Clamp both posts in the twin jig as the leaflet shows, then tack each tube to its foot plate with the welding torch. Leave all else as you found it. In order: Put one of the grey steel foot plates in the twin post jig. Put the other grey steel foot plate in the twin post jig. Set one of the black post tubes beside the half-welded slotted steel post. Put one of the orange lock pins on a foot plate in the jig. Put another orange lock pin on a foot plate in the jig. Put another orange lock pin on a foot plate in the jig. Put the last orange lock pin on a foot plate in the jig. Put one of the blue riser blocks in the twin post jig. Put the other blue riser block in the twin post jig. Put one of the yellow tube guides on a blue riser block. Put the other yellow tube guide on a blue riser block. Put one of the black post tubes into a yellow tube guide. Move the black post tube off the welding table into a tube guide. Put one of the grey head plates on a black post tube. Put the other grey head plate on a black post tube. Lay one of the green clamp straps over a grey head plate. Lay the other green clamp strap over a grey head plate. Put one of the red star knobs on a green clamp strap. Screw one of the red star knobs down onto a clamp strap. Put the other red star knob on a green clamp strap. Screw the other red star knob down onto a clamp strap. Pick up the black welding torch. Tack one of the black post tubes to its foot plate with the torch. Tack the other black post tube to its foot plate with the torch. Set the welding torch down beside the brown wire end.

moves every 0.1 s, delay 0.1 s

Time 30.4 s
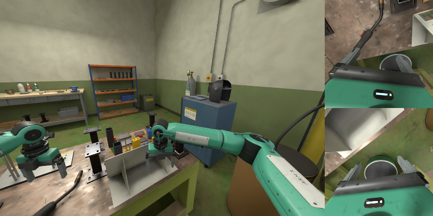C517 R498611358500600500599500514110e588566336 L381603338501600500599499514110e342562253 E491517

R501499499 L501499499
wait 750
E498500
E483501
E455502
E420504
E390505
E371506
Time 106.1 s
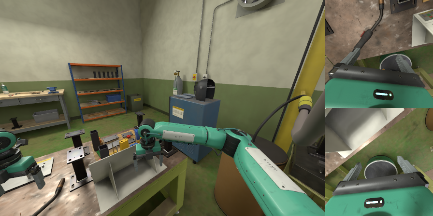C518 R477611356500600500595500530110e569566349 L365603317501600500595499530110e340562228 E482518

E366507
E375506
E399505
E434503
hold
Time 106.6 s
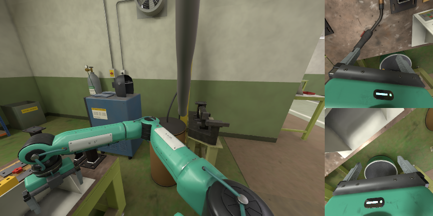C520 R401611315500600500556500583110e478565366 L338602214500600501556499583110e374561129 E444520

hold
hold
hold
hold
hold
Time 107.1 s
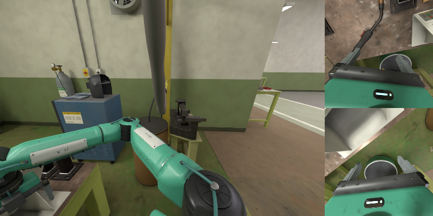C520 R392610302500600500546500589110e462565363 L340602195500600501546499589110e387561115 E437520

hold
hold
hold
hold
hold
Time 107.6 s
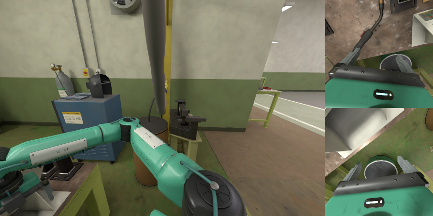C520 R392610302500600500546500589110e462565363 L340602195500600501546499589110e387561115 E437520

hold
hold
hold
hold
hold
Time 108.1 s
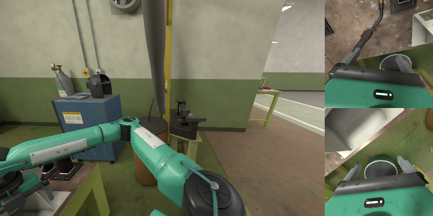C520 R392610302500600500546500589110e462565363 L340602195500600501546499589110e387561115 E437520

hold
hold
hold
hold
hold
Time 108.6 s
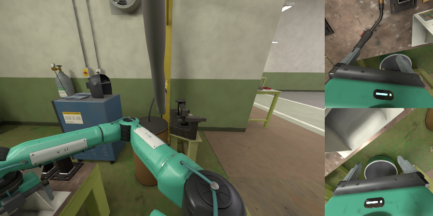C520 R392610302500600500546500589110e462565363 L340602195500600501546499589110e387561115 E437520

hold
hold
hold
hold
hold
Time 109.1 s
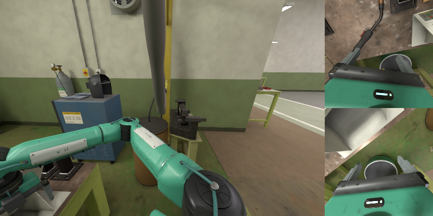C520 R392610302500600500546500589110e462565363 L340602195500600501546499589110e387561115 E437520

hold
hold
hold
hold
hold
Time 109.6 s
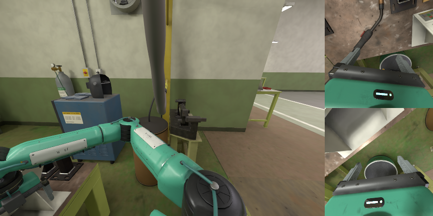C520 R392610302500600500546500589110e462565363 L340602195500600501546499589110e387561115 E437520

hold
hold
hold
hold
hold
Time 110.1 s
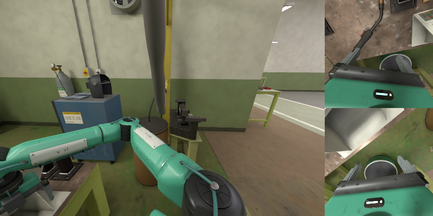C520 R392610302500600500546500589110e462565363 L340602195500600501546499589110e387561115 E437520

hold
hold
hold
hold
hold
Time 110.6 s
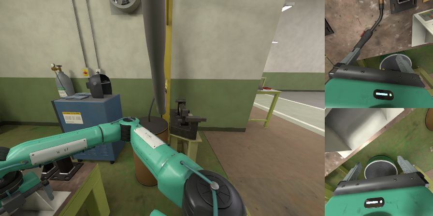C520 R392610302500600500546500589110e462565363 L340602195500600501546499589110e387561115 E437520

hold
hold
hold
hold
hold
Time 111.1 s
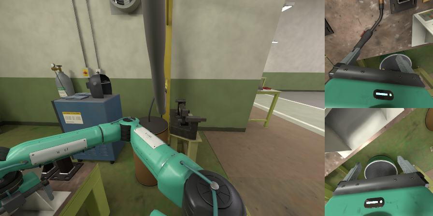C520 R392610302500600500546500589110e462565363 L340602195500600501546499589110e387561115 E437520

hold
hold
hold
hold
hold
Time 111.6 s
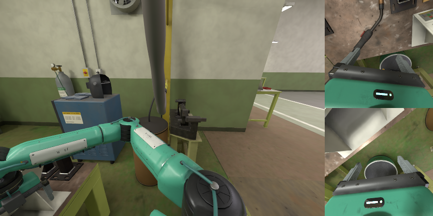C520 R392610302500600500546500589110e462565363 L340602195500600501546499589110e387561115 E437520

hold
hold
hold
hold
hold
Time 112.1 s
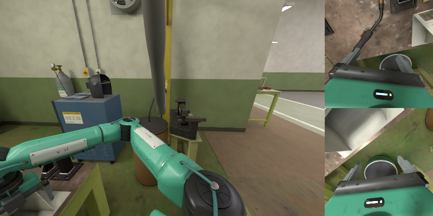C520 R392610302500600500546500589110e462565363 L340602195500600501546499589110e387561115 E437520

hold
hold
hold
hold
hold
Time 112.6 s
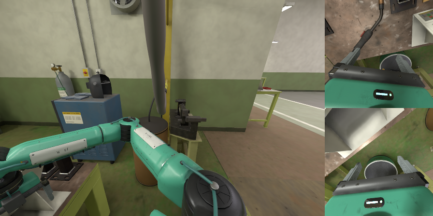C520 R392610302500600500546500589110e462565363 L340602195500600501546499589110e387561115 E437520

hold
hold
hold
E502501
E513503
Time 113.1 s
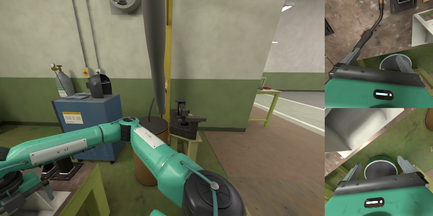C520 R392610302500600500546500589110e462565363 L340602195500600501546499589110e387561115 E437520

E534506
E561511
E588516
E613521
E635524
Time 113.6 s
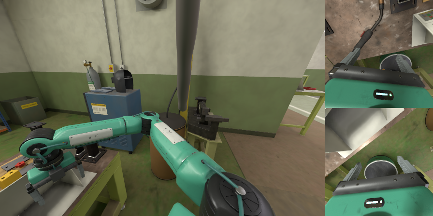C522 R411610324500600500564500576110e492564368 L337601231500600501565499576110e365560142 E450522

E653527
E664529
E670531
E670531
E663530
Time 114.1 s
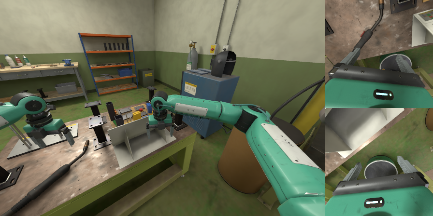C531 R510606359500600500600500505110e597561329 L392598350501600500600499505110e345557269 E497531

E650527
E633524
E612520
E587516
E557510
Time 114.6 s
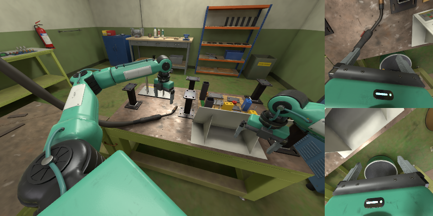C539 R601603313500600500573500431110e640558229 L512595391501600500573499431110e422554369 E543539

hold
hold
hold
hold
hold
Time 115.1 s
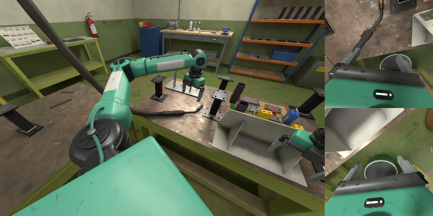C541 R615602292500600500558500418110e637557202 L543594386500600499558499418110e451553382 E554541

hold
hold
hold
hold
L500493501500496500500
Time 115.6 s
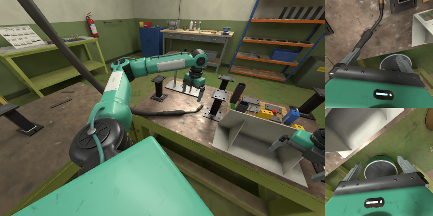C541 R615602291500600500558500418110e637557201 L544594386500600499558499418110e451553382 E554541

L499486503500491500500
L499478505501485500500
L498472507501481500500
L498467508500477500500
L498464509500475500500
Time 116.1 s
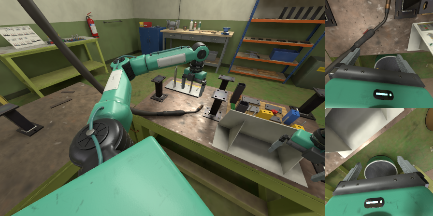C541 R615602291500600500558500418110e637557201 L543586389501600500573500432110e452551382 E554541

L498466509501476500500
L498469508501478500500
L498474506500482501500e506487499
L499479505500486500500e506488499
L499484503500489500500e506494500
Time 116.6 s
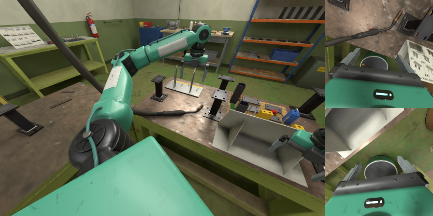C541 R615602291500600500558500418110e637557201 L542569394500600500595500469110e455545382 E554541

L499489502500493500500
L499494501501497500500
L500497499501499500500
L500499498
hold
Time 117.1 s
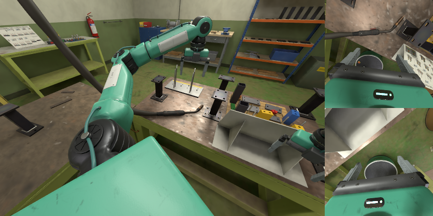C541 R615603291500600500558500418110e637557201 L542564396500600500598500480110e456543382 E554541

hold
hold
L500498498
hold
L499498498
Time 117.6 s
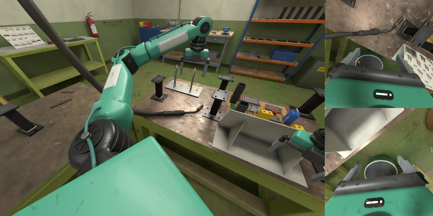C541 R615603291500600500558500418110e637557201 L542564395500600500598500480110e456543382 E554541

L499498498
hold
hold
hold
hold
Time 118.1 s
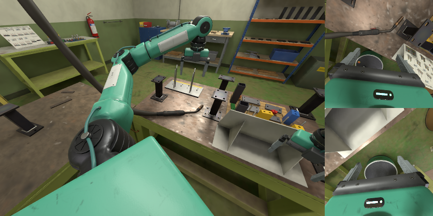C541 R615603291500600500558500418110e637557201 L542564395500600500598500480110e456543382 E554541

R497500500501501502500
R492501502503502504500
R487502503504504506500
R482502505505506509500e501506496
R477502507507507513500e501508495
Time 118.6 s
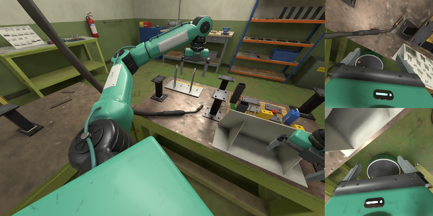C541 R612603293494600503555506416110e637559201 L542564395500600500598500480110e456543382 E554541

R473501508507509516500e501513493
R470498509508511519500e500515495
R465495510508513522500e500516493
R463491511507515525500e500517492
R463485512507517528500e500518489
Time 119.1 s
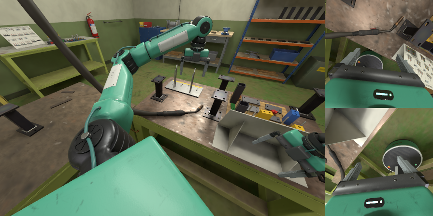C541 R597603298466592521532532411110e637565197 L542564395500600500598500480110e456543382 E554541

R463478512506520532500e499522488
R465471511504521536500e499522485
R470465511502522539500e498523485
R478459511499523542500e497524485
R486454510497523546500e496526483
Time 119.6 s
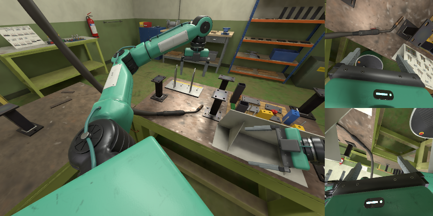C541 R578590305432556547473541413110e637575190 L542564395500600500598500480110e456543382 E554541

R498453508495523549500e495526481
R510453507492523552500e494526480
R521457505490522553500e493525479
R532464503489521555500e491526479
R543472500488520558500
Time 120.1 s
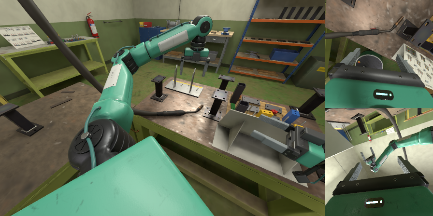C541 R579566310435498576426478436110e635587180 L542564395500600500598500480110e456543382 E554541

R550484497487519559500
R556497493487519560500
R558510489487518559500
R556524485487518559500
R551537480487518559500
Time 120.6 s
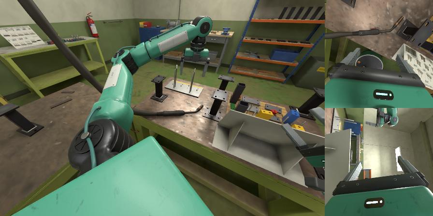C541 R607561308488474596481406473110e629598167 L542564395500600500598500480110e456543382 E554541

R545548474487519558500e487516477
R536556469487520555500e488512477
R526563464486521553500
R515566459485521550500
R504566454485521547500
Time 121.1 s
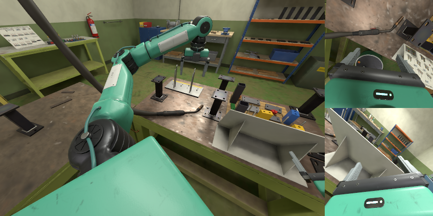C541 R629588293535513593570431483110e622606154 L542564395500600500598500480110e456543382 E554541

R495562451484522543500
R487559448482522540500
R480552446482521535500e489505483
R476546445481520531500e489505484
R473539445481519527500e491503486
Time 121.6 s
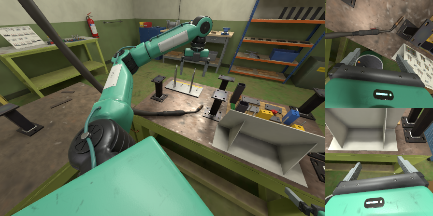C541 R625621267536567565591491459110e615609142 L542564395500600500598500480110e456543382 E554541

R471531446481518524500e492501487
R471524449482516521500e492501489
R473518453482514517500e494500490
R475514456483512514500e495500492
R478509461485510511500e495500493
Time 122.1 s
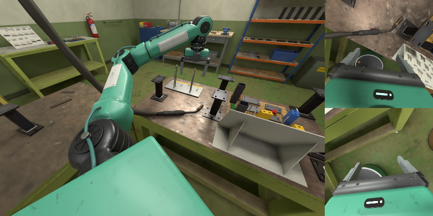C541 R610637239516595528572508432110e610609134 L542564395500600500598500480110e456543382 E554541

R481506466487509509500e495501494
R484503471488507508500e496500496
R487501477490505506500e498500497
R490501483493504504500e499500498
R494500489496502502500e499501499
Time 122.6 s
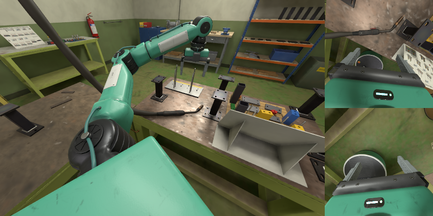C541 R600641222502600504560502420110e608609130 L542564396500600500598500480110e456543382 E554541

R497499495498501501500
R499499498
hold
hold
hold
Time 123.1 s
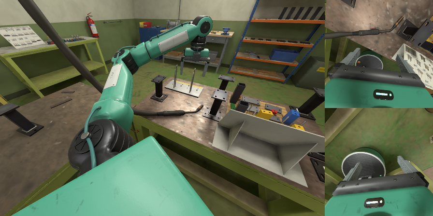C541 R599640219500600500558500419110e607609129 L542564396500600500598500480110e456543382 E554541

hold
hold
hold
hold
B505501495
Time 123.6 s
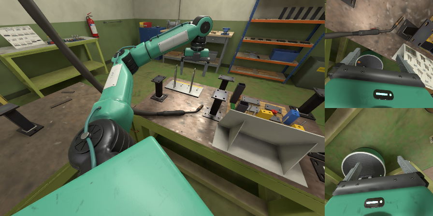C541 R599640219500600500558500419110e608609129 L542564396500600500598500480110e456543382 E554541

B516502481
R501500500 B530503465
B542503452
B548503444
B548503444
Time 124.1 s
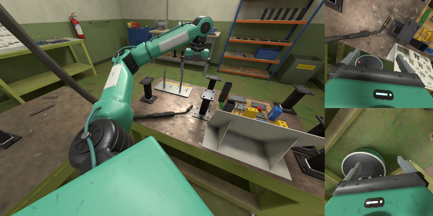C541 R600640219500600500558500419110e608609130 L543564396501600500598500480110e457543382 E554541

B543503449
B532503462
B518502478
B509502488
B514505481
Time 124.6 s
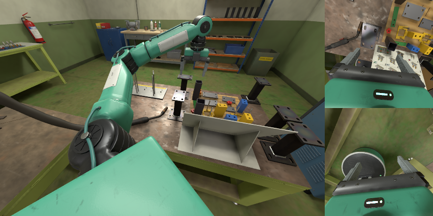C541 R598640218500600500558500419110e606608128 L541564395500600500598500480110e454543381 E554541

B527510465
B539515451
B545517443
B546516442
B540514448
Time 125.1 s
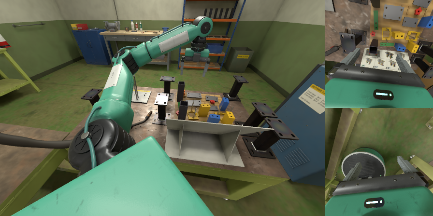C541 R599640219500600500558500419110e608609129 L543564396500600500598500480110e456543382 E554541

B529511461
B516506479
hold
hold
hold
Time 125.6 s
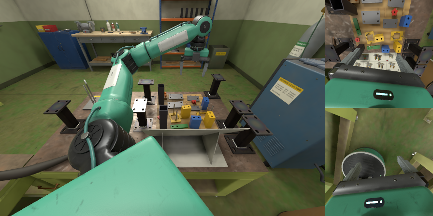C541 R598640218500600500558500419110e607608128 L541564395500600500598500480110e455543381 E554541

hold
hold
hold
hold
hold
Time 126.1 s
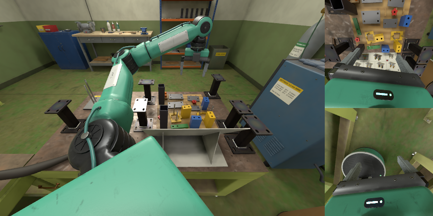C541 R599640219500600500558500419110e607609129 L542564395500600500598500480110e456543382 E554541

hold
hold
hold
hold
hold
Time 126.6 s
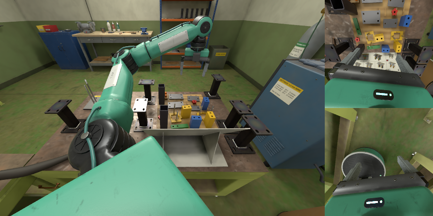C541 R599640219500600500558500419110e608609129 L542564396500600500598500480110e456543382 E554541

hold
hold
hold
hold
hold
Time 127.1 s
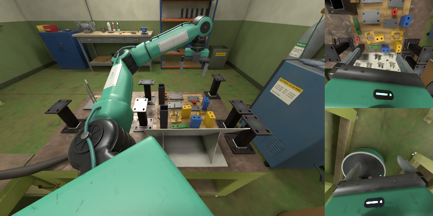C541 R599640219500600500558500419110e608609129 L542564396500600500598500480110e456543382 E554541

hold
hold
hold
hold
hold
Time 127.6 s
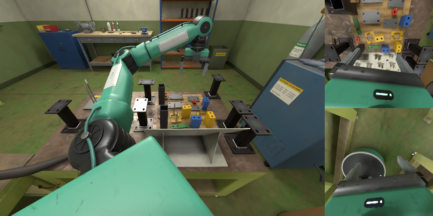C541 R599640219500600500558500419110e608609129 L542564396500600500598500480110e456543382 E554541

hold
hold
hold
hold
hold
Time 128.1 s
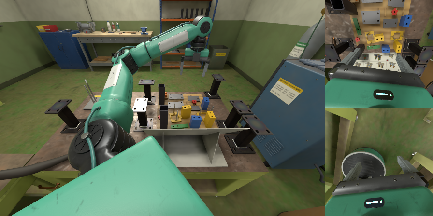C541 R599640219500600500558500419110e608609129 L542564396500600500598500480110e456543382 E554541

hold
hold
hold
hold
hold
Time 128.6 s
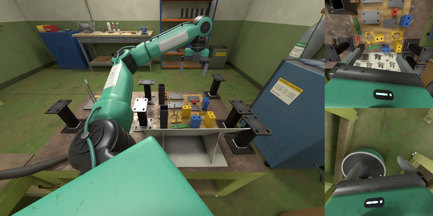C541 R599640219500600500558500419110e608609129 L542564396500600500598500480110e456543382 E554541

hold
hold
hold
hold
hold
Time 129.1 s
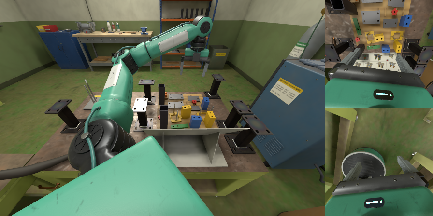C541 R599640219500600500558500419110e608609129 L542564396500600500598500480110e456543382 E554541

hold
hold
hold
hold
hold
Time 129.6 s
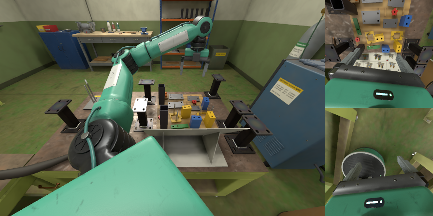C541 R599640219500600500558500419110e608609129 L542564396500600500598500480110e456543382 E554541

hold
hold
hold
hold
hold
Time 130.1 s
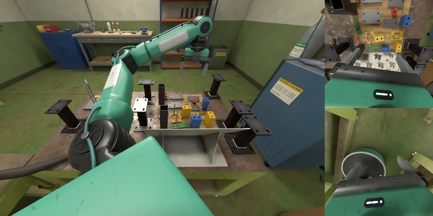C541 R599640219500600500558500419110e608609129 L542564396500600500598500480110e456543382 E554541

hold
hold
hold
hold
hold
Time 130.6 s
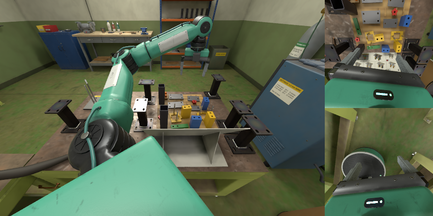C541 R599640219500600500558500419110e608609129 L542564396500600500598500480110e456543382 E554541

hold
hold
hold
hold
hold
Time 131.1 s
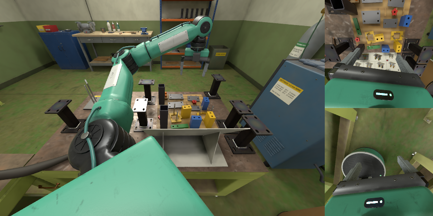C541 R599640219500600500558500419110e608609129 L542564396500600500598500480110e456543382 E554541

hold
hold
hold
hold
hold
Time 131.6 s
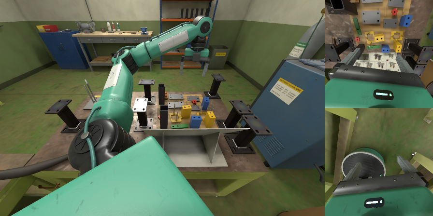C541 R599640219500600500558500419110e608609129 L542564396500600500598500480110e456543382 E554541

hold
hold
hold
hold
hold
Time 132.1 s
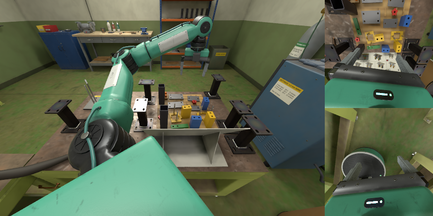C541 R599640219500600500558500419110e608609129 L542564396500600500598500480110e456543382 E554541

hold
hold
hold
hold
hold
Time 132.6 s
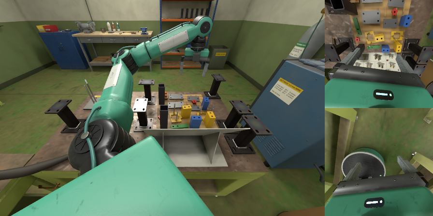C541 R599640219500600500558500419110e608609129 L542564396500600500598500480110e456543382 E554541

hold
hold
hold
hold
hold
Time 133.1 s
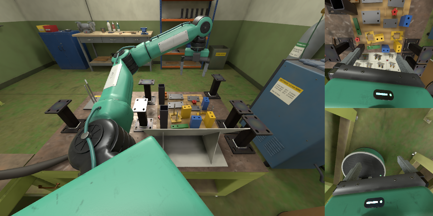C541 R599640219500600500558500419110e608609129 L542564396500600500598500480110e456543382 E554541

hold
hold
hold
hold
hold
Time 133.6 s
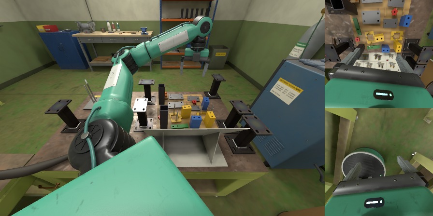C541 R599640219500600500558500419110e608609129 L542564396500600500598500480110e456543382 E554541

hold
hold
hold
hold
hold
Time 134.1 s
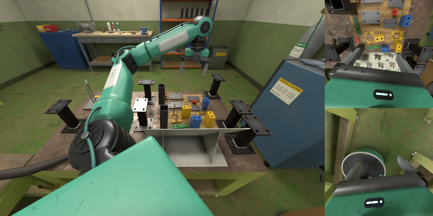C541 R599640219500600500558500419110e608609129 L542564396500600500598500480110e456543382 E554541

hold
hold
hold
hold
hold
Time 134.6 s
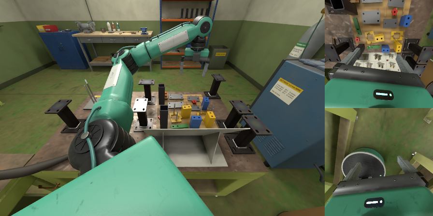C541 R599640219500600500558500419110e608609129 L542564396500600500598500480110e456543382 E554541

hold
hold
hold
hold
hold
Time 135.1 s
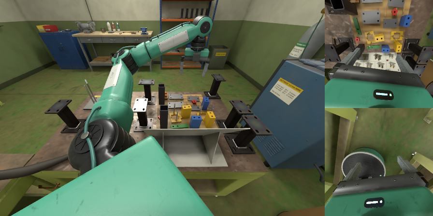C541 R599640219500600500558500419110e608609129 L542564396500600500598500480110e456543382 E554541

hold
hold
hold
hold
hold
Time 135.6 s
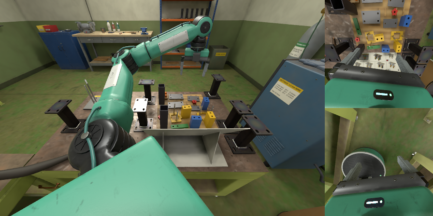C541 R599640219500600500558500419110e608609129 L542564396500600500598500480110e456543382 E554541

hold
hold
hold
hold
hold
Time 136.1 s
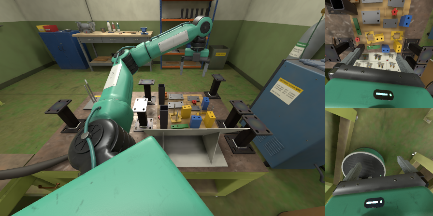C541 R599640219500600500558500419110e608609129 L542564396500600500598500480110e456543382 E554541

hold
hold
hold
hold
hold
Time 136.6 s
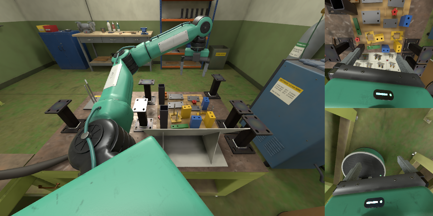C541 R599640219500600500558500419110e608609129 L542564396500600500598500480110e456543382 E554541

hold
hold
hold
hold
hold
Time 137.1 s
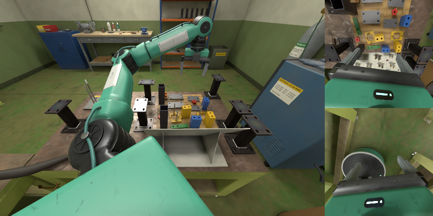C541 R599640219500600500558500419110e608609129 L542564396500600500598500480110e456543382 E554541

hold
hold
hold
hold
hold
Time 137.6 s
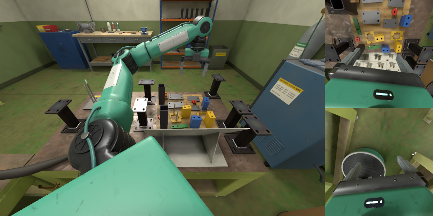C541 R599640219500600500558500419110e608609129 L542564396500600500598500480110e456543382 E554541

hold
hold
hold
hold
hold
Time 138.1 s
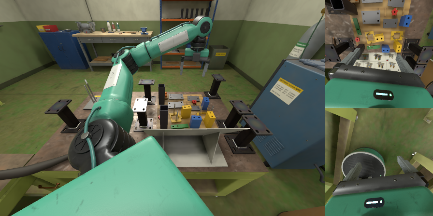C541 R599640219500600500558500419110e608609129 L542564396500600500598500480110e456543382 E554541

hold
hold
hold
hold
hold
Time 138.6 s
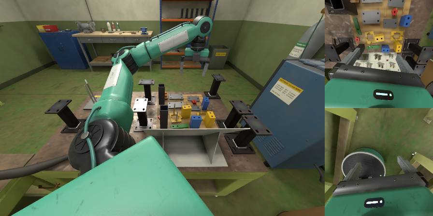C541 R599640219500600500558500419110e608609129 L542564396500600500598500480110e456543382 E554541

hold
hold
hold
hold
hold
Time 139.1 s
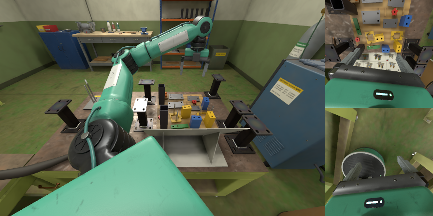C541 R599640219500600500558500419110e608609129 L542564396500600500598500480110e456543382 E554541

hold
hold
hold
hold
hold
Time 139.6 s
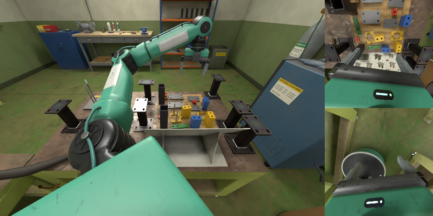C541 R599640219500600500558500419110e608609129 L542564396500600500598500480110e456543382 E554541

hold
hold
hold
hold
hold
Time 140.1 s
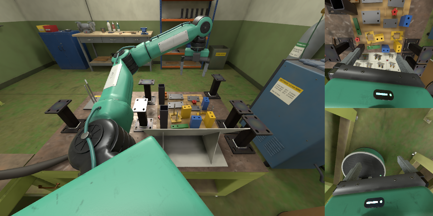C541 R599640219500600500558500419110e608609129 L542564396500600500598500480110e456543382 E554541

hold
hold
hold
hold
hold
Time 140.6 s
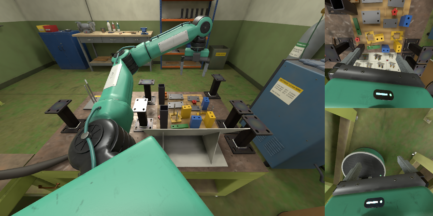C541 R599640219500600500558500419110e608609129 L542564396500600500598500480110e456543382 E554541

hold
hold
hold
hold
hold
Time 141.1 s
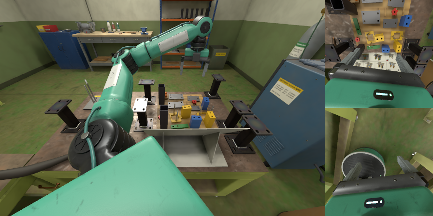C541 R599640219500600500558500419110e608609129 L542564396500600500598500480110e456543382 E554541

hold
hold
hold
hold
hold
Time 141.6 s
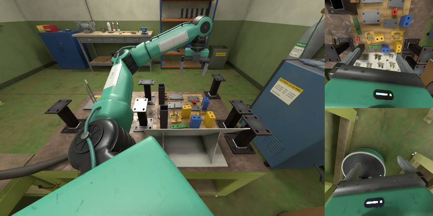C541 R599640219500600500558500419110e608609129 L542564396500600500598500480110e456543382 E554541

hold
hold
hold
hold
hold
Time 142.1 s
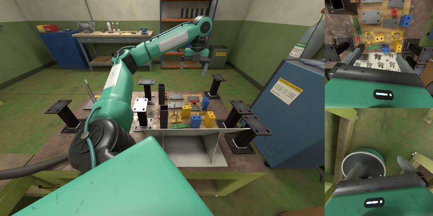C541 R599640219500600500558500419110e608609129 L542564396500600500598500480110e456543382 E554541

hold
hold
hold
hold
hold
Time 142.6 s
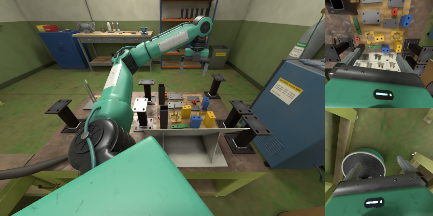C541 R599640219500600500558500419110e608609129 L542564396500600500598500480110e456543382 E554541

hold
hold
hold
hold
hold
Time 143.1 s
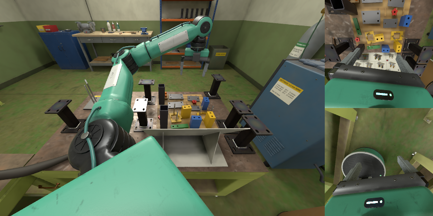C541 R599640219500600500558500419110e608609129 L542564396500600500598500480110e456543382 E554541

hold
hold
hold
hold
hold
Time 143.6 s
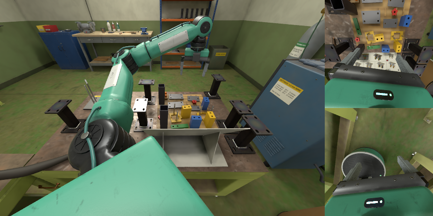C541 R599640219500600500558500419110e608609129 L542564396500600500598500480110e456543382 E554541

hold
hold
hold
hold
hold
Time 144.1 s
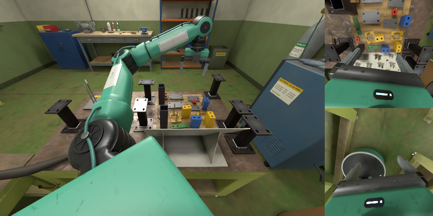C541 R599640219500600500558500419110e608609129 L542564396500600500598500480110e456543382 E554541

hold
hold
hold
hold
hold
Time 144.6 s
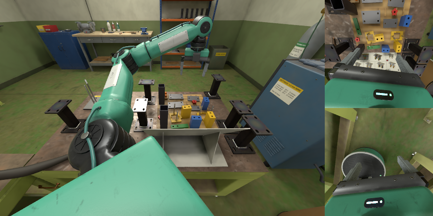C541 R599640219500600500558500419110e608609129 L542564396500600500598500480110e456543382 E554541

hold
hold
hold
hold
hold
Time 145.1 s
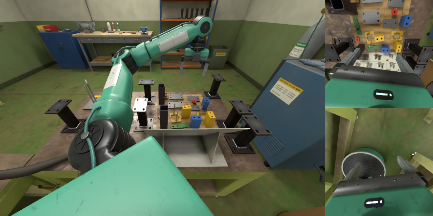C541 R599640219500600500558500419110e608609129 L542564396500600500598500480110e456543382 E554541

hold
hold
hold
hold
hold
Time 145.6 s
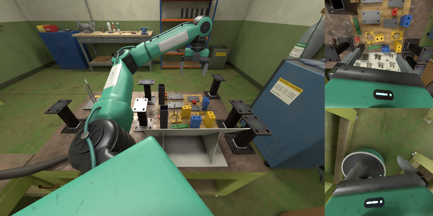C541 R599640219500600500558500419110e608609129 L542564396500600500598500480110e456543382 E554541

hold
hold
hold
hold
hold
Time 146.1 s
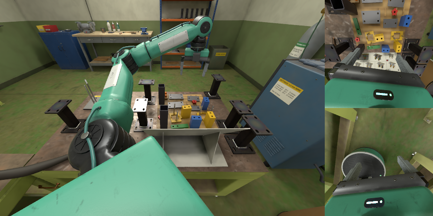C541 R599640219500600500558500419110e608609129 L542564396500600500598500480110e456543382 E554541

hold
hold
hold
hold
hold
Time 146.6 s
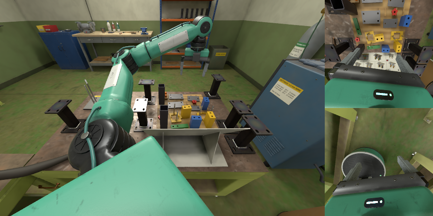C541 R599640219500600500558500419110e608609129 L542564396500600500598500480110e456543382 E554541

hold
hold
hold
hold
hold
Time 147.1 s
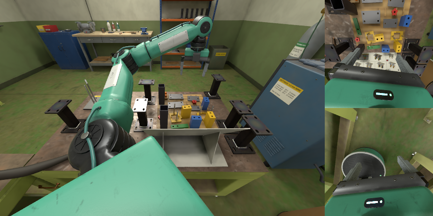C541 R599640219500600500558500419110e608609129 L542564396500600500598500480110e456543382 E554541

hold
hold
hold
hold
hold
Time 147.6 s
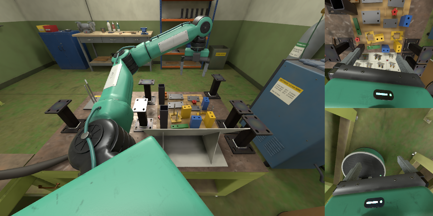C541 R599640219500600500558500419110e608609129 L542564396500600500598500480110e456543382 E554541

hold
hold
hold
hold
hold
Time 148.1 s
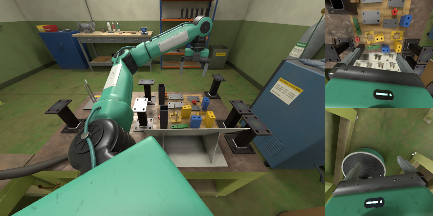C541 R599640219500600500558500419110e608609129 L542564396500600500598500480110e456543382 E554541

hold
hold
hold
hold
hold
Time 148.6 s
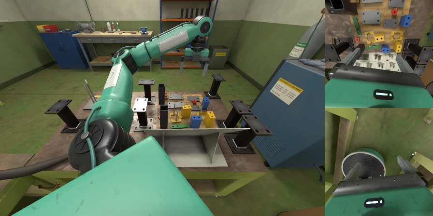C541 R599640219500600500558500419110e608609129 L542564396500600500598500480110e456543382 E554541

hold
hold
hold
hold
hold
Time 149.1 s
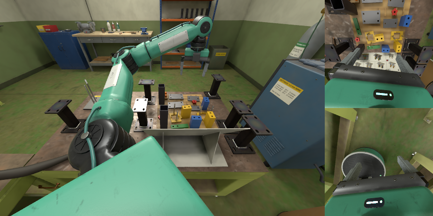C541 R599640219500600500558500419110e608609129 L542564396500600500598500480110e456543382 E554541

hold
hold
hold
hold
hold
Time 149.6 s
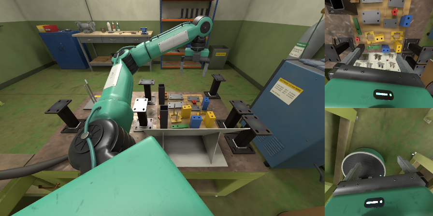C541 R599640219500600500558500419110e608609129 L542564396500600500598500480110e456543382 E554541

hold
hold
hold
hold
hold
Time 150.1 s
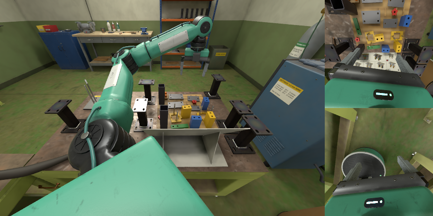C541 R599640219500600500558500419110e608609129 L542564396500600500598500480110e456543382 E554541

hold
hold
hold
hold
hold
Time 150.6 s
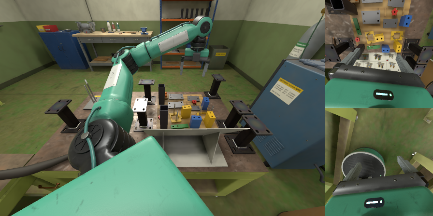C541 R599640219500600500558500419110e608609129 L542564396500600500598500480110e456543382 E554541

hold
hold
hold
hold
hold
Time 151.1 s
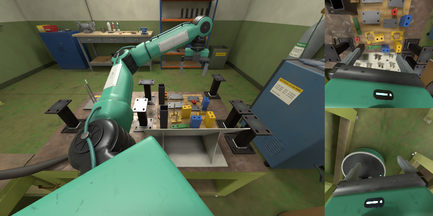C541 R599640219500600500558500419110e608609129 L542564396500600500598500480110e456543382 E554541

hold
hold
hold
hold
hold
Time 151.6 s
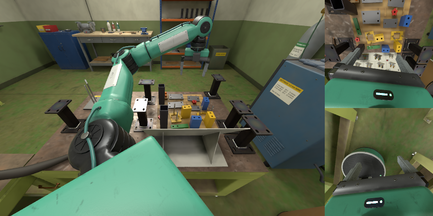C541 R599640219500600500558500419110e608609129 L542564396500600500598500480110e456543382 E554541

hold
hold
hold
hold
hold
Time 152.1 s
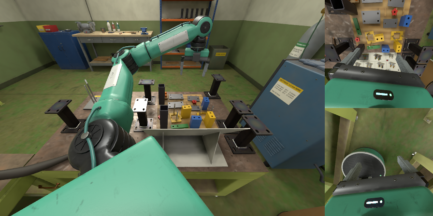C541 R599640219500600500558500419110e608609129 L542564396500600500598500480110e456543382 E554541

hold
hold
hold
hold
hold
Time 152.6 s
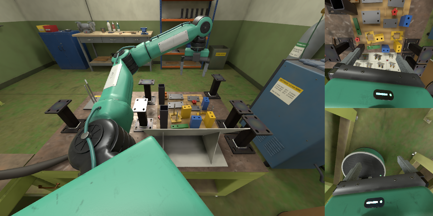C541 R599640219500600500558500419110e608609129 L542564396500600500598500480110e456543382 E554541

hold
hold
hold
hold
hold
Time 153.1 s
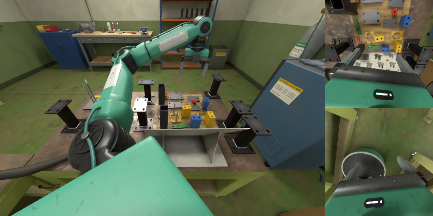C541 R599640219500600500558500419110e608609129 L542564396500600500598500480110e456543382 E554541

hold
hold
hold
hold
hold
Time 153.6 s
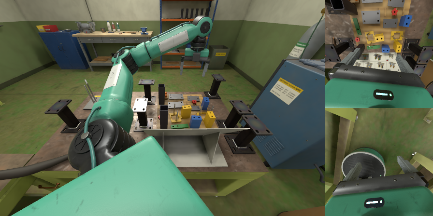C541 R599640219500600500558500419110e608609129 L542564396500600500598500480110e456543382 E554541

hold
hold
hold
hold
hold
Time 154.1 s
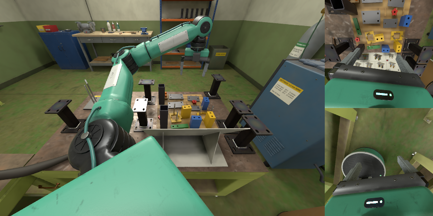C541 R599640219500600500558500419110e608609129 L542564396500600500598500480110e456543382 E554541

hold
hold
hold
hold
hold
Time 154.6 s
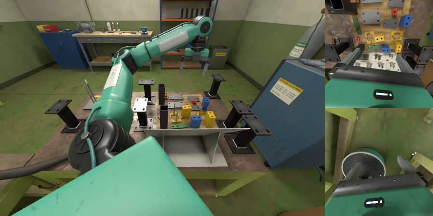C541 R599640219500600500558500419110e608609129 L542564396500600500598500480110e456543382 E554541

hold
hold
hold
hold
hold
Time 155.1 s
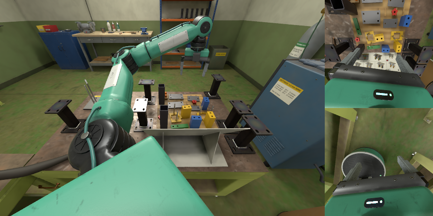C541 R599640219500600500558500419110e608609129 L542564396500600500598500480110e456543382 E554541

hold
hold
hold
hold
hold
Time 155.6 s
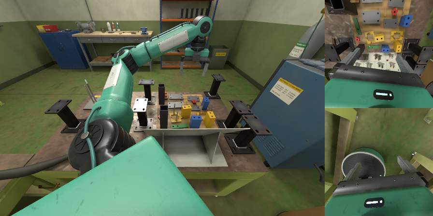C541 R599640219500600500558500419110e608609129 L542564396500600500598500480110e456543382 E554541

hold
hold
hold
hold
hold
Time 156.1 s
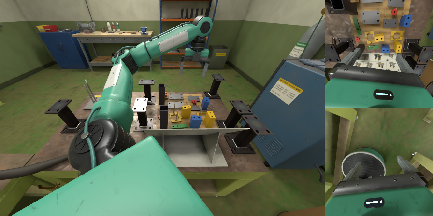C541 R599640219500600500558500419110e608609129 L542564396500600500598500480110e456543382 E554541

hold
hold
hold
hold
hold
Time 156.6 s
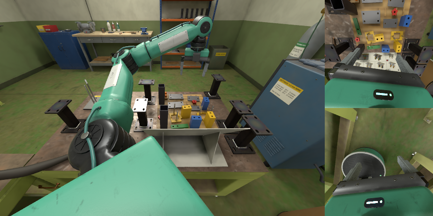C541 R599640219500600500558500419110e608609129 L542564396500600500598500480110e456543382 E554541

hold
hold
hold
hold
hold
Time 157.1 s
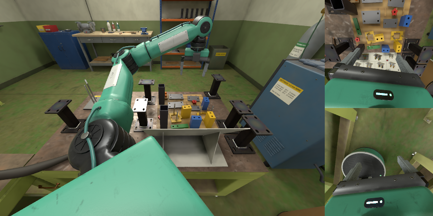C541 R599640219500600500558500419110e608609129 L542564396500600500598500480110e456543382 E554541

hold
hold
hold
hold
hold
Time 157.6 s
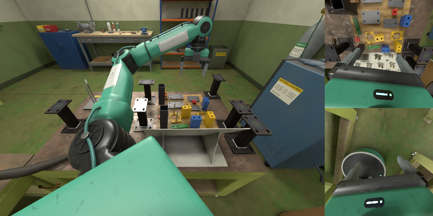C541 R599640219500600500558500419110e608609129 L542564396500600500598500480110e456543382 E554541

hold
hold
hold
hold
hold
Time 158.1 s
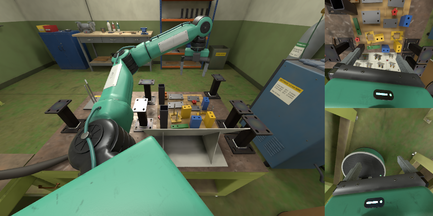C541 R599640219500600500558500419110e608609129 L542564396500600500598500480110e456543382 E554541

hold
hold
hold
hold
hold
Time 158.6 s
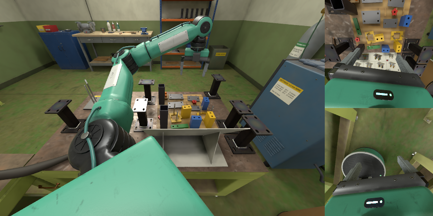C541 R599640219500600500558500419110e608609129 L542564396500600500598500480110e456543382 E554541

hold
hold
hold
hold
hold
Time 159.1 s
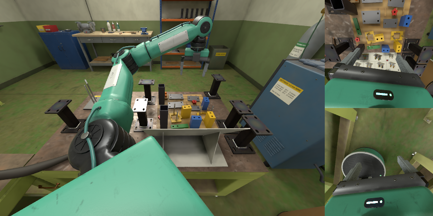C541 R599640219500600500558500419110e608609129 L542564396500600500598500480110e456543382 E554541

hold
hold
hold
hold
hold
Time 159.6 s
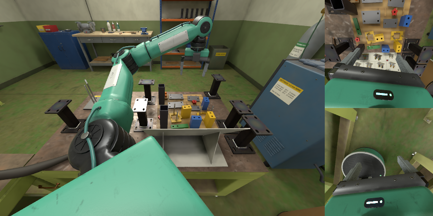C541 R599640219500600500558500419110e608609129 L542564396500600500598500480110e456543382 E554541

hold
hold
hold
hold
hold
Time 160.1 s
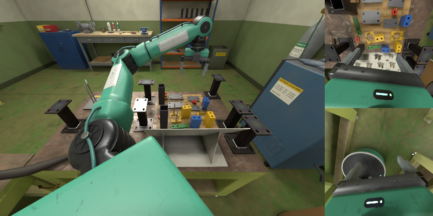C541 R599640219500600500558500419110e608609129 L542564396500600500598500480110e456543382 E554541

hold
hold
hold
hold
hold
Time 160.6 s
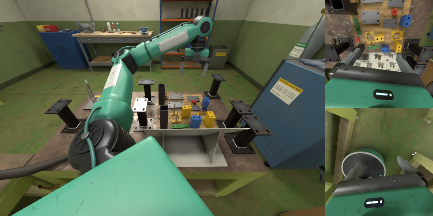C541 R599640219500600500558500419110e608609129 L542564396500600500598500480110e456543382 E554541

hold
hold
hold
hold
hold
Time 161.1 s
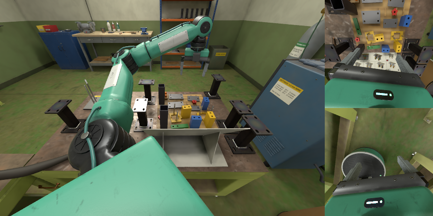C541 R599640219500600500558500419110e608609129 L542564396500600500598500480110e456543382 E554541

hold
hold
hold
hold
hold
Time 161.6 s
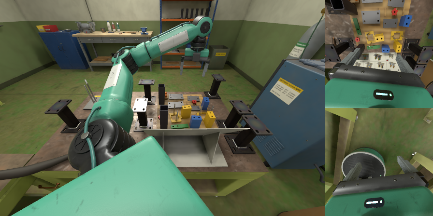C541 R599640219500600500558500419110e608609129 L542564396500600500598500480110e456543382 E554541

hold
hold
hold
hold
hold
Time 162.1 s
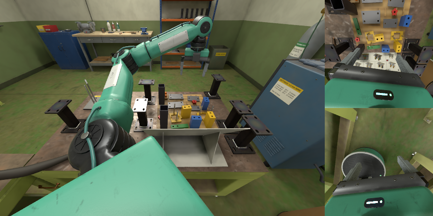C541 R599640219500600500558500419110e608609129 L542564396500600500598500480110e456543382 E554541

hold
hold
hold
hold
hold
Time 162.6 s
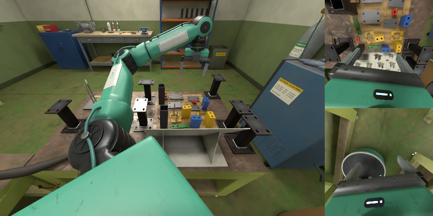C541 R599640219500600500558500419110e608609129 L542564396500600500598500480110e456543382 E554541

hold
hold
hold
hold
hold
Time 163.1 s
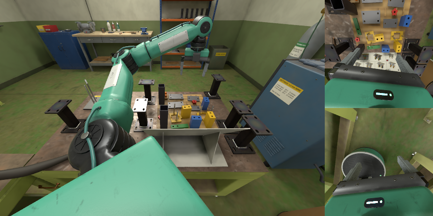C541 R599640219500600500558500419110e608609129 L542564396500600500598500480110e456543382 E554541

hold
hold
hold
hold
hold
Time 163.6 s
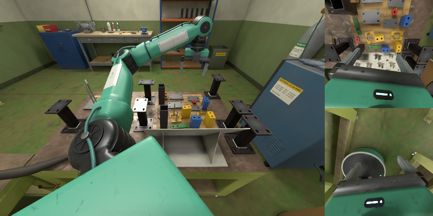C541 R599640219500600500558500419110e608609129 L542564396500600500598500480110e456543382 E554541

hold
hold
hold
hold
hold
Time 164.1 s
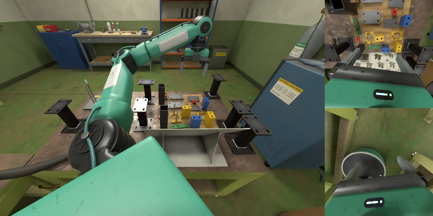C541 R599640219500600500558500419110e608609129 L542564396500600500598500480110e456543382 E554541

hold
hold
hold
hold
hold
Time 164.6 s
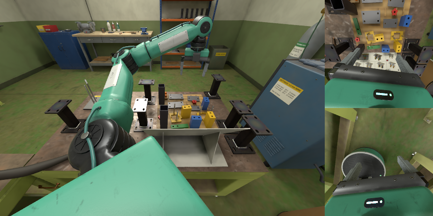C541 R599640219500600500558500419110e608609129 L542564396500600500598500480110e456543382 E554541

hold
hold
hold
hold
hold
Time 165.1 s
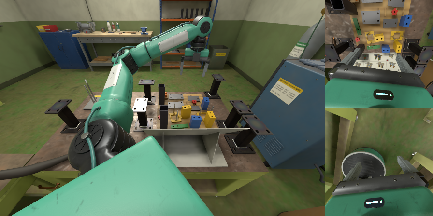C541 R599640219500600500558500419110e608609129 L542564396500600500598500480110e456543382 E554541

hold
hold
hold
hold
hold
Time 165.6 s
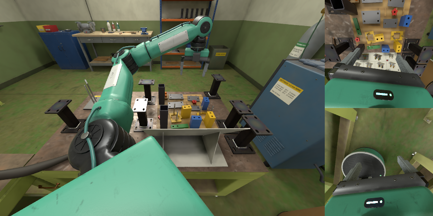C541 R599640219500600500558500419110e608609129 L542564396500600500598500480110e456543382 E554541

hold
hold
hold
hold
hold
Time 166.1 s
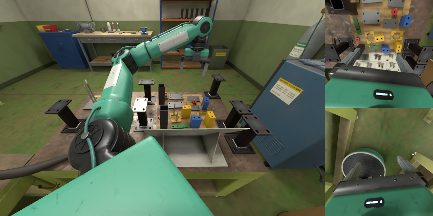C541 R599640219500600500558500419110e608609129 L542564396500600500598500480110e456543382 E554541

hold
hold
hold
hold
hold
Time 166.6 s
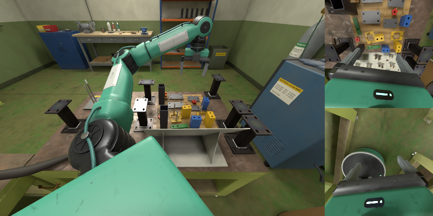C541 R599640219500600500558500419110e608609129 L542564396500600500598500480110e456543382 E554541

hold
hold
hold
hold
hold
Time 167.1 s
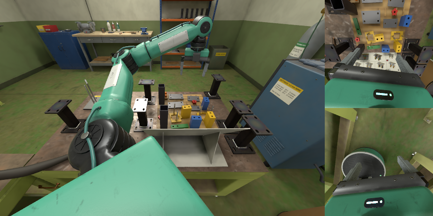C541 R599640219500600500558500419110e608609129 L542564396500600500598500480110e456543382 E554541

hold
hold
hold
hold
hold
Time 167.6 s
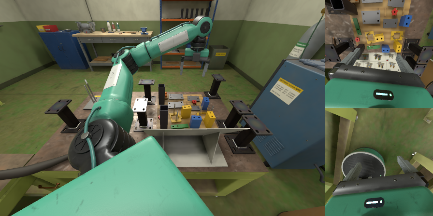C541 R599640219500600500558500419110e608609129 L542564396500600500598500480110e456543382 E554541

hold
hold
hold
hold
hold
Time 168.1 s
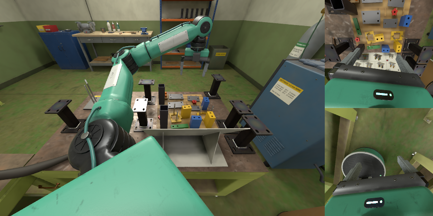C541 R599640219500600500558500419110e608609129 L542564396500600500598500480110e456543382 E554541

hold
hold
hold
hold
hold
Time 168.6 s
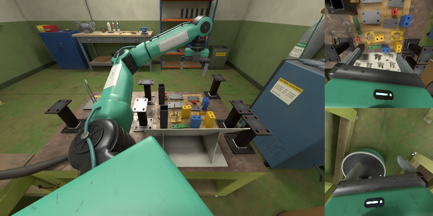C541 R599640219500600500558500419110e608609129 L542564396500600500598500480110e456543382 E554541

hold
hold
hold
hold
hold
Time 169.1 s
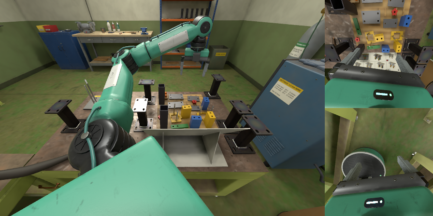C541 R599640219500600500558500419110e608609129 L542564396500600500598500480110e456543382 E554541

hold
hold
hold
hold
hold
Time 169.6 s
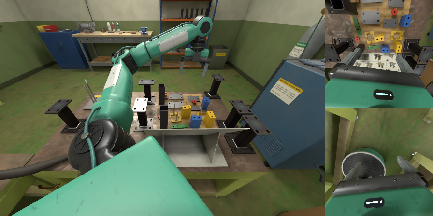C541 R599640219500600500558500419110e608609129 L542564396500600500598500480110e456543382 E554541

hold
hold
hold
hold
hold
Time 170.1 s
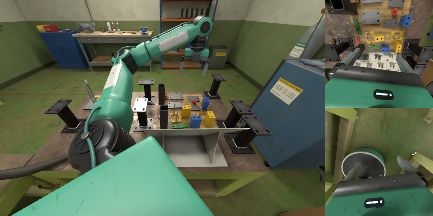C541 R599640219500600500558500419110e608609129 L542564396500600500598500480110e456543382 E554541

hold
hold
hold
hold
hold
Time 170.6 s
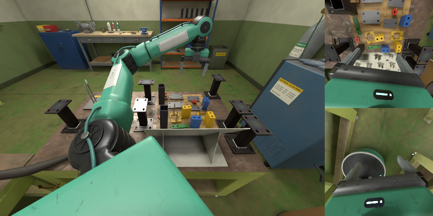C541 R599640219500600500558500419110e608609129 L542564396500600500598500480110e456543382 E554541

hold
hold
hold
hold
hold
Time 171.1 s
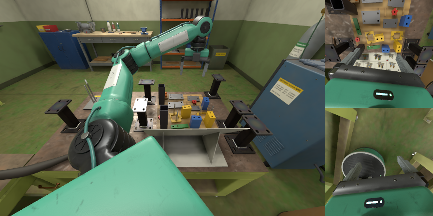C541 R599640219500600500558500419110e608609129 L542564396500600500598500480110e456543382 E554541

hold
hold
hold
hold
hold
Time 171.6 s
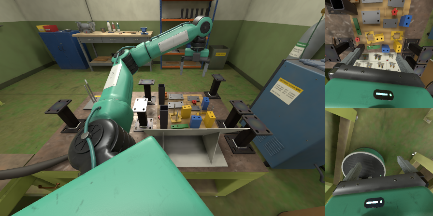C541 R599640219500600500558500419110e608609129 L542564396500600500598500480110e456543382 E554541

hold
hold
hold
hold
hold
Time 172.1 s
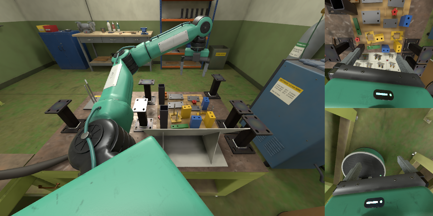C541 R599640219500600500558500419110e608609129 L542564396500600500598500480110e456543382 E554541

hold
hold
hold
hold
hold
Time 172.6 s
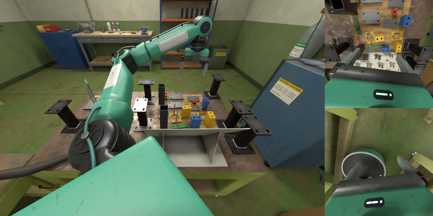C541 R599640219500600500558500419110e608609129 L542564396500600500598500480110e456543382 E554541

hold
hold
hold
hold
hold
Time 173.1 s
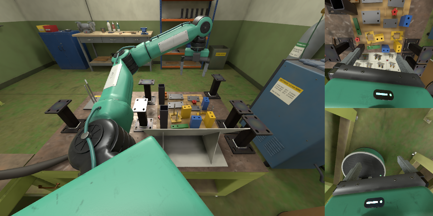C541 R599640219500600500558500419110e608609129 L542564396500600500598500480110e456543382 E554541

hold
hold
hold
hold
hold
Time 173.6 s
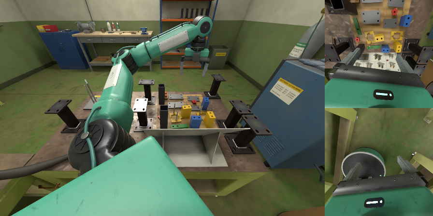C541 R599640219500600500558500419110e608609129 L542564396500600500598500480110e456543382 E554541

hold
hold
hold
hold
hold
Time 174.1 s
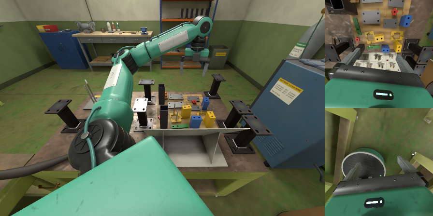C541 R599640219500600500558500419110e608609129 L542564396500600500598500480110e456543382 E554541

hold
hold
hold
hold
hold
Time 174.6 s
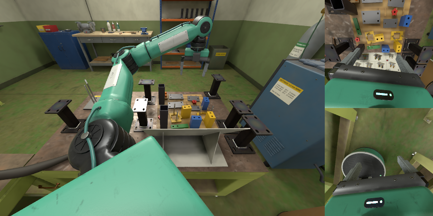C541 R599640219500600500558500419110e608609129 L542564396500600500598500480110e456543382 E554541

hold
hold
hold
hold
hold
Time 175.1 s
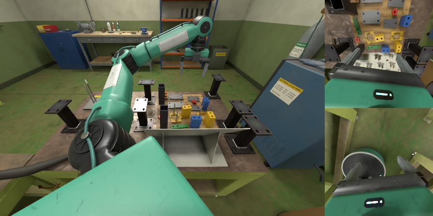C541 R599640219500600500558500419110e608609129 L542564396500600500598500480110e456543382 E554541

hold
hold
hold
hold
hold
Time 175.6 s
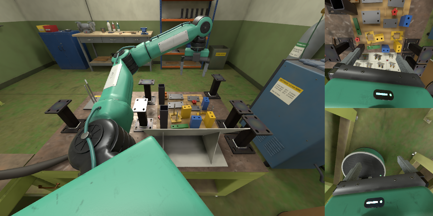C541 R599640219500600500558500419110e608609129 L542564396500600500598500480110e456543382 E554541

hold
hold
hold
hold
hold
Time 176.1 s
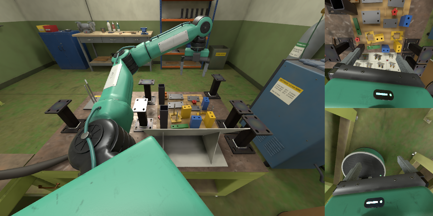C541 R599640219500600500558500419110e608609129 L542564396500600500598500480110e456543382 E554541

hold
hold
hold
hold
hold
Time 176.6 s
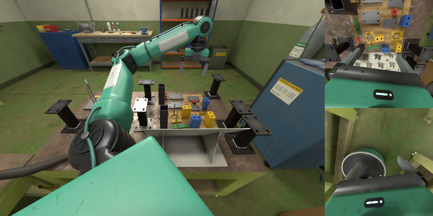C541 R599640219500600500558500419110e608609129 L542564396500600500598500480110e456543382 E554541

hold
hold
hold
hold
hold
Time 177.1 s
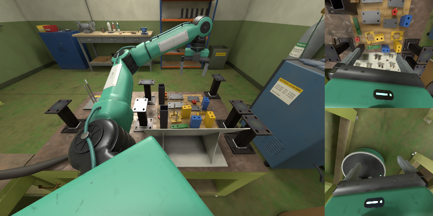C541 R599640219500600500558500419110e608609129 L542564396500600500598500480110e456543382 E554541

hold
hold
hold
hold
hold
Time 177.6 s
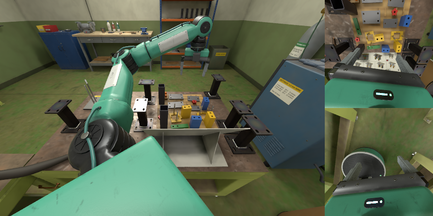C541 R599640219500600500558500419110e608609129 L542564396500600500598500480110e456543382 E554541

hold
hold
hold
hold
hold
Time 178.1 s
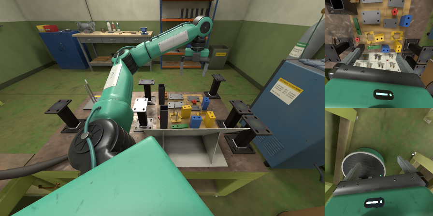C541 R599640219500600500558500419110e608609129 L542564396500600500598500480110e456543382 E554541

hold
hold
hold
hold
hold
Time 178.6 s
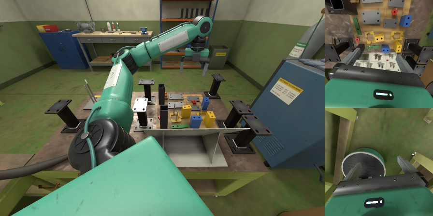C541 R599640219500600500558500419110e608609129 L542564396500600500598500480110e456543382 E554541

hold
hold
hold
hold
hold
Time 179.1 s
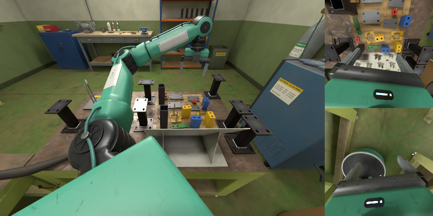C541 R599640219500600500558500419110e608609129 L542564396500600500598500480110e456543382 E554541

hold
hold
hold
hold
hold
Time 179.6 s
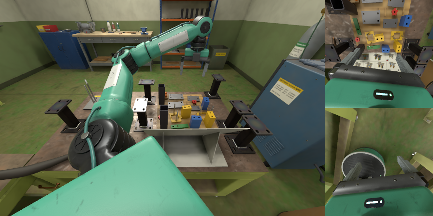C541 R599640219500600500558500419110e608609129 L542564396500600500598500480110e456543382 E554541

hold
hold
hold
hold
hold
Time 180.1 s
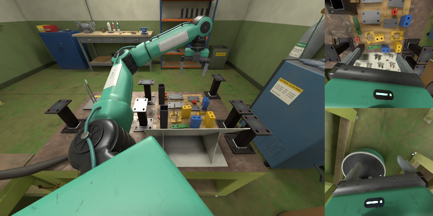C541 R599640219500600500558500419110e608609129 L542564396500600500598500480110e456543382 E554541

hold
hold
hold
hold
hold
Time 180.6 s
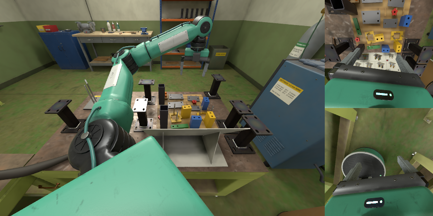C541 R599640219500600500558500419110e608609129 L542564396500600500598500480110e456543382 E554541

hold
hold
hold
hold
hold
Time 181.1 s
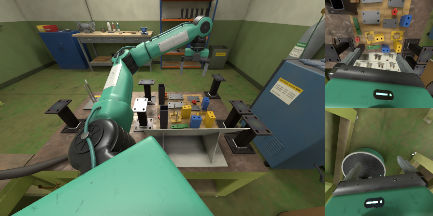C541 R599640219500600500558500419110e608609129 L542564396500600500598500480110e456543382 E554541

hold
hold
hold
hold
hold
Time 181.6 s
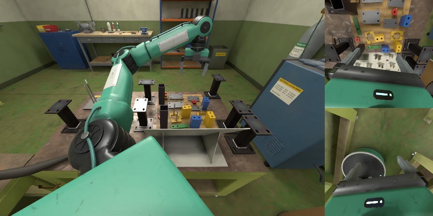C541 R599640219500600500558500419110e608609129 L542564396500600500598500480110e456543382 E554541

hold
hold
hold
hold
hold
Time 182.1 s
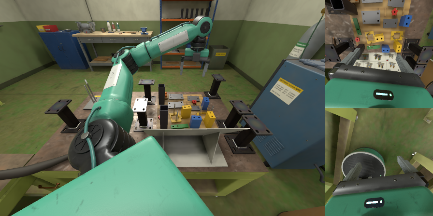C541 R599640219500600500558500419110e608609129 L542564396500600500598500480110e456543382 E554541

hold
hold
hold
hold
hold
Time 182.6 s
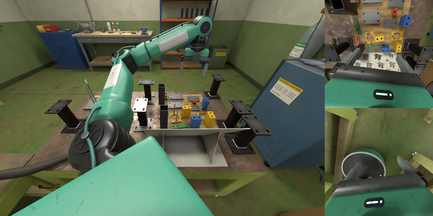C541 R599640219500600500558500419110e608609129 L542564396500600500598500480110e456543382 E554541

hold
hold
hold
hold
hold
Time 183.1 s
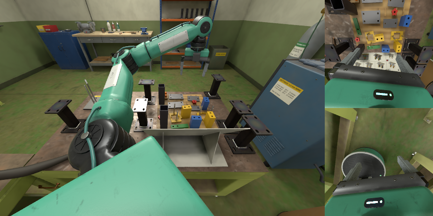C541 R599640219500600500558500419110e608609129 L542564396500600500598500480110e456543382 E554541

hold
hold
hold
hold
hold
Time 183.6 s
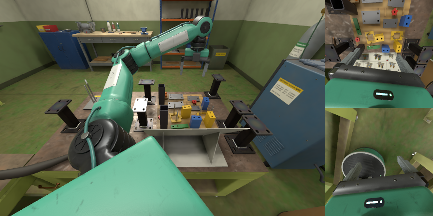C541 R599640219500600500558500419110e608609129 L542564396500600500598500480110e456543382 E554541

hold
hold
hold
hold
hold
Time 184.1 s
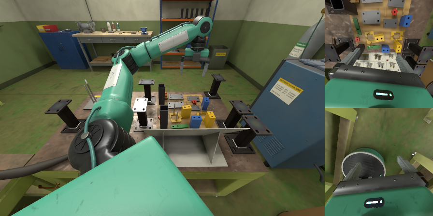C541 R599640219500600500558500419110e608609129 L542564396500600500598500480110e456543382 E554541

hold
hold
hold
hold
hold
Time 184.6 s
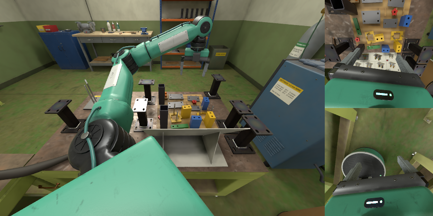C541 R599640219500600500558500419110e608609129 L542564396500600500598500480110e456543382 E554541

hold
hold
hold
hold
hold
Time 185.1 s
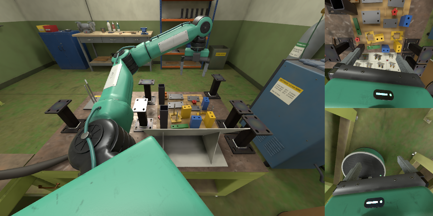C541 R599640219500600500558500419110e608609129 L542564396500600500598500480110e456543382 E554541

hold
hold
hold
hold
hold
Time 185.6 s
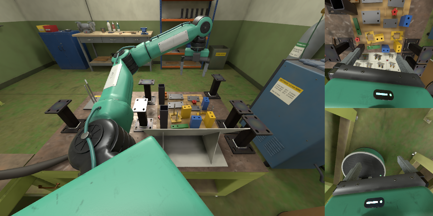C541 R599640219500600500558500419110e608609129 L542564396500600500598500480110e456543382 E554541

hold
hold
hold
hold
hold
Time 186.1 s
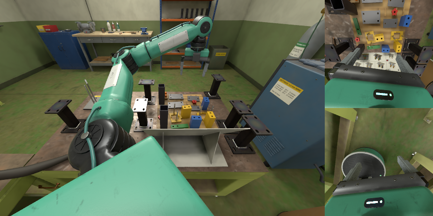C541 R599640219500600500558500419110e608609129 L542564396500600500598500480110e456543382 E554541

hold
hold
hold
hold
hold
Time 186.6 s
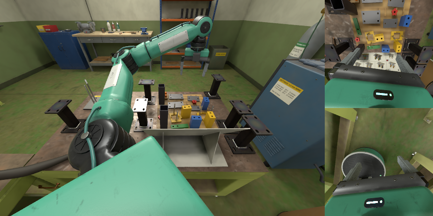C541 R599640219500600500558500419110e608609129 L542564396500600500598500480110e456543382 E554541

hold
hold
hold
hold
hold
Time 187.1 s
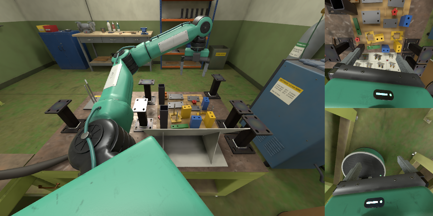C541 R599640219500600500558500419110e608609129 L542564396500600500598500480110e456543382 E554541

hold
hold
hold
hold
hold
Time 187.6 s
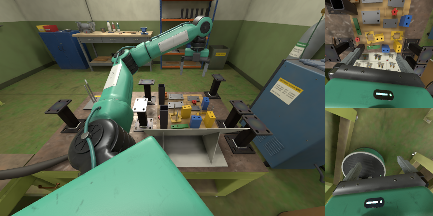C541 R599640219500600500558500419110e608609129 L542564396500600500598500480110e456543382 E554541

hold
hold
hold
hold
hold
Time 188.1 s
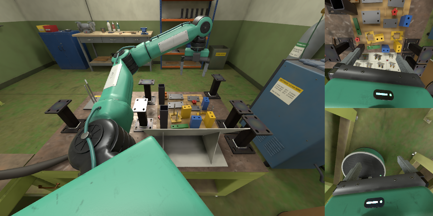C541 R599640219500600500558500419110e608609129 L542564396500600500598500480110e456543382 E554541

hold
hold
hold
hold
hold
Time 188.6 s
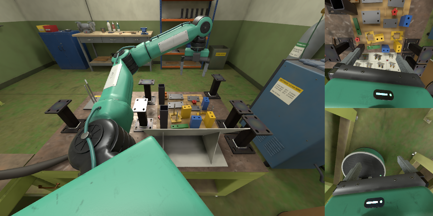C541 R599640219500600500558500419110e608609129 L542564396500600500598500480110e456543382 E554541

hold
hold
hold
hold
hold
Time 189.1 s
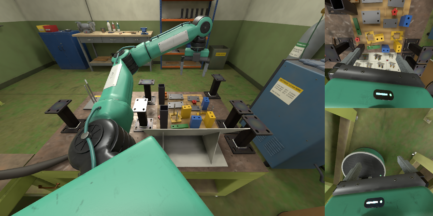C541 R599640219500600500558500419110e608609129 L542564396500600500598500480110e456543382 E554541

hold
hold
hold
hold
hold
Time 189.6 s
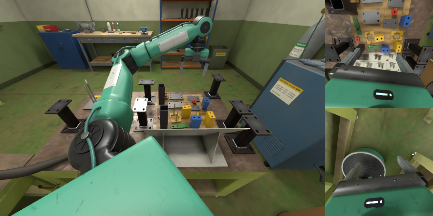C541 R599640219500600500558500419110e608609129 L542564396500600500598500480110e456543382 E554541

hold
hold
hold
hold
hold
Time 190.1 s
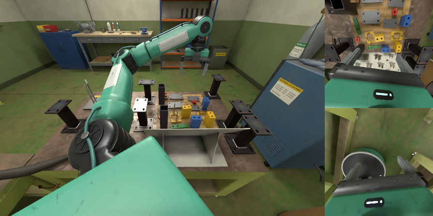C541 R599640219500600500558500419110e608609129 L542564396500600500598500480110e456543382 E554541

hold
hold
hold
hold
hold
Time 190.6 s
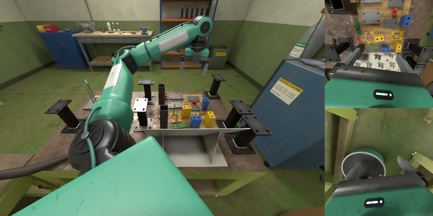C541 R599640219500600500558500419110e608609129 L542564396500600500598500480110e456543382 E554541

hold
hold
hold
hold
hold
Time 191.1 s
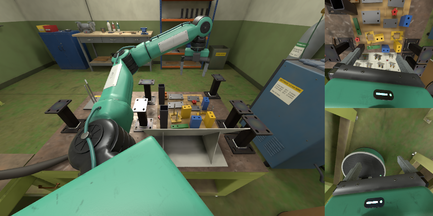C541 R599640219500600500558500419110e608609129 L542564396500600500598500480110e456543382 E554541

hold
hold
L498508503499505501500
L496519507498511501500
L494532512496517502500
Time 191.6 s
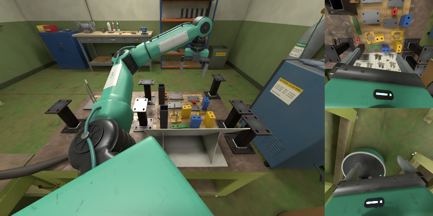C541 R599640219500600500558500419110e608609129 L542565396500600500597500477110e456544382 E554541

L493541516495523503500
L492548520495527504500
L490551521495529504500
L490554522495530504500e503514501
L490553522495530504495e507510501
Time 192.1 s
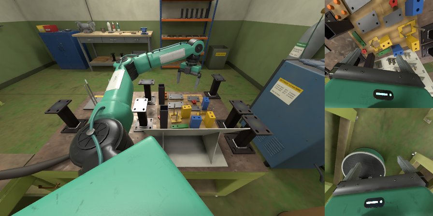C541 R599640219500600500558500419110e607609129 L538589406492599492578502437110e455552383 E554541

L490552522496530506500
L490552523498530507494
L491550523498529506500
L491545521498527505495
L492538518499523505500
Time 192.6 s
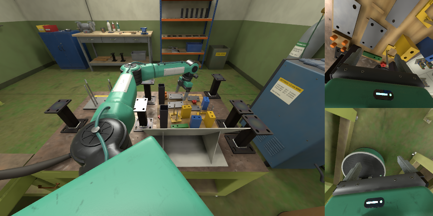C541 R599640219500600500558500419110e608609129 L533618419477597494532501405099e461559383 E554541

L494530514500518504500
L496522510500513503500
L497514506500509502500
L498506503
L500501500
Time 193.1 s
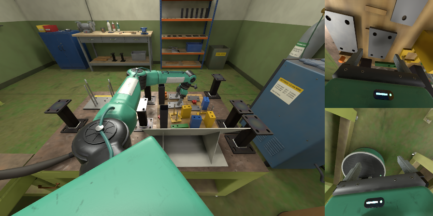C541 R599640219500600500558500419110e608609129 L530634426469595500501501400094e465564383 E554541

hold
hold
hold
hold
L500498500
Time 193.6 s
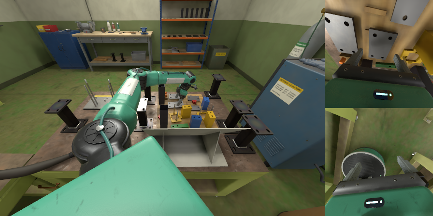C541 R599640219500600500558500419110e608609129 L530634426469595501500501400094e466565383 E554541

hold
hold
hold
hold
hold
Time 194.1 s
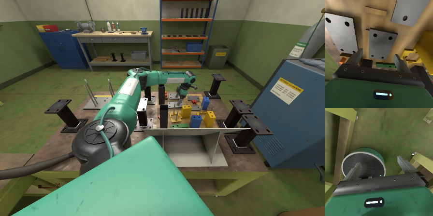C541 R599640219500600500558500419110e608609129 L531634427469595501500501400094e466565383 E554541

hold
hold
hold
hold
hold
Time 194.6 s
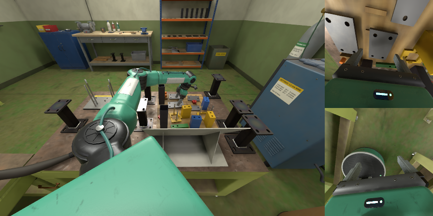C541 R599640219500600500558500419110e608609129 L531634427469595501500501400094e466565383 E554541

hold
hold
hold
hold
hold
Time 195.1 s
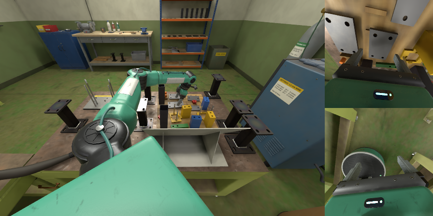C541 R599640219500600500558500419110e608609129 L531634427469595501500501400094e466565383 E554541

hold
hold
hold
hold
hold
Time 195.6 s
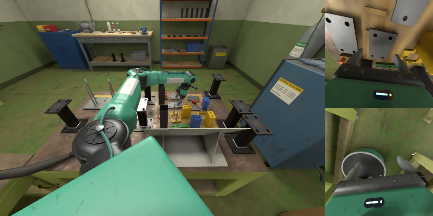C541 R599640219500600500558500419110e608609129 L531634427469595501500501400094e466565383 E554541

hold
hold
hold
hold
hold
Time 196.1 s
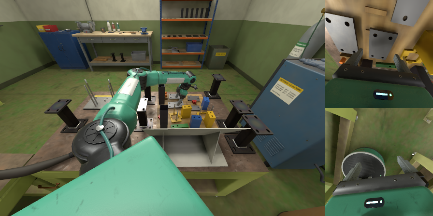C541 R599640219500600500558500419110e608609129 L531634427469595501500501400094e466565383 E554541

hold
hold
hold
hold
L499506498500501499500
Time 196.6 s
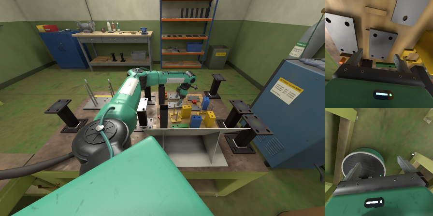C541 R599640219500600500558500419110e608609129 L531634427469595501500501400094e466565383 E554541

L498513497e501502500
L498514498
L500512499
L500511499
L499508499
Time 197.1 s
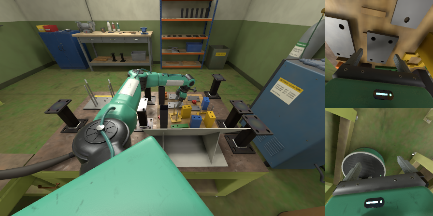C541 R599640219500600500558500419110e608609129 L530640426470595501500501400094e466566383 E554541

L499504499
hold
hold
L500499499500500500460
L500499499500500500460
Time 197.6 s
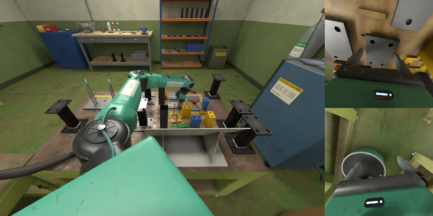C541 R599640219500600500558500419110e608609129 L530643426470595501500501400094e466567383 E554541

L499498499500500500460
L499498499500500500490
L499498499500500500490
L500498499500500500490
hold
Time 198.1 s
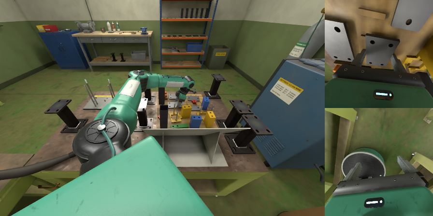C541 R599640219500600500558500419110e608609129 L530643426470595501500501400076e466567383 E554541

hold
hold
hold
hold
hold
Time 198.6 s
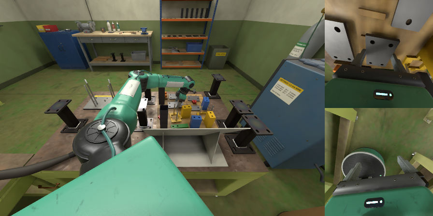C541 R599640219500600500558500419110e608609129 L530643426470595501500501400076e466567383 E554541

hold
hold
hold
hold
hold
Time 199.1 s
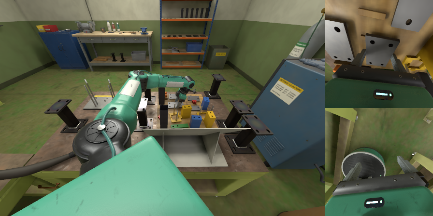C541 R599640219500600500558500419110e608609129 L530643426470595501500501400076e466567383 E554541

hold
hold
hold
hold
hold
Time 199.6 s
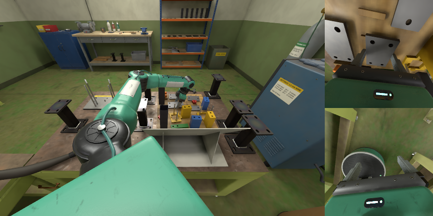C541 R599640219500600500558500419110e608609129 L530643426470595501500501400076e466567383 E554541

hold
hold
hold
hold
hold
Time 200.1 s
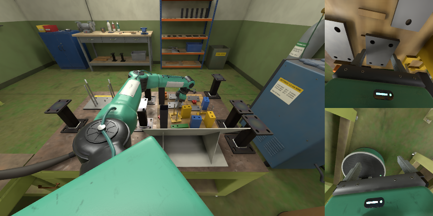C541 R599640219500600500558500419110e608609129 L530643426470595501500501400076e466567383 E554541

L499488500
L499475500
L500459499
L501445498
L501438498e498477501
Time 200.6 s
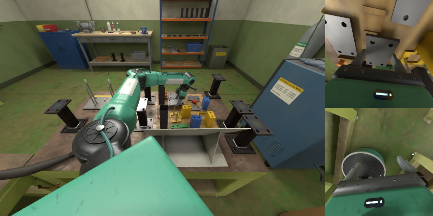C541 R599640218500600500558500419110e608609129 L530634426470595501500501400076e464564383 E554541

L501435499e500475500
L500435499
L500435499
L501434499
L499435499e506469497
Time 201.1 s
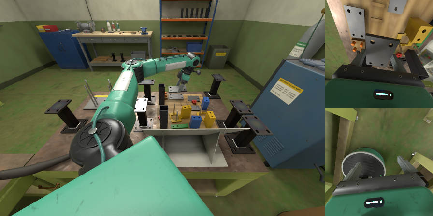C541 R599640218500600500558500419110e607609129 L530601426470595501499500400076e463553383 E554541

L488439500500500498500e494460495
L474448502500500495500e476468493
L457467505500500491500e458489494
L446486507500500488500e445508493
L441496509499500487500e441517489
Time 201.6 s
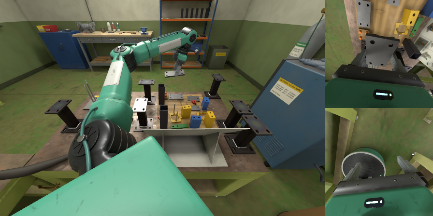C541 R599640219500600500558500419110e607609129 L519574428478597501499501400076e452539381 E554541

L442497508499500487500e445520486
L443497506500500490500e453518485
L442496506500500493500
L441496507
L439497508
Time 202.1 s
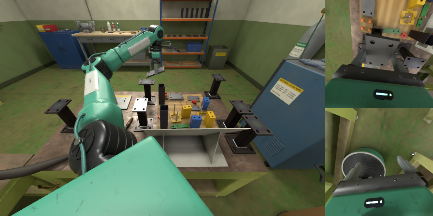C541 R599640219500600500558500419110e608609129 L487573433499600500499500400076e423550373 E554541

L438497507
L441496506
L457496505
L473496503
L481496502e495499497
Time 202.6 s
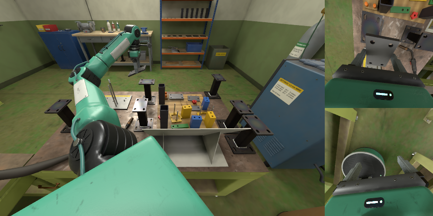C541 R599640219500600500558500419110e608609129 L457574437500600500499500400076e410557366 E554541

Re500497500 L481495501e494496495
L480495501e494497495
Re502501501 L478496501e494498496
L468496503e493499494
L451497505e490500492
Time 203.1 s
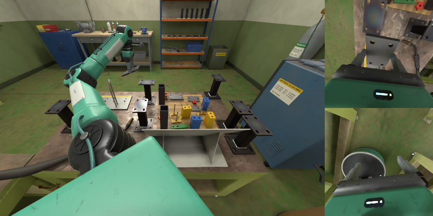C541 R599641219500600500558500419110e608608129 L447574439500600500499500400076e406558363 E554541

Re499504502 L440495507e488498491
L438496507
L438496507500500503500
L438496507501501507500
L437496507501501512500
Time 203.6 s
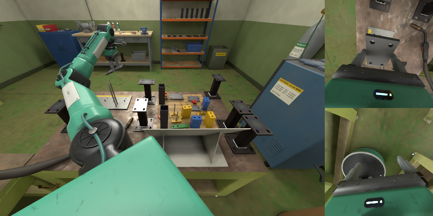C541 R599640219500600500558500419110e608609129 L415574444499600499499499400076e402556359 E554541

L436495507500500515500
L436497507500500517500
L436499507501500518500
L445513506501500516500
L461532504500500511500
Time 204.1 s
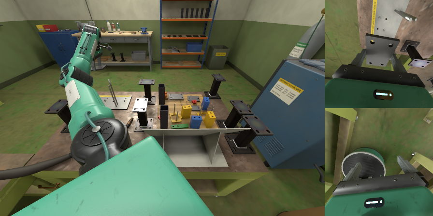C541 R599640219500600500558500419110e608609129 L379574449473596500498500400076e405555362 E554541

L477546501500500507500
L492555499
L499558498
L501558498
L501556498
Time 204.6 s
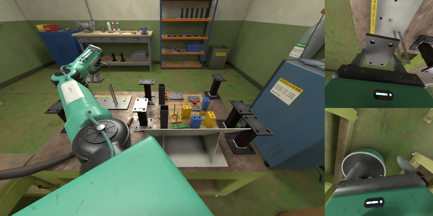C541 R599640219500600500558500419110e608609129 L368602451462593500498500400076e400555358 E554541

L501554498
L501545498
L501535498
L500525498
L501516498
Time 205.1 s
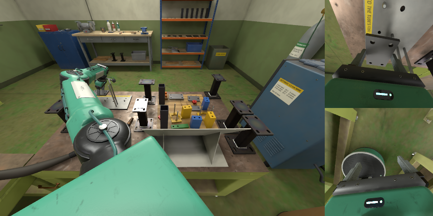C541 R599640218500600500558500419110e608609129 L368631450462593500498500400076e403558360 E554541

L500507498
hold
hold
L501496499
hold
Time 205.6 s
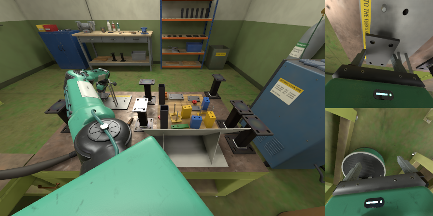C541 R599640218500600500558500419110e608609129 L368637450462593500498500400076e405559362 E554541

hold
L501496499
hold
hold
hold
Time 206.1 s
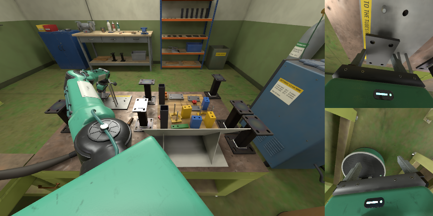C541 R599640219500600500558500419110e608609129 L368637450462593500498500400076e405559362 E554541

hold
hold
hold
hold
hold
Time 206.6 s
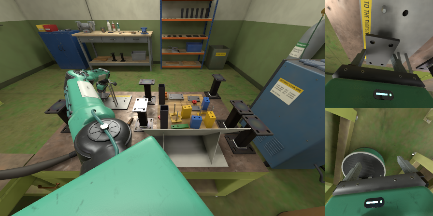C541 R599640219500600500558500419110e608609129 L368637450462593500498500400076e405559362 E554541

hold
hold
hold
hold
hold
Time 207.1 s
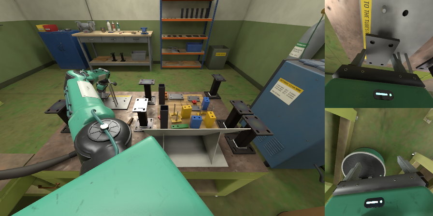C541 R599640219500600500558500419110e608609129 L368637450462593500498500400076e405559362 E554541

hold
hold
hold
hold
hold
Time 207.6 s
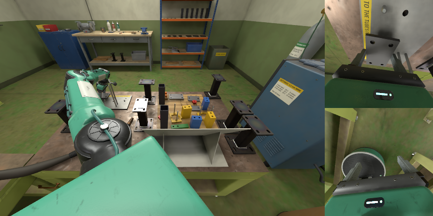C541 R599640219500600500558500419110e608609129 L368637450462593500498500400076e405559362 E554541

hold
hold
hold
hold
hold
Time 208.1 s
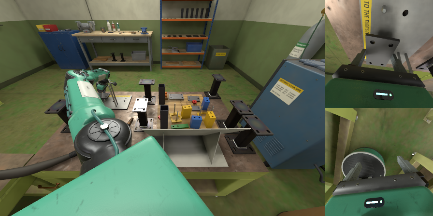C541 R599640219500600500558500419110e608609129 L368637450462593500498500400076e405559362 E554541

hold
hold
hold
hold
hold
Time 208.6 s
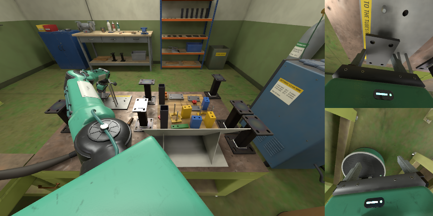C541 R599640219500600500558500419110e608609129 L368637450462593500498500400076e405559362 E554541

hold
hold
hold
hold
hold
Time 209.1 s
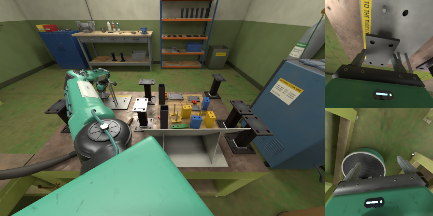C541 R599640219500600500558500419110e608609129 L368637450462593500498500400076e405559362 E554541

hold
hold
hold
hold
hold
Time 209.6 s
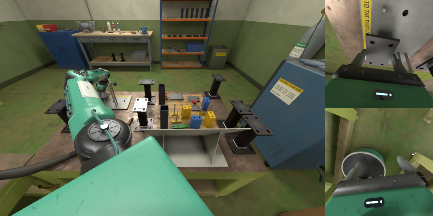C541 R599640219500600500558500419110e608609129 L368637450462593500498500400076e405559362 E554541

hold
hold
hold
hold
hold
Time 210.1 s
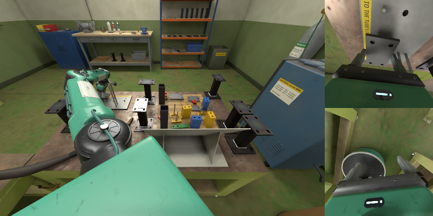C541 R599640219500600500558500419110e608609129 L368637450462593500498500400076e405559362 E554541

hold
hold
hold
hold
hold
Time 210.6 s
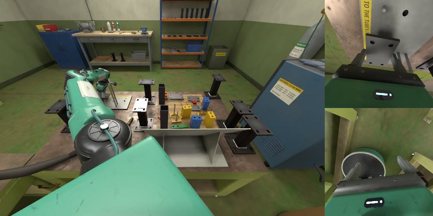C541 R599640219500600500558500419110e608609129 L368637450462593500498500400076e405559362 E554541

hold
L499497498
L498498496
L497498495501500500500
L497498495
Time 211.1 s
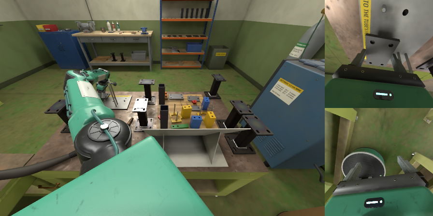C541 R599640218500600500558500419110e608609129 L368637450462593500498500400076e405559362 E554541

L497499494
L497499495500500500500
L496499495
L497499496e497503498
L497499496501500499500
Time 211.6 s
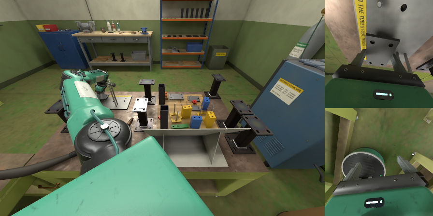C541 R599640219500600500558500419110e608609129 L366638448463593501498500400076e403558360 E554541

L499500497
L499501498
L500502499
L500502499500500501500
L500502499
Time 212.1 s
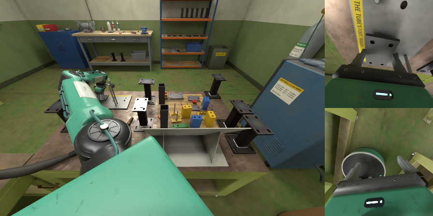C541 R599639219500600500558500419110e608608129 L365640447464593501498501400076e402558359 E554541

L500501498
L500501498
L500501499
L500502499
L500501499
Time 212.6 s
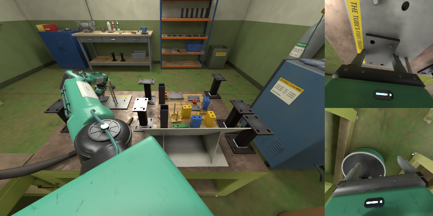C541 R599639219500600500558500419110e609608129 L365643447464593501498501400076e403559361 E554541

L500501499
hold
hold
L500497499500500500500
hold
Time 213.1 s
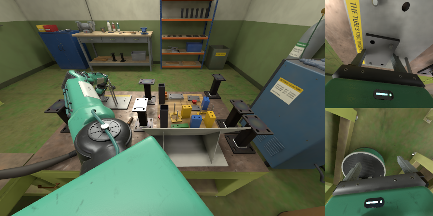C541 R599639219500600500558500419110e608609130 L364643447463593501498501400076e404559362 E554541

hold
hold
hold
L500496499
hold
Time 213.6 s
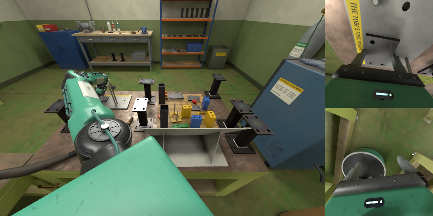C541 R599639219500600500558500419110e608609129 L365643447463593501498501400076e404559361 E554541

hold
hold
L500498498500500500510
L500498498500500500509
hold
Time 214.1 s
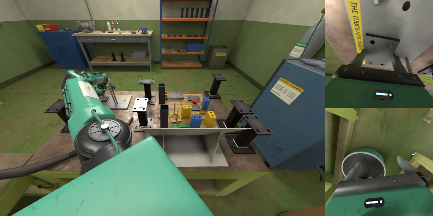C541 R599639219500600500558500419110e608608129 L365643447463593501498501400079e404559361 E554541

hold
hold
hold
hold
hold
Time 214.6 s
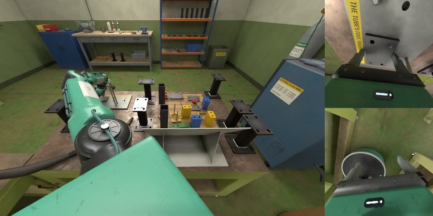C541 R599639219500600500558500419110e608609129 L364643447463593501498500400085e404559361 E554541

hold
L500499499
hold
hold
hold
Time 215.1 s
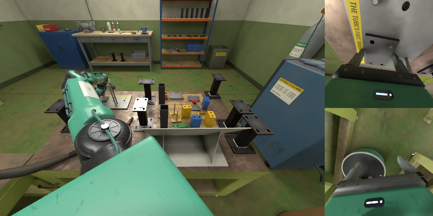C541 R599639219500600500558500419110e608609130 L365643447464593501498500400085e404559361 E554541

hold
hold
hold
hold
hold
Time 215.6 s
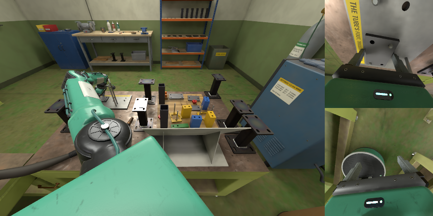C541 R599639219500600500558500419110e608609130 L364643447463593501498500400085e404559361 E554541

hold
hold
hold
hold
hold
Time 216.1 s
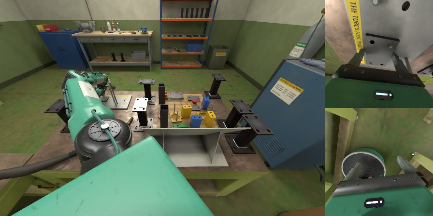C541 R599639219500600500558500419110e608609130 L364643447463593501498500400085e404559361 E554541

hold
hold
hold
hold
hold
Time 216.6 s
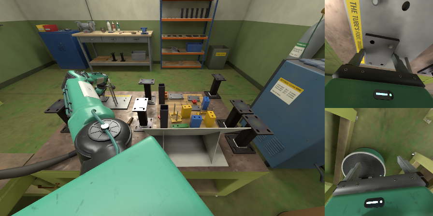C541 R599639219500600500558500419110e608609130 L364643447463593501498500400085e404559361 E554541

hold
hold
hold
hold
hold
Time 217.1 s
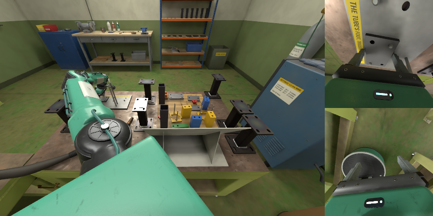C541 R599639219500600500558500419110e608609130 L364643447463593501498500400085e404559361 E554541

hold
hold
hold
hold
hold
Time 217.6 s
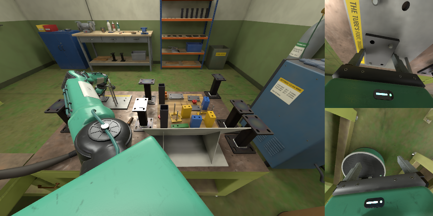C541 R599639219500600500558500419110e608609130 L364643447463593501498500400085e404559361 E554541

hold
hold
hold
hold
L500490499501500500500
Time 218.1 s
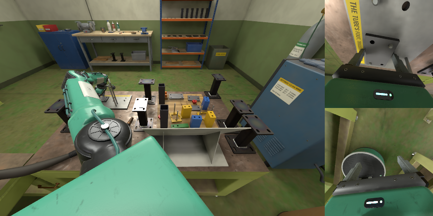C541 R599639219500600500558500419110e608609130 L364643447463593501498500400085e404559361 E554541

L500479499
L500465498
L500452499
L499442499
L500438499
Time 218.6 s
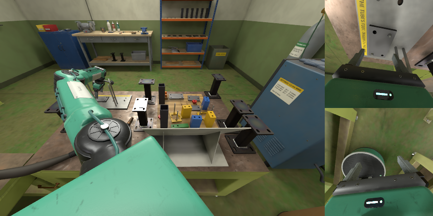C541 R599639219500600500558500419110e608609129 L365629447464593502498501400085e398556356 E554541

L500437499
L501437499
L506439499500499500500
L513444499500496500500e508498507
L527462499500485500500e516504514
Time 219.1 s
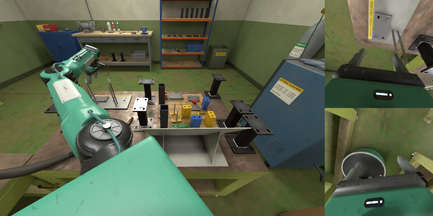C541 R599639219500600500558500419110e608609130 L366595447464593502499501400085e396551354 E554541

L541480499500474500503
L552493499500469500500
L553498499500469499500
L533499499500481499500
L512499499500493500500
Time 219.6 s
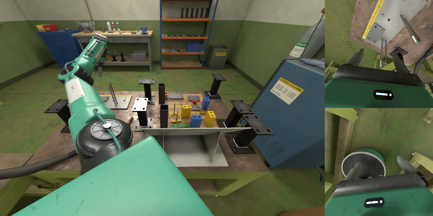C541 R599639219500600500558500419110e608609130 L387584447468594487542501409088e407554363 E554541

hold
Re500501500 Le500495499
hold
L501498499
Le500495498
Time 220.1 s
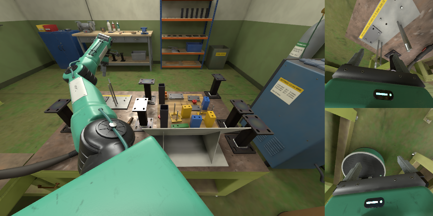C541 R599639219500600500558500419110e608609129 L390584447469594484547501412088e408553365 E554541

hold
Re501499500 Le499493498
hold
Le500490498
hold
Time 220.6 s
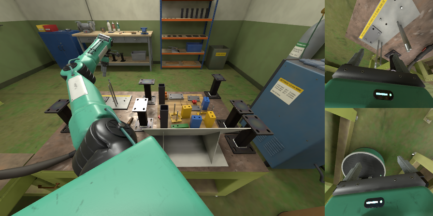C541 R599640219500600500558500419110e608608129 L390585447469594484547501412088e408551364 E554541

L500497498e500489498
Le500487498
Le501487499
L501499499e501488497
Le502486498
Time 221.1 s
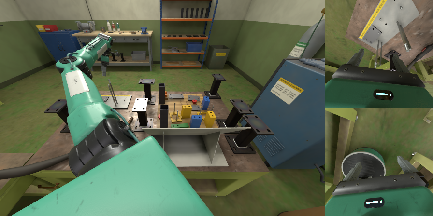C541 R599639219500600500558500419110e609608130 L390584447469594484547501412088e408544363 E554541

Le503485498
Le504485499
Le504487499
L500498499500501500500e506486500
Le507485500
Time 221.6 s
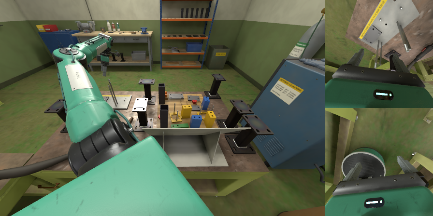C541 R599639219500600500558500419110e608608129 L390585447469594484547501412088e409536362 E554541

Le507486499
Le507487500
Le509487501
Le509488501
L506499499501497500503e511489503
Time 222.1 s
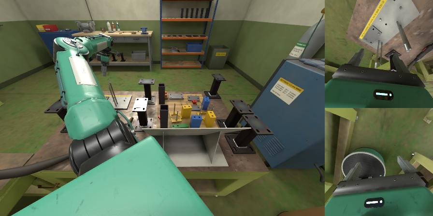C541 R599639219500600500558500419110e608608129 L390584447468594484547501412088e413528363 E554541

L527498499501485499500e517494508
L549499499501473499503e523501514
L558499500501469499500e526502516
L559499499501468499500
L558499499501468499500
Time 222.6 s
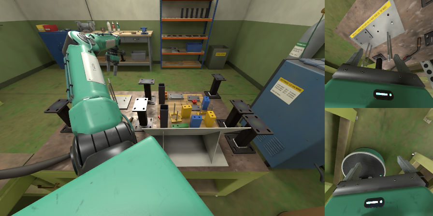C541 R599639219500600500558500419110e608608129 L408584447476594476573501432093e423525367 E554541

L558500500501468498500
L559499501502468498500
L559498500502467499500e522495507
L559498500502468499500
L560498501502468499500
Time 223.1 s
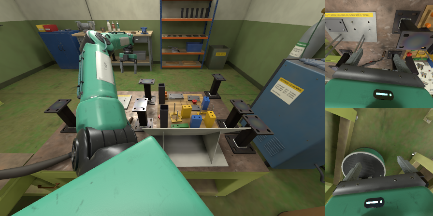C541 R599639219500600500558500419110e608608129 L440584448495595468599501487093e436525372 E554541

L559499502501467499500
L559499503502467499500
L559498503502467499500e508501502
L558498502502468499500e504505504
L557499503502468500500e507504504
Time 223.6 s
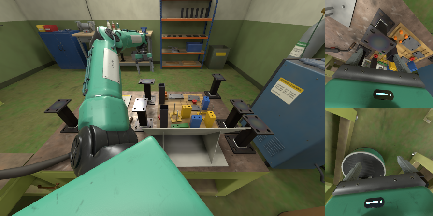C541 R599639219500600500558500419110e608608129 L473584450513595473589501546093e444523374 E554541

L559498504502467500500e511501503
L558497504502467500500e516497502
L556497503502468500500e518496502
L557497504502468500500e523496502
L555500504502469500500
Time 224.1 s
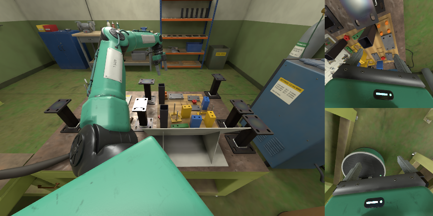C541 R599639219500600500558500419110e608608129 L504585452525596486546501589093e451523376 E554541

L549509504502470500500
L539521503502475499500e521504504
L524538502501486499500e512517507
L510552501
L502557500
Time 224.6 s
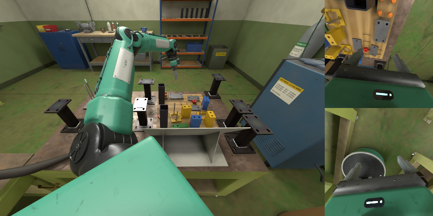C541 R599639219500600500558500419110e608608130 L528595454527596499500501600093e462524378 E554541

L500554500
L499543500
L499535499
L499525498
L499516499e509506501
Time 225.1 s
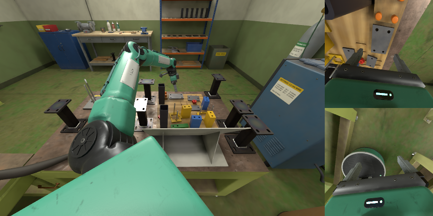C541 R599639219500600500558500419110e608608129 L529622454527596500500500600093e466537381 E554541

L500506499
L500500499
hold
hold
hold
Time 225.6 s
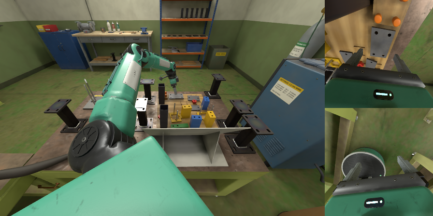C541 R599639219500600500558500419110e608608129 L528627454528596500500500600093e467538381 E554541

hold
hold
hold
hold
hold
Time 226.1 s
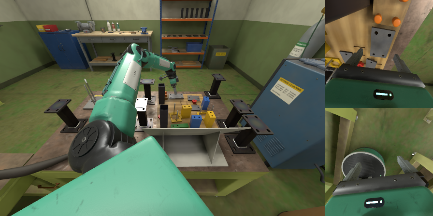C541 R599639219500600500558500419110e608608129 L528627454528596500500500600093e467538381 E554541

hold
hold
hold
hold
hold
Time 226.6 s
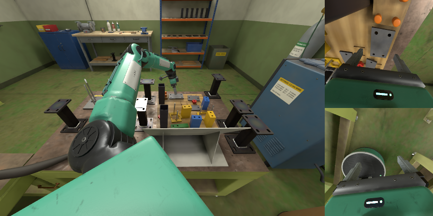C541 R599639219500600500558500419110e608608129 L528627454528596500500500600093e467538381 E554541

hold
hold
hold
hold
hold
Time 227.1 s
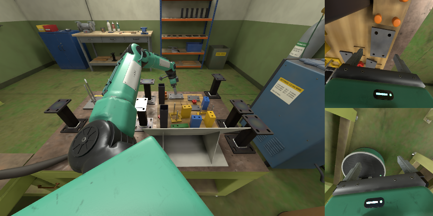C541 R599639219500600500558500419110e608608129 L528627454528596500500500600093e467538381 E554541

hold
hold
hold
hold
hold
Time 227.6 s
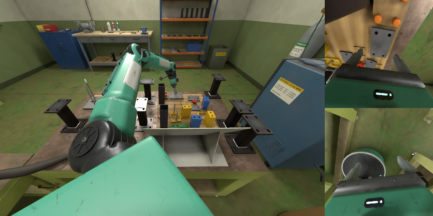C541 R599639219500600500558500419110e608608129 L528627454528596500500500600093e467538381 E554541

hold
hold
hold
hold
hold
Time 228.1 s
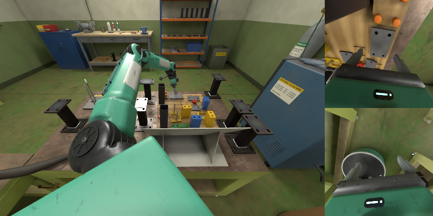C541 R599639219500600500558500419110e608608129 L528627454528596500500500600093e467538381 E554541

hold
hold
hold
hold
hold
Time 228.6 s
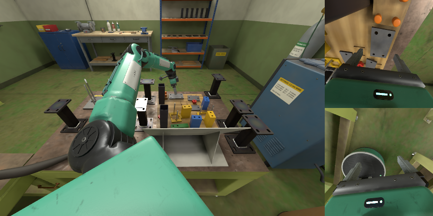C541 R599639219500600500558500419110e608608129 L528627454528596500500500600093e467538381 E554541

hold
hold
hold
hold
hold
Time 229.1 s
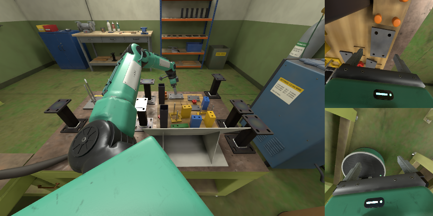C541 R599639219500600500558500419110e608608129 L528627454528596500500500600093e467538381 E554541

hold
hold
hold
hold
hold
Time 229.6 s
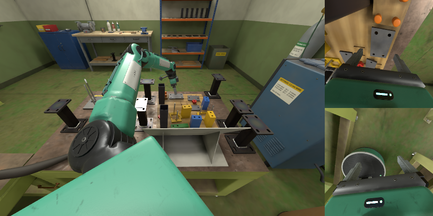C541 R599639219500600500558500419110e608608129 L528627454528596500500500600093e467538381 E554541

hold
hold
hold
hold
hold
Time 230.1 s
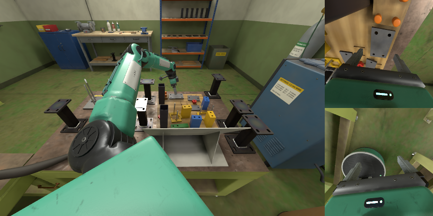C541 R599639219500600500558500419110e608608129 L528627454528596500500500600093e467538381 E554541

hold
hold
hold
hold
hold
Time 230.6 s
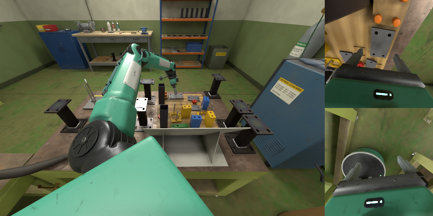C541 R599639219500600500558500419110e608608129 L528627454528596500500500600093e467538381 E554541

hold
hold
hold
hold
hold
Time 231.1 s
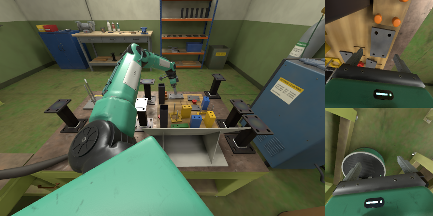C541 R599639219500600500558500419110e608608129 L528627454528596500500500600093e467538381 E554541

hold
hold
hold
hold
hold
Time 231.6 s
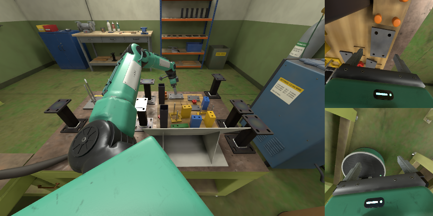C541 R599639219500600500558500419110e608608129 L528627454528596500500500600093e467538381 E554541

hold
hold
hold
hold
hold
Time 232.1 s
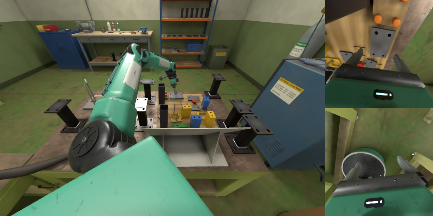C541 R599639219500600500558500419110e608608129 L528627454528596500500500600093e467538381 E554541

hold
hold
hold
hold
hold
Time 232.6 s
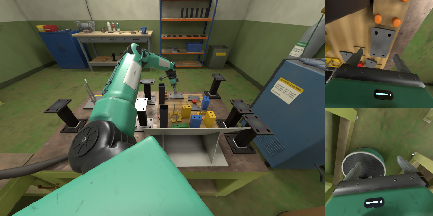C541 R599639219500600500558500419110e608608129 L528627454528596500500500600093e467538381 E554541

hold
hold
hold
hold
hold
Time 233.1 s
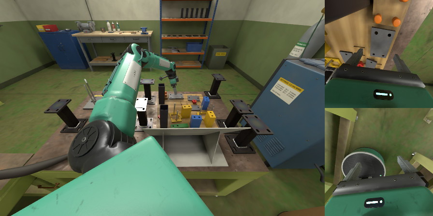C541 R599639219500600500558500419110e608608129 L528627454528596500500500600093e467538381 E554541

hold
hold
hold
hold
hold
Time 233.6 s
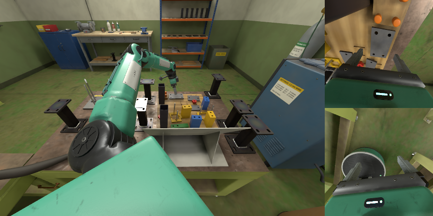C541 R599639219500600500558500419110e608608129 L528627454528596500500500600093e467538381 E554541

hold
hold
hold
hold
hold
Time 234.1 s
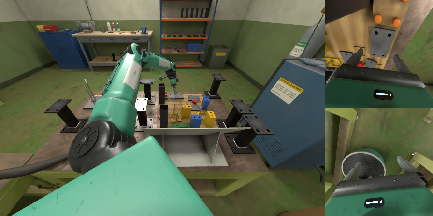C541 R599639219500600500558500419110e608608129 L528627454528596500500500600093e467538381 E554541

hold
hold
hold
hold
hold
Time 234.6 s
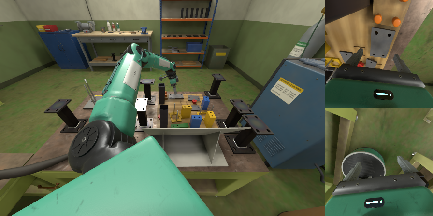C541 R599639219500600500558500419110e608608129 L528627454528596500500500600093e467538381 E554541

hold
hold
hold
hold
hold
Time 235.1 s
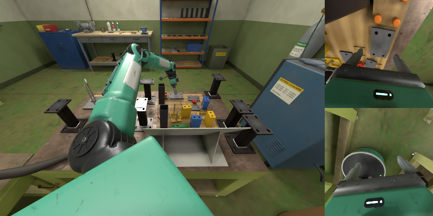C541 R599639219500600500558500419110e608608129 L528627454528596500500500600093e467538381 E554541

hold
hold
hold
hold
hold
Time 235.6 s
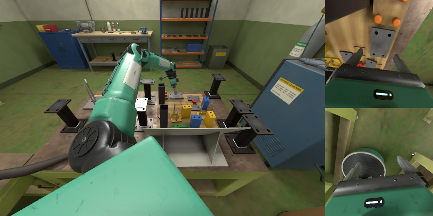C541 R599639219500600500558500419110e608608129 L528627454528596500500500600093e467538381 E554541

hold
hold
hold
hold
hold
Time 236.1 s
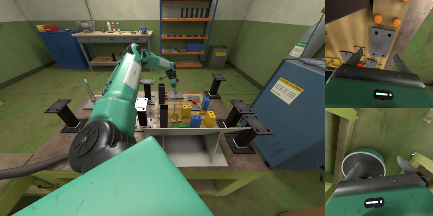C541 R599639219500600500558500419110e608608129 L528627454528596500500500600093e467538381 E554541

hold
hold
hold
hold
hold
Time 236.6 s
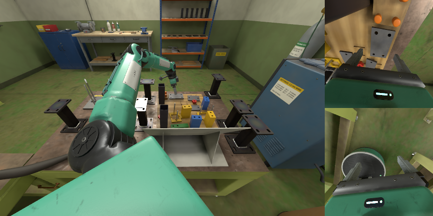C541 R599639219500600500558500419110e608608129 L528627454528596500500500600093e467538381 E554541

hold
hold
hold
hold
hold
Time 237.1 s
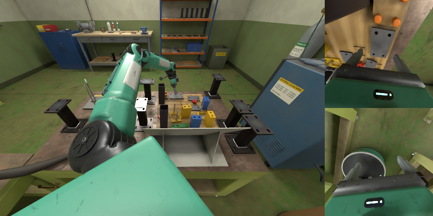C541 R599639219500600500558500419110e608608129 L528627454528596500500500600093e467538381 E554541

hold
hold
hold
hold
hold
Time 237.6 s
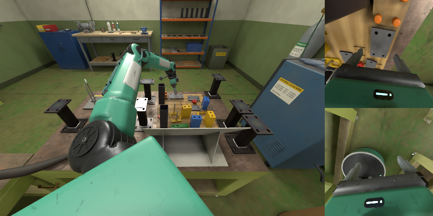C541 R599639219500600500558500419110e608608129 L528627454528596500500500600093e467538381 E554541

hold
hold
hold
hold
hold
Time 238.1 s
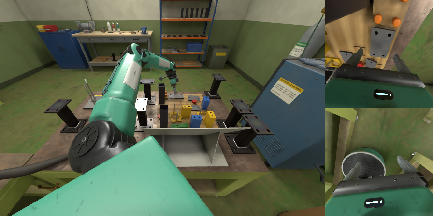C541 R599639219500600500558500419110e608608129 L528627454528596500500500600093e467538381 E554541

hold
hold
hold
hold
hold
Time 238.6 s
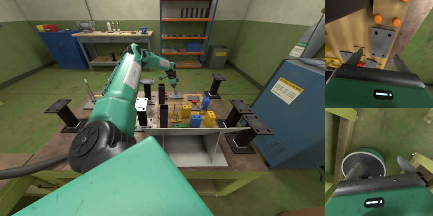C541 R599639219500600500558500419110e608608129 L528627454528596500500500600093e467538381 E554541

hold
hold
hold
hold
hold
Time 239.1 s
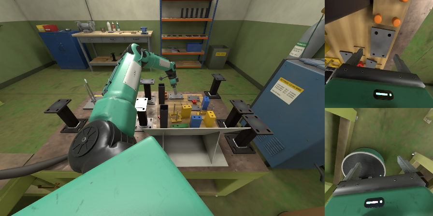C541 R599639219500600500558500419110e608608129 L528627454528596500500500600093e467538381 E554541

hold
hold
hold
hold
hold
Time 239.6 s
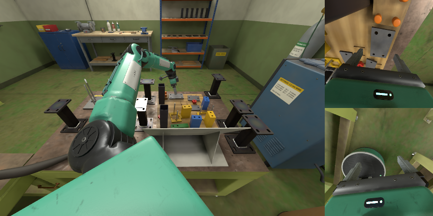C541 R599639219500600500558500419110e608608129 L528627454528596500500500600093e467538381 E554541

hold
hold
hold
hold
hold
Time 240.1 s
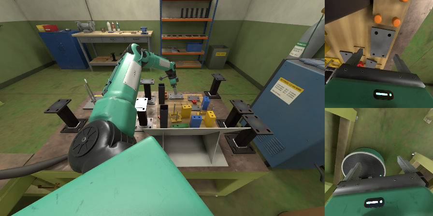C541 R599639219500600500558500419110e608608129 L528627454528596500500500600093e467538381 E554541

hold
hold
hold
hold
hold
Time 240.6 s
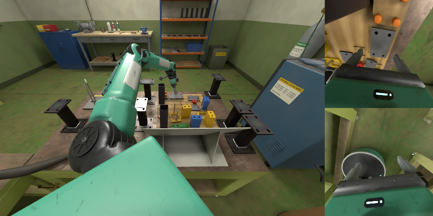C541 R599639219500600500558500419110e608608129 L528627454528596500500500600093e467538381 E554541

hold
hold
hold
hold
hold
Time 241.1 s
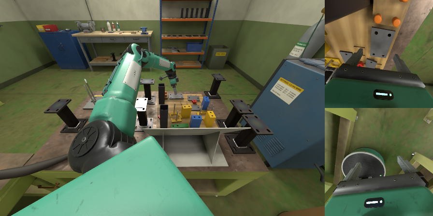C541 R599639219500600500558500419110e608608129 L528627454528596500500500600093e467538381 E554541

hold
hold
hold
hold
hold
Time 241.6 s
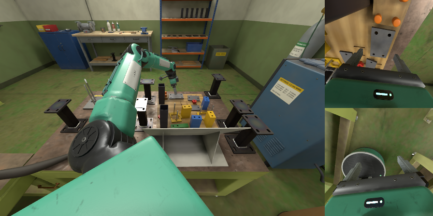C541 R599639219500600500558500419110e608608129 L528627454528596500500500600093e467538381 E554541

hold
hold
hold
hold
hold
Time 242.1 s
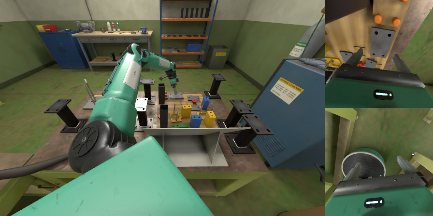C541 R599639219500600500558500419110e608608129 L528627454528596500500500600093e467538381 E554541

hold
hold
hold
hold
hold
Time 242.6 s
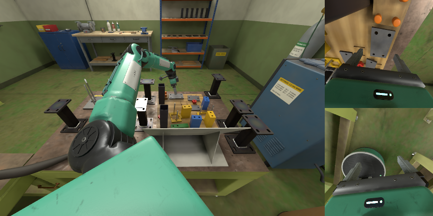C541 R599639219500600500558500419110e608608129 L528627454528596500500500600093e467538381 E554541

hold
hold
hold
hold
hold
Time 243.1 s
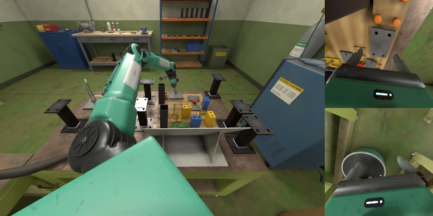C541 R599639219500600500558500419110e608608129 L528627454528596500500500600093e467538381 E554541

hold
hold
hold
hold
hold
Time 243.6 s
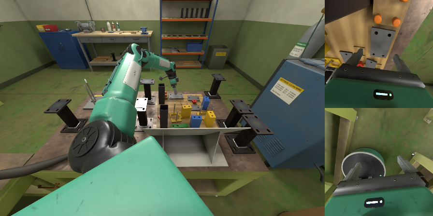C541 R599639219500600500558500419110e608608129 L528627454528596500500500600093e467538381 E554541

hold
hold
hold
hold
hold
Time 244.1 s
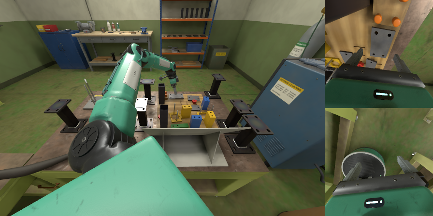C541 R599639219500600500558500419110e608608129 L528627454528596500500500600093e467538381 E554541

hold
hold
hold
hold
hold
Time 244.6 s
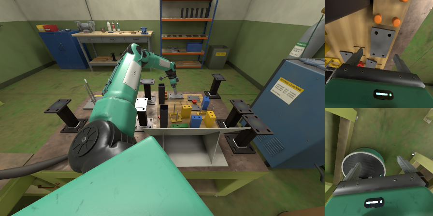C541 R599639219500600500558500419110e608608129 L528627454528596500500500600093e467538381 E554541

hold
hold
hold
hold
hold
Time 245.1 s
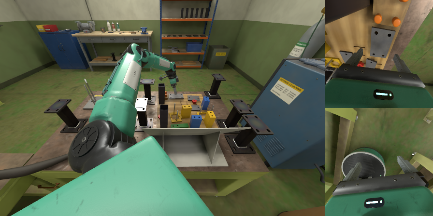C541 R599639219500600500558500419110e608608129 L528627454528596500500500600093e467538381 E554541

hold
hold
hold
hold
hold
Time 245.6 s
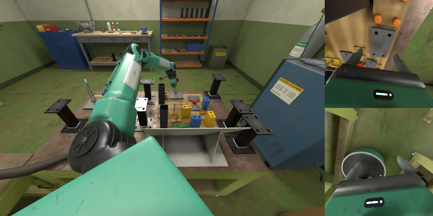C541 R599639219500600500558500419110e608608129 L528627454528596500500500600093e467538381 E554541

hold
hold
hold
hold
hold
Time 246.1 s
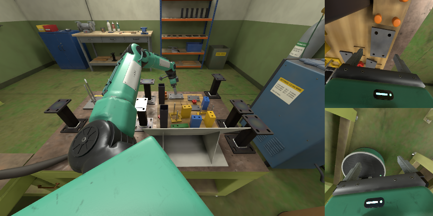C541 R599639219500600500558500419110e608608129 L528627454528596500500500600093e467538381 E554541

hold
hold
hold
L500489499500499500500
L500478499
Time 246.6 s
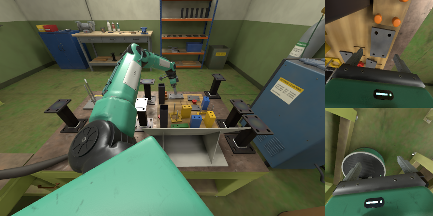C541 R599639219500600500558500419110e608608129 L528627454528596500500500600093e467538381 E554541

L500465499
L499456499
L499447499
L499444497
L498444487499500499500
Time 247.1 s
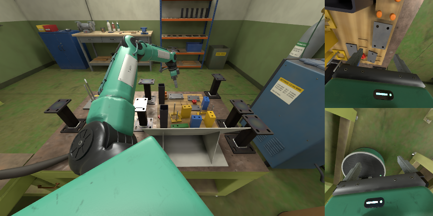C541 R599639219500600500558500419110e608608129 L528608454528596500499500600093e464529379 E554541

L495450475498500497500e477472488
L491461462496500495500
L489472452494499493500
L488478447492499492500
L488480446492500492500
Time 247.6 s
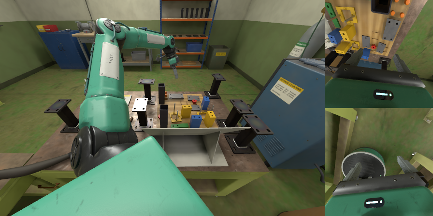C541 R599639219500600500558500419110e608608130 L525584439535594495499505600093e446516372 E554541

L489482447493500493500
L490484452494500494500
L492486459495500495500
L494489467495500495500e476509491
L495492476496500497500e484506493
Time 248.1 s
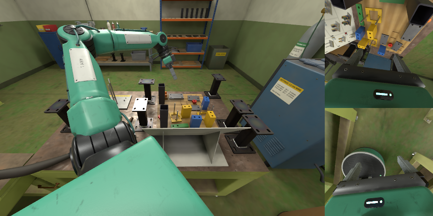C541 R599639219500600500558500419110e608608130 L520574413547587485500517599093e421521364 E554541

L496494483497500498500e490505496
L498496491
L499498496
hold
hold
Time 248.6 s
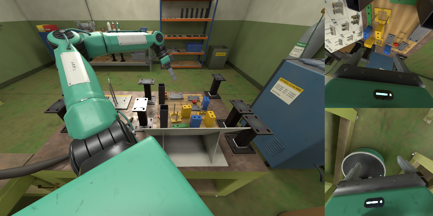C541 R599639219500600500558500419110e608608130 L519572406550585482501521598093e415523362 E554541

hold
hold
hold
L499499499
hold
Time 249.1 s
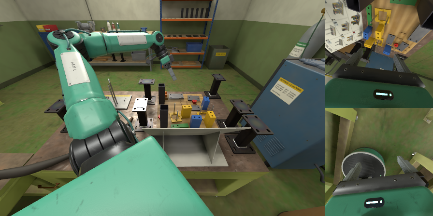C541 R599639219500600500558500419110e608608130 L519572406550585482501521598093e415523362 E554541

hold
hold
hold
hold
hold
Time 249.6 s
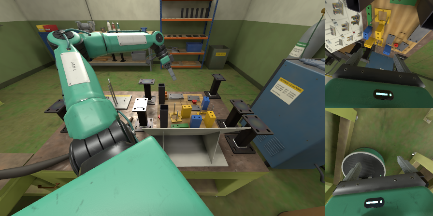C541 R599639219500600500558500419110e608608130 L518572406550585482501521598093e415523362 E554541

hold
L498499500
L496499501
L494499503500499499500
L492499505501498499500
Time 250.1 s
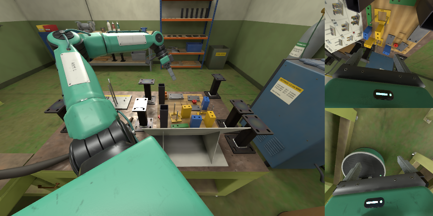C541 R599639219500600500558500419110e608608130 L518572406550585482501521598093e415523362 E554541

L489500507501498500500e494509500
L487500508500498500500e493513500
L486501510500497499500e493513500
L485502511500497499500e492513499
L484503511500497499500e492516500
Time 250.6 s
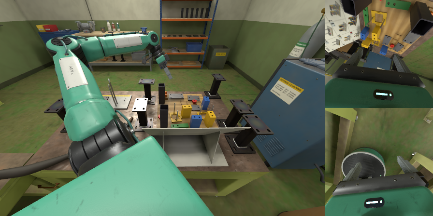C541 R599639219500600500558500419110e608608130 L512573411552584484497520598093e411529361 E554541

L485506511500497499500e493520501
L486507511500497499500e494522502
L487508511e496522503
L489509511499498500500e498523504
L491511510e500525505
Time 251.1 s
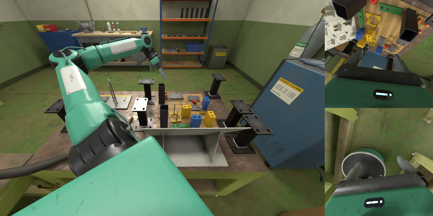C541 R599639219500600500558500419110e608608130 L504577418554583487492521598093e407539361 E554541

L494511509499499500500e502526506
L498510508e505524507
L502510508e509522510
L504510507499501501500e512521511
L507507506500501502500e514519511
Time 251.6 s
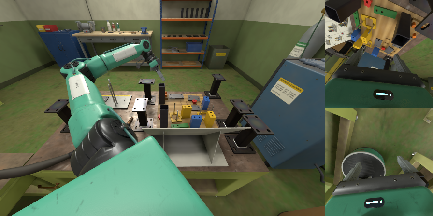C541 R599639219500600500558500419110e608608130 L502583424555583486491523597093e409551365 E554541

L510506506501501502500e516518511
Re500500501 L513504506501502502500e518515512
L514502505501503503500e520512513
L517498505502503503500e522509514
L517497505502502503500e521505512
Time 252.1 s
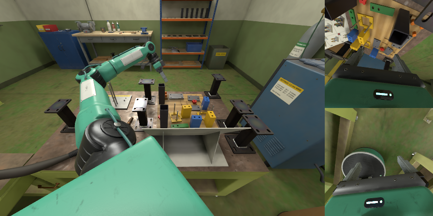C541 R599639219500600500558500419110e608608130 L508586427551585484494522597093e417560370 E554541

L515494504502502503500e520502511
L515492503503502503500e520499511
L515490503503502504500e519497509
L514489503503502504500e519495509
L512488503503502503500e517495507
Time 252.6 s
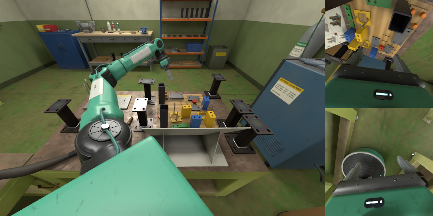C541 R599639219500600500558500419110e608608129 L517583430544588486497518598093e428560376 E554541

L511488503504502503500e515495507
L509489502503501503500e513495506
L507489501503501502500e512495504
Re501499500 L506490501503501502500e509494503
L504492500
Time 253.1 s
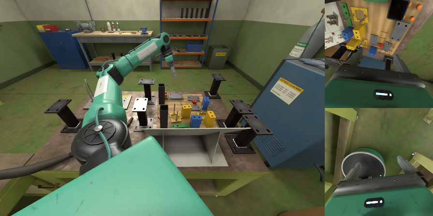C541 R599640219500600500558500419110e608608129 L523578432539591490499512599093e435558379 E554541

L503494500501500501500
L501496499
hold
hold
hold
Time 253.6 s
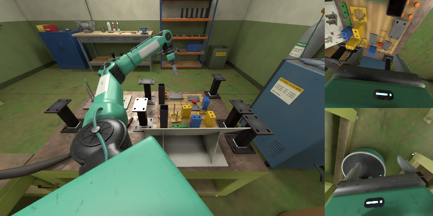C541 R599639219500600500558500419110e608608129 L524576432537592491499510599093e437556379 E554541

hold
hold
L500507503501500501500
L501518507
L502530511502500502500
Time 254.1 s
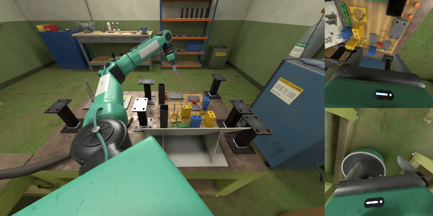C541 R599639219500600500558500419110e608608129 L524577433537593492499509600093e437556379 E554541

L502539515502500502500
L503546518502500502500
L503551519503500503500e511508503
L502553520503500504500
L502551520503500503500
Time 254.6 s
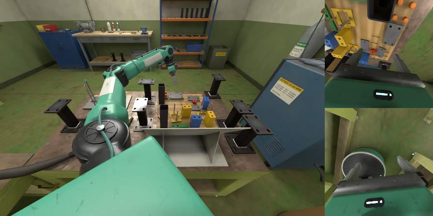C541 R599639219500600500558500419110e608608129 L526600442533594495499506600093e441561380 E554541

L502549519503500503500
L502544517503500503500
L502537514503500502500
L502529511
L501520508502500501500
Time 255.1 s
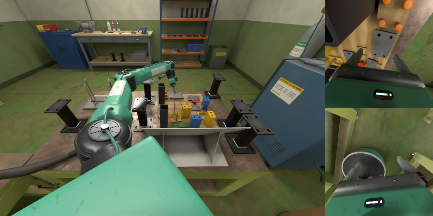C541 R599639219500600500558500419110e608608129 L528626452528596499499502600093e451568382 E554541

L501513505
L500506502
hold
hold
L499498499
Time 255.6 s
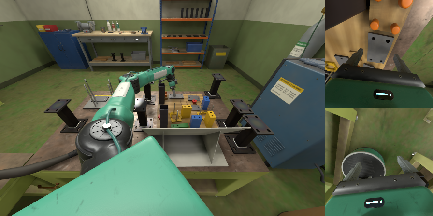C541 R599639219500600500558500419110e608608129 L528633455527596500499500600093e455571382 E554541

hold
hold
hold
hold
hold
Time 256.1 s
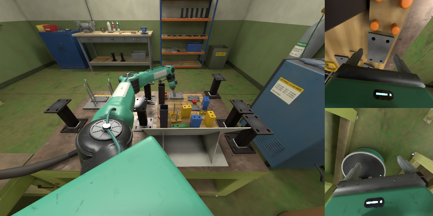C541 R599639219500600500558500419110e608608129 L528633455527596500499500600093e455571382 E554541

L501506498500500501500
L502512498
L501514498
L500512499
L499510499
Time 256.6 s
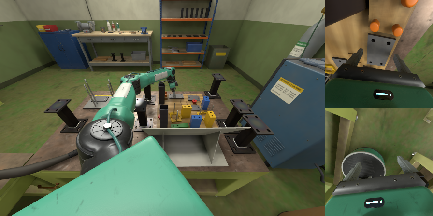C541 R599639219500600500558500419110e608608129 L528638455526597500499500600093e456573382 E554541

L500508499
L500504499
hold
hold
L499498499500500500460
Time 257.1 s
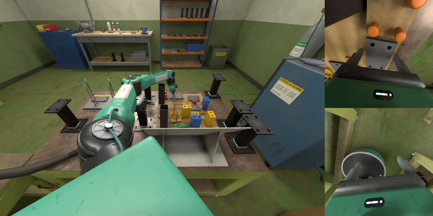C541 R599639219500600500558500419110e608608129 L529642455526597500499500600093e457574382 E554541

L500499499500500500460
L500499499500500500460
L500498499500500500460
L500498499500500500490
L500498499500500500490
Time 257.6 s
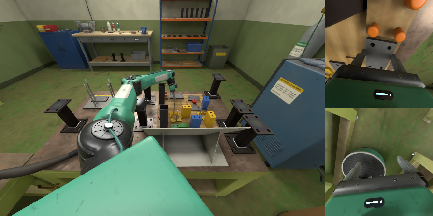C541 R599639219500600500558500419110e608608129 L528642455526597500499501600075e457574382 E554541

L500498499500500500490
hold
hold
hold
hold
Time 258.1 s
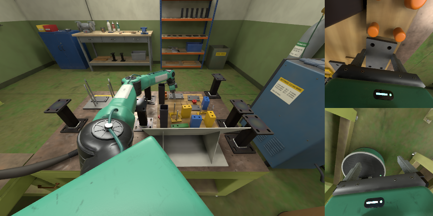C541 R599639219500600500558500419110e608608129 L528642455526597500499501600076e457574382 E554541

hold
hold
hold
hold
hold
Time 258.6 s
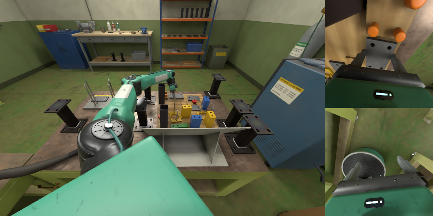C541 R599639219500600500558500419110e608608129 L528642455526597500499501600076e457574382 E554541

hold
hold
hold
hold
hold
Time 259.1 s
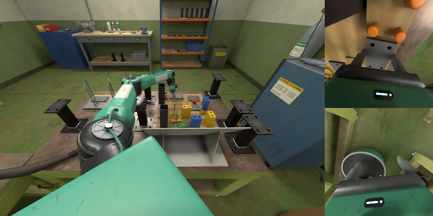C541 R599639219500600500558500419110e608608129 L528642455526597500499501600076e458574382 E554541

hold
hold
hold
hold
L500487499e501493501
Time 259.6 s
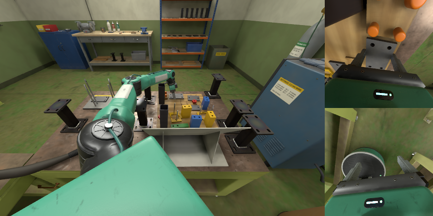C541 R599639219500600500558500419110e608608129 L528642455526597500499501600076e458574382 E554541

L501475499e500488502
L501459499
L500447498
L499439498
L499435498
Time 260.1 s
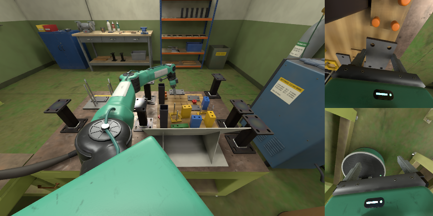C541 R599639218500600500558500419110e608608129 L529627455525597500499501600076e455568382 E554541

L497435499
L491439498e497479501
L474450497e482483498
L456462496e468489494
L444476495
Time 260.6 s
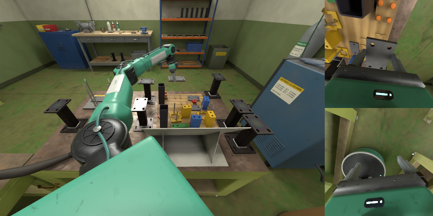C541 R599639218500600500558500419110e608608129 L523597454525597500499500600076e451558382 E554541

L440485494
L440488494
L440488494
L440489494500501499500
L439489494
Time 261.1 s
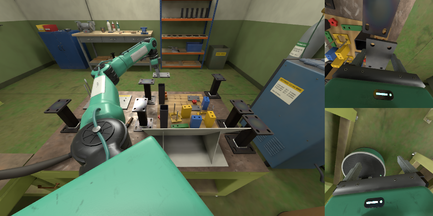C541 R599639218500600500558500419110e608608129 L491589452526597500499500600076e428557375 E554541

L439488495
L441488494
L441488494
L440488494
L439488494
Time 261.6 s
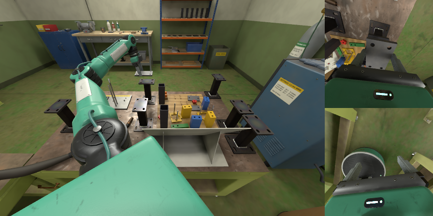C541 R599639219500600500558500419110e608608129 L458585450526597500500500600076e411556366 E554541

L441489494e484502488
L441488494e488503491
L440488495e492503493
L440488495
L442492494501501500500
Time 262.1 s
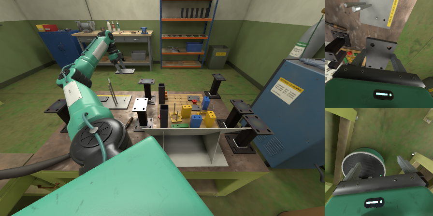C541 R599639219500600500558500419110e609608129 L425580448526596500500500600076e402557360 E554541

L449507494
L457524495500500500500
L474541497
L490552498
L499556498
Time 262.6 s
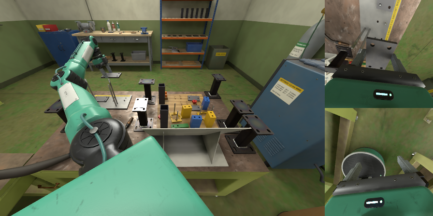C541 R599639219500600500558500419110e609608129 L400590447526596500500500600076e398557356 E554541

L500556498
L500553498
L500548498e504509504
Re499504502 L500541499
L501532499
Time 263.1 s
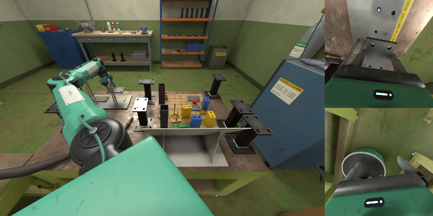C541 R599639219500600500558500419110e609608129 L400622446526597500500500600076e396561354 E554541

L501521498
L500512498
L500504499
L500499499
hold
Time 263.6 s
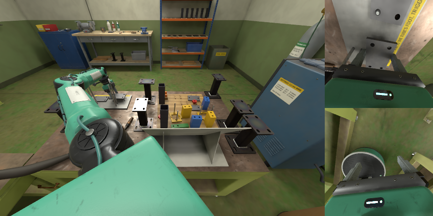C541 R599639219500600500558500419110e608608129 L400635446526597500500500600076e398562356 E554541

hold
hold
L500496498500500499500
hold
hold
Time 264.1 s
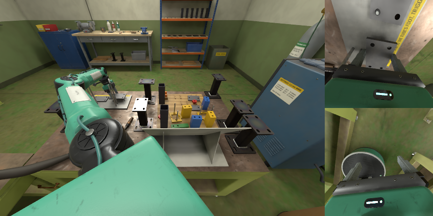C541 R599639219500600500558500419110e608609129 L400635447526597500500500600076e398562356 E554541

hold
hold
L501497499
L503499499
L504500499
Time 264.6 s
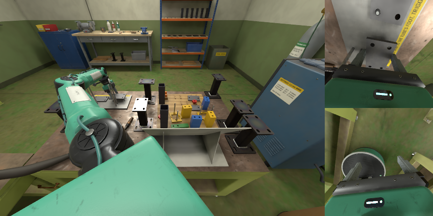C541 R599639219500600500558500419110e608609129 L400635447526596500500500600076e398562356 E554541

L503500499500501500500
L502500499
L502501499
L501501499
L500501498
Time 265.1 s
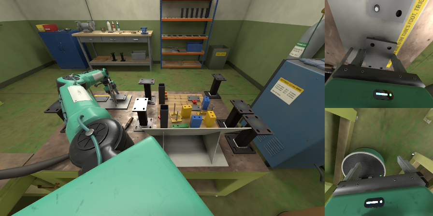C541 R599639219500600500558500419110e608609129 L402638447526597500501500600076e399562357 E554541

L500501498
L500501498
L500501499
L500501499
L500501499
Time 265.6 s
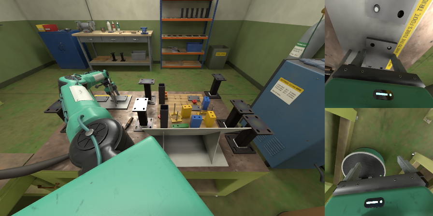C541 R599639219500600500558500419110e608609129 L402640447526597500501500600076e400563357 E554541

L500501499
L500501499
L500501498
L500500498
hold
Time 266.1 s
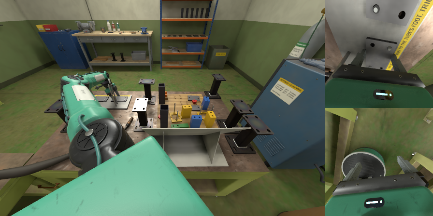C541 R599639219500600500558500419110e608609129 L402643447526597500501500600076e401563359 E554541

L500501499
hold
L500497499
hold
hold
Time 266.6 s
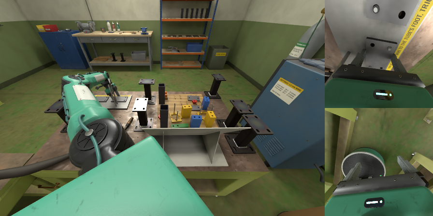C541 R599639219500600500558500419110e608609130 L401643447526597500501500600076e401563359 E554541

hold
hold
hold
hold
L500499499500500500510
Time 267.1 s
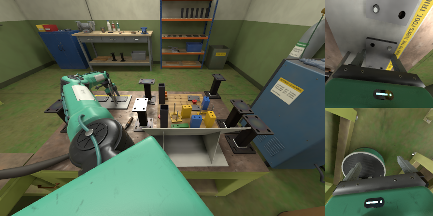C541 R599639219500600500558500419110e608609129 L402643447526597500501500600076e401563358 E554541

L501499499500500500509
hold
L499499498
hold
hold
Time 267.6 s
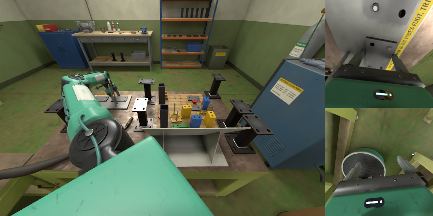C541 R599639219500600500558500419110e608609130 L402643447526597500501500600085e401563359 E554541

hold
hold
hold
hold
hold
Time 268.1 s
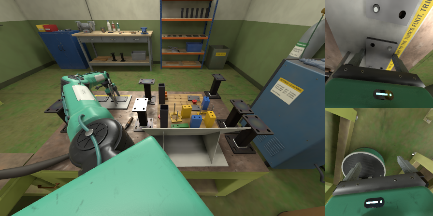C541 R599639219500600500558500419110e608609130 L402643447526597500501500600085e401563359 E554541

hold
hold
hold
hold
hold
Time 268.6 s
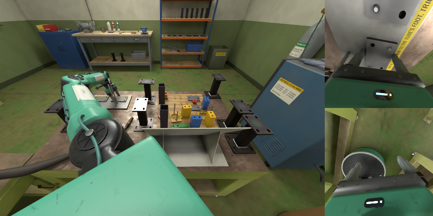C541 R599639219500600500558500419110e608609130 L402643447526597500501500600085e401563359 E554541

L500489499
L501477499
L500463499
L500453499
L500446499
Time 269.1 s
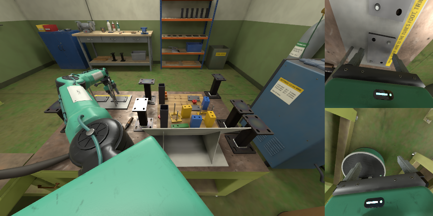C541 R599639219500600500558500419110e608609130 L402634447526597500501500600085e398562356 E554541

L501441499
L501441499
L501439499
L501439499e509496509
L502440499e513498514
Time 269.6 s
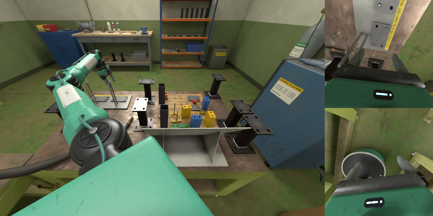C541 R599639219500600500558500419110e608609130 L402603447526597500501500600085e396558354 E554541

L509443499500501500500
L518450498500504501500
L533470495501514503500
L548492493501524504494
L555506492501527504500
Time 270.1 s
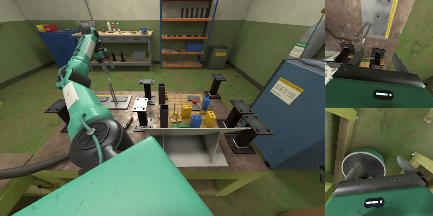C541 R599639219500600500558500419110e608609130 L409576446524597499510499599085e402557360 E554541

L557511492501526504495
L557513492501526504500
L558514492502526503494
L557514492502525503500
L557513492502525503500
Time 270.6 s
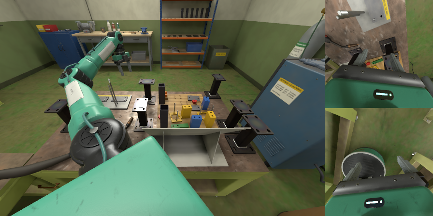C541 R599639219500600500558500419110e608609130 L440582442513599492556499583067e404557362 E554541

L558513493502526502500
L557513493503525502500
L557513493504525501500
L556513493504525501500
L553512494504524501500
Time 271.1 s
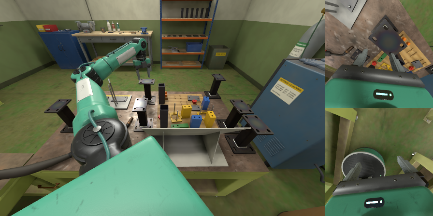C541 R599639219500600500558500419110e608609130 L471590438504600494588499547067e414557368 E554541

L548510494503521501500
L542508495503518501500
L533506496503514501500
L523505496502511501500
L516503497501507500500
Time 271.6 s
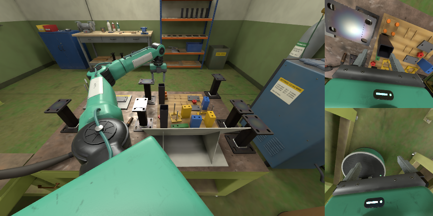C541 R599639219500600500558500419110e608609130 L495596436500600499599500511067e426558375 E554541

L508500499501503499500
L502499499
L500498499500500500500
hold
L500499499
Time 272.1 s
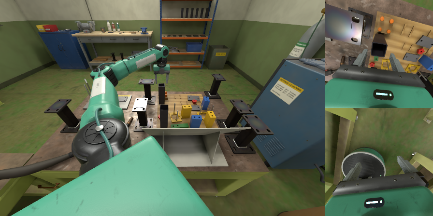C541 R599639219500600500558500419110e608609130 L500597435500600500600500505067e429559376 E554541

hold
hold
hold
L499499498
hold
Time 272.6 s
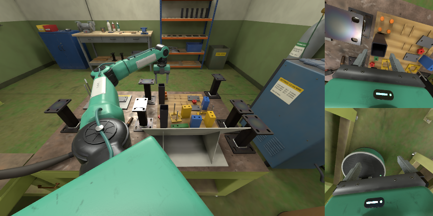C541 R599639219500600500558500419110e608609130 L500597435500600500600500505067e429559376 E554541

hold
hold
hold
hold
hold
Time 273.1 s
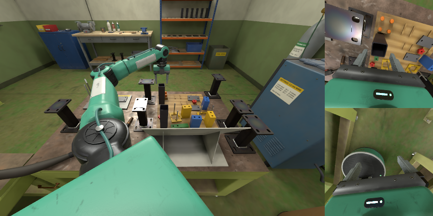C541 R599639219500600500558500419110e608609130 L500598435500600500600500505067e428559376 E554541

hold
hold
hold
hold
hold
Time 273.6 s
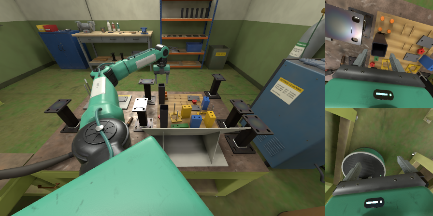C541 R599639219500600500558500419110e608609130 L500598435500600500600500505067e429559376 E554541

hold
hold
hold
hold
hold
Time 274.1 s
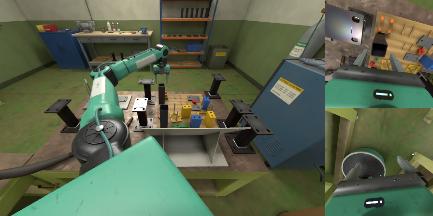C541 R599639219500600500558500419110e608609130 L500598435500600500600500505067e429559376 E554541

hold
hold
hold
hold
hold
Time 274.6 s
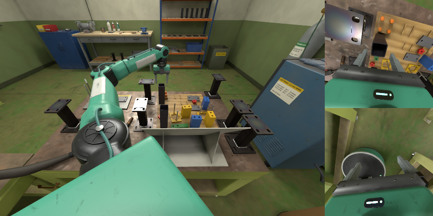C541 R599639219500600500558500419110e608609130 L500598435500600500600500505067e429559376 E554541

hold
hold
hold
hold
hold
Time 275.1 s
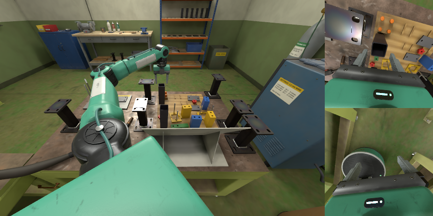C541 R599639219500600500558500419110e608609130 L500598435500600500600500505067e429559376 E554541

hold
hold
L499500500
L499507502e501498501
L499515503500499500500
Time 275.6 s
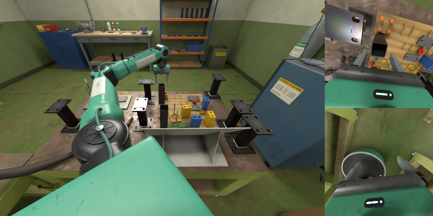C541 R599639219500600500558500419110e608609130 L499598435500600500600500505067e428559376 E554541

L500517502
L500516500
L500514499
L499510499
L499505499
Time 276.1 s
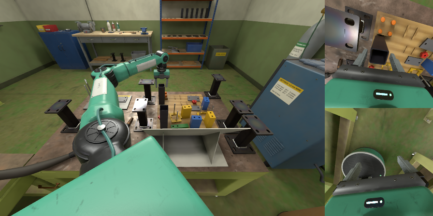C541 R599640219500600500558500419110e608609129 L499607437500600500600500506067e428560376 E554541

hold
hold
L500498499500500500460
L500498499500500500460
L500498499500500500460
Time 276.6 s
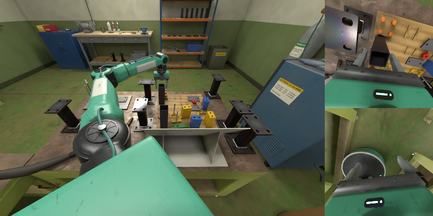C541 R599640219500600500558500419110e608609129 L499609437500600500600500506064e428560376 E554541

L500498499500500500490
L500498499500500500490
L500498499500500500490
hold
hold
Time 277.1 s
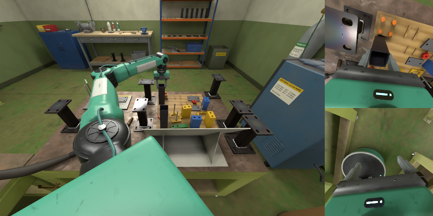C541 R599640219500600500558500419110e608609129 L499609437500600500600500505050e428560376 E554541

hold
hold
hold
hold
hold
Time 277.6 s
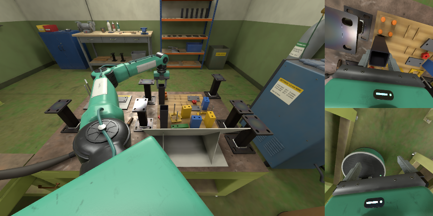C541 R599640219500600500558500419110e608609129 L499609437500600500600500505050e428560376 E554541

hold
hold
hold
hold
hold
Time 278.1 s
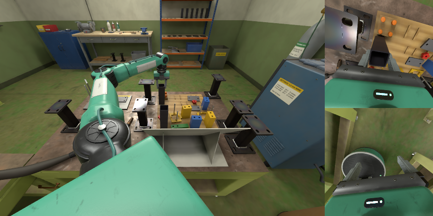C541 R599640219500600500558500419110e608609129 L499609437500600500600500505050e428560376 E554541

hold
hold
hold
hold
hold
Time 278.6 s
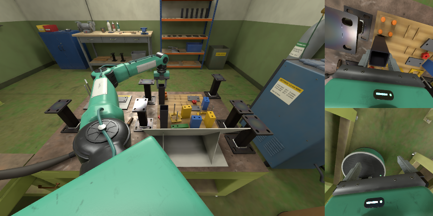C541 R599640219500600500558500419110e608609129 L499609437500600500600500505050e428560376 E554541

hold
hold
hold
hold
hold
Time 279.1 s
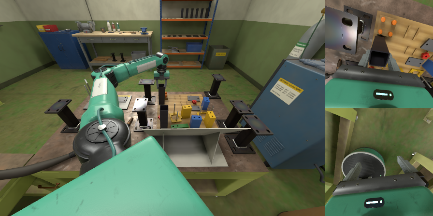C541 R599640219500600500558500419110e608609129 L499609437500600500600500505050e428560376 E554541

hold
hold
hold
hold
hold
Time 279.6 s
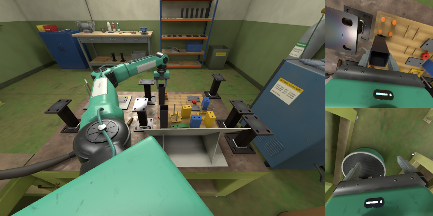C541 R599640219500600500558500419110e608609129 L499609437500600500600500505050e428560376 E554541

hold
hold
L501487499
L501474499
L501457498
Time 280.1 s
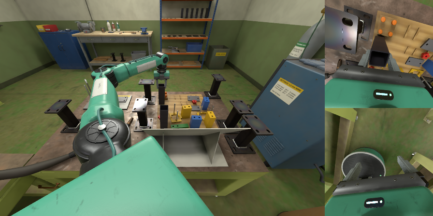C541 R599640219500600500558500419110e608609129 L499608437500600499600500505050e429560376 E554541

L500443498
L501436498
Re501501501 L501436499e514486505
L500446498e514486504
L499455498e512489503
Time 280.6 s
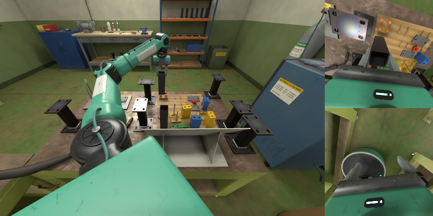C541 R599640218500600500558500419110e608609129 L500580436500600499600500505050e434555378 E554541

L499462498e510484502
L497465497505500499500e497480497
L491468495516500497500e476492490
L486475493526500496500
L481485492530500495500
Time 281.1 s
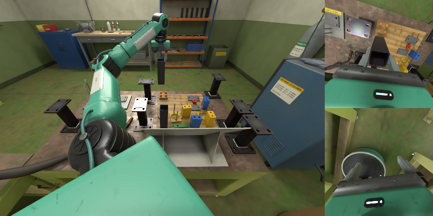C541 R599639218500600500558500419110e608608129 L497560436502599511600498505050e432548376 E554541

L475492486526500496500
L462495474515500500500
L454496466503500503500
L455496465493500504500
L464498470489500503500
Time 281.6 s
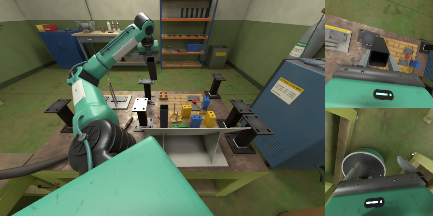C541 R599639219500600500558500419110e608608129 L481557426504589545600493503050e408557364 E554541

L481498482491500501500
L493497492493500500500
L496497495494500501500
Re500500502 L496497494495500501500e498493499
Re500500502 L496496494495500500500e496488497
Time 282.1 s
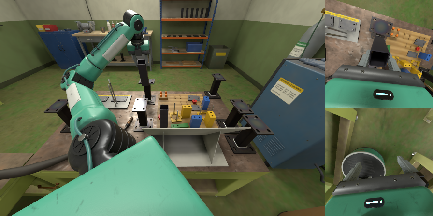C541 R599639219500600500558500419110e608608129 L470558418501596529600497504050e404559361 E554541

L496497494495500500500e498488497
Re500499500 L496497495496500501500e497489497
L496496495496500501500e499488497
L496496494495500500500e498490497
L497495494495500500500e498491497
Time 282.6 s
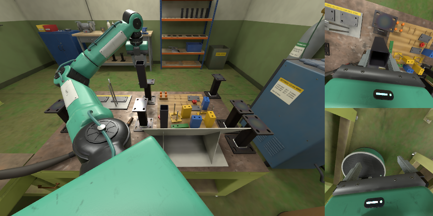C541 R599639219500600500558500419110e608608129 L468559415500598518600499504050e402553359 E554541

L495504493493500500500e495486494
L492522489489500501500e489479487
L491538489489500501500e486470481
L494549494e488473482
L497554497499500501500
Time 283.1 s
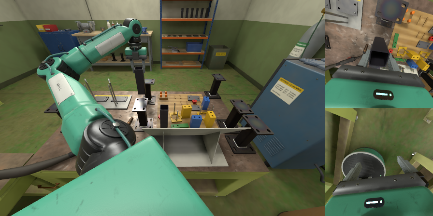C541 R599639219500600500558500419110e608608129 L465569412501600501600499504050e397542353 E554541

L498555498
L498550498
L499541497
L499530497
L499519498
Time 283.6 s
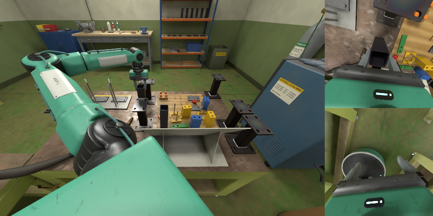C541 R599639219500600500558500419110e608608129 L464599411500600500600500505050e394538349 E554541

L499510498
L500502499
hold
L500496498
hold
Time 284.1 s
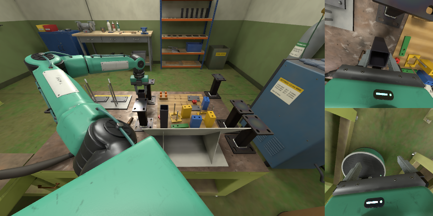C541 R599639219500600500558500419110e608608129 L464606412500600500600500505050e395538350 E554541

hold
hold
hold
L499498499499500500500
L499500499
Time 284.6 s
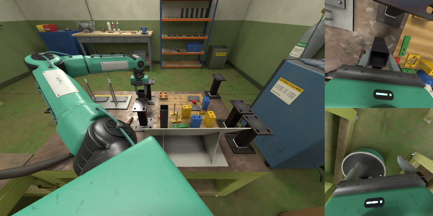C541 R599639219500600500558500419110e608608129 L464606411500600500600500505050e395538350 E554541

L500501499
L500500498
L500500498
L500501499
L500501499
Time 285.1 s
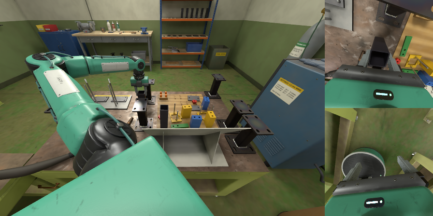C541 R599639219500600500558500419110e608608129 L464609411500600499600500505050e395538350 E554541

L499501498
L499501498
L499501499
L500501499
L500503499
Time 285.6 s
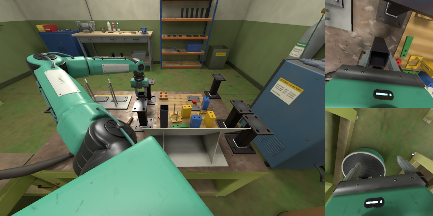C541 R599639219500600500558500419110e608608130 L464611412500600499600500505050e395538351 E554541

L500497499
hold
hold
hold
hold
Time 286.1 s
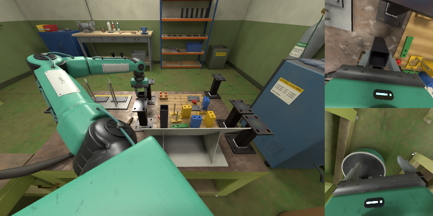C541 R599639219500600500558500419110e608608129 L464611412500600499600500505050e395538351 E554541

hold
hold
L500499499500500500512
hold
hold
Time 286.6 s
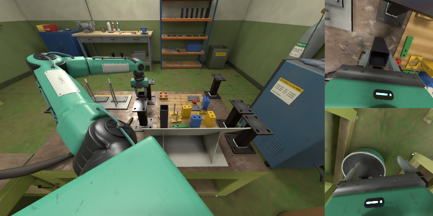C541 R599639219500600500558500419110e608608130 L464611412500600499600500505058e395538351 E554541

hold
hold
hold
hold
hold
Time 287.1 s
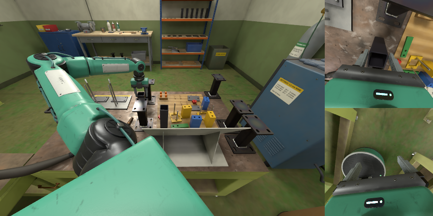C541 R599639219500600500558500419110e608608130 L464611412500600499600500505062e395538351 E554541

hold
L500500499
hold
hold
hold
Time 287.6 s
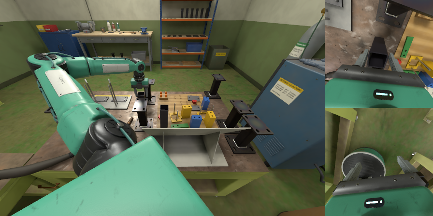C541 R599639219500600500558500419110e608608130 L464611412500600499600500505062e396539351 E554541

hold
hold
hold
hold
hold
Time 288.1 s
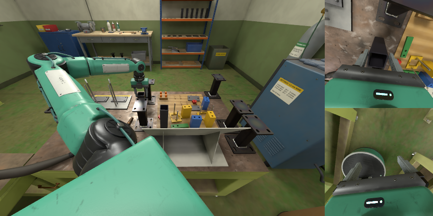C541 R599639219500600500558500419110e608608130 L464611412500600499600500505062e396539351 E554541

hold
hold
L499488498
L500476499
L502464502500499500500
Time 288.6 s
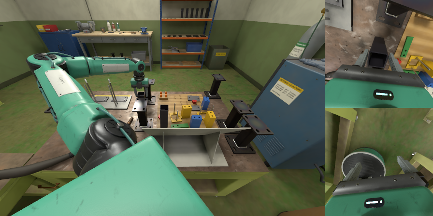C541 R599639219500600500558500419110e608608129 L464610411500600499600500505062e395538351 E554541

L506458506501495500500
L511467511502485501500
L515482517504474502500
L518493522504469502500
L520497523505469502500
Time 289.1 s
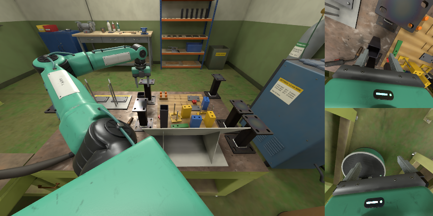C541 R599639219500600500558500419110e608608130 L468593417498600502596501526062e399541355 E554541

L521499523505469503500
L521499522505469503491
L520499522505470503500
L519499522504469503492
L519499521503469504500e543530522
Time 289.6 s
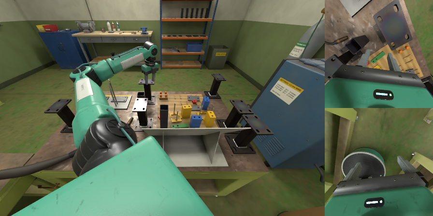C541 R599639219500600500558500419110e608608130 L480593430491599506565501576053e414558369 E554541

L519499520502471505491e545519520
L518498519502473504500e540503517
L517499517502474504500e533491513
L516499517502474504500e533486512
L517501518502472505500e538488511
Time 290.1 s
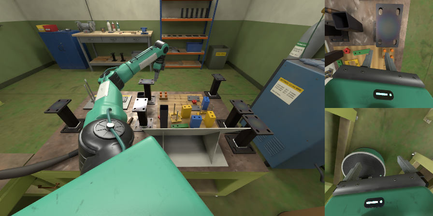C541 R599639219500600500558500419110e608608129 L490593441481598500516503599036e436565378 E554541

L516512516502475504500e535494509
L512530512501482503500e525505504
L506544508501490502500e515513502
L502551503e505517500
L500548500e499515498
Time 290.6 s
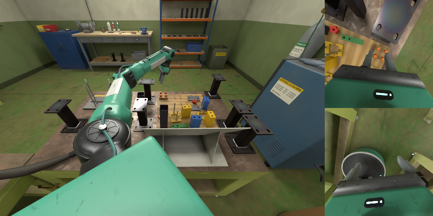C541 R599639219500600500558500419110e608608129 L497605449475597493476501597036e451565382 E554541

L500541498
L500531498
L500521499
L499512499
L500504499
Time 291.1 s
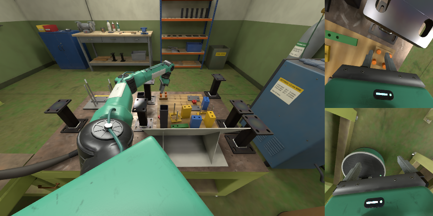C541 R599640219500600500558500419110e608608129 L498626449475597493476501597036e451572381 E554541

hold
L500498499
hold
hold
hold
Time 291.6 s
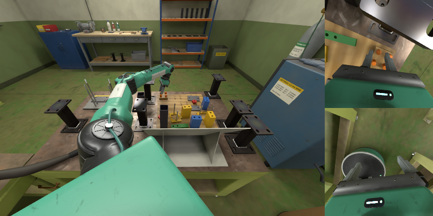C541 R599640219500600500558500419110e608608129 L498628449475597493476501597036e451572381 E554541

hold
hold
hold
hold
L499506499501499500500
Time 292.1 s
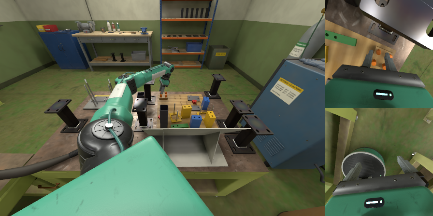C541 R599640219500600500558500419110e608608129 L498628449475597493476501597036e451572381 E554541

L499513499
L499515499
L500513499
L500511499
L500509499
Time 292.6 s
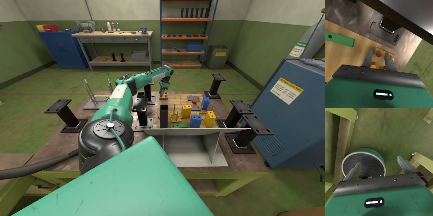C541 R599640219500600500558500419110e608608129 L497634449475597494475500597036e451574381 E554541

hold
L500500499
L500498499500500500464
hold
hold
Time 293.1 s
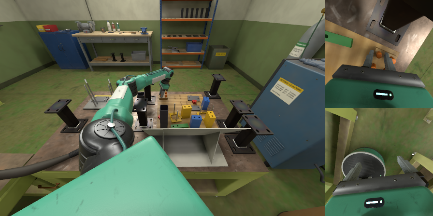C541 R599640219500600500558500419110e608608129 L497637449475597494475500597021e451575381 E554541

hold
hold
hold
hold
hold
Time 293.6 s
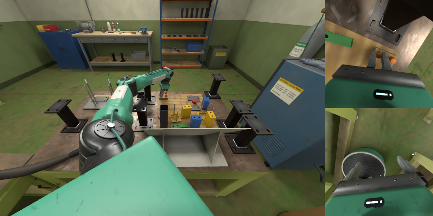C541 R599640219500600500558500419110e608608129 L497637449475597494475500597016e452575381 E554541

hold
hold
hold
hold
hold
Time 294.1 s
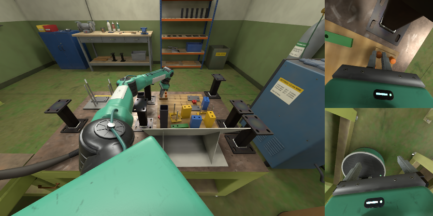C541 R599640219500600500558500419110e608608129 L497637449475597494475500597016e451575381 E554541

L499488499
L499475499
L500460498
L500450498e499483502
L500442499e502479503
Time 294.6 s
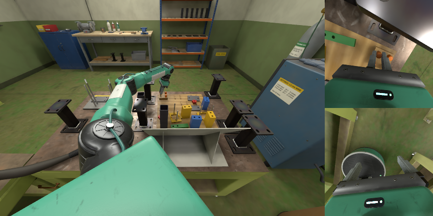C541 R599640219500600500558500419110e608608129 L497627449475597494475500597016e450572381 E554541

L500439499
L500442499
L500447499e508479502
Re500500502 L490452499e499472500
L473457499e484467496
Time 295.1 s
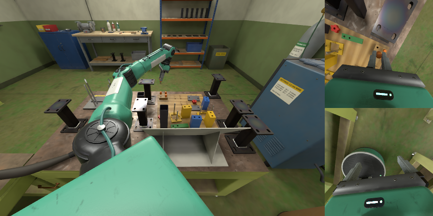C541 R599639219500600500558500419110e608608129 L497596449475597494475500597016e451561382 E554541

L455469500e471476493
L444489500e464494491
L439503501e462504490
L437506501e461505486
L438505500
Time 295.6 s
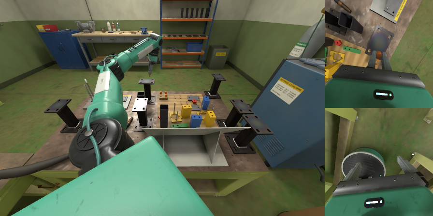C541 R599639219500600500558500419110e608608129 L473585450475597494475500597016e435553378 E554541

L438505500500499500500
L438505501
L437506500500500500500
L438509500
L441514500
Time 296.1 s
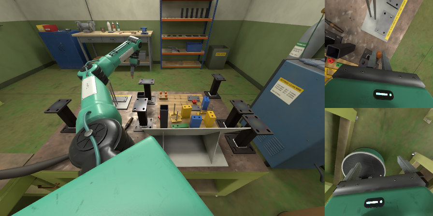C541 R599639219500600500558500419110e608608129 L439589451476597494475500597016e417556370 E554541

L452527500
L471544500
L486554500
L495556499
L499549498
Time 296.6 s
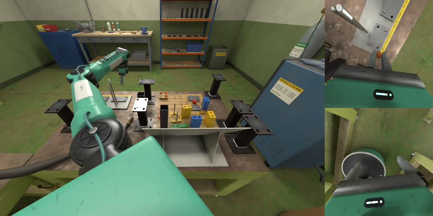C541 R599639219500600500558500419110e608608129 L418608452475597493475500597016e409558365 E554541

L500541498
L500531499
L501521499
L501512499
hold
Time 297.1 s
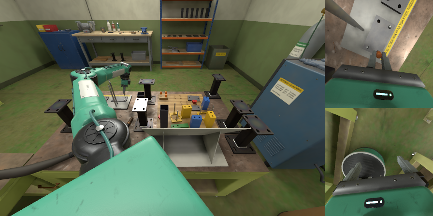C541 R599639219500600500558500419110e608608129 L418630452475597493474500597016e410559366 E554541

hold
hold
hold
hold
hold
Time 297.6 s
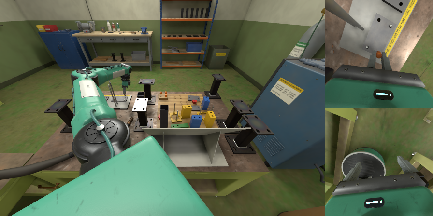C541 R599639219500600500558500419110e608608129 L418631452476597494475500597016e410559366 E554541

L501498499
hold
L500498499
hold
hold
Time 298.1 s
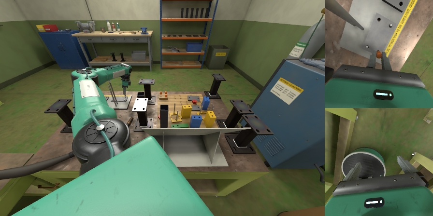C541 R599639219500600500558500419110e608608129 L418631452476597494475500597016e410559366 E554541

hold
hold
hold
hold
hold
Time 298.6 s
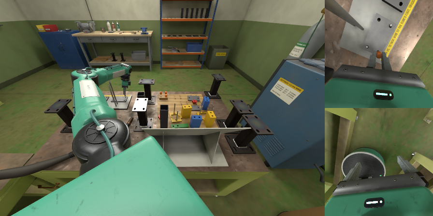C541 R599639219500600500558500419110e608608129 L418631452476597494475500597016e410559366 E554541

hold
L500499499
L500502499501501500500
L500504499501502499500
L500504498501502499500
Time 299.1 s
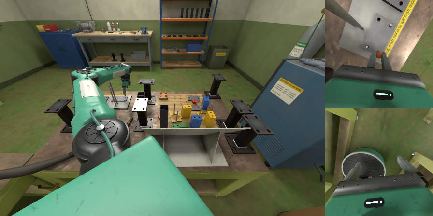C541 R599639219500600500558500419110e608608129 L418632452475597494475500597016e410559366 E554541

L500504498
L500504499500501500500
L500504500
L500504499
L500503499
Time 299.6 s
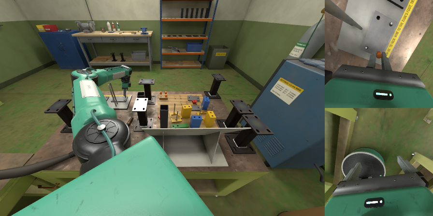C541 R599639219500600500558500419110e608608129 L418635452476597495477499597016e410559366 E554541

L500503499
L500505499
L500506499
L500506499
L500505499
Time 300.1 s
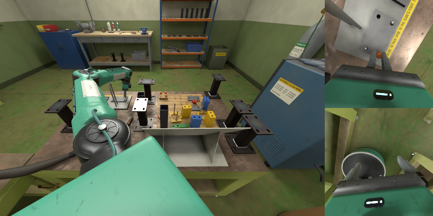C541 R599639219500600500558500419110e608608130 L418638452476597495477499597016e411559367 E554541

L500506499
L500507500
L500509500
L500509500
L500509499
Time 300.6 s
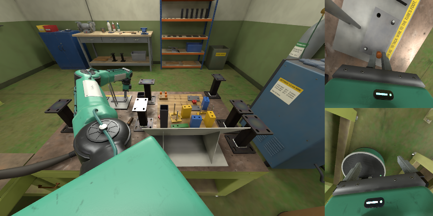C541 R599640219500600500558500419110e608609130 L418640452476597495477499597016e412560368 E554541

L500511500
L500512500
hold
hold
hold
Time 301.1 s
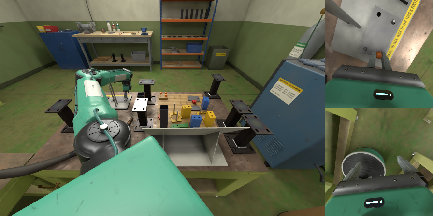C541 R599640219500600500558500419110e608609131 L418641453476597495477499597016e412560369 E554541

L500504500500500499510
L500500500500500499509
L500499500
L499496498
L500496498
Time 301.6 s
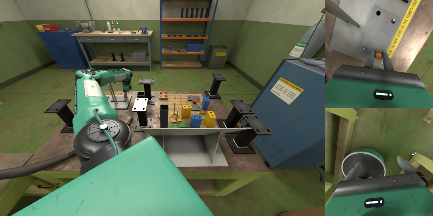C541 R599639219500600500558500419110e608608129 L418641452476597495477500597025e412560367 E554541

hold
hold
hold
hold
hold
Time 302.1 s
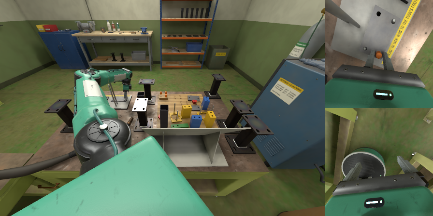C541 R599639219500600500558500419110e608608129 L418641452476597495477499597025e412560367 E554541

hold
hold
hold
hold
L500489499
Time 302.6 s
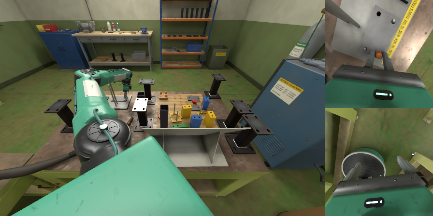C541 R599639219500600500558500419110e608608129 L418641452476597495477499597025e412560367 E554541

L500477499
L500463499
L500454499
L500446499
L500442499
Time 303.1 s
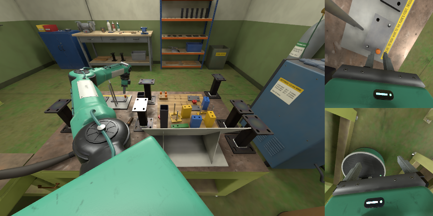C541 R599639219500600500558500419110e608608129 L418626452477597495477499597025e409558365 E554541

L506441498
L515445498
L533461499500502496500
L551478499501504491503
L559490498501505490500
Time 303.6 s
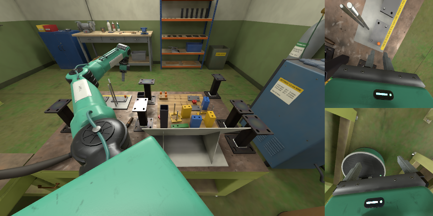C541 R599639219500600500558500419110e608608130 L425598452479598496478499598025e409557366 E554541

L562496498501505490504
L562499498501505490500
L563499497501505490503e517497510
Re500497500 L562499497501505490500e518495510
L561499497501505490500
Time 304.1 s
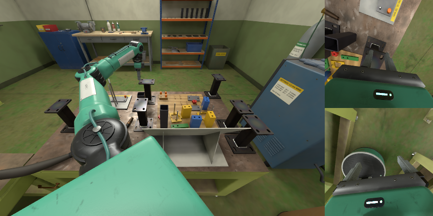C541 R599640219500600500558500419110e608609129 L459596451498600499488501599035e417557370 E554541

L561498498501505490500
L561499498501505490500
L562500498501504489500
Re501500501 L559504497501504489500e523498509
L549519497501504491500
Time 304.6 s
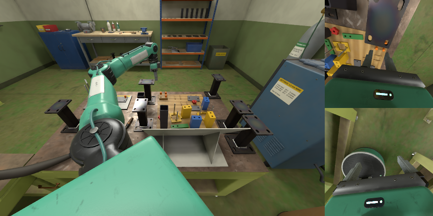C541 R599640219500600500558500419110e608608129 L493596450516599500497501600035e429556376 E554541

L536535498501503494500
L519546499
L505548500501500499500
L499543499501500499500
L498534499
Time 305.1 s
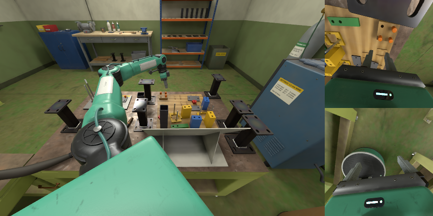C541 R599640219500600500558500419110e608608129 L510616449525597499501500600035e435560378 E554541

L498524499
L499515499
L499507499
hold
hold
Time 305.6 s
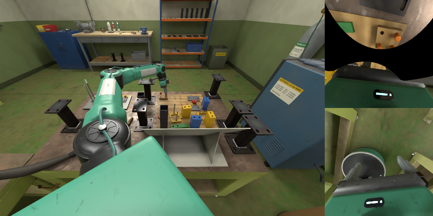C541 R599640219500600500558500419110e608608129 L510628449526597500501500600035e435563378 E554541

hold
hold
hold
hold
hold
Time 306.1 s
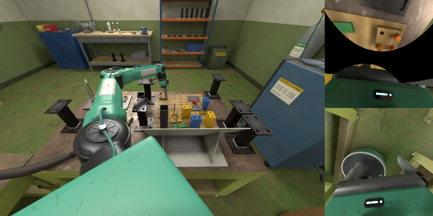C541 R599640219500600500558500419110e608608129 L510628449526597500501500600035e435563378 E554541

hold
L500500499
L501506499
L501512499e505500502
L500513499
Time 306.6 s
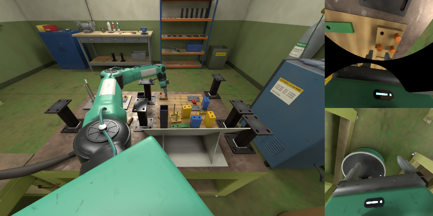C541 R599640219500600500558500419110e608608129 L510630449526597500501500600035e436563379 E554541

L500511499
L499510499
L499508499
L500504499
hold
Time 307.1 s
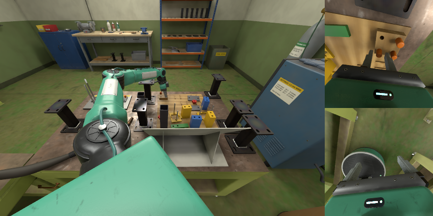C541 R599639219500600500558500419110e608608129 L510636449526597500501500600035e437564379 E554541

hold
L500498499500500500464
hold
hold
hold
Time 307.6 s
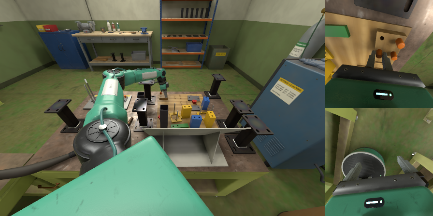C541 R599639219500600500558500419110e608608129 L510637449526597500501500600017e437564379 E554541

hold
hold
hold
hold
hold
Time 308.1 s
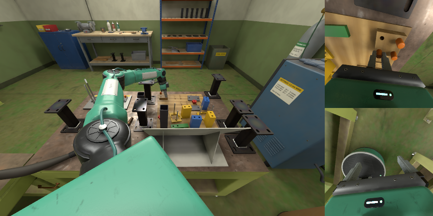C541 R599639219500600500558500419110e608608129 L510637449526597500501500600016e437564379 E554541

hold
hold
hold
hold
L500488499
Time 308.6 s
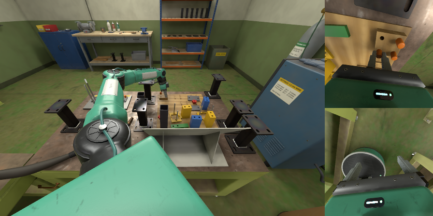C541 R599639219500600500558500419110e608608129 L510637449526597500501500600016e437564379 E554541

L500476499
L499462499
L500451499
L500443499
L500440499
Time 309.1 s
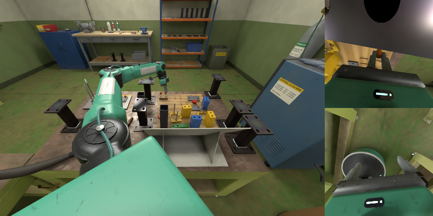C541 R599639219500600500558500419110e608608129 L510622449526597500501500600016e435561378 E554541

L498437499e504484500
L494440498
L477452497
L458466496
L445483495
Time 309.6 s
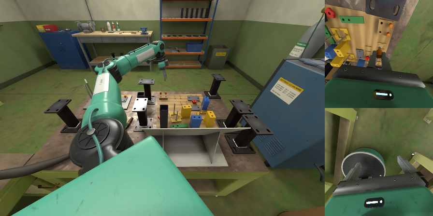C541 R599640219500600500558500419110e608608129 L505591449525597500502499600016e432554378 E554541

L441494494
L440499494499500500500
L439499494
L439498494
L439498494500500500500
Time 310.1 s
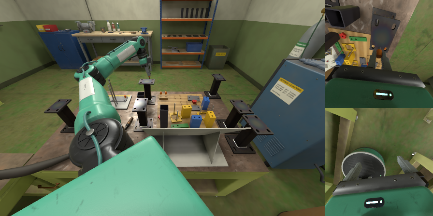C541 R599639219500600500558500419110e608608129 L473587447526597500501500600016e414556368 E554541

L439499494
L439499494
Re500501500 L439498494e482507485
L440499494e485508486
L439499494e487505488
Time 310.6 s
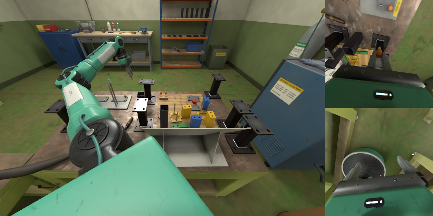C541 R599639219500600500558500419110e609608129 L440587445526596500502500600016e400559358 E554541

L439498494e490503490
L440498494
L440502494
L447515494
L457529495
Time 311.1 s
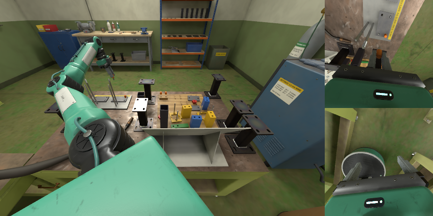C541 R599639219500600500558500419110e609608129 L406587442527596500502500600016e395561353 E554541

L473544497
L490554499500500500500
L498556499
L500552498
L500544498e500511499
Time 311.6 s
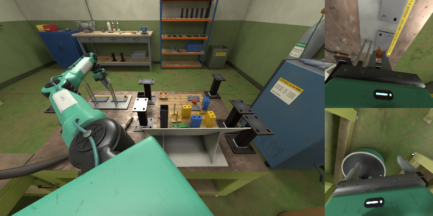C541 R599639219500600500558500419110e609608129 L394612441526596499502501600016e392564349 E554541

L500535499e502509500
L500525500e503506501
L500515499
L501506499
L500501499
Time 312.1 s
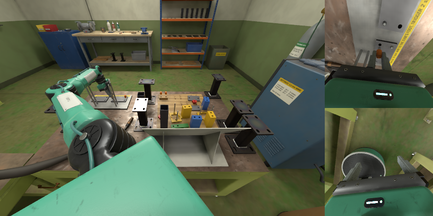C541 R599639219500600500558500419110e609608129 L394631441526596500501500600016e392568350 E554541

hold
hold
hold
hold
hold
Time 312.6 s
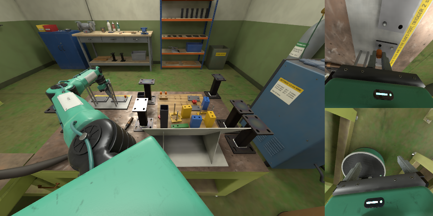C541 R599639219500600500558500419110e609608129 L394631441526596500501500600016e393568350 E554541

hold
hold
hold
hold
L500499499
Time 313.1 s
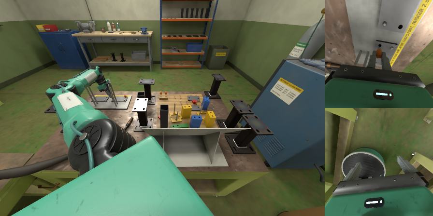C541 R599639219500600500558500419110e609608129 L394631441526596500501500600016e393568350 E554541

L500501499
L499503498500501500500
L499504498
L499504499501501500500
L499504499
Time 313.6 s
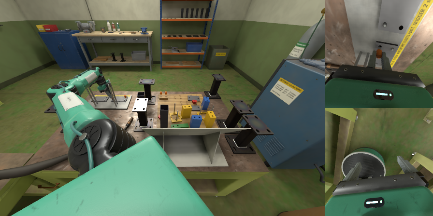C541 R599639219500600500558500419110e609608129 L394633441526596499502500600016e393568350 E554541

L499504499
L500504499
L500505498
L500504498
L499505498
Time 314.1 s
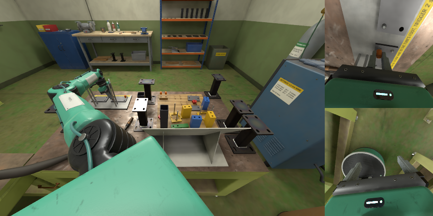C541 R599639219500600500558500419110e609608129 L394636442526596500503499600016e393569350 E554541

L499506498
L500506498
L500506498499500500500
L499507498
L499509498
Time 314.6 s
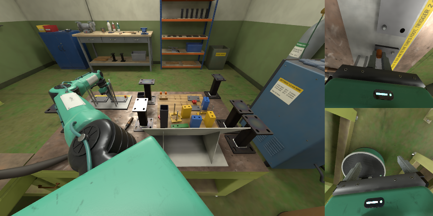C541 R599640219500600500558500419110e609608130 L394638442527596500503499600016e394569351 E554541

L499510498
L499508498
L499510498
L499512498
L499511498
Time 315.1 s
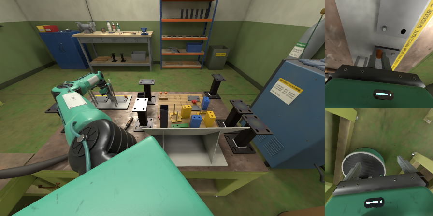C541 R599640219500600500558500419110e608608130 L393640442527596500503499600017e394569353 E554541

hold
hold
hold
L499504498500500500510
L500499499500500500509
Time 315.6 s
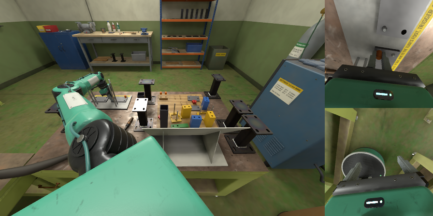C541 R599640219500600500558500419110e608608130 L394641442527596500503499600016e395570353 E554541

L500498499
hold
hold
hold
hold
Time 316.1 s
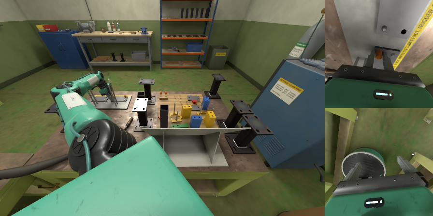C541 R599639219500600500558500419110e609608130 L394640442527596500503499600025e394569351 E554541

hold
hold
hold
hold
hold
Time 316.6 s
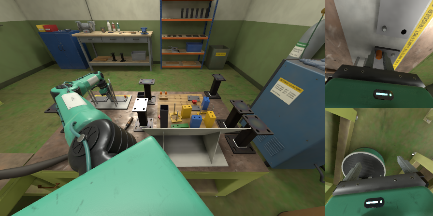C541 R599639219500600500558500419110e609608129 L394640442527596500503499600025e394569351 E554541

hold
hold
hold
L500488499
L500475499
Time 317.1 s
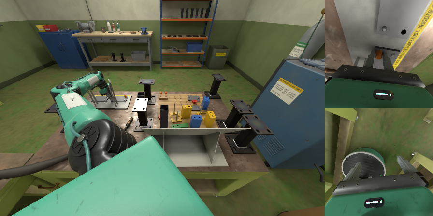C541 R599639219500600500558500419110e609608129 L394640442527596500503499600025e394569351 E554541

L500461499
L500450499
L501441499
L504439500e501491503
L515444502499500502500e505492505
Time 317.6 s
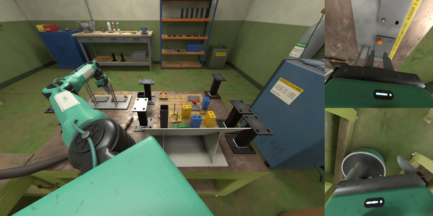C541 R599639219500600500558500419110e609608129 L394622442527596500503499600025e392565349 E554541

L530453505499500505500e508492508
L546469509500500507500e511495512
L555485510500500508503
L559492511500500509500
L560494511500500509504
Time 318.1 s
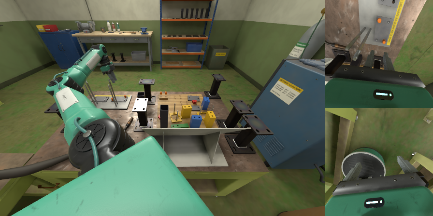C541 R599639219500600500558500419110e609608130 L412598445518598500502500600028e396561354 E554541

L560494510500500508500
L559494510500500508504
L559494510501500509500
L560493510501500509500
L559493510500500508500
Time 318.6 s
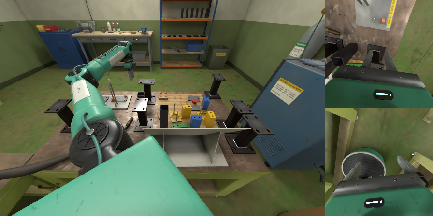C541 R599639219500600500558500419110e609608129 L445595451500600500502500600036e410557366 E554541

L558494510500500508500
L559494511501500509500e553490523
L559493510501500509500
L558494510501500509500
L554503509500500509500
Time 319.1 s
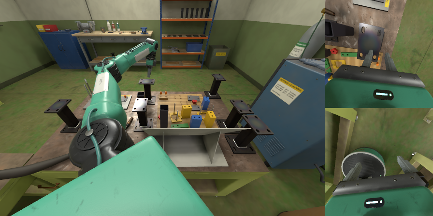C541 R599639219500600500558500419110e608608129 L478592457484599500502500600036e437553379 E554541

L542522507500500506500
L527542504501500503500
L512553502
L502553500e504517501
L499546499
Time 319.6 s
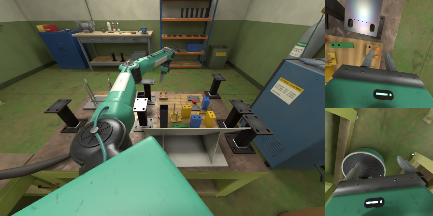C541 R599639219500600500558500419110e608608129 L497608461474597500501500600036e459557383 E554541

L500536498
L500526498
L500516499
L500508499
hold
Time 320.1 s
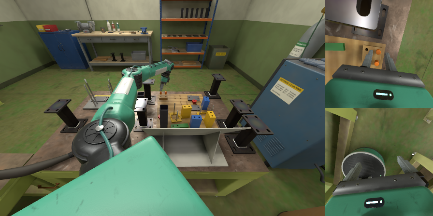C541 R599639219500600500558500419110e608608129 L498627461474597500501500600036e460564383 E554541

L499498499
hold
hold
hold
hold
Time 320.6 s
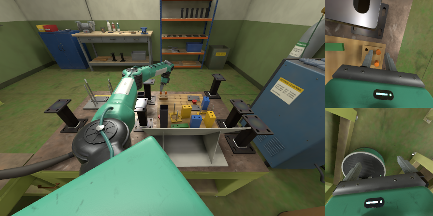C541 R599639219500600500558500419110e608608129 L498628461474597500501500600036e460564383 E554541

hold
hold
hold
hold
hold
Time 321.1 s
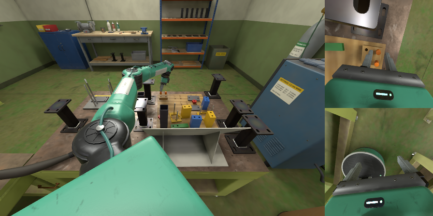C541 R599639219500600500558500419110e608608129 L498628461474597500501500600036e460564383 E554541

L499506498
L498513498500500501500
L498514499
L500512499
L500510498
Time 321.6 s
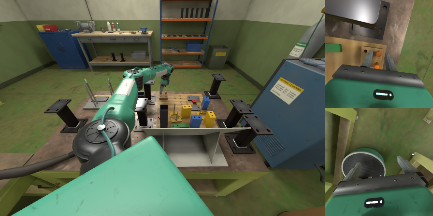C541 R599639219500600500558500419110e608608129 L497633461473596500501500600036e461566383 E554541

L500508499
L499504499
hold
hold
L500498499
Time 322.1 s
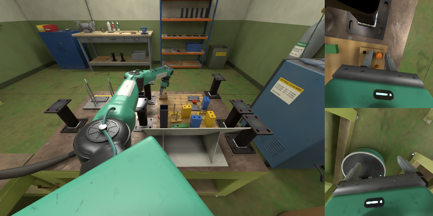C541 R599639219500600500558500419110e608608129 L497637460473596500501500600036e461568383 E554541

L500498499500500500464
hold
hold
hold
hold
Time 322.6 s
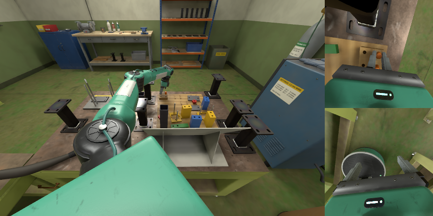C541 R599639219500600500558500419110e608608129 L497637461473596500501500600016e462568383 E554541

hold
hold
hold
hold
hold
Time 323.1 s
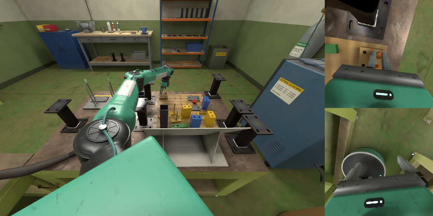C541 R599639219500600500558500419110e608608129 L497637461473596500501500600016e462568383 E554541

hold
hold
hold
hold
L500487499
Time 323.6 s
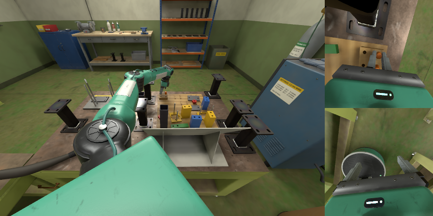C541 R599639219500600500558500419110e608608129 L497637461473596500501500600016e462568383 E554541

L500474499
L500460499
L500449498e495478500
L500441498
L500436498
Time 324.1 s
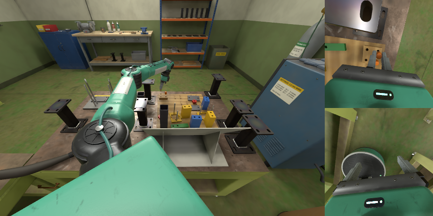C541 R599639219500600500558500419110e608608129 L497621460474596500502500600016e459561383 E554541

L499435499
L496439499500500500500
L482446498500504500500
L464459496500509501500e471485495
L447478495500512500500
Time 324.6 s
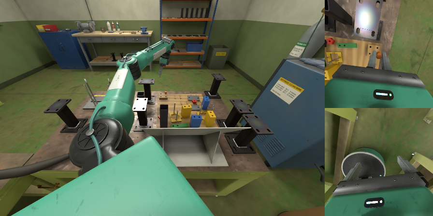C541 R599639219500600500558500419110e608608129 L494588460474597501504500600016e457550383 E554541

L440496495500514500500
L438503495500515500500
L438503495500515500500
L438503494500515500500
L437503494500515500500
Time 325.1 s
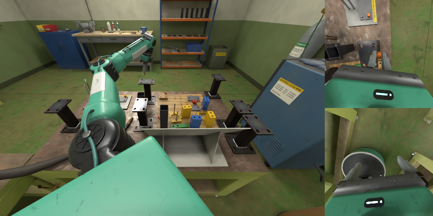C541 R599640219500600500558500419110e608608129 L462585459475597509530499595016e428552376 E554541

L438503494500515500500
L438503494500515501500
L438503495500515500500
L438503495500515500500e474511479
L438503494500515500500e476512480
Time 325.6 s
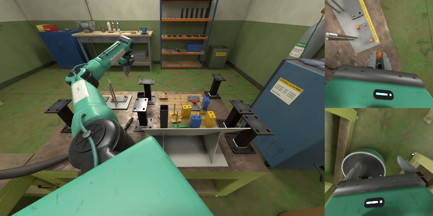C541 R599640219500600500558500419110e609608129 L428587456479597516557499582016e407558364 E554541

L438503494500515500500e479511481
L438503494500515501500e482509482
L439503494500515501500e485506484
L440508494500516500500e487505485
L444516495501516500500e489506488
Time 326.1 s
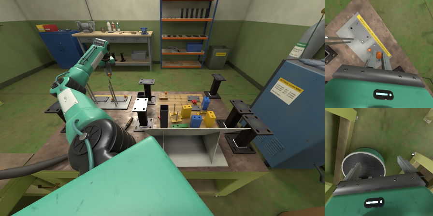C541 R599640219500600500558500419110e609608129 L394590454484597521578499563016e396564353 E554541

L460533496501510501500e491510490
L478550497500504501500
L492556499
L497555498
L500546498501500499500
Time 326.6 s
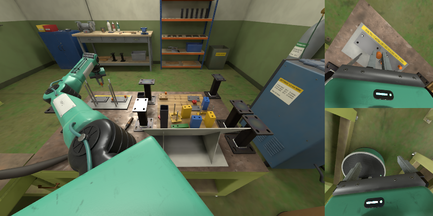C541 R599640219500600500558500419110e609608129 L375611453487596523587500550016e391568348 E554541

L500538498
L501527498
L501517499
L500507499
hold
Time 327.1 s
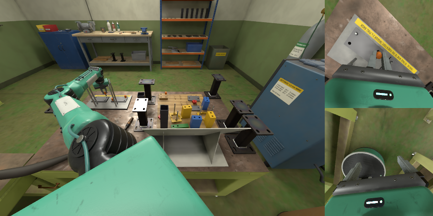C541 R599640219500600500558500419110e609608129 L375631453488596524587499550016e391572347 E554541

hold
hold
hold
hold
hold
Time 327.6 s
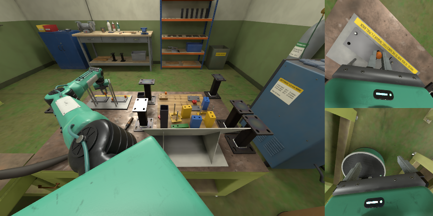C541 R599640219500600500558500419110e609608129 L375631453488596524587499550016e391572347 E554541

hold
hold
hold
hold
L500501499500501500500
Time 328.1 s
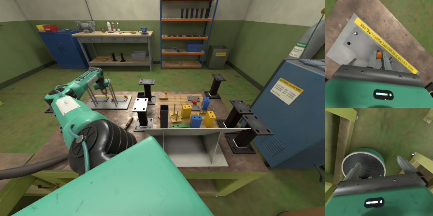C541 R599640219500600500558500419110e609608129 L375631453488596524587499550016e391572347 E554541

L500503500500502500500
L499503500500502500500
L499503500
L500504499500501500500
L500504499
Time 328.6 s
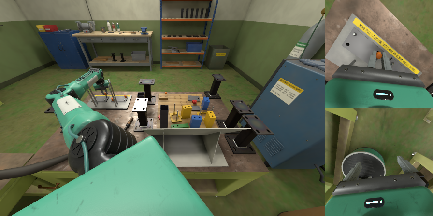C541 R599640219500600500558500419110e609608129 L375633454488596524588499548016e391572348 E554541

L500504499
L500504499
L500504499
L500504499
L500505499
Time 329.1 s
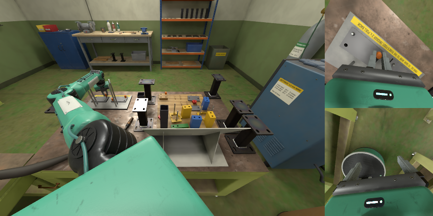C541 R599640219500600500558500419110e609608129 L375636454488596524588499547016e392573348 E554541

L500506499
L500505499
L500505499
L500507499
L500509499
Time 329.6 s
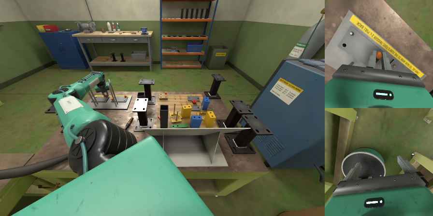C541 R599640219500600500558500419110e608608130 L375638454488596524588499547016e392573349 E554541

L500510499
L500508499
L500510499
L500512499
hold
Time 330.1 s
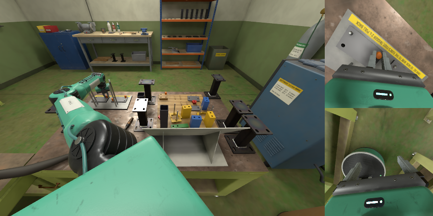C541 R599640219500600500558500419110e608608130 L375640454488596525588499547017e392573350 E554541

L499509500
hold
hold
hold
L500504499499500500510
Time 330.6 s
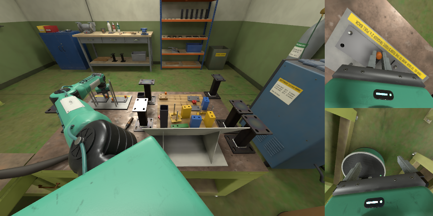C541 R599640219500600500558500419110e608608130 L375641454488596525588499547016e392573350 E554541

L500499499500500500509
L501497499
L501497499500500499500
Le501502500
hold
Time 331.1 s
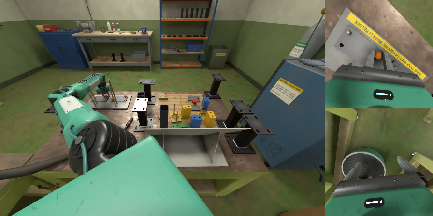C541 R599640219500600500558500419110e609608129 L376641453488596524588499547025e392573348 E554541

hold
hold
hold
hold
hold
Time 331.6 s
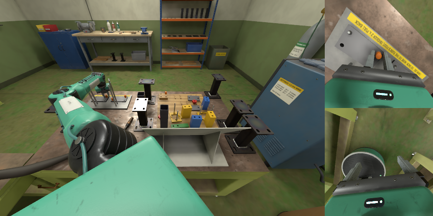C541 R599639219500600500558500419110e609608130 L376640453488596524588499547025e392573348 E554541

hold
L499500499
hold
L500499499
hold
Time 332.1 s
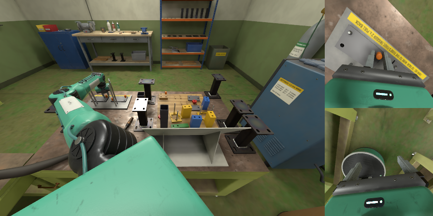C541 R599639219500600500558500419110e609608129 L375640453488596524588499547025e392573348 E554541

hold
hold
hold
hold
hold
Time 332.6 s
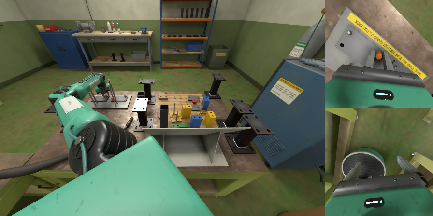C541 R599639219500600500558500419110e609608130 L375640453488596524588499547025e392573348 E554541

hold
L500497499
L500488499
L500477499
L500463499
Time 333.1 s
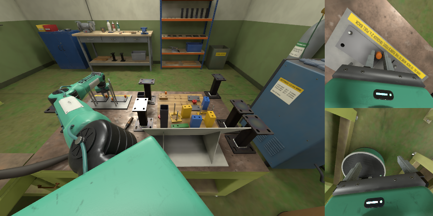C541 R599639219500600500558500419110e609608129 L376639453488596524588499547025e392573348 E554541

L500452499
L500444499e499492500
L502441499500499500500e502493504
L515445500499497499500
L530454500498494499500
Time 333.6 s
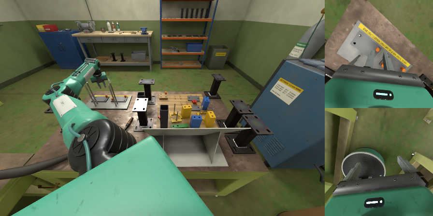C541 R599640219500600500558500419110e609608129 L376613453489596524588499547025e391569348 E554541

L546470501497490498500
L556485501497487496503
L561493501496486496500
L561495500496486496506
L562495500496487496500
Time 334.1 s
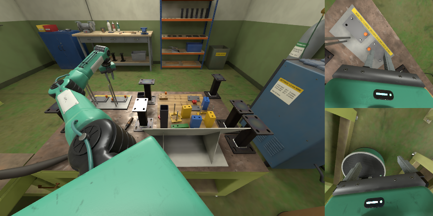C541 R599640219500600500558500419110e609608129 L401599454490598516577497564028e396564354 E554541

L561494500496487495503
L561494500496486495500
L560494500497486496500
L558494500497488496500
L554495500497489496500
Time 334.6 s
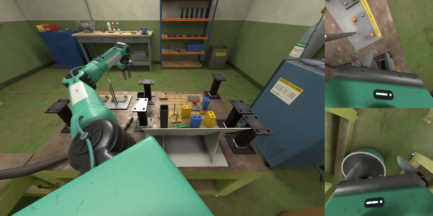C541 R599640219500600500558500419110e609608129 L435597454494600507558498582035e407559364 E554541

L545496500497490496500
L536496500498492497500
L526496499499494498500
L518497499499496498500
L509497499
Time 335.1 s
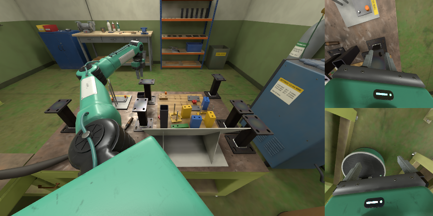C541 R599640219500600500558500419110e608608129 L458595454499600501543499590035e418556371 E554541

hold
hold
L499499499
hold
hold
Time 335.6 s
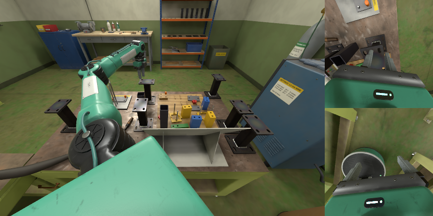C541 R599640219500600500558500419110e608608129 L460595454500600501542499591035e419555371 E554541

hold
B496503501
B487511502
B475521502
B465528503
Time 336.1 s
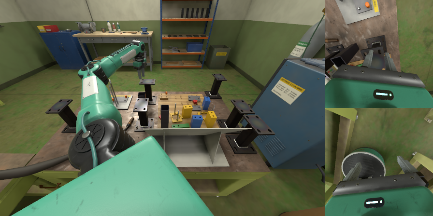C541 R598640219499600500558500419110e607608129 L460595454499600501542500591035e417555372 E554541

B460532505
B461531505
B466527503
B476519502
B488510502
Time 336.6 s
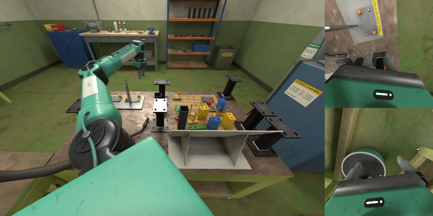C541 R600639219500600500558500419110e609608129 L461595454500600501542499591035e420555371 E554541

hold
hold
hold
hold
hold
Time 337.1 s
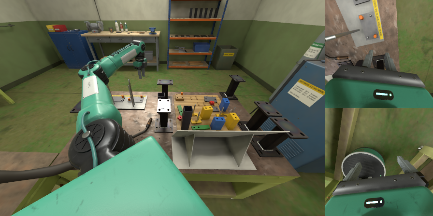C541 R599640219500600500558500419110e608608129 L460595454500600501542500591035e419555372 E554541

hold
hold
hold
hold
hold
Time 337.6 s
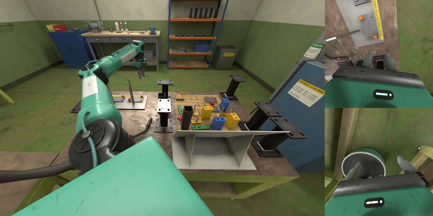C541 R599640219500600500558500419110e608608129 L460595454500600501542500591035e419555371 E554541

hold
L501498499
L509498499500498499500
L521498499500495498500
L534498500500493497500
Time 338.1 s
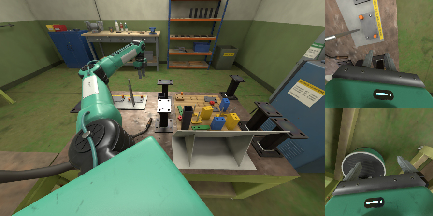C541 R599640219500600500558500419110e609608129 L462595454501600500540499591035e420555372 E554541

L545498501500491496500
L554498502500488495500
L558498501500487495500
L560497501500487495500
L560497502500487494500e536494511
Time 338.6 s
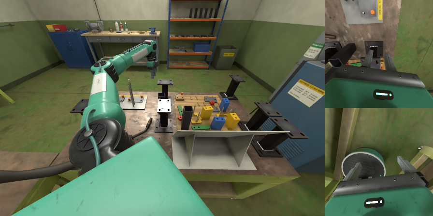C541 R599640219500600500558500419110e608608129 L484595455507600500525498597035e432553377 E554541

L559497502500487494500e536494509
L558497502500487494500e538495508
L560498501500487494500
L559497502500487494500
L559500502500487494500
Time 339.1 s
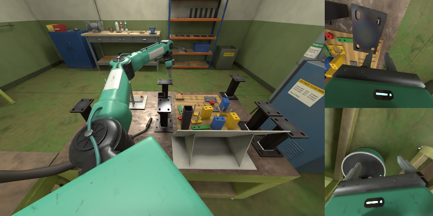C541 R599639219500600500558500419110e608608129 L520593457518598502497498600035e453550382 E554541

L556508502500487494500
L541526501500491496500
L525543500501495498500
L511549500e509519500
L502547499e504519500
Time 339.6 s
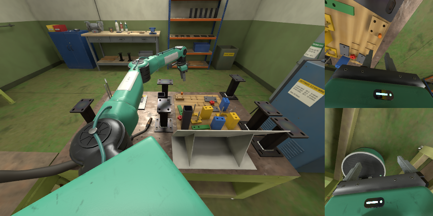C541 R599639219500600500558500419110e608608129 L546604458525597505478500597035e471555383 E554541

L498540499e503517500
L498534499e505515500
L500523499
L499515498
L499507498
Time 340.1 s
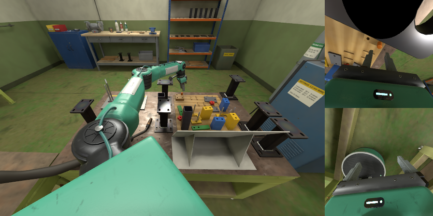C541 R599640219500600500558500419110e608608129 L546626458525597506477500597035e472564383 E554541

hold
hold
hold
hold
L499498499
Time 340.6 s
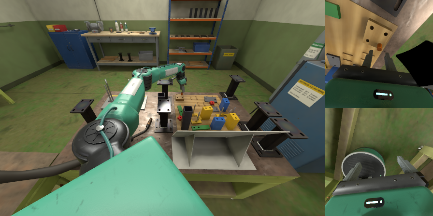C541 R599640219500600500558500419110e608608129 L546629458525597506477500597035e472565383 E554541

hold
L499498499
hold
hold
hold
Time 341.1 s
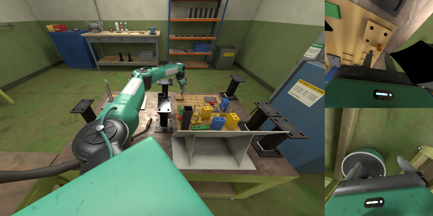C541 R599640219500600500558500419110e608608129 L546628458525597506477500597035e472565383 E554541

hold
hold
hold
hold
hold
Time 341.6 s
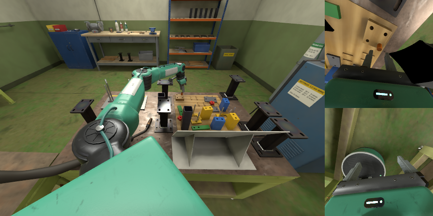C541 R599640219500600500558500419110e608608129 L546628458525597506477500597035e472565383 E554541

L500505499
L501512500
L501515500
L499513499
L499509498
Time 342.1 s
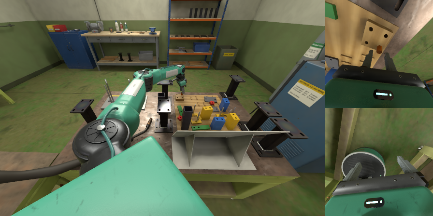C541 R599640219500600500558500419110e608608129 L547633458525597506477500597035e474567383 E554541

L499507499
L500504499
hold
hold
L499498499500500500464
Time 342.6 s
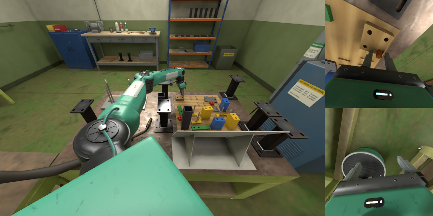C541 R599640219500600500558500419110e608608129 L546637458525597506477500597035e474569383 E554541

hold
L500498499
hold
hold
hold
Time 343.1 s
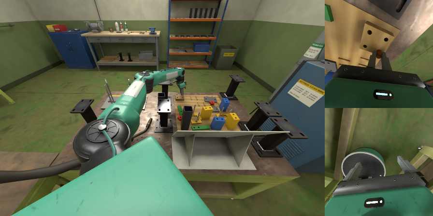C541 R599640219500600500558500419110e608608129 L546637458525597506477500597016e474569383 E554541

hold
hold
hold
hold
hold
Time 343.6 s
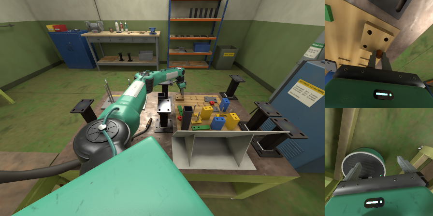C541 R599640219500600500558500419110e608608129 L546637458525597506477500597016e474569383 E554541

hold
hold
hold
L500488499
L500476499
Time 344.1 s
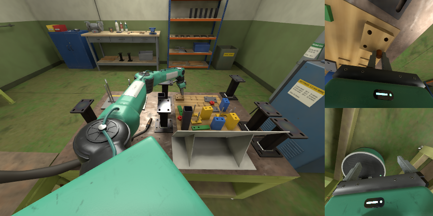C541 R599640219500600500558500419110e608608129 L546637458525597506477500597016e474569383 E554541

L500461499
L500451499e499479502
L499442499e499473502
L499438498
L497438498
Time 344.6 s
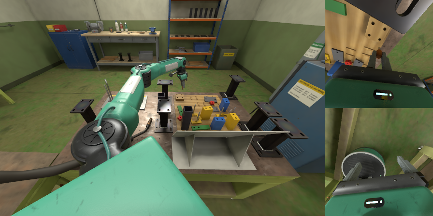C541 R599640219500600500558500419110e608608129 L546615458525597506477500597016e472559383 E554541

L492441498
L475453497
L456469495
L443483494e449496497
L440494492e445501493
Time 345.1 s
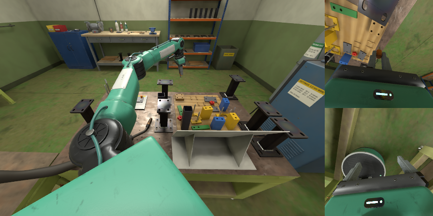C541 R599640219500600500558500419110e608608129 L535588457525597506477499597016e461549383 E554541

L439499492e447506490
L438500492
L439499492499500500500
L439499492
L438499492
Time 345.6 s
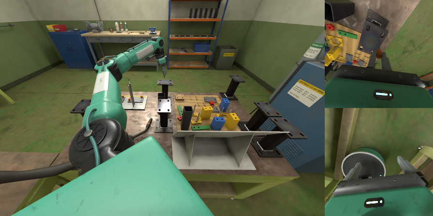C541 R599640219500600500558500419110e608608129 L502587454525597506477500597016e432553377 E554541

L439499493
L438498493
L439498492
L438499492e470509481
L439499492e474510480
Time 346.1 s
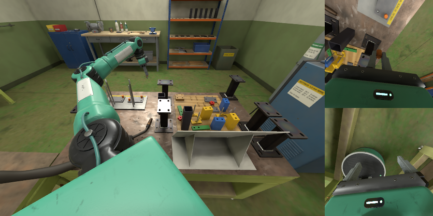C541 R599640219500600500558500419110e608608129 L468587450526597506477500597016e412557367 E554541

L438498492500499500500e478510481
L439498493e481509483
L438499493500500500500e483509484
L438499492
L439498492
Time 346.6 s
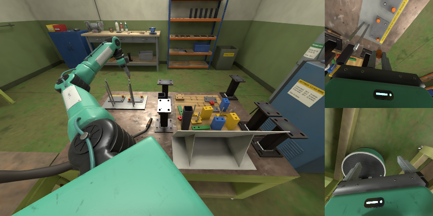C541 R599640219500600500558500419110e609608129 L435587447526596507477500597016e399562357 E554541

L439498492
L439499492
L439501493
L445513494
L453527494e496505494
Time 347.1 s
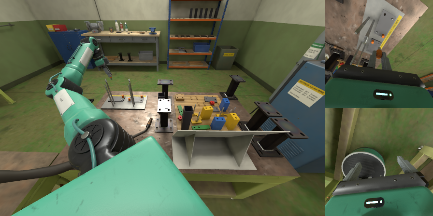C541 R599639219500600500558500419110e609608129 L401587444526596506477500597016e394562352 E554541

L471543496e494510491
L489554498e494514492
L498556498
L500553499
L500545499
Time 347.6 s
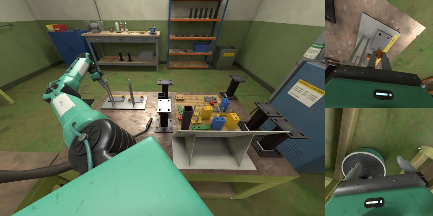C541 R599640219500600500558500419110e609608129 L387612443525597506477500597016e391568348 E554541

L501535499
L500525498
L500516498
L499507499
hold
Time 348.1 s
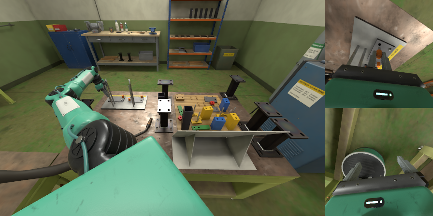C541 R599640219500600500558500419110e609608129 L388631443526596507477500597016e391572347 E554541

L500498499
hold
hold
hold
hold
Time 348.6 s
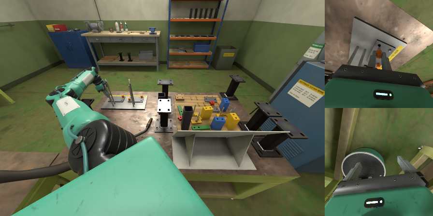C541 R599640219500600500558500419110e609608129 L387631443526596507477499597016e391573347 E554541

hold
hold
hold
hold
L500500499
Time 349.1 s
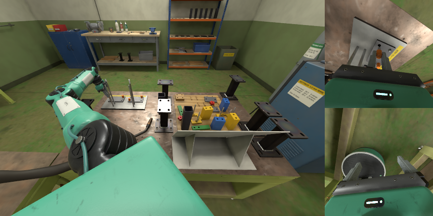C541 R599640219500600500558500419110e609608129 L387631443526596507477499597016e391573347 E554541

L500502499500501499500
L500504498500502499500
L500504498499502499500
L500504498
L500503499
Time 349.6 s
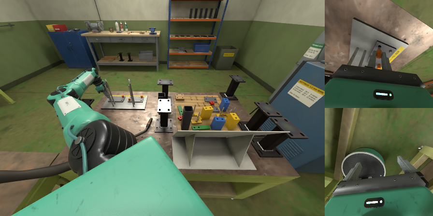C541 R599640219500600500558500419110e609608129 L387633442527596505479500598016e392573348 E554541

L500503499
L500504499
L500504499
L500504499
L500505498
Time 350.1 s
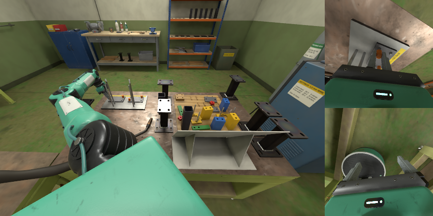C541 R599640219500600500558500419110e609608129 L387636443527596505479500598016e393573349 E554541

L500506498
L500505498
L500505498
L500507498
L500508499
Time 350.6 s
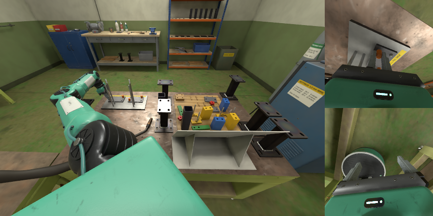C541 R599640219500600500558500419110e609608130 L387638443527596506479500598016e393574350 E554541

L500509499
L500508498
L500510498
L500512498
L499512498
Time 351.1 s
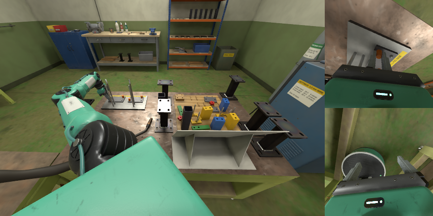C541 R599640219500600500558500419110e608608130 L387640443527596506479500598017e394575351 E554541

L499511498
hold
hold
hold
L500504499499500500510
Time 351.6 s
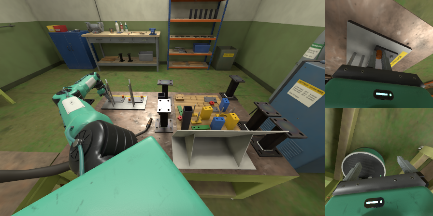C541 R599640219500600500558500419110e608608130 L387640444527596506479500598016e394575351 E554541

L500499499499500500508
L500498499
L500495499
hold
hold
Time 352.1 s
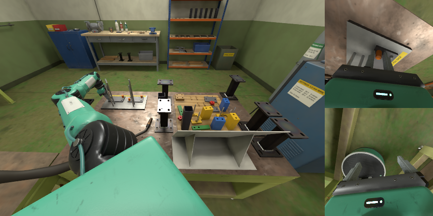C541 R599640219500600500558500419110e609608129 L388640443527596505479501598024e394574350 E554541

hold
hold
hold
hold
hold
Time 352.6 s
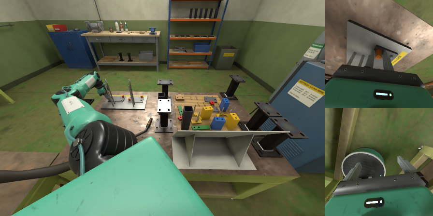C541 R599640219500600500558500419110e609608129 L388640443527596505479501598024e394574350 E554541

hold
hold
hold
hold
hold
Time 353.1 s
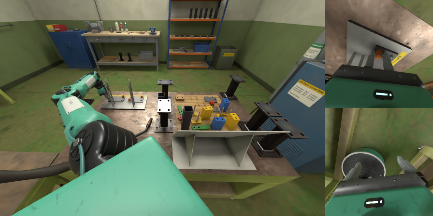C541 R599640219500600500558500419110e609608129 L388640443527596505479501598024e394574350 E554541

hold
hold
hold
hold
hold
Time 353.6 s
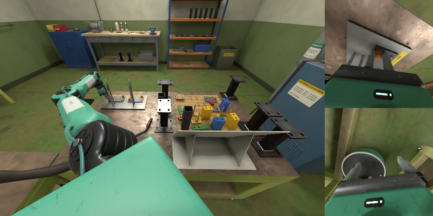C541 R599640219500600500558500419110e609608129 L388640443527596505479501598024e394574350 E554541

hold
hold
hold
hold
hold
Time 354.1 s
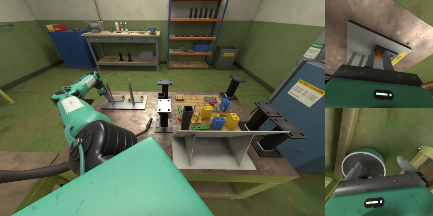C541 R599640219500600500558500419110e609608129 L388640443527596505479501598024e394574350 E554541

hold
hold
hold
hold
hold
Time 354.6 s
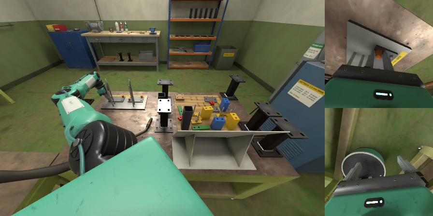C541 R599640219500600500558500419110e609608129 L388640443527596505479501598024e394574350 E554541

hold
hold
hold
hold
hold
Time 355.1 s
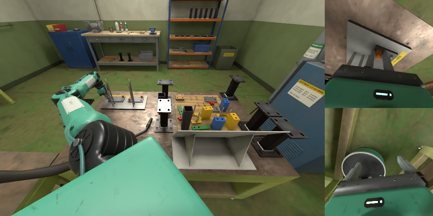C541 R599640219500600500558500419110e609608129 L388640443527596505479501598024e394574350 E554541

hold
hold
hold
hold
hold
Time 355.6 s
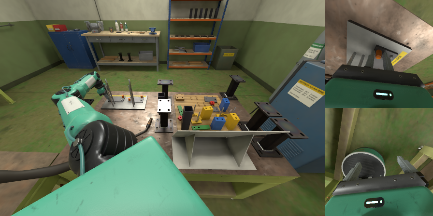C541 R599640219500600500558500419110e609608129 L388640443527596505479501598024e394574350 E554541

hold
L500488499
L500475499
L500460498
L500450499
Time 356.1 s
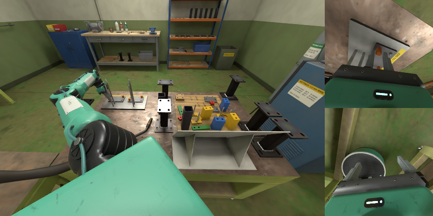C541 R599640219500600500558500419110e609608129 L388635443527596505479501598024e393573349 E554541

L500442499
L501438499e501487502
L501436499e505488506
L502436499
L508438498500501501500
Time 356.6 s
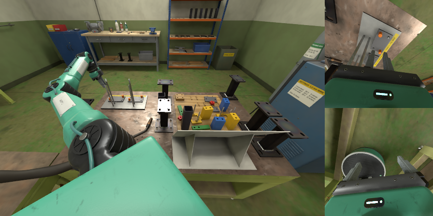C541 R599639219500600500558500419110e609608129 L388604443527596505479500598024e392566349 E554541

L518445497500503501500
L535462494501508503500
L551481492502513506510
L559493490502515506500
L562497490501516505510e499495500
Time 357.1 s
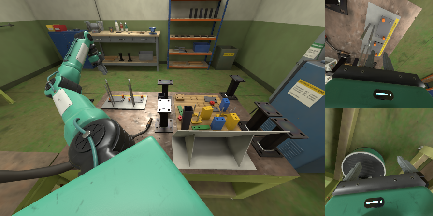C541 R599640219500600500558500419110e609608129 L402580440523597504490498600034e394561351 E554541

L562499490501516505500e503494504
L561500490501515505510e508497509
L562500491501515505500
L563500491501515505500
L561500490501514505500
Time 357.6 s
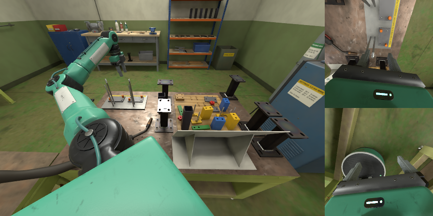C541 R599640219500600500558500419110e609608129 L436580436512599502520496598054e396560354 E554541

L561499490502515505500
L561499490502515505500
L561499491501515505500
L561499491501515505500
L561499491502515505500
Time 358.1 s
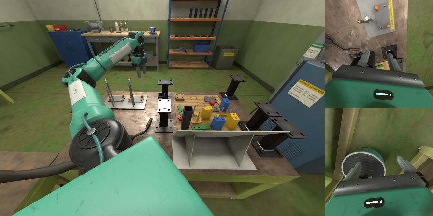C541 R599640219500600500558500419110e609608129 L466580431503600503544496590054e408557365 E554541

L561498491502514505500
L561498491502514505500e543493521
L560499491503515504500
L560498492504515503500
L561499492505514503500
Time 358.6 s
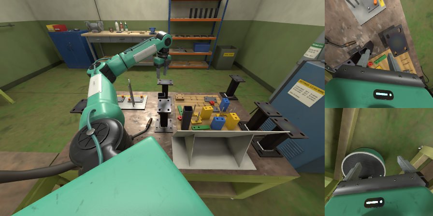C541 R599640219500600500558500419110e608608129 L503580426494600508569499572054e429554376 E554541

L561498492505514502500
L562498492506515501500
L562499492506515501500e547492507
L561499492506514501500
L561497493506514501500
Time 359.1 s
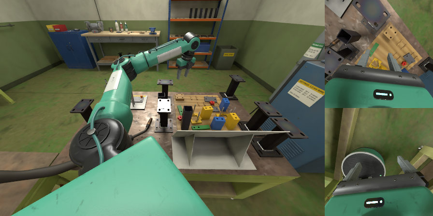C541 R599639219500600500558500419110e608608129 L537580422493598519587496550054e455551383 E554541

L562498493506515502500
L562499492506515502500
L562499492506515501500
L562499493506515501500e554495490
L562499493506514501500e555493486
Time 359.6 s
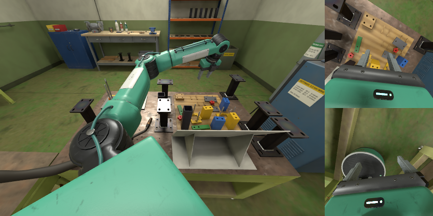C541 R599639219500600500558500419110e608608129 L571579418497595531597496523054e484548382 E554541

L562498492506514501500e555493482
L562498493506515501500e556497478
L561500493506515501500e556497474
L558509493506515501500
L553520494506514501500
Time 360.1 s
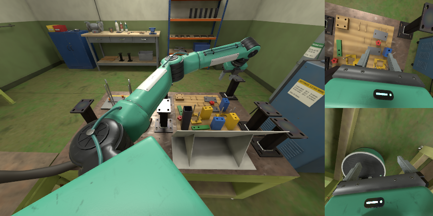C541 R599640219500600500558500419110e608608129 L606580414504592540600498496054e513546371 E554541

L533539497504508500500
L513553499
L501559501
L499555501e501525500
Re501501501 L499547500
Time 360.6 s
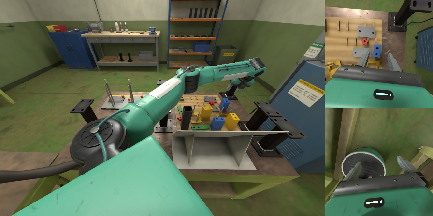C541 R599640219500600500558500419110e608608129 L622602412508589544599500483054e526557363 E554541

L498537500
L498526499500500500500
L498519500
L499508499
L498502499
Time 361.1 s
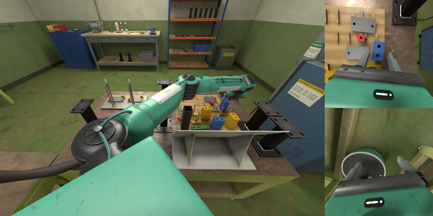C541 R599640219500600500558500419110e608608129 L622621412508589545599500483054e527565363 E554541

hold
L499499500
hold
hold
hold
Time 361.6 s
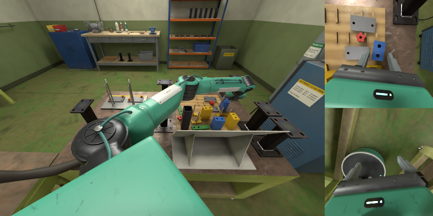C541 R599640219500600500558500419110e608608129 L622622412508589545599500483054e527565363 E554541

hold
hold
hold
hold
L498506500
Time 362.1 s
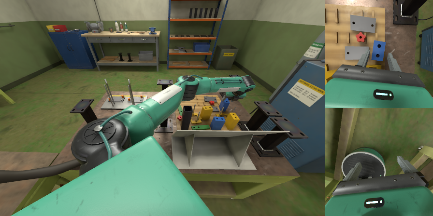C541 R599640219500600500558500419110e608608129 L622622412508589545599500483054e527565363 E554541

L497512501500501499500
L497514501
L498513500
L499511499
L499508499
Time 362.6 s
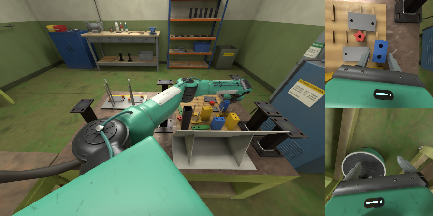C541 R599640219500600500558500419110e608608129 L621628412509589544598499482054e526568363 E554541

L499504500
hold
hold
L499499499500500500460
L499499499500500500460
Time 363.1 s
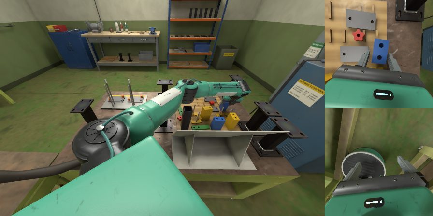C541 R599640219500600500558500419110e608608129 L621631412509589545598499482054e527570362 E554541

L498499499500500500460
L499499500500500500490
L499499500500500500490
L499499500500500500490
hold
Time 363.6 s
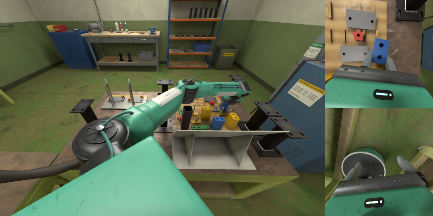C541 R599640219500600500558500419110e608608129 L621631412509589545598499482036e527570362 E554541

hold
hold
hold
hold
L498499500
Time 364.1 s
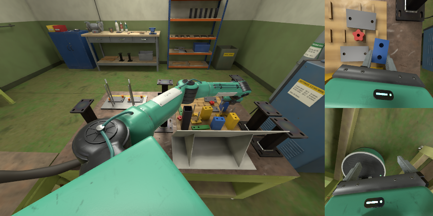C541 R599640219500600500558500419110e608608129 L621631412509589545598499482036e527570362 E554541

L498500501
hold
hold
hold
hold
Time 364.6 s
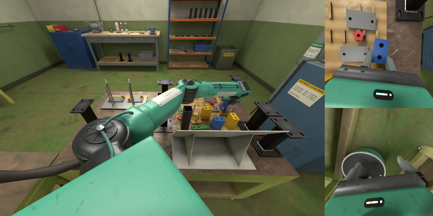C541 R599640219500600500558500419110e608608129 L621631412509589545598499482036e527570362 E554541

hold
hold
hold
hold
hold
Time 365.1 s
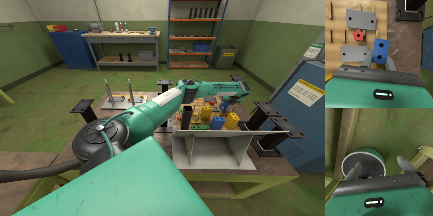C541 R599640219500600500558500419110e608608129 L621631412509589545598499482036e527570362 E554541

hold
hold
L497490500
L494479500
L485465501500499499500
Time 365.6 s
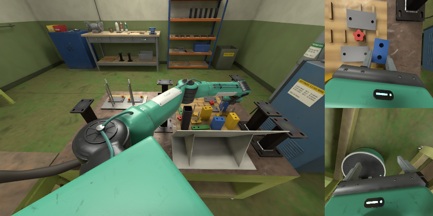C541 R599640219500600500558500419110e608608129 L621630412508589544598500482036e526569363 E554541

L473458501
L459464502
L447473503500499500500e447486528
Re500502502 L441479504500498500500
L441480503
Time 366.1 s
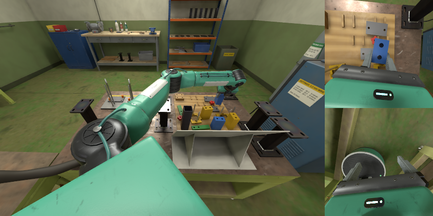C541 R599639218500600500558500419110e608607129 L604612413509589545599499483036e506560375 E554541

L441479502500498500500
L441482502
L442481503500499500500
L441480503500499500500
L441480503500498500500
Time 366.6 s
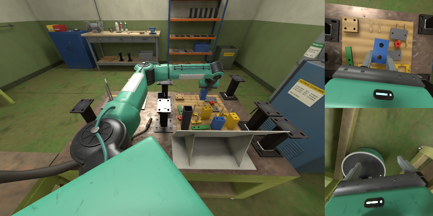C541 R599640219500600500558500419110e608608129 L572604415507589545599499486036e474557383 E554541

L441480503
L441480503501498500500
L441480502
L441480502500499500500
L441480503500498500500
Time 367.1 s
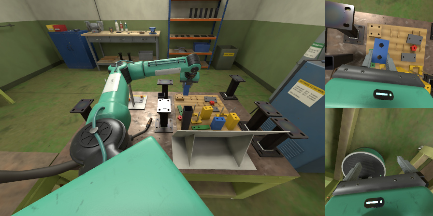C541 R599639219500600500558500419110e608608129 L540595418506589545599499489036e444556381 E554541

L442480503
L442481502500499501500
L441480502500499500500
L441480502500498500500
L441480502
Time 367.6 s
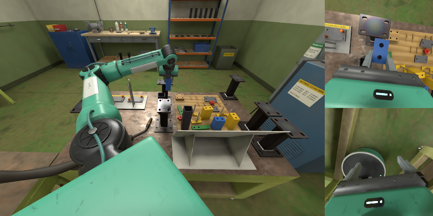C541 R599639219500600500558500419110e608608129 L511586420505589545600499491036e417556370 E554541

L442480502501498500500
Re500500502 L441480502e467509473
L441480503
L442481503500498501500
L442481502
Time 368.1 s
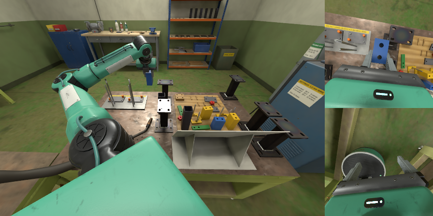C541 R599640219500600500558500419110e608608129 L476576422505589545600498493036e397560355 E554541

L445481501
L449482501501499500500e484509480
L458485501501498500500e489508485
L466488501e492505488
L478496500e494503491
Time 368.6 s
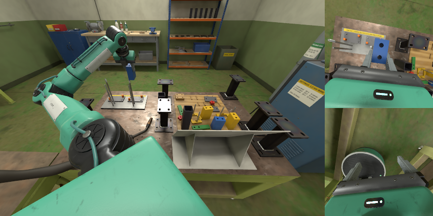C541 R599639219500600500558500419110e609608130 L449568424503589545600499496036e387564343 E554541

L488503499
L495502499
hold
hold
hold
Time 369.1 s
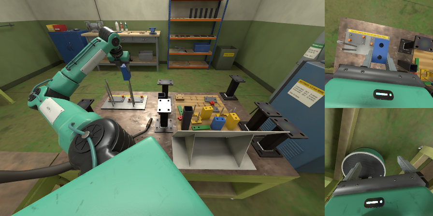C541 R599640219500600500558500419110e609608129 L441569425502589545600499496036e385566340 E554541

hold
hold
L501497497
hold
hold
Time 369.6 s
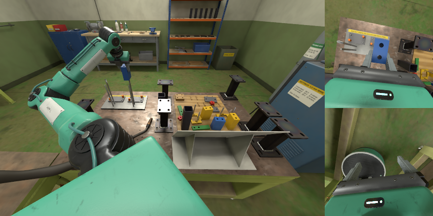C541 R599640219500600500558500419110e609608129 L441569424502589545600499496036e385566340 E554541

L500497498
hold
hold
hold
hold
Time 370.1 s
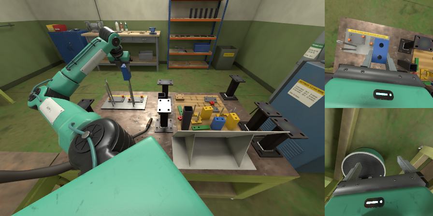C541 R599640219500600500558500419110e609608129 L441569424502589545600499496036e385566340 E554541

hold
hold
hold
hold
hold
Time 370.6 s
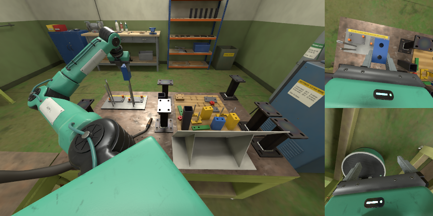C541 R599640219500600500558500419110e609608129 L441569424502589545600499496036e385566340 E554541

L500499498
L500502498
L501503498
L501502498
L500502498
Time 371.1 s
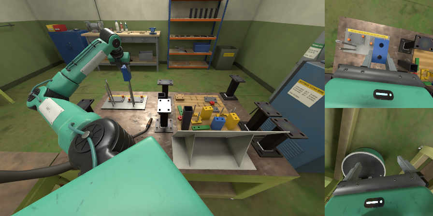C541 R599640219500600500558500419110e609608129 L441570424502589545600499496036e384566339 E554541

L500503498
L500503498
L499502498
L499502498
L500502498
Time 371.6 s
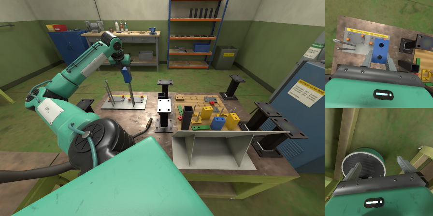C541 R599640219500600500558500419110e609608129 L441573424502589545600499496036e383566338 E554541

L500502498
L500502498
L500502498
L500502498
L500502498
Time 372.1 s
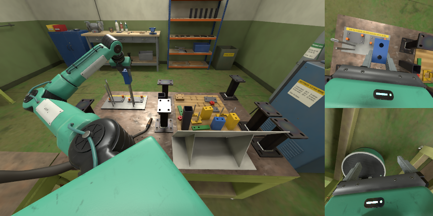C541 R599640219500600500558500419110e609608129 L441576424502589546600499497036e383567337 E554541

L500502498
L500502498
L500503498
L500503498
L500502498
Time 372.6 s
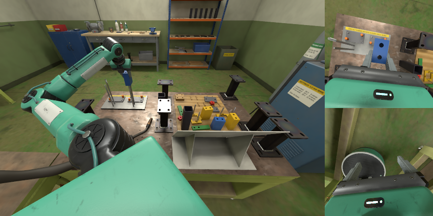C541 R599640219500600500558500419110e609608129 L442579424502589546600499497036e382567336 E554541

L500502498
L500503499
hold
L499503499
hold
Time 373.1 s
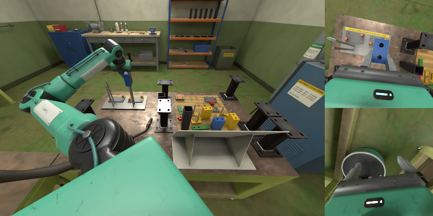C541 R599640219500600500558500419110e608608130 L442580424502588547600499497036e381567336 E554541

hold
hold
hold
hold
L500503499
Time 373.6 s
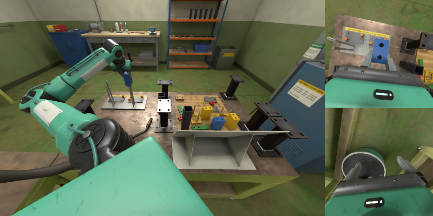C541 R599640219500600500558500419110e608608130 L441580424502588547600499497036e381567335 E554541

L500502499
L499501498
hold
L499501499
L498501499
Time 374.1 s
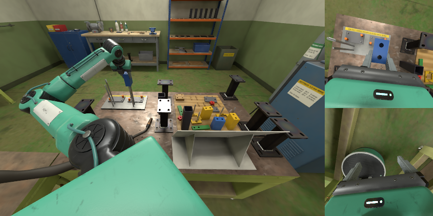C541 R599640219500600500558500419110e608608130 L441580424502588547600499497036e381567335 E554541

L499501500
hold
L500501500
L501501500
L501501499
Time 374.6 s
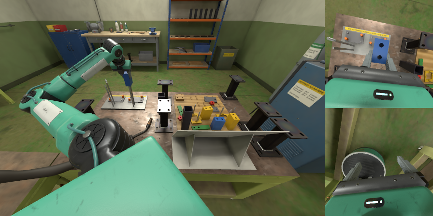C541 R599640219500600500558500419110e608608130 L441580424502589546600499496036e382567336 E554541

hold
L501500498
L502501498
L501501497
L501500496
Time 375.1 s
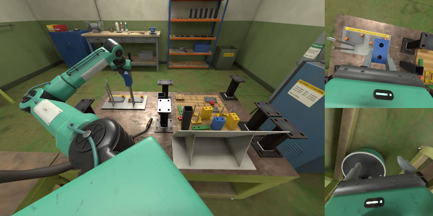C541 R599640219500600500558500419110e609608130 L442580424502588547600500497036e382566336 E554541

L501500496
L500500498
hold
L500500499499499500500
L500501499499498500500
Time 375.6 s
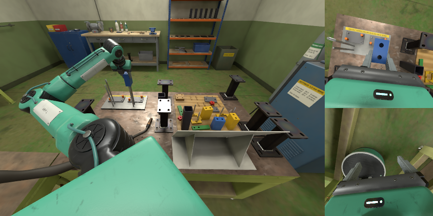C541 R599640219500600500558500419110e609608130 L442580424502588547600500497036e381566335 E554541

hold
L499500498
L498500497
L497501497
L496501498
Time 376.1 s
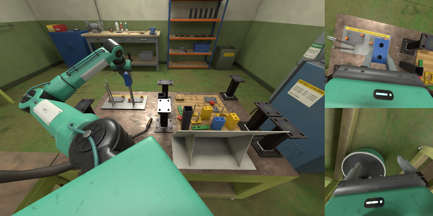C541 R599640219500600500558500419110e608608130 L441580424501588547600499498036e381566335 E554541

L496500498
hold
L498498499
L499499499500500500500
L500500499499501499500
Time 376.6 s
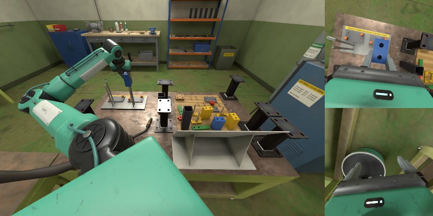C541 R599640219500600500558500419110e608608129 L441581424502589546600499498036e381566335 E554541

L500500498499501499500
L500500498499501499500
L500500497498501499500
L501500497498500499500
L501501497498500499500
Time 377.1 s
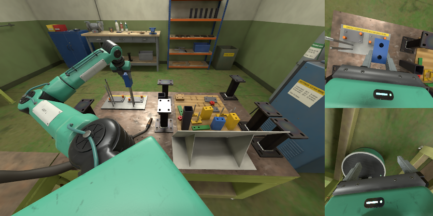C541 R599640219500600500558500419110e609608129 L441582424505590544600496496036e381567334 E554541

L501500498
L501499498
L501499498
L501500498
hold
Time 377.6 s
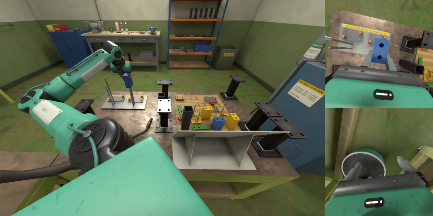C541 R599640219500600500558500419110e609608129 L441583424505590543600496496036e381567334 E554541

L500499498499500499500
L500499498499500500500
L500500497
L500499497499500500500
L500499498
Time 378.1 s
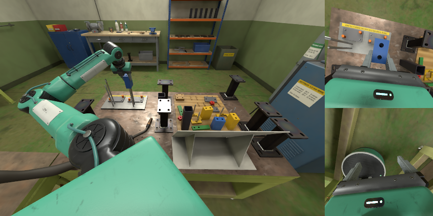C541 R599640219500600500558500419110e609608129 L441585424505591542600496497036e381566334 E554541

L500500498
hold
L500499498
L500500498499500500500
L500500498
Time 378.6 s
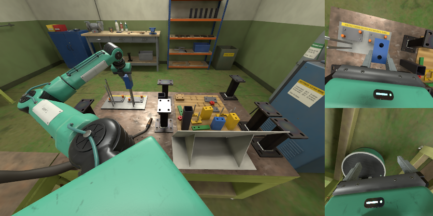C541 R599640219500600500558500419110e609608129 L441586424505591541600496497036e381566334 E554541

L500500498
L500500498
L500500498
L500499498499500499500
L500499498
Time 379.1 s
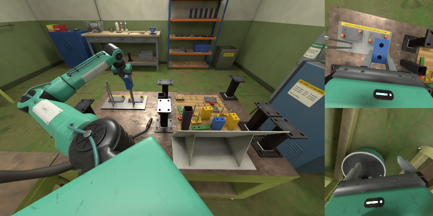C541 R599640219500600500558500419110e609608129 L441587424505591541600496497036e381566334 E554541

L500500497498500500500
L500501498
L500500498
L500499498500501500500
L500500498
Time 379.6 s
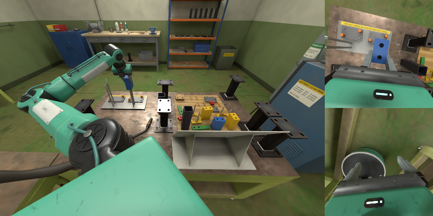C541 R599640219500600500558500419110e609608130 L441587424505591540600497497036e381566335 E554541

L500499498
L500499498
L500499498
L500499498499500499500
L500499498
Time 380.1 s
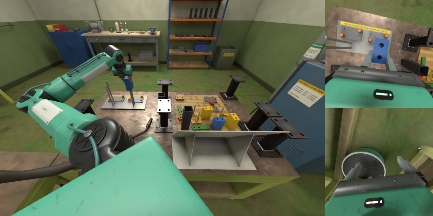C541 R599640219500600500558500419110e609608129 L441589424505591540600497496036e381566334 E554541

L500500498
L500501498498500500500
hold
L500500498499500500500
hold
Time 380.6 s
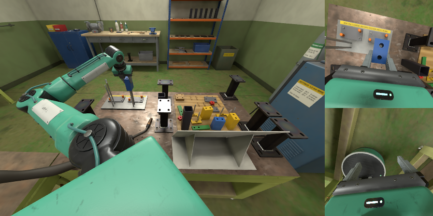C541 R599640219500600500558500419110e609608129 L441589424505592540600497496036e381566334 E554541

L500500498
hold
L500500498
hold
L500500498
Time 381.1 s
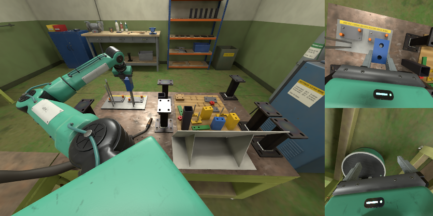C541 R599640219500600500558500419110e609608129 L441590424504592539600497496036e381566334 E554541

hold
L500499498
L500499498
L500500498
L500500498499500500500
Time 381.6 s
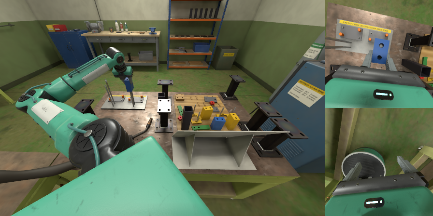C541 R599640219500600500558500419110e609608129 L441591424504592539600497496036e381566334 E554541

L500499498
L500499497
L500500498
hold
L500499498499500499500
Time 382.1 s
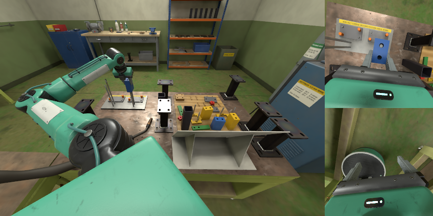C541 R599640219500600500558500419110e609608129 L441592424504592539600497496036e381566334 E554541

L500499498
L500500497
L500501498
L500500498499500500500
L500499498
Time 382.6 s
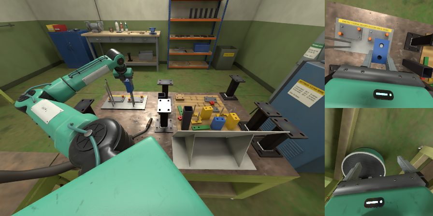C541 R599640219500600500558500419110e609608129 L441593424504592539600497496036e381566333 E554541

L500499498
L499499498
L499500498499501500500
L500500497
L500500497
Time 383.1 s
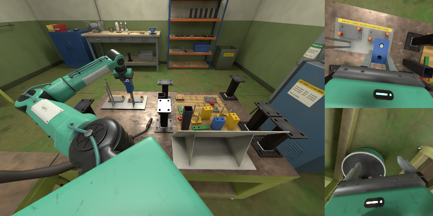C541 R599640219500600500558500419110e608608129 L441594424504592538600497495036e380566333 E554541

hold
L500499498
L500499498
L500500498
hold
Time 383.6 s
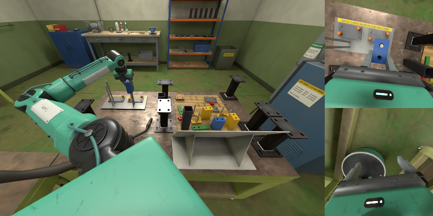C541 R599640219500600500558500419110e609608129 L441595424504592538600497495036e380566333 E554541

hold
hold
hold
hold
L500490498502500500500
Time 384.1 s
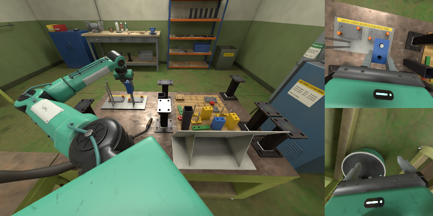C541 R599640219500600500558500419110e609608129 L441596424504592538600497495036e380566333 E554541

L500484498506499501500
L501488499510499501500
L501498500511500500500
L500508500512500500500
L500516500513500500500e492510482
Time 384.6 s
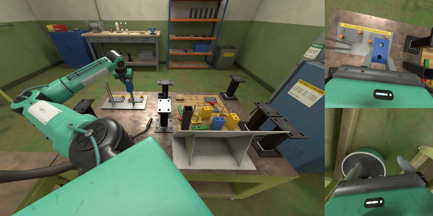C541 R599640219500600500558500419110e609608129 L441593424503588548600499496036e379566331 E554541

L500519500513500499500
L500519499512500499500
L500521499510501499500
L500524498507501499500
L500527498504500500500e498506494
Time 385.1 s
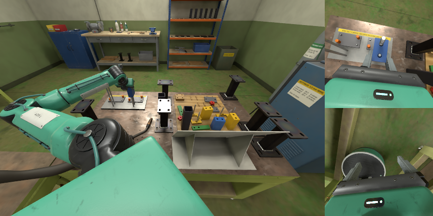C541 R599640219500600500558500419110e609608130 L441604425503577564600499496035e375570322 E554541

L500528497e500506498
L501529497e500504499
L500528497e501504500
L500524497e501505500
L500520497
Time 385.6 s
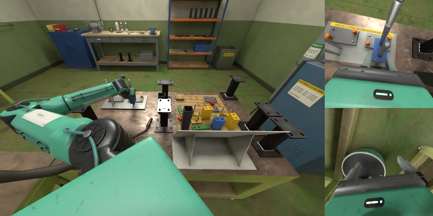C541 R599639219500600500558500419110e609608130 L442620425503574567600499496036e375572321 E554541

L500513497
L500508497
L500505497
L500503497
L500502496
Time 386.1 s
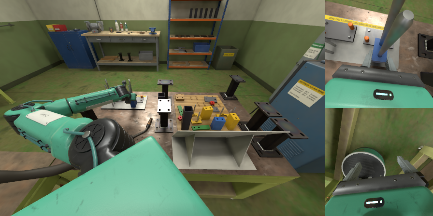C541 R599640219500600500558500419110e609608129 L442629425503575567600499496036e376573322 E554541

hold
hold
hold
L500501497500500500510
L500499497500500500509
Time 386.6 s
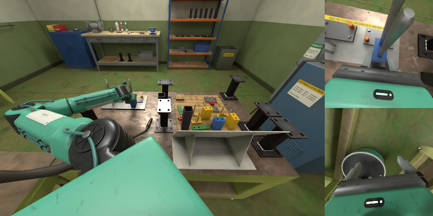C541 R599640219500600500558500419110e609608130 L441629425503574567600499496036e376573322 E554541

hold
hold
hold
hold
hold
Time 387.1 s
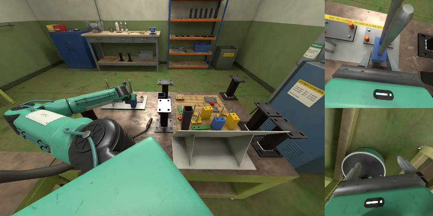C541 R599640219500600500558500419110e609608130 L442629425503574567600499496045e376573322 E554541

hold
hold
L499499500
hold
hold
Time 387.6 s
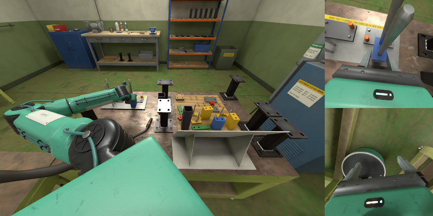C541 R599640219500600500558500419110e609608130 L441629425503574567600499496045e376573322 E554541

hold
hold
hold
R500497499 L500496499
R500490499e500491500 L500489499e500493499
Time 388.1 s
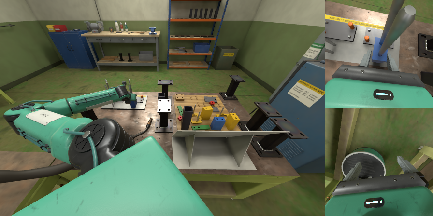C541 R599640219500600500558500419110e609608130 L441629425503574567600499496045e376573322 E554541

R500482499e500482500 L499482499e500484499
R499476499e501478501 L499476499e500478500
R499474499e502479502 L500474499e500478500
R500476500e501480502 L500474499e500479500
R500479500e500480501 L500477499e500479500
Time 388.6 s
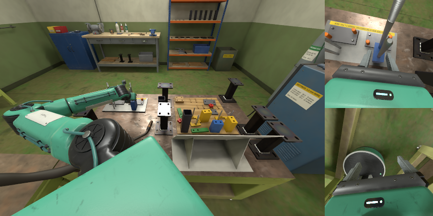C541 R599638219500600500558500419110e609608130 L441627425503574567600499496045e375573321 E554541

R500481499e500479499 L500480499e500479500
R500480499e500479499 L500480499e500479500
R500481499e499480499 L500481499e500480500
R500487499e498482498 L500486499e501483500
hold
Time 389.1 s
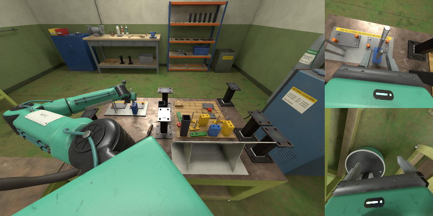C541 R599638219500600500558500419110e609608130 L441628425503574567600499496045e375573321 E554541

hold
R499499499
hold
L499498499
hold
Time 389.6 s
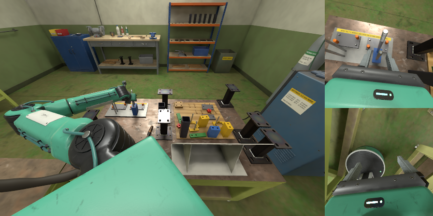C541 R599640219500600500558500419110e609608130 L441629425503574567600499496045e376574322 E554541

hold
hold
hold
hold
hold
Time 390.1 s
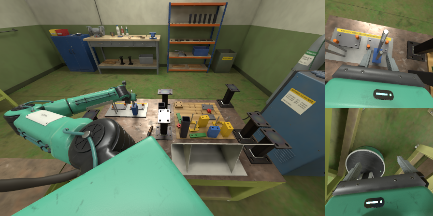C541 R599640219500600500558500419110e609608130 L441629425503574567600499496045e376574322 E554541

hold
hold
L500488499
L500475499
L500460499e498493498
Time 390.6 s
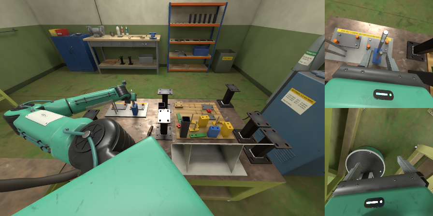C541 R599640219500600500558500419110e609608130 L441627425503574567600499496045e375573321 E554541

L503452498500502500500e499495499
L516455494499509500500e500493502
L530465490499517501500e502493506
L543482486499524501500e503495508
L552497482498530501511e505496512
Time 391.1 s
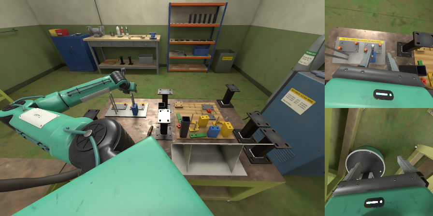C541 R599640219500600500558500419110e609608130 L448606423512575565598500483045e375569322 E554541

L556504480498532501500e507493517
L557506479498533501512e509493521
L557505478498533501500e512494525
L556505477498533502511e516496529
L554506477498532502500e519495532
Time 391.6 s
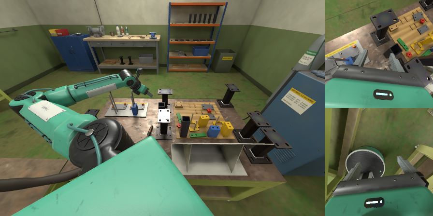C541 R599639219500600500558500419110e609608130 L478607412543578545572501430067e379566332 E554541

L554506478498532501500e524494536
L554506477499533502500e529494539
L554505477500533502500e533493540
L552505477500532503500e538491541
L551505477500532503500e543490541
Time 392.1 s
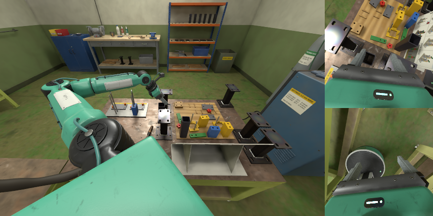C541 R599640219500600500558500419110e609608130 L508611399557581511518501402078e393563351 E554541

L551505477500532502500
L550505478500532502500
L550505478501532503500
L550505478501532503500
L549505478501532502500
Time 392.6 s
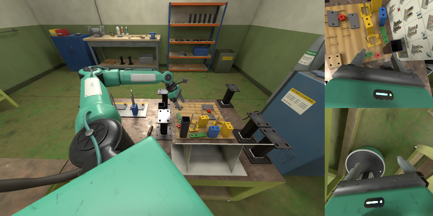C541 R599640219500600500558500419110e608608129 L537615387549584478458501409078e421557372 E554541

L549505479502532501500e570492522
L548505480503532500500
L549504480503532500500
L547506480503532501500
L548505481503532501500
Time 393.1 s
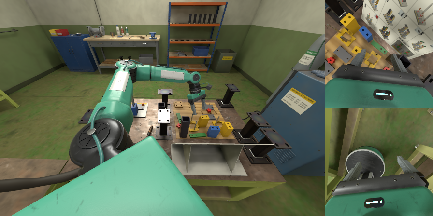C541 R599640219500600500558500419110e608608129 L563618376526586457413501451078e458554383 E554541

L545507483503531501500e577503493
Re500501501 L541512484503530501500e573504487
L531525488502522500500e557511487
L521538492502513500500
L510540497
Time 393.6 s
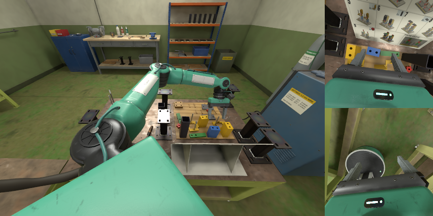C541 R598640219500600500558500419110e608608130 L586625367498589454400501505078e496557379 E554541

L502536499501501499500
L498527500
L499518500e505507497
L500509500500500500500e506503497
hold
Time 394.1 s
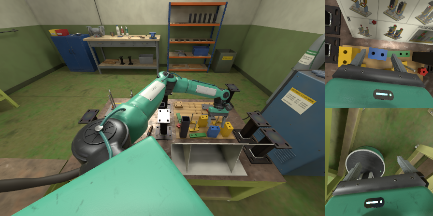C541 R599640219500600500558500419110e608608129 L589643366497589455400501510078e503567376 E554541

hold
hold
hold
hold
hold
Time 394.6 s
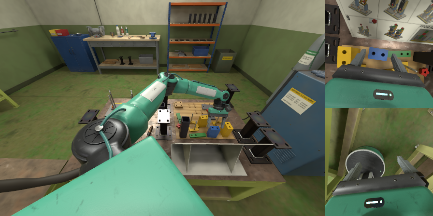C541 R599640219500600500558500419110e608608129 L590644366496589455400501510078e503567376 E554541

hold
hold
hold
hold
L499499499
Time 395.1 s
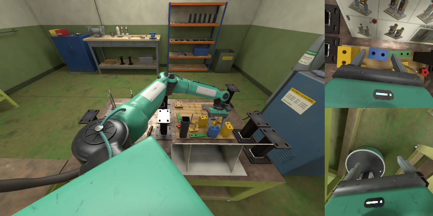C541 R599640219500600500558500419110e608608129 L590644366496589455400501510078e503567376 E554541

hold
L499502499
L500509499500499500500
L501515499
L500515499
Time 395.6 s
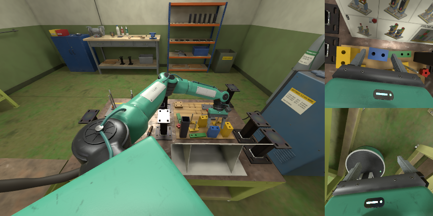C541 R599640219500600500558500419110e608608129 L590646366497589455400501509078e504568376 E554541

L499513499
L499510500
L500507500500500500500
hold
L499500499
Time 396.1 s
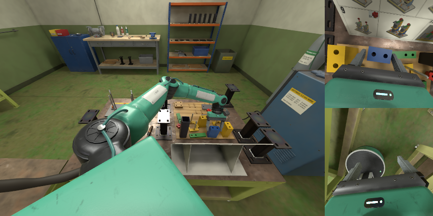C541 R599640219500600500558500419110e608608129 L590653366497589454400501509078e505572375 E554541

L499499500500500500460
L499499500500500500460
L499499499500500500460
L499499499500500500490
L499499499500500500490
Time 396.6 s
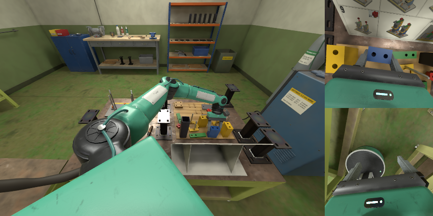C541 R599640219500600500558500419110e608608129 L590653366496589454400500509060e505572374 E554541

L499499499500500500490
hold
hold
hold
hold
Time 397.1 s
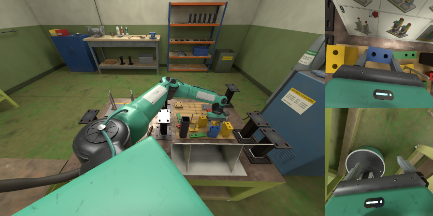C541 R599640219500600500558500419110e608608129 L590653366496589454400500509060e505572375 E554541

hold
hold
hold
hold
hold
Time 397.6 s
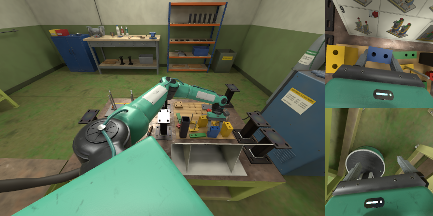C541 R599640219500600500558500419110e608608129 L590653366496589454400500509060e505572375 E554541

hold
hold
hold
hold
hold
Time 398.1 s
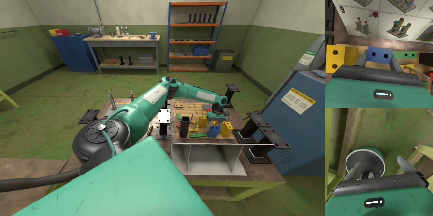C541 R599640219500600500558500419110e608608129 L590653366496589454400500509060e505572375 E554541

hold
L499488500
L499475500e498487502
L500459500e497478504
L500446499e495473504
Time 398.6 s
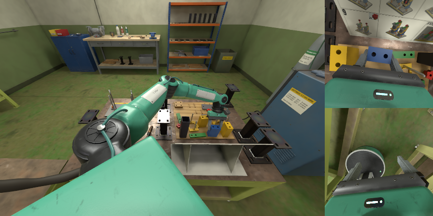C541 R598640218500600500558500419110e607608129 L590649366496589454400500509060e504570375 E554541

Re501502502 L499439500e494473504
L499435501e494472503
L494437501e492474503
L487439503500499500500e484473504
L469455508500493500500e463480509
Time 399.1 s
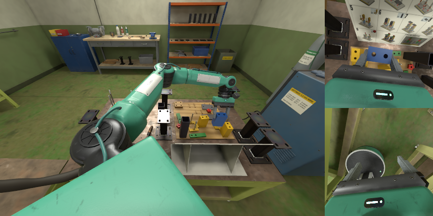C541 R598640219500600500558500419110e608608129 L589617366496589455400500509060e499554378 E554541

L452471515500487500500e444487512
L443484518499485500500e436497511
L441490518499485500500e433500506
L441493518499485500500e434501501
L440494517499486500500e436507497
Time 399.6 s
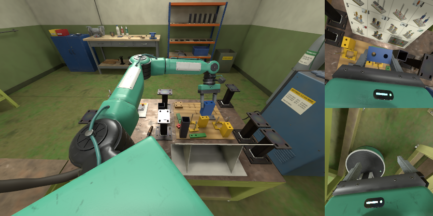C541 R599640218500600500558500419110e608608129 L565603374506589455401501487060e469548383 E554541

L440493518500486500500e436506492
L441493518500486500500
L441492518500485500500
L441493517500486500500
L440493518500486500500
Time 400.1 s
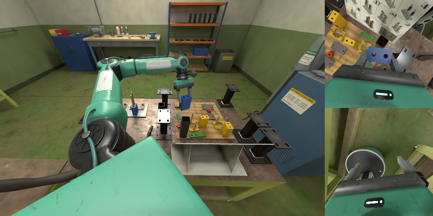C541 R599639219500600500558500419110e608608129 L533600384519589458408501461060e434552378 E554541

L441492518499486500500
L441493518499486500500
L441493518500485501500
L441492518500485501500
L440492518500486500500e468515472
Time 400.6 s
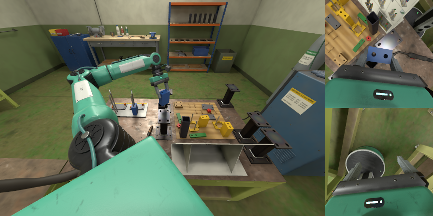C541 R599639219500600500558500419110e608608129 L501597395529589465422500437060e407560363 E554541

L441493518500486500500e472516473
L441493518500486500500e476516474
L440492519500485500500
L440492519500485500500
L440493519500486501500
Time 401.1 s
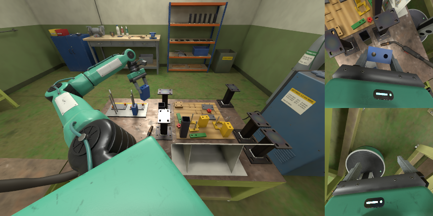C541 R599639219500600500558500419110e609608129 L468594406538589474442500418060e391568348 E554541

L440493518500486501500
L440493518500485500500e488497484
L440492519501485500500e489489486
L440491519501486501500e492486490
L439491519500486500500e496489495
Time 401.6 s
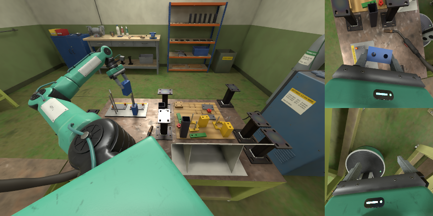C541 R599639219500600500558500419110e609608129 L436592416544589485467500406060e384567339 E554541

L442493518500486500500e497486496
L445493517501487500500e499485501
L454493514501489501500e501488502
L464495511500491501500e503492504
L477502507500494500500e503497504
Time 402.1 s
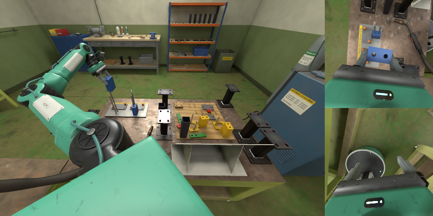C541 R599640219500600500558500419110e609608129 L406589426546589496491500400060e383561337 E554541

L488507504500497500500e502501501
L495505501
hold
hold
hold
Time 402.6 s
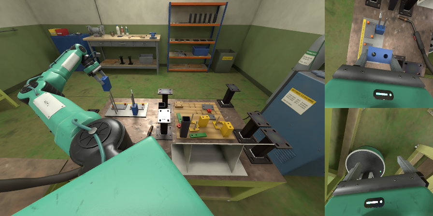C541 R599639219500600500558500419110e609608129 L399591429546589498497500400060e383560338 E554541

hold
hold
L500497498
hold
hold
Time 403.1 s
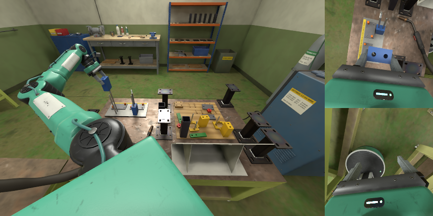C541 R599639219500600500558500419110e609608129 L399591429546589498497500400060e383560338 E554541

hold
hold
hold
hold
hold
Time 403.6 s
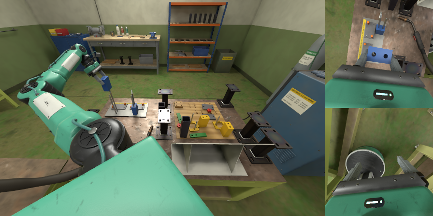C541 R599639219500600500558500419110e609608129 L399591429546589498497500400060e383560338 E554541

hold
hold
hold
L500499497
L501501497
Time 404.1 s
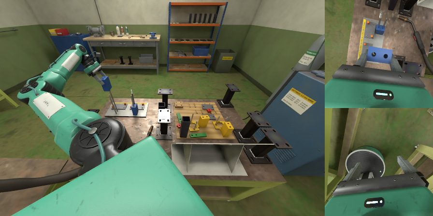C541 R599639219500600500558500419110e609608129 L399591429546589498497500400060e383560338 E554541

L502501496
L502502496501500500500
L500502497
L500502499
L500503499
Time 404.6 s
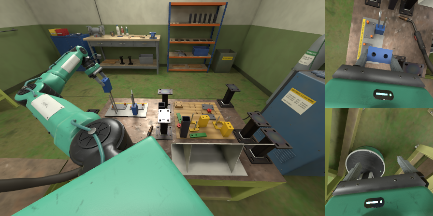C541 R599639219500600500558500419110e609608129 L400594428546589499497501400060e382561336 E554541

L500503499
L500502498
L500502498
L500503498
L500503499
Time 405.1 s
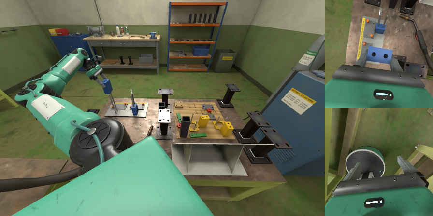C541 R599639219500600500558500419110e609608129 L400597428545589499497501400060e382561336 E554541

L500503499
L500503498
L500502498
L500502498
L501503499
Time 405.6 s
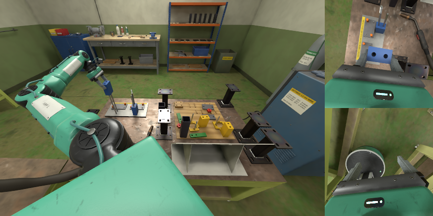C541 R599639219500600500558500419110e609608129 L400600428545589499497501400060e382562336 E554541

L501503499
L501503498500500499500
L501502498
hold
hold
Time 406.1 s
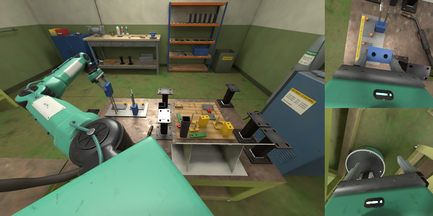C541 R600639219500600500558500419110e609608129 L400603428545589499497500400060e382563335 E554541

hold
hold
L501507499
L502517499
L502522499500501496500
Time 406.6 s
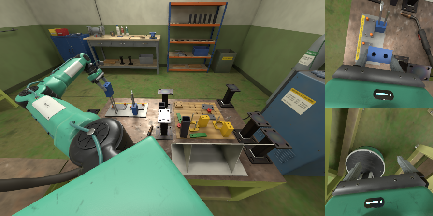C541 R599639219500600500558500419110e609608129 L400605428545589499497501400060e382563336 E554541

L503523499499501493500
L504522499499500491500
L504520498500500489500
L505519498500500487500
L505519499500500487500
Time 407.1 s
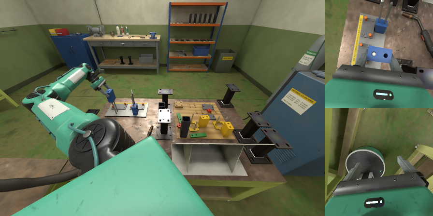C541 R600639219500600500558500419110e609608129 L400618428555584498497500400059e383568336 E554541

L504521499500500490500
L504523498500500492500
L504526498
L504529499
L504530499
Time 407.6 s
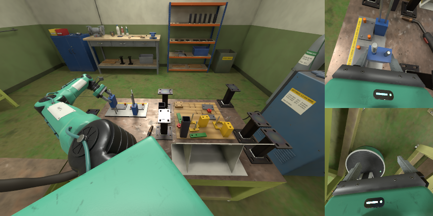C541 R600639219500600500558500419110e609608129 L401631428566575498497501400059e386576339 E554541

L504529499
L504525498
L504520498500501499500
L504514498
L504509499
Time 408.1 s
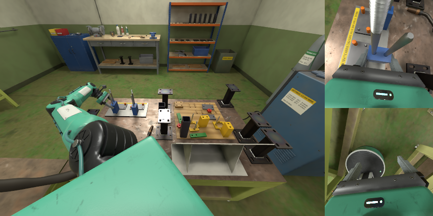C541 R600639219500600500558500419110e609608129 L401647428567574498497501400060e390582342 E554541

L504506499
L504505498
L504502498
hold
hold
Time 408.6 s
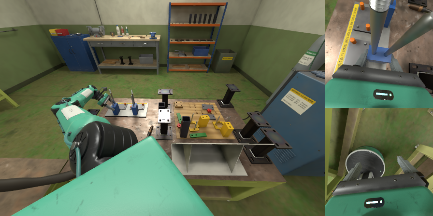C541 R600639219500600500558500419110e609608130 L401650428567574499497501400060e392585344 E554541

L503499499499501499510
L502499499499501499509
L502498498
L499498498500500500500
hold
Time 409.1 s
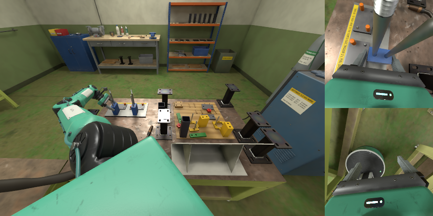C541 R599639219500600500558500419110e609608129 L401650428567574497496500400069e392585344 E554541

hold
hold
hold
hold
hold
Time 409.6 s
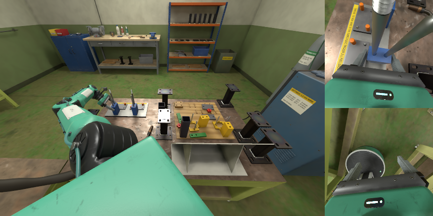C541 R599639219500600500558500419110e609608130 L401650428567574498496500400069e392585344 E554541

hold
hold
hold
hold
hold
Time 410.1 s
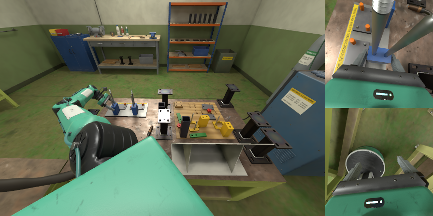C541 R599639219500600500558500419110e609608130 L401650428567574498496500400069e392585344 E554541

hold
L500488499
L500475499
L500462498
L499451498
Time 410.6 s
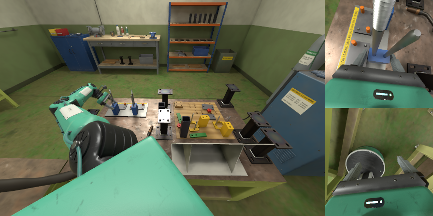C541 R599639219500600500558500419110e609608129 L401645428567574498496500400069e390582343 E554541

L500442499
L501439499
L502438499
L507440498500499500500
L525453494500495501500e488488483
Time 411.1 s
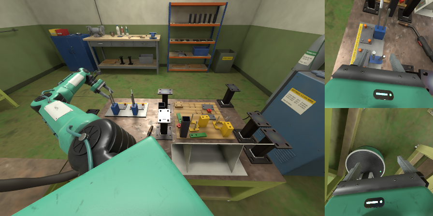C541 R599639219500600500558500419110e609608130 L401615428567574498496500400069e384572338 E554541

L543468489499491502495
L553484486499488503500
L557496486499487503490
L559502485499488502500
L560502485499488502485
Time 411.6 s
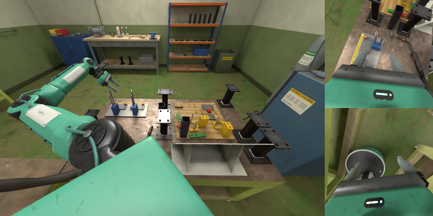C541 R599640219500600500558500419110e609608130 L423602423562578508514499401069e377569327 E554541

L559501485498488503500
L558502485498487503500
L559502485499487503500e503491508
L559501484499488503500e506491514
L558501485499488502500e510488521
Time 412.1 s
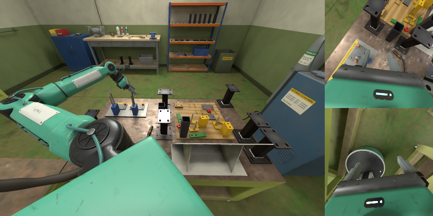C541 R599640219500600500558500419110e609608130 L456604415553582519537498407054e376564326 E554541

L558502485499488503500e514487527
L558502484499488503500e519491532
L558501485499488503500e525494537
L557501485499488503500
L558501484498487503500
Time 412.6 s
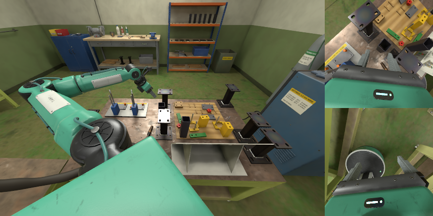C541 R599639219500600500558500419110e609608130 L485605408544586527555499417054e385558342 E554541

L558501484498487502500
L557502485498488502500
L558502484497487502500
L557501485496487501500
L558501484496488501500e564501537
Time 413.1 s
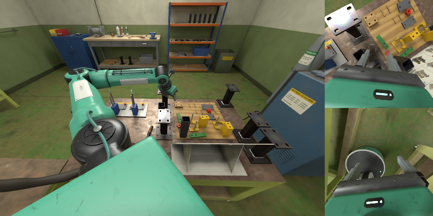C541 R599639219500600500558500419110e608608130 L520606399530589533575499434054e411558366 E554541

L558502483497488501500e568499532
L557501484497488501500e569499525
L556501484497488501500e570500519
L558501483497488501500e573500514
L558501483497488501500
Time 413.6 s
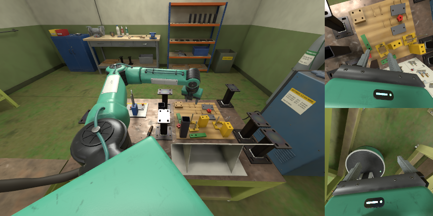C541 R599640219500600500558500419110e608608129 L551608390520592533588497454054e447558382 E554541

L558501484496487501500
L558502484496487501500
L558502483497488501500e570501491
L556502483497489501500e568498486
L557501484497488501500
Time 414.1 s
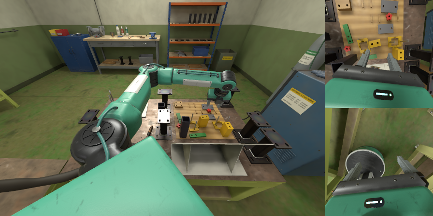C541 R599640219500600500558500419110e608608129 L583610381509595529597498476054e486559382 E554541

L556504484497488501500
L550517486497489501500
L541531489498491500500
L523544494
L507550498500499499500e512523491
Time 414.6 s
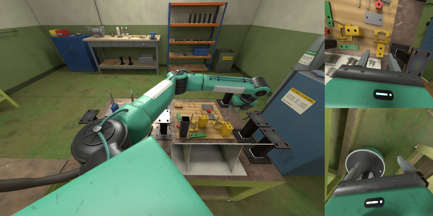C541 R598640219500600500558500419110e607608129 L612617373500597524600500498054e518563369 E554541

L499546501
L498537501
L498527501
L498518500
L499508500
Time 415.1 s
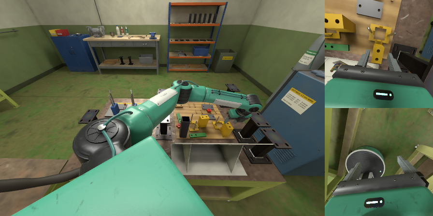C541 R598640219500600500558500419110e608608129 L614640372501597524600500499054e521573366 E554541

hold
L499499500
hold
hold
hold
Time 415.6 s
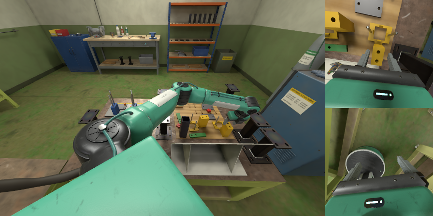C541 R598640219500600500558500419110e608608129 L614642372501597524600499499054e521575365 E554541

L498499501
hold
L498500501
hold
hold
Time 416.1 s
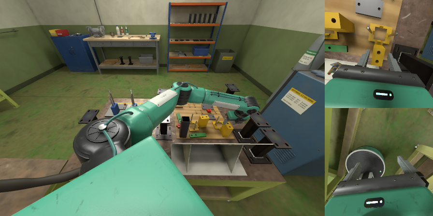C541 R598640219500600500558500419110e608608129 L614642373501597524600499499054e521575366 E554541

hold
hold
hold
hold
hold
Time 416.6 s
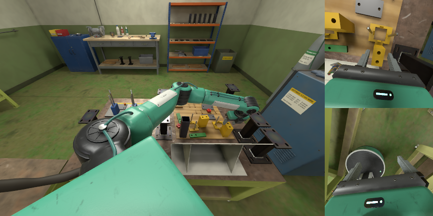C541 R598640219500600500558500419110e608608129 L614642373501597524600499499054e521575366 E554541

hold
hold
L499506501501500500500
L499513503502500500500
L499516502
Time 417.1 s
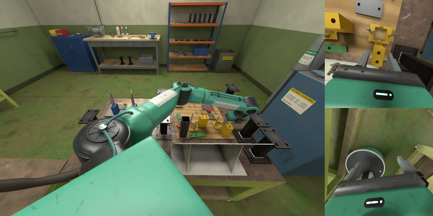C541 R599640219500600500558500419110e608608129 L614643373501597525600499499054e521575366 E554541

L499514501
L498511501
L498509500e504503497
L499505500
hold
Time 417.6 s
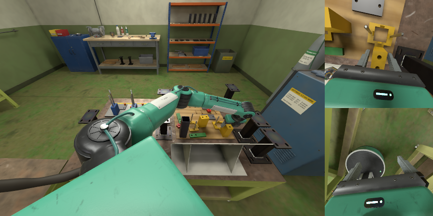C541 R598640219500600500558500419110e608608129 L614651374501597526600500499054e522579364 E554541

hold
L499499500500500500460
L499499500500500500460
L499499500500500500460
L499499500500500500490
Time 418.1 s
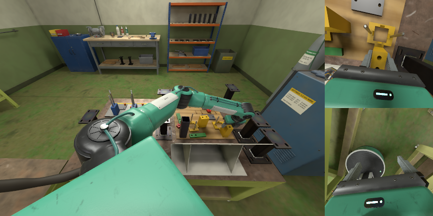C541 R598640219500600500558500419110e608608129 L614652374501597526600500499035e522579364 E554541

L499499500500500500490
L499499500500500500490
hold
hold
hold
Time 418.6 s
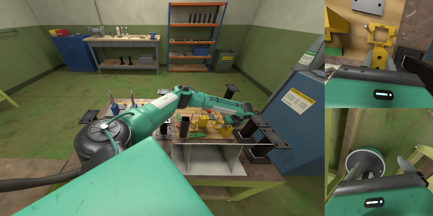C541 R599640219500600500558500419110e608608129 L614652374501597526600499499036e522579364 E554541

hold
hold
hold
hold
hold
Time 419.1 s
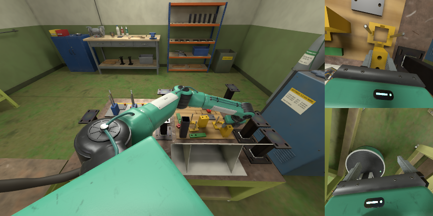C541 R598640219500600500558500419110e608608129 L614652374501597526600500499036e522579364 E554541

hold
hold
hold
hold
hold
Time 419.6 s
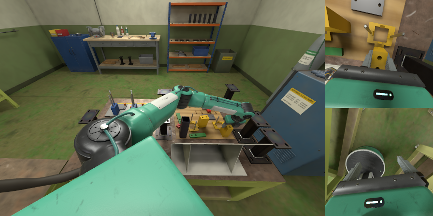C541 R598640219500600500558500419110e608608129 L614652374501597526600500499036e522579364 E554541

hold
L499488499
L499476499
L500459500
L499446500e498475506
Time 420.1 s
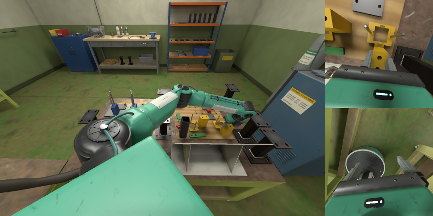C541 R598640218500600500558500419110e607608129 L614648373500597526600500499036e521577364 E554541

L499438500e498469506
L500436499e501470503
L500434499e502471501
L499434500e502470501
L498435500e501470499
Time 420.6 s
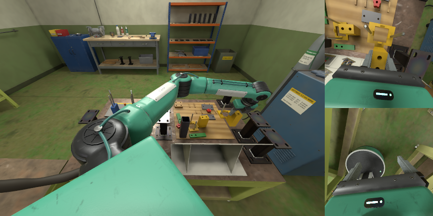C541 R598640219500600500558500419110e607608129 L614617373500597526600500499036e520562368 E554541

L494437501e498472500
L479446505e483478508
L461460510e469484516
L448478514e456493521
L441490515e446501523
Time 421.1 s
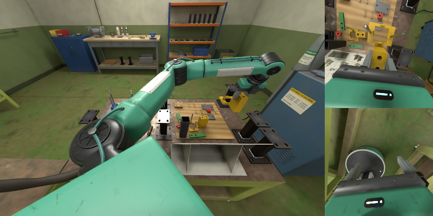C541 R598640219500600500558500419110e607608129 L605588376501597526600500498036e512549372 E554541

L439497516e445503520
L439498516500500500500e444502516
L440498515e444503512
L439497514
L438498515
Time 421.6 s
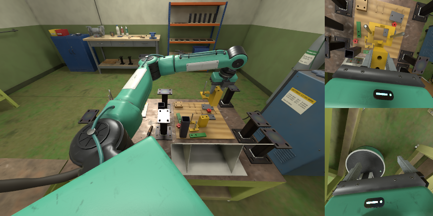C541 R599639218500600500558500419110e608608129 L573586385501597526600499498036e481549382 E554541

L439498515
L439498515
L440498514
L440498514
L440498515
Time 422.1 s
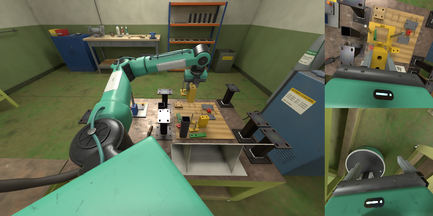C541 R599639219500600500558500419110e608608129 L541586393501597526600499498036e448553382 E554541

L439498515
L439497514
L440496514
L440497514500500501500
L440497514
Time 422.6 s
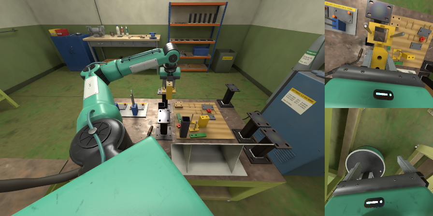C541 R599639219500600500558500419110e608608129 L508587403502597526600499498036e418556371 E554541

L441497514
Re500501500 L440497514500500500500e463508469
L441496513e467510470
L441496513e472508471
L441497514e474506471
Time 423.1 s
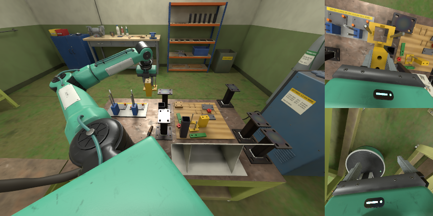C541 R599639219500600500558500419110e608608129 L475587412502597525600499498036e396560354 E554541

L441497514e478505473
L441496513e481505475
L441496513e484506477
L441496514
L442496514
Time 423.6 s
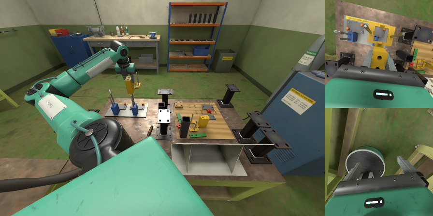C541 R599640219500600500558500419110e608608129 L442587420502597525600499498036e384563339 E554541

L442496514
L444496513501501501500e494503489
L448496512
L456497510
L465497508
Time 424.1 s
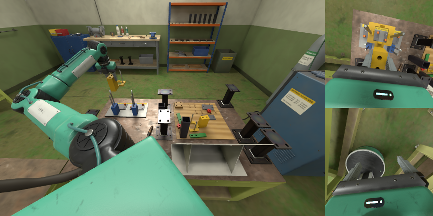C541 R599640219500600500558500419110e609608129 L411587429502597526600499496036e380564332 E554541

L478500505
L489503502
L496502500500500500500
hold
hold
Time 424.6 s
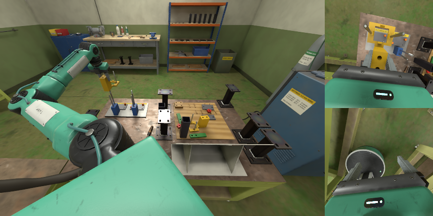C541 R599640219500600500558500419110e609608129 L400590432501597526600499497036e379564331 E554541

hold
hold
hold
L501496497
L502495496
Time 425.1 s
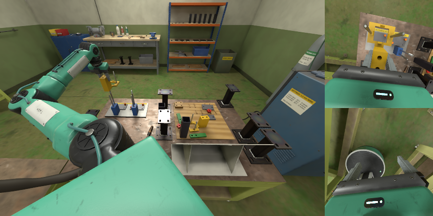C541 R599640219500600500558500419110e609608129 L400590432501597525600499497036e379564331 E554541

hold
L500496498
hold
hold
hold
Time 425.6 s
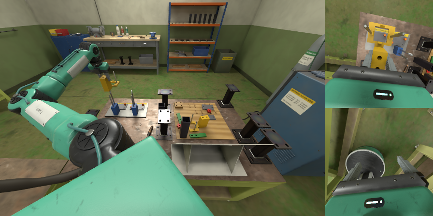C541 R599640219500600500558500419110e609608129 L401590432501597525600499497036e379564331 E554541

hold
hold
hold
hold
hold
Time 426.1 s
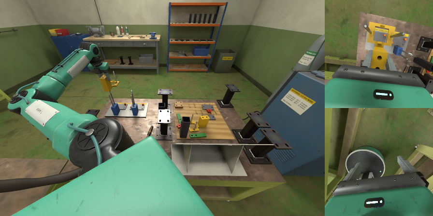C541 R599640219500600500558500419110e609608129 L401590432501597525600499497036e379564331 E554541

hold
L499498498
L498500498
L498502498501499500500
L498502498
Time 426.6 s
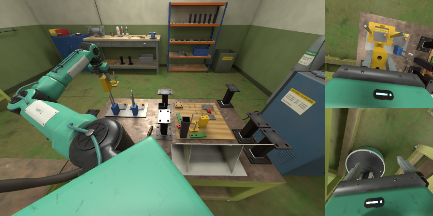C541 R599640219500600500558500419110e609608129 L400590432501597526600499497036e379564330 E554541

L498501498
L499501498
L499501498
L500502498
L500502498
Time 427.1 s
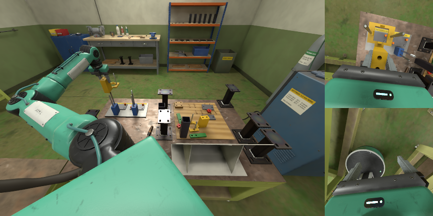C541 R599640219500600500558500419110e609608129 L399593432501597526600499497036e378565329 E554541

L500501498
L500501498
L500502498
L500502498
L500501498
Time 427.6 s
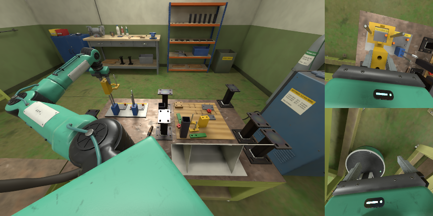C541 R599640219500600500558500419110e609608129 L399596432501597526600499498036e378565329 E554541

L500501498
L500502498e500505499
L500502498
L500501498
L500501498
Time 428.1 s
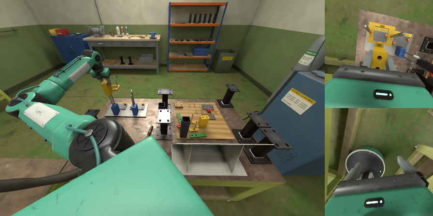C541 R599640219500600500558500419110e609608129 L400599431501597526600499497036e378566328 E554541

L500502498
L500502498
L500502498
L500503498
hold
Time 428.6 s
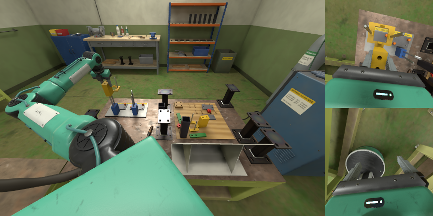C541 R599640219500600500558500419110e609608130 L400601432501596527600500498036e378567328 E554541

hold
hold
hold
hold
L500502499
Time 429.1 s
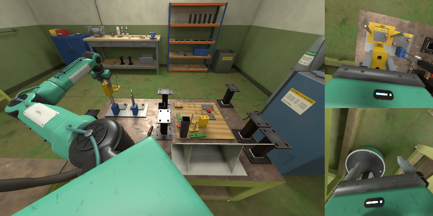C541 R599640219500600500558500419110e609608130 L399601432501596527600500498036e378567328 E554541

L500501498
L500500497
L499500498
hold
hold
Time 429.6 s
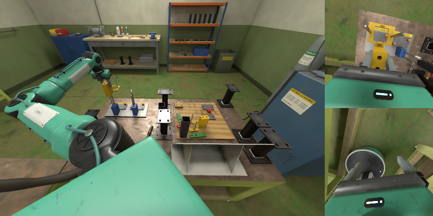C541 R599640219500600500558500419110e609608130 L400601432501596527600500498036e378566328 E554541

L499499499
L500499499
hold
L501500499
L502499498
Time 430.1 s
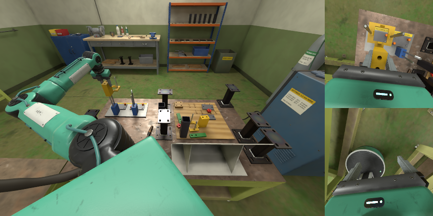C541 R599640219500600500558500419110e609608130 L399601432501596526600500498036e378566328 E554541

hold
L502499497
L502499496
hold
L501499496
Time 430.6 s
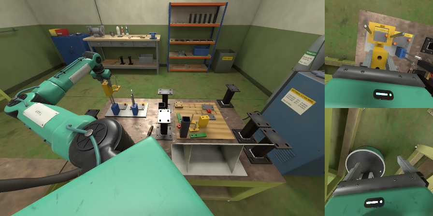C541 R599640219500600500558500419110e609608129 L400601431500596527600500498036e378566327 E554541

hold
L501497498500500499500
L501498498
L501498498500501500500
L500498498
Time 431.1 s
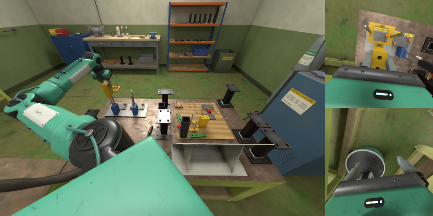C541 R599639219500600500558500419110e609608129 L400601431500596527600500497036e378566327 E554541

L500498499
L500498499
L500498498
L500499498
L500500498500500499500
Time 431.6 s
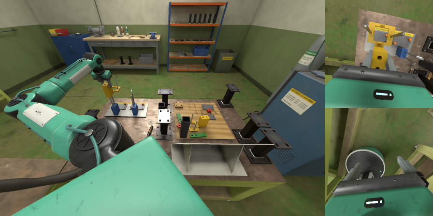C541 R599639219500600500558500419110e609608129 L400603431500596527600501497036e377566327 E554541

L500500498499500499500
L501500498499500499500
L501501497499500499500
L501500497
L501500498499500499500
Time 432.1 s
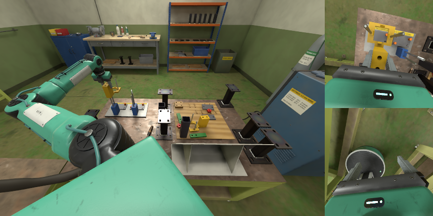C541 R599639219500600500558500419110e609608129 L400605431502597526600499497036e378567327 E554541

L501500498
L501499498
L501498497
L500498498
L500499498
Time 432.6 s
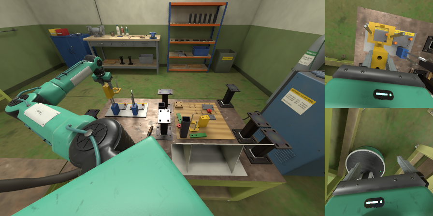C541 R599639219500600500558500419110e609608129 L400606431502597525600499497036e378567327 E554541

L500499498
L500498498
L501499498
L500500498
L500500498499501499500
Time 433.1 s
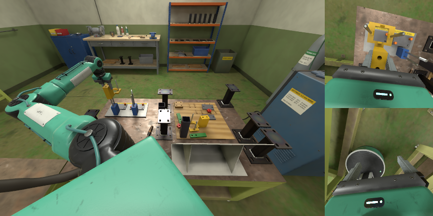C541 R599639219500600500558500419110e609608129 L399607432502597525600499497036e378567327 E554541

L500500498
L501500497
L501500497
L500499498499500499500
L500499498
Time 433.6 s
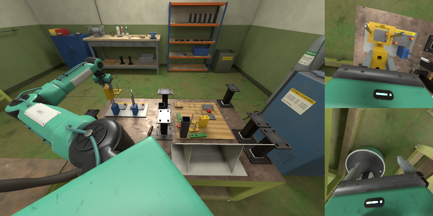C541 R599639219500600500558500419110e609608129 L400609432502597525600499496036e378567327 E554541

L500498498499500500500
L500498498
L500499498500500500500
L500500497
L500500498
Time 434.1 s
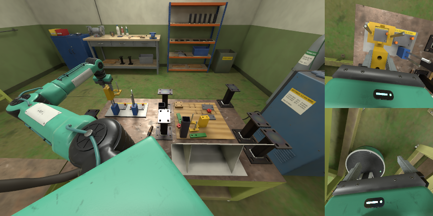C541 R599640219500600500558500419110e609608129 L399610432503597524600498496036e378567328 E554541

L500499498
L500499498
L500499498500500499500
L500500498
L500500498499500499500
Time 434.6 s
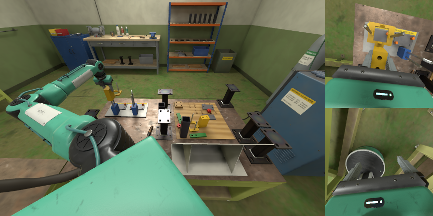C541 R599640219500600500558500419110e609608129 L399612432503597524600498496036e378568327 E554541

L500499497
L501499497
L500499498
L500499498
L500499498500500499500
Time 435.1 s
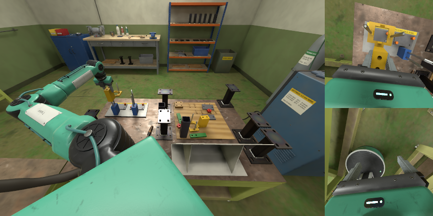C541 R599640219500600500558500419110e609608129 L399613432503597524600498496036e378568327 E554541

hold
L501498498
L500499498
L500500498
hold
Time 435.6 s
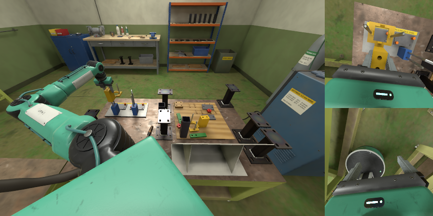C541 R599639219500600500558500419110e609608129 L399615432504597524600497496036e378568327 E554541

L500499498
L500498498499500500500
L500498498
L500499498
L500499498
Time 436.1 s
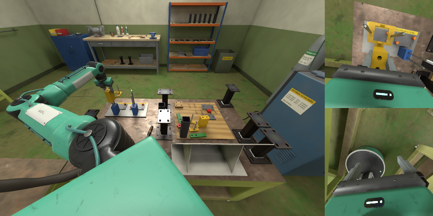C541 R599640219500600500558500419110e609608129 L399615432504597524600497496036e378568327 E554541

L501499498500500499500
hold
L501498498
L500499498
hold
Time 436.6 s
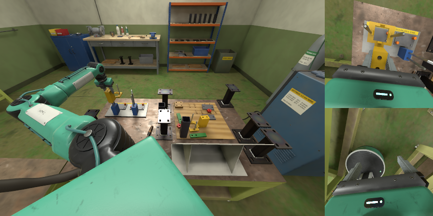C541 R599639219500600500558500419110e609608129 L399616432503597523600497496036e378568327 E554541

L500499498499501499500
L500499498499501500500
hold
L500498498
L500499498
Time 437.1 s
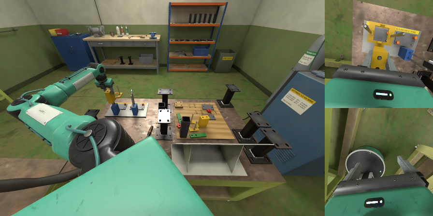C541 R599640219500600500558500419110e609608129 L399617432503597523600498495036e378568328 E554541

L500499498
L500499498
hold
L500498498
L500499498
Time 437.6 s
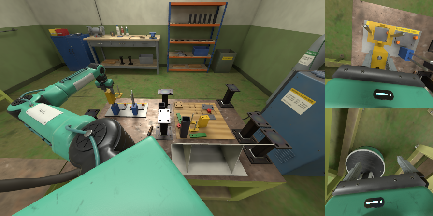C541 R599640219500600500558500419110e609608129 L399618432503597523600498495036e378568327 E554541

hold
L500498498500499499500
L500498498
hold
hold
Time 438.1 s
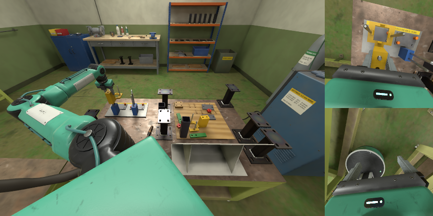C541 R599640219500600500558500419110e609608129 L399619432503597523600497496036e378568327 E554541

hold
hold
L501504498501500500500
L501511498502500501500
L501512498502500501500
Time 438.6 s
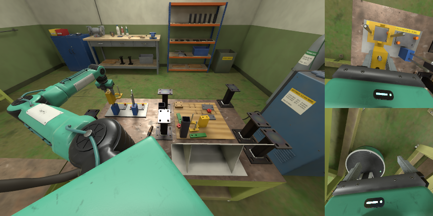C541 R599640219500600500558500419110e609608129 L399621432503597523600498496036e378568327 E554541

L501509498502500500500
L501506498
L501504498501500500500
L501503497
L501501497
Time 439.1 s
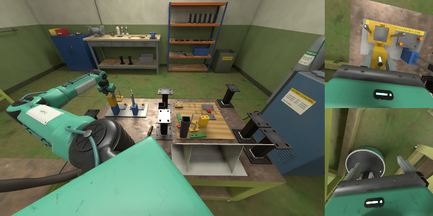C541 R599639219500600500558500419110e609608129 L400628431502597526600499496036e377569326 E554541

L501501497
hold
hold
L500497499
hold
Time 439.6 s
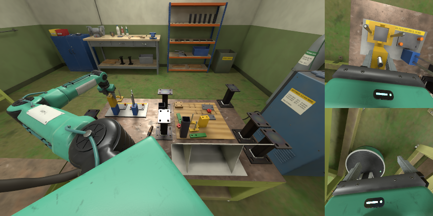C541 R599640219500600500558500419110e609608129 L400628432502597526600499497036e377569327 E554541

hold
hold
hold
L500496498500500500500
hold
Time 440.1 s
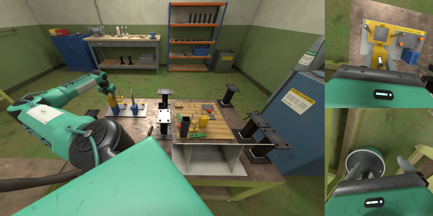C541 R599639219500600500558500419110e609608129 L400628432502597526600499496036e377569326 E554541

L500496499
hold
L500498499501500500510
L500498499501500500509
hold
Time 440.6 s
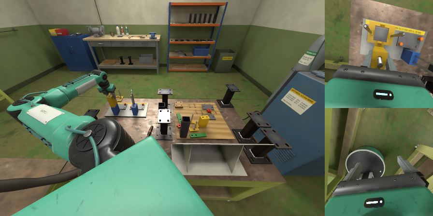C541 R599639219500600500558500419110e609608129 L400628432502597525600499496039e377569327 E554541

hold
hold
hold
hold
hold
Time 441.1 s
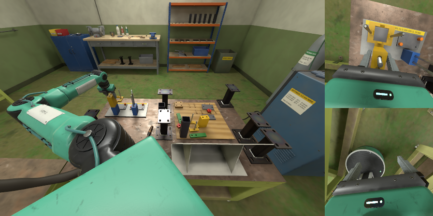C541 R599640219500600500558500419110e609608130 L399628432502597526600499496045e377569327 E554541

hold
hold
hold
hold
hold
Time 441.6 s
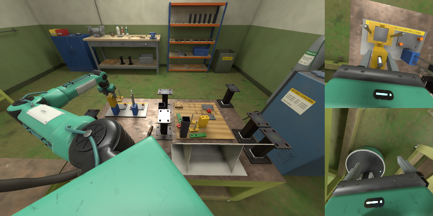C541 R599640219500600500558500419110e609608130 L399628432502597526600499496045e377569327 E554541

hold
hold
hold
hold
hold
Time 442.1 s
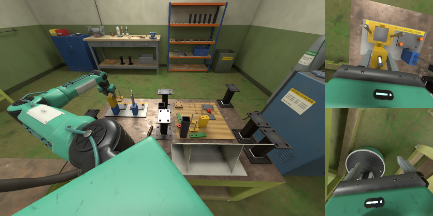C541 R599640219500600500558500419110e609608130 L399628432502597526600499496045e377569327 E554541

hold
hold
hold
hold
hold
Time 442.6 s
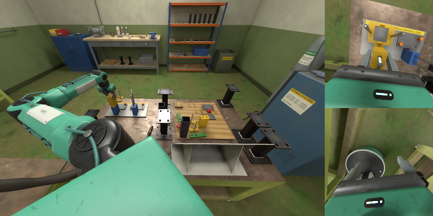C541 R599640219500600500558500419110e609608130 L399628432502597526600499496045e377569327 E554541

hold
hold
hold
hold
hold
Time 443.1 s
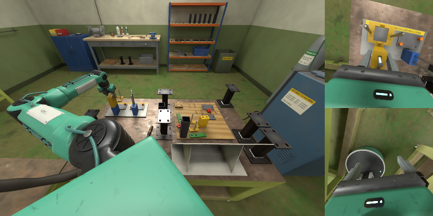C541 R599640219500600500558500419110e609608130 L399628432502597526600499496045e377569327 E554541

hold
hold
hold
hold
hold
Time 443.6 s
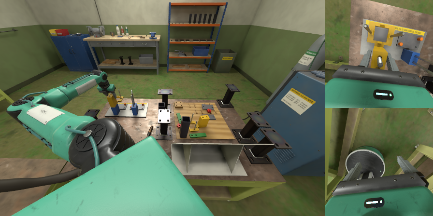C541 R599640219500600500558500419110e609608130 L399628432502597526600499496045e377569327 E554541

hold
hold
hold
hold
hold
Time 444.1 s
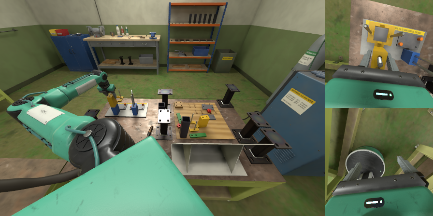C541 R599640219500600500558500419110e609608130 L399628432502597526600499496045e377569327 E554541

hold
hold
L500490498
L500479498
L500465498
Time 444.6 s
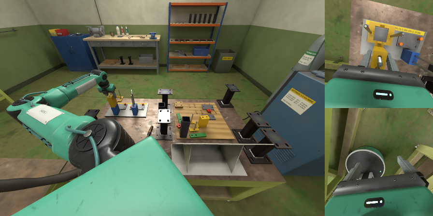C541 R599640219500600500558500419110e609608130 L400626432502597526600499496045e377569326 E554541

L501453499e500492502
L511448497499502500500e502494505
L525453494498505500500
L541475490497509501500
L554495486496513502503
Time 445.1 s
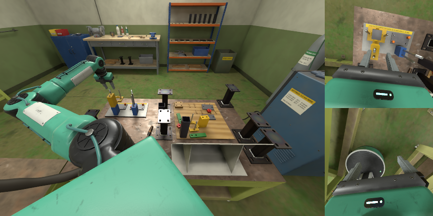C541 R599640219500600500558500419110e609608130 L405604431503597525600499493045e378565328 E554541

L559506484495514502500
L559509484495514502503e510498518
L560510484495514501500e513499522
L560510484495513501503e515498524
L558510484495513501500
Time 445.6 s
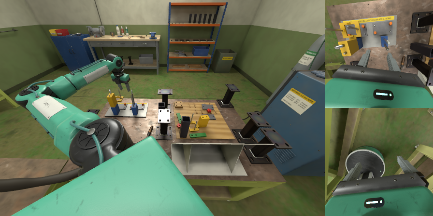C541 R599639219500600500558500419110e609608130 L436605423504599515595501468051e382562337 E554541

L559510483495514502500
L559509484496514502500
L559509484496513501500
L559510484495513501500
L557509485495513501500
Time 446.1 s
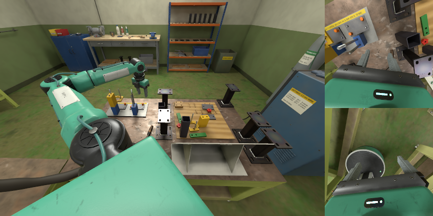C541 R599639219500600500558500419110e609608130 L469611414503600506583501445054e394559352 E554541

L558509484496514502500
L558509485497514503500
L558509485498513504500e547497532
L557509485498513504500e550497530
Re500498500 L557509485498514504500e553497526
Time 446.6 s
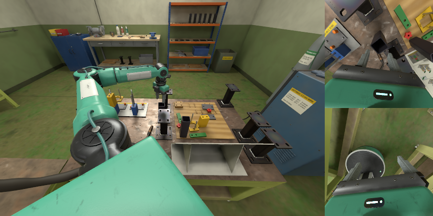C541 R599639219500600500558500419110e608608129 L501617406497600499566501425054e416558370 E554541

L558510485498514504500e558499524
L557509486498513504500e559500521
L558509485498513504500e561502516
L558509485498513503500e564503512
L556509486498513504500e563503507
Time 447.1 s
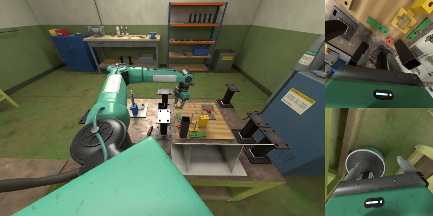C541 R599640219500600500558500419110e608608129 L533624398488599496545502411054e448558382 E554541

L557509486498514504500e568502503
L557509486499514504500
L554510486499513503500
L548513487498512503500
L535519491499509502500
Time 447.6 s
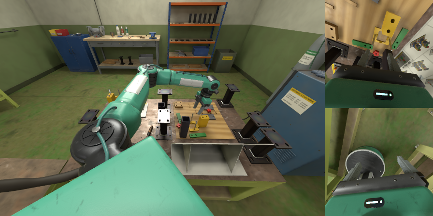C541 R599639219500600500558500419110e608608129 L564629390479598496520501402054e483560382 E554541

L522524494500505501500
L509522498
L502516499
L500508500
hold
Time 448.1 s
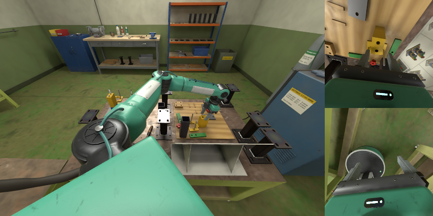C541 R599639219500600500558500419110e608608129 L575640387476597497512500401054e497566378 E554541

hold
hold
hold
hold
L498499500
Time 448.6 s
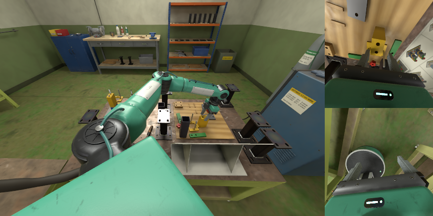C541 R599639219500600500558500419110e608608129 L575641387477597497512500401054e497567378 E554541

hold
L499500500
hold
hold
hold
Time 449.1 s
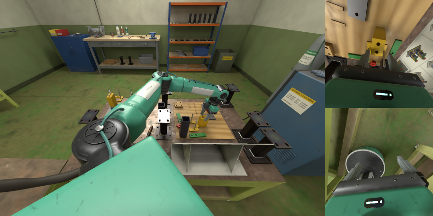C541 R599639219500600500558500419110e608608129 L575641388477597497512500401054e497567378 E554541

hold
hold
hold
hold
hold
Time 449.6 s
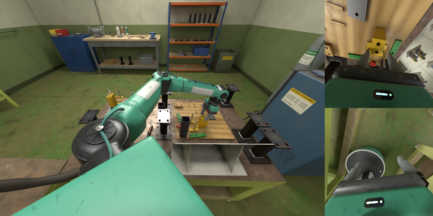C541 R599639219500600500558500419110e608608129 L575641388477597497512500401054e497567378 E554541

L499500500
L499507503500500501500e507501498
L500514505499500502500
L501516504
L499515501
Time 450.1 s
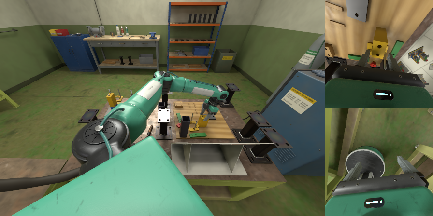C541 R599639219500600500558500419110e608608130 L575644389475597497512500401054e499567378 E554541

L499513499
L499511499
hold
L499501500
L499499500500500500460
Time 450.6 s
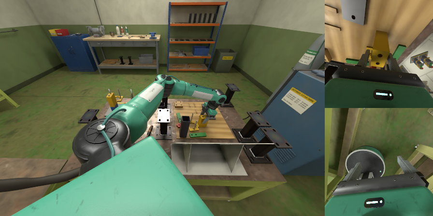C541 R599639219500600500558500419110e608608129 L575650389475597496512499401054e500570377 E554541

L499499500500500500460
L499499499500500500460
hold
hold
hold
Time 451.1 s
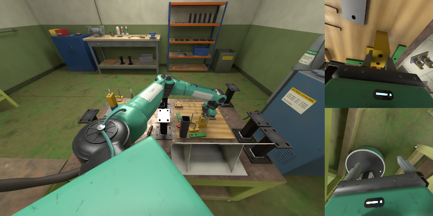C541 R599639219500600500558500419110e608608129 L575650389475597496512499401036e500570377 E554541

hold
hold
hold
hold
hold
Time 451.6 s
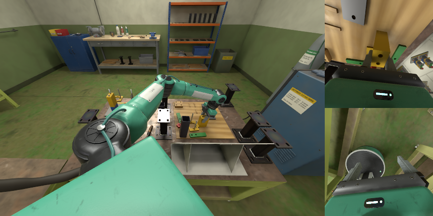C541 R599639219500600500558500419110e608608129 L575650389475597496512499401036e500570377 E554541

hold
hold
hold
hold
hold
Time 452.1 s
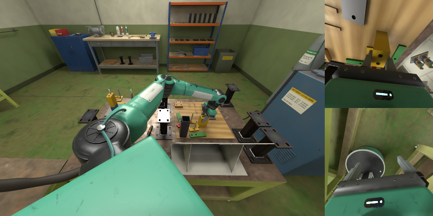C541 R599639219500600500558500419110e608608129 L575650389475597496512499401036e500570377 E554541

L499488499
L499476499
L500460501e498481502
L500447500e498476503
Re500502501 L501439500e497474502
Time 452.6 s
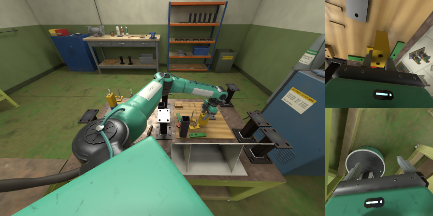C541 R598639218500600500558500419110e608608129 L574643389475597496512499401036e498567377 E554541

L499437499e497475503
L496436501e494471501
L489440503500501500500e491475502
L474451508500509500500e475479505
L457464513500517500500
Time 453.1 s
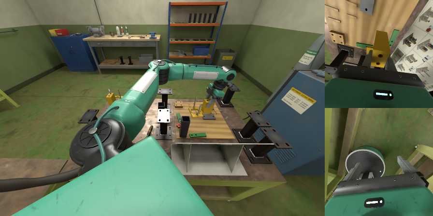C541 R598639218500600500558500419110e608608129 L573610390475597497511499401036e493552379 E554541

L445479516500520500500
L442486517500521500500
L442490517500521501500
L442490517500521501500
L442490517500521500500e443500495
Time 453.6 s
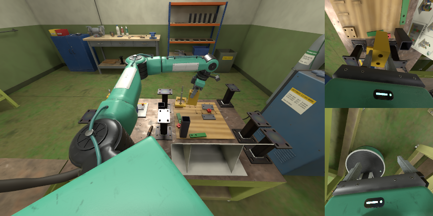C541 R599639218500600500558500419110e608608129 L545600399476597507474500403036e465549383 E554541

L442490517500521500500e445502492
L441490517501521501500e446506489
L442490516501521501500e447506485
L442490516500521500500
L443490516500521500500
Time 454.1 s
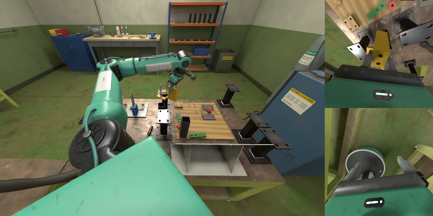C541 R599640219500600500558500419110e608608129 L513597409480597517438501422036e433552377 E554541

L443489516500521500500
L443489516501521500500
L443490516501521500500
L443490515500521500500
L443489515500521501500
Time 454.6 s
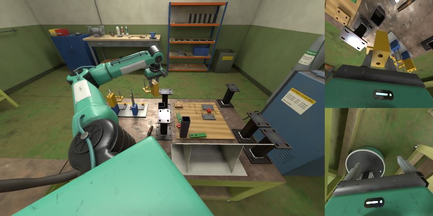C541 R599639219500600500558500419110e608608129 L482593419490597524412502453036e407559364 E554541

L444489515501521500500e473515474
L447490514501520500500e477514476
L451491513501518500500e482513479
L458492511501516500500
L467493508501513500500
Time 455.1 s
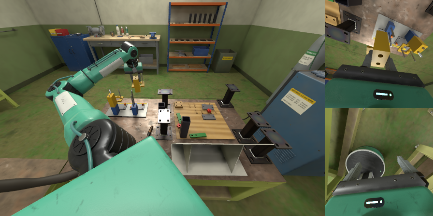C541 R599640219500600500558500419110e608608129 L452589429500597526401503489036e392567349 E554541

L478498504501508501500
L488502501500504500500
L496502500500502500500
hold
L500496498
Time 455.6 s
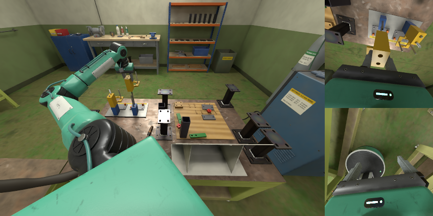C541 R599640219500600500558500419110e608608129 L442591432504596526400503503036e389569345 E554541

hold
hold
hold
L501496498
L502496497
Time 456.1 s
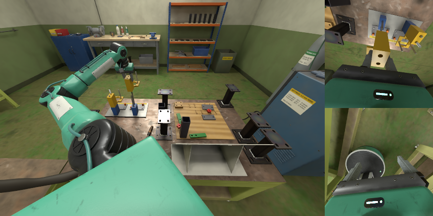C541 R599640219500600500558500419110e608608129 L441591432504596526400503504036e389569345 E554541

hold
hold
hold
hold
hold
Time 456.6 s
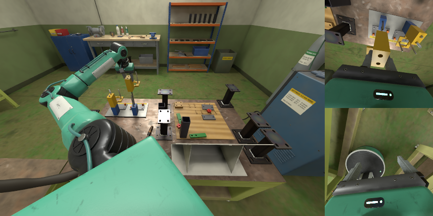C541 R599640219500600500558500419110e608608129 L442591432504596526400503504036e389569345 E554541

hold
hold
hold
hold
hold
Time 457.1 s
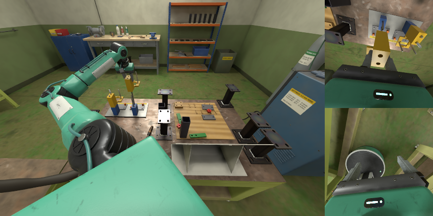C541 R599640219500600500558500419110e608608129 L442591432504596526400503503036e389569345 E554541

hold
L500498496501500501500
L500500495500500502500
L499501494500500502500
L500501495
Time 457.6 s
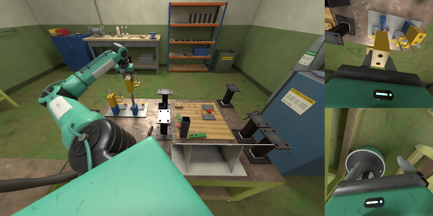C541 R599640219500600500558500419110e608608129 L442591431502596526400501503036e389569345 E554541

L500501496
L499501498
L499501498
L499503498
L500505499
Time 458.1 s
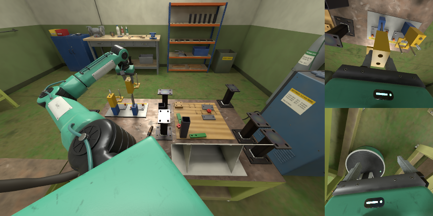C541 R599640219500600500558500419110e608608129 L442593430502596527400501504036e388569344 E554541

L499507499
L499498500500500500500
L499498499499500500500
hold
hold
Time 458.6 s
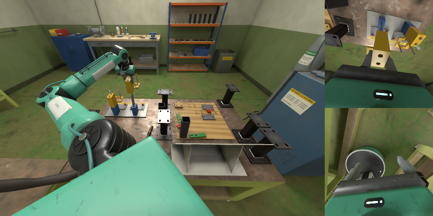C541 R599640219500600500558500419110e608608129 L442593430501596526400500503036e388569344 E554541

hold
hold
hold
L500496499
hold
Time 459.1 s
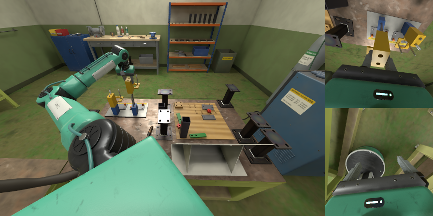C541 R599640219500600500558500419110e608608129 L442594430501596527400500503036e388569344 E554541

L500498498500500500500
L500500498
L500501498
L500501498
L500501498
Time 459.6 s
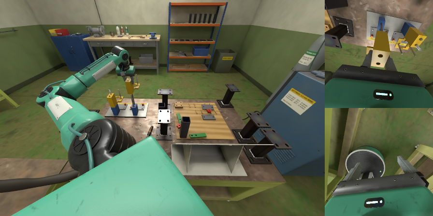C541 R599640219500600500558500419110e608608129 L442595430501597526400500503036e388569344 E554541

L500501498
L500501498
L500501498
L500501498
L500501498
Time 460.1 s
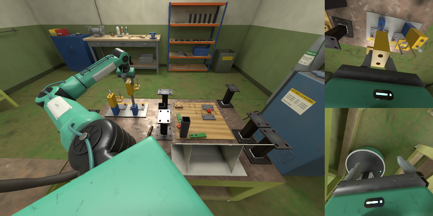C541 R599640219500600500558500419110e608608129 L442598430501597526400500503036e387569343 E554541

L500501498
L500502498
L500502498
L500501498
L500501498
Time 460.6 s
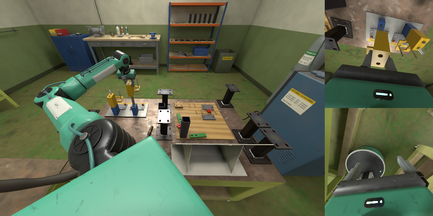C541 R599640219500600500558500419110e608608129 L442601430501597526400500503036e387569342 E554541

L500501498
L500499498
hold
hold
hold
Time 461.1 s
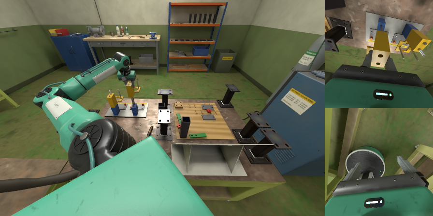C541 R599640219500600500558500419110e608608129 L442602430501597526400500503036e387569342 E554541

hold
L500506498
L500517498e499503498
L501524498e500504499
L501526498e499503498
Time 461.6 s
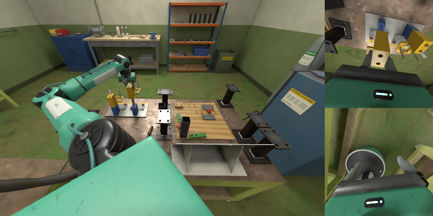C541 R599640219500600500558500419110e608608129 L442607430501597526400500503036e386569341 E554541

L501527498500501499500e498501497
L501526498e500500500
L501523498
L501518498
L501511498
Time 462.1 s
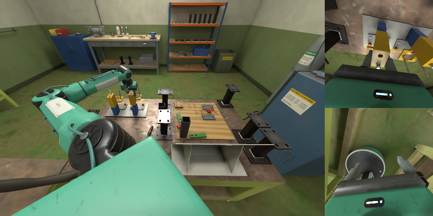C541 R599640219500600500558500419110e609608129 L442622430501597526400500504036e386570340 E554541

L501506498
L501504498
L501503498
L501500498
hold
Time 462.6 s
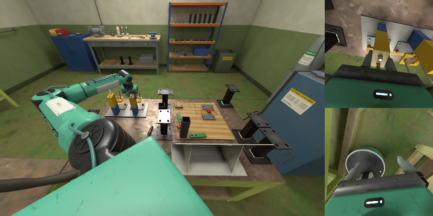C541 R599640219500600500558500419110e609608129 L442628430502596526400501504036e385569340 E554541

hold
L500497499500500500500
hold
hold
hold
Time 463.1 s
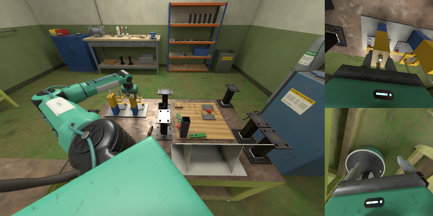C541 R599640219500600500558500419110e609608129 L442628430502596526400501504036e385569340 E554541

hold
hold
hold
hold
hold
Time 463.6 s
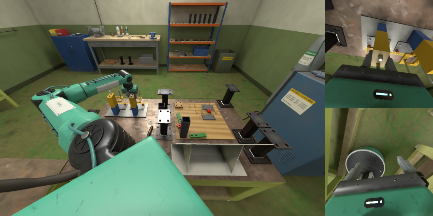C541 R599640219500600500558500419110e609608129 L442628430502596526400501504036e385569340 E554541

L500498499500500500510
L500498499500500500509
hold
hold
hold
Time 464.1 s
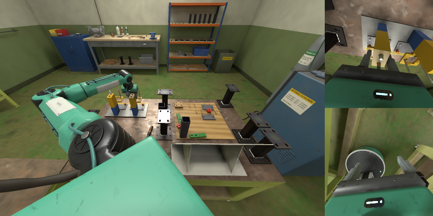C541 R599640219500600500558500419110e608608129 L442628430502597526400501504045e385569341 E554541

hold
hold
hold
hold
hold
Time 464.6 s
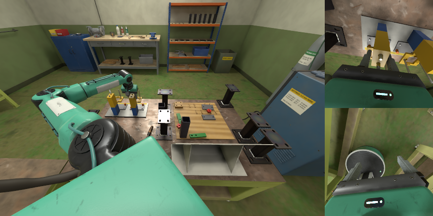C541 R599640219500600500558500419110e608608129 L442628430502597526400501504045e385569341 E554541

hold
hold
hold
hold
hold
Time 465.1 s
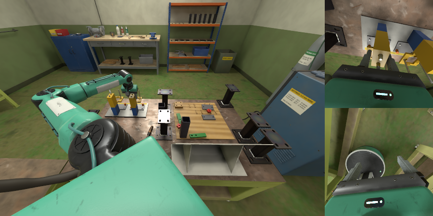C541 R599640219500600500558500419110e608608129 L442628430502597526400501504045e385569341 E554541

L500490498
L501480498
L501466499
L502454499e503501504
L509449494499498500500e505500507
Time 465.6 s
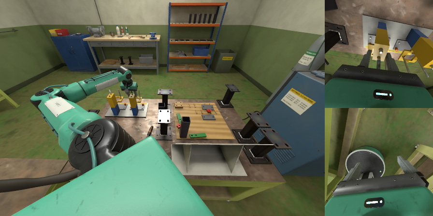C541 R599640219500600500558500419110e608608129 L442620430502596526400501504045e385568340 E554541

L517453488499494500500e508495512
L531471480498485500500e510493515
L544491471496478499507e514493519
L549503468496476499500e518493522
L549507467496476499510e520493523
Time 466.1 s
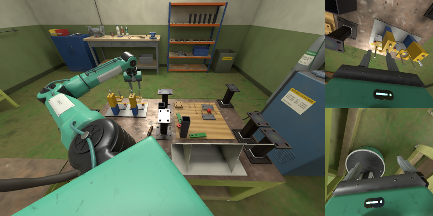C541 R599639219500600500558500419110e609608130 L455601421498597522401501483050e390566347 E554541

L550508466496476498500
L550508466496477498508
L551509466496477498500
L550508467496477498500
L550508467496477497500
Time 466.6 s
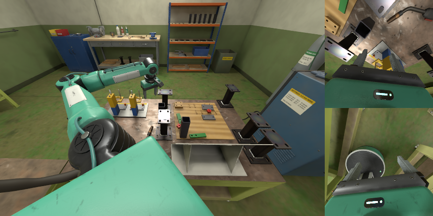C541 R599640219500600500558500419110e608608129 L483607403492599513419501442068e402561360 E554541

L552509466497477496500
L551508467498477496500
L551508468498476496500
L552508467498476495500
L551508468499477495500e543491518
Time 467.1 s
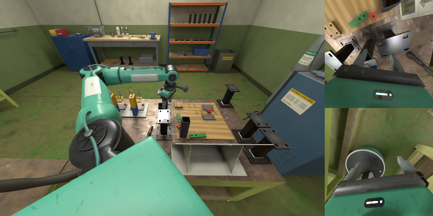C541 R599640219500600500558500419110e608608129 L511612385493600504452501412068e421556373 E554541

L548507469498478496500e543489516
L544507473498480496500
L535512478499484497500
L524517484499488497500
L512517492
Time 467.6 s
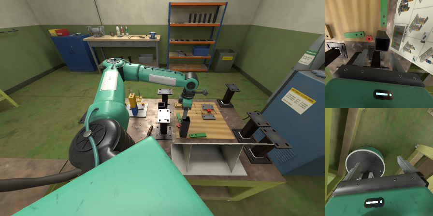C541 R599639219500600500558500419110e608608130 L535616370499600500488500401068e443552381 E554541

L504514497500498499500
L501507499
L500502499
hold
hold
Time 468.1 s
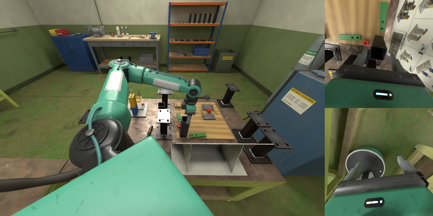C541 R599639219500600500558500419110e608608129 L539623368500600500494500400068e447553382 E554541

hold
hold
L499499500
L499500501
hold
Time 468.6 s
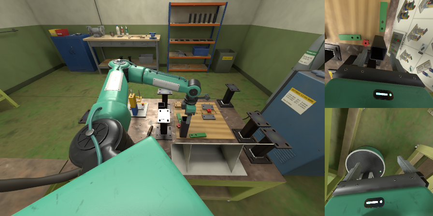C541 R599639219500600500558500419110e608608129 L539623368500600500494500400068e447553382 E554541

hold
hold
hold
hold
hold
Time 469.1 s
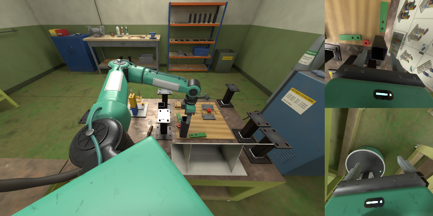C541 R599639219500600500558500419110e608608129 L539623368500600500494500400068e447553382 E554541

hold
hold
hold
L498505499
L497511500
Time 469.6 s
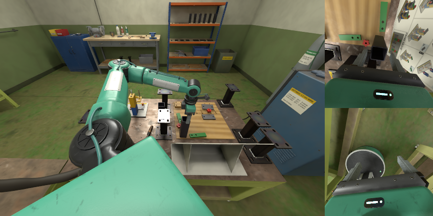C541 R599639219500600500558500419110e608608129 L539623368500600500494500400068e447553382 E554541

L498513500
L499511499
L500509499
L499508499
hold
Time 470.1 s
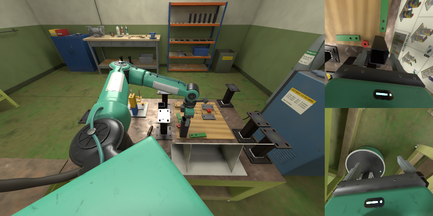C541 R599639219500600500558500419110e608608129 L538629368500600500494500400068e447555382 E554541

hold
L500499500
L500499499500500500460
L500499499500500500460
L500499499500500500460
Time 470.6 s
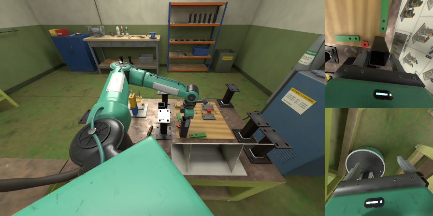C541 R599639219500600500558500419110e608608129 L538631368500600499494500400065e447556382 E554541

L499499499500500500490
L499499499500500500490
L499499499500500500490
hold
hold
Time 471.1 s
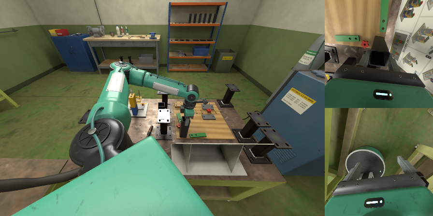C541 R599639219500600500558500419110e608608129 L538631368500600499494499400050e447556382 E554541

hold
hold
hold
hold
hold
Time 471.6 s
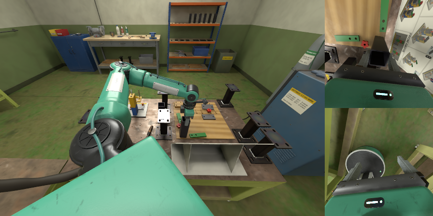C541 R599639219500600500558500419110e608608129 L538631368500600499494499400050e447556382 E554541

hold
hold
hold
hold
hold
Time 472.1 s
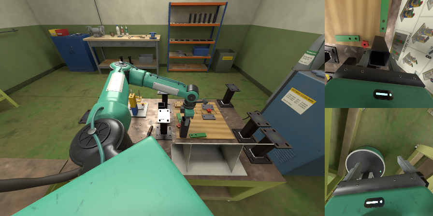C541 R599639219500600500558500419110e608608129 L538631368500600499494499400050e447556382 E554541

hold
hold
hold
hold
hold
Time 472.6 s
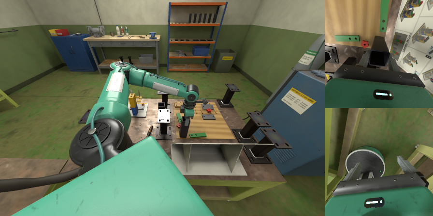C541 R599639219500600500558500419110e608608129 L538631368500600499494499400050e447556382 E554541

hold
hold
hold
hold
hold
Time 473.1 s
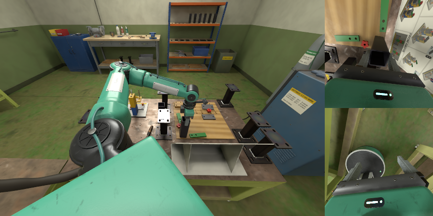C541 R599639219500600500558500419110e608608129 L538631368500600499494499400050e447556382 E554541

hold
hold
hold
hold
hold
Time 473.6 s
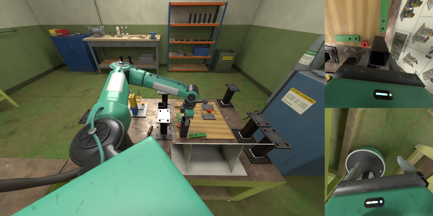C541 R599639219500600500558500419110e608608129 L538631368500600499494499400050e447556382 E554541

L500488499
L500475499
L500458500e496488499
L500445500e496483498
Re500500500 L501436500e498482498
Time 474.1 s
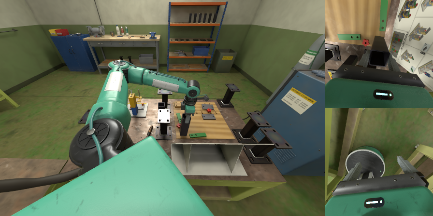C541 R599640219500600500558500419110e608608129 L538622368500600499494499400050e446554381 E554541

L500434500e499485499
L498434502e499482498
L492438506502500499500e494485497
L479447519507500497500e478494494
L465461531511499494500e461502489
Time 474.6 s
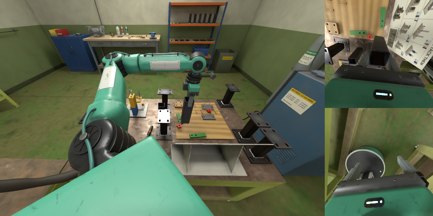C541 R599640219500600500558500419110e608608129 L536589369500600500494500400050e444545380 E554541

L455473538513499494500
L453480539512500495500
L453483539509499498500
L452484539505499500500
L451484538503499501500
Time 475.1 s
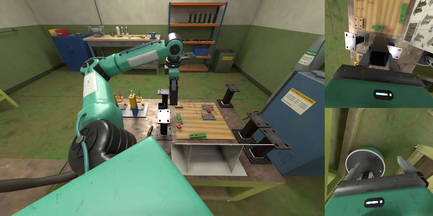C541 R599640219500600500558500419110e608608129 L514576390508598520496521402050e421552372 E554541

L449483538502499502500
L450483537502499503500
L451483537502499503500
L451483537501500503500
L451483538501500502500
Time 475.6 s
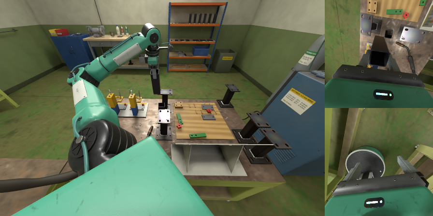C541 R599640219500600500558500419110e608608129 L487569411504597523496523403050e409558365 E554541

L451484537500499502500
L454484534499499502500
L469488522498500501500
L486492509499500500500
L494493503499500500500
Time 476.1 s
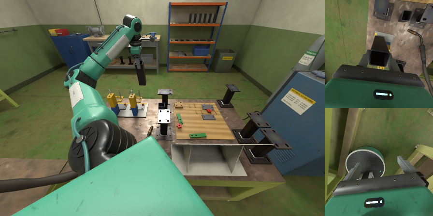C541 R599640219500600500558500419110e608608129 L463563430500598520496520402050e407558363 E554541

L493493503499500500500
Re500502501 L492493504499500500500e501494501
L492494504499500500500e502493500
Re500502501 L493494504498500501500e501491501
L493493504e502493501
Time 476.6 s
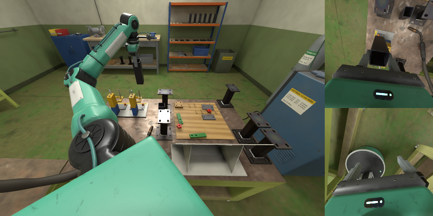C541 R599640218500600500558500419110e608608129 L459562433500599517496517402050e407557364 E554541

L492493504499500500500e503493501
L492492503499499500500e504496502
Re501500501 L493492503499500500500e502492501
Re502501501 L493493503498500500500e501490500
L492493504498500500500e503489500
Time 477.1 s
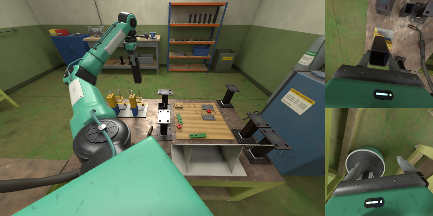C541 R599640218500600500558500419110e608608129 L456561436500599514496514401050e408554364 E554541

L490492506497500500500e507491503
L487494509496500500500e507489503
L484498510495500500500e505486502
L482500511495500500500e502479498
L483500510496500500500e501473496
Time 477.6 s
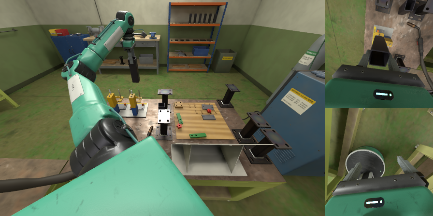C541 R599640219500600500558500419110e608608129 L450561440500600507497506400050e409549364 E554541

L485498507496500500500e504471498
L488509505497500501500e501481496
L491531504e494494494
L493548502500500500500e490500493
L495553498e490501493
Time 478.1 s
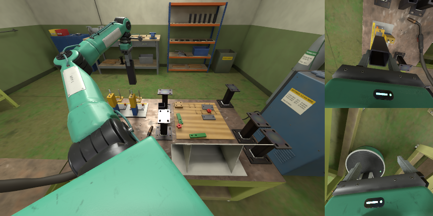C541 R599640219500600500558500419110e608608129 L443570446499600500497500400050e408540363 E554541

L497549496e494501496
L499541496e497502498
L500530496e500503501
L500521497
L499511497
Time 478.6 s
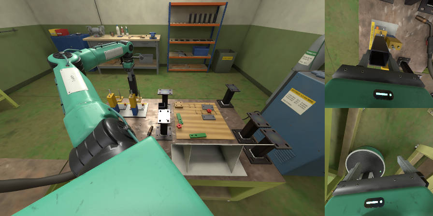C541 R599640218500600500558500419110e608608129 L442596446500600500497500400050e405540360 E554541

L499502498
hold
hold
hold
L500496498
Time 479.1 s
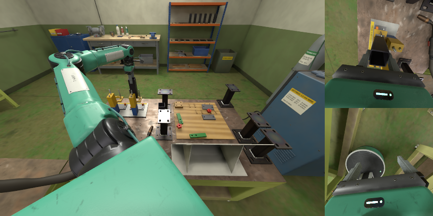C541 R599640218500600500558500419110e608608129 L442600445500600500497500400050e405540360 E554541

L501495497
hold
hold
hold
hold
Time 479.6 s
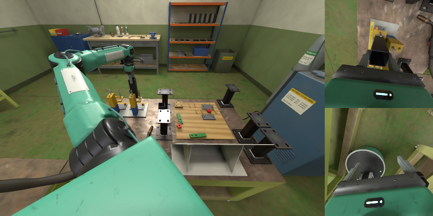C541 R599640218500600500558500419110e608608129 L442600445500600500497500400050e405540360 E554541

hold
hold
hold
hold
hold
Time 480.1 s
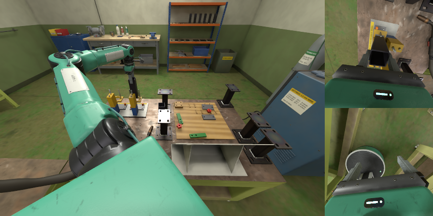C541 R599640218500600500558500419110e608608129 L442600445500600500497500400050e405540360 E554541

hold
hold
hold
hold
hold
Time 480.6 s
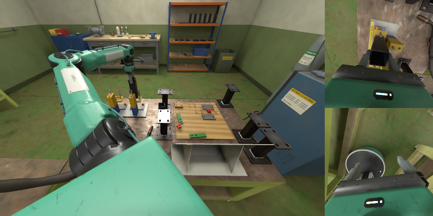C541 R599640218500600500558500419110e608608129 L442600445500600500497500400050e405540360 E554541

hold
hold
hold
hold
hold
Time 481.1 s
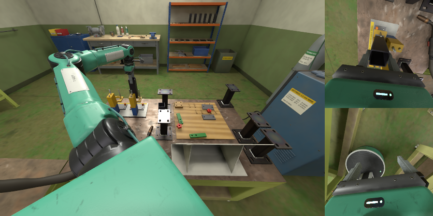C541 R599640218500600500558500419110e608608129 L442600445500600500497500400050e405540360 E554541

hold
hold
hold
L499497498
L499499497
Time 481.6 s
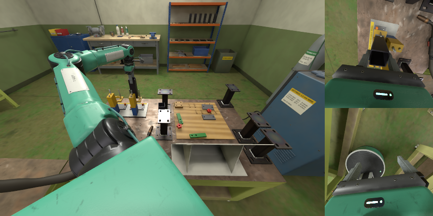C541 R599640218500600500558500419110e608608129 L442600445500600500497500400050e405540360 E554541

L500501497
L500502498500501499500
L500502497
L499501497
L499501498
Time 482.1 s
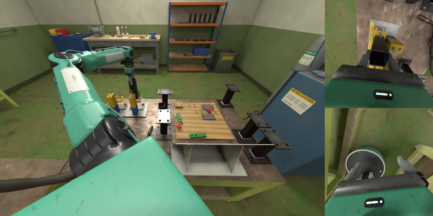C541 R599640218500600500558500419110e608608129 L442603445501600499496499400050e405540359 E554541

L500501498
L500502498
L500501498
L500501498
L500501498
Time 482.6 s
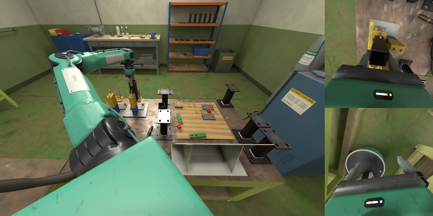C541 R599640218500600500558500419110e608608129 L442606445501600499496499400050e405540360 E554541

L500502498
L500501498
L499501498
L499501498
L500501498
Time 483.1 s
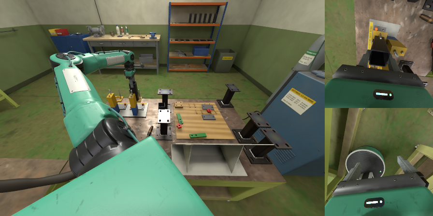C541 R599640218500600500558500419110e608608129 L442609445501600499496499400050e405541360 E554541

hold
hold
hold
hold
hold
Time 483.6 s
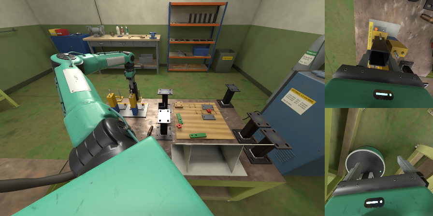C541 R599640218500600500558500419110e608608129 L442610445500600499496499400050e405541360 E554541

L500505498
L500515498
L500523498500500499500
L500524498
L500521498
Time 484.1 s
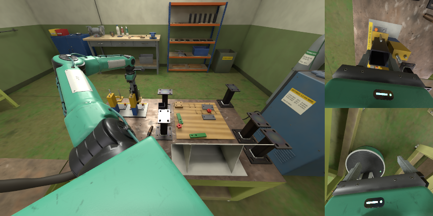C541 R599640218500600500558500419110e608608129 L442617445501600500496500400050e405543361 E554541

L500515498
L500509498
L500504498
L499503498
L499502499
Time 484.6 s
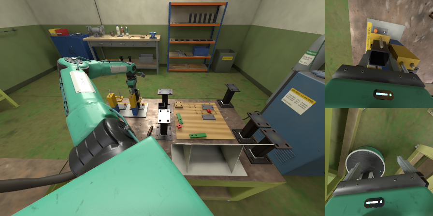C541 R599640218500600500558500419110e608608129 L443627445501600500496500400050e407545362 E554541

L500500499
hold
hold
hold
L500496499500500500500
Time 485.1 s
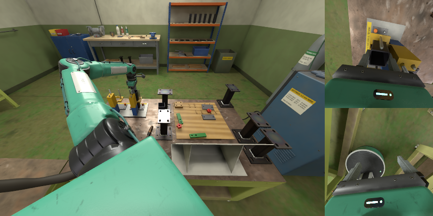C541 R599640219500600500558500419110e608608129 L442629445501600500496500400050e407546363 E554541

hold
hold
hold
hold
L500499498500500500510
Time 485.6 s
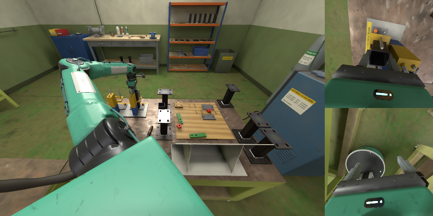C541 R599640219500600500558500419110e608608129 L443628445501600499496499400050e407546363 E554541

L500499498500500500509
hold
L499499499
hold
hold
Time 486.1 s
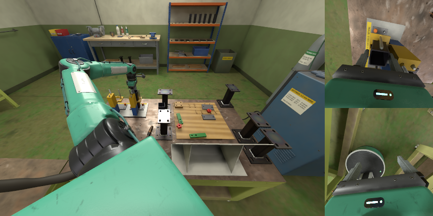C541 R599640219500600500558500419110e608608129 L442629445501600499496499400059e407546363 E554541

hold
hold
hold
hold
hold
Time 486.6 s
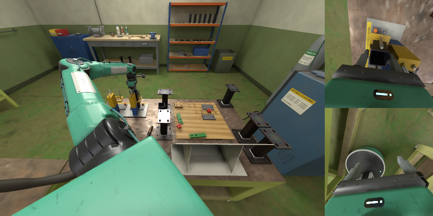C541 R599640219500600500558500419110e608608129 L442629445501600499496499400059e407546363 E554541

hold
L500489499501500499500
L500477499
L500461498
L502451497
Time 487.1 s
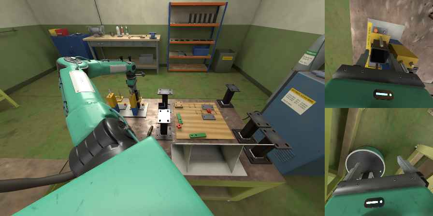C541 R599640219500600500558500419110e608608129 L442624445502600500496500400059e406544362 E554541

L512450491
L524459483
L538483475500499500500
L546508471500498500503
L549521469500498500500
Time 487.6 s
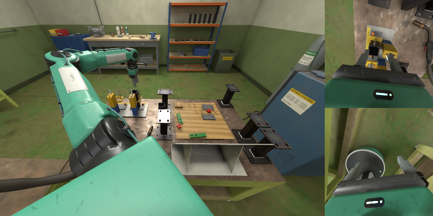C541 R599640219500600500558500419110e608608129 L452604439501600500497501400059e404538359 E554541

L550523468500498500503
L550522467
L549521468500499500503
L546520470500499500500
L543519471500499500500
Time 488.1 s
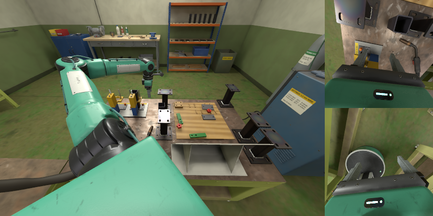C541 R599640219500600500558500419110e608608129 L480616421500600501500501400068e407546363 E554541

L537516475500499499500
L531513480500499499500
L522509486
L515506489500499500500
L507502494
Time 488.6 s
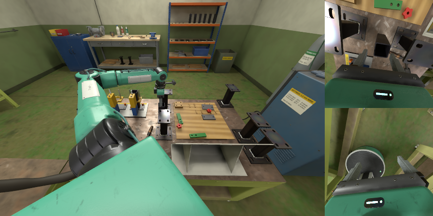C541 R599640219500600500558500419110e608608129 L498625409501600501502501400068e414561369 E554541

hold
hold
hold
L500499499
hold
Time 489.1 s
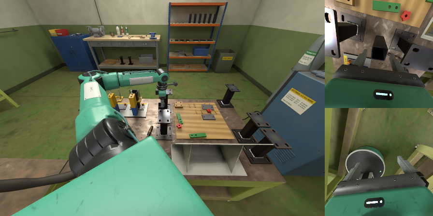C541 R599640219500600500558500419110e608608129 L500625408501600501503501400068e415563369 E554541

hold
hold
hold
hold
hold
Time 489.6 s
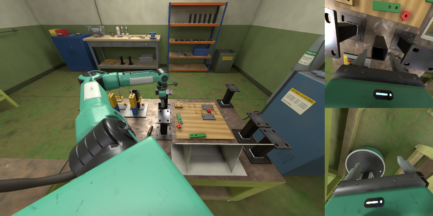C541 R599640219500600500558500419110e608608129 L500625408501600501503501400068e415563369 E554541

L497506498
L496513497499500500500
L497514498
L499512499
L499511499
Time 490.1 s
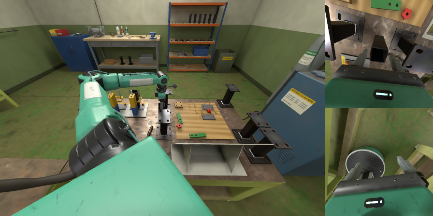C541 R599640219500600500558500419110e608608129 L499630408500600500503500400068e415563369 E554541

L500509499
L500504499
hold
L499498499500500499460
L500499499500500499460
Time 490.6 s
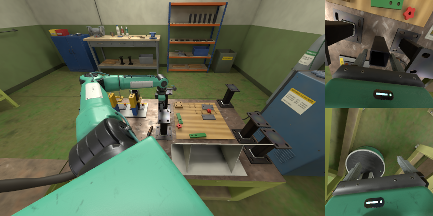C541 R599640219500600500558500419110e608608129 L499634408500600500503500400068e415564369 E554541

L500499499500500500460
L500499499500500500490
L500499499500500500490
L500499499500500500490
hold
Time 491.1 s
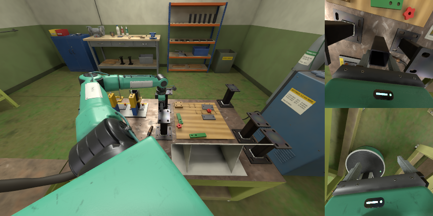C541 R599640219500600500558500419110e608608129 L499634408501600500503500400050e415564369 E554541

hold
hold
hold
hold
hold
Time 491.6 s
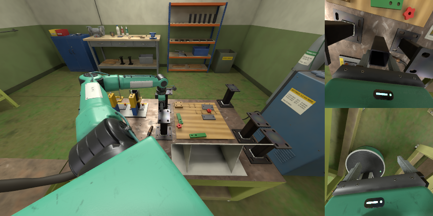C541 R599640219500600500558500419110e608608129 L499634408501600500503500400050e415564369 E554541

hold
hold
hold
hold
hold
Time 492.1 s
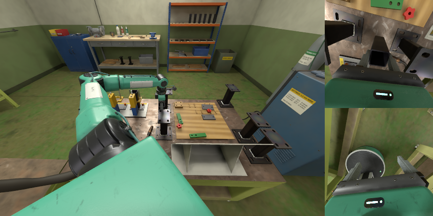C541 R599640219500600500558500419110e608608129 L499634408501600500503500400050e415564369 E554541

hold
hold
L500489499
L500477499
L500460499
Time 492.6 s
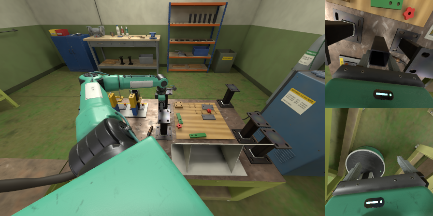C541 R599640219500600500558500419110e608608129 L499633408501600499503499400050e415564369 E554541

L499446498
L500439499
L500437499
L500438499
L499436500
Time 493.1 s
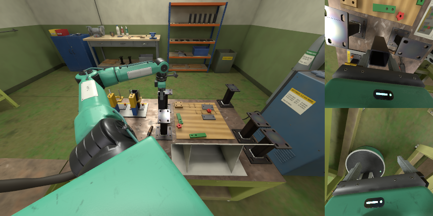C541 R599640219500600500558500419110e608608129 L499607407500600499503499400050e415561369 E554541

L494437501
L486442504
L470454510
L455468516501501500500
L445479519e465461477
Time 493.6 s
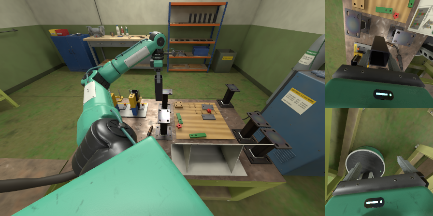C541 R599640219500600500558500419110e608608129 L492578410501600499502499400050e417561370 E554541

L444484519e469461475
L443485520501501501500
L445487519e480462475
L445486519500501501500e485463477
L444484519500501501500e491476484
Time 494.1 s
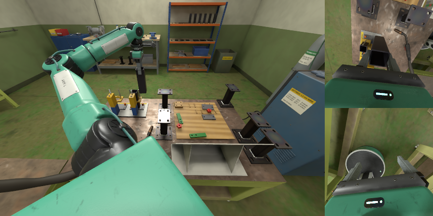C541 R599639219500600500558500419110e608608129 L463571422501600500500500400050e401539356 E554541

L445485519e494489490
L445487520501501501500e496494493
L444487520e499496497
L445486519500501501500e504489499
L445486519e508489502
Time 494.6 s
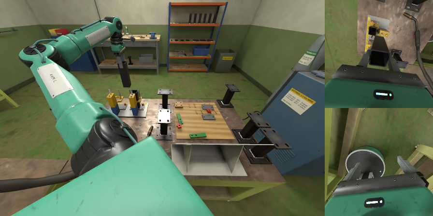C541 R599640219500600500558500419110e609608129 L432565434500600500498500400050e397531350 E554541

L446487519501501501500e511494509
L448498518e511503513
L453513516500501500500e510511514
L470534510e502517508
L487549503e493519500
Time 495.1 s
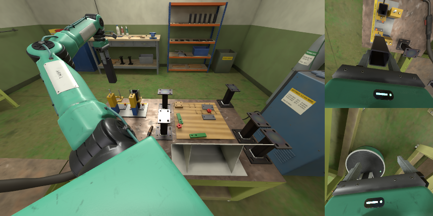C541 R599640219500600500558500419110e609608129 L403565446500600500496500400050e402530354 E554541

L497553499e491518496
L500549497e494512498
L501541497
L500531497
L501521498
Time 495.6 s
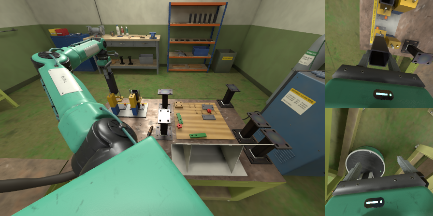C541 R599640218500600500558500419110e609608129 L400593447500600501496501400050e398538353 E554541

L500512498
L500505498
hold
hold
hold
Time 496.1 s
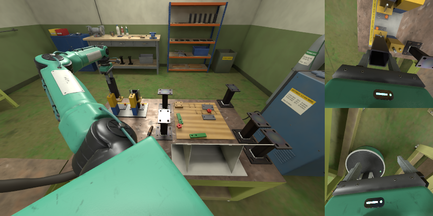C541 R599640218500600500558500419110e609608129 L400601447500600500496500400050e398540353 E554541

hold
hold
hold
hold
hold
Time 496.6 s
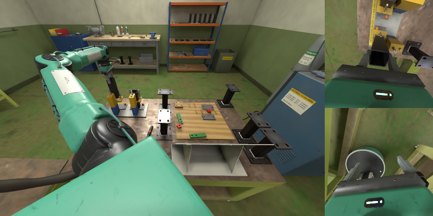C541 R599640218500600500558500419110e609608129 L400601447500600500496500400050e398540353 E554541

hold
hold
hold
hold
hold
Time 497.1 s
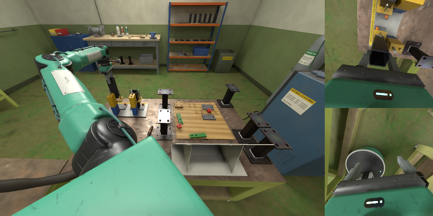C541 R599640218500600500558500419110e609608129 L400601447500600500496500400050e398540353 E554541

hold
hold
hold
hold
hold
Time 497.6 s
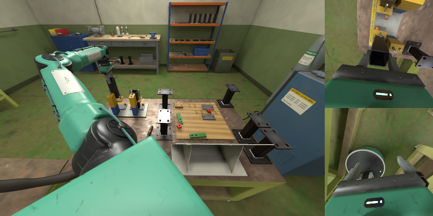C541 R599640218500600500558500419110e609608129 L400601447500600500496500400050e398540353 E554541

hold
hold
hold
hold
L500497497
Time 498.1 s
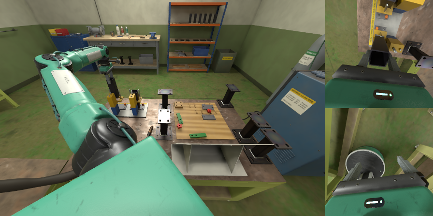C541 R599640218500600500558500419110e609608129 L400601447500600500496500400050e398540353 E554541

L500500497
L500501498
L500501498500500499500
L500502498
L500502498
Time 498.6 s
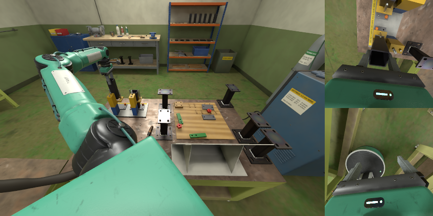C541 R599640218500600500558500419110e609608129 L400603447501600500496500400050e398540353 E554541

L500501498
L500501498
L500501498
L500501498
L499501498
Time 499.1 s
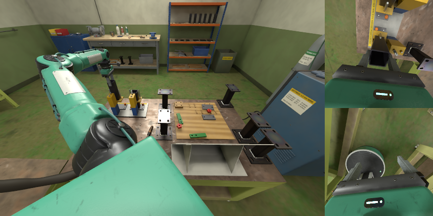C541 R599640219500600500558500419110e609608129 L400606447501600500496500400050e398541353 E554541

L500501498
L500501498
L500501498
L500501498
L500500498
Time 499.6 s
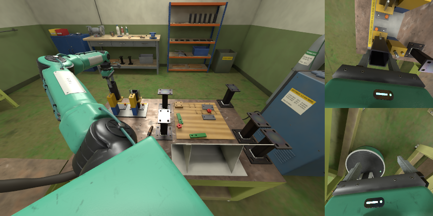C541 R599640218500600500558500419110e609608129 L400609447501600500496500400050e398541354 E554541

hold
hold
hold
hold
L500505498
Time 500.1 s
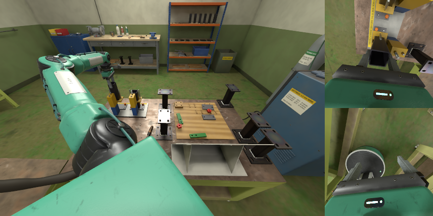C541 R599640218500600500558500419110e609608129 L400611447501600500496500400050e398542354 E554541

L500515498
L500522499500500499500
L500524499
L500521498
L500515498
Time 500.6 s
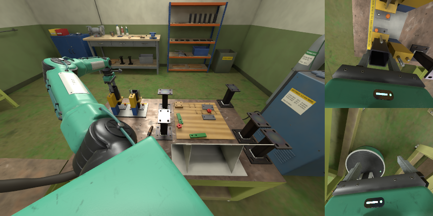C541 R599640218500600500558500419110e609608129 L400621447502600500497500400050e399544355 E554541

L500509498
L500504498
L500503498
L500502498
L500500498
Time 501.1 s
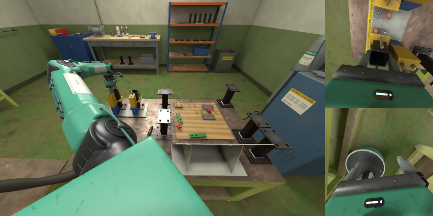C541 R599640218500600500558500419110e609608129 L400629447502600500497500400050e400546357 E554541

hold
L500499499
hold
hold
L500496499
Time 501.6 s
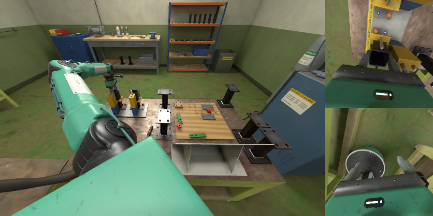C541 R599640219500600500558500419110e608608129 L400629447501600500497500400050e400547357 E554541

hold
hold
hold
hold
hold
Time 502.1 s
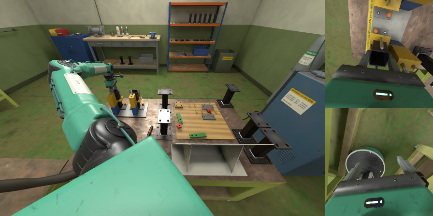C541 R599640219500600500558500419110e609608129 L401629447501600500497500400050e400546357 E554541

hold
hold
L500498498500500500510
L500498498500500500509
hold
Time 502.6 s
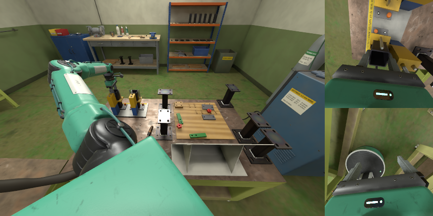C541 R599640219500600500558500419110e609608129 L400629447501600500497500400053e400546357 E554541

hold
hold
hold
hold
hold
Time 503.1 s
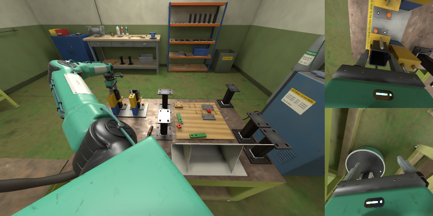C541 R599640219500600500558500419110e609608129 L400629447501600500497500400059e400547357 E554541

hold
hold
hold
hold
hold
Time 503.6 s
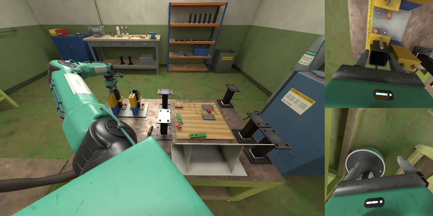C541 R599640219500600500558500419110e609608129 L400629447501600500497500400059e400547357 E554541

hold
hold
L500489499
L500477499501499500500
L501462498
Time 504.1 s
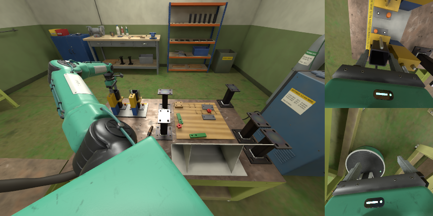C541 R599640219500600500558500419110e609608129 L401627447501600500497500400059e400546357 E554541

L505453497
L523456495500500499500
L542467492500500498500
L554483490
L561495489500500498503
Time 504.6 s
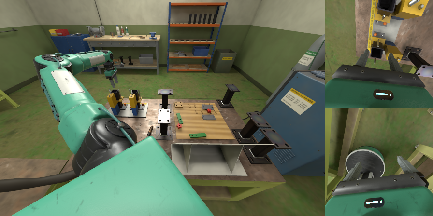C541 R599640219500600500558500419110e609608129 L410607445503600501497501400059e397540353 E554541

L562502489
L563502489500500497500
L563502488500500497500
L562502488500500497500
L563502488
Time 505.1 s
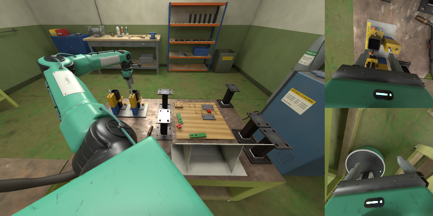C541 R599640219500600500558500419110e608608129 L444606439506600501498501400062e399542355 E554541

L562501489500500498503
L563502489500500497500
L562502488
L563502488500500498500
L562501489500500498500
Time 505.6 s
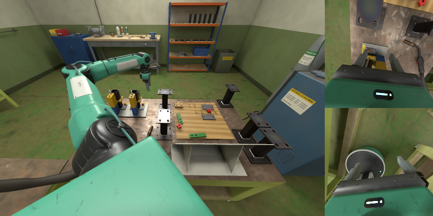C541 R599640219500600500558500419110e608608129 L479608433509600500498501400065e409554365 E554541

L563501488500500497500
L562502488
L561502489500499498500e543526517
L562502489500500498500
L562501488501500498500
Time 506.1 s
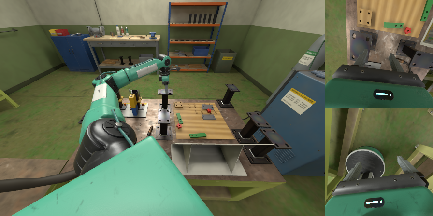C541 R599640219500600500558500419110e608608129 L513610427513599500499500400065e429570375 E554541

L563501488501500498500
L562501489500500497500
L563502488
L563502488500500498500
L563501488501500498500e554505500
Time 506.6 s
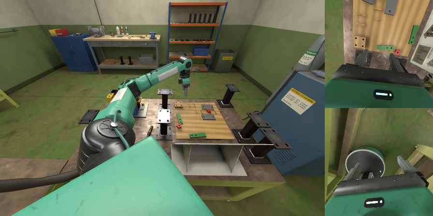C541 R599640219500600500558500419110e608608129 L547611421516599500498500400065e457580381 E554541

L562501488501500498500e554500498
L561501489501499497500e555502494
L561502489e557500490
L561505489500500498500
L555517490500500498500
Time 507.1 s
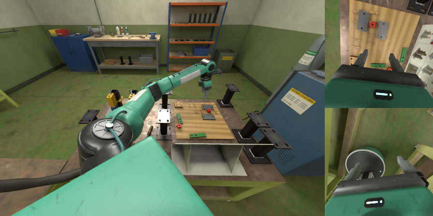C541 R599640219500600500558500419110e608608129 L582612415519598500499500400065e488581378 E554541

L544532492501500498500
L524547496
L507558499
L499561501
L498557501
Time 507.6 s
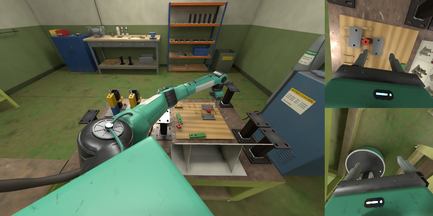C541 R598640219500600500558500419110e607608129 L601632411521598500499500400065e505587371 E554541

L498547500
L498538500
L499527500
L499518499
L498508499e502500499
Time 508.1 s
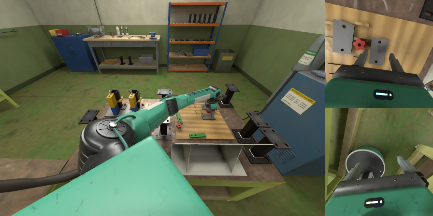C541 R599640219500600500558500419110e608608129 L601657412522598500499500400065e508597366 E554541

hold
L499498500
hold
hold
hold
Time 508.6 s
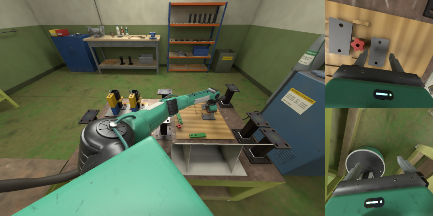C541 R599640219500600500558500419110e608608129 L601659412522598501499501400065e508597366 E554541

hold
hold
L499499500
hold
L499500500
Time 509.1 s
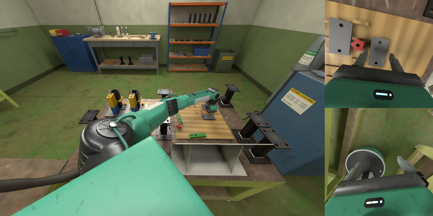C541 R599640219500600500558500419110e608608129 L601659412522598501499501400065e508597366 E554541

L497506500499500500500
L496511500
L498512500499501500500
L499510500
L499509499
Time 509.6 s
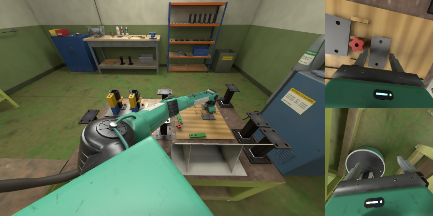C541 R599640219500600500558500419110e608608129 L600663412521598499499500400065e509598365 E554541

L498508499
L499504499
hold
L499499500
L499499500500500499460
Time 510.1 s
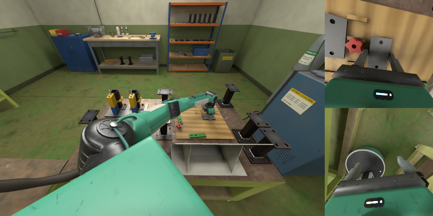C541 R599640219500600500558500419110e608608129 L600667412521598499498499400065e510599364 E554541

L499499499500500499460
L498499499500500500460
L499499499500500500490
L499499499500500500490
L499499499500500500490
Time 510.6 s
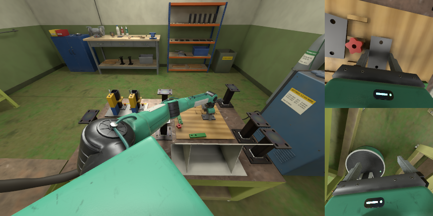C541 R599640219500600500558500419110e608608129 L600667412522598499498499400057e510599364 E554541

hold
hold
hold
hold
hold
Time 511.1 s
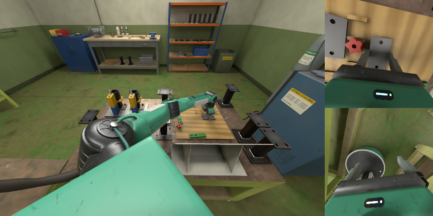C541 R599640219500600500558500419110e608608129 L600667412522598499498499400057e510599364 E554541

hold
L498499500
L498500501
hold
hold
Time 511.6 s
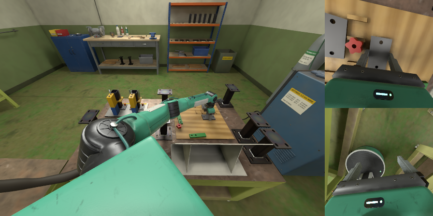C541 R599640219500600500558500419110e608608129 L600667412522598499498499400057e510599364 E554541

hold
hold
hold
hold
hold
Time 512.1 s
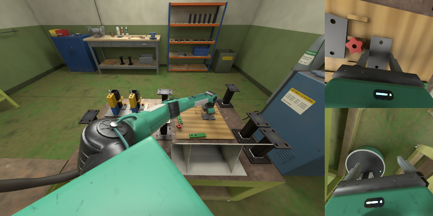C541 R599640219500600500558500419110e608608129 L600667412522598499498499400057e510599364 E554541

hold
hold
hold
hold
L499498500
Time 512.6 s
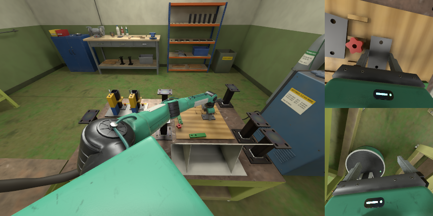C541 R599640219500600500558500419110e608608129 L600667413522597499498499400057e510599364 E554541

L499489499
L499476499
L500459499
L500446499
L500437499
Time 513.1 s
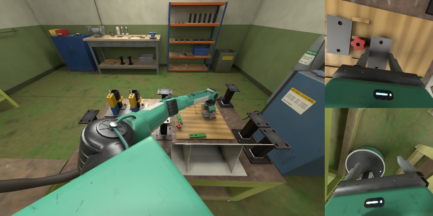C541 R598640218500600500558500419110e608608129 L600659412522598499498499400057e507597366 E554541

L500435499e498475511
L500434499e500472510
L498435500e501473508
L486439502e491477510
L471447503
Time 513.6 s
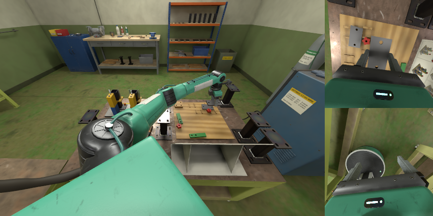C541 R598640218500600500558500419110e608608129 L600625412522598499498499400057e504584372 E554541

L455466506
L443484509
L437493510
L437495510
L437495509
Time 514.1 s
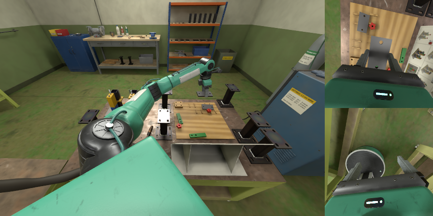C541 R599640218500600500558500419110e608608129 L575610416522598499498500400057e481581379 E554541

L436495509
L436495509e444490499
L437495510
L437495509
L437495509
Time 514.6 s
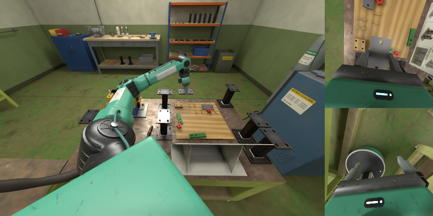C541 R599640219500600500558500419110e608608129 L541609422522598499498499400057e449578380 E554541

L438494509
L437494509
L438494508
L438494509
L437494509
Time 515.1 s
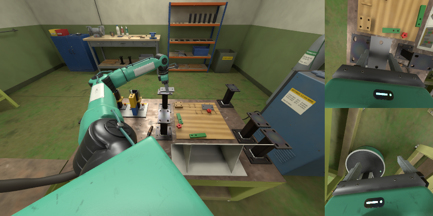C541 R599640219500600500558500419110e608608129 L507607428522597499498499400057e421566372 E554541

L438494509500501501500
L437494509
L437494509e477470479
L437494509e481476481
L438494508e484482483
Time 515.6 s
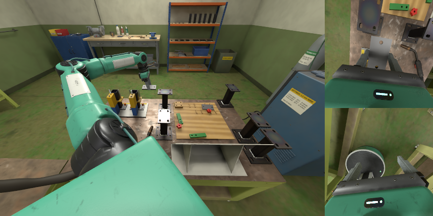C541 R599640219500600500558500419110e608608129 L473606434522598499497499400057e404546361 E554541

L438494508e487484485
L438494509
L438494509
L438495508
L439495508
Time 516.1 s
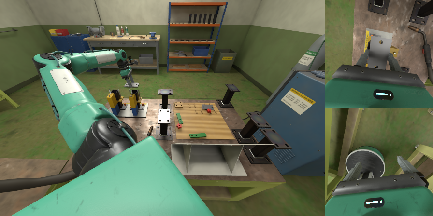C541 R599640219500600500558500419110e608608129 L439604440522598499497499400057e397538353 E554541

L438494509
L441498508500501500500
L448503507
L461513505
L477522502
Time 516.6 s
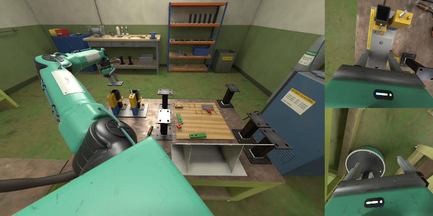C541 R599640219500600500558500419110e609608129 L407605446523597499496499400057e398541353 E554541

L488521500
L496515499
L499506499
hold
hold
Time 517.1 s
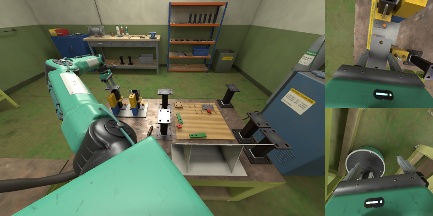C541 R599640219500600500558500419110e609608129 L400615447522598499496499400057e399545356 E554541

hold
hold
hold
L501497498
hold
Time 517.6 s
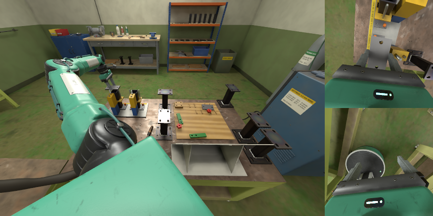C541 R599640219500600500558500419110e609608129 L400615447522598499496499400057e399545356 E554541

hold
L500497498
hold
hold
hold
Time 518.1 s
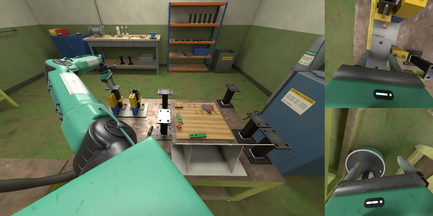C541 R599640219500600500558500419110e609608129 L401615447522598499496499400057e399545356 E554541

hold
hold
hold
hold
hold
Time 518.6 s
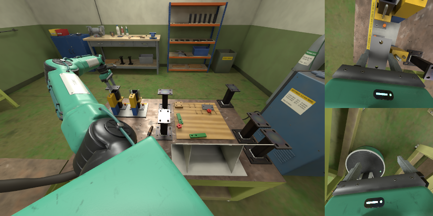C541 R599640219500600500558500419110e609608129 L401615447522598499496499400057e399545356 E554541

hold
hold
hold
hold
hold
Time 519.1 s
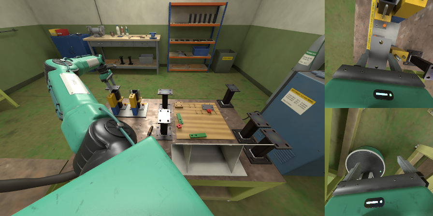C541 R599640219500600500558500419110e609608129 L401615447522598499496499400057e399545356 E554541

hold
hold
hold
hold
hold
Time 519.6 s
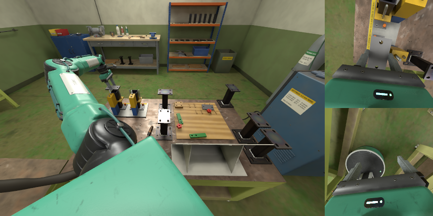C541 R599640219500600500558500419110e609608129 L401615447522598499496499400057e399545356 E554541

hold
hold
L500500499
L501502499501501499500
L502503499
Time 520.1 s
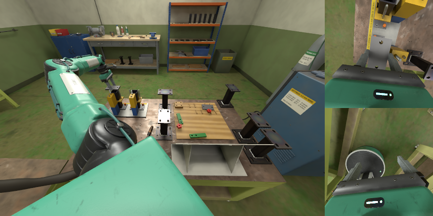C541 R599640219500600500558500419110e609608129 L401615447522598499496499400057e399545356 E554541

L501502499
L500502498
L499502498
L500503498
L500503499
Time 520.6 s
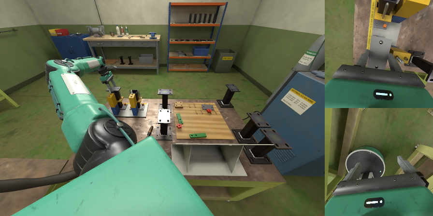C541 R599640219500600500558500419110e609608129 L401618447523597499496500400057e399546356 E554541

L500503499
L500502499
L500502498
L499503498
L499503498
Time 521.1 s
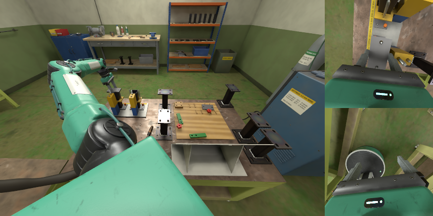C541 R599640219500600500558500419110e609608129 L401621447523597499496500400057e400547357 E554541

hold
hold
hold
L499498499
hold
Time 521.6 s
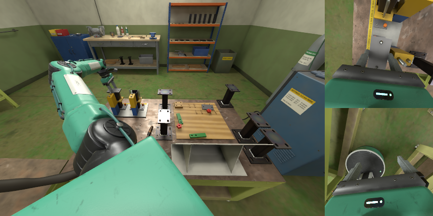C541 R599640219500600500558500419110e608608129 L401622447523597499496500400057e400547357 E554541

hold
hold
L500497499
hold
hold
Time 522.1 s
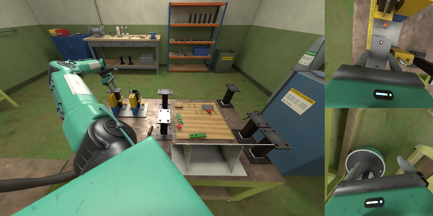C541 R599640219500600500558500419110e609608129 L401621447523597499496500400057e400547357 E554541

hold
hold
L500498498500500500510
L500498498500500500508
hold
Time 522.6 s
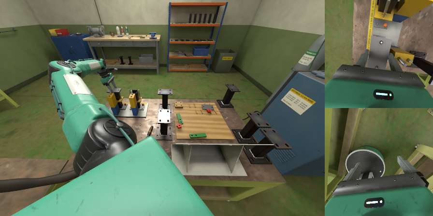C541 R599640219500600500558500419110e609608129 L401621447523597499496500400067e400547357 E554541

hold
hold
hold
hold
hold
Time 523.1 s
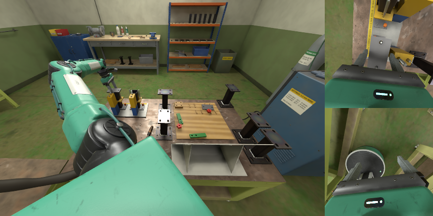C541 R599640219500600500558500419110e609608129 L401621447523597499496500400065e400547357 E554541

hold
hold
hold
hold
hold
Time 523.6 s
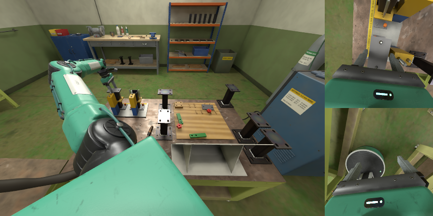C541 R599640219500600500558500419110e608608129 L401621447523597499496500400065e400547357 E554541

L501491499
L506484499500499499500
L521480498501495498500
L537480499502491497515
L550487499502487496500
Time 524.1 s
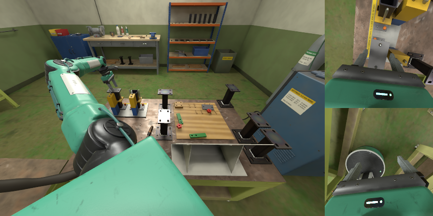C541 R599640219500600500558500419110e609608129 L405616447524597500499500400065e398545355 E554541

L558496499502485495530
L561501500502485495500
L562501500502485494540
L561500500502485494532
L560500499503485495500
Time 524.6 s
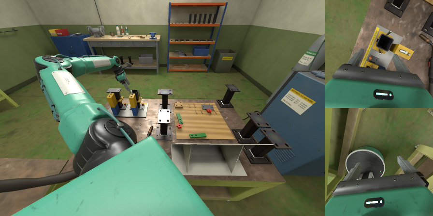C541 R599640219500600500558500419110e608608129 L436614447531595511526502403099e397541353 E554541

L568502497502484493500
L563500499502484494500
L557500500502485494500
L551500500502486495500
L543499500502489496500
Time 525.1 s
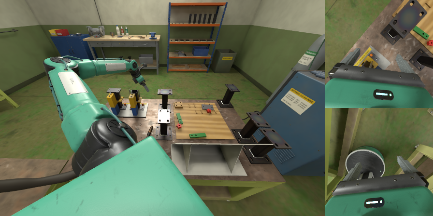C541 R599640219500600500558500419110e608608129 L469615447534591523552502415110e400544357 E554541

L535499499501491497500
L526499499501493497500
L518499499501496498500
L508498499501498499500
hold
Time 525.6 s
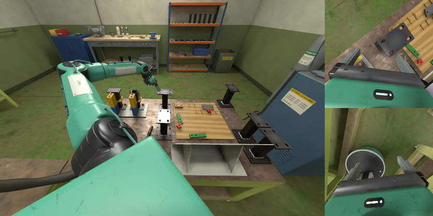C541 R599640219500600500558500419110e608608129 L487615447535589531565500424110e405549362 E554541

L500499499
hold
hold
hold
hold
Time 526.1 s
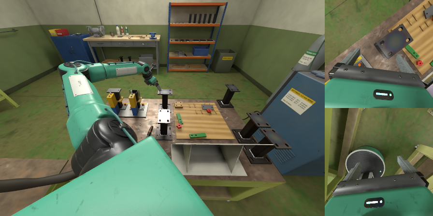C541 R599640219500600500558500419110e608608129 L487615447535588531566501425110e406550362 E554541

B504496500
B514488500
B526479500
L504498498 B536471499
B541467499
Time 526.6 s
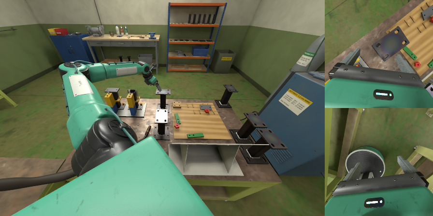C541 R600640219501600500558500419110e610608129 L488615447535588531566500425110e408550363 E554541

B542466499
B538469499
B529476500
B518485500
hold
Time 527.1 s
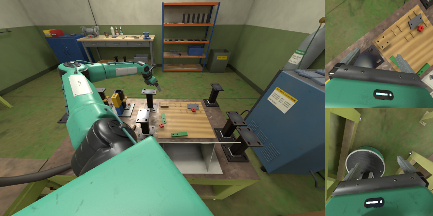C541 R598640219500600500558500419110e607608129 L487615447534589531566501425110e404549362 E554541

hold
hold
hold
hold
hold
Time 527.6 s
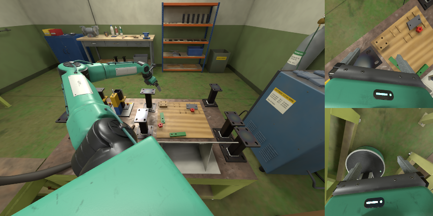C541 R599640219500600500558500419110e609608129 L487615447535588531566500425110e406549362 E554541

hold
hold
hold
hold
hold
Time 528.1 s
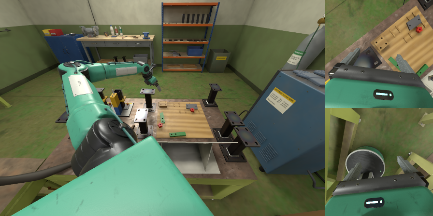C541 R599640219500600500558500419110e608608129 L487615447535588531566501425110e406550362 E554541

hold
hold
L501499499
L509501499501498500500
L519504499502495499500
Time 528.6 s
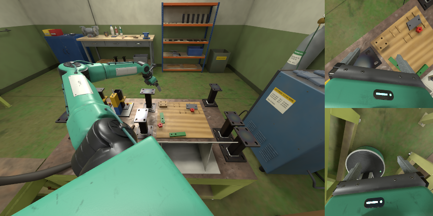C541 R599640219500600500558500419110e608608129 L487615447535588531566501425110e406550362 E554541

L531509499503492499500
L541512500503489498500
L549514500504487498500
L553515500505486498500
L555515499505486498500
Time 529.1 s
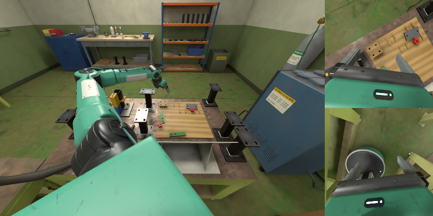C541 R599640219500600500558500419110e608608129 L506621447531586541577502437110e415561369 E554541

L554515499505486497500
L555515499505486497500
L555515499505486498500e554534511
L554515499505486498500e557530508
L554515499505486498500
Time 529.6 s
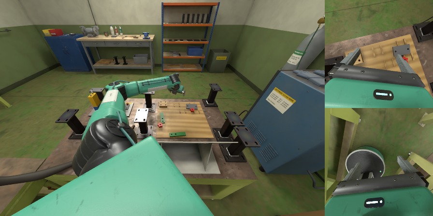C541 R599640219500600500558500419110e608608129 L536630447521581554592503460110e440582377 E554541

L553516499505486498500
L552517499505486498500
L544523498505487498500
L535529498504490498500
L520532499502494499500
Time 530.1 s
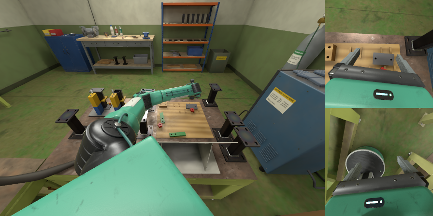C541 R599640219500600500558500419110e608608129 L564641447508576565599501486110e473596376 E554541

L509530500e518510492
L501524500e508506496
L499516500501501500500
L499508499
hold
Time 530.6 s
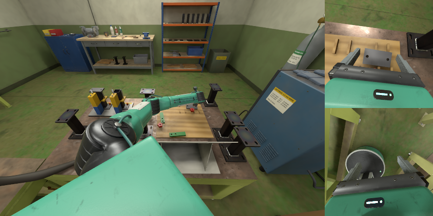C541 R599640219500600500558500419110e608608129 L570655447505574567600501491110e482601372 E554541

hold
hold
hold
hold
L499499500
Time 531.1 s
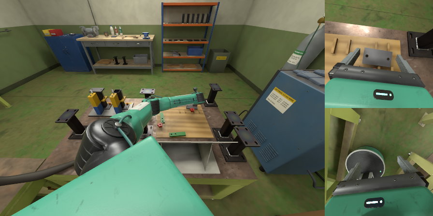C541 R599640219500600500558500419110e608608129 L570656447506574567600501491110e482602372 E554541

hold
L499499500
hold
hold
hold
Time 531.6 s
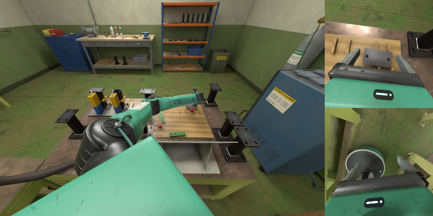C541 R599640219500600500558500419110e608608129 L570656447506574567600501491110e482602372 E554541

hold
hold
hold
hold
hold
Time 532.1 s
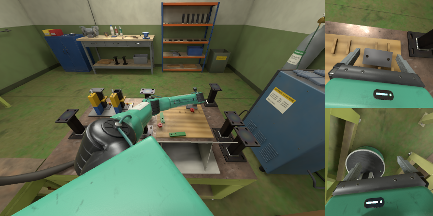C541 R599640219500600500558500419110e608608129 L570656447506574567600501491110e482602372 E554541

hold
hold
hold
hold
hold
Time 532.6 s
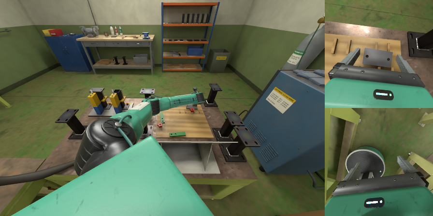C541 R599640219500600500558500419110e608608129 L570656447506574567600501491110e482602372 E554541

hold
hold
hold
hold
hold
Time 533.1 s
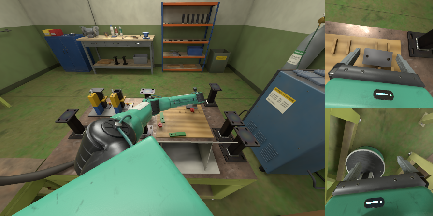C541 R599640219500600500558500419110e608608129 L570656447506574567600501491110e482602372 E554541

hold
hold
hold
hold
hold
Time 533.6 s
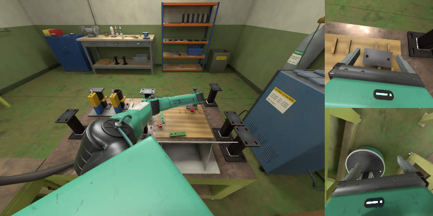C541 R599640219500600500558500419110e608608129 L570656447506574567600501491110e482602372 E554541

hold
hold
hold
hold
hold
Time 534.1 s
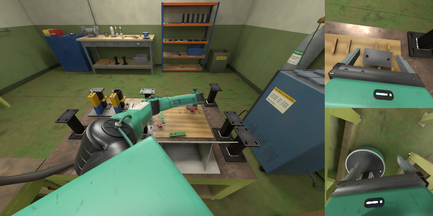C541 R599640219500600500558500419110e608608129 L570656447506574567600501491110e482602372 E554541

hold
hold
hold
hold
hold
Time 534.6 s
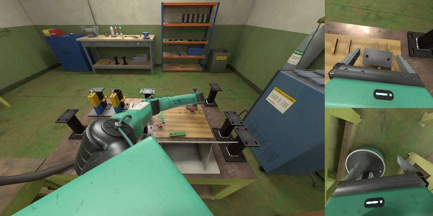C541 R599640219500600500558500419110e608608129 L570656447506574567600501491110e482602372 E554541

hold
hold
hold
hold
hold
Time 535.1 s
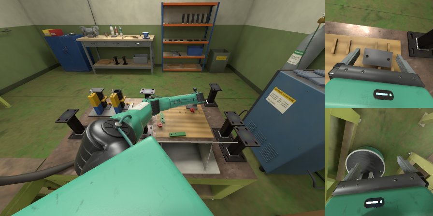C541 R599640219500600500558500419110e608608129 L570656447506574567600501491110e482602372 E554541

hold
hold
hold
hold
hold
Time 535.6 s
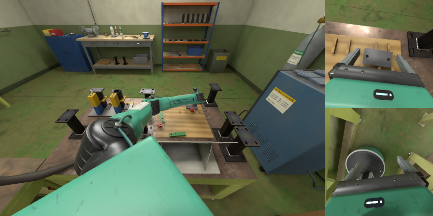C541 R599640219500600500558500419110e608608129 L570656447506574567600501491110e482602372 E554541

L500506500
L500513500499499500500
L500514500
L500512500500500500500
L500510499
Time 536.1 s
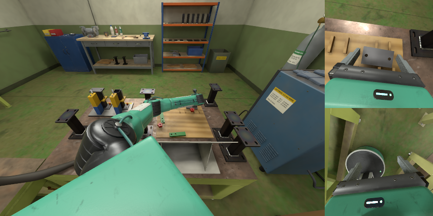C541 R599640219500600500558500419110e608608129 L570660448505575566600501491110e484603371 E554541

L500508499
L499504499
hold
hold
L499499500500500500460
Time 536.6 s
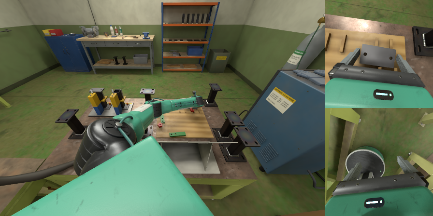C541 R599640219500600500558500419110e608608129 L570664447505575566600501491110e485605370 E554541

L499499500500500500460
L499499499500500500460
hold
hold
L500499500500500500490
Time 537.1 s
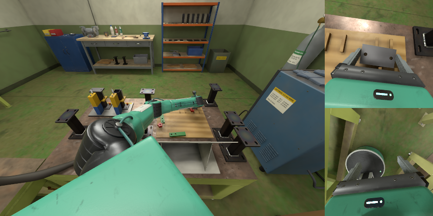C541 R599640219500600500558500419110e608608129 L570664447505575566600501491103e485605370 E554541

L500499500500500500490
L500499500500500500490
hold
hold
hold
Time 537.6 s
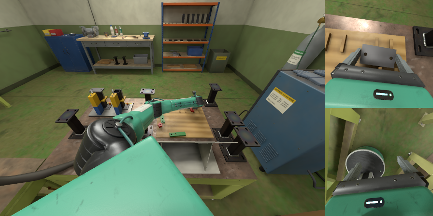C541 R599640219500600500558500419110e608608129 L570664448505575566600501491103e485605370 E554541

hold
hold
hold
hold
hold
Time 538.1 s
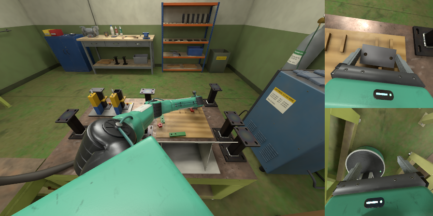C541 R599640219500600500558500419110e608608129 L570664448505575566600501491103e485605370 E554541

hold
hold
hold
hold
L499488499
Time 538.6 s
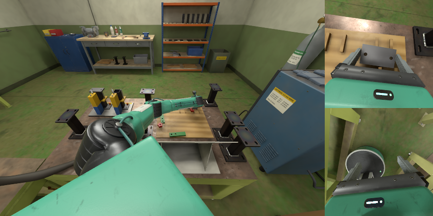C541 R599640219500600500558500419110e608608129 L570664448505575566600501491103e485605370 E554541

L499475499
L500458500
L500445499e494480510
L500438499e495476511
L499435499e496478510
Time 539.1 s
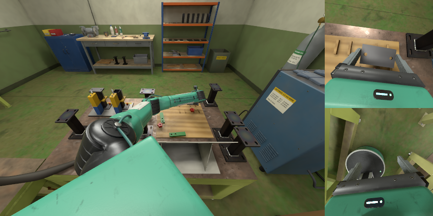C541 R599640218500600500558500419110e608608129 L570649447505575566600501491103e482599373 E554541

L492436500e491478510
L482440500e483479510
L463458500499499499500e466484508
L445476500498499499500e450488506
L436488500498499500500e442489502
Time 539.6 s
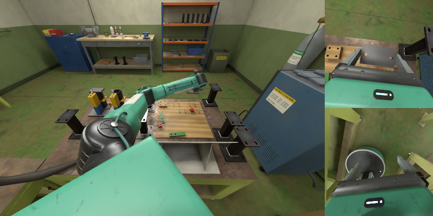C541 R598640219500600500558500419110e607608129 L562620447505575566600501491103e471588379 E554541

L435493500498499500500e440486498
L435494500498499500500e441482495
L435495499497499500500e442477492
L435494499
L436494499498499500500
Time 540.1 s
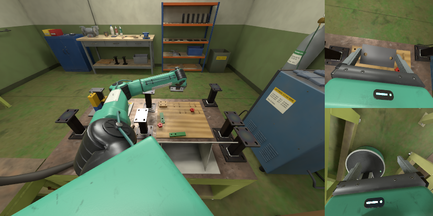C541 R599640219500600500558500419110e608608129 L527616448505578562600500492103e438579377 E554541

L435494499497499500500
L437494499
L436493499498499500500
L435493499497499500500
L436493498
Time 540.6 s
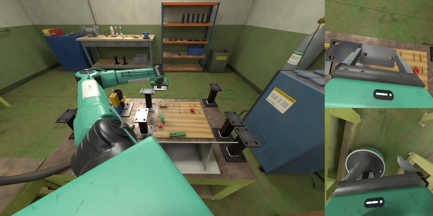C541 R599640219500600500558500419110e608608129 L493615448504581559600499494103e412557367 E554541

L436494498498499500500
L437494499497499500500e479466474
L435494499497499500500
L436494498498499500500
L436493498498499500500
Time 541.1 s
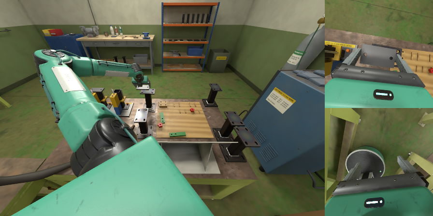C541 R599640219500600500558500419110e608608129 L458613448505584555600498495103e398535352 E554541

L437493499498499500500
L436494499498499501500
L439495498498499501500
L444494498498499500500
L451494498498500500500
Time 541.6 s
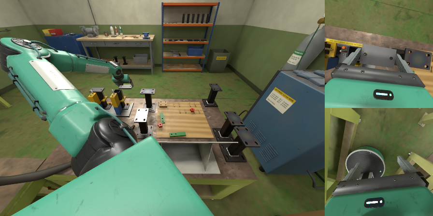C541 R599640219500600500558500419110e609608129 L424612449504586551600498496103e391526341 E554541

L460496498498500500500
L475501499
L486504499
L494503498
hold
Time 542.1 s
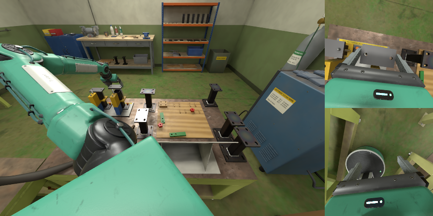C541 R599640219500600500558500419110e609608129 L405612449504587549600497497103e387529337 E554541

L500497498
hold
hold
hold
L501497498
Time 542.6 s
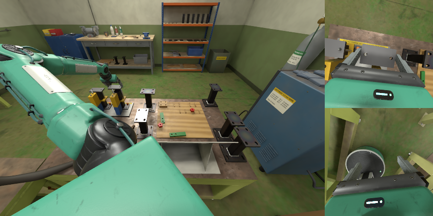C541 R599640219500600500558500419110e609608129 L405613449504587549600498497103e387529337 E554541

hold
hold
hold
hold
hold
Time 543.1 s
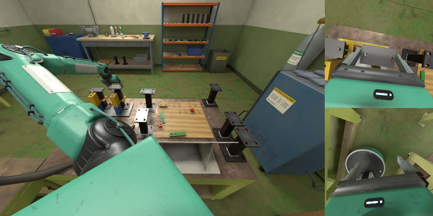C541 R599640219500600500558500419110e609608129 L405613449504587549600498497103e387529337 E554541

hold
hold
hold
hold
hold
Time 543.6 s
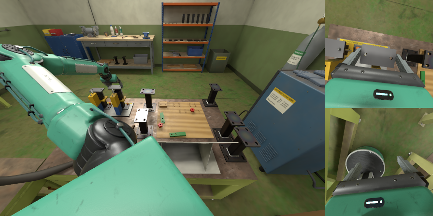C541 R599640219500600500558500419110e609608129 L405613449504587549600498497103e387529337 E554541

hold
hold
hold
hold
hold
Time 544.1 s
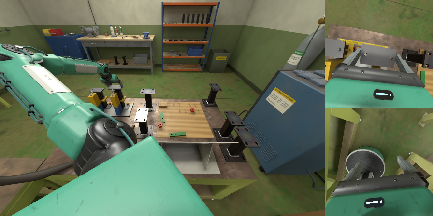C541 R599640219500600500558500419110e609608129 L405613449504587549600498497103e387529337 E554541

hold
hold
hold
hold
hold
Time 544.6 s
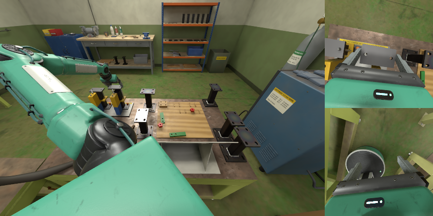C541 R599640219500600500558500419110e609608129 L405613449504587549600498497103e387529337 E554541

hold
hold
hold
hold
hold
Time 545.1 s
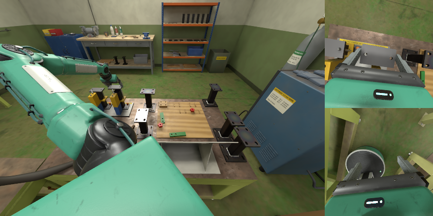C541 R599640219500600500558500419110e609608129 L405613449504587549600498497103e387529337 E554541

hold
hold
hold
hold
hold
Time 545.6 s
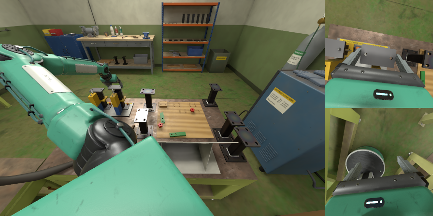C541 R599640219500600500558500419110e609608129 L405613449504587549600498497103e387529337 E554541

hold
hold
hold
hold
hold
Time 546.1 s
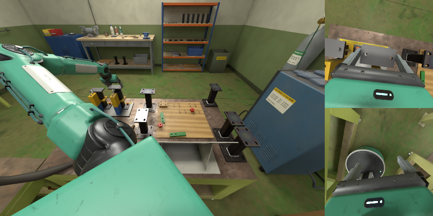C541 R599640219500600500558500419110e609608129 L405613449504587549600498497103e387529337 E554541

hold
hold
hold
hold
hold
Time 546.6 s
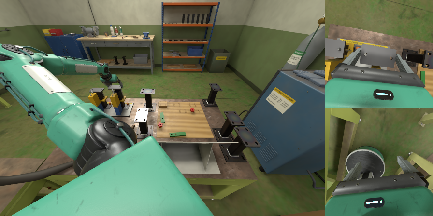C541 R599640219500600500558500419110e609608129 L405613449504587549600498497103e387529337 E554541

hold
hold
hold
hold
hold
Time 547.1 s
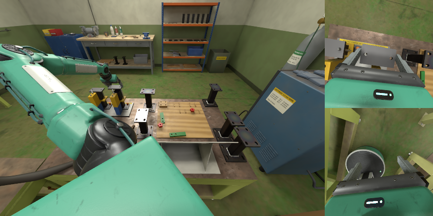C541 R599640219500600500558500419110e609608129 L405613449504587549600498497103e387529337 E554541

hold
hold
hold
hold
hold
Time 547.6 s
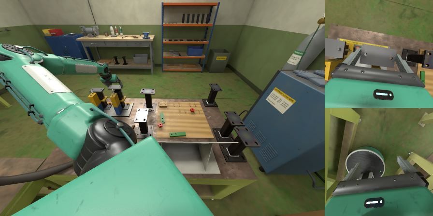C541 R599640219500600500558500419110e609608129 L405613449504587549600498497103e387529337 E554541

hold
hold
hold
hold
hold
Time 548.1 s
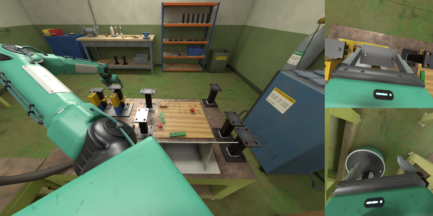C541 R599640219500600500558500419110e609608129 L405613449504587549600498497103e387529337 E554541

hold
hold
hold
hold
hold
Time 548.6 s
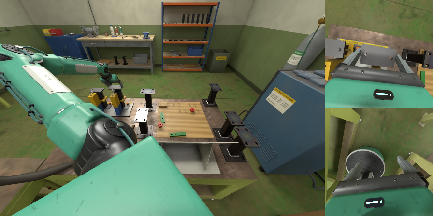C541 R599640219500600500558500419110e609608129 L405613449504587549600498497103e387529337 E554541

hold
hold
hold
hold
hold
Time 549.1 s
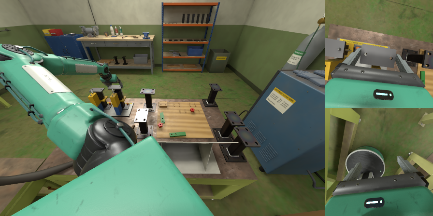C541 R599640219500600500558500419110e609608129 L405613449504587549600498497103e387529337 E554541

hold
hold
hold
hold
hold
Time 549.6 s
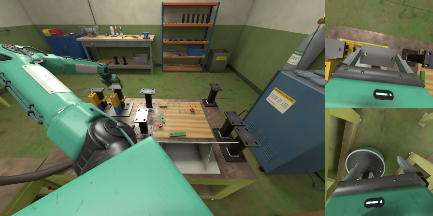C541 R599640219500600500558500419110e609608129 L405613449504587549600498497103e387529337 E554541

hold
hold
hold
hold
hold
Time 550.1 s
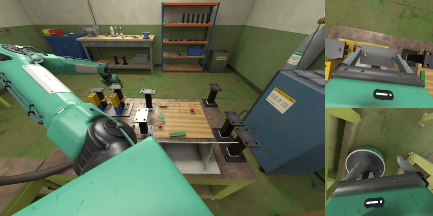C541 R599640219500600500558500419110e609608129 L405613449504587549600498497103e387529337 E554541

hold
hold
L501499499501500501500
L501502499
L501503499502500501500
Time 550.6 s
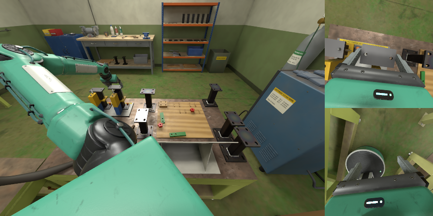C541 R599640219500600500558500419110e609608129 L405613449503587549600498497103e388529337 E554541

L501502499
L500502499
L500502499
L500502499
L500502498
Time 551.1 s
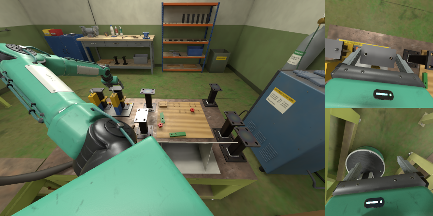C541 R599640219500600500558500419110e609608129 L406616449503586551600499497103e388529338 E554541

L500502498
L500502498
L499502499
L499502499
L500502498
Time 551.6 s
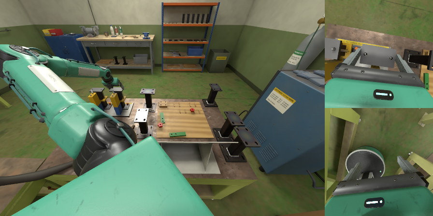C541 R599640219500600500558500419110e609608129 L406619449503586551600499497103e388530339 E554541

L500502498
L500502498
L500501499
hold
hold
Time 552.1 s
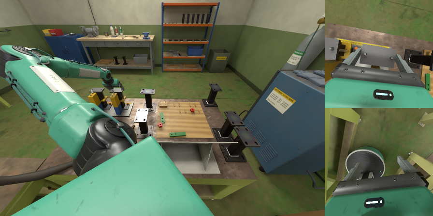C541 R599640219500600500558500419110e608608129 L405621449502586551600499497103e389531340 E554541

hold
L500498499
hold
hold
hold
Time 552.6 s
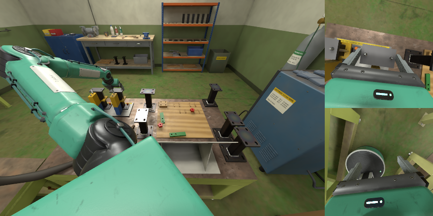C541 R599640219500600500558500419110e609608129 L406621449502586550600499497103e389531339 E554541

L500497498
hold
hold
hold
L500498499500500500510
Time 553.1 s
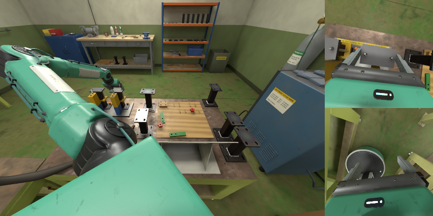C541 R599640219500600500558500419110e609608129 L406621449502586551600499497103e389531339 E554541

hold
hold
hold
hold
hold
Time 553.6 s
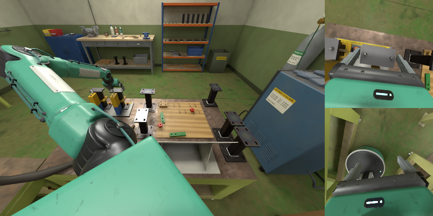C541 R599640219500600500558500419110e609608129 L406620449502586550600499497110e389531340 E554541

hold
hold
hold
hold
hold
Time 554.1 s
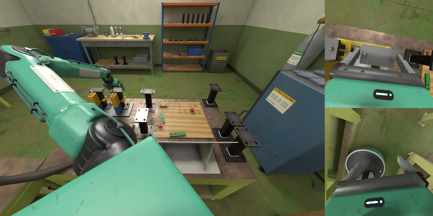C541 R599640219500600500558500419110e609608129 L406620449502586550600499497110e389531340 E554541

hold
hold
hold
hold
hold
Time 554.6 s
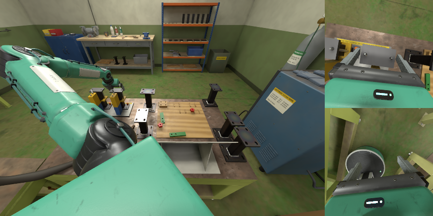C541 R599640219500600500558500419110e609608129 L406620449502586550600499497110e389531340 E554541

hold
hold
hold
hold
hold
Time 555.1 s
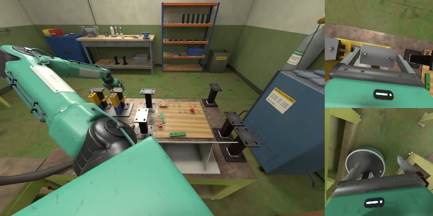C541 R599640219500600500558500419110e609608129 L406620449502586550600499497110e389531340 E554541

hold
hold
hold
hold
hold
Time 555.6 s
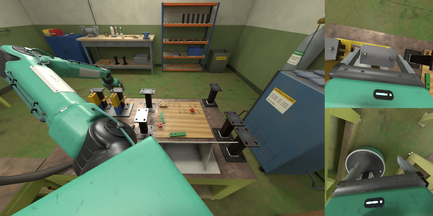C541 R599640219500600500558500419110e609608129 L406620449502586550600499497110e389531340 E554541

hold
hold
hold
hold
hold
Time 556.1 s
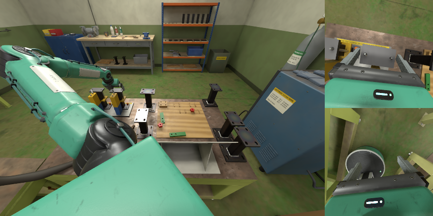C541 R599640219500600500558500419110e609608129 L406620449502586550600499497110e389531340 E554541

hold
hold
hold
hold
hold
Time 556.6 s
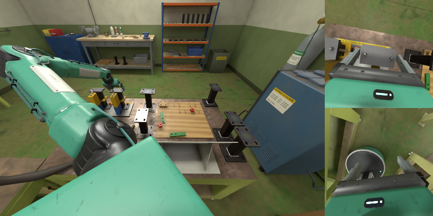C541 R599640219500600500558500419110e609608129 L406620449502586550600499497110e389531340 E554541

hold
hold
hold
hold
hold
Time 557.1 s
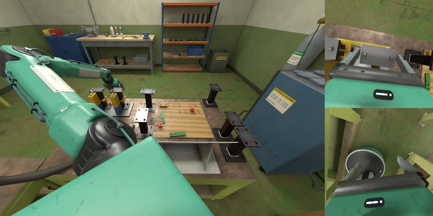C541 R599640219500600500558500419110e609608129 L406620449502586550600499497110e389531340 E554541

hold
hold
hold
hold
hold
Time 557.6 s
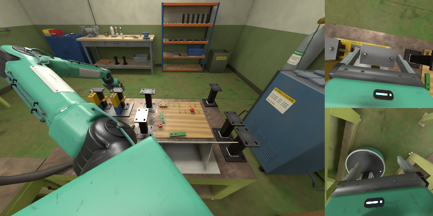C541 R599640219500600500558500419110e609608129 L406620449502586550600499497110e389531340 E554541

hold
hold
hold
hold
hold
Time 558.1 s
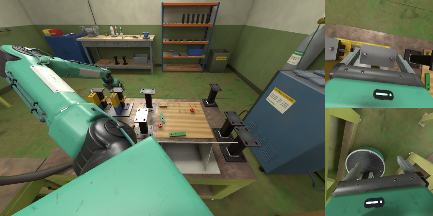C541 R599640219500600500558500419110e609608129 L406620449502586550600499497110e389531340 E554541

hold
hold
hold
hold
hold
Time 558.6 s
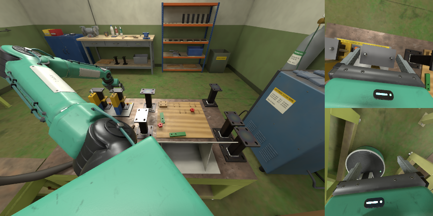C541 R599640219500600500558500419110e609608129 L406620449502586550600499497110e389531340 E554541

L501490499
L505482497500499500500
L517476492498499500500
L531475487495499500500
L544486482493498499500
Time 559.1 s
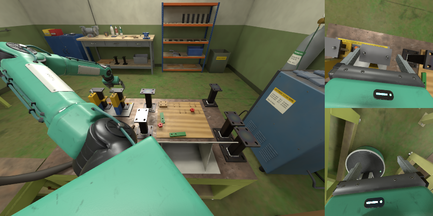C541 R599640219500600500558500419110e609608129 L409614448502587549600499498110e389527338 E554541

L553498479492497499479
L557504478491497499500
L557505478491497499467
L556506478491497499500
L557505477491498499479
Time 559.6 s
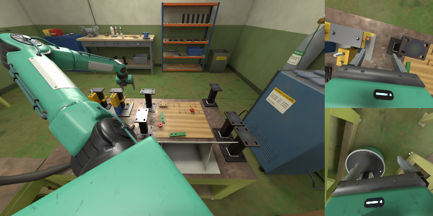C541 R599640219500600500558500419110e608608129 L437613437501594535600498503069e394524343 E554541

L557505477491498499500
L557505477491497499500
L557505478491497499500
L557505478491498499500
L557505477491498499500
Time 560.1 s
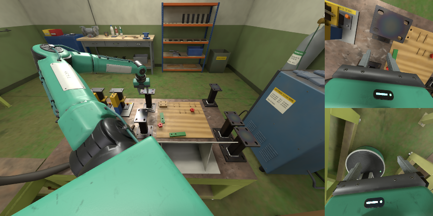C541 R599640219500600500558500419110e608608129 L469616425500598519600498509048e401534356 E554541

L556507477492497499500
L552515479492497499500
L545526482492498499500
L529542488
L512552495
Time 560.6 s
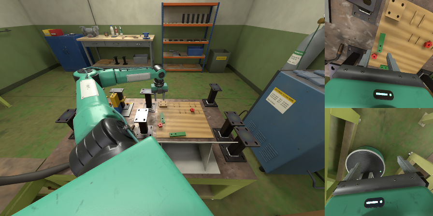C541 R599640219500600500558500419110e608608129 L498624414501600502599499513048e414562369 E554541

L503554497500500499500
L500551498
L499543499
L499536500
L500524500e505509501
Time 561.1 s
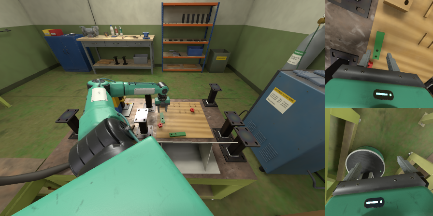C541 R599640219500600500558500419110e608608129 L501652412502600501599498514048e419574370 E554541

L499516499
L499507499
hold
L500498499
hold
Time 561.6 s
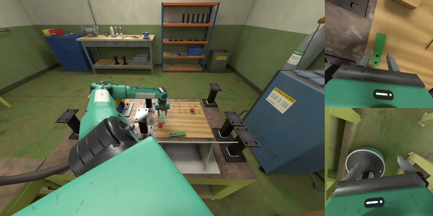C541 R599640219500600500558500419110e608608129 L501660412502600501599498514048e421577370 E554541

hold
hold
hold
hold
hold
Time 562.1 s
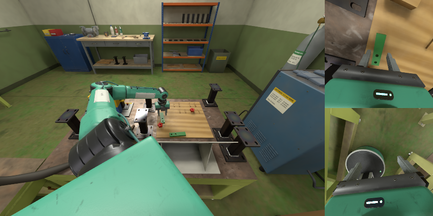C541 R599640219500600500558500419110e608608129 L501660412502600501599498514048e421576371 E554541

hold
hold
hold
L499505497499501501500
L498512496
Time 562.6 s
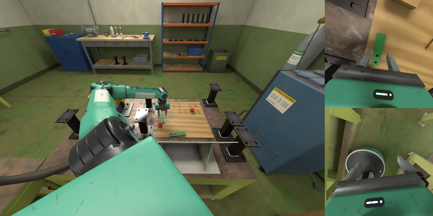C541 R599640219500600500558500419110e608608129 L501660412502600501599498514048e421576371 E554541

L499513497499501501500
L499511498
L499510498
L499508499
L500504500
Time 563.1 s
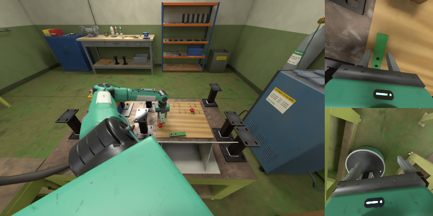C541 R599640219500600500558500419110e608608129 L500667411500600499599500512048e422580370 E554541

hold
L500498499
L500498499501500500460
L500498499501500500460
L499499499500500500460
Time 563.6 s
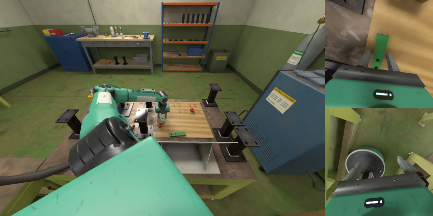C541 R599640219500600500558500419110e608608129 L501668411500600500599500512040e423581370 E554541

hold
hold
hold
hold
hold
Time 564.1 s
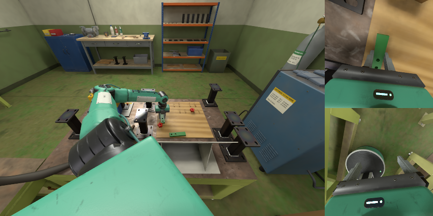C541 R599640219500600500558500419110e608608129 L500668411500600500599500512029e422581370 E554541

hold
hold
hold
L499499500
hold
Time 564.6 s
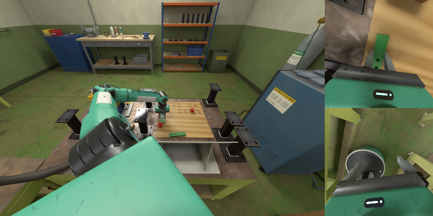C541 R599640219500600500558500419110e608608129 L500668411500600500599500512029e422581370 E554541

hold
hold
hold
hold
hold
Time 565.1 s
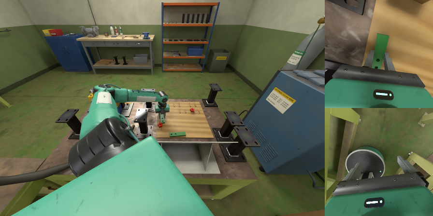C541 R599640219500600500558500419110e608608129 L500668412500600500599500512029e422581370 E554541

hold
hold
hold
hold
hold
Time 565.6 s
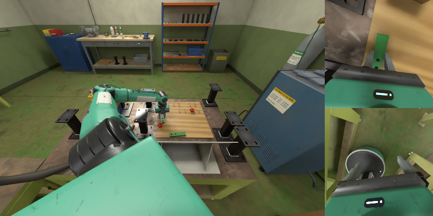C541 R599640219500600500558500419110e608608129 L500668412500600500599500512029e422581370 E554541

L500489499
L500476499
L500460499
L500449498
L499441499
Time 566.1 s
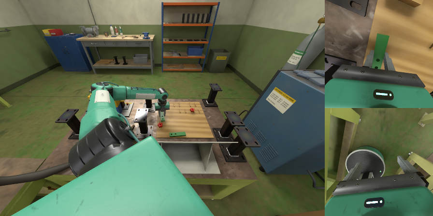C541 R599640219500600500558500419110e608608129 L500659411500600500599500512029e420576370 E554541

L500438499
L500436499
L500437499
L499435500
L495439500
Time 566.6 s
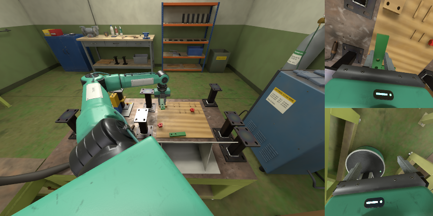C541 R599640219500600500558500419110e608608129 L500626411500600500599500512029e416565370 E554541

L479449502
L461462505500501500500
L448477508500502500500
L441490510500502500500e472451472
L439497510500502500500e476458471
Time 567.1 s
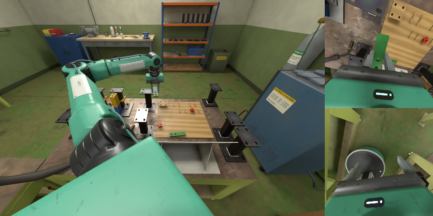C541 R599640219500600500558500419110e608608129 L485603414500600500599500510029e407547363 E554541

L439498510500502500500e480466472
L440497510e484474475
L439497510500502500500e486480478
L439497509e487486480
L439497509500502501500
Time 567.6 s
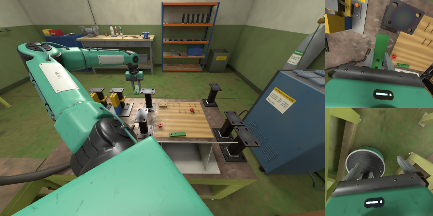C541 R599640219500600500558500419110e608608129 L452603421501600499600499507029e396529348 E554541

L439497510500502501500
L440497510501502501500
L439497509501502501500
L440497509500502500500
L439497510
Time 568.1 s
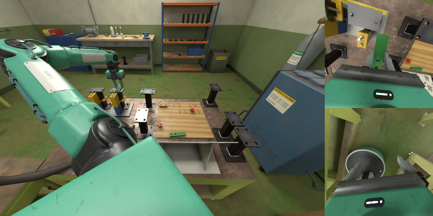C541 R599640219500600500558500419110e609608129 L419603427501600500600499503029e391527340 E554541

L440498510500502501500
L439498509
L441497509501502501500
L444497509
L448498508500501500500
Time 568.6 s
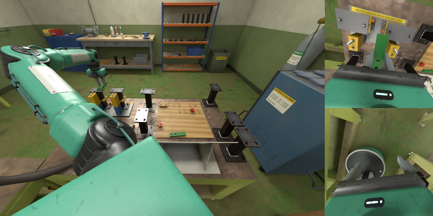C541 R599640219500600500558500419110e609608129 L385603433501600500600499499029e390532341 E554541

L455499507500502500500
L465500506
L478504503
L491508501500500501500
L498505500
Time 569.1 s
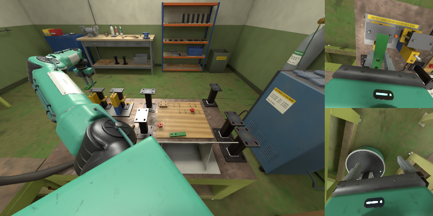C541 R599640219500600500558500419110e609608129 L363605437502600500600498497029e394541349 E554541

L500500499
hold
hold
hold
hold
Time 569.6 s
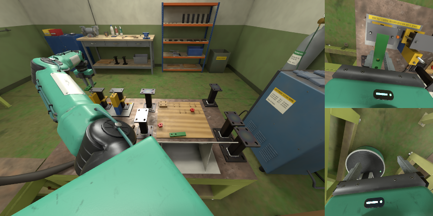C541 R599640219500600500558500419110e609608129 L363607438501600500600499497029e394542350 E554541

L501498498
hold
hold
hold
hold
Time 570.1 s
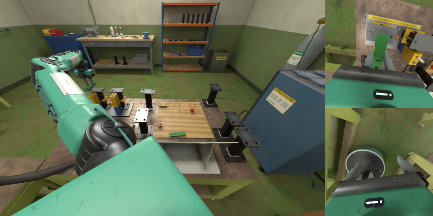C541 R599640219500600500558500419110e609608129 L363607437501600500600499497029e394542350 E554541

hold
hold
hold
hold
hold
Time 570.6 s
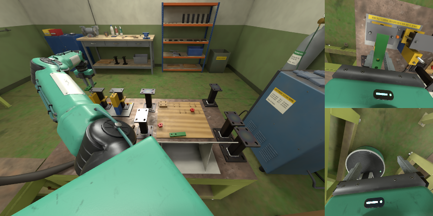C541 R599640219500600500558500419110e609608129 L363607437501600500600499497029e394542350 E554541

hold
L500498498
L500500498
L500503499
L500504499501500501500
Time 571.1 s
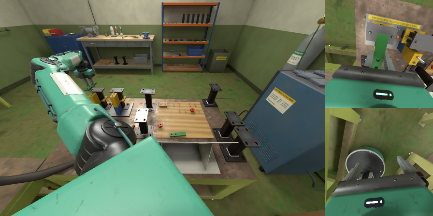C541 R599640219500600500558500419110e609608129 L363607437501600500600499497029e394542350 E554541

L500503499
L500502498
L500503498
L500503499
L500503499
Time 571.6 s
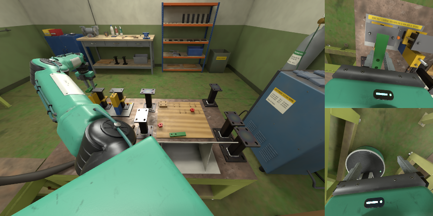C541 R599640219500600500558500419110e609608129 L363610437500600501600500497029e393543350 E554541

L500503499
L500503498
L500503498
L500503498
L500503499
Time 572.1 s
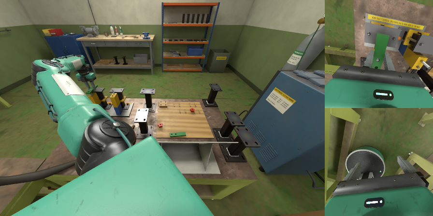C541 R599640219500600500558500419110e609608129 L363613438500600501600500497029e394544350 E554541

L500502499
L500502499
L500503498
L500503498
L500503498
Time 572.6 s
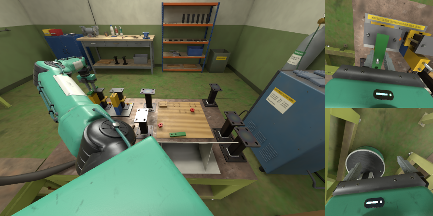C541 R599640219500600500558500419110e609608129 L363616438500600501600500497029e394545350 E554541

L500503499
L500503499
L500506499
L500508499
L500499499
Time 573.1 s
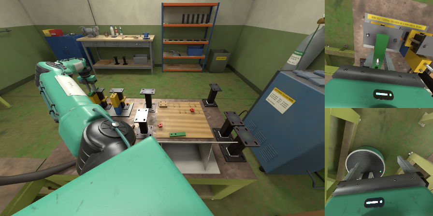C541 R599640219500600500558500419110e608608130 L362618438500600501600500497030e394546351 E554541

hold
hold
hold
hold
hold
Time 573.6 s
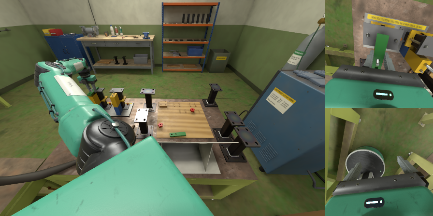C541 R599640219500600500558500419110e609608129 L363618438500600501600500497029e394546351 E554541

hold
hold
L500498498
L500500498
L500502499
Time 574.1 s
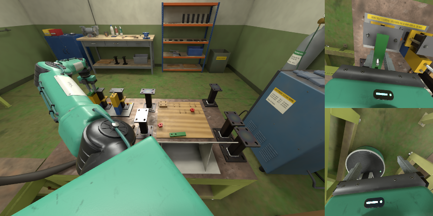C541 R599640219500600500558500419110e609608129 L363618438500600501600500497029e394546350 E554541

L500503499
L500503499
L500503498
L500503498
L500502498
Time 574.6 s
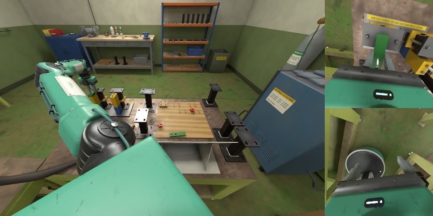C541 R599640219500600500558500419110e608608129 L363620438500600502600500497030e394547351 E554541

hold
hold
hold
L500498499500500500500
hold
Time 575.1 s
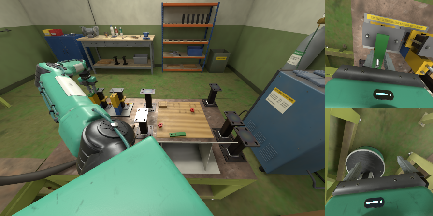C541 R599640219500600500558500419110e608608130 L363620438500600502600500497029e394547351 E554541

hold
hold
L500497499
hold
hold
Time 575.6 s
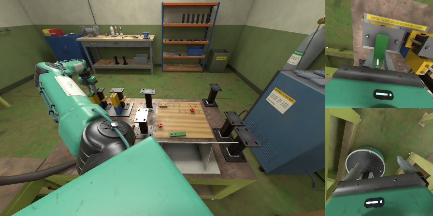C541 R599640219500600500558500419110e609608129 L363620438500600502600500497029e394547351 E554541

hold
L500498498500500500510
L500499498500500500509
hold
L500499499
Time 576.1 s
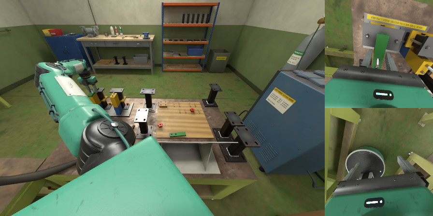C541 R599640219500600500558500419110e609608129 L363620438500600502600500497039e394547351 E554541

hold
hold
hold
hold
hold
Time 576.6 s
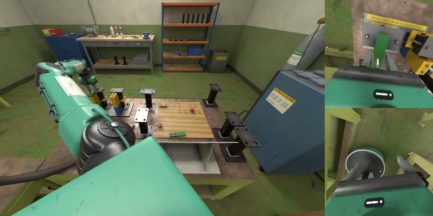C541 R599640219500600500558500419110e609608129 L363620438500600502600500497038e394547351 E554541

hold
hold
hold
hold
hold
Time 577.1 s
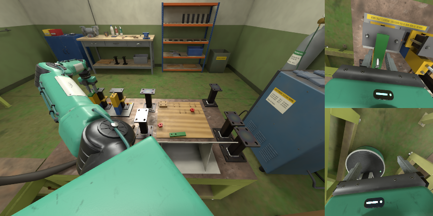C541 R599640219500600500558500419110e609608129 L363620438500600502600500497038e394547351 E554541

hold
hold
hold
hold
hold
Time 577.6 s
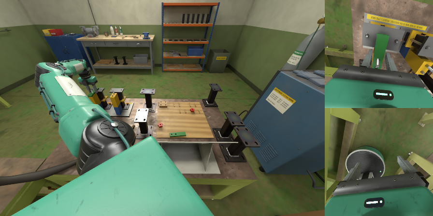C541 R599640219500600500558500419110e609608129 L363620438500600502600500497038e394547351 E554541

L500491499499500500500
L501481498
L505467497
L511458494500501501500
L527466488500506500500
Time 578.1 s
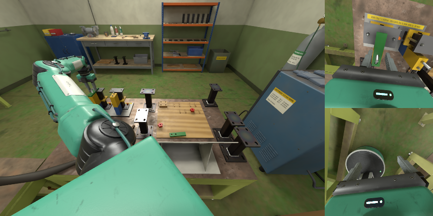C541 R599640219500600500558500419110e609608129 L364612437500600500600500497038e393544349 E554541

L544482481500512500503
L553496477500515500500
L555505476500515499503
L557509476500515498500
L556509477499514499503
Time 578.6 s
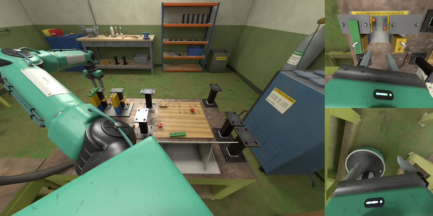C541 R599640219500600500558500419110e609608130 L387604428499600501597501476044e386531336 E554541

L557509476499514499500
L557509476500514499500
L556508475500514499500
L556508476499514499500
L556509476499514499500
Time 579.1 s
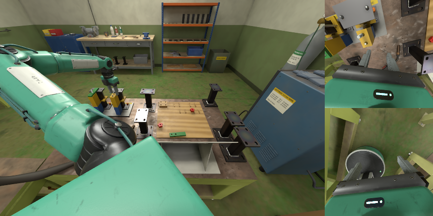C541 R599640219500600500558500419110e609608130 L417609415500600501587501451047e384528332 E554541

L557509477499515499500
L555508477500514499500
L556508476500514499500
L556508476499514499500
L555508477499514500500
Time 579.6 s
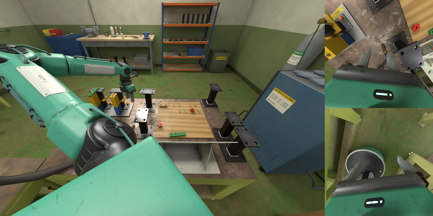C541 R599640219500600500558500419110e608608130 L448614403500600500571500429047e388529338 E554541

L555508476500514500500
L555507476500514499500
L555507477499514499500
L555508477500514500500
L555509477500514500500
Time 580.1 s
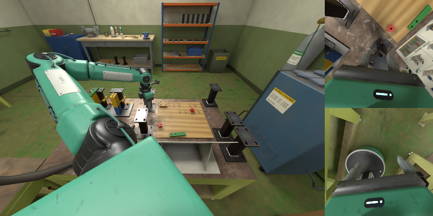C541 R599640219500600500558500419110e608608130 L479619390500600499550499413047e397539353 E554541

L555508476500514499500
L554508477500514499500
L555508476500514500500
L556510477500514500500
L552514478500514500500e550542521
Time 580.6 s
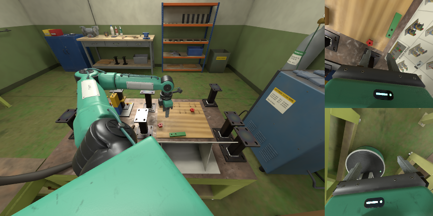C541 R599640219500600500558500419110e608608129 L509624377500600499524499403047e416562370 E554541

L542528481500511500500e542534514
L529542487500507500500
L514550493
L503551497500501499500
L498543499
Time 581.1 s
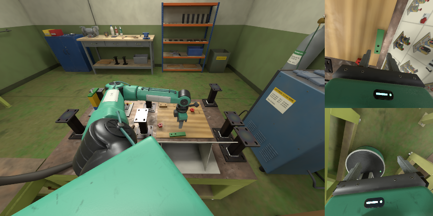C541 R599640219500600500558500419110e608608129 L529642369499600499507499400047e436581376 E554541

L498536499
L499526500
L499517499
L499508500
hold
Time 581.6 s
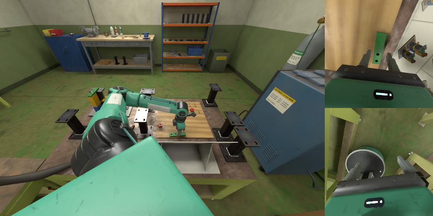C541 R599640219500600500558500419110e608608129 L529660368500600499507499400047e437587375 E554541

hold
hold
hold
hold
hold
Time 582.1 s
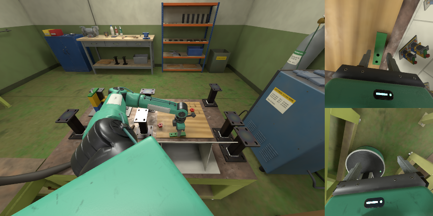C541 R599640219500600500558500419110e608608129 L529661369500600499507499400047e437587375 E554541

L499499500
hold
hold
hold
hold
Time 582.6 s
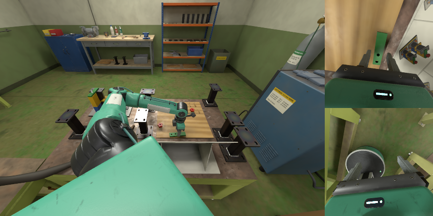C541 R599640219500600500558500419110e608608129 L528661369500600499507499400047e437587375 E554541

hold
hold
hold
hold
hold
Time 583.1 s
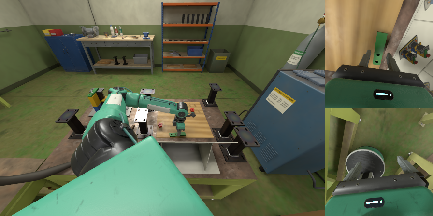C541 R599640219500600500558500419110e608608129 L528661369500600499507499400047e437587375 E554541

L500505499499500500500
L500511498499499499500
L500512498
L500510500
L499509500
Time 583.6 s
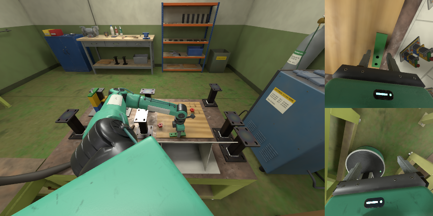C541 R599640219500600500558500419110e608608129 L529665368501600498508498400047e437588374 E554541

L499508499
hold
hold
L500499500500500500460
L500499500500500500460
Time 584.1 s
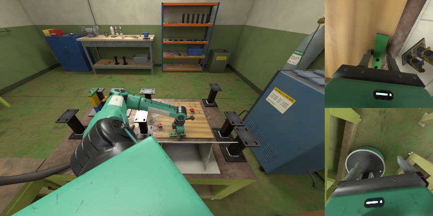C541 R599640219500600500558500419110e608608129 L529668368501600498508498400047e438590374 E554541

L500499499500500500460
L499499499500500500490
L499499499500500500490
L499499499500500500490
hold
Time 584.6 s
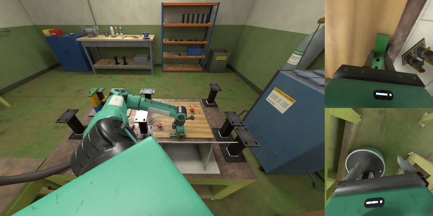C541 R599640219500600500558500419110e608608129 L529668369500600498508497400029e438590374 E554541

hold
hold
hold
hold
hold
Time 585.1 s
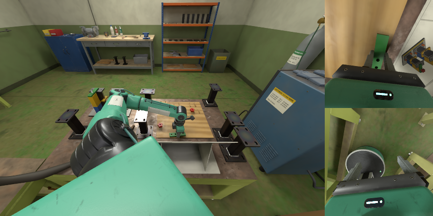C541 R599640219500600500558500419110e608608129 L528668368500600498508497400029e438590374 E554541

hold
hold
hold
hold
hold
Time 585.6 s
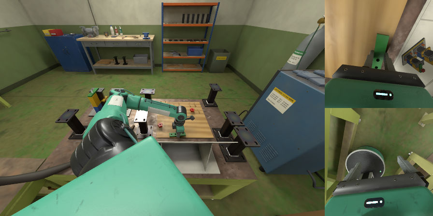C541 R599640219500600500558500419110e608608129 L528668368500600498508498400029e438590374 E554541

hold
hold
hold
hold
L500489500
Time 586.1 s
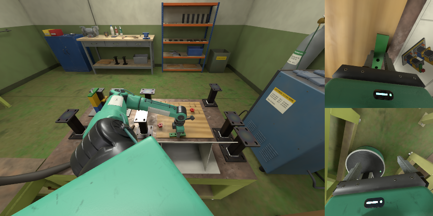C541 R599640219500600500558500419110e608608129 L528668368500600498508497400029e438590374 E554541

L500476500
L500461500
L500450500
L501442499e497479505
L500439500
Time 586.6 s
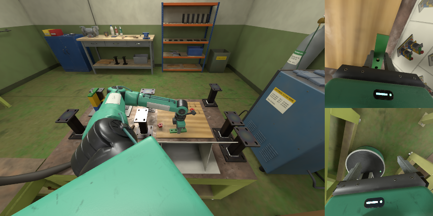C541 R599640219500600500558500419110e608608129 L529653369500600498508497400029e436585375 E554541

L497439501
L491441504500499500500
L476452512500492500500
L460466521500485500500
L450479526500482500500
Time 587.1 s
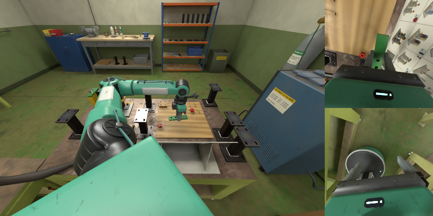C541 R599640219500600500558500419110e608608129 L523623371501600498513498401029e430572376 E554541

L447487527500482500500
L446490528500482501500
L447490528501482501500
L447490527501482500500e469467472
L446490527501482500500e473472472
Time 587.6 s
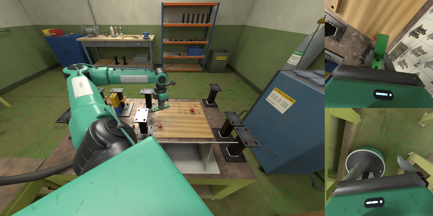C541 R599640219500600500558500419110e608608129 L496616387501600498546498411029e406551363 E554541

L445490528501482500500
L446491528500482501500
L447491527500482501500
L447490527501483501500
L446490527501483501500
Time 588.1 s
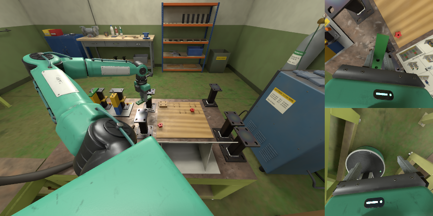C541 R599640219500600500558500419110e608608129 L466612403501600498573498432029e393537348 E554541

L446490527501482500500
L447490527501482500500
L446490528501482501500
L447490527500482501500e498502498
L448490527500482501500
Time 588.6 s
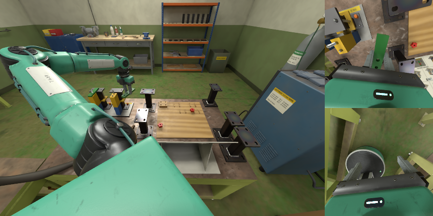C541 R599640219500600500558500419110e608608129 L437608419501600500592499460029e390531341 E554541

L450490526501483501500
L453491523501485501500
L461493519501487501500
L470495515501489501500
L480501510500493501500
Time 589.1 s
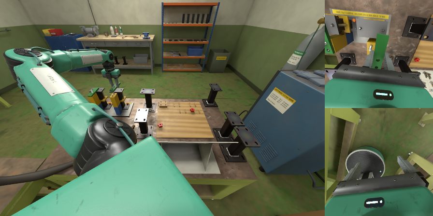C541 R599640219500600500558500419110e609608129 L411604433501600500599499490029e391533343 E554541

L490506504500497500500
L497505501
hold
hold
L500497498
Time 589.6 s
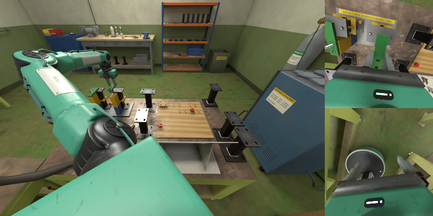C541 R599640219500600500558500419110e609608129 L405606436500600500600500497029e392535345 E554541

hold
hold
L500497497
hold
hold
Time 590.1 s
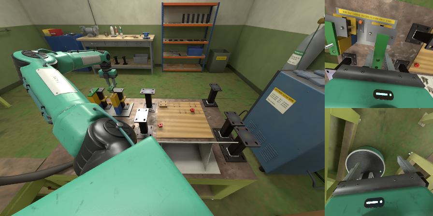C541 R599640219500600500558500419110e609608129 L405606436500600500600500497029e391535345 E554541

hold
hold
hold
hold
hold
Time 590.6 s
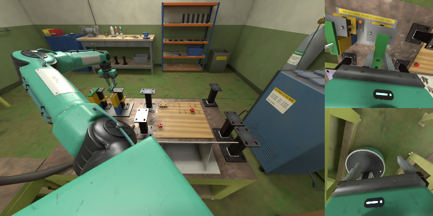C541 R599640219500600500558500419110e609608129 L405606436500600500600500497029e391535345 E554541

L500498499
hold
hold
hold
L500500499500499500500
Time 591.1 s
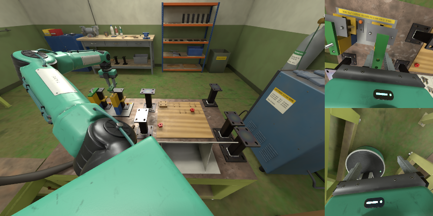C541 R599640219500600500558500419110e609608129 L405606436500600500600500497029e391535345 E554541

L500503499
L501504499
L501503499
L500503498
L500503498
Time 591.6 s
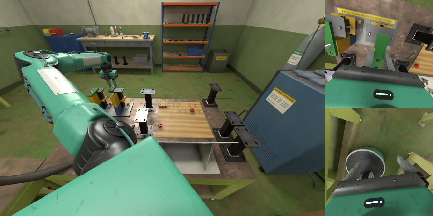C541 R599640219500600500558500419110e609608129 L406609436500600500600500497029e392536345 E554541

L500503499
L500504499
L500506499
L500509499
L500499499
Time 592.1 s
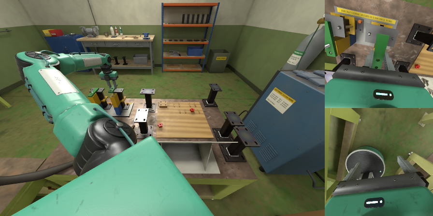C541 R599640219500600500558500419110e608608130 L405610437500600500600500498029e392536347 E554541

hold
hold
L500496498
hold
hold
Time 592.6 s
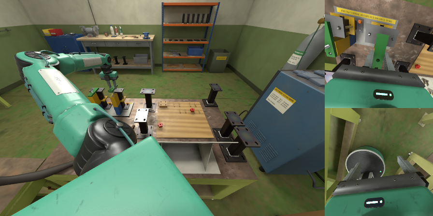C541 R599640219500600500558500419110e609608129 L405610436500600500600500497029e392536346 E554541

hold
hold
L500499499
L500501498
L500502498
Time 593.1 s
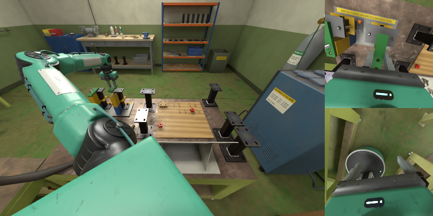C541 R599640219500600500558500419110e609608129 L405610436500600500600500497029e392536346 E554541

L501504499
L501504499
L501503498
L501503498
L501503499500500500500
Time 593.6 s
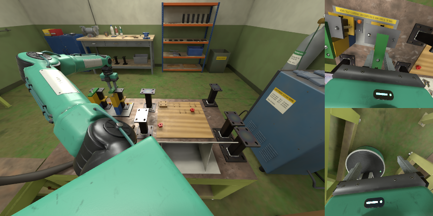C541 R599640219500600500558500419110e609608129 L405613436500600500600500497029e392536346 E554541

L501503499
L501503499
L501503499
L501503499
L501504499
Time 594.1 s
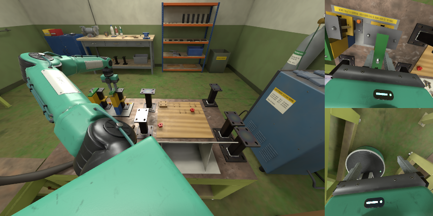C541 R599640219500600500558500419110e609608129 L405616436500600499600500497029e392537347 E554541

L501504499
L501503499
L501503499
L501504499
L501506499
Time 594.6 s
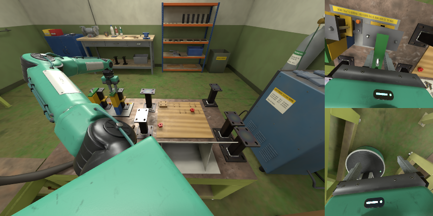C541 R599640219500600500558500419110e609608129 L405618437500600500600500497029e393538347 E554541

L501506499
hold
hold
hold
L500498499500500500500
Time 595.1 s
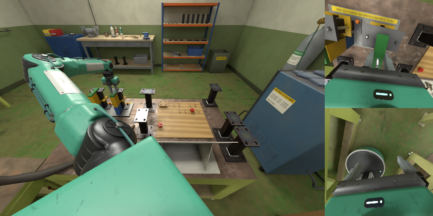C541 R599640219500600500558500419110e609608130 L405620437500600500600500497029e393538348 E554541

hold
hold
hold
hold
hold
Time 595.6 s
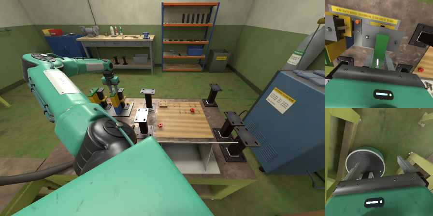C541 R599640219500600500558500419110e609608129 L405620436500600500600500497029e393538347 E554541

hold
hold
hold
L500498499500500500510
L500498499500500500509
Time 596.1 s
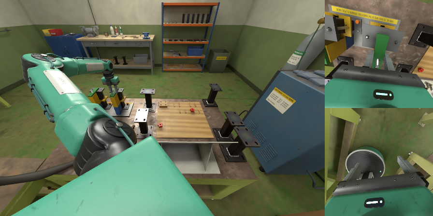C541 R599640219500600500558500419110e609608129 L405620436500600500600500497029e393538347 E554541

hold
hold
hold
hold
hold
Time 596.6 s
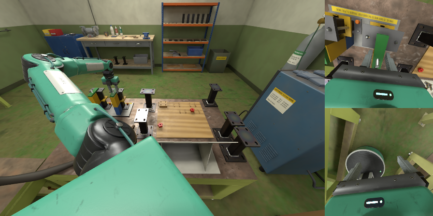C541 R599640219500600500558500419110e609608129 L405620437500600500600500497038e393538348 E554541

hold
hold
hold
hold
hold
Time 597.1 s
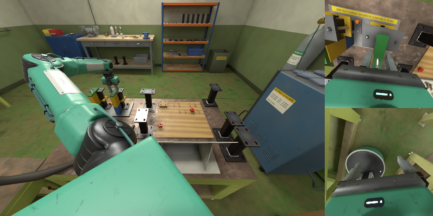C541 R599640219500600500558500419110e609608129 L405620437500600500600500497038e393538348 E554541

hold
L500491498
L502480498
L508467498
L518461498
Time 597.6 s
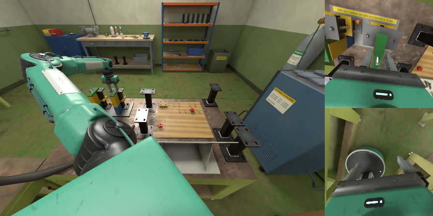C541 R599640219500600500558500419110e609608129 L406616436500600500600500497038e392537346 E554541

L535470498499499500500
L551483498499499500505
L560493499500500500500
L561498498500500500506
L560499497
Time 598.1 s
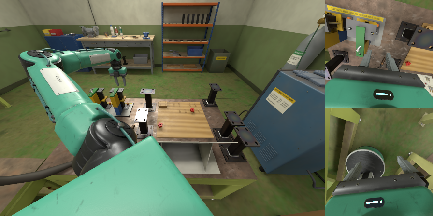C541 R599640219500600500558500419110e608608129 L427603436500600499600500498043e395536349 E554541

L560500497500500500506
L560500498
L560499498
L560499497
L560499497
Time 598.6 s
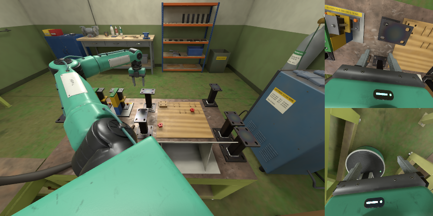C541 R599640219500600500558500419110e608608129 L460603435499600499600501498055e404547361 E554541

L560500498
L560500498
L561499497e546533522
L561499497
L560498497501500499500
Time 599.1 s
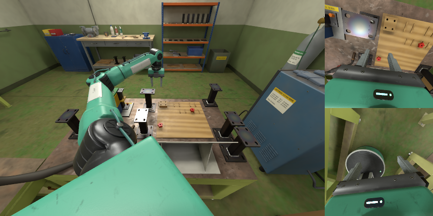C541 R599640219500600500558500419110e608608129 L493603434500600498600500498055e425567374 E554541

L560500497
L561499498
L560499498
L561499497
L560499497
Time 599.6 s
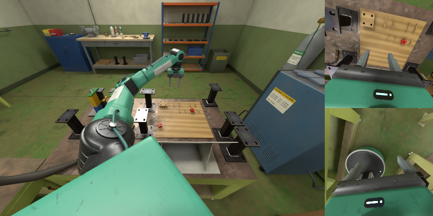C541 R599640219500600500558500419110e608608129 L527603433500600499600500498055e455577381 E554541

L560499497
L559501497e558492497
L555510498
L548522498
L531540499
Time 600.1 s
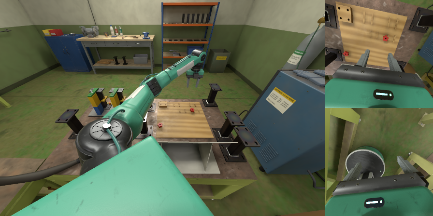C541 R599640219500600500558500419110e608608129 L560605432500600499600500498055e486575380 E554541

L513554500
L501560500
L498560499
L498557499
L498553499
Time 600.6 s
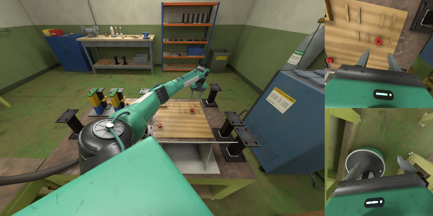C541 R599640219500600500558500419110e608608129 L568633431500600499600500498055e494586376 E554541

L498544499e507514494
L498536499500500500500e508509494
L499524500
L499516499
L499507499
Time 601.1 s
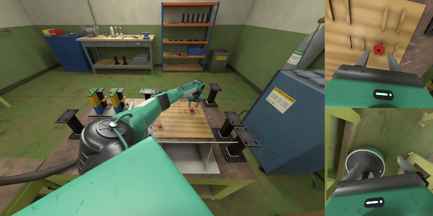C541 R599640219500600500558500419110e608608129 L568656431500600499600500498055e496593372 E554541

hold
hold
hold
hold
hold
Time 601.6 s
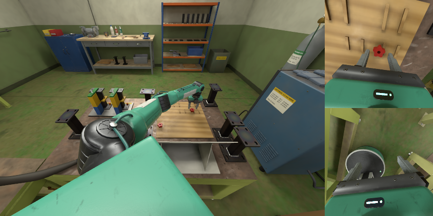C541 R599640219500600500558500419110e608608129 L568658431500600499600500498055e497594372 E554541

L499499500
hold
hold
hold
hold
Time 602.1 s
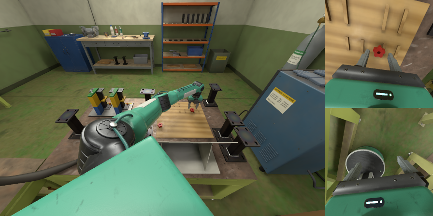C541 R599640219500600500558500419110e608608129 L568659431500600499600500498055e497594372 E554541

hold
hold
hold
hold
L499504500
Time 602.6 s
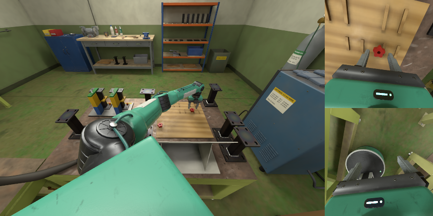C541 R599640219500600500558500419110e608608129 L568659431500600499600500498055e497594372 E554541

L499510500501501499500
L500512499
L500510499
L499509499
L499507499
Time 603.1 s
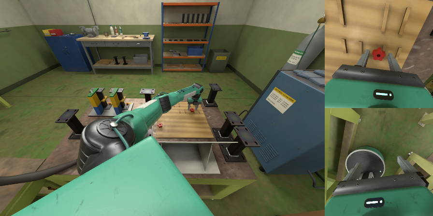C541 R599640219500600500558500419110e608608129 L568663432501600500600499497055e498596371 E554541

L499503499
L499500499
L499499499500500500460
L499499499500500500460
L499499499500500500460
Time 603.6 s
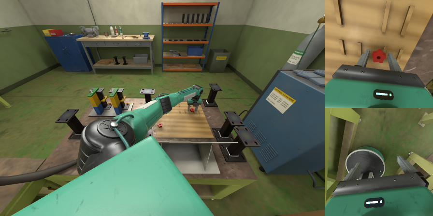C541 R599640219500600500558500419110e608608129 L568666431501600500600499497047e499597370 E554541

L499499500500500500490
L499499500500500500490
L499499499500500500490
hold
hold
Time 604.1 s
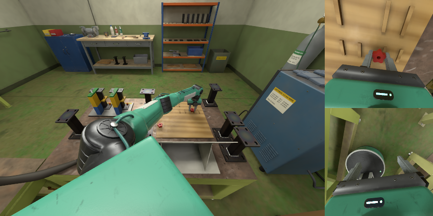C541 R599640219500600500558500419110e608608129 L568666432501600499600499497037e499596370 E554541

hold
hold
hold
hold
hold
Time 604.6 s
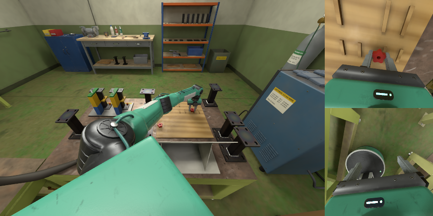C541 R599640219500600500558500419110e608608129 L568666432501600499600499497037e499596370 E554541

hold
hold
hold
hold
hold
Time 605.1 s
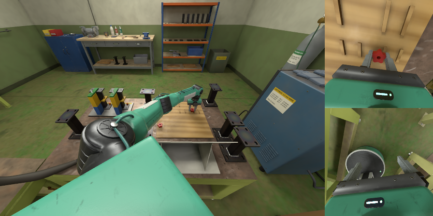C541 R599640219500600500558500419110e608608129 L568666432501600499600499497037e499596370 E554541

hold
hold
L499488499
L500476499
L500462499
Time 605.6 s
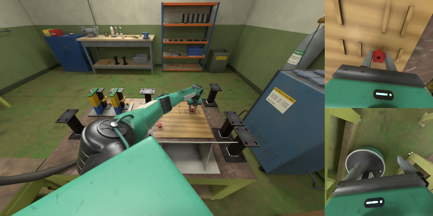C541 R599640219500600500558500419110e608608129 L568664431501600499600499497037e498596370 E554541

L500451499
L499442500
L496440499500499500500e492478510
L482446499500493500500e479481512
L466454499500486500500
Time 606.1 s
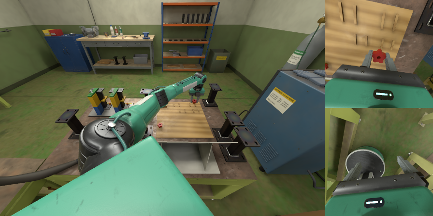C541 R599640219500600500558500419110e608608129 L568638432501600500600499498037e492588375 E554541

L451469499499480500500
L442482499499476500500
L439489499499475500500
L439490499499475500500
L438490499500474500500
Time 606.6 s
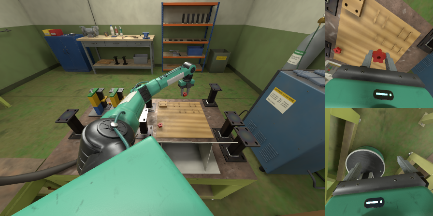C541 R599640219500600500558500419110e608608129 L542622431501600500594499534037e465586380 E554541

L438489499500474500500e444487495
L439489499500475500500
L439489499500475500500
L439489499499475500500
L438489499499474500500
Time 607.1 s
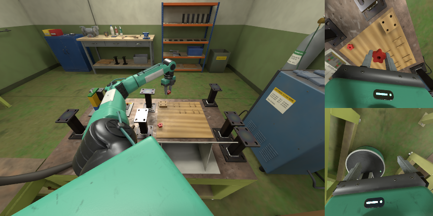C541 R599640219500600500558500419110e608608129 L509617432501600501567499574037e434578376 E554541

L439489499500475500500
L439488499500475500500
L439487498500475500500
L439487498500475500500e471444475
L439488498500475500500
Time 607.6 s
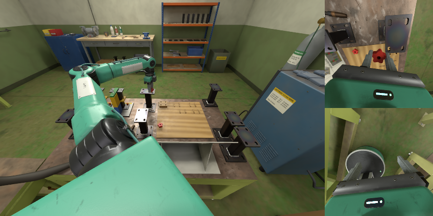C541 R599640219500600500558500419110e608608129 L475612432501600500525500597037e409551365 E554541

L439488499500475500500
L440488499500475500500
L440488498500475500500
L439488498500475500500
L440488499500476500500
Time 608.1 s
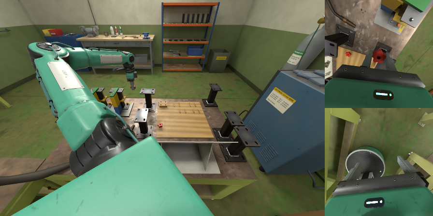C541 R599640219500600500558500419110e608608129 L442606432501600500476500597037e399529351 E554541

L442489499500477501500
L447490498501478501500
L454491498501481501500
L463494498500485500500
L477501499500490500500
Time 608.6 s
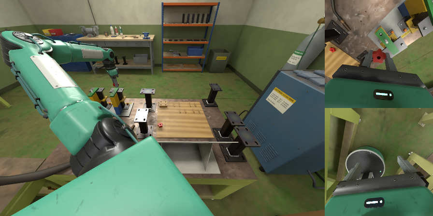C541 R599640219500600500558500419110e609608129 L412601432501600501438500579037e395522343 E554541

L489506499
L496505499500499501500
hold
hold
hold
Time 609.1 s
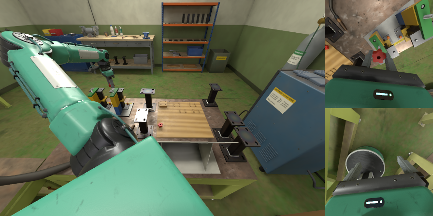C541 R599640219500600500558500419110e609608129 L405603432500600500431500573037e394523343 E554541

hold
hold
hold
hold
hold
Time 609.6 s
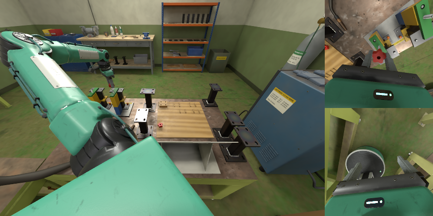C541 R599640219500600500558500419110e609608129 L405603432500600500431500573037e394523343 E554541

hold
hold
hold
hold
hold
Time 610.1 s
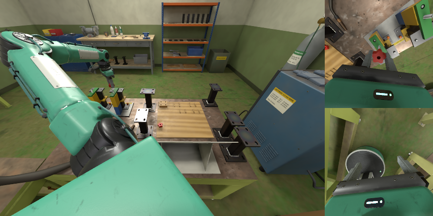C541 R599640219500600500558500419110e609608129 L405603432500600500431500573037e394523343 E554541

hold
L499501498
L498503498500500499500
L498504498
L498504499
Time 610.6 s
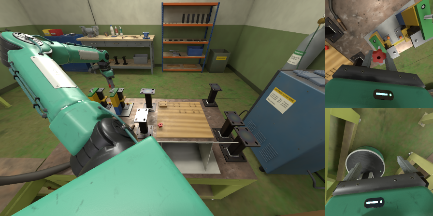C541 R599640219500600500558500419110e609608129 L405604432501600500431500573037e394523343 E554541

L499504499
L500504498
L500504498
L499504498
L499504499
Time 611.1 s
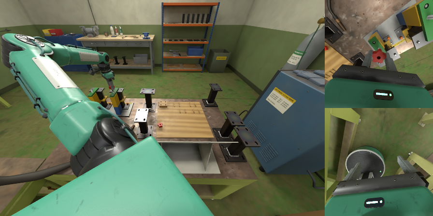C541 R599640219500600500558500419110e609608129 L405607432501600500431500573037e394524343 E554541

L500504499
L500504499
L500504499
L500504498
L500504498
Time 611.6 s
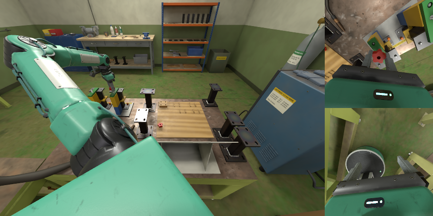C541 R599640219500600500558500419110e609608129 L405610432501600500431500573037e394525344 E554541

L500503499
L500503499
L500503499
L500502499
L500500498
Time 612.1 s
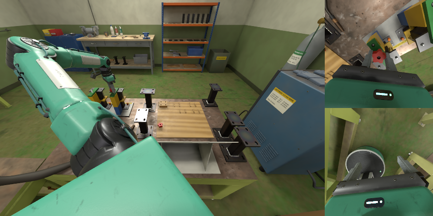C541 R599640219500600500558500419110e609608129 L405613432501600500431501573037e394526344 E554541

hold
hold
hold
L500500498500523499500
L500500498500546500500
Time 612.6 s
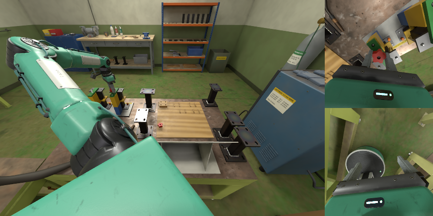C541 R599640219500600500558500419110e609608129 L404613432501600500431500573037e394526345 E554541

L500500498500554500500
L500500498500554500500
L501501498500555500500
L501501497500556500500
L500501497500555500500
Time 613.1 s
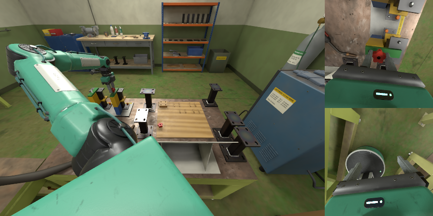C541 R599640219500600500558500419110e609608129 L404613432501600500519499598037e391531343 E554541

L500501497500554500500
L500501496500555500500
L500501496500555500500
L500501496499555500500
L500501496499555500500
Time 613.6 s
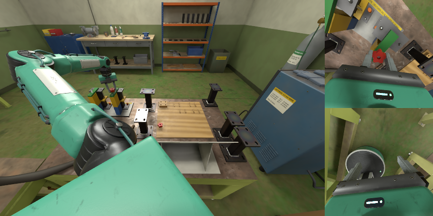C541 R599640219500600500558500419110e608608129 L404613433501600500594499534037e389535342 E554541

L499501496499555500500
L499501496500555501500
L498502496500554501500
L498502496499555501500
L498502496499555501500
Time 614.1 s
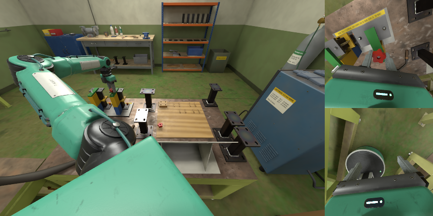C541 R599640219500600500558500419110e608608129 L405613433501600501577499437037e388538342 E554541

L498502496500555501500
L498502496500554501500
L497502497500554501500
L497502497500554501500
L497502497500555501500
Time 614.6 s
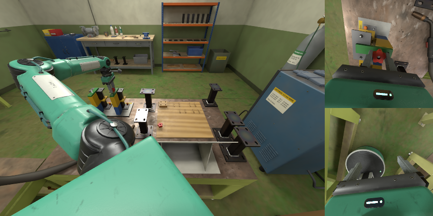C541 R599640219500600500558500419110e608608129 L405613433502600500486501401037e387541342 E554541

L497502498501555501500
L498502498501555501500
L498502498501554501500
L498502498500550500500
L498502498500531500500
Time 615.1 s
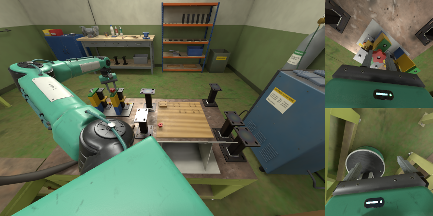C541 R599640219500600500558500419110e608608130 L405613432501600501407501462037e386543341 E554541

L498502498500512500500
hold
hold
hold
hold
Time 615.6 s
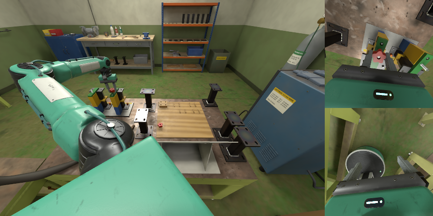C541 R599640219500600500558500419110e608608130 L405613432501600501401501489037e386543341 E554541

hold
hold
hold
hold
hold
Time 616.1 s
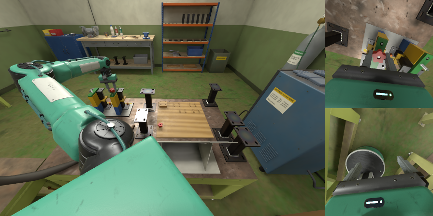C541 R599640219500600500558500419110e608608130 L405613432501600501401501489037e386543341 E554541

hold
hold
hold
hold
hold
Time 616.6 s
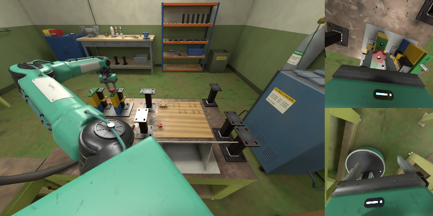C541 R599640219500600500558500419110e608608130 L405613432501600501401501489037e386543341 E554541

hold
hold
hold
hold
hold
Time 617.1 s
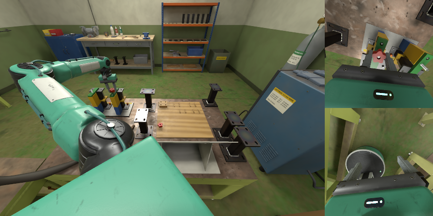C541 R599640219500600500558500419110e608608130 L405613432501600501401501489037e386543341 E554541

hold
hold
hold
hold
hold
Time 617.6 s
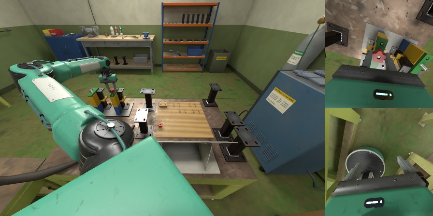C541 R599640219500600500558500419110e608608130 L405613432501600501401501489037e386543341 E554541

hold
hold
hold
hold
hold
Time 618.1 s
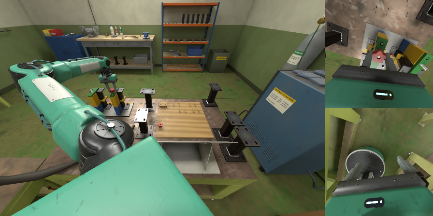C541 R599640219500600500558500419110e608608130 L405613432501600501401501489037e386543341 E554541

hold
hold
hold
hold
hold
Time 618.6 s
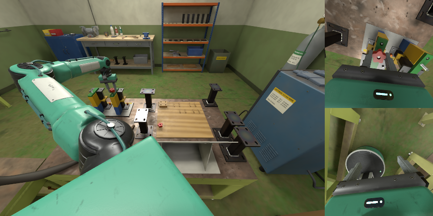C541 R599640219500600500558500419110e608608130 L405613432501600501401501489037e386543341 E554541

hold
hold
hold
hold
hold
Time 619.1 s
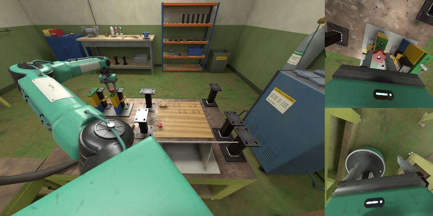C541 R599640219500600500558500419110e608608130 L405613432501600501401501489037e386543341 E554541

hold
hold
hold
hold
hold
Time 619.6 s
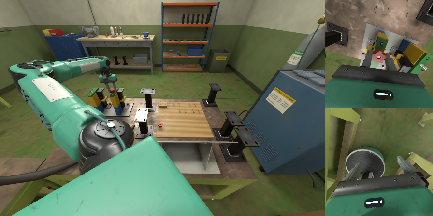C541 R599640219500600500558500419110e608608130 L405613432501600501401502489037e386543341 E554541

hold
hold
hold
L499499499
hold
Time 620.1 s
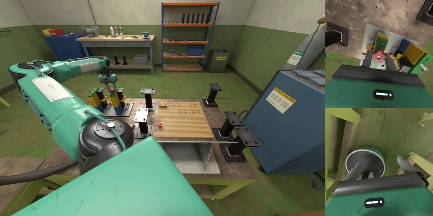C541 R599640219500600500558500419110e608608130 L405613432501600501401502489037e386543341 E554541

hold
hold
L500499499
hold
hold
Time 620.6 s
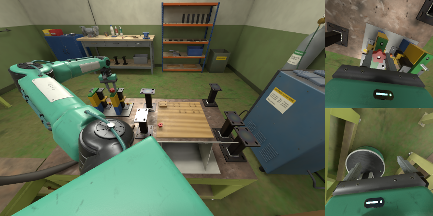C541 R599640219500600500558500419110e609608130 L405613432501600501401501489037e386543341 E554541

hold
L500499499500500500516
hold
hold
hold
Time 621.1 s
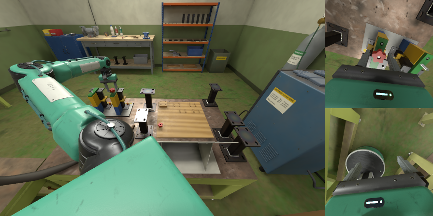C541 R599640219500600500558500419110e609608129 L405613432501600501401501489053e387543341 E554541

hold
L499499498500485500500
L499501498500462500500
L499501499500447500500
L499500499500443500500
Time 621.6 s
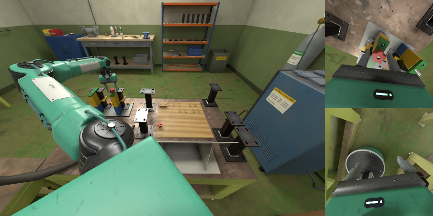C541 R599640219500600500558500419110e609608129 L405614432501600500407501463053e387543341 E554541

L500499499500442500500
L500499498500443500500
L500499498500443500500
L500498499500443499500
L500498499500443499500
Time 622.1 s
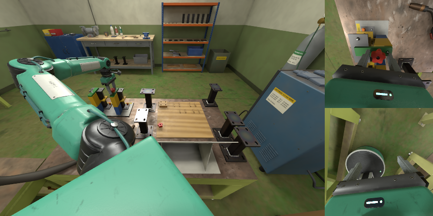C541 R599640219500600500558500419110e609608129 L405614432501600500490500400053e388540342 E554541

L499499499500443500500
L500499499500443500500
L500498499500443499500
L500498499500442499500
L500498499500443499500
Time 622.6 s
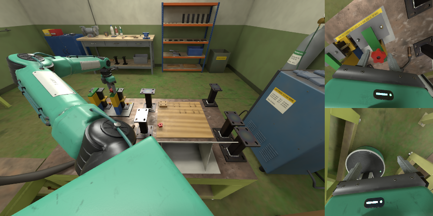C541 R599640219500600500558500419110e609608129 L405614432502600501583499445053e389536342 E554541

L499499499499443500500
L499499498499443500500
L500498499500443499500
L500498499501443499500
L500498499500443500500
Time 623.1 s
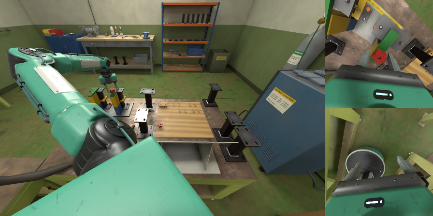C541 R599640219500600500558500419110e609608129 L405614432502600500587498549053e391532343 E554541

L500499498500443500500
L500499499500443500500
L500498499500443499500
L500498499500442499500
L500498499500443500500
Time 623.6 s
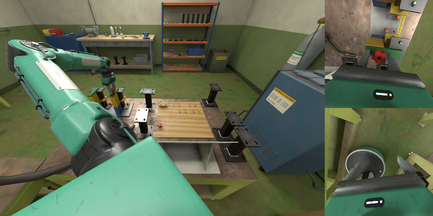C541 R599640219500600500558500419110e609608129 L405614432502600501497499600053e393527344 E554541

L500498499500443500500
L500498499500444500460
L500499498500458500460
L499499498501481500460
L500499498501496500463
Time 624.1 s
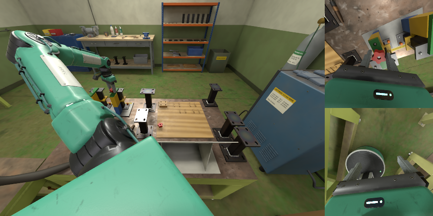C541 R599640219500600500558500419110e609608129 L405614432501600501414500552037e397522346 E554541

hold
L500499498500516500500
L500499498500540500500
L500499498500555500500
L500499498500558500500
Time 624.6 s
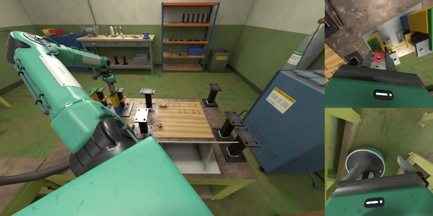C541 R599640219500600500558500419110e609608129 L405614432501600501429500571037e396524345 E554541

L500499498501559500500
L500499498501559500500
L500500498501559500500
L500500498501559500500
L500500498501559500500
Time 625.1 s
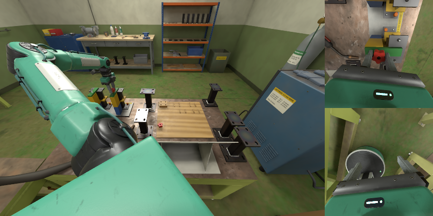C541 R599640219500600500558500419110e609608129 L405614432502600501530499595037e392530344 E554541

L500500497501560500500
L500500497501560500500
L500500497501558500500
L500500497501559500500
L500500497500560500500
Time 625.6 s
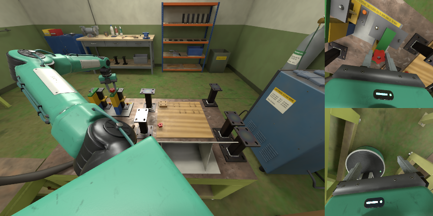C541 R599640219500600500558500419110e609608129 L405614432502600501599498516037e390534343 E554541

L499500497500559500500
L499500497500559501500
L499500497500559501500
L499500497500559501500
L499500497501559501500
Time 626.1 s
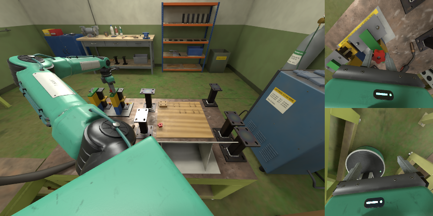C541 R599640219500600500558500419110e608608129 L405614432502600500558499418036e388538342 E554541

L499500497501558501500
L498500497501559501500
L499500497501560501500
L499500497501558501500
L499500498501559500500
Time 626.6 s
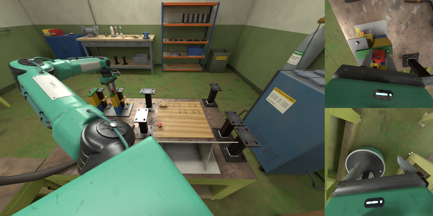C541 R599640219500600500558500419110e608608129 L405614432501600500453501412036e387541342 E554541

L499500498500559500500
L499500498501559500500
L499500498501544500500
L499500498500520500500
hold
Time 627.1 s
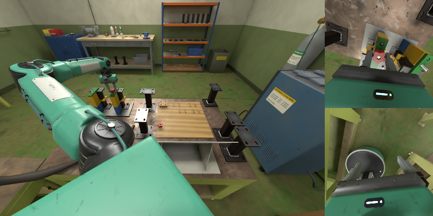C541 R599640219500600500558500419110e609608129 L405614432501600501400501494036e387543341 E554541

hold
hold
hold
hold
hold
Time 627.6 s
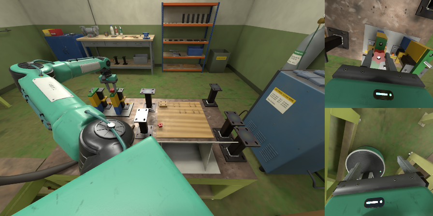C541 R599640219500600500558500419110e608608129 L405614432501600501400501498036e386543341 E554541

hold
hold
hold
hold
hold
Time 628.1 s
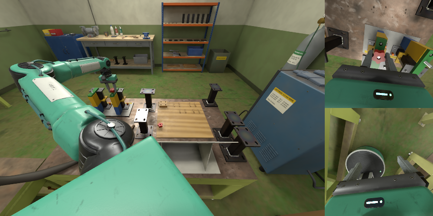C541 R599640219500600500558500419110e609608129 L405614432501600501400501498036e386543341 E554541

hold
hold
hold
hold
hold
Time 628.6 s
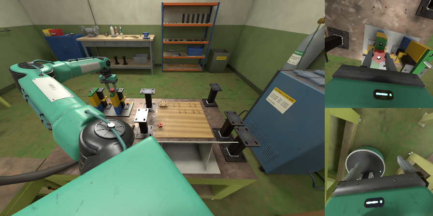C541 R599640219500600500558500419110e609608129 L405614432501600501400501498036e386543341 E554541

hold
hold
hold
hold
hold
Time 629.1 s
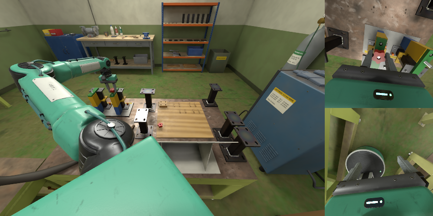C541 R599640219500600500558500419110e609608129 L405614432501600501400501498036e386543341 E554541

hold
hold
hold
hold
hold
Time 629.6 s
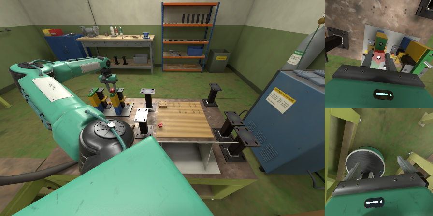C541 R599640219500600500558500419110e609608129 L405614432501600501400501498036e386543341 E554541

hold
hold
hold
hold
hold
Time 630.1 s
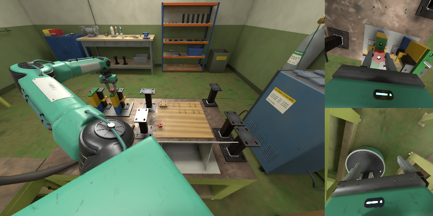C541 R599640219500600500558500419110e609608129 L405614432501600501400501498036e386543341 E554541

hold
hold
hold
hold
hold
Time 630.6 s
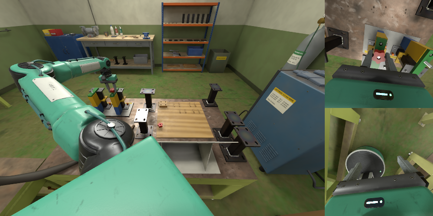C541 R599640219500600500558500419110e609608129 L405614432501600501400501498036e386543341 E554541

hold
hold
hold
hold
hold
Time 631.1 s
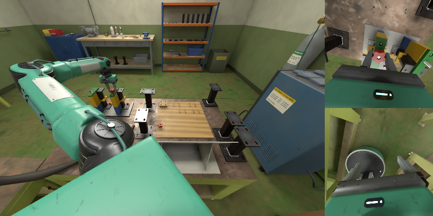C541 R599640219500600500558500419110e609608129 L405614432501600501400501498036e386543341 E554541

hold
hold
hold
hold
hold
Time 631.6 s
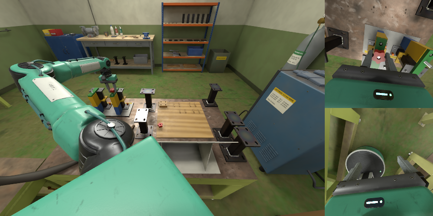C541 R599640219500600500558500419110e609608129 L405614432501600501400501498036e386543341 E554541

hold
hold
hold
L500499499
hold
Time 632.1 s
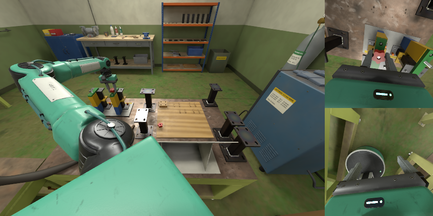C541 R599640219500600500558500419110e609608129 L405614432501600501400501498036e386543341 E554541

hold
hold
L499499499500500500516
hold
hold
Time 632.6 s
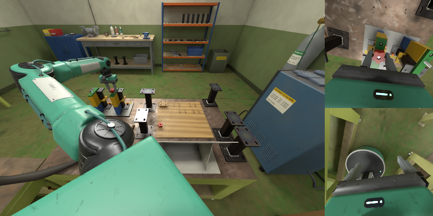C541 R599640219500600500558500419110e609608129 L405614432501600501400501498042e387543342 E554541

hold
hold
L500499498500485500500
L500499498500461500500
L499499498500446500500
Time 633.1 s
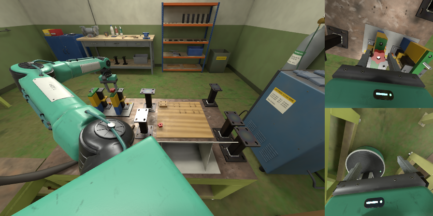C541 R599640219500600500558500419110e609608129 L405614432501600500401501489052e387543342 E554541

L499499498500442500500
L500499498500442500500
L500499499500442500500
L500498499500442500500
L500498499500441500500
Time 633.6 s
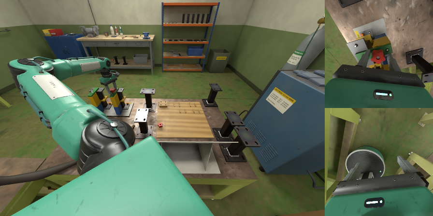C541 R599640219500600500558500419110e609608129 L405614432501600500461501408052e388540342 E554541

L500499498500441499500
L499499498500442499500
L499498499500442500500
L500498499500442500500
L500499499500442500500
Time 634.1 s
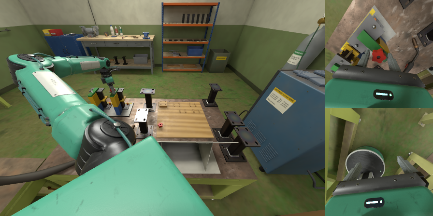C541 R599640219500600500558500419110e609608129 L405614432501600500566499425052e389537342 E554541

L500498499500442499500
L500498499500442499500
L500498498500442500500
L500499499500442500500
L500499499500442499500
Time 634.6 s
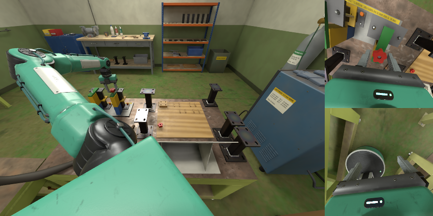C541 R599640219500600500558500419110e609608129 L405614432501600500597499525052e391533343 E554541

L499499499500442499500
L500498499500442500500
L500498499500442500500
L500498499500442499500
L500499499500442499500
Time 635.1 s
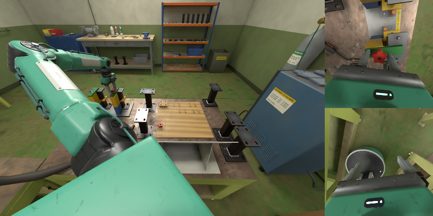C541 R599640219500600500558500419110e609608129 L405614432501600500521499598052e393528344 E554541

L500499499500442500500
L500498498500442500500
L500498498500443500460
L500498499500457500460
L500499499501481500460
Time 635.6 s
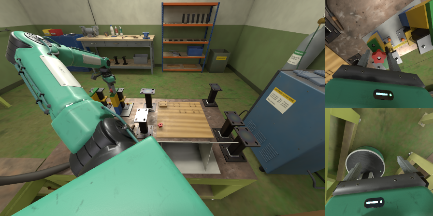C541 R599640219500600500558500419110e609608129 L405614432501600500422501562052e397523346 E554541

L500499499501496500465
hold
L500499498500516500500
L500499498500539500500
L500499498500554501500
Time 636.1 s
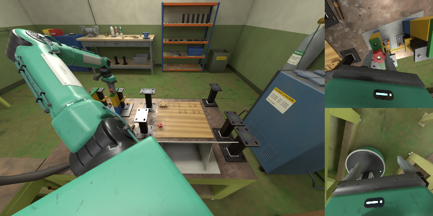C541 R599640219500600500558500419110e609608129 L405614432501600501417501556034e397522346 E554541

L500499498500559501500
L500499498500559500500
L500499498500558500500
L500499498500558500500
L500499497500559500500
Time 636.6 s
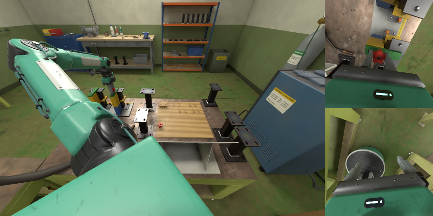C541 R599640219500600500558500419110e609608129 L405614432501600501509499600034e393528344 E554541

L500499497500559500500
L500499497500559500500
L500499497500559500500
L500500497500559500500
L500500497500558500500
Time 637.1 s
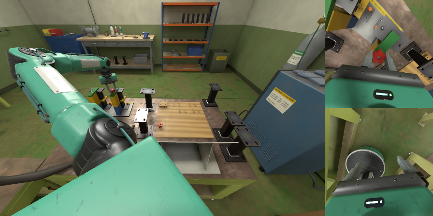C541 R599640219500600500558500419110e609608129 L405614432502600500593498536034e390533343 E554541

L499500497500560500500
L499500496500559500500
L499500496501559501500
L499500497501558501500
L499500497500558501500
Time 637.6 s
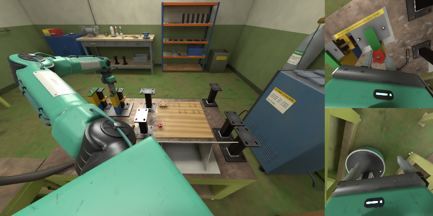C541 R599640219500600500558500419110e608608129 L405614432502600500574499433034e389537342 E554541

L498500497500559501500
L498500497501559501500
L498500497501559501500
L498500497501559501500
L498500497501559500500
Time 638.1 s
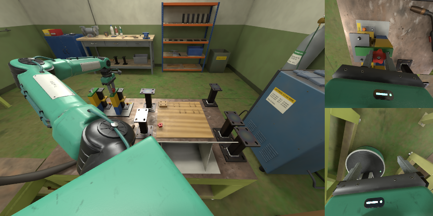C541 R599640219500600500558500419110e608608129 L405614432501600500473500404034e388540342 E554541

L498500498501559500500
L498500498501559500500
L499500498501558500500
L499500498501543500500
L499500498501520500500
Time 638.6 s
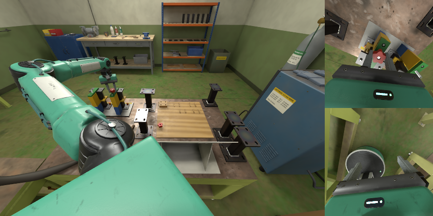C541 R599640219500600500558500419110e608608129 L405614432501600500402501480034e387543342 E554541

hold
L499500498500501500500
hold
hold
L500499499
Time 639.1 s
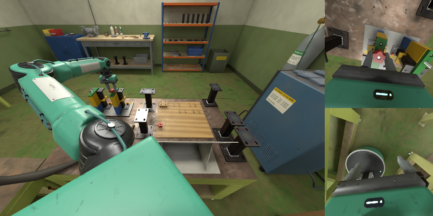C541 R599640219500600500558500419110e609608129 L405614432501600501400501498034e387543341 E554541

hold
hold
hold
hold
L500499499500500500519
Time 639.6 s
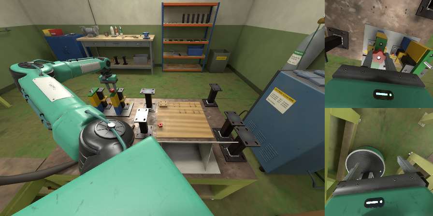C541 R599640219500600500558500419110e609608130 L405614432501600501400501498034e387543342 E554541

hold
hold
hold
L499498498500489500500
L499499498500466500500
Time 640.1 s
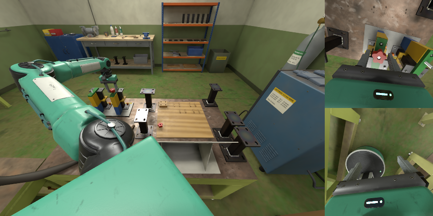C541 R599640219500600500558500419110e609608129 L405615432501600501400501498053e387543342 E554541

L499500498500449500500
L499499498500442500500
L500498499500442499500
L500499499500443499500
L500499499500442500500
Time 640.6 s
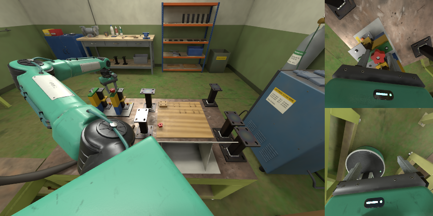C541 R599640219500600500558500419110e609608129 L405615432501600501439501421053e387540342 E554541

L500498499500441500500
L500498499500441500500
L499498498500441499500
L499499498500442499500
L500499499500442500500
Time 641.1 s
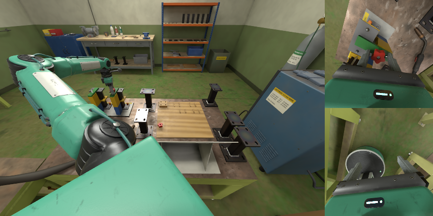C541 R599640219500600500558500419110e609608129 L405615432501600501544500410053e388537342 E554541

L500498499500442500500
L500498499500442499500
L500498499500442499500
L500499499500442499500
L499499499500442500500
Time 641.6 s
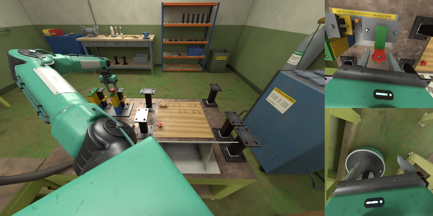C541 R599640219500600500558500419110e609608129 L405615432501600501600499499053e390533343 E554541

L500498499500442500500
L500498499500442499500
L500499498501443499500
L500498498500442500500
L500498499500441499500
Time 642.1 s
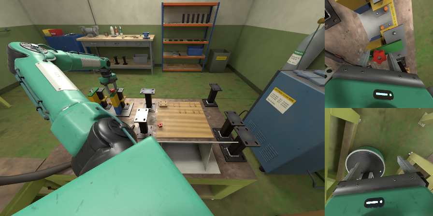C541 R599640219500600500558500419110e609608129 L405615432501600501546498589053e393529344 E554541

L500499500501442499500
L499499499500442500500
L500498498500442500500
L500498498500442499500
L500498499500453499460
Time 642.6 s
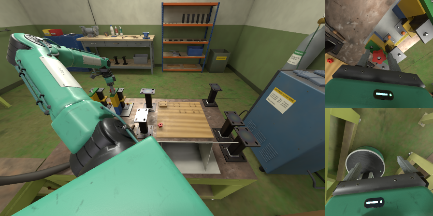C541 R599640219500600500558500419110e609608129 L405615432501600501441500581053e396523346 E554541

L500499499500476500460
L500499499500494500460
L500499498500500500463
hold
hold
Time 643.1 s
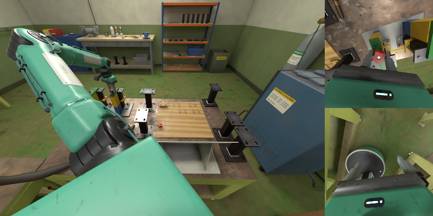C541 R599640219500600500558500419110e609608129 L405615432501600501412501548036e398521347 E554541

L500499499500512500500
L500499498500535500500
L500499498501552500500
L500499498501557501500
L500499498501558501500
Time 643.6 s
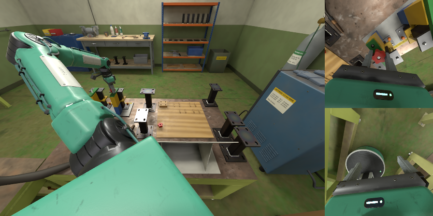C541 R599640219500600500558500419110e609608129 L405615432501600501442500582036e396524345 E554541

L500499498500558501500
L500499498501559501500
L500499498501559501500
L500499498501559501500
L500499497501559500500
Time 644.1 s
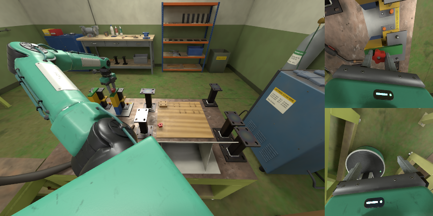C541 R599640219500600500558500419110e609608129 L405615432501600501547499588036e392530344 E554541

L500499497500558500500
L500499497500558500500
L500500497500559500500
L500500497500559501500
L499500497500559501500
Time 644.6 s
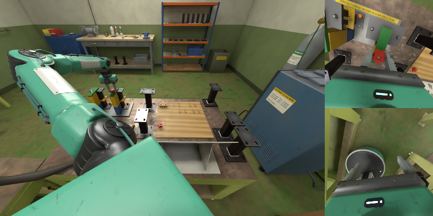C541 R599640219500600500558500419110e609608129 L405615432502600501600498497036e390534343 E554541

L499500497500559501500
L499500497500558501500
L499500497500558501500
L499500497501559501500
L499500497501558501500
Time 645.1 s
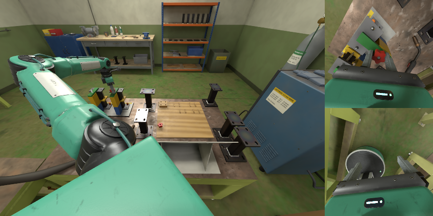C541 R599640219500600500558500419110e609608129 L405615432502600500542500409036e388538342 E554541

L498500497501559501500
L498500497501558501500
L499500497501558501500
L499500498501559501500
L499500498501559501500
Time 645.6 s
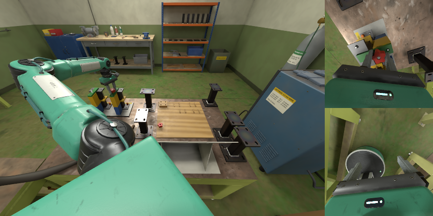C541 R599640219500600500558500419110e608608129 L405615432502600500438501422036e387541342 E554541

L499500498501559501500
L499500498500547500500
L499500498500524500500
hold
hold
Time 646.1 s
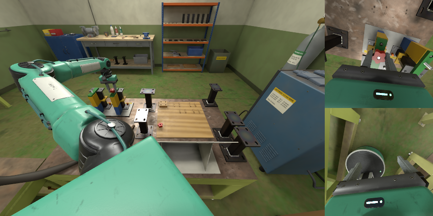C541 R599640219500600500558500419110e609608129 L405615432501600501400501498036e387543342 E554541

hold
L500499499
hold
hold
hold
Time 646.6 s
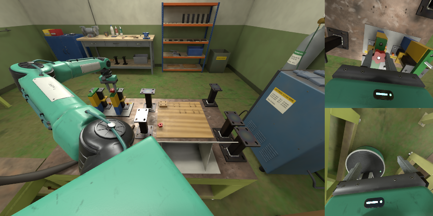C541 R599640219500600500558500419110e609608129 L405615432501600501400501498036e387543342 E554541

L500499499500500500517
hold
hold
hold
L499498498500499500500
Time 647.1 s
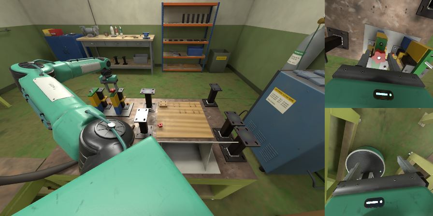C541 R599640219500600500558500419110e609608129 L405615433501600501400501498053e387543342 E554541

L499498498500482500500
L499499498500459500500
L499500498500446500500
L500499499500442500500
L500498499500442499500
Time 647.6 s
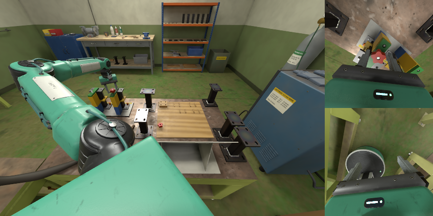C541 R599640219500600500558500419110e609608129 L405615432501600501414501449053e387541342 E554541

L500499499501442499500
L500499498500442500500
L500498499500442500500
L500498499500442500500
L499499499500442499500
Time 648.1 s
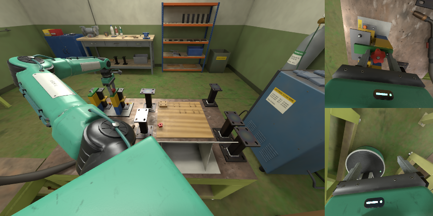C541 R599640219500600500558500419110e609608129 L405615432501600501508501400053e388538342 E554541

L499499499500441499500
L499498499500441500500
L500498499500442500500
L500498498500442499500
L500498498500443499500
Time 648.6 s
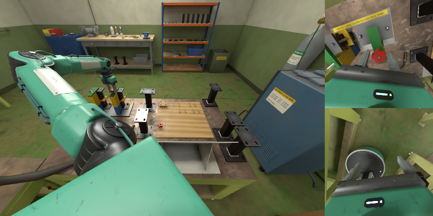C541 R599640219500600500558500419110e609608129 L405615432501600501593500463053e390534343 E554541

L500498499500443500500
L500499499501441500500
L500499499501442499500
L500498499500442499500
L500498499500441499500
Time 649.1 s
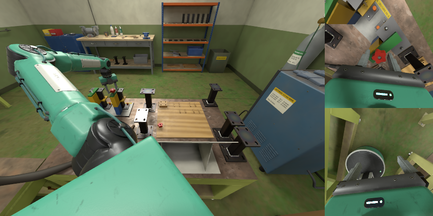C541 R599640219500600500558500419110e609608129 L405615432501600501575498566053e392530344 E554541

L500499499500442500500
L500499499500442500500
L500498499501442499500
L500498498501442499500
L500498498500442499500
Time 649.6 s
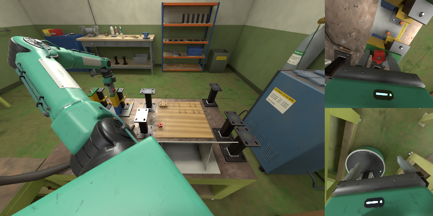C541 R599640219500600500558500419110e609608129 L405615432501600501475500597053e395525345 E554541

L500498499500442500460
L500499500500460500460
L500499499500483500460
hold
hold
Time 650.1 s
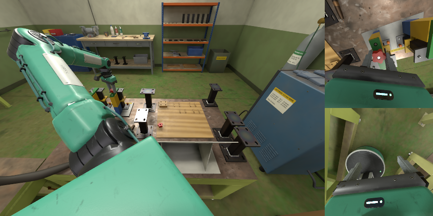C541 R599640219500600500558500419110e609608129 L405615432501600501412500548037e398521347 E554541

L500499498500518500500
L500499498500542500500
L500499498500555500500
L500499498500557500500
L500499498500558500500
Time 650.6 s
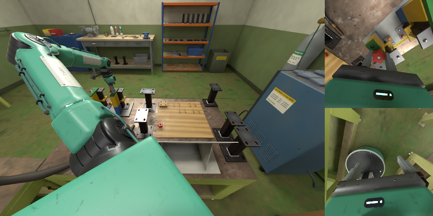C541 R599640219500600500558500419110e609608129 L405615432501600501448500585037e396524345 E554541

L500500498500558501500
L500500498500558501500
L500500498500559501500
L500500497500559500500
L500500497500559500500
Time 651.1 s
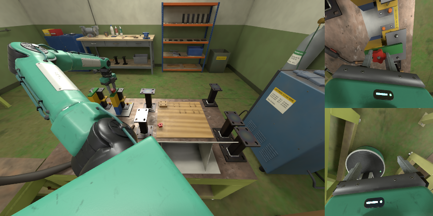C541 R599640219500600500558500419110e609608129 L405615432501600501552499585037e392530344 E554541

L500500497500559501500
L500500497500559501500
L500500497500558501500
L499500497500559501500
L499500497500559501500
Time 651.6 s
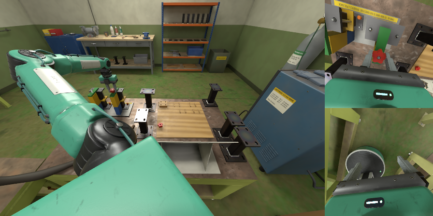C541 R599640219500600500558500419110e609608129 L405615432501600501600499491037e390534343 E554541

L499500497500558501500
L500499499500495500500
hold
hold
hold
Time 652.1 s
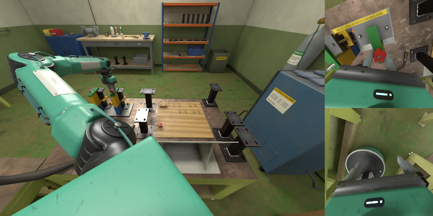C541 R599640219500600500558500419110e609608130 L405615432502600501588499453034e389536343 E554541

hold
hold
L500499500500511500500
L500499500500522500500
L501499500501526500500
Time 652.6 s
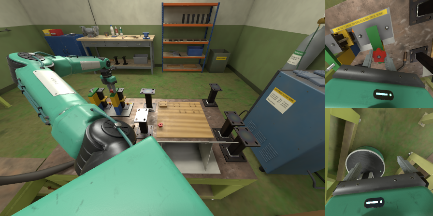C541 R599640219500600500558500419110e609608130 L405615432502600501585499448034e389536343 E554541

L501499500501526500500
L501499500501528501500
L501499500501527501500
L501499500501521500500
L501499499500514500500
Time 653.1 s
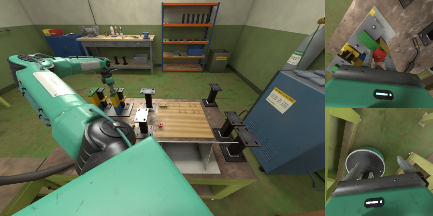C541 R599640219500600500558500419110e609608130 L405615432501600501553500415034e389538342 E554541

L501499499500512500500
L500499499500497500500
hold
hold
hold
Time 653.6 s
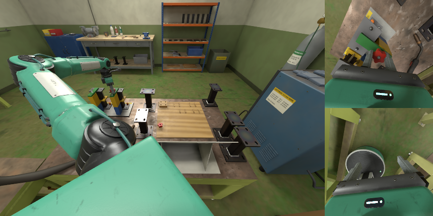C541 R599640219500600500558500419110e609608129 L405615432502600501546500411034e388538342 E554541

hold
hold
hold
hold
hold
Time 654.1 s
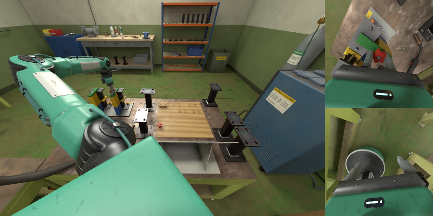C541 R599640219500600500558500419110e609608129 L405615432502600501547500412034e388538342 E554541

hold
hold
hold
hold
hold
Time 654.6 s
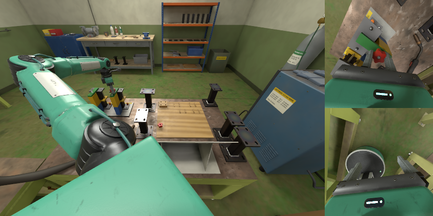C541 R599640219500600500558500419110e609608129 L405615432502600501547500412034e388538342 E554541

hold
hold
hold
hold
hold
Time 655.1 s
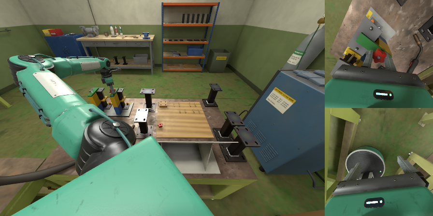C541 R599640219500600500558500419110e609608129 L405615432502600501547500412034e388538342 E554541

hold
hold
hold
hold
hold
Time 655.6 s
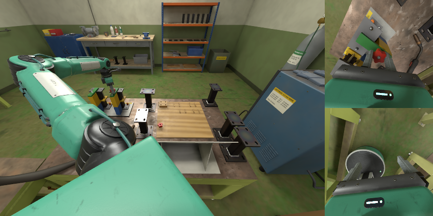C541 R599640219500600500558500419110e608608129 L405615432502600501547500412034e388538342 E554541

hold
hold
hold
hold
hold
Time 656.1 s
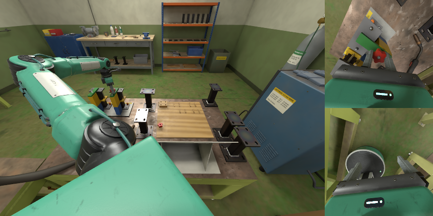C541 R599640219500600500558500419110e608608129 L405615432502600501547500412034e388538342 E554541

hold
hold
hold
hold
L499498498500500500520
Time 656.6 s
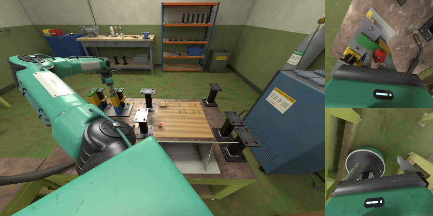C541 R599640219500600500558500419110e608608129 L405615432502600501547500412034e388538342 E554541

hold
hold
L500499499
hold
hold
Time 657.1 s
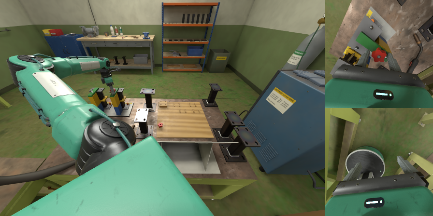C541 R599640219500600500558500419110e609608129 L404615432502600501547500412054e388538342 E554541

hold
hold
hold
hold
L501499498
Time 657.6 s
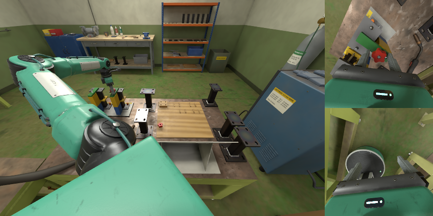C541 R599640219500600500558500419110e609608129 L404615432502600501547500412054e388538342 E554541

hold
L500498499
hold
hold
hold
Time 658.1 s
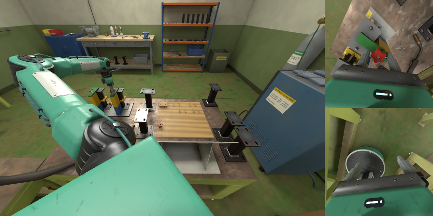C541 R599640219500600500558500419110e609608129 L405615432502600501547500412054e388538342 E554541

hold
hold
hold
hold
L500488499
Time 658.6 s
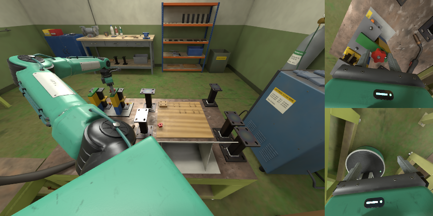C541 R599640219500600500558500419110e609608129 L405615432502600501547500412054e388538342 E554541

L501476498
L508465495501502500500
L518461490501505500500
L534475483500512500500
L548492477500519500500
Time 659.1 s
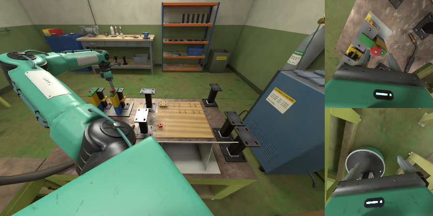C541 R599640219500600500558500419110e609608129 L409602430502600501544500410054e387534339 E554541

L554504474500522500500
L556508473500521500500
L555510473500520500500
L555510474500520499500
L556510474500521499500
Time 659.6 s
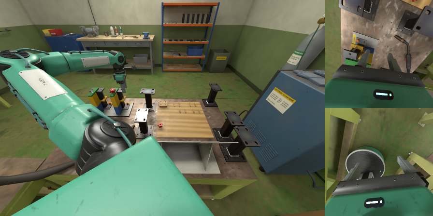C541 R599640219500600500558500419110e609608130 L437603417501600501507501400054e387533338 E554541

L556510473499521500500
L556510473500521500500
L555510474500520499500
L555509474500520499500
L554510474500520500500
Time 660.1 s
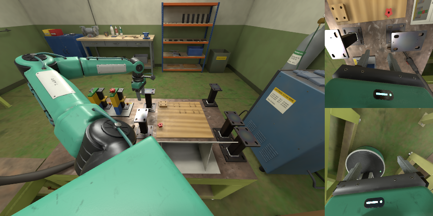C541 R599640219500600500558500419110e609608130 L468609403502600501468501405054e392538348 E554541

L554514474500521500500
L551520476500521500500
L537534482500514499500
L522549488500507499500
L509555494
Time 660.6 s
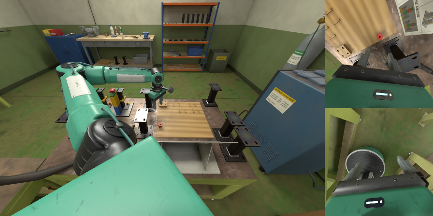C541 R599640219500600500558500419110e608608129 L494620390502600500437501422054e405551362 E554541

L502553498
L499545500
L499536499
L500525499
L499516499
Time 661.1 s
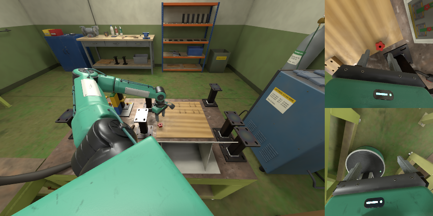C541 R599640219500600500558500419110e608608129 L497647389502600500436501424054e411558367 E554541

L499508500
hold
hold
hold
hold
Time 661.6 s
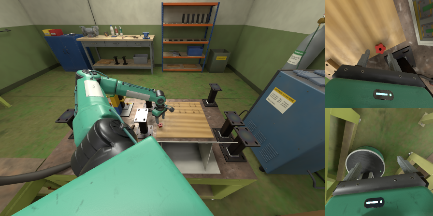C541 R599640219500600500558500419110e608608129 L497652389502600500436502423054e412560368 E554541

hold
hold
hold
hold
hold
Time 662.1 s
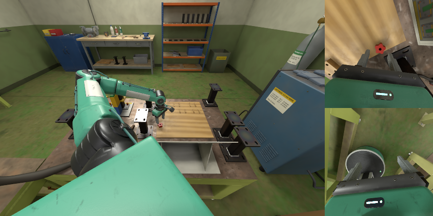C541 R599640219500600500558500419110e608608129 L497652389502600500436502423054e412560368 E554541

L500506497
L500514495500499501500
L499520496
L499521499500500500500
L500518499
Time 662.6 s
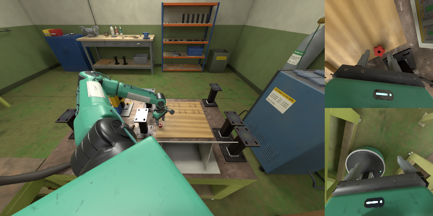C541 R599640219500600500558500419110e608608129 L497658388501600500436501423054e414562369 E554541

L500513499
L500510499
L499508499
L499504499
hold
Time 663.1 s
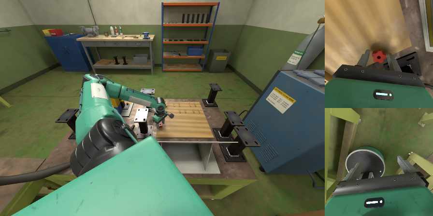C541 R599640219500600500558500419110e608608129 L497665388502600500436501423054e416566369 E554541

hold
L500499499500500500460
L500499500500500500460
L500499500500500500460
L500499499500500500490
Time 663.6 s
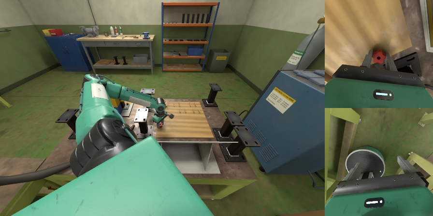C541 R599640219500600500558500419110e608608129 L497666388502600500436501423037e416566370 E554541

L500499499500500500490
L500499499500500500490
hold
hold
hold
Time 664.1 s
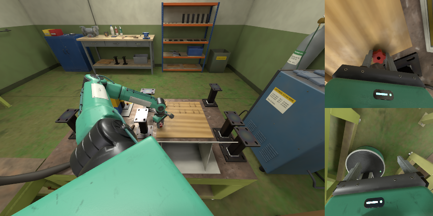C541 R599640219500600500558500419110e608608129 L497666388502600500436501423036e416566370 E554541

hold
hold
hold
hold
hold
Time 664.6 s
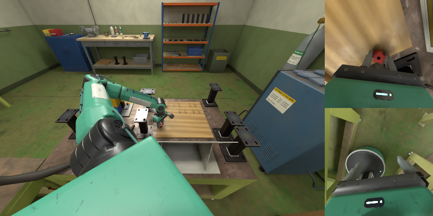C541 R599640219500600500558500419110e608608129 L497666388502600500436501423036e416566370 E554541

hold
hold
hold
hold
hold
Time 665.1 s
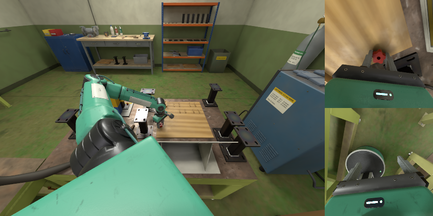C541 R599640219500600500558500419110e608608129 L497666388502600500436501423036e416566370 E554541

hold
hold
hold
L499488499
L499475499
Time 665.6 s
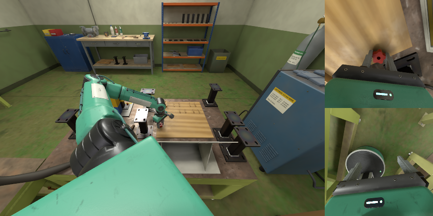C541 R599640219500600500558500419110e608608129 L497666388502600500436501423036e416566370 E554541

L500460499
L500448499
L500440499
L500438499
L500436499
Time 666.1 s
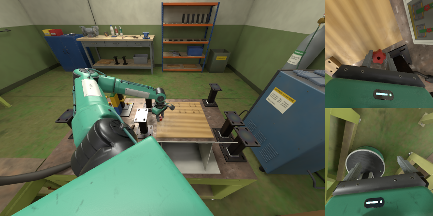C541 R599640219500600500558500419110e608608129 L497643388502600500436501423036e410557366 E554541

L500436499e490493494
L499436500
L496439501500498500500
L487454503500488500500
L479469506500478500500
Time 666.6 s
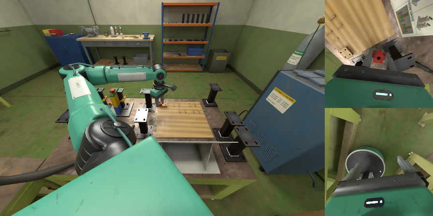C541 R599640219500600500558500419110e608608129 L496609388502600500437501422036e405552362 E554541

L472484509500472500500
L468495510500469500500
L467499510500467500500e483487481
L466498510500467501500
L466498510500468501500
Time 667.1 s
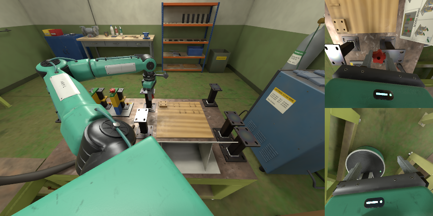C541 R599640219500600500558500419110e608608129 L481601393502600501485501401036e396544353 E554541

L467499510501468500500
L466499511501467500500
L466499510500468500500
L466499510500468500500
L467498510500468500500e492493486
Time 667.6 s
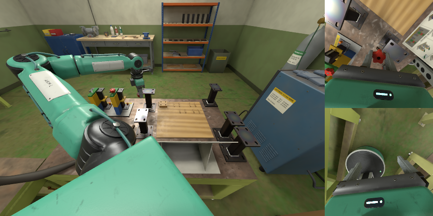C541 R599640219500600500558500419110e608608130 L463601400501600501545501411036e389536343 E554541

L467498509500468500500e493494487
L466499510500467501500e494493488
L466498510501468501500
L466498510501468500500
L467498509501468500500
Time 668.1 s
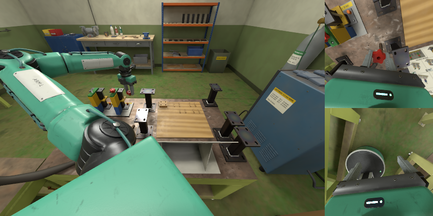C541 R599640219500600500558500419110e609608129 L445601406499600501589501454036e385532335 E554541

L467499509500468500500
L467499510500468500500
L466498510500468500500
L466498510501468500500
L467498510501468500500
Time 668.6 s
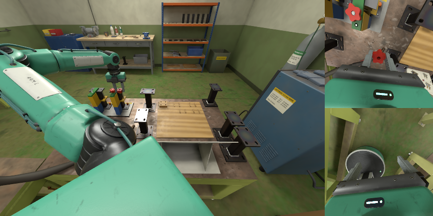C541 R599640219500600500558500419110e609608130 L426601412500600500599500515036e384528331 E554541

L467498509500468500500
L467498509500468500500
L467499510501468500500
L467498510501468500500
L466498510500467500500
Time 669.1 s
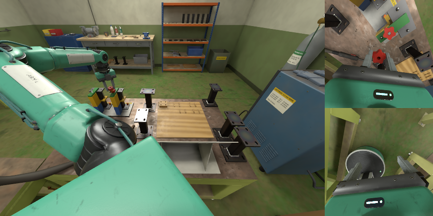C541 R599640219500600500558500419110e609608130 L408601418500600500572500569036e384526330 E554541

L467499509500468500500
L467499509501468500500
L467498510501468500500
L467498510501468500500
L467498510501468501500
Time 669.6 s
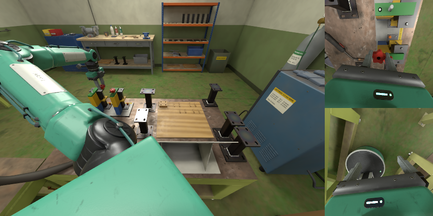C541 R599640219500600500558500419110e609608130 L390601425501600500517500599036e386526333 E554541

L467498510500468501500
L468498509500469500500
L468498509501469500500
L470499508501471500500
L475499507501476500500
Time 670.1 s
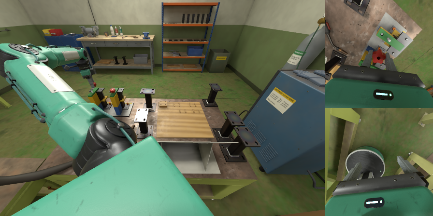C541 R599640219500600500558500419110e609608129 L372601431502600500457500590036e389530340 E554541

L480500506501481501500
L488505503500488501500
L494508501500494500500
L498506500
hold
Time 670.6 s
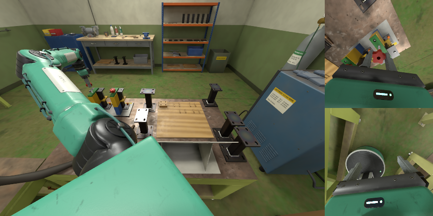C541 R599640219500600500558500419110e609608129 L363603434501600501432500573036e392535346 E554541

hold
L499498498
hold
hold
hold
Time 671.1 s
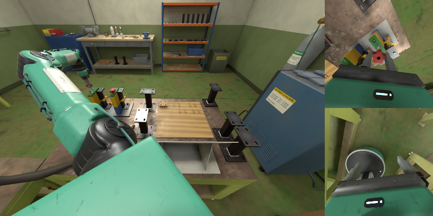C541 R599640219500600500558500419110e609608129 L362604434501600501431500573036e392536346 E554541

hold
hold
hold
hold
L500500498
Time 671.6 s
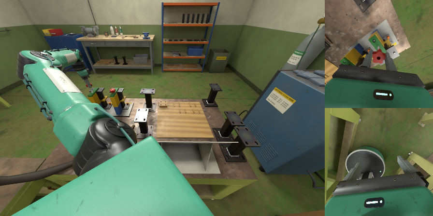C541 R599640219500600500558500419110e609608129 L362604434501600501431500573036e392536346 E554541

L500502498500499501500
L500503498
L499504498499500500500
L499504499
L500504499
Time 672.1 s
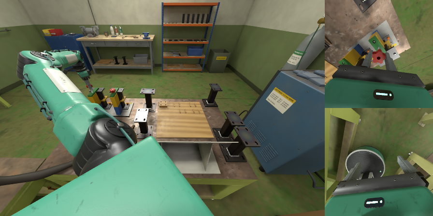C541 R599640219500600500558500419110e609608129 L362606434501600500431500572036e392536346 E554541

L500504498
L500504498
L500503499
L500506499
L500508499
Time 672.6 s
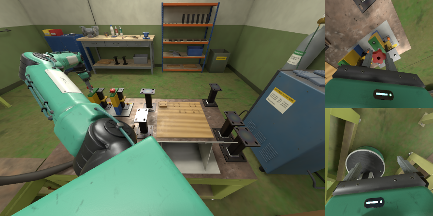C541 R599640219500600500558500419110e608608130 L362608434501600500431500572036e392537347 E554541

L499500500500500500500
L500500499
L500500499
hold
hold
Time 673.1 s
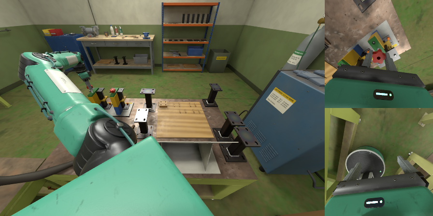C541 R599640219500600500558500419110e609608130 L362608434501600501431500572036e392537346 E554541

hold
hold
hold
L501501498499500500500
hold
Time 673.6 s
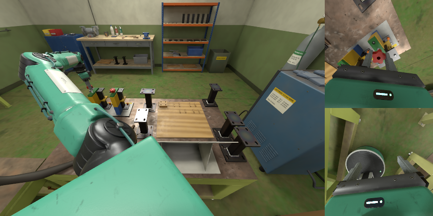C541 R599640219500600500558500419110e609608130 L362608434501600501431500572036e392537347 E554541

L501502499
hold
hold
L501502498
hold
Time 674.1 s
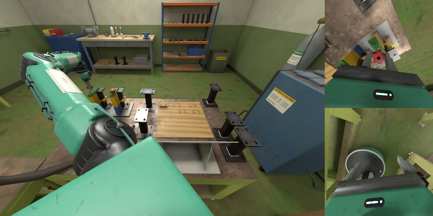C541 R599640219500600500558500419110e609608130 L362608434500600500431500572036e392537347 E554541

L500502499
hold
L501499499
L501500498
L500501498
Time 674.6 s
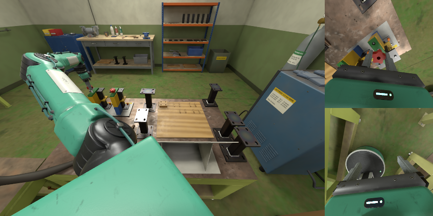C541 R599640219500600500558500419110e609608129 L362609434500600499431501572036e392537347 E554541

L500502498500500500500
L500502498
L500502499
L500502499
L500502499
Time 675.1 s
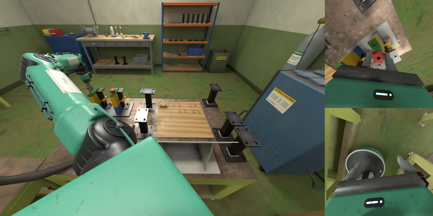C541 R599640219500600500558500419110e609608129 L362611433500600500431500572036e392538347 E554541

L500502499
L500503498
L500503498
L500502498
L500502499
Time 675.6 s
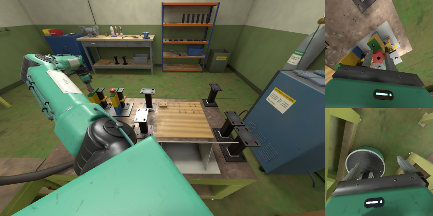C541 R599640219500600500558500419110e609608129 L362613433500600500431500572036e392539347 E554541

L500502499
L500503498
hold
L500504499499500501500
hold
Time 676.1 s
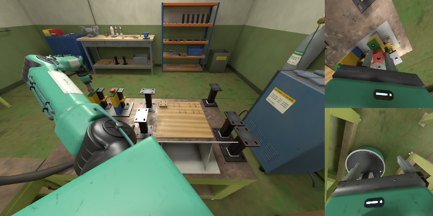C541 R599640219500600500558500419110e608608130 L362613434500600500431500572036e392539348 E554541

L500504499499500500500
L500503499
hold
L499499499500500500500
hold
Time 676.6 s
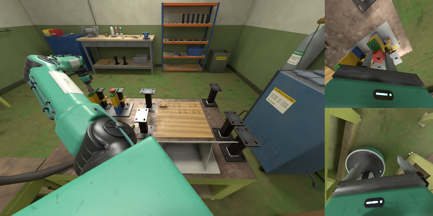C541 R599640219500600500558500419110e608608130 L362613434500600499431500572036e392540348 E554541

hold
hold
hold
hold
L499500499500523500500
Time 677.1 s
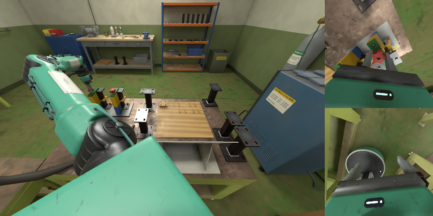C541 R599640219500600500558500419110e609608130 L362613433500600499431500572036e392539348 E554541

L499500499500545500500
L499500499499553499500
L500500499499554499500
L500500498499554499500
L500500497498555500500
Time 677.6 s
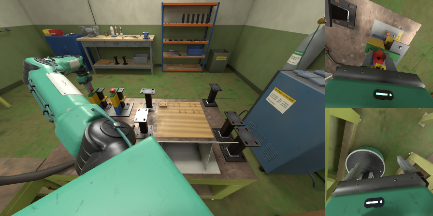C541 R599640219500600500558500419110e609608130 L362613434500600500487500599036e391542347 E554541

L500500497498555500500
L500500496498555500500
L500500496498554500500
L499501496498554500500e501503503
L499501495498554500500
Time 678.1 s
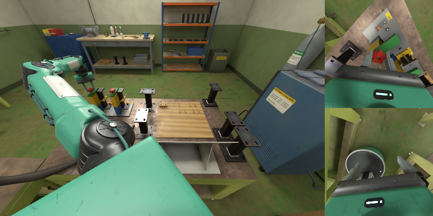C541 R599640219500600500558500419110e609608129 L362613434500600501584499554036e390544345 E554541

L498501495498555500500
L498501495497555500500
L498501495498555501500
L497501495499555500500
L496501495498554500500
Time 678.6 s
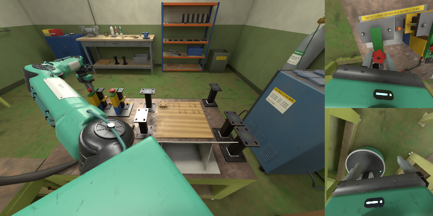C541 R599640219500600500558500419110e608608129 L362613434500600500590500456036e389546345 E554541

L496501495499554501500
L496501496499554501500
L495501496498554500500
L495501496499554500500
L495501497499554501500
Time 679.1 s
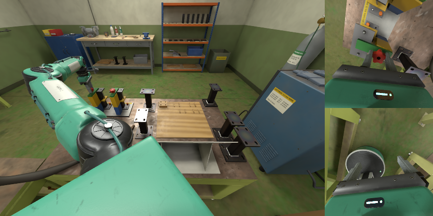C541 R599640219500600500558500419110e608608130 L363613434501600500509500400036e388549345 E554541

L495501497499554501500
L495502498499554501500
L495502498499551501500
L495502498499531501500
L495502499499511501500
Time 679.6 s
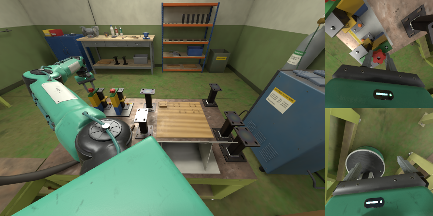C541 R599640219500600500558500419110e608608130 L362613434501600500421500439036e387550345 E554541

hold
hold
hold
L497501499500500501517
L498500499500496501500e501494500
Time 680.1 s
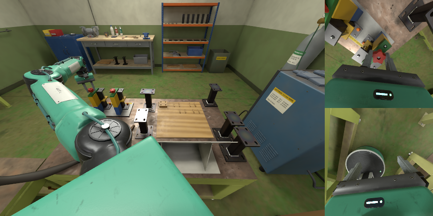C541 R599640219500600500558500419110e608608130 L362613434501600500415500447036e388551345 E554541

L500499499500476501500e501495502
L502497498500454501500
L501497498500444501500
L499498498500443501500
L500499499500443500500
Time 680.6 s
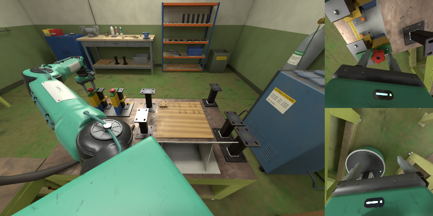C541 R599640219500600500558500419110e609608129 L362614433500600499459499409053e388549345 E554541

L500499499501442500500
L500499499501443501500
L500498498500443501500e503493504
L500498499500442500500
L500498499501443500500
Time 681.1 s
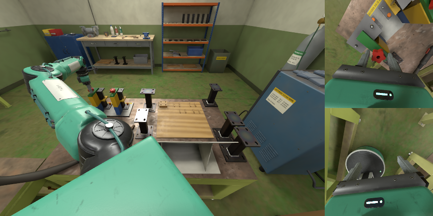C541 R599640219500600500558500419110e609608129 L363614433501600499562499421053e389547345 E554541

L500499499501442500500
L500499499500442500500
L500499499500443500500
L501499499500443501500
L500498498500443501500
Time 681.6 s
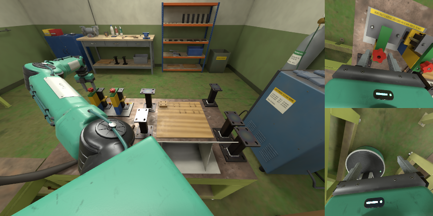C541 R599639219500600500558500419110e609608129 L363614434502600499598499519053e390545346 E554541

L500498499501443500500
L499498499501442500500
L499499499500442501500
L500499499500443501500e504493503
L500498499501442500500
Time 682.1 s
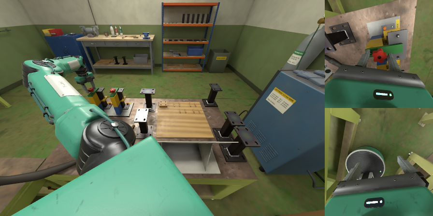C541 R599640219500600500558500419110e609608129 L363613434501600500528500596053e390543346 E554541

L500498498501442500500
L500498498501443501500
L500498499500443501500
L500499499500442500500
L500499499501443500500
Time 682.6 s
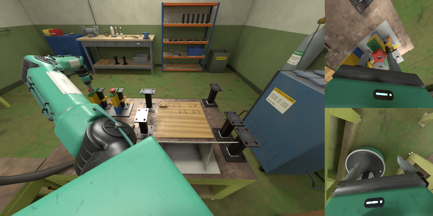C541 R599640219500600500558500419110e609608129 L363614434500600500427500569053e392539347 E554541

L499498499501447501460e505493504
L499498498500467501460
L501499499500489500461
hold
L500499499501504500500
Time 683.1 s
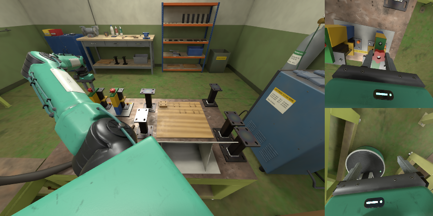C541 R599640219500600500558500419110e609608129 L362614433500600499400500502035e394537348 E554541

L500499499500525500500
L500499499500547500500
L500499499500557499500
L501499499500558499500
L501499498500558499500
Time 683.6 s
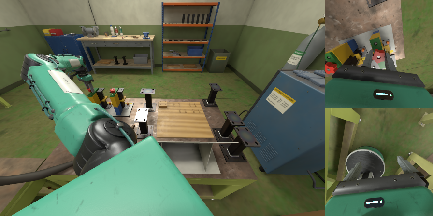C541 R599640219500600500558500419110e609608129 L362614434500600500418500557035e392539347 E554541

L501500498499559499500
L501500498499558499500
L501500498499558499500
L501500498499558499500e501504502
L501500497499558499500
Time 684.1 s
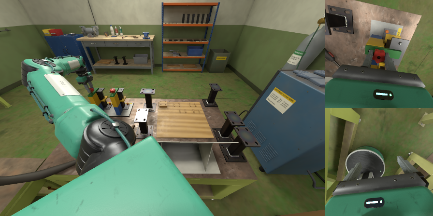C541 R599640219500600500558500419110e609608129 L362613434500600501515499599034e390542346 E554541

L501500497499558499500
L501500497499557499500
L501500497499558499500
L501500497499559499500
L501500496498558500500
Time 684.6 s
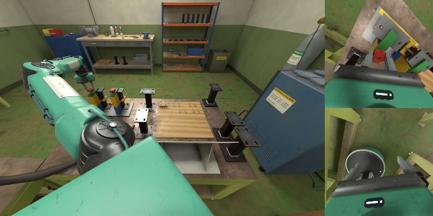C541 R599640219500600500558500419110e609608129 L362613434501600501595499531034e390544345 E554541

L501500496498557500500
L500500496498558499500
L500500496499558499500
L500500496499559499500
L500500496498559500500
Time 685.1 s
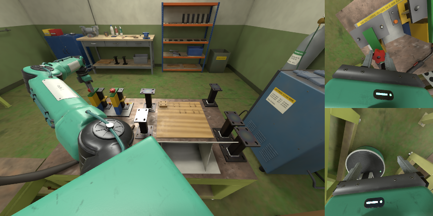C541 R599640219500600500558500419110e609608129 L362613434501600500578500438034e389547345 E554541

L500500497498559500500
L500500497498558500500e502501503
L499500497498558500500
L499500497498558500500
L499500497498558500500
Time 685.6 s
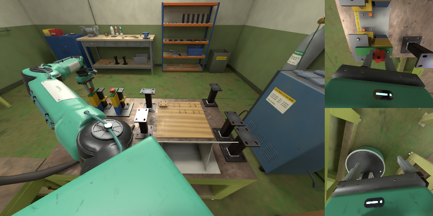C541 R599640219500600500558500419110e609608129 L363613434500600500468500405034e388548345 E554541

L499500497498554500500
L499500497499533500500
L500500498499512501500
hold
hold
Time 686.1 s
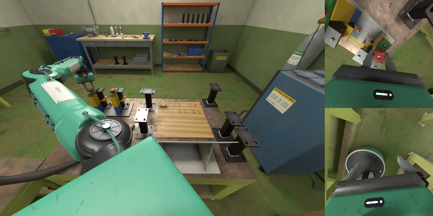C541 R599640219500600500558500419110e609608129 L363613434500600500412500452034e388550344 E554541

hold
hold
hold
hold
hold
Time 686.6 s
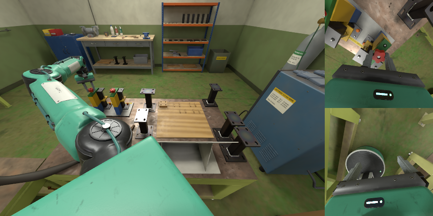C541 R599640219500600500558500419110e609608129 L363613434500600500412500453034e388550345 E554541

hold
hold
hold
hold
hold
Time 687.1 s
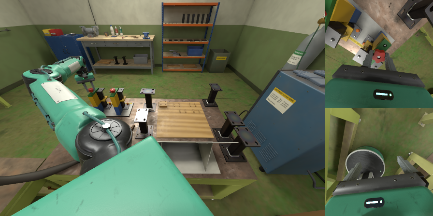C541 R599640219500600500558500419110e609608129 L363613434500600500412500453034e388550345 E554541

hold
hold
hold
hold
hold
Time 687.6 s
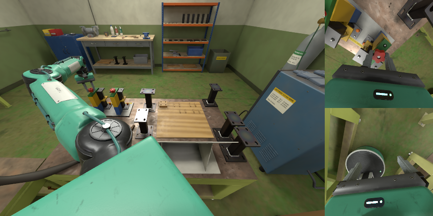C541 R599640219500600500558500419110e609608129 L363613434500600500412500453034e388550345 E554541

L500500498
hold
hold
hold
hold
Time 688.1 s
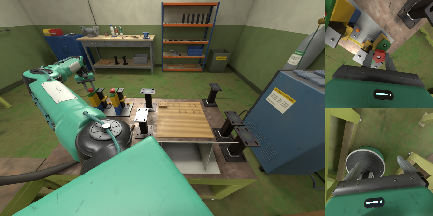C541 R599640219500600500558500419110e609608129 L363613434500600500412500453034e388550345 E554541

hold
hold
hold
hold
hold
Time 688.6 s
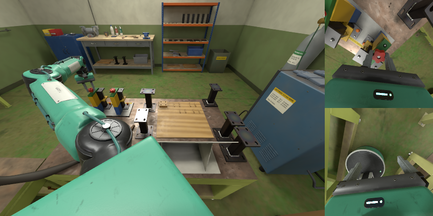C541 R599640219500600500558500419110e609608129 L363613434500600500412500453034e388550345 E554541

hold
hold
hold
hold
hold
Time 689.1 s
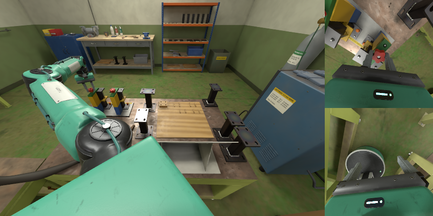C541 R599640219500600500558500419110e609608129 L363613434500600500412500453034e388550345 E554541

hold
hold
hold
hold
hold
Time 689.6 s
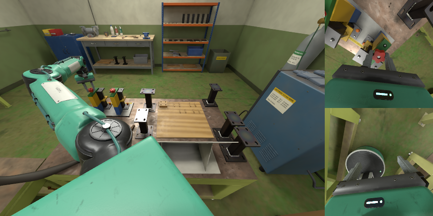C541 R599640219500600500558500419110e609608129 L363613434500600500412500453034e388550345 E554541

hold
hold
hold
hold
hold
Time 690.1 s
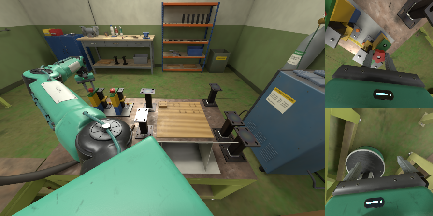C541 R599640219500600500558500419110e609608129 L363613434500600500412500453034e388550345 E554541

hold
hold
hold
hold
hold
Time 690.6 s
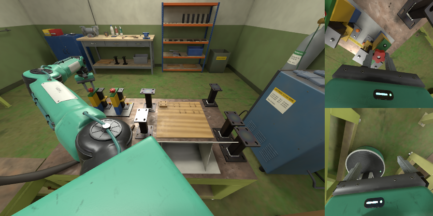C541 R599640219500600500558500419110e609608129 L363613434500600500412500453034e388550345 E554541

hold
hold
L500499499500500500500
hold
hold
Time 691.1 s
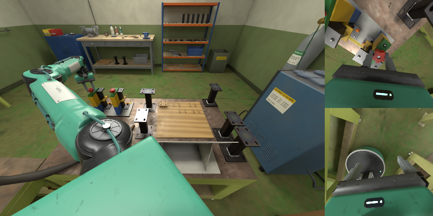C541 R599640219500600500558500419110e609608129 L363613434500600499412500453034e388550345 E554541

hold
hold
L500499499500500500519
hold
hold
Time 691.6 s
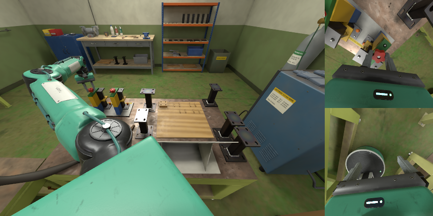C541 R599640219500600500558500419110e609608129 L363613434500600499412500453047e388550345 E554541

hold
L499499498500486500500
L499499498500462501500
L500500498501446501500
L501499498501442501500
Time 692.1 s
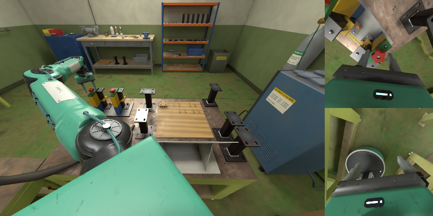C541 R599640219500600500558500419110e609608129 L362614434500600499427499431053e388550345 E554541

L500498498501442500500
L500499499501442500500
L499499498500442501500
L500499498500442501500
L500498499501442500500
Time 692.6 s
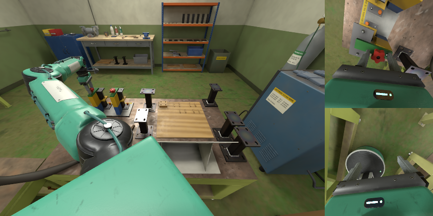C541 R599640219500600500558500419110e609608129 L363614434500600499518499402053e388548345 E554541

L500498499501442500500e502495502
L500498499500441501500
L500499499500442501500
L500499499501443500500
L499499498501442501500
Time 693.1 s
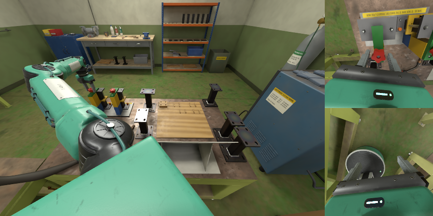C541 R599640219500600500558500419110e609608129 L363614434500600499599500483053e389546346 E554541

L500498498501442501500
L500498499501442500500
L500498499501442500500e503494502
L500499499501443501500
L500499499500442501500
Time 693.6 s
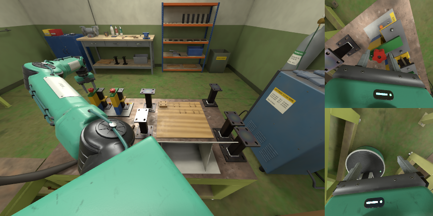C541 R599640219500600500558500419110e609608129 L363614434500600499559500581053e390544346 E554541

L500498499501442500500
L500498499501443500500
L499498498501442501500
L500499499501441501500
L500499499501442501500
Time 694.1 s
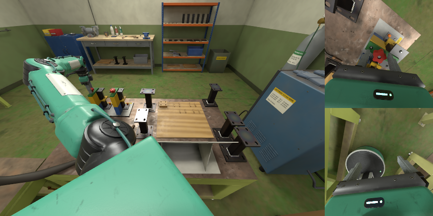C541 R599640219500600500558500419110e609608129 L362614434500600499454501589053e391541347 E554541

L500499499501443500500e505493504
L500498499501442500500
L500498498500456501460
L500498498500479500460
L500499499501495500460
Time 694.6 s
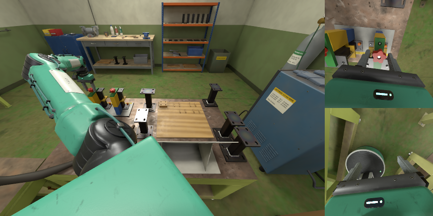C541 R599640219500600500558500419110e609608129 L362614433500600499400500507052e393538348 E554541

L500499499501500500463
hold
hold
L500499499500514500500
L500499499500537500500
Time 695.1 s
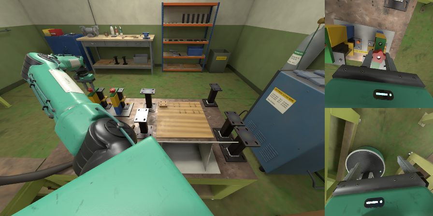C541 R599640219500600500558500419110e609608129 L362614433500600500400500502036e393538348 E554541

L501499499499553499500
L501499499499558499500
L501499499499557499500
L501499498499558499500
L501499498499559498500
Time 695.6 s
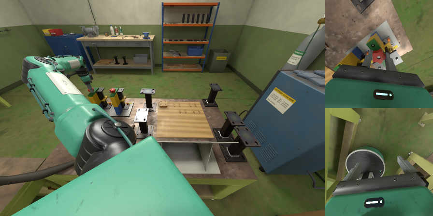C541 R599639219500600500558500419110e609608129 L362614434499600500440500580036e391541347 E554541

L502499498498557498500
L502499498498558499500
L502499497498559499500
L502499497498559499500
L502499496498558499500e501503503
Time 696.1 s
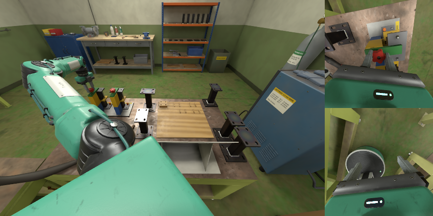C541 R599639219500600500558500419110e609608129 L362614434500600501546500589036e390544345 E554541

L501499496498558499500
L501500496497559500500
L501500496498559500500
L501500496498558500500
L500500496498557500500
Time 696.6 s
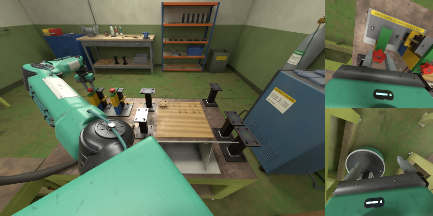C541 R599639219500600500558500419110e609608129 L362613434500600500600500498036e389545345 E554541

L500500496498558500500
L500500496498558500500
L500500496498558499500
L500500496498559499500
L499500497498558499500
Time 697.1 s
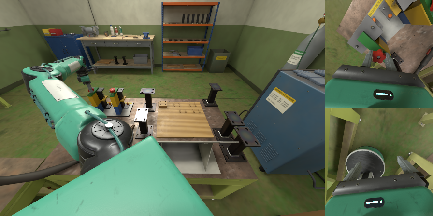C541 R599639219500600500558500419110e609608129 L363613434500600500544500410036e388548345 E554541

L499500497498558499500
L499500497498558499500e502500501
L499500497498558499500
L499500497498558500500
L499500498499545500500
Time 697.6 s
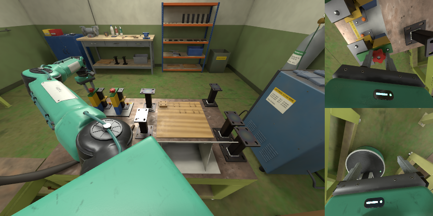C541 R599639219500600500558500419110e609608130 L363614434500600500439500421036e388549344 E554541

L499500498499521500500
hold
hold
hold
hold
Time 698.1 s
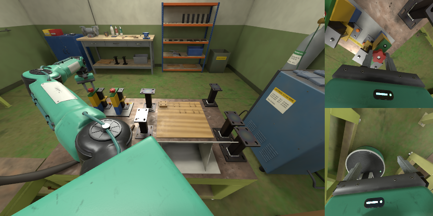C541 R599640219500600500558500419110e609608130 L362614434500600500412500452036e388550344 E554541

hold
L500500498499500501517
hold
hold
hold
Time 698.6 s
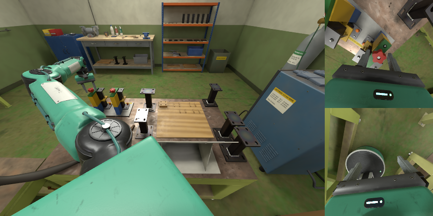C541 R599639219500600500558500419110e609608129 L363614434500600500412500452053e388550344 E554541

L499498498500488500500
L499498499500466500500
L500499499501449500500
L501499499501442500500
L500498498501441500500
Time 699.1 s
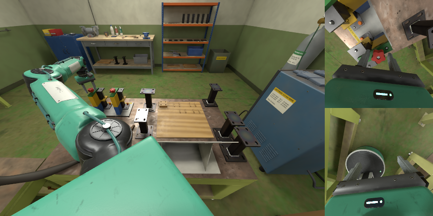C541 R599639219500600500558500419110e609608129 L363614434500600499441499419053e388550345 E554541

L500498499501442500500
L500499499500442500500
L500499499500442500500
L500499499501443501500
L499498499501442501500e502492501
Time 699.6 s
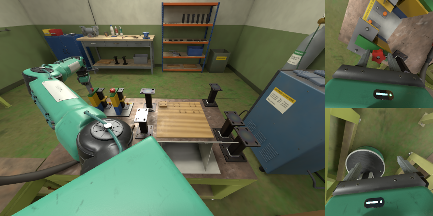C541 R599639219500600500558500419110e609608129 L363614434501600500547499412053e388548345 E554541

L499498498501442500500
L500498498501441500500
L500499499501442500500
L500499499501442500500
L500498499500441500500
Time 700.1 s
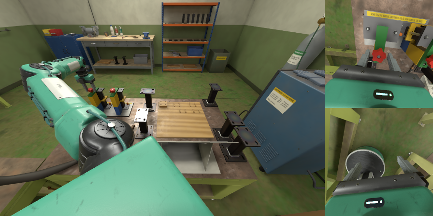C541 R599639219500600500558500419110e609608129 L363614434500600501600500502053e389545345 E554541

L500498499501442500500
L500499499501442500500
L499498498501442500500
L500498499501443500500
L500498499501442500500
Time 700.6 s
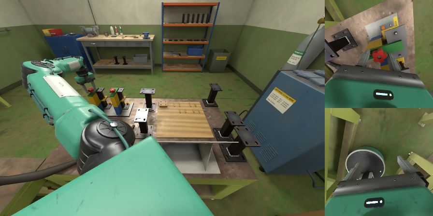C541 R599639219500600500558500419110e609608129 L362614434500600500543500590053e390543345 E554541

L500499499501442500500e504493503
L500499498501442500500
L500499498501443500500
L500498499501442500500
L499498499500442500500
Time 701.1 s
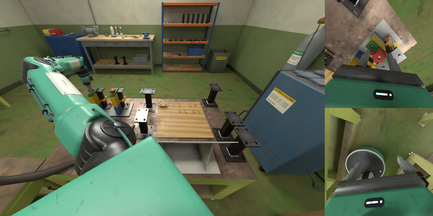C541 R599640219500600500558500419110e609608129 L363614434500600500438500578053e391540346 E554541

L500498499500442500500
L500499499501453501460
L500499499501476501460
L500498498500494500460
L500498498500500500490
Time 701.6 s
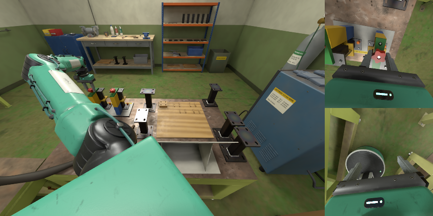C541 R599640219500600500558500419110e609608129 L362614434499600500400499503037e393539348 E554541

L500498498500512500490
L500498498500535499490
L500499499499552499500
L500499498499557499500
L501499498499558499500
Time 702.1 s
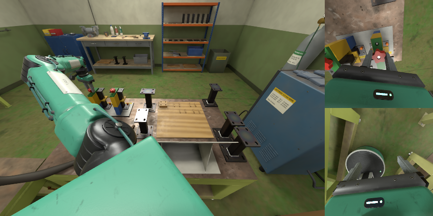C541 R599640219500600500558500419110e609608129 L362614434499600500411499547037e392540347 E554541

L501499498499557499500e499503499
L501499498499558499500
L501499498498559499500
L501499498498559500500
L501499497498558500500
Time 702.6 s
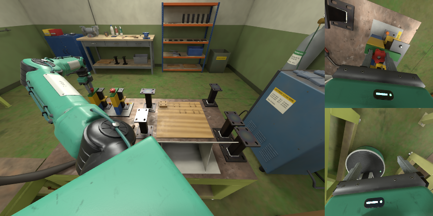C541 R599640219500600500558500419110e609608129 L362614434499600501502499600037e390542345 E554541

L501499497498558500500
L501499497498558500500
L501499497498558500500
L501499497498558500500
L501499497498559500500
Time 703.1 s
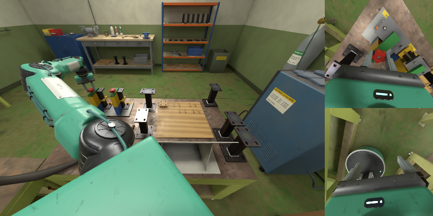C541 R599640219500600500558500419110e609608129 L363614434500600502590499543037e389545344 E554541

L501499497498559501500
L500500497499558501500
L500500497499558500500
L500500497499559500500e502501502
L500500497499559500500
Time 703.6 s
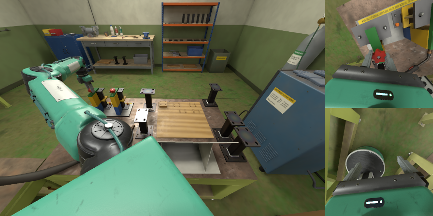C541 R599640219500600500558500419110e609608129 L363614434501600501579500439037e388548344 E554541

L500500497499558501500
L500500497499557501500
L500500497499558500500
L499500497498558500500
L499500497498558500500
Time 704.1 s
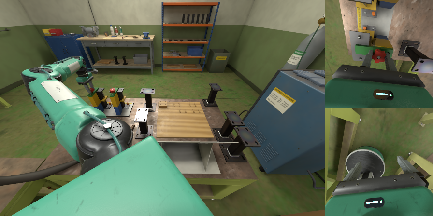C541 R599639219500600500558500419110e609608129 L363614434501600501480501402037e388549344 E554541

L499500497498558501500
L500500497499546501500
L500500498499523501500
L500500498499507501500
hold
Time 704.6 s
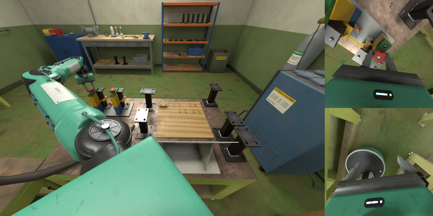C541 R599639219500600500558500419110e609608129 L363614434500600500412501452037e388550344 E554541

hold
hold
L500499499500500500500
hold
hold
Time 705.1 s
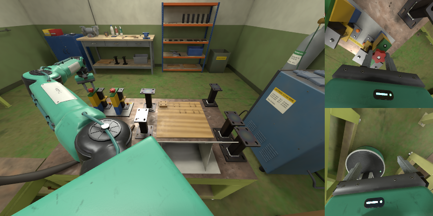C541 R599639219500600500558500419110e609608129 L363614434501600500412501453037e388551344 E554541

hold
L500499499500500500516
hold
hold
hold
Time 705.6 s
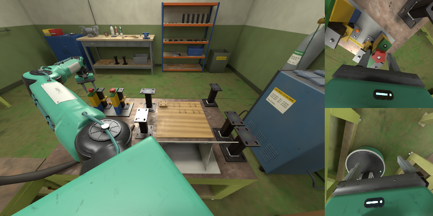C541 R599639219500600500558500419110e609608129 L363614434501600500411501454053e388551344 E554541

L499498498499490501500
L500499498499467501500
L500499498500449500500
L500499498501443500500
L499499498501442501500
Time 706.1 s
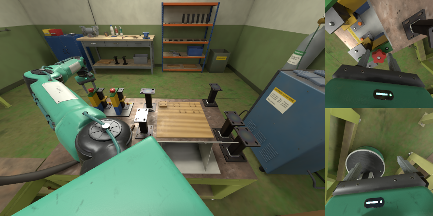C541 R599639219500600500558500419110e609608129 L363614434500600499440499420053e388550345 E554541

L500499499500441501500
L500498499500442500500
L500498499501443500500
L500499498501441501500
L500499498500441501500
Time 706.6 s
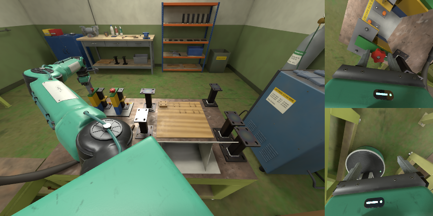C541 R599639219500600500558500419110e609608129 L362614434501600499544499410053e388549345 E554541

L500498499501442500500e502493502
L500498500501443500500
L500498499500442500500
L500499499501441500500
L500499498501442501500
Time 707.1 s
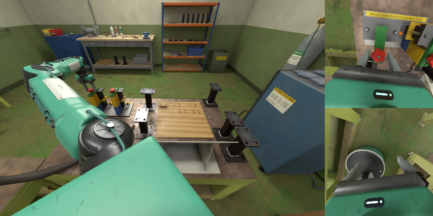C541 R599639219500600500558500419110e609608129 L363614434501600500600499500053e389546345 E554541

L500498498501442500500
L500498499501442500500
L499499499500441500500
L500499499500442500500
L500499498501442501500
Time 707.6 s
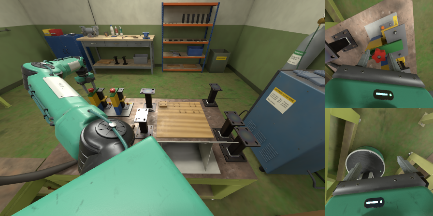C541 R599639219500600500558500419110e609608129 L363614434500600500545500590053e390544346 E554541

L500498499501442501500
L499498499501442500500
L500499499501442500500e504493503
L500499498501442501500
L500498498501443501500
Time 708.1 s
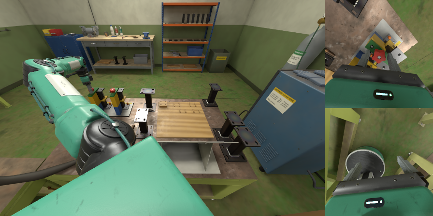C541 R599639219500600500558500419110e609608129 L363615434500600500440500580053e391542346 E554541

L500498499501442500500
L500498499501451500460
L500499499500473500460
L500499499500492500460
hold
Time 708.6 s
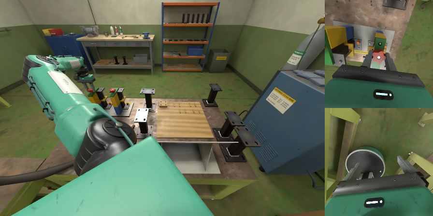C541 R599640219500600500558500419110e609608129 L362615434500600499400500503036e392540347 E554541

L500499498500510500500
L500499498500533500500
L500499498500551500500
L501499498499557499500
L501499498499558499500
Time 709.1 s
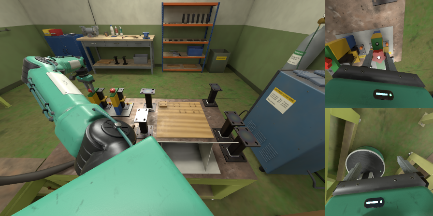C541 R599640219500600500558500419110e609608129 L362615434499600500410499544035e391540346 E554541

L501499498499560499500
L501499498499559499500
L501499498499559499500
L501499498498560499500
L501499497498559500500
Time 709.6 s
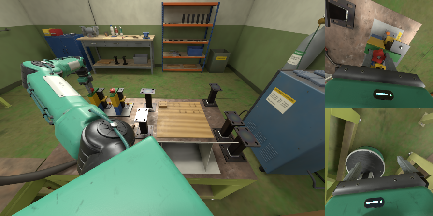C541 R599640219500600500558500419110e609608129 L362614434500600501499499600035e390544345 E554541

L501499497499559500500
L501500497499560500500e500503503
L501500497498559500500
L501500497498559500500
L501500497498559500500
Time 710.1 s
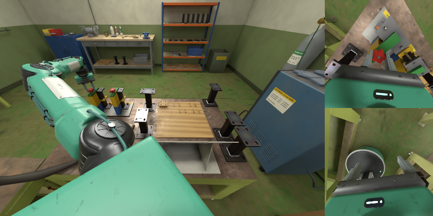C541 R599639219500600500558500419110e609608129 L362614434500600501589499546035e389545345 E554541

L501500497499559500500
L501500497499559500500
L500500497499560500500
L500498499500488500500
hold
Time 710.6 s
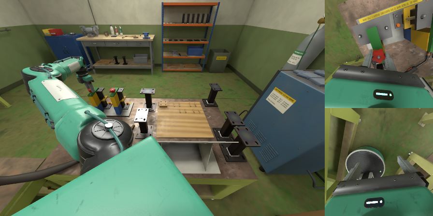C541 R599639219500600500558500419110e609608129 L362614434500600500582500443036e388548345 E554541

L500498499
hold
hold
hold
L500498498500510500500
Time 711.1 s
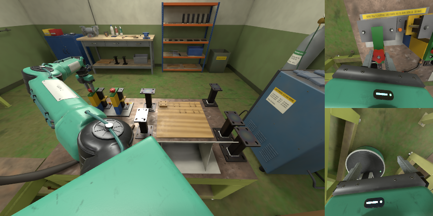C541 R599639219500600500558500419110e609608129 L363614434500600500596500471034e389547345 E554541

L500498498500522500500
L500498499500528500500
L500498499500527500500
L500498498500496500500
hold
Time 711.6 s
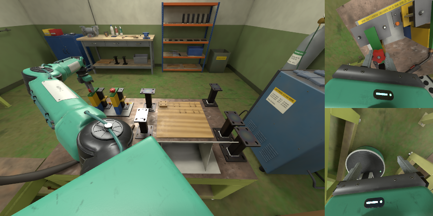C541 R599639219500600500558500419110e609608129 L363614434500600500581500442036e388548345 E554541

hold
hold
hold
hold
hold
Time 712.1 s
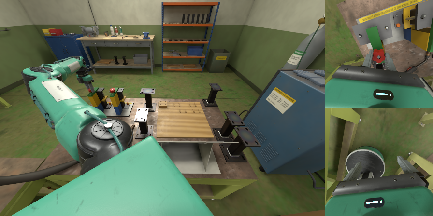C541 R599639219500600500558500419110e609608129 L363614434500600500588500452034e388548345 E554541

hold
hold
hold
hold
hold
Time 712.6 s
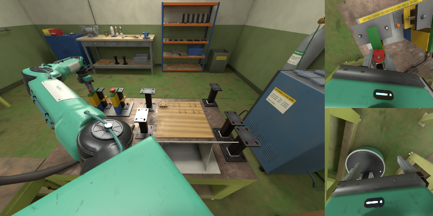C541 R599639219500600500558500419110e609608129 L363614434500600500588500452034e388548344 E554541

hold
hold
hold
hold
hold
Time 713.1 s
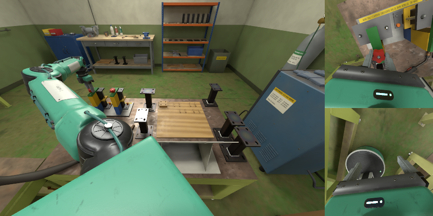C541 R599639219500600500558500419110e609608129 L363614434500600500588500452034e388548344 E554541

hold
hold
hold
hold
hold
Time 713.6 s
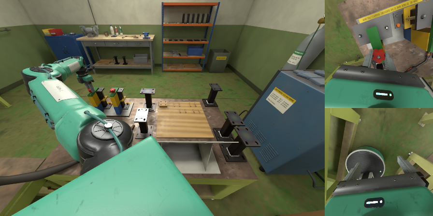C541 R599639219500600500558500419110e609608129 L363614434500600500588500452034e388548344 E554541

hold
hold
hold
hold
hold
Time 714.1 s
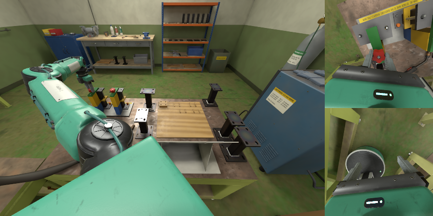C541 R599639219500600500558500419110e609608129 L363614434500600500588500452034e388548344 E554541

hold
hold
hold
hold
hold
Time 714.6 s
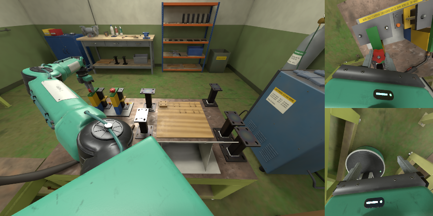C541 R599639219500600500558500419110e609608129 L363614434500600500588500452034e388548344 E554541

L500499499500499500520
hold
hold
hold
hold
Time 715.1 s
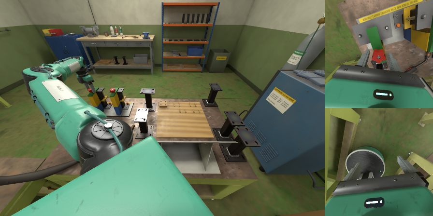C541 R599639219500600500558500419110e609608129 L363614434500600500588500453054e388548345 E554541

hold
hold
hold
hold
hold
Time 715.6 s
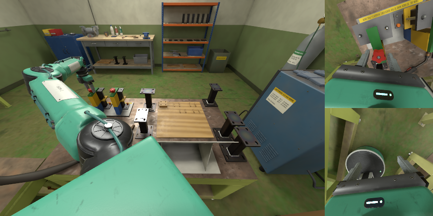C541 R599639219500600500558500419110e609608129 L363614434500600500588500453054e389548345 E554541

hold
hold
L500487498
L503475497
L512466493501501500500
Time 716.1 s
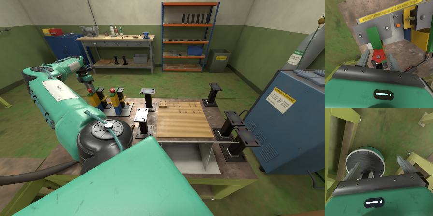C541 R599639219500600500558500419110e609608129 L363612434500600500588500453054e388547344 E554541

L525464487
L540473480501502499500
L551486475501503498503
L556494473502503498500
L558496473502503498500
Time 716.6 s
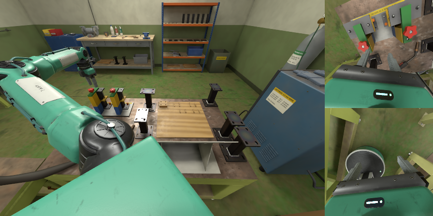C541 R599639219500600500558500419110e609608130 L379598426501600502587500450057e382539332 E554541

L558497472501504498500
L558497472500504498505
L558497472501503497500
L558497473501503497500
L558496472501503498500
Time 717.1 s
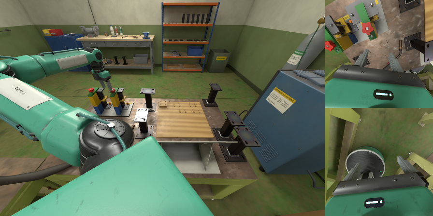C541 R599639219500600500558500419110e609608130 L410596411503600505583500445062e377534321 E554541

L558497472501503498500
L558497473501503498500
L558497473501503498500
L558497472501503497500
L558497472501504497500e507506518
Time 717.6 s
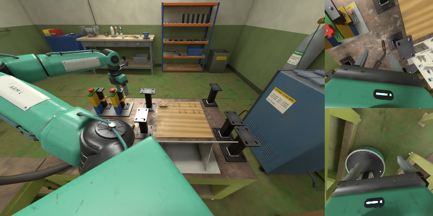C541 R599639219500600500558500419110e609608130 L441595397505600507580500440062e378532322 E554541

L557497473501504498500e509509524
L558497473501503498500e513509530
L558497473501503498500e517511535
L558497472501503498500e522515540
L557497472501503498500e529521545
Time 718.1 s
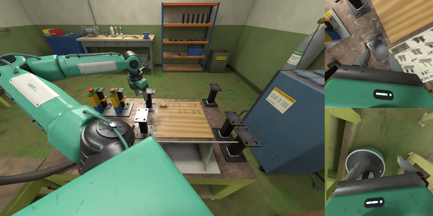C541 R599639219500600500558500419110e609608130 L473593382508599509576500436062e384536336 E554541

L557497473501503498500
L557497473501504498500
L557496473501504498500
L556496473501503498500
L557497472501503498500
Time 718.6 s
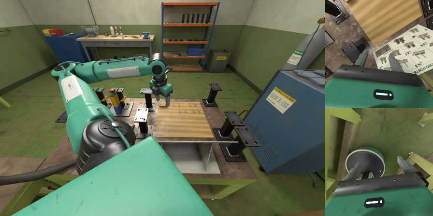C541 R599639219500600500558500419110e609608130 L504592367511599511572499431062e406552363 E554541

L557497472501503499500e582542538
L558496472501503499500e585531529
L557496472502503498500e577511520
L556497472502504498500e569490513
L556496473501504498500e564477508
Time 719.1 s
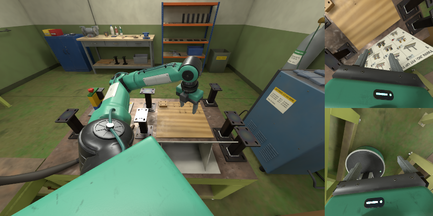C541 R599639219500600500558500419110e608608129 L536590352514598512568499427062e449570381 E554541

L556496473501503498500e564480503
L555497473501503498500e562481498
L557497473501503498500e562486494
L556496474501503498500e562491488
L555497474501504498500
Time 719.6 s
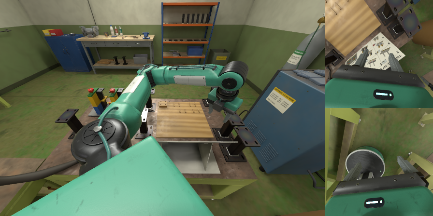C541 R599639219500600500558500419110e608608130 L567588337517598514564500423062e485559382 E554541

L554497474501504498500
L550498476501503498500
L543497480501502498500
L534498485501502498500
L525498489
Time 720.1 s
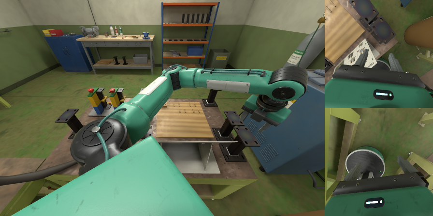C541 R599639219500600500558500419110e608608130 L595587323520597516560501420062e514557372 E554541

L516498493500501499500
L507499497
hold
hold
hold
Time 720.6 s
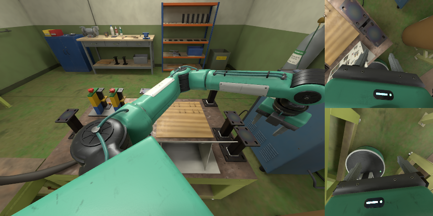C541 R599639219500600500558500419110e608608130 L603587320521597516558501419062e521557367 E554541

hold
hold
L498499501
L497500502
hold
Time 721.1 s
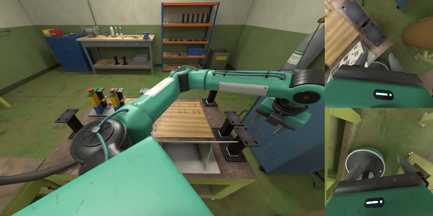C541 R599639219500600500558500419110e608608130 L603587320521597516558501419062e521557368 E554541

hold
hold
hold
B497503503
B489511512
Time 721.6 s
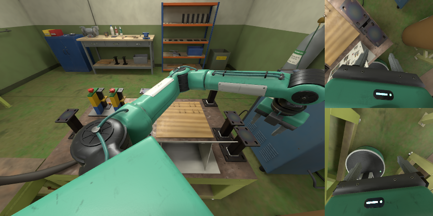C541 R599639219500600500558500419110e608608130 L603587320521597516558501419062e520557368 E554541

B478521523
B469530533
B462536540
B459539543
B459539543
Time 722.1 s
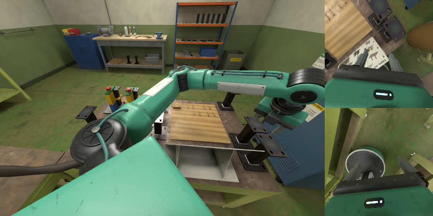C541 R598639219500600500558500419110e608608130 L602587320521596516558501419062e520557368 E554541

B464534538
B470528532
B480519523
B490509511
L503500498 B495507507
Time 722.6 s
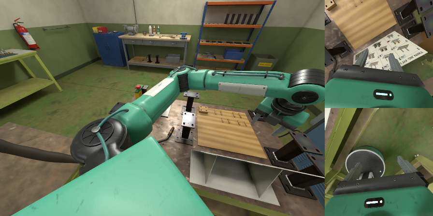C541 R599639219500600500558500419110e609608129 L603587320521596515558500419062e522557367 E554541

B491516515
B483528526
B476538535
B471545543
B469547545
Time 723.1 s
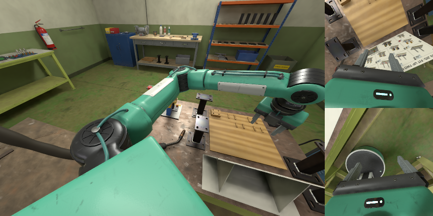C541 R598639219500600500558500419110e607608130 L602587320521597516558501419062e519557369 E554541

B470546544
B474541539
B479533533
B485523523
B493510510
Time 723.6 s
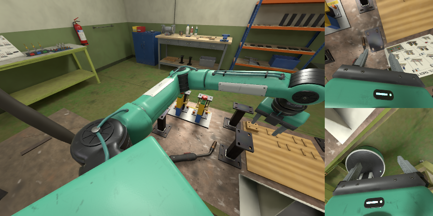C541 R599639218500600500558500419110e609608129 L603587320521596515558500419062e521557367 E554541

hold
hold
hold
hold
hold
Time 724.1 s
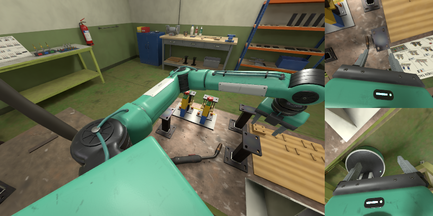C541 R598640219500600500558500419110e607608130 L603587320521597516558501419062e520557368 E554541

hold
hold
hold
hold
R503492499500494500494e507489499
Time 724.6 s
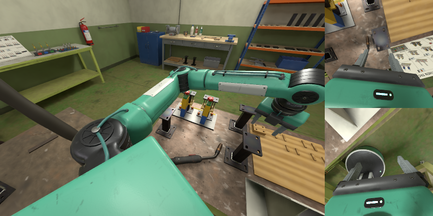C541 R599639219500600500558500419110e608608130 L603587320521597516558501419062e520557368 E554541

R508485498500488500483e514475497
R514477497500481499500e518463495
R518470495500475500486e515464494
R521465494500471500500
R522463495500469500487
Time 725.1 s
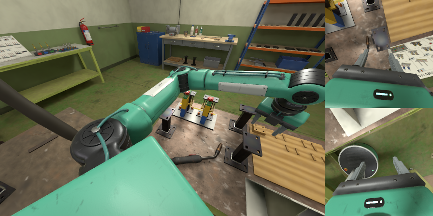C541 R605630217500600500578500438079e614594127 L603587320521597516558501419062e520557368 E554541

R523462496500467499500e509474499
R522463498500468499500e510473502
R521464503499468500500e513475507
R520464508499468500500e515476511
R519464511500468499500e515474514
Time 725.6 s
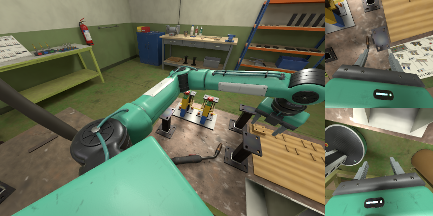C541 R617610216500600500600500494066e619580127 L603587320521597516558501419062e520557368 E554541

R518464512500468499500e514473514
R519464512500467499500e513472515
R519465512500468499500e512474517
R520468514500468500500e511476517
R523473517500467500500e511474519
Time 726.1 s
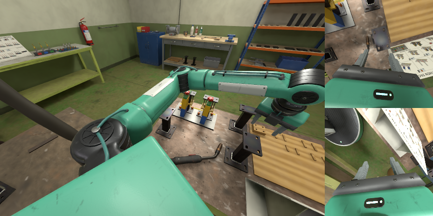C541 R629591222500600500585500553066e626565134 L603587320521597516558501419062e520557368 E554541

R527482521500468499500e510479521 Le502502500
R530490524500468499500e510484524 Le502503499
R532494526500468499500e511488528
R532496526501468499500e511497531
R530497526501469499500e509492529
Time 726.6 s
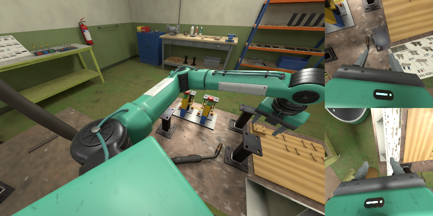C541 R645582234499600499538501593066e632554146 L603587320521597516558501419062e520557368 E554541

R529498524500472499500e507489526
R526496521501476499500e506490525
R520497517501480499500e505498521
R514498512500485499500e504500518
R509499509500490499500
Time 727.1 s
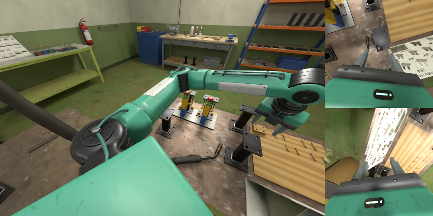C541 R660581246499600500489500599066e636550159 L603587320521597516558501419062e520557368 E554541

R504499505500495499500
hold
hold
hold
hold
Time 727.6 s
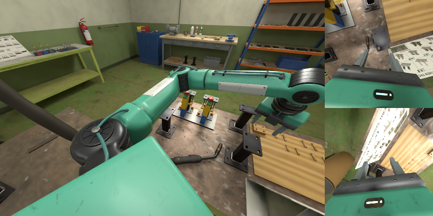C541 R663580248500600500480500598066e636550162 L602587320521597516558501419062e520557368 E554541

R498499500
R497498501
hold
hold
hold
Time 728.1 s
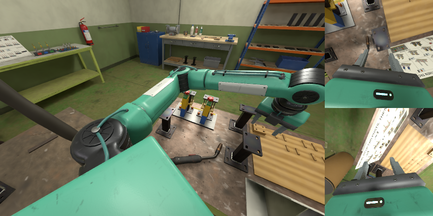C541 R662580248500600500480500598066e636550163 L602587320521597516558501419062e520557368 E554541

hold
Le498490501
Le496473501
Le492464502
Le492463500
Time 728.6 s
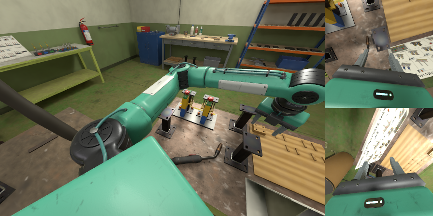C541 R662580248500600500480500598066e636550162 L602587320521597516558501419062e519551368 E554541

Le494464497
Le494463495
R499499500 Le495462492
Le496464490
Le496466489
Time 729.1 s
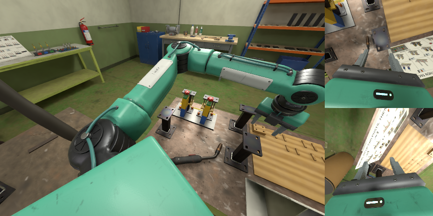C541 R662581248500600500480500598066e636550163 L603587320521596516559501419062e515530366 E554541

Le498476491
hold
hold
hold
hold
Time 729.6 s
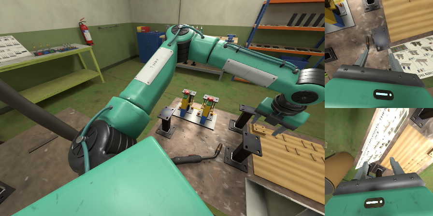C541 R663581248500600500480500598066e636550163 L603587320521596516559501419062e514519362 E554541

B500500505
B500500516
B499499529
B499499540
B499499551
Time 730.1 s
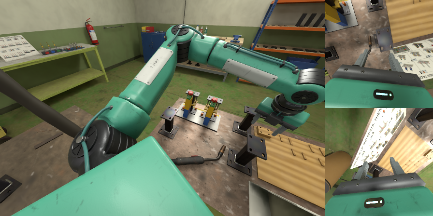C541 R662581248500600500480500598066e636550163 L602587320521596516559501419062e514520363 E554541

B498498560
B498498567
B498498573
B498498574
B498498576
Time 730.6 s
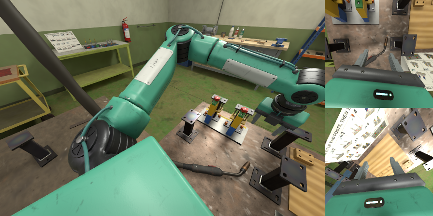C541 R662581248500600500480500598066e636550163 L602587320521596516559501419062e514520363 E554541

B499498573
B499498568
B499498560
B499498552
B499499541
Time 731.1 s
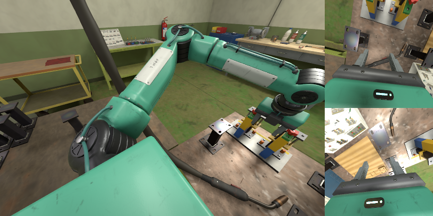C541 R663581248500600499480501598066e636550162 L602587320521597516559501419062e514520362 E554541

B499500530
B499500516
hold
hold
hold
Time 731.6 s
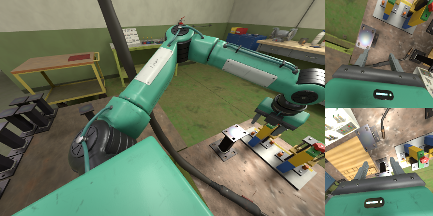C541 R663580248500600499480501598066e636550162 L603587320521596516559500419062e514520362 E554541

hold
hold
hold
hold
hold
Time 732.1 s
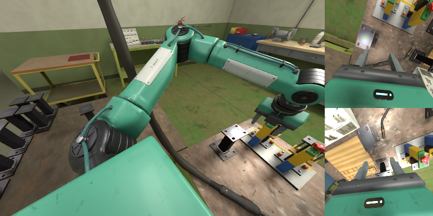C541 R663581248500600500480500598066e636550163 L603587320521596516559501419062e514520362 E554541

E491501
E468503
E434506
E401508
E377510
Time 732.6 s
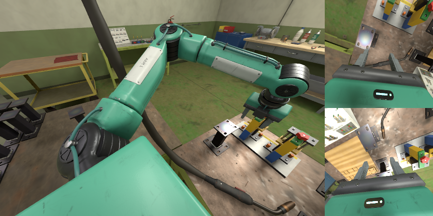C542 R659580267500600500469500595066e643550179 L592587331519596518567501426062e499519363 E548542

E366511
E371511
E389509
E420507
hold
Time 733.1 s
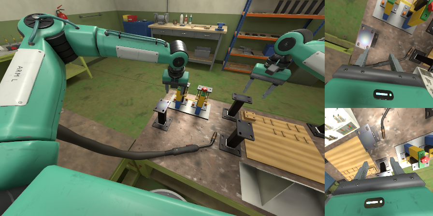C545 R601579360500600500416500554066e644548281 L508586368503596526599501485062e416518335 E509545

hold
hold
hold
hold
hold
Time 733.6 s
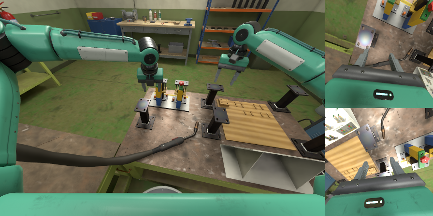C546 R580579374500600500409500541066e634548303 L487585367499596526600501500062e401518321 E500546

hold
hold
hold
hold
hold
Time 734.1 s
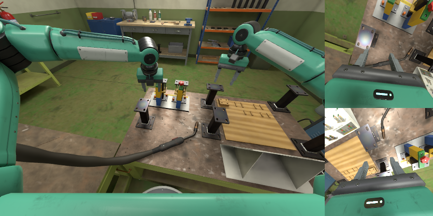C546 R580579374500600500409500541066e634548303 L487585367499596526600501500062e401518320 E500546

hold
hold
hold
hold
hold
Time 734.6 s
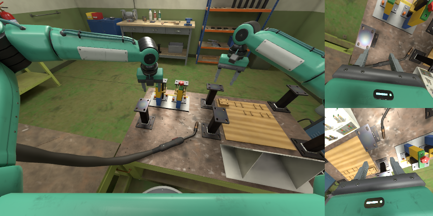C546 R580579374500600500409500541066e634548303 L487585367499596526600501500062e401518320 E500546

hold
hold
hold
hold
hold
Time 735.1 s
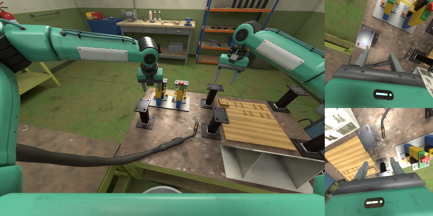C546 R580579374500600500409500541066e634548303 L487585367499596526600501500062e401518320 E500546

hold
hold
hold
hold
hold
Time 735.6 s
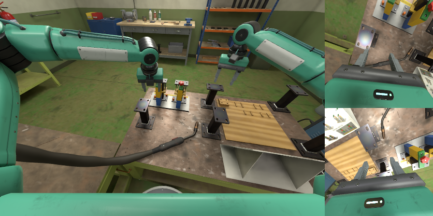C546 R580579374500600500409500541066e634548303 L487585367499596526600501500062e401518320 E500546

hold
hold
hold
hold
hold
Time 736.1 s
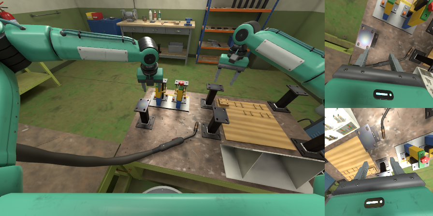C546 R580579374500600500409500541066e634548303 L487585367499596526600501500062e401518320 E500546

hold
hold
hold
hold
hold
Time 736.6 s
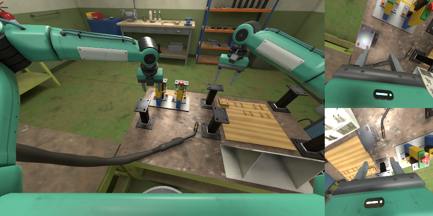C546 R580579374500600500409500541066e634548303 L487585367499596526600501500062e401518320 E500546

hold
hold
hold
hold
hold
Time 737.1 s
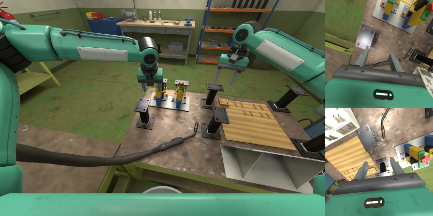C546 R580579374500600500409500541066e634548303 L487585367499596526600501500062e401518320 E500546

hold
hold
hold
L503507493501505499500
L509517487503511498500
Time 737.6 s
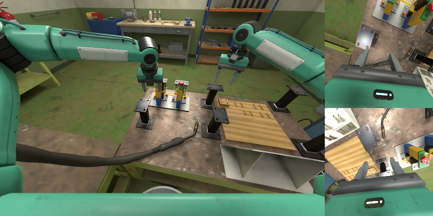C546 R580579374500600500409500541066e634548303 L487585367499596526600501500062e401518320 E500546

L514527480505518497500
L519536473506524496500
L523542468507528495500e493523506
L524545466508530494500e497527507
L525545464508530494500e498533509
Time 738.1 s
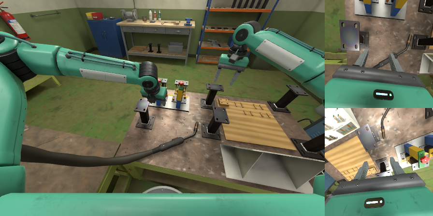C546 R580579374500600500409500541066e634548303 L496602356516593532593497464062e398527323 E500546

L525546463508531494500e500534509
L523543465507529495500
L522540467507527495500
L519534471506523495500
L514528476504519496500
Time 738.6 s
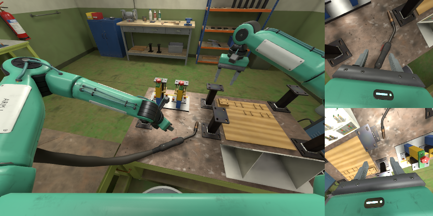C546 R580579374500600500409500541066e634548303 L509626337543586529559498419062e399545328 E500546

L510520483503514498500
L506513489503509498500
L503507494
L500502497500501500500
hold
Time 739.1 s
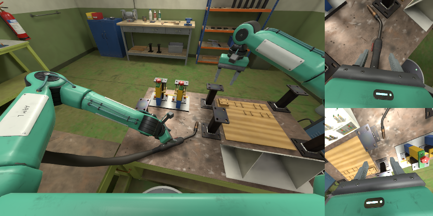C546 R580579374500600500409500541066e634548303 L514637329553582523539501408062e401555329 E500546

hold
hold
hold
hold
hold
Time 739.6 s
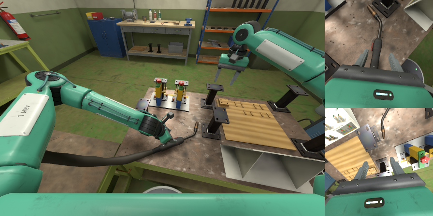C546 R580579374500600500409500541066e634548303 L515637329552582522539500408062e401555329 E500546

hold
hold
hold
hold
hold
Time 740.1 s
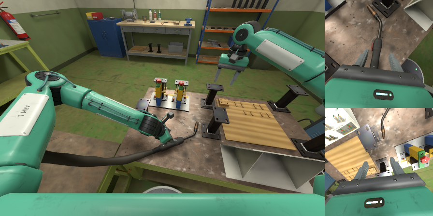C546 R580579374500600500409500541066e634548303 L515637329552582522539500408062e401554329 E500546

hold
Re498500502 L500510500e502505501
L500521502500501500500
L500530502
L500534503501501499500
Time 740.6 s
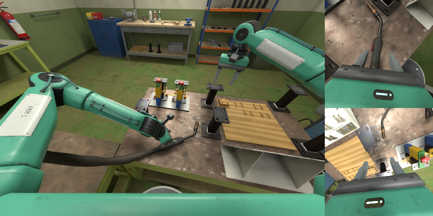C546 R580578374500600500409500541066e634548303 L515641330552582522538500408062e402557329 E500546

L499537501e503531498
L499535499e504527498
L499528499
L499520499
L499515499
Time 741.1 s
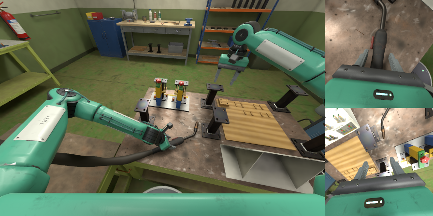C546 R580579374500600500409500541066e634548303 L515660331553582522537500407062e403573328 E500546

L499511499
L499506499
hold
hold
L500499500500500500460
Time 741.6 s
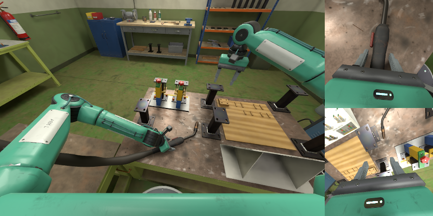C546 R580579374500600500409500541066e634548303 L515666330553582522537500407062e403577328 E500546

L500499499500500500460
L499499499500500500460
L499499499500500500490
L499499499500500500490
L499499499500500500490
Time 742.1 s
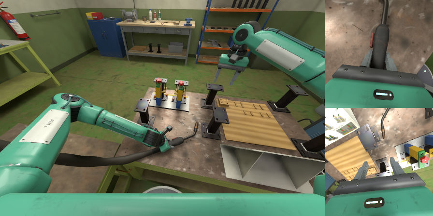C546 R580579374500600500409500541066e634548303 L515665330553582522537500407039e404577328 E500546

hold
hold
hold
hold
hold
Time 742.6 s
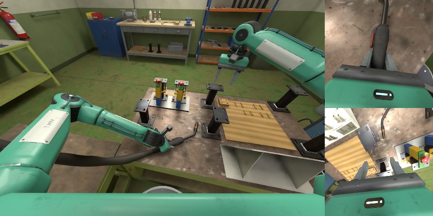C546 R580579374500600500409500541066e634548303 L515665330553582522537500407039e404577328 E500546

L499490499
L500481499
L501473500
L500470499e498479502
L499470500e499477502
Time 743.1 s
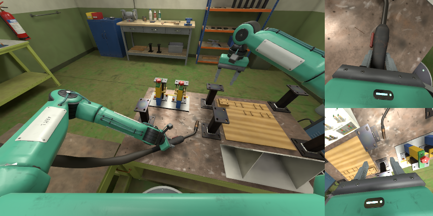C546 R580579374500600500409500541066e634548303 L515659330552582521537500407039e403572328 E500546

L500472500e498477502
L500477499e498482501
L500482499e499488500
L499490499e499493500
hold
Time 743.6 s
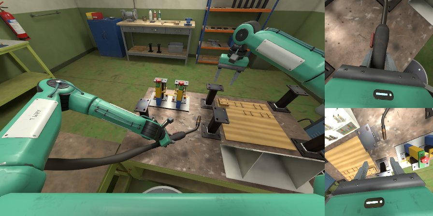C546 R580579374500600500409500541066e634548303 L515647330553582521537500407039e402562329 E500546

hold
hold
hold
hold
hold
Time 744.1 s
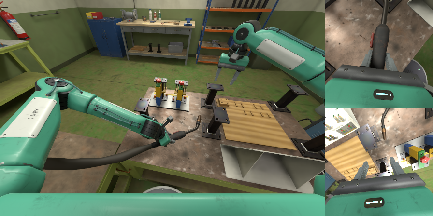C546 R580578374500600500409500541066e634547303 L515646330553582521537500407039e402561329 E500546

hold
hold
R500499499 L500497500
R504499498 L504493502499496500500
R509499498500501500500 L509489505497493501500
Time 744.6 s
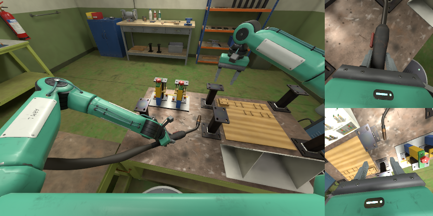C546 R580578374500600500409500541066e634548303 L515646330553582521537500407039e403561329 E500546

R510500498 L515484508494490501500
R508500498501501500500 L519480512493487502500
R504499498 L521478513492485502500
L521478512492485502500
Re498501503 L521478513492485502500e527486505
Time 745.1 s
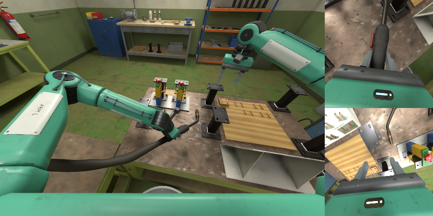C546 R585579374500600500409500542066e636548300 L523639336544587522557491418039e413555333 E500546

L521478513492485502500e527486504
Re499499501 L521477513493486502500e526490503
L521477513492485502500e526492502
L520477512492485501500e526494502
L521478512492485502500e526495501
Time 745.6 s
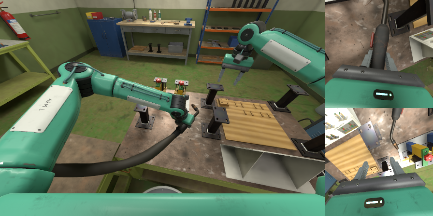C546 R585579374500600500409500542066e636548300 L536627343533593518578483440039e428548335 E500546

R499498499500500500500 L520479513493485502500e527494500
L518483513493486502500e527499500
L511490518495490501500e517501500
L503500521497494500500
L496506518
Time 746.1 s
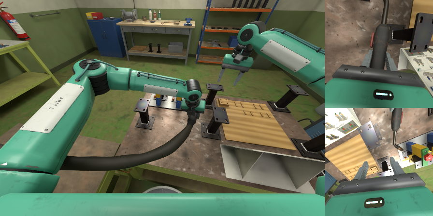C546 R584579374500600500409500542066e636548300 L546620351526596512591480465039e440547335 E500546

L495505513500499501500
L496502506500499501500
hold
L499497499
hold
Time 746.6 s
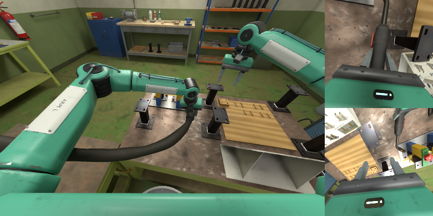C546 R585579374500600500409500542066e636548300 L545623357525596511592479467039e441551335 E500546

L499497499500499501500
hold
hold
hold
hold
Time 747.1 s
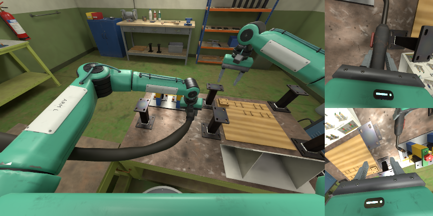C546 R585579374500600500409500542066e636548300 L545623358525596511593480468039e441550335 E500546

hold
hold
hold
hold
hold
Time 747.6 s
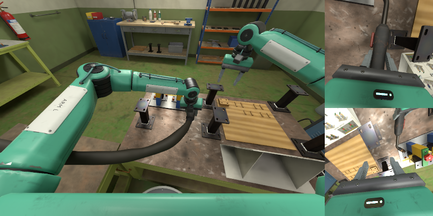C546 R585579374500600500409500542066e636548300 L545623358525596511592480468039e441550335 E500546

hold
hold
hold
hold
hold
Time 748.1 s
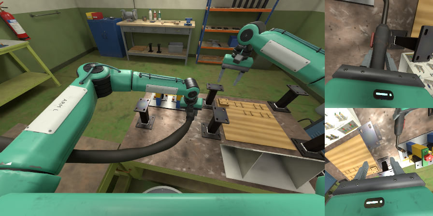C546 R585579374500600500409500542066e636548300 L545623358525596511592480468039e441550335 E500546

hold
hold
hold
hold
hold
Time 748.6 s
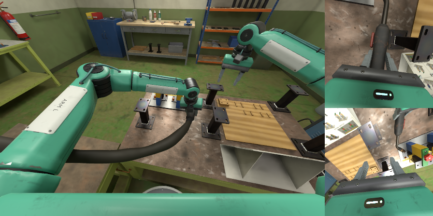C546 R585579374500600500409500542066e636548300 L545623358525596511592480468039e441550335 E500546

hold
hold
hold
hold
hold
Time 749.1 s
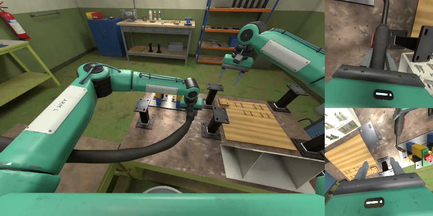C546 R585579374500600500409500542066e636548300 L545623358525596511592480468039e441550335 E500546

hold
hold
hold
hold
hold
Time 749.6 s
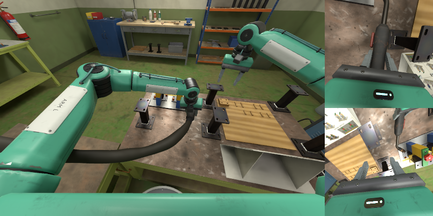C546 R585579374500600500409500542066e636548300 L545623358525596511592480468039e441550335 E500546

hold
hold
hold
hold
hold
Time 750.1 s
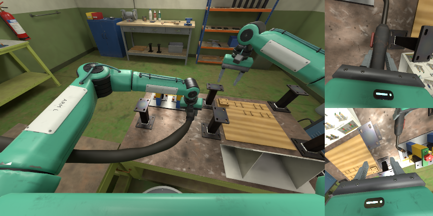C546 R585579374500600500409500542066e636548300 L545623358525596511592480468039e441550335 E500546

hold
hold
hold
hold
hold
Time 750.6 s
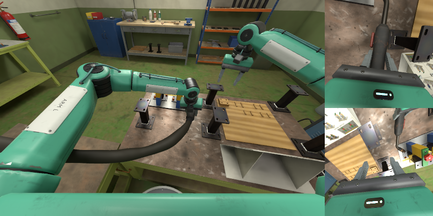C546 R585579374500600500409500542066e636548300 L545623358525596511592480468039e441550335 E500546

hold
hold
hold
hold
hold
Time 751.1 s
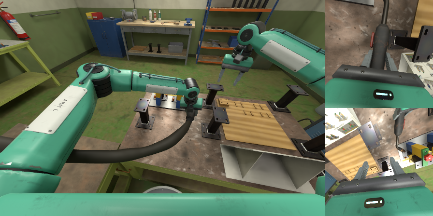C546 R585579374500600500409500542066e636548300 L545623358525596511592480468039e441550335 E500546

hold
hold
hold
hold
hold
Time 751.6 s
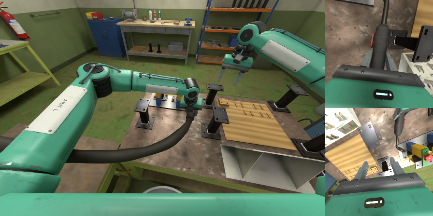C546 R585579374500600500409500542066e636548300 L545623358525596511592480468039e441550335 E500546

hold
hold
hold
hold
hold
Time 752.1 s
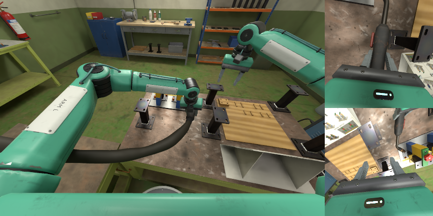C546 R585579374500600500409500542066e636548300 L545623358525596511592480468039e441550335 E500546

hold
hold
hold
hold
hold
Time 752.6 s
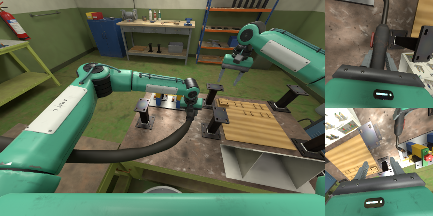C546 R585579374500600500409500542066e636548300 L545623358525596511592480468039e441550335 E500546

hold
hold
hold
hold
hold
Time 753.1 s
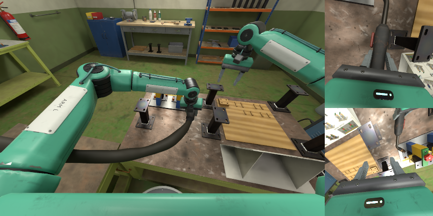C546 R585579374500600500409500542066e636548300 L545623358525596511592480468039e441550335 E500546

hold
hold
hold
hold
hold
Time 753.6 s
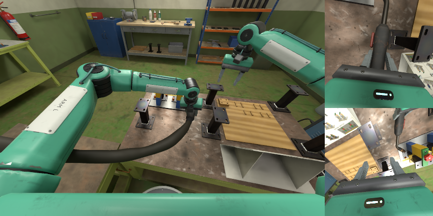C546 R585579374500600500409500542066e636548300 L545623358525596511592480468039e441550335 E500546

hold
hold
hold
hold
hold
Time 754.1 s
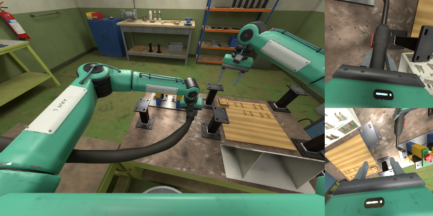C546 R585579374500600500409500542066e636548300 L545623358525596511592480468039e441550335 E500546

hold
hold
hold
hold
hold
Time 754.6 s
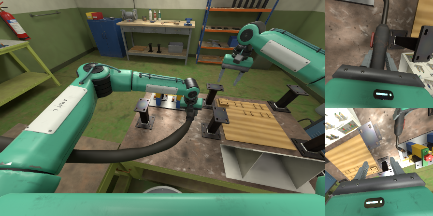C546 R585579374500600500409500542066e636548300 L545623358525596511592480468039e441550335 E500546

hold
hold
hold
hold
hold
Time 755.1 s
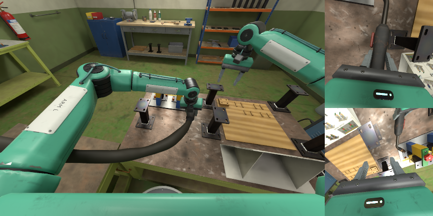C546 R585579374500600500409500542066e636548300 L545623358525596511592480468039e441550335 E500546

hold
hold
hold
hold
hold
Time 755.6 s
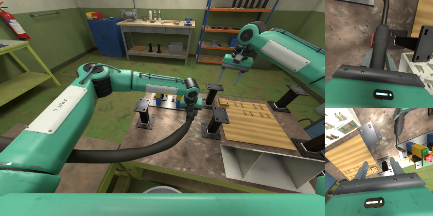C546 R585579374500600500409500542066e636548300 L545623358525596511592480468039e441550335 E500546

hold
hold
hold
hold
hold
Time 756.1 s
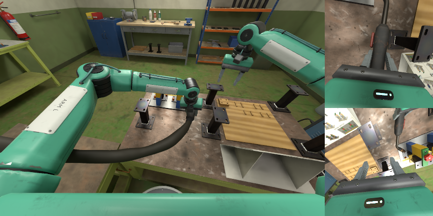C546 R585579374500600500409500542066e636548300 L545623358525596511592480468039e441550335 E500546

hold
hold
hold
hold
hold
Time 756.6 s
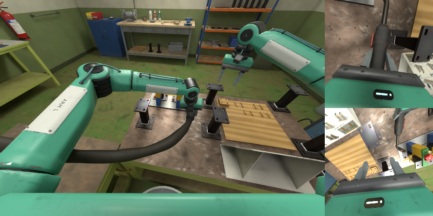C546 R585579374500600500409500542066e636548300 L545623358525596511592480468039e441550335 E500546

hold
hold
hold
hold
hold
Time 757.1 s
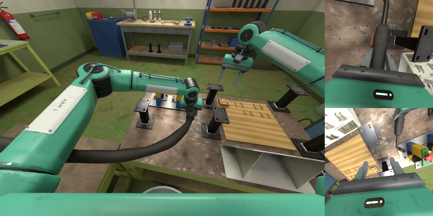C546 R585579374500600500409500542066e636548300 L545623358525596511592480468039e441550335 E500546

hold
hold
hold
hold
hold
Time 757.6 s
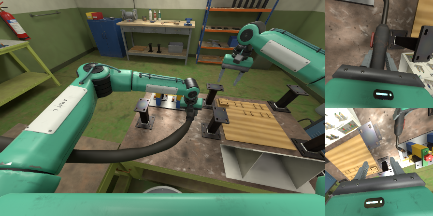C546 R585579374500600500409500542066e636548300 L545623358525596511592480468039e441550335 E500546

hold
hold
hold
hold
hold
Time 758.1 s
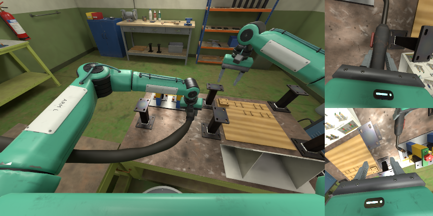C546 R585579374500600500409500542066e636548300 L545623358525596511592480468039e441550335 E500546

hold
hold
hold
hold
hold
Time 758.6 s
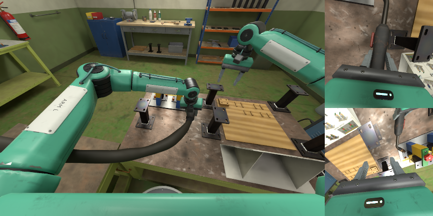C546 R585579374500600500409500542066e636548300 L545623358525596511592480468039e441550335 E500546

hold
hold
hold
hold
hold
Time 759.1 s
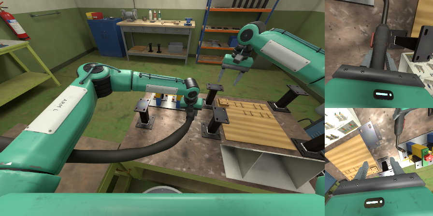C546 R585579374500600500409500542066e636548300 L545623358525596511592480468039e441550335 E500546

hold
hold
hold
hold
hold
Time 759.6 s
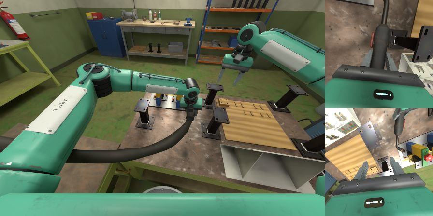C546 R585579374500600500409500542066e636548300 L545623358525596511592480468039e441550335 E500546

hold
hold
hold
hold
hold
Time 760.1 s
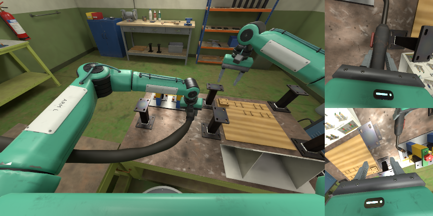C546 R585579374500600500409500542066e636548300 L545623358525596511592480468039e441550335 E500546

hold
hold
hold
hold
hold
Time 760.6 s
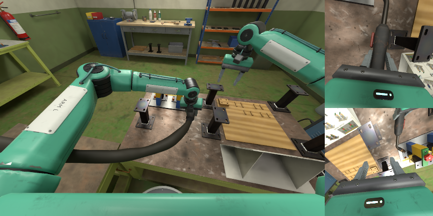C546 R585579374500600500409500542066e636548300 L545623358525596511592480468039e441550335 E500546

hold
hold
hold
hold
R492506500498500500500 L497500502
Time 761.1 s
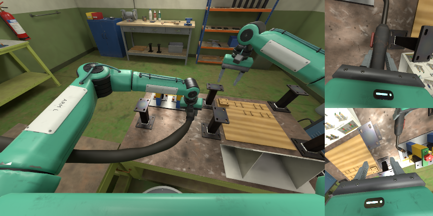C546 R585579374500600500409500542066e636548300 L545623358525596511592480468039e441550335 E500546

R484514502495500500500 L494503505
R475523504493499499500 L493505507
R470530505491499499500 L493505507
R467533506490499500500 L493504506500499501500
R465534506489499500500e468508526 L494504506
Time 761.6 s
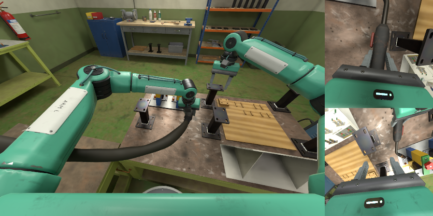C546 R577587376501600492409504541066e629552308 L543626360525596511592480468039e440553335 E500546

R465535505489499500500e465503526 L494504506e500506501
R465533506490499499500e463508525 L494503505e499503500
R465534506490498499500e460515525 L496500503e499500500
R467532506490498500500 Le502501500
R471528505492499500500 L500497499
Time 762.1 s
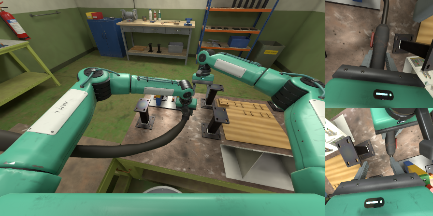C546 R556609380502595469408514537066e610557322 L541629364524596511593480468039e439554335 E500546

R476523503494500500500
R482516502495500500500
R488510501497499500500
R493504500499499500500
hold
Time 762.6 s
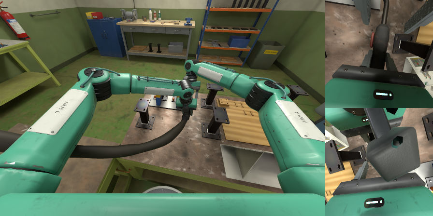C546 R545621382502590457407518533066e595564328 L541629364524596511593480468039e439554335 E500546

R500499499
R500499499
hold
hold
hold
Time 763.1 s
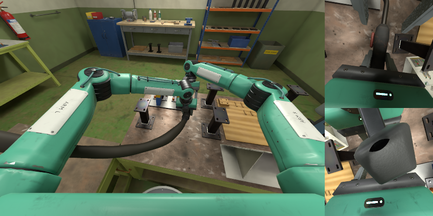C546 R545621383502590457407518533066e595564328 L541629364524596511593480468039e439554335 E500546

hold
hold
hold
hold
hold
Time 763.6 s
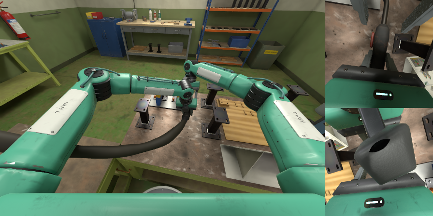C546 R544621383502590457407518533066e595564328 L541629364524596511593480468039e439554335 E500546

hold
hold
hold
hold
hold
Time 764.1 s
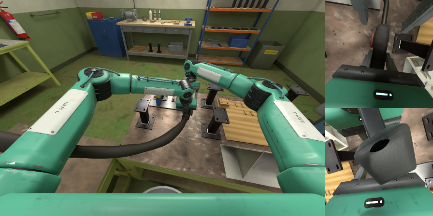C546 R545621383502590457407518533066e595564328 L541629364524596511593480468039e439554335 E500546

hold
hold
hold
R499506494
R500514490
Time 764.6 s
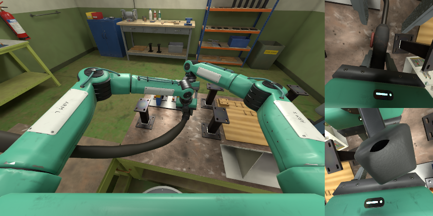C546 R545621383502590457407518533066e595564328 L541629364524596511593480468039e439554335 E500546

R500518489499500500500
R500518489
R500518489
R500517490e502507498
R500514491
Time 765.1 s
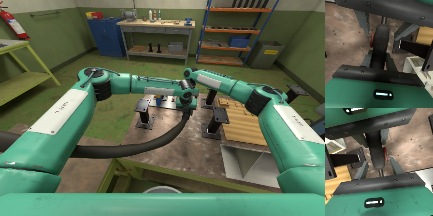C546 R545631377502590456407518533066e598570326 L541629364524596511593480468039e439554335 E500546

R500511493
R499507495
hold
hold
hold
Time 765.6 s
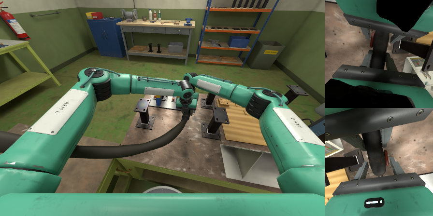C546 R545637375502590456407518533066e599572326 L541630364524596511593480468039e439555335 E500546

hold
hold
hold
R499498499500500500480
hold
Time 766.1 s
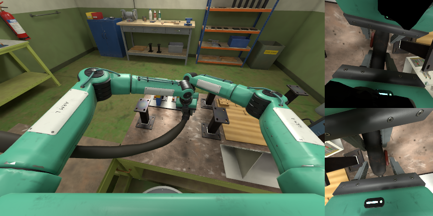C546 R545637375502590456407518533066e599572326 L541630364524596511593480468039e439555335 E500546

hold
hold
hold
R499499499501500499496
hold
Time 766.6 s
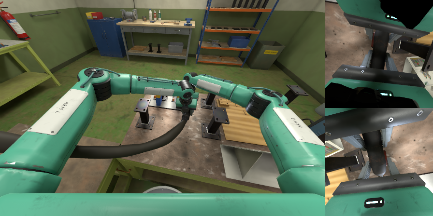C546 R545637375502590456407518533049e599572326 L541630364524596511593480468039e439555335 E500546

R499499499500500500500
hold
hold
hold
hold
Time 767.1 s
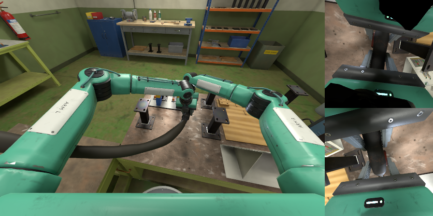C546 R545637375503590456407519533049e599572326 L541630364524596511593481468039e439555335 E500546

hold
hold
hold
hold
hold
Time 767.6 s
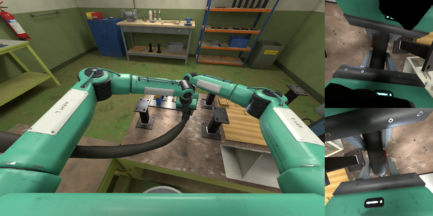C546 R545637375503590456407519533049e599572326 L541630364524596511593481468039e439555335 E500546

hold
hold
hold
hold
hold
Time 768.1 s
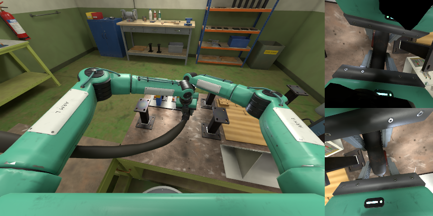C546 R545637375503590456407519533049e599572326 L541630364524596511593481468039e439555335 E500546

hold
hold
hold
R499498499500501500515
hold
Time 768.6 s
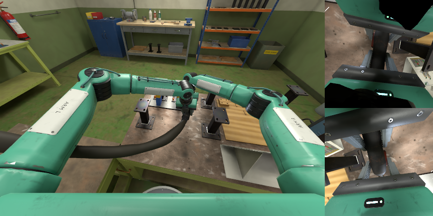C546 R545637375503590456407519533049e599572326 L541630364524596511593481468039e439555335 E500546

hold
hold
hold
hold
hold
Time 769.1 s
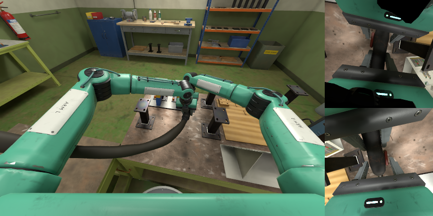C546 R545637375502590456408518533064e600572326 L541630364524596511593480468039e439555335 E500546

hold
hold
hold
hold
hold
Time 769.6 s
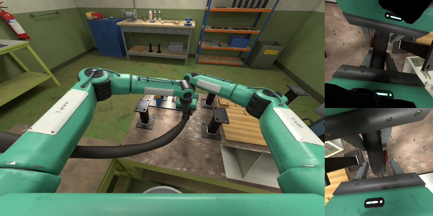C546 R545637375502590456408518533064e599572326 L541630364524596511593480468039e439555335 E500546

R499490503
R499479508
R498467512
R498460514501500500500 L499496498
R498454511506500500500e498475503 L503491492500499500500
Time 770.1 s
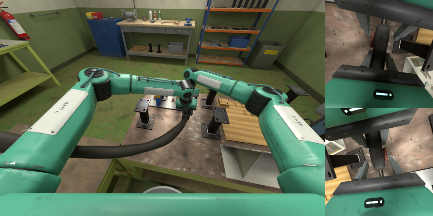C546 R545629378502590456408518533064e597569327 L541630364524596511593480468039e439555335 E500546

R498450506511501500500e509470499 L508484484
R498448501514501500500 L513477473499499501500
R498449498515502500500 L514473466498499501500
R498450498516502501500 L510474461e507484499
R498452499515501501500 L503479456e501484499
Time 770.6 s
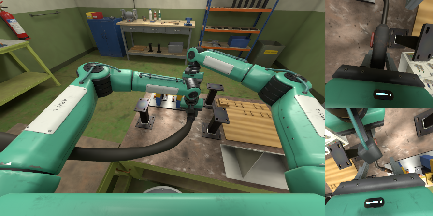C546 R544602382502597475408511538064e604553325 L546621354524597510593480469039e442549335 E500546

R497457499513501500500 L497482454e498483498
R497465498510501500500 L489485457e492485498
R498474499507501500500 L474489475e476491499
R499481499505501500500 L460493495e461495499
R498490499503500500500 L452497507e454500498
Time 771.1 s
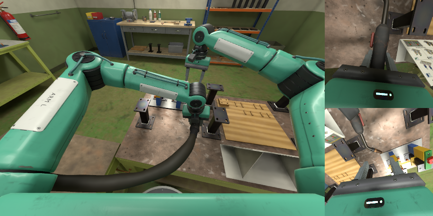C546 R543581383500600498409501542064e609543322 L541614334524597511593480469039e437541334 E500546

R498496499501500500500 L452498511e454502496
L452500513e454501493
L454501516e457502491
L458502523e462506491
L462504529e470507492
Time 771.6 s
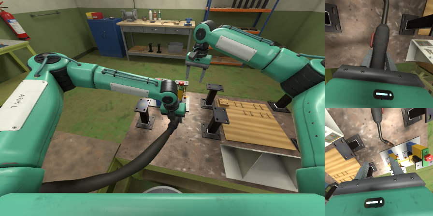C546 R543579382500600500409500542064e610542321 L517615340524596510593480469039e412541331 E500546

L468507534e476507493
R500500499 L475508536e486510496
L487510535e499513501
L498510531e510512505
L503508522500500501500e512507505
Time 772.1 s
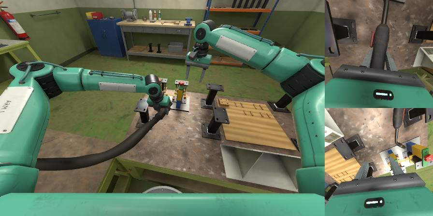C546 R543579382501600500409500542064e611542321 L502620359524597510593480469039e401547328 E500546

L504504514e510505504
L502500507e508502503
L501498501
hold
hold
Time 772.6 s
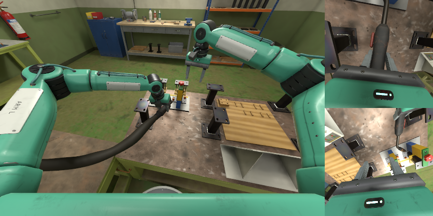C546 R543579382500600500409500542064e611542321 L504623366524597510593480469039e405549330 E500546

hold
hold
hold
hold
hold
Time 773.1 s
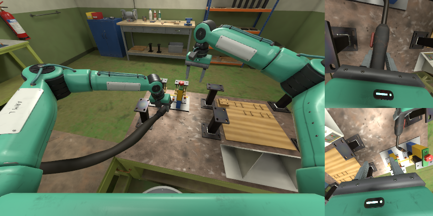C546 R543579382500600500409500542064e610542321 L504623366524597510593480469039e405549330 E500546

hold
hold
hold
hold
hold
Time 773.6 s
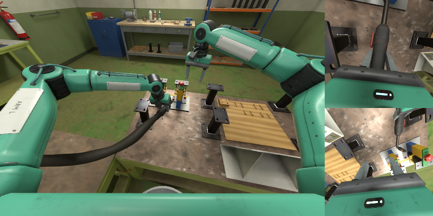C546 R543579382500600500409500542064e610542321 L504623366524597510593480469039e405549330 E500546

hold
hold
hold
hold
hold
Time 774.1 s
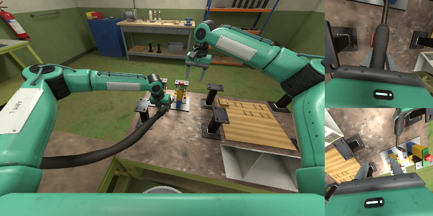C546 R543579382500600500409500542064e610542321 L504623366524597510593480469039e405549330 E500546

hold
hold
hold
hold
hold
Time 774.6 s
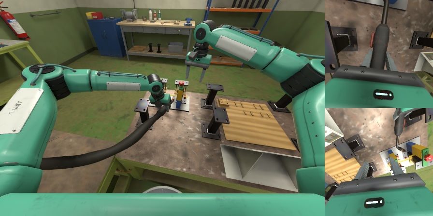C546 R543579382500600500409500542064e610542321 L504623366524597510593480469039e405549330 E500546

hold
hold
hold
hold
hold
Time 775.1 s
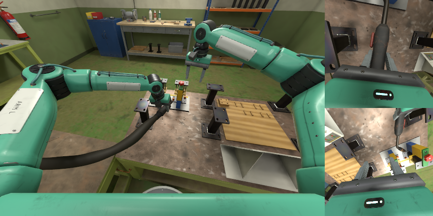C546 R543579382500600500409500542064e610542321 L504623366524597510593480469039e405549330 E500546

hold
hold
hold
hold
hold
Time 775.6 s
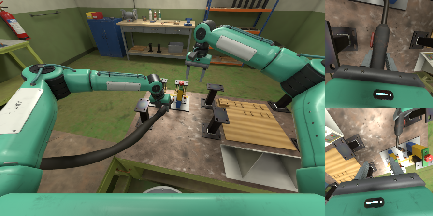C546 R543579382500600500409500542064e610542321 L504623366524597510593480469039e405549330 E500546

hold
hold
hold
hold
hold
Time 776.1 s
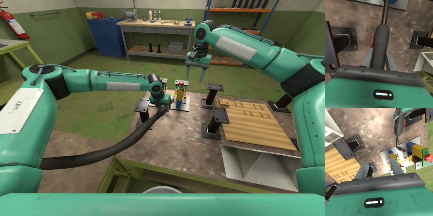C546 R543579382500600500409500542064e610542321 L504623366524597510593480469039e405549330 E500546

hold
hold
hold
hold
hold
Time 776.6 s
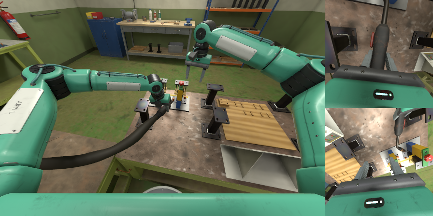C546 R543579382500600500409500542064e610542321 L504623366524597510593480469039e405549330 E500546

hold
hold
R493506500498500500500 L497500502
R485514502495499500500 L495502506
R477523505493499500500 L494504508
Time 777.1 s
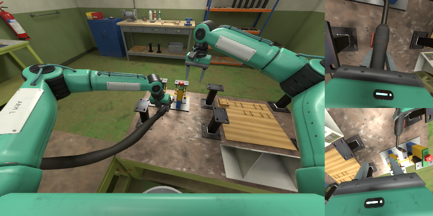C546 R542581383500600499409501542064e609543322 L503624367524597510593480469039e405549330 E500546

R471530506491499500500 L495503508
R468534505489499499500 L495503506
R466535505489499499500e454516517 L495503506
R466535506489498500500 L495503507
R466535507489498500500 L496502506
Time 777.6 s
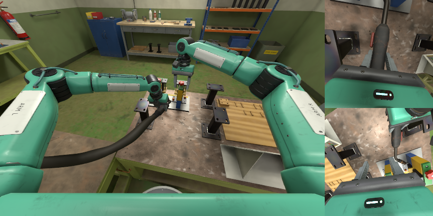C546 R527597386501598480408509539064e591551330 L501627371524597510593480469039e404552329 E500546

R467534507490499500500 L498500503
R469532506490499500503
R473528505491499500500
R477524504493499500500
R484517502496499500500
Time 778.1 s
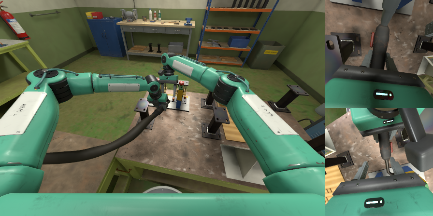C546 R510616390502592460407516534067e560561334 L500628373524597510593480469039e404553329 E500546

R490511501497499500500
R496504500
hold
hold
hold
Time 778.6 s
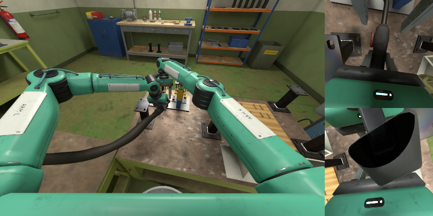C546 R504621392502589455407518532067e543564332 L500628373524597510593480469039e405553330 E500546

hold
hold
hold
L501497498
hold
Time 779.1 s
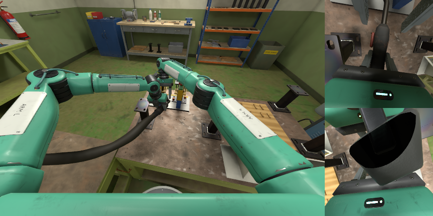C546 R504621392502589455407518532067e543564332 L500628373524597510593480469039e405553329 E500546

L501497499
hold
hold
hold
hold
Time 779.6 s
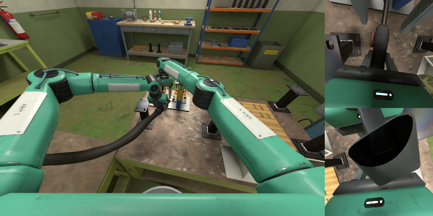C546 R504621392502589455407518532067e543564332 L501628373524597510593480469039e405553330 E500546

hold
hold
hold
hold
hold
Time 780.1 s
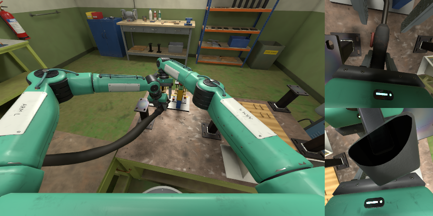C546 R504621392502589455407518532067e543564332 L501628373524597510593480469039e405553330 E500546

hold
hold
hold
hold
hold
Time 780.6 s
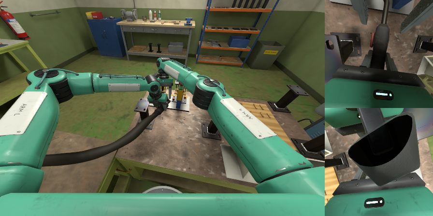C546 R504621392502589455407518532067e543564332 L501628373524597510593480469039e405553330 E500546

hold
hold
hold
R501500496
R501506492
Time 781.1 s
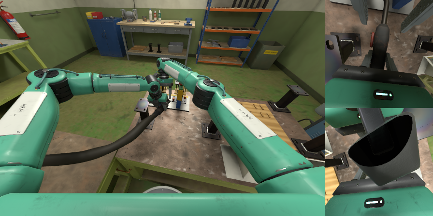C546 R504621392502589455407518532067e543564332 L501628373524597510593480469039e405553330 E500546

R502512487
R503515486
R502516487e513509500
R501516488
R501516489
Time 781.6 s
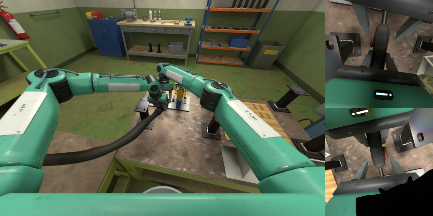C546 R504628387502589455407518532067e553568333 L500628373524597510593480469039e405553330 E500546

R501514490
R501510492
R501505495
hold
hold
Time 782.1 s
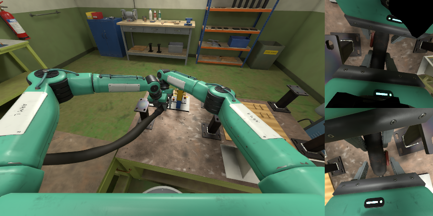C546 R505636384502589455407518532067e558573333 L500629373524597510593480469039e405553330 E500546

R500499498
hold
hold
R502498498
hold
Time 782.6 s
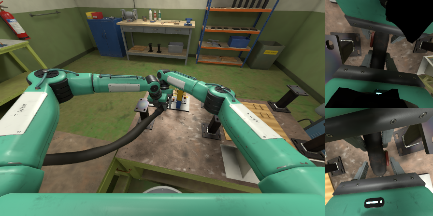C546 R505636384502589455407518532067e558573333 L500629373524597510593480469039e405553330 E500546

hold
hold
hold
R501499498500500500479
hold
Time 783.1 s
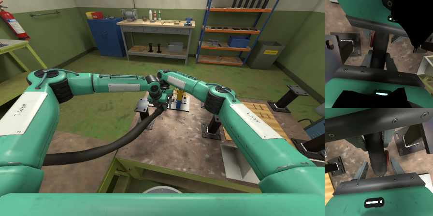C546 R505636383502589455407518532067e558573333 L501629373524597510593480469039e405553330 E500546

hold
hold
hold
R501499498500500500496
hold
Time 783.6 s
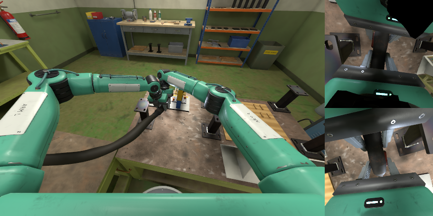C546 R505636383502589455407518532049e558573333 L501629373524597509593480468039e405553330 E500546

hold
hold
hold
hold
hold
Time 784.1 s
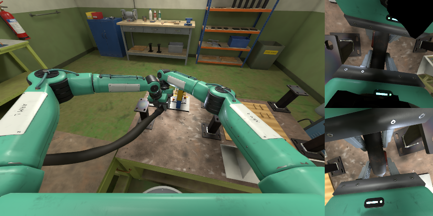C546 R505636383502589455407518532049e558573333 L501629373524597509593480468039e405553330 E500546

hold
hold
hold
hold
hold
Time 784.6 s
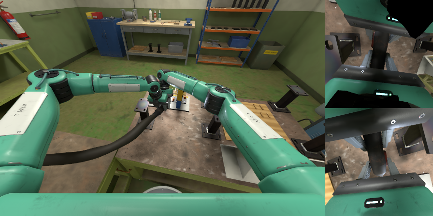C546 R505636383502589455407518532049e558573333 L501629373524597509593480468039e405553330 E500546

hold
hold
hold
hold
hold
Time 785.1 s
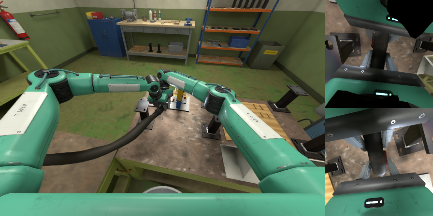C546 R505636383502589455407518532049e558573333 L501629373524597509593480468039e405553330 E500546

hold
hold
hold
hold
R502499498500500500515
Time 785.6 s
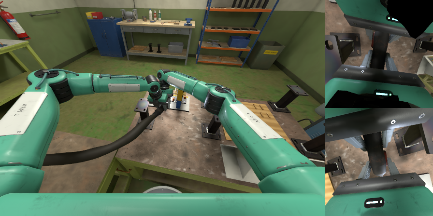C546 R505636383502589455407518532049e558573333 L501629373524597509593480468039e405553330 E500546

hold
hold
hold
R501499498
hold
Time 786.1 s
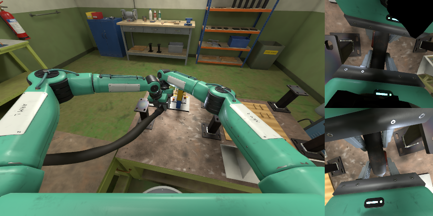C546 R505636383502589455407518532057e558573333 L501629373524597509593480468039e405553330 E500546

hold
hold
hold
hold
hold
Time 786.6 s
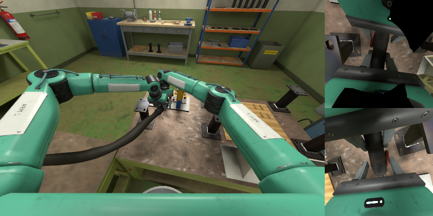C546 R505636383502589455407518532064e558573333 L501629373524597510593480469039e405553330 E500546

hold
hold
hold
hold
hold
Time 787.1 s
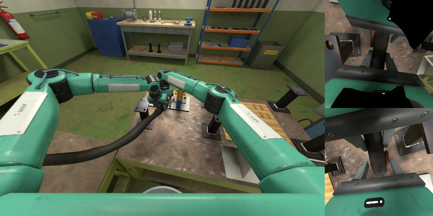C546 R505636383502589455407518532064e558573333 L501629373524597510593480469039e405553330 E500546

hold
hold
hold
hold
hold
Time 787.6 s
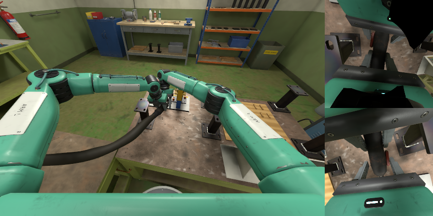C546 R505636383502589455407518532064e558573333 L501629373524597510593480469039e405553330 E500546

hold
hold
hold
hold
hold
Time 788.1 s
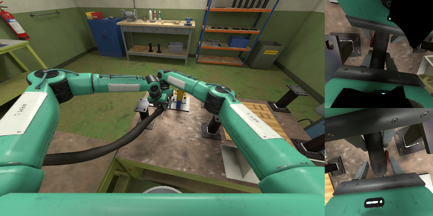C546 R505636383502589455407518532064e558573333 L501629373524597510593480469039e405553330 E500546

hold
hold
hold
hold
hold
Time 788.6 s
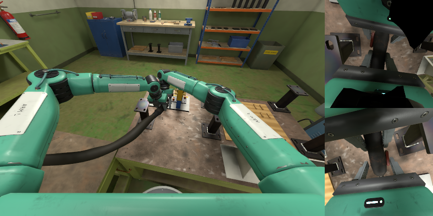C546 R505636383502589455407518532064e558573333 L501629373524597510593480469039e405553330 E500546

hold
hold
hold
hold
hold
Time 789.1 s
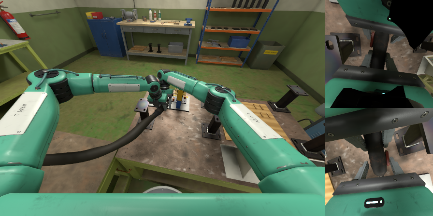C546 R505636383502589455407518532064e558573333 L501629373524597510593480469039e405553330 E500546

hold
hold
hold
R501489503
R501478508
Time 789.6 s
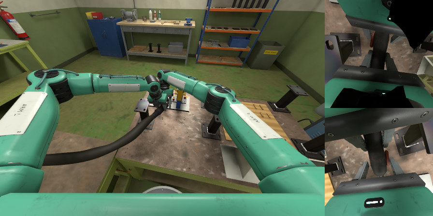C546 R505636383502589455407518532064e558573333 L501629373524597510593480469039e405553330 E500546

R501466513
R505459513501500500500 L500496497
R515457507505501500500e517474503 L503491491
R525460499510502500500 L508486485
R533462494512502500500 L511481475e502488500
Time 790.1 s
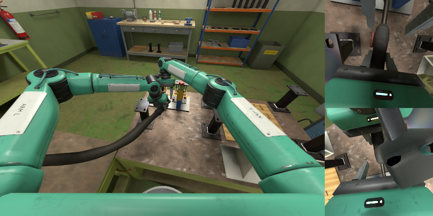C546 R508618390502591458407517533064e558563334 L501628372524597510593480469039e405552329 E500546

R536461491512501500500 L509478464499500502500e500486499
R536462489512501500500 L502479458e492485496
R536462490512502501500 L496482455e487486494
R535462491511502501500 L496491460501503499500e489493495
R534462491511502500500 L499502467504508499500e492501497
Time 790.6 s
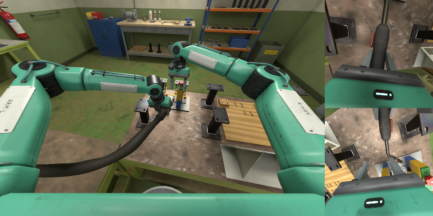C546 R526598386501598480408509539064e590550330 L503618353523597510593481469039e401544328 E500546

R531467492510502500500 L503513477506512498500e495507499
R526473493508501500500 L507519485507514498500e502512502
R520478495506500500500 L508522488508515498500e504515503
R513485495505500500500e507496497 L509523487509515498500e503516503
R507491497e505500497 L508522487508515498500e503516502
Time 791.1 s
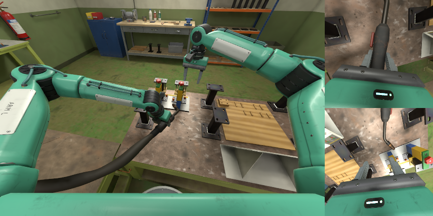C546 R542582383500600498409501542064e609543322 L505627342531594516582482446039e399549328 E500546

L508521488508515498500e503516502
L508521489509514498500e504515503
R499500498e497501502 L508522487509515498500e504518502
L509522487508515498500e503519501
L509521487508514497500e504517501
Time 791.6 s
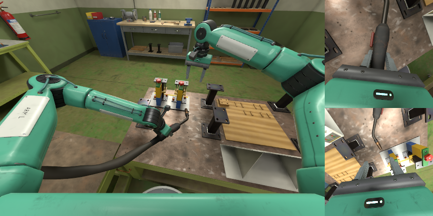C546 R544579382500600500409500542064e611542320 L510640336541589521562490422039e401558329 E500546

L507519488508513498500
L506516490507512498500
L505511492505509499500
L503508494504505499500
L501503496
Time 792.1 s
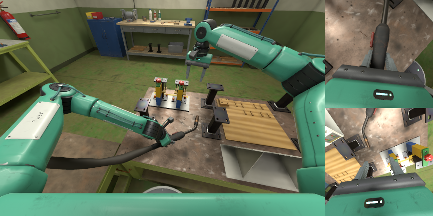C546 R544579382500600500409500542064e611541320 L515650331550584521541499409039e403566329 E500546

L499500498501501499500
hold
hold
L500497499
hold
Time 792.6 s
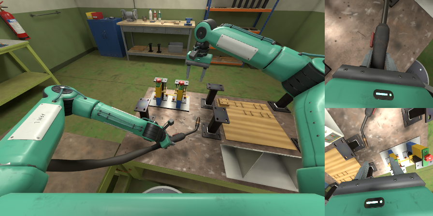C546 R544579382500600500409500542064e611541320 L515652330551583521538500408039e403568329 E500546

R499499499
L500497499501500499500
hold
hold
hold
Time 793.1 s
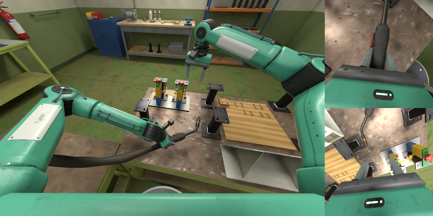C546 R543579382500600500409500542064e611541321 L515652330551583522538500408039e402569328 E500546

hold
hold
hold
hold
hold
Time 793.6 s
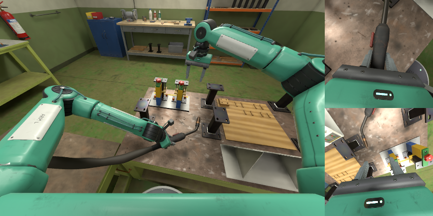C546 R543579382500600500409500542064e611541321 L515652330551583522538500408039e402569328 E500546

hold
hold
hold
hold
hold
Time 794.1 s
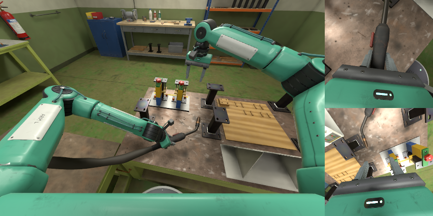C546 R543579382500600500409500542064e611541321 L515652330551583522538500408039e402569328 E500546

hold
hold
hold
hold
hold
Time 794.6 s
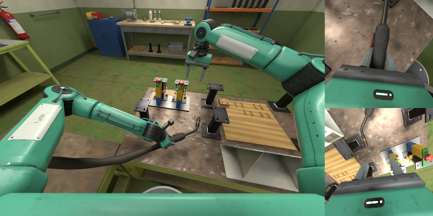C546 R543579382500600500409500542064e611541321 L515652330551583522538500408039e402569328 E500546

hold
hold
hold
hold
hold
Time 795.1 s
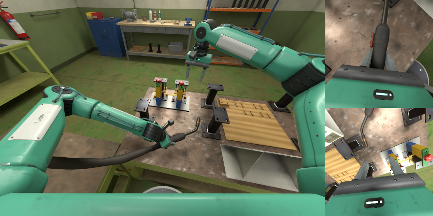C546 R543579382500600500409500542064e611541321 L515652330551583522538500408039e402569328 E500546

hold
hold
hold
hold
hold
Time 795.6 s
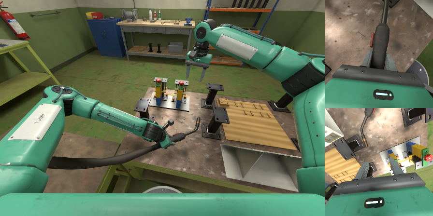C546 R543579382500600500409500542064e611541321 L515652330551583522538500408039e402569328 E500546

hold
hold
hold
hold
L499507499500501500500
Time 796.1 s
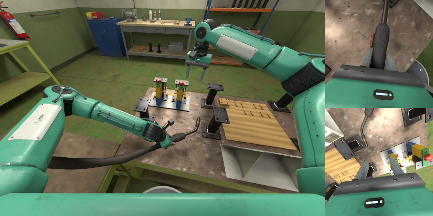C546 R543579382500600500409500542064e611541321 L515652330551583522538500408039e402569328 E500546

L499517500500501501500
L499521500
L499519500500500501500e507510500
R499498499 L499513499
L499507499
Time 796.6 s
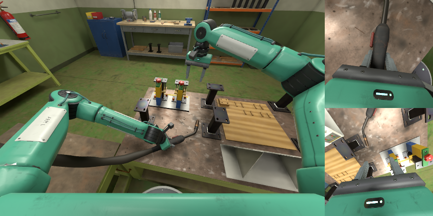C546 R543579382500600500409500542064e611542320 L515661330550584520538500407039e405574328 E500546

L499506498
L500505499
hold
L499499499
hold
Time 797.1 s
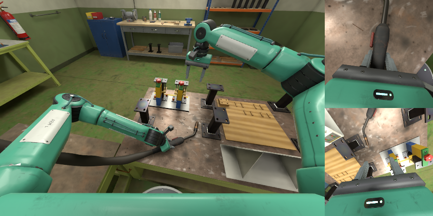C546 R543579383500600500409500542064e611542321 L515665330550584521538500407039e405577328 E500546

hold
hold
L500500499500500500523
hold
hold
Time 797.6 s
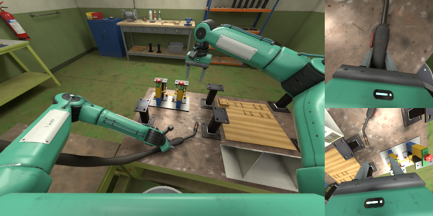C546 R543579383500600500409500542064e610542321 L515665330550584521538500407049e405577328 E500546

hold
hold
hold
L499498499
L500491499
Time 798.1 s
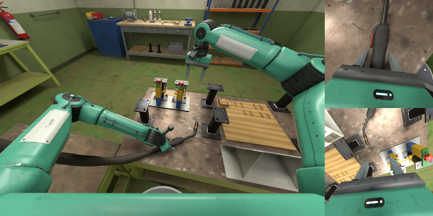C546 R543579383500600500409500542064e610542321 L515666330550584521538500407062e405578328 E500546

L500481500
L500470500
L500462499e499469504
L500458499e499463504
L500457499
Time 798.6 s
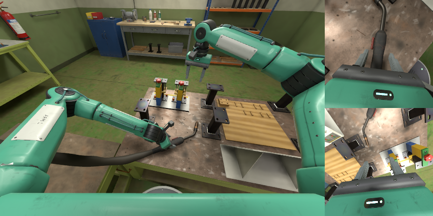C546 R543579383500600500409500542064e610542321 L515654330550584521538500407062e404568329 E500546

L500462499
L500469500
L500477500
L500484499
L499492499
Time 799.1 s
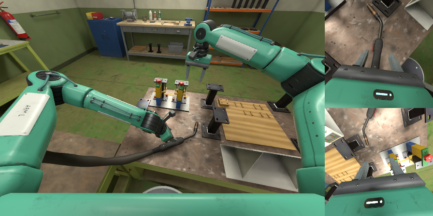C546 R543579383500600500409500542064e610542321 L515635330550584521537501407062e402554329 E500546

hold
hold
hold
hold
hold
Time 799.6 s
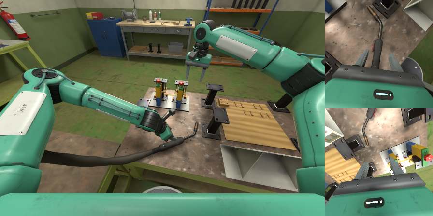C546 R543579383500600500409500542064e610542321 L515633330550584521538500407062e402552329 E500546

hold
hold
hold
L500499499
hold
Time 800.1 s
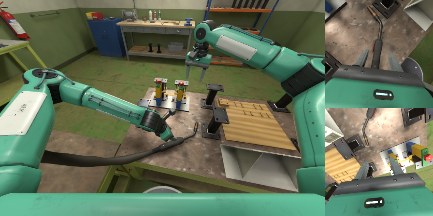C546 R543579383500600500409500542064e610542321 L515633330550584521537500407062e402552329 E500546

hold
hold
hold
hold
hold
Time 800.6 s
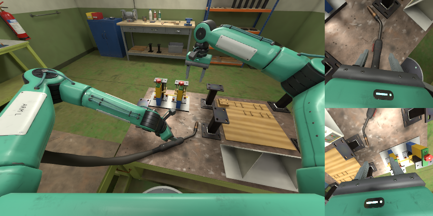C546 R543579383500600500409500542064e610542321 L515633330550584521537500407062e402552329 E500546

hold
hold
hold
hold
hold
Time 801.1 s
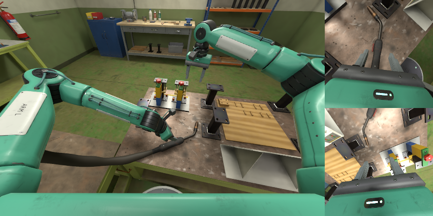C546 R543579383500600500409500542064e610542321 L515633330550584521537500407062e402552329 E500546

hold
hold
hold
hold
hold
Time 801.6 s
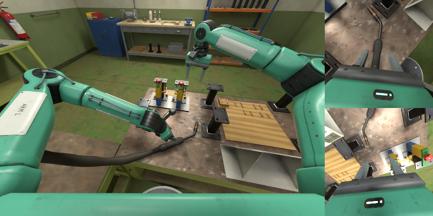C546 R543579383500600500409500542064e610542321 L515633330550584521537500407062e402552329 E500546

hold
hold
hold
hold
hold
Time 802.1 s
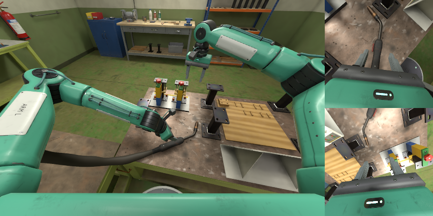C546 R543579383500600500409500542064e610542321 L515633330550584521537500407062e402552329 E500546

hold
hold
hold
hold
hold
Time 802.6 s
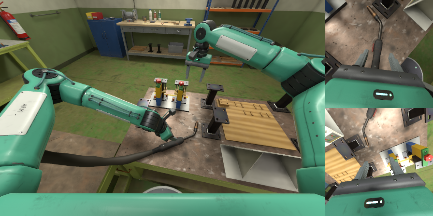C546 R543579383500600500409500542064e610542321 L515633330550584521537500407062e402552329 E500546

hold
hold
hold
hold
hold
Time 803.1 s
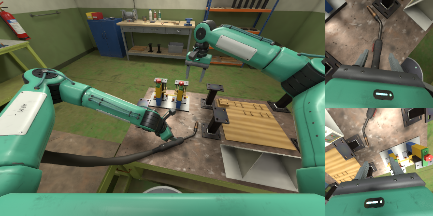C546 R543579383500600500409500542064e610542321 L515633330550584521537500407062e402552329 E500546

hold
hold
hold
hold
hold
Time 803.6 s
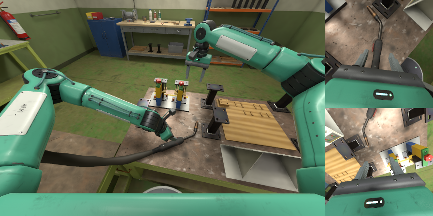C546 R543579383500600500409500542064e610542321 L515633330550584521537500407062e402552329 E500546

hold
hold
hold
hold
hold
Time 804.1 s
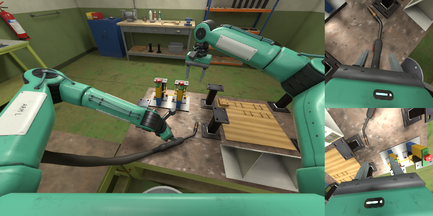C546 R543579383500600500409500542064e610542321 L515633330550584521537500407062e402552329 E500546

hold
hold
hold
hold
hold
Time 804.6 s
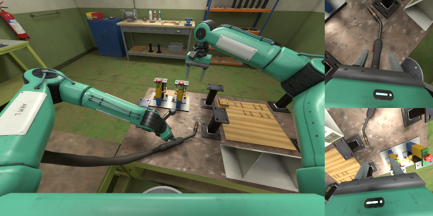C546 R543579383500600500409500542064e610542321 L515633330550584521537500407062e402552329 E500546

hold
hold
hold
hold
hold
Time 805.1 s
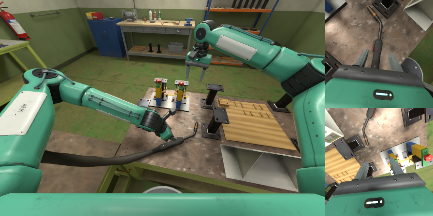C546 R543579383500600500409500542064e610542321 L515633330550584521537500407062e402552329 E500546

hold
hold
hold
hold
hold
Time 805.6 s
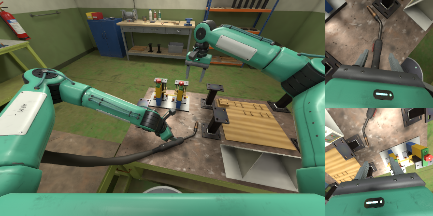C546 R543579383500600500409500542064e610542321 L515633330550584521537500407062e402552329 E500546

hold
hold
hold
hold
hold
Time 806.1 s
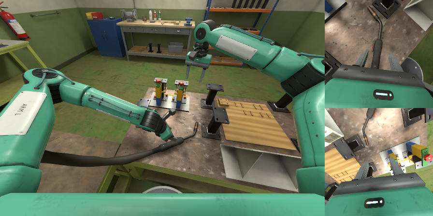C546 R543579383500600500409500542064e610542321 L515633330550584521537500407062e402552329 E500546

hold
hold
hold
hold
hold
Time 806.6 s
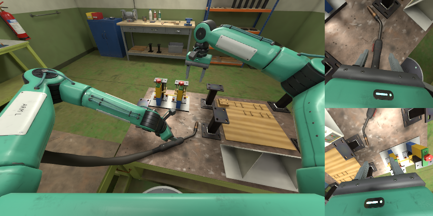C546 R543579383500600500409500542064e610542321 L515633330550584521537500407062e402552329 E500546

hold
hold
hold
hold
hold
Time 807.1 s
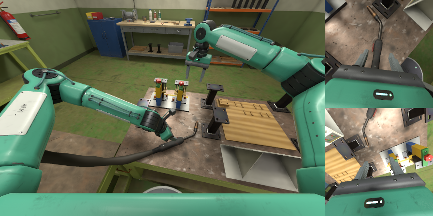C546 R543579383500600500409500542064e610542321 L515633330550584521537500407062e402552329 E500546

done
